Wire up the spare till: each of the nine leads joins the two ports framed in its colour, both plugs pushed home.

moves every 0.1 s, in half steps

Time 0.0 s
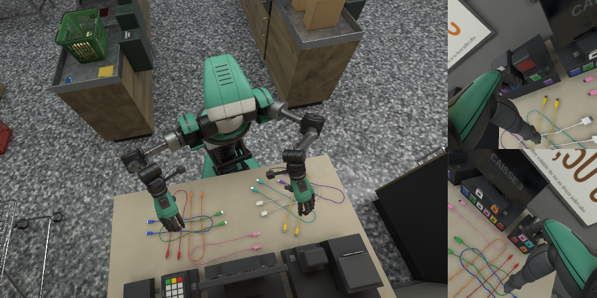C561 R440717299500600501540501408096t515488623i521606624m504606625r487607622l472604602e379723361 L558722311500600500461500592096t515512623i521394624m504394625r487393622l472396602e589713397

hold
Rm500498500
Ri498500500m500481499r500489501l500498501
Ri496500500m500456485r500458494l502476507
Ri495500500m502444462r502436467l506446496
Rm502458456r503448447l507438468
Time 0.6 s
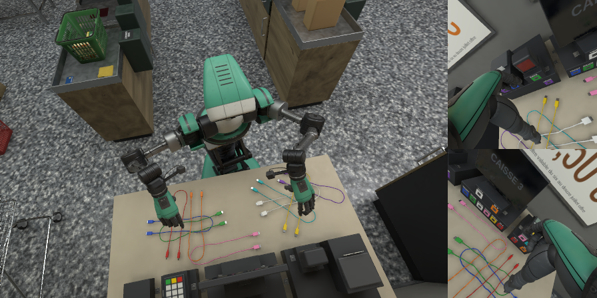C561 R440717299500600501540501408076t515488623i517605624m505553600r488551604l476564606e379723361 L558723311500600500461500592096t515512623i521394624m504394625r487393622l472396602e589713397

Ri498500500m502481468r502475456l504462454
Rr501496479l502488462
Rm500499494r500500495l500500484
Rm500500495r500501495l501500494
Lm500502500
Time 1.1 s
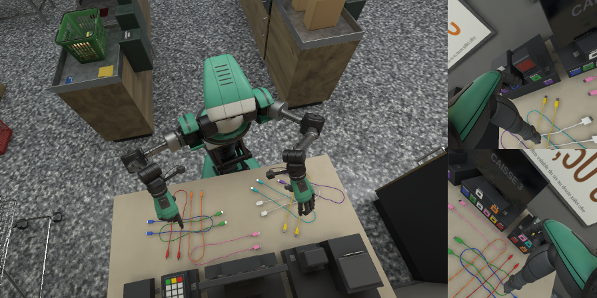C561 R440717299500600501540501408072t515488623i516605624m506543575r490540568l479539560e379723361 L558722311500600500461500592096t515512623i521394624m504394625r487393622l472396602e589713397

Li498500500m500519499r500511501l500502501
Li496500500m500544485r500542494l502524507
Li495500500m501556462r502564467l506554496
Lm502542456r503552448l507562468
Li498500500m502518468r502524453l504538454
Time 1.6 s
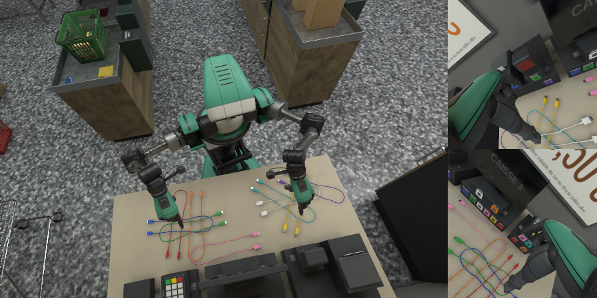C561 R440717299500600501540501408072t515488623i516605624m506543574r490540567l479539559e379723361 L558722311500600500461500592072t515512623i516396624m505455586r490460581l478458587e589713397

Ll502512463
Lm501501494l500499483
Lm500500495r500500498
R498494501 L498494501r500500499
R498482504e502490499 L500480503l501500499e493500495
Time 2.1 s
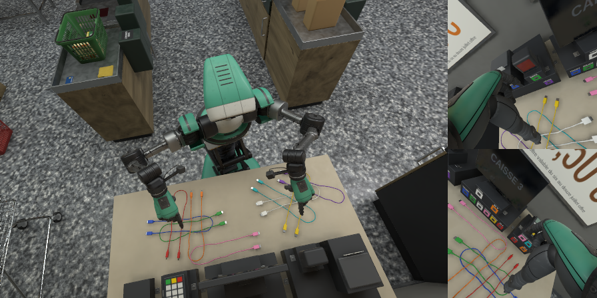C561 R440716300500600501540501408072t515488623i516605624m506543574r490540567l479539559e379723361 L557722311500600500461499592072t515512623i516395624m506456574r490460567l478461560e589713397

R498466504e503478497 L498464504e485496492
R498452504497500500500e506466498 L498450504497500500500e482484494
R498444504e509460495 L498444504e478472496
R500448503e507458496 L498448504e480468499
R500454500e506456500 L500454500e482466500
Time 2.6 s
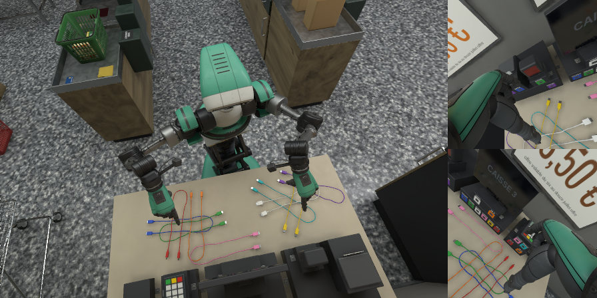C561 R440703300500600500540500408072t515488623i516605624m506543574r490540567l479539559e381715360 L557709312500600499461501592072t515512623i516395624m506456574r490460567l479461560e585708395

R502462499e503462503 L502464499e486468502
R500464500e503464503 L502466499e486470502
R500458500e504460502 L500458500e484464503
R500452500e506456500 L500452500e481460503
R500452500e507456499 L500452500e483460502
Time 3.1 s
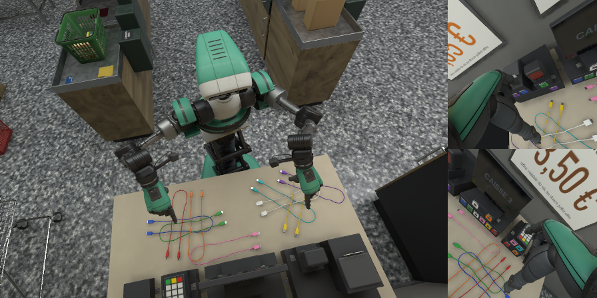C561 R440692300500600500540500408072t515488623i516605624m506543574r490540567l479539559e382704360 L557698312500600499461501592072t515512623i516395624m506456574r490460567l479461560e581699396

R502460499e506462500 L500462500e484466500
R502462499e507462499 L502464499e484466500
R500458497e507460499 L502458499e482462500
R502458499501500502500e509462498 L500458497503500500500e480462499
R502466499e509470495 L500468500e480474496
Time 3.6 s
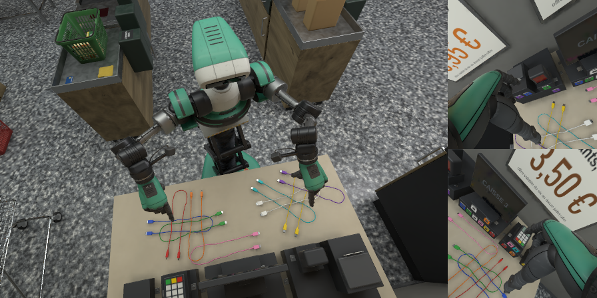C561 R440682300499600500540500408072t515488623i516605624m506543574r490540567l479539559e384694360 L557688311500600500461500592072t515512623i516394624m506456574r490460567l479461560e576690396

R502480499e506480498 L502482499e485488497
Re504494499 Le490502498
hold
hold
hold
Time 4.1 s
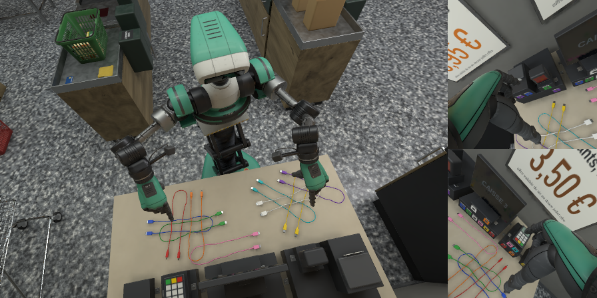C561 R440681300499600500540501408072t515488623i516605624m506543574r490540567l479539559e385692360 L558687311500600501461499592072t515512623i516394624m506456574r490460567l479461560e574689396

R500496500
hold
R501498502
R504502499502500499500
R510508496
R519516494500498497500e508514493
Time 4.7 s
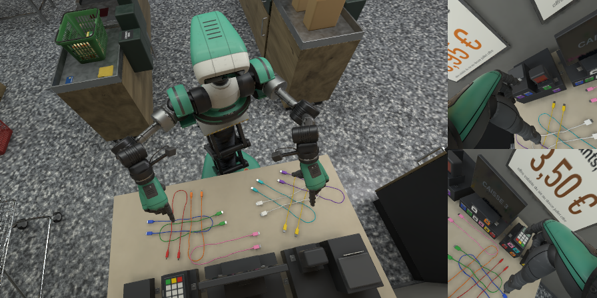C561 R441682299500600501540501408072t515488623i516605624m506543574r490540567l479539559e385693359 L558686311500600501461500592072t515512623i516394624m506456574r490460567l479461560e574689395

R526524493499496496500e511520491
R533532492499496496500e513528491
R537538491500496494500e513530491
R543544492501496492500e516536491
R546556492501496492500e515544493
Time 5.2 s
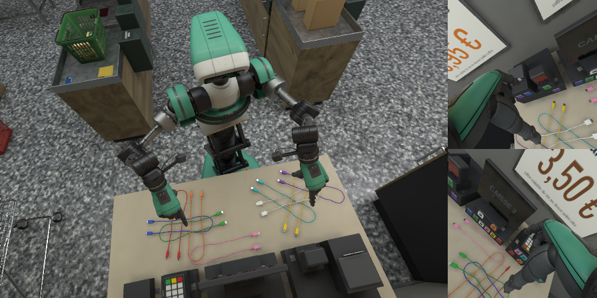C561 R451692297506600501543499410072t515488623i516605624m506543574r490540567l479539559e388700357 L558686311500600501461499592072t515512623i516394624m506456574r490460567l479461560e574689395

R549558492501496489500e516550497
R547566496502498487500e514558501
R544570499504500483500e514564507
R541576501504500483500e512570514
R537578503504502480500e510572521
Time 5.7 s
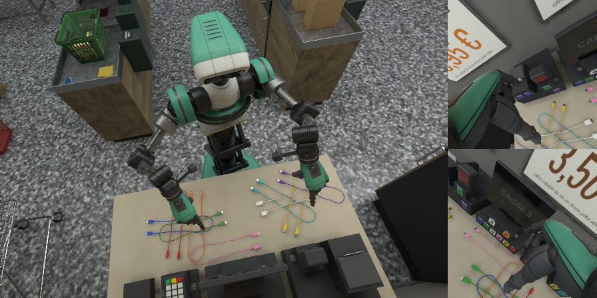C561 R463709296518598504544495410072t515488623i516605624m506543574r490540567l479539559e392715358 L558686311500600501461499592072t515512623i516394624m506456574r490460567l479461560e574689395

R528580505506506479500e508574530
R518582508507510478500e506576537
R509582511509512479500e504576547
R501584513507514481500e500572555
R489580515507518481500e497566564
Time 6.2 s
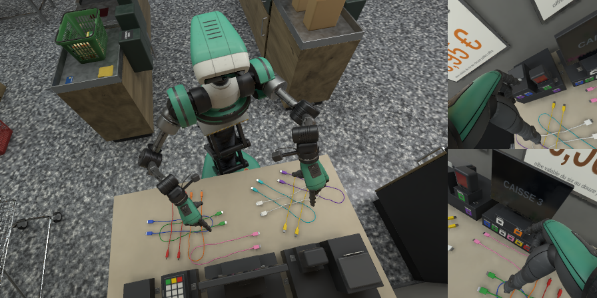C561 R466728298535593507535493407072t515488623i516605624m506543574r490540567l479539559e393734368 L558686311500600501461499592072t515512623i516394624m506456574r490460567l479461560e574689395

R478580517507520483500e494562572
R468578518508522485500e493554575
R460574518508522488500
R455570521506524489500
R449564521505524493500
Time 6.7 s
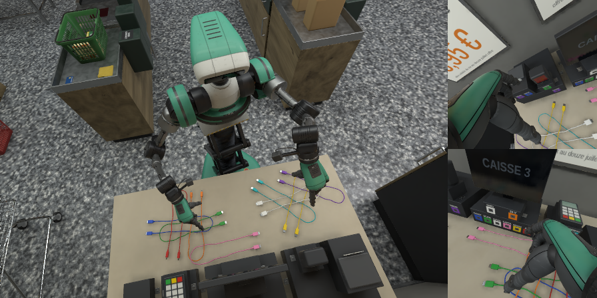C561 R457748303549587503513496401072t515488623i516605624m506543574r490540567l479539559e391747388 L558686311500600501461499592072t515512623i516394624m506456574r490460567l479461560e574689395

R445558522505524496500
R445552522504522499500e487514570
R447546525504520499500e485506566
R450538522503518500500e487502559
R456530520503516500500e491500550
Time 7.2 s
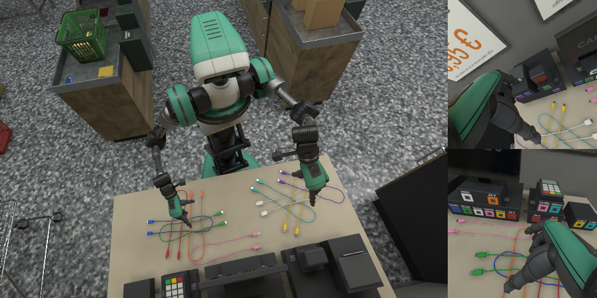C561 R444760308551586496495499400072t515488623i516605624m506543574r490540567l479539559e389751406 L558686311500600501461500592072t515512623i516394624m506456574r490460567l479461560e574689395

R462526517501514502500e493498541
R469518513501510502500e493498532
R479512510501506502500e496498520
R488506505
hold
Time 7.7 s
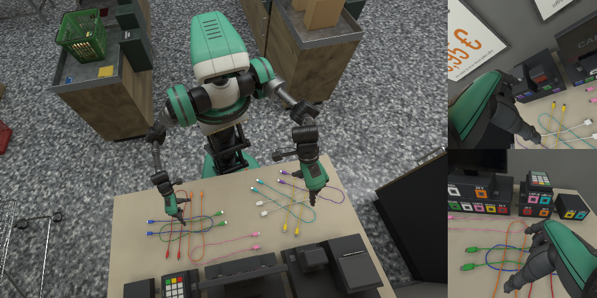C561 R438764311550586494488500401072t515488623i516605624m506543574r490540567l479539559e388750413 L558686311500600501461500592072t515512623i516394624m506456574r490460567l479461560e574689395

hold
hold
L500500500
L500504500500500503500
L499510498
L502520499498502507500
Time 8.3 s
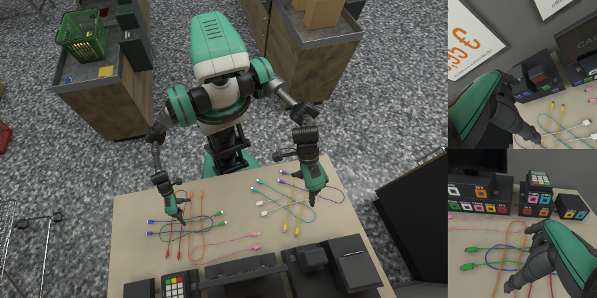C561 R438764311550586494488500401072t515488623i516605624m506543574r490540567l479539559e387750413 L557688311499600500461499592072t515512623i516394624m506456574r490460567l479461560e574690396

L503530497498504510500
L504540499499504514500e507544505
L504548499499504517500e505554506
L506558500497504521500e509562511
L511564501496502522500e512568516
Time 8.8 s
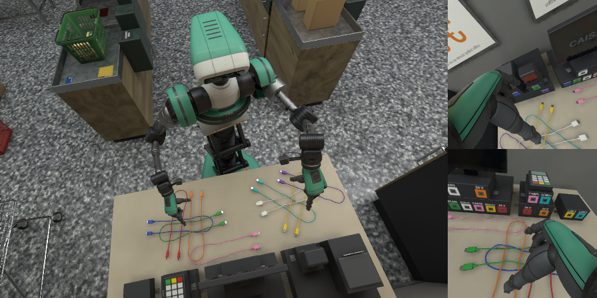C561 R438764311550586494488500401072t515488623i516605624m506543574r490540567l479539559e387750413 L558699310484599499464495593072t515512623i516394624m506456574r490460567l479461560e577701397

L515570505495500525500e510576523
L519576510495498528500e508582530
L524580516494496529500e507586539
L530584522492494528500e507590547
L539586530494492527500e503592556
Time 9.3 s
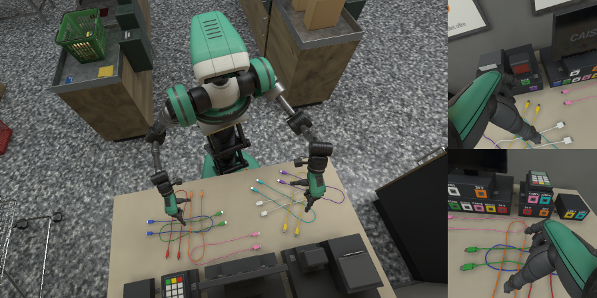C561 R438764311550586494488500401072t515488623i516605624m506543574r490540567l479539559e387750413 L563719314461592493463492593072t515512623i516394624m506456574r490460567l479461560e579722406

L546588537494488527500e500590564
L551588546493484525500e498588574
L556588555493480522500e496582583
L561588564493478519500e492576592
L564582571495478515500e489568597
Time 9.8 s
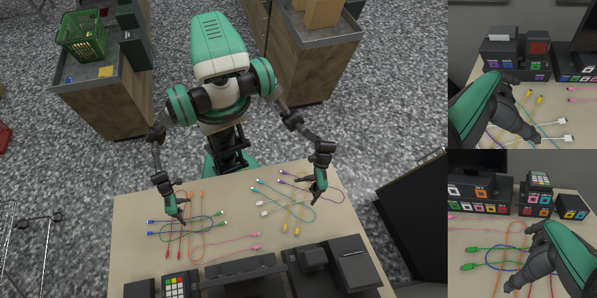C561 R438764311550586494488500401072t515488623i516605624m506543574r490540567l479539559e387750413 L576741326446582479451489586072t515512623i516394624m506456574r490460567l479461560e578744425

L565578581495476512500e487560601
L565574587495476507500e486550605
L563566594497476503500
L560558596500476500500
L554548596500478497500
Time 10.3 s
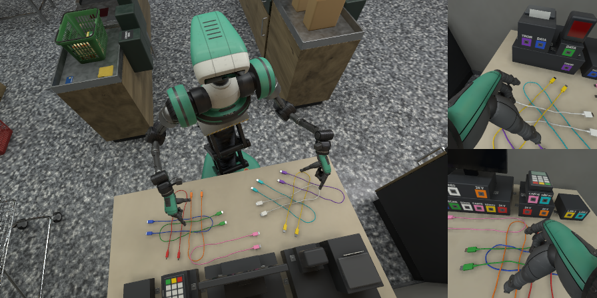C561 R438764311550586494488500401072t515488623i516605624m506543574r490540567l479539559e387750413 L592757349449579465434489574072t515512623i516394624m506456574r490460567l479461560e575756452

L550540594500480494500e483508599
L545530591501482492500e486498594
L538522586502484490500e488492587
L531516579504488489500e487490577
L526510570504490489500e489486570
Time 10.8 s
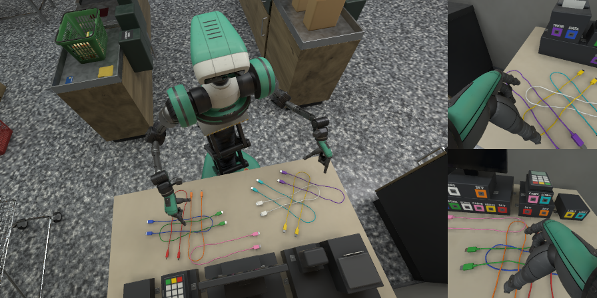C561 R438764311550586494488500401072t515488623i516605624m506543574r490540567l479539559e387750413 L603764370460583460424495564072t515512623i516394624m506456574r490460567l479461560e571756475

L521504561504492489500e492482560
L516502552503494492500e492482552
L511500543503496492500e494484542
L508500533502496493500e495486534
L505498524503498495500e497488524
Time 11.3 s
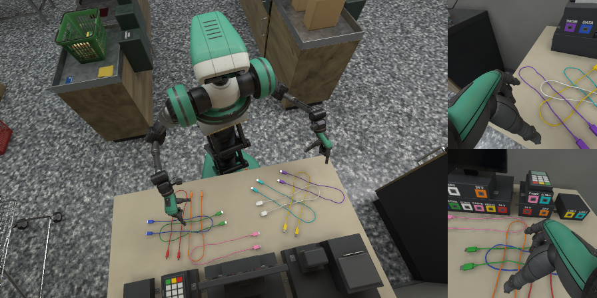C561 R438764311550586494488500401072t515488623i516605624m506543574r490540567l479539559e387750413 L607764381468586459421499561072t515512623i516394624m506456574r490460567l479461560e569752488

R500498500 L506498516502498496500e497492515
L502498509e499496508
hold
hold
hold
R492508488500516500500t500505501i500496501
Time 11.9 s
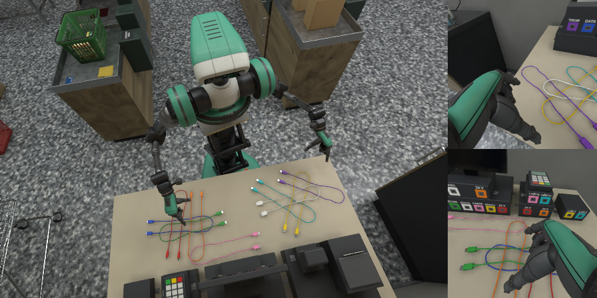C561 R438764311550586494488500401072t515488623i516605624m506543574r490540567l479539559e387750413 L607764383470587460420500560072t515512623i516394624m506456574r490460567l479461560e568751490

R483520475500532500500t500510501i500490501
R472534458500550500500t500512501i500489501
R466542445500564500500t500511499i499487496
R462546438498574501500t500511494i499487489
R461548436498576501500t500512487i501486483
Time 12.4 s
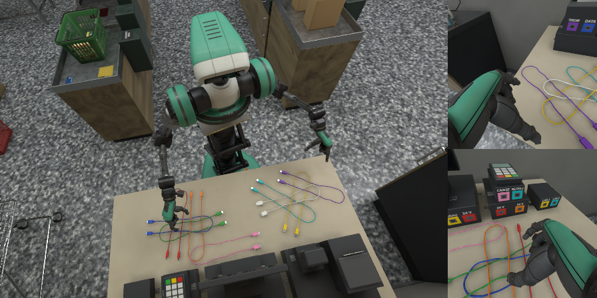C561 R430772299543586473447500415046t515504623i515586621m506543574r490540567l479539559e398758410 L607764383470587460420500560072t515512623i516394624m506456574r490460567l479461560e568751490

R461548436498576501500t500512484i501489487
R462550435500576500500t501510488i502490493
R464548434501578502500t501511493i501490498e584512429
R464548434500576503500t501510498i501489500e580500418
R465546435500574503500t501511499i500495500e574488412
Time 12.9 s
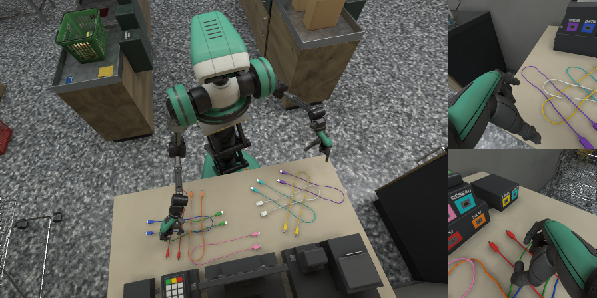C561 R419784282517587453406500466019t517522607i517569608m506543574r490540567l479539559e419763395 L607764383470587460420500560072t515512623i516394624m506456574r490460567l479461560e568750490

R467546441500570500500t500507500i500498500
R474534451498556501500t500502498i501493497m500500499r500501498l500500499
R481524466498540501500t500495500i501497500m500500501r500500499l500500501
R490512482500522500500t501500500m500500501l500500501
Rt501502501i500501501r500500501l500500501
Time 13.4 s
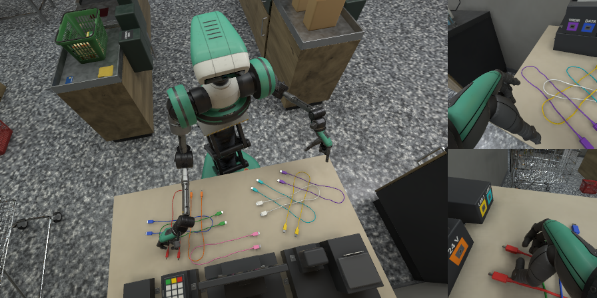C561 R413792271496586450400500507013t517525606i518563608m506543574r490540566l479539560e430757378 L607764383470587460420500560072t515512623i516394624m506456574r490460567l479461560e568751490

hold
Rt500508497i501492496m500500499r500500499l500500499
Rt500501500i499500500m500501500r500501500l501500500
R493504492t499498500i499504500r500500501
R483514480501498502500t500496501i499506502r500500501
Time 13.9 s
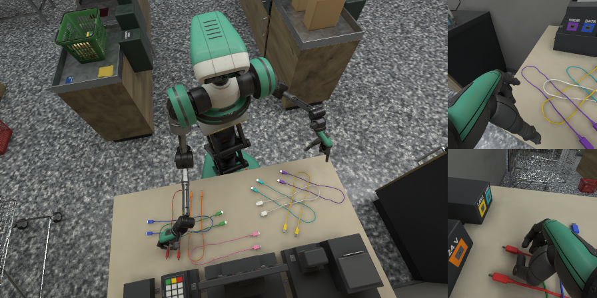C561 R412793270496587450400500508007t518531606i518563607m506544574r490541566l479539560e430757377 L607764383470587460420500560072t515512623i516394624m506456574r490460567l479461560e568751490

R476522473501496502500
R479530476
R487526485
hold
hold
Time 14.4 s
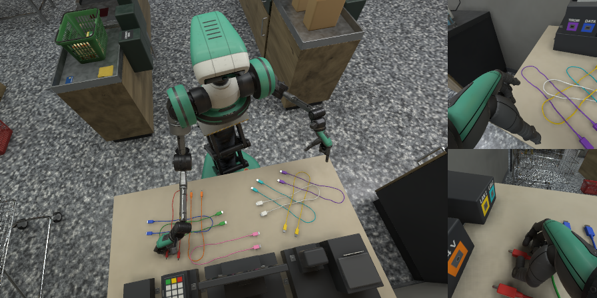C561 R408799266496587451400499506011t518528606i518566608m506544574r490540566l479539560e429754373 L607764383470587460420500560072t515512623i516394624m506456574r490460567l479461560e568751490

hold
hold
hold
hold
R500502500
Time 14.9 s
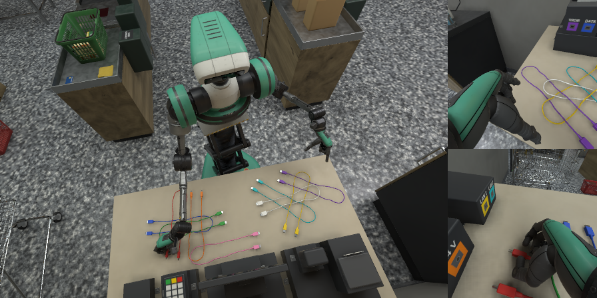C561 R408798266496587451400499506011t518528606i518566608m506544574r490540566l479539560e429754373 L607764383470587460420500560072t515512623i516394624m506456574r490460567l479461560e568751490

R500506500
R500508500
R500506500
R500506500
R500506500
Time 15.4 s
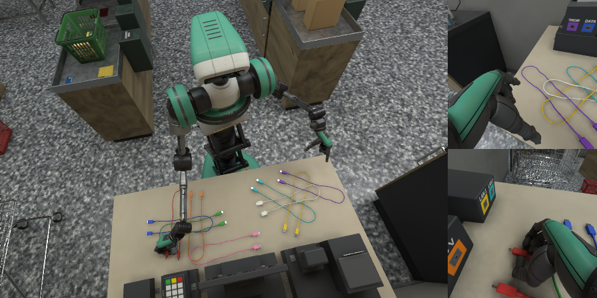C561 R408800266496587451400499506011t518528606i518566608m506544574r490540566l479539560e429754373 L607764383470587460420500560072t515512623i516394624m506456574r490460567l479461560e568751490

R500508500
R500500500
Rt499499501
Rl499500500
hold
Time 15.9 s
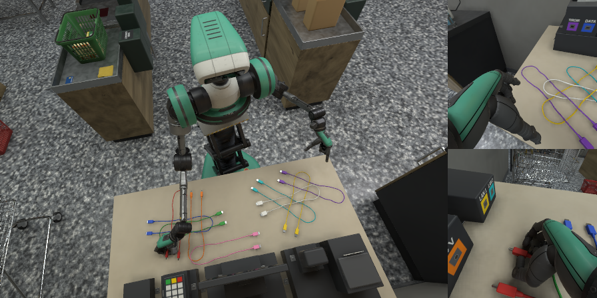C561 R408800266496587451400499506011t517528606i518566608m506544574r490540566l479539560e430754373 L607764383470587460420500560072t515512623i516394624m506456574r490460567l479461560e568751490

hold
Rl501500500
Rl501500500
hold
R500502500499500498500i500499500
Rt500504500i500495500
hold
Rt500504500i501495500
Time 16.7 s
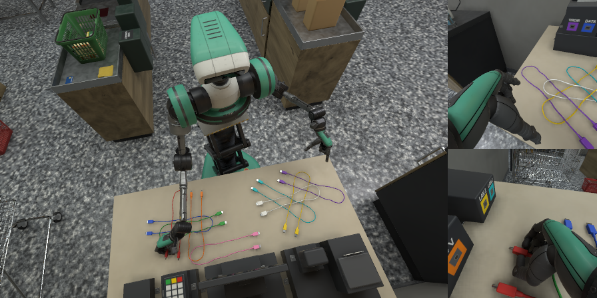C561 R409800266497587450400500506007t518531606i518562608m506544574r490540566l479539560e429754373 L607764383470587460420500560072t515512623i516394624m506456574r490460567l479461560e568751490

Rt500503500i501495500
Ri501495500
Ri500495500
Rt500499500i500499499
Rt500505498i501494497m500500498r500500498l500500498
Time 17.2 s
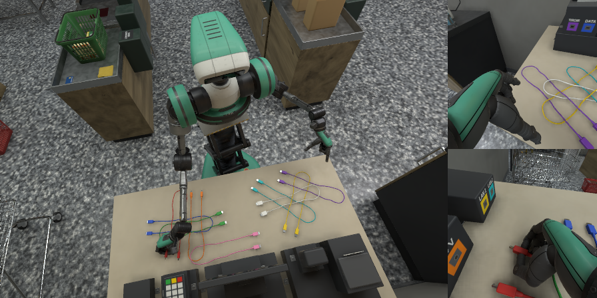C561 R409800266497587450400500506003t518533606i518557608m506544574r490540566l479539560e429754373 L607764383470587460420500560072t515512623i516394624m506456574r490460567l479461560e568751490

Rt501510495i502490494m500500497r500500497
R500500500t501513494i502488493m500500497l501500497
Rt500508496i501491495m500500497r500500497l501501497
Rt500505498i500494497m500500497r500500497
Rm500500497r500500497l501500497
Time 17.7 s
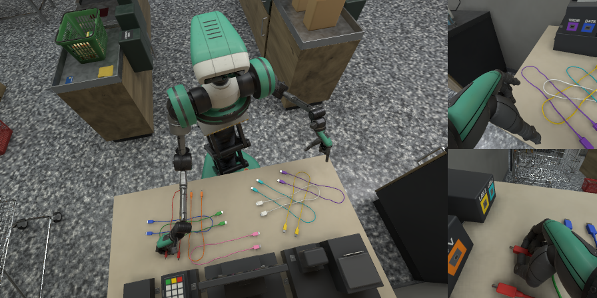C561 R409800266497587450400500506001t518534606i518557608m506544569r490540562l479540556e429754373 L607764383470587460420500560072t515512623i516394624m506456574r490460567l479461560e568751490

Rt500506497i501493496m500500497r500500497l500500498
Ri501493497m500500497l500500498
Rm500500497r500501497l500500498
R498496501m500500497l500501498
R497480505m500500497r500501498
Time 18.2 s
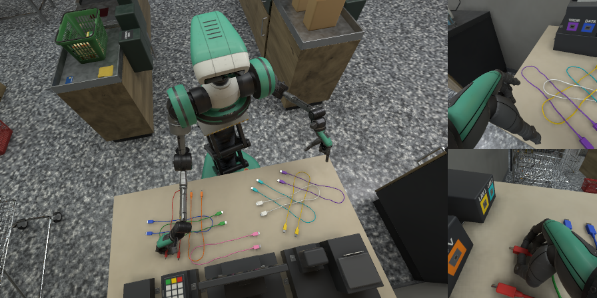C561 R408800266497587450400500506001t517534606i518557608m506544565r490541558l479540552e429755374 L607764383470587460420500560072t515512623i516394624m506456574r490460567l479461560e568751490

R490466506m500501498r499501498l500501499
R465468499m500501498l500501499
R440482489r500501499
R425510481500502500500
R429530479
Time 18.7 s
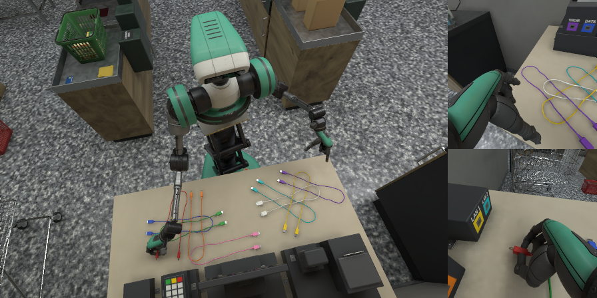C561 R396797264497587450400500507002t517534606i518557609m506545562r490542556l478541551e425753373 L607764383470587460420500560072t515512623i516394624m506456574r490460567l479461560e568751490

R443534486500502500500t501506497r499501499
R464522492t501507496i502491495
R483512499t501509496i502490494
Rt501508496i502492495
Rt501509496i502490495r500501500
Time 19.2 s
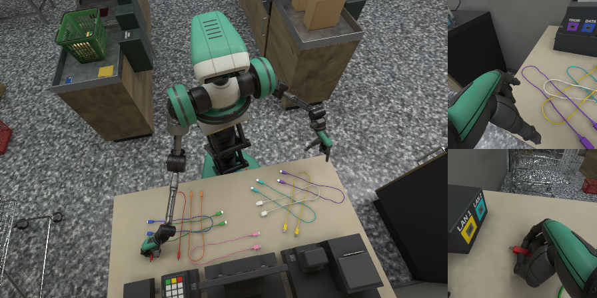C561 R390800263496586450400500507002t518534606i519557608m506545562r489543556l478541551e422751370 L608764383470586460420500560072t515512623i516394624m506456574r490460567l479461560e568751490

R500506500t501510495i502489494
Rt501512494i502488493
Ri502487492
R500500500t501513493
hold
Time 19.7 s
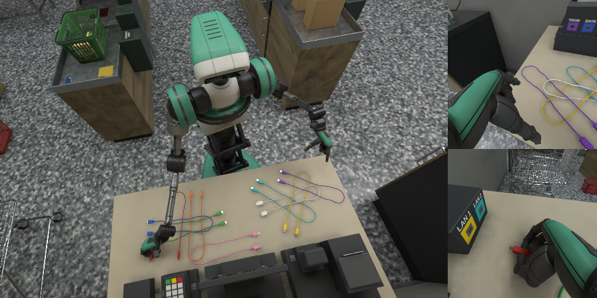C561 R390800263496587450400500507002t518534606i519556608m506545562r490543556l478541551e422751370 L607764383470587460420500560072t515512623i516394624m506456574r490460567l479461560e568751490

hold
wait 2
Rt500507497i501493496
Rt500501500i500499500
Rt500499500i500501500
Rt500498500i500502500
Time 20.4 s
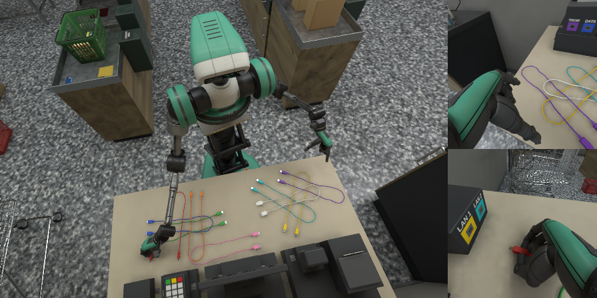C561 R390800263496587450400500507003t518533607i519557609m506545562r490543556l478541551e422751370 L607764383470587460420500560072t515512623i516394624m506456574r490460567l479461560e568751490

Rt500497500i500502500
Rt500497500i500503500
Rt500494501i499507499m500499504r500499502l500499502
Rt500495500i499508499m500499506r500498506l500499503
Rt500496500i499504499r500499504
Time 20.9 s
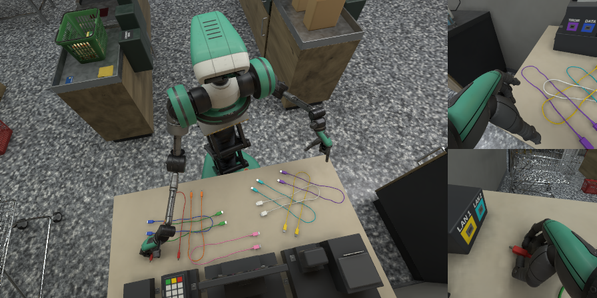C561 R390800263496587450400500507010t518529606i518563608m506544564r490543557l478541552e422751370 L607764383470587460420500560072t515512623i516394624m506456574r490460567l479461560e568751490

Rm500500506r500497504l501499505
Rt499499500i500499500m500500506r500498504
Rl500500503
R500494500l500500502
R503484503i500499500m500500501r500500502
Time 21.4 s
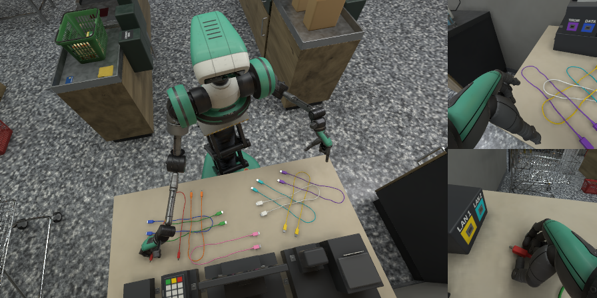C561 R390800263496587450400500507013t517526606i518565607m506544573r490539564l478540558e422751370 L607764383470587460420500560072t515512623i516394624m506456574r490460567l479461560e568751490

R506470510t500502500m500500501r500501502
R513458524t500503500l501500501
R513456531
R515468529
R511482522t500501500
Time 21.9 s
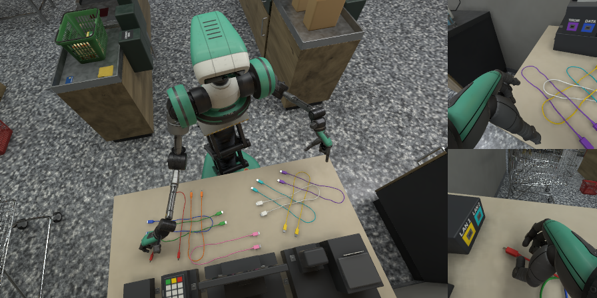C561 R392791268496586450400500507010t517529606i518564607m506544574r490540566l479540559e422755376 L607764383470587460420500560072t515512623i516394624m506456574r490460567l479461560e568751490

hold
hold
hold
hold
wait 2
R494506490500504500500t500498500i499501500
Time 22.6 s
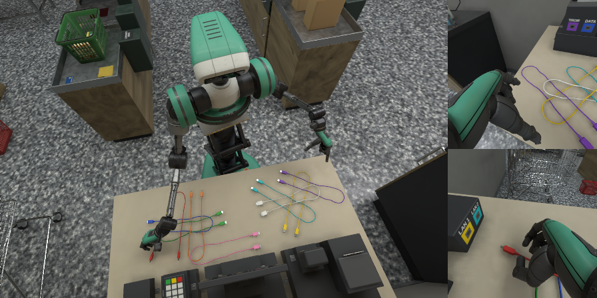C561 R393790269496587450400500508010t517529606i518564607m506544574r490540566l479540559e422756377 L607764383470587460420500560072t515512623i516394624m506456574r490460567l479461560e568751490

R489514478500508500500
R484526469500512500500t500499500i500501500
R482532468500514500500
R485532476
R492526488500504500500
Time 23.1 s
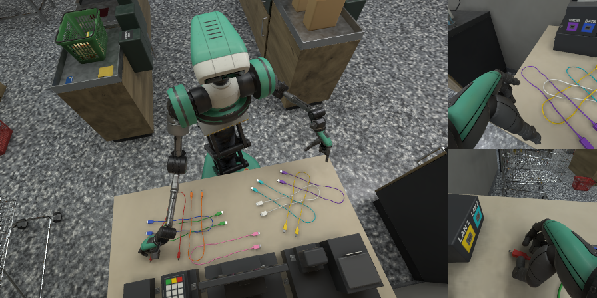C561 R389797262492587451401500516011t517528606i518565608m506544574r490540566l479540559e424749367 L607764383470587460420500560072t515512623i516394624m506456574r490460567l479461560e568751490

R497514497
R500504500
hold
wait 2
R500502500
R500504500
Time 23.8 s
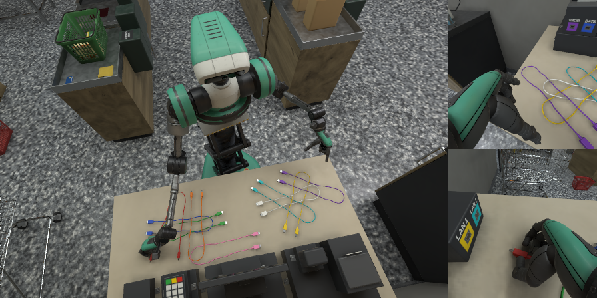C561 R389799262492587451401500517011t517528606i518565608m506544574r490540566l479540559e424749367 L607764383470587460420500560072t515512623i516394624m506456574r490460567l479461560e568751490

R500506500
R500506500
R500506500
R500506500
R500508500
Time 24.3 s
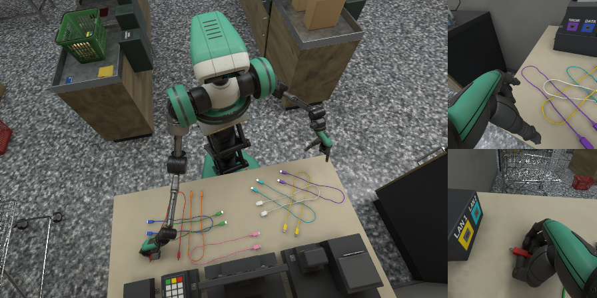C561 R389800262492587451401500517011t517529606i518565608m506544574r490540566l479540559e424748366 L607764383470587460420500560072t515512623i516394624m506456574r490460567l479461560e568751490

R500510500
R500500500t500499501
hold
R499500498
hold
hold
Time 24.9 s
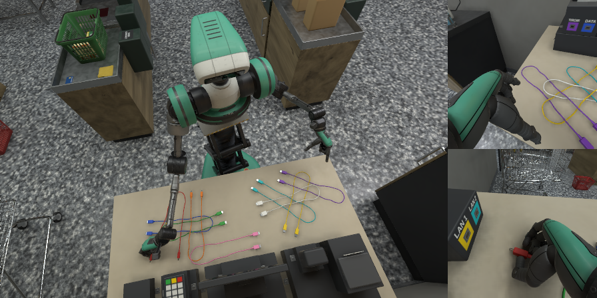C561 R389800262492587451401500517012t518528606i518566607m506544574r490540566l479540559e424748366 L607764383470587460420500560072t515512623i516394624m506456574r490460567l479461560e568751490

hold
hold
R500500500501502502500t500502500i500498500
Rt500505500i500495500
hold
Ri501495500
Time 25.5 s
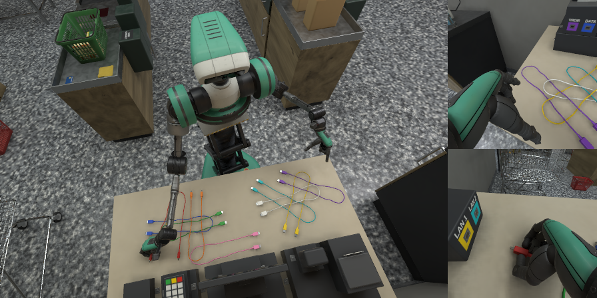C561 R389800262491587451402500517006t518532606i518561608m506544574r490540566l479540559e424748366 L607764383470587460420500560072t515512623i516394624m506456574r490460567l479461560e568751490

Ri501495500
Rt500502500i501495500
Ri500495500
Rt500500499i500498499
Rt500505497i501495496m500500498r500500498l500500498
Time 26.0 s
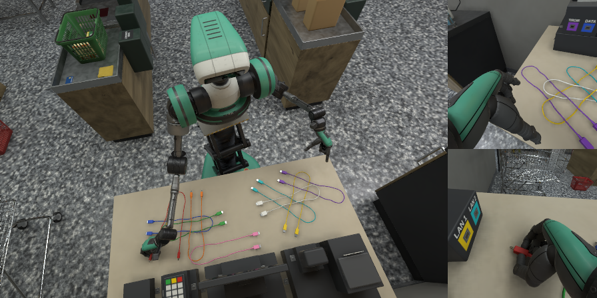C561 R389800262491587451402500517003t518533606i518557608m506544574r490540566l479540559e424748366 L607764383470587460420500560072t515512623i516394624m506456574r490460567l479461560e568751490

Rt501509495i502491494m500500497r500500497
R500500500t500507497i501494497m500500497l500500497
Rt500505498i501495498m500500497r500500497
Rm500500497r500500497l501501498
Rm500500497l501501498
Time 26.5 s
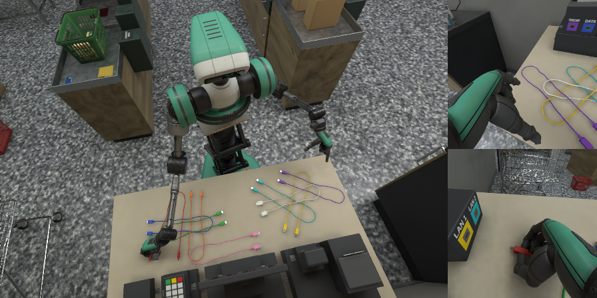C561 R389800262491587451402499517001t518534606i519557608m506544569r490540562l479540556e424748366 L607764383470587460420500560072t515512623i516394624m506456574r490460567l479461560e568751490

Rm500500497r500500497l501501498
hold
R500492503m500500497r500501497l500500498
R500480506
R504460517m500500497r500501497l500500498
R512440532
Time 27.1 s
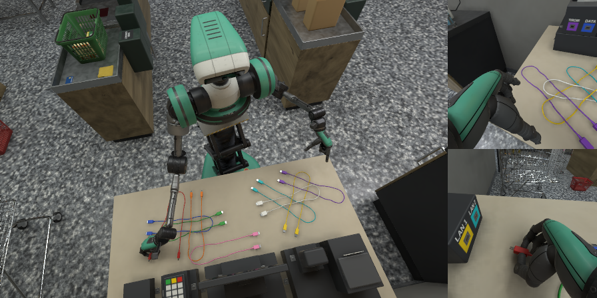C561 R389798263491587451402499517001t518534606i519557608m506544565r490541558l479541553e424750368 L607764383470587460420500560072t515512623i516394624m506456574r490460567l479461560e568751490

R522434553i501494497m500501498r500501498l500501498
R533438569t501506497i501492496
R539452572t501508496i501491495r499502499
R539466564500500500500t501509496i502490495
R532480549t501510495i502489494
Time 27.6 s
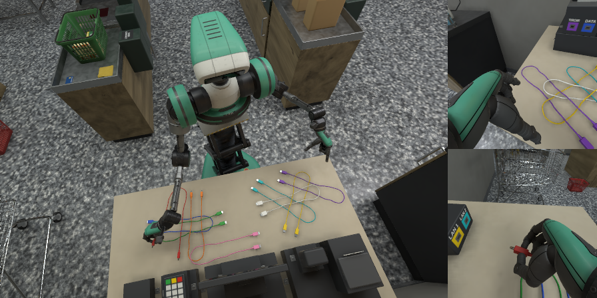C561 R397782279491587451401500517002t518534606i519557608m506545563r490543556l478542551e426759382 L607764383470587460420500560072t515512623i516394624m506456574r490460567l479461560e568751490

R524488537t501511494i502488493
R514494522
R506498510500500500500t501508496i502492495
Rt500504498i499495497
hold
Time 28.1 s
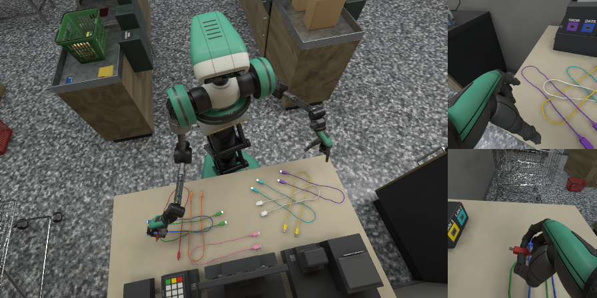C561 R401781284491587451401500517002t518534606i520557608m506545563r490543556l478542551e427761386 L607764383470587460420500560072t515512623i516394624m506456574r490460567l479461560e568751490

Rt501504498
hold
B501501500
B506506502
B516516505
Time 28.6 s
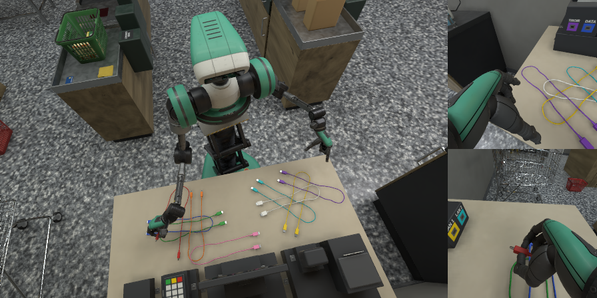C561 R401781284491587451401500517002t518534606i518557608m506545563r490543556l478542551e428761386 L607764383470587460420500560072t515512623i516394624m506456574r490460567l479461560e569751490

B526527509
B533535511
B536537512
B533534510
B525526508
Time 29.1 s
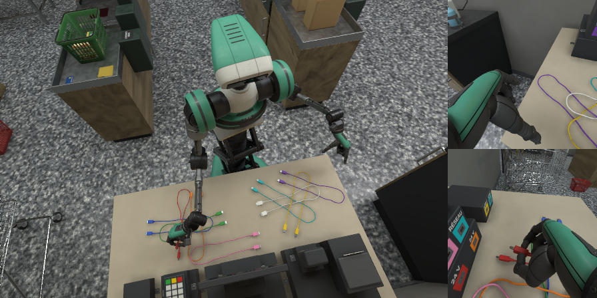C561 R429781273493587451401499513002t518534606i518557608m506545563r490543556l478542551e451761376 L632765379471586459418500557072t515512623i516394624m506456574r490460567l479461560e588751485

B513514504
hold
hold
hold
hold
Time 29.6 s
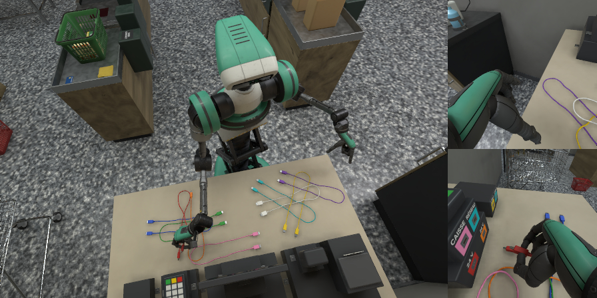C561 R433781272494587450401500513002t518534606i518557608m506545563r490543556l478542551e456761374 L635763379472587458418501557072t515512623i516394624m506456574r490460567l479461560e592751485

hold
hold
hold
hold
hold
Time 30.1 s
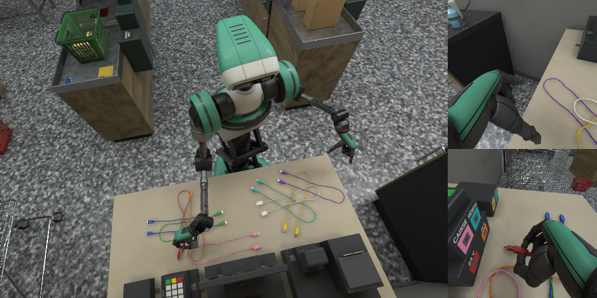C561 R434781271493587450401500513002t518534606i518557608m506545563r490543556l478542551e456761374 L636764379472587459417500556072t515512623i516394624m506456574r490460567l479461560e592751485

hold
hold
R505514485500490500500
R508530469500478500500
R512548453500464500500
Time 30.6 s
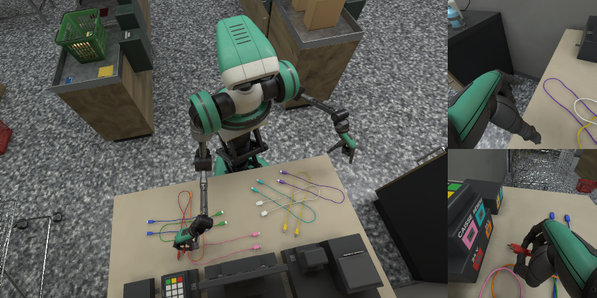C561 R435784268497587450400500506002t518534606i518557608m506545563r490543556l478542551e455761374 L636764379472587459417500556072t515512623i516394624m506456574r490460567l479461560e592751485

R512554444500456500500t500506497i502493496
R512548450500464500500t500507497i502492495
R508532464499480498500t500508496i502491494
R504516480499492498500t500509495i501490493
Rt500508496i501491494
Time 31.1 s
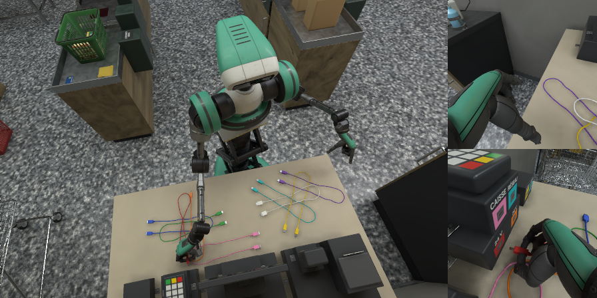C561 R438794258509587451402500483002t518534606i518557608m506545563r490543556l478542551e452759371 L636764379472587459417500556072t515512623i516394624m506456574r490460567l479461560e592751485

R500498500500498500500t500504498i501494497
hold
hold
R500500500
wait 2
R503500495500502500500t501506497i502492495
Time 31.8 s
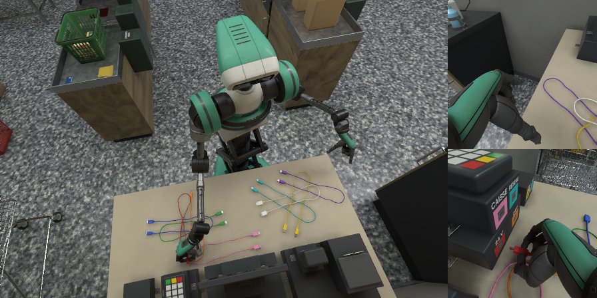C561 R438794258509587451402500482002t517534606i518557608m506545563r490543556l478542551e452759371 L636764379472587459417500556072t515512623i516394624m506456574r490460567l479461560e592751485

R505500488498504501500t501507497
R506500482497506500500t501508496i502490494
R504500483i501490495
R504498486499504498500
R502500490500502500500
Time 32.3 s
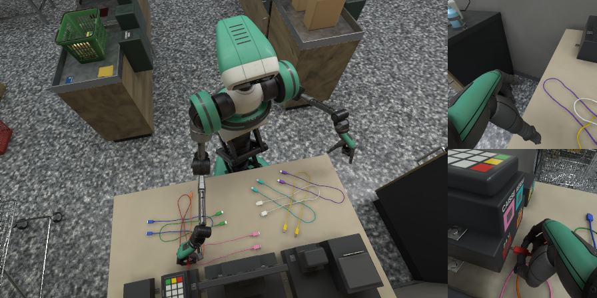C561 R439794254508586450401500485002t518534606i518557608m506545563r490543556l478542551e454758368 L636764379472587459417500556072t515512623i516394624m506456574r490460567l479461560e592751485

R502498493
R501500492
R502498490t501510496i502490494
R502498487t502511494i503488492
Rt502513493i503486491
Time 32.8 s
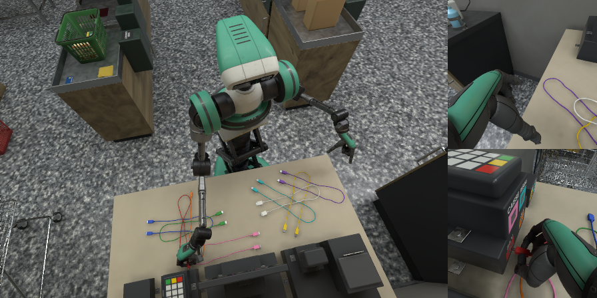C561 R439794253507586450401500486002t516534606i518557608m506545563r490543556l478542551e454757366 L636764379472587458417500556072t515512623i516394624m506456574r490460567l479461560e592751485

Rt503515492i503485490
Rt503517491i504483489
Rt504518490i504482487
hold
R502500496
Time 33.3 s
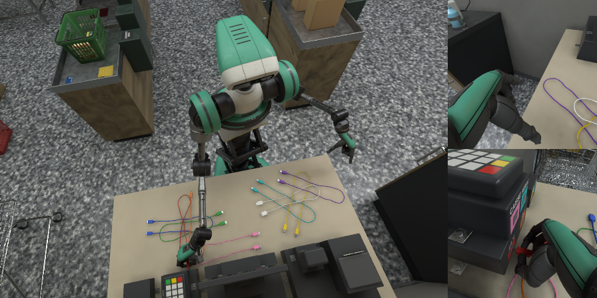C561 R439794252507586449401500486001t516534606i518557608m506545563r490543556l478542551e454757365 L636764379472587459417500556072t515512623i516394624m506456574r490460567l479461560e592751485

hold
R502500499
R500498506
R496500514
R494500521t503517490i504484489
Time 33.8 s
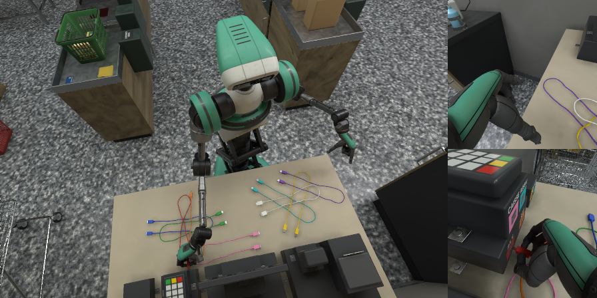C561 R439794253507586449401500485001t518534607i519556608m506545563r490543556l478542551e454757367 L636764379472587459417500556072t515512623i516394624m506456574r490460567l479461560e592751485

R494500518t502513493i503488492m500500499
R498498510t501509496i502491495r500501499
hold
hold
hold
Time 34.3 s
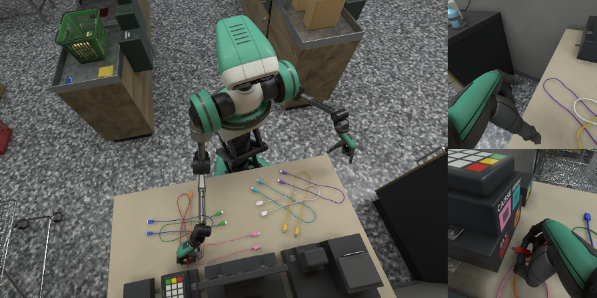C561 R438794256507586449401500486002t518534607i519556608m506545562r490544555l478542551e454758369 L636764379472587459417500556072t515512623i516394624m506456574r490460567l479461560e592751485

hold
hold
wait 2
R502498493500494500500
R504498486497490500500
R504498486497492500500
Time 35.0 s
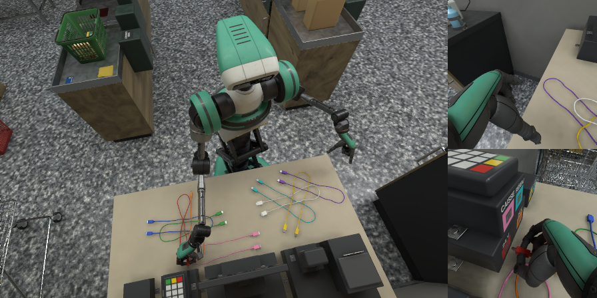C561 R439793254509586449402500482002t518534607i519556608m506545562r490544555l478542551e453758369 L636764379472587459417500556072t515512623i516394624m506456574r490460567l479461560e592751485

R504500489500496500500
R502498490
R502498490
R502498490
R502500490
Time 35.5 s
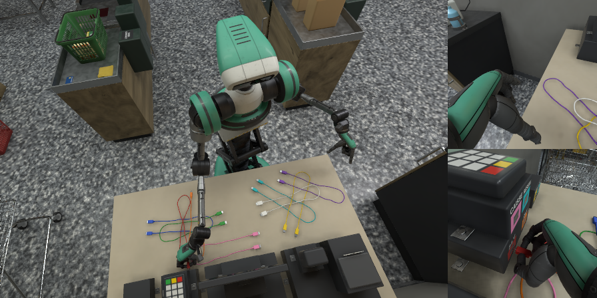C561 R439793252510586449402500481002t517534607i519556608m506545562r490544555l478542551e453757367 L636764379472587459417500556072t515512623i516394624m506456574r490460567l479461560e592751485

Rt502511495i501489494m500500501r500500501
Rt503513493i502488492
Rt503515492i503486491
Rt503517491i503485490
Rt503518490i504483489
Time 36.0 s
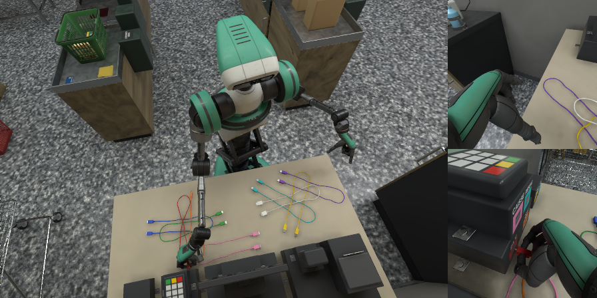C561 R439794251510586449402500480002t517534607i519556608m506545563r490544556l478542551e453757366 L636764379472587459417500556072t515512623i516394624m506456574r490460567l479461560e592751485

R500498500t503519489i503482488
R500500506
R498500513
R496502520t502515492i502486491m500500499r500500499
R496500520t501511494i501490494
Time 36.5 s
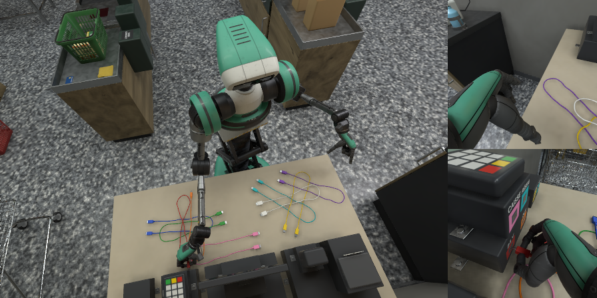C561 R439794253510586449402500480001t518534607i519556608m506545563r490543556l478542551e453758368 L636764379472587459417500556072t515512623i516394624m506456574r490460567l479461560e592751485

Rt501509495i501492495e489504509
hold
hold
hold
hold
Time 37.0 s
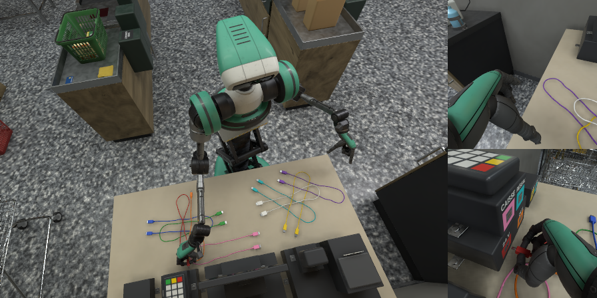C561 R439794255510586449402500480002t518534607i519556608m506545562r490543556l478542550e452758369 L636764379472587459417500556072t515512623i516394624m506456574r490460567l479461560e592751485

R499502496504500502500
R496504490508500501500
R499502487
R501502489503500500500
R502500490
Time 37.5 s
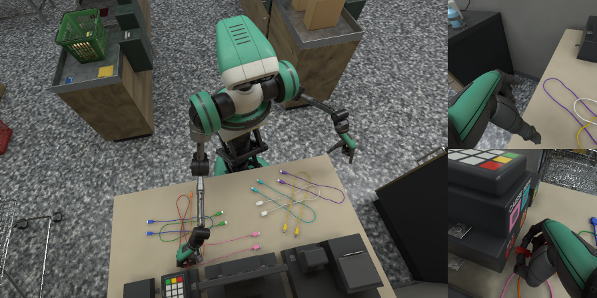C561 R439794253510588453402500480002t518534607i520556608m506545562r490543556l478542550e452757366 L636764379472587459417500556072t515512623i516394624m506456574r490460567l479461560e592751485

R501498492
R502498490t502510495i501491495m500500501
R504500489t503512494i502489493
R504500489t503514493i502487492
Rt504515492i500485490
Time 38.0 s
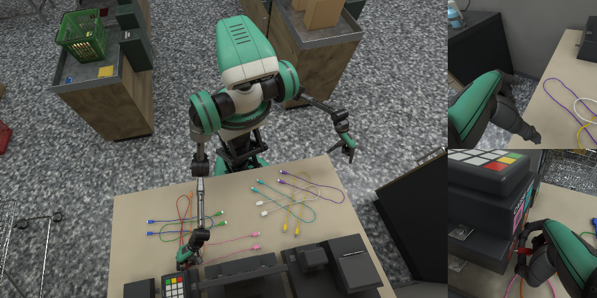C561 R438794251509588453402500481001t516534606i525556608m506545563r490543556l478542550e453756364 L636764379472587459417500557072t515512623i516394624m506456574r490460567l479461560e592751485

Rt505517491i497484489
Rt505519489i502482488
Rt505519489
hold
hold
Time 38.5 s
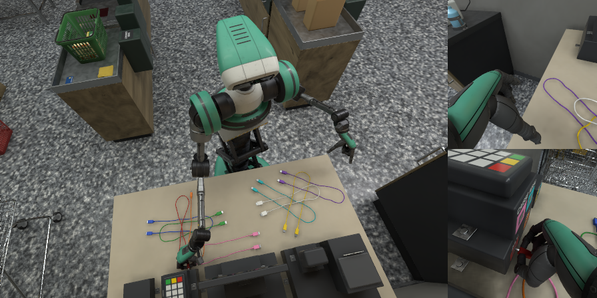C561 R439794251509588453402500480001t517534606i519556609m506545563r490543556l478542550e453756364 L636764379472587458417500556072t515512623i516394624m506456574r490460567l479461560e592751485

hold
hold
hold
hold
R498500504
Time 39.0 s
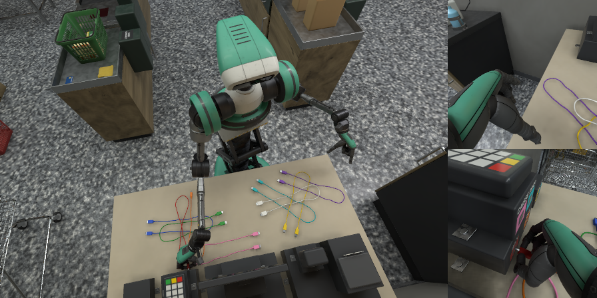C561 R439794251509588453402500480001t518534606i519556609m506545563r490543556l478542550e453756364 L636764379472587459417500556072t515512623i516394624m506456574r490460567l479461560e592751485

R498498510
R497496515
R497492518t502515492i503487491m500500499
Rt501510495i501491494
Rt501509495i502492495
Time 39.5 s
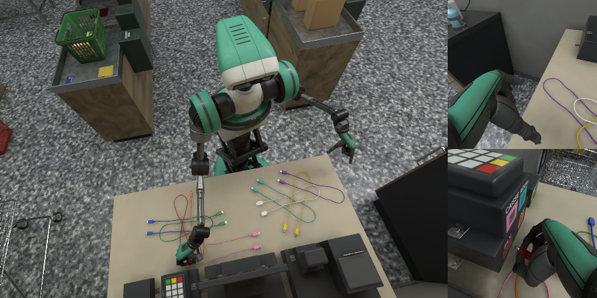C561 R438793254509588453402500480001t520534607i518556608m506545562r490543556l478542550e452757367 L636764379472587459417500556072t515512623i516394624m506456574r490460567l479461560e592751484

hold
hold
R487500509t500508496
R469498522i501493496m500500501
R443500539t500507497
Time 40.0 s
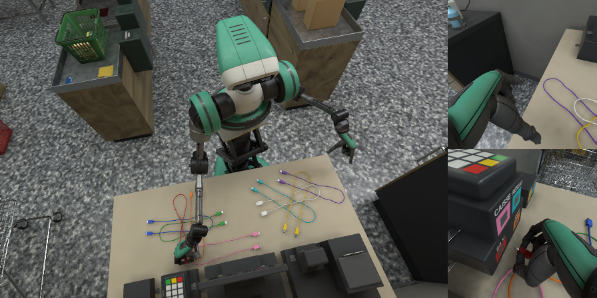C561 R435793257509588453402500480001t519534607i519556608m506545562r490543556l478542550e451758369 L636764379472587459417500556072t515512623i516394624m506456574r490460567l479461560e592751485

R426500549497502500500
R414500556i500494496
R412502558e450508559
R424512550499500498500t500506497
R442524537i501494497
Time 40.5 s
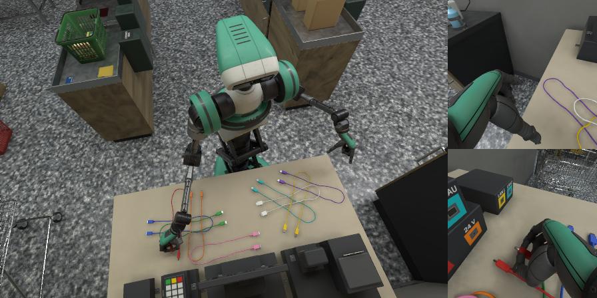C561 R415795270510587451402500481002t519534607i519556608m506545563r490543556l478542550e440761383 L636764379472587459417500556072t515512623i516394624m506456574r490460567l479461560e592751485

R469530522500502500500
R487528509t500505498i501496498
R498518501t500502499i500498499
R500510503t500499500i500501500
R498504510t500498500i500501500
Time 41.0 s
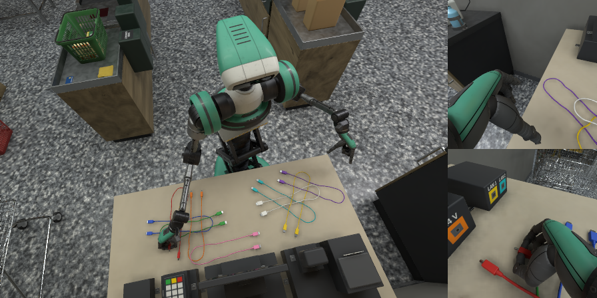C561 R412800272509587451402500482003t519533607i518558608m506545563r490543556l478542550e439761386 L636764379472587459417500556072t515512623i516394624m506456574r490460567l479461560e592751485

R496502517t500498500i500502500
R497500515t500498500
Rt500498500
Rt500499500i500502500r500500501
Rt499502500m500499505r500499502l500499501
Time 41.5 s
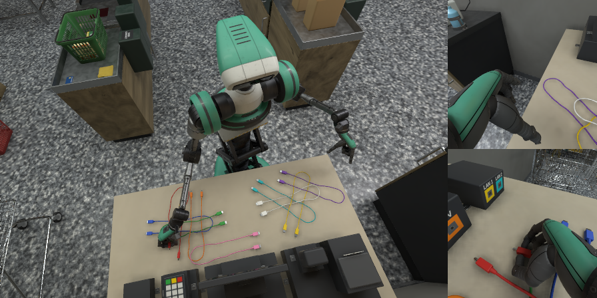C561 R411800275509587451402500482007t519530607i518560608m506545563r490543556l478542551e439762388 L636764379472587459417500556072t515512623i516394624m506456574r490460567l479461560e592751485

Rt498505500i500494500m500499511r500497510l501497509
Rt498505500i500495500
Rt499505500i500494500
R500502500t500502498i500498497
Rt501507495i502493494m500500499r500500498l500501498
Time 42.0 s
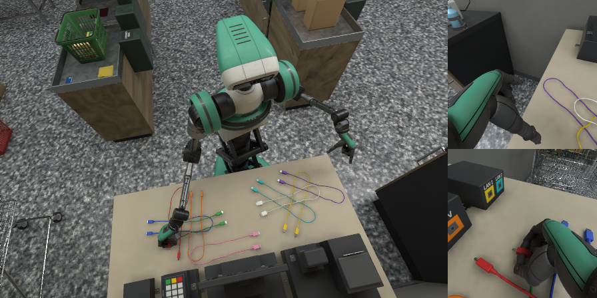C561 R411800275509587451402500482002t518534607i518557609m507544572r490540566l479539559e439762388 L636764379472587459417500556072t515512623i516394624m506456574r490460567l479461560e592751485

Rt502511493i503489492m500500497r500500497
R500498500t501510494i502490494m500500497l501500497
R500494500t500508496i500492496m500500497r500500497l501501498
R506490498t500507497i498493496m500500497r500500497l501501498
R519490494t500506498i500494497m500500497l500500498
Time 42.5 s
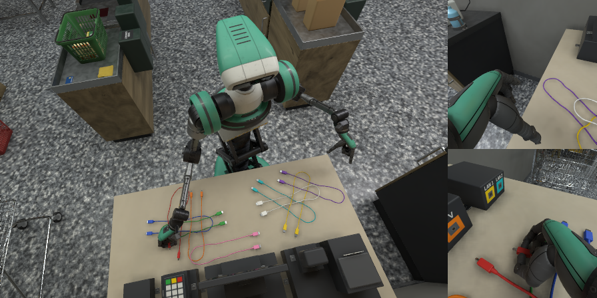C561 R412799274509587451402500482001t517534606i518557608m507544568r490541561l479540555e439762388 L636764379472587459417500556072t515512623i516394624m506456574r490460567l479461560e592751485

R542486487m500500497r500500497l500500498
R565474480m500500497l500500498
R580466470t501506497m500500497r500501497l500501498e529500469
R588466461
R580476452
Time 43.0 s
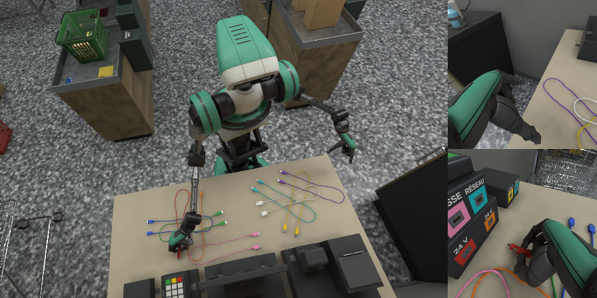C561 R427793269509587451402500482001t517534606i518557608m507544564r490541558l479541553e446762382 L636764379472587459417500556072t515512623i516394624m506456574r490460567l479461560e592751485

R563490448m500501499r500501499l500501498
R542502453
R524510463
R509508477r499501499
hold
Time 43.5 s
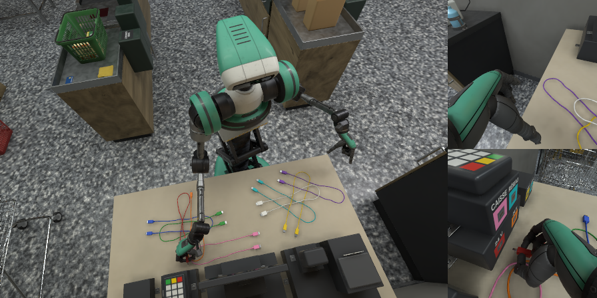C561 R437793258509587451402500482002t517534606i518557608m507545563r490542556l478542551e452759371 L636764379472587459417500556072t515512623i516394624m506456574r490460567l479461560e592751485

hold
R500500500
hold
R502500499t501507497i502493496
R505500493497502503500t501508496i502491495
R508498485494504505500t501509496
R510498478494504505500
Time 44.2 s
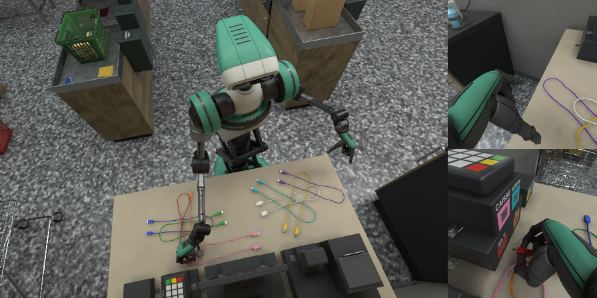C561 R438793256507586449401498483002t517534606i519557608m507545563r489543556l478542551e453759370 L636764379472587459417500556072t515512623i516394624m506456574r490460567l479461560e592751485

R510498478495504507500
R507498483
R502498487
R501498492
R501500492
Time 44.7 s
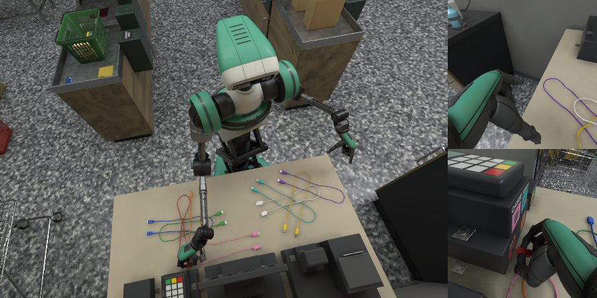C561 R439793252503585448401495485002t517534606i519557608m507545563r489543556l478542551e455757366 L636764379472587459417500556072t515512623i516394624m506456574r490460567l479461560e592751485

R502500490
R504500489
R503498492t502511495i501489494
Rt503513494i502487493
Rt503515492i503486491
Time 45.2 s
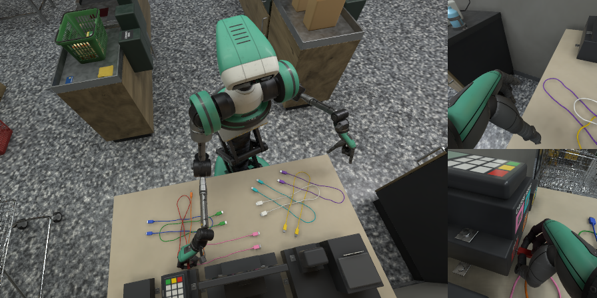C561 R439793251503585448401495485001t516534606i518557608m507545563r489543556l478542551e455756365 L636764379472587459417500556072t515512623i516394624m506456574r490460567l479461560e592751485

Rt504516491i504484490
Rt504518489i504483488
R503500495t504517490i504483489
R503500492t503516491i503484490
Rt502508496i502492495
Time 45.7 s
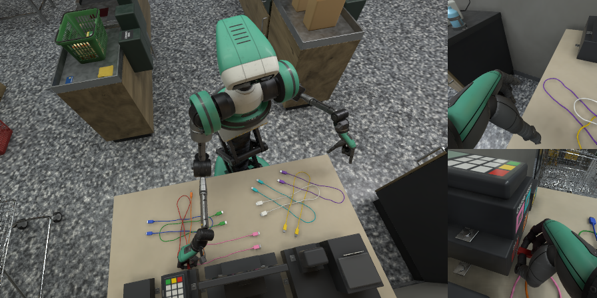C561 R440793251503585448401495485001t517534606i518557608m507545563r489543556l478542551e455756365 L636764379472587458417500556072t515512623i516394624m506456574r490460567l479461560e592751485

Rt499500500i500499500
R503498497t500499500i499501500
R502498499t500498500i499502500
R498500513502500499500t501497500i500502499
R492500533503498495500t501496500i500502499
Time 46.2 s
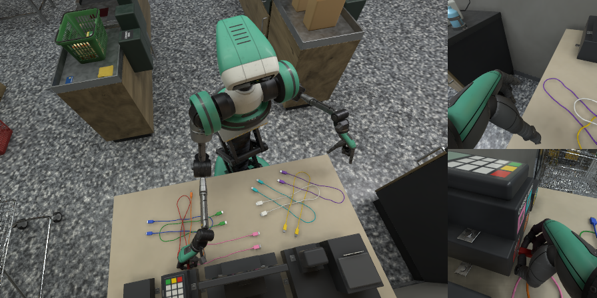C561 R440793251504585448401495485004t516533606i518559609m507545563r489543556l478542551e455756365 L636764379472587459417500556072t515512623i516394624m506456574r490460567l479461560e592751485

R488500545505496493500t501498500
R489498539505494493500t500501500i500501500e479514534
R493498525505496496500i500502500m500499503r500499502l500499502e481508521
Rt500501500m500499506r500499504l500499503
Ri500501500r501497505l501498506
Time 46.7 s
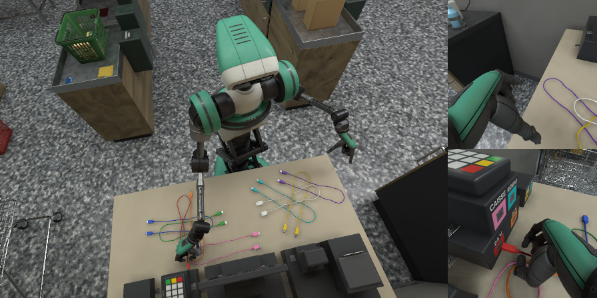C561 R438793259509586451402500482006t517532606i518562608m507544566r490542558l478541552e451760372 L636764379472587459417500556072t515512623i516394624m506456574r490460567l479461560e592751485

Rt501500500m500500506r500499506l500500504
Rt501501500i500499499m500500507r500499506l501499506
R500500500t501504499i500496498m500500504l501499503
Rt500502500i500498500m500500503l501499503
Rt500502499i500498499l500500501
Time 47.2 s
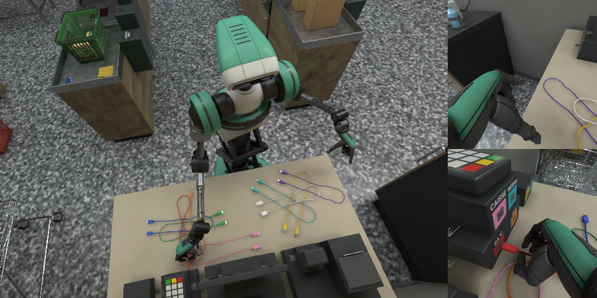C561 R438793258509587451402500482002t518534606i518560607m507544574r490540566l479539559e451760372 L636764379472587459417500556072t515512623i516394624m506456574r490460567l479461560e592751485

Rt501506498i501495498m500500498r500501498l500500498
Rt500499500i500499500m499500500r500500501l501500500
Rt500502499i500496499m500500499r500500499l500500499
Rt499498502i499502502m500500502r500500501l500500501
Rt500502501i500497501l500500501
R502498496t500503501i500497501r500500501
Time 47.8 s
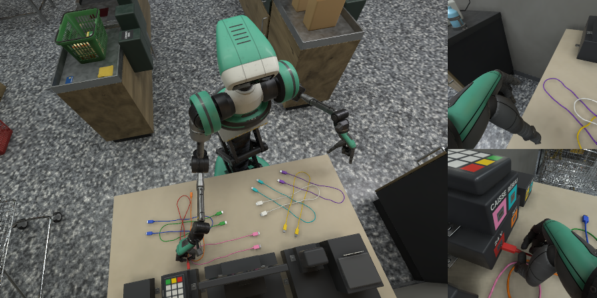C561 R438793258509587451402500482000t518536606i518557607m507543574r490540565l478539559e451760372 L636764379472587459417500556072t515512623i516394624m506456574r490460567l479461560e592751485

R502498493i501495500
R502498493t500504500i501495500
R502498490t500499500i500499500
R504498486t501505497i501495496m500500498r500500499l500500499
R504498483t502510494i502491493m500500497r500500497l501500497
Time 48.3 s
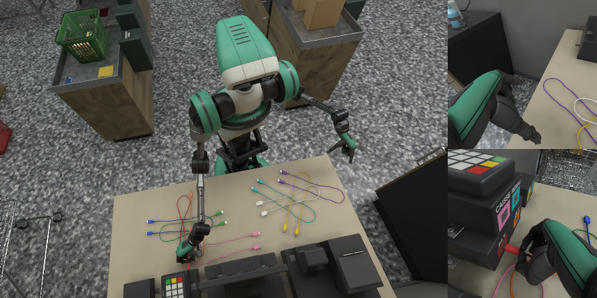C561 R438793257509587451402500482000t517538606i519555608m507543574r490540566l479539560e452759370 L636764379472587459417500556072t515512623i516394624m506456574r490460567l479461560e592751485

R507496481t502512492i502488492m500500497
R510494475t502512493m500500497r500500497
R512498471m500500497r500500497l501500497
R511500470t502510495i500492497m500500497
Rm500500497r500500497
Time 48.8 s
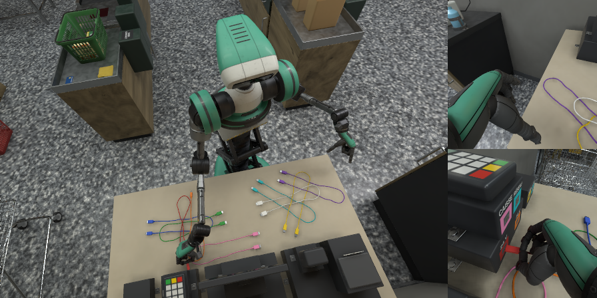C561 R438792256508587451401500483000t517540604i521551604m507544569r490540561l479539555e453758368 L636764380472586458418501557072t515512623i516394624m506456574r490460567l479461560e592751485

Rm500500497r500501497l500500498
R509506474m500500497l500500498
Rt502508497i501494498m500500497r500501497l500501498
Rt501505499i500496500m500501498r500501498
R513506475t501502500i499499501m500501500r499502500l500501500
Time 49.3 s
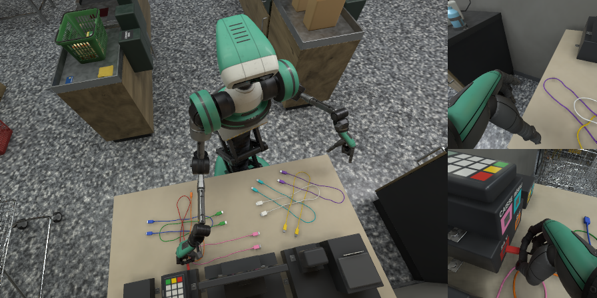C561 R438791256508586450401500483000t517540604i520551605m507544565r490541557l479540552e453758368 L636764380472586458417501557072t515512623i516394624m506456574r490460567l479461560e592751485

R516504478t501501501i499500502m500500502r500501502l500501502
R512508484t501502500i500499500m500500503r500500503l500500502
R509506495t501503499i500498500l500500502
R504506499t501504499
R499504498t501505498i501497499
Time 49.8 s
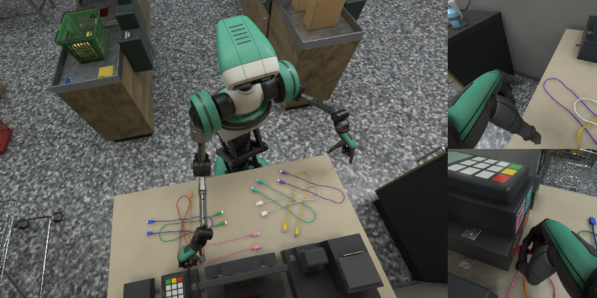C561 R441791252509586450402499482000t517540605i519551606m507544567r490541560l478540554e454757365 L636764379472587459417500556072t515512623i516394624m506456574r490460567l479461560e592751484

R496508498i501496499r500500499l501500500
Rt501506497i501496498l501500499
Rt501507497i500495498m500500499
R499502498500500500500
Rt501508496i501494497m500500498r499501499l500501499
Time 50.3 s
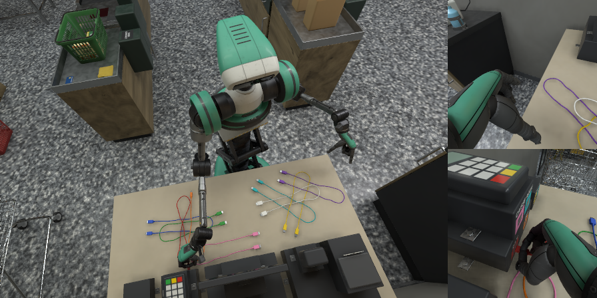C561 R441791252509586450402499482000t517540605i519551606m507544567r490541559l479540554e454756365 L636764379472587458417500556072t515512623i516394624m506456574r490460567l479461560e592751485

Rt502509495i502493496r499501498
Rt502510495l500501499
Ri501492496m500500499l500500499
Rt502511494i502491495m500500499r500500499l500500499
Rt501508495i501494496m499500500r501500500l501500500
Rt501501498i500502499m500499505r500499504l500500502
Rt501494501i499509501m500499504r500499504l501498506
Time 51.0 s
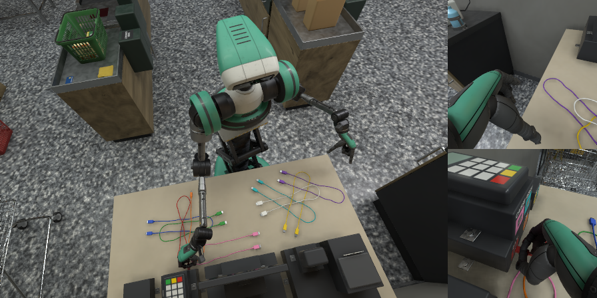C561 R441791252509586450402499482000t517540605i519551606m506544566r490542558l478541553e454756365 L636764379472587459417500556072t515512623i516394624m506456574r490460567l479461560e592751485

Rt500492502i498511502m500500508r500498507l500499504
Rr500499505
Rt500496501i498509503r500499503l500500502
Ri499507503m500500502r500500502
hold
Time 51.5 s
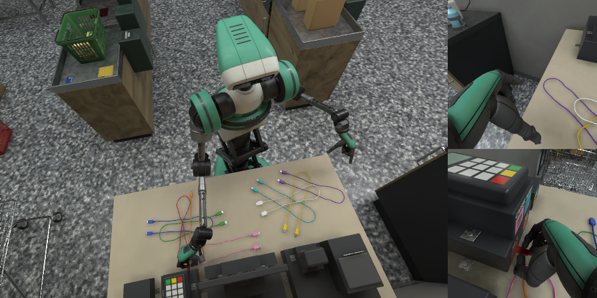C561 R441790252509586450402499482005t518533607i518561607m506544574r490540565l478540558e454756365 L636764379472587459417500556072t515512623i516394624m506456574r490460567l479461560e592751485

R498504501
R498504504i499504503l500499501
R490510519
R479518540
R479516537i499500500l501500500
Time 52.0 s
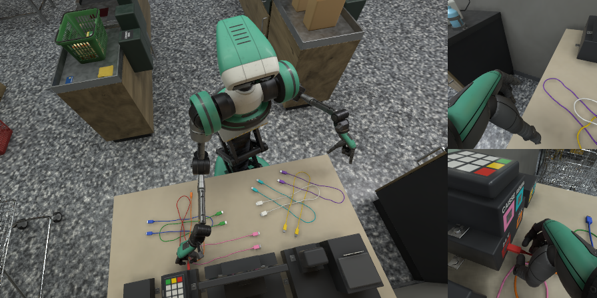C561 R438793257509586451402499482007t518532607i517565610m506544574r490540566l478539560e453758369 L636764379472587459417500556072t515512623i516394624m506456574r490460567l479461560e592751485

R489506520i500497499
Ri501497498
hold
hold
Ri500499500
hold
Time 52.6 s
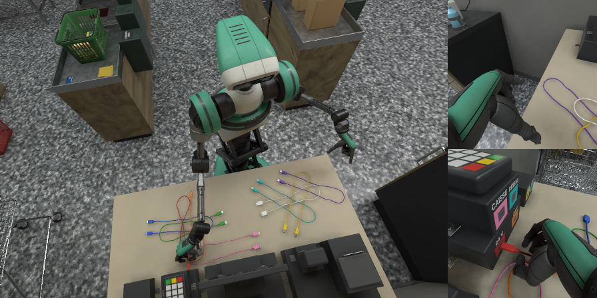C561 R438793258509586450402500482006t518532607i518562608m506544574r490540566l479539559e452760372 L636764379472587459417500556072t515512623i516394624m506456574r490460567l479461560e592751485

R499502498
R498508494502500499500i500499500
R496508493t500500499
Rt500504498i500496498m500500499r500500499l500500499
Rt500503500i500497500m499500500r500500499l500500501
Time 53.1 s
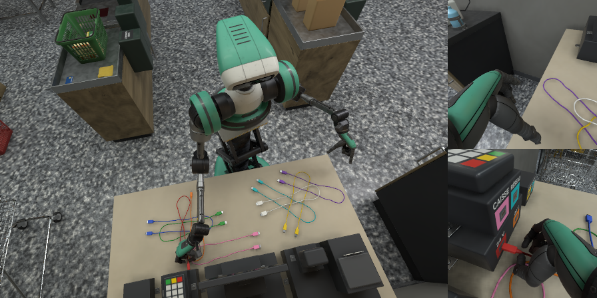C561 R437794257509587451402500482003t518533606i518560607m506543574r490540566l479539559e452759371 L636764379472587459417500556072t515512623i516394624m506456574r490460567l479461560e592751485

Rt500504499i500496499m500500499l500500499
Rt501508497i501493497m500500497r500500497l500501498
Rt501512494i502490494l501500497
R499500498t501509495i502493496m500500497r500500497l501501497
R499500496t501510495i501493497m500500497r500500497
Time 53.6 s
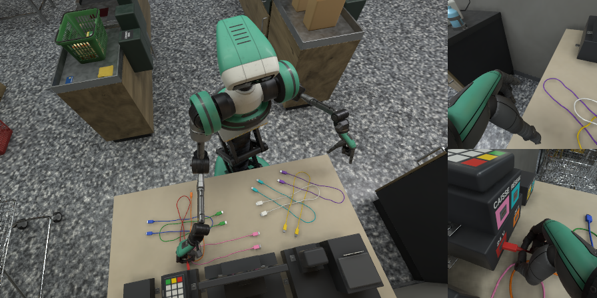C561 R438794257509587451402500482000t518539604i520554605m506543570r490540562l479540556e452759371 L636764379472587459417500556072t515512623i516394624m506456574r490460567l479461560e592751485

R500496494m500500497r500500497l500500498
R500492494i501493497m500500497r500500497l500500498
R502490493t501510495i501492497m500500497r500500497l500500498
R503490492m500500497l500501498
R505488488i502491496m500500497r500501498l500501498
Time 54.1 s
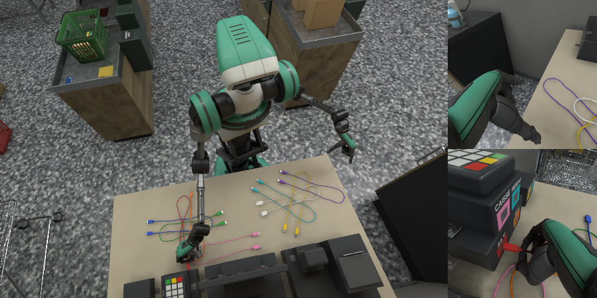C561 R438793257509587451402500482000t517539605i519554606m506544566r490540558l479540553e452759370 L636764379472587459417500557072t515512623i516394624m506456574r490460567l479461560e592751485

R507490481t502511494l500501498
R509490474i502490495m500501498r500501498
R509490471r499501499l500501499
R509490471m500501499
hold
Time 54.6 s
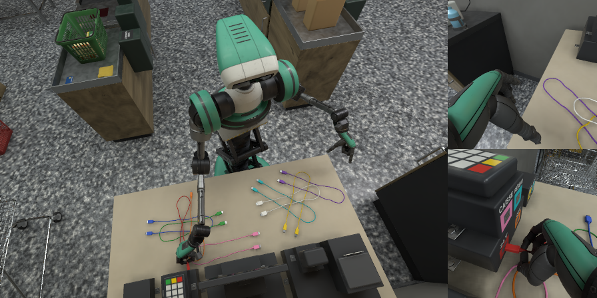C561 R438793256509587452401500483000t514539604i519554606m506545563r490541557l478542551e453758368 L636764380472586458418501557072t515512623i516394624m506456574r490460567l479461560e592751485

Rr500502499
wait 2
R513490475
R516490476
R519490473
R522490470
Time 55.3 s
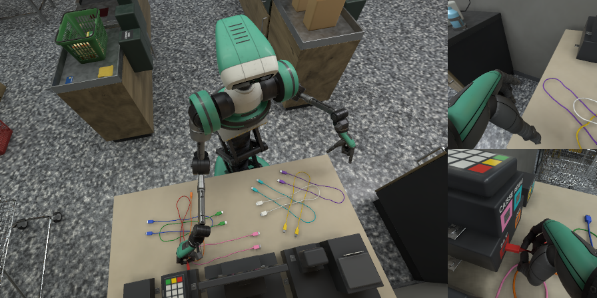C561 R438793256509587451401500483000t514540604i519555606m506545563r490543556l478542551e454758368 L636763380472586458418501557072t515512623i516394624m506456574r490460567l479461560e592751484

R521488469
R516488470
R512490468
R511494470
R513492470
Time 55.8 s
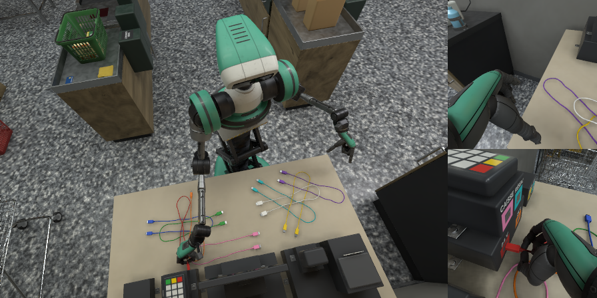C561 R439793256509587451401500483000t514540604i519555606m506545563r490543556l478542551e454758368 L636763380472586458417501556072t515512623i516394624m506456574r490460567l479461560e592751485

hold
hold
R507494486t505508497i502491496r500500501
R500498503t504501500i500498499m500499505r500498503l500500502
R497500505t504493503i499506501m500500506r500499505l501497505
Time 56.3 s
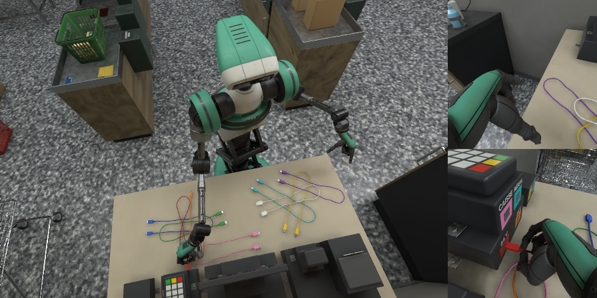C561 R439793256509586450402500482000t515540605i520555607m506544564r490542557l478542551e453759369 L636764379472587458417500556072t515512623i516394624m506456574r490460567l479461560e592751485

R498498507t503490502i498509501m500498508r500498506l501497507
R496484511501498502500t501490502i498509501r500499504
R494470518501494502500t500494500i499505500m500500505r500500502l500500504
R491462521500480500500t500498500r500500502l500500502e466506525
R486462520502464499500r500500502
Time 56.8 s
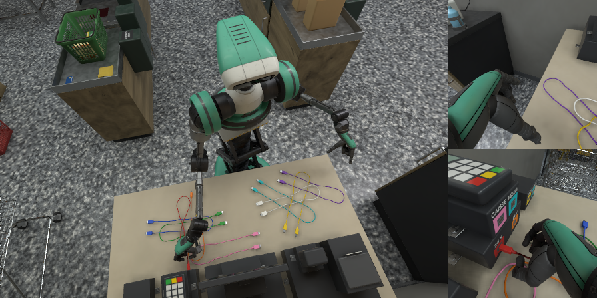C561 R438788260513587452404500473010t518529607i518565608m507544574r490541564l478539559e450760373 L636764379472587459417500556072t515512623i516394624m506456574r490460567l479461560e592751485

R476466521502446499500t500501500i500499500r500500502
R466472522502436499500r500500502
R456490520500430500500
R452508518499428498500
R452522518499428498500
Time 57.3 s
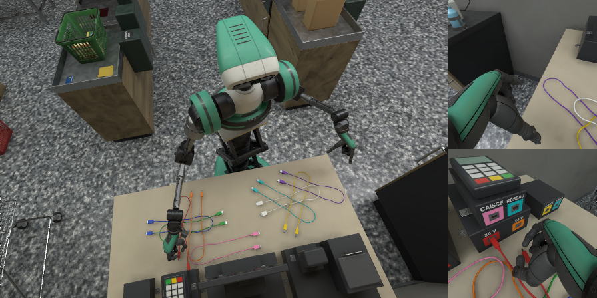C561 R429785266537587467433501425009t518530607i518564608m507544574r490541566l479539559e430757384 L636764379472587459417500556072t515512623i516394624m506456574r490460567l479461560e592751485

R456524520499432498500
R463522519499446498500
R472516516499464498500
R484510509500480500500
hold
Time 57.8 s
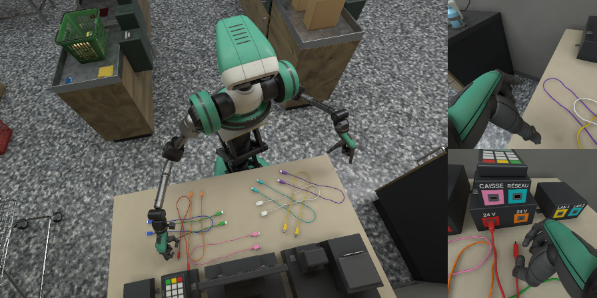C561 R423789270547587482464500407009t518530607i518564608m507544574r490541566l479539559e416749386 L636764379472587459417500556072t515512623i516394624m506456574r490460567l479461560e592751485

hold
hold
R501500502500514500500
R504500505500528500500
R508502506500546500500
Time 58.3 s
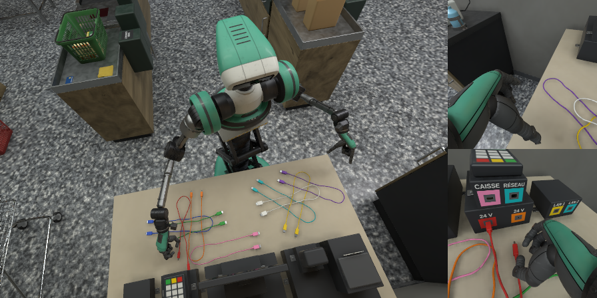C561 R423790270544587477452500412009t518530607i518564608m507544574r490541566l479539559e417750387 L636764379472587459417500556072t515512623i516394624m506456574r490460567l479461560e592751485

R511500506500560500500
R514500507500568500500
R515500505500572500500
R514500504500572500500e589536486
R515498503500572500500e587526475
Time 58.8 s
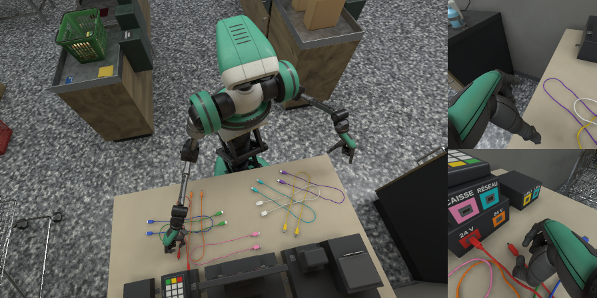C561 R425790271524587456411501454009t518530607i518564608m507544574r490541566l479539559e436761389 L636764379472587459417500556072t515512623i516394624m506456574r490460567l479461560e592751485

R514498504500570503500
R515500503501568502500
R514500501500556500500
R510500499500540500500e529496467
R506500500501522502500e504496480
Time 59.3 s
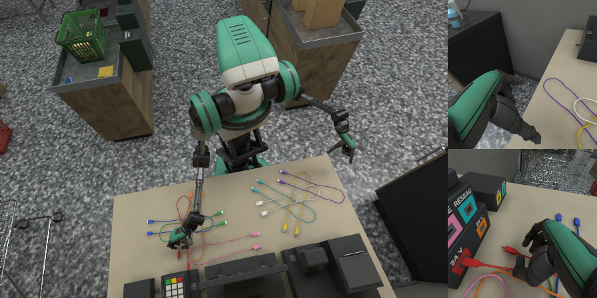C561 R427789271501586450400500499009t518530607i518564608m507544574r490541566l479539559e452763381 L636764379472587459417500556072t515512623i516394624m506456574r490460567l479461560e592751485

hold
hold
hold
hold
R492510488
R487520476
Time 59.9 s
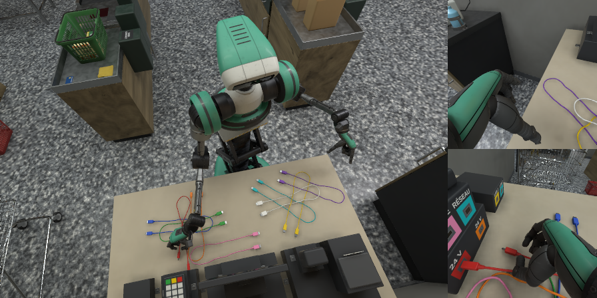C561 R426791270500587450400500501009t518530607i518564608m507544574r490541566l479539559e452763379 L636764379472587459417500556072t515512623i516394624m506456574r490460567l479461560e592751485

R484536469
R485544471500498500500
R489542481
R495532491
hold
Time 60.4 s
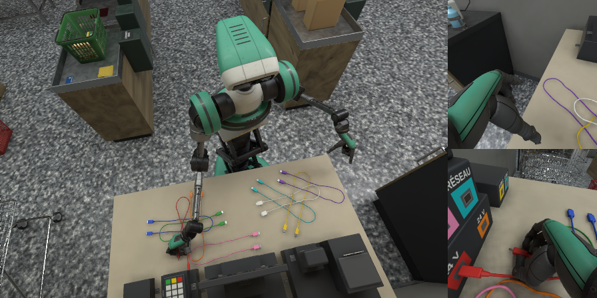C561 R424800265500587450400500500009t518530607i518564608m507544574r490541566l479539559e451761374 L636764379472587459417500556072t515512623i516394624m506456574r490460567l479461560e592751485

R500506500
hold
Rt499505500i501495500
hold
Ri501495500
Ri500495500
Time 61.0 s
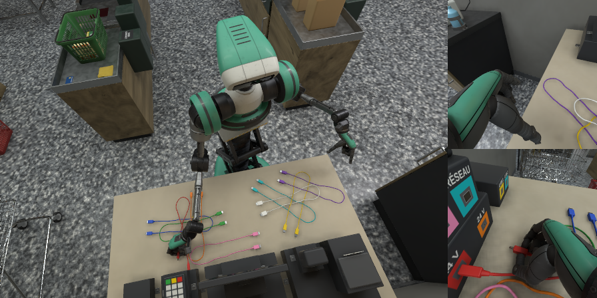C561 R424800265500587450400500500004t519533607i519559608m507544574r490541566l479539559e451761374 L636764379472587459417500556072t515512623i516394624m506456574r490460567l479461560e592751485

Rt499502499i500495500
Rt499498499i500499500
Rt500505497i501495497m500500499r500500499l500500499
Rt500510495i502490494m500500497r500500497l501500497
Rt501514494i503488493
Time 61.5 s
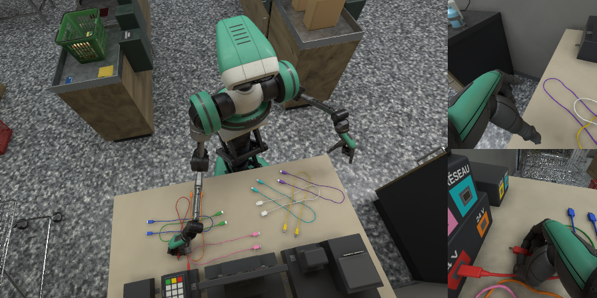C561 R424800265500587450400500500002t518533606i519557608m507544573r490541565l479539558e451761374 L636764379472587459417500556072t515512623i516394624m506456574r490460567l479461560e592751485

Rt500511494i502489494m500500497r500500497
Rt500508496i501492496m500500497r500500497l501501497
Rt500506497i501494497m500500497
Rm500500497r500500497
Rt500507497i501492497m500500497r500500497l500500498
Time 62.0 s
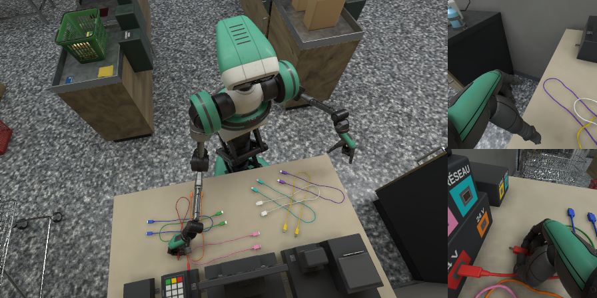C561 R424800265500587450400500500001t518534606i518557608m507544568r490541560l479540554e451761374 L636764379472587459417500556072t515512623i516394624m506456574r490460567l479461560e592751485

Rt500506497i501494497m500500497l500500498
R500498503t500508496i501492496m500500497r500501497l500500498
R501484510t500510496i502490495m500500497l500501499
R507468523t500508496i502492495m500501498l500501499
R534450536500494500500t500506497i501493496m500501498r499501499
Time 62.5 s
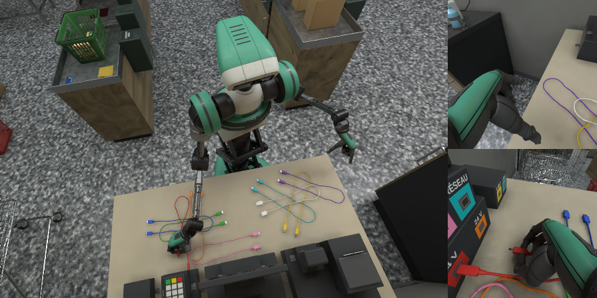C561 R425796268500587450400500500002t518534606i519556608m507545563r490541557l479541552e451762376 L636764379472587459417500556072t515512623i516394624m506456574r490460567l479461560e592751484

R568442544500490500500t500507497l500501499e496512544
R602452541500488500500t501508496i502491495r499501499e492508536
R621472530500486500500t501510495r500501499e487502519
R631494511500486500500t501511495i502489494e507502499
R627504490500486500500t501512494i501488493e530500482
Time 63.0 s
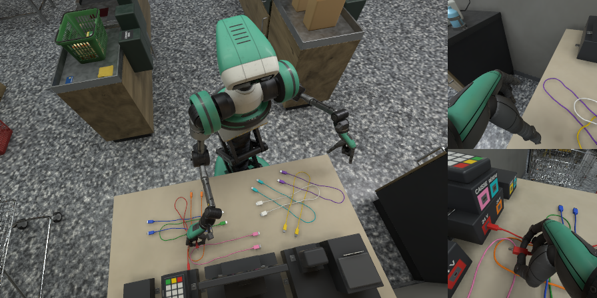C561 R452788275505587450401500489002t517534606i519557609m507545562r490543556l478542551e451763383 L636764379472587459417500556072t515512623i516394624m506456574r490460567l479461560e592751485

R606514463500486500500t501511495i501489493e535492461
R576520447502488499500t502507497i502492495e526484448
R541518446e517482453
R520514459499496498500t502508496i502491495
R507508478t501509495i501490494
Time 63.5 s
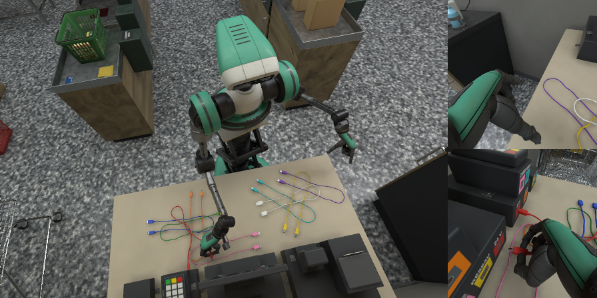C561 R467792264509587451402500482001t518534606i520556609m507545562r490543556l478542551e458760372 L636764379472587459417500556072t515512623i516394624m506456574r490460567l479461560e592751485

Rt501508496i500491495
Rt501506497i500493496
hold
hold
hold
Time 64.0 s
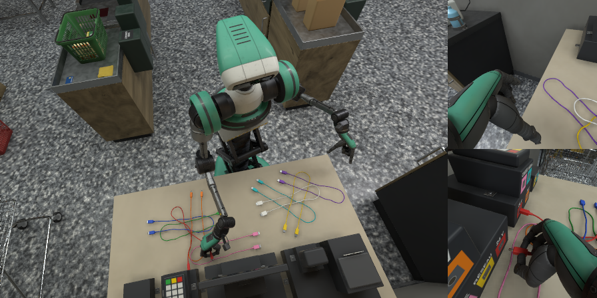C561 R467792263509586451402500482002t517534606i519557609m507545562r490543556l478542551e458760372 L636764379472587459417500556072t515512623i516394624m506456574r490460567l479461560e592751485

hold
R500498500
hold
R500500497500504500500t501508496i501491494
R501502492500510500500t502509496
R502504487500514500500i502490494
R504504486499516498500e513488475
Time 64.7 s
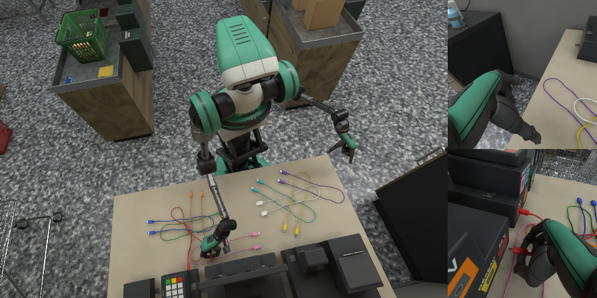C561 R466793262507586450401500487002t518534607i518557609m507545562r490543556l478542551e460759370 L636764379472587459417500556072t515512623i516394624m506456574r490460567l479461560e592751485

R504502486499512498500e506488476
R501500489
R502498490500502500500
R501500492
R502498490
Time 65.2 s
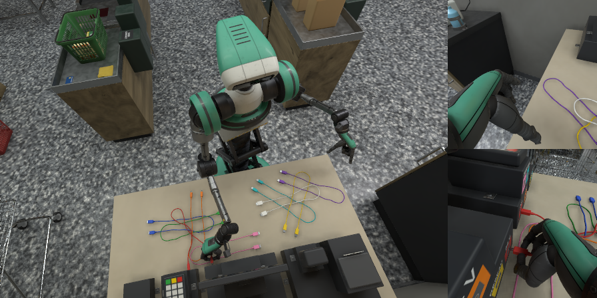C561 R467793259504586450400501493002t518534606i518557609m507545562r490543556l478542551e461757365 L636764379472587459417500556072t515512623i516394624m506456574r490460567l479461560e592751485

R504498489t501510495
R504498489t502512494i503488492
Rt502514493i503486491
Rt503516492i504485490
Rt503517490i504483488
Rt503519489i504482487
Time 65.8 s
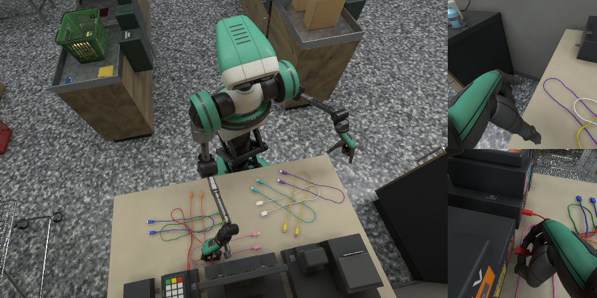C561 R467793258504586449400501493002t517534606i518557609m507545562r490543556l478542551e462756364 L636764379472587459417500556072t515512623i516394624m506456574r490460567l479461560e592751485

Rt504522486i505479484m500500501
R503500492t505528480i507474477
R507500486t506529479i507473476
R509498479
R507498478i507472475
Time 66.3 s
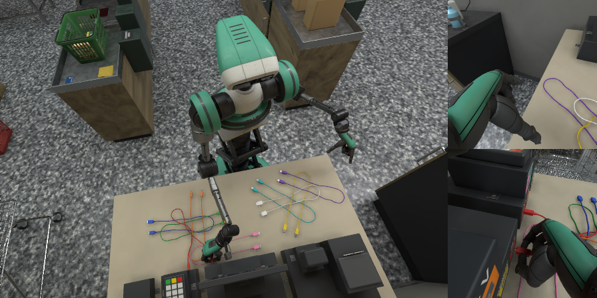C561 R468793257504586450400501493001t516535606i518557609m507545563r490543556l478542551e463756363 L636764379472587458417500556072t515512623i516394624m506456574r490460567l479461560e592751485

R507498481
R504494486
Rt507526481m500500499
R502492487
hold
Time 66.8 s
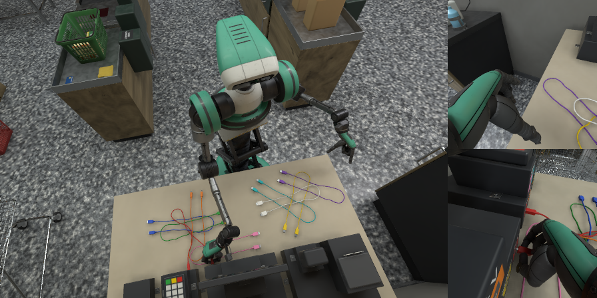C561 R468794256504586450400501493000t515537605i518557609m507545563r490543556l478542551e464755362 L636764379472587458417500556072t515512623i516394624m506456574r490460567l479461560e592751485

R502494490t504514492i504483490
R501496492t501500500i500499500m500500501
R500496494t500499500i500501500
R502500499t501498500i500502500
R498502513501496502500i500501499
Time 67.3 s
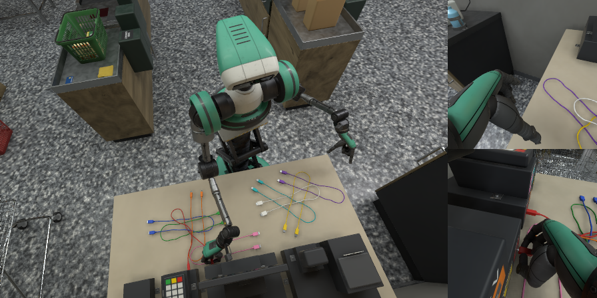C561 R468794256504586449400501493002t514535605i518559609m507545563r490543556l478542551e463755362 L636764379472587459417500556072t515512623i516394624m506456574r490460567l479461560e592751485

R491498532501488502500t501497500i500502499
R484496543503484500500t500497500i500502499
R485494537502484499500t500499500
R491496523500490500500i500502500m500499504r500500503l500499503
Rt502500501i500501500m500498507r500499504
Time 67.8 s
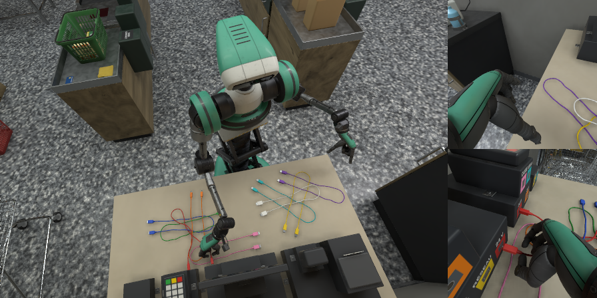C561 R466793264509587451402501482006t515533605i518562608m507545564r490543556l478541551e457760371 L636764379472587458417500556072t515512623i516394624m506456574r490460567l479461560e592751485

Rm500498507r500498507l501498506
Ri500499500m500500506
Rt501501500m499501505r500499506l501499505
R498498501t501504499i501496498m499501502r500500503
R498498501500498500500t500502501i500497500m500500502r500500502l500500502
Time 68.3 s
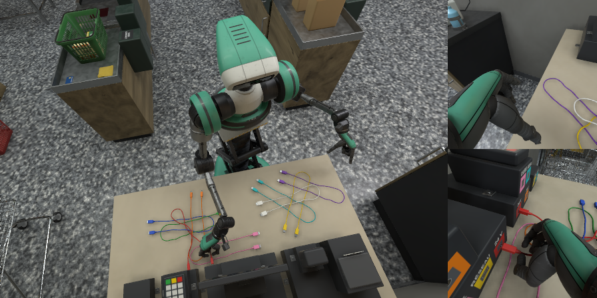C561 R466793264509587451402500482004t517533606i518561608m506544573r490540565l479539559e457760372 L636764379472587459417500556072t515512623i516394624m506456574r490460567l479461560e592751485

Rt500502499i500497498
Rt501506497i501494497m500500498r500500498l500500498
Rt500499500i500499500m500500501r500500501l500500501
Rt500502499i500497499m500500499r500500499l500500499
Rt499497502i499502502m500500502r500500501l500500501
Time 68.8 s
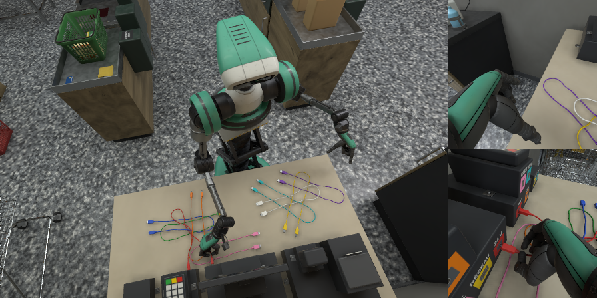C561 R466793264510587451402500481000t518537605i519557606m506543573r490541565l478539559e456760372 L636764379472587459417500556072t515512623i516394624m506456574r490460567l479461560e592751485

R500500497t500503501i500497501r500500501
R500498494i500497502m500500501
R502498493t500504501i500496501
R502498493t500504500i501496500
R503498492t501502499i501497498
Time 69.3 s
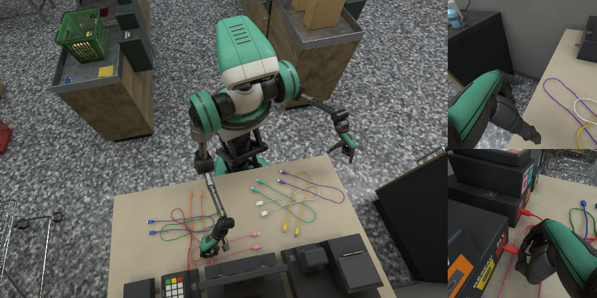C561 R466793263510587451402500481000t517539607i519554609m506543574r490540566l478539559e457760371 L636764379472587459417500556072t515512623i516394624m506456574r490460567l479461560e592751485

R505498488t502506495i502492494m500500497r500500497l501500498
R506498482t501503497i501496497
R507496478t501503499m500500497r500500497l501500497
R509494474t500502500m500500497r500500498l500501498
R513494470i500496499r500501498
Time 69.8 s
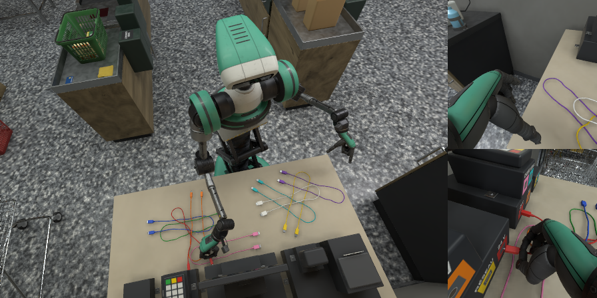C561 R465793262509587452402500482000t518542604i520554606m507543570r490540563l479540556e458759369 L636764380472586458418501557072t515512623i516394624m506456574r490460567l479461560e592751485

R515496468t500502499i500495498m500500498r500501498l500501499
Rt501503499i501494498m500501498r500501498l500500499
Ri501493498l500500499
Rt501504499i501492498m500500498r500500498l500500499
hold
Rt501505498i501491497m500500498l500501498
R519498476
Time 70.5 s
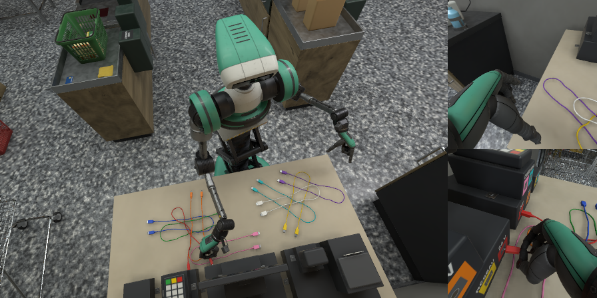C561 R465792261509587451402500482000t517543604i519554606m507544567r490541559l478540554e458759369 L636763380472586458418501557072t515512623i516394624m506456574r490460567l479461560e592751485

R523496478t501505497i502490496r499501498
R527496476t501505497i502489496m500500499
R526494472t501506497m500500498l500500499
R521494469t501506496i502488495r500501499
R509502474t501508496m500501498r500501499l500500499
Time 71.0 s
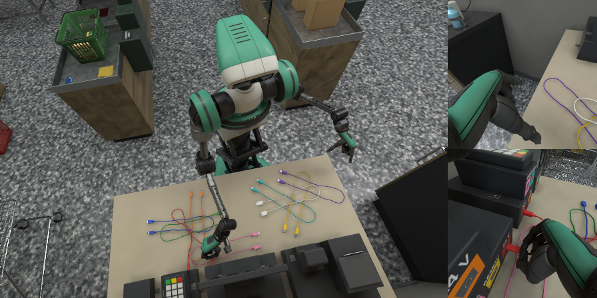C561 R468791261509587451402500482000t518543604i519553606m507544564r490542558l478541552e459758368 L636764380472586458417501556072t515512623i516394624m506456574r490460567l479461560e592751485

R509504474r500501498
R506506473l501501499
hold
R509506474t501508496
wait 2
R504502489t501506497i501491496m500500501r500500501
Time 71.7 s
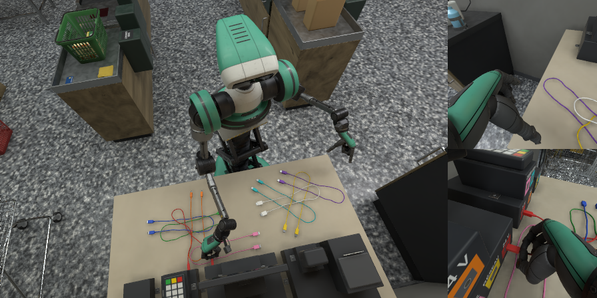C561 R468791261509587451402500482000t518543603i520553606m507545563r490543556l478542551e459758368 L636764380472586458417501556072t515512623i516394624m506456574r490460567l479461560e592751485

R500500503t500499500i500499499m500499505r500500503l500500502e487502506
R500500506t500491502i498508501m500499508r500498505l501497505
R498500510t499487504i496512502m499500507r500497508l501497507
R497486518i497512503m499500506r500498506
R494472524500494500500t499494501m500499504r500499505l500500504
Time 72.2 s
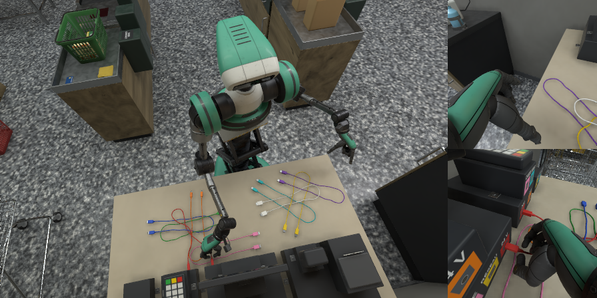C561 R468791263510587451402500481007t518531607i518563608m506544572r490540564l479539558e457759370 L636764379472587459417500556072t515512623i516394624m506456574r490460567l479461560e592751484

R492468528500476500500i500502500m500499503r500500502l500500502
R491474532503458500500t500500499i500499500
R490476535500442500500
R490478538500430500500i500499500e398494557
R489480542500424500500e388480555
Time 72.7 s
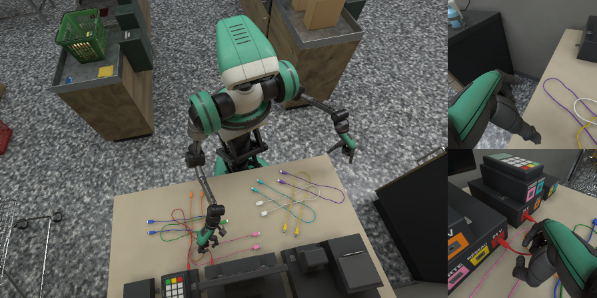C561 R466784271527587458416500446009t517530606i518564608m506543574r490540566l479539560e441761382 L636764379472587459417500557072t515512623i516394624m506456574r490460567l479461560e592751485

R490482543500424500500e389466549
R493486543502424499500
R493490543502424499500
R494492542500424497500
R494494542499424498500
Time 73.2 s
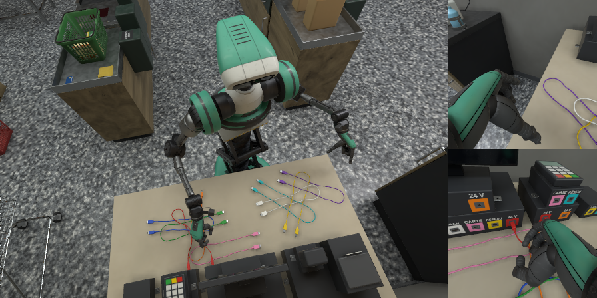C561 R466781284547587484467500405009t517530606i518564608m506543574r490540566l479539560e415749392 L636764379472587459417500556072t515512623i516394624m506456574r490460567l479461560e592751485

R493494541500424500500
R493496541502426499500
R493498541502426499500
R496500541502426499500e485472476
R497498542502424499500
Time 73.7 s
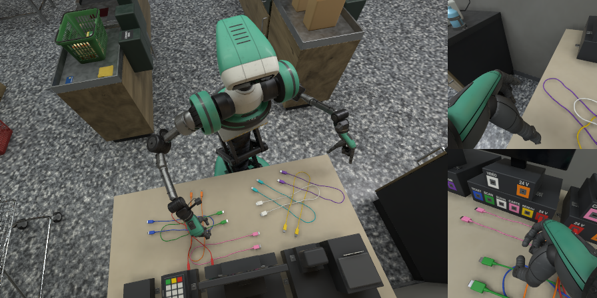C561 R465780296547587516531500405009t517530606i518564608m506543574r490540566l479539560e402734389 L636764379472587459417500556072t515512623i516394624m506456574r490460567l479461560e592751485

R498498544502424499500
R498498544502424499500
R499500541502428499500
R499500535500440500500
R499500530500456500500
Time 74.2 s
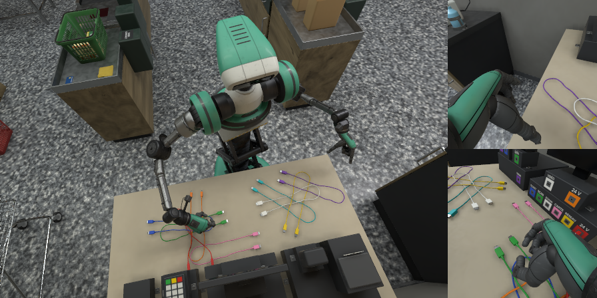C561 R464780307530587540581500441009t517530606i518564608m506543574r490540566l479539560e403732379 L636764379472587459417500556072t515512623i516394624m506456574r490460567l479461560e592751485

R499500520500476500500
hold
hold
hold
B500500499
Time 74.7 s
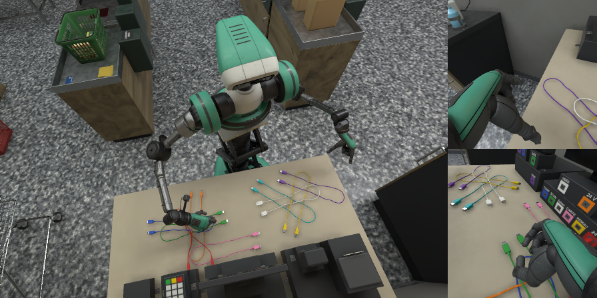C561 R464780310525587543587500450009t517530606i518564608m506543574r490540566l479539560e404732378 L636764379472587459417500556072t515512623i516394624m506456574r490460567l479461560e592751485

B502498490
B505494473
B508490454
B510488441
B511487436
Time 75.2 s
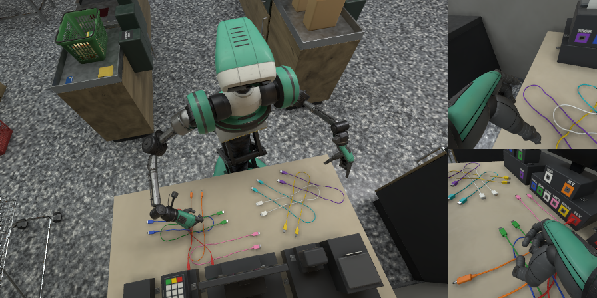C561 R445780312531587539579500439009t517530606i518564608m506543574r490540566l479539560e397732386 L626764358466587463426500567072t515512623i516394624m506456574r490460567l479461560e596751471

B510488440
B508490451
B505494469
hold
hold
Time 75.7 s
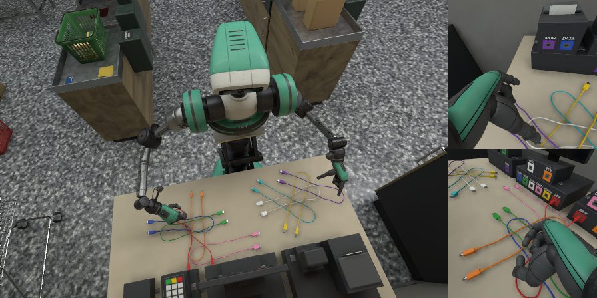C561 R429780317536587535571499430009t517530606i518564608m506543574r490540566l479539560e389732398 L613764340462587467434500575072t515512623i516394624m506456574r490460567l479461560e598751453

hold
hold
hold
hold
R502506511500486500500
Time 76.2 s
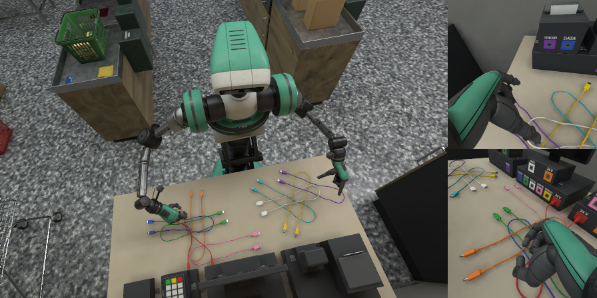C561 R430780317535587535572500430009t517530606i518564608m506543574r490540566l479539560e389732397 L614764340462587467434500575072t515512623i516394624m506456574r490460567l479461560e598751453

R505510524500468500500
R509518540500446500500
R509526550501432502500
R509532556501424502500
R510532555501426502500
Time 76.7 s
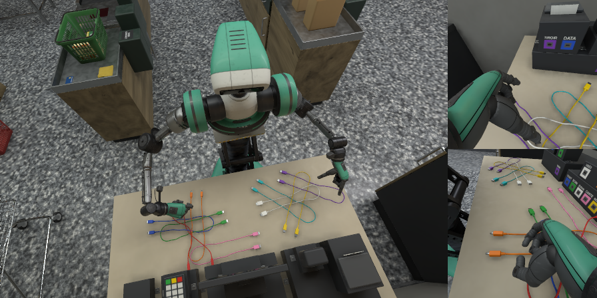C561 R431786329512587548597500476009t517530606i518564608m506543574r490540566l479539560e391732390 L614764340462587467434500575072t515512623i516394624m506456574r490460567l479461560e598751453

R508526546502438499500
R506518534500454500500
R503510519500476500500
hold
hold
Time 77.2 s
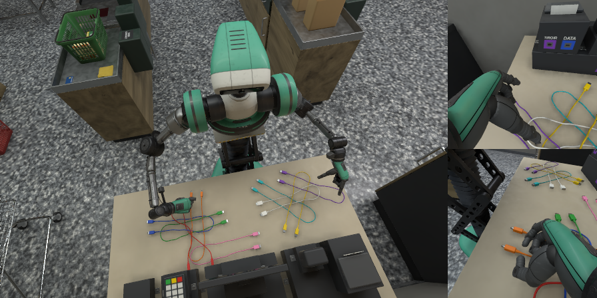C561 R432790335499587550600500503009t517530606i518564608m506543574r490540566l479539560e393734386 L614764340462587467434500575072t515512623i516394624m506456574r490460567l479461560e598751453

hold
R509506513
R517516525
R520534535
R519544534
R513542524
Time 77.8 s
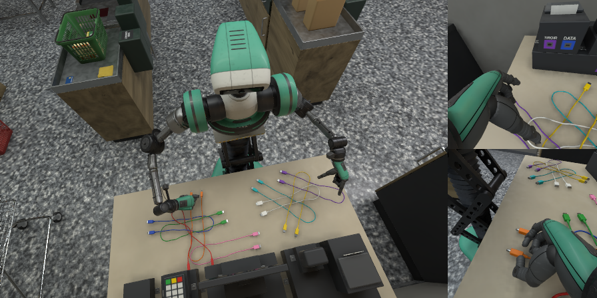C561 R435796341499587550600500503009t517530606i518564608m506543574r490540566l479539560e393735390 L614764340462587467434500575072t515512623i516394624m506456574r490460567l479461560e598751453

R506532510
R503518503
hold
hold
Rt500505500i500495500
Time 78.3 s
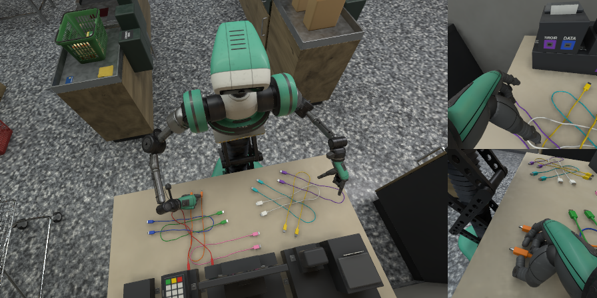C561 R436800342499587550600500503009t518530606i518564608m506543574r490540566l479539560e394737391 L614764340462587467434500575072t515512623i516394624m506456574r490460567l479461560e598751453

hold
Ri501495500
Ri501495500
Ri501495500
Rt500499499i500498499
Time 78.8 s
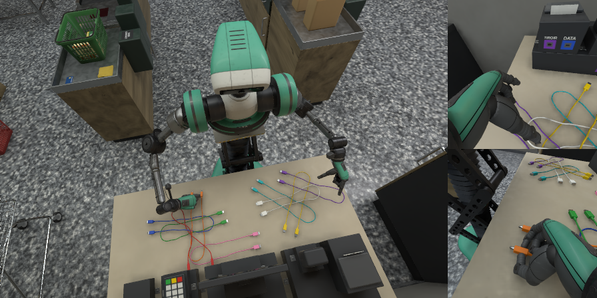C561 R436800342499587550600500503002t518534607i519558608m506543574r490540566l479539560e394737391 L614764340462587467434500575072t515512623i516394624m506456574r490460567l479461560e598751453

Rt501505497i501494496m500500497r500500498l500500498
Rt501509495i501492494r500500497l501500497
Rt501505497i501496497m500500497
Rt500505498i501495498m500500497r500500497l501501497
Rm500500497r500500497
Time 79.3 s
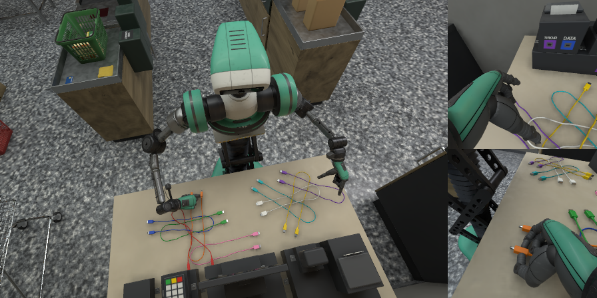C561 R436800342499587550600500503001t518534606i519557608m506543571r490540563l479539556e394737391 L614764340462587467434500575072t515512623i516394624m506456574r490460567l479461560e598751453

Rm500500497l500500498
Rm500500497r500500497l500500498
R499496498501502502500
R499478496506510500500m500500497r500501497l500501498
R498456491510518499500
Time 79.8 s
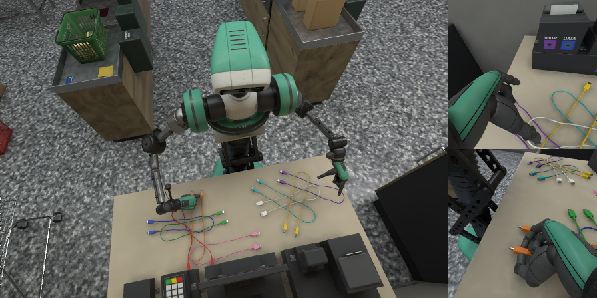C561 R436798342500586551600500500001t518534606i519557608m506543566r490540559l479540553e393736391 L614764340462587467434500575072t515512623i516394624m506456574r490460567l479461560e598751453

R497424487517532498500m500500497r500501498l500501498
R496396480523546496500
R494378471526558493500
R492374467525564492500t501506497i501493496m500502499r500501499l500501499
R491376460521568490500t501507497i501492496
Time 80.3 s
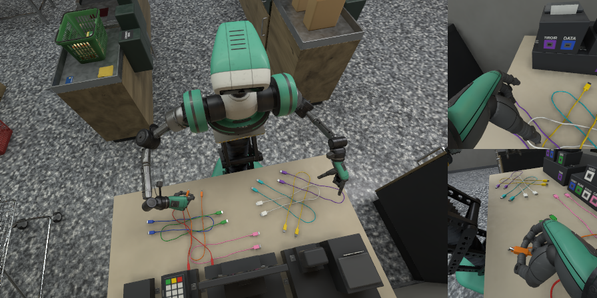C561 R436773336526575561592500460001t517534606i519557608m506544563r490541557l478541551e387729396 L614764340462587467434500575072t515512623i516394624m506456574r490460567l479461560e598751453

R489380454516572488500t502509496i502491495r499501499
R487388448512574490500t502510495i502490494r499501499e492496546
R487396445509576492500t502511495i502489493e498502547
R487406440505576493500t502512494i502488492r500501500e503508540
R486416438503576495500e506510537
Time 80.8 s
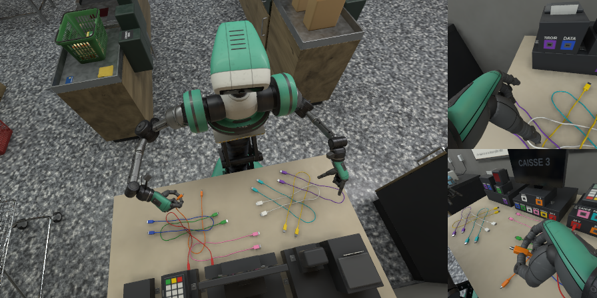C561 R434745322565567537550500413002t518534606i518557608m506545563r490543556l478542551e386727407 L614764340462587467434500575072t515512623i516394624m506456574r490460567l479461560e598751453

R486434438502576496500e505508533
R485452437500576497500e502502533
R485480437499576498500
R483502435500576500500
R480532435501576502500
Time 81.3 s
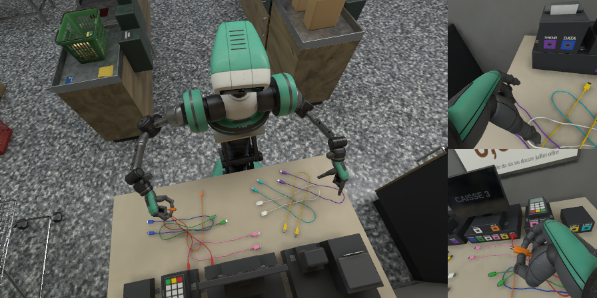C561 R430735304575565490486501401002t518534606i518557608m506545563r490543556l478542551e386728414 L614764340462587467434500575072t515512623i516394624m506456574r490460567l479461560e598751453

R479558433500576503500
R478588435500574503500
R476606436500572503500e530554474
R475616437501570504500e557590461
R476620439501568504500e580608452
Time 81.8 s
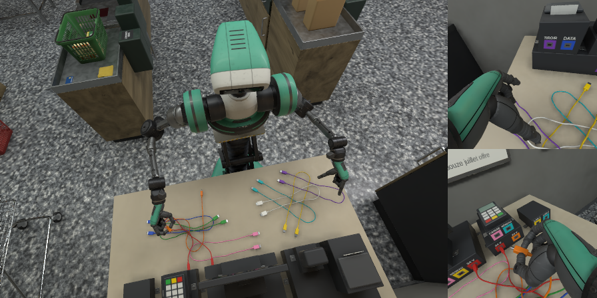C561 R423756286554567448430501428002t519534606i519557608m506545563r490543556l478542551e391736410 L614764340462587467434500575072t515512623i516394624m506456574r490460567l479461560e598750453

R477622440504568505500e599610443
R480620438507568505500e614600430
R488612428512562508500e614574406
R497602418519552510500e606542384
R507578414528534510500
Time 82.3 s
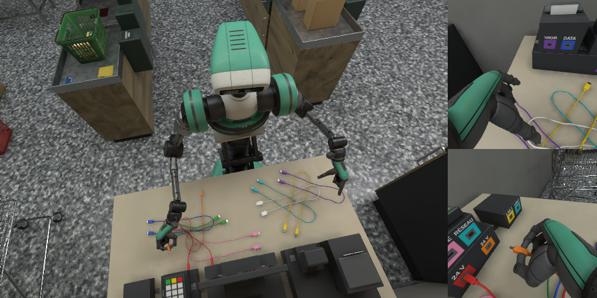C561 R417784268519573434403501474002t519534606i519557608m506545563r490543556l478542551e416756390 L614764340462587467434500575072t515512623i516394624m506456574r490460567l479461560e598751453

R513552417535518510500
R513530436533506508500
R510516457527502506500
R506508479
R502502493505500503500t500510495i502490494
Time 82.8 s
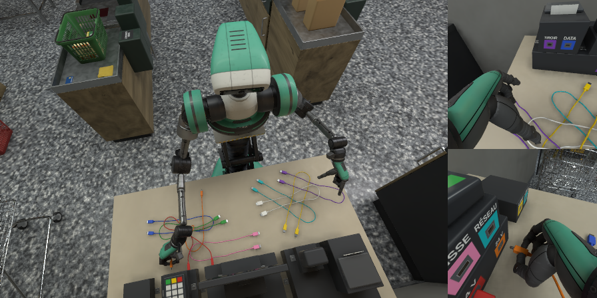C561 R419793254510586450402500482002t519534606i519557608m506545563r490543556l478542551e428752368 L614764340462587467434500575072t515512623i516394624m506456574r490460567l479461560e598751453

R500502500t499506497i501493496
Rt499504498i501494497
hold
hold
R504500489499498498500t500507497i501492495
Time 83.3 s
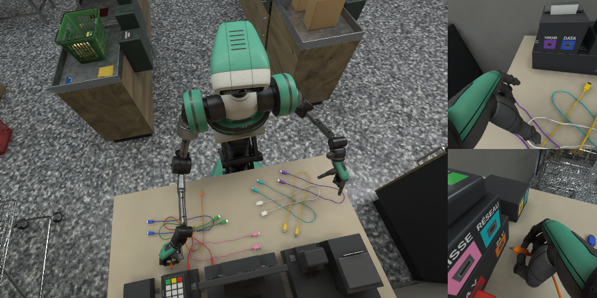C561 R419793254509587451402500482002t518534606i518557608m506545563r490543556l478542551e428751367 L614764340462587467434500575072t515512623i516394624m506456574r490460567l479461560e598751453

R506500479496496498500i502492495
R507500478t500509497i502491495
R504500486
R502500490
R501498492
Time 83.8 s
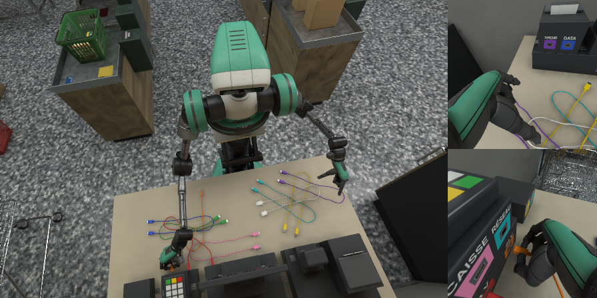C561 R420793250510586450402500480002t518535607i519557608m506545563r490543556l478542551e430750364 L614764340462587467434500575072t515512623i516394624m506456574r490460567l479461560e598751453

R502498490
R502498490t502510495i502489493
R503500492t502512494i502487492
Rt503514493i502485491
Rt503515492i501484489
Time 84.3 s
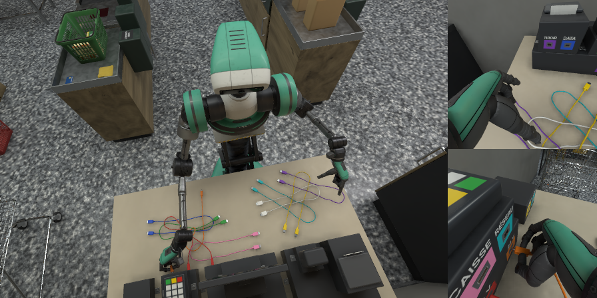C561 R420793249510586450402500480001t516535606i520557608m506545563r490543556l478542551e431749363 L614764340462587467434500575072t515512623i516394624m506456574r490460567l479461560e598751453

Rt504517491i502482488
Rt505518490i503481487
R505500496500504500500t506525483i505475480
R507500499500510500500t507528480i506473477
R510500496500512500500t507528479i506472475
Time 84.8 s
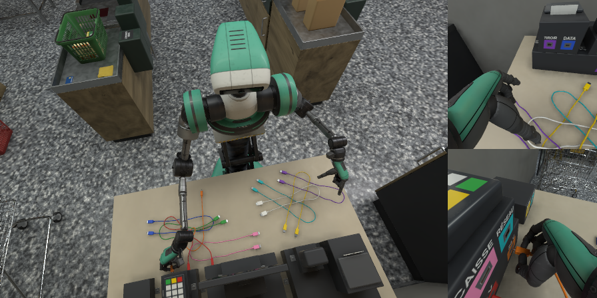C561 R420793249509586449401500483001t515535606i519558609m506545563r490543556l478542551e432749363 L614764340462587467434500575072t515512623i516394624m506456574r490460567l479461560e598751453

R511500491500508500500
R510498484i507472475
R510496478
R510496478
hold
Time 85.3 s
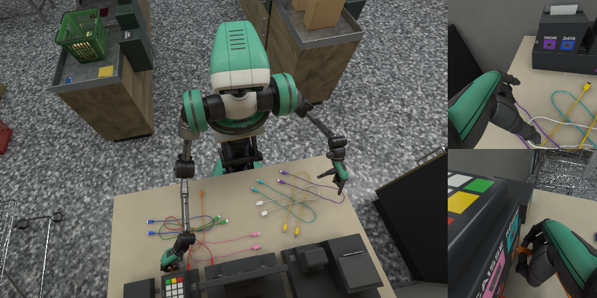C561 R421793247507586449401500487001t516537606i518559609m506545563r490543556l478542551e434747359 L614764340462587467434500575072t515512623i516394624m506456574r490460567l479461560e598751453

hold
Rt507525482
R508494493
Rt506520488i506476482
R506496495t502507496i502490495
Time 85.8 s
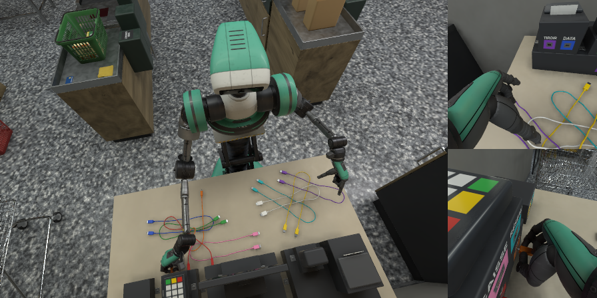C561 R421794246507586449401500487000t515538605i518559609m506545563r490543556l478542551e435747359 L614764340462587467434500575072t515512623i516394624m506456574r490460567l479461560e598751453

R505496496t500499500i500501500
R503498497t500499500
R500500503t500498500i500502500
R491500523501496502500t501497500i500502500
R484498543503492500500t500497500i499502500
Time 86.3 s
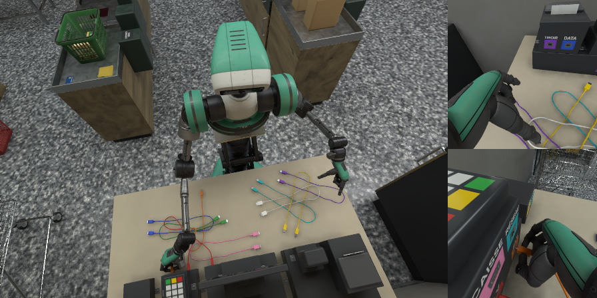C561 R421793249507586449401500485004t515535605i518562609m506545563r490543556l478542551e433748361 L614764340462587467434500575072t515512623i516394624m506456574r490460567l479461560e598751453

R484496546503492500500
R486496536503494500500i500501500e466512534
R493498519t500499500i500500499m500499502r500499502l500499501e479504518
Rt501499501m500498506r500497503l500498504
Rt502499501i500499499m500498507r500498506l501497504
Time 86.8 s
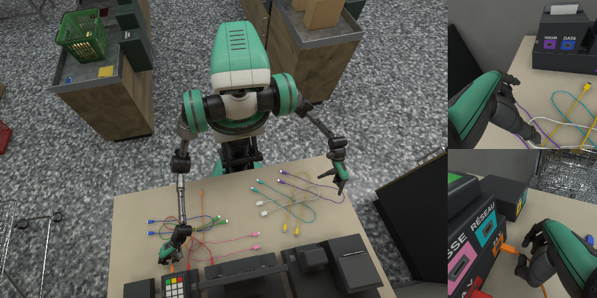C561 R418793255509587451402500482006t516533606i518563608m506544567r490541558l478540553e427752368 L614764340462587467434500575072t515512623i516394624m506456574r490460567l479461560e598751453

R502500499t502502501i500497499m500499509r500499508l501498508
Rt502504499i501495498r500500506l501499505
Rt501501501i501497500r500500504l500500504
Rt501504498i501495498m500501501r500500501l500501500
Rt501509495i502491495m500500497r500500497l501501498
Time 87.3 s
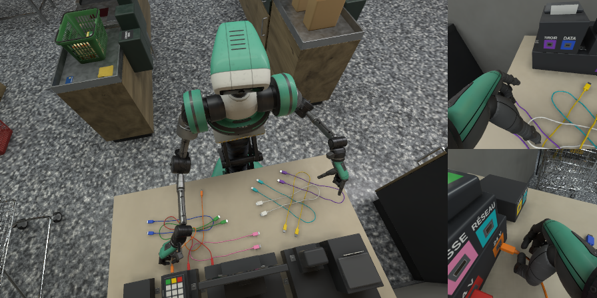C561 R418793255509587451402500482000t518536605i519557607m506543574r490540565l478539559e427752368 L614764340462587467434500575072t515512623i516394624m506456574r490460567l479461560e598751453

Rt500499500i500501500m500500501r500500501l501500500
Ri499504502m500500501r500500501
hold
Rl500500501
Rt500499501
R500502500
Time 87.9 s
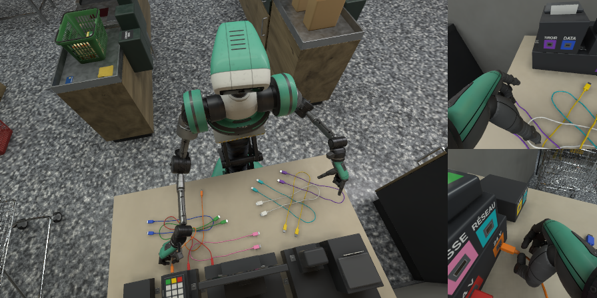C561 R418793255509587451402500482002t518534606i518559608m506543574r490540566l479539560e427752368 L614764340462587467434500575072t515512623i516394624m506456574r490460567l479461560e598751453

R500508497500498500500
R502508496t500505500i500495500
R502504493
hold
R500496494t500497500i501495500
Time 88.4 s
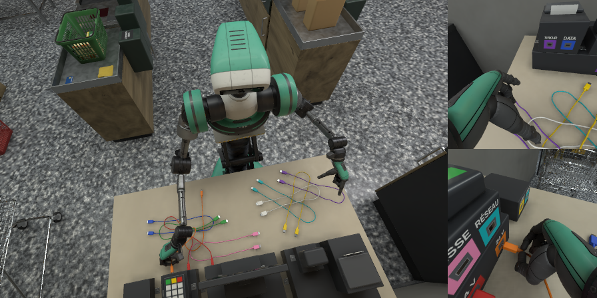C561 R419794254510587451402500481000t517538607i519555608m506543574r490540566l479539560e428751367 L614764340462587467434500575072t515512623i516394624m506456574r490460567l479461560e598751453

R500492497i500497500
R500490497t501502498i501496498m500500499r500500499l500500499
R500492494t501505498i501497498m500500498r500500498l500500498
R502494487t501506498i501497498m500500497r500500497l500500497
R507496483i501496498m500500497r500500497
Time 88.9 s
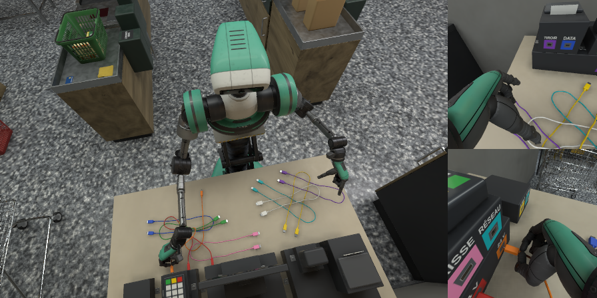C561 R418793253509587452402500481000t517537606i520552607m506543572r490540564l478539557e428751366 L614764340462587467434500575072t515512623i516394624m506456574r490460567l479461560e598751453

R510496478t500504499i500497499m500500497l501501498
R512496474
R513496470r500501499
R513498470
R513498470
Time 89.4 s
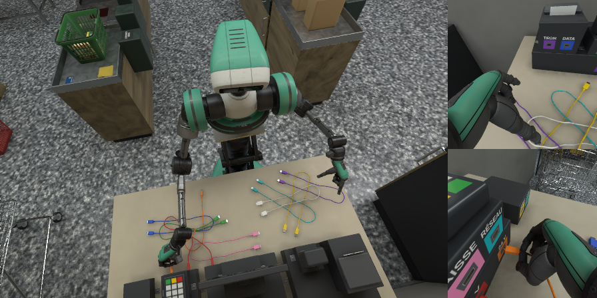C561 R418792252509587451402500482000t516539605i519552605m506543569r490541562l479540556e429750364 L614763341462586467434501576072t515512623i516394624m506456574r490460567l479461560e598751453

hold
hold
hold
hold
R506504482t509503501i500499501
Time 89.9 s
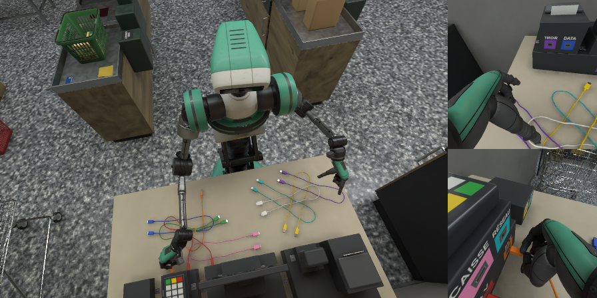C561 R419792250509587451402500481000t509540603i520548605m506543569r490541562l479540556e430749363 L614764341462586467434500575072t515512623i516394624m506456574r490460567l479461560e598751453

hold
R508504482t509504500i500498500m500501499r500500499l500500499
R511504480t510506500i501497500r500500498
R514504477
R514502477t510507500i500497500m500500498r500501498l500501499
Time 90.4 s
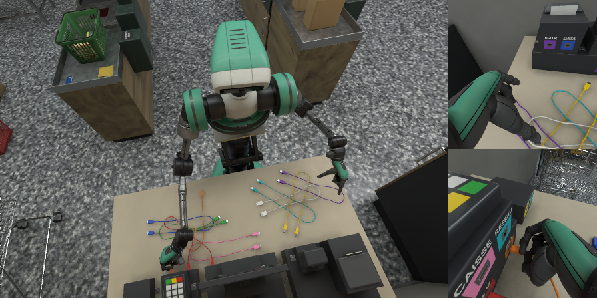C561 R420792250509587451402500481000t508542602i521545604m506544568r490541560l479540555e431749363 L614764341462586467434501575072t515512623i516394624m506456574r490460567l479461560e598751453

R510500475i500499500l500501499
R504502478i499500501
R500504479t510504501
R500508479
R501508480t511505501i500499500
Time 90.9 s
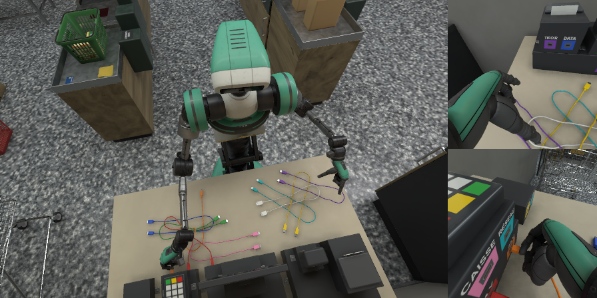C561 R421791250509587451402500482000t507543602i521544604m507544566r490542559l478541554e431748362 L614764341462586467434501575072t515512623i516394624m506456574r490460567l479461560e598751453

Rt511505500
R503506479t511506500
Rl500500499
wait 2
R503506476r500500499
R503506473
R503506470
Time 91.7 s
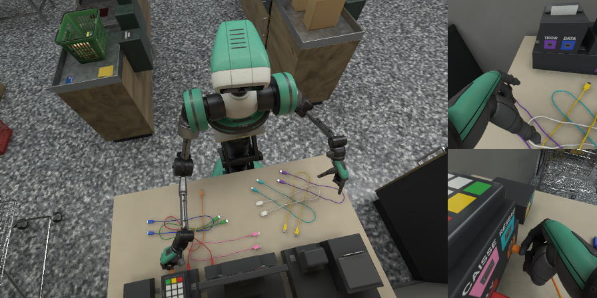C561 R421791249509587451402500482000t507544601i521543604m507544566r490542558l478541553e432748362 L614764341462586467434501575072t515512623i516394624m506456574r490460567l479461560e598751453

R505506469
hold
R503506470m500501499
hold
Ri500500499
hold
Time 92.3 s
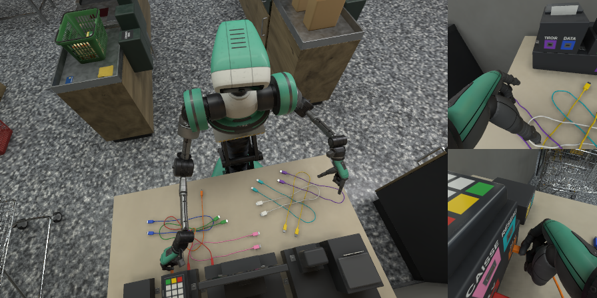C561 R421791249509587451402500482000t505545600i521543603m507545565r490542558l478541553e432748361 L614764341462586466434501575072t515512623i516394624m506456574r490460567l479461560e598751453

R503504482t512503502i500502500m500499501
R499500496t511498504i499508503m500499504r500500502l500500502
R498500504t509490506i498515505m500499507r500499504l501497504
R498498504t506487506i497517505m500499507
R494504508t506485507i496519506m500500502l501499503
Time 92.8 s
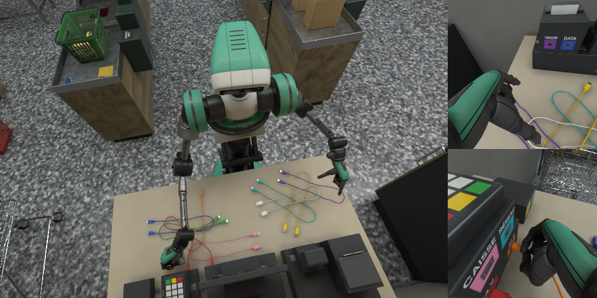C561 R422791250510586451402500480000t512537605i520550603m507543572r490541562l479538557e431750364 L614764340462587467434500575072t515512623i516394624m506456574r490460567l479461560e598751453

R483510520t506489504i496519506m500500502r500500502l500500502
R474514525t505497501i496519506m500500502
R483512517i497514504r500500502l500500502
Rt501501500i500500501r500500502
Ri501493499
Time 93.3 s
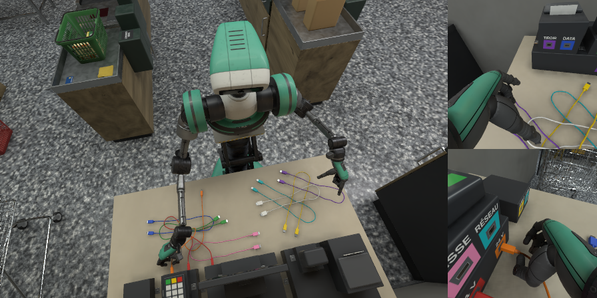C561 R418793254510587451402500481009t518532607i517569609m507543574r490541565l479539559e428751367 L614764340462587467434500575072t515512623i516394624m506456574r490460567l479461560e598751453

R503498500i501492498r500499502
hold
Ri500498499
hold
R500498500i500499500
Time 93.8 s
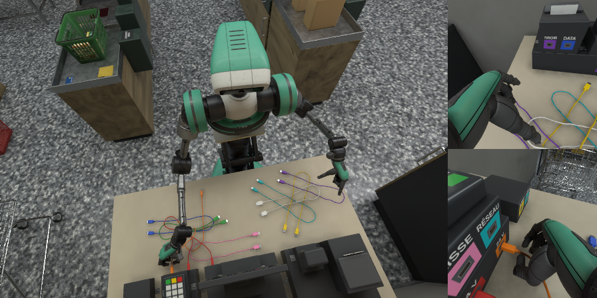C561 R418793254510587451402500481006t517532607i518562608m507543574r491540566l479539559e428751367 L614764340462587467434500575072t515512623i516394624m506456574r490460567l479461560e598751453

R503496500500502500500t500503499i500496500
Rt500502498i500497499m500500499r500500499
Rt500501500i500498500m500501500r499500500
R499500498t500501499i500498499
Rt501506497i501494497m500500498r500501498l500501498
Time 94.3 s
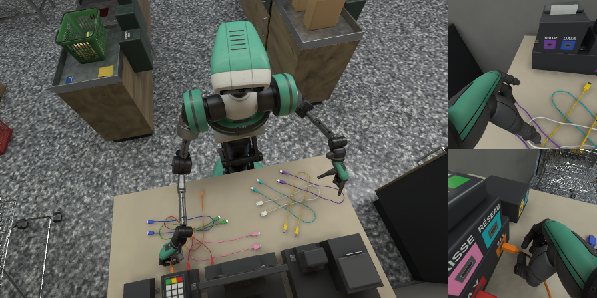C561 R419792254509587451402500482002t517534606i518559607m507544574r490540566l479539559e429751367 L614764340462587467434500575072t515512623i516394624m506456574r490460567l479461560e598751453

Rt500499500i500499500m499500500r500501500l500501500
Rt501503499i501496499m500500499r500500499l500500499
Rt500498502i500503502m500500502r500500501l500500501
Rm500500501
Ri499503501
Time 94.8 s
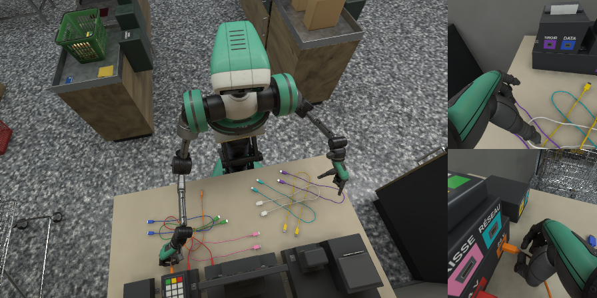C561 R419792254509587451402500482000t518536606i519558607m506543574r490540566l478539559e429751367 L614764340462587467434500575072t515512623i516394624m506456574r490460567l479461560e598751453

Rt500504501i500496501
R500500497
R500500494
R501498492t500500499i500499499
R501500489t501503497i501497497m500500499r500500499
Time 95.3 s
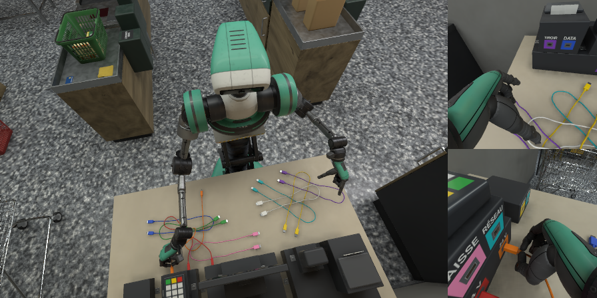C561 R419792252509587451402500482000t517538607i519554608m506543574r490540566l478539559e429751366 L614764340462587467434500575072t515512623i516394624m506456574r490460567l479461560e598751453

R503500485t501508495i501493495m500500497r500500497l501500498
R506498482t502513492i502489493
R507496475t502513493m500500497r500500497l501501497
R509496474m500500497r500500497
Rm500500497l501500498
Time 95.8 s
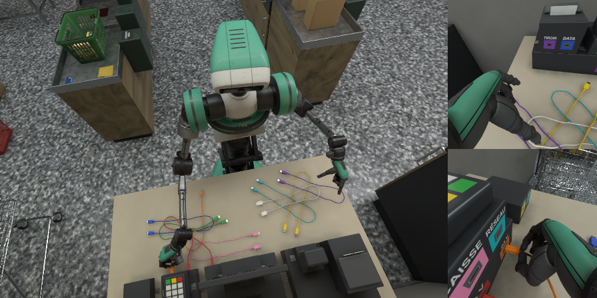C561 R419792252509587451402500483000t517537606i519555607m506544569r490540561l479540556e431750364 L614763341462586467434501576072t515512623i516394624m506456574r490460567l479461560e598751453

R507500475m500500497r500500497l500500498
hold
Rm500500497r500501497l500500498
R509498477t502510496i501492496r500500498
R504498489t500503499i500497499m500500501r500500501l501500500
R498500504t500499500i501500500l500500501e483504514
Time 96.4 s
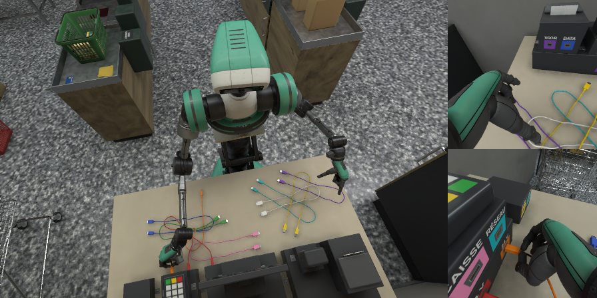C561 R419792252509587451402500482000t517537606i519555607m506543567r490540559l479540554e430750364 L614764341462586467434500575072t515512623i516394624m506456574r490460567l479461560e598751453

R497500508t500498500i500501500
R498498510t500497500i500502500
R502482517500498500500t500497500i499503500
R507466526500494500500t500493500i499508500m500500502r500500502l500500502
R530454538500480500500t501492501i499510500m500499503
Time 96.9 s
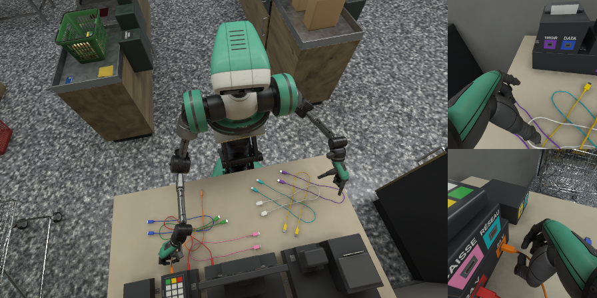C561 R420788256511586451402500479005t517532606i518560607m506544569r490540561l478540555e427752369 L614764340462587467434500575072t515512623i516394624m506456574r490460567l479461560e598751453

R558454545500466500500m500499504l500500503
R589464547500452500500i499504501m500500504r500500502
R609478546502446499500t500499500m500501503e471508546
R620492544502442499500m500501502r500500502l500500501e475504535
R625500540500440500500r500500502e483502526
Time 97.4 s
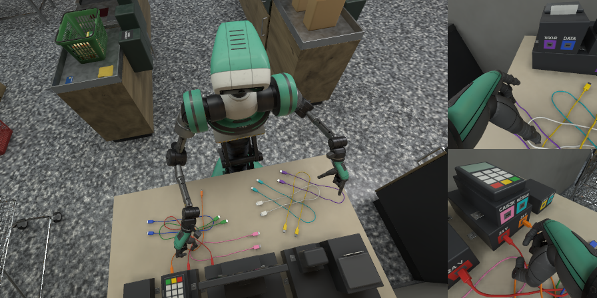C561 R445781268530587460420500440013t517527607i517567608m506544574r490540564l478540558e420754380 L614764340462587467434500575072t515512623i516394624m506456574r490460567l479461560e598751453

R625506537500440500500l500500501e489502518
R626506536502440499500r500500502e492498507
R626506536502442499500l501499501e496498498
R626504536502442499500l501499501
R626506536500440500500
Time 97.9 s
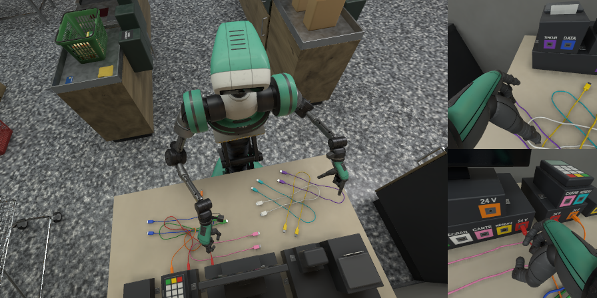C561 R477783278545587480459500409013t517527606i517567608m506544574r490540566l479539559e419755381 L614764340462587467434500575072t515512623i516394624m506456574r490460567l479461560e598751453

R628506535499440498500
R625512534500442497500
R621516533502444499500
R608518530500450500500
R592520526499456498500
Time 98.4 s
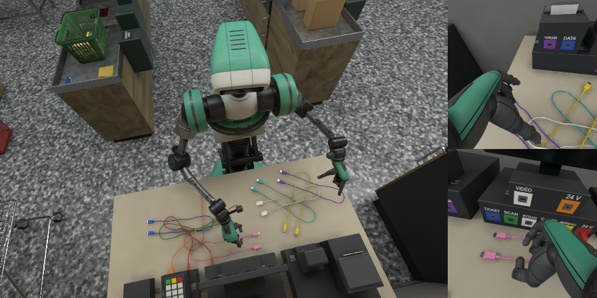C561 R507786287549587503506500400013t517527606i517567608m506544574r490540566l479539560e424754374 L614764340462587467434500575072t515512623i516394624m506456574r490460567l479461560e598751453

R567522519500468497500
R543518513502480499500
R521512506500490500500
hold
R501500502
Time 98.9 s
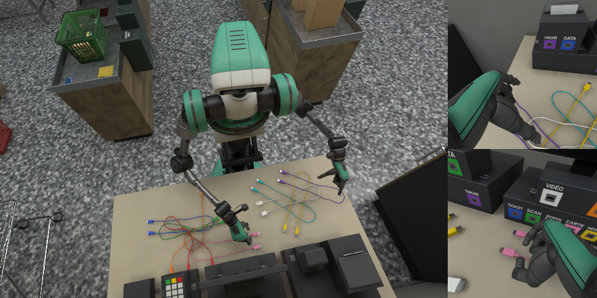C561 R515789289549587509519500402013t517527606i517567608m506544574r490540566l479539560e428754371 L614764340462587467434500575072t515512623i516394624m506456574r490460567l479461560e598751453

hold
hold
R513508497
R526520493500498500500
R536534493500496500500
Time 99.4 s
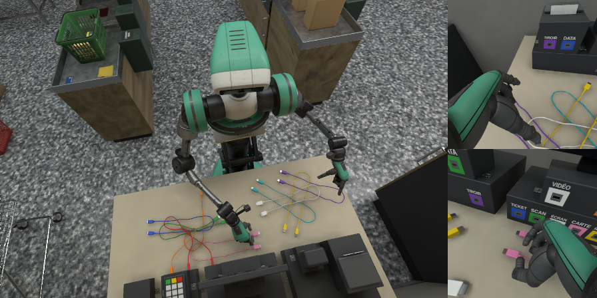C561 R519792289549586510520500402013t517527606i517567608m506544574r490540566l479539560e431754371 L614764340462587467434500575072t515512623i516394624m506456574r490460567l479461560e598751453

R534544494500496500500
R524542497e520500493
R510532499e510500496
R500516500
R500506500500500500500
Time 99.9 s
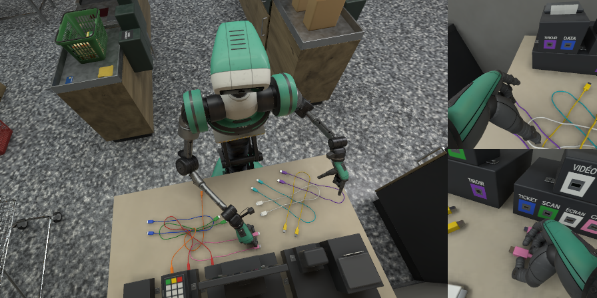C561 R523799288549586511521500402013t517527606i517567608m506544574r490540566l479539560e435755369 L614764340462587467434500575072t515512623i516394624m506456574r490460567l479461560e598751453

R500500500
Rt500503500i500497500
Rt500505500i501495500
Ri501495500
Ri501495500
Rt500502500i501495500
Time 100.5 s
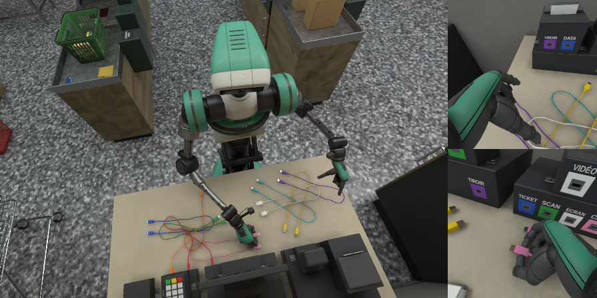C561 R523799288549587511521500402006t518531606i518562608m506544574r490540566l479539560e435755369 L614764340462587467434500575072t515512623i516394624m506456574r490460567l479461560e598751453

Rt500499499i500498499
Rt500504497i500494496m500500498r500500498l500500498
Rt501509495i502491494m500500497r500500497
Rt501505498i501495498m500500497l501500497
Rt500502499i501496498m500500497r500500497
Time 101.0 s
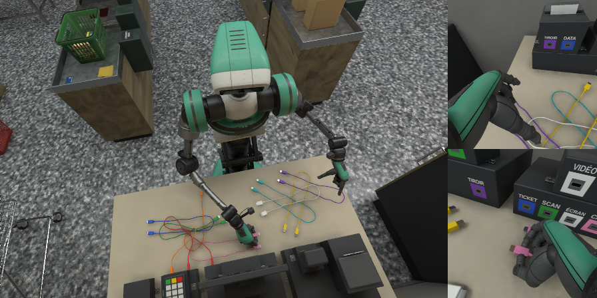C561 R523800288549587511521500402005t518532606i519560608m506544571r491540564l479539557e435755369 L614764340462587467434500575072t515512623i516394624m506456574r490460567l479461560e598751453

Rm500500497r500500497l501501497
Rm500500497
Rm500500497r499500497l500500498
Rm500500497l500500498
R498488501500502497500m500500497r500501497l500500498
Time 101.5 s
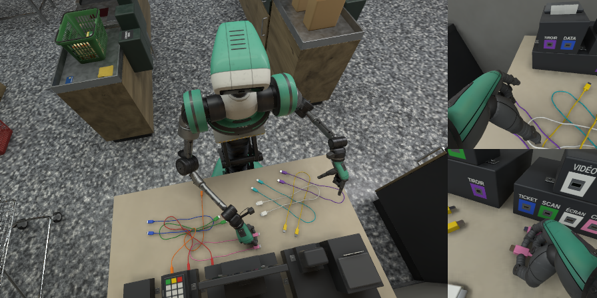C561 R523799288549586511521500402005t518532606i519560608m507544566r490540559l479540554e435755369 L614764340462587467434500575072t515512623i516394624m506456574r490460567l479461560e598751453

R496470501502508493500
R491440502502516487500m500501497r500501498l500501498
R489410502503522482500
R484388503502530477500
R478378506500536476500t500503498i501494497r500501499l500501499
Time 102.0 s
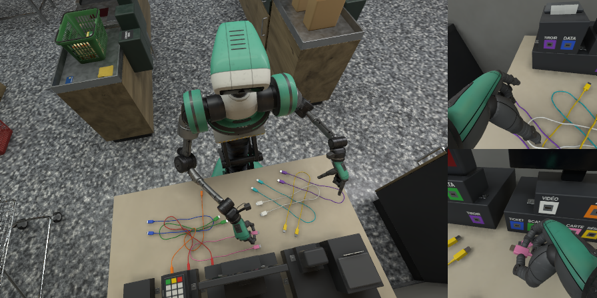C561 R520779288562578502503500400005t518532606i519560608m507545563r490541557l478541551e432756373 L614764340462587467434500575072t515512623i516394624m506456574r490460567l479461560e598751453

R474374507500540476500t500505497i501493496
R468372506497542479500t500506497i501492496
R463374509497546481500t500507496i501491495r499501499
R458376510497550487500t500508496i502490494e527510506
R450378509496556490500t500509495i502489494e535504491
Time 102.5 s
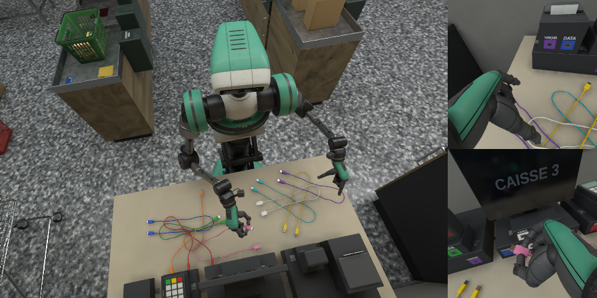C561 R511747289569567473463500407005t518532606i518560608m507545563r490542556l478542551e435760379 L614764340462587467434500575072t515512623i516394624m506456574r490460567l479461560e598751453

R441380509496560493500t501512494i503486493r500501500
R433390508499564496500
R422402504499568498500
R408438495499568498500
R398488483499564498500e501494489
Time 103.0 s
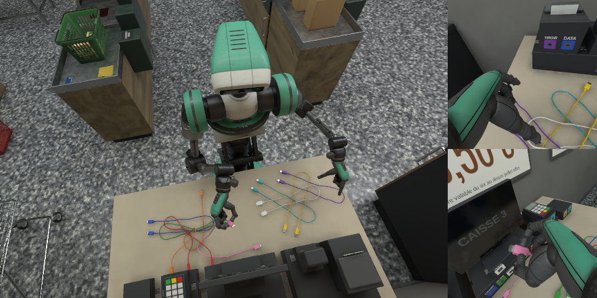C561 R490725289546564438419501441004t518533606i522559608m507545563r490543556l478542551e446758372 L614764340462587467434500575072t515512623i516394624m506456574r490460567l479461560e598751453

R393534474501552502500e474504512
R393564468503540503500e458510531
R399578469503528503500t501509495i498489493e456514544
R403584470503522503500t501508496i498490494e454512548
R405586474503518503500t502509495i499488493e456510547
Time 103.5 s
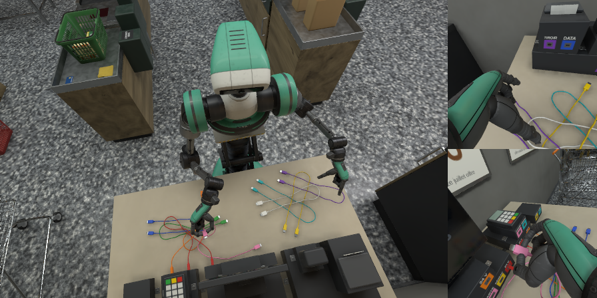C561 R463743281525566429406500467005t518533607i519560608m507545563r490543556l478542551e437760380 L614764340462587467434500575072t515512623i516394624m506456574r490460567l479461560e598751453

R407588475504516502500t502511495e457506542
R408590474504514502500t501512494i502487492
R408588474504512502500
R412586465507512502500
R420584453514512504500
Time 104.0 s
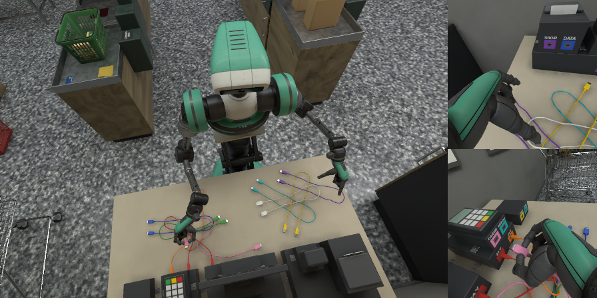C561 R440765273516570430402500478005t519532607i518560608m507545563r490543556l478542551e428761388 L614764340462587467434500575072t515512623i516394624m506456574r490460567l479461560e598751453

R441568438524510506500e503482442
R471546424533506508500e518468408
R494520426535504507500e528462399
R507506441528502505500
R510500465518500503500
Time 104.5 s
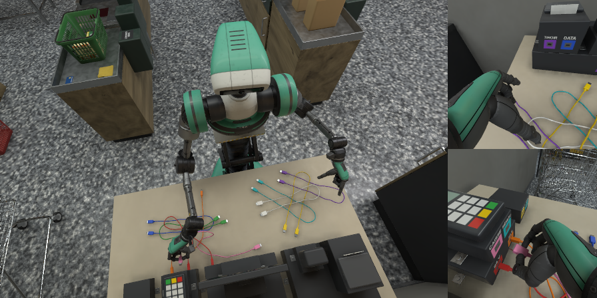C561 R434775259510585448402500482005t519532607i518560608m507545563r490543556l478542551e432754369 L614764340462587467434500575072t515512623i516394624m506456574r490460567l479461560e598751453

hold
Rt500508496i502490495
Rt499505497i501493497
hold
hold
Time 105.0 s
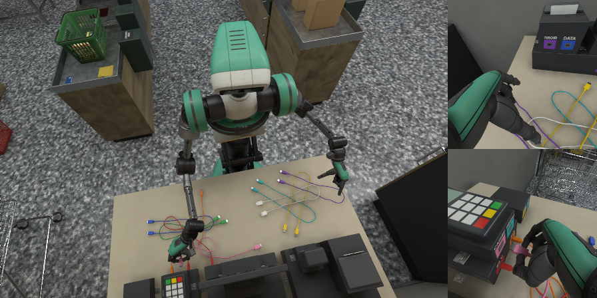C561 R434775257510586451402501482005t519532607i518560608m507545563r490543556l478542551e434753366 L614764340462587467434500575072t515512623i516394624m506456574r490460567l479461560e598751453

hold
hold
R502500493504498502500t500506497i502492496
R504502486507494502500t500507496i502491495
R506504482508494501500t500508496
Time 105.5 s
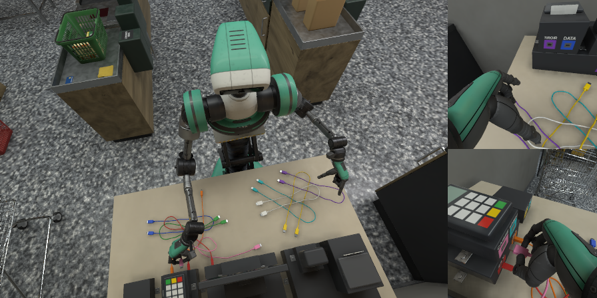C561 R435775256510588453402500480005t518532607i519560608m507545563r490543556l478542551e434752365 L614764340462587467434500575072t515512623i516394624m506456574r490460567l479461560e598751453

R504502483507494502500
R504502486
R502500490502498499500
R503500492500500494500
R501498492500500494500
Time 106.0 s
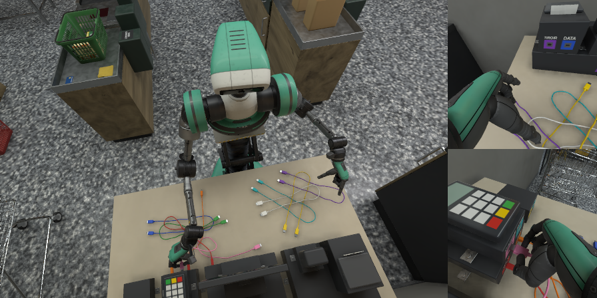C561 R436776253512589456403502478005t518532606i518560608m507545563r490543556l478542551e436749362 L614764340462587467434500575072t515512623i516394624m506456574r490460567l479461560e598751453

R503498492500500503500
R503498492498500513500t501509495i502488493
R503500492498500507500t501511494i502487492
R502500493500498497500t502513493i503485491
Rt503515492i504483490
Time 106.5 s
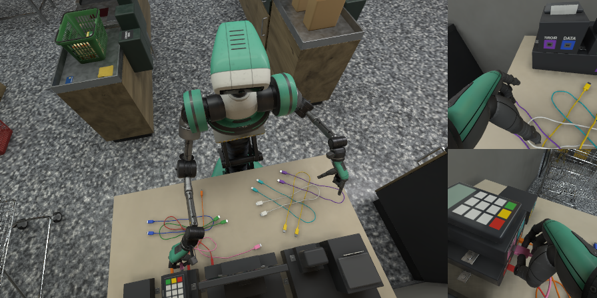C561 R436775252510589456403500477005t517533606i518560608m507545563r490543556l478542551e436749361 L614764340462587467434500575072t515512623i516394624m506456574r490460567l479461560e598751453

Rt503517491i504482488
R503500495i504481488
hold
hold
hold
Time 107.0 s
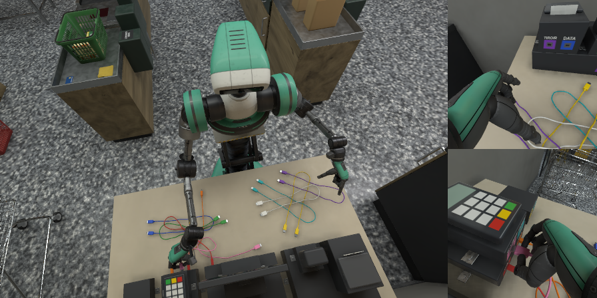C561 R435775252510589456403500477005t517533606i518560609m507545563r490543556l478542551e436749361 L614764340462587467434500575072t515512623i516394624m506456574r490460567l479461560e598751453

R507498496500508500500t505525484i506475481
R511498498500514497500t505528481i506473478
R512498492502512493500t506529480i507472477
R508498485502504490500t505529480
R507496483498500504500
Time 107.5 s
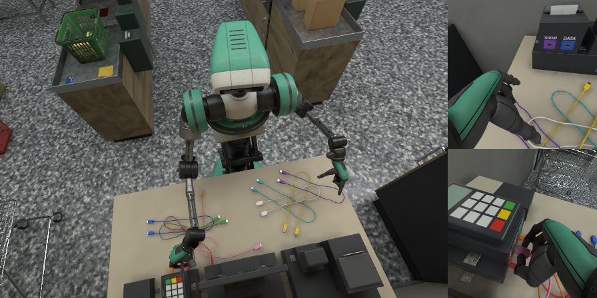C561 R437775252511589456401504484004t517533607i518560608m507545563r490543556l478542551e439748359 L614764340462587467434500575072t515512623i516394624m506456574r490460567l479461560e598751453

R507496483496500520500
R507498483496500514500
R507496481499498496500
hold
hold
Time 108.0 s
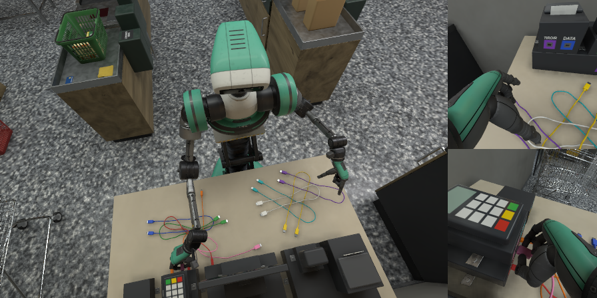C561 R437775250507589455401500484004t516534607i518561608m507545563r490543556l478542551e440747358 L614764341462587467434500575072t515512623i516394624m506456574r490460567l479461560e598751453

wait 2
R503498492t504516491i504483490
R503500495t500499500i500499500
R502500496i500501500
R498502501t500498500i500502500
R492504518499498498500t500497500i500502499
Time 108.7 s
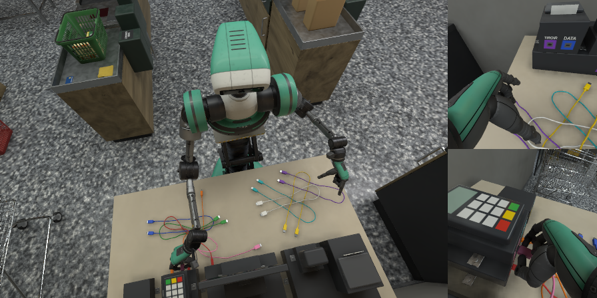C561 R437775250508589455401500483007t516532607i518563609m507545563r490543556l478542551e439747358 L614764340462587467434500575072t515512623i516394624m506456574r490460567l479461560e598751453

R485504537494498500500t500497501i500502500
R483502541492498499500t500497500i500502500
R486502533494498500500
R493500517497498500500m500499502r500499502l500499501e482508519
Rt501501500m500499506r500498504l500499504
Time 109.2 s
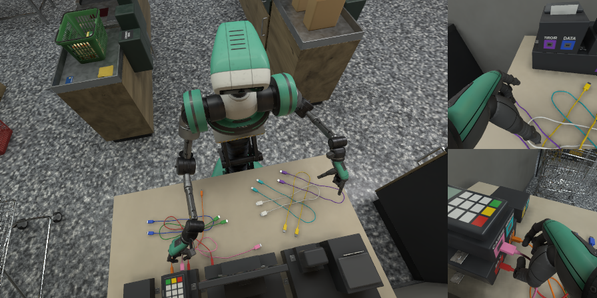C561 R434776257509587451402500482011t516528607i518565609m507544564r490542557l478541551e434753367 L614764340462587467434500575072t515512623i516394624m506456574r490460567l479461560e598751453

Ri500500499r500497505l500499503
Rt502503500i500496499m500500509r500498508l501498508
Rt501505500i500494500
hold
hold
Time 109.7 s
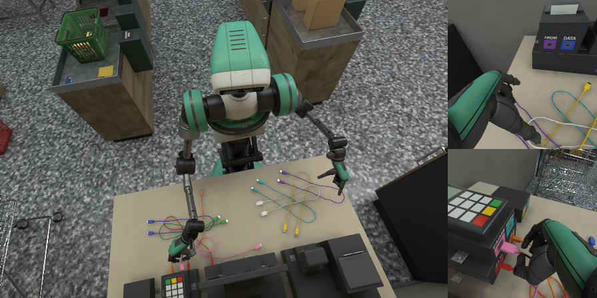C561 R434776257509587451402500482003t517533607i518559608m507544574r490540566l479539560e434753367 L614764340462587467434500575072t515512623i516394624m506456574r490460567l479461560e598751453

hold
Ri500499499
Rt501501498i501495498l500500499
Rt501500500i500500499l501500500
R499500498t500501499i500498499l500500499
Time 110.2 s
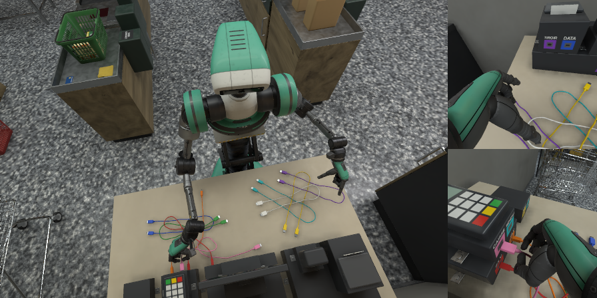C561 R434776257509587451402500482001t518534606i519557607m507544574r490540566l479539560e434753367 L614764340462587467434500575072t515512623i516394624m506456574r490460567l479461560e598751453

R500500497t501505498i501496498m500500498r500501498l500501498
R500498494t500504500i500496501m500500501r500500501l500501500
R502496493t500504500i500497501r500500501l500500501
R502496490t500499501i500501501
R504498489t502505498i501496498m500500499r500500499l500500499
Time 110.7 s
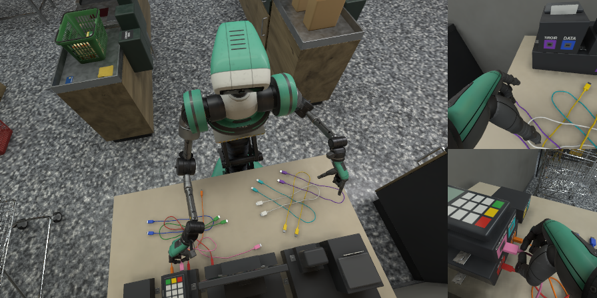C561 R434775256509587451402500482000t517536606i519555608m507544575r490540566l478539560e434752366 L614764340462587467434500575072t515512623i516394624m506456574r490460567l479461560e598751453

R505498485t502510495i502491495m500500497r500500497l501500497
R506498482t502509496i502492496
R507496478t502510495i501491495m500500497r500500497l501501497
R510496475t502511494i501490494m500500497r500500497
R512496471t502512494i501489494m500500497l500500498
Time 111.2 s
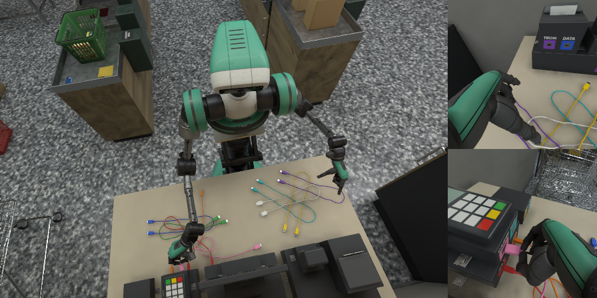C561 R434776255508587452402500483000t516538606i519554606m507544570r490540562l479540555e435751363 L614763341462586467434501575072t515512623i516394624m506456574r490460567l479461560e598751453

Rm500500497r500500497l500500498
Rm500500497l500500498
R510498472m500500497r500501497l500501498
hold
Rm500500497r500501498l500501498
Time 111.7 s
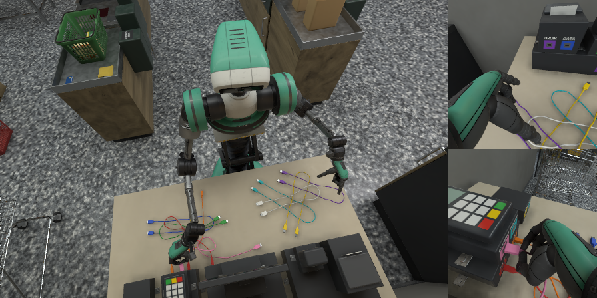C561 R434776255508587452401500483000t516538606i519554606m507544566r490541558l479541553e436751363 L614763341462586467434501575072t515512623i516394624m506456574r490460567l479461560e598751453

R510496472
R512496474
R513498478m500501499r499501499l500501499
R516498478
R519498476
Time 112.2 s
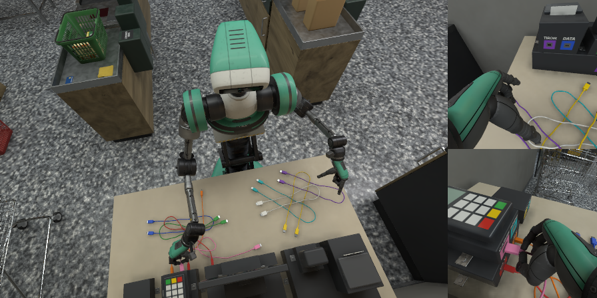C561 R435776255508587451401500483000t516538606i519554606m507545563r490542556l478542551e436751363 L614763341462586467434501575072t515512623i516394624m506456574r490460567l479461560e598751453

R519496473r500502499
R515494471
R510496472
R508500472
hold
hold
R510498472
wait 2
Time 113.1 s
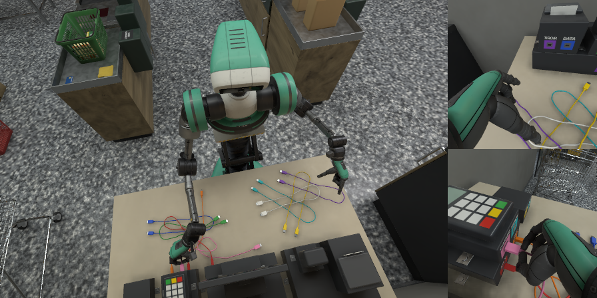C561 R435776255508587451401500483000t516538606i519554606m507545563r490543556l478542551e436751363 L614763341462586467434501575072t515512623i516394624m506456574r490460567l479461560e598751453

R505500488
R500500503
R498502507
R499500508
R502486514
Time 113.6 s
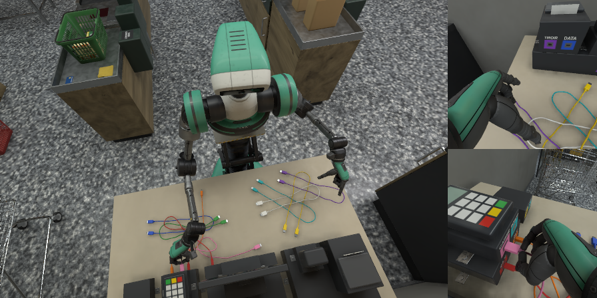C561 R435776255509587451402500482000t517539606i519554608m507545563r490543556l478542551e435752365 L614764340462587467434500575072t515512623i516394624m506456574r490460567l479461560e598751453

R507474523500498500500
R530472540500496500500t502512493i503487492
R559478552499492498500i503486491e499518530
R585500556500488500500t501510494i503486491e509520532
R592526545500488500500i503488493e518520530
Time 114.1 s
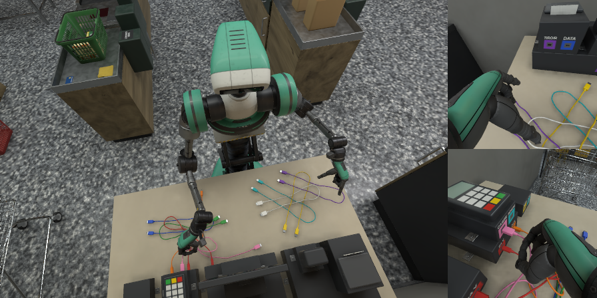C561 R445772265511587451403500477000t518542605i519552607m507545563r490543556l478542551e435755370 L614764340462587467434500575072t515512623i516394624m506456574r490460567l479461560e598751453

R582538530500490500500
R547526515500494500500
Ri503488492
R501500502t501511493
Rt501511494m500500499
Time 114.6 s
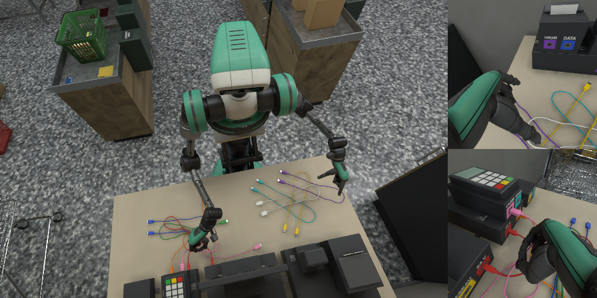C561 R456777269513587452404500473000t518542605i519551608m507545563r490543556l478542551e438758374 L614764340462587467434500575072t515512623i516394624m506456574r490460567l479461560e598751453

Rt500505497i501493496m500501497r500501498l500501498 B500501500
Rt500500499i501498498 B500508500
Ri501499499m500500501r500500501l500499501 B500520500
Rt500500499m500499504r500498503l501498503 B499532500
Rm500499505r500498504l501498504 B499542500
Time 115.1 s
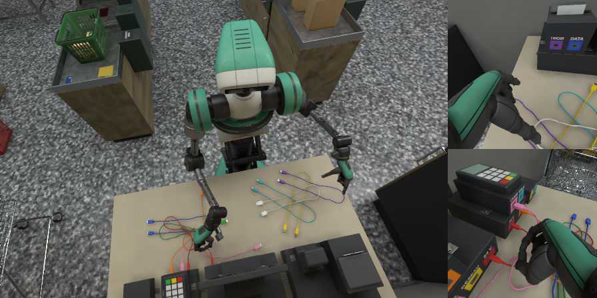C561 R464777270514587452404500473000t518540605i520552608m507545563r490543557l478541551e445758375 L622764342463587467434500575072t515512623i516394624m506456574r490460567l479461560e605751455

Rm500499504r500499503l501499503 B499549500
Rm500499503r500499503l501499502 B499552500
B499550500
Rl500500501 B499545500
Rm500500501l500500501 B499538500
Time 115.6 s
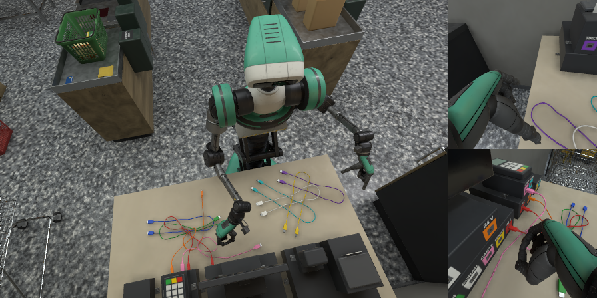C561 R489777276513587452404499473000t518540605i520552608m507544567r490541560l479540554e469758380 L647764347462586467434500575072t515512623i516394624m506456574r490460567l479461560e629751460

B499528500
B500515500
hold
hold
hold
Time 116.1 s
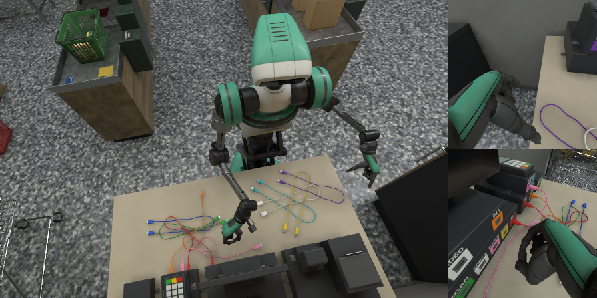C561 R494777277514587452404500473000t518540605i520552608m507544568r490541560l478540555e476758382 L652764348462587467434500575072t515512623i516394624m506456574r490460567l479461560e636751462

Rt500501500
hold
hold
hold
hold
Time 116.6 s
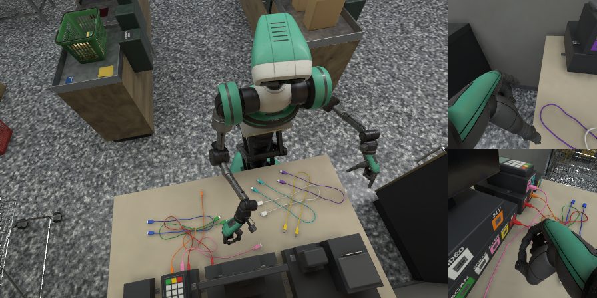C561 R494777277513587452404500473000t518540605i520552608m507544568r490541560l478540555e476758382 L652764348462587467434500575072t515512623i516394624m506456574r490460567l479461560e636751462

hold
hold
R517508498500498500500
R534520497499494498500
R560536493497490500500
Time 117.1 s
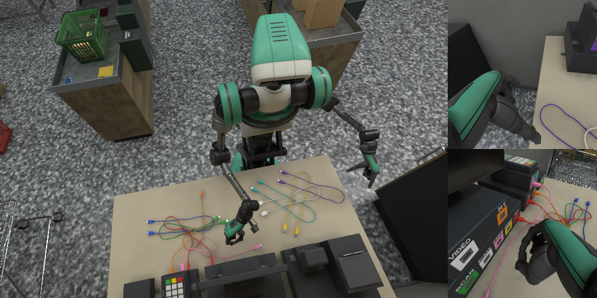C561 R498780276515586452405500470000t518540605i520552608m507544568r490541560l478540555e478758382 L652764348462587467434500575072t515512623i516394624m506456574r490460567l479461560e636751462

R576546490497486500500i500498499
R582548487496486498500e526498490
R573544490496488498500e510492484
R553532494497490500500e505492485
R534522497499494498500t500502500e509496492
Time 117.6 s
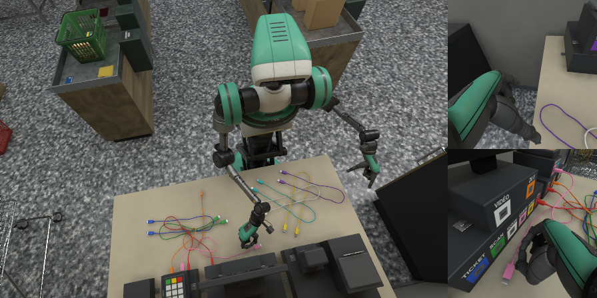C561 R516790274520585451408499461000t518540605i520552608m507544568r490541560l478540555e483757379 L652764348462587467434500575072t515512623i516394624m506456574r490460567l479461560e636751462

R517512498
R507504499
R500498500500498500500
R500498500
hold
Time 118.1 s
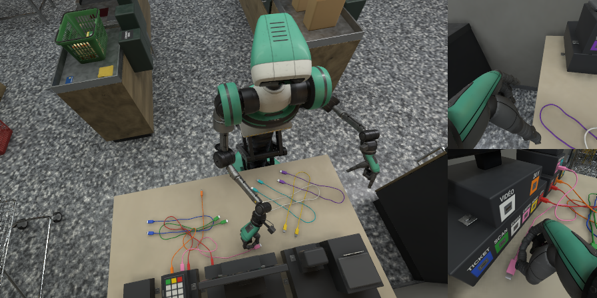C561 R518791274521585452409500460000t518541606i520552608m507544568r490541560l478540555e484757379 L652764348462587467434500575072t515512623i516394624m506456574r490460567l479461560e636751462

R500504494500504500500i500498498
R503508482499510498500e505486475
R505520472499516498500e511476461
R504532465497520500500e523470453
R503536470497518500500e529474464
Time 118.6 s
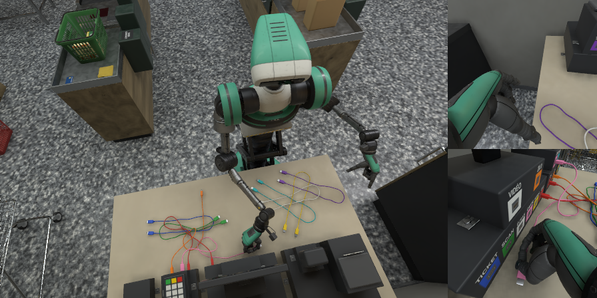C561 R518796268516584448404500470000t518541606i519552608m507544568r490541560l478540555e487753372 L652764348462587467434500575072t515512623i516394624m506456574r490460567l479461560e636751462

R501530483
R498520504500498500500t500501500
R493508522500488500500
R487506537502480499500
R484504546500474500500
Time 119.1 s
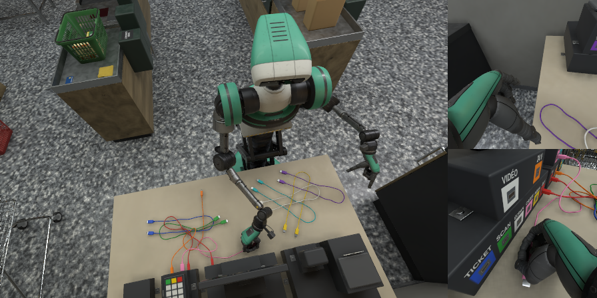C561 R517799271520584449407500464000t519541606i519552608m507544568r490541560l478540555e484754374 L652764348462587467434500575072t515512623i516394624m506456574r490460567l479461560e636751462

R484504548500472500500
R487504543501474502500t499500499
R491498532501480502500
R496486520501486502500
R496478511501480502500t499499500i500500499m500500501r500500501
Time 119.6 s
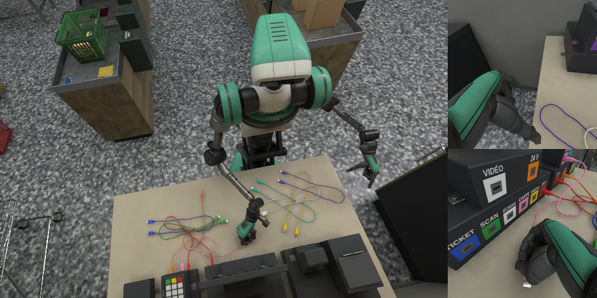C561 R515797279528584454414500448000t518540605i519552607m507544568r490541560l478540555e472757382 L652764348462587467434500575072t515512623i516394624m506456574r490460567l479461560e636751462

R498472507501466502500t499494502i499507501m499500502r500500502l500500502
R495476507501450502500t499488501i498514500m499501504r500498503l500500503
R496476511503438503500t499487502i498515500r500498504
R495478512503432503500m500500502r500499503
R496478514503432503500t500497500m500500502l500500501
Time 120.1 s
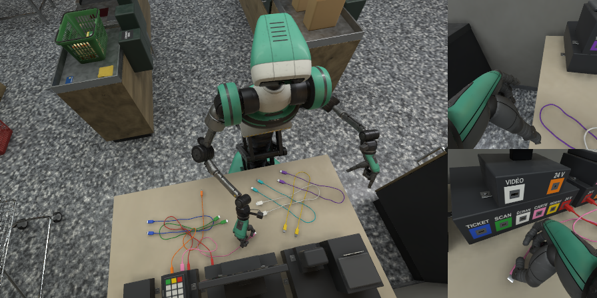C561 R515792282542586470443499418014t517527607i517567607m506544572r490539565l478540558e456751384 L652764348462587467434500575072t515512623i516394624m506456574r490460567l479461560e636751462

R496482514503440503500i500501500r500501501
R498484513501452502500m500500502
R498490510501470502500l501499501
R501494504500486500500i500499500
Rt500501500i500498500
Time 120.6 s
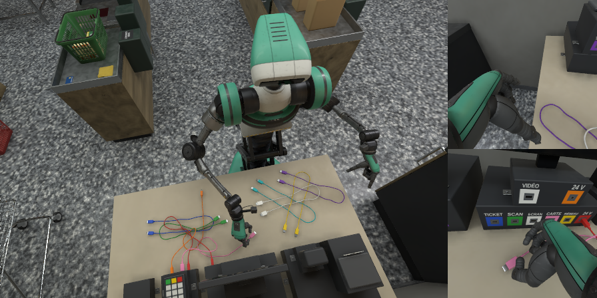C561 R515789285548587487475499403014t517527606i517568608m506544574r490540566l479539559e445743383 L652764348462587467434500575072t515512623i516394624m506456574r490460567l479461560e636751462

R500500500
Ri500499500
R497500500502498499500
R494500500502488499500
R490500498501474502500
R489500496501454502500
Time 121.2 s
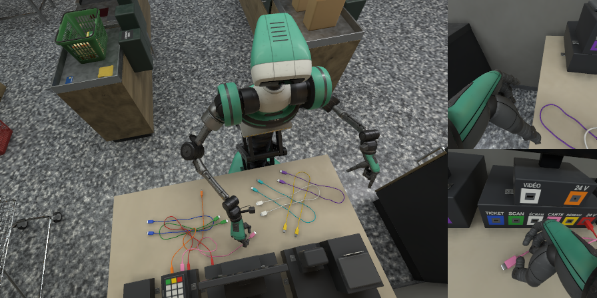C561 R514790286549587492484500401013t517528606i517567608m506544574r490540566l479539559e443741382 L652764348462587467434500575072t515512623i516394624m506456574r490460567l479461560e636751462

R489498494500440500500
R488498492500434500500
R489498494500432500500
R495498494502432499500
R499498496502434499500
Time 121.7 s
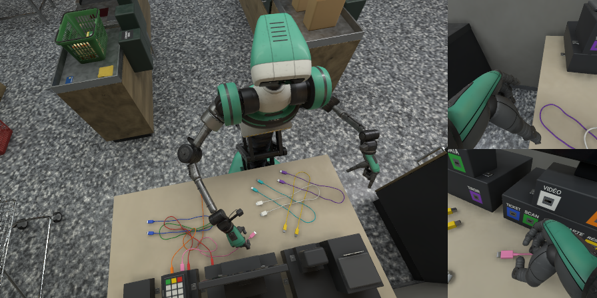C561 R511790285546587519538501407013t517528606i517567608m506544574r490540566l479539559e444733373 L652764348462587467434500575072t515512623i516394624m506456574r490460567l479461560e636751462

R500498497500444497500
R499498498499458498500
R500498500500478500500
hold
hold
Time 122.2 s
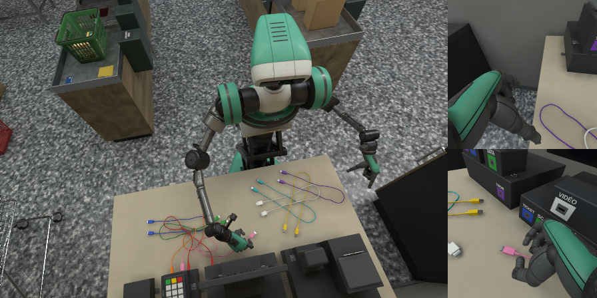C561 R511789285539586532564500423013t517528606i517567608m506544574r490540566l479539559e453734366 L652764348462587467434500575072t515512623i516394624m506456574r490460567l479461560e636751462

hold
hold
R514508504
R528520508
R540536510500498500500
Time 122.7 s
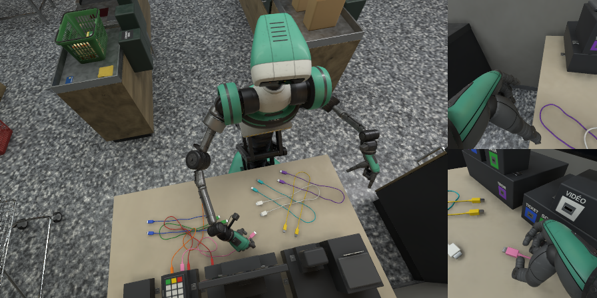C561 R515792286539586532564500423013t517528606i517567608m506544574r490540566l479539559e454735366 L652764348462587467434500575072t515512623i516394624m506456574r490460567l479461560e636751462

R539546508
R527542506
R511532504
R503516500
hold
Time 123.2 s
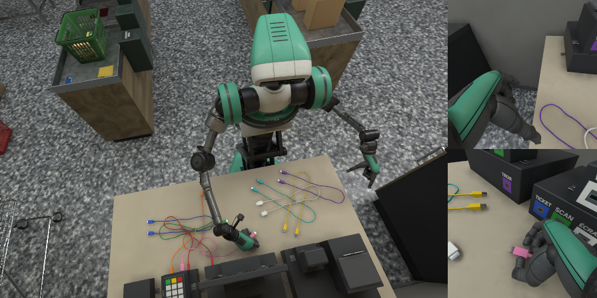C561 R519800287539586533564500423013t518528606i517567607m506544574r490540566l479539559e459738365 L652764348462587467434500575072t515512623i516394624m506456574r490460567l479461560e636751462

hold
Rt500502500i500497500
Rt500504500i501495500
hold
Rt500503500i501495500
Rt500502500i500495500
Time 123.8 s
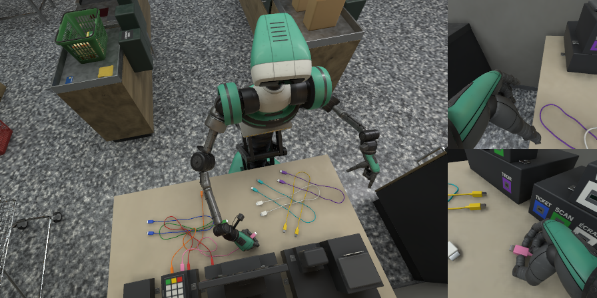C561 R519800287538586533564500423007t518531606i518562608m506544574r490540566l479539559e459738365 L652764348462587467434500575072t515512623i516394624m506456574r490460567l479461560e636751462

Rt500502500i500498500
Rt500502498i500497498m500500499
Rt500507496i501493496m500500497r500500497l500500498
hold
R500500500t500503499i501496498m500500497r500500497l501500497
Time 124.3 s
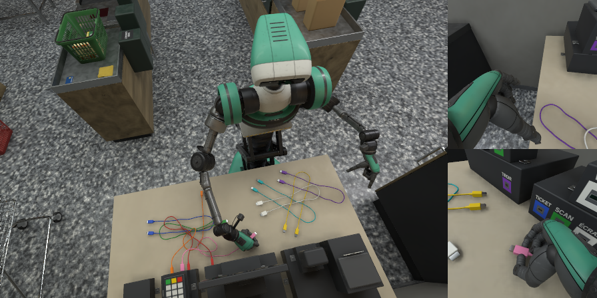C561 R519800287538586532564500423005t518532606i518560607m506544571r490540563l479539557e459738365 L652764348462587467434500575072t515512623i516394624m506456574r490460567l479461560e636751462

Rm500500497r500500497
Rm500500497r500500497l501501498
Rm500500497r500500497l500500498
hold
R498492501498502501500m500500497r500500497l500500498
R497476505
R490464506500514500500
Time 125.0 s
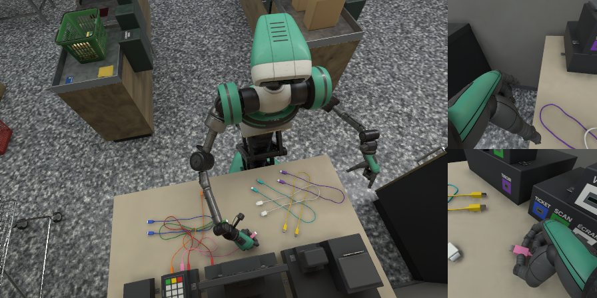C561 R519798287538587532563500423005t518532606i518561608m506544566r491540558l479540553e457738366 L652764348462587467434500575072t515512623i516394624m506456574r490460567l479461560e636751462

R481460506500532500500m500501497r499501499l500501498
R470464502500552500500
R463468500499564498500e423470546
R460474497499570498500r500501499l500501499
R459480496499574498500t500503498i501494497
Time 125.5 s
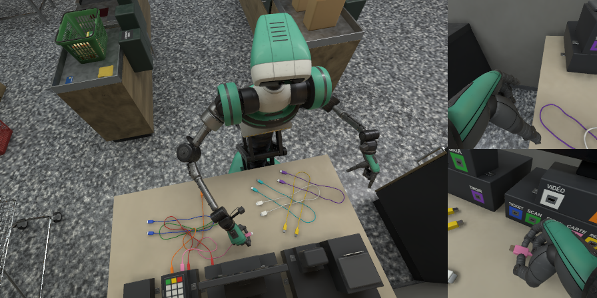C561 R512790287548587512524500403005t518532606i518561608m506545563r490541557l478541551e440732376 L652764348462587467434500575072t515512623i516394624m506456574r490460567l479461560e636751462

R461488494500574497500t500505497i501493496r500501499
R460492490500574497500t500506497i501492496r500502499
R458494486500576500500t501507496i502491495
R456496483500576500500t501508495i502490494
R459500480500576500500t501509495i502489494
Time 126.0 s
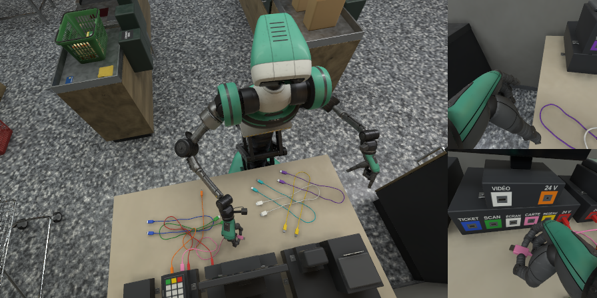C561 R502787283546587481462500408005t518533606i519561607m506545563r490543556l478542551e438737384 L652764348462587467434500575072t515512623i516394624m506456574r490460567l479461560e636751462

R462504477500578500500t500511495i502487494
R468508472500578500500
R472512468500578500500
R481514463501576502500e590534457
R490516461501572502500
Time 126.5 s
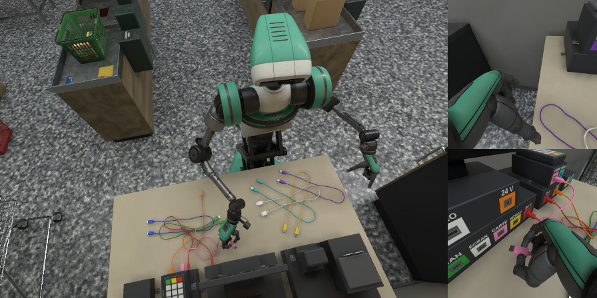C561 R494789276528586457417500445005t518533606i519560608m506545563r490543556l478542551e455748380 L652764348462587467434500575072t515512623i516394624m506456574r490460567l479461560e636751462

R498518464501562502500
R505518469503544500500
R506512479503526500500
R504506489t501510495i502489493
Rt500506497i501492496
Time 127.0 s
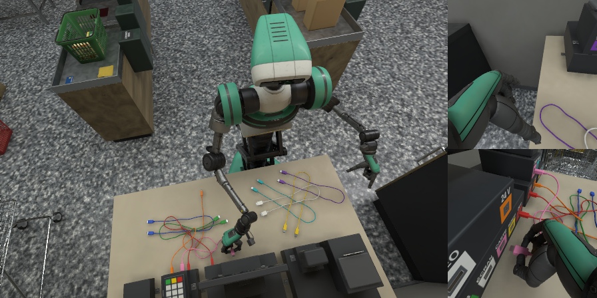C561 R493792268509587451402500481005t518533606i519560608m506545563r490543556l478542551e471749371 L652764348462587467434500575072t515512623i516394624m506456574r490460567l479461560e636751462

Rt500504498i500493497
hold
hold
Ri501493496
R500500500t500506497
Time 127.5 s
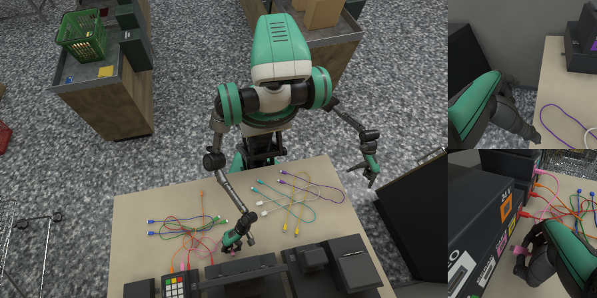C561 R493792268509587451402500481005t518532607i518560609m506545563r490543556l478542551e471749371 L652764348462587467434500575072t515512623i516394624m506456574r490460567l479461560e636751462

R502500490497502500500t501507497i502491495
R504500480493504498500t501508496
R506502479494504500500
R504502486
R501498489499502496500
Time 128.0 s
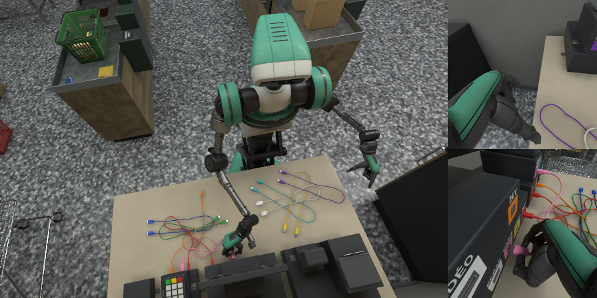C561 R494793264508585448401500484005t518532606i518560608m506545563r490543556l478542551e474748368 L652764348462587467434500575072t515512623i516394624m506456574r490460567l479461560e636751462

R501498492502500493500
R502498493498500501500
R502500493498500510500i502490494
R502500493t501510495i502488493
R502498493500500500500t501512494i502486492
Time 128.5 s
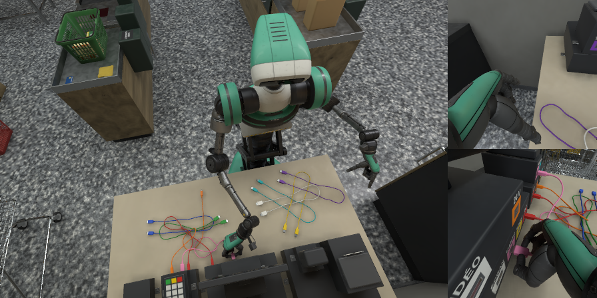C561 R494793263507585448401498484005t518532606i519560608m506545563r490543556l478542551e476748367 L652764349462587467434500575072t515512623i516394624m506456574r490460567l479461560e636751462

R502498496500500494500t502514493i503485491
R502500496t503516492i504483489
Rt502518490i504482488
hold
hold
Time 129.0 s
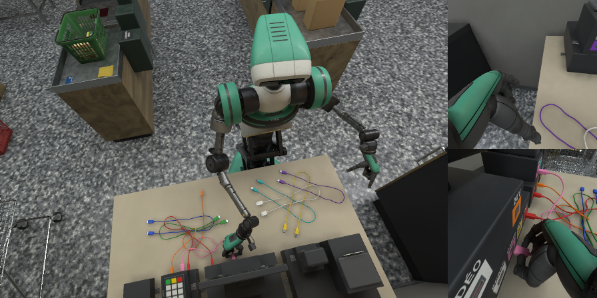C561 R494793263509585448401500484005t517533606i518560608m506545563r490543556l478542551e476748367 L652764349462587467434500575072t515512623i516394624m506456574r490460567l479461560e636751462

hold
R503498492502500493500t504525484i506476481
R505496490502500490500t504528481i506473478
R506496489498500504500t505529480i507472477
R508496491496500520500
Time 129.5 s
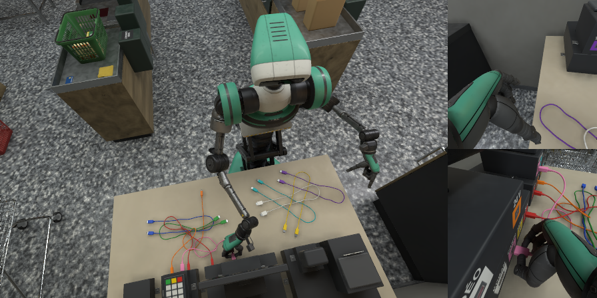C561 R494792262510585448401503485005t517533606i518560608m506545563r490543556l478542551e476748367 L652764349462587467434500575072t515512623i516394624m506456574r490460567l479461560e636751462

R509498489498500513500
R506498489500498497500
R503498492501498492500
R502496493
hold
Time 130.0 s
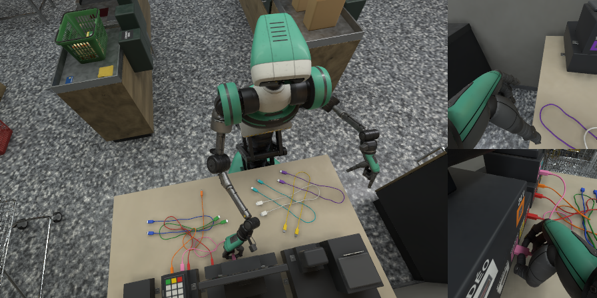C561 R494792261508585448401500484004t518534607i518561608m506545563r490543556l478542551e477747366 L652764349462587467434500575072t515512623i516394624m506456574r490460567l479461560e636751462

hold
R503498492
R504496489500498500500
R505496488
R507496486
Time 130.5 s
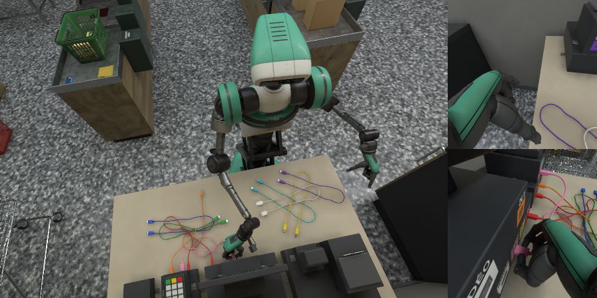C561 R494792261508585448401500484004t517534606i518561608m506545563r490543556l478542551e478747366 L652764349462587467434500575072t515512623i516394624m506456574r490460567l479461560e636751462

R507496486499498498500
hold
R505496488
hold
hold
R502498496t503515492i504483490
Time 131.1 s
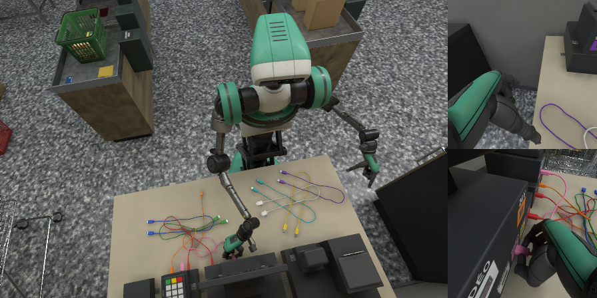C561 R494792261509585448401500484004t517534606i518561608m506545563r490543556l478542551e477747366 L652764349462587467434500575072t515512623i516394624m506456574r490460567l479461560e636751462

R500500503t501500500i500499500
R500500503t500499500i500501500
R500500506t500498500i500502500
R498500513t500497500i500502500e487500503
R496500520t500497500i500503500
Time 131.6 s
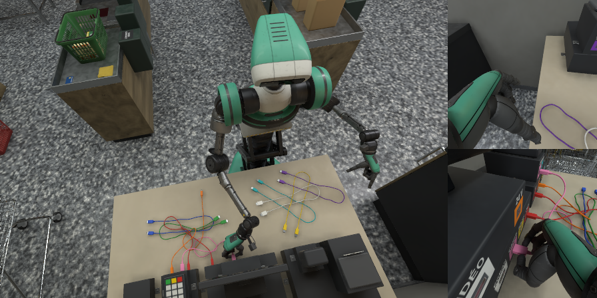C561 R494792263509585448401500483008t517531606i518564609m506545563r490543556l478542551e476748367 L652764348462587467434500575072t515512623i516394624m506456574r490460567l479461560e636751462

R494498527t500496500i499504499m500499504r500498504l500499503
R494498529m500499506r500499504
R494488527501498502500i500501499m500500506r500498507l501498506
R494474524501492502500t500499500m500500506
R493468519500476500500m500500505r500500503l500500503
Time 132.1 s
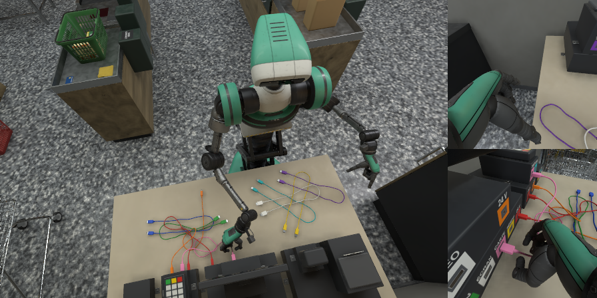C561 R493789269511585449402500479013t517528606i517567608m506544571r490541563l479539557e470750372 L652764348462587467434500575072t515512623i516394624m506456574r490460567l479461560e636751462

R487472519500458500500m500499504r500500502l500500502
R483476520503442500500r500500502l500500502
R483478523503430500500m500500502e392466543
R481478524501426502500m500500501r500500502e389448543
R480482528500424500500r500499501e394436539
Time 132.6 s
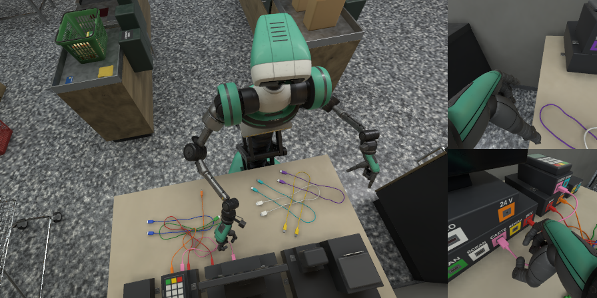C561 R490783276535586462427500431012t517528606i517567608m506544574r490541566l478539559e447744382 L652764348462587467434500575072t515512623i516394624m506456574r490460567l479461560e636751462

R477486531502424499500e404424536
R476492534503424500500e414414527
R474494534501426502500
R471502536500430500500
R469506538500436500500l500500501
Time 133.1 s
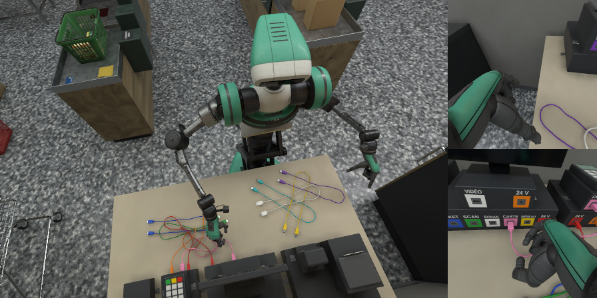C561 R485783286549586491482500402012t517528606i517567608m506543574r490540566l478539559e428724388 L652764348462587467434500575072t515512623i516394624m506456574r490460567l479461560e636751462

R468508539500442500500
R466512540500446500500
R464518550500448500500
R463526558500452500500
R470524550500468500500
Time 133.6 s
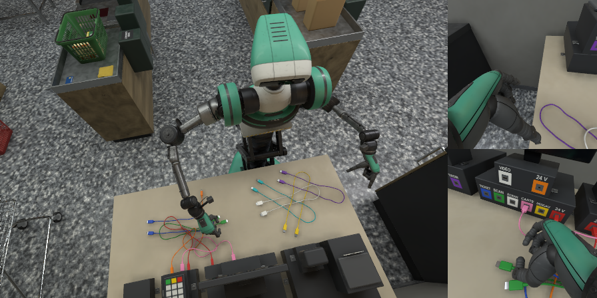C561 R476787299548587513526500403013t517528606i517567608m506543574r490540566l478539560e423716391 L652764348462587467434500575072t515512623i516394624m506456574r490460567l479461560e636751462

R480520535500482500500
R490512519
hold
hold
hold
R501500502e503510503
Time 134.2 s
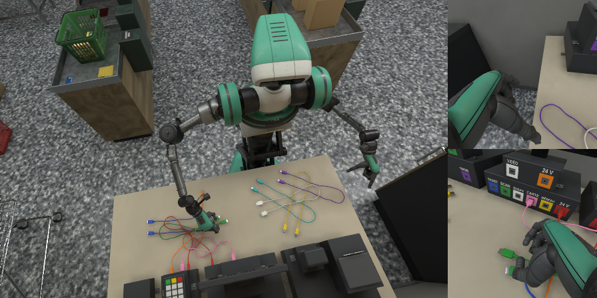C561 R474789303547587515531500405013t517528606i517567608m506543574r490540566l478539560e423716393 L652764348462587467434500575072t515512623i516394624m506456574r490460567l479461560e636751462

Re506528510
Re510542518
Re516552521
R500500500e521558521
R500500500502500499500e528562520
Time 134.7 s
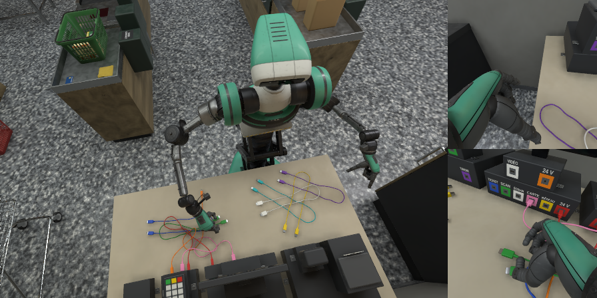C561 R474789303547587515531500405013t517528606i517567608m506543574r490540566l478539560e426726397 L652764348462587467434500575072t515512623i516394624m506456574r490460567l479461560e636751462

Re534564518
Re539564517
R501502502e546566516
Re552564511
Re539544506
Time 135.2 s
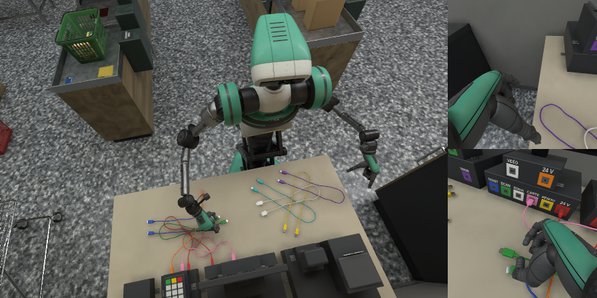C561 R474789303548586515530500405013t517528606i517567608m506543574r490540566l478539560e436743401 L652764348462587467434500575072t515512623i516394624m506456574r490460567l479461560e636751462

hold
hold
hold
R514508501
R527520500
R535536501500498500500
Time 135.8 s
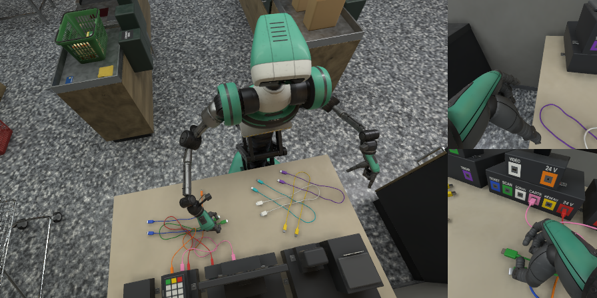C561 R477791303548586515531500405013t517528606i517567608m506543574r490540566l478539560e439746401 L652764348462587467434500575072t515512623i516394624m506456574r490460567l479461560e636751462

R534544500
R524542500
R511532501
R503516500
hold
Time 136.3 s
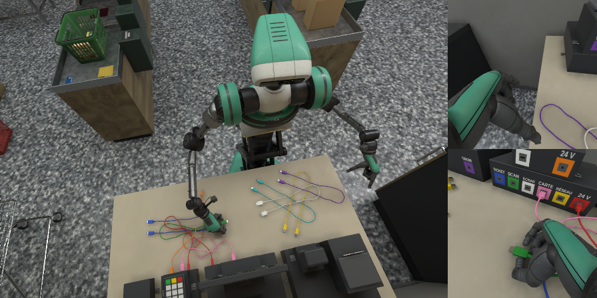C561 R482800303548586516531500405013t518527606i517567608m506543574r490540566l478539560e443749400 L652764348462587467434500575072t515512623i516394624m506456574r490460567l479461560e636751462

hold
Rt500503500i500497500
Rt500505500i501495500
hold
Ri500495500
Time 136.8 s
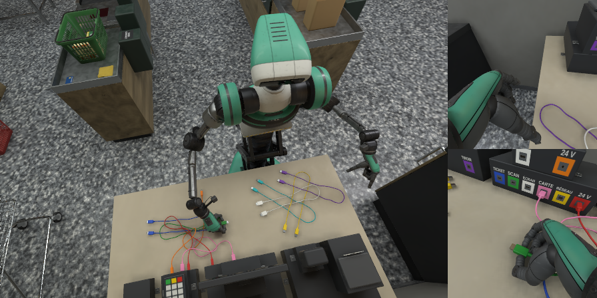C561 R482800303548587516531500405007t518531606i518563608m506543574r490540566l478539560e443749401 L652764348462587467434500575072t515512623i516394624m506456574r490460567l479461560e636751462

Rt499502500i500495500
Rt499499499i500498499
Rt500505497i501493497m500500498r500501498l501500498
Rt501511495i502489494m500500497r500500497
Rt500507498i501493497m500500497r500500497l501500497
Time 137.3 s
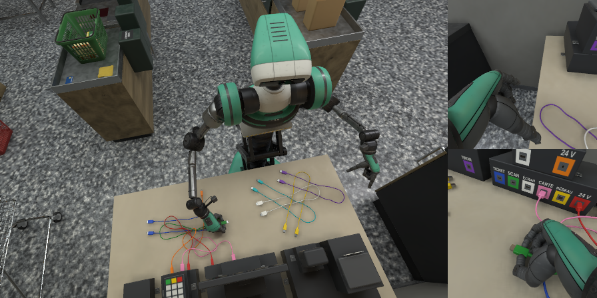C561 R482800303548587516531500405005t518532606i518560608m506543572r490540564l479539558e443749401 L652764348462587467434500575072t515512623i516394624m506456574r490460567l479461560e636751462

Rt500505498i501494498m500500497r500500497
Rm500500497r500500497l501500497
Rm500500497r500500497
Ri501494497m500500497r500500497l500500498
Rm500500497r500500497l500500498
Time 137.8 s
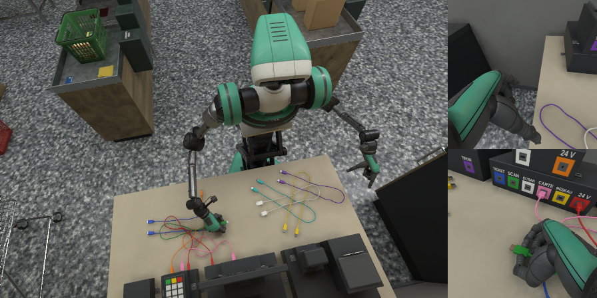C561 R482800303548587516531500405004t518532606i518560608m506543568r490540560l479539555e443749401 L652764348462587467434500575072t515512623i516394624m506456574r490460567l479461560e636751462

R502492499
R504476499500502500500m500500497r500501498l500501498
R510462496500512500500
R522456494500528500500
R536460490501546502500m500501499r499501499l500501499
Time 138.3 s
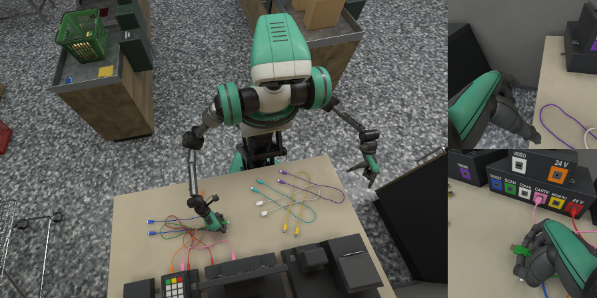C561 R483795302548587513526500403004t518532606i518560608m506544564r491541557l479540552e442748403 L652764348462587467434500575072t515512623i516394624m506456574r490460567l479461560e636751462

R552466484500560500500t500505497e525526529
R565476480500568500500t501507497i502492496m500501499r499501499l500501499e558548524
R568484478499572498500t501508496i502491495r500502499e592564518
R570490474497572500500t501509495i502490494
R571496472498574501500t501510495i502489494
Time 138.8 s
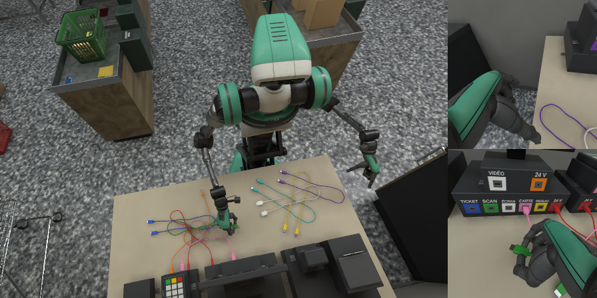C561 R498788296547587484467500406005t518532606i519560608m506545563r490543556l478542551e458760408 L652764348462587467434500575072t515512623i516394624m506456574r490460567l479461560e636751462

R570500468500574500500t501511494i502487493e632540475
R568502462500574500500e601518452
R561506455501572502500e576498426
R555510450500572503500e567484407
R545512445498570501500e563470395
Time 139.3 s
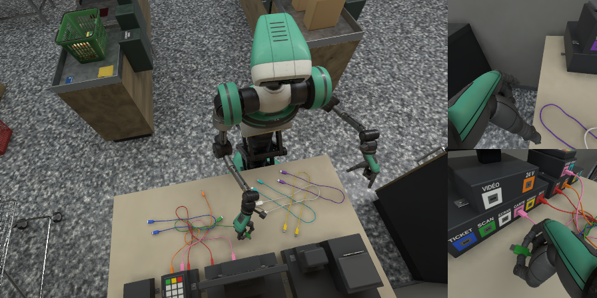C561 R513789285528587459417501444005t518533606i518560608m506545563r490543556l478542551e482763394 L652764348462587467434500575072t515512623i516394624m506456574r490460567l479461560e636751462

R537514444498566501500e559458391
R525512449500554500500e548452403
R516510460500536500500e534456426
R508506472500518500500e519470455
R502502487500508500500t501509496i502489494e509486479
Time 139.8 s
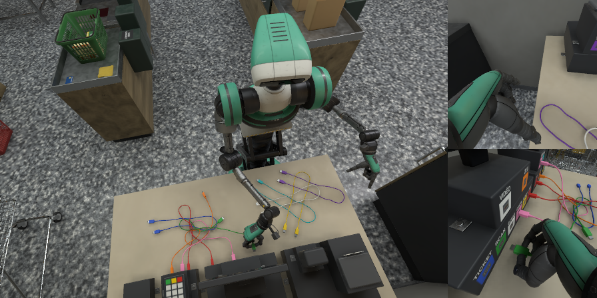C561 R519792273509587451402499481005t517533606i518560608m506545563r490543556l478542551e493754373 L652764348462587467434500575072t515512623i516394624m506456574r490460567l479461560e636751462

Rt501505498i502492496
Rt501504498i501494497
hold
hold
hold
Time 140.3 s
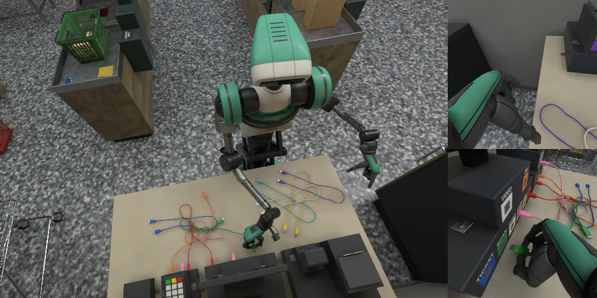C561 R519792273509587451402500482005t518533606i518560608m506545563r490543556l478542551e493753372 L652764348462587467434500575072t515512623i516394624m506456574r490460567l479461560e636751462

hold
hold
R501500489499496498500t501505498i502493496
R502502477496494498500t501507497i502491495
R502502477
R501500486
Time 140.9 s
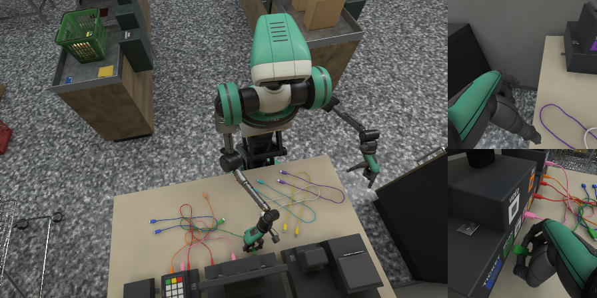C561 R519793269511586450402500479005t518533606i519560608m506545563r490543556l478542551e493752371 L652764348462587467434500575072t515512623i516394624m506456574r490460567l479461560e636751462

R502498490500498497500
R501498492500498494500e491492489
R502498493498500501500e490488485
R503498492498500510500t502509496i502489494e498486483
Rt502511495i502487493
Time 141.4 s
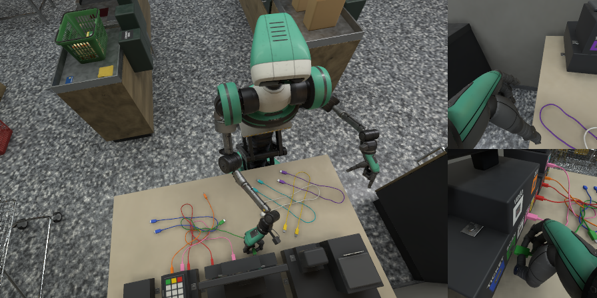C561 R519793268509586449402498478005t517533606i519560608m506545563r490543556l478542551e492750368 L652764349462587467434500575072t515512623i516394624m506456574r490460567l479461560e636751462

R503498492502500499500t502513494i502486492
R502498493500500494500t503514492i503484490
Rt504516491i504483489
Rt504517491i504482488
hold
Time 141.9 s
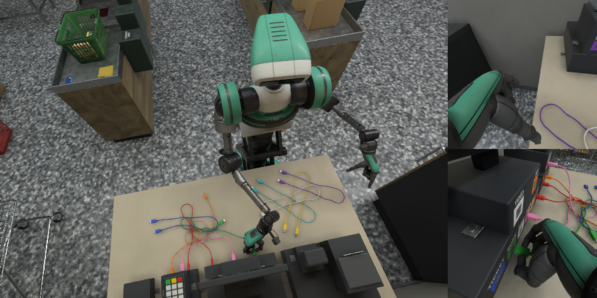C561 R519793267511586449402500478005t516533606i518560608m506545563r490543556l478542551e492750368 L652764349462587467434500575072t515512623i516394624m506456574r490460567l479461560e636751462

hold
R506498498500506500500t505524485i506476482
R509498498500510500500t506527482i507473479
R508500493502508493500t506529480i507472477
R508500488502504490500
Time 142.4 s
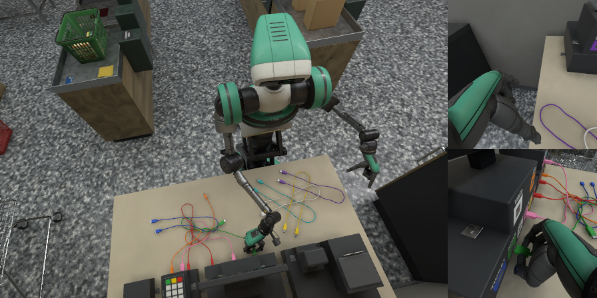C561 R520793267510586450401501483004t517533606i518561608m506545563r490543556l478542551e494749368 L652764349462587467434500575072t515512623i516394624m506456574r490460567l479461560e636751462

R507498483500500503500
R508496482496500520500
R508494482496500511500
R507492481499500496500
hold
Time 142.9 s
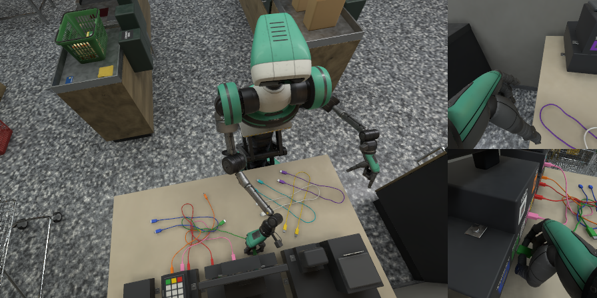C561 R520793266507586449401499484003t516534606i518561608m506545563r490543556l478542551e496747366 L652764349462587467434500575072t515512623i516394624m506456574r490460567l479461560e636751462

R505492485499498496500
hold
R507494486
hold
hold
R505496490t506525482i506473480m500500501r500500501
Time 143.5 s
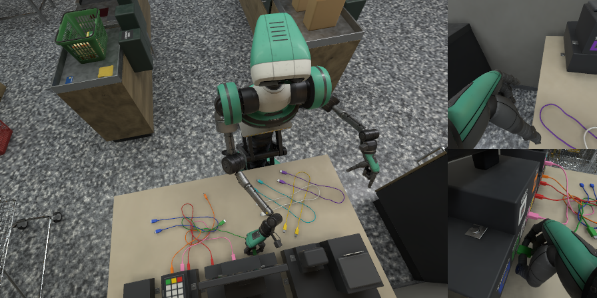C561 R520793266508586449401499484003t515535606i518561608m506545563r490543556l478542551e496748366 L652764349462587467434500575072t515512623i516394624m506456574r490460567l479461560e636751462

R502496493t504514491i503483490m500499505r500498503l501499503
R502498496t503501499i501498498m500501507r500499505l501498507
R501500502t502495501i499503500m500499509r500498505l500498505
R497500518502498499500t503494501i498504499m500499507r500499504
R489500536503496500500t502494501i498503500m500500502r500500502l500500502
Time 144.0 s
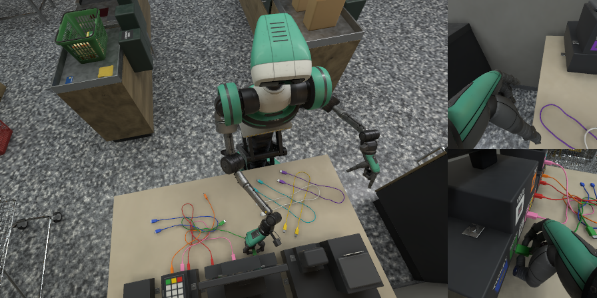C561 R520793268509586449401500483009t518530607i518564608m506543573r490540562l478539557e495749367 L652764348462587467434500575072t515512623i516394624m506456574r490460567l479461560e636751462

R484500540504496502500t500498500i498502499m500500502r500500502
R486500533i499500500r500500502
R493500517t499501500r500499503l500500501
Rt500501500i500499500r500500502
hold
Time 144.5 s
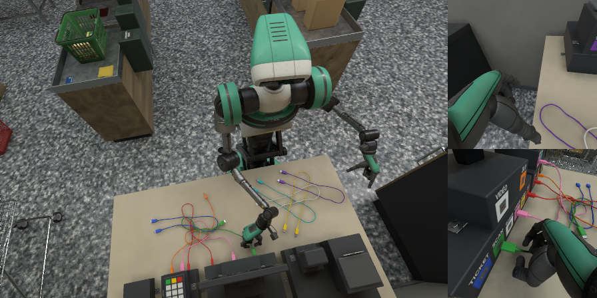C561 R517793273509587451402500481010t517529607i517565608m506543574r490540566l478540559e490753372 L652764348462587467434500575072t515512623i516394624m506456574r490460567l479461560e636751462

Rt500505500i501495500r500500501l501500501
hold
hold
Rt500499500i500499500
Rt501503497i501494497m500500499r500500498l500500499
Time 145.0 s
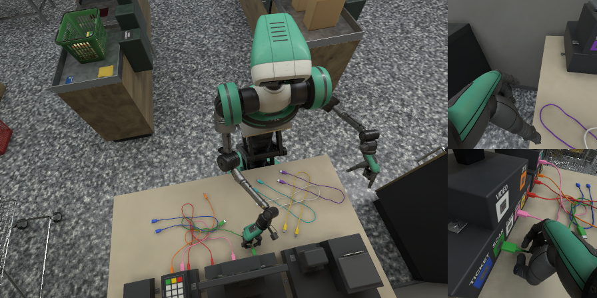C561 R517793273509587451402500481004t517533607i518560608m506543574r490540566l479539560e490753372 L652764348462587467434500575072t515512623i516394624m506456574r490460567l479461560e636751462

Rt500499500i500499500m499500500r499500500l500499500
Rt500502499i500497499
Rt499500501i499502501m500500501r500500501
Rt500500501
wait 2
R494500500502500499500
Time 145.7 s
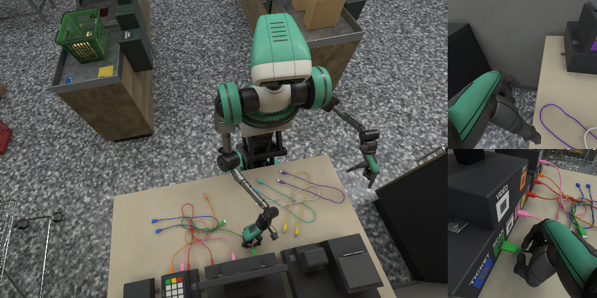C561 R517793273509587451402500481002t518534607i518559607m506543575r490540566l479539560e490753372 L652764348462587467434500575072t515512623i516394624m506456574r490460567l479461560e636751462

R490502498
R490502498
Rt500503500i500498501
R500500497t500505500i501496501
R502498496i501495500
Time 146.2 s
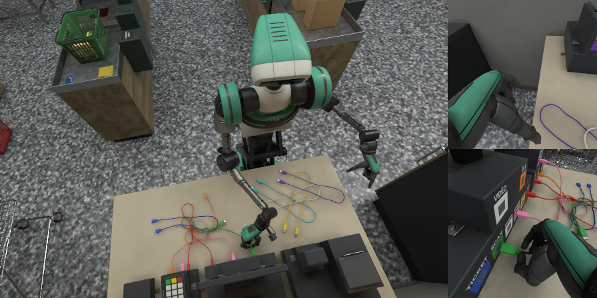C561 R516794273509587451402500481000t518536607i518558608m506543575r490540566l479539560e489753372 L652764348462587467434500575072t515512623i516394624m506456574r490460567l479461560e636751462

R503496495t500498500i501495500
R505496496i500495499
R507496496t500500498i500497498m500500499r500500499
R509496498t501507496i501494496m500500497r500500497l500501498
R508496493t501505498i501498498
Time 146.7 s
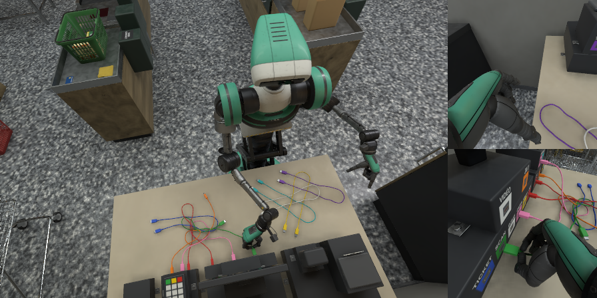C561 R517793272509587451402500482000t517536606i519553607m506543574r490540565l479539559e491752371 L652764348462587467434500575072t515512623i516394624m506456574r490460567l479461560e636751462

R507496486t501505498i501496498m500500497r500500497l501500497
R507496481t501505498m500500497r500501498l500500498
R509494477t501505498i501494497m500500497r500501498l500501498
R509494471t501506498m500500497r500501498l500501498
R512496468
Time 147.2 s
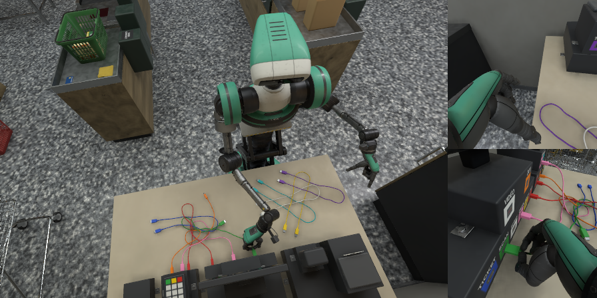C561 R518793271509587452402500482000t517537605i519554607m506544569r490541561l478540556e492751369 L652764349462586467434501575072t515512623i516394624m506456574r490460567l479461560e636751462

R510496472t501507497i501492496m500500498r500501498l500500498
R508498472
Rt502508496i502491496m500501498r499501498l500501499
hold
Rt502510496i502490496m500501498r500500498l500501499
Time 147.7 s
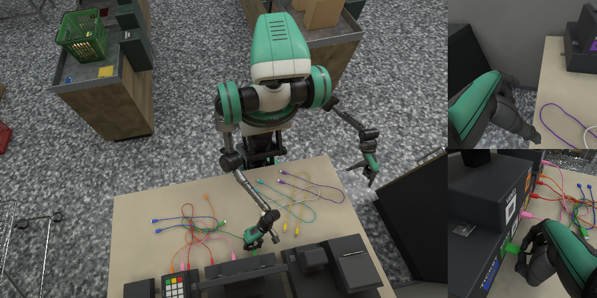C561 R518793271509587452402500482000t518537605i520554607m506544566r490542559l478541554e493751369 L652763349462586467434501575072t515512623i516394624m506456574r490460567l479461560e636751462

R504498480t501508496i501492496m500500499r500500499 L491506492500504500500t500495501i500505501
R502498496t500502499i499499499m500499503r500500502l501499502 L473512494500512500500t500489501i500511501
R500498503t499494501i498508500m500500506r500500504l500499503e482506507 L446520496503524500500t500488501i500511501
R500498506t499491501i498512501m500500506r500499504l501497504 L416528501503536500500t500489500i500512496
R496490514501498502500t499489502i498513501m500500506l501498503 L392532507500546500500t500490494i500514487
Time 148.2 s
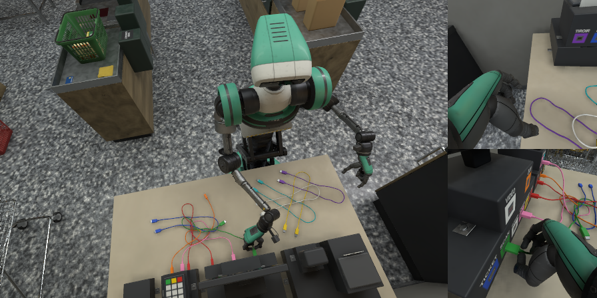C561 R518792271510587451402500481001t518535606i519558607m506544569r490542561l478540555e491752370 L645766349459587472443500582055t515501624i516406625m506456574r490460567l479461560e636750463

R493472522500496500500i498506501r500500502l501499503 L379532510498550501500t500488487i500514483
R476454534500488500500t500498500r500500502e440512520 L372534511500552500500t501488483i501511487
R457442545500472500500t500501499r500500502e401514536 L372536508500554500500t501491487i501510494
R435438559502454499500i500499500r500500502l500501501e364510557 L371538507500554500500t501489493i501510499
R416438571502442499500t500501500r500499501e340496578 L371536507498554501500t501490498i501505500
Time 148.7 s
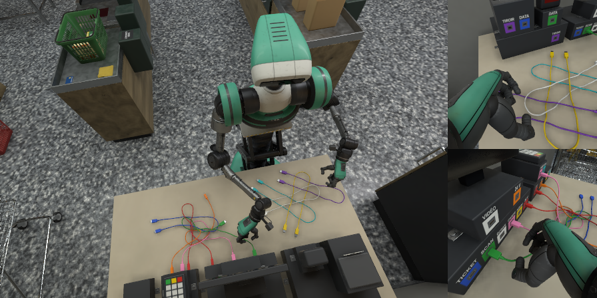C561 R511781281518587454407501464013t517527606i517567608m507544574r490541565l479539559e473755378 L610776353451587495489500599025t517482607i517429608m506456574r490460567l479461560e637749463

R401444578500438500500r500499501l500500501e325470591 L372538508498552501500t501490500i501505500
R394448579500436500500r500499501 L375540508500552500500t500496498i501506497m500500499r500499498l500500499
R397454574500438500500 L389538506500548500500t499504500i500502500m500501500r500500499
R409460566500444500500 L410532504500538500500t500501500i500501500
R422466560500448500500e408410598 L429528504500530500500t500498501m500500501
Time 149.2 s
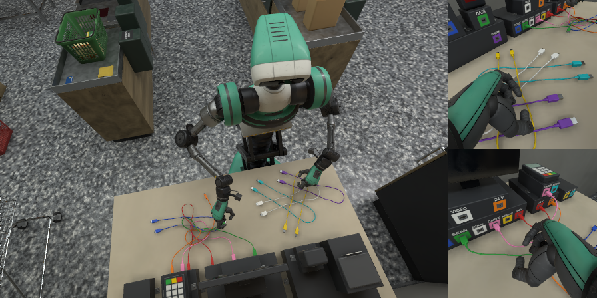C561 R489770299538587467433501425012t517528607i517566608m507544574r490540566l479539560e432738403 L583785356452587514528500596016t517476606i518434607m506457574r490460565l479461559e637753451

R427468556500452500500e450442601 L446524502500524500500l500500501
R427470553500456500500e472460596 L460520503500518500500t500493497i501507497m500500499l501500500
R438474541500466500500e482466571 L477512501500510500500t501499500i500500501m500500501
R455482528500478500500e491478545 Lm500500501
R478490514500488500500 Lt500502501m500500501
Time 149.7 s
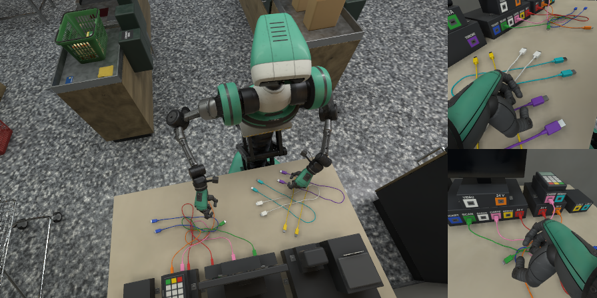C561 R472763313547586483466500406012t517528607i517566608m507544574r490540566l479539560e424727423 L572790357455587521543500590011t518471606i518435608m506457575r490460566l479461559e635756446

R491498505 Li500498500
hold
R500500500
hold
L496502501t500502500i499499500
L483508502
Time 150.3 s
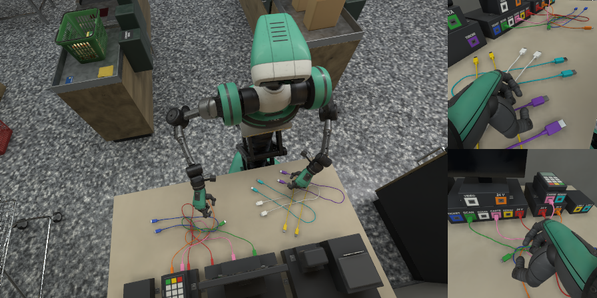C561 R470762313548586484468500405012t517528607i517566608m507544574r490540566l479539560e424727424 L572790357455587521543500590013t517473606i518433608m506457575r490460566l479461559e635756446

L470518502501498502500
L460526503i500499500
L462530502
L473528502
L487522501
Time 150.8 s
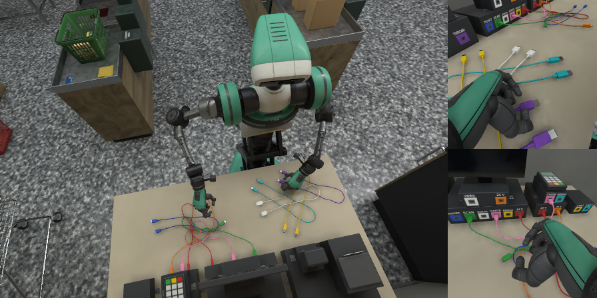C561 R470763313548586484468500405012t517528607i517566608m507544574r490540566l479539560e424727424 L564796357454586522542500591015t517474606i517432608m506457575r490460566l479461559e630759446

L496512501
hold
hold
hold
hold
L502504499
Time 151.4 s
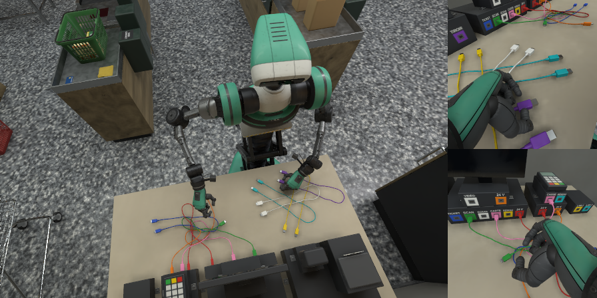C561 R470763313548586484468500405012t517528607i517566608m507544574r490540566l479539560e424727424 L563798358454586521542500591015t517474606i517432608m506457575r490460566l479461559e629759446

L502506499
L500506500
L500506500
L500508500
L500508500
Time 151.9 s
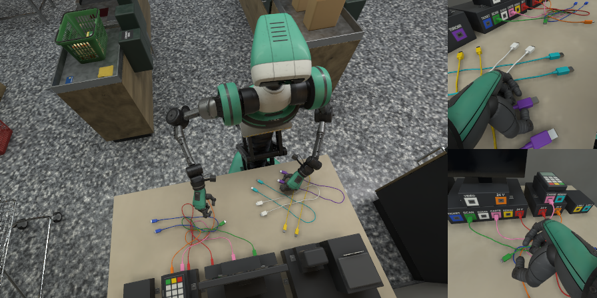C561 R470763313548586484468500405012t517528607i517566608m507544574r490540566l479539560e424727424 L563800357454586521542500591015t517474606i517432608m506457575r490460566l479461559e629759446

L500506500
L501508502
L500500500
hold
Lt499500501
hold
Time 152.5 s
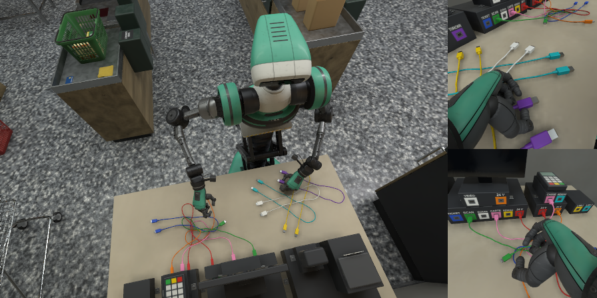C561 R470763313548586484468500405012t517528607i517566608m507544574r490540566l479539560e424727424 L563800357454586521542500591015t517474606i517432608m506457575r490460566l479461559e629759446

hold
hold
L501500502
L501500502499498498500t500497500i500503500
Lt500495500i500505500
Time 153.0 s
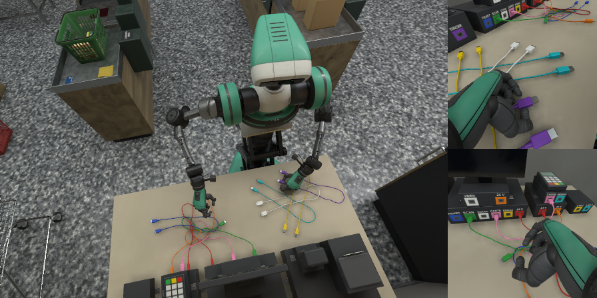C561 R470763313548586484468500405012t517528607i517566608m507544574r490540566l479539560e424727424 L564800358455587521541500591013t518473606i517433608m506457575r490460566l479461559e629759446

hold
Li501505500
Li501505500
Lt500499500i501505500
Lt500498500i501505500
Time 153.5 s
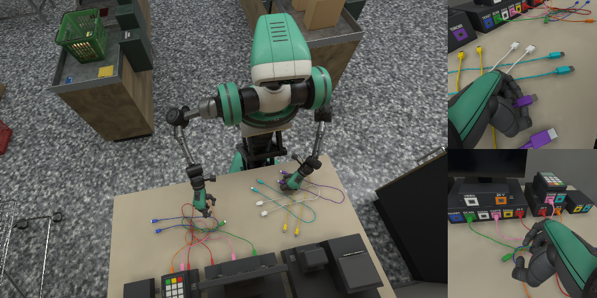C561 R470763313548586484468500405012t517528607i517566608m507544574r490540566l479539560e424727424 L564800358455587520541500591006t518469607i518440608m506457575r490460566l479461559e629759446

Lt500500499i500502499
Lt500495497i500506496m500500497r500499498l500500498
Lt501490495i502509494r500500497
Lt500493498i501507497m500500497l500500497
Lt500495498i501506497m500500497r500500497
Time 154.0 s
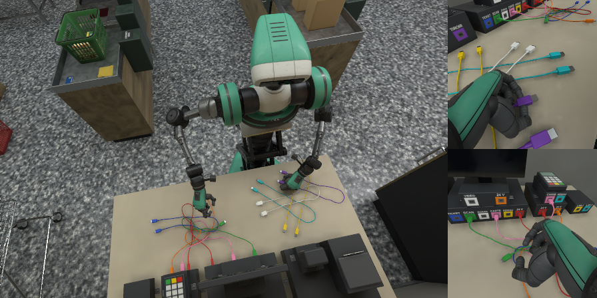C561 R470763313548586484468500405012t517528607i517566608m507544574r490540566l479539560e424727424 L564800358455587520541500591004t518468606i519441608m506457571r490460563l479461557e629759446

Lm500500497r500500497l501499498
Li501506497m500500497l501499498
Lm500500497r500500497l501499498
hold
L500490500m500500497r500499497l500500498
L502474499500498500500
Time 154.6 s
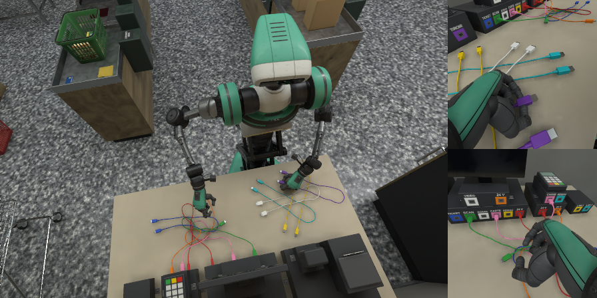C561 R470763313548586484468500405012t517528607i517566608m507544574r490540566l479539560e424727424 L564800358455587520541500591004t518467606i518441608m506457566r490460559l479460553e629759446

L508454493498488501500m500500497l500500498
L518444487500472500500
L530438477500454500500m500499498r500499499l500499499
L542436463501440502500i501507496
L556442451501430502500t501494497i502508496m500499499r500499499
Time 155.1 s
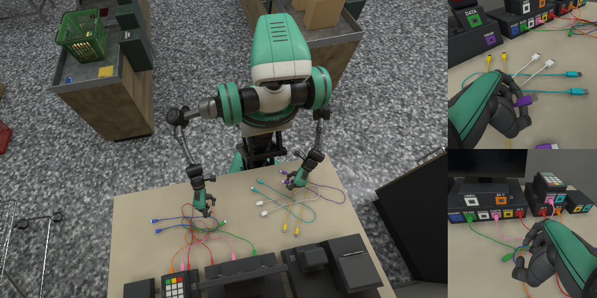C561 R470762313548586484468500405012t517528607i517566608m507544574r490540566l479539560e424727424 L568788354451587509519500598004t518467606i518441608m506456563r490459557l478459551e627759451

L564452442500428500500t501492496i502509495r499499499e431524507
L567462439500426500500t501491495i502511494
L567470437500426500500t501490495r499499499
L568476435502426499500t500489494i502513493e459518456
L569478433502428499500e490512437
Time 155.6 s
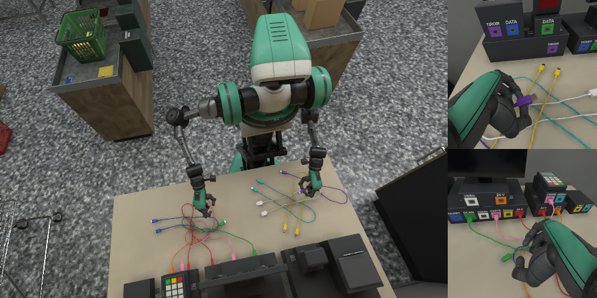C561 R470763313548586484468500405012t517528607i517566608m507544574r490540566l479539560e424727424 L585776336455586476452500588005t518467606i518441608m506455563r490458556l478459551e611765447

L567478431499428498500r500499500e501506425
L563480429500428500500t501489494e505502411
L559480425500428500500e513494396
L557482422500428500500e520484382
L551482419500428500500e516470375
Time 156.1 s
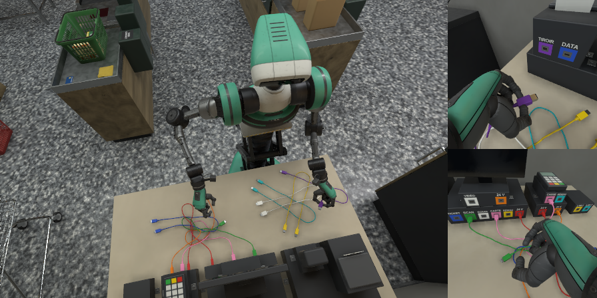C561 R470763313548586484468500405012t517528607i517566608m507544574r490540566l479539560e424727424 L601772318475586456413499549005t518467606i518441608m506455563r490457556l478459551e613764424

L548484416500428500500e509456367
L541486416500430500500e491448370
L533492419500436500500e466448381
L520494432500450500500
L511496448502470499500
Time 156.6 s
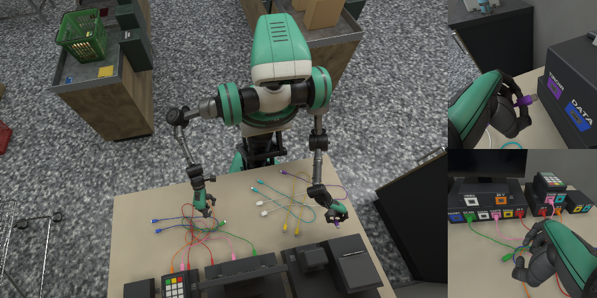C561 R470763313548586484468500405012t517528607i517566608m507544574r490540566l479539560e424727424 L613769295506586450401500487005t518467606i518441608m506455563r490457556l478459551e608753394

L505498469500486500500
hold
L502500499t500493496i502509495
L500500500500500500500t499496498i501506497l500499499
L500500500
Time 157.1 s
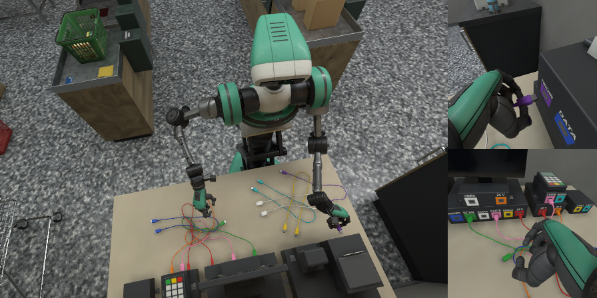C561 R471762313548586484468500405012t517528607i517566608m507544574r490540566l479539560e424727424 L614769291509586451402500481005t518467606i518441608m506455563r490457556l478458551e606750389

Lt500496498
L500500500t500495497i501508496
L502500490500504500500t501493497i502509495
L504500480501506502500t501493496
L504498480
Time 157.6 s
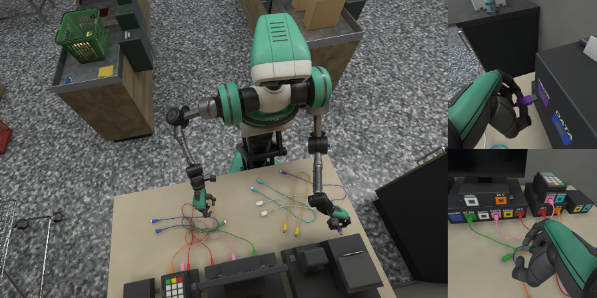C561 R470762313548586484468500405012t517528607i517566608m507544574r490540566l479539560e424727424 L614769289508587451401500483005t518467606i518441608m506455563r490457556l478458550e606749389

L502498487502502499500
L501500492500502494500
L502500490500500494500
L502498490500500503500
L502498490498500510500
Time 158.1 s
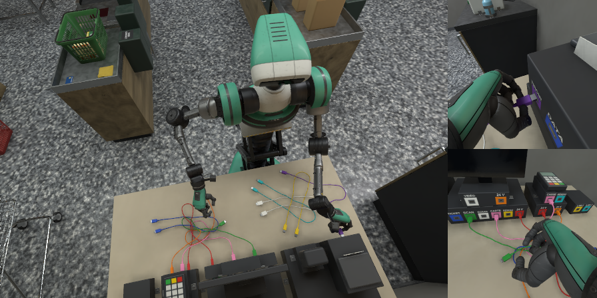C561 R470762313548586484468500405012t517528607i517566608m507544574r490540566l479539560e424727424 L615769287509587451401501484004t518467606i519441608m506455563r490457556l478458550e605747386

L504498489t501491496i502511494
L504500489499500498500t501489494i502513492
Lt502487493i503514491
Lt502486493i503516490
Lt503484491i504518488
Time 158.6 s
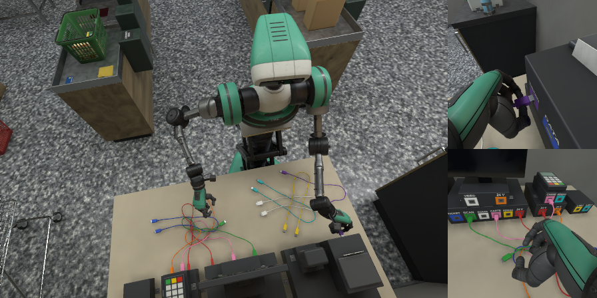C561 R470762314548586484468500405012t517528607i517566608m507544574r490540566l479539560e424727424 L615769286508587451401500484004t516467606i518441608m506455563r490457556l478458550e605746386

Lt503483491
hold
L499498496502500499500t504476484i505524481l501501501
L497496497502498499500t505473482i506527478
L498496494502496496500t505472480i507528477
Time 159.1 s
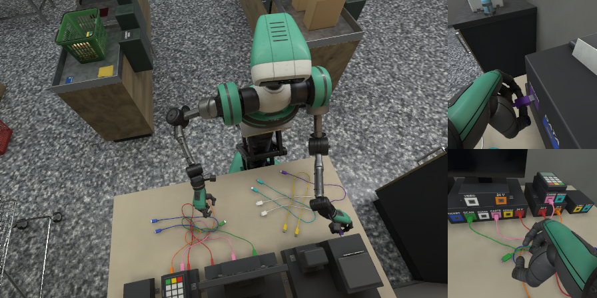C561 R470762314548586484468500405012t517528607i517566608m507544574r490540566l479539560e424727424 L615769286509587451401500483004t517467606i519440608m506455563r490457556l478458551e605746386

L496498490502498490500
L499496487499500496500t505472480
L501496489496500514500i507529476
L502496490496500520500
L501496492498500504500
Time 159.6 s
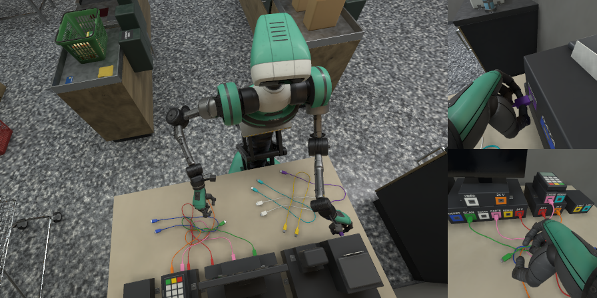C561 R470762314548586484468500405012t517528607i517566608m507544574r490540566l479539560e424727424 L615769285506587451402496481004t517466606i518440609m506455563r490457556l478459551e604745385

L499498490502500493500
hold
hold
L501498492499502498500
hold
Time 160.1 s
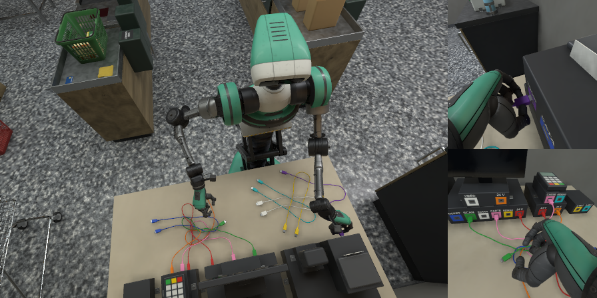C561 R470762314548586484468500405012t517528607i517566608m507544574r490540566l479539560e424727424 L615769285509587452402500481003t517466606i518440609m506455563r490457556l478459551e604745384

Lt504478486i505524483
L500498494t502492496i502509495
L500498497t500501500i500499500
L499498498
L500500503t500502500i499498500
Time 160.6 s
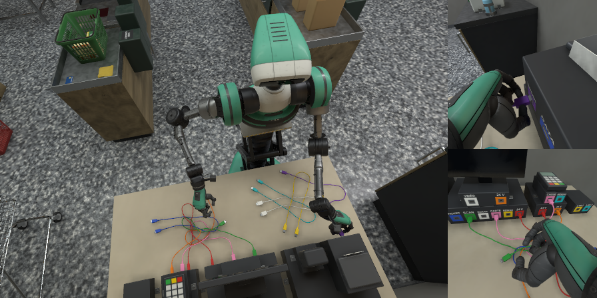C561 R470763313548586484468500405012t517528607i517566608m507544574r490540566l479539560e424727424 L614768285509587451402500482005t516467606i518438609m506455563r490457556l478459551e604745384

L500502518t500503500i499498500
L502502536t500504500i500497500
L502502538498498501500
L499502530e513516521
L500500516t501500500i500500499m500501505r500500503l501502502
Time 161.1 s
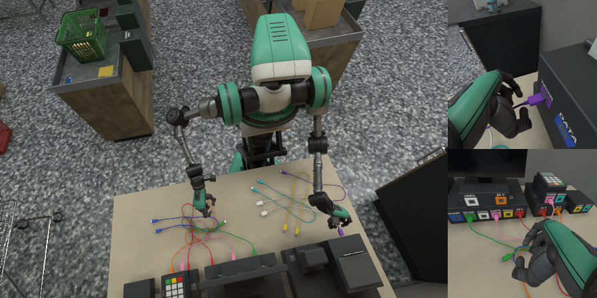C561 R470762313548586484468500405012t517528607i517566608m507544574r490540566l479539560e424727424 L614769292509586451402500481011t516471606i518435609m506455563r490457556l478459551e606750390

L500500506t501499500m500501506r500502506l500502505
Li500501499m500500506r501504505l501502505
Lt500497500i500503500m500500508r500502507l500501506
Lt500496500i500505500r500501505
Lt500496500i500505500
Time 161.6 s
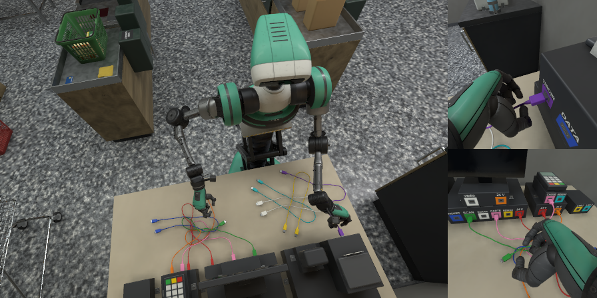C561 R470763313548586484468500405012t517528607i517566608m507544574r490540566l479539560e424727424 L615769292509587451402500481005t517468606i518439608m506457574r490460565l478461559e607750390

hold
Lt500498500
Lt500502499i500502499
Lt501498498i501506497m500500498r500500498l501499499
L502500499t501500500i500501500m499500500r500500501l501500500
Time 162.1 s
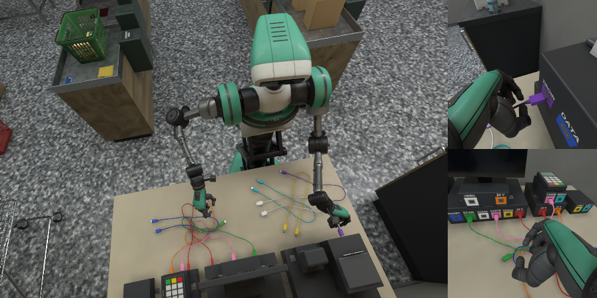C561 R470763313548586484468500405012t517528607i517566608m507544574r490540566l479539560e424727424 L615769292509587451402500481000t518466605i519444606m506457573r490460565l479461559e607750390

Lt501496498i501504498m500500499r500500499l500500499
Lt500499501i500497501m500500501r500500501l500500501
Li500502501
L500498497t500497502i500503502
L500496494t500496501
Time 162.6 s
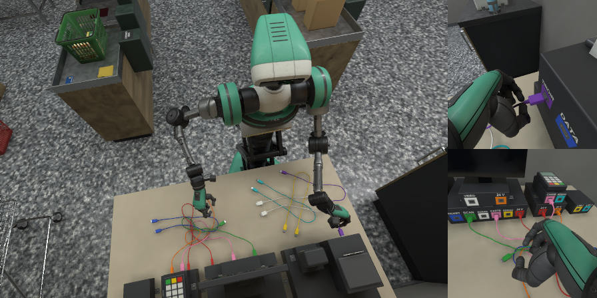C561 R470763313548586484468500405012t517528607i517566608m507544574r490540566l479539560e424727424 L615769292509587451402500481000t518464606i519445608m506457574r490460566l479461560e606750390

L502496493i501505499
L502496490t500500499i500502499
L501498486t501496497i501505497m500500499r500500499l500500499
L503498482t502495497i501506497m500500497r500500497l500500498
L503500479i501505498l501500497
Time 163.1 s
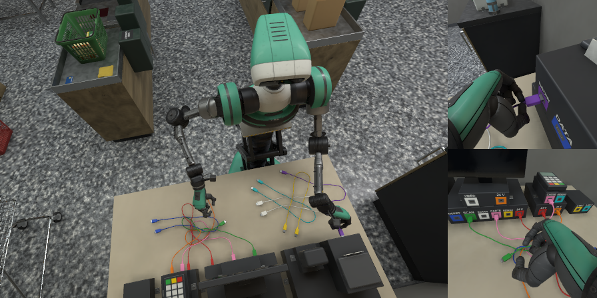C561 R470762314548586484468500405012t517528607i517566608m507544574r490540566l479539560e424727424 L615768290509587451402500481000t516463606i519447608m506457572r490460564l478461558e606748388

L503496476i501506497m500500497r500500497
L503498470t502493497m500500497r500499498l501499498
L502498466i501507496r500499498l500499498
L502498466499502498500
Lt502492496i501509496m500500498r500499498l500500498
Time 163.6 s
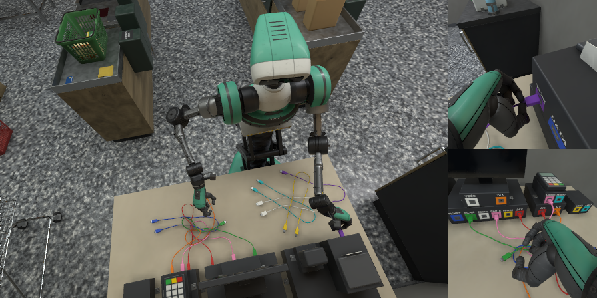C561 R470762315548586484468500405012t517528607i517566608m507544574r490540566l479539560e424727424 L615768288509587451402500481000t516463606i519446607m507457569r490459561l479460555e605747386

hold
Lt502490495i502509496m500499498r500499498l500499498
hold
Lt502489495i502510496m500499498r500500498
L504498480t501490495i500509496m500500499r500500499
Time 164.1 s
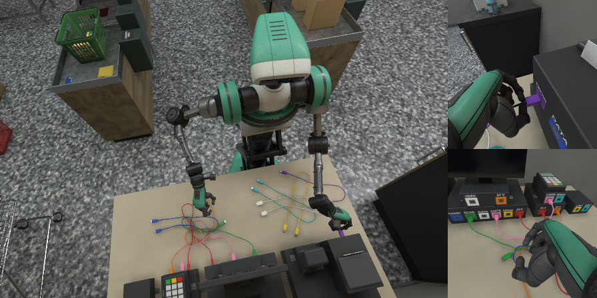C561 R470762315548586484468500405012t517528607i517566608m507544574r490540566l479539560e424727424 L615768288510587451402500481000t516464606i520446607m507455566r490458559l478459553e605747386

L500498494t501497498i499501499m500501503r500500502l500500502
L498498507t501506500i498491501m500502505r500501505l501503504
L497498508t501509501i498488501m500500506r500501503l500501503
L497490515t500510502i498487501m500500506r500500502
L498474525500502500500t500505500i499494500m500500502r500500502l500500502
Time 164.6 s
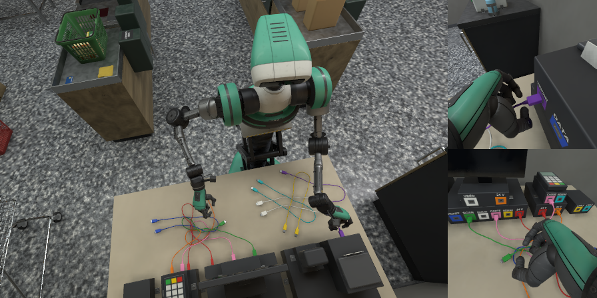C561 R470763313548586484468500405012t517528607i517566608m507544574r490540566l479539560e424727424 L614767290510586451402500482012t517472607i517434608m507457573r490459563l478460556e606748388

L505460543500514500500m500500502l501501503
L514454565501530502500r500500502
L526458588501548502500r500500502e579540591
L536464612500560500500e598538622
L544474624500568500500r500501501e606526649
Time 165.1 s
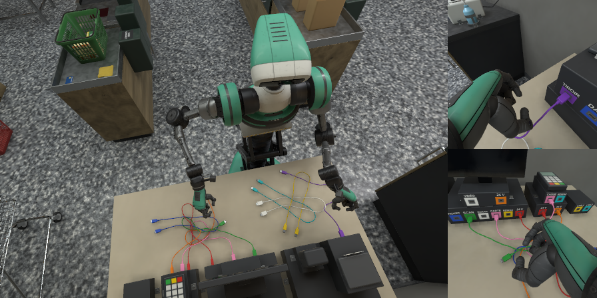C561 R470763313548586484468500405012t517528607i517566608m507544574r490540566l479539560e424727424 L619757311491587451401500517013t517472606i517433608m507457574r490459566l479461559e620756406

L548484628500570500500e600506667
L549490624500570500500
L550496621500570500500
L553496619500570500500
L556496616500570500500e521442662
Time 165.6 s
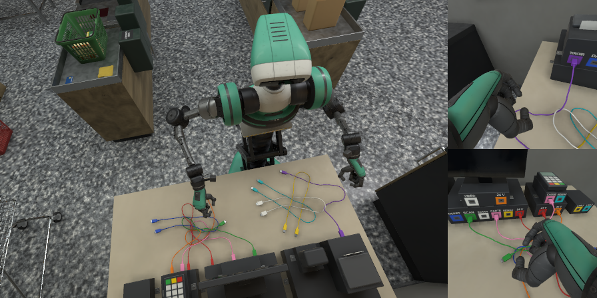C561 R471763313548586484468500405012t517528607i517566608m507544574r490540566l479539560e424727424 L631755342465587465429500571013t517472606i517433608m507457574r490460566l479461559e641751450

L550494613500566500500e494452633
L539494606500556500500
L523496591500544500500
L511500570500530500500
L504502544501518502500
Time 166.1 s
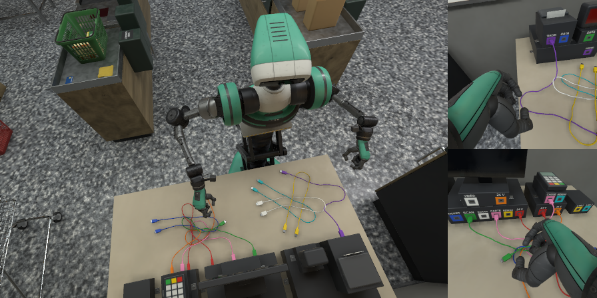C561 R470763313548586484468500405012t517528607i517566608m507544574r490540566l479539560e424727424 L638753365454587480462501593013t517472606i517433608m507457574r490460566l479461559e636743474

hold
L501502504
hold
hold
B500500501
B499501508
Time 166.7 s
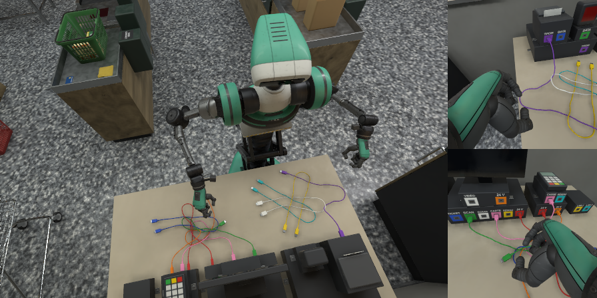C561 R470763313548586484468500405012t517528607i517566608m507544574r490540566l479539560e424727424 L638754367453586482464500593013t517472606i517433608m507457574r490460566l479461559e635743476

B498504521
B496507536
B494509550
B493510562
B492512571
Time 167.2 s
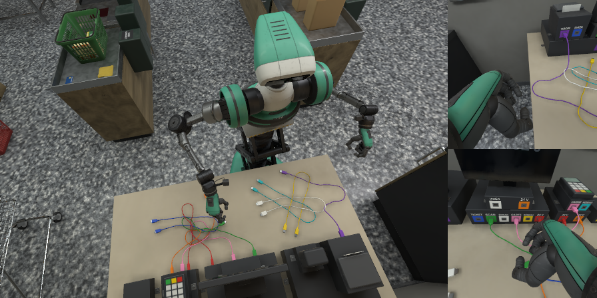C561 R490763308550586491481500402012t517528607i517566608m507544574r490540566l479539560e429727411 L649754383456586476452500588013t517472606i517433608m507457574r490460566l479461559e631743491

B492513576
B491513578
B491513577
B492512571
B493511562
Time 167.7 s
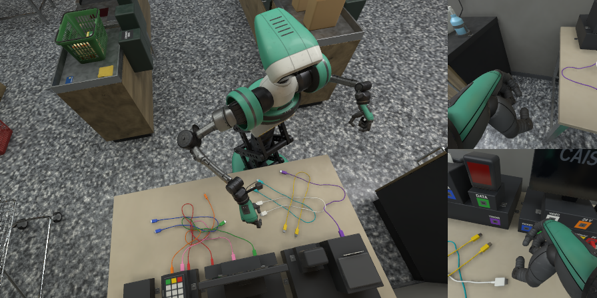C561 R530762304550586504507500400012t517528607i517566608m507544574r490540566l479539560e444727387 L663754419464586465430500572013t517472606i517433608m507457574r490460566l479461559e618743518

B494508551
B496506537
B498503522
hold
hold
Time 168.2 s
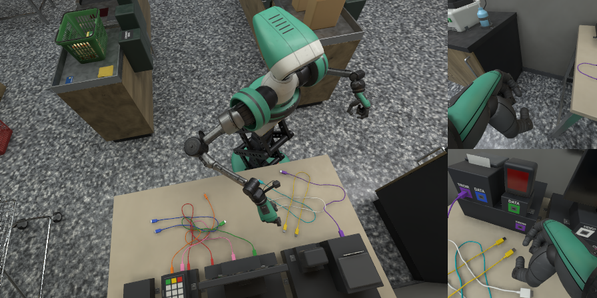C561 R547762306549586510519500402012t517528607i517566608m507544574r490540566l479539560e452727379 L666754435468586461422500563013t517472606i517433608m507457574r490460566l479461559e609743528

hold
hold
hold
R508514501500506500500
R514532498500516500500
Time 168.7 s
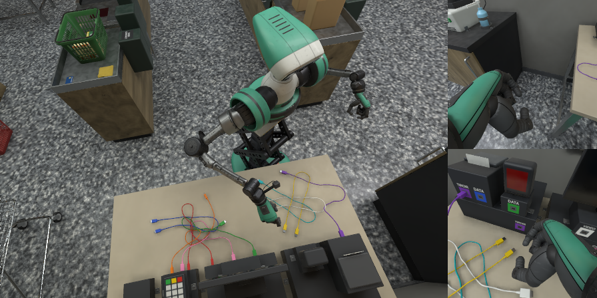C561 R547763306550586509517500402012t517528607i517566608m507544574r490540566l479539560e452727379 L666754435468586461422500563013t517472606i517433608m507457574r490460566l479461559e610743528

R521548497500534500500
R526552499500550500500
R528548502500562500500
R525542502498568501500
R525536502498570501500
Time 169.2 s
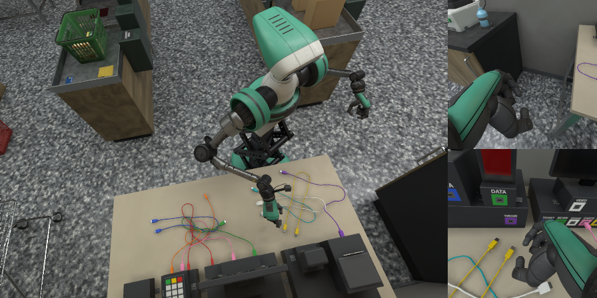C561 R553775305549587488475501403012t517528607i517566608m507544574r490540566l479539560e463743380 L666754435468586461422500563013t517472606i517433608m507457574r490460566l479461559e610743528

R523532502498572501500
R523528502498572501500
R521524500498570501500e610558502
R521522500500570500500e612544498
R521522500500570500500e615534495
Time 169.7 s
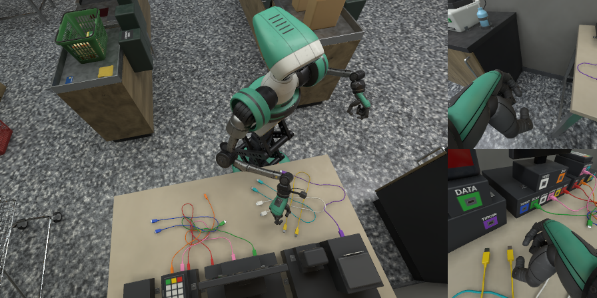C561 R558782304532586462423500436012t517528607i517566608m507544574r490540566l479539560e490760381 L666754435468586461422500563013t517472606i517433608m507457574r490460566l479461559e610743528

R523522502500570500500e618526496
R521520500498570501500e623516499
R523516499500570500500e623504499
R523514499500568500500e623492499
R521512497500568500500e634482511
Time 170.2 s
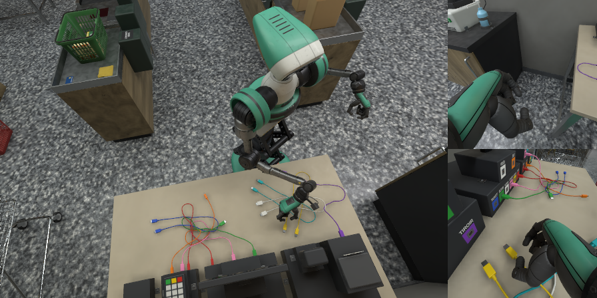C561 R563787303505586450400501492012t517528607i517566608m507544574r490540566l479539560e521763380 L666754435468586461422500563013t517472606i517433608m507457574r490460566l479461559e610743528

R519512497501566502500e639472520
R518512500501554502500e617466515
R514510501500538500500e581466504
R506504500500520500500e541478501
hold
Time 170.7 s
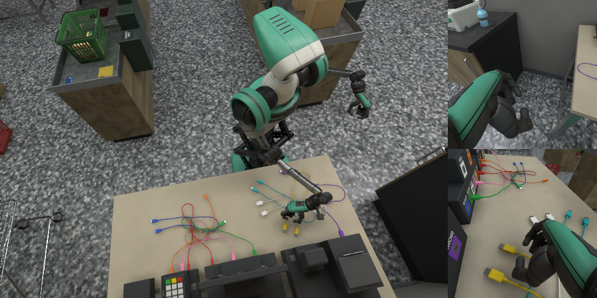C561 R566789303483587453406500533012t517528607i517566608m507544574r490540566l479539560e546755382 L666754435468586461422500563013t517472606i517433608m507457574r490460566l479461559e610743528

hold
hold
hold
R491508489e488504489
R479520479e475506477
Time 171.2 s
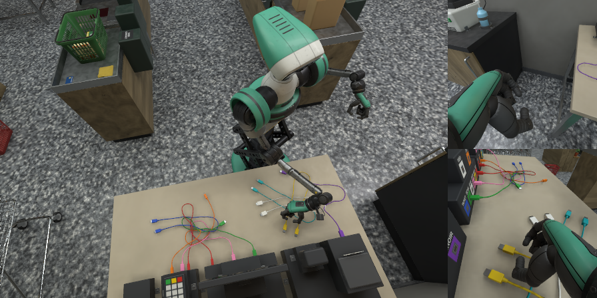C561 R566790302483587453406500533012t517528607i517566608m507544574r490540566l479539560e545755381 L666754435468586461422500563013t517472606i517433608m507457574r490460566l479461559e610743528

R469536471e464506468
R471546472e464504468
R479544481e476502478
R489534491e489500491
R499516498
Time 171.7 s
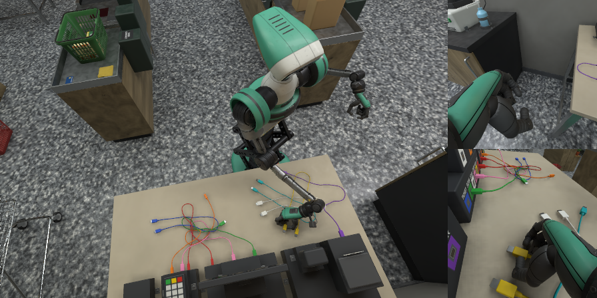C561 R560799297483587453406500533012t517528607i517566608m507544574r490540566l479539560e539756375 L666754435468586461422500563013t517472606i517433608m507457574r490460566l479461559e610743528

hold
hold
R500502500t499502500i500497500
Rt500504500i501495500
hold
Rt500504500i501495500
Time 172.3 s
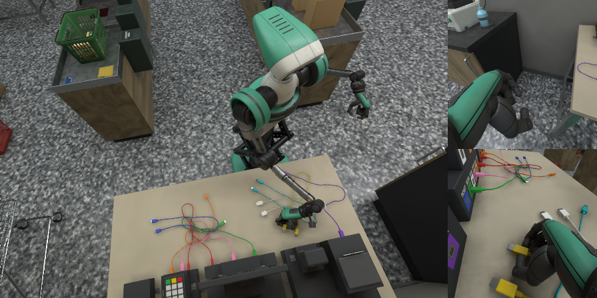C561 R560800297483587453406500533007t518531606i518562608m507544574r490540566l479539560e539756375 L666754435468586461422500563013t517472606i517433608m507457574r490460566l479461559e610743528

Ri500495500
Rt499500500i500499500
Rt499502499i500496498m500500499r500500499l500500499
Rt500507496i501492495m500500497r500500497l501500497
Rt501510495i502489494
Rm500500497r500500497l501501497
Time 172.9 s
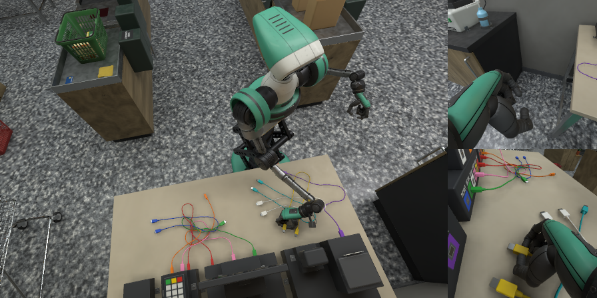C561 R560800297483587453406500533004t518533606i518560607m507544572r490540564l479539558e539756375 L666754435468586461422500563013t517472606i517433608m507457574r490460566l479461559e610743528

Rt501512495i503487494m500500497r500500497l501501497
Rm500500497
Rm500500497r500500497l500500498
Rm500500497r500500497l500500498
Rt501513494i498487493m500500497l500500498
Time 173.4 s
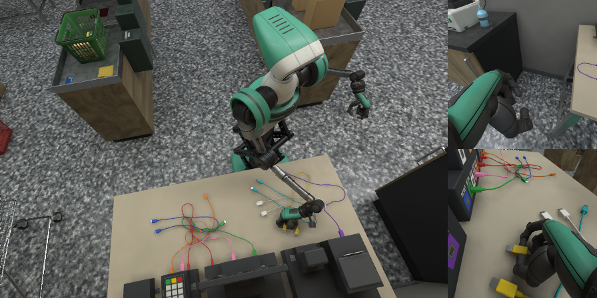C561 R560800297483587453406500533003t518533606i523559609m507544567r490540560l479540554e539756375 L666754435468586461422500563013t517472606i517433608m507457574r490460566l479461559e610743528

hold
Ri497487492m500500497r500501498l500501498
hold
R498496501
R497480500496498501500t501513493m500501499r499501499l500501499
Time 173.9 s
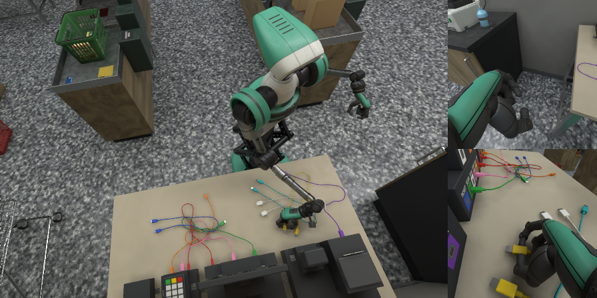C561 R560800297484587453406500533003t518533607i525559609m507544564r490541557l479541552e539756376 L666754435468586461422500563013t517472606i517433608m507457574r490460566l479461559e610743528

R496454498491496502500t501512494i496488493
R496424498487492503500t501508496i496491495m500501499r500501499l500501499
R493400501484490506500t501506497i497493496r500502499e492512518
R492386499481488506500t501507496i500491495e501510526
R489380499481488506500t501509496i501490494e503508524
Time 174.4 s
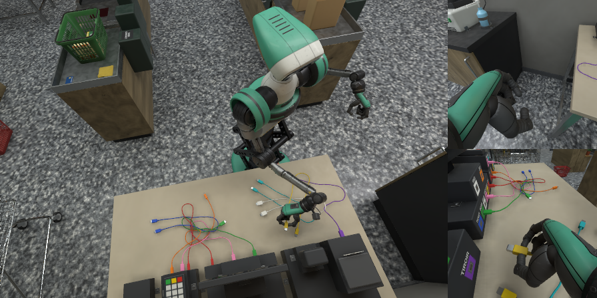C561 R558780297485580442403500526004t517533607i519559609m507545562r490543556l478542550e536759379 L666754435468586461422500563013t517472606i517433608m507457574r490460566l479461559e610743528

R486376499481486506500t501510495i502488493e499504514
R483378499483484504500t501512494i502487493e494504505
R480378499484482503500t501513493i502486492e490502495
R477378498486482502500e490498485
R475378498489482502500e490494477
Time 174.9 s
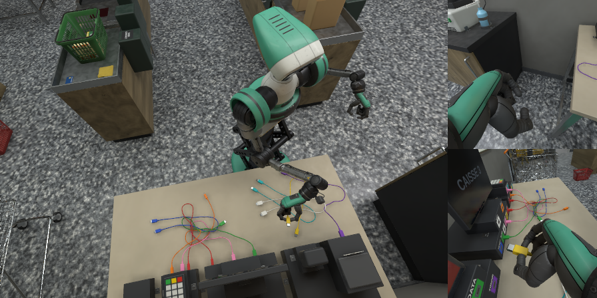C561 R554749296492571430401501511004t517533607i518559609m507545562r490543556l478542550e535759380 L666754435468586461422500563013t517472606i517433608m507457574r490460566l479461559e610743528

R470378497489480502500e492490470
R469380498491478502500
R466382498493478501500
R466384498494476500500
R466392498494478500500
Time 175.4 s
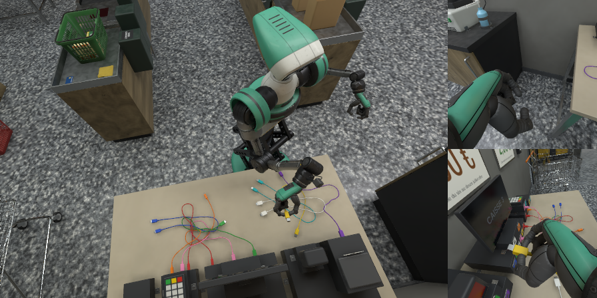C561 R547719295506566425400500492004t517533607i518559609m507545562r490543556l478542550e534755370 L666754435468586461422500563013t517472606i517433608m507457574r490460566l479461559e610743528

R469406498496480501500e518470460
R475426498497484500500e519472467
R483446499497488500500e517478477
R490464498
R496484498500498500500
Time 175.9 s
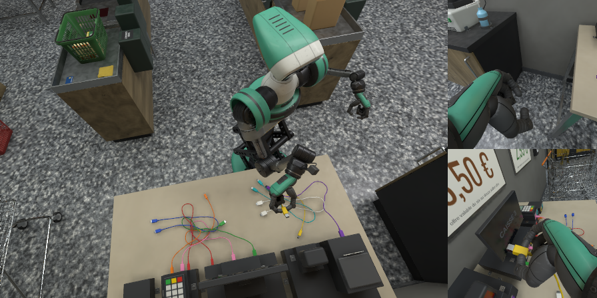C561 R542701295516564425402500479004t517533607i518559609m507545562r490543556l478542550e538749362 L666754435468586461422500563013t517472606i517433608m507457574r490460566l479461559e610743528

hold
hold
hold
hold
hold
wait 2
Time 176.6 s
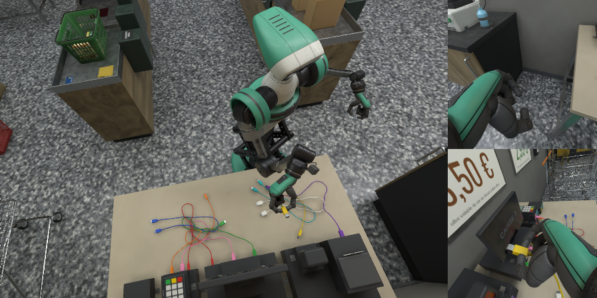C561 R542701295516564425402500479004t517533607i518559609m507545562r490543556l478542550e539749362 L666754435468586461422500563013t517472606i517433608m507457574r490460566l479461559e610743528

B500498499
B498493496
B495485491
B492477486
B489469481
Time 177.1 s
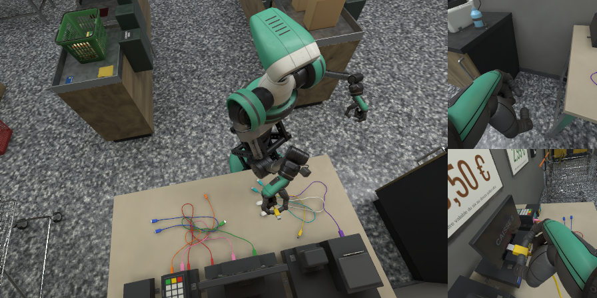C561 R532701293514564425402500482004t517533607i518559609m507545562r490543556l478542550e532749360 L660754429467586462424500565013t517472606i517433608m507457574r490460566l479461559e607743525

Rt501512493i503487492 B487462476
Rt500508496i502490495 B485456473
Rt500506497i500492496 B483453470
Ri497493496 B482450469
B481449468
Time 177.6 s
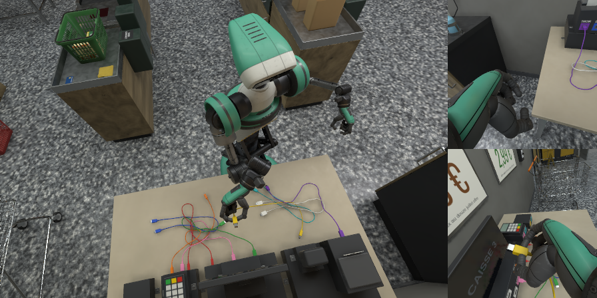C561 R493701287506564424400500492004t517533607i518559609m507545562r490543556l478542550e502749354 L634754409463586465431500573013t517472606i517433608m507457574r490460566l479461559e592743511

B482449468
B482451469
B484454471
B485459474
B488465477
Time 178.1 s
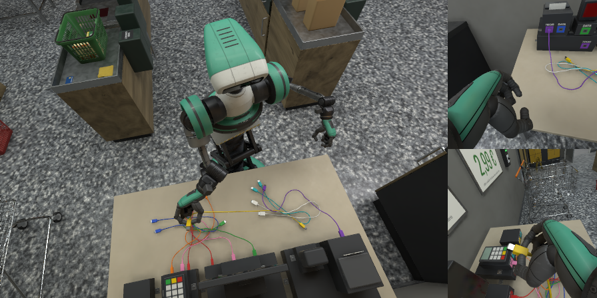C561 R453701285499564424400500502004t517533607i518559609m507545562r490543556l478542550e469749351 L606754393460587469439500579013t517472606i517433608m507457574r490460566l479461559e575743498

B490471482
B493479487
B496488493
hold
hold
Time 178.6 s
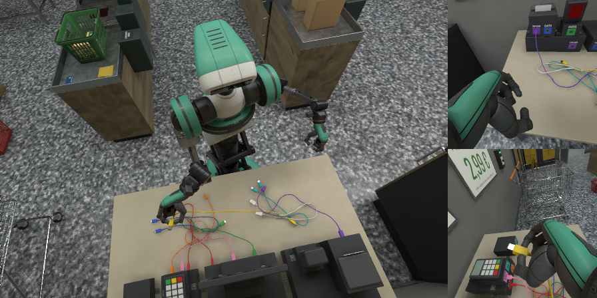C561 R440701285496564424400500505004t517533607i518559609m507545562r490543556l478542550e456749351 L597754388459587471442500581013t517472606i517433608m507457574r490460566l479461559e568743493

hold
hold
hold
hold
hold
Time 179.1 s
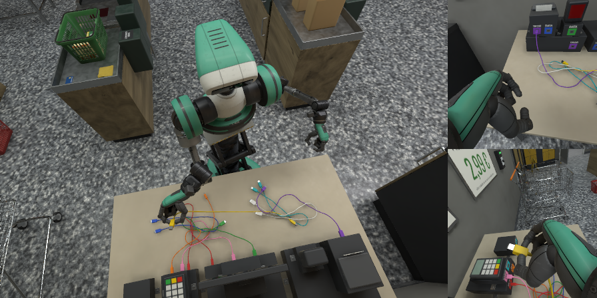C561 R441701285496564424400500505004t517533607i518559609m507545562r490543556l478542550e456749351 L597754388459586471442500581013t517472606i517433608m507457574r490460566l479461559e568743493

hold
hold
hold
hold
hold
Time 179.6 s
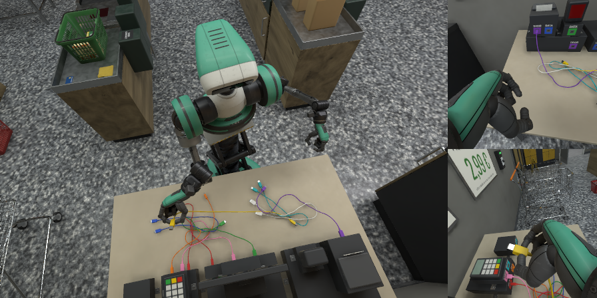C561 R441701285496564424400500505004t517533607i518559609m507545562r490543556l478542550e456749351 L598754388459586471442500581013t517472606i517433608m507457574r490460566l479461559e568743493

hold
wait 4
R515488503496498501500
R533476508490494501500
R560458514483488499500
R580444518477486498500
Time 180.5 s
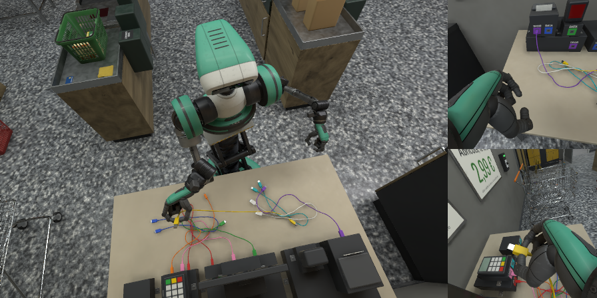C561 R448696287499559420400500501004t517533607i518559609m507545562r490543556l478542550e459748351 L598754388459586471442500581013t517472606i517433608m507457574r490460566l479461559e568743493

R594434519473484500500
R599430520472482498500t501507496i502491495
R599430520472480498500t501509496i502490495e539474493
R599430520470480497500t501510495i502489494e531472489
R599432520470480497500t501511494i502488493e524470485
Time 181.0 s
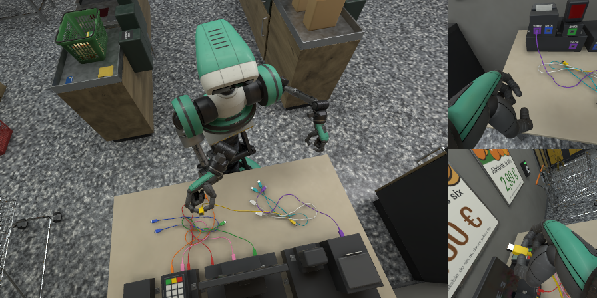C561 R473678291513538409401500486004t517533607i518559609m507545562r490543556l478542550e468741349 L598754388459586471442500581013t517472606i517433608m507457574r490460566l479461559e568743493

R601432521471480494500t501512493i503487492e520468480
R601434521469480492500t501514493i503485491e517464480
R602434520469478492500e514464480
R602436520468476491500i500486491e515464481
R603438521468476488500t502513493e514462480
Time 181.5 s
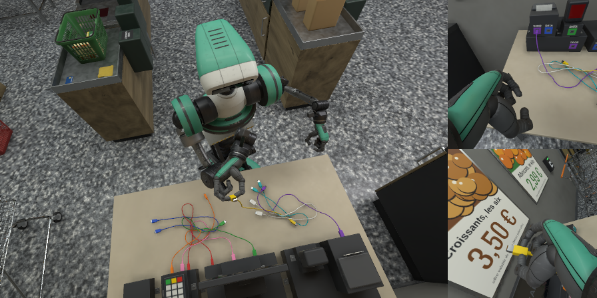C561 R499660296531512406405500469004t516533607i520559609m507545562r490543556l478542550e473732344 L598754388459586471442500581013t517472606i517433608m507457574r490460566l479461559e568743493

R603440521467474486500e514462483
R603438521467474486500e511458482
R602434520468474485500e509446477
R596426520470476484500e512436477
R584416517474480485500e514420477
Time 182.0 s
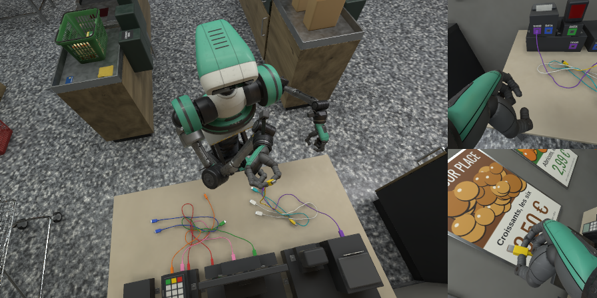C561 R526643302549482415413500451004t516533607i518559609m507545562r490543556l478542550e477719339 L598754388459586471442500581013t517472606i517433608m507457574r490460566l479461559e568743493

R571404515478486487500e516402478
R555390511484492490500e513382481
R539382508488496492500e508372488
R525376505492500494500e500364497
R515378503495502494500e497360508
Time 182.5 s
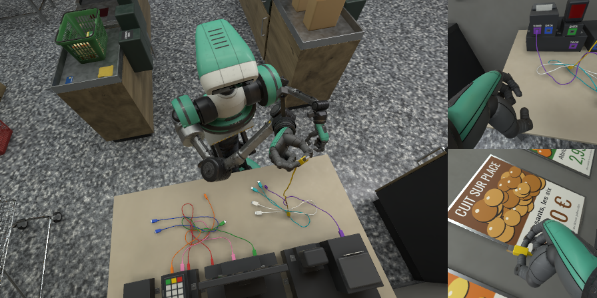C561 R540616305551466421416500446004t516533607i518559609m507545562r490543556l478542550e480690335 L598754388459586471442500581013t517472606i517433608m507457574r490460566l479461559e568743493

R508388503496504495500e493372519
R505406503497504497500e494394527
R504428502e493420525
R500448500500502500500e494444521
R499472498e491470511
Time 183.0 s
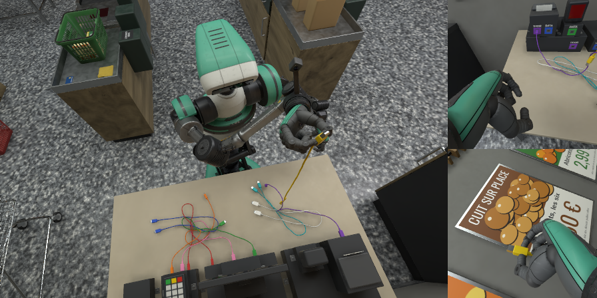C561 R542594305547463420414501449004t516533607i518559609m507545562r490543556l478542550e479666341 L598754388459586471442500581013t517472606i517433608m507457574r490460566l479461559e568743493

R499490498500500500500
hold
hold
hold
hold
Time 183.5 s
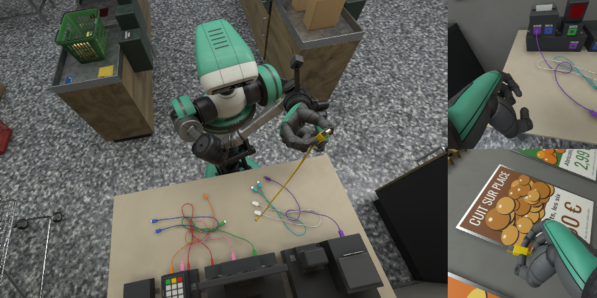C561 R542593305547463420414501449004t516533607i518559609m507545562r490543556l478542550e478664342 L598754388459586471442500581013t517472606i517433608m507457574r490460566l479461559e568743493

hold
hold
hold
hold
hold
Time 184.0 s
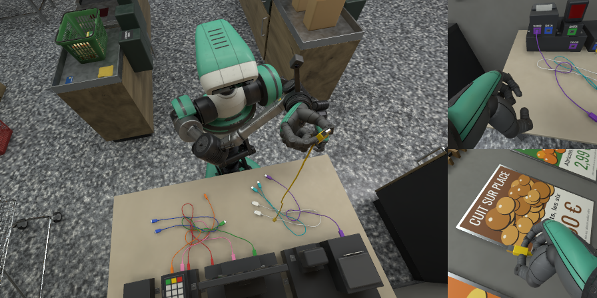C561 R542593305547463420414501449004t516533607i518559609m507545562r490543556l478542550e478664342 L598754388459586471442500581013t517472606i517433608m507457574r490460566l479461559e568743493

hold
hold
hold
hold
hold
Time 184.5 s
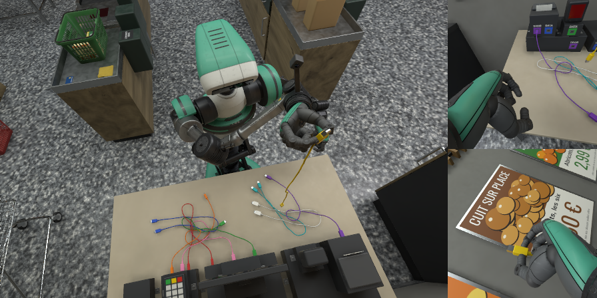C561 R542593305547463420414501449004t516533607i518559609m507545562r490543556l478542550e478664342 L598754388459586471442500581013t517472606i517433608m507457574r490460566l479461559e568743493

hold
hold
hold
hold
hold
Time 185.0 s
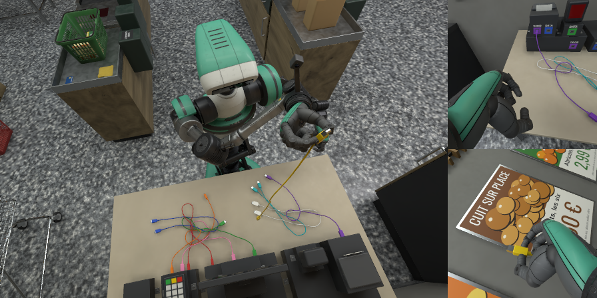C561 R542593305547463420414501449004t516533607i518559609m507545562r490543556l478542550e478664342 L598754388459586471442500581013t517472606i517433608m507457574r490460566l479461559e568743493

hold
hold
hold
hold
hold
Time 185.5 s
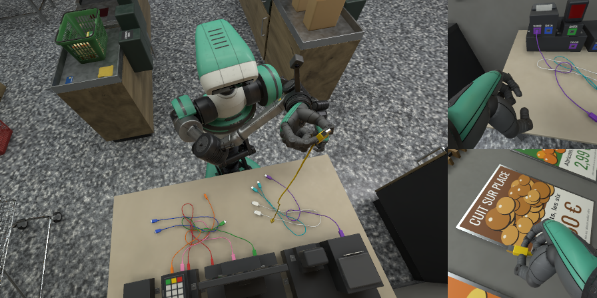C561 R542593305547463420414500449004t516533607i518559609m507545562r490543556l478542550e478664342 L598754388459586471442500581013t517472606i517433608m507457574r490460566l479461559e568743493

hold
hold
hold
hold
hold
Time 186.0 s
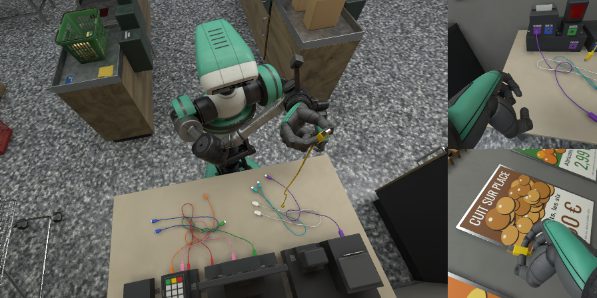C561 R542593305547463420414501449004t516533607i518559609m507545562r490543556l478542550e478664342 L598754388459586471442500581013t517472606i517433608m507457574r490460566l479461559e568743493

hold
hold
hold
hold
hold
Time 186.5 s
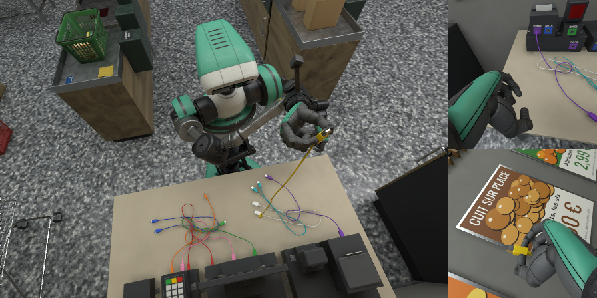C561 R542593305547463420414501449004t516533607i518559609m507545562r490543556l478542550e478664342 L598754388459586471442500581013t517472606i517433608m507457574r490460566l479461559e568743493

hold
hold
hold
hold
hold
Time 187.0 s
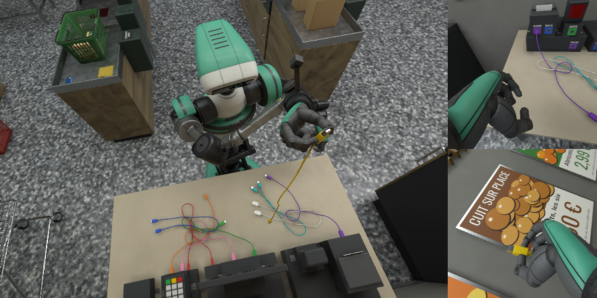C561 R542593305547463420414500449004t516533607i518559609m507545562r490543556l478542550e478664342 L598754388459586471442500581013t517472606i517433608m507457574r490460566l479461559e568743493

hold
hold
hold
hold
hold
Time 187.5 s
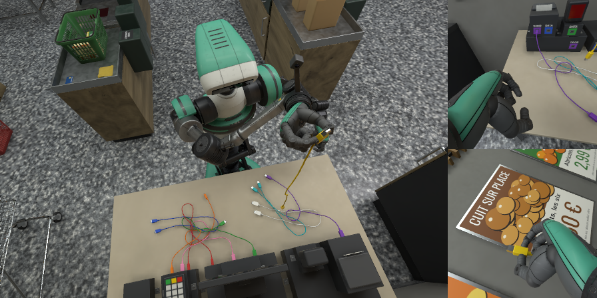C561 R542593305547463420414501449004t516533607i518559609m507545562r490543556l478542550e478664342 L598754388459586471442500581013t517472606i517433608m507457574r490460566l479461559e568743493

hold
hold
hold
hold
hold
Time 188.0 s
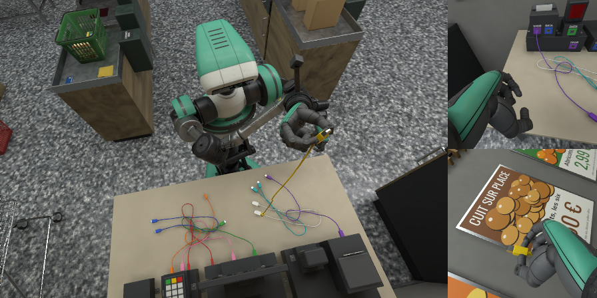C561 R542593305547463420414501449004t516533607i518559609m507545562r490543556l478542550e478664342 L598754388459586471442500581013t517472606i517433608m507457574r490460566l479461559e568743493

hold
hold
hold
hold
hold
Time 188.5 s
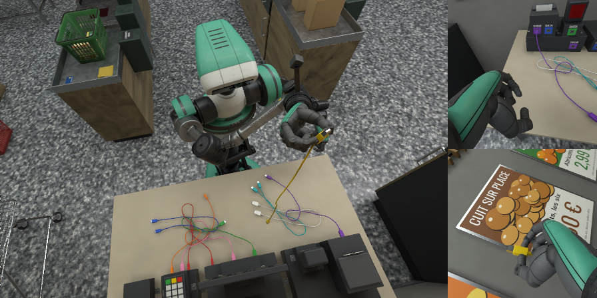C561 R542593305547463420414500449004t516533607i518559609m507545562r490543556l478542550e478664342 L598754388459586471442500581013t517472606i517433608m507457574r490460566l479461559e568743493

Rt503514493
hold
hold
hold
hold
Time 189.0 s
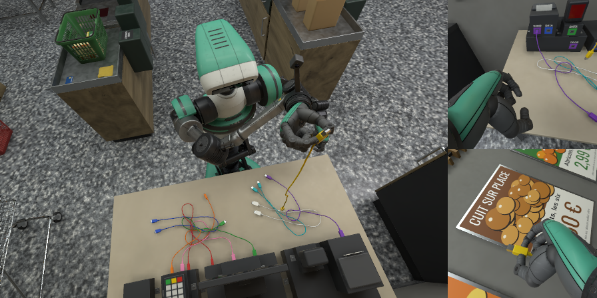C561 R542593305547463420414500449004t517533607i518559609m507545562r490543556l478542550e478664342 L598754388459586471442500581013t517472606i517433608m507457574r490460566l479461559e568743493

hold
hold
hold
hold
hold
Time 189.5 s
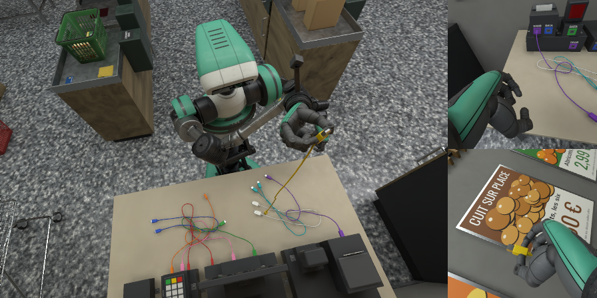C561 R542593305547463420414500449004t517533607i518559609m507545562r490543556l478542550e478664342 L598754388459586471442500581013t517472606i517433608m507457574r490460566l479461559e568743493

hold
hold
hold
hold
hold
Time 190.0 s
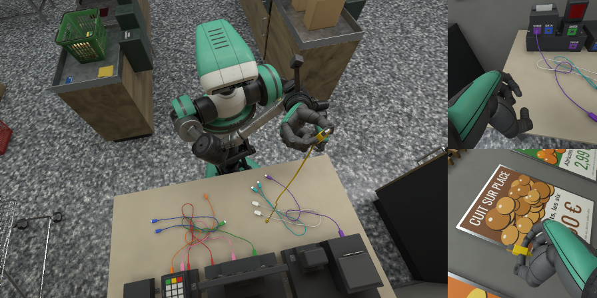C561 R542593305547463420414500449004t517533607i518559609m507545562r490543556l478542550e478664342 L598754388459586471442500581013t517472606i517433608m507457574r490460566l479461559e568743493

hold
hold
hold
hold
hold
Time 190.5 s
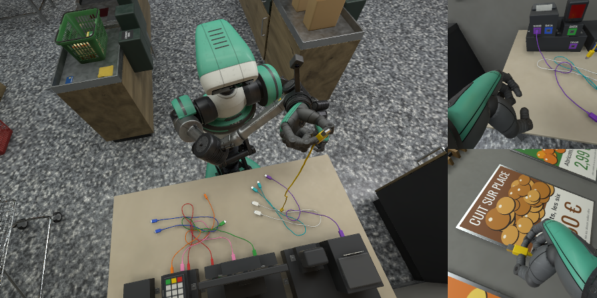C561 R542593305547463420414500449004t517533607i518559609m507545562r490543556l478542550e478664342 L598754388459586471442500581013t517472606i517433608m507457574r490460566l479461559e568743493

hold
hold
R497500500500502500500
R489504499497512500500e496494501
R476512497497524500500e496492501
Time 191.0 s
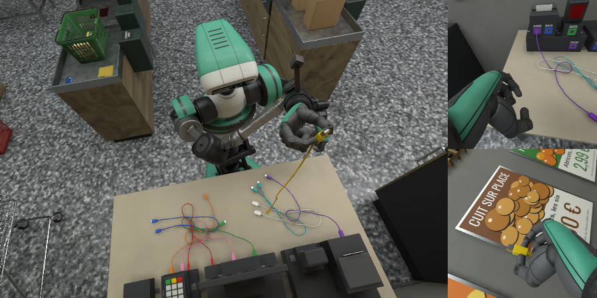C561 R541593305545462419413500451004t518533607i518559609m507545562r490543556l478542550e478664342 L598754388459586471442500581013t517472606i517433608m507457574r490460566l479461559e568743493

R457520493496542498500e497492503
R443528489496558498500
R433534487496570498500e518512506
R433536487496574498500e541550504
R430550484494576500500e547584496
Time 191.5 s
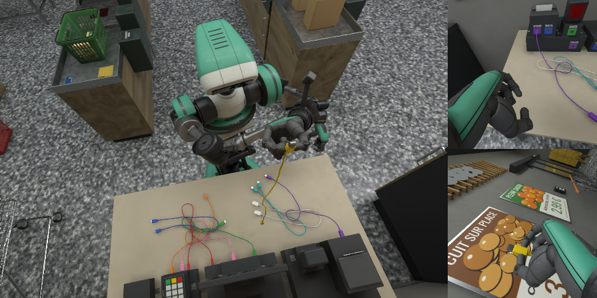C561 R527599303507459409400500492004t518533607i518559609m507545562r490543556l478542550e481667342 L598754388459586471442500581013t517472606i517433608m507457574r490460566l479461559e568743493

R426566479496578501500e540598491
R424586476498570501500e519608486
R420602472500558500500e497616479
R409598465503540497500e466606466
R395584459505524496500e439594460
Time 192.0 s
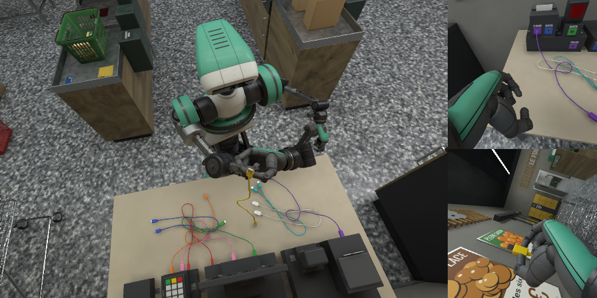C561 R504621297456458421413500549004t518533607i518559609m507545562r490543556l478542550e483693337 L598754388459586471442500581013t517472606i517433608m507457574r490460566l479461559e568743493

R383570453508512493500e429584464
R379562452509506492500
R377558450512502492500
R380560450512500492500
R384562455512500492500e442578503
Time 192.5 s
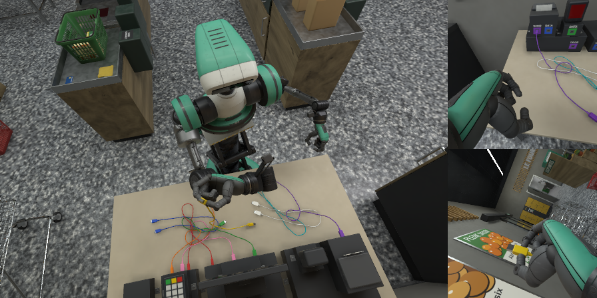C561 R474637285450467420415500553004t518533607i518559609m507545562r490543556l478542550e463713330 L598754388459586471442500581013t517472606i517433608m507457574r490460566l479461559e568743493

R385566459513498491500e460586518
R388572462518496490500e474588531
R386576466518496490500t501514492e469578532
R387580471519496489500
R389582472521494487500
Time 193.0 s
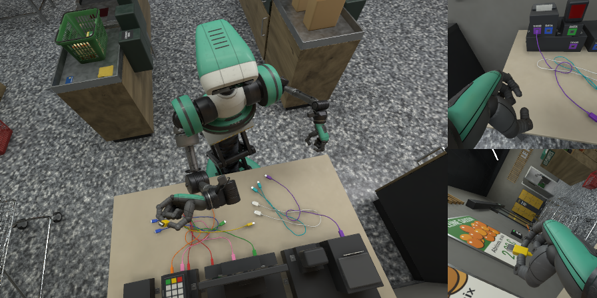C561 R446656276451482415413500550004t517533607i518559609m507545562r490543556l478542550e453733337 L598754388459586471442500581013t517472606i517433608m507457574r490460566l479461559e568743493

R391586475522494486500
R392588477524492487500
R395590480525492486500
R396590481525490486500e450544540
R398594483526490488500e450540543
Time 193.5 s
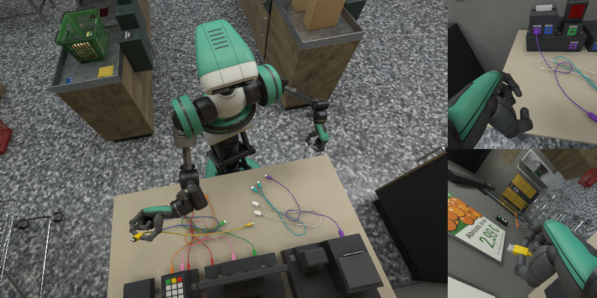C561 R419679270457506410410500543004t517533607i518559609m507545562r490543556l478542550e440746346 L598754388459586471442500581013t517472606i517433608m507457574r490460566l479461559e568743493

R399596484525488489500e454538548
R402598485526488490500e460536548
R404600488528486489500e461532550
R407602491528484489500e462528551
R410604491526482490500e464526553
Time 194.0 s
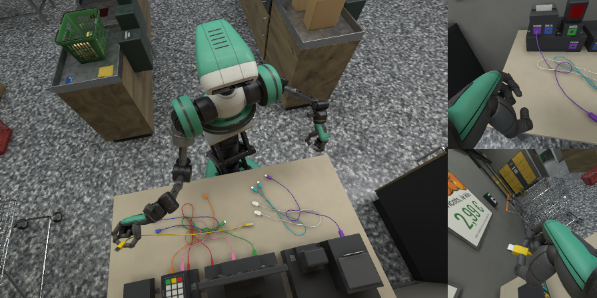C561 R397702267468527409406500533004t517533607i518559609m507545562r490543556l478542550e429755359 L598754388459586471442500581013t517472606i517433608m507457574r490460566l479461559e568743493

R413610494526480493500e465524554
R415614494526478493500e464518553
R419616496527476495500e461514553
R426620498527476495500e460508548
R438626498527476498500e463506548
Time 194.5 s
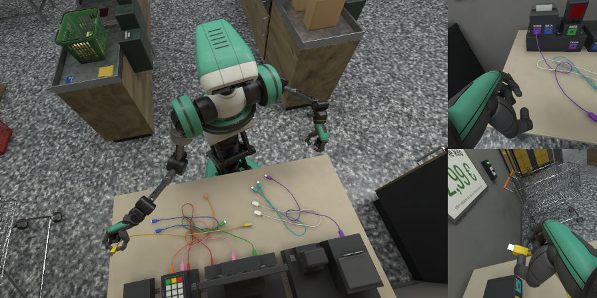C561 R374735266489550414401500513004t517533607i518559609m507545562r490543556l478542550e420759372 L598754388459586471442500581013t517472606i517433608m507457574r490460566l479461559e568743493

R448628498526474499500e467502544
R465634499524474500500e473502542
R482638500523476499500e477502538
R502642496523476502500e484502527
R516636488523478502500e489498512
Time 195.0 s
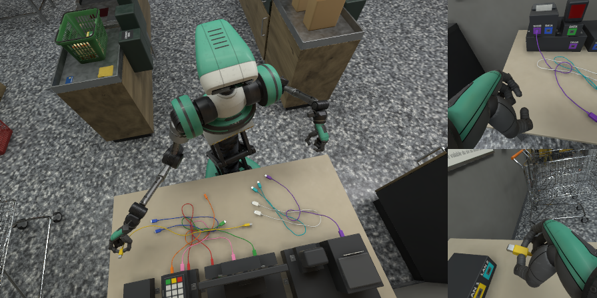C561 R367769266507567426400500491004t517533607i518559609m507545562r490543556l478542550e413760382 L598754388459586471442500581013t517472606i517433608m507457574r490460566l479461559e568743493

R538618467527482503500
R556592443531488505500
R566562432531494505500
R563538435528498505500
R549520450521500506500
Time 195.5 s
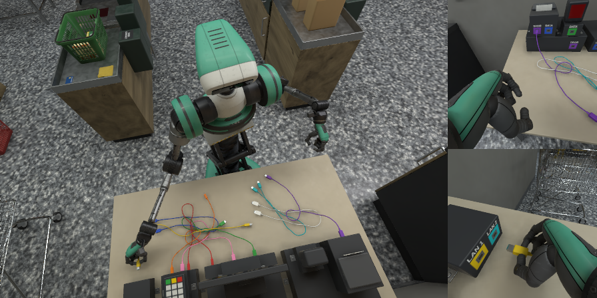C561 R380791253511583445402501481004t517533607i518559609m507545562r490543556l478542550e416756368 L598754388459586471442500581013t517472606i517433608m507457574r490460566l479461559e568743493

R532512464514500504500
R517506483507500502500t500512493i502487492
Rt500508496i502490495
Rt500507497i502492496
R500498500
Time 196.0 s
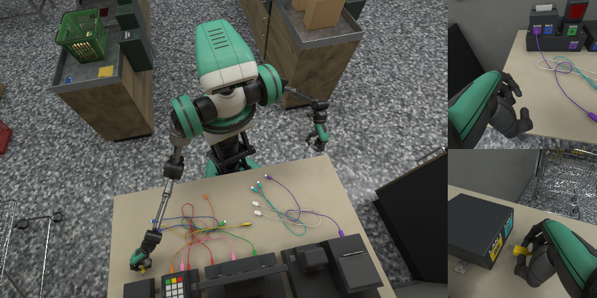C561 R384793249509586451402500481004t516533607i518559609m507545562r490543556l478542550e419753362 L598754388459586471442500581013t517472606i517433608m507457574r490460566l479461559e568743493

hold
hold
hold
hold
R507500496500508500500
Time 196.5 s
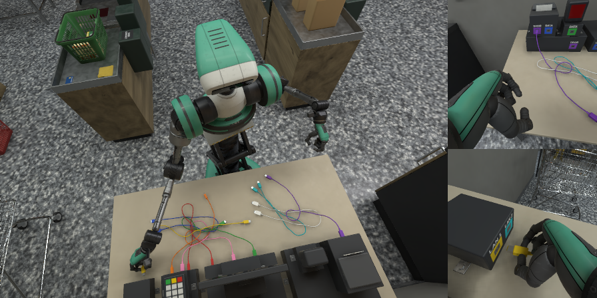C561 R384793249509586451402500481004t516533607i519559609m507545562r490543556l478542550e419753362 L598754388459586471442500581013t517472606i517433608m507457574r490460566l479461559e568743493

R515502493499514498500t501509495i501490494
R519502489499516498500
R515502487497516500500i502489494
R511500488
R505500490500504500500
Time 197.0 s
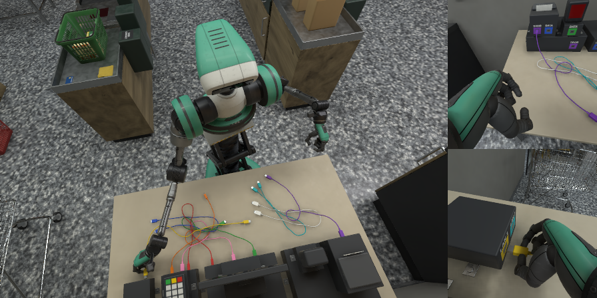C561 R388793246504586448400500493004t516533606i519559609m507545562r490543556l478542550e424752357 L598754388459586471442500581013t517472606i517433608m507457574r490460566l479461559e568743493

R501498492502502496500
R501498492502500493500
R502498490498500501500
R504500489498500513500
R504500489499500508500t503511495i501488493
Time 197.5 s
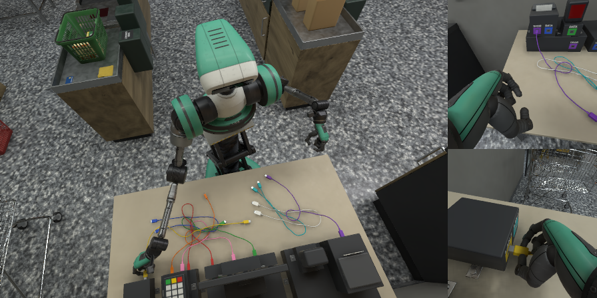C561 R388793244501586448400498494004t515533606i520559609m507545562r490543556l478542550e424751355 L598754388459586471442500581013t517472606i517433608m507457574r490460566l479461559e568743493

R504500489500500497500t503513493i501486491
Rt504515493i502484490
R500500494t503516491i501483489
Rt504518490i501481487
Rt505519489
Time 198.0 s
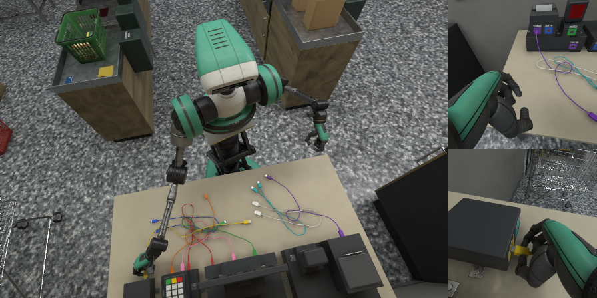C561 R388793243504586448400500494004t515533606i518559609m507545562r490543556l478542550e425750354 L598754388459586471442500581013t517472606i517433608m507457574r490460566l479461559e568743493

hold
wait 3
R500500500
hold
hold
hold
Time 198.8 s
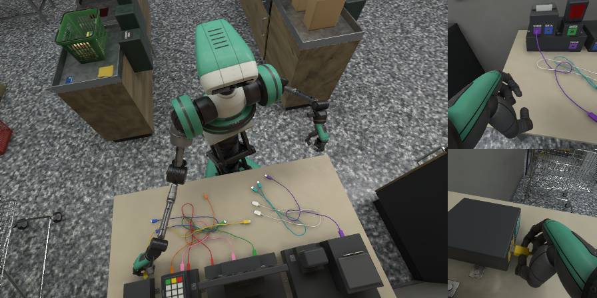C561 R388793243504586448400500494004t515533606i518559609m507545562r490543556l478542550e425750354 L598754388459586471442500581013t517472606i517433608m507457574r490460566l479461559e568743493

R500500500
hold
hold
hold
Rt504514493i503485491
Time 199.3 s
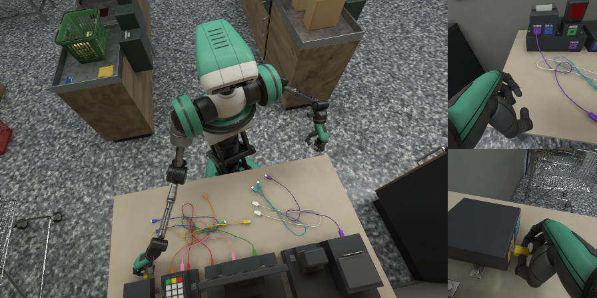C561 R388793243504586448400500494004t515533606i518559609m507545562r490543556l478542550e425750354 L598754388459586471442500581013t517472606i517433608m507457574r490460566l479461559e568743493

Rt501504498i501495498
R500502497t500499500i500501500
Rt500498500i500502500
Rt500497500i500502500
Rt500497500i500503500
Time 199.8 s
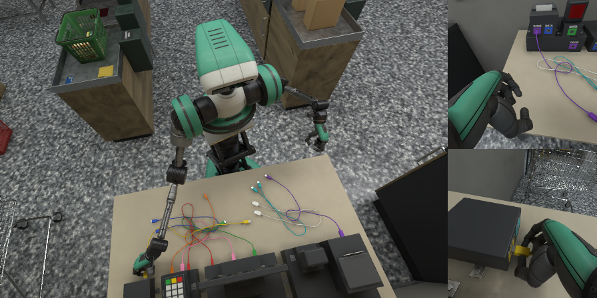C561 R388793243504586449400500494007t515531606i518561610m507545562r490543556l478542550e425750354 L598754388459586471442500581013t517472606i517433608m507457574r490460566l479461559e568743493

Rt500497500i500503500
Rt501499500i500504499m500499503r500498502l500499502
Rt502501500i500502499m500498507r500499504l500499503
R498500501i500500499m500499508r500497505l501498506
R497500505500498500500m500499507r500499506l501499503
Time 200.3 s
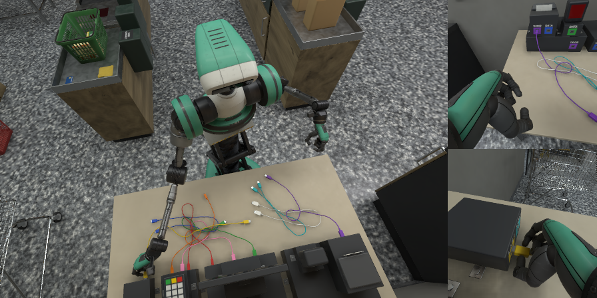C561 R388793243504586449400500493009t517530606i518565609m507543569r490541560l478540555e425750354 L598754388459586471442500581013t517472606i517433608m507457574r490460566l479461559e568743493

R493500519503492500500m500500505
R492500531503484500500r500500504l501499503
R491500532503482500500r500500502
R493500525501486502500r500500502
R495500512500492500500m500500501l500500502
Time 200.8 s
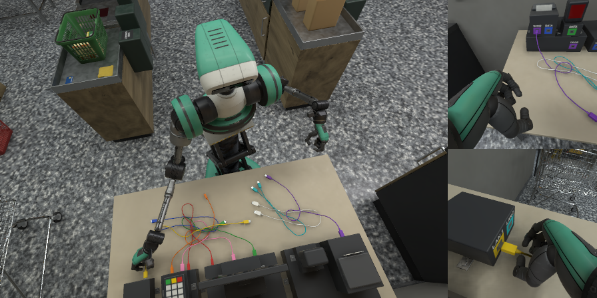C561 R387793249509587451402500482008t517530606i518564608m507543573r490540565l479539558e421754361 L598754388459586471442500581013t517472606i517433608m507457574r490460566l479461559e568743493

Ri500500499r500500501
R500500500
Rt500503500i500496500
Rt500505500i500495500
Ri500495500
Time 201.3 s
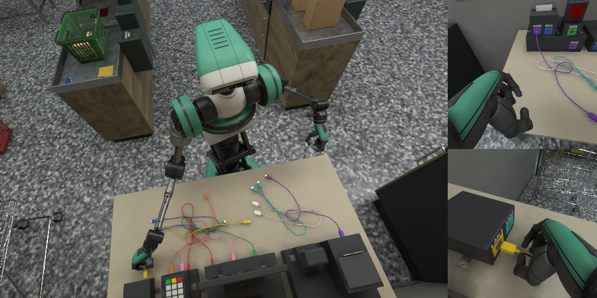C561 R387793249510587451402500481003t517534606i518560608m507543574r490540566l479539559e420754362 L598754388459586471442500581013t517472606i517433608m507457574r490460566l479461559e568743493

Rt501501499i500498499
Rt501505497i501495497m500500498r500500498l500501498
Rt501500500i500499500m499500500r500500501l500500501
Rt500501499i500496499m500500499r500500499l500500499
Rt500505497i501493497m500500497r500500497l500500498
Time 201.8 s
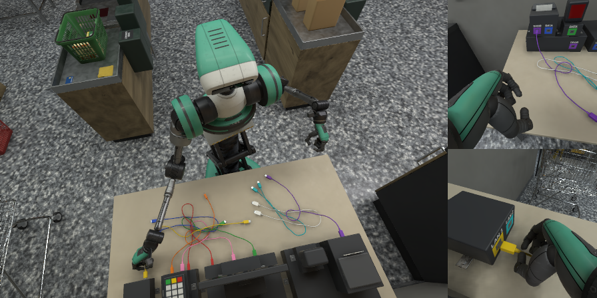C561 R387793249510587451402500482000t518536605i519556607m506543573r490540565l479539559e420754362 L598754388459586471442500581013t517472606i517433608m507457574r490460566l479461559e568743493

Rt500499501i500502501m500501501r500500501l500500501
Ri499504502r500500502
R500500497t500499501i500501501r500500502l501500502
R502498496t500506498i501493498m500500499r500501498l501500498
R500496494t501511494i502488494m500500497r500500497
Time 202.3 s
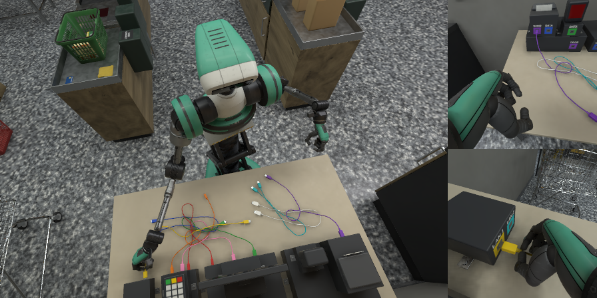C561 R387793249510587451402500482000t518538605i519554607m506544573r490541565l479539559e421754362 L598754388459586471442500581013t517472606i517433608m507457574r490460566l479461559e568743493

R500496494t500504501i500497501m500500501r500500501l500500501
R502498490t500502499i500498499m500500501r500500501l500500501
R505498485t501507497i501494497m500500499r500500499l500501499
R506498482t502512493i502488493m500500497r500500497l501500497
R506498479m500500497l501500497
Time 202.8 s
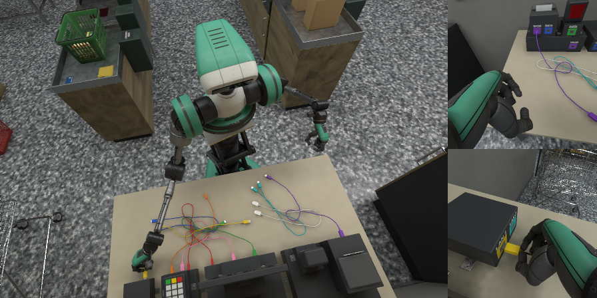C561 R387793247509587451402500482000t517538606i520555608m506544571r490540563l479539557e421753360 L598754388459586471442500581013t517472606i517433608m507457574r490460566l479461559e568743493

R509498477m500500497r500500497l500500498
R511496470m500500497r500500497l500500498
R512496465m500500497l500500498
R512496465m500500497r500500497l500501498
hold
Ri501488493m500500497r500501497l500501498
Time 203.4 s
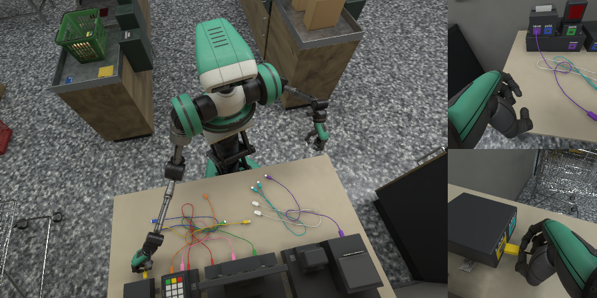C561 R387793247509587451401501483000t517538605i520555608m506544566r491540559l479540554e421752358 L597753389459586470442501581013t517472606i517433608m507457574r490460566l479461559e568743493

hold
hold
R513498470m500501498r499501499l500501499
R516498476
R519498476500498500500
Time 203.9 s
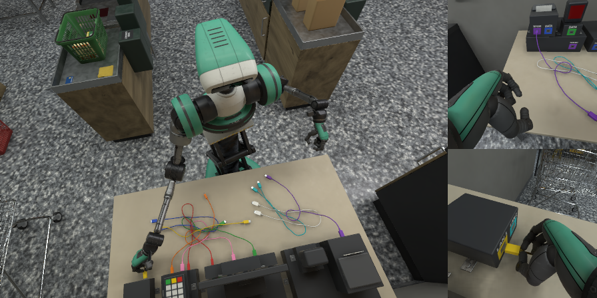C561 R388792246509586450402500482000t516538605i519555608m506545563r490542557l478541552e422752358 L597754389459586470442500581013t517472606i517433608m507457574r490460566l479461559e568743493

R517500477r500502499
R516496476
R512496474
R509498474
R507502475
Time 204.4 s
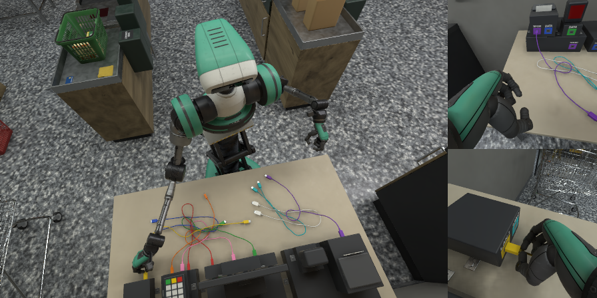C561 R388792246509587452401501483000t517539606i519555607m506545563r490543556l478542551e422752358 L597754389459586470442500581013t517472606i517433608m507457574r490460566l479461559e568743493

hold
hold
R509500477
hold
hold
R509500479
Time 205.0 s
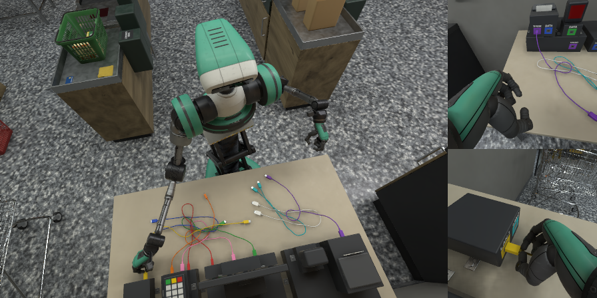C561 R388792246509587451401500483000t517538605i519555607m506545563r490543556l478542551e422752358 L597754389459586470442500581013t517472606i517433608m507457574r490460566l479461559e568743493

R505500490t502510495i502490495m500500501r500500501
R500500503t501501500i500499498m500499505r500498504l501499503
R498502507t501492502i499508500m500499506r500498508l501497505
R499498508t501489501i499511500m500499510r500498508l500498505
R502482517500498500500t500487501i498511501
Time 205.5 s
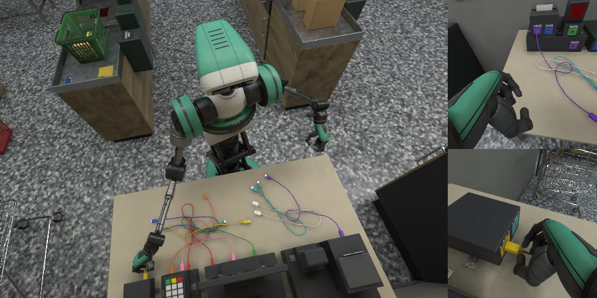C561 R388792247509587451402500482008t518531607i518564608m507543571r490541564l478539556e422753360 L598754388459586471441500581013t517472606i517433608m507457574r490460566l479461559e568743493

R508464527500496500500t500494500i499505500r500499503l500500502
R531454542500484500500i500501500
R559452552500470500500t500501500l501500502e481528567
R587464560500460500500e482528577
R606478561500454500500e489524576
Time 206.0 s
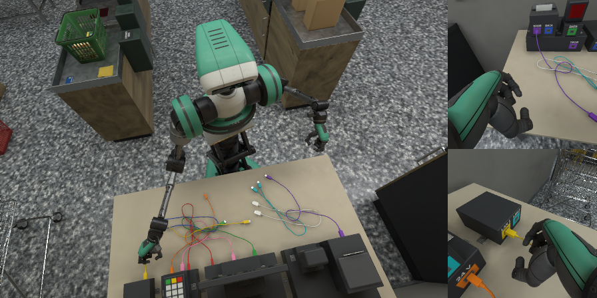C561 R402782259519587454408500461012t517528607i518566608m507543574r490540566l479539559e419759373 L598754388459586471442500581013t517472606i517433608m507457574r490460566l479461559e568743493

R616492558502454499500l500500501e497520569
R618500554502452499500e494514561
R620504550502452499500e493510553
R620504550500452500500e494506548
R621504551500454500500e493502541
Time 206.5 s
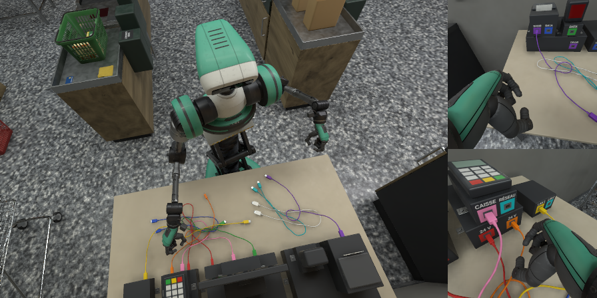C561 R432782273535587465430500428012t517528607i518566608m507543574r490540566l479539560e418763388 L598754388459586471442500581013t517472606i517433608m507457574r490460566l479461559e568743493

R621506551502454499500e490500535
R623504550502452499500e490498525
R623504550502452499500e490498516
R623504550500452497500e492498509
R620506550500454497500e496500501
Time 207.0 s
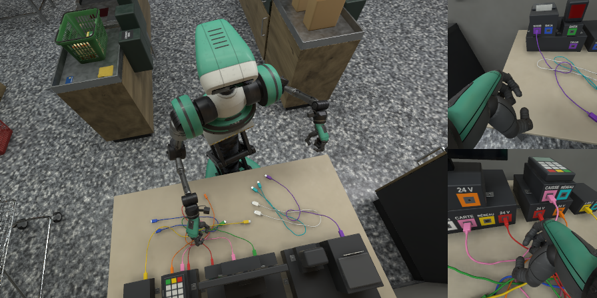C561 R463783286547587482464500407012t517528607i518566608m507543574r490540566l479539560e416762394 L598754388459586471442500581013t517472606i517433608m507457574r490460566l479461559e568743493

R620506550500454500500e499500493
R621506548500454500500e503500485
R621510548500454500500e506500479
R616516548502456499500
R602518544502460499500
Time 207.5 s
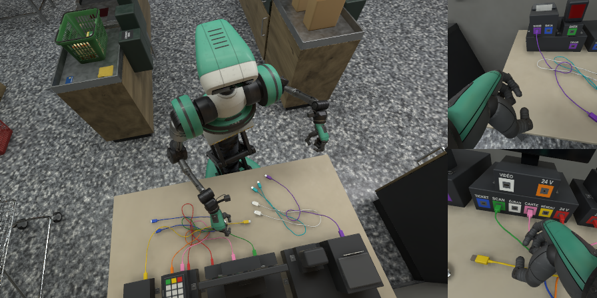C561 R493785299550587501502500400012t517528607i518566608m507543574r490540566l479539560e418763390 L598754388459586471442500581013t517472606i517433608m507457574r490460566l479461559e568743493

R585520534500466497500
R562520526499476498500
R541518517500484500500
R521510509
hold
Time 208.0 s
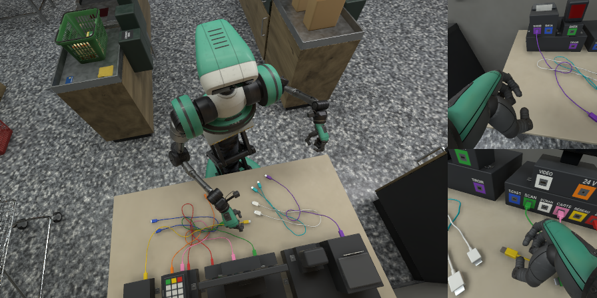C561 R505789304549587509518500402012t517528607i518566608m507543574r490540566l479539560e421763386 L598754388459586471442500581013t517472606i517433608m507457574r490460566l479461559e568743493

hold
hold
R510510499500502500500
R521520497500504500500
R529534496500506500500
R524544495500508500500
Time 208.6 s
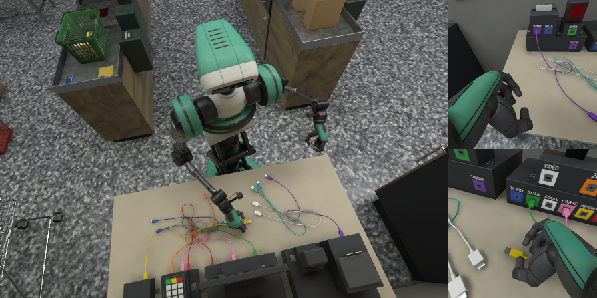C561 R509794304549587508515500401012t517528607i518566608m507543574r490540566l479539560e424764387 L598754388459586471442500581013t517472606i517433608m507457574r490460566l479461559e568743493

R516542497
R507530499
R500514500
hold
hold
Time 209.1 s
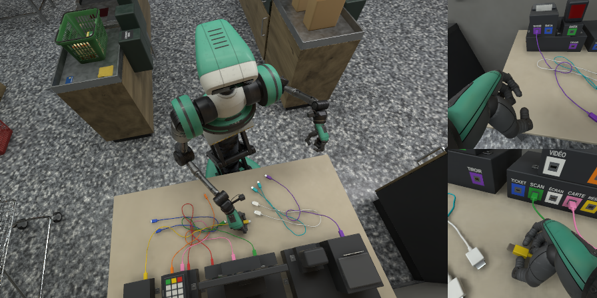C561 R511799303550587507514500401012t518528607i518566608m507543574r490540566l479539560e427765388 L598754388459586471442500581013t517472606i517433608m507457574r490460566l479461559e568743493

Rt500505500i501495500
hold
Ri500495500
Ri500495500
Rt499499500i500495500
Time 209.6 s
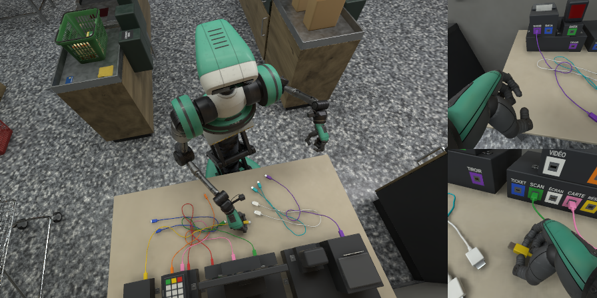C561 R511799304550587507514500401005t518532607i518561608m507543574r490540566l479539560e427765388 L598754388459586471442500581013t517472606i517433608m507457574r490460566l479461559e568743493

Rt500502498i501496498l500500499
Rt501508496i502491495m500500497r500500497l500500497
Rt501510495i502491495l501500497
Rt500506498i501494498m500500497r500500497
Rm500500497r500500497l501501498
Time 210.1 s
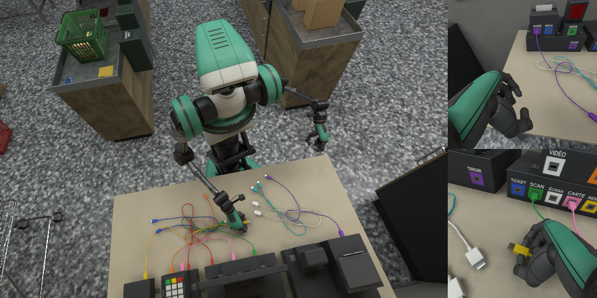C561 R511799303550587507514500401004t518532606i519559608m507543571r490540563l479539557e427765388 L598754388459586471442500581013t517472606i517433608m507457574r490460566l479461559e568743493

Rm500500497r500500497l501500498
Ri501493497m500500497r500500497l500500498
Rm500500497r500500497l500500498
R499498498
R495484497500500494500m500500497r500501498l500501498
R488462495501500489500
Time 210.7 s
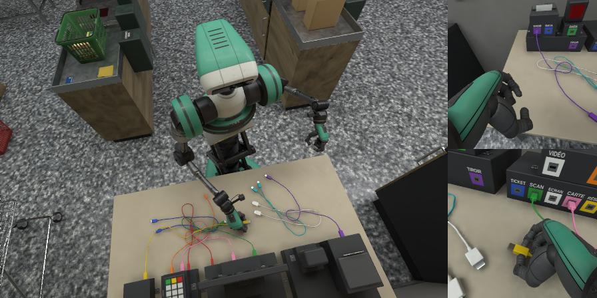C561 R510798303550586507513500401004t518533607i519559609m507544566r491540559l479540553e426765388 L598754388459586471442500581013t517472606i517433608m507457574r490460566l479461559e568743493

R475432493503500482500
R462408490503502476500m500501498r499501499l500501499
R447386488503502473500t501506497i501493496
R436376487503502470500t501508496i501492495r499501499l500501499
R423374485505502472500t501509496i502490495r500501499
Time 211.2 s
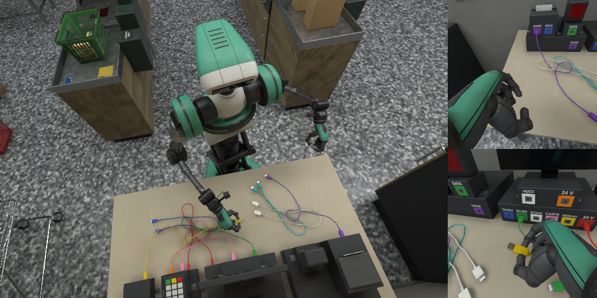C561 R500774301567574508512500401004t518533607i518559608m507545563r490541557l478541552e416762388 L598754388459586471442500581013t517472606i517433608m507457574r490460566l479461559e568743493

R415378484505502475500t501510495i502489494
R410382485503504476500t501512494i502488493r500501499
R407384485503504476500t501513493i502487492r500502499
R406384483503504476500
R406384483503504476500
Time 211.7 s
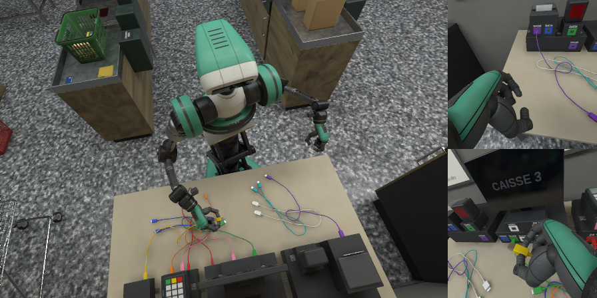C561 R478744297581558507509500400004t518533607i518559608m507545563r490543556l478542551e405756386 L598754388459586471442500581013t517472606i517433608m507457574r490460566l479461559e568743493

R406384483503504476500
R406384483503504476500
R403384483503504476500
R405386485502506477500
R406386483500506476500
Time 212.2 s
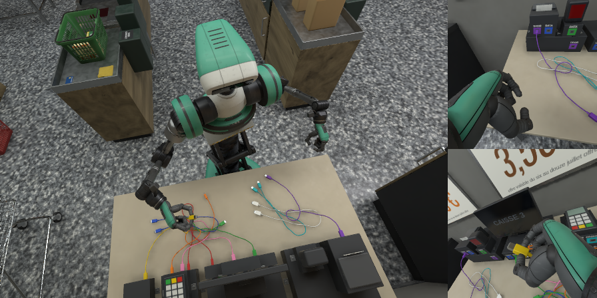C561 R455714294591541504505500400004t518533607i518559608m507545563r490543556l478542551e400751379 L598754388459586471442500581013t517472606i517433608m507457574r490460566l479461559e568743493

R406386483500504476500
R406384483500504476500t500511495i502489494
R406384483502504477500t501512494i503488493
R407386478500506479500t500508496i502491495
R408388471501506480500t500507497i500492496m500501499
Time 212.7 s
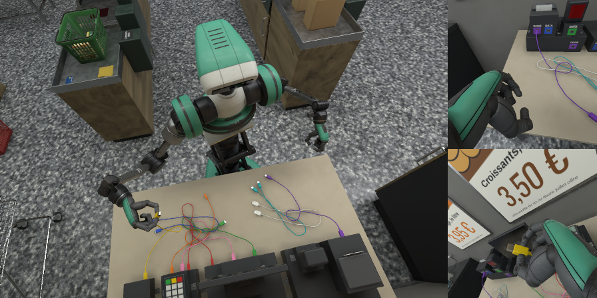C561 R431684289597522501501500400004t518533606i521559609m507545563r490543556l478542551e394740366 L598754388459586471442500581013t517472606i517433608m507457574r490460566l479461559e568743493

R416398467500506482500t500506497i498493496
R426408464500506484500t501507497i500491495
R440426465499506490500t501509495i502490494
R453442470499504493500t501510495i502489494m500500501
R473466484t502511494i503488493
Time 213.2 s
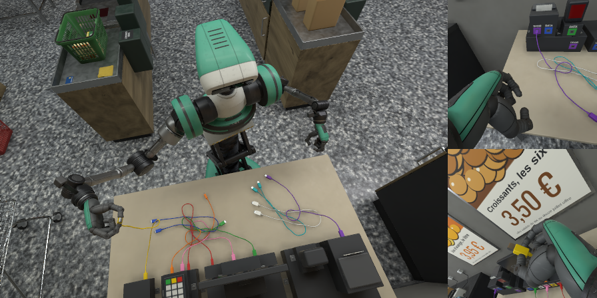C561 R413663281599511497497500400005t517533607i518559609m507546562r490543556l478542551e387722358 L598754388459586471442500581013t517472606i517433608m507457574r490460566l479461559e568743493

R490486495500502497500t501507496i502491495
Rt501505497i501493496
hold
hold
hold
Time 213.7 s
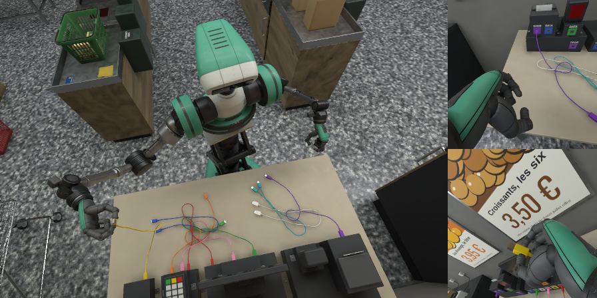C561 R412661280599510496496500400005t518533606i518559609m507546563r490543556l478542551e387721358 L598754388459586471442500581013t517472606i517433608m507457574r490460566l479461559e568743493

hold
R500500500
hold
R503508497
R512534492500500506500
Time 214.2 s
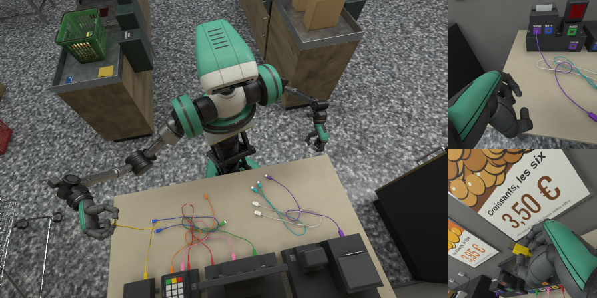C561 R412661280599510496496500400005t518533606i518559609m507546563r490543556l478542551e387721358 L598754388459586471442500581013t517472606i517433608m507457574r490460566l479461559e568743493

R524568485501500510500
R537602478500500516500
R547624478500502518500
R558634481501506523500
R565634489503510524500e522566547
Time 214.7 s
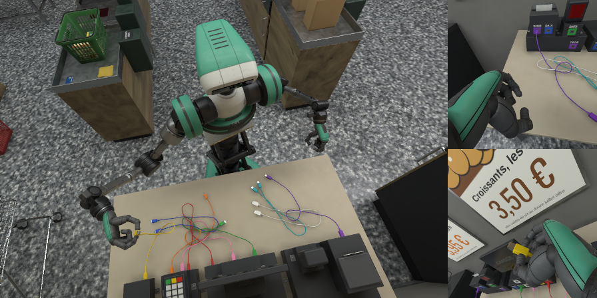C561 R422687275597523494494500400005t518533606i518559609m507546563r490543556l478542551e392735362 L598754388459586471442500581013t517472606i517433608m507457574r490460566l479461559e568743493

R571632496502512527500e519560555
R578630504504514529500
R583626510503518531500
R586624513505520530500
R584624514506524529500t500505498
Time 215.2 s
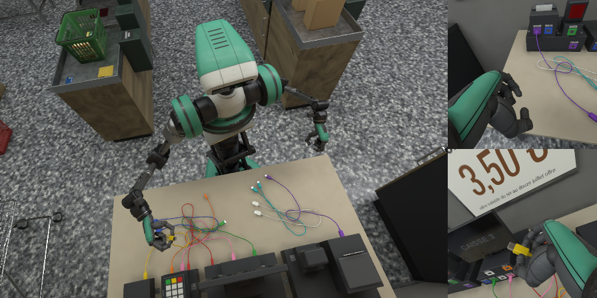C561 R441721275587547483480500402005t518533606i518559609m507546563r490543556l478542551e397748377 L598754388459586471442500581013t517472606i517433608m507457574r490460566l479461559e568743493

R583626516508530527500
R581628517508536527500
R578628517510542523500t500507497i502492496
R573628516509550519500t500505497i502493496
R568628518507558515500t500507496i501491495
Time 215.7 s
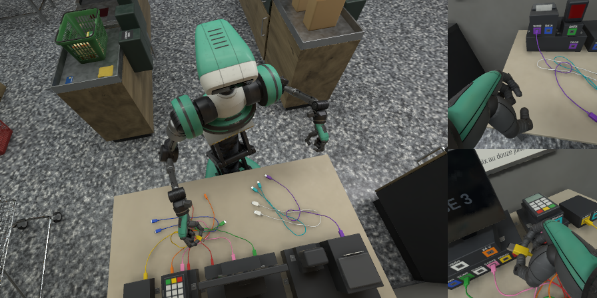C561 R461754279566565462450502414005t517533607i519559609m507546563r490543556l478542551e410759390 L598754388459586471442500581013t517472606i517433608m507457574r490460566l479461559e568743493

R567628519508566512500t500509496i501490494e612544538
R566628515509570511500t501511495i502488493e589524505
R559618494513572512500t501512494i503487492e579510450
R553600470519568515500e588498403
R541570446524558516500e587482374
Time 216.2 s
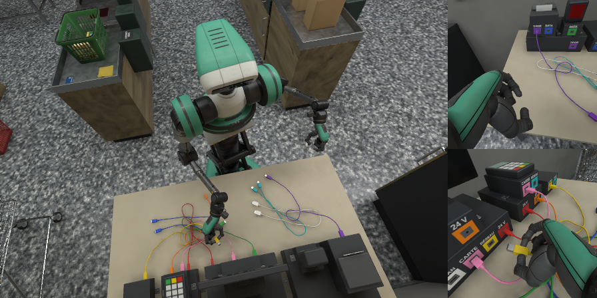C561 R475785278530575441410501456004t517533606i522559608m507546563r490543556l478542551e434766385 L598754388459586471442500581013t517472606i517433608m507457574r490460566l479461559e568743493

R529544435527546513500t502513493i499487492e577464372
R515522442525532507500e556458393
R509512458520520504500e537462420
R503506479513510502500e517476456
Rt502512494i501487493
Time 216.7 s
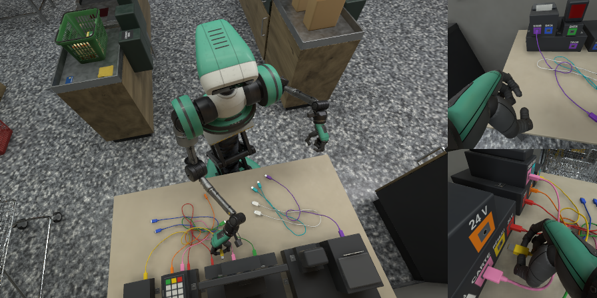C561 R479792267510586450402500481004t517533607i519559609m507546563r490543556l478542551e447757361 L598754388459586471442500581013t517472606i517433608m507457574r490460566l479461559e568743493

Rt501511495i501489494
Rt501507497i501492496m500500499l500500499
R499500498t501506497
hold
hold
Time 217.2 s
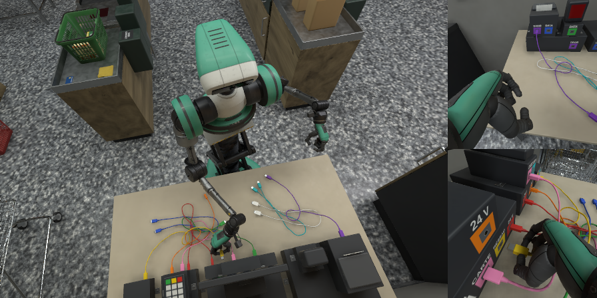C561 R479793266509587451402500481005t518533607i519559609m507546562r490544556l478542550e447757361 L598754388459586471442500581013t517472606i517433608m507457574r490460566l479461559e568743493

hold
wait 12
R505502490500502500500t501508496m500500501l500500501
R506506482503506500500t501509496i501490495e512484477
R506504482i501490494e508482472
R501500486e497488479
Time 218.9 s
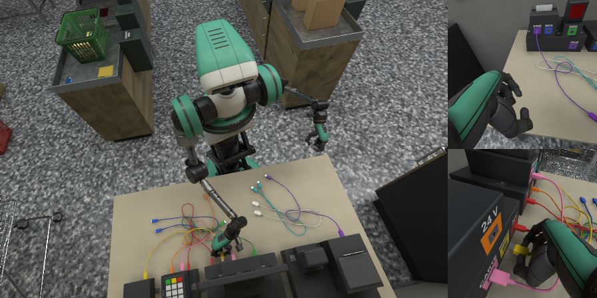C561 R480793264508587452401500484005t518533607i518559609m507546563r490544556l478542551e449755358 L598754388459586471442500581013t517472606i517433608m507457574r490460566l479461559e568743493

R502498490500500494500t501510495e494492487
R501498492502500493500e491492489
R502496490498500501500e496488483
R502500490498500513500e504486480
R504500489498500507500i502489494
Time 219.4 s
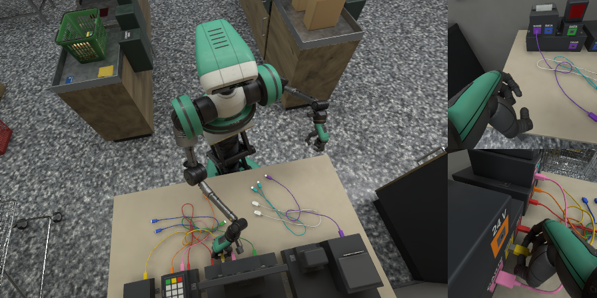C561 R480793262507587452401499484005t517533607i518559609m507546563r490544556l478542551e448752354 L598754388459586471442500581013t517472606i517433608m507457574r490460566l479461559e568743493

R501498489500498497500t502512494i503487493
R501498492t502514493i503485492
Rt503516491i503484490
Rt503517491i501482489
Rt504519489i503481487
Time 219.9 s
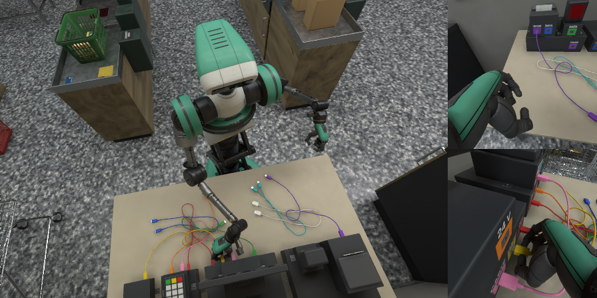C561 R480793260508587452401500483004t516533606i518559609m507546563r490544556l478542551e448752353 L598754388459586471442500581013t517472606i517433608m507457574r490460566l479461559e568743493

hold
R500500500
hold
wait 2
Rt504518490i504482488m500499500r500499500
R500500497t502512494i502489492m500499504r500498503l501500501
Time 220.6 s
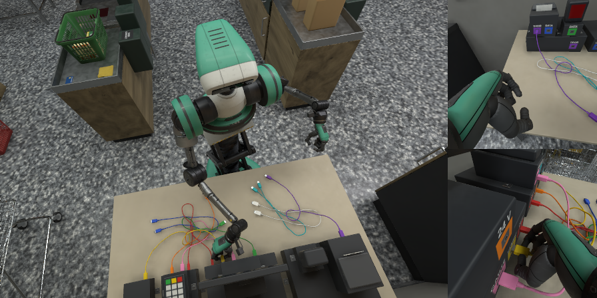C561 R481793260508587452401500483004t516533606i518559609m507545563r490543556l478542551e447752353 L598754388459586471442500581013t517472606i517433608m507457574r490460566l479461559e568743493

Rt502502499i501499497m500500506r500496505l501499504
Rt502497500i500504498m500499510r500498509l501498508
Rt502496501i500505499
Ri499504500l500499504
Rt501496501r500500503
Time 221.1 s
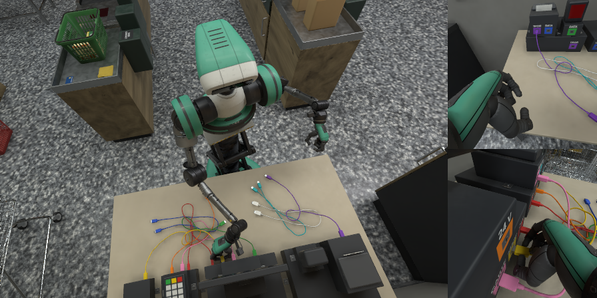C561 R480793260508587452401500483007t517531606i518564607m507544574r490540565l478540559e447752353 L598754388459586471442500581013t517472606i517433608m507457574r490460566l479461559e568743493

Rl500499501
hold
Rt501497500
R498502507
R494502521t501497501
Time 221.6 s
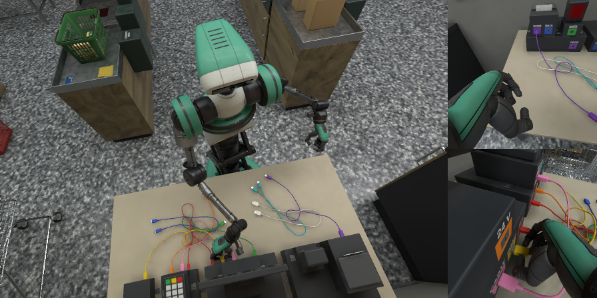C561 R480793261508587452401500483009t518530606i518564607m507544574r490540567l478539560e447752353 L598754388459586471442500581013t517472606i517433608m507457574r490460566l479461559e568743493

R491502532499498498500
R492500531
R494500524497498500500t499501500i500499500
hold
Rr500500499
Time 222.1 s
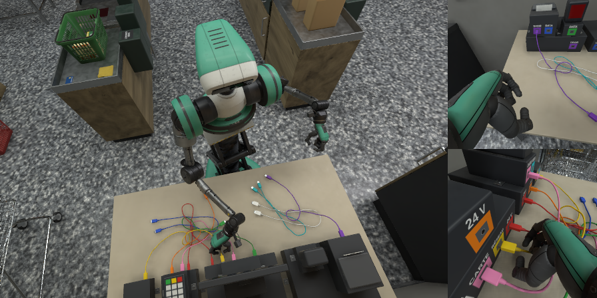C561 R479793267510587451402500481010t517529607i518564608m507544574r490540567l478539560e443755358 L598754388459586471442500581013t517472606i517433608m507457574r490460566l479461559e568743493

Rt500501500
Rt500504500i500496500
Rt500505500i501495500
hold
Rt500503500
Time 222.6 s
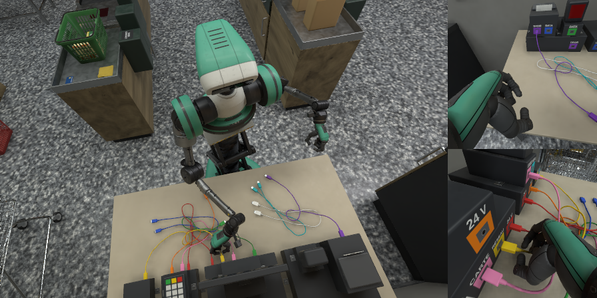C561 R479793266509587451402500482003t517534607i519559608m507544574r490540566l478539560e443755358 L598754388459586471442500581013t517472606i517433608m507457574r490460566l479461559e568743493

Ri500499500
Rt500499499i500498499
Ri500499500
Rt500500499i500498499
Rt501506497i501495497m500500498r500500498l501501498
R499500498t500501500i500500501m500500501r499500500l501500500
R500500497t500502500i500498500m499500500r500500499l500500499
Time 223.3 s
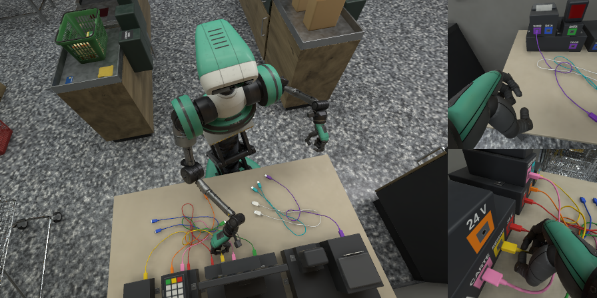C561 R479793266510587451402500482000t518537605i519556607m507544573r490540565l479539559e443755358 L598754388459586471442500581013t517472606i517433608m507457574r490460566l479461559e568743493

R500498494t500498502i500501502m500500502r500500501l500500501
Rt500503501i500496500m500500501
R500496494i500496501
R503496492t500504500i501495500
R504498486t501504498i501496498m500500499
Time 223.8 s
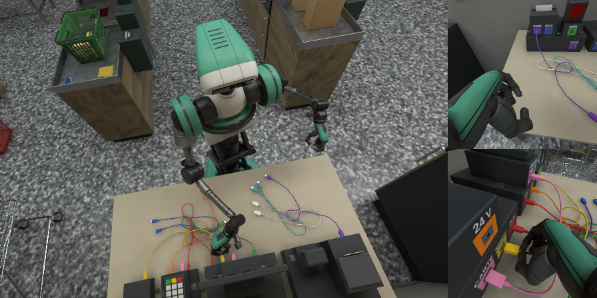C561 R479793265509587451402500482000t517537607i519554609m507543574r490540566l479539560e443755357 L598754388459586471442500581013t517472606i517433608m507457574r490460566l479461559e568743493

R504500483t502509495i502492494m500500497r500500497l500500498
R507498478t502514492i502487491l501500497
R509496474t502513493m500500497r500500497
R509496468m500500497r500500497l501501497
R509498468i502487493m500500497r500500497
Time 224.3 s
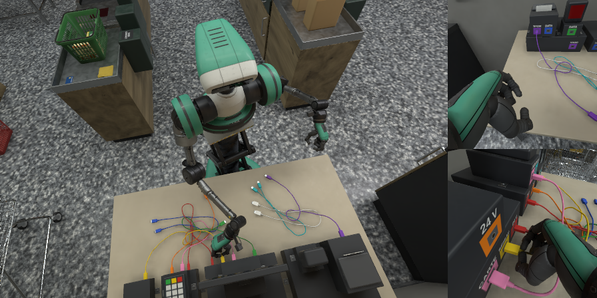C561 R479793264509587452402500482000t517538606i520554607m507544570r490540562l479540556e445754356 L597754389459586470442500581013t517472606i517433608m507457574r490460566l479461559e568743493

Rm500500497l500500498
Rm500500497r500500497l500500498
hold
Rm500500497r500501497l500501498
hold
Rm500500498l500500498
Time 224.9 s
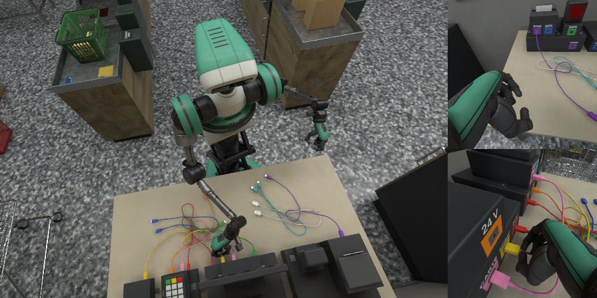C561 R480793264509587451402500482000t516538606i519554607m507544565r490541557l479541552e446753355 L597754389459586470442500581013t517472606i517433608m507457574r490460566l479461559e568743493

R503498485t503509495i502492496m499500500r500500501l501500500
R499500498t502500498i500502499m500498503l501498502
R497502505t502492500i499510500m500500507r500499506l500499506
R498500507t500489502i497512500m500500506l500499505
R495486515500498500500t500488503i498511501m500501506
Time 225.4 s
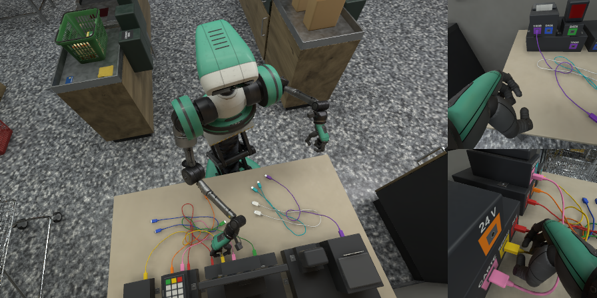C561 R480793264510587451402500481009t518530607i518564607m506543571r490540563l479539557e444755357 L598754388459586471442500581013t517472606i517433608m507457574r490460566l479461559e568743493

R491468521500496500500t499495500i499504500m500501504r500500502l500500502
R482458529500482500500r500500502l500500502e445508513
R474452531500464500500t500502499i500499500
R462450538501446502500r500500502
R450446543500434500500
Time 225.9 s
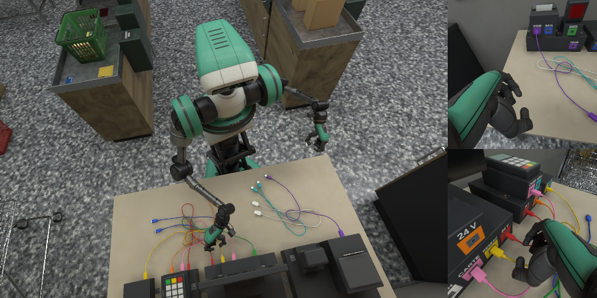C561 R474782273523587455411500455012t517528607i517566608m506544574r491540565l479539559e428756362 L598754388459586471442500581013t517472606i517433608m507457574r490460566l479461559e568743493

R443446550500426500500
R440448550500424500500e335438551
R438450548500424500500
R437452547502424499500
R440456547502426499500
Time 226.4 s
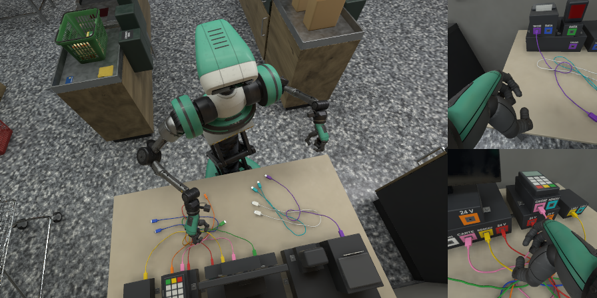C561 R459769287545587479457500410012t517528607i517566608m506544574r491540566l479539559e389740376 L598754388459586471442500581013t517472606i517433608m507457574r490460566l479461559e568743493

R444458546500430500500
R454466535500444500500
R463474524500462500500
R479486513500480500500
R491496505 L502500499
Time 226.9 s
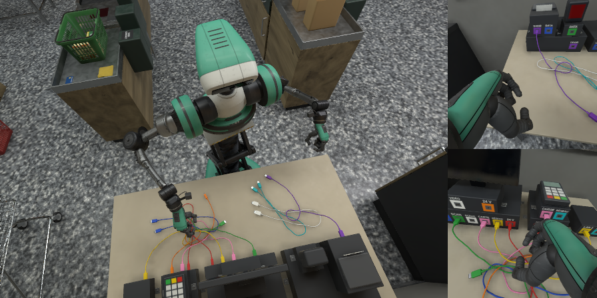C561 R450762294550586496492499400012t517528607i517566608m506544574r491540566l479539559e376724388 L598754388459586471442500581013t517472606i517433608m507457574r490460566l479461559e568743493

hold
hold
hold
B500498499
B499491495
B498480488
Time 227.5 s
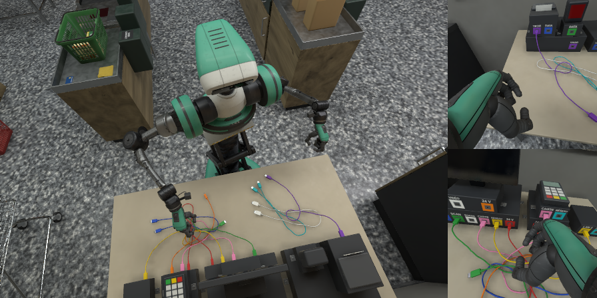C561 R449762294550587496492500400012t517528607i517566608m506544574r491540566l479539559e374724388 L597754387459586471442500581013t517472606i517433608m507457574r490460566l479461559e567743492

B496468481
B495459477
B494454474
B494453473
B494457474
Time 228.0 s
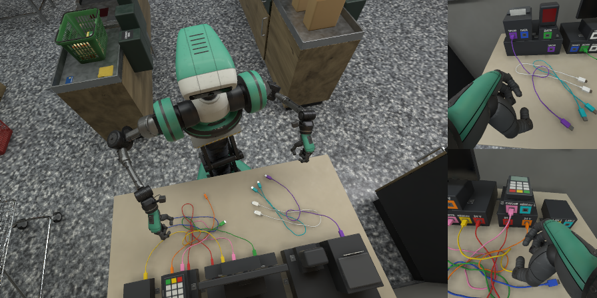C561 R418763291550586492484500401012t517528607i517566608m506544574r491540566l479539559e352724392 L573754372457587474449500586013t517472606i517433608m507457574r490460566l479461559e553743480

B495464479
B497474485
B498485492
B500492495
B500488492
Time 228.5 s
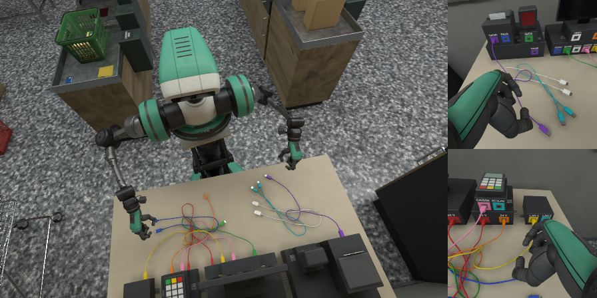C561 R400763291549586489479500402012t517528607i517566608m506544574r491540566l479539559e339724395 L559754365456587476453500588013t517472606i517433608m507457574r490460566l479461559e544743473

R504498502 B501476486
B500463479
B500454475
B500450472
B501452473
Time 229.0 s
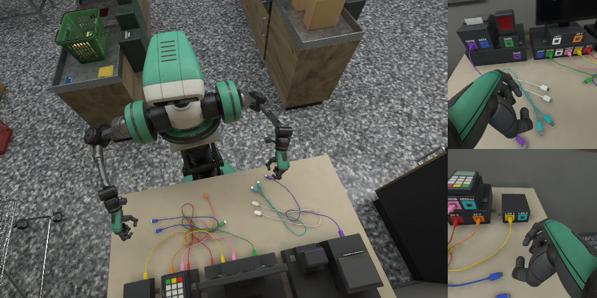C561 R374763290548586486472500404012t517528607i517566608m506544574r491540566l479539559e321724398 L537754352454586480459500591013t517472606i517433608m507457574r490460566l479461559e530743461

B501458476
B500468482
B500480488
hold
hold
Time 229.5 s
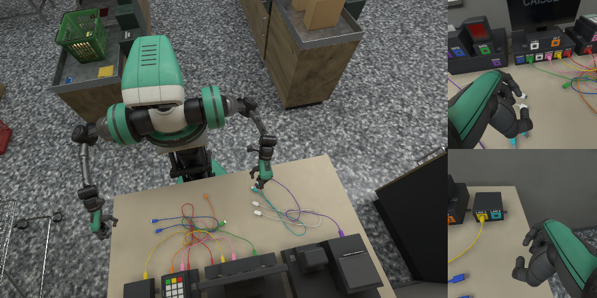C561 R353763291548586483467500406012t517528607i517566608m506544574r491540566l479539559e306724401 L520754343453587482465500594013t517472606i517433608m507457574r490460566l479461559e519743452

hold
hold
hold
hold
hold
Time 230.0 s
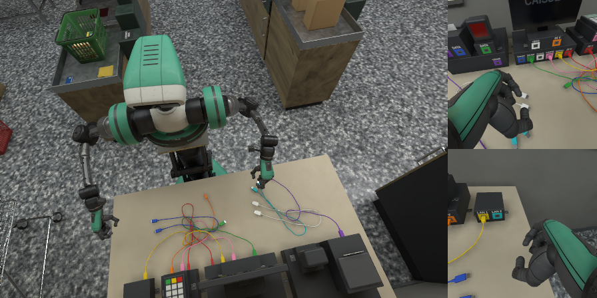C561 R354763291547586483467500406012t517528607i517566608m506544574r491540566l479539559e306724401 L521754343453586482465500594013t517472606i517433608m507457574r490460566l479461559e519743452

hold
hold
L512512508500508500500
L524528516500520500500
L544552526500536500500
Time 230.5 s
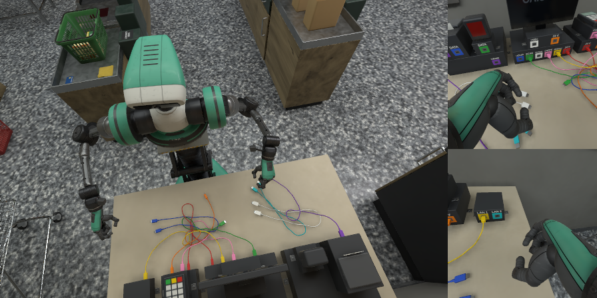C561 R354763291547586483467500406012t517528607i517566608m506544574r491540566l479539559e306724401 L523756345452586485470500595013t517472606i517433608m507457574r490460566l479461559e519743452

L559570534500548500500
L571582542500556500500
L576586545500560500500
L576586548499562498500
L573584545499560498500
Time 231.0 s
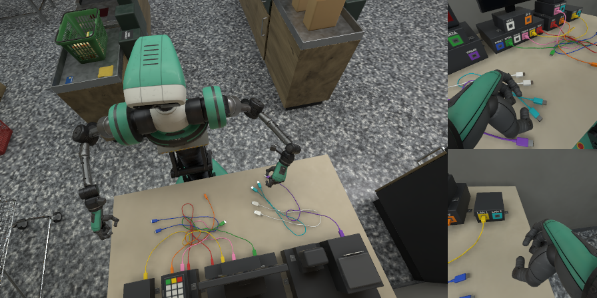C561 R354763291547586483467500406012t517528607i517566608m506544574r491540566l479539559e306724401 L540776356450586509517500598013t517472606i517433608m507457574r490460566l479461559e528740446

L565572541499554498500
L558558537502544499500
L543540529502532499500
L531526521500522497500
L516514510499512498500
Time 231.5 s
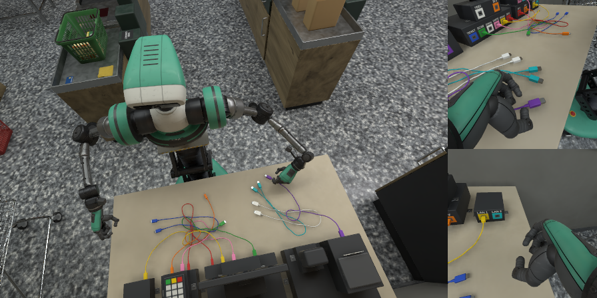C561 R354763291547587483467500406012t517528607i517566608m506544574r491540566l479539559e306724401 L554790364456586525550500586013t517472606i517433608m507457574r490460566l479461559e537736434

hold
L500500500
hold
hold
L486506499
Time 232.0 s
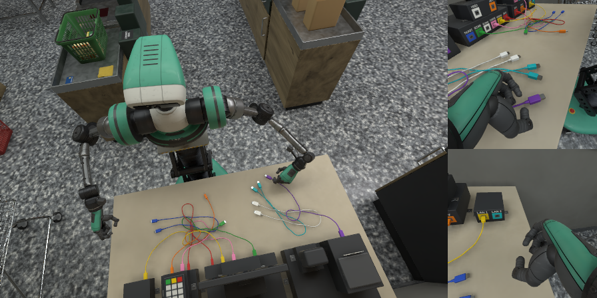C561 R354763291547586483467500406012t517528607i517566608m506544574r491540566l479539559e306724401 L554791365457586526552500585013t517472606i517433608m507457574r490460566l479461559e537736433

L472516498
L462532499
L462542499502500499500
L473540500
L487530501
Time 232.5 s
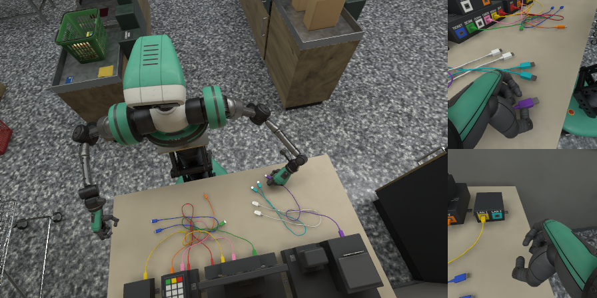C561 R354763291547586483467500406012t517528607i517566608m506544574r491540566l479539559e306724401 L547797365457586526552500585013t517472606i517433608m507457574r490460566l479461559e534740435

L497516500
hold
hold
Lt500497500i500502500
Lt500495500i501505500
hold
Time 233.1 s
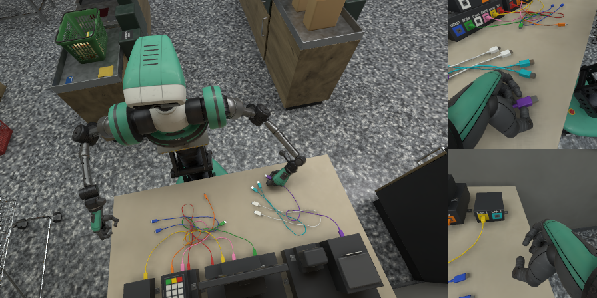C561 R354763291547586483467500406012t517528607i517566608m506544574r491540566l479539559e306724401 L546800365458587526552500586010t518470606i518435607m507457574r490460566l479461559e533740435

Li501505500
Li500505500
hold
Lt500499498i500503498m500500499r500500499
Lt500494496i501506496m500500497r500500497l500499498
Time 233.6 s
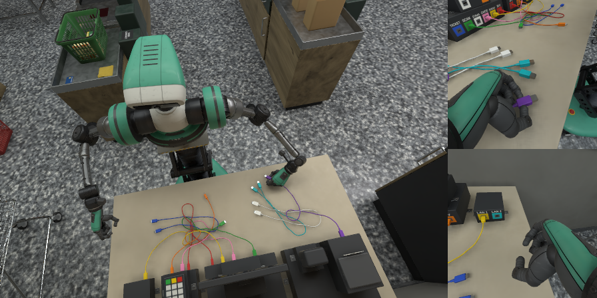C561 R354763291547586483467500406012t517528607i517566608m506544574r491540566l479539559e306724401 L546800365458587526552499586005t518469606i518440608m507457574r490460566l479461559e533740435

Lt501491495i502508495l501500497
Lt500496498i501504498m500500497r500500497l501500497
Lt500498499i501503498m500500497r500500497l501500497
Lm500500497
Li500504498m500500497r500500497l500500498
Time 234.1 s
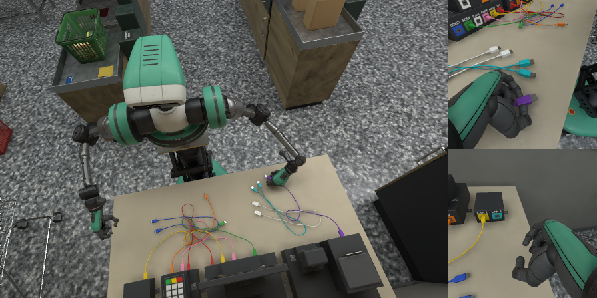C561 R354763291547586483467500406012t517528607i517566608m506544574r491540566l479539559e306724401 L546800365457587526552500586004t518467605i519440607m507456568r491460561l479461555e533740435

Lt500496499i501507498m500500497r499500497l500500498
L500490497
L502474493500498500500m500500497r500499498l500499498
L506460482500486500500
L510458465500470500500
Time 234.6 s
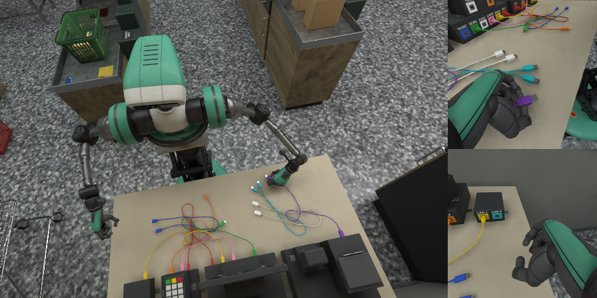C561 R354763291547586483467500406012t517528607i517566608m506544574r491540566l479539559e306724401 L547795362456587524546499589004t518467606i519440608m507456564r491459558l479460552e534740436

L514462446500452500500m500499498r499499499l500499499
L518470429500436500500
L518476420500428500500t500495498m500499499l500499499
L520484416500424500500t500494497i501507496r500499499l500499499
L520490414499424498500t500492496i501509495
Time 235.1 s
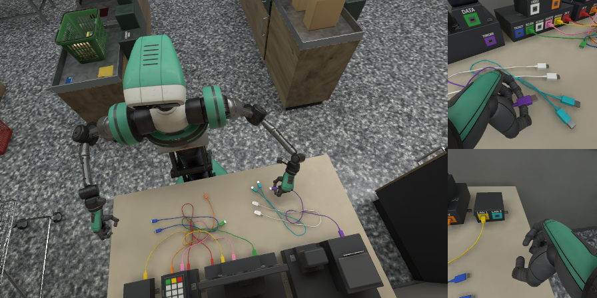C561 R354763291547586483467500406012t517528607i517566608m506544574r491540566l479539559e306724401 L551789342450587497491499600005t518467606i519440608m507455563r490458556l478458551e530743438

L519496412499424498500t501491495i502510494r500498499e483516499
L517496413499424498500t501490495i502511494
L516498412499424498500t501489494i502512493
L515498410499424498500e475538459
L515500410499424498500e459554435
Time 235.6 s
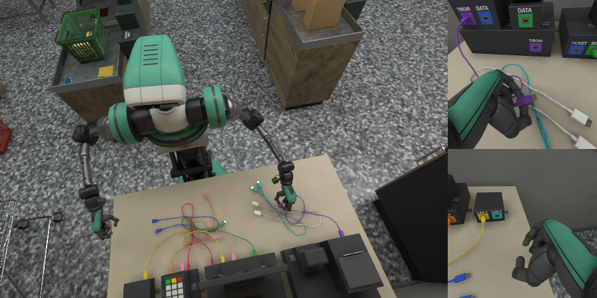C561 R354763291547587483467500406012t517528607i517566608m506544574r491540566l479539559e306724401 L555788319463587467432499574004t518467606i518440608m507455563r490457556l478458551e525749433

L515502410499422498500
L513506409500422497500
L512508407502424499500
L511510406502424499500
L509512410502426499500
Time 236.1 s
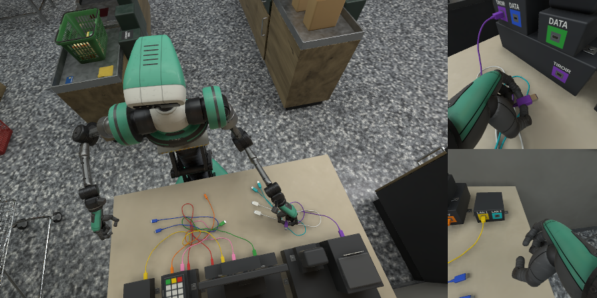C561 R354763291547587483467500406012t517528607i517566608m506544574r491540566l479539559e306724401 L560790296490586451401499517004t518467606i518440608m507455563r490457556l478458551e510761406

L507514414502430499500e450486363
L504512425500444497500e481470389
L504508444502464496500e501468422
L505506466503480497500e505478454
Lt500491496i502511494e502490477
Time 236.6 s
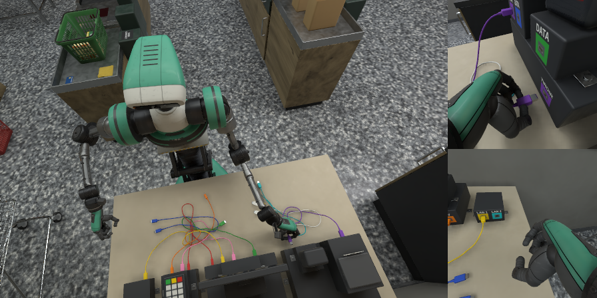C561 R354763291547587483467500406012t517528607i517566608m506544574r491540566l479539559e306724401 L562792282509587451402500482004t518467606i518440608m507455563r490457556l478458551e504756382

L500502497500498500500t500495497i502507496
Lt500496498i501506497
hold
hold
hold
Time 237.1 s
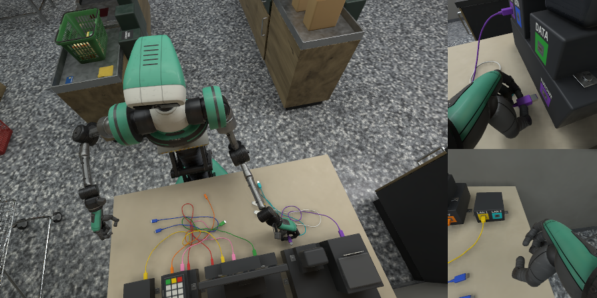C561 R354763291547586483467500406012t517528607i517566608m506544574r491540566l479539559e306725401 L562793281509587451402500481005t518467606i518440608m507455563r490457556l478458551e504756381

L502498490500504500500t500495497i502507496
L503496482500508500500t500493497i502508495
L503496482i502509495
L501498486
L502500490499500496500
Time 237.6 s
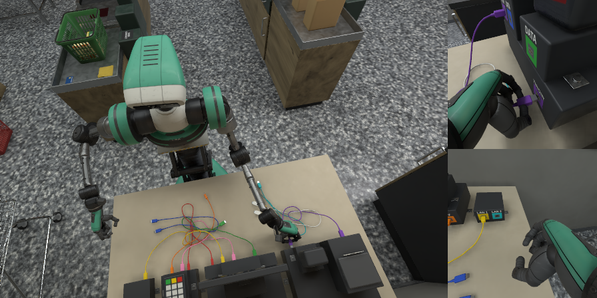C561 R354763291547586483467500406012t517528607i517566608m506544574r491540566l479539559e306724401 L563792278508587451401500485005t518467606i519441608m507455563r490457556l478458551e505754379

L502498490500500494500
L502498490500500503500
L501498489498500510500
L501498489t501491496i501510494
L501500489499500498500t502489495i502512493
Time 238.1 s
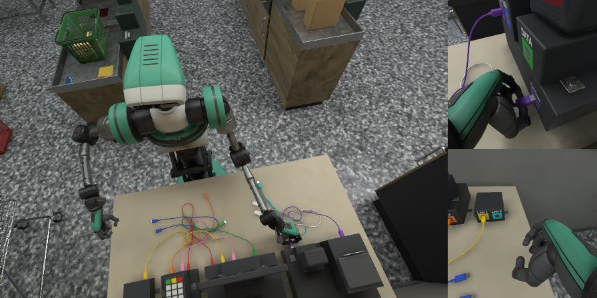C561 R354763291547586483467500406012t517528607i517566608m506544574r491540566l479539559e306724401 L563792276506586450401498485005t517467606i518440608m507455563r490457556l478458551e505753377

Lt502487494i502514492
L499498493500500497500t503485492i503515490
Lt503484491i501517489
L498498494t504484491i501518488
hold
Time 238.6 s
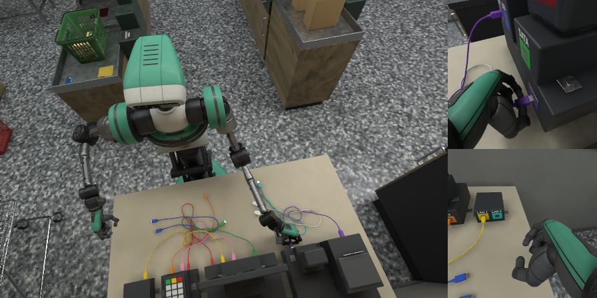C561 R354763291547586483467500406012t517528607i517566608m506544574r491540566l479539559e306724401 L563792276508586450401500484004t516467606i519440608m507455563r490457556l478458551e505752376

Lt505483491i503518488
hold
hold
hold
L502500493t502484491i503516490
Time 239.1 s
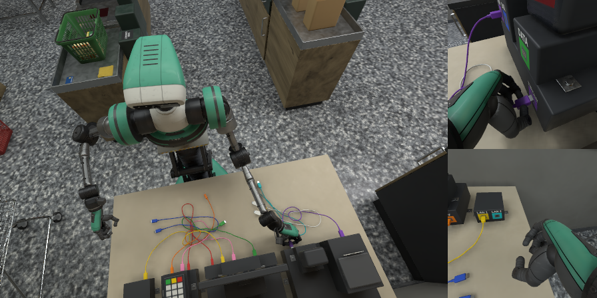C561 R354763291547586483467500406012t517528607i517566608m506544574r491540566l479539559e306724401 L563792276508586450401500485005t518467607i518441608m507455563r490457556l478458551e505752376

L502500490t501488494i502512493
Lt500496498i500504498
L502500496t501501500i499500500
L502502499t501502500i500499500
L501502504t502503500i500498500
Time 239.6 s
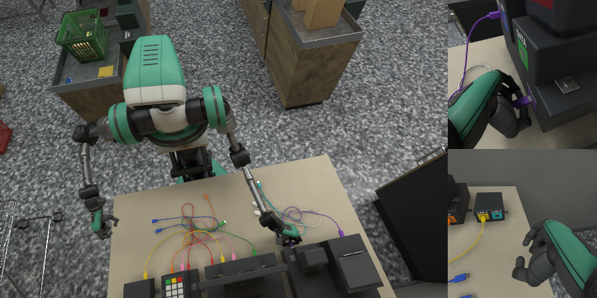C561 R354763291547586483467500406012t517528607i517566608m506544574r491540566l479539559e306724401 L563792275508586450401500485007t518469606i518439608m507455563r490457556l478458551e505752375

L499502520501498502500t501503500i500497500
L496500538501496502500
L497498540500496500500
L496500532500496500500
L499500517t500499500i500499500m500501504r500502503l500501503
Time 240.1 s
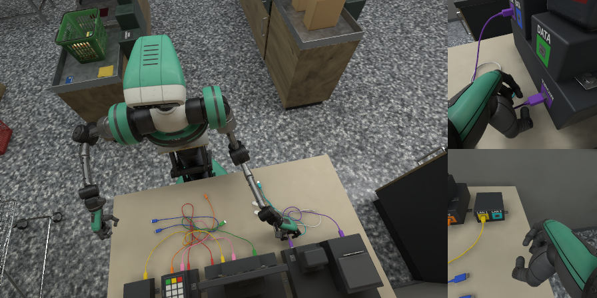C561 R354763291547586483467500406012t517528607i517566608m506544574r491540566l479539559e306724401 L563792282509586450402500482010t518471607i518437608m507455563r490457556l478458551e504756381

Lt499499500m500502507r500501503
Lm500502508r500502507l501502506
Lt499497500i500503500m499500508r500502508l501502507
Lt500495500i500505500
L499500498m500499503
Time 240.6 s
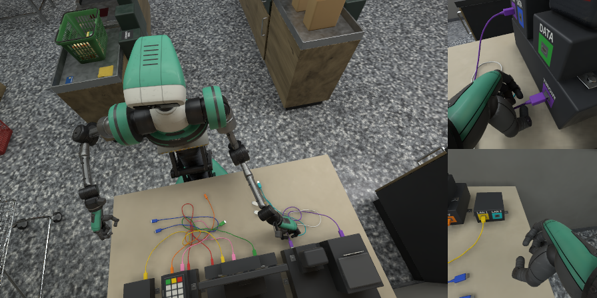C561 R354763291547586483467500406012t517528607i517566608m506544574r491540566l479539559e306724401 L563792283509587451402500482004t518467607i518439608m506457574r490460566l479461559e504756382

Lt500497500
Lt500501499i500502499
Lt500498498i501505497m500500498r500499498l500500499
Lt500499500i500501500m499500500r500499500l501500500
Lt501497499i501504499m500500499r500500499l500500499
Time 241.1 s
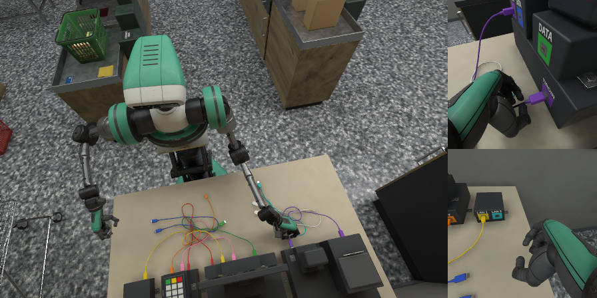C561 R354763291547586483467500406012t517528607i517566608m506544574r491540566l479539559e306724401 L563792282509587451402500482000t518465606i519443607m506457573r490459565l479461559e504756382

Lt500500501i500498501m500500501r500500501l500500501
hold
L502498499t500499501i500502501r500500501
L502498496t500496500i500504500
L502498496i500505500
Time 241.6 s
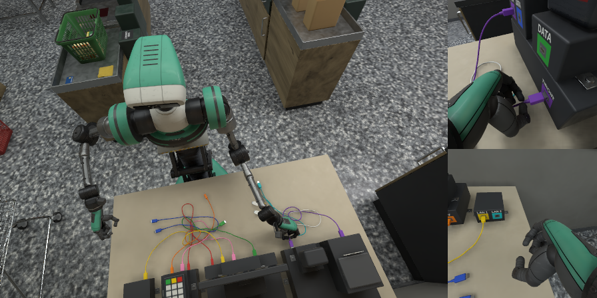C561 R354763291547586483467500406012t517528607i517566608m506544574r491540566l479539559e306725401 L563792282509587451402500482000t518463606i519445608m506457574r490460566l478461560e504756382

L500498494t500496500i501505500
L501496492t500496500i500501500
L501496486t501497498i501504498r500500499l501500499
L501498480t502492495i501509495m500500497r500500497l501500497
L503498476t503488492i502513491
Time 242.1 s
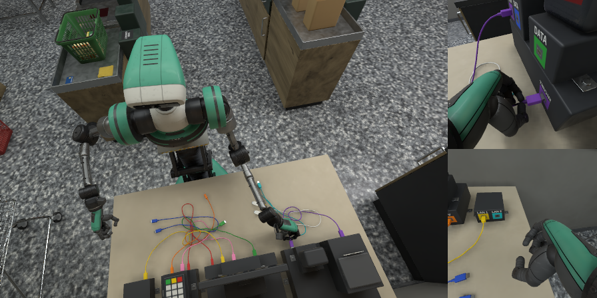C561 R354763291547586483467500406012t517528607i517566608m506544574r491540566l479539559e306725401 L563792281509587451402500481000t515461606i519446608m506457572r490460564l479461558e504755380

L502496472i503513492m500500497r500500497l501500497
L501496467m500500497r500500497l501500497
L501494465m500500497
L501494465m500500497r500500497l500500498
Lt506488495m500500497r500500497l500500498
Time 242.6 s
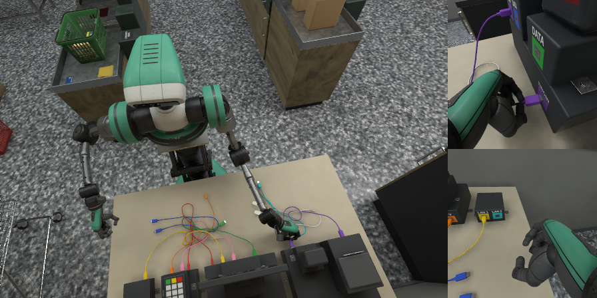C561 R354762292547586483467499406012t517528607i517566608m506544574r491540566l479539559e306725401 L564792280510587452402500480000t513461604i519447607m507457568r490460560l479461554e504753377

hold
Lm500500497r500499497l500499498
hold
L498492467
L494492471m500499498r499499499l500499499
L489490469
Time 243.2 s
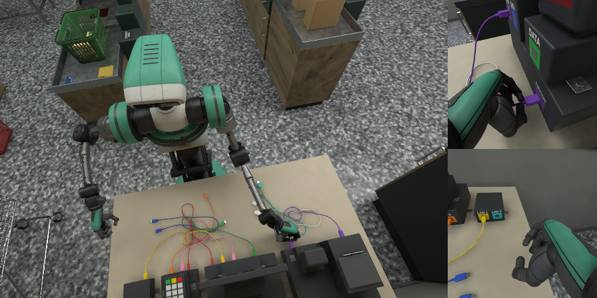C561 R354762291547586483466499406012t517528607i517566608m506544574r491540566l479539559e306724401 L563792279510587451402500481000t513461605i519446608m507456564r490459557l478460552e504753377

L490494474
L491492471m500499499r500498499l500499499
L496492471
L499494474
L502496475
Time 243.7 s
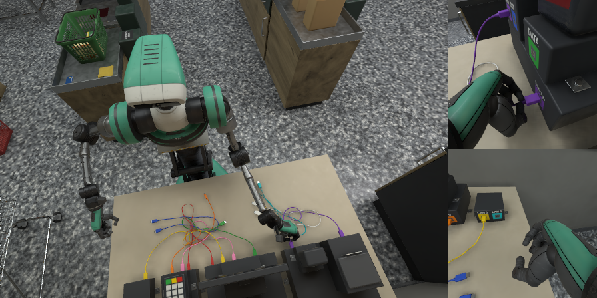C561 R354762292547586483467499406012t517528607i517566608m506544574r491540566l479539559e306725401 L563792279510587451402500480000t513461605i519446608m507455562r490457556l478458551e504753377

L502498475
L499496474
hold
hold
L499498490t505490495i502511494m500500501r500500501l500500501
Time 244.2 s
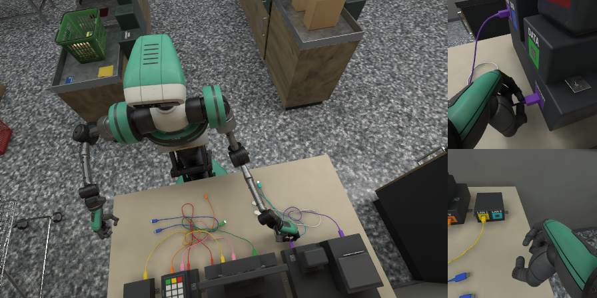C561 R354762292547586483467499406012t517528607i517566608m506544574r491540566l479539559e306724401 L563792279510587451402500480000t513461605i519446608m507455562r490457556l478458551e504753377

L500500503t505499499i501501497m500501505r500501502
L498502507t504510501i499490499m500502510r500501505l501502505
L498498507t502513502i498486499m500500508r500502506l501502508
L496484514t501514503i498486501m500500506r500501504
L496470522500506500500t500507501i498493501m500500503r500500502l500501504
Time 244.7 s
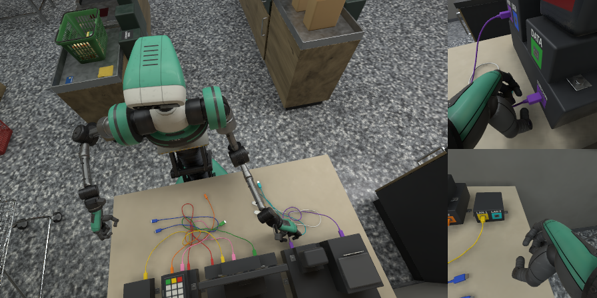C561 R354763291547586483466500406012t517528607i517566608m506544574r491540566l479539559e306724401 L562790281509586451402500482016t517474607i518431608m507456573r490459562l478461559e503755380

L494466527500522500500t500502499i499498500r500500502e517514544
L492468531500540500500t500500499i500501500e530516562
L488472535500556500500i500501500r500500502e538514578
L482476537500568500500r500500502e546508587
L476482539500574500500e555496587
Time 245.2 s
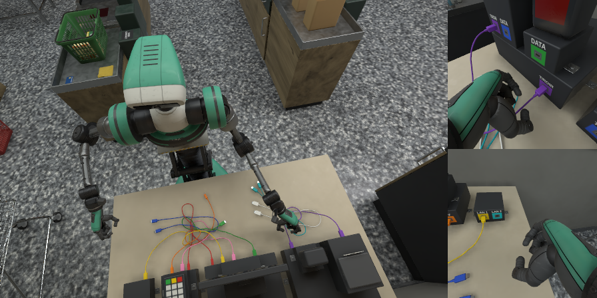C561 R354763291547586483467500406012t517528607i517566608m506544574r491540566l479539559e306724401 L558783289488587452403500524016t517475607i517431608m507456574r490459565l478461559e511759396

L472488541500574500500r500501501
L470494539498574501500r500501501
L468500536498574501500
L468504533498576501500
L466508534498576501500
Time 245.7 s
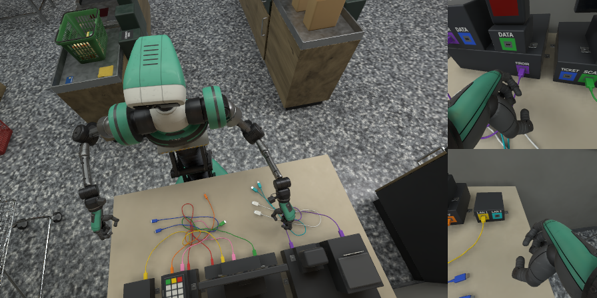C561 R354763291547586483467500406012t517528607i517566608m506544574r491540566l479539559e306724401 L548783299462587469437500578016t517475607i517432608m507456574r490460566l478461559e525753413

L468510533498574501500
L466512534501574502500
L467514532501574502500
L467514532498574501500
L467518532498574501500
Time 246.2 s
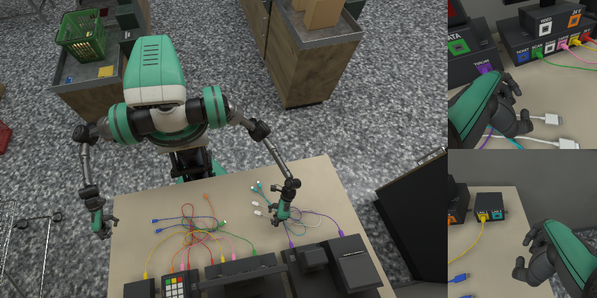C561 R354763291547586483467500406012t517528607i517566608m506544574r491540566l479539559e306724401 L539786309450587498496500600016t517475607i517432608m507456574r490460566l478461559e532746412

L468520530500570500500
L473518526501556502500
L480516520501540502500
L489508512500522500500
hold
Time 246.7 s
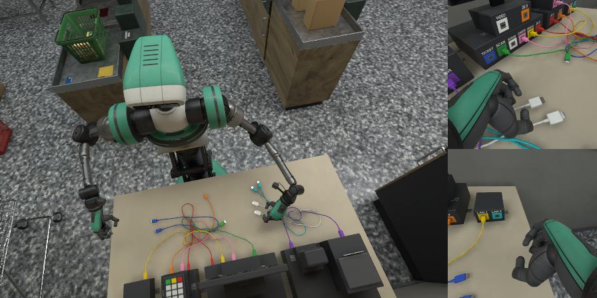C561 R354763291547586483467500406012t517528607i517566608m506544574r491540566l479539559e306724401 L534790315453587517533500594016t517475607i517432608m507456574r490460566l478461559e534744404

hold
hold
L490508498500500500500i500499500
L476518497
L465532496500502500500
L465538496
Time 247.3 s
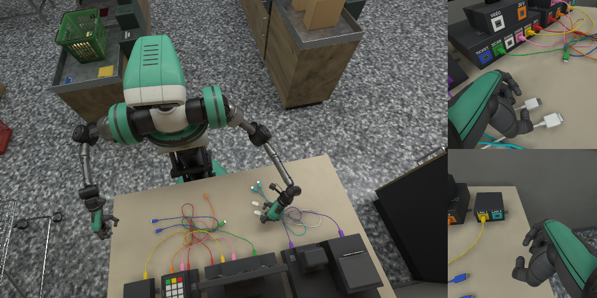C561 R354763291547586483467500406012t517528607i517566608m506544574r491540566l479539559e306724401 L531793314453587517534500594017t517475607i517431608m507456574r490460566l478461559e532746405

L473536497500502500500
L487528498
L496516498
hold
hold
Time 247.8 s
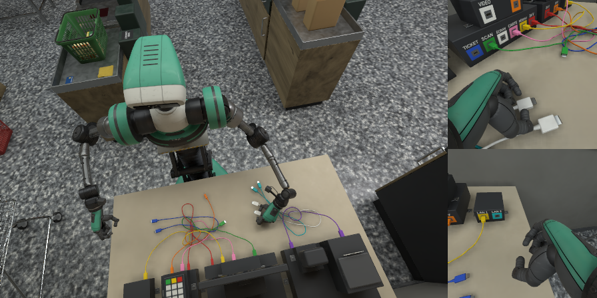C561 R354763291547586483467500406012t517528607i517566608m506544574r491540566l479539559e306724401 L527799314453587517534500594017t517475607i517431608m507456574r490460566l478461559e530748404

hold
L500502500
L500504500
L500506500
L500506500
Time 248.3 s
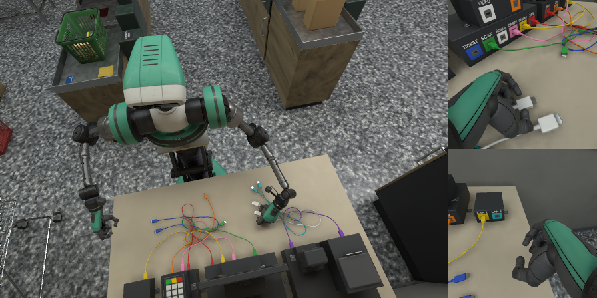C561 R354763291547586483467500406012t517528607i517566608m506544574r491540566l479539559e306724401 L527800314453587517534500594017t517475607i517431608m507456574r490460566l478461559e530748404

L500508500
L500508500
L500500500t499500500
hold
hold
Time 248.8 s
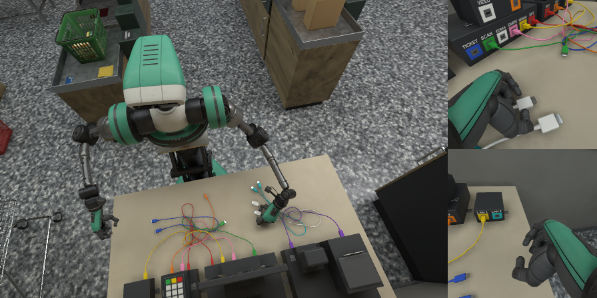C561 R354763291547586483467500406012t517528607i517566608m506544574r491540566l479539559e306724401 L527800314453587517535500594017t517475606i517431608m507456574r490460566l478461559e529748403

hold
Lt499500500
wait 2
L500504500
L500506500
L500500500
hold
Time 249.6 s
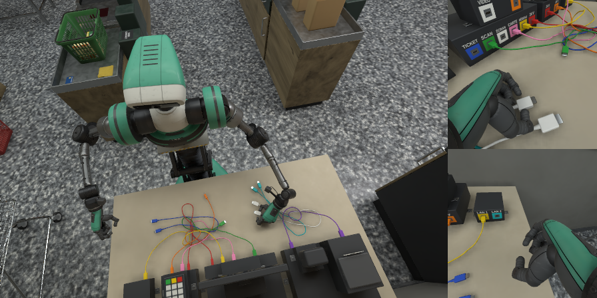C561 R354763291547586483467500406012t517528607i517566608m506544574r491540566l479539559e306724401 L527800314453587517534500594017t517475606i517431608m507456574r490460566l478461559e529748403

hold
hold
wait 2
L501500502t499500500
L501500502500500503500t499497500i500503500
Lt500495500i500505500
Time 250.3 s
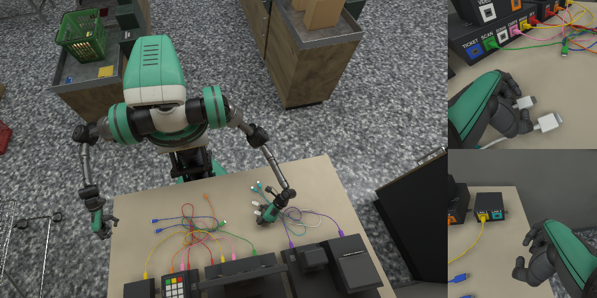C561 R354763291547586483467500406012t517528607i517566608m506544574r491540566l479539559e306724401 L527800314453586517534500594015t517474606i517432608m507456574r490460566l478461559e529748403

hold
Li500505500
Li501505500
Lt500498500i501505500
Lt500501499i500501499
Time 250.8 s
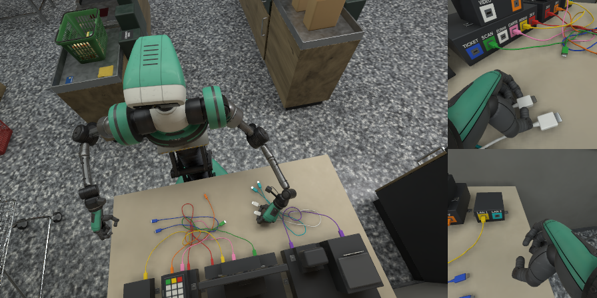C561 R354763291547586483467500406012t517528607i517566608m506544574r491540566l479539559e306724401 L527800314452586517534500594009t518472607i518438608m507456574r490460566l478461559e529748403

Lt500495498i501506497m500500499r500500499l501500499
Lt501490496i502510495m500500497r500500497l501500497
Lt501486495i502512494
Li502513494m500500497r500500497
Lt501487494m500500497r500500497l501499497
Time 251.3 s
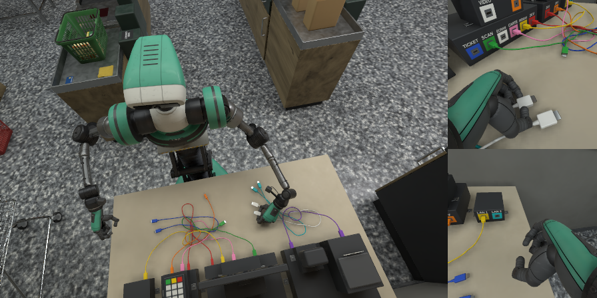C561 R354763291547586483467500406012t517528607i517566608m506544574r491540566l479539559e306724401 L527800314452586517534500594008t518470607i518439608m507456570r490460563l479461556e529748403

Lm500500497
Lt501487494i503514493m500500497r500500497
Lm500500497r500500497l500500498
hold
Lt500486493m500500497r500499497l500499498
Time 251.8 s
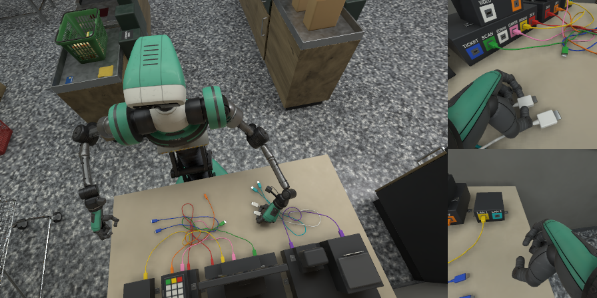C561 R354763291547586483467500406012t517528607i517566608m506544574r491540566l479539559e306724401 L527800314452586517534500594008t518470607i520439609m507456566r490460559l479460553e529748403

hold
L499492498
L497476497500498500500m500499498r499499499l500499499
L492462491500486500500
L485458486500466500500
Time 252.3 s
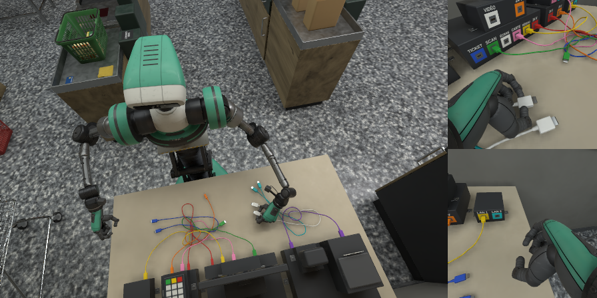C561 R354763291547587483467500406012t517528607i517566608m506544574r491540566l479539559e306724401 L526795313451586514528500596008t517469607i520439609m507455563r490459557l479459551e530748405

L476462478500448500500r500498499
L468468469500434500500
L460476463500426500500
L457484460500424500500e458532534
L456490459500424500500e437544513
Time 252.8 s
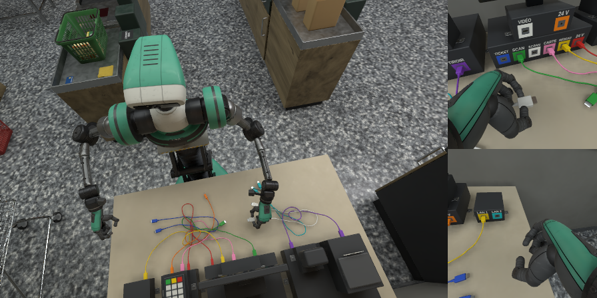C561 R354763291547586483467500406012t517528607i517566608m506544574r491540566l479539559e306724401 L518789305451587488476500597008t517469607i520439609m507455563r490457556l478458551e525752417

L455494457501424502500e413554491
L457496453501422502500
L458500452500422500500
L463504448502422499500e388538438
L464508444503424500500e423518427
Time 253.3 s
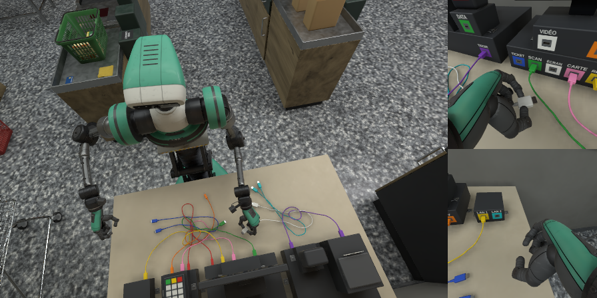C561 R354763291547586483467500406012t517528607i517566608m506544574r491540566l479539559e306724401 L508788290471586459418499557008t517469607i520438609m507455562r490457556l478458551e500765410

L470508441503424500500e455500412
L476510439502424499500e473486399
L483512438502424499500e482472388
L489512441502426499500e487460381
L495510449500440500500e491454392
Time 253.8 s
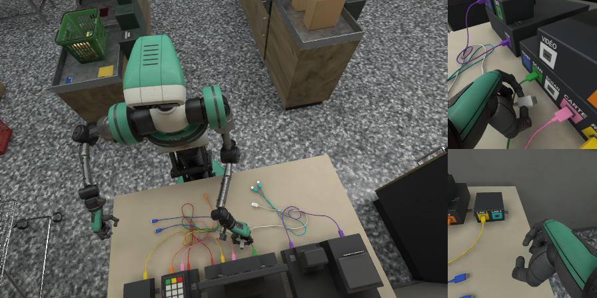C561 R354763291547587483467500406012t517528607i517566608m506544574r491540566l479539559e306724401 L504791275501587450400499496008t517469607i520438609m507455562r490457556l478458551e492760385

L500510457500460500500e496458416
L503506470500478500500e499468448
hold
L502500499
hold
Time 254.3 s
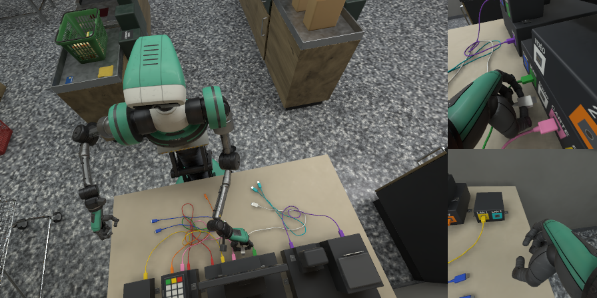C561 R354763291547586483467500406012t517528607i517566608m506544574r491540566l479539559e306724401 L505793270509587451402499482008t517469607i520438609m507455562r490457556l478458551e491754373

hold
hold
hold
L502502490497490500500t502484492i501517490e499486480
L504504480497480500500t503481490i502520488e497474463
L504500480497484500500i502520487e495476464
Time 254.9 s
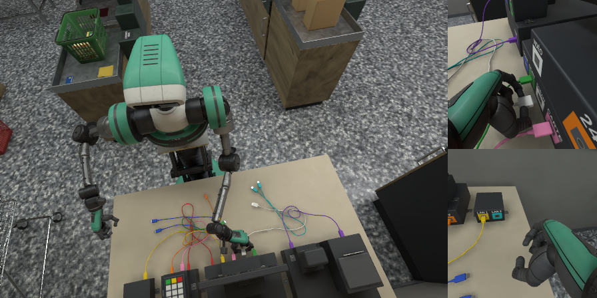C561 R354763291547586483467500406012t517528607i517566608m506544574r491540566l479539559e306724401 L505793268513586450404499474008t517469607i520439609m507455562r490457556l478458551e491751369

L504500486
L501498489499500496500t503481489
L499498490500500494500
L499498490498500501500
L501498489498500510500
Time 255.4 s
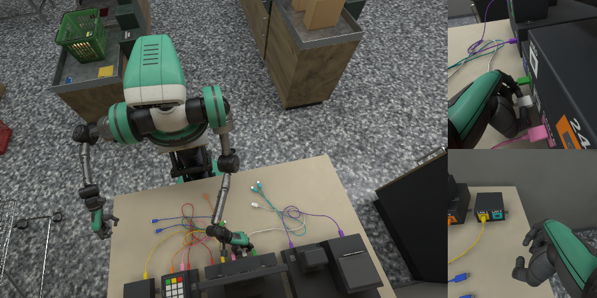C561 R354763291547586483467500406012t517528607i517566608m506544574r491540566l479539559e306724401 L506793266514586450404499472008t517469607i518438609m507455562r490457556l478458551e490749366

L502498487
L501498489502502499500
L499498490
L499498493500500497500
hold
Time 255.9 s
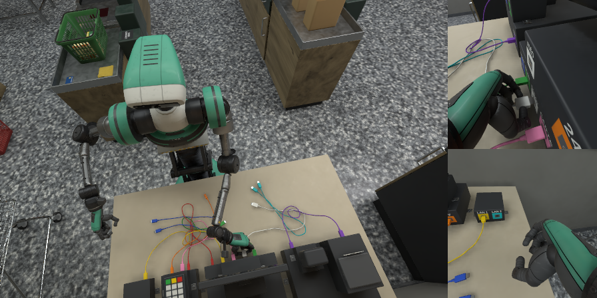C561 R354763291547586483467500406012t517528607i517566608m506544574r491540566l479539559e306724401 L506793265513586450404499473008t516469607i518438610m507455562r490457556l478458551e490749366

hold
L498500501
L498500510
L497500518
L497500521
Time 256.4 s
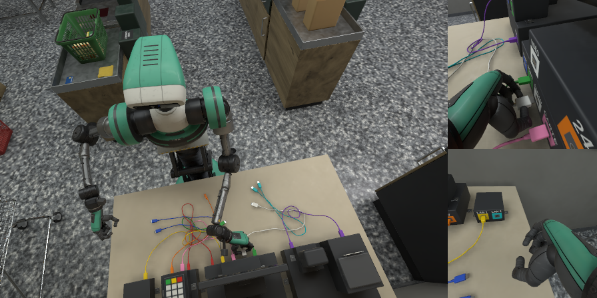C561 R354763290547586483467500406012t517528607i517566608m506544574r491540566l479539559e306724401 L506793268513586450404499473008t518469607i518438609m507455562r490457556l478458551e490750368

L497500515
hold
hold
hold
hold
hold
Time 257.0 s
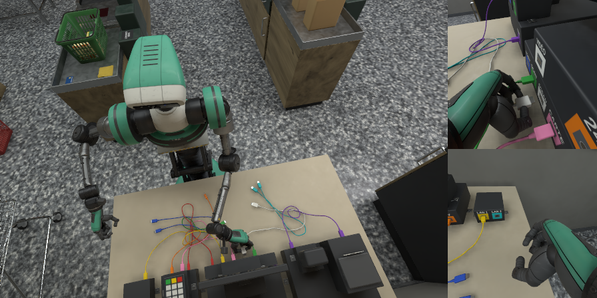C561 R354763291547586483467500406012t517528607i517566608m506544574r491540566l479539559e306724401 L505793269513586450404499473008t518469607i518438609m507455562r490457556l478458551e491752369

hold
L499496498496504498500
L498494494490508498500
L499494493489510496500
L501494492489510496500
L501498492493508498500
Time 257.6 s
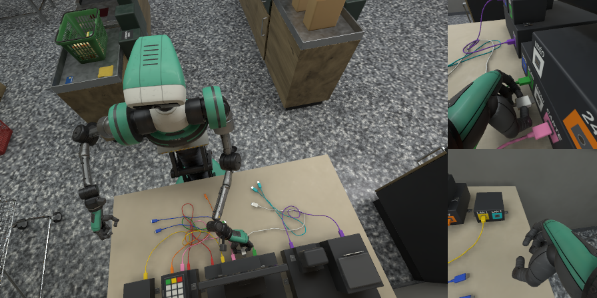C561 R354763291547586483467500406012t517528607i517566608m506544574r491540566l479539559e306724401 L505792267512582444402499479008t518469607i518438609m507455562r490457556l478458551e493753372

L501500489
L501500489499500496500
L501498492500500494500
L500498494500500503500
L502498493499500511500
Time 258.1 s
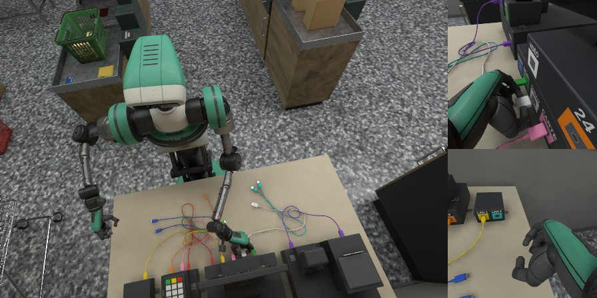C561 R354763291547586483467500406012t517528607i517566608m506544574r491540566l479539559e306724401 L505792265512581443402500480008t517469607i518438609m507455562r490457556l478458551e493752371

L501498492498500507500
L501498492499500498500
L499498490500500494500
hold
hold
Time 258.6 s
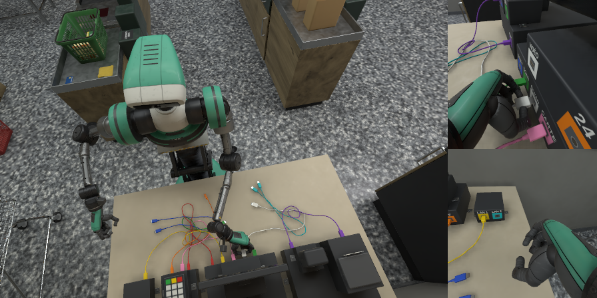C561 R354763291547586483467500406012t517528607i517566608m506544574r491540566l479539559e306724401 L506792265511581443402499480008t516469607i518438609m507455562r490457556l478458551e492752370

hold
hold
L500498500
L498500507
L499504511
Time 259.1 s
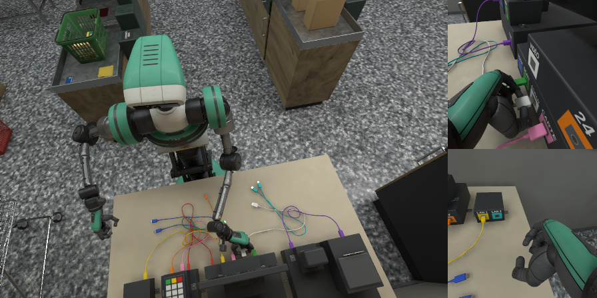C561 R354763291547586483467500406012t517528607i517566608m506544574r491540566l479539559e306724401 L505792266511581442402499480008t518469607i518438609m507455562r490457556l478458551e493753371

L499506514
L501502510
hold
hold
hold
L500500497497504500500
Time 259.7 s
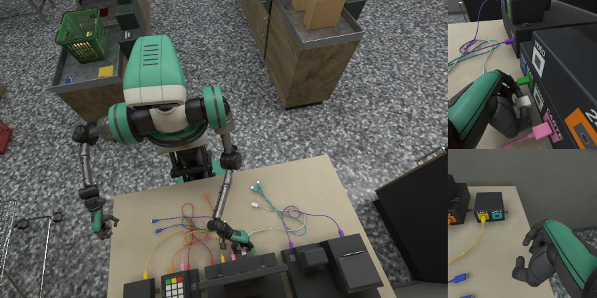C561 R354763291547586483467500406012t517528607i517566608m506544574r491540566l479539559e306724401 L505793267511581442402499480008t518469607i518438609m507455562r490457556l478458551e493754373

L499498493494506500500
L501498492497506500500
L501498492
L502500490502500496500
L501500492500500494500
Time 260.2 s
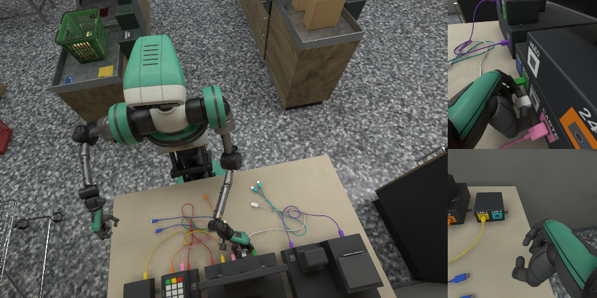C561 R354763291547586483467500406012t517528607i517566608m506544574r491540566l479539559e306724401 L506793265511580441401501483008t518469607i518438609m507455562r490457556l478458551e493753373

L501500492498500501500e508494493
L501498492496500511500e517494496
L501498492498500507500
L501498492500500497500e509490489
Le506490489
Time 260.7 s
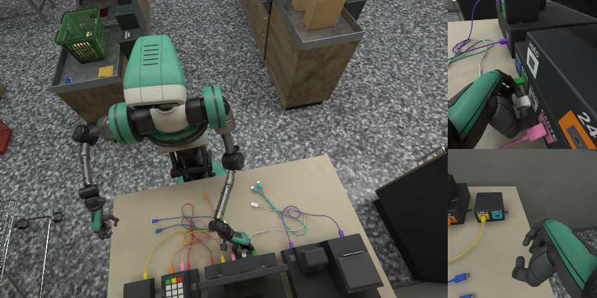C561 R354763291547586483467500406012t517528607i517566608m506544574r491540566l479539559e306725401 L506793265509580441401499483008t517469607i518438609m507455562r490457556l478458551e496752371

hold
hold
L498498489502498493500t503477487i505524484
L497498484501498489500t504471480i507529477
L497498484498498504500t505470479i508529476
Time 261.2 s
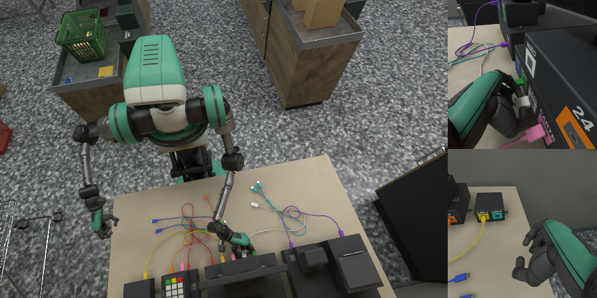C561 R354763291547586483467500406012t517528607i517566608m506544574r491540566l479539559e306725401 L506793264514580441402504482007t516469607i518438610m507455562r490457556l478458551e495751370

L498498486496500520500
L498496486498500513500t506471480
L498496489499500496500t506472481i508531475
L498496489
L498496489499502496500
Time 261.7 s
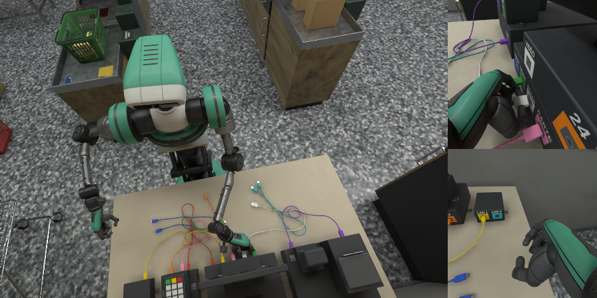C561 R354763291547586483467500406012t517528607i517566608m506544574r491540566l479539559e306725401 L506793263510580441402499481006t515466605i517436610m507455562r490457556l478458551e495751369

hold
hold
L499496493t506475485i507530478m500500501r500500501
L499498496t504486493i504519488m500501505r500502504l500500503
L500500497t503500500i501504496m500502508r500503508l501502507
L498500501501500502500t502506502i500498498m500500506r500502505l500501505
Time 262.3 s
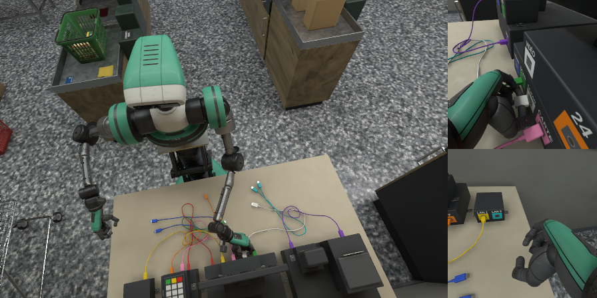C561 R354763291547586483467500406012t517528607i517566608m506544574r491540566l479539559e306725401 L506793264510580441402499482006t515467605i518436609m507457567r490459560l479459554e495751370

L497500518508500501500t502507502i499497498m499500506r500501504l500501503
L496502535515500503500t502507501m499500505r500500504l500500502
L496504541518500503500i499497499m500500504
L496502532515500503500l500500502
L499500517t500499500i500501500r500500501
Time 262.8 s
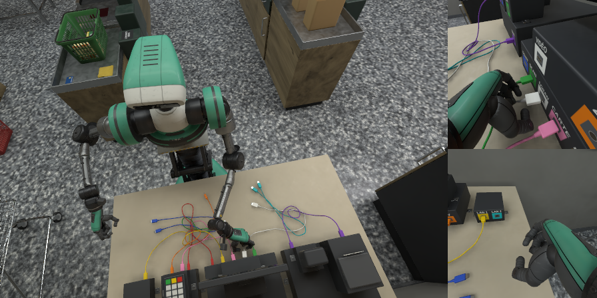C561 R354763291547586483467500406012t517528607i517566608m506544574r491540566l479539559e306725401 L505794271509586449402500482015t518475607i517432607m506457574r490460566l479460558e496753373

L500500506l500501501
hold
Lt500498500i500502501
Lt500496500i501505501
Li501505500
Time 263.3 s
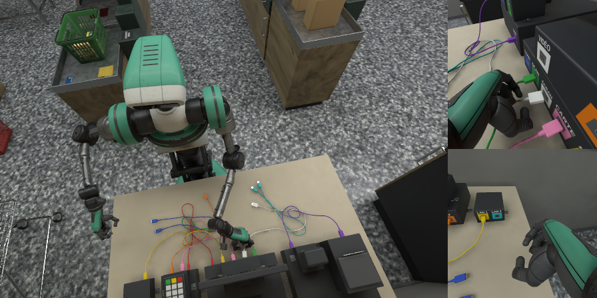C561 R354763291547586483467500406012t517528607i517566608m506544574r491540566l479539559e306725401 L505794271509586451402500482010t518471607i518437608m506456574r490460566l478461559e496753373

Lt500496500i501506500
hold
Lt500498500
Lt500498500
Lt500498500
Lt500500499i500503499
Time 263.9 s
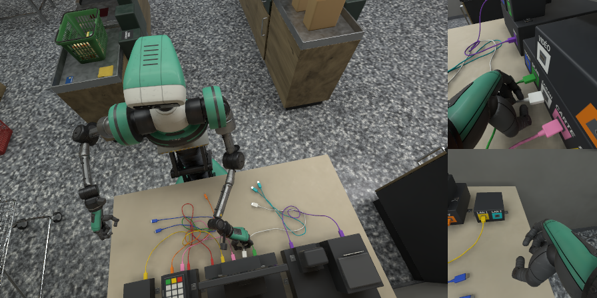C561 R354763291547586483467500406012t517528607i517566608m506544574r491540566l479539559e306725401 L505794271509586450402500482003t518466607i518441608m507456574r490460566l478461559e496753373

Lt500497497i501507497m500500498r500500498l501500499
Lt500500499i500502499m499500500r500500499l501500500
Lt500499500i500498500r500499500
Li499495501m500500501r500500501l500500501
L502498499i500497501
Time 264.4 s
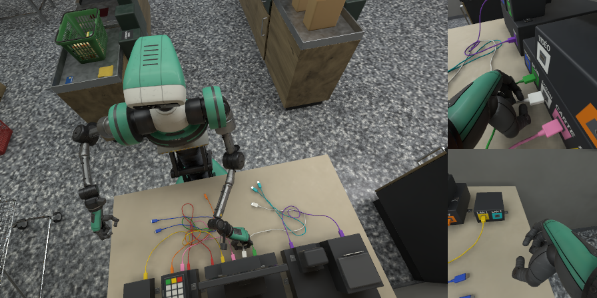C561 R354763291547586483467500406012t517528607i517566608m506544574r491540566l479539559e306725401 L505794271509586450402500482001t518465606i519442607m506456574r490460566l479461559e496753373

Lt500498501i500503501
L500498497t500495500
L500498494i501505500
L500498494t500497500i501506499
L502498493t500502500i500501499
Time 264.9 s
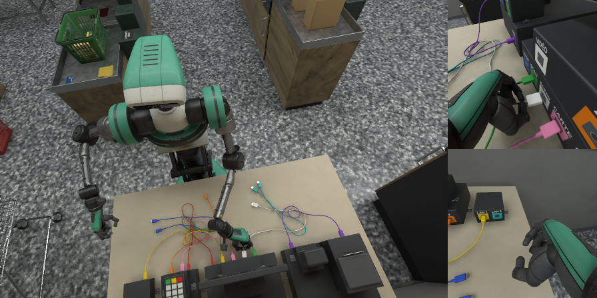C561 R354763291547586483467500406012t517528607i517566608m506544574r491540566l479539559e306725401 L505793270509586450402500482000t517461606i519445609m506456574r490460566l479461560e496753372

L501498489t501497498i501505497m500500499r500500499l500500499
L503498485t501492495i501509494m500500497r500500497l500500497
L501498483t502488493i502512492l501500497
L502496477500500500500m500500497r500500497
L502496472m500500497r500500497l501499497
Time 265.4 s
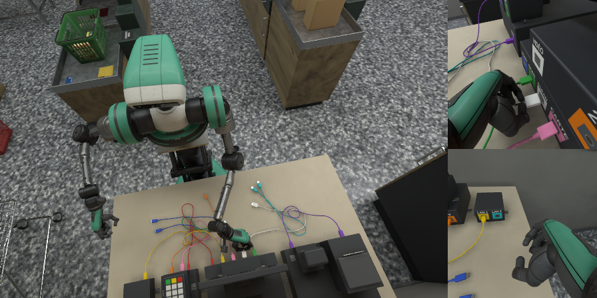C561 R354763291547586483467499406012t517528607i517566608m506544574r491540566l479539559e306725401 L506793269509587451402500481000t517462606i519445608m506456571r490460563l479461557e495751370

L502498472m500500497r500500497
L502498472m500500497r500500497
Lm500500497r500500497l500500498
hold
Lm500500497r500499497l500500498
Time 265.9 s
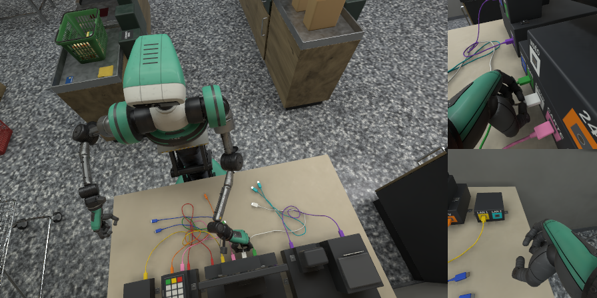C561 R354762292547586483467499406012t517528607i517566608m506544574r491540566l479539559e306725401 L505793268509587451402500481000t518462605i520445607m506456566r491460559l479460553e494750369

hold
Rt500499500 L504500483t501494497i501507497m500500499r500500499
L500500497t500499500i500501500m500500502r500501501l500500501
L500500506t500501500i500499500m500500502
L497500508t500502500i500498500r500500501e509502508
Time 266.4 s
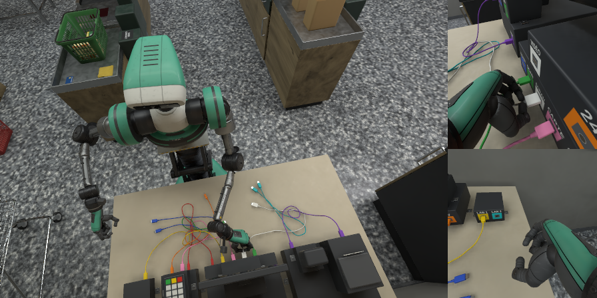C561 R354763290547587483466500406013t517527607i517566608m506544574r491540566l479539559e306725401 L505793268509586451402499482000t518463605i520445607m506456566r491460558l479460553e495752370

L496492514t500503500i500497500
L497474521t500504500i500497500
L502458538500502500500t500509502i499490500m500500503r500500502l500500502
L506440559500506500500i498491500m500500505l500500503
L514434580500514500500t500505500m500500506r499499504l500500503
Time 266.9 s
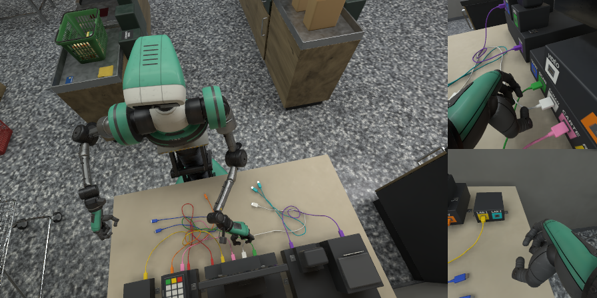C561 R354763291547586483467500406013t517527607i517566608m506544574r491540566l479539559e306724401 L505783278507586450401500485012t518472607i518434607m506456570r491460560l478460555e500754377

L520434599500524500500r499500504l500500503e573518590
L526440610500532500500t500500499m500500503r500500504e587508610
L530444614500542500500r500500502l500500502e596490626
L536450612502552499500r500500502e601468640
L538452608502560499500e608436652
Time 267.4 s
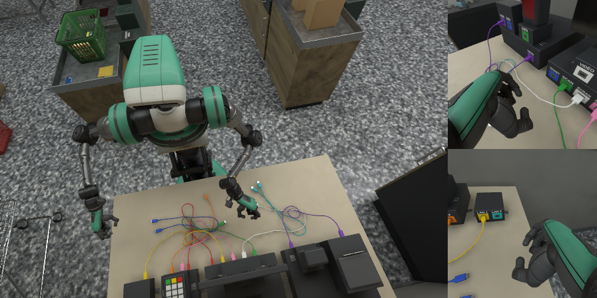C561 R354763291547586483467500406013t517527607i517566608m506544574r491540566l479539559e306724401 L512769305490587451402500519013t518472606i518433607m506456574r490460565l478460558e522754405

L539456593500564500500
L537460576500566500500l501501501
L536464566500566500500e538410629
L535466568500566500500e497438622
L536468575500566500500e476452613
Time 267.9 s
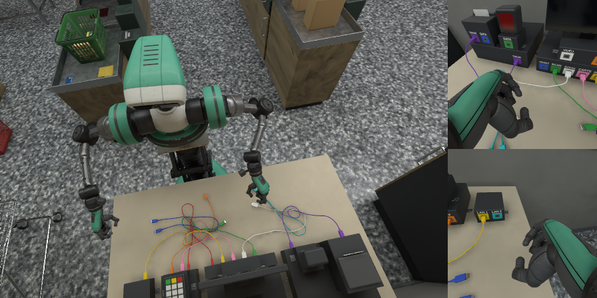C561 R354763291547586483467500406013t517527607i517566608m506544574r491540566l479539559e306724401 L520760325464586464428499570013t518472606i518433607m506456574r490460566l479461559e537733440

L525468581500568497500e472454596
L513470582499564498500
L499476569500550500500
L492484552500534500500e469504532
L491492529500518500500e478512514
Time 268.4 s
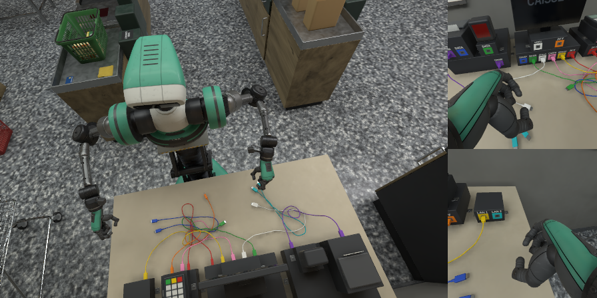C561 R354763291547586483467500406013t517527607i517566608m506544574r491540566l479539559e306724401 L521754342454587482464501593013t518472606i518433607m506456574r490460566l479461559e530726457

hold
hold
hold
B500501500
B500506503
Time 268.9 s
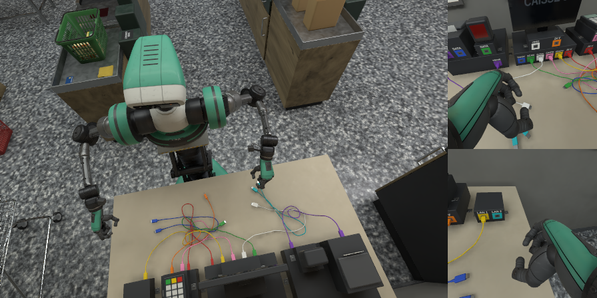C561 R354763291547586483467500406013t517527607i517566608m506544574r491540566l479539559e306724401 L521754343453587482465500594013t518472606i518433607m506456574r490460566l479461559e529727458

B500514509
B500525515
B500535521
B500543525
B500549529
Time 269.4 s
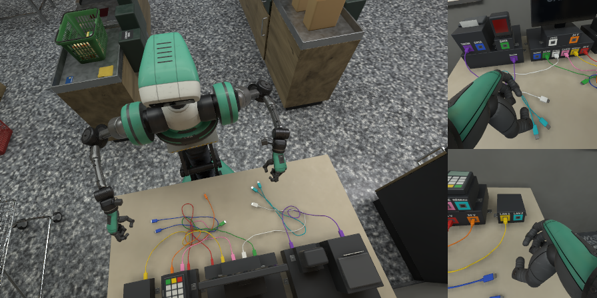C561 R377763289548586486473500404013t517527607i517566608m506544574r491540566l479539559e320724397 L540754352455587479459500591013t518472606i518433607m506456574r490460566l479461559e539727466

B499554532
B499557534
B499558535
B499557534
B499554532
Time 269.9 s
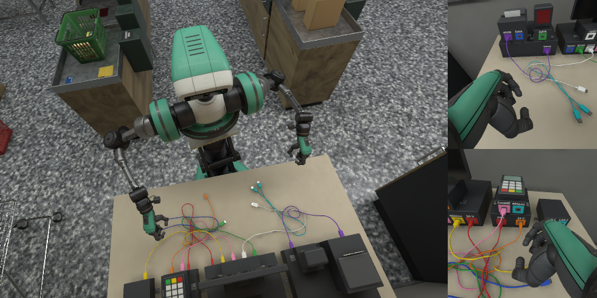C561 R420763291549587492485500401013t517527607i517566608m506544574r491540566l479539559e350724391 L575754373457587474448500586013t518472606i518433607m506456574r490460566l479461559e559727486

B500549529
B500542525
B500534520
B500525515
B500515509
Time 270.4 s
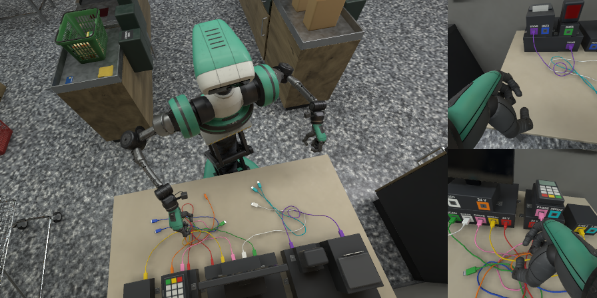C561 R447763295550587496492500400013t517527607i517566608m506544574r491540566l479539559e371724389 L595754388459586471442500581013t518472606i518433607m506456574r490460566l479461559e572727501

B501508505
B503510506
B506521513
B509535522
B513548530
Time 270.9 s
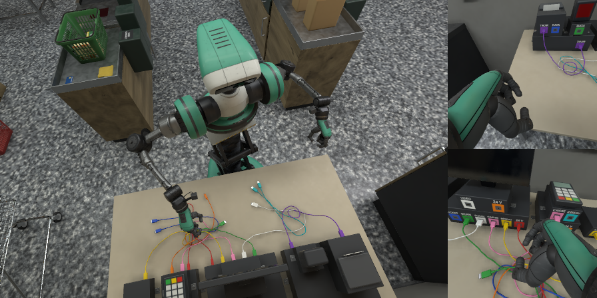C561 R462763295551586498497500400013t517527607i517566608m506544574r491540566l479539559e382724387 L605753395462587469438501579013t518472606i518433607m506456574r490460566l479461559e578727506

B515557535
B516563539
B516565541
B516564541
B516560538
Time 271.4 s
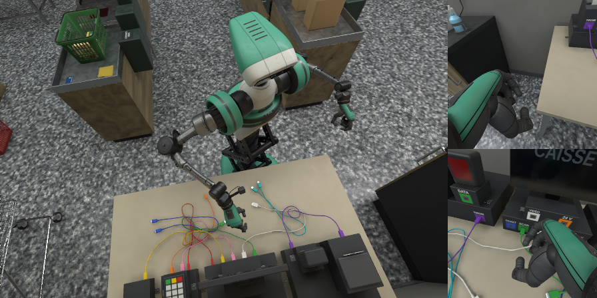C561 R514763301550587505510500401013t517527607i517566608m506544574r491540566l479539559e420724380 L642754420465587464428500569013t518472606i518433607m506456574r490460566l479461559e598727525

B514554534
B512546529
L496498498 B509535522
B506521513
hold
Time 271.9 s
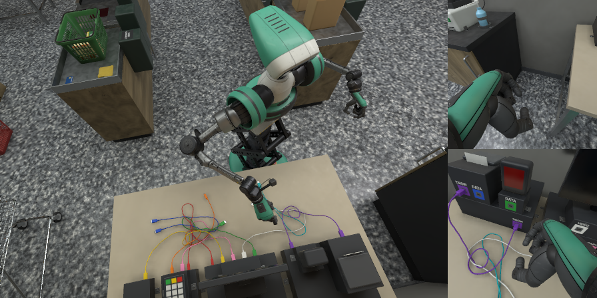C561 R544762308549587509518500402013t517527607i517566608m506544574r491540566l479539559e446724379 L662754437468586461423500563013t518472606i518433607m506456574r490460566l479461559e610727540

hold
hold
hold
hold
hold
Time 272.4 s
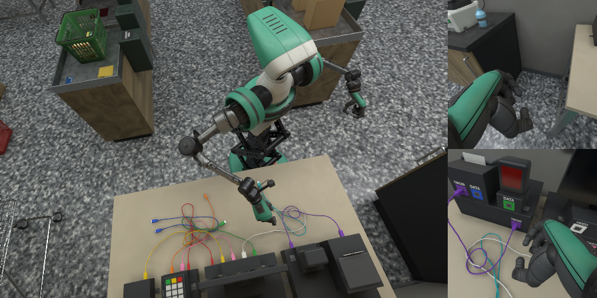C561 R542763307549586509518500402013t517527607i517566608m506544574r491540566l479539559e446724379 L661754436469587461423500563013t518472606i518433607m506456574r490460566l479461559e610727539

hold
hold
hold
hold
R485504497500498500500
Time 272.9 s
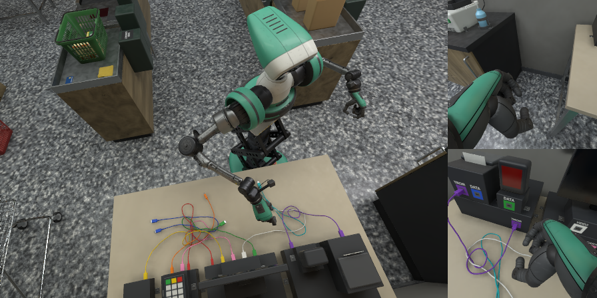C561 R542763307549586509518500402013t517527607i517566608m506544574r491540566l479539559e446724379 L660754436469587461423500563013t518472606i518433607m506456574r490460566l479461559e610727540

R465512496500494500500
R435522493500490500500
R413528491500486500500
R393534487501482502500e490514556
R388538486501480502500e498522549
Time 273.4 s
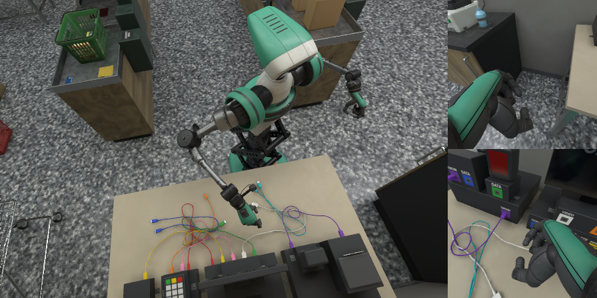C561 R522769305548587515529500404013t517527607i517566608m506544574r491540566l479539559e443725389 L661754436469587461423500563013t518472606i518433607m506456574r490460566l479461559e610727540

R385540486500480500500
R383540488500480500500
R385538486500480500500
R388540486500478500500
R389542488500478503500
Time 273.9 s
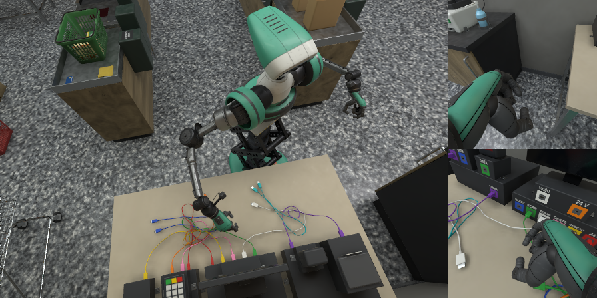C561 R493780302545586523545500411013t517527607i517566608m506544574r491540566l479539559e444730394 L661754436468587461423500563013t518472606i518433607m506456574r490460566l479461559e610727540

R393540487500480503500
R407538488498484501500
R424534492500486500500
R445526495501490502500
R462518496500492503500
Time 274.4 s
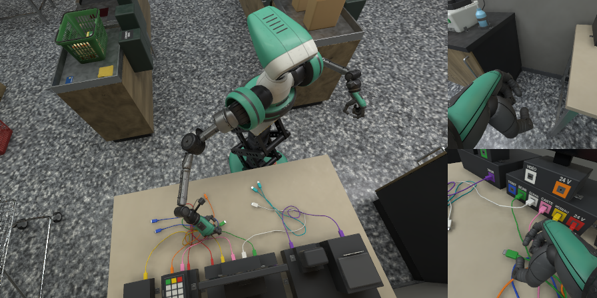C561 R473788301542586528556500417013t517527607i517566608m506544574r491540566l479539559e447731387 L661754436469587461423500563013t518472606i518433607m506456574r490460566l479461559e610727540

R482512497
hold
R500500500
hold
hold
R514508501
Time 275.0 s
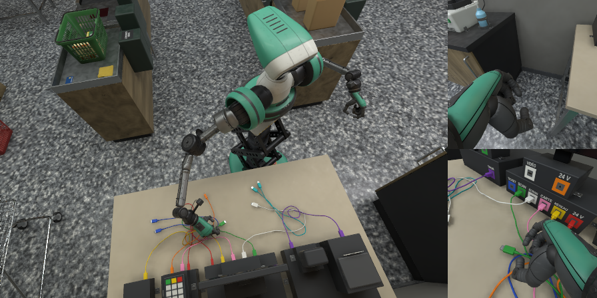C561 R471789300541587528557500418013t517527607i517566608m506544574r491540566l479539559e447731385 L661754436469587461423500563013t518472606i518433607m506456574r490460566l479461559e610727540

R530520503e501504504
R539536506
R539546506502502499500
R530544503
R514534501500500500500
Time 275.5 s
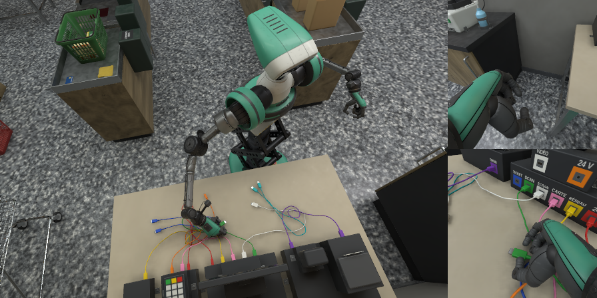C561 R480798301541586529557500417013t517527607i517566608m506544574r491540566l479539559e449734385 L661754436469587461423500563013t518472606i518433607m506456574r490460566l479461559e610727540

R503518500
R500506500
hold
Rt500503500i500497500
Rt500505500i500495500
hold
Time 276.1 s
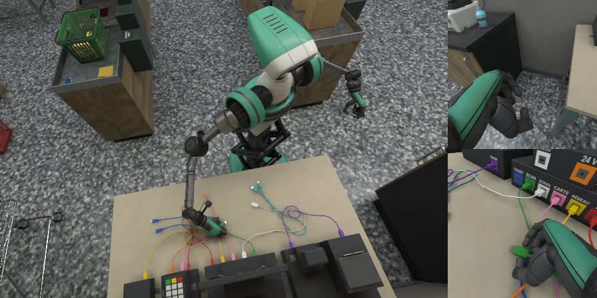C561 R480800301541587529557500418010t517529607i518564608m506544574r491540566l479539559e450735385 L661754436469587461423500563013t518472606i518433607m506456574r490460566l479461559e610727540

Ri500495500
Rt500502500i501495500
Rt500500499i500498499
Rt501506496i502493496m500500498r500501498l500500498
Rt501512494i502489494m500500497r500500497l501500497
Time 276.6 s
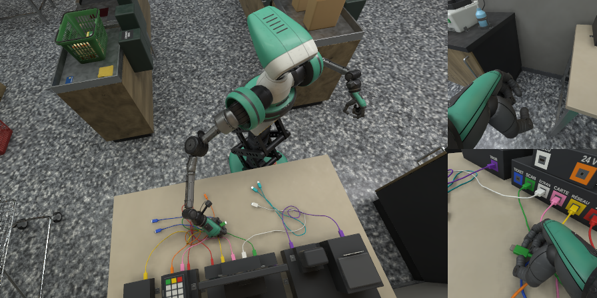C561 R480800301541587529557500418006t517531606i518560608m506544574r491540566l479539559e450735385 L661754436469587461423500563013t518472606i518433607m506456574r490460566l479461559e610727540

Rt501513494i502488494m500500497
Rm500500497r500500497l501501497
Ri502487493m500500497r500500497
Ri503487493m500500497l500500498
Rm500500497r499500497l500500498
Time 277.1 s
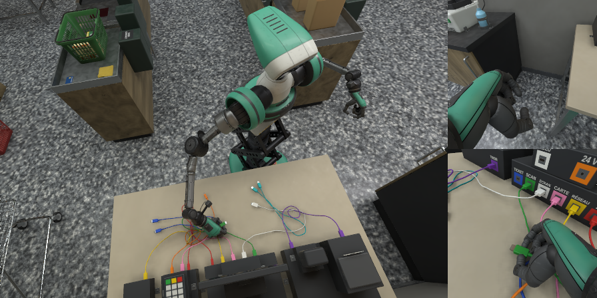C561 R480800301541587529557500418005t517532606i518560608m507544569r491540561l479540555e450735385 L661754436469587461423500563013t518472606i518433607m506456574r490460566l479461559e610727540

hold
Rt501513494m500500497r500501497l500501498
hold
hold
Ri499487493m500500497r499501498l500501498
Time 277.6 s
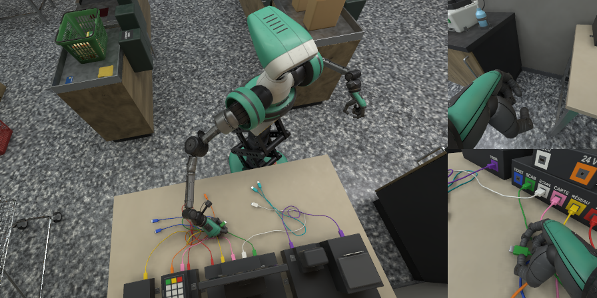C561 R480800301541587529557500418004t517533606i522560608m507544565r491541558l479541553e450735385 L661754436469587461423500563013t518472606i518433607m506456574r490460566l479461559e610727540

hold
hold
Ri501486492m500501499r500502499
hold
hold
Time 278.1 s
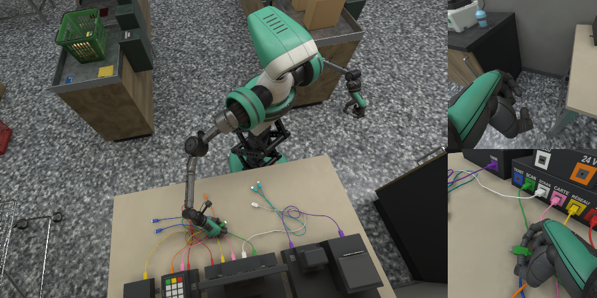C561 R480800301541587529557500418004t517533606i521560609m507545562r490543556l478542551e450735385 L661754436468587461423500563013t518472606i518433607m506456574r490460566l479461559e610727540

hold
hold
hold
hold
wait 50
R508482501500502500500
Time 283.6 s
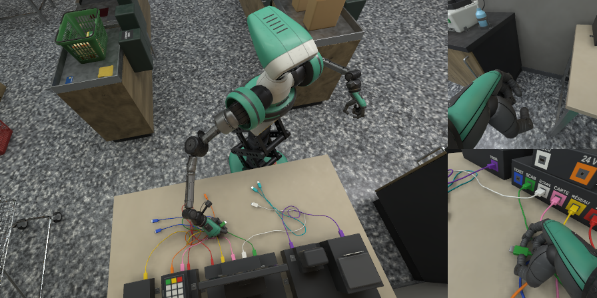C561 R480800301541587529557500418004t517533606i521560609m506545562r490543556l478542551e450735385 L661754436468587461423500563013t518472606i518433607m506456574r490460566l479461559e610727540

R518462500502504499500
R535440501500506497500
R551426501502508496500e479478518
R568424499502512496500
R580432497502514496500
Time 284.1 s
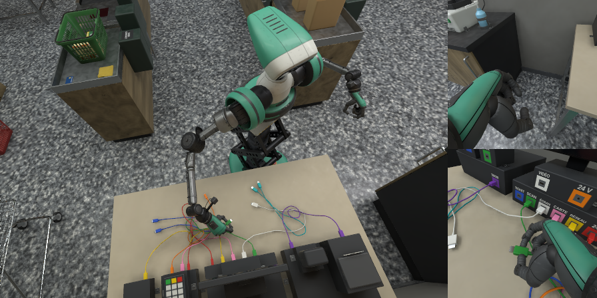C561 R490786301544586527552500414004t516533606i521560609m507545562r490543556l478542551e446731389 L661754436469587461423500563013t518472606i518433607m506456574r490460566l479461559e610727540

R588444498502516496500
R594450498503518495500
R598454500503518495500
R598456500500520494500
R596458501500520494500
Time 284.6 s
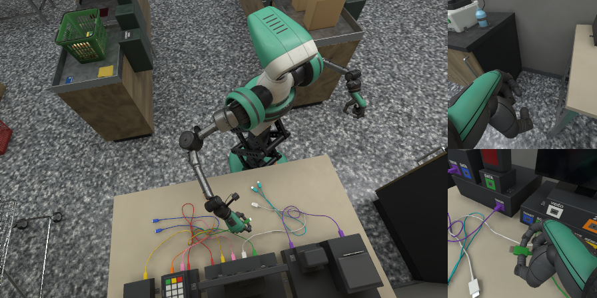C561 R514773300551584521538500407004t516533606i521560609m507545562r490543556l478542551e444728388 L661754436469587461423500563013t518472606i518433607m506456574r490460566l479461559e610727540

R596460501500522494500e498476470
R598460500502524496500e503478460
R599464501502526496500
R602466501502530496500
R603470503500534497500
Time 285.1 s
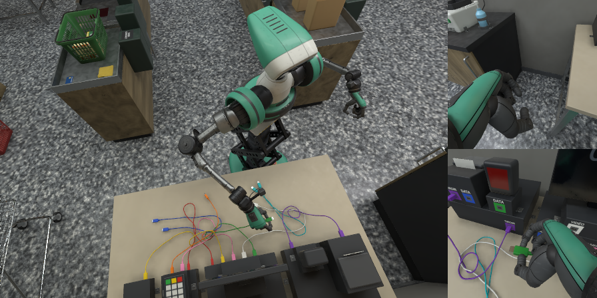C561 R536765300556582512520501402004t516533606i521560609m507545562r490543556l478542551e446724379 L661754436469587461423500563013t518472606i518433607m506456574r490460566l479461559e610727540

R603472503500536497500
R600476503500540497500
R592480502499540498500
R584484502499540498500
R588488503499542498500
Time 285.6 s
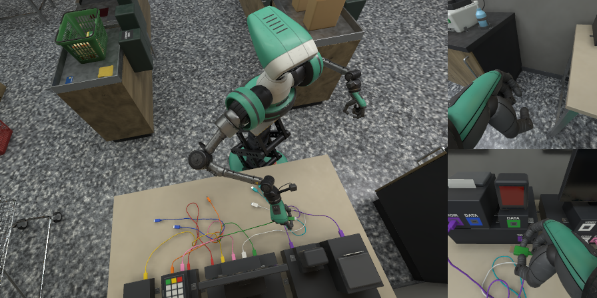C561 R562759300558581492485501401004t516533606i521560609m507545562r490543556l478542551e460730362 L661754436469587461423500563013t518472606i518433607m506456574r490460566l479461559e610727540

R595490505500546500500
R592494505500550500500
R571500502501556502500
R539512496503558503500
R508522491503560503500
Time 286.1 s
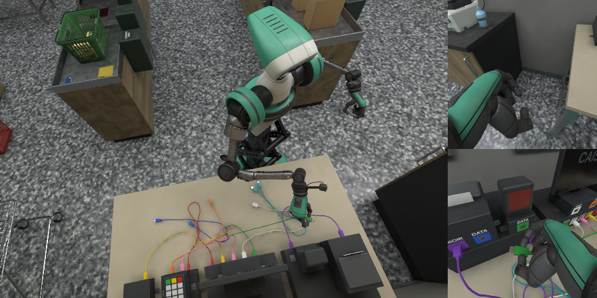C561 R580757298548581467444500417004t516533606i521560609m507545562r490543556l478542551e493747356 L661754436469587461423500563013t518472606i518433607m506456574r490460566l479461559e610727540

R484530488504560505500
R474534485505560503500
R470536484505560503500
R470536481505560503500
R474532473507554505500
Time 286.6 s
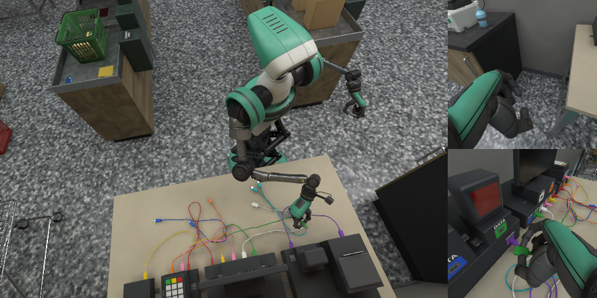C561 R574765294524583451410501456004t516533606i521560609m507545562r490543556l478542551e510750358 L661754436469587461423500563013t518472606i518433607m506456574r490460566l479461559e610727540

R482528455508548503500
R488520447507534502500
R498512452507520502500
R499506469
R501502486503502500500
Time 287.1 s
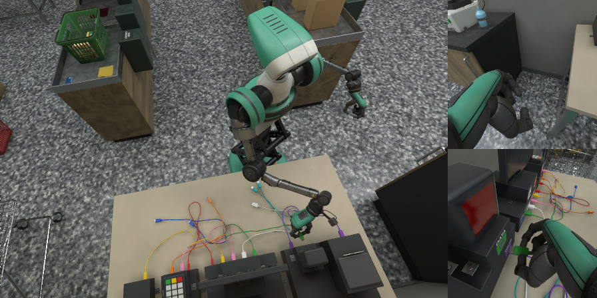C561 R571769283509587451402500481004t516533606i521560609m507545562r490543556l478542551e522746356 L661754436469587461423500563013t518472606i518433607m506456574r490460566l479461559e610727540

hold
hold
hold
R499502496497506500500t503515492i500484490
R499504490496512498500t503518490i501481488
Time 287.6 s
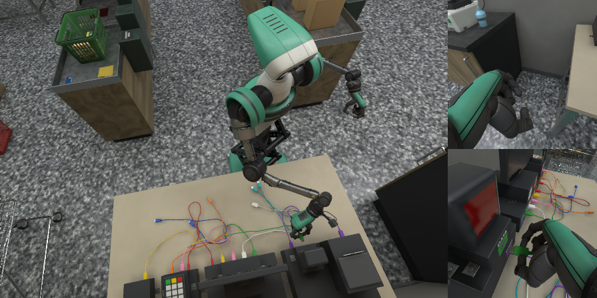C561 R571770282509587451401500483004t516533606i521560609m507545562r490543556l478542551e523746356 L661754436469587461423500563013t518472606i518433607m506456574r490460566l479461559e610727540

R499504487494516500500t504519489i501481487
R501502486494516500500
R501500489
R501500489499504498500
R502498490500500494500
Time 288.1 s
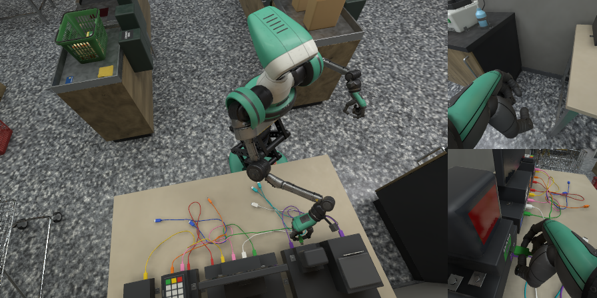C561 R571770279504585447400500493005t515533606i519560609m507545562r490543556l478542551e527744355 L661754436468587461423500563013t518472606i518433607m506456574r490460566l479461559e610727540

R501500492502500493500
R502500493500500503500
R502500493498500513500
R502498493498500507500
R502498493500500497500
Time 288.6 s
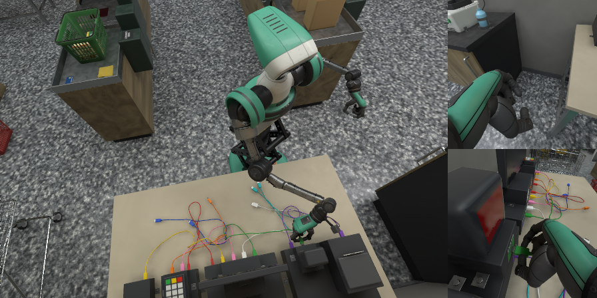C561 R571770277502585447400498493004t515533606i519560609m507545562r490543556l478542551e528742354 L661754436469587461423500563013t518472606i518433607m506456574r490460566l479461559e610727540

R500500494
hold
hold
hold
hold
R503498492502500493500t505522487i504477484
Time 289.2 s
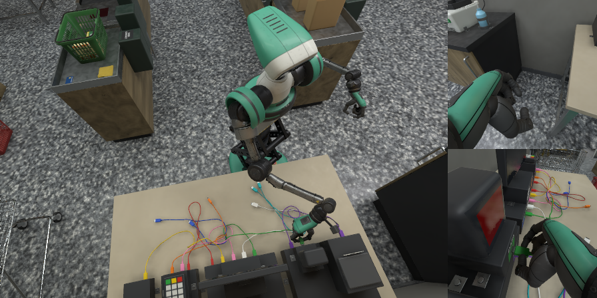C561 R571770277504585447400500493004t515533606i519560609m507545562r490543556l478542551e528743354 L661754436469587461423500563013t518472606i518433607m506456574r490460566l479461559e610727540

R505498488502502487500t506528480i506472477
R508496488498502501500t507529479i507471476
R506498489496500520500
R505500490499500514500i507470475
R503500492500500497500
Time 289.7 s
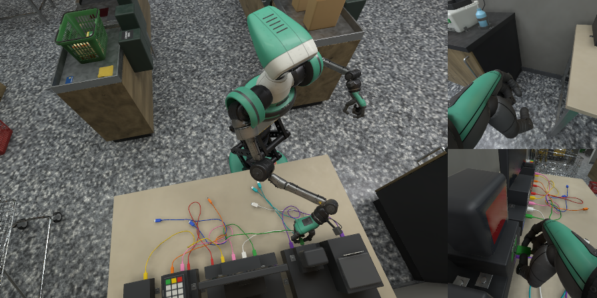C561 R572770276500585447400497494003t514535605i518562610m507545562r490543556l478542551e531741354 L661754436469587461423500563013t518472606i518433607m506456574r490460566l479461559e610727540

R502498490502500490500
R502500490500498494500
hold
hold
R502500493t507526481i507470476
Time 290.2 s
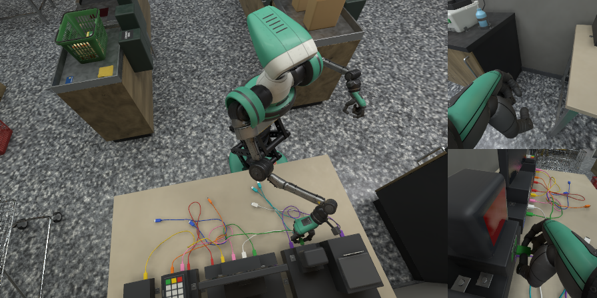C561 R572770276504585447400500494003t514536605i518563610m507545562r490543556l478542551e530741354 L660754436469587461423501563013t518472606i518433607m506456574r490460566l479461559e610727540

R502500496t506520488i505475482m500499503r500499502l500499501
R500500497t504506497i502489493m500498507r500499504l501497503
R498500501t504495501i500501497m500499507r500497507l501498507
R493502517503492500500t503494502i499503498m500499508r500498508
R488504532504484502500t503494501m500500506
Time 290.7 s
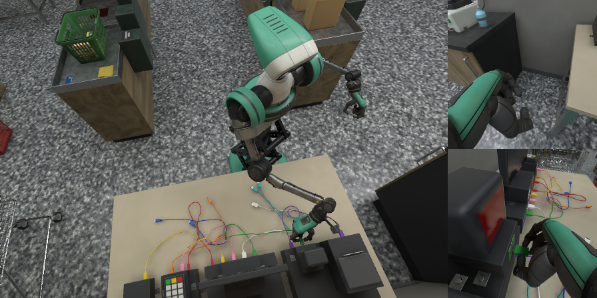C561 R571770278506585448401500490008t517531607i518564607m507543572r490540564l479539558e528743355 L661754436468587461423500563013t518472606i518433607m506456574r490460566l479461559e610727540

R486504536504482502500r500500502l500500502
R488502529504486502500t500499500r500500501
R493500517t500501500r500500501l500500501
Ri500499500
hold
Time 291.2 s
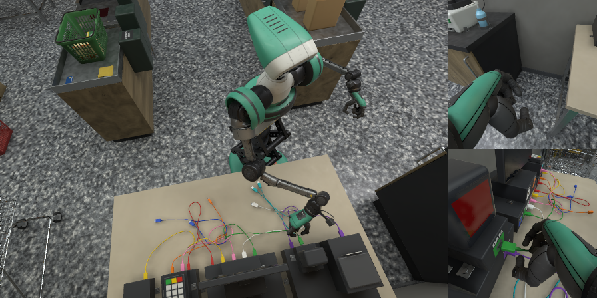C561 R569771283509587451402500482010t518529607i518565608m507543574r490540566l479539559e521747357 L661754436469587461423500563013t518472606i518433607m506456574r490460566l479461559e610727540

Rt499503500i500497500
Rt500505500i501495500
Rt500504500
Ri500496500
R499500498t500502500i500498500
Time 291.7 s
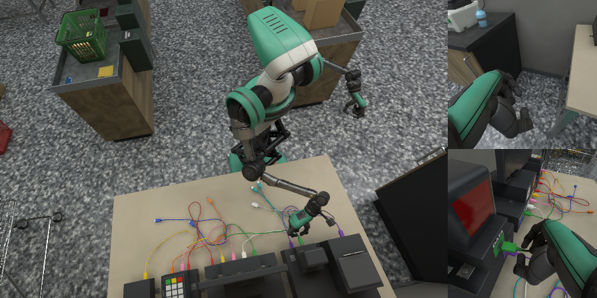C561 R569771283509587451402500482002t518534607i518559608m507543574r490540566l479539559e521747357 L661754436469587461423500563013t518472606i518433607m506456574r490460566l479461559e610727540

Rt500501500i499500500
Rt500501498i501497498m500500499r500500499
Rt500500499i500499500m499500500r500501500
Rt500501499i500497499
Rt501506498i501494498m500500498r500500498l500500498
Rt500501501i500498501m500500501r500499500l501500500
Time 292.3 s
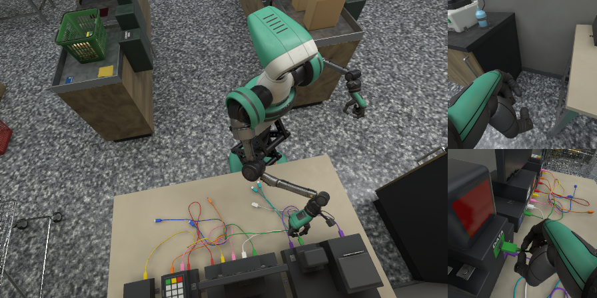C561 R569771283509587451402500482000t518538605i519555606m506543573r490540565l478539558e521747357 L661754436469587461423500563013t518472606i518433607m506456574r490460566l479461559e610727540

R500498497t500503501i500501501l500500501
R503498495t499497501i499501501r500500501
R502498493t500501499i501497498m500501499l500499500
R502498493t501506496i502492496m500500497r500500498l500500497
R504496489t500506497i501493497m500500497r500500497l501500497
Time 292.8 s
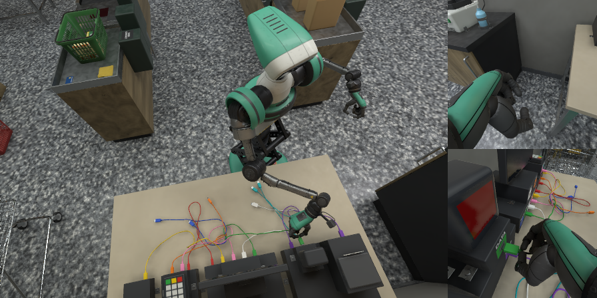C561 R569771282509587451402500482000t518538605i520555607m506543572r490540565l478539558e522747356 L661754436469587461423500563013t518472606i518433607m506456574r490460566l479461559e610727540

R505496485t501506497i501494497m500500497r500500497
R506496482i501492496m500500497r500500497l501501498
R506498476t502507497m500500497r500500497l500500498
R508498472m500500497l500500498
R508500472t502508496i502491495m500500497r500501498l500500498
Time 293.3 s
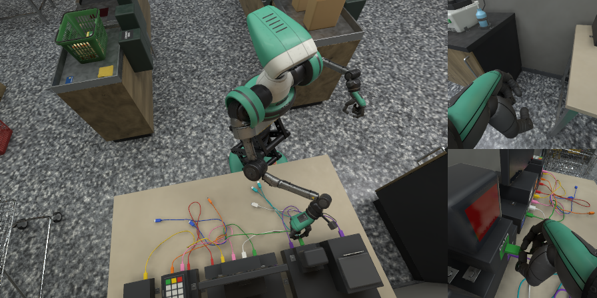C561 R570770281508587451402500482000t517538605i519556607m506544568r490540561l479539555e523745356 L660754437469586461423501563013t518472606i518433607m506456574r490460566l479461559e610727540

R509500471
R508502472499498498500t501509496i501489494m500501497r500501498l500501498
R508500469
Rt501511495i499489495m500501498r499501498l500501498
Rt503511495i498495499m500501498
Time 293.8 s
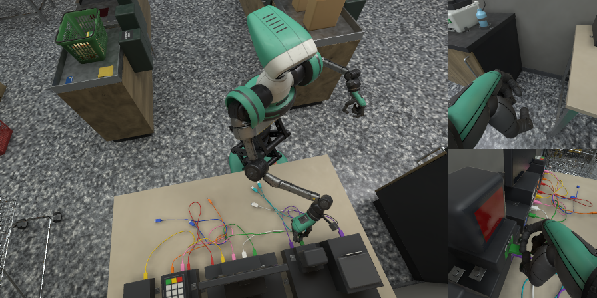C561 R571769279509586450402500482000t510541602i521547602m506545564r490541558l478541552e524745355 L661754437469587461423501563013t518472606i518433607m506456574r490460566l479461559e610727540

R500506484i499496500r500501498l500501499
Rl500501499
Rt509510498i500495500r500501499
R498506483
R499508480
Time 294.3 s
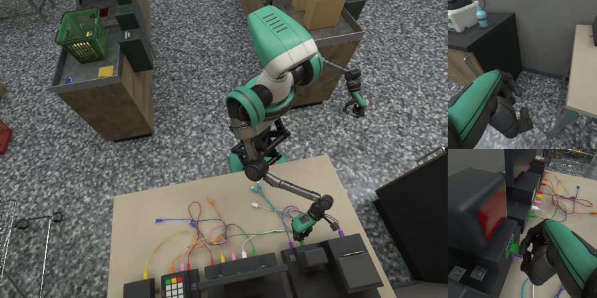C561 R571769279509586450402500482000t510543603i521544603m506545563r490542556l478542551e525744355 L661754437469586461423501563013t518472606i518433607m506456574r490460566l479461559e610727540

R497508476
R498508473i501497498r500501499
hold
R496508474
hold
Ri500499500
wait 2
R496508474
R499510472
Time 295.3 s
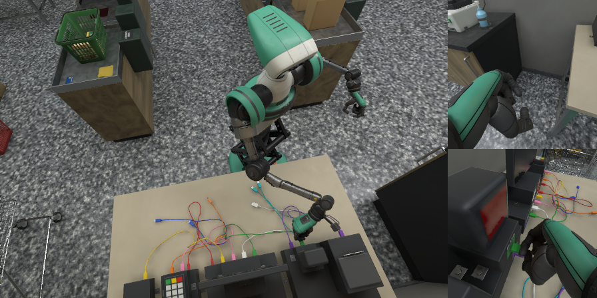C561 R572769278509586450402500482000t508544602i521542602m506545563r490543556l478542551e525744355 L661754437468586461423501563013t518472606i518433607m506456574r490460566l479461559e610727540

R502510469
R502508466
hold
R495506467
R494510468
R492512467
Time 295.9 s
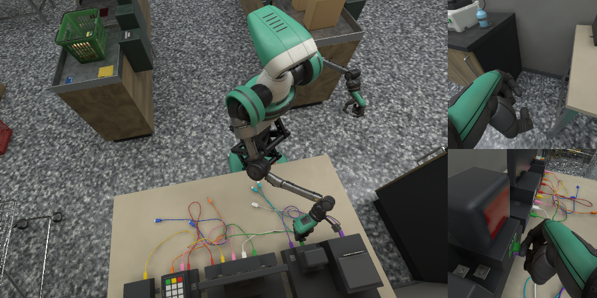C561 R573769278509586450402500482000t506546600i521541602m506545563r490543556l478542551e527743354 L661754437469586461423501563013t518472606i518433607m506456574r490460566l479461559e610727540

R494512468
R497510469t512506500
hold
hold
hold
R497504484t510506499
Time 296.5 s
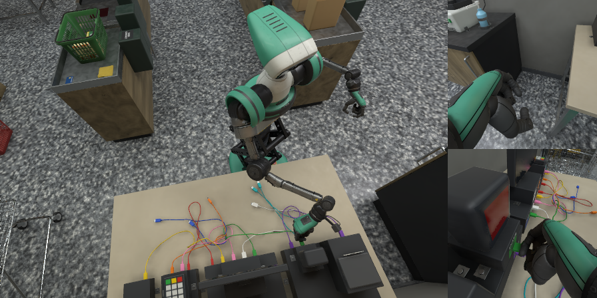C561 R573769278509586450402500483000t506546600i521541602m506545563r490543556l478542551e527743354 L661754437469586461423501563013t518472606i518433607m506456574r490460566l479461559e610727540

R497500500t509502501i499505502m500500502r500499502l500499501
R497500503t510493504i498514505m500499504r500499503l501499503
R495500504t508487505i497519506m500499510r500498508l501497506
R489504509t508485505i497520506m500499505r500499505l501498507
R485510513t509487504i498514504m500500503e476510503
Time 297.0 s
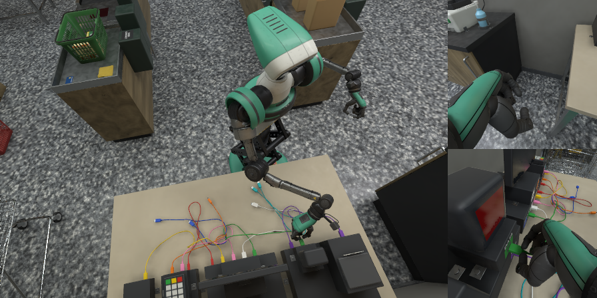C561 R571769280509586450402500482003t516534606i519560607m506544571r490541563l479539557e525745355 L661754436468587461423500564013t518472606i518433607m506456574r490460566l479461559e610727539

R486510512t504493502i498508502m500500502r500500502
Rt501499500i499505502l500500502
Rt499502500i500499500m500499503r500500502l500500501
Rm500500502r500500502
Ri500497499
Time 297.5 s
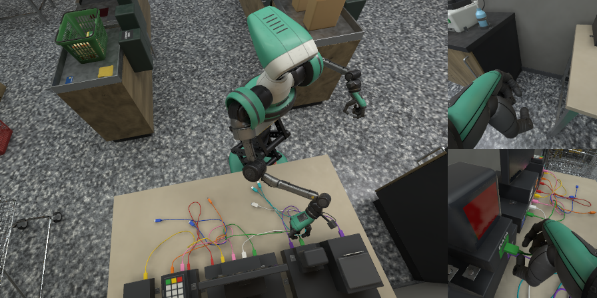C561 R570770281509586451402500482006t518532607i518563608m506543574r490541565l479539560e522746356 L661754436469587461423500563013t518472606i518433607m506456574r490460566l479461559e610727540

R497504503r500499501
R494510505
R491512505t500503500i501496500
Rt500502498i501497498
Rt500501500i500498500
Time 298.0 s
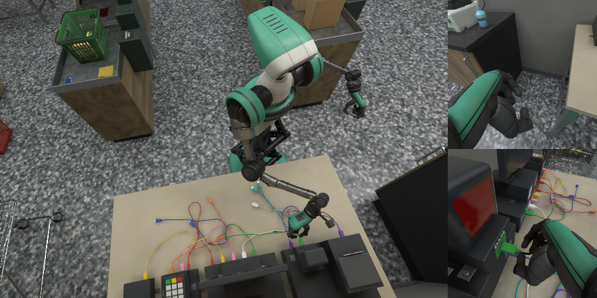C561 R569772282509586451402500482003t518534606i519560607m506544574r490540566l479539560e521747357 L661754436469587461423500563013t518472606i518433607m506456574r490460566l479461559e610727540

Rt500500499i500498499
Rt501505497i501494498m500500498r500500498l500501498
Rt501510495i502490495m500500497r500500497l501500497
Rt499500500i500500501m500500501r500500501l501500500
Rt499498502i499504503m500500502l500500501
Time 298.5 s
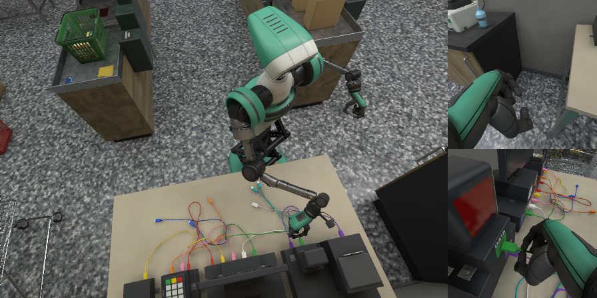C561 R569772282509587451402500482000t518537605i519555606m506544573r490540565l479539558e521747357 L661754436468587461423500563013t518472606i518433607m506456574r490460566l479461559e610727540

Ri499506503r500500502l500500502
Ri499503502
R500500497t500504500i500495500
R502500496t500505500i500495500
R502498496i501494499
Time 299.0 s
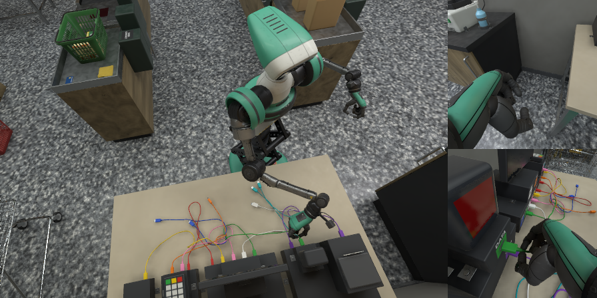C561 R569772282509587451402500482000t517537606i519555608m506544574r490540566l479539559e521747356 L661754436469587461423500563013t518472606i518433607m506456574r490460566l479461559e610727540

R502496496t501498500i501495499
R500494494t501498500i500499500
R502492493t502504497i501495497m500500499r500500499l500500499
R505492490t502510495i502492494m500500497r500500497l500500497
R507494486t502514493i502488492l501500497
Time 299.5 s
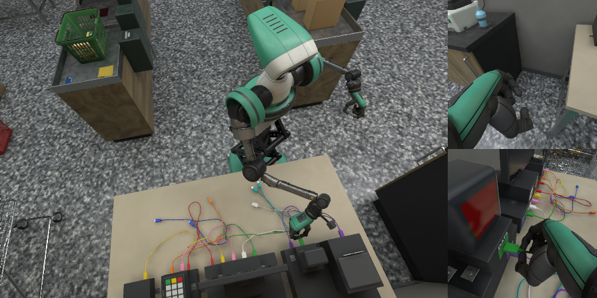C561 R569771281509587451402500482000t517538605i521553607m506544572r490540564l479539558e522746356 L661754436469587461423500563013t518472606i518433607m506456574r490460566l479461559e610727540

R507494481m500500497r500500497
R509492471m500500497r500500497l501501498
R508494469m500500497l500500498
Ri501489494m500500497r500500497l500500498
R506498471m500500497r500500497l500500498
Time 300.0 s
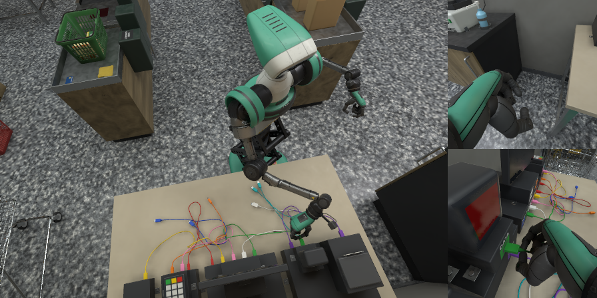C561 R570770281509587451402500482000t516538605i520553606m506544568r491540560l479539554e523745355 L660754437469586461423501563013t518472606i518433607m506456574r490460566l479461559e610727540

hold
Rm500500497r500501497l500501498
hold
R505500472
R503504473t503511495m500501498r499501499l500501499
R503508476
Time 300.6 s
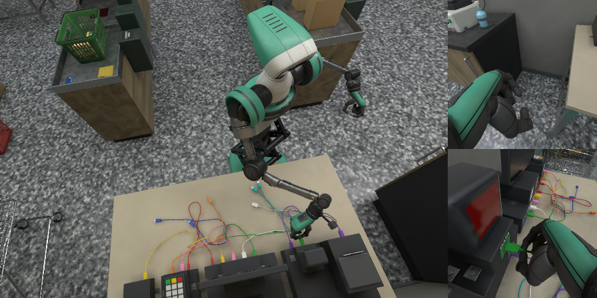C561 R570770280509586450402500482000t516539605i519553606m507545564r490541557l478541552e523745355 L660754437469586461423501563013t518472606i518433607m506456574r490460566l479461559e610727540

R505508472
R506504471r500502499l500501499
R505498469
R502498472
R501500470
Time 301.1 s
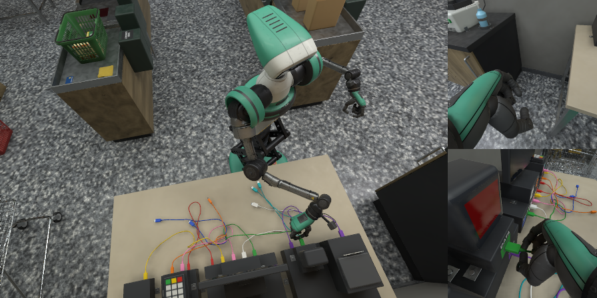C561 R570771280509586450402500482000t515539605i519553606m507545563r490543556l478542551e523745356 L660754437469586461423501563013t518472606i518433607m506456574r490460566l479461559e610727540

R501504470
R502502472
R505498472
R505498472503498500500
hold
hold
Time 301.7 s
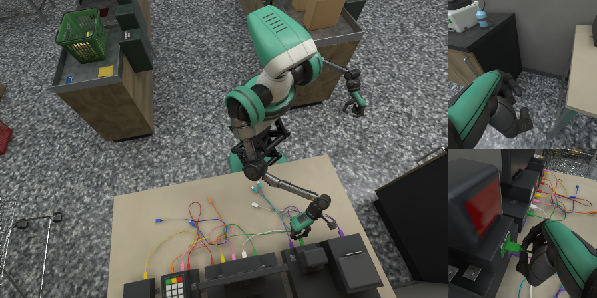C561 R570771280509586451402500482000t515539604i519553606m507545563r490543556l478542551e523745356 L660754437469586461423501563013t518472606i518433607m506456574r490460566l479461559e610727540

R501500489i502490496 Lt500498500i500502500
R500500503t503506497i501495498m500500502r500499502l500499501 Li500503499
R498502507t502498501i499504500m500499503r500499503l501498505 Li500502500
R497498508t502492502i499510501m500499509r500498508l501498506 Lt500497499i500503499
R495484515t501491502i498511501m500499506r500499505l501498507 Lt500493497i501507497m500500497r500500498l500500498
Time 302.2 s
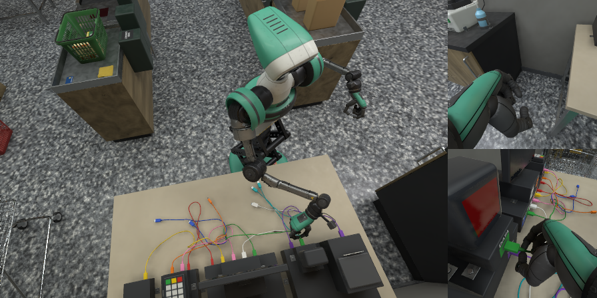C561 R570772281509587451402500481000t517536606i519557607m507544567r490542560l479540555e522747356 L661754435468587461423500563009t518470606i518436607m506456574r490460566l479461559e610727539

R491472521500494500500t501492501i499509501 Lt499500500i500501500m499500500r500499500l500499500
R485468526500478500500t500497500i500503500m500500502r500500502 Lt500502502i500498502m500500501r500500501l500500501
R475472527500460500500m500500504l500500501e419514501 Lt500504502i499496502m500500502l500500501
R465476530501444502500i500499500r500500502l500500501e388512505
R458478534501434502500r500500502e367504512
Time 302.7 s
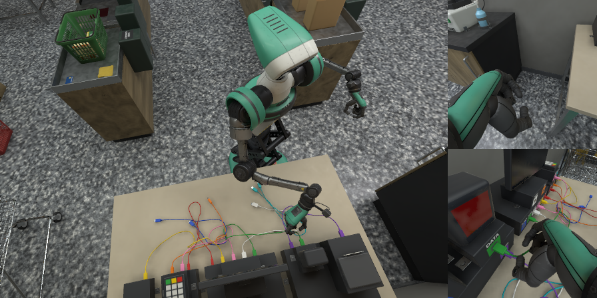C561 R567765287518586453407500463010t518529607i518564608m507544573r490541564l479539559e507749357 L661754436468587461423500563009t518470606i518436608m506457574r490460566l479461560e610727540

R455484537502428499500e355494520
R454486535502426499500r500499501
R454492532500426500500
R454494532500426500500
R454498532500426500500
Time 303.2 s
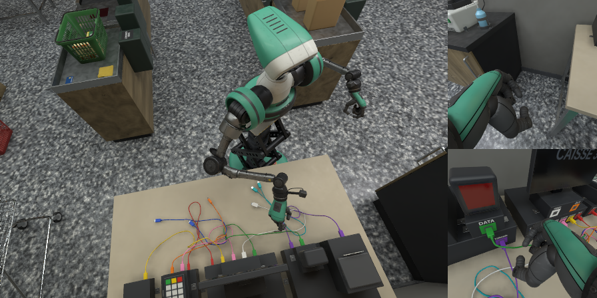C561 R555762297544587476452500412009t518529606i518564608m507544574r490540566l479539560e470743365 L661754436468587461423500564009t518470606i518436608m506457574r490460566l479461560e610727540

R457498532500428500500
R457502532501428502500
R457504530503432500500
R462502523502444499500
R471502515499460498500
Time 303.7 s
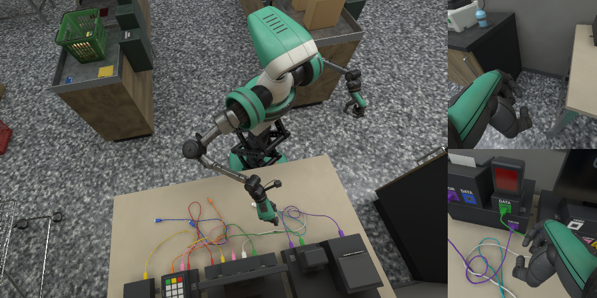C561 R544762306549587505510501400009t518529606i518564608m507544574r490540566l479539560e449728378 L661754436468587461423500563009t518470606i518436608m506457574r490460566l479461560e610727540

R484502509
R494500502500492500500
hold
R500500500
hold
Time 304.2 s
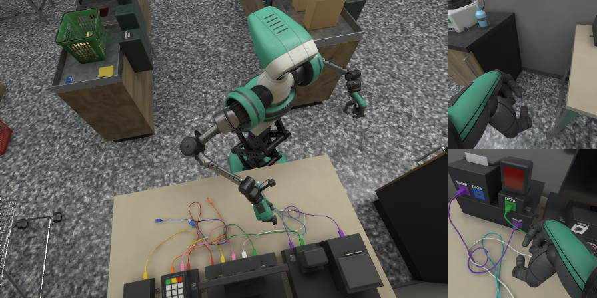C561 R542762308549587510519500402009t518529606i518564608m507544574r490540566l479539560e447727380 L661754436468587461423500563009t518470606i518436608m506457574r490460566l479461560e610727540

B499498498
B498493492
B495485483
B493476473
B490468465
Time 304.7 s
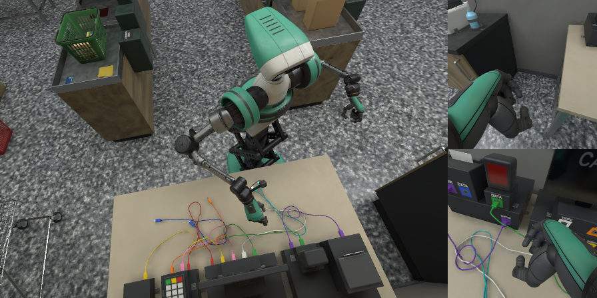C561 R529762306549587507514500401009t518529606i518564608m507544574r490540566l479539560e439727382 L654754427466586463426500568009t518470606i518436608m506457574r490460566l479461560e609727535

B488462459
B485457453
B484454449
B484452447
B484453447
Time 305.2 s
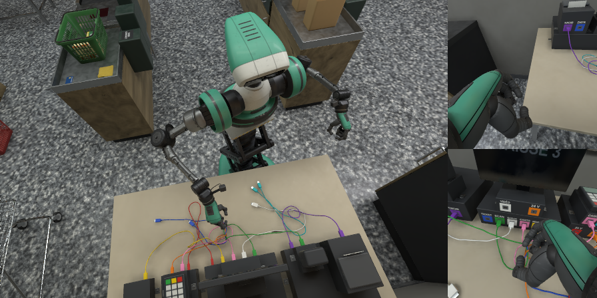C561 R482762302550587498497500400009t518529606i518564608m507544574r490540566l479539560e409727393 L626754401461587469439500579009t518470606i518436608m506457574r490460566l479461560e601727515

B484454448
B485457451
B487461457
B489467463
B491474471
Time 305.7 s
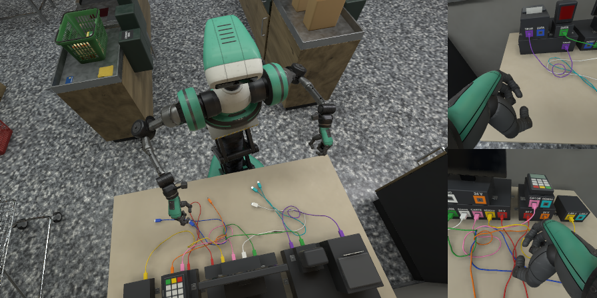C561 R440763307549586491481500402009t518529606i518564608m507544574r490540566l479539560e381727408 L598753381457587476452500588009t518470606i518436608m506457574r490460566l479461560e591727498

B494481479
B497490489
B500494493
B502490488
B503478476
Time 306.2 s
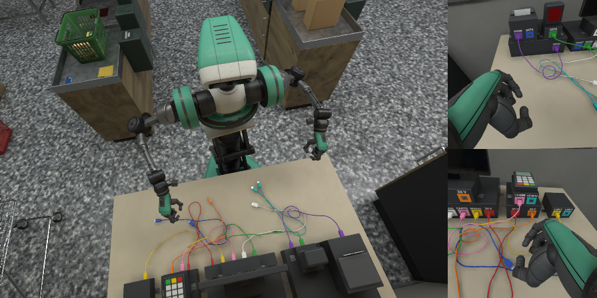C561 R430762309548587488476500403009t518529606i518564608m507544574r490540566l479539560e373727413 L591754376455586478456500590009t518470606i518436608m506457574r490460566l479461560e587727492

B503466463
B503455453
B504448444
B504443439
B504442436
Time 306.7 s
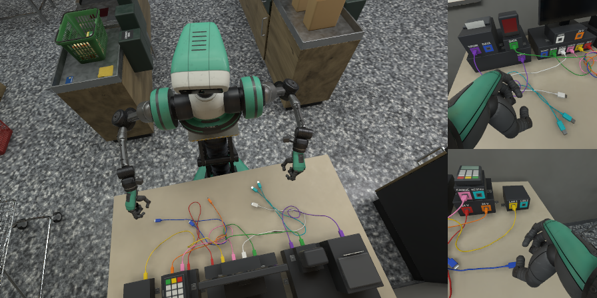C561 R383763313546587480459500409009t518529606i518564608m507544574r490540566l479539560e350727426 L554754350452587487473500596009t518470606i518436608m506457574r490460566l479461560e574727467

B503443437
B503446439
B503450445
B503457453
B503467464
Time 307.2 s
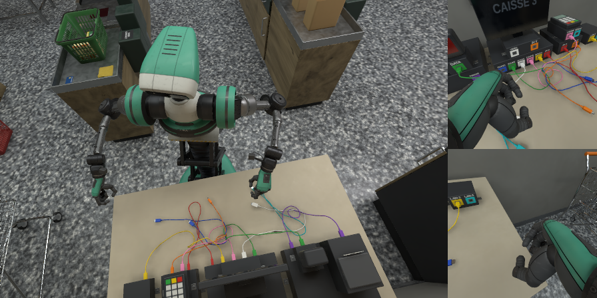C561 R338763329541586471442500418009t518529606i518564608m507544574r490540566l479539560e326727446 L512753332451587496493500600009t518470606i518436608m506457574r490460566l479461560e554727442

B502479476
B502490489
hold
hold
hold
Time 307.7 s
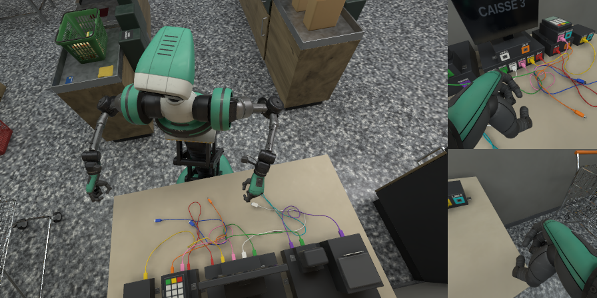C561 R332762332540587470440500420009t518529606i518564608m507544574r490540566l479539560e322727451 L507754329450587498496500600009t518470606i518436608m506457574r490460566l479461560e549727436

hold
hold
L486512499500502500500
L473530497500506500500
L449554496500514500500
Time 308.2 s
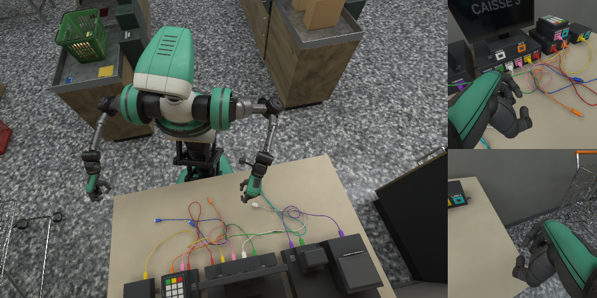C561 R332762332540587470440500420009t518529606i518564608m507544574r490540566l479539560e322727451 L503758329450587499498500600009t518470606i518436608m506457574r490460566l479461560e550727436

L428572496500524500500
L410584496500540500500
L404584493500554500500
L415574494500560500500
L431562494500558500500
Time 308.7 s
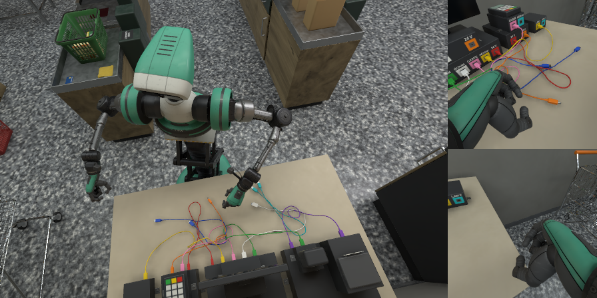C561 R332762332540587470440500420009t518529606i518564608m507544574r490540566l479539560e322727451 L481778330454587520538499593009t518470606i518436608m506457574r490460566l479461560e556725416

L441554496497556500500e495516406
L442550495497558500500e467560423
L438544496498560501500
L446532496500552500500
L460520497500538500500
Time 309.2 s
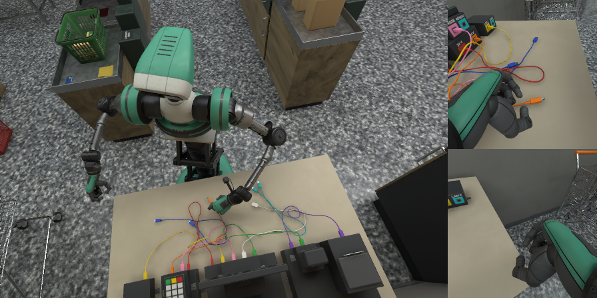C561 R332762332540587470440500420009t518529606i518564608m507544574r490540566l479539560e322727451 L468789329468587538576499565009t518470606i518436608m506457574r490460566l479461560e549736396

L480510499500522500500
hold
hold
hold
hold
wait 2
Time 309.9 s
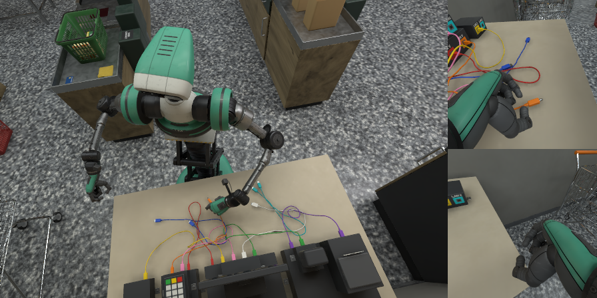C561 R332762332540587470440500420009t518529606i518564608m507544574r490540566l479539560e322727451 L467790329470587540580500560009t518470606i518436608m506457574r490460566l479461560e546739393

hold
L488508505
L477520510
L469536513
L471546512
L479544510
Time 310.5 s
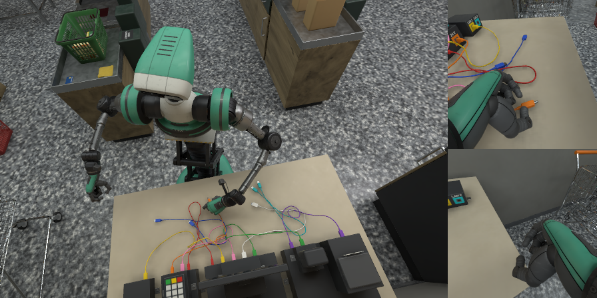C561 R332762332540587470440500420009t518529606i518564608m507544574r490540566l479539560e322727451 L462796332470587540580500560009t518470606i518436608m506457574r490460566l479461560e543743393

L491532505
L498518501
hold
hold
Lt499497500i500502500
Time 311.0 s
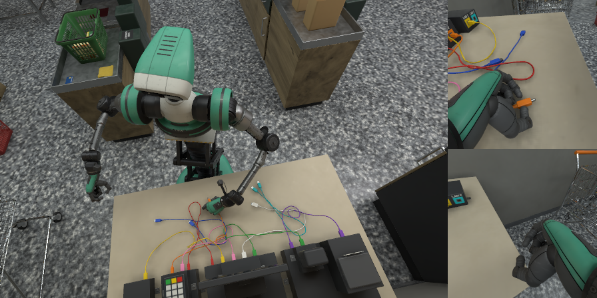C561 R332762332540587470440500420009t518529606i518564608m507544574r490540566l479539560e322727451 L461800332470587540580500560009t518470606i518436607m506457574r490460566l479461560e541745394

Lt500495500i501504500
hold
Li501504500
Li500504500
Lt499499500i500504500
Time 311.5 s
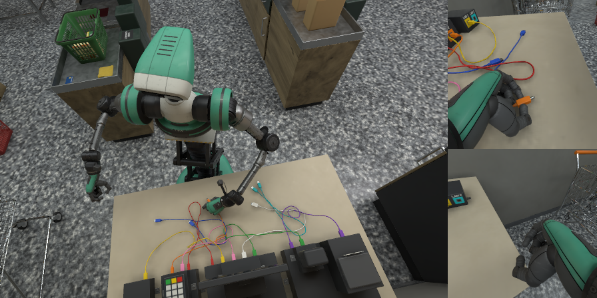C561 R332762332540587470440500420009t518529606i518564608m507544574r490540566l479539560e322727451 L461800332470587540580500560002t518466606i519441608m506457574r490460566l479461560e541744394

Lt500500499i500502499r500500499
Lt500495497i501506497m500500497r500500498l500500498
Lt501490495i502510494r500500497l501500497
Lt500493497i501507497m500500497r500500497
Lt500496498i501505498m500500497r500500497l501499497
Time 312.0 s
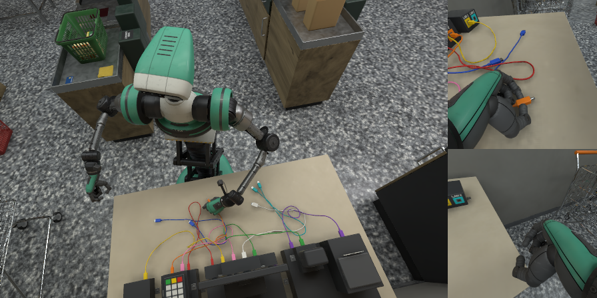C561 R332762332540587470440500420009t518529606i518564608m507544574r490540566l479539560e322727451 L461801332470587540580500560001t518465605i519442607m506456571r490460564l479461557e541745394

Lm500500497r500500497
Lm500500497r500500497l500500498
Lm500500497r500500497l500500498
hold
Lm500500497r500499497l500499498
L502490499500496500500
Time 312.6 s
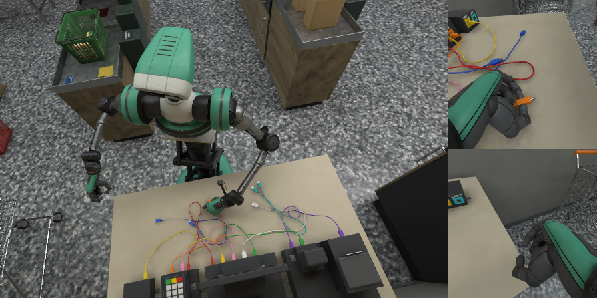C561 R332762332540587470440500420009t518529606i518564608m507544574r490540566l479539560e322727451 L461800332470587540580500560001t518465605i519442607m506456566r490460558l479460553e541745394

L506470498500490500500m500500497l500499498
L513446491500476500500
L521426484500460500500m500499498r499499499l500499499
L526422478500448500500
L527436476500442503500t501494498i501506497r500498499
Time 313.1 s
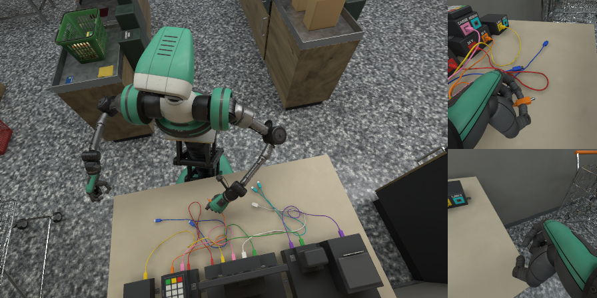C561 R332762332540587470440500420009t518529606i518564608m507544574r490540566l479539560e322727451 L465785328460587529558500581002t518465605i519442608m506455563r490459557l478458551e549736398

L526454475500440503500t501493497i501507496
L525464473501440502500t501492496i501508495e507492539
L523468472501440502500t501491496i502510495
L522470473501438502500t501489495i502511494
L523470472501438502500
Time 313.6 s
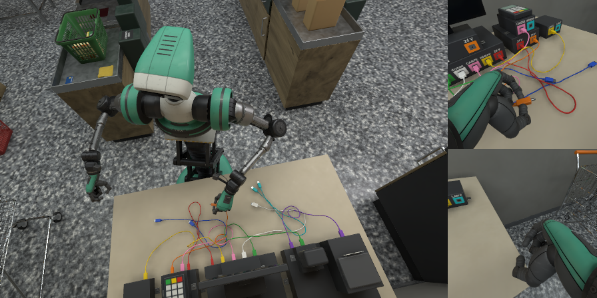C561 R332762332540587470440500420009t518529606i518564608m507544574r490540566l479539560e322727451 L470776320449586505509500600002t518465606i519443608m506455563r490458556l478458551e551735408

L522472470500438500500t501487494i501512493
L521476469500438500500
L519480467500438500500
L518484466501438502500
L515486463501438502500
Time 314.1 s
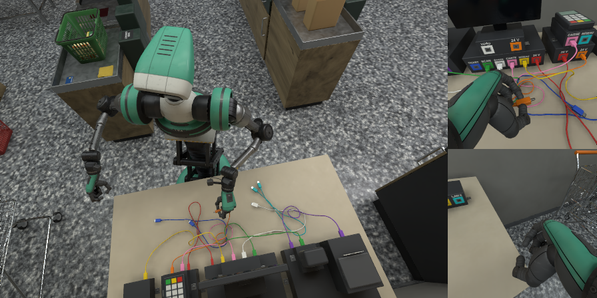C561 R332762332540587470440500420009t518529606i518564608m507544574r490540566l479539560e322727451 L475770311453585478457500590001t517465606i518442608m506455563r490458556l478458551e536751413

L513490460500438500500
L510494457502440499500
L509498455502440499500
L508500454502440499500
L506502452500438500500e421522431
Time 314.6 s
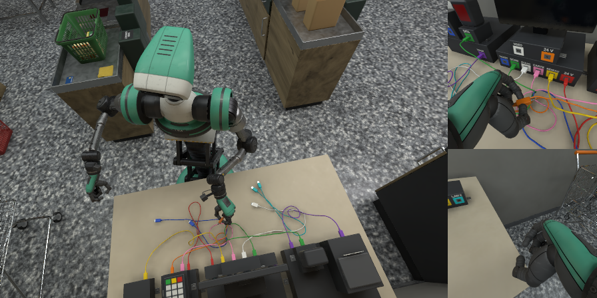C561 R332762332540587470440500420009t518529606i518564608m507544574r490540566l479539560e322727451 L479769299471586457417500556001t517465606i518442608m506455563r490458556l478458551e516762402

L506502452500440500500
L508502451502440499500
L506502449502440499500t502490495i502511494r499499499
L508504445500440500500t502488494i502512493
L510506438500440500500t502490495i502511493
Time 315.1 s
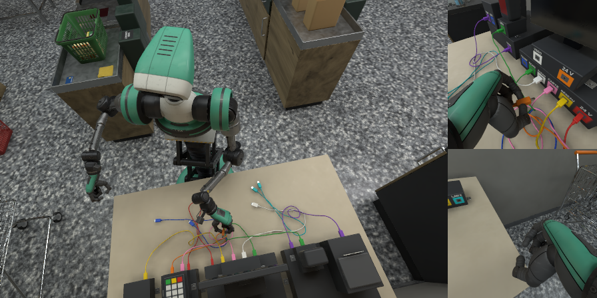C561 R332762332540587470440500420009t518529606i518564608m507544574r490540566l479539560e322727451 L482770287494586449401500512001t518465606i518442608m506455563r490457556l478458551e496763384

L511510430503448500500t501491495i502510494
L513514423503464500500t501490495i502511494e456454416
L514516427503478500500t502488494i503512493
L514514443i503513492
L508510467501496502500
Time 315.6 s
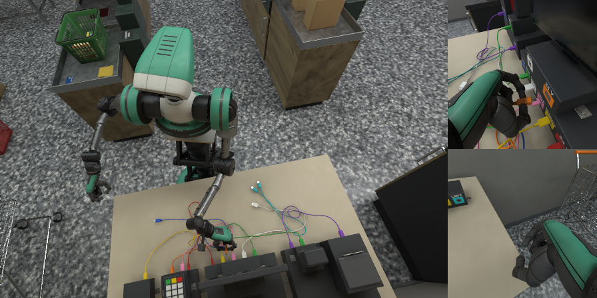C561 R332763332540587470440500420009t518529606i518564608m507544574r490540566l479539560e322727451 L486774268509587451402500482001t518465606i521443608m506455563r490457556l478458551e485753365

L504504486t502487494
Lt502489494i502511493
Lt500492496i501507496
Lt500494497i501506497
hold
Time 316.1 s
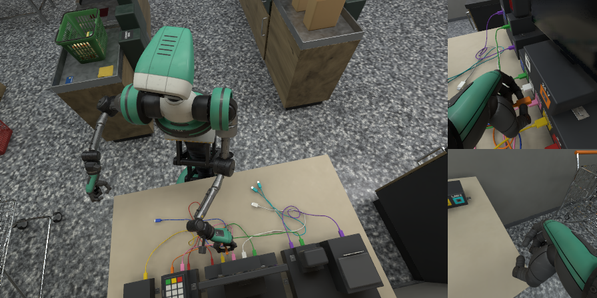C561 R332762332540587470440500420009t518529606i518564608m507544574r490540566l479539560e322727451 L486774267509587451402500481002t518465606i519443608m506455563r490457556l478458551e484751364

hold
hold
hold
hold
L502502493499500498500t501491496i501508495
L504504486i501509495
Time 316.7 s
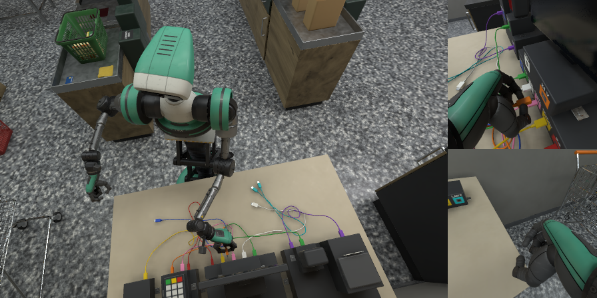C561 R332762332540587470440500420009t518529606i518564608m507544574r490540566l479539560e322727451 L486774266510586451402500481002t518465606i518443608m506455563r490457556l478458551e484751364

L504504483497502500500
L503502485497502500500
L502502487
L501500489
L502498490
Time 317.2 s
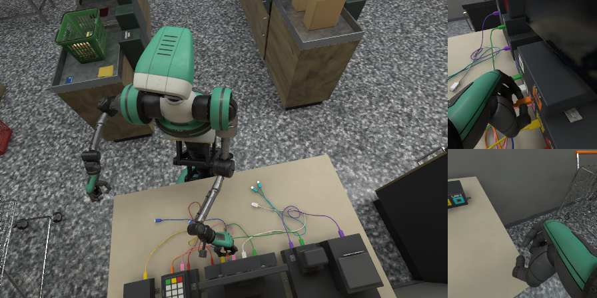C561 R332762332540587470440500420009t518529606i518564608m507544574r490540566l479539560e322727451 L487775263509586449402500482002t518465607i518443608m506455563r490457556l478458551e484750362

L502498490
L502500490
L501500489t501489494i502511493
L502500490t502487493i503512492
Lt502485492i503514491
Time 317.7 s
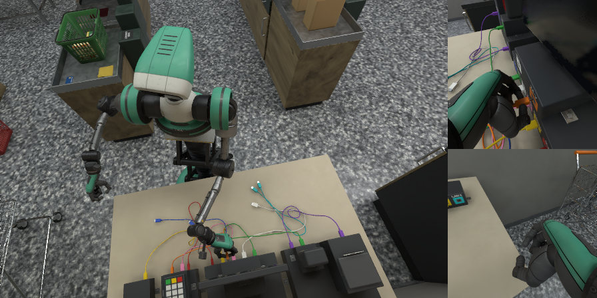C561 R332762332540587470440500420009t518529606i518564608m507544574r490540566l479539560e322727451 L487775261509586449402500482002t517465606i518443608m506455563r490457556l478458551e484748360

Lt503483490i504515490
Lt503482489i504517489
Lt503481488i504518488
L503500500t503481489
L500500506
L499500514
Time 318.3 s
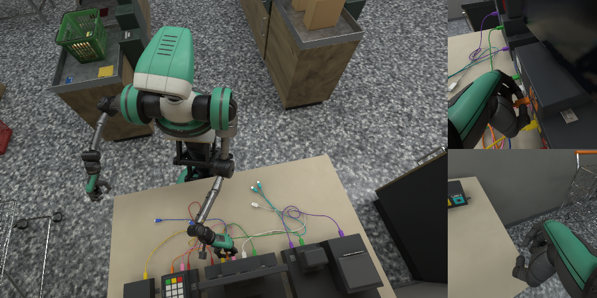C561 R332762332540587470440500420009t518529606i518564608m507544574r490540566l479539560e322727451 L487775262509586449402500482001t517465606i519443608m506455563r490457556l478458551e484749361

L497500521t503485491i503514491m500499500
L497500518t502489494i502510494m500499499l500500499
Lt501491495i502509495
hold
L500500500m500500501
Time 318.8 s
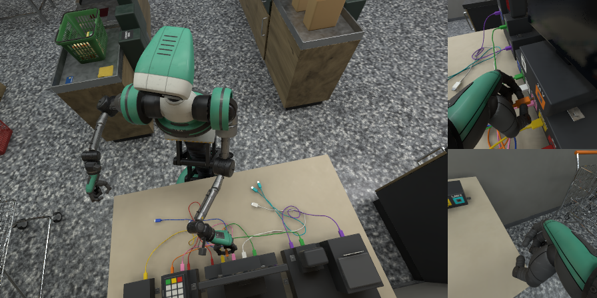C561 R332762332540587470440500420009t518529606i518564608m507544574r490540566l479539560e322727451 L486775265509586449402500482002t518465607i519443608m506454562r490457555l478458550e484751363

hold
hold
L499498496505500493500
L498496489509500486500
L498496486509500489500
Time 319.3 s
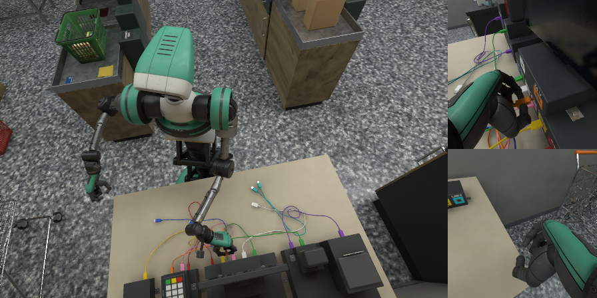C561 R332762332540587470440500420009t518529606i518564608m507544574r490540566l479539560e322727451 L486774263514587453402506482002t518465607i519443608m506454563r490457555l478458550e483749361

L501498489
L502500490
L503500492
L502498490
L502498490
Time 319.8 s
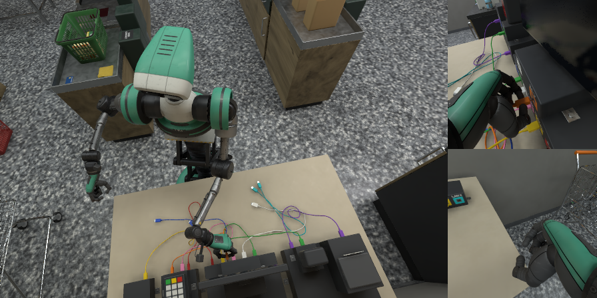C561 R332762332540587470440500420009t518529606i518564608m507544574r490540566l479539560e322727451 L487774261515587454402507482002t517465606i519443608m506454563r490457555l478458550e482746358

Lt502489494i501510494l501500501
Lt502487493i502512493
Lt503485492i503513492
Lt502483491i503515491
Lt503481489i504516489
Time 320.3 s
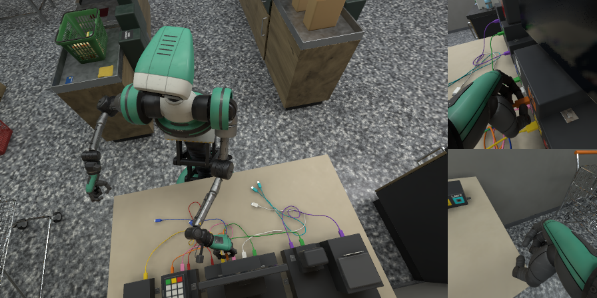C561 R332762332540587470440500420009t518529606i518564608m507544574r490540566l479539560e322727451 L487774261515587454402507482002t518465607i518443608m506454563r490457556l478458551e482746358

Lt503481488i504517489
hold
hold
hold
L502500493
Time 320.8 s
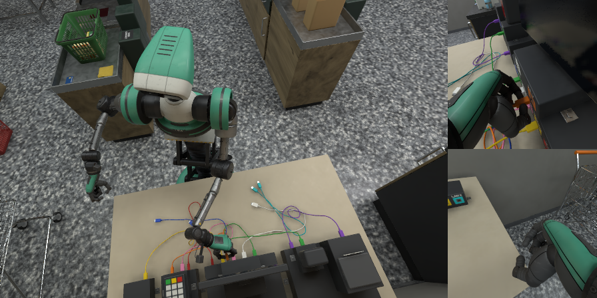C561 R332762332540587470440500420009t518529606i518564608m507544574r490540566l479539560e322727451 L487774261515587454402507482002t518465606i518443608m506454563r490457556l478458551e482746358

L502500490t502486493i503512493
Lt501495498i501505498
L502498496t500501500i500499500
L502498499t500502500
L501500504t501502500i500498500
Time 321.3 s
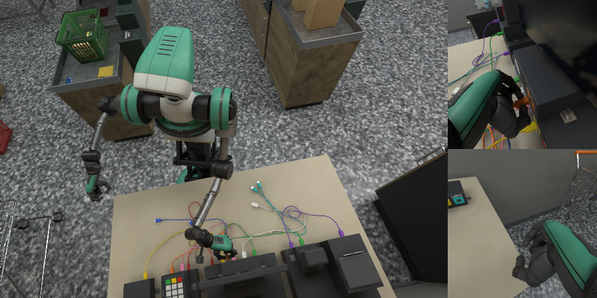C561 R332762332540587470440500420009t518529606i518564608m507544574r490540566l479539560e322727451 L487774260515587453402507482004t518467607i518442608m506454563r490457556l478458551e482746358

L500502518498500504500t501503500i500498499
L499504535497498508500i500498500
L500506540495498510500
L499504533497500508500
L499502517t499499500i499498500m500501503r500502502l500501502
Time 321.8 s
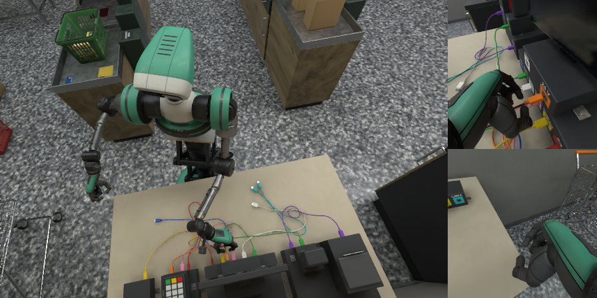C561 R332762332540587470440500420009t518529606i518564608m507544574r490540566l479539560e322727451 L486775268509587451402500482008t518469607i518439608m506454563r490457556l478458551e484752364

L500500506498500501500m500502507r500501504l500501503
Li500499500m500502507r500502507l501502506
Lt500497500i501503500m500501509r500502509l501502507
L502500499t500498499i500502499m500500505r500501506
Lt500494497i501506497m500500501r500500501l500500501
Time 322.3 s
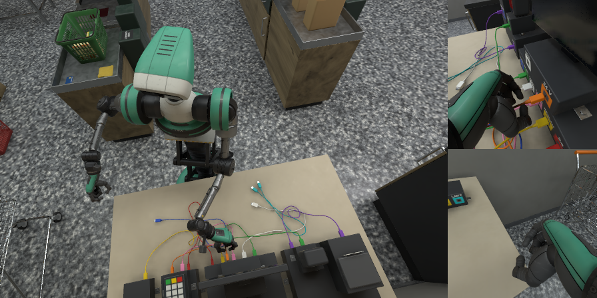C561 R332762332540587470440500420009t518529606i518564608m507544574r490540566l479539560e322727451 L486775268509586451402500482004t518467606i518440608m506457573r490460565l479461559e484752365

Lt500499499i500501499m500500501r500500501l500500501
Lt501496498i501505498m500500499r500500499l501500499
Lt500501502i500499502m500500502r500500501l501500501
Lt500500501i500501500m500500501
L502500499t500496499i500504499m500500499r500500499l500500499
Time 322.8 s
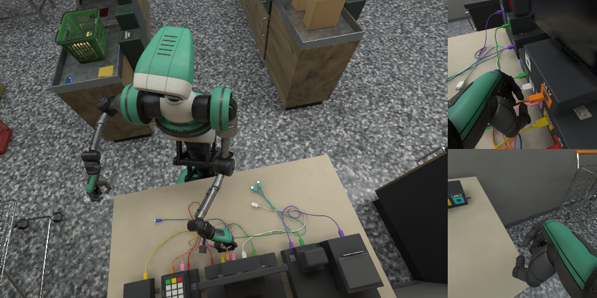C561 R332762332540587470440500420009t518529606i518564608m507544574r490540566l479539560e322727451 L486775268509586451402500482000t518465606i519443607m507457574r490459566l479461559e484752365

L502500496t500497501i500504501m500499500r500500501l500500501
L502496493t499496500
L501492492i500503501
L501494486t501499499i501502499
L501496483t502494497i501507496m500500498r500500498l500500498
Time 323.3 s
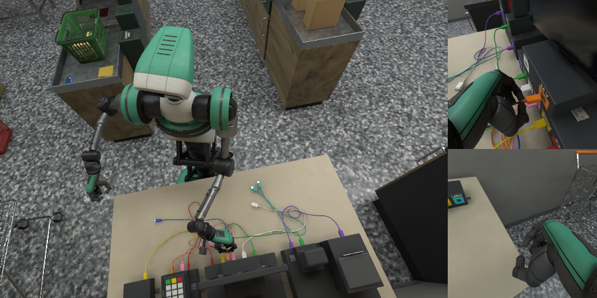C561 R332762332540587470440500420009t518529606i518564608m507544574r490540566l479539560e322727451 L487775266509587451402500481000t516462606i519445608m507456573r490459566l479461560e484751364

L503496479t503489494i502512493m500500497r500500497l501500497
L502496477t503488493i503512492m500500497
L502498475m500500497r500500497l501499497
L502496469t503490495i502512493m500500497r500500497
L502496469m500500497l500500498
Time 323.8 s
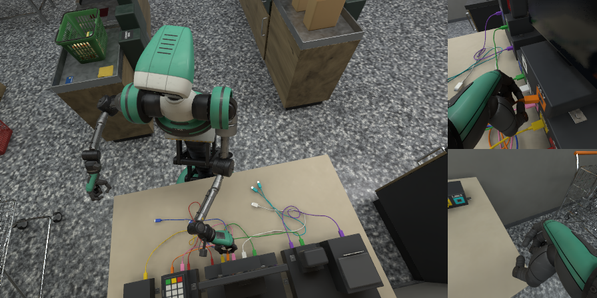C561 R332762333540586470440500420009t518529606i518564608m507544574r490540566l479539560e322727451 L487774265510587451402500481000t516460604i519446607m507455569r490459562l479460556e483749362

Lm500500497r500500497l500500498
hold
Lm500500497r500499497l500499498
hold
L499498472m500500497r500499498l500499498
L497502476
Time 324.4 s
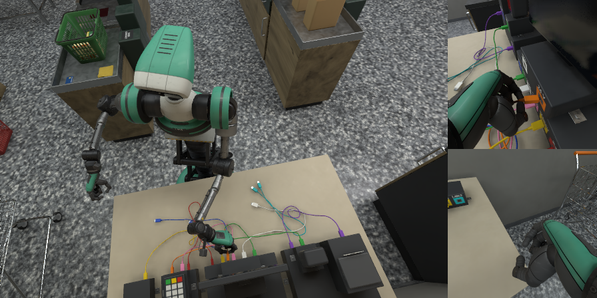C561 R332762333540586470440500420009t518529606i518564608m507544574r490540566l479539560e322727451 L487774265510586451402500480000t515459604i519446607m507455564r490459558l478459552e483749362

L495506473r500499498l500499498
L492506470
L494502468
L502494475
L506492476
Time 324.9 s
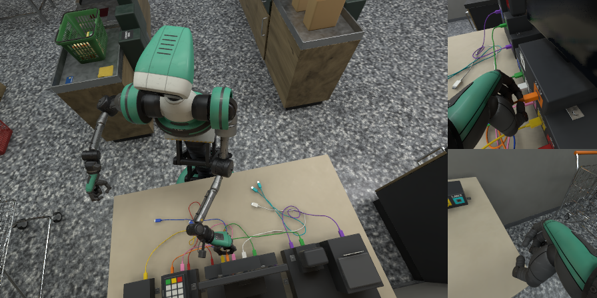C561 R332762332540587470440500420009t518529606i518564608m507544574r490540566l479539560e322727451 L486776264510586451402500481000t516460604i519446607m507455563r490458556l478458551e483749361

L507496478
L506498476
L506496476
L503494476
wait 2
L502496490t503492497i502510495l500500501e509498495
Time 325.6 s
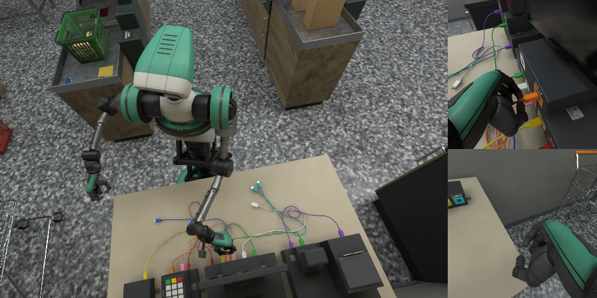C561 R332762332540587470440500420009t518529606i518564608m507544574r490540566l479539560e322727451 L486776264510586451402500481000t516460604i519446607m507455563r490458556l478458551e483749361

L500500503t502500501i500501499m500501504r500501504l500500503
L500502506t502509503i499491500m500500506r500502508l501502506
L499500508t501512502i498488500m500502507l501502507
L497484515503502500500t500512502i498487501m499500504
L493472522501506502500t500506500i499494501m499500507r500500502l500501503
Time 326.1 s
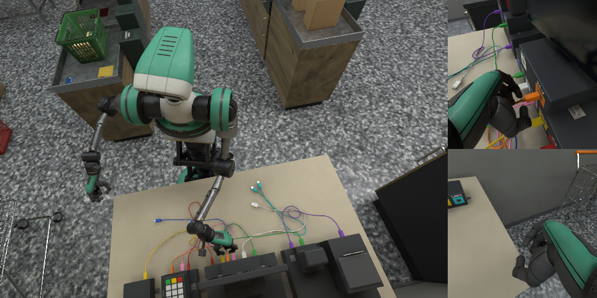C561 R332763331540587470440500420009t518529606i518564608m507544574r490540566l479539560e322727451 L486775265509587451402500482010t517470606i518435607m507457570r490460564l479460558e484751363

L490468525500520500500r500500502
L487474527500536500500i500501500m500500503
L482482531500554500500e553536552
L476488534500566500500e581528551
L471496533500570500500e578524557
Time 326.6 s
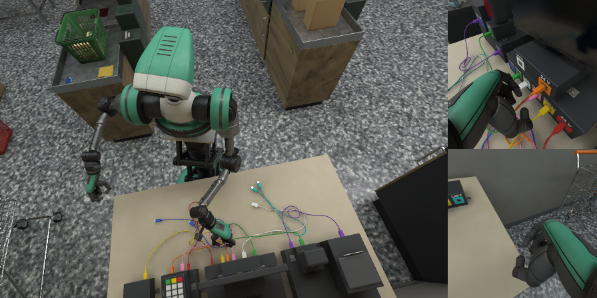C561 R332763332540587470440500420009t518529606i518564608m507544574r490540566l479539560e322727451 L481770273492587451401500517013t517472606i517433608m506457574r490460566l478461559e495758373

L468504530500572500500
L468512528500572500500
L468514525500572500500
L467518523498570501500
L467520523498570501500
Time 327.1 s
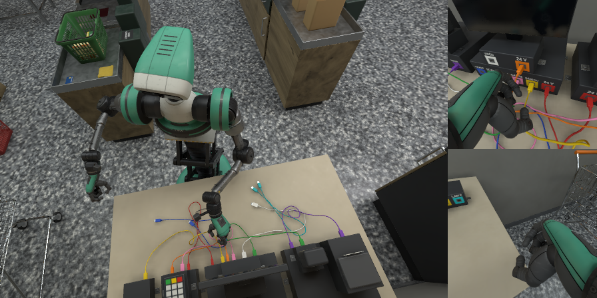C561 R332762332540587470440500420009t518529606i518564608m507544574r490540566l479539560e322727451 L471772281465587465430500571013t517472606i517433608m506457574r490460566l478461559e511760385

L467522520498572501500e570480519
L466520519500572500500e569472506
L466522519501572502500
L465522520501572502500
L466522519501572502500
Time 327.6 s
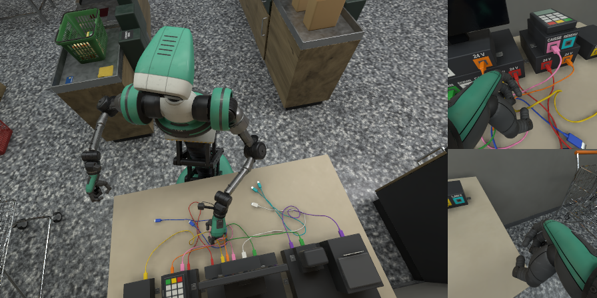C561 R332762332540587470440500420009t518529606i518564608m507544574r490540566l479539560e322727451 L462778288451587493486500599013t517472606i517433608m506457574r490460566l478461559e526754387

L466522519500570500500
L465524517498570501500
L463524519500572503500
L463524519501570502500
L466522519500568500500
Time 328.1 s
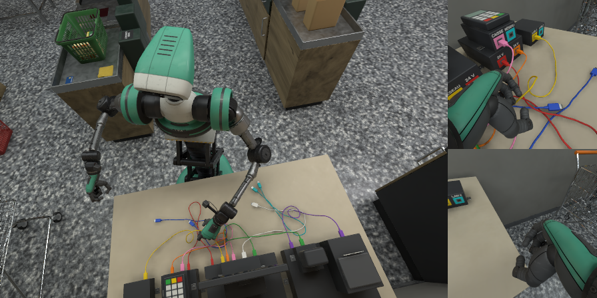C561 R332762332540587470440500420009t518529606i518564608m507544574r490540566l479539560e322727451 L453784294456587523545500589013t517472606i517433608m506457574r490460566l478461559e529748377

L470520518500556500500
L478514514500540500500
L487508509500520500500
hold
hold
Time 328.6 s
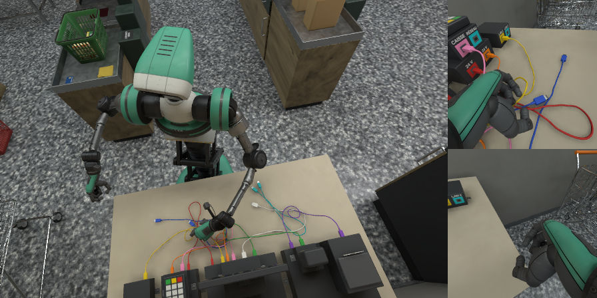C561 R332762332540587470440500420009t518529606i518564608m507544574r490540566l479539560e322727451 L448787298464587535570500572013t517472606i517433608m506457574r490460566l478461559e523747371

L500500500500500500500
hold
hold
L484506503500496500500
L467516505500494500500
L450530509500490500500
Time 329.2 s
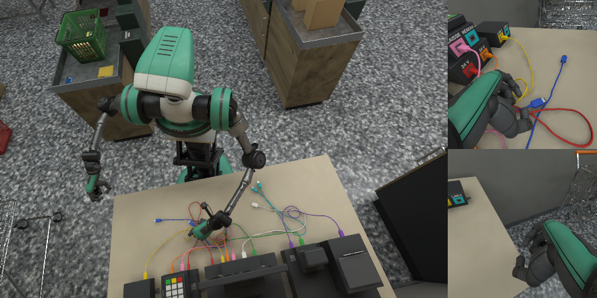C561 R332762332540587470440500420009t518529606i518564608m507544574r490540566l479539560e322727451 L445789298463587534568500573013t517472606i517434608m506457574r490460566l478461559e522748371

L444538509500488500500
L457540508500490500500
L477534504500494500500
L495528504
L500520506
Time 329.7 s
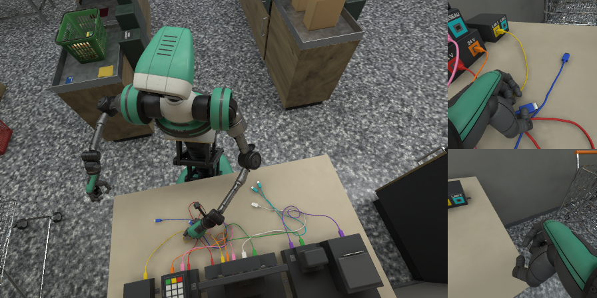C561 R332762332540587470440500420009t518529606i518564608m507544574r490540566l479539560e322727451 L437798300461586532563500577012t518472606i517434608m506457574r490460566l478461559e517752373

L504514505
L505514506
L505516506
L504516507t498499502i500503500
Lt498498502i500505500
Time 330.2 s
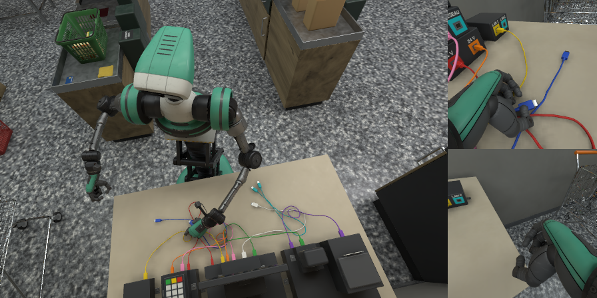C561 R332762332540587470440500420009t518529606i518564608m507544574r490540566l479539560e322727451 L437799301461587531563500577009t519470604i517434608m506457574r490460566l478461559e518752373

Li501505500
Lt498499503i501505500
Lt498500503i501505500
Lt498500503i501505500
Lt497499503i500505500
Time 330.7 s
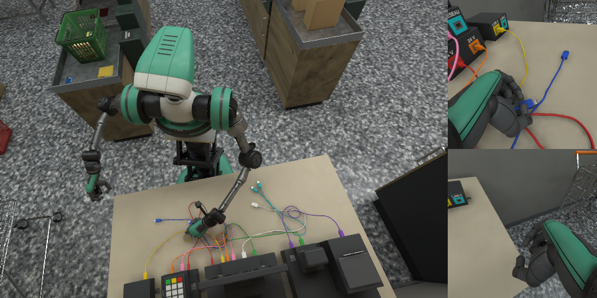C561 R332762332540587470440500420009t518529606i518564608m507544574r490540566l479539560e322727451 L438799301461587531563500577001t520466604i519442608m506457574r490460566l478461559e518752374

Lt497498503i500505500
L498514501i500505500
Lt498497502i500500499
hold
Lt497499502
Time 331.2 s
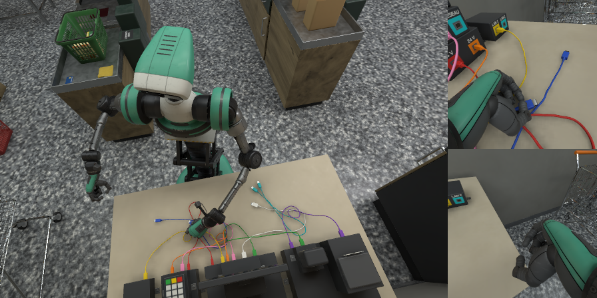C561 R332762332540587470440500420009t518529606i518564608m507544574r490540566l479539560e322727451 L438799301461587531563500577000t520460603i519444607m506457574r490460566l478461559e518752374

Lt497500503
hold
Lt497501504
Lt497501503
Lt497501503
Lt497501503
hold
Lt497501503
hold
Lt497501503
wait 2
Lt497501503
Lt497506503
Lt498501501i501505498m500500499r500500499l501500499
Lt499497499i502509495m500500497r500500497l501500497
L501510502t499493497i502511493
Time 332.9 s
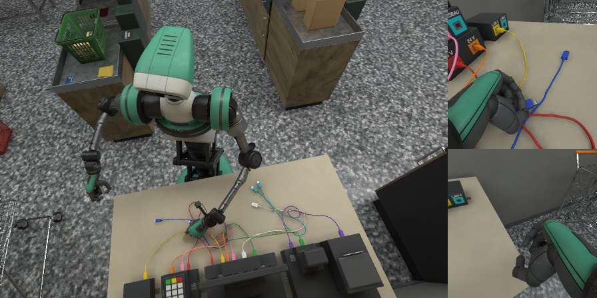C561 R332762332540587470440500420009t518529606i518564608m507544574r490540566l479539560e322727451 L437799301461587531563501577000t520456602i519444607m506457574r490460565l479461559e518752374

L500506503m500500497r500500497
L496504501i502510494m500500497r500500497l501500498
L490504498m500500497l501499498
L486504496m500500497r500500497l500499498
L485504495m500500497r500500497l500500498
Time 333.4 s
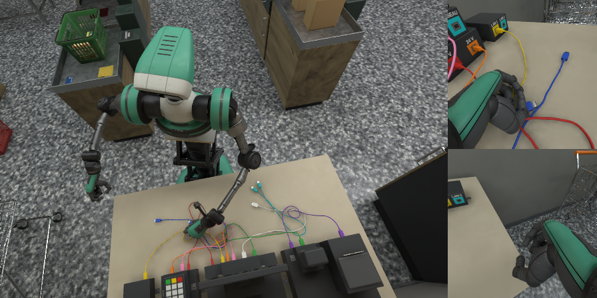C561 R332762332540587470440500420009t518529606i518564608m507544574r490540566l479539560e322727451 L436799301461587532563500577000t520456603i521445607m506457568r490460560l479460555e516752373

L488502495m500500497l500500498
L492498497m500500497r500499498l500499498
L499490496t499494497i499508495m500500499l500499499
L506482492t499503502i499502498m500500503r500500502l500500502
L512478490t499512503i499492501m500500506r499499505l500501503
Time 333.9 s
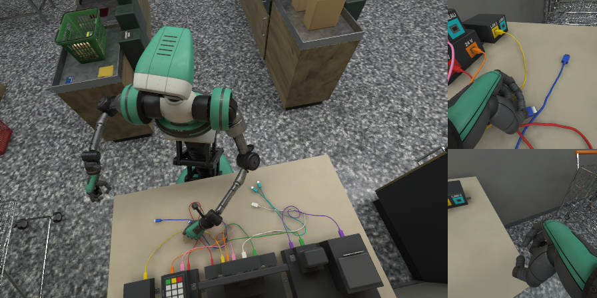C561 R332762332540587470440500420009t518529606i518564608m507544574r490540566l479539560e322727451 L435798299461587532563500577000t518456604i519446606m506457566r491460558l479460553e515752371

L511482491t499516503i498488501r500501505l500501506
L508490493m500500506l500501505
Lr500500502
Lr500500502
hold
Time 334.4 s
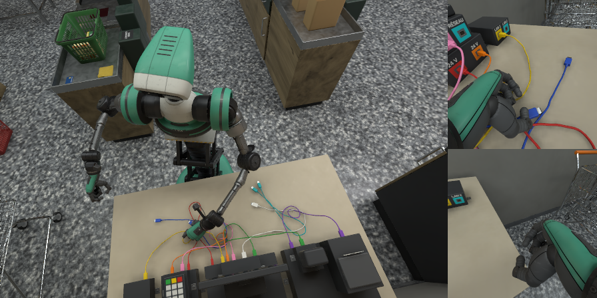C561 R332762332540587470440500420009t518529606i518564608m507544574r490540566l479539560e322727451 L436795298461587532563500577012t517472607i517434608m506457574r490460565l478461559e516751371

Lr500500502
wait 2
L499500520t500495500i500505500
L496500544
L494508569
L493516577t500498499i500502499
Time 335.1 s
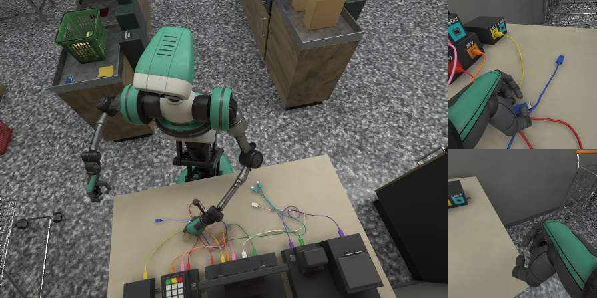C561 R332762332540587470440500420009t518529606i518564608m507544574r490540566l479539560e322727451 L435796305461587532563500577005t517468607i518438608m506457574r490460566l478461559e520752376

L494524563t500502500i500501500
L496526538t500502499i500502499
L497518515t501497498i501506498m500500498r500500498l501500499
L504514510t501490495i502511495m500500497r500500497l501500497
L513512512t501488495i502511495m500500497
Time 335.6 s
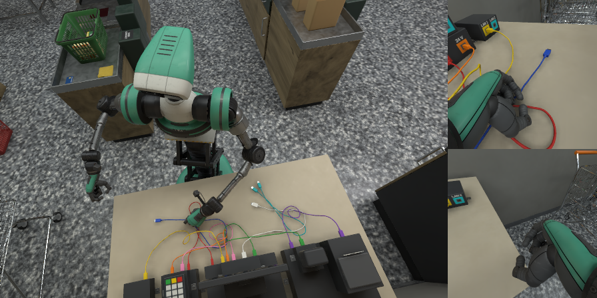C561 R332762332540587470440500420009t518529606i518564608m507544574r490540566l479539560e322727451 L435799314461587530563502577000t518465604i519444605m506457572r490460565l479461558e523754382

L524512516t499502502i499495502m500500502r500500502l500500502
L534512515t499506503m500500502l500500502
L538510510t499506503m500500502
L535504504m500499501r500499502l500500501
L530502501t500501501i500499501
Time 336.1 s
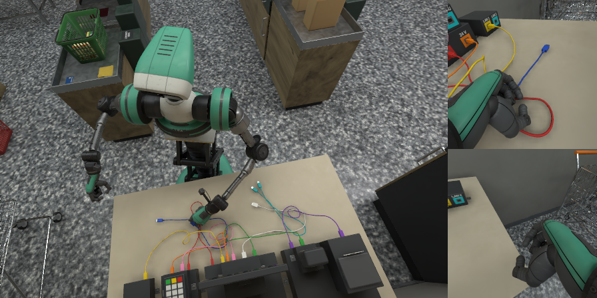C561 R332762332540587470440500420009t518529606i518564608m507544574r490540566l479539560e322727451 L442800317461587531564501577003t517466606i518440607m506457573r490460567l479461559e528752386

L519492494
L508480485
L503466463r500500499
L500462445t500503500i499498500
L502466435t500506500i499495500
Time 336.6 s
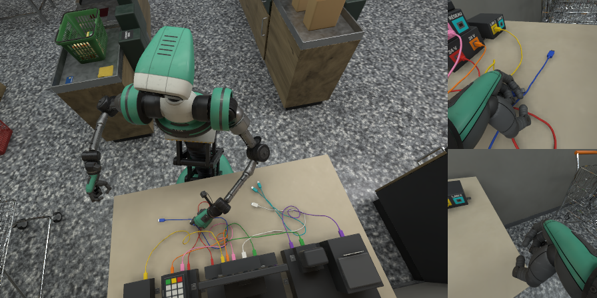C561 R332762332540587470440500420009t518529606i518564608m507544574r490540566l479539560e322727451 L444794311461587532564500577005t517467606i518439608m506456574r490459567l479461560e528751381

L504476441
L503484455
L504490468
L501494483
hold
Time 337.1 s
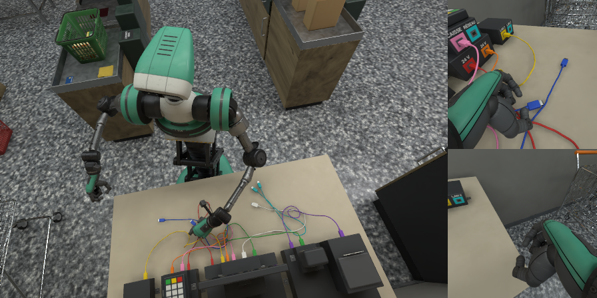C561 R332762332540587470440500420009t518529606i518564608m507544574r490540566l479539560e322727451 L445791300461586532564500577012t517472606i517434608m506456574r490459567l479461560e523749374

hold
hold
hold
L491510505
L481520509
L475536511500502500500
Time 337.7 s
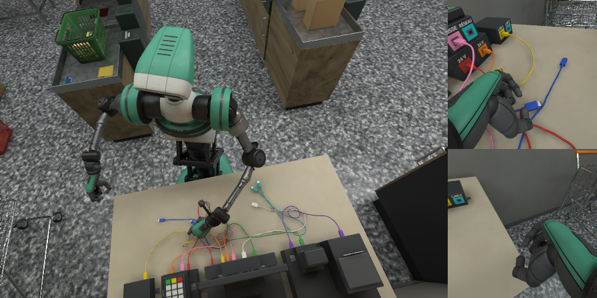C561 R332762332540587470440500420009t518529606i518564608m507544574r490540566l479539560e322727451 L442793301461587532564500577012t517472606i517434608m506456574r490459567l479461560e522750374

L478544508500504500500
L485542507
L494528502
L498514501
L500506500
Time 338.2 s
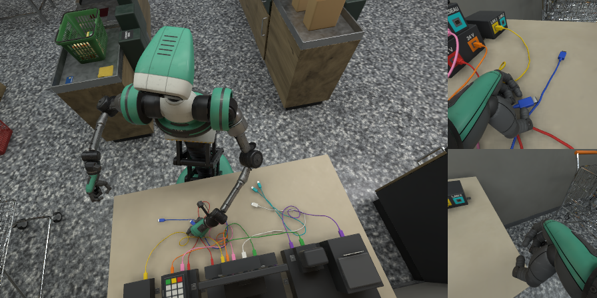C561 R332762332540587470440500420009t518529606i518564608m507544574r490540566l479539560e322727451 L440800302462587532565500576013t517472606i517434608m506456574r490459567l479461560e519752374

hold
Lt500497500i500503500
Lt500495500i501505500
Li501505500
Li501506500
Li500505500
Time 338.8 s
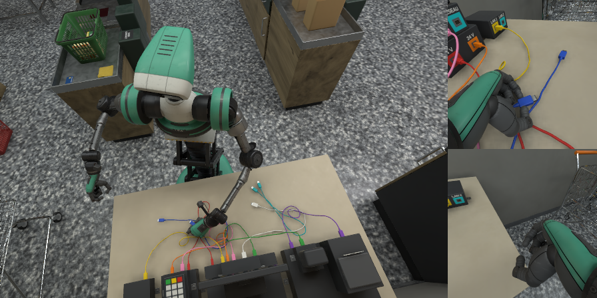C561 R332762332540587470440500420009t518529606i518564608m507544574r490540566l479539560e322727451 L440800302462587532565500576007t518470607i518439608m506456574r490459567l479461560e519752374

Lt499501499i500501499
Lt500495498i501506497m500500499r500500498l500500499
Lt500490495i502510494m500500497r500500497l501500497
Lt501486494i503513493
Lm500500497r500500497
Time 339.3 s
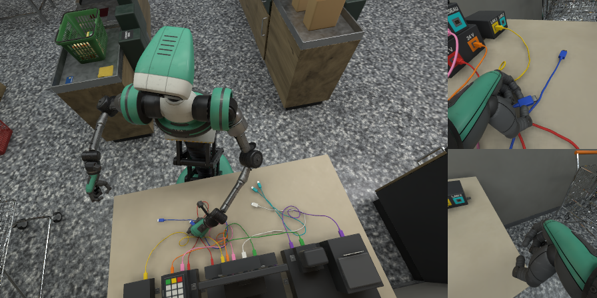C561 R332762332540587470440500420009t518529606i518564608m507544574r490540566l479539560e322727451 L440800302462587532565500576005t519468606i520441608m506456572r490459564l479461557e519752374

Li501513493m500500497r500500497l501500497
Lm500500497
Lm500500497r500500497
Lt501487494i502514492m500500497r500500497l500500498
hold
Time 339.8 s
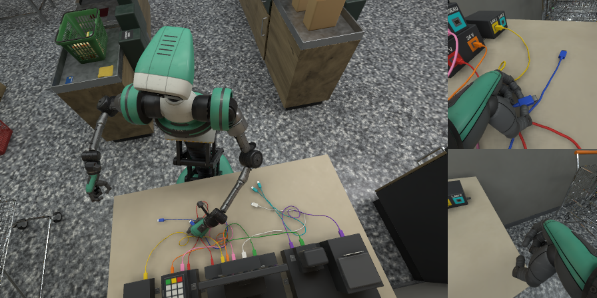C561 R332762332540587470440500420009t518529606i518564608m507544574r490540566l479539560e322727451 L440800302462587532565500576005t519468607i520441609m507456567r490460560l479461554e519752374

Lm500500497r500499497l500499498
hold
hold
Li493512493m500499498r499499498l500499499
L501492502500496500500
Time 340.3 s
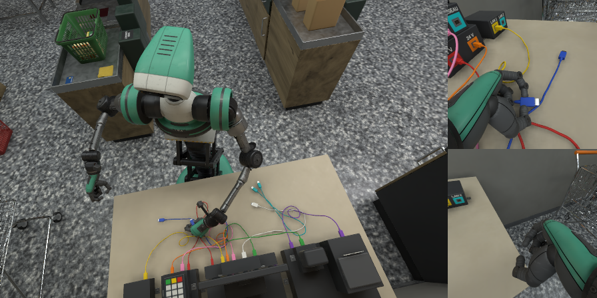C561 R332762332540587470440500420009t518529606i518564608m507544574r490540566l479539560e322727451 L440800302462587532565500576004t517468607i528442609m507456564r490459557l479460552e519752374

L501472504500486500500
L501450507501472502500t502486492r500498499l500499499
L504432510501458502500
L512434511501450502500
L521452509500446503500
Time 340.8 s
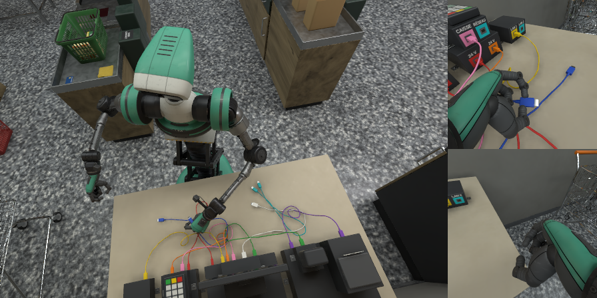C561 R332762332540587470440500420009t518529606i518564608m507544574r490540566l479539560e322727451 L440788303454586522542500591003t515467607i528443609m507455563r490457556l478458551e525752381

L531472505500444503500
L536484505501444502500
L538488504501444502500
L538490504501444502500
L538490504501444502500
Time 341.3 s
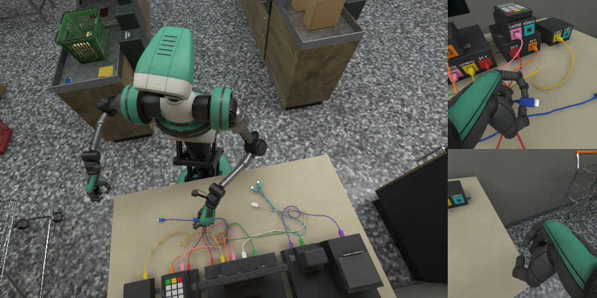C561 R332762332540587470440500420009t518529606i518564608m507544574r490540566l479539560e322727451 L448783304448585500500500600003t515467607i529443609m507455563r490457556l478458551e526757395

L538492504500444500500
L540492503500444500500
L541492504500444500500
L544494504500444500500
L546498508500444500500
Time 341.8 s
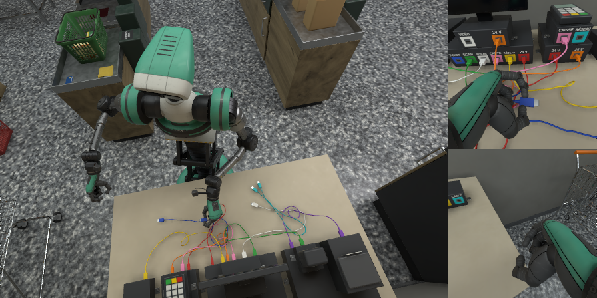C561 R332762332540587470440500420009t518529606i518564608m507544574r490540566l479539560e322727451 L458781304453585475453500588003t515467607i529443609m507455563r490457556l478458551e515763407

L548500509502444499500
L550502509502444499500
L553504507502444499500e457510511
L556506507502444499500e480504496
L558506508502444499500e493502485
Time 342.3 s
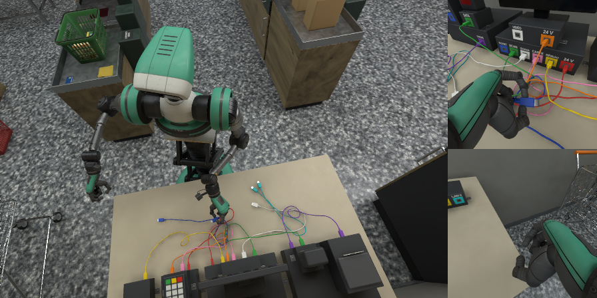C561 R332762332540587470440500420009t518529606i518564608m507544574r490540566l479539560e322727451 L473780305472585454415500552003t515467607i529443609m507455563r490457556l478458551e505765411

L560506508500444500500e500502476
L560504508501444502500e496502474
L562506507503444500500e483502475
L566504506502446499500e483500475
L576508505502446499500e490500477
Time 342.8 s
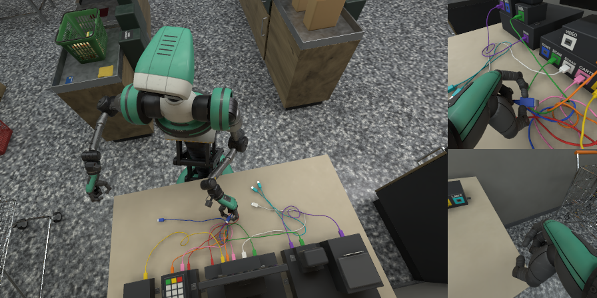C561 R332762332540587470440500420009t518529606i518564608m507544574r490540566l479539560e322727451 L490782306497585447400500506003t515467607i529443609m507455563r490457556l478458551e503766406

L586510502500452500500e499500480
L594512501500462500500
L597512498503472500500
L597512495503480500500
L597512493502486499500e530494495
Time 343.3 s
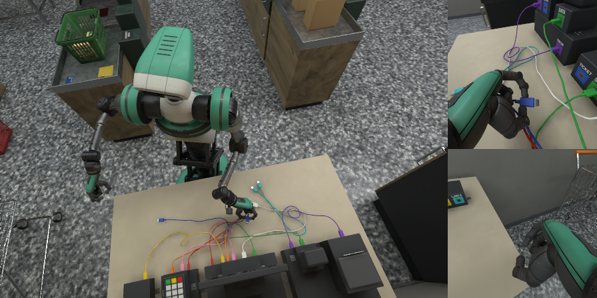C561 R332762332540587470440500420009t518529606i518564608m507544574r490540566l479539560e322727451 L514785305513585449403500475003t515467607i528443609m507455563r490457556l478458551e504765403

L597514493502490499500e536492498
L591516482e531492489
L576518463501500502500e525490473
L545520442503506500500
L504518422503512500500
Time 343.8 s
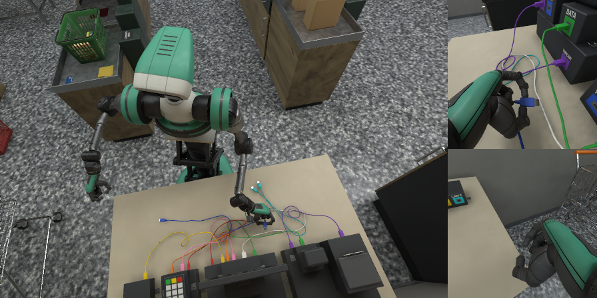C561 R332762332540587470440500420009t518529606i518564608m507544574r490540566l479539560e322727451 L534789298514586451404500472003t515467607i528443609m507455563r490457556l478458551e511763398

L481516414503516500500
L481512411500514500500
L490508421500510500500
L497506439
L498504462500504500500
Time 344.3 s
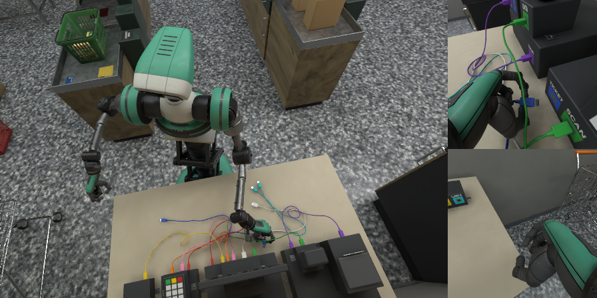C561 R332762332540587470440500420009t518529606i518564608m507544574r490540566l479539560e322727451 L532793278510587451402500480003t515467607i528443609m507455563r490457556l478458551e508760382

L498502483
hold
hold
L500498500
Lt504488493
L502498499t504490494i492510494
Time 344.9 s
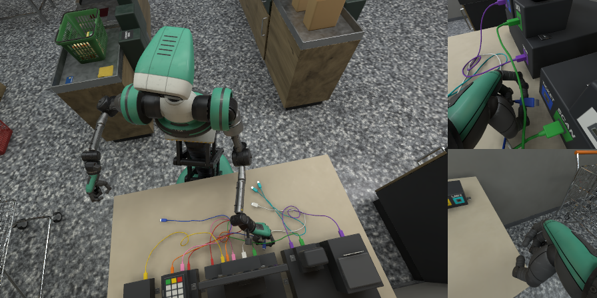C561 R332762332540587470440500420009t518529606i518564608m507544574r490540566l479539560e322727451 L531793276509587451402500481003t515467607i528443609m507455563r490457556l478458551e507759380

L503498500t503492495i491509495
L504496502t503493496i493509495
L504498502
L503498500t501494497i502510495
hold
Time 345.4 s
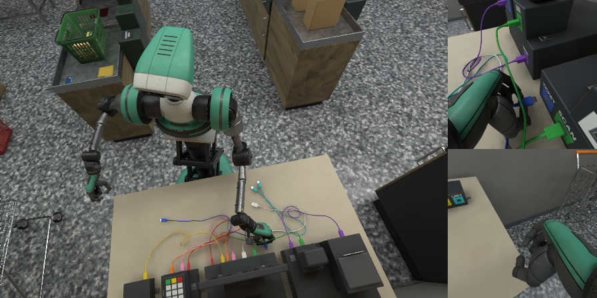C561 R332762332540587470440500420009t518529606i518564608m507544574r490540566l479539560e322727451 L532792276509587451402500481005t517468607i518440610m507455563r490457556l478458551e508759380

Lt501494497i502509495
hold
hold
L496500493498498504500t501492496i502510494
L494498487497496508500t501491496i502511494
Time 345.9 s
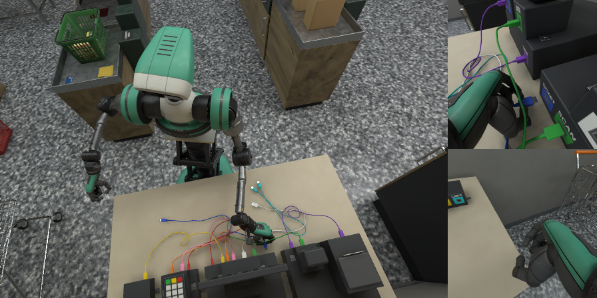C561 R332762332540587470440500420009t518529606i518564608m507544574r490540566l479539560e322727451 L532792276509587451402499481005t517468607i518441610m507455563r490457556l478458551e508759380

L494498481495496510500
L494498481495496510500
L497500484
L501498489
L502500490499500496500
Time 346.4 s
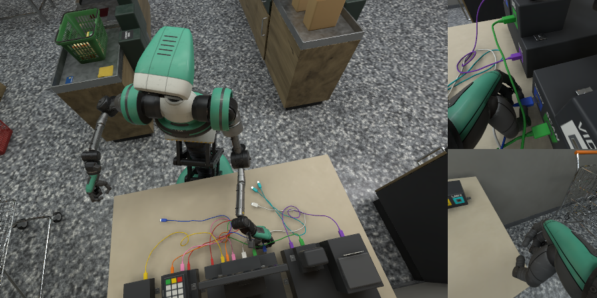C561 R332762332540587470440500420009t518529606i518564608m507544574r490540566l479539560e322727451 L531792272505586448403493478005t517468607i519441610m507455563r490457556l478458551e506758376

L502500490500500494500
L502498490498500501500e506494492
L503498492498500510500
L502500493498500507500
L499502493502500499500
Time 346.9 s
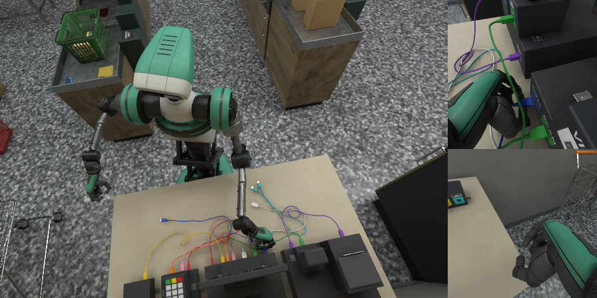C561 R332762332540587470440500420009t518529606i518564608m507544574r490540566l479539560e322727451 L531792271504585447403491478005t515468607i519441610m507455563r490457556l478458551e507757375

hold
L499500493
hold
hold
hold
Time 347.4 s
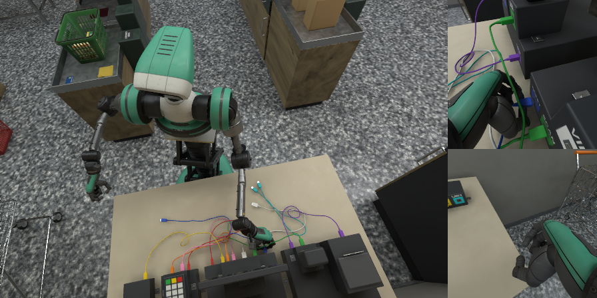C561 R332762332540587470440500420009t518529606i518564608m507544574r490540566l479539560e322727451 L531792270505585448403492478005t515468607i519441610m507455563r490457556l478458551e506757375

hold
hold
hold
L496504495500496500500t503488494i502514492m500500501r500501501l500500501
L493506495502492499500t504479488i504522485m500501502r500501502
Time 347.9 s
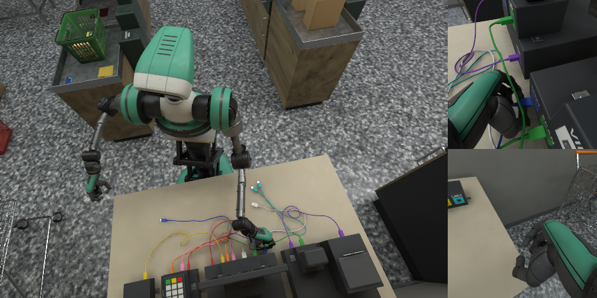C561 R332762332540587470440500420009t518529606i518564608m507544574r490540566l479539560e322727451 L531792270506585448403492477005t516468607i519441610m507455563r490457556l478458551e506757374

L492506491502494493500t506470480i506529476r500501501
L495504485502498490500t506469478i507530474m499500500
L498500486500500503500m500499499r500499499
L501498489496500520500
L501498486498500513500l501500499
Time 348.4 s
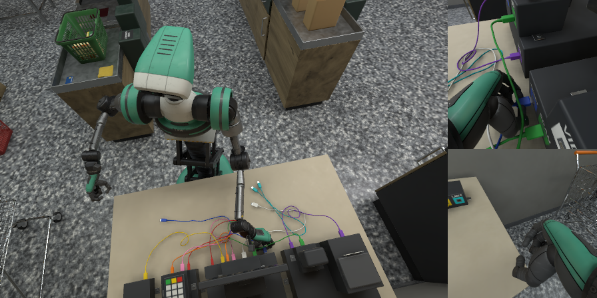C561 R332762332540587470440500420009t518529606i518564608m507544574r490540566l479539560e322727451 L531792270506585448404491474004t514466607i518439610m506455564r490457557l478458552e505756372

L499500487500502497500
L498500486501502492500
hold
hold
hold
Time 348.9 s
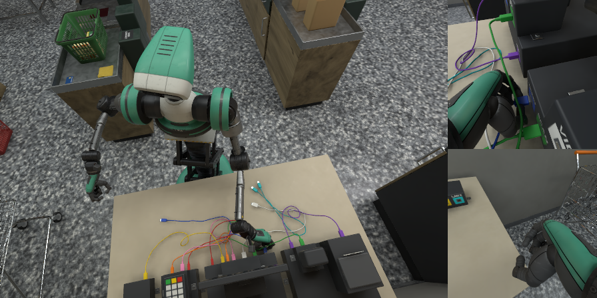C561 R332762332540587470440500420009t518529606i518564608m507544574r490540566l479539560e322727451 L531793269507585448404493474002t513463605i518438610m506455563r490457556l478458551e504756372

hold
hold
hold
hold
L498496494500496500500
L496496493500492497500
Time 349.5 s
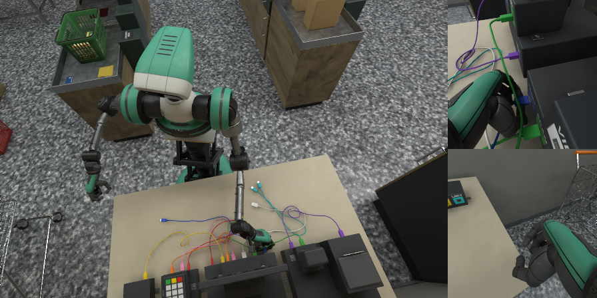C561 R332762332540587470440500420009t518529606i518564608m507544574r490540566l479539560e322727451 L531793269508585449404493472002t513463605i518438610m506455563r490457556l478458551e504755371

L498496489502492490500
L497496484503496482500
L498496483503500476500
L497498484503500479500t508474481m500500499
L498500486501500492500
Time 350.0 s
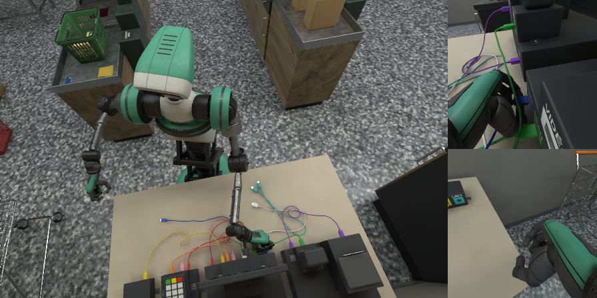C561 R332762332540587470440500420009t518529606i518564608m507544574r490540566l479539560e322727451 L531792268522584451405507469002t513462605i517436610m506455563r490457556l478458551e502754368

L499500487500500506500
L501500489498500507500
L501500489
L499500490
hold
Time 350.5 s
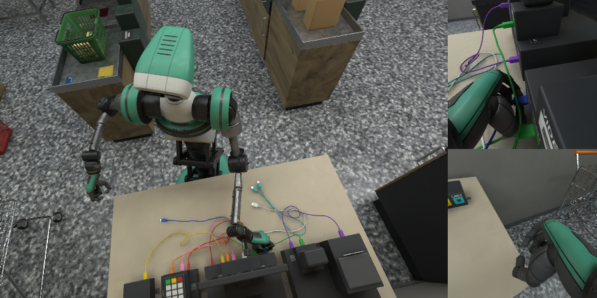C561 R332762332540587470440500420009t518529606i518564608m507544574r490540566l479539560e322727451 L531792267518585450405503469002t513462605i517436610m507455563r490457556l478458551e502754368

hold
hold
hold
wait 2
L496498493502492499500
L493498492502484499500
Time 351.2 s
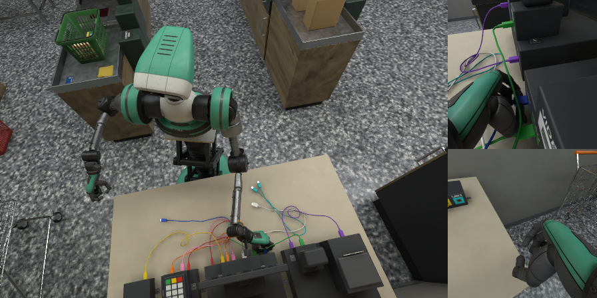C561 R332762332540587470440500420009t518529606i518564608m507544574r490540566l479539560e322727451 L531792267518585450405503469002t513462605i517436610m507455563r490457556l478458551e502753367

L495498488
L495498485
L497498484
L498498483499498498500
hold
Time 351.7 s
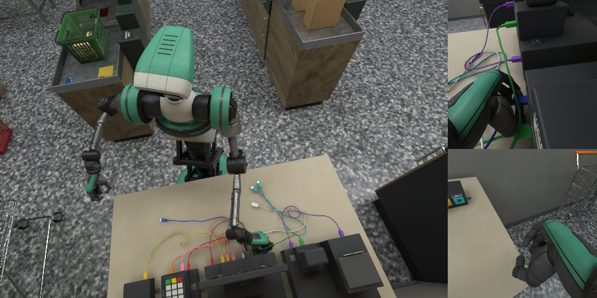C561 R332762332540587470440500420009t518529606i518564608m507544574r490540566l479539560e322727451 L531792267521585452407502463001t512461605i517435610m507455563r490457556l478458551e500752365

hold
L502500493500498497500t509479485i507532477m500500501l500500501
L505500503t508490493i505521487m500501505r500502503l501501503
L505500506t506505500i501505495m500502510r500504505l501502507
L502500506t505511502i500497497m500500508r500502505l500502504
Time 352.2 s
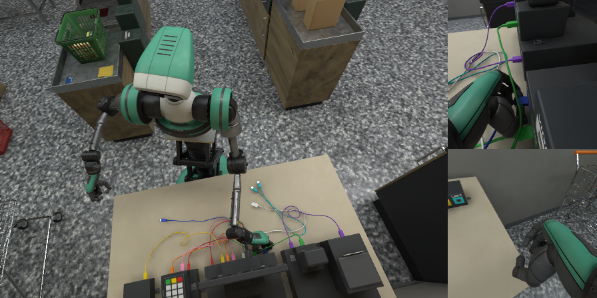C561 R332762332540587470440500420009t518529606i518564608m507544574r490540566l479539560e322727451 L531792267521585452407502463003t513464605i517438610m507456567r490459559l479460554e501753366

L498498510t505511503i500495498m500500506
L494498518t505510503i499495499r500500502l500500502
L491494532500504503500t504509500i500498500m500501502r500500502l500500503
L488488550501512507500r500500502l500500502e524532561
L486478578502522506500t499506499r500500502l500500502e537538592
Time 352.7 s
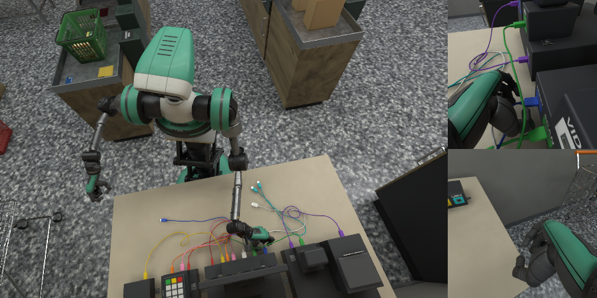C561 R332763331540587470440500420009t518529606i518564608m507544574r490540566l479539560e322727451 L530791274518585451406500466016t520475607i517433607m507457574r490460564l478461558e503757374

L483466599504532502500t498500500r500500502e546536614
L468462610503538500500t498497500i500501500r500500502e544528626
L450462604503544500500t498496500
L424460580502552499500
L401458554502560499500e532496576
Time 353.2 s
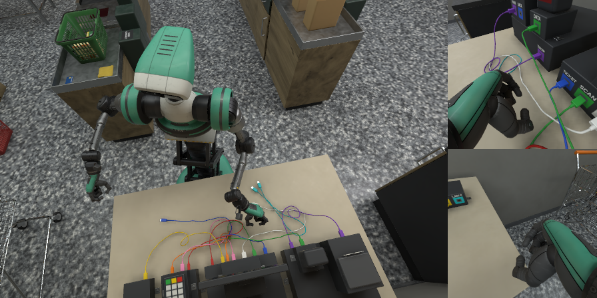C561 R332762332540587470440500420009t518529606i518564608m507544574r490540566l479539560e322727451 L519782298500586450400500500014t517474606i517434607m507457574r490460566l478461560e514763402

L387458537500564500500t500499500e533490553
L383462533500564500500e530488538
L380468527500564500500e525490523
L378476521500564500500e521492509
L374484514501562502500e512494492
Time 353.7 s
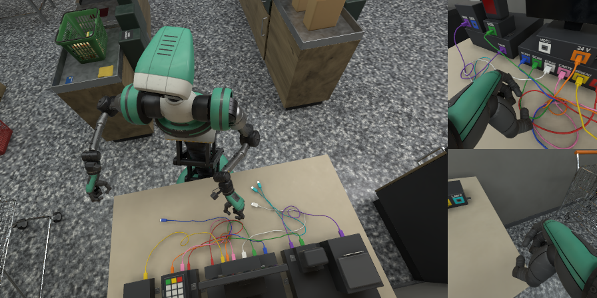C561 R332762332540587470440500420009t518529606i518564608m507544574r490540566l479539560e322727451 L489773307475587457415501552013t517473606i518434607m507457574r490460566l478461560e520761410

L371492507501560502500e506498479
L370500499500558500500e495502467
L371508495500554500500e486506459
L372514490500552503500e478506453
L370516488500550503500e473506447
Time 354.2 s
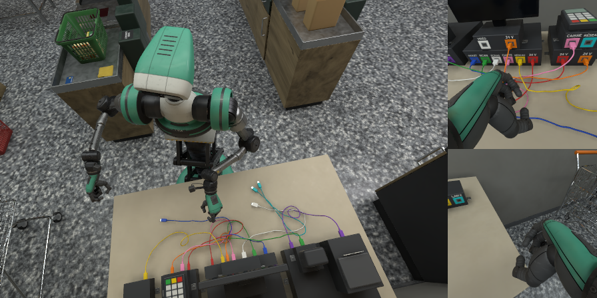C561 R332762332540587470440500420009t518529606i518564608m507544574r490540566l479539560e322727451 L457774308458587474448500586013t517473606i518434607m507457574r490460566l478461560e518761402

L370518488498550501500
L372518490500550500500
L374526493500546500500
L382536499500542500500
L400546507498532501500
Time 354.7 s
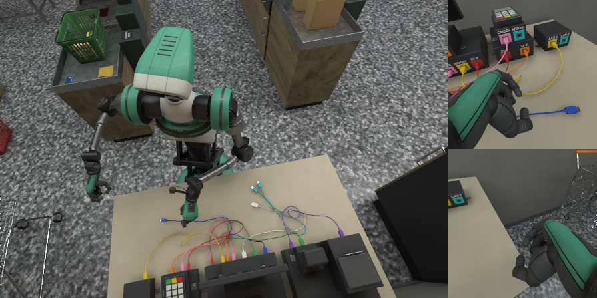C561 R332762332540587470440500420009t518529606i518564608m507544574r490540566l479539560e322727451 L425781307451587493486500599013t517473606i518434607m507457574r490460566l478461560e507762389

L423548512498524501500
L445540513498514501500
L464528510501510502500
L481514506
L496506501500502500500
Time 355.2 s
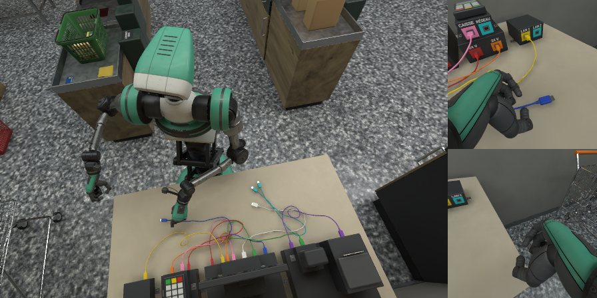C561 R332762332540587470440500420009t518529606i518564608m507544574r490540566l479539560e322727451 L412789310450587500499500600013t517473606i518434607m507457574r490460566l478461560e502763388

hold
hold
L500498500
L489502496
L469510492500502500500e481498485
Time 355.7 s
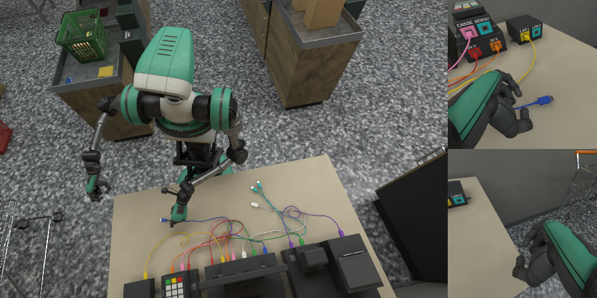C561 R332762332540587470440500420009t518529606i518564608m507544574r490540566l479539560e322727451 L411790310450587499499500600013t517473606i518434607m507457574r490460566l478461560e501763388

L450524488500506500500e474492470
L437540486500508500500e470488457
L444546485e468490467
L467544492
L487528498500502500500
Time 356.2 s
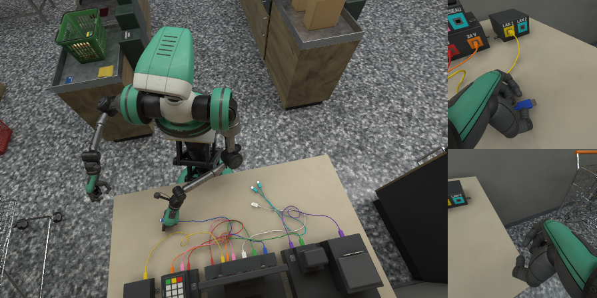C561 R332763332540587470440500420009t518529606i518564608m507544574r490540566l479539560e322727451 L399800307450587502503500600013t517473606i518434607m507457574r490460566l478461560e494761380

L497514500
hold
hold
Lt500496500i500504500
hold
Lt500496500i500505500
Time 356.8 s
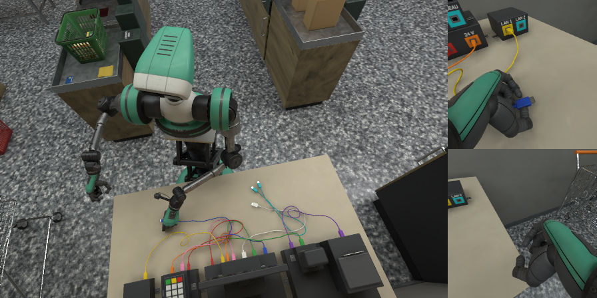C561 R332762332540587470440500420009t518529606i518564608m507544574r490540566l479539560e322727451 L399800307450587502504500600009t518470606i518436607m507457574r490460566l478461560e493761380

Lt500497500i501505500
Li501505500
Lt500502500i500501500
Lt500498498i500504498m500500499r500500499l501500499
Lt500492496i501508495m500500497r500500497l501500497
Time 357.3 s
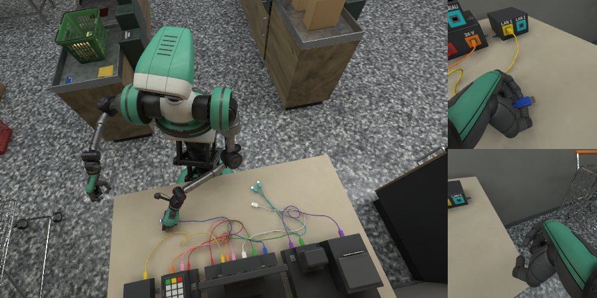C561 R332762332540587470440500420009t518529606i518564608m507544574r490540566l479539560e322727451 L399800307450587502504500600006t518469606i518440608m507457574r490460566l478461560e493761380

Lt501488495i502510494
Lt500494497i501506496m500500497r500500497
Lt500497498i501504498m500500497r500500497l501500498
Lm500500497l501500498
Lm500500497r500500497l500500498
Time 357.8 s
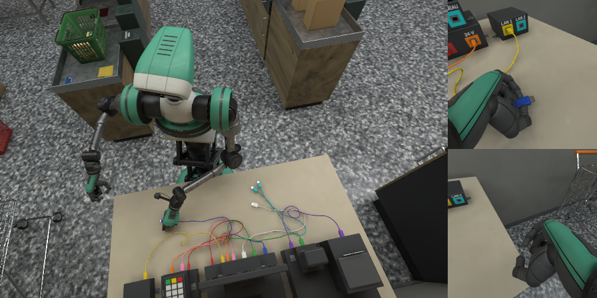C561 R332762332540587470440500420009t518529606i518564608m507544574r490540566l479539560e322727451 L399801307450587502504500600005t518467606i518439608m507457569r490460561l479460556e493761380

Lt500498499m500500497r500500497l500500498
hold
L501496502500498500500m500500497r500499497l500499498
L504478502498494501500e509498495
L508456501500488503500e515494487
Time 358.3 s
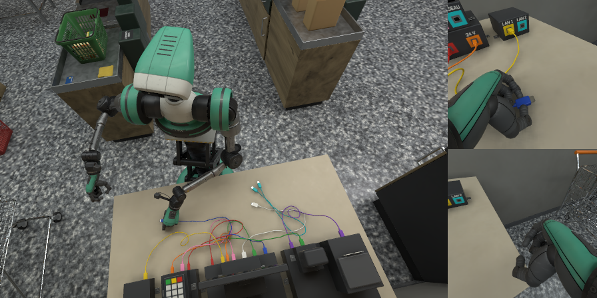C561 R332762332540587470440500420009t518529606i518564608m507544574r490540566l479539560e322727451 L399799307450587501502500600005t518467606i518439608m507457565r491459557l479460553e494761380

L518426500500478503500m500499498r499499499l500499499e518492484
L530410503500468503500e512496495
L553410507500458503500i501505497m500499499r499499499l500499499e512504514
L577424510500450503500t500496498i501506497m500499500r500498499e512510529
L594440511500446503500t500495497i501507496e516514537
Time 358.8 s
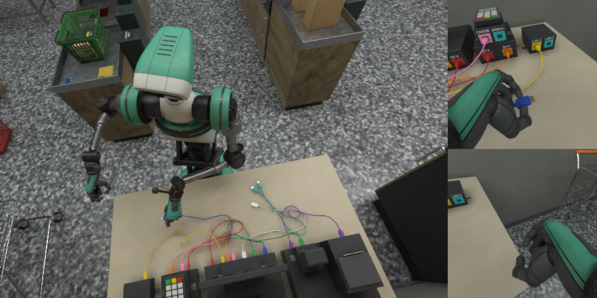C561 R332762332540587470440500420009t518529606i518564608m507544574r490540566l479539560e322727451 L410779307450585486473500596005t518467606i518439608m507455563r490458556l478458551e498761381

L601448510498444504500t500494496i501509495e516512537
L604454510498442504500t501492496i502510495e512510535
L604454510498442504500t500491495i502511494e506508529
L603454511498442501500e504506523
L603456511498444501500t500489495i502513494e502504517
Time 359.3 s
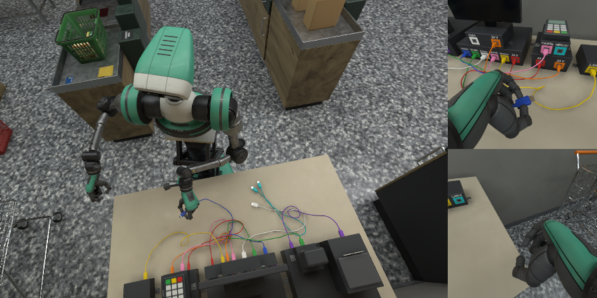C561 R332762332540587470440500420009t518529606i518564608m507544574r490540566l479539560e322727451 L435767309459583461431500572005t518467606i518439607m507455563r490457556l478458551e501764389

L604458510498446501500e503502513
L609464509498448501500e502504514
L610468508497452500500e491508526
L610472508497456500500e492508528
L610476508500460500500e503504524
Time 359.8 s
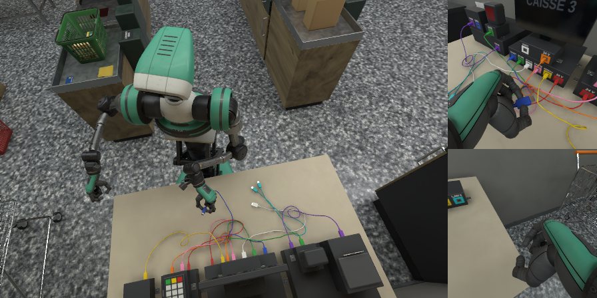C561 R332762332540587470440500420009t518529606i518564608m507544574r490540566l479539560e322727451 L463757310478581446407500537005t518468606i518440608m507455563r490457556l478458551e501765395

L612480506500464500500e508502522
L613486505499468498500e511500522
L613490505499470498500e505504527
L615492504502474499500e502502527
L615494504502476499500e510500523
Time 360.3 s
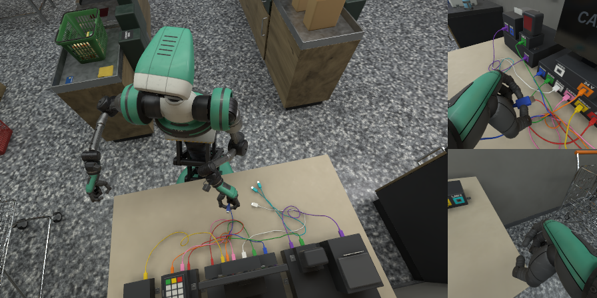C561 R332762332540587470440500420009t518529606i518564608m507544574r490540566l479539560e322727451 L492753310493581441401499511005t518468606i518440608m507455563r490457556l478458551e503766401

L616498505502478499500e521498519
L615498504499478498500e527496516
L615500504500480500500t501490495e526496512
L613498502500480500500t501488494i503513492e523494509
L612500504502482499500e524494506
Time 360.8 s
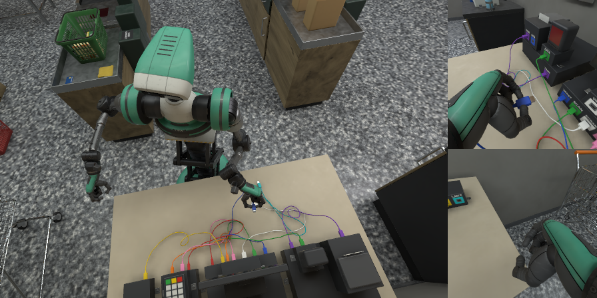C561 R332762332540587470440500420009t518529606i518564608m507544574r490540566l479539560e322727451 L521753311503581441400499493005t518468606i518440608m507455563r490457556l478458551e509765405

L612498504500482497500e523494502
L613502502500482497500e523494499
L613500502500484500500e524492495
L612500501500486500500e526490490
L612502501500486500500e526490488
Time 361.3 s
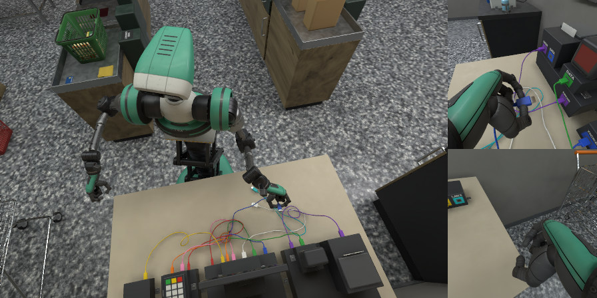C561 R332762332540587470440500420009t518529606i518564608m507544574r490540566l479539560e322727451 L547753311511581442402499481005t518467606i521440608m507455563r490457556l478458551e515763404

L612502498500488500500e529488485
L612502498502490499500e531486484
L614504497502490499500e534484484
L614506497e535480483
L612506495500494500500e537478481
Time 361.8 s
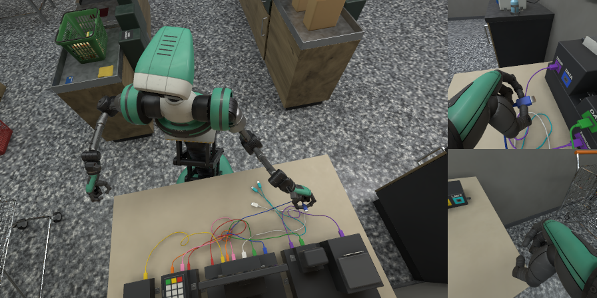C561 R332762332540587470440500420009t518529606i518564608m507544574r490540566l479539560e322727451 L579754310516582444404499471005t518467606i521440608m507455563r490457556l478458551e523759400

L611506494e538476480
L611510491502498499500e540472476
L602518483503500500500e539470474
L556538464506508500500
L508556445511516501500
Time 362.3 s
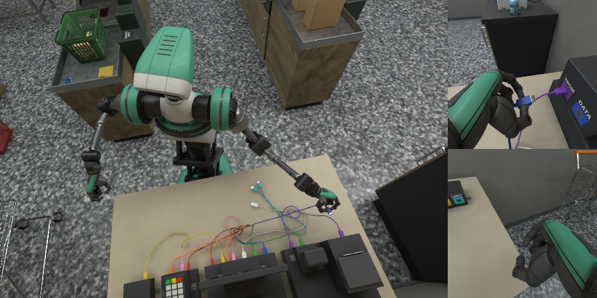C561 R332762332540587470440500420009t518529606i518564608m507544574r490540566l479539560e322727451 L603758306515583446404499471005t518467606i521440608m507455563r490457556l478458551e532752393

L482554428511518501500
L484538421508514501500
L495518430506508500500t502488494
L501508449503504500500
L503502473
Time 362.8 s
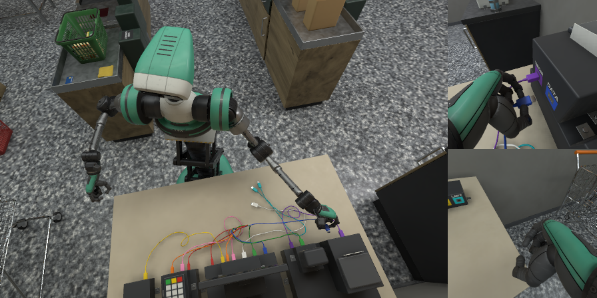C561 R332762332540587470440500420009t518529606i518564608m507544574r490540566l479539560e322727451 L601767290510587451402500481005t519467606i521440608m507455563r490457556l478458551e532748382

Lt502490495i500512493
Lt501494497i499508495m500500499
Lt501496498i499507496
Li500506496
Lt500495498i501506497
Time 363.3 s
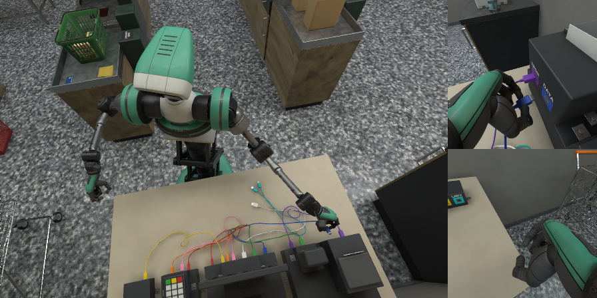C561 R332762332540587470440500420009t518529606i518564608m507544574r490540566l479539560e322727451 L601767289510586451402500481006t520468607i518440608m507455562r490457556l478458551e533747381

hold
L499500498500502500500t499494497i501507496m500500501
L496500493503508500500t500492496i502508495
L495500485507514502500
L494500481507518502500
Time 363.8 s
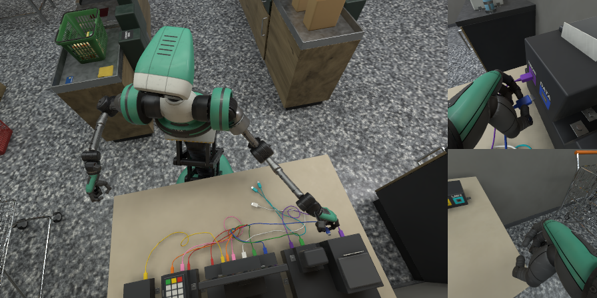C561 R332762332540587470440500420009t518529606i518564608m507544574r490540566l479539560e322727451 L600768287507588452401500486006t520468607i519440608m507455563r490457556l478458551e533746381

L496500480507518502500
L498500483
L502496487
L499500490500502497500
L501500492500502494500
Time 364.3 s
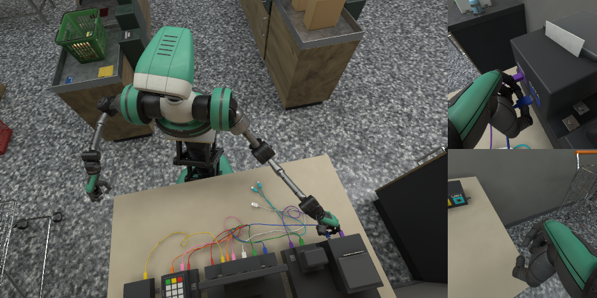C561 R332762332540587470440500420009t518529606i518564608m507544574r490540566l479539560e322727451 L600768284503589455400500493006t520468607i519440608m507455563r490457556l478458551e534744378

L502500493498500501500
L502496493496500511500t500490495i501510494
L501496492498500507500t501488494i502512493
L501498492502500499500t501486493i502514492
L501500492502500496500t502485492i503515491
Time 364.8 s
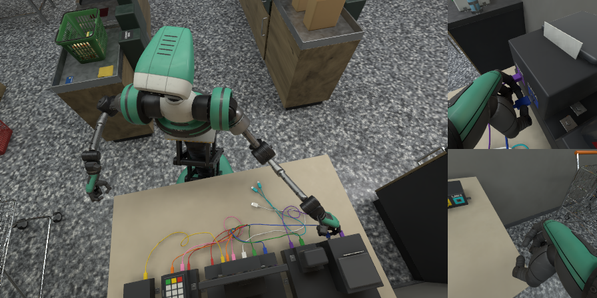C561 R332762332540587470440500420009t518529606i518564608m507544574r490540566l479539560e322727451 L600768283501589454400498494005t518468606i520440608m507455563r490457556l478458551e534743377

L500500494t503483491i502517489
Lt504483491i500518489
hold
Lt503482490i504518489
hold
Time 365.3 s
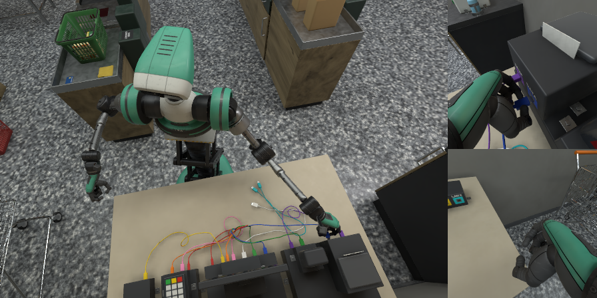C561 R332762332540587470440500420009t518529606i518564608m507544574r490540566l479539560e322727451 L600767282502589455400499494005t519468607i518440608m507455563r490457556l478458551e534743377

hold
hold
hold
L500500503
L498500510
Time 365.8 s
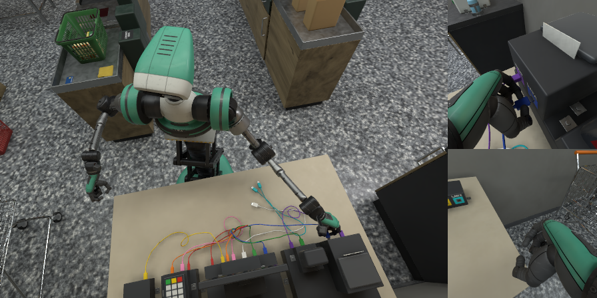C561 R332762332540587470440500420009t518529606i518564608m507544574r490540566l479539560e322727451 L600767283502589454400499494005t519468607i518441608m507455563r490457556l478458551e534743377

L496502517
L496500520t501486492i503514491m500500499l500500499e506508522
L497500515t500490495i502510495r500499499
L501498507t500492496i502508495
hold
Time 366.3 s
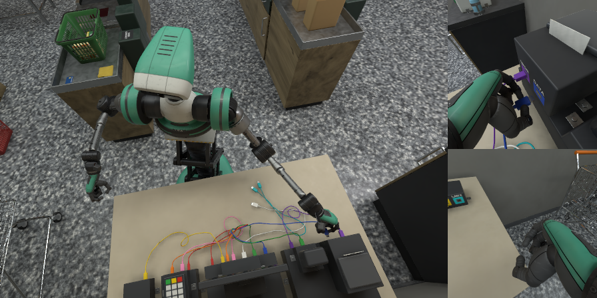C561 R332762332540587470440500420009t518529606i518564608m507544574r490540566l479539560e322727451 L599768286502589454400499494005t519468607i519441608m507455562r490456555l478458550e535745381

hold
hold
hold
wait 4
L503502492500494500500
L505502485500490500500
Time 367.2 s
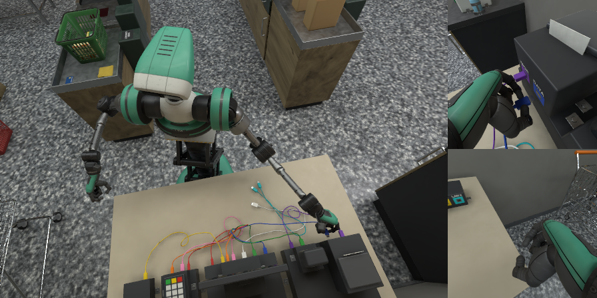C561 R332762332540587470440500420009t518529606i518564608m507544574r490540566l479539560e322727451 L599768285502589454400499493005t519468607i519440608m507455562r490456555l478458550e535744380

L504502483
L502500487502498499500
L502500490500500494500
L501498492502500493500
L501498492500500503500t500490495i501510495r500501501
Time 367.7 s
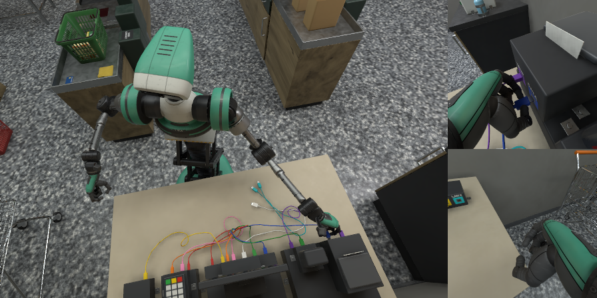C561 R332762332540587470440500420009t518529606i518564608m507544574r490540566l479539560e322727451 L600768283506589455401502489006t519468607i519440608m507455562r490456555l478458550e534743376

L502498490498500513500t501488494i502512494
L504500489498500507500t501486493i502514493
L502500490500500497500t502484492i503515491
Lt503483490i503517489
L500500494t503482490
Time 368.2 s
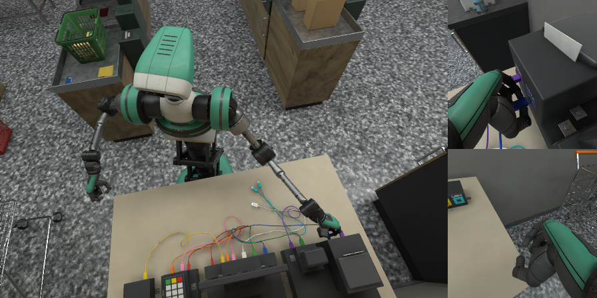C561 R332762332540587470440500420009t518529606i518564608m507544574r490540566l479539560e322727451 L601768282504589455401499489005t517468607i518440608m507455562r490457556l478458550e534742375

hold
hold
hold
L500500503
L498500510
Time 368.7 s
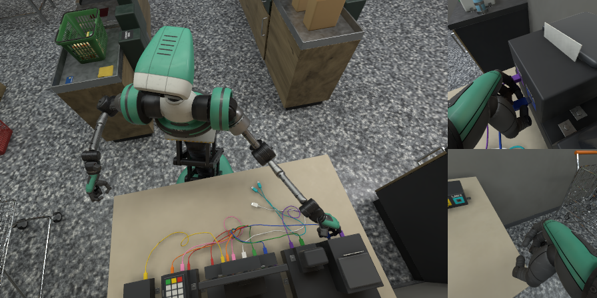C561 R332762332540587470440500420009t518529606i518564608m507544574r490540566l479539560e322727451 L600768282504589455401499489005t518468607i518440608m507455562r490457556l478458550e534742375

L497500518
L496494522t501486492i503514492
L496494517t501490495i502510495r499499499
Lt501492496i502508496
hold
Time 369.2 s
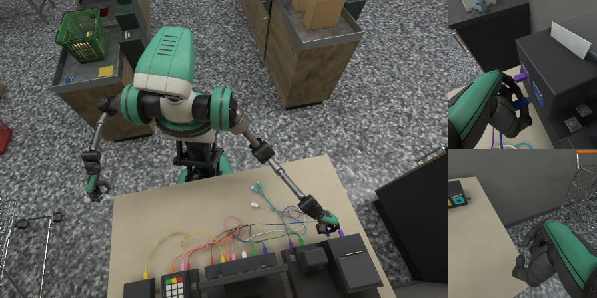C561 R332762332540587470440500420009t518529606i518564608m507544574r490540566l479539560e322727451 L600767285504589455401499489006t519468607i518440608m507455562r490456555l478458550e534744379

hold
hold
hold
hold
L502500493499500498500
L503500485
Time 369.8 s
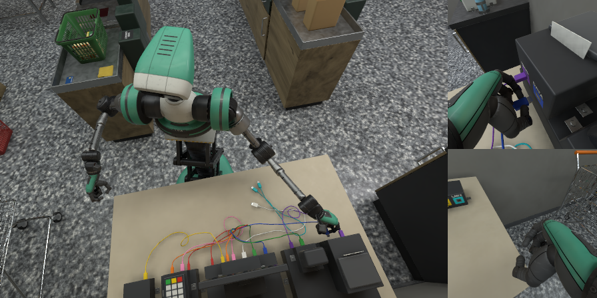C561 R332762332540587470440500420009t518529606i518564608m507544574r490540566l479539560e322727451 L600767285504589455401499489006t519468607i519440608m507455562r489456555l478458550e534744378

L501500483497500500500
L502498487
L502500490499500496500
L502498490502500493500
L501498492500500503500
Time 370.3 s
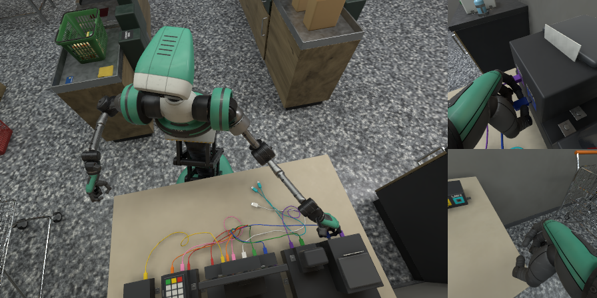C561 R332762332540587470440500420009t518529606i518564608m507544574r490540566l479539560e322727451 L600767282506588454401501489006t519468607i519440608m507455562r489456555l478458550e534743376

L502498493496500511500t500491495i501509495
L502498493498500507500t501489494i502511494
L502500493502500499500t501487493i502513492
L500500494502502496500t502485492i502515491
Lt502484491i502516490
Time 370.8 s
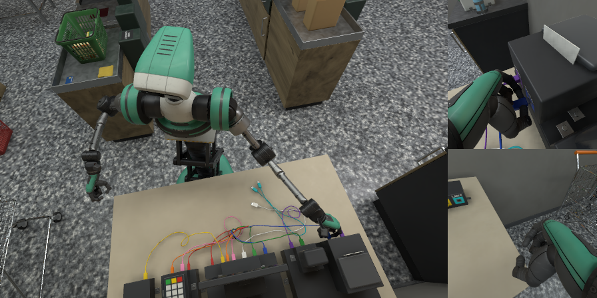C561 R332762332540587470440500420009t518529606i518564608m507544574r490540566l479539560e322727451 L601767281504589454401499489005t518468607i519440608m507455562r489456555l478458550e534742375

Lt503482490i503518489
L499500496500500500500
hold
hold
L499502493502498493500t504474483i506524482m500500501r500501501l501500501
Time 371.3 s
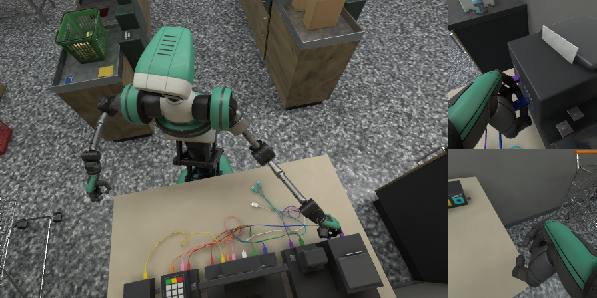C561 R332762332540587470440500420009t518529606i518564608m507544574r490540566l479539560e322727451 L600767281504588454401499489005t518468607i518440608m507455562r489456555l478458550e534742375

L495502488502498490500t504471480i506526479
L498500489500498503500t505470479i507527478
L499500487496500520500
L499500487496500514500i507528478
L499500487500500497500
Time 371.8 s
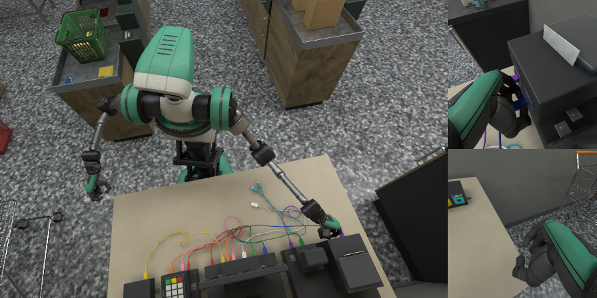C561 R332762332540587470440500420009t518529606i518564608m507544574r490540566l479539560e322727451 L600767280502588453401495488005t518467607i518440608m507455563r490457556l478458551e534741373

hold
hold
hold
L499500490500502500500t503476485i505523485
L500500494t501491496i502509496
L500500497t500501500i500499500
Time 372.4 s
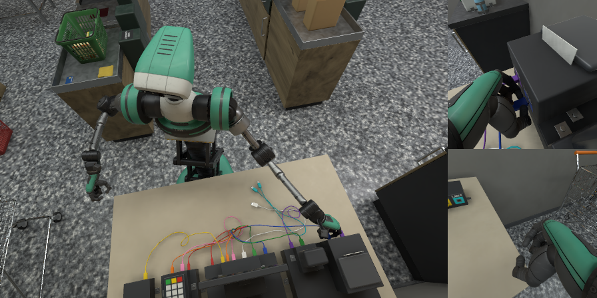C561 R332762332540587470440500420009t518529606i518564608m507544574r490540566l479539560e322727451 L600767280505588454401499488005t518467607i518440609m507455563r490457556l478458551e534741373

L500502503500500500500
L497504521499496498500t500502500i499498500
L497506540496492498500t500503500i499498500
L496504544495490497500t500504500i500497500
L497502537496492498500e500518534
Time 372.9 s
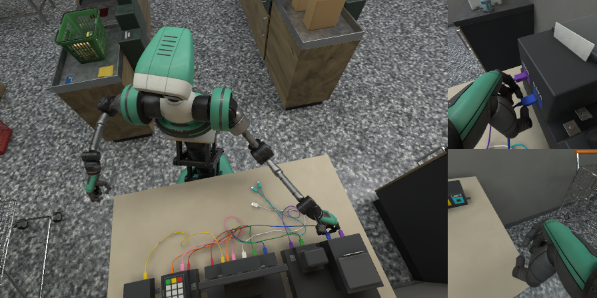C561 R332762332540587470440500420009t518529606i518564608m507544574r490540566l479539560e322727451 L600768286508587452401500484010t518471607i518437609m507455563r490457556l478458551e533746379

L499502520497496500500
Lt500499499m500501505r500502504l500501501
Li500500499m500502507r500501504l501502505
L499500498t500496499i500504499m500501510r500502509l501502508
Lt500495500i500506500
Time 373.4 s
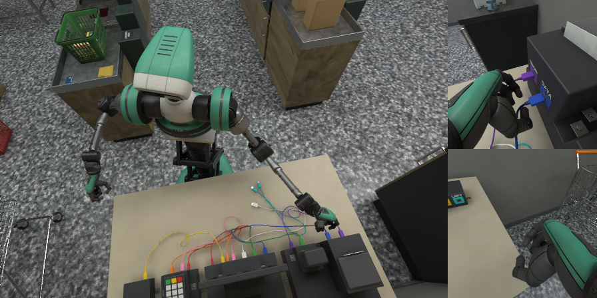C561 R332762332540587470440500420009t518529606i518564608m507544574r490540566l479539560e322727451 L600768288509587451402500482010t518471606i518436608m507457570r490459561l479460556e533747382

hold
Lt500497500
hold
Lt500497499
Lt500500499i500503499
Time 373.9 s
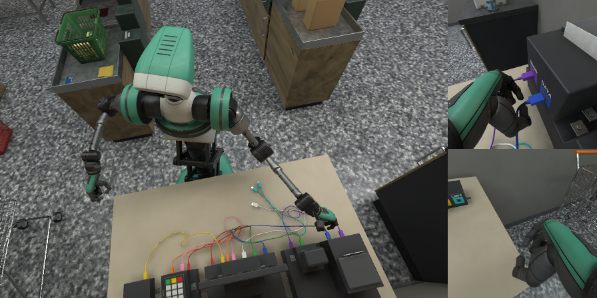C561 R332762332540587470440500420009t518529606i518564608m507544574r490540566l479539560e322727451 L600768288509587451402500482003t517467607i518441608m507456574r490460566l479461559e533747382

Lt501496497i502507496m500500498r500500498l500500499
Lt500500499i500501499m499500500r501500500l500501500
Lt500498501i499497501
L502498499t500498501i500500502r500500501l500500501
L500498497t500496501i500504501m500500501
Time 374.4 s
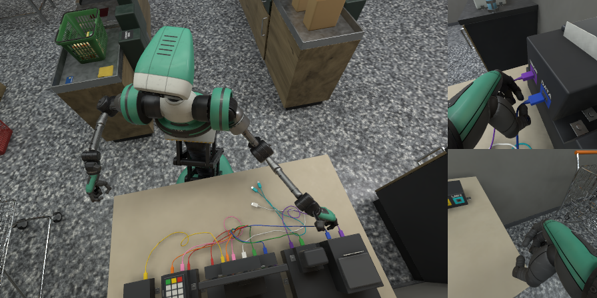C561 R332762332540587470440500420009t518529606i518564608m507544574r490540566l479539560e322727451 L600768288509587451402500482002t517466607i518443608m506456574r491460566l479461559e533747382

L502498496t500495500
L502498493t500495499i500505499
L503498492t501496499i501505499
L502498487t502498498i501503498
L503496482t503493495i502508495m500500498r500500498l500500498
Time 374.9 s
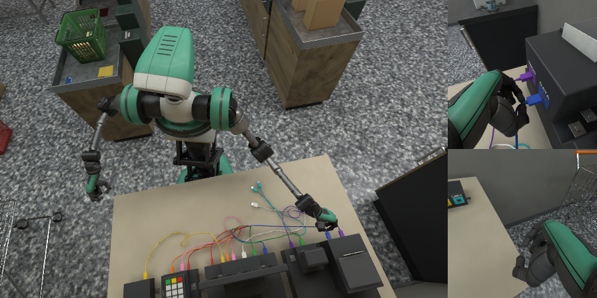C561 R332762332540587470440500420009t518529606i518564608m507544574r490540566l479539560e322727451 L600768287509587451402500482000t516464607i519448608m506457574r490460566l478461560e533746381

L503496479t503487492i502512492m500500497r500500497l501500497
L502498477t503486493i502513492
L500498476m500500497r500500497l501499497
L500498473m500500497r500500497
L503498473m500500497l500500498
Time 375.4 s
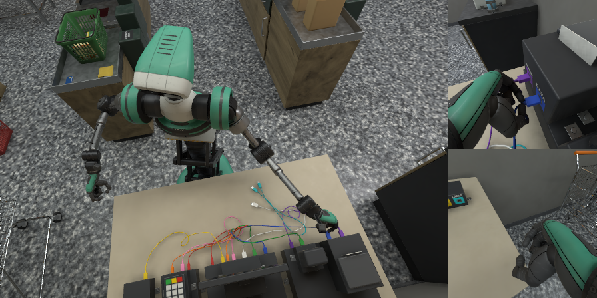C561 R332762332540586470440500420009t518529606i518564608m507544574r490540566l479539560e322727451 L600767286509587451402500481000t515464606i519448608m506456570r490460562l479460556e533745378

Lm500500497r500500497l500500498
hold
Lm500500497r500499497l500499498
hold
L503500482t503488494i502510494l500500499
L500500497t502497498i500500498m500500502r500500502l500500502
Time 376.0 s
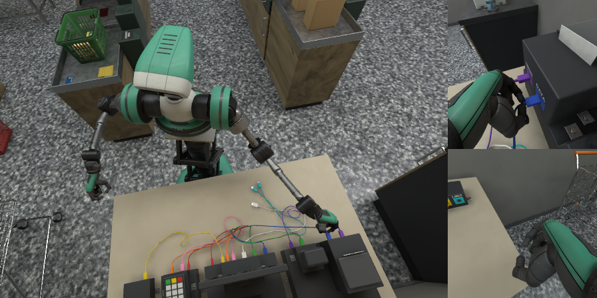C561 R332762333540586470440500420009t518529606i518564608m507544574r490540566l479539560e322727451 L600767286509587451402500481000t515464606i519448608m506456565r490459558l478459553e533745378

L500500506t502507500i499488500m500500508r500501504l501501506
L500498506t501511501i498484500r500501507
L498484507t501513503i498484501m500500505l500500503
L498466510500504500500t501507500m500500502r500499503l500500502
L486456523500516500500t500502499i499498500m500500502r500500502
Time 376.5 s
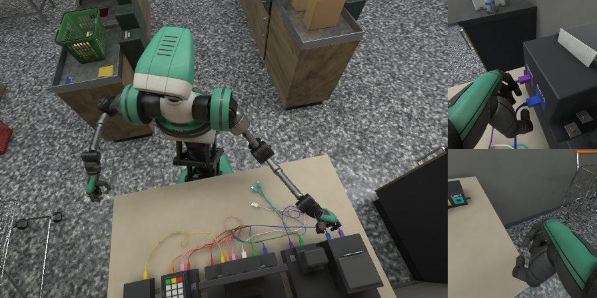C561 R332762332540587470440500420009t518529606i518564608m507544574r490540566l479539560e322727451 L600764286509586450402500483017t517476608i517430608m506457573r490460565l479460558e533746380

L464462547500538500500t500499499i500501500
L441476567500556500500
L425492578500568500500
L418506576500574500500e492526619
L416518571500576500500
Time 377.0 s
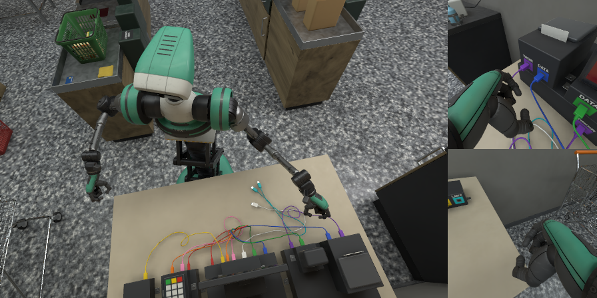C561 R332762332540587470440500420009t518529606i518564608m507544574r490540566l479539560e322727451 L584760302486587452404500529016t517475607i517431608m506457575r490460566l479460559e533753403

L416524559500576500500
L416530549500576500500
L416536541501578502500
L417540532500578503500
L419542528500576503500
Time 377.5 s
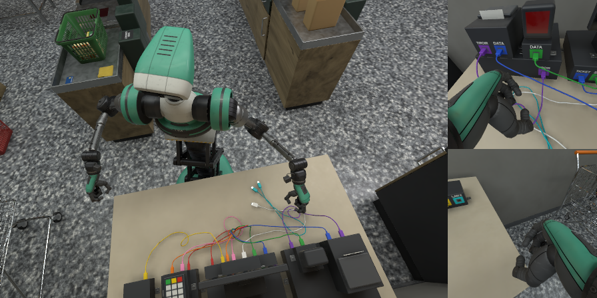C561 R332762332540587470440500420009t518529606i518564608m507544574r490540566l479539560e322727451 L562767315460587471442500581016t517475607i517431608m506457575r490460566l479460559e532753421

L416546525498576501500
L414548527498576501500
L413552525501576502500
L419556523501568502500
L427560516500556500500
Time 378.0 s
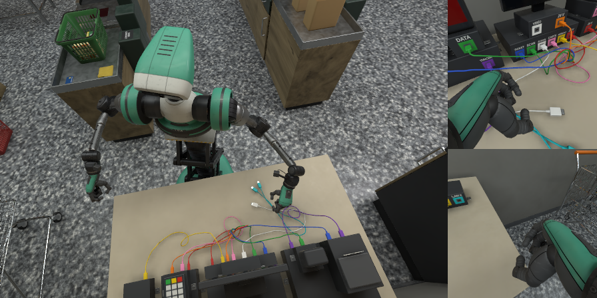C561 R332762332540587470440500420009t518529606i518564608m507544574r490540566l479539560e322727451 L541780323451587501502500600016t517475607i517431608m506457575r490460566l479460559e534751422

L441558511498542501500
L458544507498530501500
L476528505501516502500
hold
L498504501500502500500
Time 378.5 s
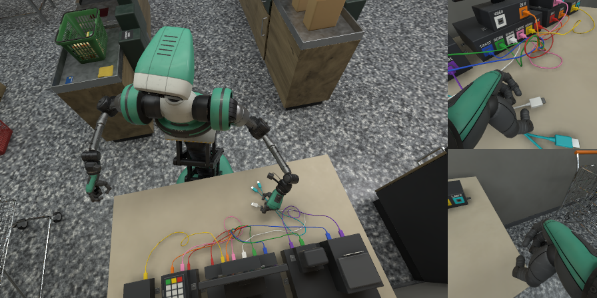C561 R332762332540587470440500420009t518529606i518564608m507544574r490540566l479539560e322727451 L532790326452587513525500597016t517475607i517431608m506457575r490460566l479460559e533752420

L500500500
L500500500500500500500
L497500500
L486508496500504500500
L472520495500508500500
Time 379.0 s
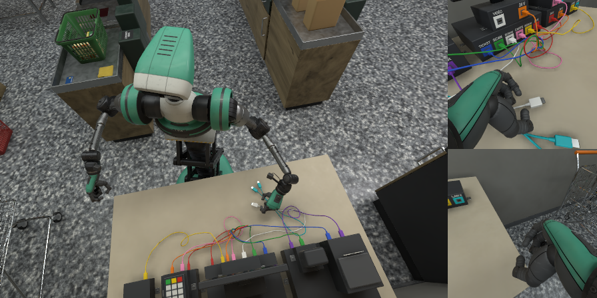C561 R332762332540587470440500420009t518529606i518564608m507544574r490540566l479539560e322727451 L531790326452587513526500597016t517475607i517431608m506457575r490460566l479460559e533752420

L462536493500512500500
L462548493500512500500
L475544495500508500500
L487534498500504500500
L497518500
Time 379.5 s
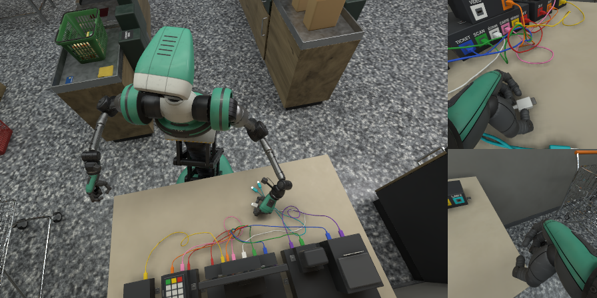C561 R332762332540587470440500420009t518529606i518564608m507544574r490540566l479539560e322727451 L524800325453587517533500594016t517475606i517431608m506457575r490460566l479460559e531754417

hold
Lt500496500i501505500
hold
hold
Lt499497501i500504501
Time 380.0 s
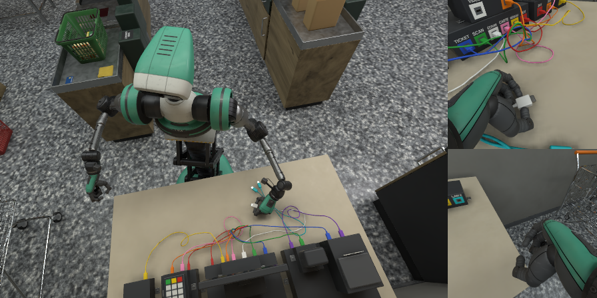C561 R332762332540587470440500420009t518529606i518564608m507544574r490540566l479539560e322727451 L523800324453587517534500594011t519472606i518436607m506457575r490460566l479460559e531754417

Li500504501
Lt499499501i500502501
Lt499498498i500503498m500500499r500499499
Lt500493497i501507496m500500497r500500497l500500498
Lt500489495i502510494
Lt500490496m500500497r500500497l501500497
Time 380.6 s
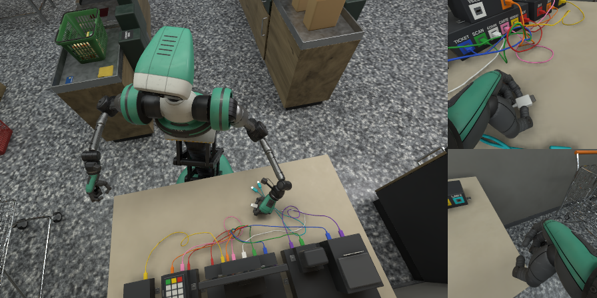C561 R332762332540587470440500420009t518529606i518564608m507544574r490540566l479539560e322727451 L523800324453587517534500594008t519470606i518438607m506457572r490460563l479460557e531754417

Lt500488495i502512494m500500497r500500497
Lm500500497r500500497l501499498
Li502513495m500500497r500500497l500500498
hold
Lm500500497r500500497l500500498
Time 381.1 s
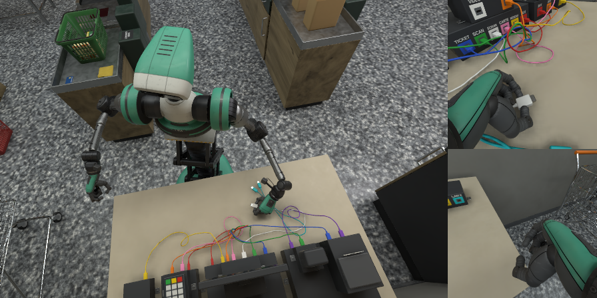C561 R332762332540587470440500420009t518529606i518564608m507544574r490540566l479539560e322727451 L524800324453587517534500594008t519470606i519438608m506457568r491460559l479460554e531754417

L498502501
L496486501500496500500m500500497r499499498l500499498
L492466499500488500500
L488434495500480500500t500490495i501511494m500499498l500499498
L481412490500472500500t500495497i501507496m500499498r500499499
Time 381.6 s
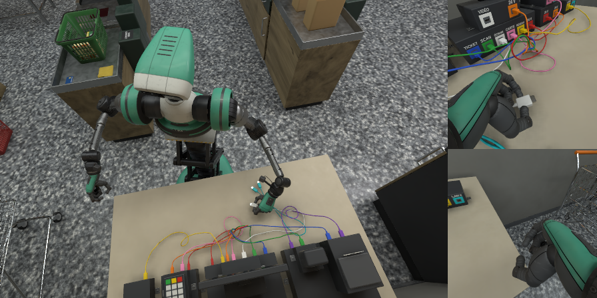C561 R332762332540587470440500420009t518529606i518564608m507544574r490540566l479539560e322727451 L521791324452587512524500597008t518470607i518438608m506456564r490459557l478459552e530754420

L469410482500460500500i501507496l500499499
L459422472501450502500t500494497i502508496m500499499r500498499
L453440464501444502500t500493496i501510495e458520510
L450452458501440502500t500491496i501511494e451526498
L446458457500440503500t500490495i501512493e444530488
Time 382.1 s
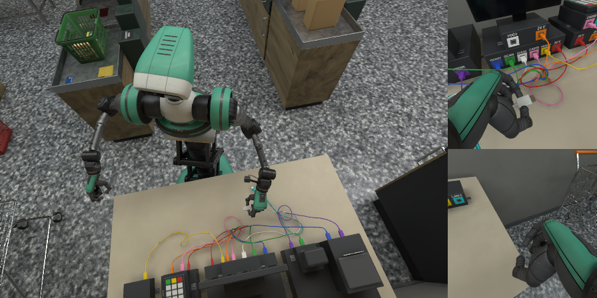C561 R332762332540587470440500420009t518529606i518564608m507544574r490540566l479539560e322727451 L510775315451587490479499598008t518470607i518438608m506455563r490457556l478458551e523757424

L446460457498440501500t501489495i503513493e442532476
L448460458500440500500
L449460457500440500500e448526450
L453462456500440500500t500489494e462518441
L460466458500440500500e474512433
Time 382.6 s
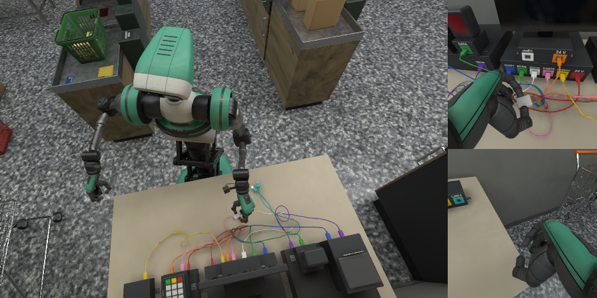C561 R332762332540587470440500420009t518529606i518564608m507544574r490540566l479539560e322727451 L499766304460586468437500578008t518469607i520438608m506455563r490457556l478458551e509764414

L476478457500440500500e477506430
L493492458500440500500e484502429
L511506458500440500500e488498434
L524516461502440499500e482498436
L531522460502440499500t501491496i500511494e486492435
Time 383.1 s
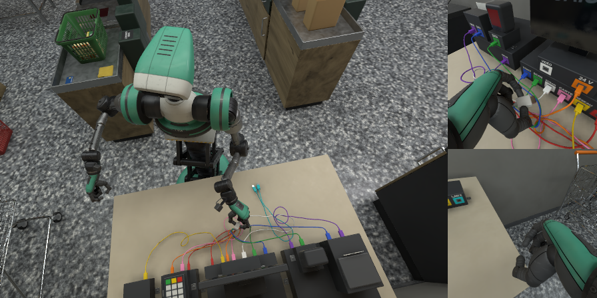C561 R332762332540587470440500420009t518529606i518564608m507544574r490540566l479539560e322727451 L499765292484586452405500531008t518469606i520438609m506455563r490457556l478458551e504765397

L536526459502440499500t502490495i501513493e488488431
L537526454502442499500t502491496i501511494e495480425
L538528449502444499500t502490495i502513493e487476421
L533524437500456500500t501489494i501513492e480472422
L526520430500472500500e477470427
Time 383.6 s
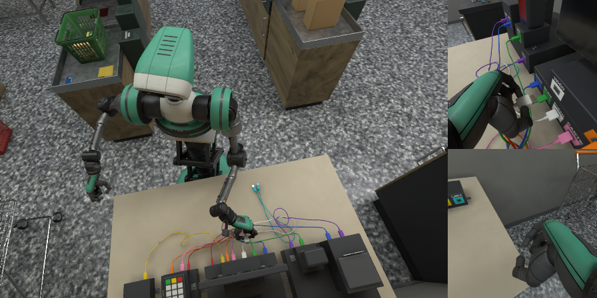C561 R332762332540587470440500420009t518529606i518564608m507544574r490540566l479539560e322727451 L509772278507586450401500486008t519469607i518438608m506455563r490457556l478458551e501760379

L518514439500486500500
L513508457500494500500
L506504479501498502500
Lt500491496i502511494
Lt500495498i502508496r500499499
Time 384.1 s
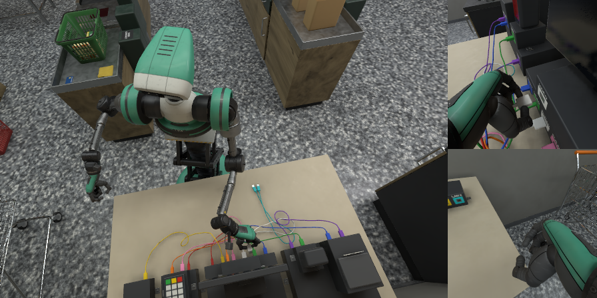C561 R332762332540587470440500420009t518529606i518564608m507544574r490540566l479539560e322727451 L512774271509587451402500481008t519470607i518438608m506455563r490457556l478458551e498755370

Lt500496498i502507496
hold
hold
L499502490499502498500t500494497i501509495
L501504480497504500500t500493497e513492491
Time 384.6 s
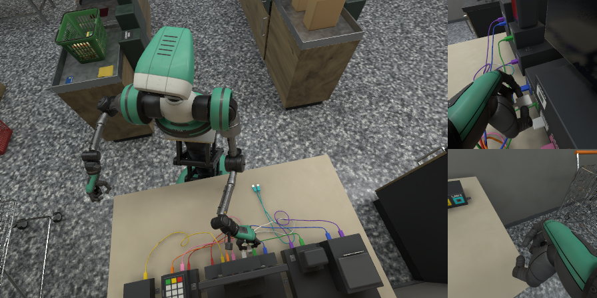C561 R332762332540587470440500420009t518529606i518564608m507544574r490540566l479539560e322727451 L511774270509587451402500482008t519470607i518438608m506455563r490457555l478458551e498755370

L501502480497504500500
L504500486
L502500490502502496500
L501500492502500493500
L501498492500500503500t501492496i502510494
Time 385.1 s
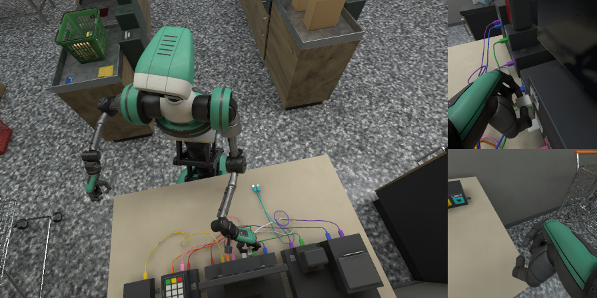C561 R332762332540587470440500420009t518529606i518564608m507544574r490540566l479539560e322727451 L512774267511586450401503484008t518469607i518438608m506455563r490457555l478458551e500754367

L501498492498500513500t502490495i502512493
L503500492498500507500t502488494i502514492
L502500493500500497500t503487493i503516491
Lt503485493i504517490
Lt503483492i504519489
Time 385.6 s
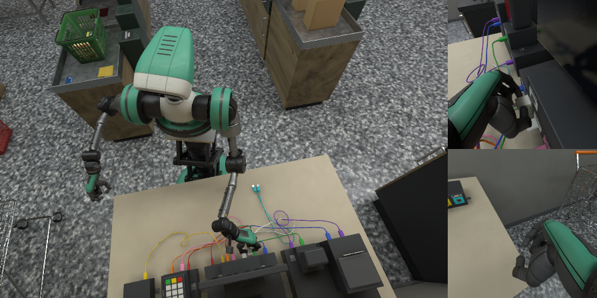C561 R332762332540587470440500420009t518529606i518564608m507544574r490540566l479539560e322727451 L512774266508586450401500484008t517469606i518438608m506455563r490457555l478458551e499753367

L502500493
Lt503483491
hold
hold
hold
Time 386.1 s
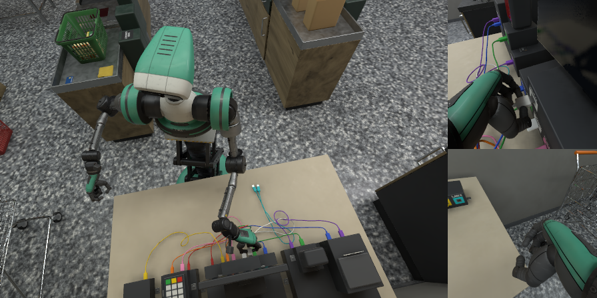C561 R332762332540587470440500420009t518529606i518564608m507544574r490540566l479539560e322727451 L512774266508586450401500484008t517469606i518438608m506455563r490457555l478458551e499753367

L498500489501496492500t505476486i506525482r500500501
L495498485502494487500t505473483i506527479
L497496484500494503500t506471482i507528478
L499498487496498520500t505471481e508492493
L499498490496500514500i507529478r500500499e512494495
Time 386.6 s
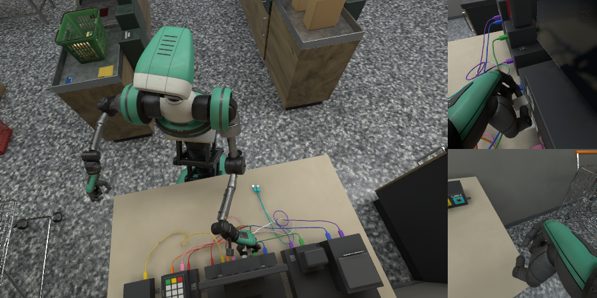C561 R332762332540587470440500420009t518529606i518564608m507544574r490540566l479539560e322727451 L512774265507586450402496480008t518469607i518437608m506455563r490457556l478458551e498752365

L501496492500500497500
hold
L499496490500500494500
hold
L501496492
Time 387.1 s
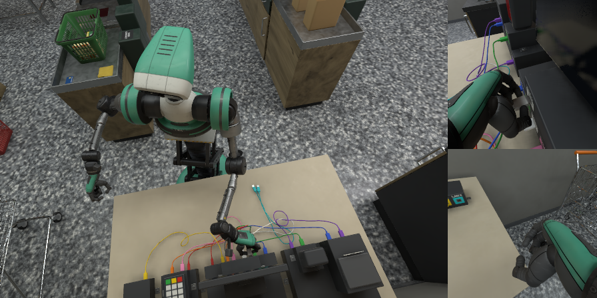C561 R332762332540587470440500420009t518529606i518564608m507544574r490540566l479539560e322727451 L512774265510586451402501480007t518468607i518437608m506455563r490457556l478458551e499751364

hold
L502498493500504500500
L503498495500512500500
L502498493502514496500
L502498487502510487500
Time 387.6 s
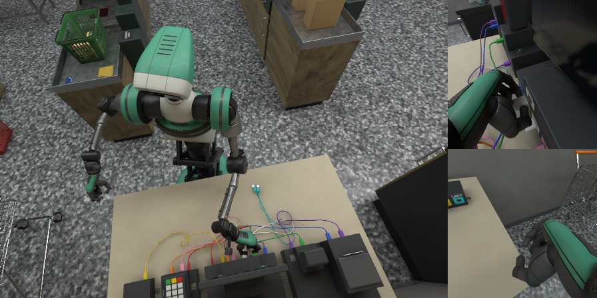C561 R332762332540587470440500420009t518529606i518564608m507544574r490540566l479539560e322727451 L512774265509587451401503487007t518468607i518437608m506455563r490457556l478458551e501752366

L501500483503504479500
L498500483503502476500
L498498486503500485500
L499498487500500500500
L502496487498502510500
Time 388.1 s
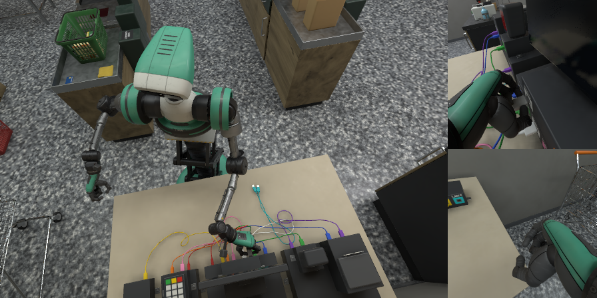C561 R332762332540587470440500420009t518529606i518564608m507544574r490540566l479539560e322727451 L512774264517586452402513487007t517468607i518437608m506455563r490457556l478458551e500751364

L501496489498502507500
hold
hold
L499496493t503484492i504517491
L500498494t500501500i500501500
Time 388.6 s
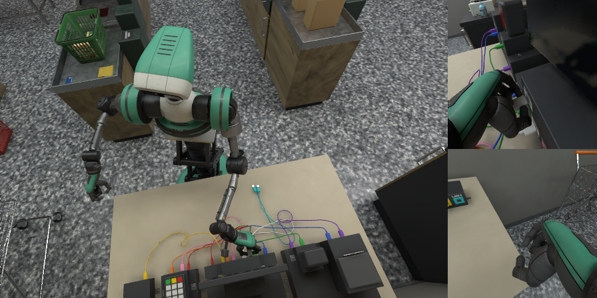C561 R332762332540587470440500420009t518529606i518564608m507544574r490540566l479539560e322727451 L512774264515586452401511488007t517468607i518437608m506455563r490457556l478458551e501752365

L500500497i500499500
L500500503t500502500i500498500
L498502523500496506500t500502500i500498500
L499502541499492514500t500503501i500498500
L497500545497490515500t500502500
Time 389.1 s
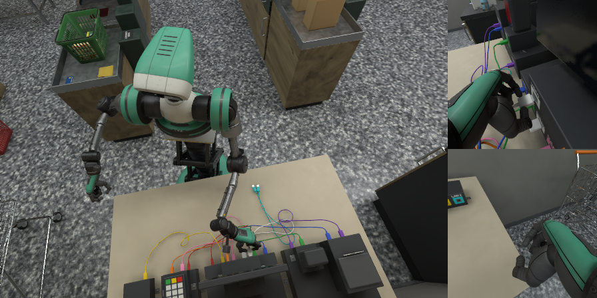C561 R332763331540587470440500420009t518529606i518564608m507544574r490540566l479539560e322727451 L512775269512586451401505485012t517471607i517434608m506455563r490457556l478458551e501754368

L499498535498490513500m500501502r500501501l500501501
L499500520i500500499m500501505r500501502l500500503
L500500506500498503500m500500506r500502506l501502505
Lm500500506r500501504l500501503
L500500500t500497499i500503500m500501507r500502508l501502506
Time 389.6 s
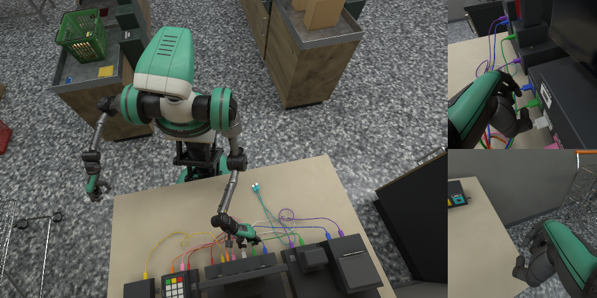C561 R332762332540587470440500420009t518529606i518564608m507544574r490540566l479539560e322727451 L512775272510586451402500481013t517472607i517434608m506456570r490459561l478460555e501756371

Lt500495499i500505500
hold
Li500505500
Li500504500
Lt500499500
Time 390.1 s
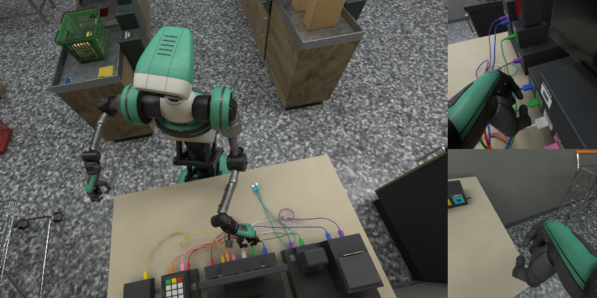C561 R332762332540587470440500420009t518529606i518564608m507544574r490540566l479539560e322727451 L512775272510587451402500481004t517467606i518440608m506457574r490460566l479461560e501756371

Lt500498500
Lt501500500i500502499
Lt501496498i501506497m500500498r500499498l500500498
Lt500501500i500501500m500500501r500499500l501500500
L500500497t500496499i500503499m500500499r500500499l500500499
Lt499500501i499497501m500499502r500500501l500500501
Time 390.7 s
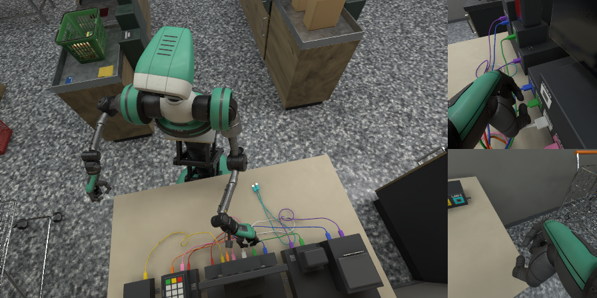C561 R332762332540587470440500420009t518529606i518564608m507544574r490540566l479539560e322727451 L512775272510587451402500481000t518465605i519444607m507457573r490460565l479461559e501756371

Lt500499501i500502501
L502498499t500497501i500503501
L502498496
L500496494t500496500i501504500
L501496492t500496500
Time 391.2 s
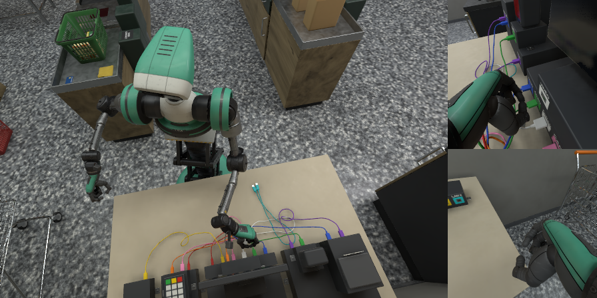C561 R332762332540587470440500420009t518529606i518564608m507544574r490540566l479539560e322727451 L512774271510587451402500481000t518460606i519447608m507456575r490460566l479461559e501755370

L501496489t500496500
L501498486t500498498i500503498m500500499
L501498486t500498498m500500497r500500498l500500498
L503498485i500504498r500500497
L503498485m500500497l501500497
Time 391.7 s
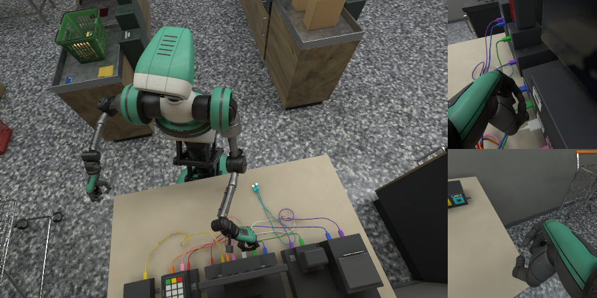C561 R332762332540587470440500420009t518529606i518564608m507544574r490540566l479539560e322727451 L512774267510587451402500481000t517460606i519448608m507456572r490460564l478461558e500754367

L503500485m500500497r500500497
Lm500500497l500499498
L499498496r499499498
Ll500499499
L500498500i501502499
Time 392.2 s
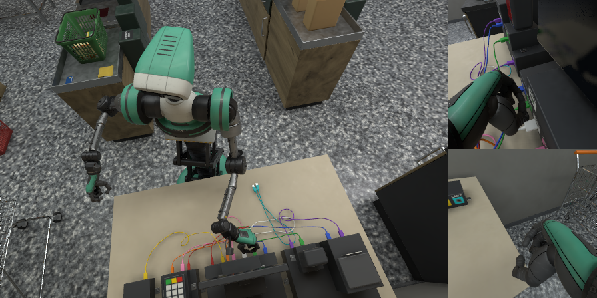C561 R332762332540587470440500420009t518529606i518564608m507544574r490540566l479539560e322727451 L512774266510587451402500481000t517460606i519449608m507456569r490459561l479460555e499752366

hold
hold
Lt500498499
Lt500501499i499499499m500500501r500500501l500501501
Lt500505500i499493500m500501503r500500502l501501503
Lt500508500i498490500m499501505r500499503l500501504
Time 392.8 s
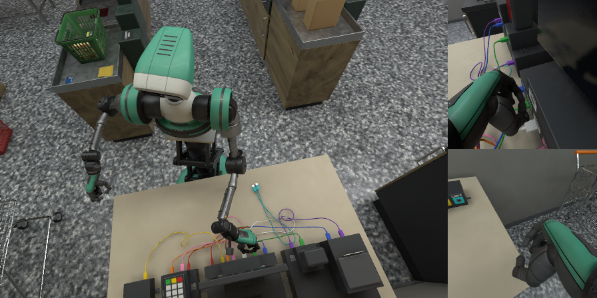C561 R332762332540587470440500420009t518529606i518564608m507544574r490540566l479539560e322727451 L512774266510587451402500481000t517461606i519447608m507456570r490459562l479460556e499753366

Lm500500502r500500502l501501503
Li499495500m500500502r500500502l500500502
Lm500500502
L498500501r500501501
L498500507r500501501e510502505
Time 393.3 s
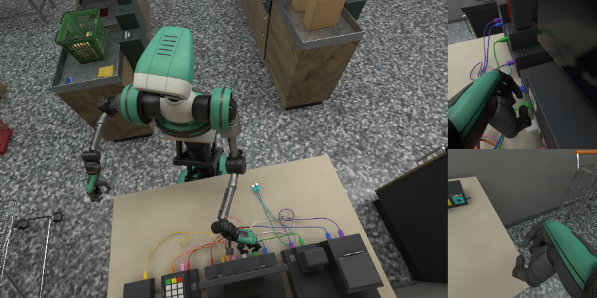C561 R332762332540587470440500420009t518529606i518564608m507544574r490540566l479539560e322727451 L512774266510587451402500481006t517468606i518438608m506457574r490459565l478461560e499753366

L495500528
L497502545
L499502538
hold
hold
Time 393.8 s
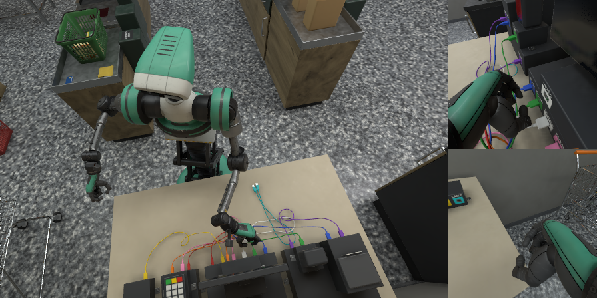C561 R332762332540587470440500420009t518529606i518564608m507544574r490540566l479539560e322727451 L512774273510586450402500481006t517468606i518438608m506457575r490460566l478461560e502756371

hold
hold
L492500515t500506500i499494500
L484500530t500508502i499492500
L474500544t500507501
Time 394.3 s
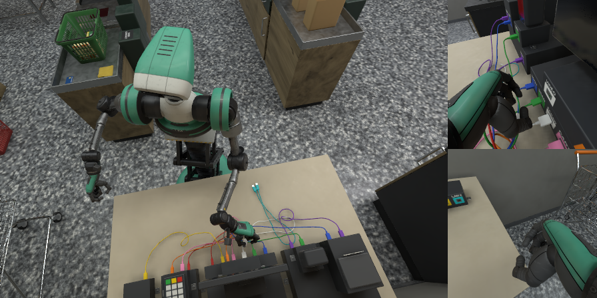C561 R332762332540587470440500420009t518529606i518564608m507544574r490540566l479539560e322727451 L510774275510586451402500481013t517472606i517433608m506457575r490460566l478461560e502757373

L471500549t500503500
L473500545
L481500533i500501500
L490500516i500501500
hold
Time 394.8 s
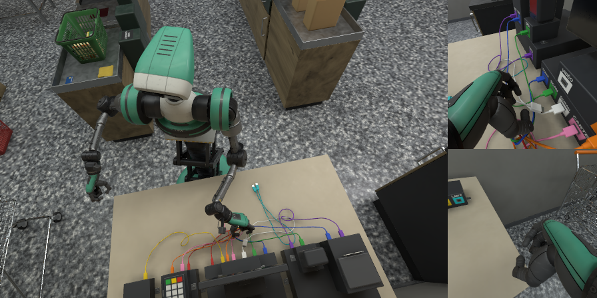C561 R332762332540587470440500420009t518529606i518564608m507544574r490540566l479539560e322727451 L505774285510586451402500481017t517475606i517430608m506457575r490460566l478461560e501760380

L500500500
hold
hold
L503502497507506505500t500501500i500499500
L505504493512512508500
L508506491518516511500
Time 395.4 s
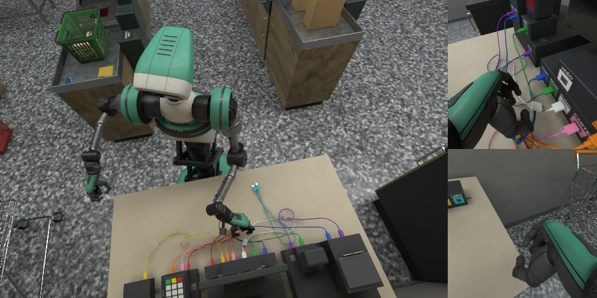C561 R332762332540587470440500420009t518529606i518564608m507544574r490540566l479539560e322727451 L505775284505589454401498485018t517476606i517430608m506457575r490460566l478461560e501760379

L509508489520518514500
L511510488523522514500
L511510488524522516500
L511512488524522516500e517482474
L509510486524522516500
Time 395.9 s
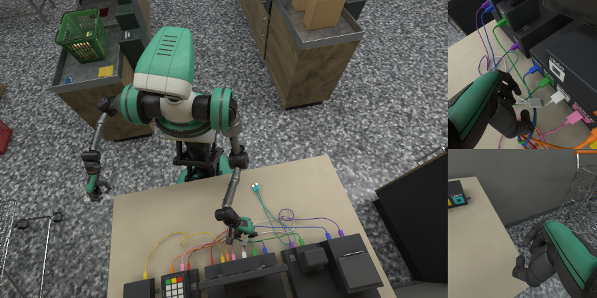C561 R332762332540587470440500420009t518529606i518564608m507544574r490540566l479539560e322727451 L507778282487596474401487501018t517476606i517430608m506457575r490460566l478461560e504757374

L509510486524524516500
L508510488522522516500
L506508489519518513500
L503506492516514510500
L503504495
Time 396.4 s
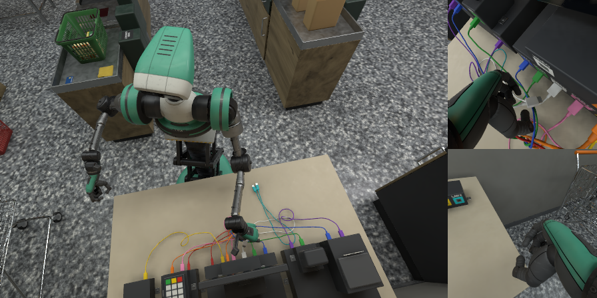C561 R332762332540587470440500420009t518529606i518564608m507544574r490540566l479539560e322727451 L508780280473596495404474514018t517476606i517430608m506457575r490460566l478461560e506752367

L502500499503504503500
L501500502
L501498502500500500500
hold
L502504496498500501500
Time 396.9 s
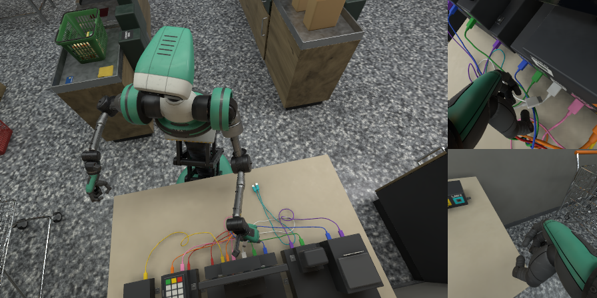C561 R332762332540587470440500420009t518529606i518564608m507544574r490540566l479539560e322727451 L508780280472596497405473515018t517476606i517430608m506457575r490460566l478461560e506752367

L502516490493498504500
L502528487491498505500
L499538490
L499538496
L497530503
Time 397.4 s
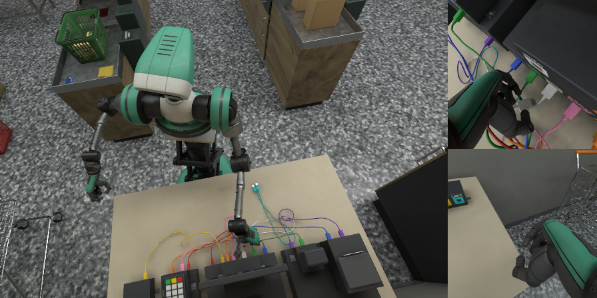C561 R332762332540587470440500420009t518529606i518564608m507544574r490540566l479539560e322727451 L508787277470595493406471516018t517476606i517430608m506457575r490460566l478461560e505753368

L497518505
hold
hold
hold
Lt500495500i500505500
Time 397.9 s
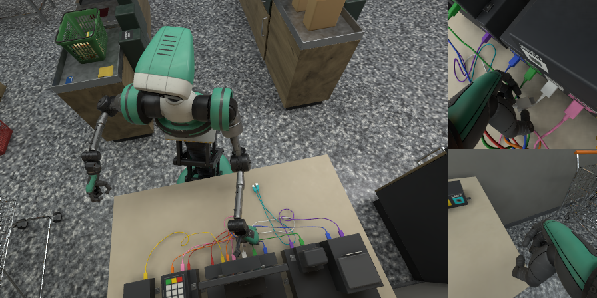C561 R332762332540587470440500420009t518529606i518564608m507544574r490540566l479539560e322727451 L508790278470595493406471516018t517476606i517430608m506457575r490460566l478461560e505754369

hold
Li501505500
Li501505500
Lt500499500i501505500
Lt500498500i500505500
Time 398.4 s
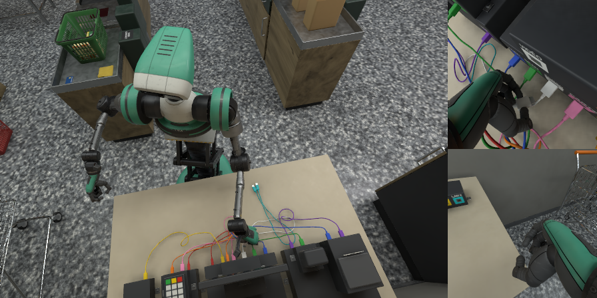C561 R332762332540587470440500420009t518529606i518564608m507544574r490540566l479539560e322727451 L508790278470595493406471516010t517472607i518437608m506457575r490460566l478461560e505754369

Lt500501500i500501500
Lt501495498i501506497m500500498r500500499l500500499
Lt501490496i502510495m500500497r500500497l501500497
Lt501487494i502513493m500500497
Lt501487494m500500497r500500497
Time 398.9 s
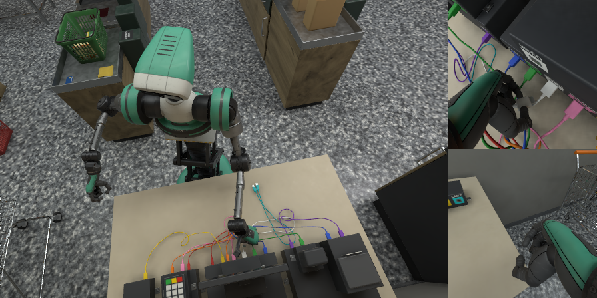C561 R332762332540587470440500420009t518529606i518564608m507544574r490540566l479539560e322727451 L508790278470595493406471516008t518470606i518439608m506457572r490460563l479461557e505754369

Li503513493m500500497r500500497l501500497
Li503514493m500500497
Lt501487494m500500497r500500497
Lm500500497r500499497l500500498
L500498500
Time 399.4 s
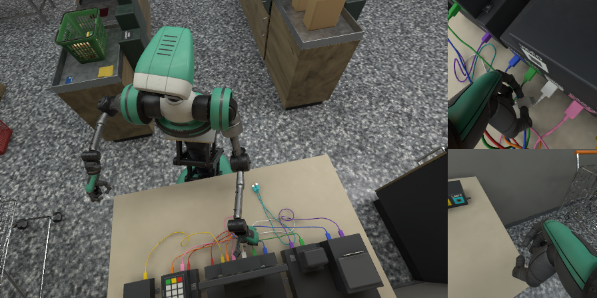C561 R332762332540587470440500420009t518529606i518564608m507544574r490540566l479539560e322727451 L508790278470595493406471516007t518470607i520438609m506457567r490460559l479461554e505754369

L497488503497498497500m500500497r500499498l500499498
L495476504493494495500
L492470507488486492500
L494468505484482488500i501515492m500499498r500499499l500499499
L493468504481480485500
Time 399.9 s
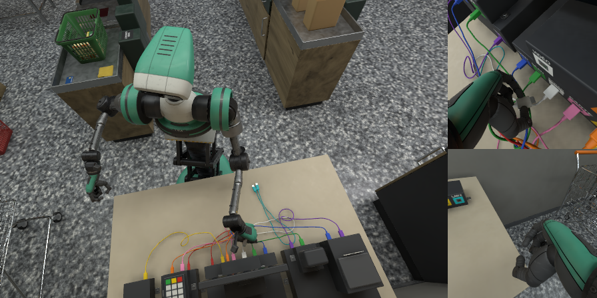C561 R332762332540587470440500420009t518529606i518564608m507544574r490540566l479539560e322727451 L507784279478596481403479509008t518470607i518438609m506456564r490459557l479459552e504755371

L496468501481480485500
L497470497480480486500t501487493m500499499r499499499l500499499
L502472493480480486500
L506476489481480485500
L512480484481478485500
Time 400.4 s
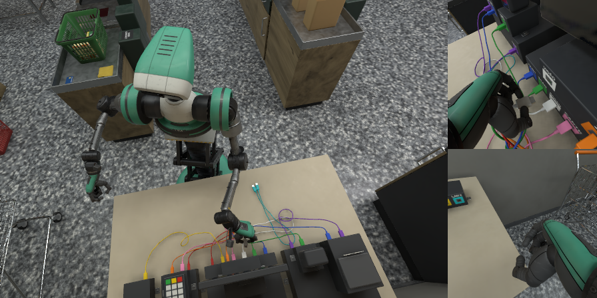C561 R332762332540587470440500420009t518529606i518564608m507544574r490540566l479539560e322727451 L508776276495592462400492494008t518470607i518438609m506455562r490458556l478458551e502757373

L514486480481478485500
L514488480480480486500
L513492478485486489500
L513496481491492492500
L509498486
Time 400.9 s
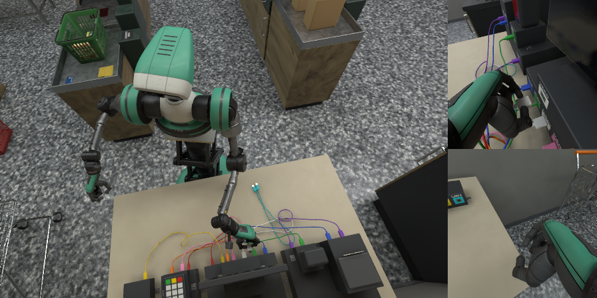C561 R332762332540587470440500420009t518529606i518564608m507544574r490540566l479539560e322727451 L512774271509587451402500482008t518470607i518438609m506455562r490458556l478458551e500755370

L505498496499498498500
hold
hold
L500500500
L500500494498502494500t502482490i504519488r500499500
L500500484497506484500t501481490i504520488
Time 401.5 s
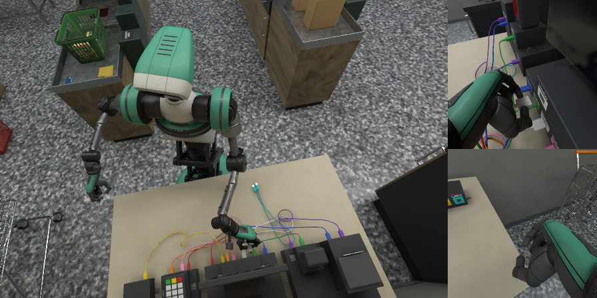C561 R332762332540587470440500420009t518529606i518564608m507544574r490540566l479539560e322727451 L512774270510586450402501482008t518470607i518438609m506455562r490458556l478458551e500755370

L499500480496508483500t502481489e510494494
L500500484i504520487
L502500490500502494500
L501500492502500493500
L501498492500500497500
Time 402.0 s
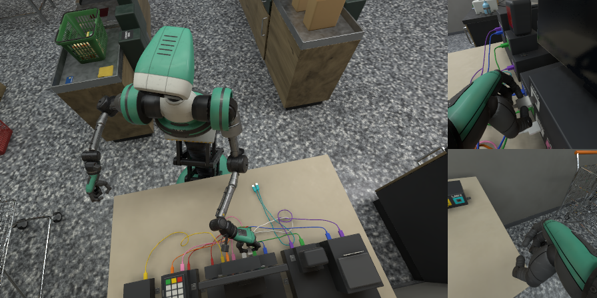C561 R332762332540587470440500420009t518529606i518564608m507544574r490540566l479539560e322727451 L512774267517584449402511485008t518470607i518438609m506455562r490457556l478458551e501754368

L502498490497500508500
L504500489496500511500
L502500487500500503500
L502500490502500496500
L501500492
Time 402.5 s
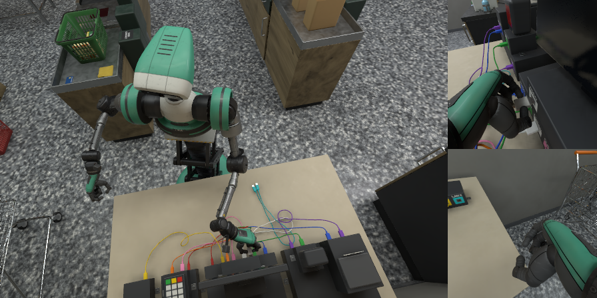C561 R332762332540587470440500420009t518529606i518564608m507544574r490540566l479539560e322727451 L512774266515584448402508485008t517469607i518438609m506455562r490457556l478458551e501753367

hold
hold
hold
L500500500
L500498506
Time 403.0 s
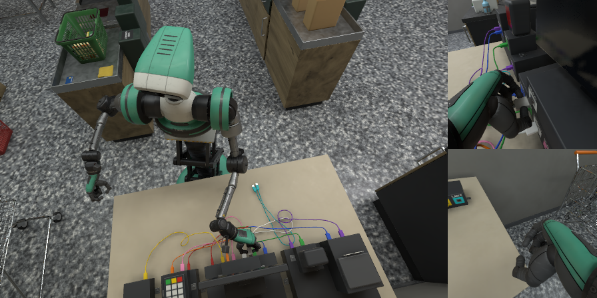C561 R332762332540587470440500420009t518529606i518564608m507544574r490540566l479539560e322727451 L512774266516584448402509485008t518470607i518438609m506455562r490457556l478458551e501753367

L499496508
L501494507
L500494503
L500498497
L501500492502500496500
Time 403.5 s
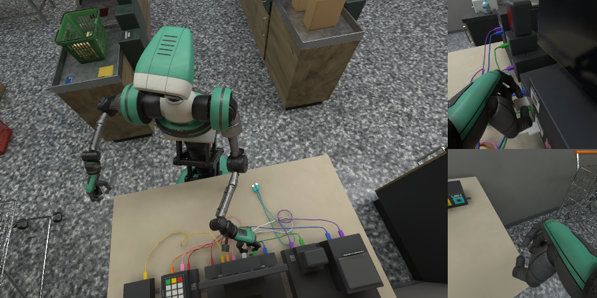C561 R332762332540587470440500420009t518529606i518564608m507544574r490540566l479539560e322727451 L512773267516584448402509485008t518470607i518438609m506455562r490457556l478458551e501754368

L502500490502500493500
L502498493498500501500
L502498493496500511500
hold
L502500493500500500500
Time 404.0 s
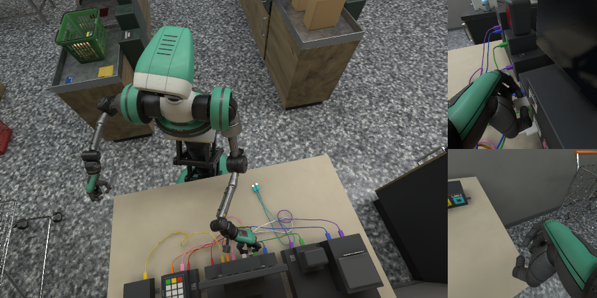C561 R332762332540587470440500420009t518529606i518564608m507544574r490540566l479539560e322727451 L513773266514584448401507484008t518470607i518438609m506455562r490457556l478458551e501753367

L501500492500500494500
hold
L502500493
hold
hold
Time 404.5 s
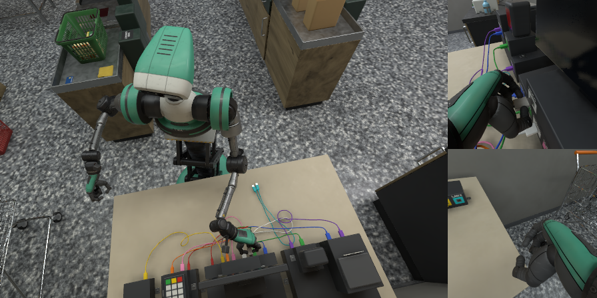C561 R332762332540587470440500420009t518529606i518564608m507544574r490540566l479539560e322727451 L513773266516584448402509484008t518470607i518438609m506455562r490457556l478458551e501753367

hold
hold
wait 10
L500502500
L500502506
L501504507
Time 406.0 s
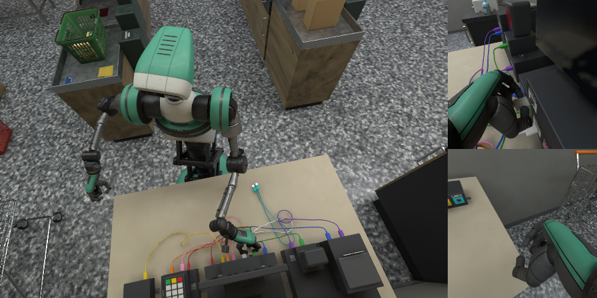C561 R332762332540587470440500420009t518529606i518564608m507544574r490540566l479539560e322727451 L512773266516584448402509485008t519470607i518438609m506455562r490457556l478458551e501753367

L501504507
L500502503
L500500497
L501500492502500496500
L502500490502500493500
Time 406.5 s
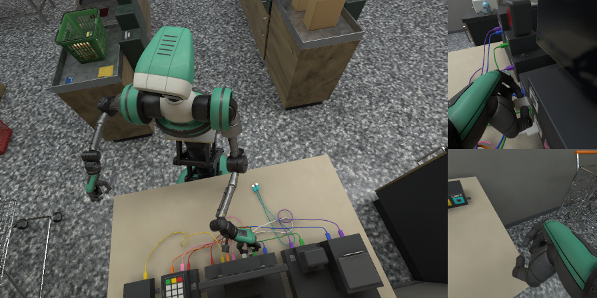C561 R332762332540587470440500420009t518529606i518564608m507544574r490540566l479539560e322727451 L513774266516584448402509484008t519470607i518438609m506455562r490457556l478458551e501753368

L502500493500500503500
L502500493498500513500
L502500493499500508500
L502500493500502497500
hold
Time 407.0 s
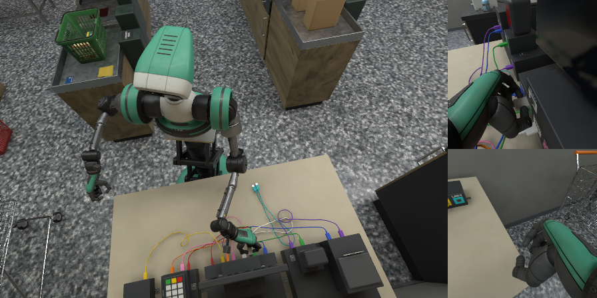C561 R332762332540587470440500420009t518529606i518564608m507544574r490540566l479539560e322727451 L513774266515584448402508485008t518470607i518438609m506455562r490457556l478458551e501753367

L502502493500500497500
hold
hold
hold
hold
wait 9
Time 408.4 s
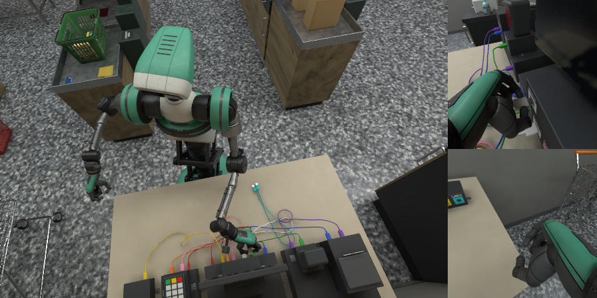C561 R332762332540587470440500420009t518529606i518564608m507544574r490540566l479539560e322727451 L513774265516584448402509484008t517469607i518438609m506455562r490457556l478458551e501753367

hold
hold
hold
hold
hold
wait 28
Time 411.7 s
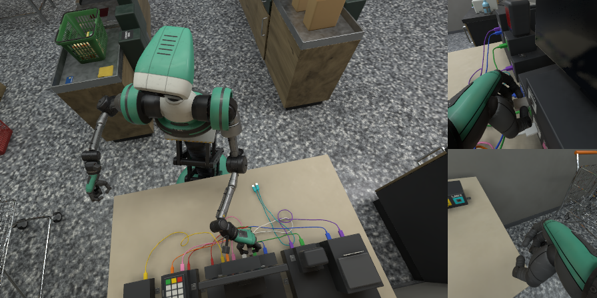C561 R332762332540587470440500420009t518529606i518564608m507544574r490540566l479539560e322727451 L513774265516584448402509484008t517469607i518438609m506455562r490457556l478458551e501753367

hold
hold
hold
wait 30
L500500500t502482491i504519489
L499500508t502483491i504518489
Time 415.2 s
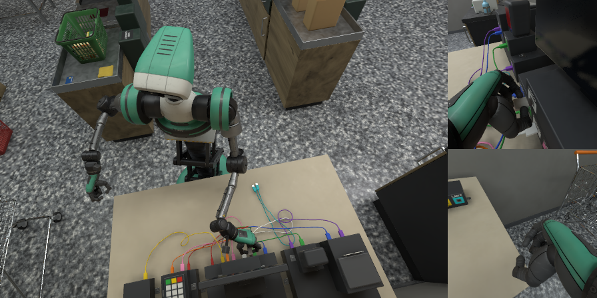C561 R332762332540587470440500420009t518529606i518564608m507544574r490540566l479539560e322727451 L513774265516584448402509485008t518470607i518438609m506455562r490457556l478458551e501753367

L497498524t502484492i504517490
L494494539500502500500t501485492e518518530
L496490559501516502500e536526556
L497488576503530503500i503516491e554530583
L504486587503540503500t501486493
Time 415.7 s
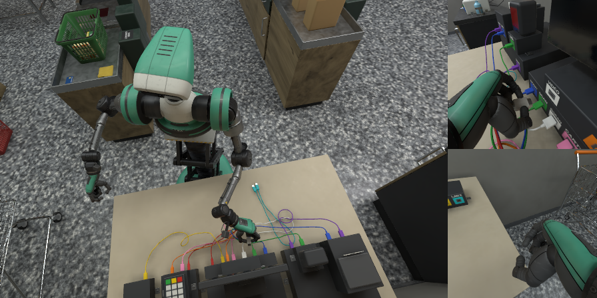C561 R332762332540587470440500420009t518529606i518564608m507544574r490540566l479539560e322727451 L512772279508585448400508498008t518470607i520439609m506455562r490457556l478458551e507758378

L505486588503542503500
L508488586503544503500
L510492584503544503500e570490611
L511508580504544502500e568478615
L510528576504544502500e563468618
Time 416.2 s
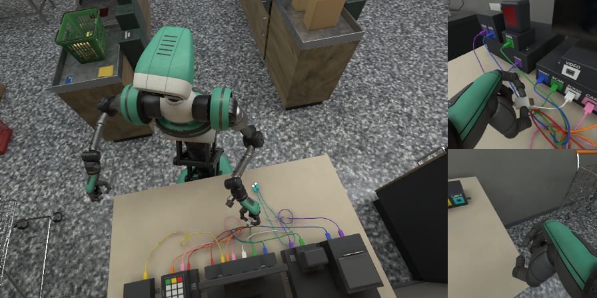C561 R332762332540587470440500420009t518529606i518564608m507544574r490540566l479539560e322727451 L513771301486586451407505536007t517469607i524439609m506455562r490457556l478458551e525758406

L513550563504544505500e553460613
L513564552504544505500e546454598
L513574536503544503500e542450575
L511580528503542503500e540450552
L511578519503536503500e536456529
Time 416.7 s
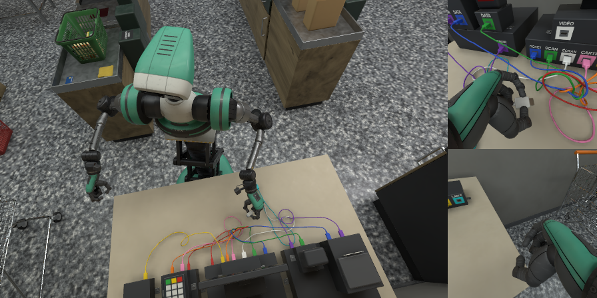C561 R332762332540587470440500420009t518529606i518564608m507544574r490540566l479539560e322727451 L515789312467587463427501568007t517469607i524439609m506455562r490457556l478458551e537747428

L512572516501530502500
L506556510501518502500
L504540507i497514492
L501520502t501490495i496511493m500501503r500501502l500501501
L501510502t501498499i495502497m500502507r501504504l501501503
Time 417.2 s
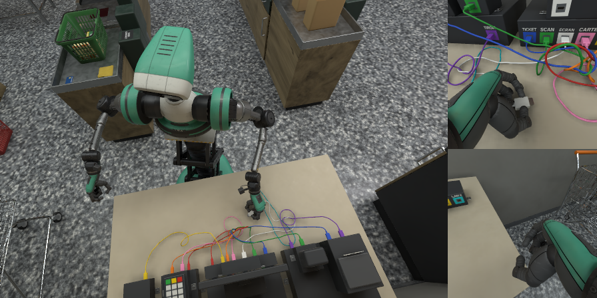C561 R332762332540587470440500420009t518529606i518564608m507544574r490540566l479539560e322727451 L516799314462587467435500576007t517469607i520438609m506456564r490458557l478459551e540743430

L500506500t500504499i496495498m500500508r500502508l501503506
L503506503i499494498m500500509r500501507l501502507
L508504506t499505499i498494499r500500505
L514502509t500502500i499497500
L509500508i499500500r500500502l500500501
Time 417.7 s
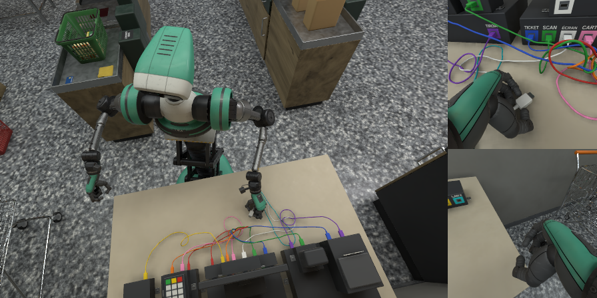C561 R332762332540587470440500420009t518529606i518564608m507544574r490540566l479539560e322727451 L518800315462587467435500576015t518474606i517432607m506456574r490460565l479461559e540743431

Lt500498501i500502501r500500501
Lt500495500i501504500
Li501505500
L500502500i501505500
Lt499498499i500503499m500500499r500500499
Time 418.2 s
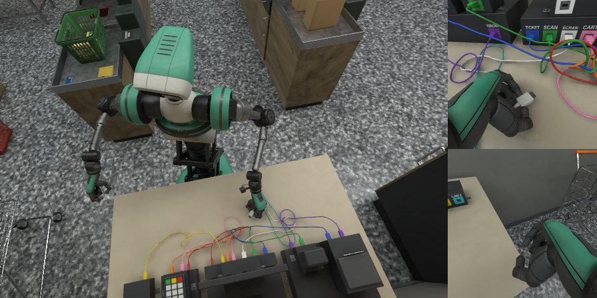C561 R332762332540587470440500420009t518529606i518564608m507544574r490540566l479539560e322727451 L518800316462587467435500576010t518471606i518436608m506456574r490460566l479461559e540742432

Lt500494497i501507496m500500497r500500497l500500498
Lt501490495i502511494l501500497
Lt501488495i502512494m500500497r500500497
Lt500492498i501508497m500500497r500500497l501499497
Lt500495499i500505499m500500497r500500497
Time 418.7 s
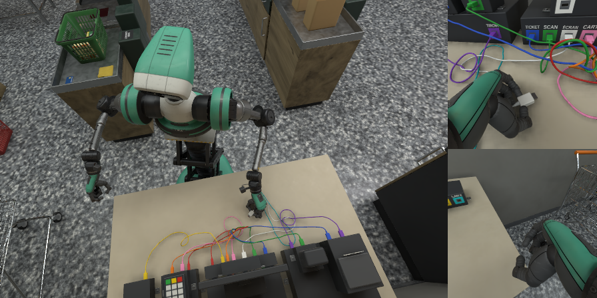C561 R332762332540587470440500420009t518529606i518564608m507544574r490540566l479539560e322727451 L518800316462587467435500576008t518469606i518437607m506456570r490460562l479460555e540742432

Li501506498m500500497r500500497l500500498
Lt500494497i501507497m500500497r500500497l500500498
Lt501494498i501506497m500500498r500500499
Lt500499500i500502499m500500502r500500502l500500502
Lt500504501i500497500m500500506r499499505l501502503
Lt499506502i499495500m500500507l500501505
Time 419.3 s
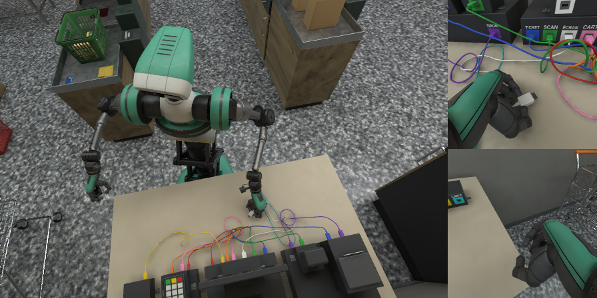C561 R332762332540587470440500420009t518529606i518564608m507544574r490540566l479539560e322727451 L518800316462587467435500576008t518469606i518437607m506456568r491460561l479461555e540742432

Li499495500r500500504
Lt499505500r500500502l500499503
Lt499504500i500499500r500500502
Lr500500501
L500500497500492500500
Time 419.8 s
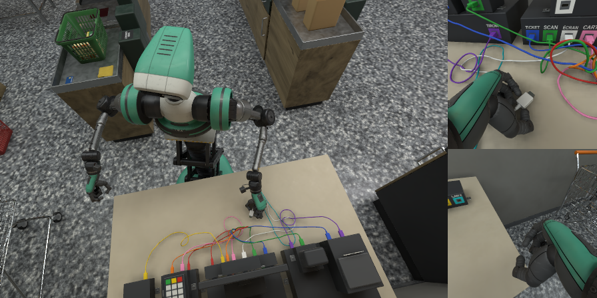C561 R332762332540587470440500420009t518529606i518564608m507544574r490540566l479539560e322727451 L518800316462587468435500576017t517475606i517432607m506456574r490460566l479461559e540742431

L499498493500478500500t499498500i500502500
L498498491500476500500t500494498i501506498m500500497r500500497l500500498
L498500494t501489497i502509496l501500497
L500502497499496498500t500501501i499498501m500500501r500500501l500500501
Li499495502m500500502r500500502l500500502
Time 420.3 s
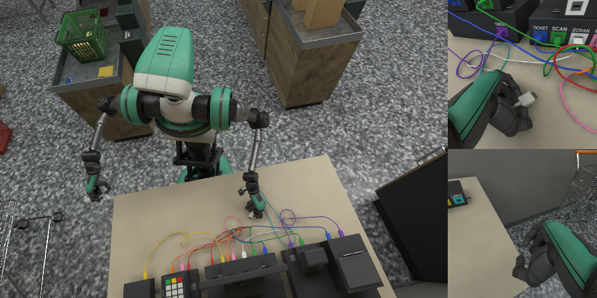C561 R332762332540587470440500420009t518529606i518564608m507544574r490540566l479539560e322727451 L518800314467587463426500567010t517471605i518436606m506456572r490460564l479461558e533748432

Lt500505502i499494502m500500503l500500502
Li500497501
Lt500497500i501505500
Li501505500
Lt500496500i500505500
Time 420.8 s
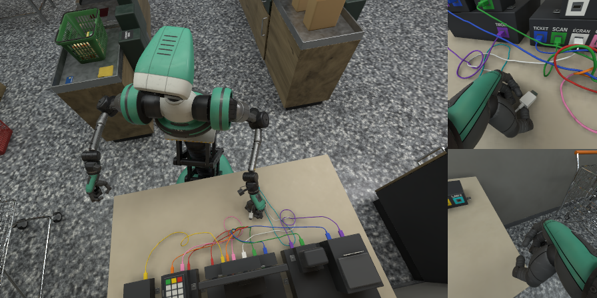C561 R332762332540587470440500420009t518529606i518564608m507544574r490540566l479539560e322727451 L518800314467587463426500567012t518472606i518435608m506456574r490460566l479461560e533748432

Lt499497500i500505500
Li500505500
Li501505500
Lt500498499i501504498m500500499r500500499l500500499
Lt501492496i502509495m500500497r500500497l500500497
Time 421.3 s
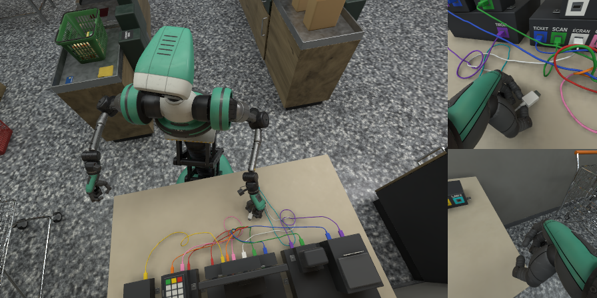C561 R332762332540587470440500420009t518529606i518564608m507544574r490540566l479539560e322727451 L518800314467587463426500567006t518469606i518441608m506456574r490460566l479461559e533748432

Lt501487494i502512493l501500497
Lt500492497i501507497m500500497r500500497
Lt500498501i500501501m500500497r500500497l501499498
Li500501501m500500497l501500498
Lt500498500i500503500m500500497r500500497l500500498
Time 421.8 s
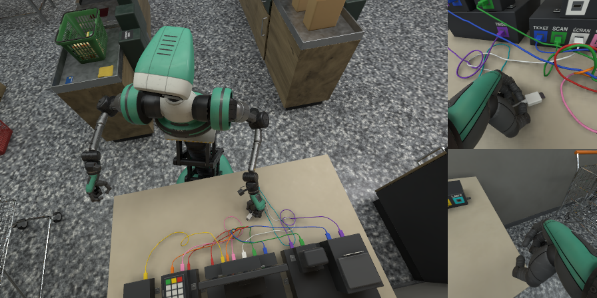C561 R332762332540587470440500420009t518529606i518564608m507544574r490540566l479539560e322727451 L518800314467587463426500567000t518464605i519446606m507456569r490460561l479460555e533748432

Lt500496499m500500497r500500497l500500498
Li501504499m500500497l500500498
Lr500500498
L500498500t500500499i500499500m500500501r500500501l500500501
Lt500506501i499491500m500500505r500500502
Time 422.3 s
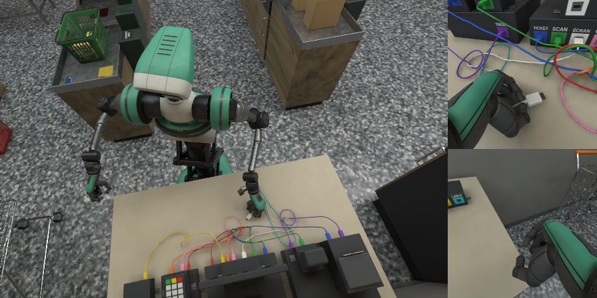C561 R332762332540587470440500420009t518529606i518564608m507544574r490540566l479539560e322727451 L518800314467587463426500567000t518463606i519446607m507456566r490460558l479460553e533748432

Lt500511502i498485501m500500506r500500506l500501505
L499498498t500511501m499500506
hold
L497498497t499504500r500500502l500500502
Lt499501500m500500501r500500502
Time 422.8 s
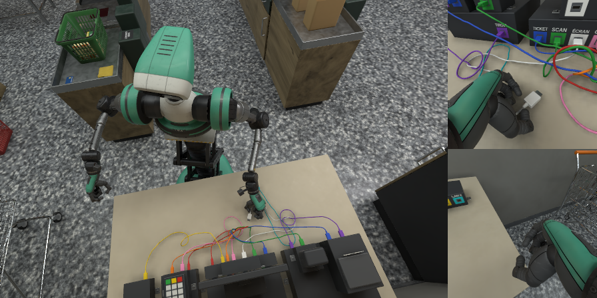C561 R332762332540587470440500420009t518529606i518564608m507544574r490540566l479539560e322727451 L518800314467587463426500567017t517475606i517431608m506456574r491460564l479461558e533748432

hold
hold
L498490501500492500500
L497480500500480500500e477518498
L492474494500462500500
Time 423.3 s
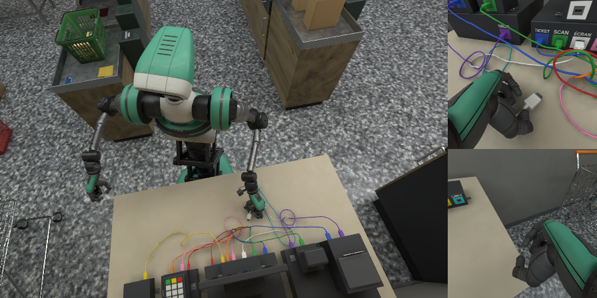C561 R332762332540587470440500420009t518529606i518564608m507544574r490540566l479539560e322727451 L518798314469587461422500562017t517476607i517431608m506456574r491460566l478461559e531750432

L487478488501450502500
L485496486501448502500
L488514489500456500500
L492526494500472500500
L496524498500486500500t501497500i500503500
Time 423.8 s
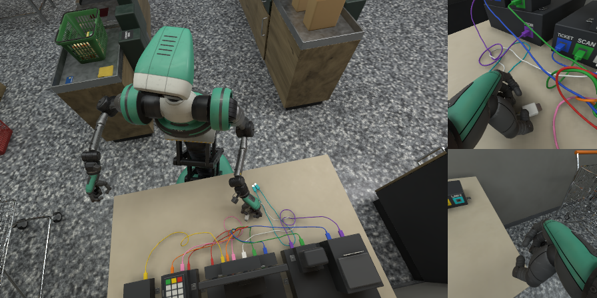C561 R332762332540587470440500420009t518529606i518564608m507544574r490540566l479539560e322727451 L515797311485586452404500530016t517475606i517431608m506456574r491460566l478461559e513761426

L498522501t500496501i500505500
Li500505500
Li501506500
Lt498500502i501506499
Lt497500502i500506499
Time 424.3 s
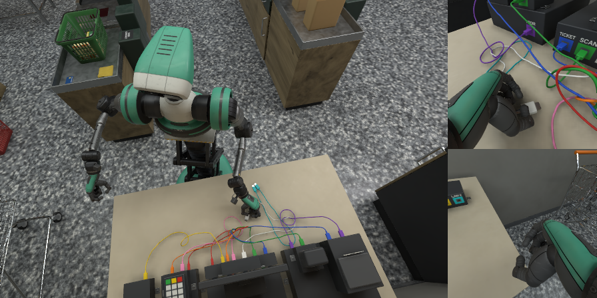C561 R332763332540587470440500420009t518529606i518564608m507544574r490540566l479539560e322727451 L515798311485586451404499528006t520469604i518439608m506456574r491460566l478461559e512762425

Lt497499503i500505500
Lt497499503i501505500
Lt497498503i501505500
Lt497498503i501505500
Lt497498503i500505500
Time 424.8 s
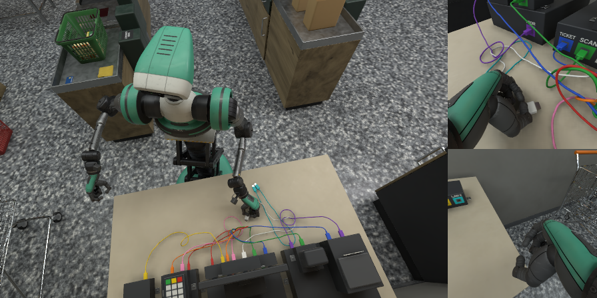C561 R332762332540587470440500420009t518529606i518564608m507544574r490540566l479539560e322727451 L515798311486586451404500528000t521463604i519446608m506456574r491460566l478461559e512762425

Lt497499503
Lt497499503
hold
Lt496500503i500501499
Lt496499503
hold
Lt497499502
Lt497499502
Lt497499502
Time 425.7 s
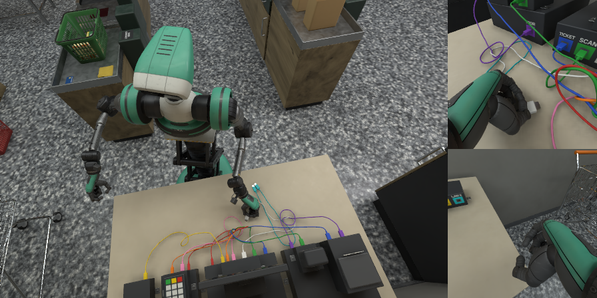C561 R332762332540587470440500420009t518529606i518564608m507544574r490540566l479539560e322727451 L515798311486586451404500528000t521459604i519447609m506456574r491460566l478461559e512762425

L503510500e508498501
L504500499
L506492500t496508502i499493499
L504484502t496516502i499488499
L501480502t498517500i498485499
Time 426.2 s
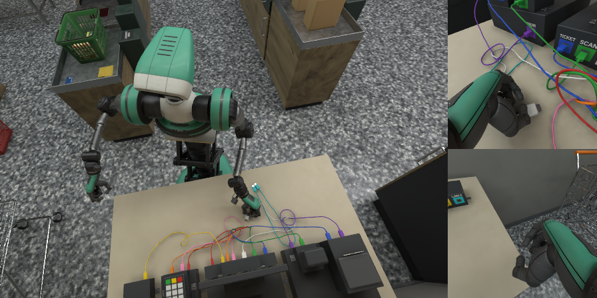C561 R332762331540587470440500420009t518529606i518564608m507544574r490540566l479539560e322727451 L515796311486587452404499528006t517468607i518439608m506456574r491460566l478461559e513762425

L500482503t500511500
L500488503
Lt500501500
hold
hold
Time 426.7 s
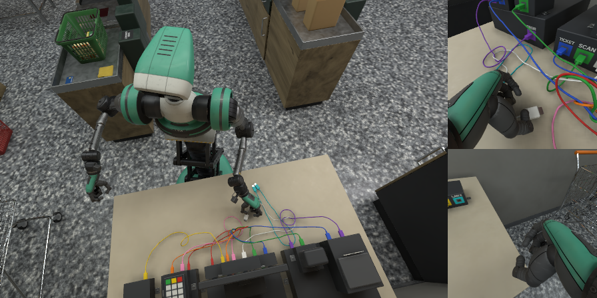C561 R332762332540587470440500420009t518529606i518564608m507544574r490540566l479539560e322727451 L515794311486587452404500528017t517476606i517431608m506456574r491460566l478461559e513761425

hold
hold
hold
hold
L490502495500508500500
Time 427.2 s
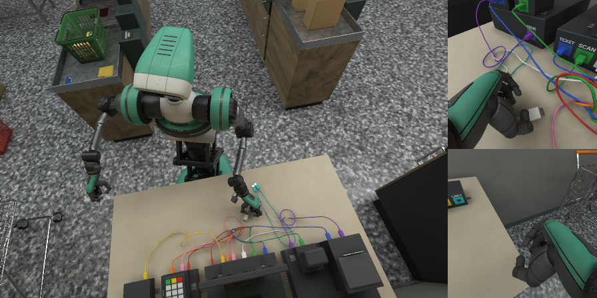C561 R332762332540587470440500420009t518529606i518564608m507544574r490540566l479539560e322727451 L515794311486587452404500528017t517476606i517431608m506456574r491460566l478461559e513761425

L481504493500514500500
L479508494500512500500
L487514498
L493518498
L497522500
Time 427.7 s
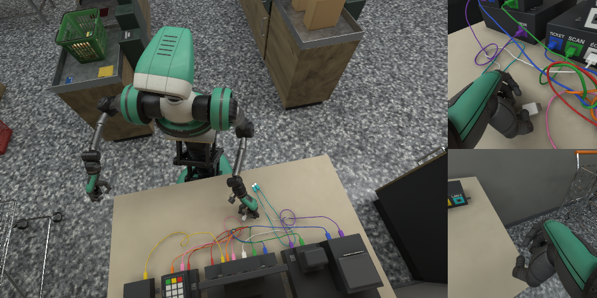C561 R332762332540587470440500420009t518529606i518564608m507544574r490540566l479539560e322727451 L512797310483587453406500534017t517475606i517431608m506456574r491460566l478461559e514761425

L498518501
L500518503t500500501
L500516500
L502516499502500499500
Lt497502503
Lt497502504
Lt496503504
L502510499e506498500
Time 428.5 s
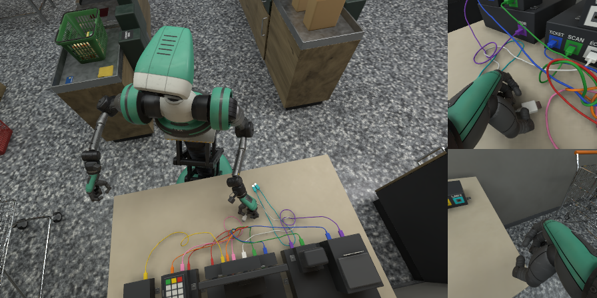C561 R332762332540587470440500420009t518529606i518564608m507544574r490540566l479539560e322727451 L511798310482586453406500535015t519474605i517431608m506456574r491460566l478461559e513761425

L500500500t496503504
L497496500502504499500t494510505i499494500
L493498498500510500500t495512504
L490500498500512500500t496512503
L490504498t498508500
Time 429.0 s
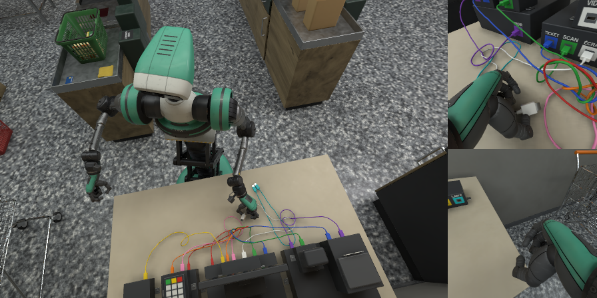C561 R332762332540587470440500420009t518529606i518564608m507544574r490540566l479539560e322727451 L510797310480587454408499540029t513485610i516425608m506456574r491460566l478461559e516760426

L492502497t501499498
L496506498t503495497
L497510500
L500512500
L500510500
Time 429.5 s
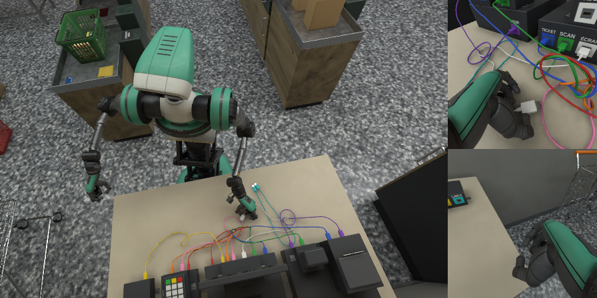C561 R332762332540587470440500420009t518529606i518564608m507544574r490540566l479539560e322727451 L509799310479587454409500540027t516482607i516425608m506456574r491460566l478461559e515761425

hold
hold
hold
L495500497500512500500
L492500494500520500500t501498500i501503500
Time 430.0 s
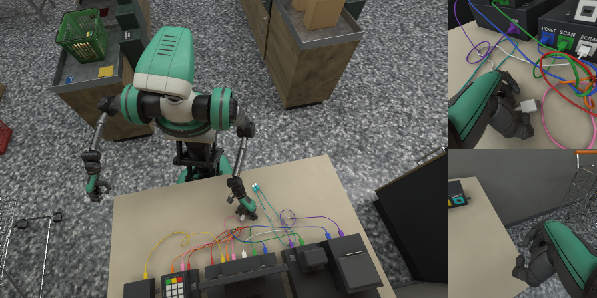C561 R332762332540587470440500420009t518529606i518564608m507544574r490540566l479539560e322727451 L509800310479587454409500541026t516482607i516425608m506456574r491460566l478461559e516760425

L495500494500516500500t501495500i501505500
Li501505500
L499500498500502500500i500505500
Li500505500
Li500505500
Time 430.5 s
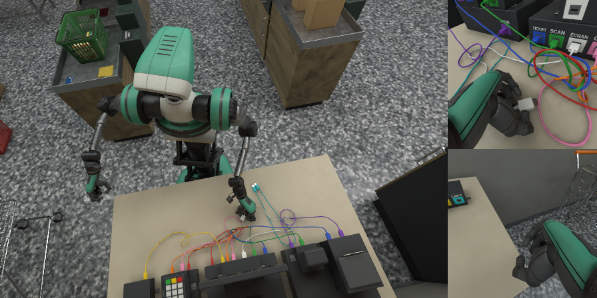C561 R332762332540587470440500420009t518529606i518564608m507544574r490540566l479539560e322727451 L507800309475587457413500549018t517477607i517432608m506456574r491460566l478461559e518759425

Lt501497500i501505500
Lt501496500i501505500
Lt501495500i501505500
Li500505500
Lt500496500i500505500
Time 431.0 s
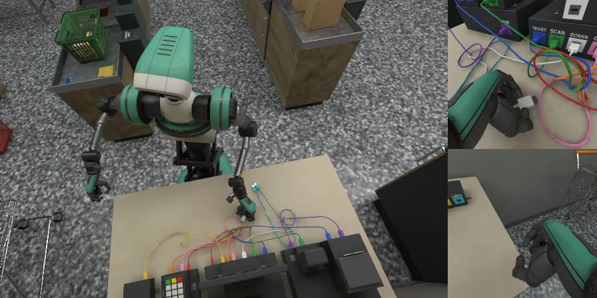C561 R332762332540587470440500420009t518529606i518564608m507544574r490540566l479539560e322727451 L507800309475587457413500549011t518473607i518438608m506456574r491460566l478461559e518759425

Lt499499499i500502499
Lt500494497i501506496m500500498r500499498l501499498
Lt501489494i502510493m500500497r500500497
Li502511493m500500497l501499497
Lt501488495i503514493m500500497r499500497
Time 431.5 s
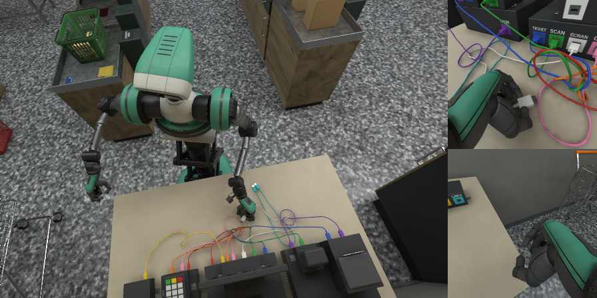C561 R332762332540587470440500420009t518529606i518564608m507544574r490540566l479539560e322727451 L507800309475587457413500549008t518470607i518439608m506456571r491460564l479460557e518759425

Lm500500497r499500497l500500498
Lt500488494m500500497r500500497l500500498
Li501514492m500500497r500500497l500500498
hold
L504494507m500500497r500499497l500499498
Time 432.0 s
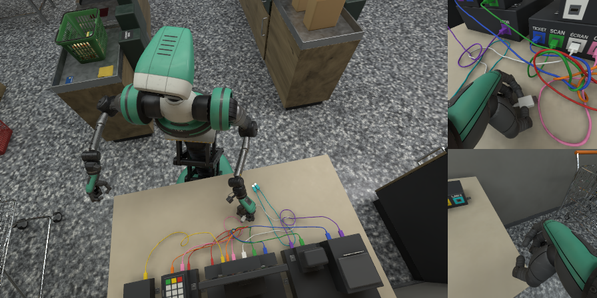C561 R332762332540587470440500420009t518529606i518564608m507544574r490540566l479539560e322727451 L507800309475587457413500549008t518470607i519439609m506456567r490460559l479460554e518759425

L511484519
L513464524500496500500m500500497l500499498e514488519
L510436518500492500500e509494508
L501416504500488500500m500499498r500499499l500499499e501504489
L496410495500484500500e491514471
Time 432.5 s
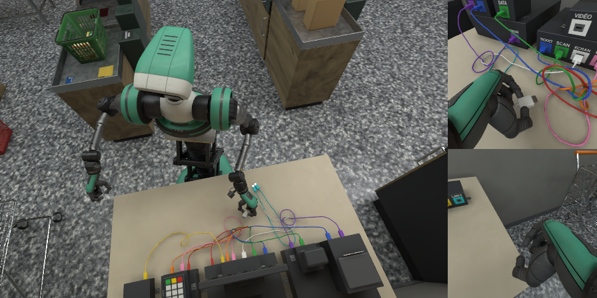C561 R332762332540587470440500420009t518529606i518564608m507544574r490540566l479539560e322727451 L510788312477587455411500545008t518470607i518439609m506456563r490459557l478459552e520758427

L490412482500478500500e478522445
L484418469500472500500r499499499e466530415
L479426452500466500500e454528389
L476440439500460500500e444522371
L481456426500458500500e441508368
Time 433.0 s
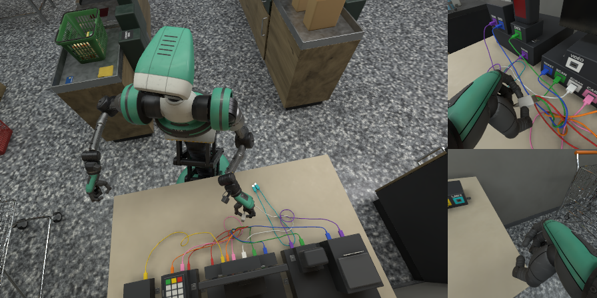C561 R332762332540587470440500420009t518529606i518564608m507544574r490540566l479539560e322727451 L506769303490586451402500521008t518470607i518439609m506455563r490458556l478458551e511764406

L492482417503458500500e443496377
L503506415501460502500e451486394
L514524419500466500500
L521532423500474500500
L522528425500482500500
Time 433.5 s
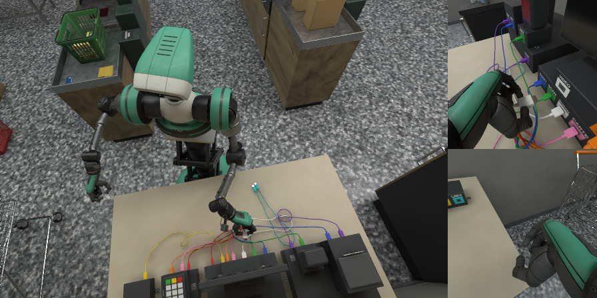C561 R332763332540587470440500420009t518529606i518564608m507544574r490540566l479539560e322727451 L507769285505587451400500491008t518470607i518439609m506455563r490458556l478458551e499761380

L517520435500488500500
L513512451500492500500
L509508471
L505504488
L502500499500500500500
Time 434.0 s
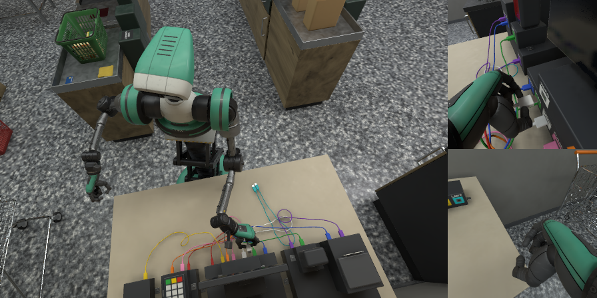C561 R332762332540587470440500420009t518529606i518564608m507544574r490540566l479539560e322727451 L511773272509587452402500482008t518470607i518439609m506455563r490458556l478458551e496756371

hold
L500500500
hold
L500500497t500486493i503517490r500499500
L504502489500502497500t501483490i504519487
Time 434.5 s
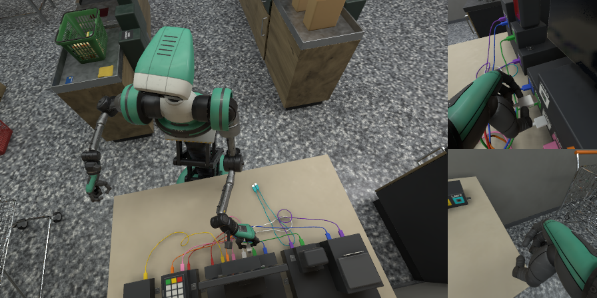C561 R332762332540587470440500420009t518529606i518564608m507544574r490540566l479539560e322727451 L511773272509587452402500482008t518470607i518439609m506455563r490458556l478458551e496756371

L504504480499504493500i504520487
L504504480t501482490e511490485
L503502485500500497500e515488487
L502500490502500496500e515488487
L501498492502500493500e512490490
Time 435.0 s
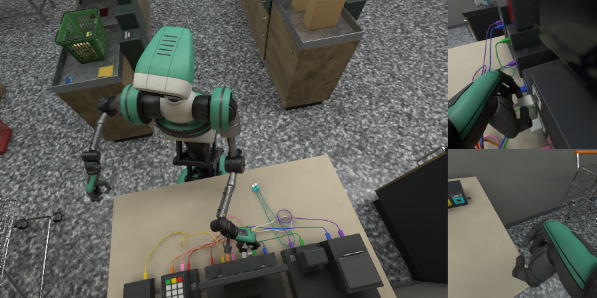C561 R332762332540587470440500420009t518529606i518564608m507544574r490540566l479539560e322727451 L512774268512587452402504483008t518470607i518439609m506455563r490457556l478458551e498754368

L502498490498500501500
L504500489496500511500
L504500489499500508500
L502500490502500499500
L502500493
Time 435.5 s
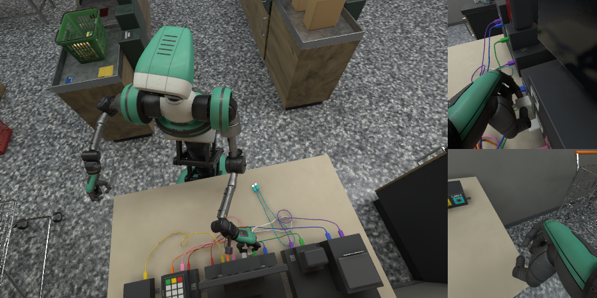C561 R332762332540587470440500420009t518529606i518564608m507544574r490540566l479539560e322727451 L512774267511587452402503483008t516470607i518439609m506455563r490457556l478458551e499753366

hold
hold
hold
L500500500
L500500506
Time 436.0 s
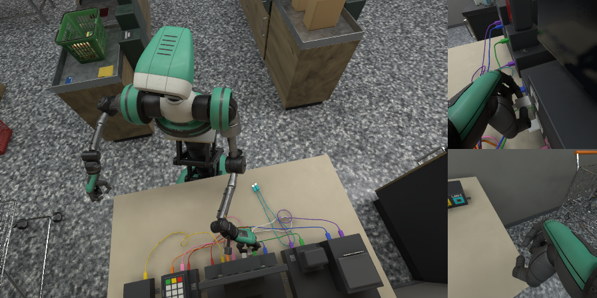C561 R332762332540587470440500420009t518529606i518564608m507544574r490540566l479539560e322727451 L512774267511587452402503483008t516470607i518439609m506455563r490457556l478458551e499753367

L501498504500500497500
L503496503500500494500
hold
L500498497
L500500494
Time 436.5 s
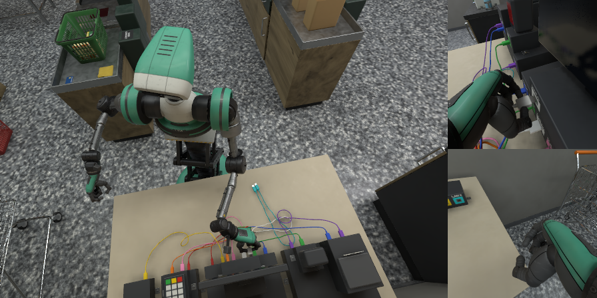C561 R332762332540587470440500420009t518529606i518564608m507544574r490540566l479539560e322727451 L512774267514587452402506483008t517470608i518439609m506455563r490457556l478458551e499753367

L502500493
hold
hold
L500498494
hold
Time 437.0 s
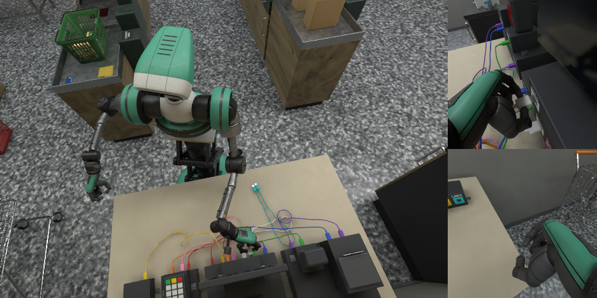C561 R332762332540587470440500420009t518529606i518564608m507544574r490540566l479539560e322727451 L513774267514587452402506483008t517470608i518439609m506455563r490457556l478458551e499753367

hold
hold
hold
hold
L500498500
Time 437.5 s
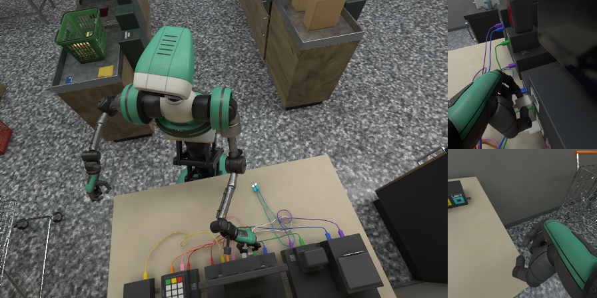C561 R332762332540587470440500420009t518529606i518564608m507544574r490540566l479539560e322727451 L513774267514587452402506483008t517470608i518439609m506455563r490457556l478458551e499753366

L498498504
L497502505
L495502504
hold
hold
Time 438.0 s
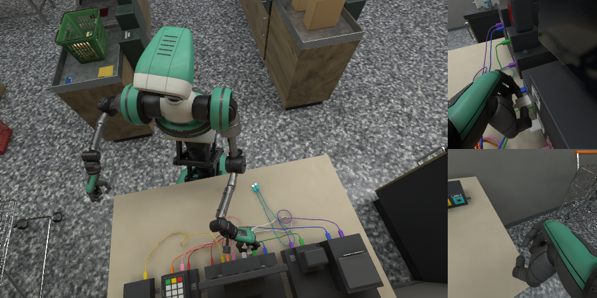C561 R332762332540587470440500420009t518529606i518564608m507544574r490540566l479539560e322727451 L512774268513587452402506483008t517470608i518439609m506455563r490457556l478458551e499754367

L500500500
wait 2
L502500499501504502500
L502500499500508503500
L503500497
L502500496
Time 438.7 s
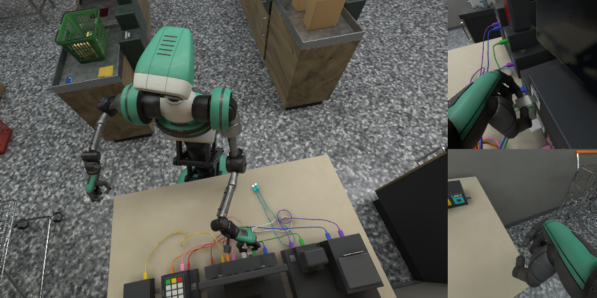C561 R332762332540587470440500420009t518529606i518564608m507544574r490540566l479539560e322727451 L512774267511587451401504486008t517470608i518439609m506455563r490457556l478458551e500754368

L500498494
L499498493
L499498493
L501498492
hold
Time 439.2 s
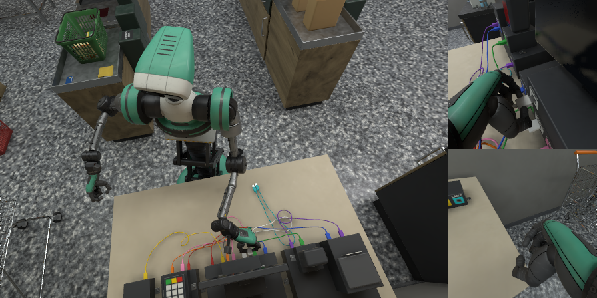C561 R332762332540587470440500420009t518529606i518564608m507544574r490540566l479539560e322727451 L512774267511587451401504486008t517470608i518439609m506455563r490457556l478458551e500753367

L500500494
hold
hold
hold
hold
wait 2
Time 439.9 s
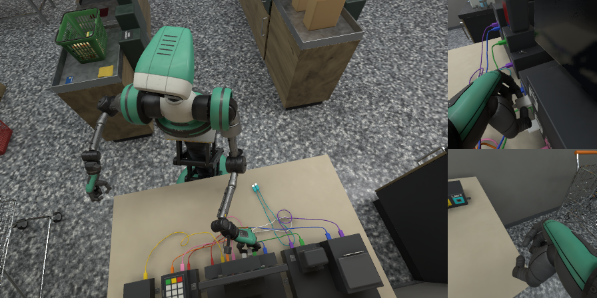C561 R332762332540587470440500420009t518529606i518564608m507544574r490540566l479539560e322727451 L512774266511587451401504486008t517470608i518439609m506455563r490457556l478458551e500753367

hold
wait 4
L500500494502500493500t503479487i505522484
L500500494502500487500t505472482i507527478
L500500494503500485500t505471481i507528477
L500500494502500487500t505470479i508529476
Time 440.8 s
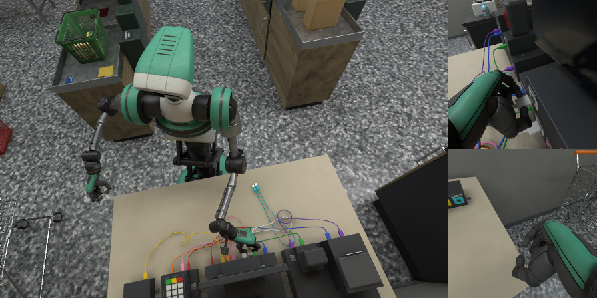C561 R332762332540587470440500420009t518529606i518564608m507544574r490540566l479539560e322727451 L512774266516586452402511486008t517470608i518439609m506455563r490457556l478458551e499753367

L502500493500500500500
L502500493497500515500
L502498493496500522500
L503498492496500520500
L503500492500500503500
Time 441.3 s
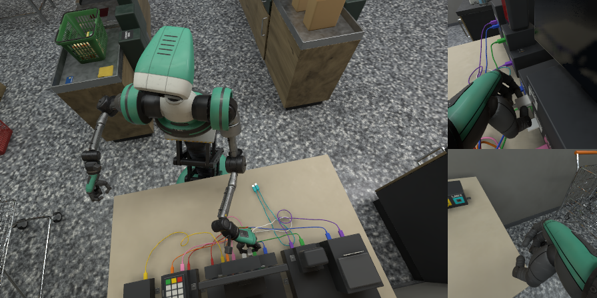C561 R332762332540587470440500420009t518529606i518564608m507544574r490540566l479539560e322727451 L512774266508587451401501486007t517469608i518438609m506455563r490457556l478458551e499754367

L503500492502500487500
hold
L502498493500500494500
hold
hold
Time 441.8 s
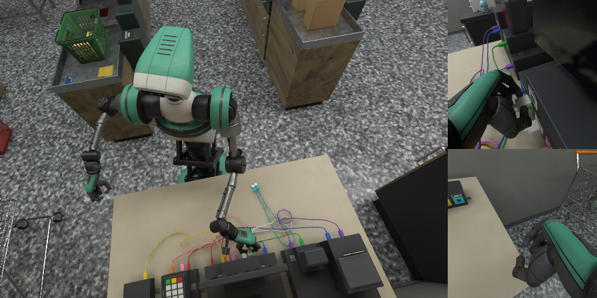C561 R332762332540587470440500420009t518529606i518564608m507544574r490540566l479539560e322727451 L512774266513587452401508487007t517469607i518438609m506455563r490457556l478458551e499753367

hold
L502500490500500494500
L502500490501500489500
L501498489502500487500
L502498487502500496500
L502498487498500510500e506494495
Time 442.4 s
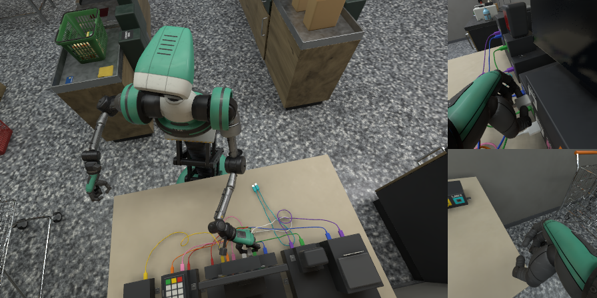C561 R332762332540587470440500420009t518529606i518564608m507544574r490540566l479539560e322727451 L512774266519586453402514487007t517469607i518438609m506455563r490457556l478458551e499753366

L504498489496500522500
L504498489494500521500
L504498489498500513500
L502498487500500500500
L502498487501500492500
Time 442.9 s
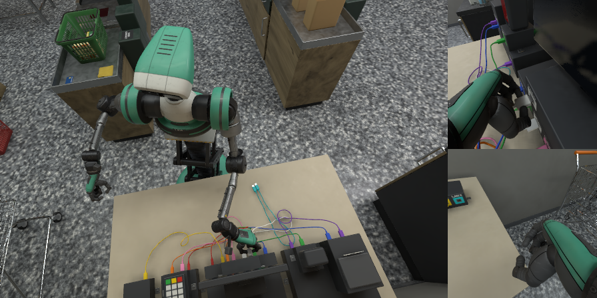C561 R332762332540587470440500420009t518529606i518564608m507544574r490540566l479539560e322727451 L512774266509587451401503486007t517469607i518438608m506455563r490457556l478458551e500753366

hold
L502498487500500497500
hold
hold
L502498487500500494500
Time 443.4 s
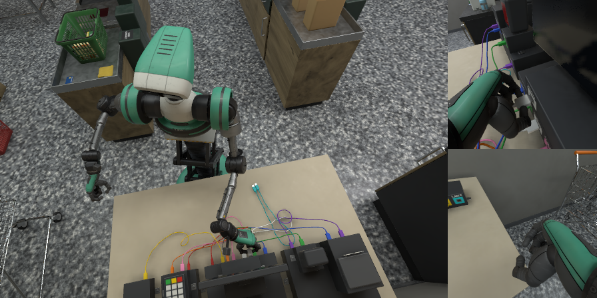C561 R332762332540587470440500420009t518529606i518564608m507544574r490540566l479539560e322727451 L512774266513587452401507486007t517468607i518438608m506455563r490457556l478458551e500753366

L502496487501500489500
L504496486502500490500
hold
L503496485498502507500
L504496483494502518500
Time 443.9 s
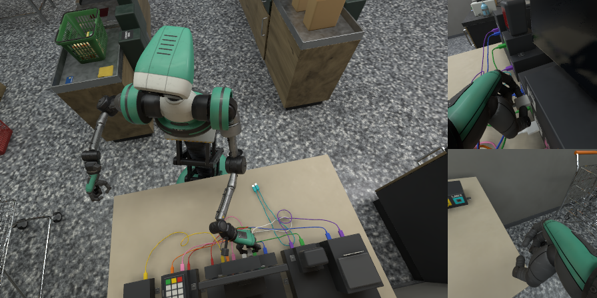C561 R332762332540587470440500420009t518529606i518564608m507544574r490540566l479539560e322727451 L512774265514587452401509487007t516468607i518437608m506455563r490457556l478458551e499752366

L504496486494500518500
L503496485496500511500
L503498485500500500500
L501498483501500492500
L503496485501500492500
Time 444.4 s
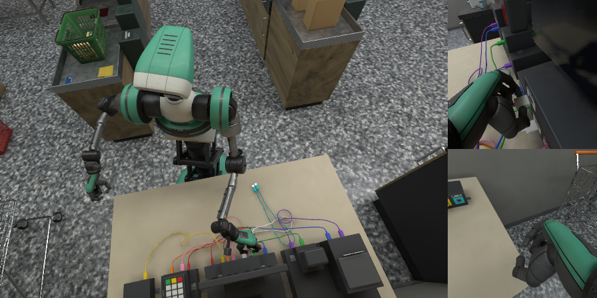C561 R332762332540587470440500420009t518529606i518564608m507544574r490540566l479539560e322727451 L512774265512587452401506486007t515468607i518437608m506455563r490457556l478458551e499752366

L503496485
hold
hold
L503496485500500494500
L503496485501500492500
L501498483501500492500
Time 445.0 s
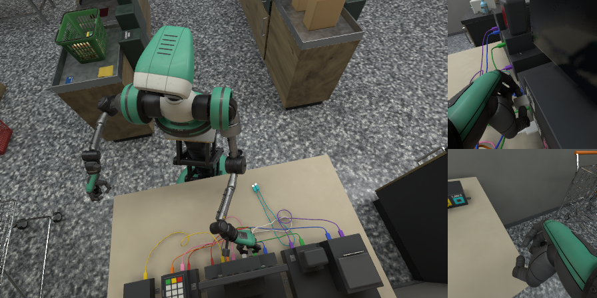C561 R332762332540587470440500420009t518529606i518564608m507544574r490540566l479539560e322727451 L512774265515587452401509486007t515468607i518437608m506455563r490457556l478458551e499752365

L501498483500502497500
L501496483498502510500
L503494485494500521500
L503494485494500518500
L503496485t507472480i508531478
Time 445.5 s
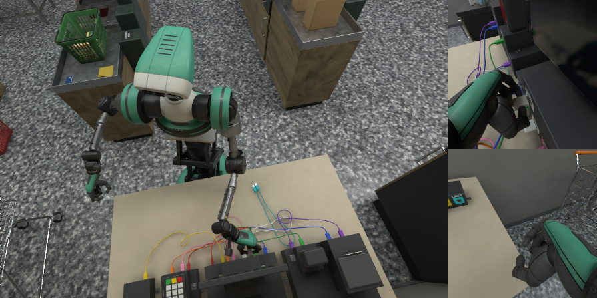C561 R332762332540587470440500420009t518529606i518564608m507544574r490540566l479539560e322727451 L512774264508587451401502486007t514468607i518437608m506455563r490457556l478458551e499752365

L501496483500500500500
L501496483500500494500
L503494485500502494500
L503494485499502496500
hold
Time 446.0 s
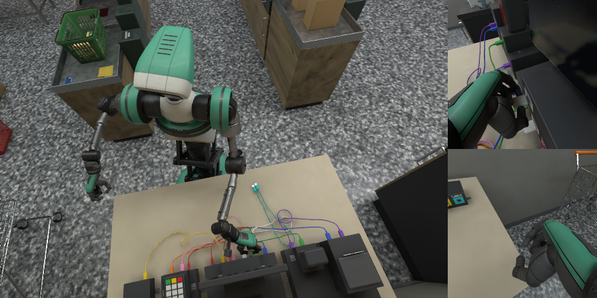C561 R332762332540587470440500420009t518529606i518564608m507544574r490540566l479539560e322727451 L512774264511587452401504486006t513467606i517437609m506455563r490457556l478458551e499752365

hold
L500496484500492500500
L497498484500486500500
L496498483500482503500
L497498484498482504500t509474482i508532475
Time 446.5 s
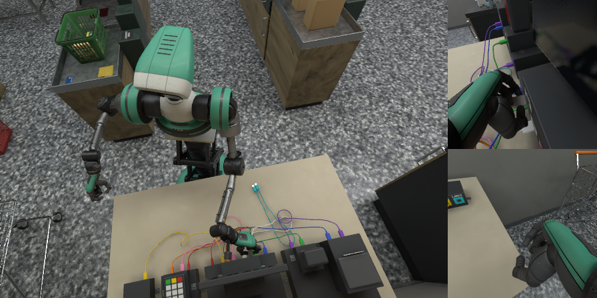C561 R332762332540587470440500420009t518529606i518564608m507544574r490540566l479539560e322727451 L512774264514587453403504478005t512466605i517436609m506455563r490457556l478458551e496750362

L497496484498490504500
L499496487498500504500
L501496492
L499498496498506501500
L499498498500506500500
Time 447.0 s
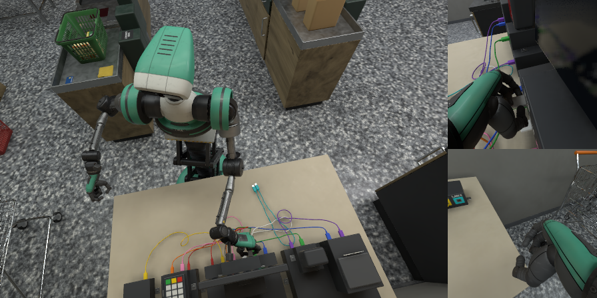C561 R332762332540587470440500420009t518529606i518564608m507544574r490540566l479539560e322727451 L512774263513587452403501475006t513466605i517436609m506455563r490457556l478458551e496750362

L500498503500508500500
L500498503500506500500
L500498503500504500500
hold
hold
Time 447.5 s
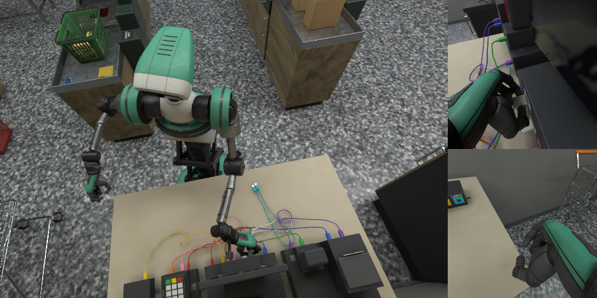C561 R332762332540587470440500420009t518529606i518564608m507544574r490540566l479539560e322727451 L512774263511587452402501480006t514467606i518437609m506455563r490457556l478458551e497751363

Lt505479487i506526484
Lt502492496i502510496
Lt500501500i500499500
Lt500501500
L499500498t500502500i500498500
Lt500502500i500498500
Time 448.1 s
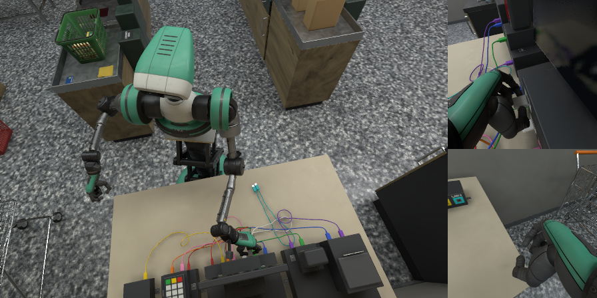C561 R332762332540587470440500420009t518529606i518564608m507544574r490540566l479539560e322727451 L512774263511587452402501480009t514469606i518435609m506455563r490457556l478458551e497751363

Lt500505500i499496499m500500502r500501501l500501501
Lt501504500m500501506r500500503l500500503
Lt502503500i499498499r500502506l500501504
Li500500499m500500506r500501503l501503504
Lt502501500i500501499m500500506r500503504l501502504
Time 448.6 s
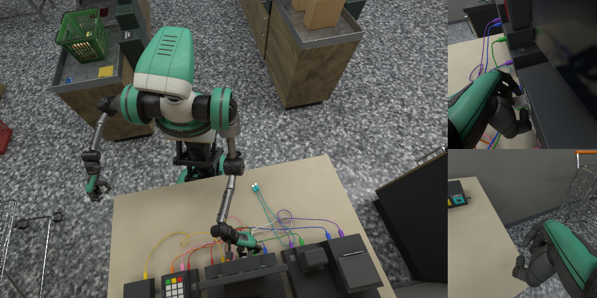C561 R332762332540587470440500420009t518529606i518564608m507544574r490540566l479539560e322727451 L512774263511587452402501480015t516473606i517431608m506456569r490459561l478460555e497751363

L500500500m500500502r500502503
L500502503i500501500m500500503r500501503l500500503
L501502520500502500500m500500503r500500502
L500500537498502501500m500500504e519524534
L501498541498502501500m500500502r500499502l501500501
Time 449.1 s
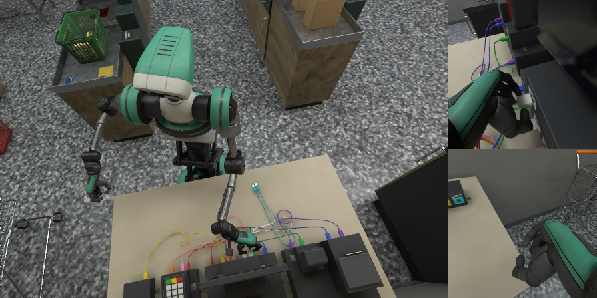C561 R332763332540587470440500420009t518529606i518564608m507544574r490540566l479539560e322727451 L512775267510587452402501480015t517474606i517432608m506457574r490460565l478461559e498753367

L499498533498502501500
L500498518m500500499
hold
L500500500
Lt500497500i500503500
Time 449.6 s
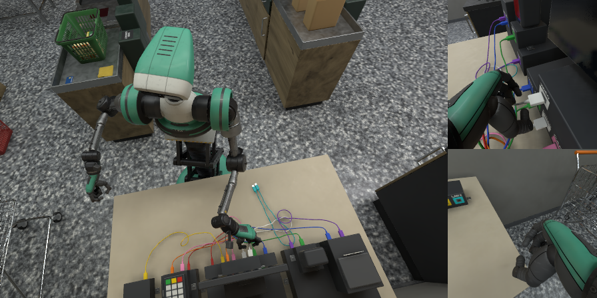C561 R332762332540587470440500420009t518529606i518564608m507544574r490540566l479539560e322727451 L512774271509587451402500481015t517474606i517432608m506457574r490460566l479461560e500756370

Lt501495500i501505500
Li501505500
Lt500497500i500505500
Li500503500
Lt500499500
Lt500499500
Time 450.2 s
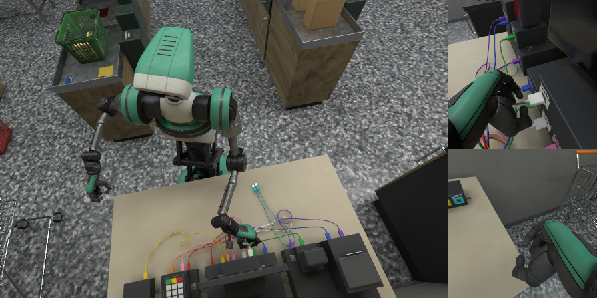C561 R332762332540587470440500420009t518529606i518564608m507544574r490540566l479539560e322727451 L512774271509587451402500481006t518468606i518439608m506457574r490460566l479461560e500756370

Lt500497498i501505498m500500499r500500499l500500499
Lt500499500i500501500m500500501r500501500l500500499
Lt500497499i500503499m500499500r500500499
Lt500500501i500498501m500500501r500500501l500500501
Ll500500501
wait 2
L503500500
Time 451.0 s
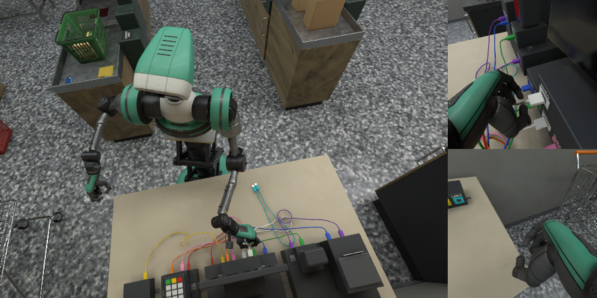C561 R332762332540587470440500420009t518529606i518564608m507544574r490540566l479539560e322727451 L512774271509587451402500481003t518466606i519440608m506457574r490460567l478461560e500756370

L506500500
Lt500497498i500504498m500500499r500500499l501500499
Lt500498500i500502500m500499500l501500500
L500500497t500496500i500505500
L500500494t500501501i500504501m500500501
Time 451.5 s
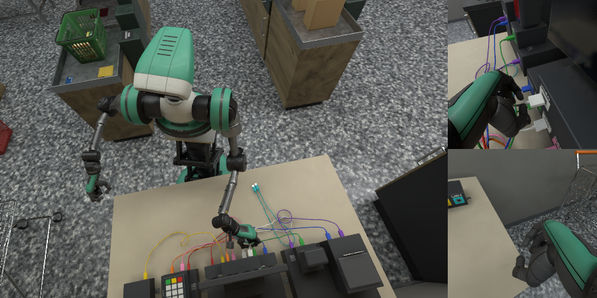C561 R332762332540587470440500420009t518529606i518564608m507544574r490540566l479539560e322727451 L513774271509587451402500481001t517465606i518442608m506456574r490460566l479461560e500756370

L498498491t500502500i500505500
L496498490i501505500
L497498487i501505499
L500498484t500498500i500502499
L502496477t501496499i501503498m500500498r500500499l500500499
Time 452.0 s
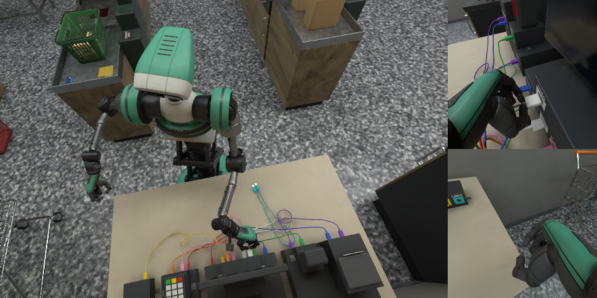C561 R332762332540587470440500420009t518529606i518564608m507544574r490540566l479539560e322727451 L512774270510587451402500481000t517466606i519447608m506457575r490460566l479461560e499755369

L502496472m500500497r500500498l500500498
L500498473t501496499r500500497l500500497
Lt501496498i501505498m500500497
Lt501495498m500500497r500499498l500499498
Li501506498m500500497r500499498l500499498
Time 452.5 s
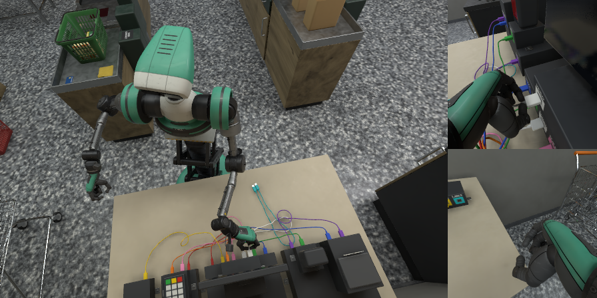C561 R332762333540587470440500420009t518529606i518564608m507544574r490540566l479539560e322727451 L512774269510587451402500480000t517464605i519446607m506457570r490460562l479460556e499754368

hold
Rt500499500i500501500 L503498482i501505498
L500500497t501500500i499499500m500500502r500500501l500500501
L500500506500502500500t500505501i498491501m500500505r500501503l501502503
L499502508t500508502i498489501m500500505r500501505l500501504
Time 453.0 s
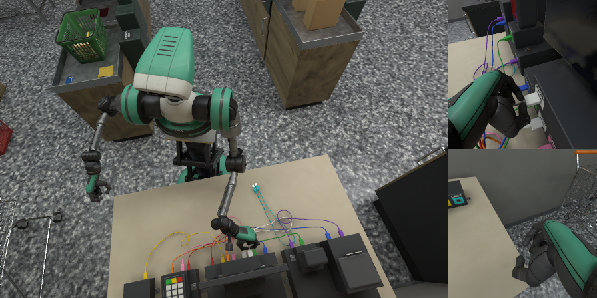C561 R332763331540587470440500420011t518529606i518565608m507544574r490540566l479539560e322727451 L512774269509586451402500482002t518466606i518442608m506457572r490460563l479461557e499755369

L500492516t500509503i499490501m500500502r500501503
L498476523500504500500t500504500m500500502r500500502
L499464530500516500500i500499500
L503466537500532500500t500499499
L505470546500550500500e563520570
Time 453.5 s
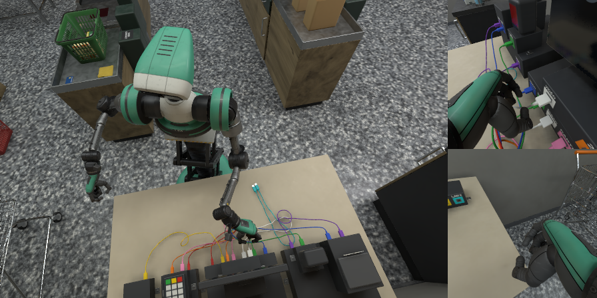C561 R332763332540587470440500420011t518529606i518565608m507544574r490540566l479539560e322727451 L511768277502587450400500497011t518472607i518435608m506457575r490460566l478461559e503758375

L509474556500564500500e580516589
L507478563500574500500e586506602
L507482566500576500500e583496608
L507484566500576500500e579482606
L508488564500576500500e574472603
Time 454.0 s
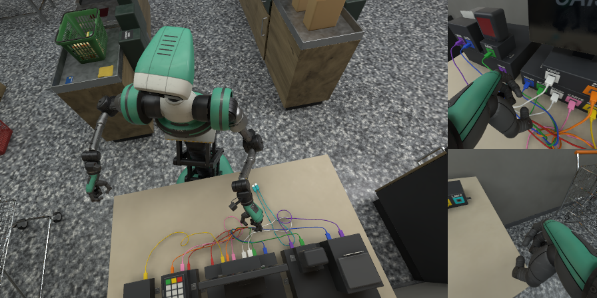C561 R332762332540587470440500420011t518529606i518565608m507544574r490540566l479539560e322727451 L512763293472587459418500557011t518471607i518435608m506457575r490460566l478461559e524758400

L508492564500576500500e568464597
L507498563501574502500e560458588
L506498556500564503500
L505496543498550501500
L504500529500530500500
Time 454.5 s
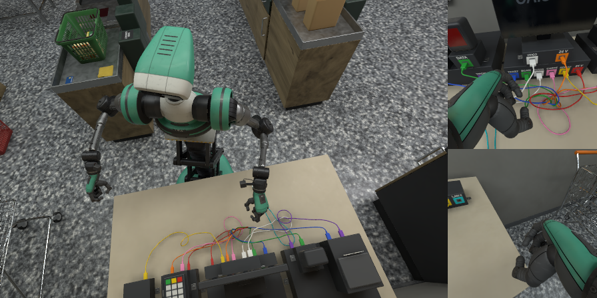C561 R332762332540587470440500420011t518529606i518565608m507544574r490540566l479539560e322727451 L513762307455587479459501591011t518471607i518435608m506457575r490460566l478461559e537749419

L502500514500514500500
L501502504501504502500
hold
hold
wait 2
B500501502
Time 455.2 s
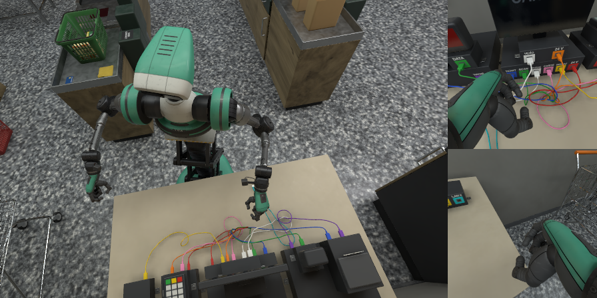C561 R332762332540587470440500420011t518529606i518565608m507544574r490540566l479539560e322727451 L513763308454587481463500593011t518471607i518435608m506457575r490460566l478461559e538748421

B499503510
B499506521
B498509534
L503500500 B497512545
B496514555
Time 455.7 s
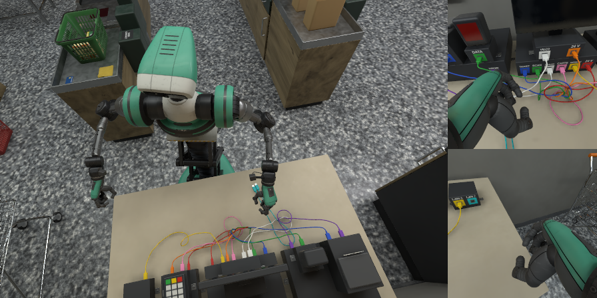C561 R343763323543587474447500415011t518529606i518565608m507544574r490540566l479539560e323727441 L526763316456587477455500589011t518471607i518435608m506457575r490460566l478461559e541748430

B495516563
B495518571
B494520577
B494520581
B493521584
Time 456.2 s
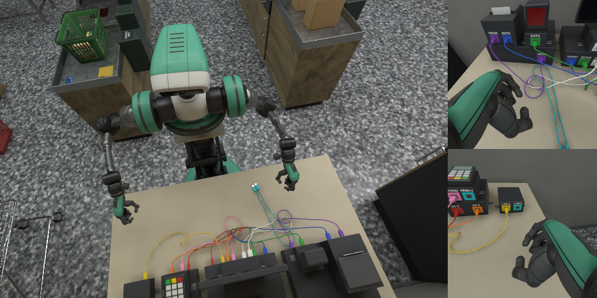C561 R380763305548587485470500405011t518529606i518565608m507544574r490540566l479539560e331727414 L559763343462587467434500575011t518471607i518435608m506457575r490460566l478461559e546748458

B493521585
B493522584
B494521581
B494520578
B495518572
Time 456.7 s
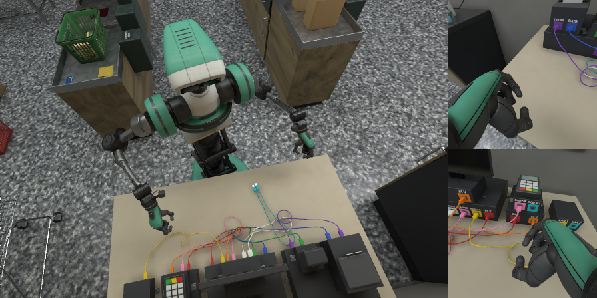C561 R427762297550587499499500400011t518529606i518565608m507544574r490540566l479539560e349727387 L587763385473587458415500553011t518471607i518435608m506457575r490460566l478461559e541748490

B495516564
B496514555
B497512546
B498509535
B498506523
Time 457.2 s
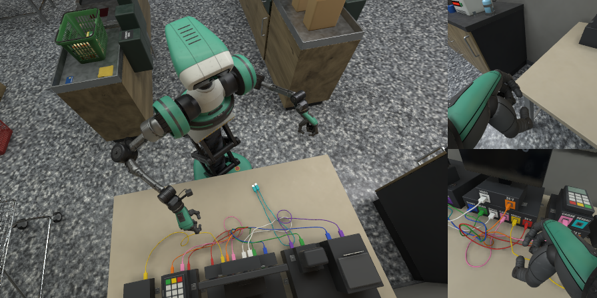C561 R458762299549587509517500401011t518529606i518565608m507544574r490540566l479539560e364727373 L598763415482586453407500536011t518471607i518435608m506457575r490460566l478461559e534748510

B499503511
hold
hold
hold
hold
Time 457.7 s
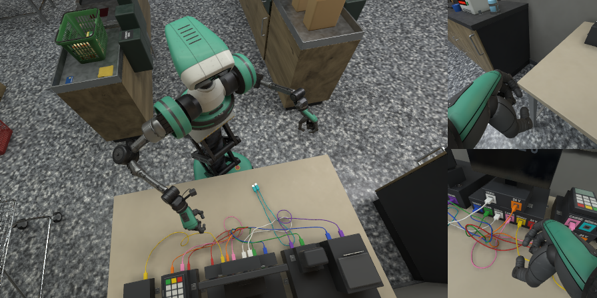C561 R460762299549587510519500402011t518529606i518565608m507544574r490540566l479539560e365727372 L599762418483587453406500534011t518471607i518435608m506457575r490460566l478461559e533748512

hold
hold
hold
hold
R514504509500498500500
R531510521500496500500
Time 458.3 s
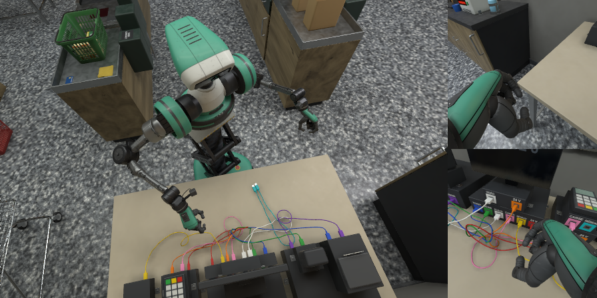C561 R461763299549587510519500402011t518529606i518565608m507544574r490540566l479539560e365727371 L599762418483587453406500534011t518471607i518435608m506457575r490460566l478461559e533748512

R558520537500490500500
R577526549500482500500
R592532558500472500500
R598534561500462500500
R601536561500450500500
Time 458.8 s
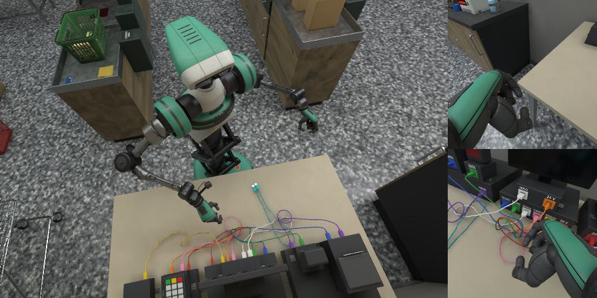C561 R481770312546587519538500407011t518529606i518565608m507544574r490540566l479539560e371727360 L599763418483587453406500534011t518471607i518435608m506457575r490460566l478461559e533748512

R601536561500442500500
R595534555500436500500
R593532555502432499500
R586530550502428499500
R582528548502428499500
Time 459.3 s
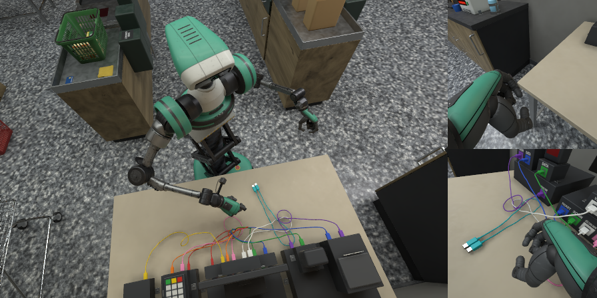C561 R504778327529587541581501441011t518529606i518565608m507544574r490540566l479539560e389734347 L599763418483587453406500534011t518471607i518435608m506457575r490460566l478461559e533748512

R576524542500428500500
R572524541500430500500
R568524539500430497500
R564524540502430499500
R560522538500430500500
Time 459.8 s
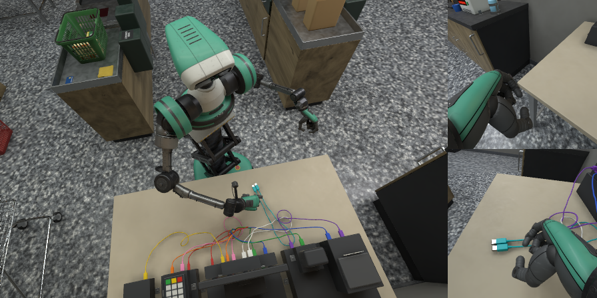C561 R521785338500586550600500499011t518529606i518565608m507544574r490540566l479539560e419743342 L599763418483587453406500534011t518471607i518435608m506457575r490460566l478461559e533748512

R553522533499434498500
R541520526499446498500
R529516518500460500500
R514510509500478500500
hold
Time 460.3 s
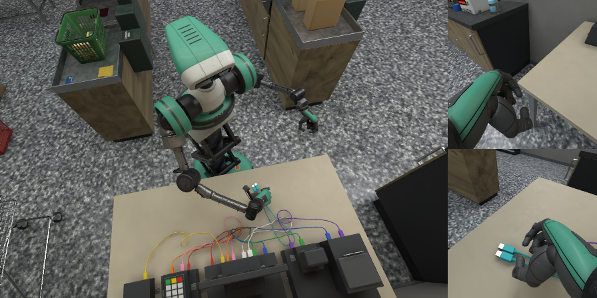C561 R529789343480586546591500541011t518529606i518565608m507544574r490540566l479539560e443740343 L599763418483587453406500534011t518471607i518435608m506457575r490460566l478461559e533748512

hold
hold
hold
R510510505498502501500t500505500i500495500
R518522508498504501500
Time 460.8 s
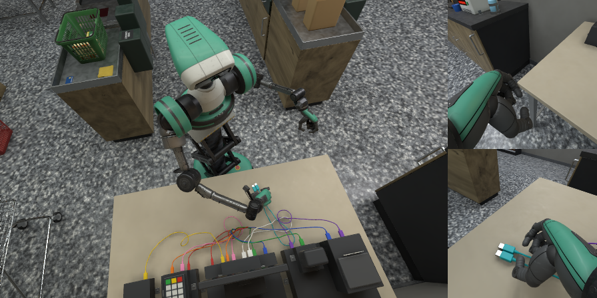C561 R530790344480587546591500541010t518529606i518564608m507544574r490540566l479539560e443741343 L599763418483587453406500534011t518471607i518435608m506457575r490460566l478461559e533748512

R519532510
R515536505500504500500t500502500i500497500
R510536505
R504530502t500502500
R501518502t500500499i500497499m500500499
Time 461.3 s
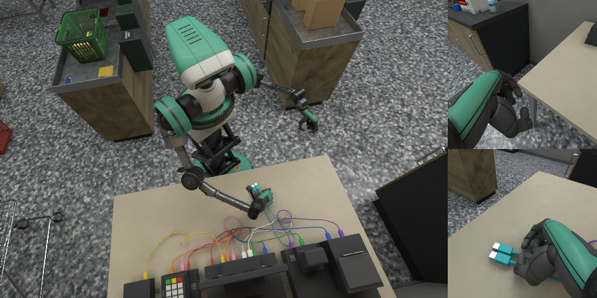C561 R533799345480586546592500538002t518534607i518559608m507544574r490540566l479539560e448742346 L599763418483587453406500534011t518471607i518435608m506457575r490460566l478461559e533748512

Rt500500499i500499500m499500500
Rt500501499i501497499
Rt500501501i500501501
Ri500501500
Rt499500501
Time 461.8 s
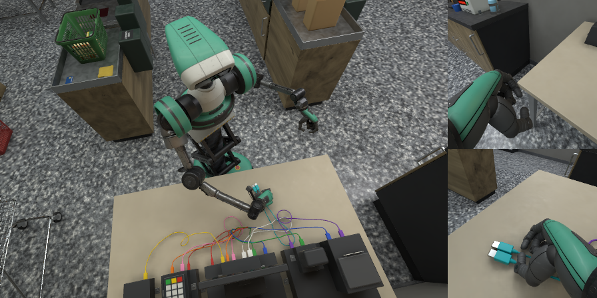C561 R533799345481587546592500538000t518535606i519558608m506544574r490540566l479539560e448742346 L599763418483587453406500534011t518471607i518435608m506457575r490460566l478461559e533748512

hold
hold
hold
R498500501t500504500i500495500
R497502503
Rt500504500
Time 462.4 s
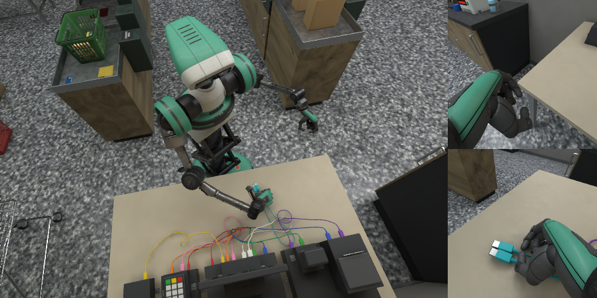C561 R533799345481587546592500538000t518538606i519555608m506544574r490540566l479539560e447742346 L599763418483587453406500534011t518471607i518435608m506457575r490460566l478461559e533748512

Rt500503500i501495500
R501500502t500503500i501495499
R504500505t500503500i501495499
R509500508t499500500i500495498
R518500511t499502498i500497498
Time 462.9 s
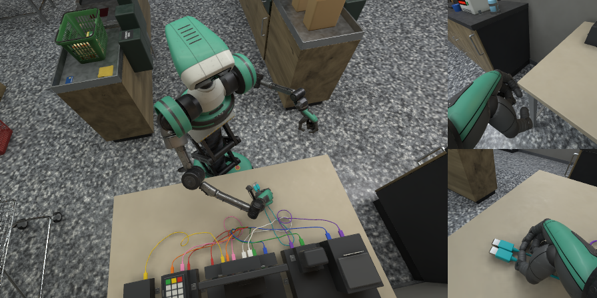C561 R534799346481587546592500538000t518539607i519553609m506544574r490540566l479539560e448742346 L599763418483587453406500534011t518471607i518435608m506457575r490460566l478461559e533748512

R523500514t500505497i501494496m501500498r500500498l500500498
R524500516t501508496i502492495m501500497r500500497l501500497
R522500513t501508496m500500497
R519500513i501492495m500500497r500500497l501501497
R511500506m500500497r500500497
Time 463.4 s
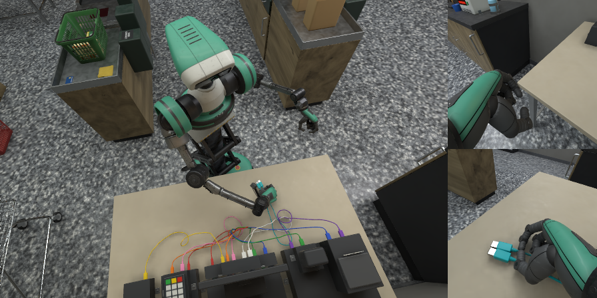C561 R539800349480587546592500538000t520539607i523552609m506544571r490540563l479539557e453742348 L599763418483587453406500534011t518471607i518435608m506457575r490460566l478461559e533748512

Rm500500497l500500498
Rm500500497r500500497l500500498
Rm500500497l500500498
Rm500500497r500501497l500501498
Rt498506496i498494495m500500499r500500499l500500499
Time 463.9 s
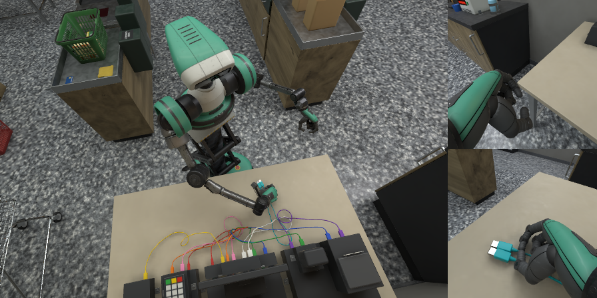C561 R540799350481587546592500538000t520539607i522552609m506544566r491540559l479540553e453742348 L599763418483587453406500534011t518471607i518435608m506457575r490460566l478461559e533748512

Rt498496501i498503498m500500503r500500502l500500502
Rt497486500i496516499m500499507r500499504l500499506
Rt499482500i498520499m500500506r499500507
Rt498482499m500500506r499501505
Rt499487499r500501503l500500502
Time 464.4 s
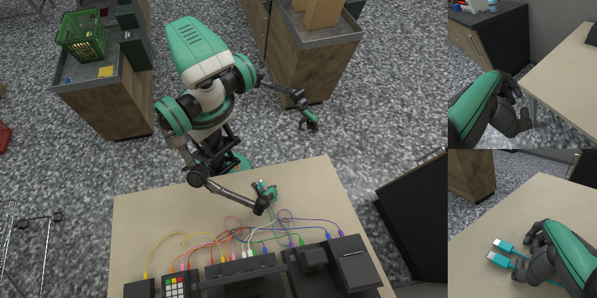C561 R540799350481587546592500538015t517526606i517568608m506543572r490540563l478539558e453741348 L599763418483587453406500534011t518471607i518435608m506457575r490460566l478461559e533748512

Rr500500502
Rt499496500r500500501
hold
R497500500t499499499
R496502498t500501499
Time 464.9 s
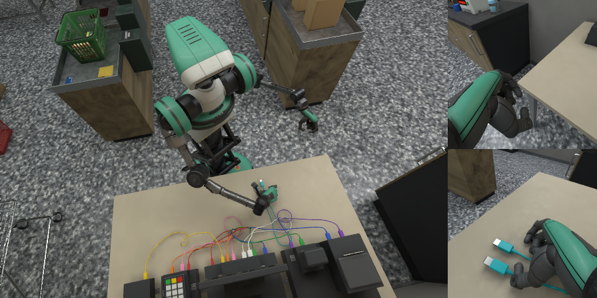C561 R540799350480587546592500538026t516517607i517573607m506543575r490540566l478539560e453742348 L599763418483587453406500534011t518471607i518435608m506457575r490460566l478461559e533748512

R495502497
R495500497t501502499
R492500497t499502500i500496500m500500499
R492500497t500507499i501492498m500500497r500500497l501500497
R492500497t500512498i502488496
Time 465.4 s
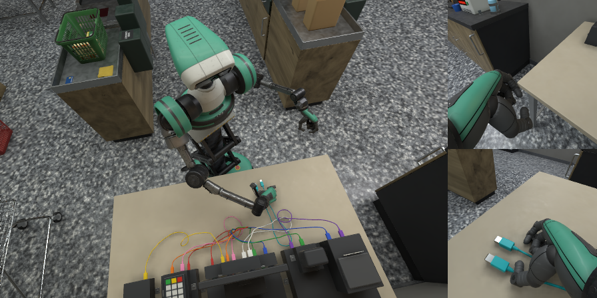C561 R538800349480587546592500538020t517521606i517569607m506543573r490540565l478539559e452742348 L599763418483587453406500534011t518471607i518435608m507457575r490460566l478461559e533748512

R493500498t500500501i500504501m500500501r500500501l501500501
R493500498r500500502l500500502
Rt499493502i498509503
Rt499495501
Rt499496501
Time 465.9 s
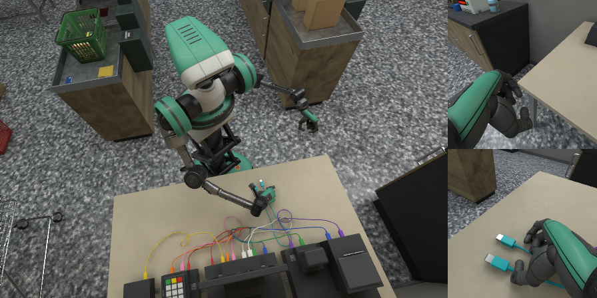C561 R537799348480587546592500538022t517521606i517572608m506543574r490540566l479539559e451742348 L599763418483587453406500534011t518471607i518435608m506457575r490460566l478461559e533748512

hold
hold
Rt499500500
hold
R500498500
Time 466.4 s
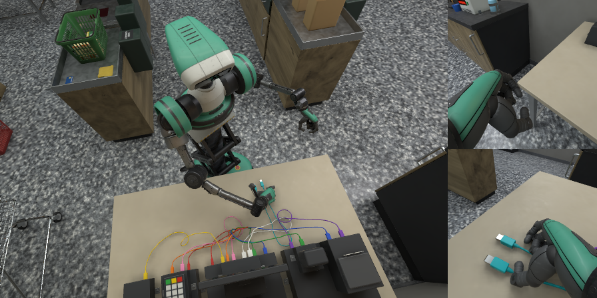C561 R537799348480587546592500538023t517520607i517572608m506543574r490540566l479539559e451742348 L599763418483587453406500534011t518471607i518435608m506457575r490460566l478461559e533748512

R500494500t499501500
R503492503499508498500t500505500i501495500
R506492510499522498500
R506496519502524499500t501505500i501495500
R501498528502514499500
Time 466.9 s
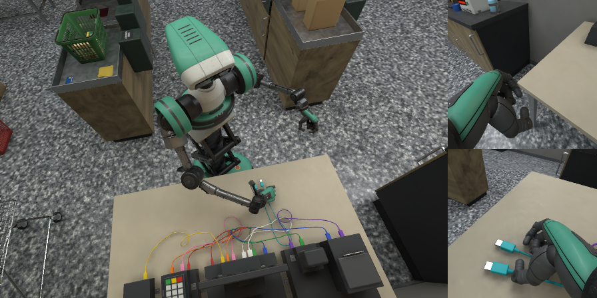C561 R538798350486587548596500528016t517524607i517568608m506543574r490540566l479539559e445745348 L599763418483587453406500534011t518471607i518435608m506457575r490460566l478461559e533748512

R496502532
R495506531t501502500
R496508522t500500499i500496499m500500499
R496508511t500505497i501493497m500500497r500500498l500500498
R497508505t500501500i500501500m499500500r500500501l501500500
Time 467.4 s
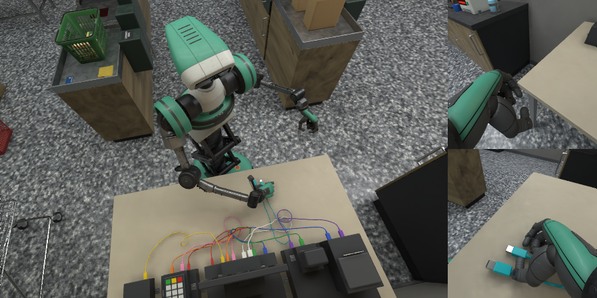C561 R537799357487587548596500526012t517527606i518564607m506543573r490540565l478539559e442747349 L599763418483587453406500534011t518471607i518435608m506457575r490460566l478461559e533748512

Rm500500501r500500501l500500501
hold
hold
hold
hold
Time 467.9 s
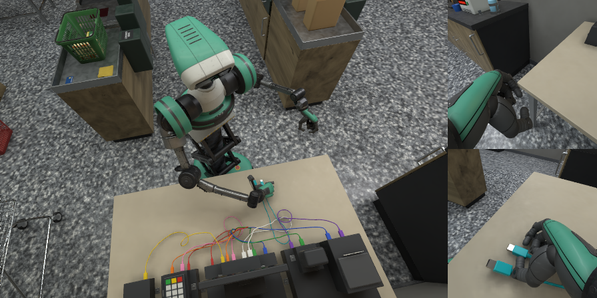C561 R537799357487587548596500527012t518528606i518567608m506543574r490540566l478539560e442747349 L599763418483587453406500534011t518471607i518435608m506457575r490460566l478461559e533748512

Rt500503500i500497500
Rt500505500i500495500
hold
Ri501495500
Ri501495500
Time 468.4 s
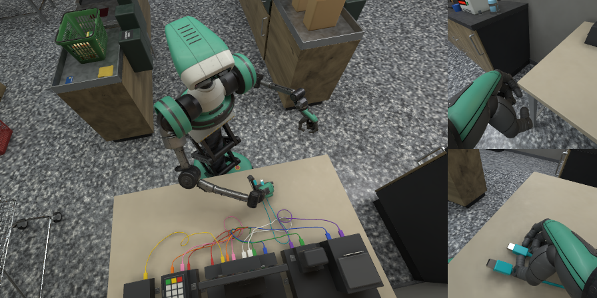C561 R537799357487587548596500527007t518531607i518562608m506543574r490540566l478539560e442747349 L599762418483587453406500534011t518471607i518435608m506457575r490460566l478461559e533748512

Ri501495500
Rt500499499i500499499
Rt500505497i501495497m500500499r500500498l501500498
Rt501510496i502490495m500500497r500500497
Rt501513495i502488494l501500497
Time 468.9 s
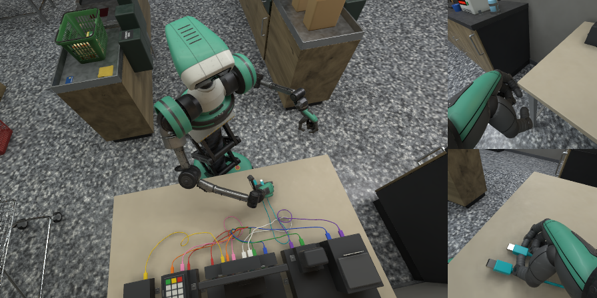C561 R537799357487587548596500527004t518532606i519559607m506543573r490540565l479539559e442748349 L599763418483587453406500534011t518471607i518435608m506457575r490460566l478461559e533748512

Rm500500497r500500497l501500497
Rt501513494i502487493m500500497r500500497
Rm500500497r500500497l501500498
Rm500500497r500500497l500500498
hold
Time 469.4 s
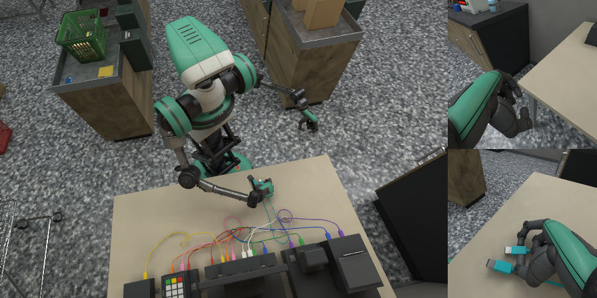C561 R537799357487587548596500526003t518533607i527558608m507543569r490540561l479539555e442748349 L599762418483587453406500534011t518471607i518435608m506457575r490460566l478461559e533748512

Rt501513493i493489493m500500497r500501497l500500498
hold
Rt502513493i495488493m500500497r500501498l500501498
Ri501486492
hold
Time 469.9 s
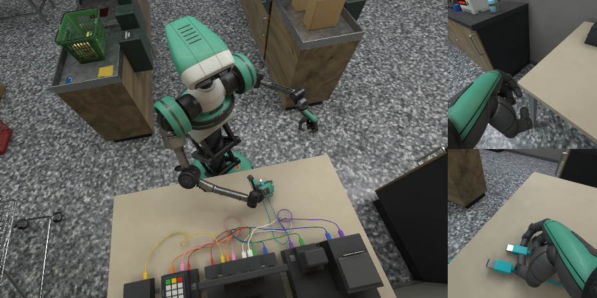C561 R537799357487587548596500526003t517534606i521559609m507544565r490541558l479540552e442748349 L599762418483587453406500534011t518471607i518435608m506457575r490460566l478461559e533748512

Ri498486492m500501499r499501499l500501499
hold
hold
Rt502513493i493488493m500501499r500501499l500501499
R500502500t502512494i492490494
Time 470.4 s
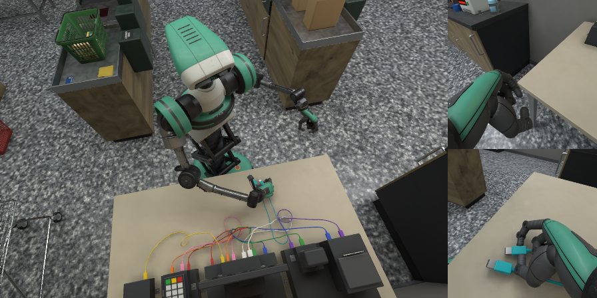C561 R537799357487587548596500526003t516533607i527558609m507545563r490542556l478541551e442748349 L599762418483587453406500534011t518471607i518435608m506457575r490460566l478461559e533748512

R499496498t502510495i493490494r500501499
R500488500t502508496i498490494
R504484499t502507496i502490495
R508484501i502491495
R514488504t500506497i501492496
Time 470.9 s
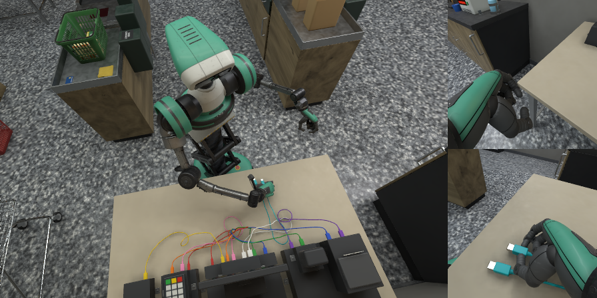C561 R538797357487587548596500526004t518533607i518559609m506545563r490543556l478542551e442747349 L599763418483587453406500534011t518471607i518435608m506457575r490460566l478461559e533748512

R515494505
R511496504
Rt501506497
hold
Rm500500501r500500501l501500501
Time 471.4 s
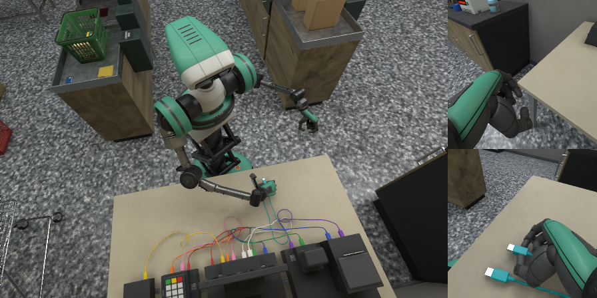C561 R540796358487587548596500526004t518533607i518559609m506545563r490543556l478542551e444747349 L599763418483587453406500534011t518471607i518435608m506457575r490460566l478461559e533748512

Ri501493497
Rt500505498
hold
R499488498500504500500t501508496i502491495m500499501l500499501
R499470496503510500500t501511495i502489494l500499500
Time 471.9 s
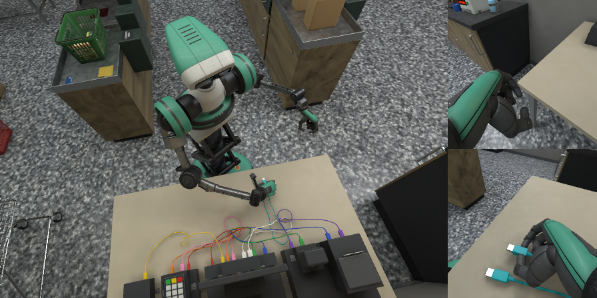C561 R540795357488587548597500525004t517532607i518559609m506545564r490543557l478541552e443747349 L599763418483587453406500534011t518471607i518435608m506457575r490460566l478461559e533748512

R499440493506518500500t501511494m500500499e471492482
R498410489508528501500l500500499
R498388486511536501500r500501499l500501499
R497382484511542501500
R497378481513544499500
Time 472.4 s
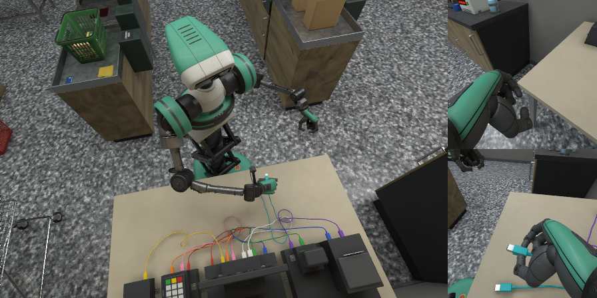C561 R540770354502583556600500496004t517533607i518559609m507545563r490543556l478542551e434744344 L599763418483587453406500534011t518471607i518435608m506457575r490460566l478461559e533748512

R499378480514548498500
R499378477519554497500
R499380477519560494500
R497384476519562491500
R500390476518564490500
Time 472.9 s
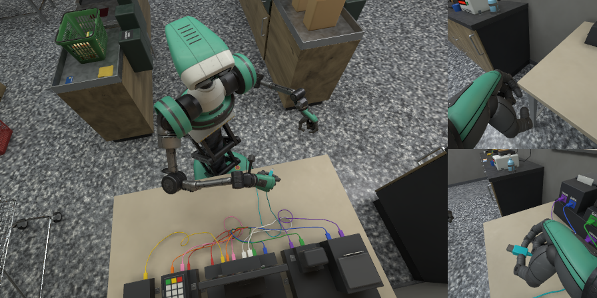C561 R540740348536573558586499449004t517533607i518559609m507545563r490543556l478542551e425741340 L599763418483587453406500534011t518471607i518435608m506457575r490460566l478461559e533748512

R500394476519566489500
R502396475517566486500
R502398475515566484500
R503398473514566483500
R505398472511566480500
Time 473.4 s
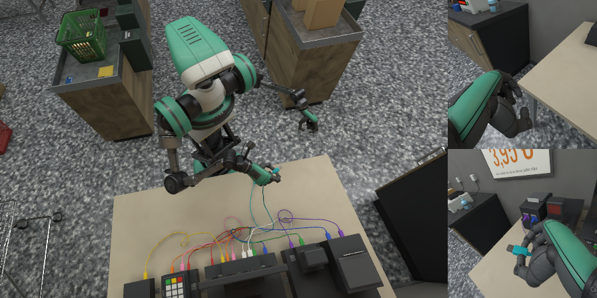C561 R542713341573559535544500410004t517533607i518559609m507545563r490543556l478542551e429740340 L599763418483587453406500534011t518471607i518435608m507457575r490460566l478461559e533748512

R505398469509566479500
R508400467507564478500e578474496
R511402464505564475500e584464496
R513406460500564473500e585458500
R514406456498564470500e585452503
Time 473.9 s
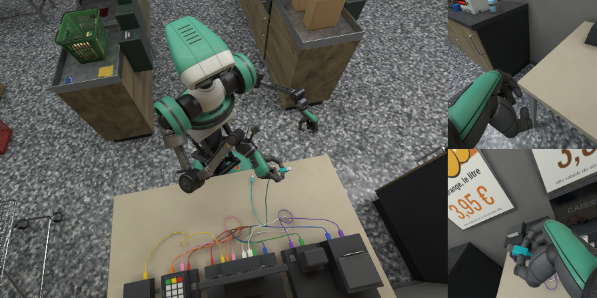C561 R545687329591540490489500401004t517533607i518559609m507545563r490543556l478542551e448733339 L599763418483587453406500534011t518471607i518435608m506457575r490460566l478461559e533748512

R516406454495562470500e582444506
R516408454491562471500e579436508
R514412456489560475500e572434509
R513422460489554478500e562434510
R512436468489542481500
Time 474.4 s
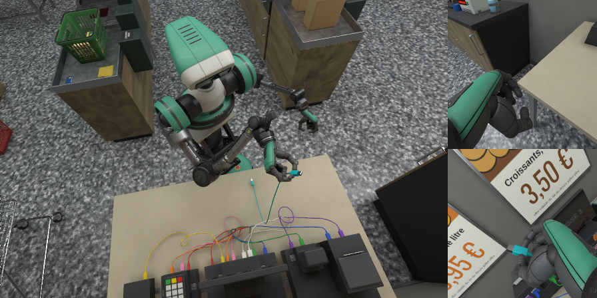C561 R548665316581516444443501418004t517533607i518559609m507545563r490543556l478542551e466718341 L599763418483587453406500534011t518471607i518435608m506457575r490460566l478461559e533748512

R507452478490532488500
R504472486493520492500
R500488494
hold
hold
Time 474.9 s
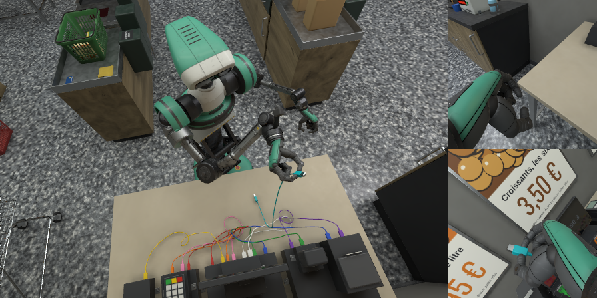C561 R548659314574510434433500425004t517533607i518559609m507545563r490543556l478542551e471712342 L599763418483587453406500534011t518471607i518435608m506457575r490460566l478461559e533748512

hold
hold
hold
hold
hold
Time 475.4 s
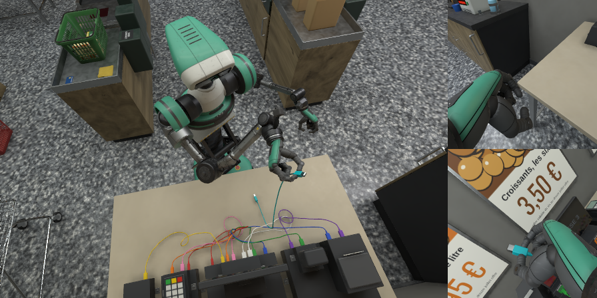C561 R548659314574510434434500425004t517533607i518559609m507545563r490543556l478542551e471712342 L599763418483587453406500534011t518471607i518435608m506457575r490460566l478461559e533748512

hold
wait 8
R500496497499500498500
R502480490495502494500
R501462480488506489500
R502442472481510482500
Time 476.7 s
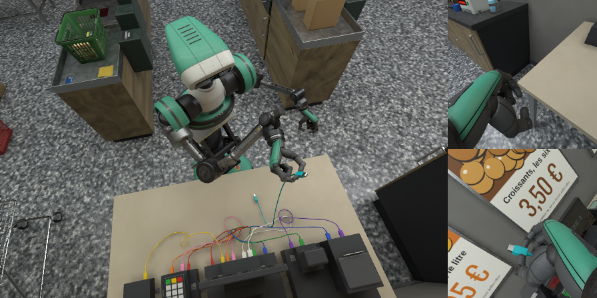C561 R549656311573505432432500426004t517533607i518559609m507545563r490543556l478542551e472711342 L599763418483587453406500534011t518471607i518435608m506457575r490460566l478461559e533748512

R504428465478512477500
R505418464478512477500e509454498
R504416468479512479500e510448499
R502414472481510482500e514446504
R500414476484510485500e516446510
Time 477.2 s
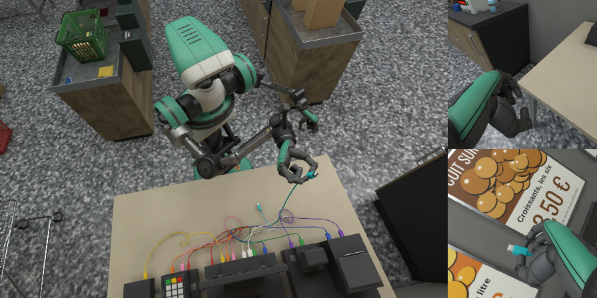C561 R549635303565479427425500434004t517533607i518559609m507545563r490543556l478542551e475699342 L599763418483587453406500534011t518471607i518435608m506457575r490460566l478461559e533748512

R499412480487510488500e517440514
R500412484486510491500e514436517
R499412487489508494500e511432519
R498410491492508494500e508416522
R496410493495508494500e500406527
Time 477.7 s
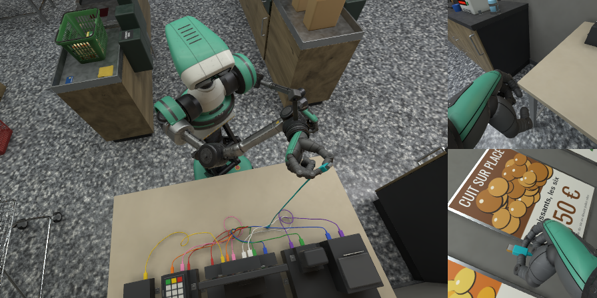C561 R549612298556467424420500440004t517533607i518559609m507545563r490543556l478542551e478682347 L599762418483587453406500534011t518471607i518435608m506457575r490460566l478461559e533748512

R496412493495508497500e499404535
R496412490495506497500e504406550
R498416491495506497500e511410570
R498432494497506497500e514424586
R497450497499504498500e519440595
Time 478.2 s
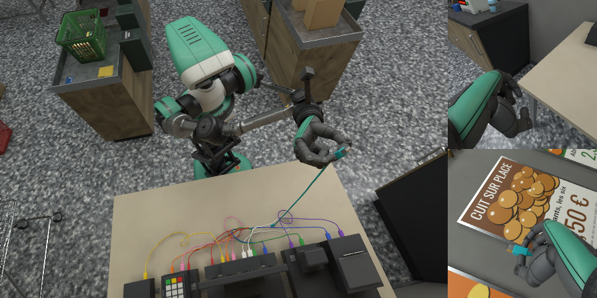C561 R549591296550461422416500446004t517533607i518559609m507545563r490543556l478542551e480659362 L599762418483587453406500534011t518471607i518435608m506457575r490460566l478461559e533748512

R497474500e514468565
R498492501500500500500e506490529
Re501500504
hold
hold
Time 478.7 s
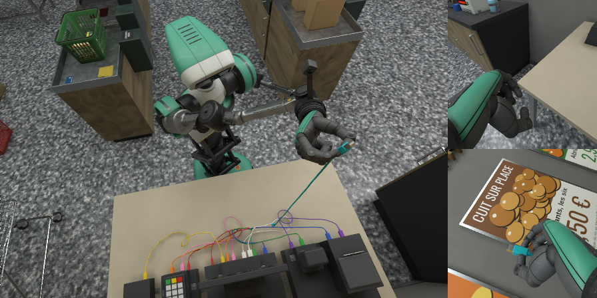C561 R548588295549461422415500447004t517533607i518559609m507545563r490543556l478542551e482655370 L599763418483587453406500534011t518471607i518435608m506457575r490460566l478461559e533748512

hold
hold
Rt502511495
R500500500e502498511
Re503496513
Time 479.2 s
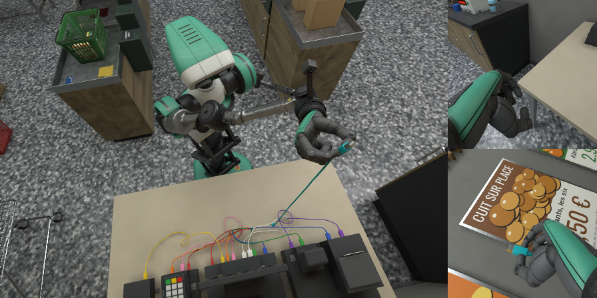C561 R548588296549461422416500447004t517533607i518559609m507545563r490543556l478542551e482655371 L599763418483587453406500534011t518471607i518435608m506457575r490460566l478461559e533748512

hold
R500498503
hold
hold
hold
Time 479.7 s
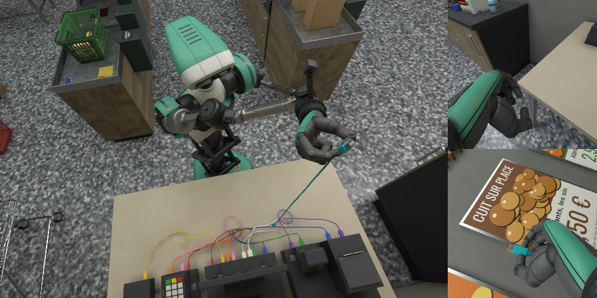C561 R548588296549461422416500446004t517533607i518559609m507545563r490543556l478542551e482654372 L599763418483587453406500534011t518471607i518435608m506457575r490460566l478461559e533748512

hold
hold
hold
hold
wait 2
R499504511
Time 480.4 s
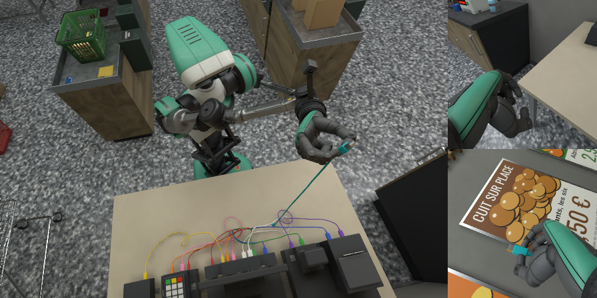C561 R548588296549461422416500446004t517533607i518559609m507545563r490543556l478542551e482654372 L599763418483587453406500534011t518471607i518435608m506457575r490460566l478461559e533748512

R496512522
R492522528
R489530536
R488532550e478528447
R487530559e482520460
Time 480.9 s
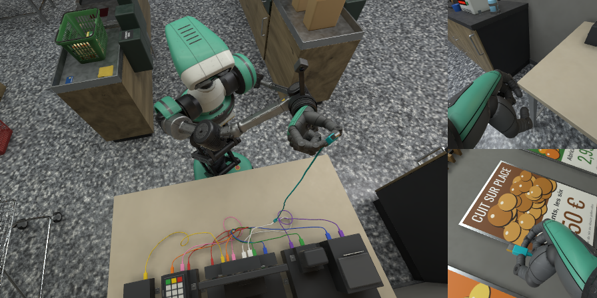C561 R546594306549461422416500446004t518533607i518559609m507545563r490543556l478542551e477662355 L599763418483587453406500534011t518471607i518435608m506457575r490460566l478461559e533748512

R486526560
R485522558
R482516558499500498500
R480510560
R479506561
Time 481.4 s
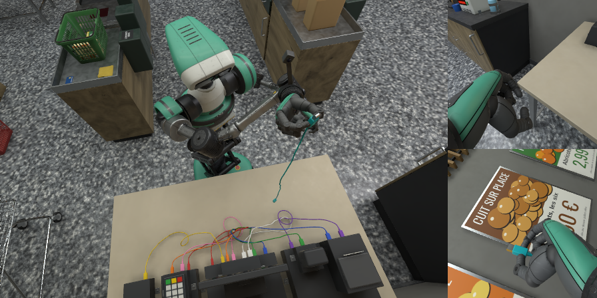C561 R542599321549460423416500446004t518533607i518559609m507545563r490543556l478542551e475666350 L599763418483587453406500534011t518471607i518435608m506457575r490460566l478461559e533748512

R477500562499500498500
R479498558e496492501
R483498547e498488504
R488498532e498492504
R495500515e498498501
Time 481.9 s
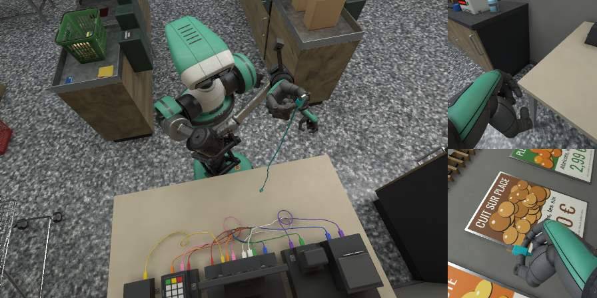C561 R538599333549460423416500446004t518533607i518559609m507545563r490543556l478542551e474664350 L599763418483587453406500534011t518471607i518435608m506457575r490460566l478461559e533748512

hold
hold
hold
hold
hold
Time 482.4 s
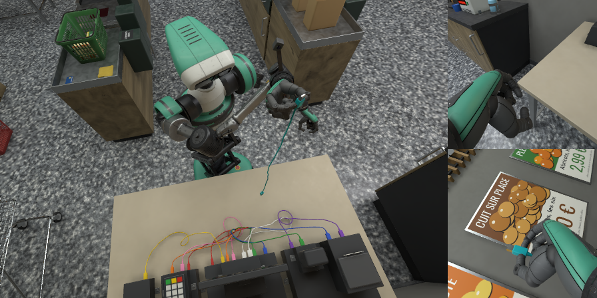C561 R538599333549460423416500446004t518533607i518559609m507545563r490543556l478542551e474664350 L599763418483587453406500534011t518471607i518435608m506457575r490460566l478461559e533748512

hold
R499498498
hold
hold
hold
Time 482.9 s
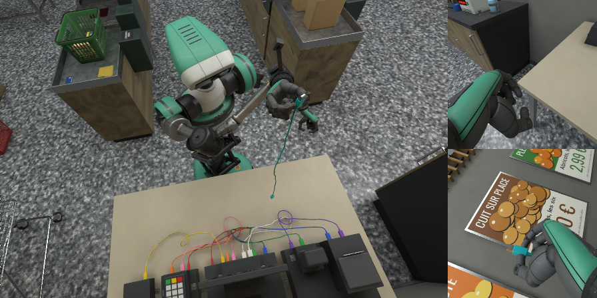C561 R538599333549460423416500446004t518533607i518559609m507545563r490543556l478542551e474664350 L599763418483587453406500534011t518471607i518435608m506457575r490460566l478461559e533748512

hold
hold
hold
hold
hold
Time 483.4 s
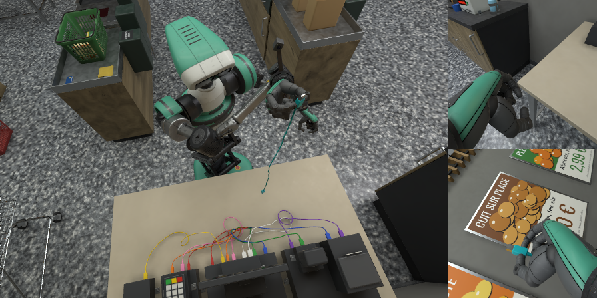C561 R538599333549460423416500446004t518533607i518559609m507545563r490543556l478542551e474664350 L599763418483587453406500534011t518471607i518435608m506457575r490460566l478461559e533748512

hold
hold
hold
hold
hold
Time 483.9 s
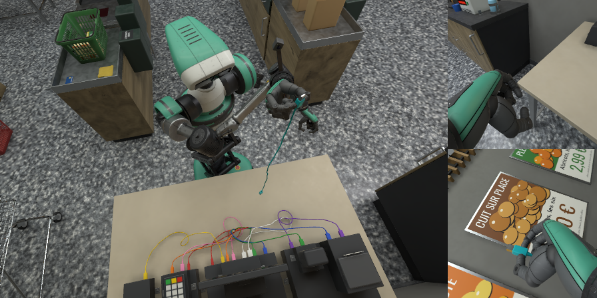C561 R538599333549460423416500446004t518533607i518559609m507545563r490543556l478542551e474664350 L599763418483587453406500534011t518471607i518435608m506457575r490460566l478461559e533748512

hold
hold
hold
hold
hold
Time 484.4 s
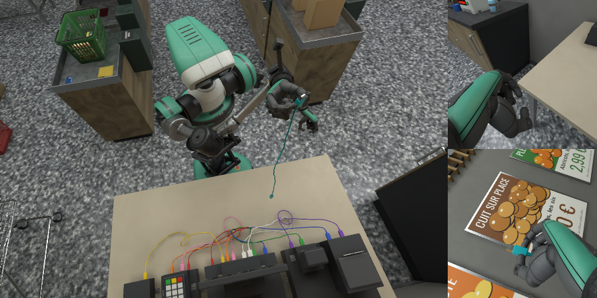C561 R538599333549460423416500446004t518533607i518559609m507545563r490543556l478542551e474664350 L599763418483587453406500534011t518471607i518435608m506457575r490460566l478461559e533748512

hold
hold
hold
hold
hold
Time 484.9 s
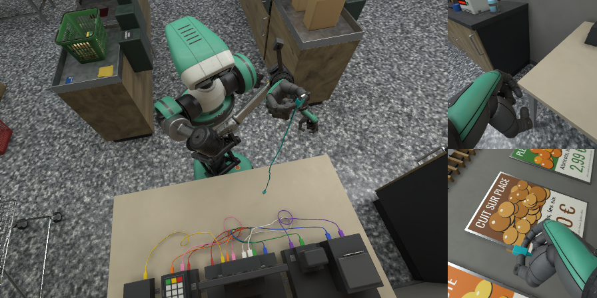C561 R538599333549460423416500446004t518533607i518559609m507545563r490543556l478542551e474664350 L599763418483587453406500534011t518471607i518435608m506457575r490460566l478461559e533748512

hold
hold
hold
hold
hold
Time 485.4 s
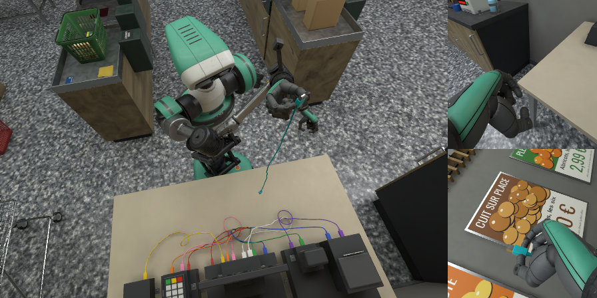C561 R538599333549460423416500446004t518533607i518559609m507545563r490543556l478542551e474664350 L599763418483587453406500534011t518471607i518435608m507457575r490460566l478461559e533748512

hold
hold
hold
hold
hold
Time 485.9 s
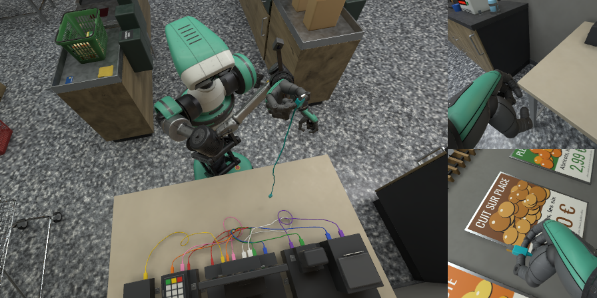C561 R538599333549460423416500446004t518533607i518559609m507545563r490543556l478542551e474664350 L599763418483587453406500534011t518471607i518435608m506457575r490460566l478461559e533748512

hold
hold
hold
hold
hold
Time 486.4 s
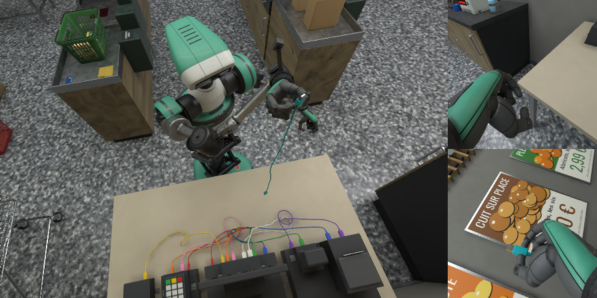C561 R538599333549460423416500446004t518533607i518559609m507545563r490543556l478542551e474664350 L599763418483587453406500534011t518471607i518435608m506457575r490460566l478461559e533748512

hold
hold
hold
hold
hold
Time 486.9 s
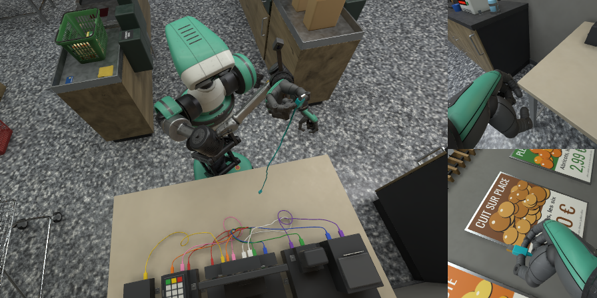C561 R538599333549460423416500446004t518533607i518559609m507545563r490543556l478542551e474664350 L599763418483587453406500534011t518471607i518435608m506457575r490460566l478461559e533748512

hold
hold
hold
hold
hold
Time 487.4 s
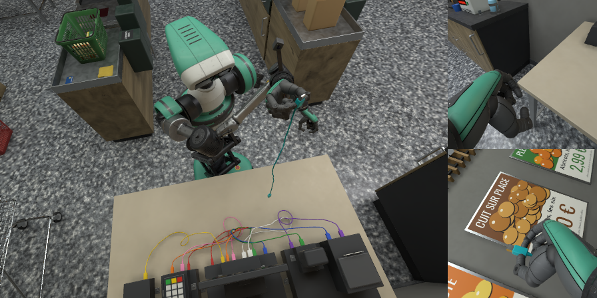C561 R538599333549460423416500446004t518533607i518559609m507545563r490543556l478542551e474664350 L599763418483587453406500534011t518471607i518435608m506457575r490460566l478461559e533748512

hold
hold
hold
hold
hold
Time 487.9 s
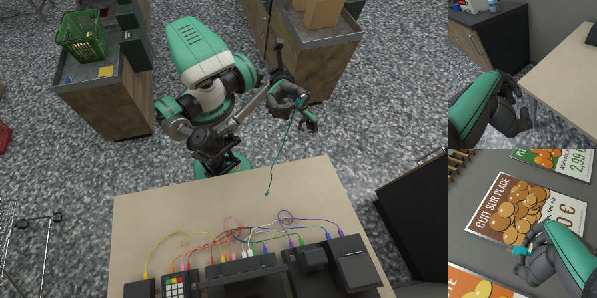C561 R538599333549460423416500446004t518533607i518559609m507545563r490543556l478542551e474664350 L599763418483587453406500534011t518471607i518435608m506457575r490460566l478461559e533748512

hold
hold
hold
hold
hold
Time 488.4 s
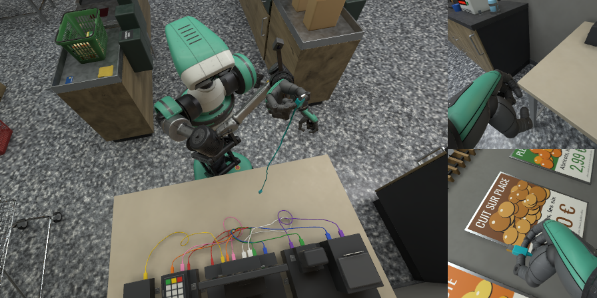C561 R538599333549460423416500446004t518533607i518559609m507545563r490543556l478542551e474664350 L599763418483587453406500534011t518471607i518435608m506457575r490460566l478461559e533748512

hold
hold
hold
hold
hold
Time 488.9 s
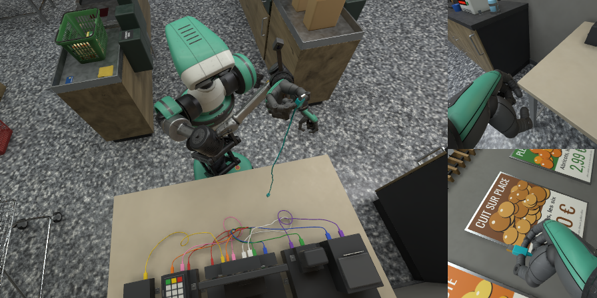C561 R538599333549460423416500446004t518533607i518559609m507545563r490543556l478542551e474664350 L599763418483587453406500534011t518471607i518435608m506457575r490460566l478461559e533748512

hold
R496504498499512498500
R495510497497528500500
R492516494497546500500e546526537
R489522491497560500500e568550554
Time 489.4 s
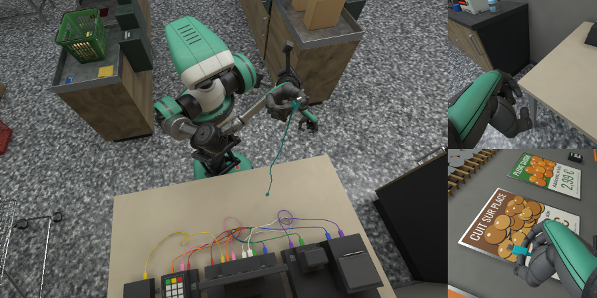C561 R535601331531458415406500466004t518533607i518559609m507545563r490543556l478542551e478665353 L599762418483587453406500534011t518471607i518435608m506457575r490460566l478461559e533748512

R487536485499572498500e570554569
R479544479497576500500e555546566
R460566460496566501500e531566518
R439586442498552501500e504594468
R419596428500538500500e478614432
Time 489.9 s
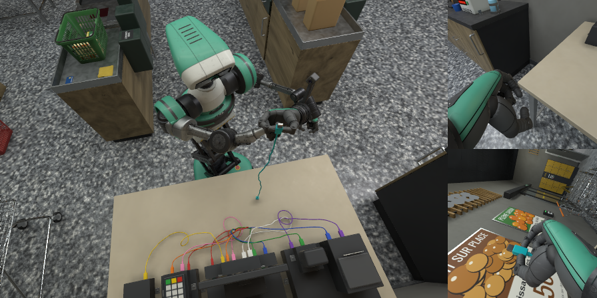C561 R524616322483457411402500519004t518533607i518559609m507545563r490543556l478542551e488682360 L599763418483587453406500534011t518471607i518435608m506457575r490460566l478461559e533748512

R407592430502528499500e458612425
R395582440503520497500e442606424
R384574455507514496500e431600433
R378566466509510495500e432604453
R371558474510508494500e430594465
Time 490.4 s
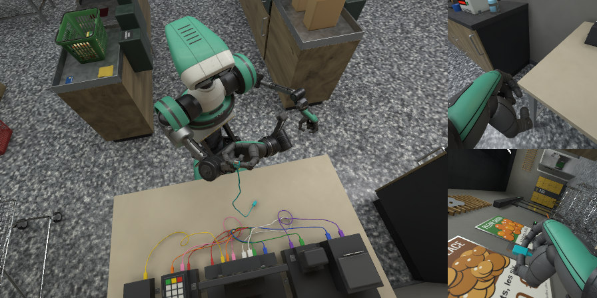C561 R496635310471462412405500531004t518533607i518559609m507545563r490543556l478542551e474709344 L599763418483587453406500534011t518471607i518435608m507457575r490460566l478461559e533748512

R369560474512508495500
R369558474512506495500
R370562472513504494500e429584498
R374562474515502493500e445590522
R377566474518500493500e449588533
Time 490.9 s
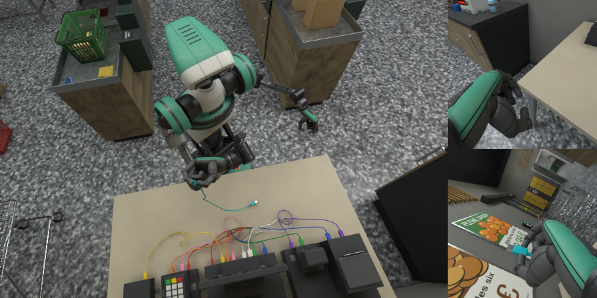C561 R464651303468474409406500534004t518533607i518559609m507545563r490543556l478542551e456731342 L599762418483587453406500534011t518471607i518435608m506457575r490460566l478461559e533748512

R377570474519500491500e450582540
R377574472520498493500e450576546
R379576470522496492500
R382578470523494490500
R383580472523492490500
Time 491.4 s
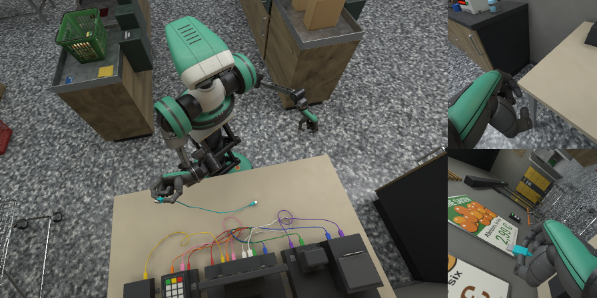C561 R435671296471493405404500530004t518533607i518559609m507545563r490543556l478542551e443749352 L599763418483587453406500534011t518471607i518435608m506457575r490460566l478461559e533748512

R384580471525492492500
R384580471526492493500
R387584471526492493500e444538554
R389586472526490493500e434532555
R393590471526490493500e437526555
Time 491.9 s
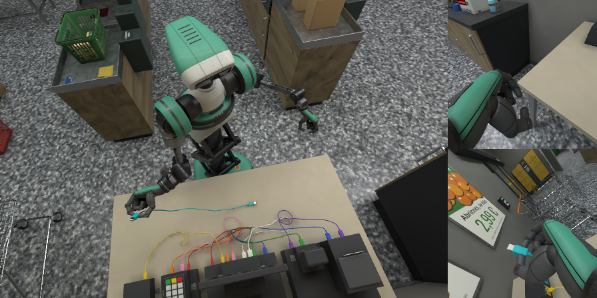C561 R407693288479516404402500521004t518533607i518559609m507545563r490543556l478542551e427760365 L599763418483587453406500534011t518471607i518435608m506457575r490460566l478461559e533748512

R396592471526488493500e442522555
R400598470527488495500e429516556
R404600472527488495500e435510554
R408604471529488496500e451506550
R413608473529486496500e464504544
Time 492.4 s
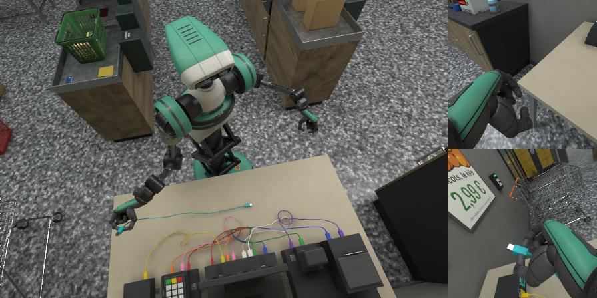C561 R384720281490539408401500511004t518532607i518559609m507545563r490543556l478542551e413764379 L599762418483587453406500534011t518471607i518435608m506457575r490460566l478461559e533748512

R417610471529486496500e465502536
R421612470527486498500e464498529
R433616468528484499500e466494525
R445624471527484500500e467492520
R462630472525482502500e473494518
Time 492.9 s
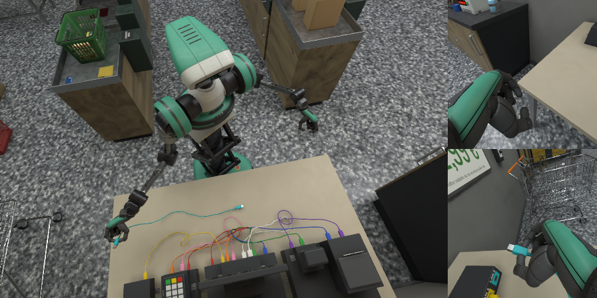C561 R368751274502560420400500497004t518532607i518559609m507545563r490543556l478542551e404763387 L599762418483587453406500534011t518471607i518435608m506457575r490460566l478461559e533748512

R481634472524482500500e478496511
R495634470523482502500e483494502
R505630464524482503500e487492485
R513616441527486503500e492488448
R519594418530490503500e496480410
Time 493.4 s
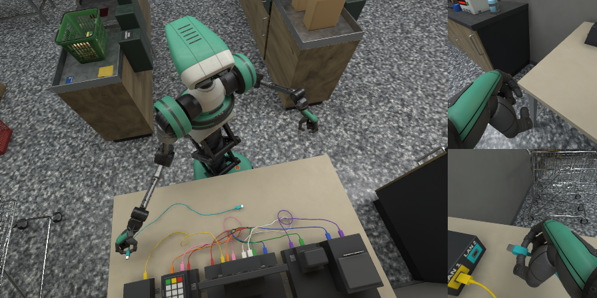C561 R368784264511576436401501484004t518532607i518559609m507545563r490543556l478542551e401762384 L599762418483587453406500534011t518471607i518435608m507457575r490460566l478461559e533748512

R519566409528494505500e502470392
R516542415524498506500e506462394
R512522431518500506500t501512494
R508510454513500502500
R503502476
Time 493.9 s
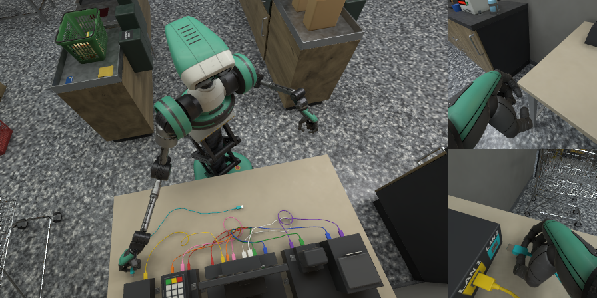C561 R371793247510586450402501482004t518533607i518559609m507545563r490543556l478542551e402754362 L599763418483587453406500534011t518471607i518435608m506457575r490460566l478461559e533748512

R501500492503500500500
hold
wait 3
R500498500
R503498497498500501500
R509498492494498502500
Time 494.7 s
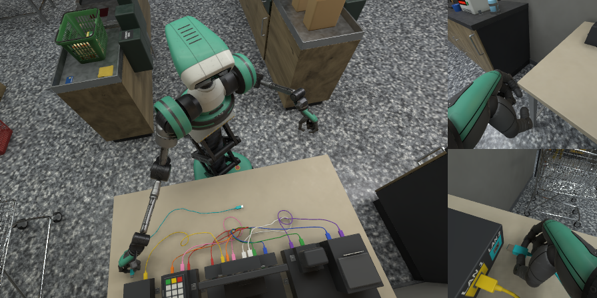C561 R371793247509587451402500482004t518533607i518559609m507545563r490543556l478542551e402753360 L599763418483587453406500534011t518471607i518435608m507457575r490460566l478461559e533748512

R515498487493498504500
R514498485493498504500
R511498485494500502500
R506500489
R502500490499500498500
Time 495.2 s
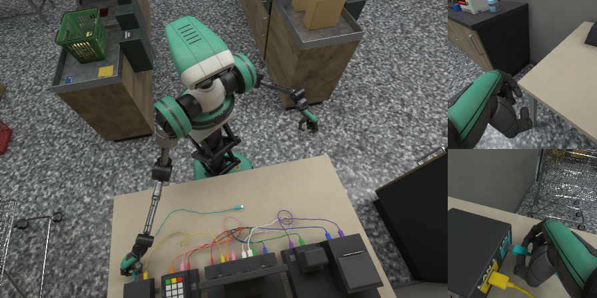C561 R374793243508584447402497481004t518533607i518559609m507545563r490543556l478542551e404753359 L599763418483587453406500534011t518471607i518435608m506457575r490460566l478461559e533748512

R501498492500500494500
R502498490500500497500
R502498490498500507500
R504498489498500510500
R504500489500500503500
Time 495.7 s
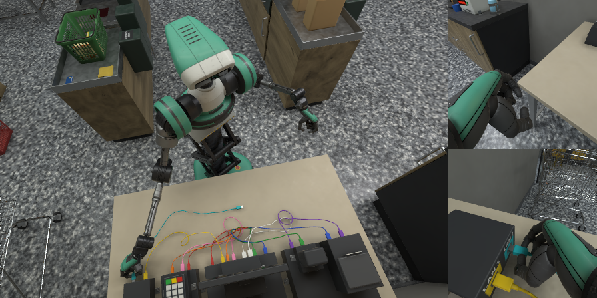C561 R374793241506584446402495481004t517533607i518559609m507545563r490543556l478542551e405752357 L599762418483587453406500534011t518471607i518435608m507457575r490460566l478461559e533748512

R502500490500498497500
hold
hold
R502498496t502509496i502491496
R500498497t501503499i501497499
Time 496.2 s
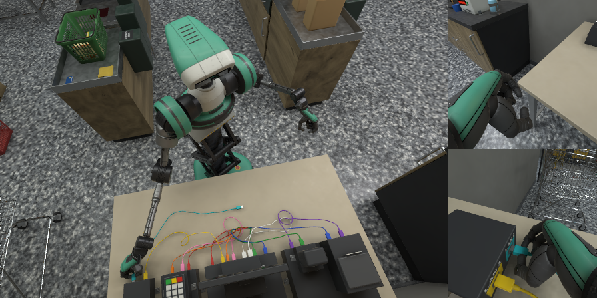C561 R374793241507584446402496481004t516533607i518559609m507545563r490543556l478542551e405751356 L599762418483587453406500534011t518471607i518435608m507457575r490460566l478461559e533748512

Rt500499500i500501500
R498498501502500499500t500498500
R496500514503502497500t500497500i499502500
R492500528506502498500t500497500i499502500
R493502532507502496500t500497500i500503500
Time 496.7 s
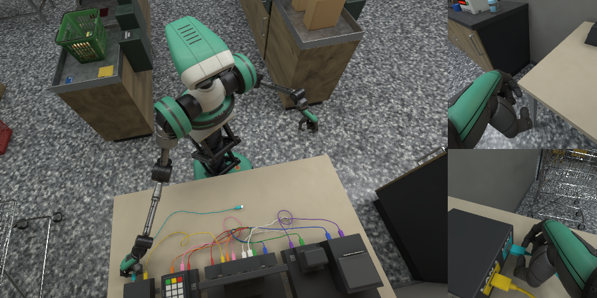C561 R374793243508585448402498481008t516530607i518561610m507545563r490543556l478542551e404752358 L599763418483587453406500534011t518471607i518435608m506457575r490460566l478461559e533748512

R495500525507500496500t501499500i500504499m500499503r500498502l501499502
R496500514t501501500i500502499m500499506r500499503l500499503
Ri500501499m500500507r500498507l501498506
Rm500500506r500500505l500499503
Rt500503499i500496499m500500506r500498507l501498506
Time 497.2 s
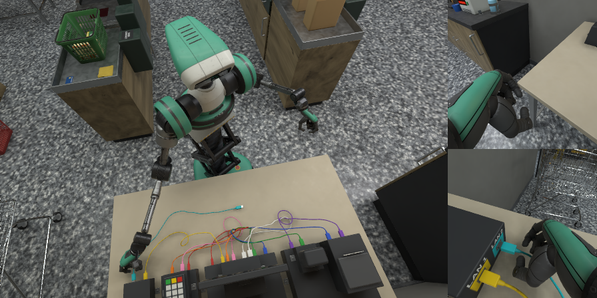C561 R373793247510586451402500481010t517530607i518564608m507544570r490541562l478540556e403753361 L599763418483587453406500534011t518471607i518435608m506457575r490460566l478461559e533748512

Rt500505500i500494500r500499504
hold
Ri500497500
hold
Rt500498499i500498499
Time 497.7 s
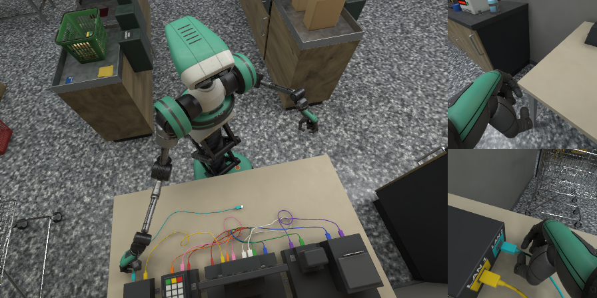C561 R373793247510586451402500481002t517535607i518559608m507544574r490540566l479539560e403753360 L599763418483587453406500534011t518471607i518435608m506457575r490460566l478461559e533748512

Rt501502497i501494497m500500498r500500498l500501498
R502500499t500499499i500499499m500500501r500500501l500501500
Rt501503499i501496499m500500499r500500499l500500499
R500498497t500500502i500499502m500500501r500500501l500500501
R500498494t500503501i500496501
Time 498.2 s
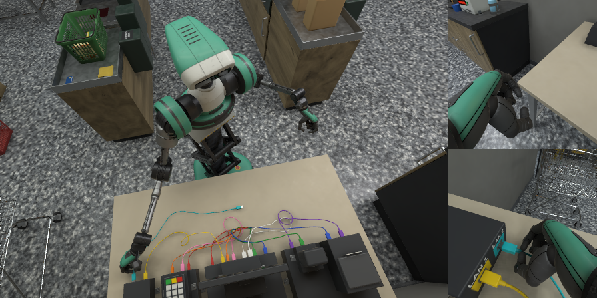C561 R373793247510586451402500481000t518536605i519554607m507544573r490540565l478539559e403753360 L599763418483587453406500534011t518471607i518435608m506457575r490460566l478461559e533748512

R502496493t500503501i500496501
R502498493t500504500
R504498489t500502499i500497498
R504498483t501504497i501495496m500500498r500500498l501500498
R506498479t501506497i501493496m500500497r500500497
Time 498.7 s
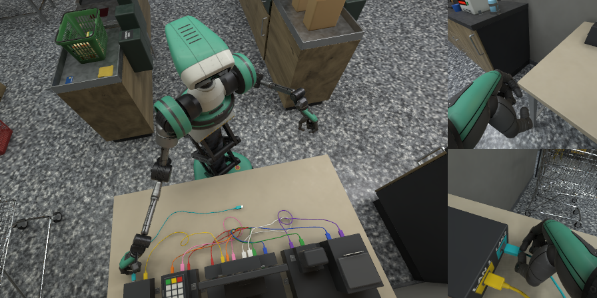C561 R373792245509587451402500482000t517536606i519553608m507544573r490540565l479539559e404752358 L599762418483587453406500534011t518471607i518435608m506457575r490460566l478461559e533748512

R507498475t501507497l501500497
R509498474i502492496m500500497r500500497
R511498470t502508496i502491495m500500497r500500497l500500498
hold
Rt501510495i500491495m500500497r500501498l500501498
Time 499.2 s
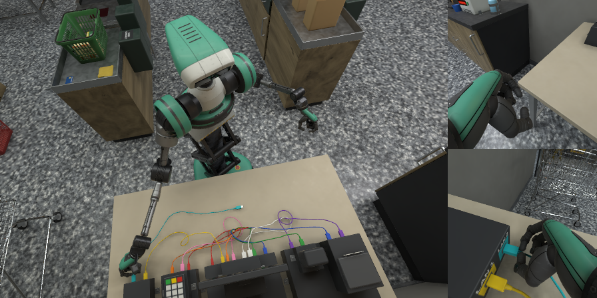C561 R373792244509587451402500482000t519535606i521552607m507544568r490540561l479539555e404751356 L599762419483586453406500534011t518471607i518435608m506457575r490460566l478461559e533748512

hold
Rt500513495i499491496m500500498r500501498l500501498
R513498470498498501500
R507502478t504513495i500496500m500501498r499501498l500501498
Rt508512495i501495499
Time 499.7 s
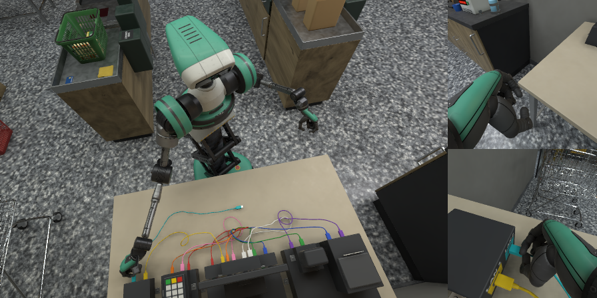C561 R375791242509586450402500482000t510539604i521544602m507544565r490542558l478541553e405750355 L600763419483586453406500534011t518471607i518435608m506457575r490460566l478461559e533748512

R503506482
R503506479t509512495m500500499r500501498l500500499
R503506476
R503506473
R502506475m500500499
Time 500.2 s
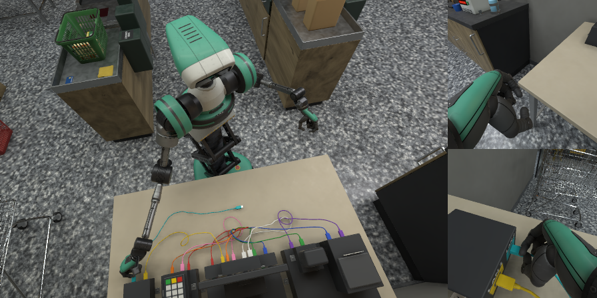C561 R375791241509586450402500482000t507540604i521542602m507545564r490543556l478541551e405750354 L599763419483586453406500534011t518471607i518435608m506457575r490460566l478461559e533748512

hold
hold
R500508473
R501508470l500501499
R502506469
R501506467
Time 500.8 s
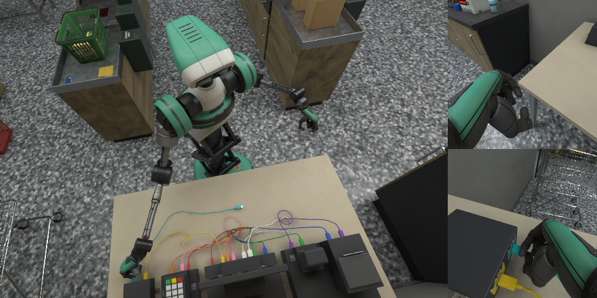C561 R375791241509587451402500483000t505541602i522540601m507545563r490543556l478542551e406749353 L599763419483586453406500534011t518471607i518435608m506457575r490460566l478461559e533748512

Rt513510497
R499506469
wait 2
R498502486t512510498
R497498500t511506500i499505503m500500502r500500502l501499502
R497498503t509498502i498514506m499499507r500497504l501499503
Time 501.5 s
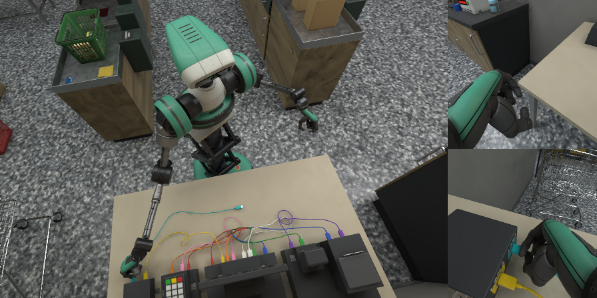C561 R375791241509586450402500482000t506542603i521541601m507544563r490543556l478542551e406750354 L599763418483586453406500534011t518471607i518435608m506457575r490460566l478461559e533748512

R497498503t510491504i496520506r500498506l501497507
R491504514t510490504i497520506m499499508l500498504
R488512523t511491503i497517504m500500505r500500503l500499502
R490514519t509493502i498511503m500499503r500500502l500500502
Rt502498500i499502501m500500502r500500502
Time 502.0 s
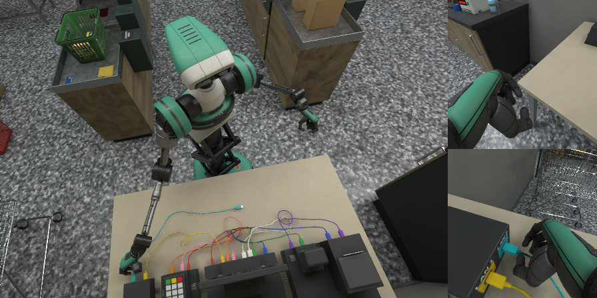C561 R373793245509586450402500482008t519531607i517565608m506543573r490540563l478539557e404753358 L599763418483587453406500534011t518471607i518435608m506457575r490460566l478461559e533748512

Rt499501499i500497500r500500502
Ri501495499m500501501r500500502l501500502
Rr500500502
Rt499501500
R498502501
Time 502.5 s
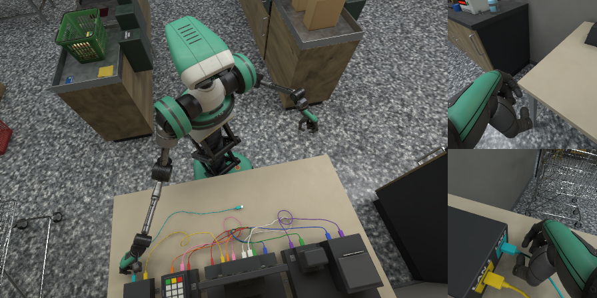C561 R373793245509586450402500482006t518532606i518562608m506543574r490540566l479539560e404753359 L599763418483587453406500534011t518471607i518435608m506457575r490460566l478461559e533748512

Rt499503500i500497500
Rt500500499i500498499
Rt501504498i501494498m500500498r500500498l500500498
Rt500501500i500499500m500501500r500499500l500499500
Rt500503499i500496499m500500499r500500499l500500499
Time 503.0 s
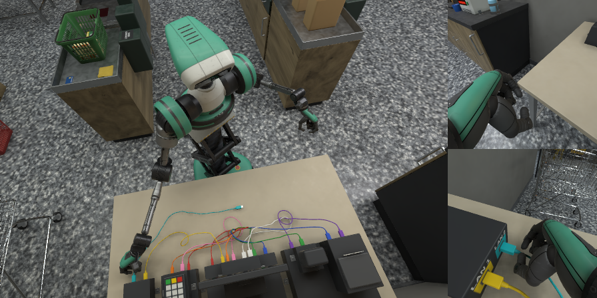C561 R373793245509586450402500482001t518535606i519558607m506544573r490540565l479539559e404753359 L599763418483587453406500534011t518471607i518435608m506457575r490460566l478461559e533748512

Rt501508497i501493497m500500497r500500497l500500498
R502500499t501511494i502489494r500500497l501500497
Rt500499501i500503502m500500502r500500502l500500501
Rt500499501i500501502r500500503
R499498496t500503499i500497500m500500501r500501501l500500501
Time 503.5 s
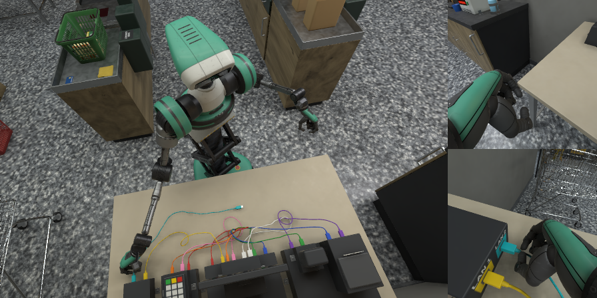C561 R373793245509586450402500482000t518537605i519556607m506543573r490540565l479539559e404753359 L599763418483587453406500534011t518471607i518435608m506457575r490460566l478461559e533748512

R501498492t501509495i502490495m500500497r500500497l501500497
R501498492t502512494i502489494r500500497l501501497
R502496487m500500497r500500497
R506496482m500500497r500500497l500500498
R506496476m500500497l500500498
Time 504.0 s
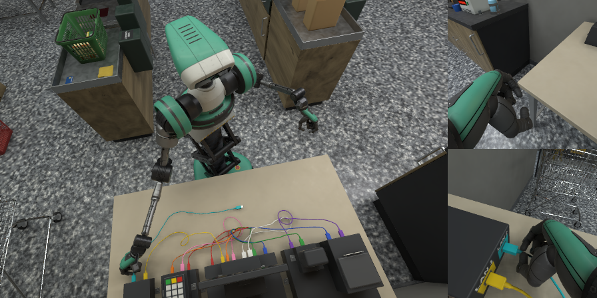C561 R373793244509587451402500482000t514537605i519553607m506544569r490540561l479540555e404752357 L599762418483587453406500534011t518471607i518435608m506457575r490460566l478461559e533748512

R508498472t504512494i502490494m500500497r500500497l500500498
R508496472m500500497r500501497l500501498
hold
Rm500500497r500501498l500501498
hold
hold
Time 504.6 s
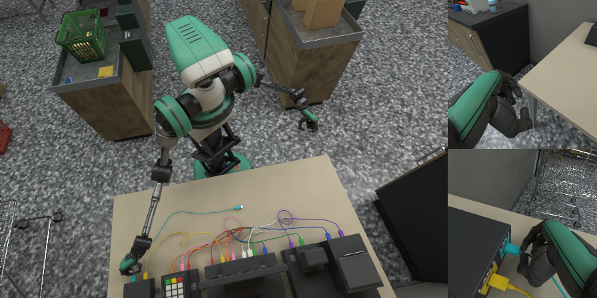C561 R373793244509587451402500483000t513537605i519553607m506544564r490541557l478541552e405751356 L599762419483586453406500534011t518471607i518435608m506457575r490460566l478461559e533748512

R501498492t505510496i502491495m500501500e490498501
R497498505t504503499i500500498m500500502r500500503l501499503
R497498508t504494502i499509500m500500506r500499504l500499503
R498496510t503490501i498512500m500500509r500499508l500498506
R498478513t502489502i498512501m500500508l500499505
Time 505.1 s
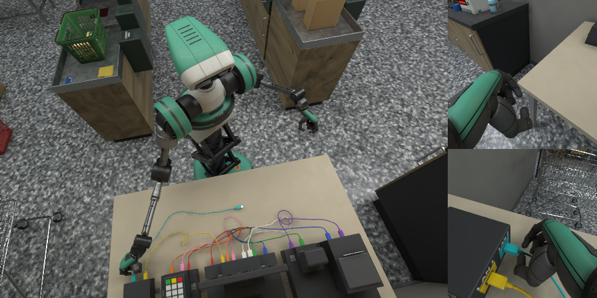C561 R373792245509586450402500482007t517531606i518563607m506544571r491540563l478539556e403752358 L599763418483587453406500534011t518471607i518435608m507457575r490460566l478461559e533748512

R499460520t500494501i499506501
R503436534500494500500t500499500
R515426553502488499500m500500501l500500501
R533434580502480499500
R550452600500472500500i500499500e479532598
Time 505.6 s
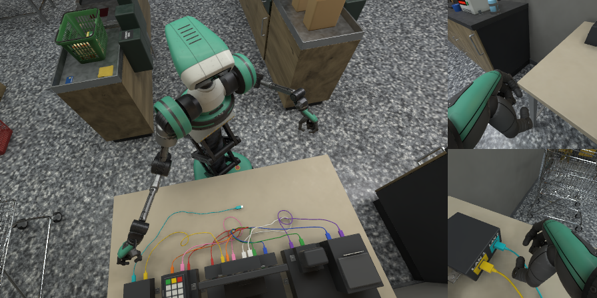C561 R378777258514586452404500472012t517528606i517567608m506543574r490540566l478539559e400757369 L599763418483587453406500534011t518471607i518435608m506457575r490460566l478461559e533748512

R562466608501466502500e480528608
R571472606500464500500e483520605
R584482597502460499500e490512599
R595490587502458499500e492504592
R604498574500456500500e470488579
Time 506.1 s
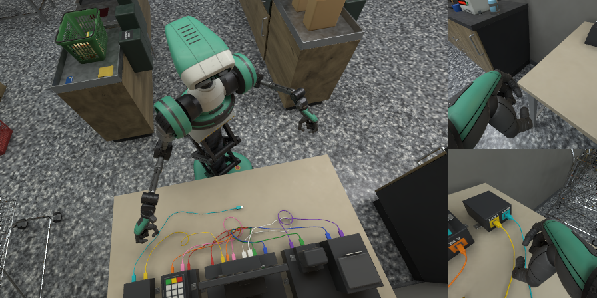C561 R398771283528587459418500443012t517528606i517566608m506543574r490540566l478539559e397761394 L599762418483587453406500534011t518471607i518435608m506457575r490460566l478461559e533748512

R612506565500454500500e460480567
R616514561502454499500e469482553
R618514556502454499500e473480539
R619516555502454499500e472480529
R621514554502452499500e477484520
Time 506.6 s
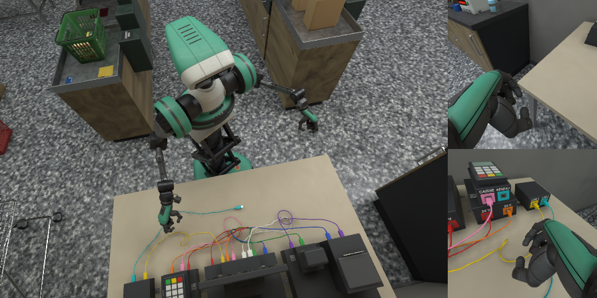C561 R428774298541587473446499416012t517528606i517566608m506543574r490540566l478539559e390757407 L599762418483587453406500534011t518471607i518435608m506457575r490460566l478461559e533748512

R621516554502452499500e486490512
R621516554502454499500e489494502
R621514554500454497500e491496492
R619514555500454497500e493500482
R619514555500454500500e498504473
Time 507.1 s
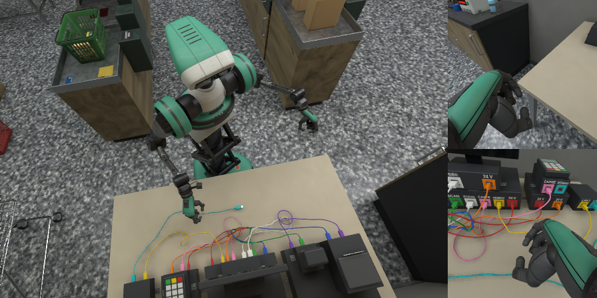C561 R458778312549587491482500402012t517528606i517566608m506543574r490540566l478539559e387755407 L599763418483587453406500534011t518471607i518435608m506457575r490460566l478461559e533748512

R620518552500454500500
R619526545502456499500
R616534539502460499500
R603538530500466500500
R586540520500474500500
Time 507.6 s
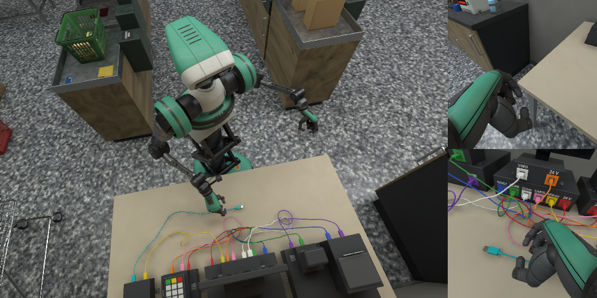C561 R486785322549587508516500401012t517528606i517566608m506543574r490540566l478539559e392759397 L599763418483587453406500534011t518471607i518435608m506457575r490460566l478461559e533748512

R561534513500480500500
R543524507500488497500
R521512503500494497500
hold
hold
hold
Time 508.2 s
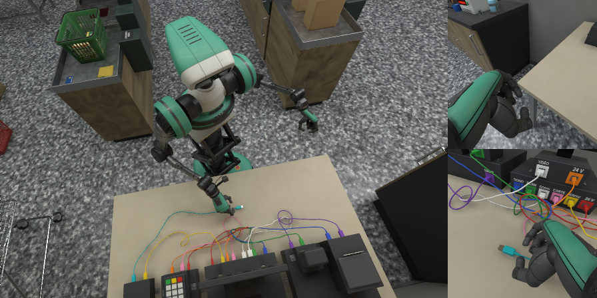C561 R494789324549586512523500403012t517528606i517566608m506543574r490540566l478539559e396761393 L599763418483587453406500534011t518471607i518435608m506457575r490460566l478461559e533748512

R514508498
R529518496501502502500
R537534494
R536544493498504501500
R526544496
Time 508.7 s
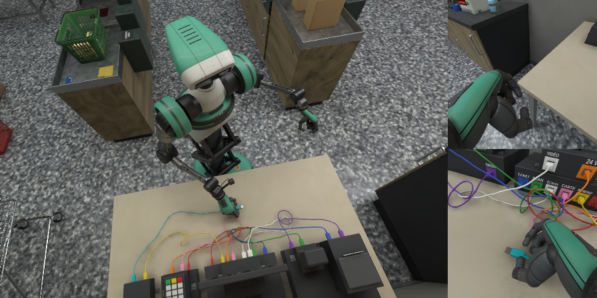C561 R501797322549587511521500402012t517528606i517566608m506543574r490540566l478539559e403763392 L599763418483587453406500534011t518471607i518435608m506457575r490460566l478461559e533748512

R511532501
R501516502
hold
R499502498
Rt500502500i500497500
Rt500504500i501495500
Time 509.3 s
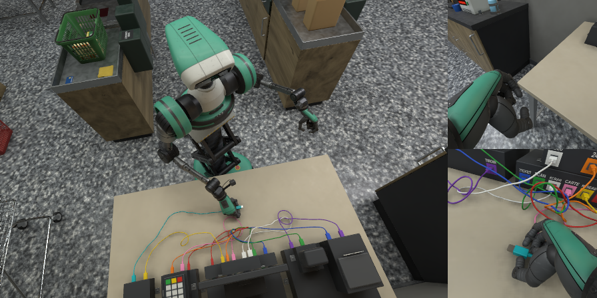C561 R502799323549587510521500402010t518529606i517565608m507543574r490540566l478539559e405764393 L599763418483587453406500534011t518471607i518435608m506457575r490460566l478461559e533748512

Ri501495500
Rt500504500i501495500
Ri500495500
Rt500498500i500499499
Rt500502498i501496497m500500499r500500499l501500499
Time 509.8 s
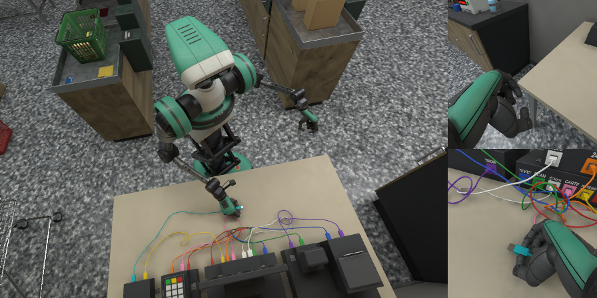C561 R502800322549587510521500402006t518531606i518560608m507543574r490540566l478539559e405764393 L599763418483587453406500534011t518471607i518435608m506457575r490460566l478461559e533748512

Rt501508496i502492495m500500497r500500497l501500497
R500500500t501511495i502490494
Rt500506498i501493497m500500497r500500497
Rt499502499i500496498m500500497r500500497l501501497
Rm500500497
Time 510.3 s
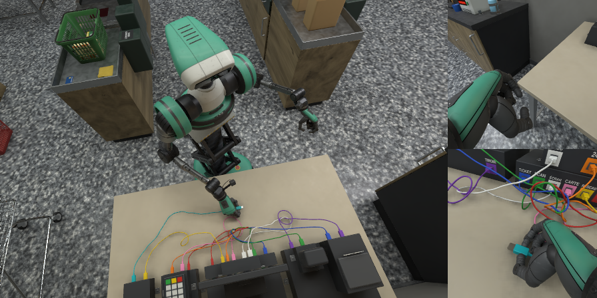C561 R502800322549587510521500402004t518533606i518560607m507544570r491540561l479540555e405764393 L599763418483587453406500534011t518471607i518435608m506457575r490460566l478461559e533748512

Rm500500497r500500497
Rm500500497r500500497l500500498
hold
Rm500500497r499501498l500500498
hold
R502502499
Rm500501498r500501499l500501499
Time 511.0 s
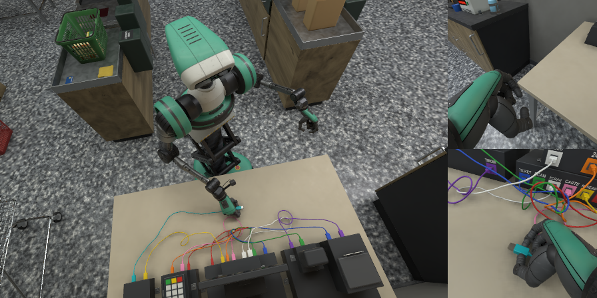C561 R502800322549587510521500402004t518533606i518560607m507544564r490541557l479540552e405764393 L599762418483587453406500534011t518471607i518435608m506457575r490460566l478461559e533748512

Rt500503498i501495498
Rt500504498i501494497r500501499
Rt500505497i501492496r500501499l500501499
R498490501500502500500t500507496i502491495
R497472503500504500500t500508496i502490495r500502499l500501500
R494444502500510500500t500507496i502491495e503500503
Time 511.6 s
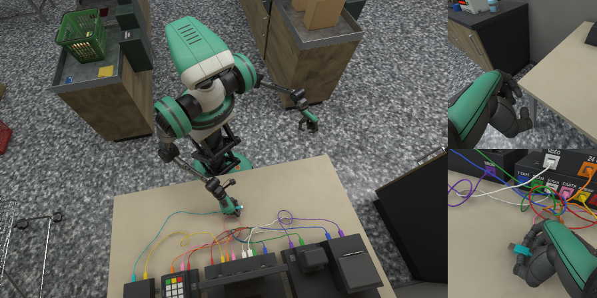C561 R501796323549587509519500402004t518533606i518560608m507545563r490543556l478542551e405764393 L599763418483587453406500534011t518471607i518435608m506457575r490460566l478461559e533748512

R489418502500516500500t500503498i501494497
R472408492500528500500t500502499i501495498
R448416476500540500500t500503498i501494497e505502509
R428430462500552500500t500504497i501493496e496500498
R415440454500556500500t500506497i501492496e497500497
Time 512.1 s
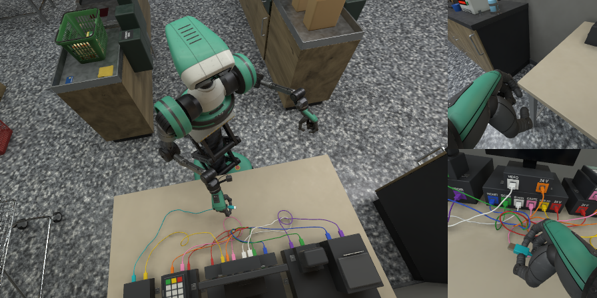C561 R490776317550587493487500401004t518533606i518560608m507545563r490543556l478542551e406764395 L599763418483587453406500534011t518471607i518435608m506457575r490460566l478461559e533748512

R411446450500558500500t500507496i501490495e502500490
R411448450500558500500t500508495i502489494e504500480
R412454447500558500500t500509495e514502477
R410460445500556500500t501511494i503486493e523504480
R408470442501554502500e524504479
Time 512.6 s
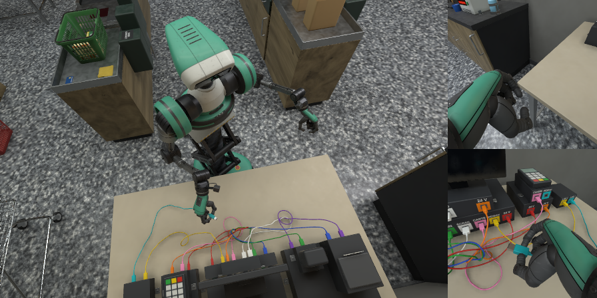C561 R467764303541586471442500419004t518533606i521559608m507545563r490543556l478542551e408765392 L599762418483587453406500534011t518471607i518435608m506457575r490460566l478461559e533748512

R404480441500552503500e522502476
R404490438498548501500e516502476
R404500438500544500500e512500474
R405506437500542500500e510498472
R407512438498540501500e506496471
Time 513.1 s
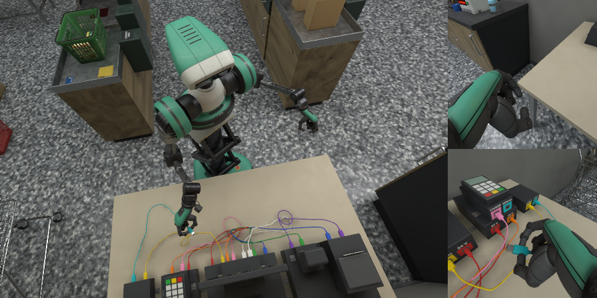C561 R442764288527587458415501447003t518533606i524559608m507545563r490543556l478542551e412765386 L599762418483587453406500534011t518471607i518435608m506457575r490460566l478461559e533748512

R407516438500538503500e505496469
R408516437500538500500e518496466
R418518430500536500500e526494456
R438526419498532501500e525488444
R462532411500524503500t503511494
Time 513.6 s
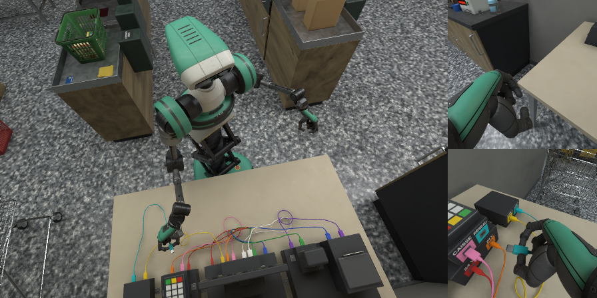C561 R423768272514587452404501473003t518533606i524559609m507545563r490543556l478542551e416763375 L599763418483587453406500534011t518471607i518435608m506457575r490460566l478461559e533748512

R488532413498516501500
R504528428498510501500
R511520448
R508510469500502500500
R504504486
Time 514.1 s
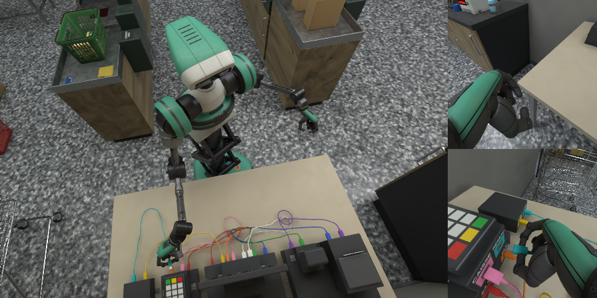C561 R422775256509587451402500481003t518533606i524559609m507545563r490543556l478542551e421759363 L599763418483587453406500534011t518471607i518435608m506457575r490460566l478461559e533748512

Rt503508496i497490494
Rt502504498i496493496m500501499
hold
hold
Ri500494497
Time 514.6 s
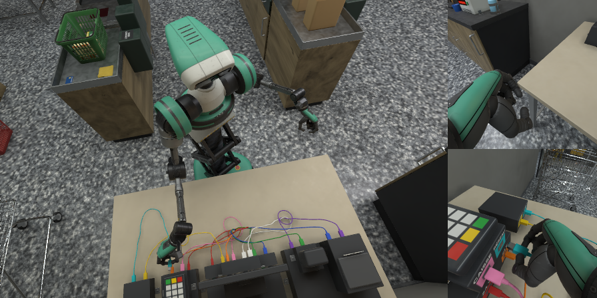C561 R422775255509587451402500481005t520533607i518559608m507546562r490543556l478542551e421759363 L599763418483587453406500534011t518471607i518435608m506457575r490460566l478461559e533748512

hold
hold
hold
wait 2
R505504490500490506500
R507506481501482510500
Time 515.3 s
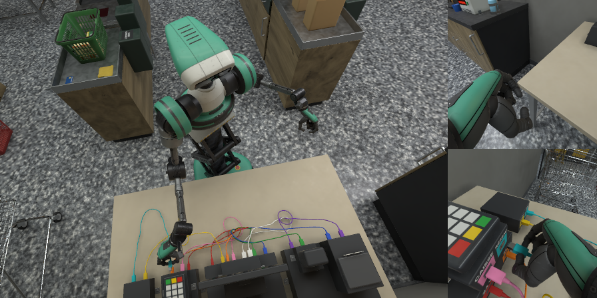C561 R422775254509587451403498477005t520533607i518559608m507546562r490543556l478542551e421759363 L599763418483587453406500534011t518471607i518435608m506457575r490460566l478461559e533748512

R506506482502486509500
R502502487
R502500490502500496500
R502498490502500493500
R502498490498500501500t499505497
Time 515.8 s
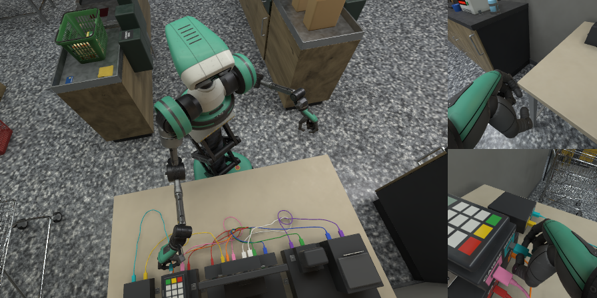C561 R423776251511588453404498473005t520533606i518559608m507546562r490543556l478542551e421757360 L599763418483587453406500534011t518471607i518435608m506457575r490460566l478461559e533748512

R502498490496500511500t499506497i501493497m500500501
R502500490498500507500t500507497i502492496
R502500490500500497500t500508496i502491495
Rt501509495i502489494
R502500493t501510495i502488493
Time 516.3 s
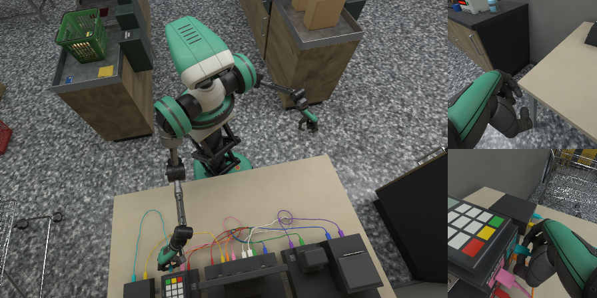C561 R423776250509587452404496473005t518533606i518560608m507546563r490543556l478542551e421757359 L599762418483587453406500534011t518471607i518435608m506457575r490460566l478461559e533748512

Rt502512494i503487492
hold
hold
R506500495500498500500t501511495i497486492
hold
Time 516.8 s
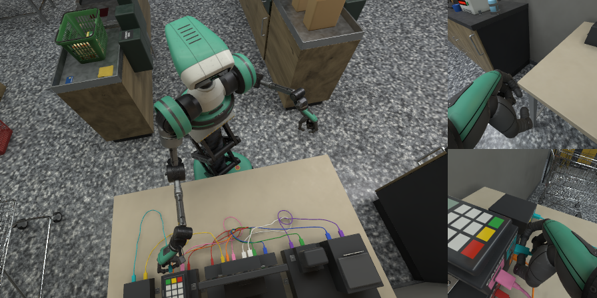C561 R423776249510587452404496473004t517533606i520560609m507546563r490543556l478542551e421757359 L599762418483587453406500534011t518471607i518435608m506457575r490460566l478461559e533748512

R505500496
hold
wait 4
R500502500t501506497i501493497
Rt499500500i500499500
R498502501t500499500i500501500
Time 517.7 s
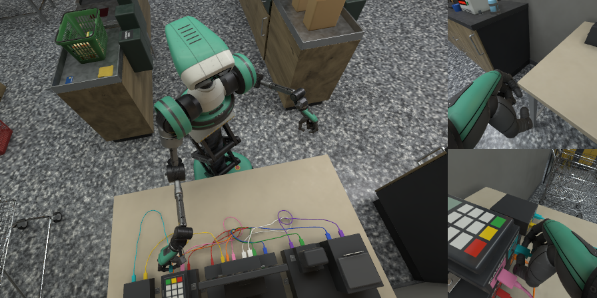C561 R423776249510587452404496473005t518533607i518559608m507546563r490543556l478542551e421757359 L599763418483587453406500534011t518471607i518435608m506457575r490460566l478461559e533748512

R497500505t500498500i500502500
R494500518500506497500t500497500i500502500
R492500531499512496500t500497501i500503500
R492500533498512494500t500497500
R493500525498510494500t499500500m500499504r500498504l501498502
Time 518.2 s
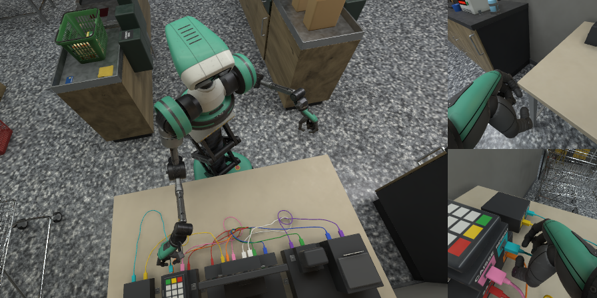C561 R422776255509587451402499479011t518528607i518563609m507546563r490543556l478542551e421759363 L599763418483587453406500534011t518471607i518435608m506457575r490460566l478461559e533748512

R496500514m500498507r500499503l500499503e495502507
Ri499500499m500498507r500498507l501498506
R500500500500502500500i500500499m500499507r500499504l500499504
Rt500503499i500496499m500500505r500498506l501499505
Rt500502499i500498499
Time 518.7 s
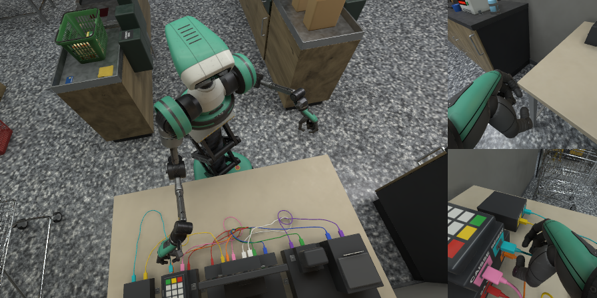C561 R422776256509586450402500482007t518531606i518562608m507543573r490540564l479539558e421759364 L599763418483587453406500534011t518471607i518435608m506457575r490460566l478461559e533748512

R500498500t500506498i501495498m500500499r500500501l500500501
Rt500503500i500498500m500500501r500500501l500500501
Rt500503499i500496499m499500500r499500500l500499500
Rt500499501i500500501m500500501r500500501l500500501
Rt500500499i500498500
Rt501505498i501494498m500500498r500501498l500501498
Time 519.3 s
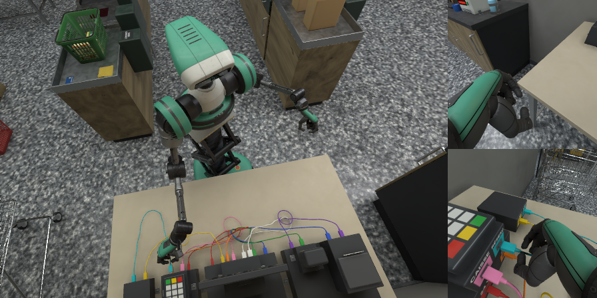C561 R422776256509586451402500482002t518534606i518559607m506543574r490540566l478539559e421759364 L599763418483587453406500534011t518471607i518435608m506457575r490460566l478461559e533748512

Rt500500501i500501501m500500501r500500501l501500500
hold
Rl500500501
Rl500500501
R500498500
R499494498
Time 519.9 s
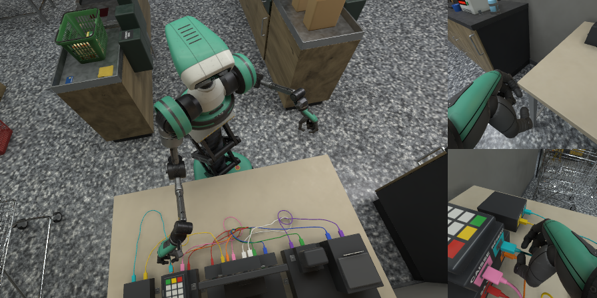C561 R422776256509586451402500482002t518534607i518559608m507543575r490540566l479539560e421759364 L599763418483587453406500534011t518471607i518435608m506457575r490460566l478461559e533748512

R500494497t500505500i500495500
R500496494
R502502493i501495500
R502502493i501495499
R502500490t500500498i500497498m500500499r500500499l500500499
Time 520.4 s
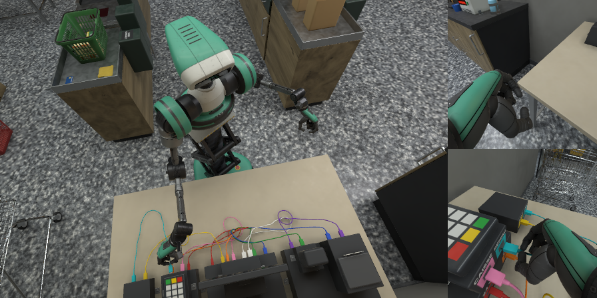C561 R422775255509586451402500482000t517538607i519555608m507543575r490540566l479539560e421758362 L599763418483587453406500534011t518471607i518435608m506457575r490460566l478461559e533748512

R504500486t501503497i501495497m500500498r500500497l500500498
R506500482t501504497i501494497m500500497l500500497
R509498479500498500500t501505497m500500497r500500497
R509498474t501506497i501493497m500500497r500500497l500500498
R508500472t501507497m500500497l500501498
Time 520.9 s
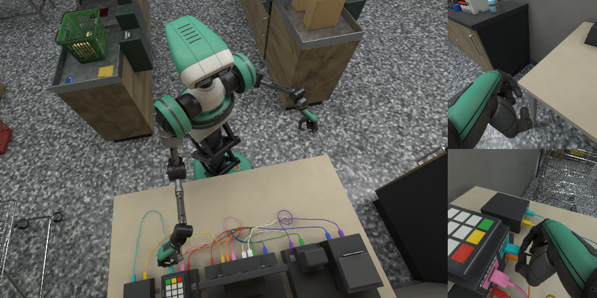C561 R422775253509587451402500482000t517537606i519554607m507543571r490540563l479539557e422757360 L599762418483586453406500534011t518471607i518435608m506457575r490460566l478461559e533748512

R508500472i501492497m500500497r500501498l501501498
Rt502508496i502492496m500500497r500501498l501501498
hold
Rt502510495i502490495m500501498r499501498l500500498
hold
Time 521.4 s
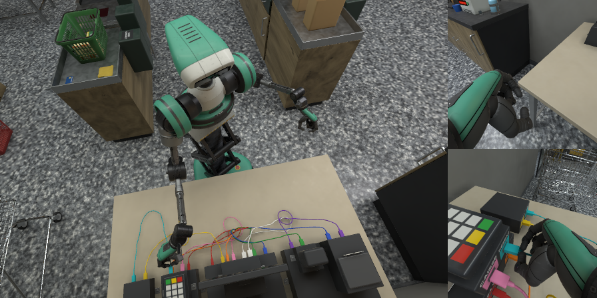C561 R422775253509587451402500482000t518536605i520554607m507544567r490541560l479541554e422757360 L599762419483586453406500534011t518471607i518435608m506457575r490460566l478461559e533748512

hold
R507502475t502512495i502489495m500500498r500501498l500501499
R507504478
R509504477t502513494i503488494m500500498r500501498l500501499
R510504472
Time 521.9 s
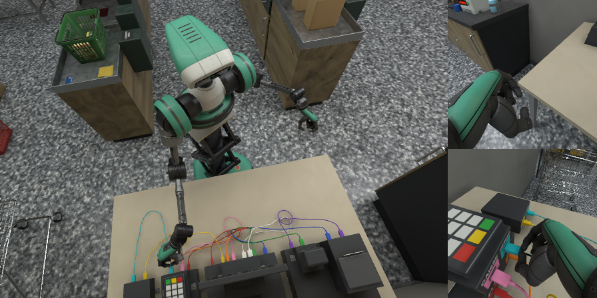C561 R423775253509586451402500482000t517537606i519554607m507544564r490542557l478542552e422757360 L599762419483586453406500534011t518471607i518435608m506457575r490460566l478461559e533748512

R509504471
R506502471
R503504470m500501499r500501499l500500499
R503508470
R505506472
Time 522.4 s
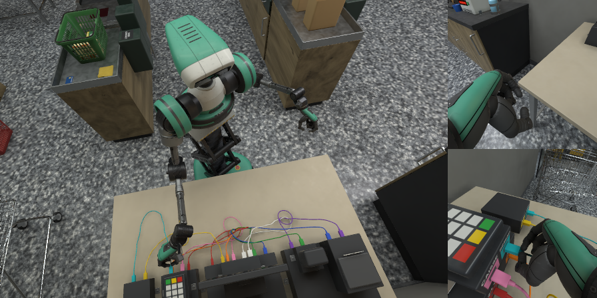C561 R422775253509586451402500482000t517537606i519554607m507545563r490543556l478542551e422757360 L599762419483586453406500534011t518471607i518435608m506457575r490460566l478461559e533748512

R508506472
hold
hold
hold
R502502487 L495500473i500499500
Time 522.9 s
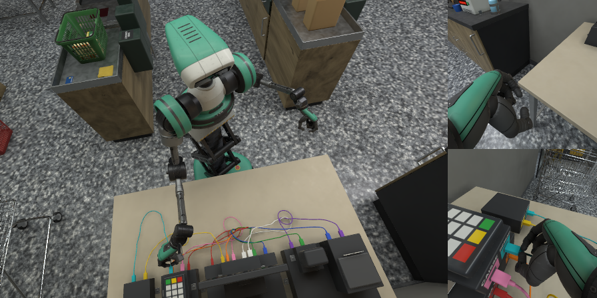C561 R422775253509586450402500482000t517537606i519554607m507545563r490543556l478542551e423757360 L599762419483586453406500534011t518471607i518435608m506457575r490460566l478461559e533748512

R500500503t501508496i501493496m500500502r500499502l501500501 L486498454500502500500
R500500506t501499500i500504499m500499504r500499503l501499503 L475496426500506500500t500501500
R499498508t501492501i499511500m499499509r500498508l501497506 L467494410500508500500t500501500
R499482514t500490502i498512501m499499505r500498507l501498507 L460492397500508500500
R499464517t500491502l500499505 L455492391500510500500
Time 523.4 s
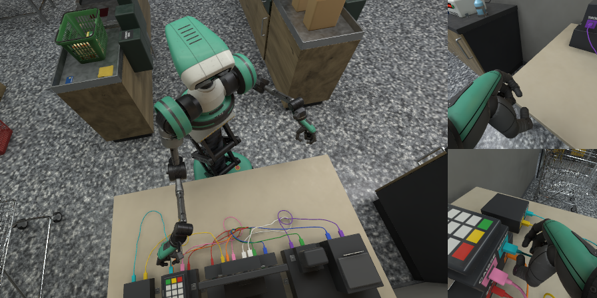C561 R423774254509587451402500481007t518532607i518563608m506544570r490541563l479539557e422758362 L592762401481587454408500538012t518472607i518434608m506457575r490460566l478461559e541750503

R504436526500498500500t500496499i500503500m500500502r500499503e493500498 L454492386500510500500
R513422536500494500500t500499499l500500501e492500499 L453492385500510500500
R542432554500484500500m500500504e496508517 L454490383500508500500
R573456566502474499500e503516531 L453490385499510498500
R594476575503466500500e504520541 L453492385497510500500
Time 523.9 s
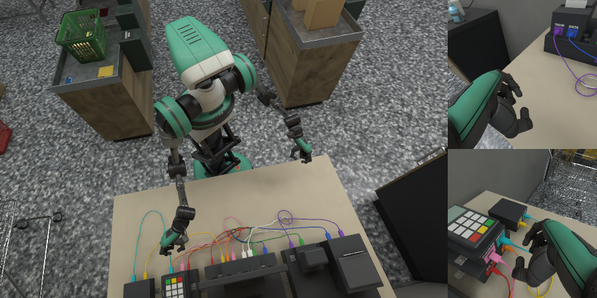C561 R433758267516586452405500469012t518528607i518566608m506544574r490540566l479539559e421760365 L579760369477587456412500547012t518472607i518434608m506457575r490460566l478461559e550754480

R600482575501464502500e504518541 L454492386498510501500
R601486577500464500500e506516540 L453490385500508500500
R600488575502466499500e507514536 L453492385500510500500
R600490575502466499500e508512530 L453494385498510501500
R597488572502466499500e506508522 L454492386497510500500
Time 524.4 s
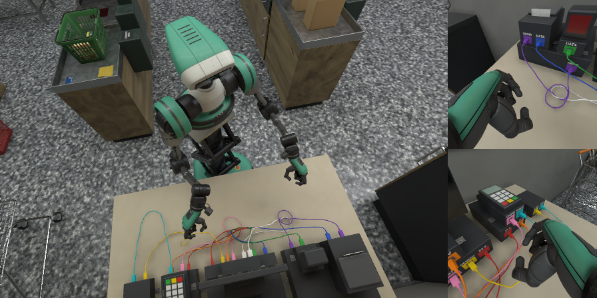C561 R456755284527587458417500445012t518528607i518566608m506544574r490540566l479539559e423763374 L568758343473587458416500554012t518472607i518434608m506457575r490460566l478461559e550753453

R586490563500468500500e498504510 L453492388499508498500e491472404
R572490552500474500500e498500504 L454492389500508500500e509454416
R551494538502482499500e500500503 L460494402498508501500e522444431
R536496527502486499500e496498495 L469496421498506501500e521446445
R519498515e491498492 L478498445498504501500e507464459
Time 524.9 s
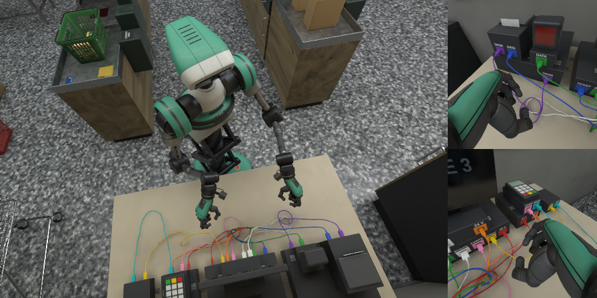C561 R473753296535587465430500429012t518528607i518566608m506544574r490540566l479539559e422764376 L556756316470587461420500560012t518472607i518434608m506457575r490460566l478461559e552742433

L484496461e497480469
L493498480
hold
hold
hold
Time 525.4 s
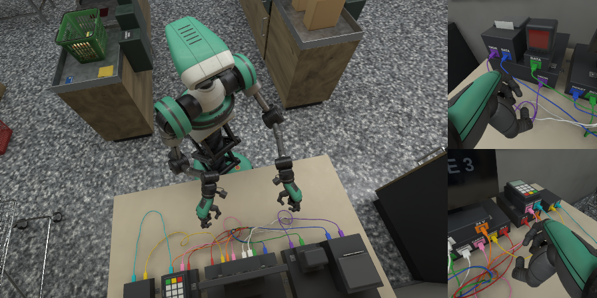C561 R473753297536587465430500428012t518528607i518566608m506544574r490540566l479539559e421764375 L555756312470587460420500560012t518472607i518434608m506457575r490460566l478461559e551739428

hold
hold
R485502486500506500500t500501500
R469504471500514500500t500504499i500497499m500500499r500500499
R444510448500526500500t500502500i500498500m500499500r500500501
R424514431500536500500t500502499i500498499r500501500
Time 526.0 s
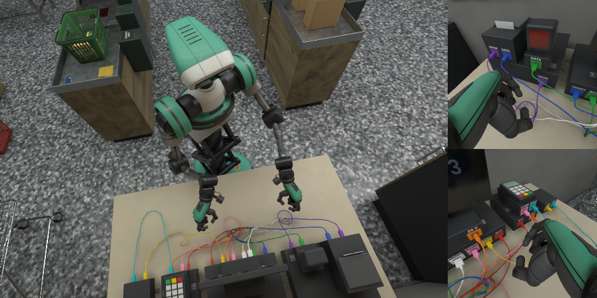C561 R467754291533587462424500435009t518530606i518564607m506544573r490540566l479539559e422763374 L555756312470587460420500560012t518472607i518434608m506457575r490460566l478461559e551739428

R408516418500544500500t501506498i501494498m500500498r500501498l500500498e499488472
R404516414500546500500t500499500i500499500m500501500r499500500l501500500e500484463
R405520413498546501500t500503499i500496499m500501499r500500499l500500499e504482459
R410526414498544501500t499498501i499502501m500500502r500499501l500500501e509482458
R426536424500536500500t500502499i500497499m500500501e505484464
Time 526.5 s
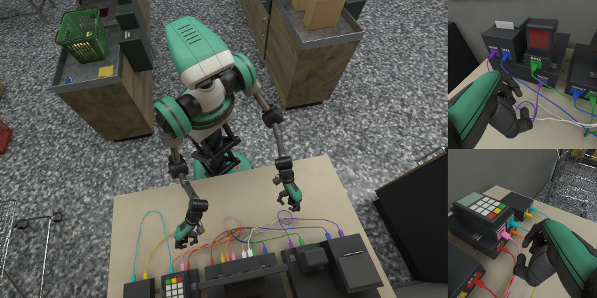C561 R443759270516587453405500468004t518533605i518561606m506544573r490540565l478539558e423760365 L555756312470587460420500560012t518472607i518434608m506457575r490460566l478461559e551739429

R445542437500526500500t500498501i500501501r500500501
R468540454498516501500i500501501
R482532470498508501500
R493516485
hold
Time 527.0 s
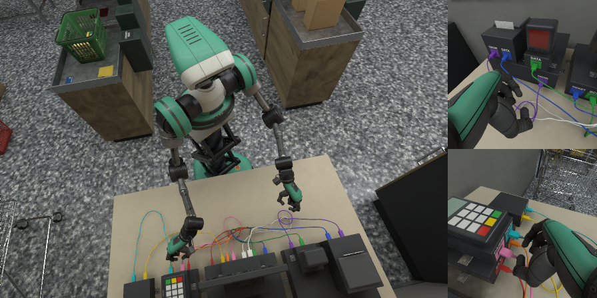C561 R434768259509587451402500481007t518531606i518563608m506544574r490540566l478539559e423757360 L555756312470587460420500560012t518472607i518434608m506457575r490460566l478461559e551739429

hold
R500500500
hold
R500510497
R502528493
R502540490500502500500
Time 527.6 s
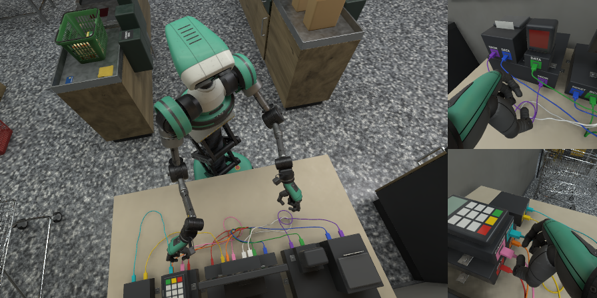C561 R435770258509587451402500481007t518531606i518563608m506544574r490540566l478539559e424758360 L555756312470587460420500560012t518472607i518434608m506457575r490460566l478461559e551739429

R502542493
R500530497
R500516500
hold
hold
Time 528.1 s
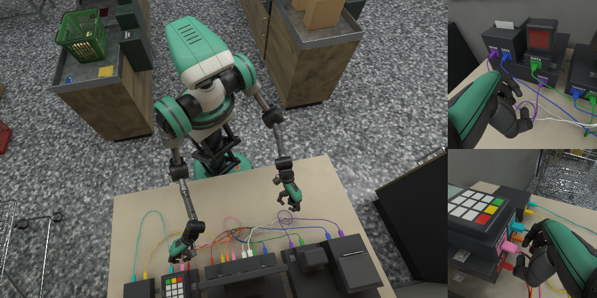C561 R435777257509587451402500482007t518531606i518563608m506544574r490540566l478539559e424758361 L555756312470587460420500560012t518472607i518434608m506457575r490460566l478461559e551739429

Rt500503500i500498500
Rt500503499i500497499r500500499
Rt500502500i500498500r500500501
Rt500501499i500498499r500500501
R500498500t501506497i501494497m500500498r500500498l501500498
Rt500501500i500500501m500500501r500500499l501500500
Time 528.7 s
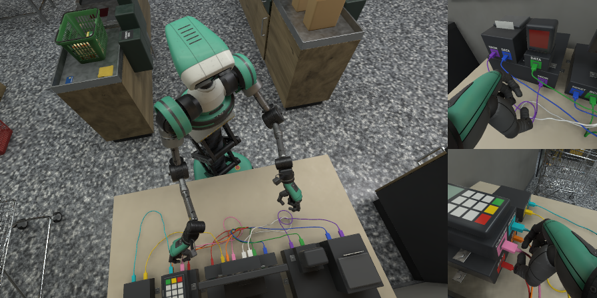C561 R435776257509587451402500482000t518536605i519558606m506543573r490540565l479539558e424758361 L555756312470587460420500560012t518472607i518434608m506457575r490460566l478461559e551739429

Rt500503499i500497499m500500499r500500499
Rt500499502i500501502m500500502r500500501
Rt499502501i500496501m500500501l500500501
R500500497t499503501
R499498493t500504500i501495500
R498496491i501495499
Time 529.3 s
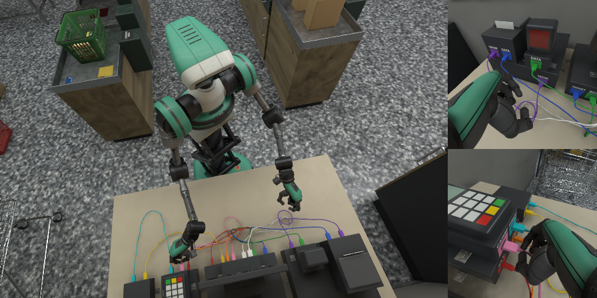C561 R435776256509587451402500482000t516538607i519555609m506543574r490540566l479539559e424758361 L555756312470587460420500560012t518472607i518434608m506457575r490460566l478461559e551739429

R498494489t501502499i501496498
R501494483t502507496i501492495m500500497r500500497l500500498
R504496478t503512493i502489492 L499500498
R507498475t503513493i502488493m500500497r500500497l501500497
R508496472m500500497r500500497l501501497
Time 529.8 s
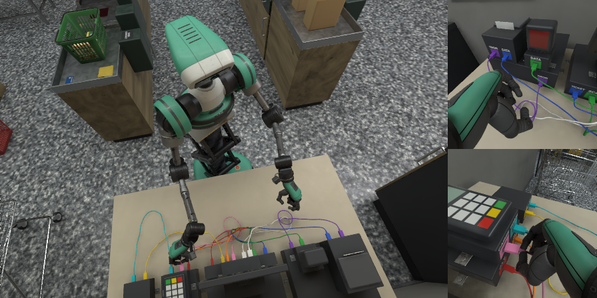C561 R434776255508587452401500483000t516538605i520554607m506543571r490540563l479539557e425757359 L554756313470587460420500560012t518472607i518434608m506457575r490460566l478461559e551739428

R508494472t503512494m500500497r500500497
Rm500500497r500500497l500500498
Rm500500497r500500497l500500498
hold
R509494471m500500497r500501497l500501498
R512494471
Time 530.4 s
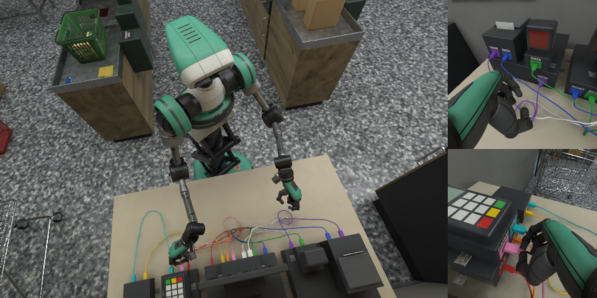C561 R434776255508587452401500483000t516538605i520554607m506543566r490541558l479540553e425757359 L554755313470586460420500560012t518472607i518434608m506457575r490460566l478461559e551739428

R513496473m500500497l500501498
hold
R510496475m500501498r499501499l500501499
R510496475
hold
Rm500501500r500502499
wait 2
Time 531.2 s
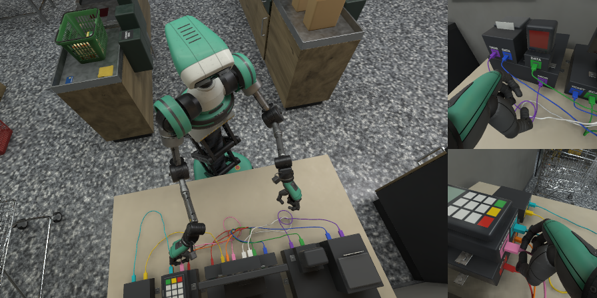C561 R435776255508587451401500483000t516538605i520554607m506545563r490543556l478542551e426757359 L554755313470587460420500560012t518472607i518434608m506457575r490460566l478461559e551739428

R508498482 L503502513t499504500i499497500e514502519
R506498489i501489494 L506498534e524508537
R503500497t502507496i500493496m500499502r500499502l500500501 L508496554e527514553
R500500503t502498501i499503500m500499506r500498506l501498505 L507492566t500501500
R498502507500498500500t502492502i499510501m500499510r500496507 L506490574
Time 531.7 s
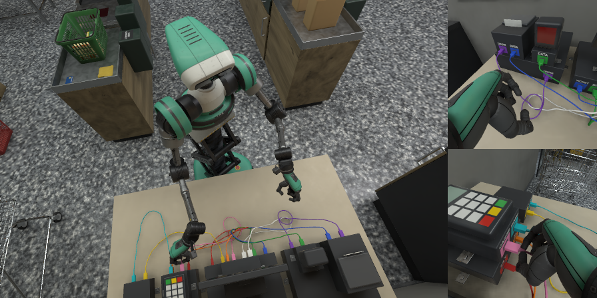C561 R435776255509586451402500482000t517537606i519556607m506544567r490541559l478540554e425758360 L556754325470587460420500560017t517476607i517431608m506457575r490460566l478461559e556741438

R498498510t501490503i498511501r500498507l501498506 L506488574
R498484510t500492502m500500505 L504490563
R495466510t500498499i500502500m500500502r500501503 L502490546
R490442516t500495500i500505500r500500502l500500502e488496495 L501496526
R487424527500496500500t500495500m500500501e480498499
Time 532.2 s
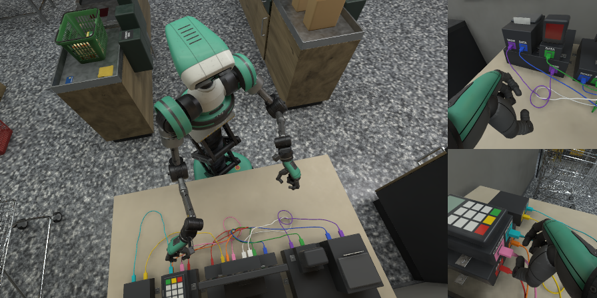C561 R433768259509586450402500481013t518527607i518567608m506544574r490540566l479539559e423758361 L557753337470587460420500560017t517476607i517431608m506457575r490460566l478461559e560744449

R481422554500490500500t499495500i499504500e468508518
R473434579500482500500t499498499
R469450596500478500500
R469464598503476500500
R474474589503478500500
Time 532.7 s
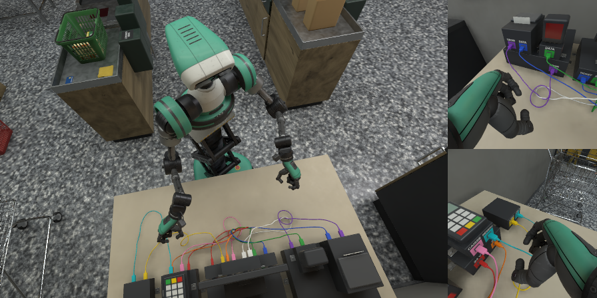C561 R427754280518586453406500465017t517524607i517569608m506544574r490540566l479539560e413762372 L557752337470587460420500560017t517476607i517431608m506457575r490460566l478461559e560744449

R479480574501482502500e460508558
R485486553500486500500
R489492533500490500500
R494496518
hold
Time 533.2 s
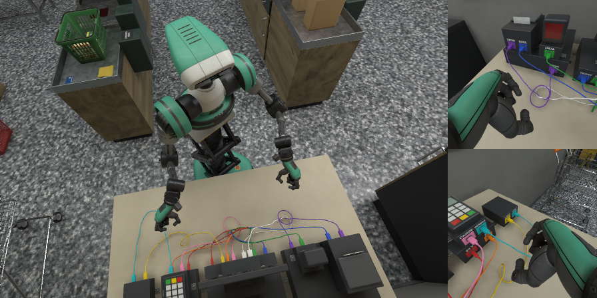C561 R424751290522586454410500457017t517524607i517569608m506544574r490540566l479539560e407763383 L557752337470587460420500560017t517476607i517431608m506457575r490460566l478461559e560744449

hold
hold
hold
hold
hold
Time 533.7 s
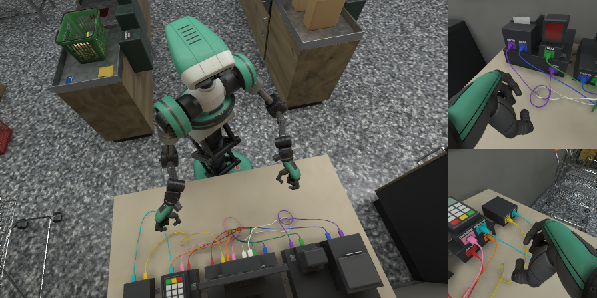C561 R424751290521586455410500457017t517524607i517569608m506544574r490540566l479539560e407763383 L557752337470587460420500560017t517476607i517431608m506457575r490460566l478461559e560744449

hold
hold
hold
hold
hold
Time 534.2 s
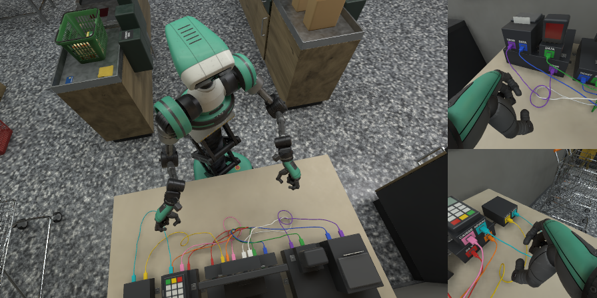C561 R424751290521586455410500457017t517524607i517569608m506544574r490540566l479539560e407763383 L557752337470587460420500560017t517476607i517431608m506457575r490460566l478461559e560744449

done
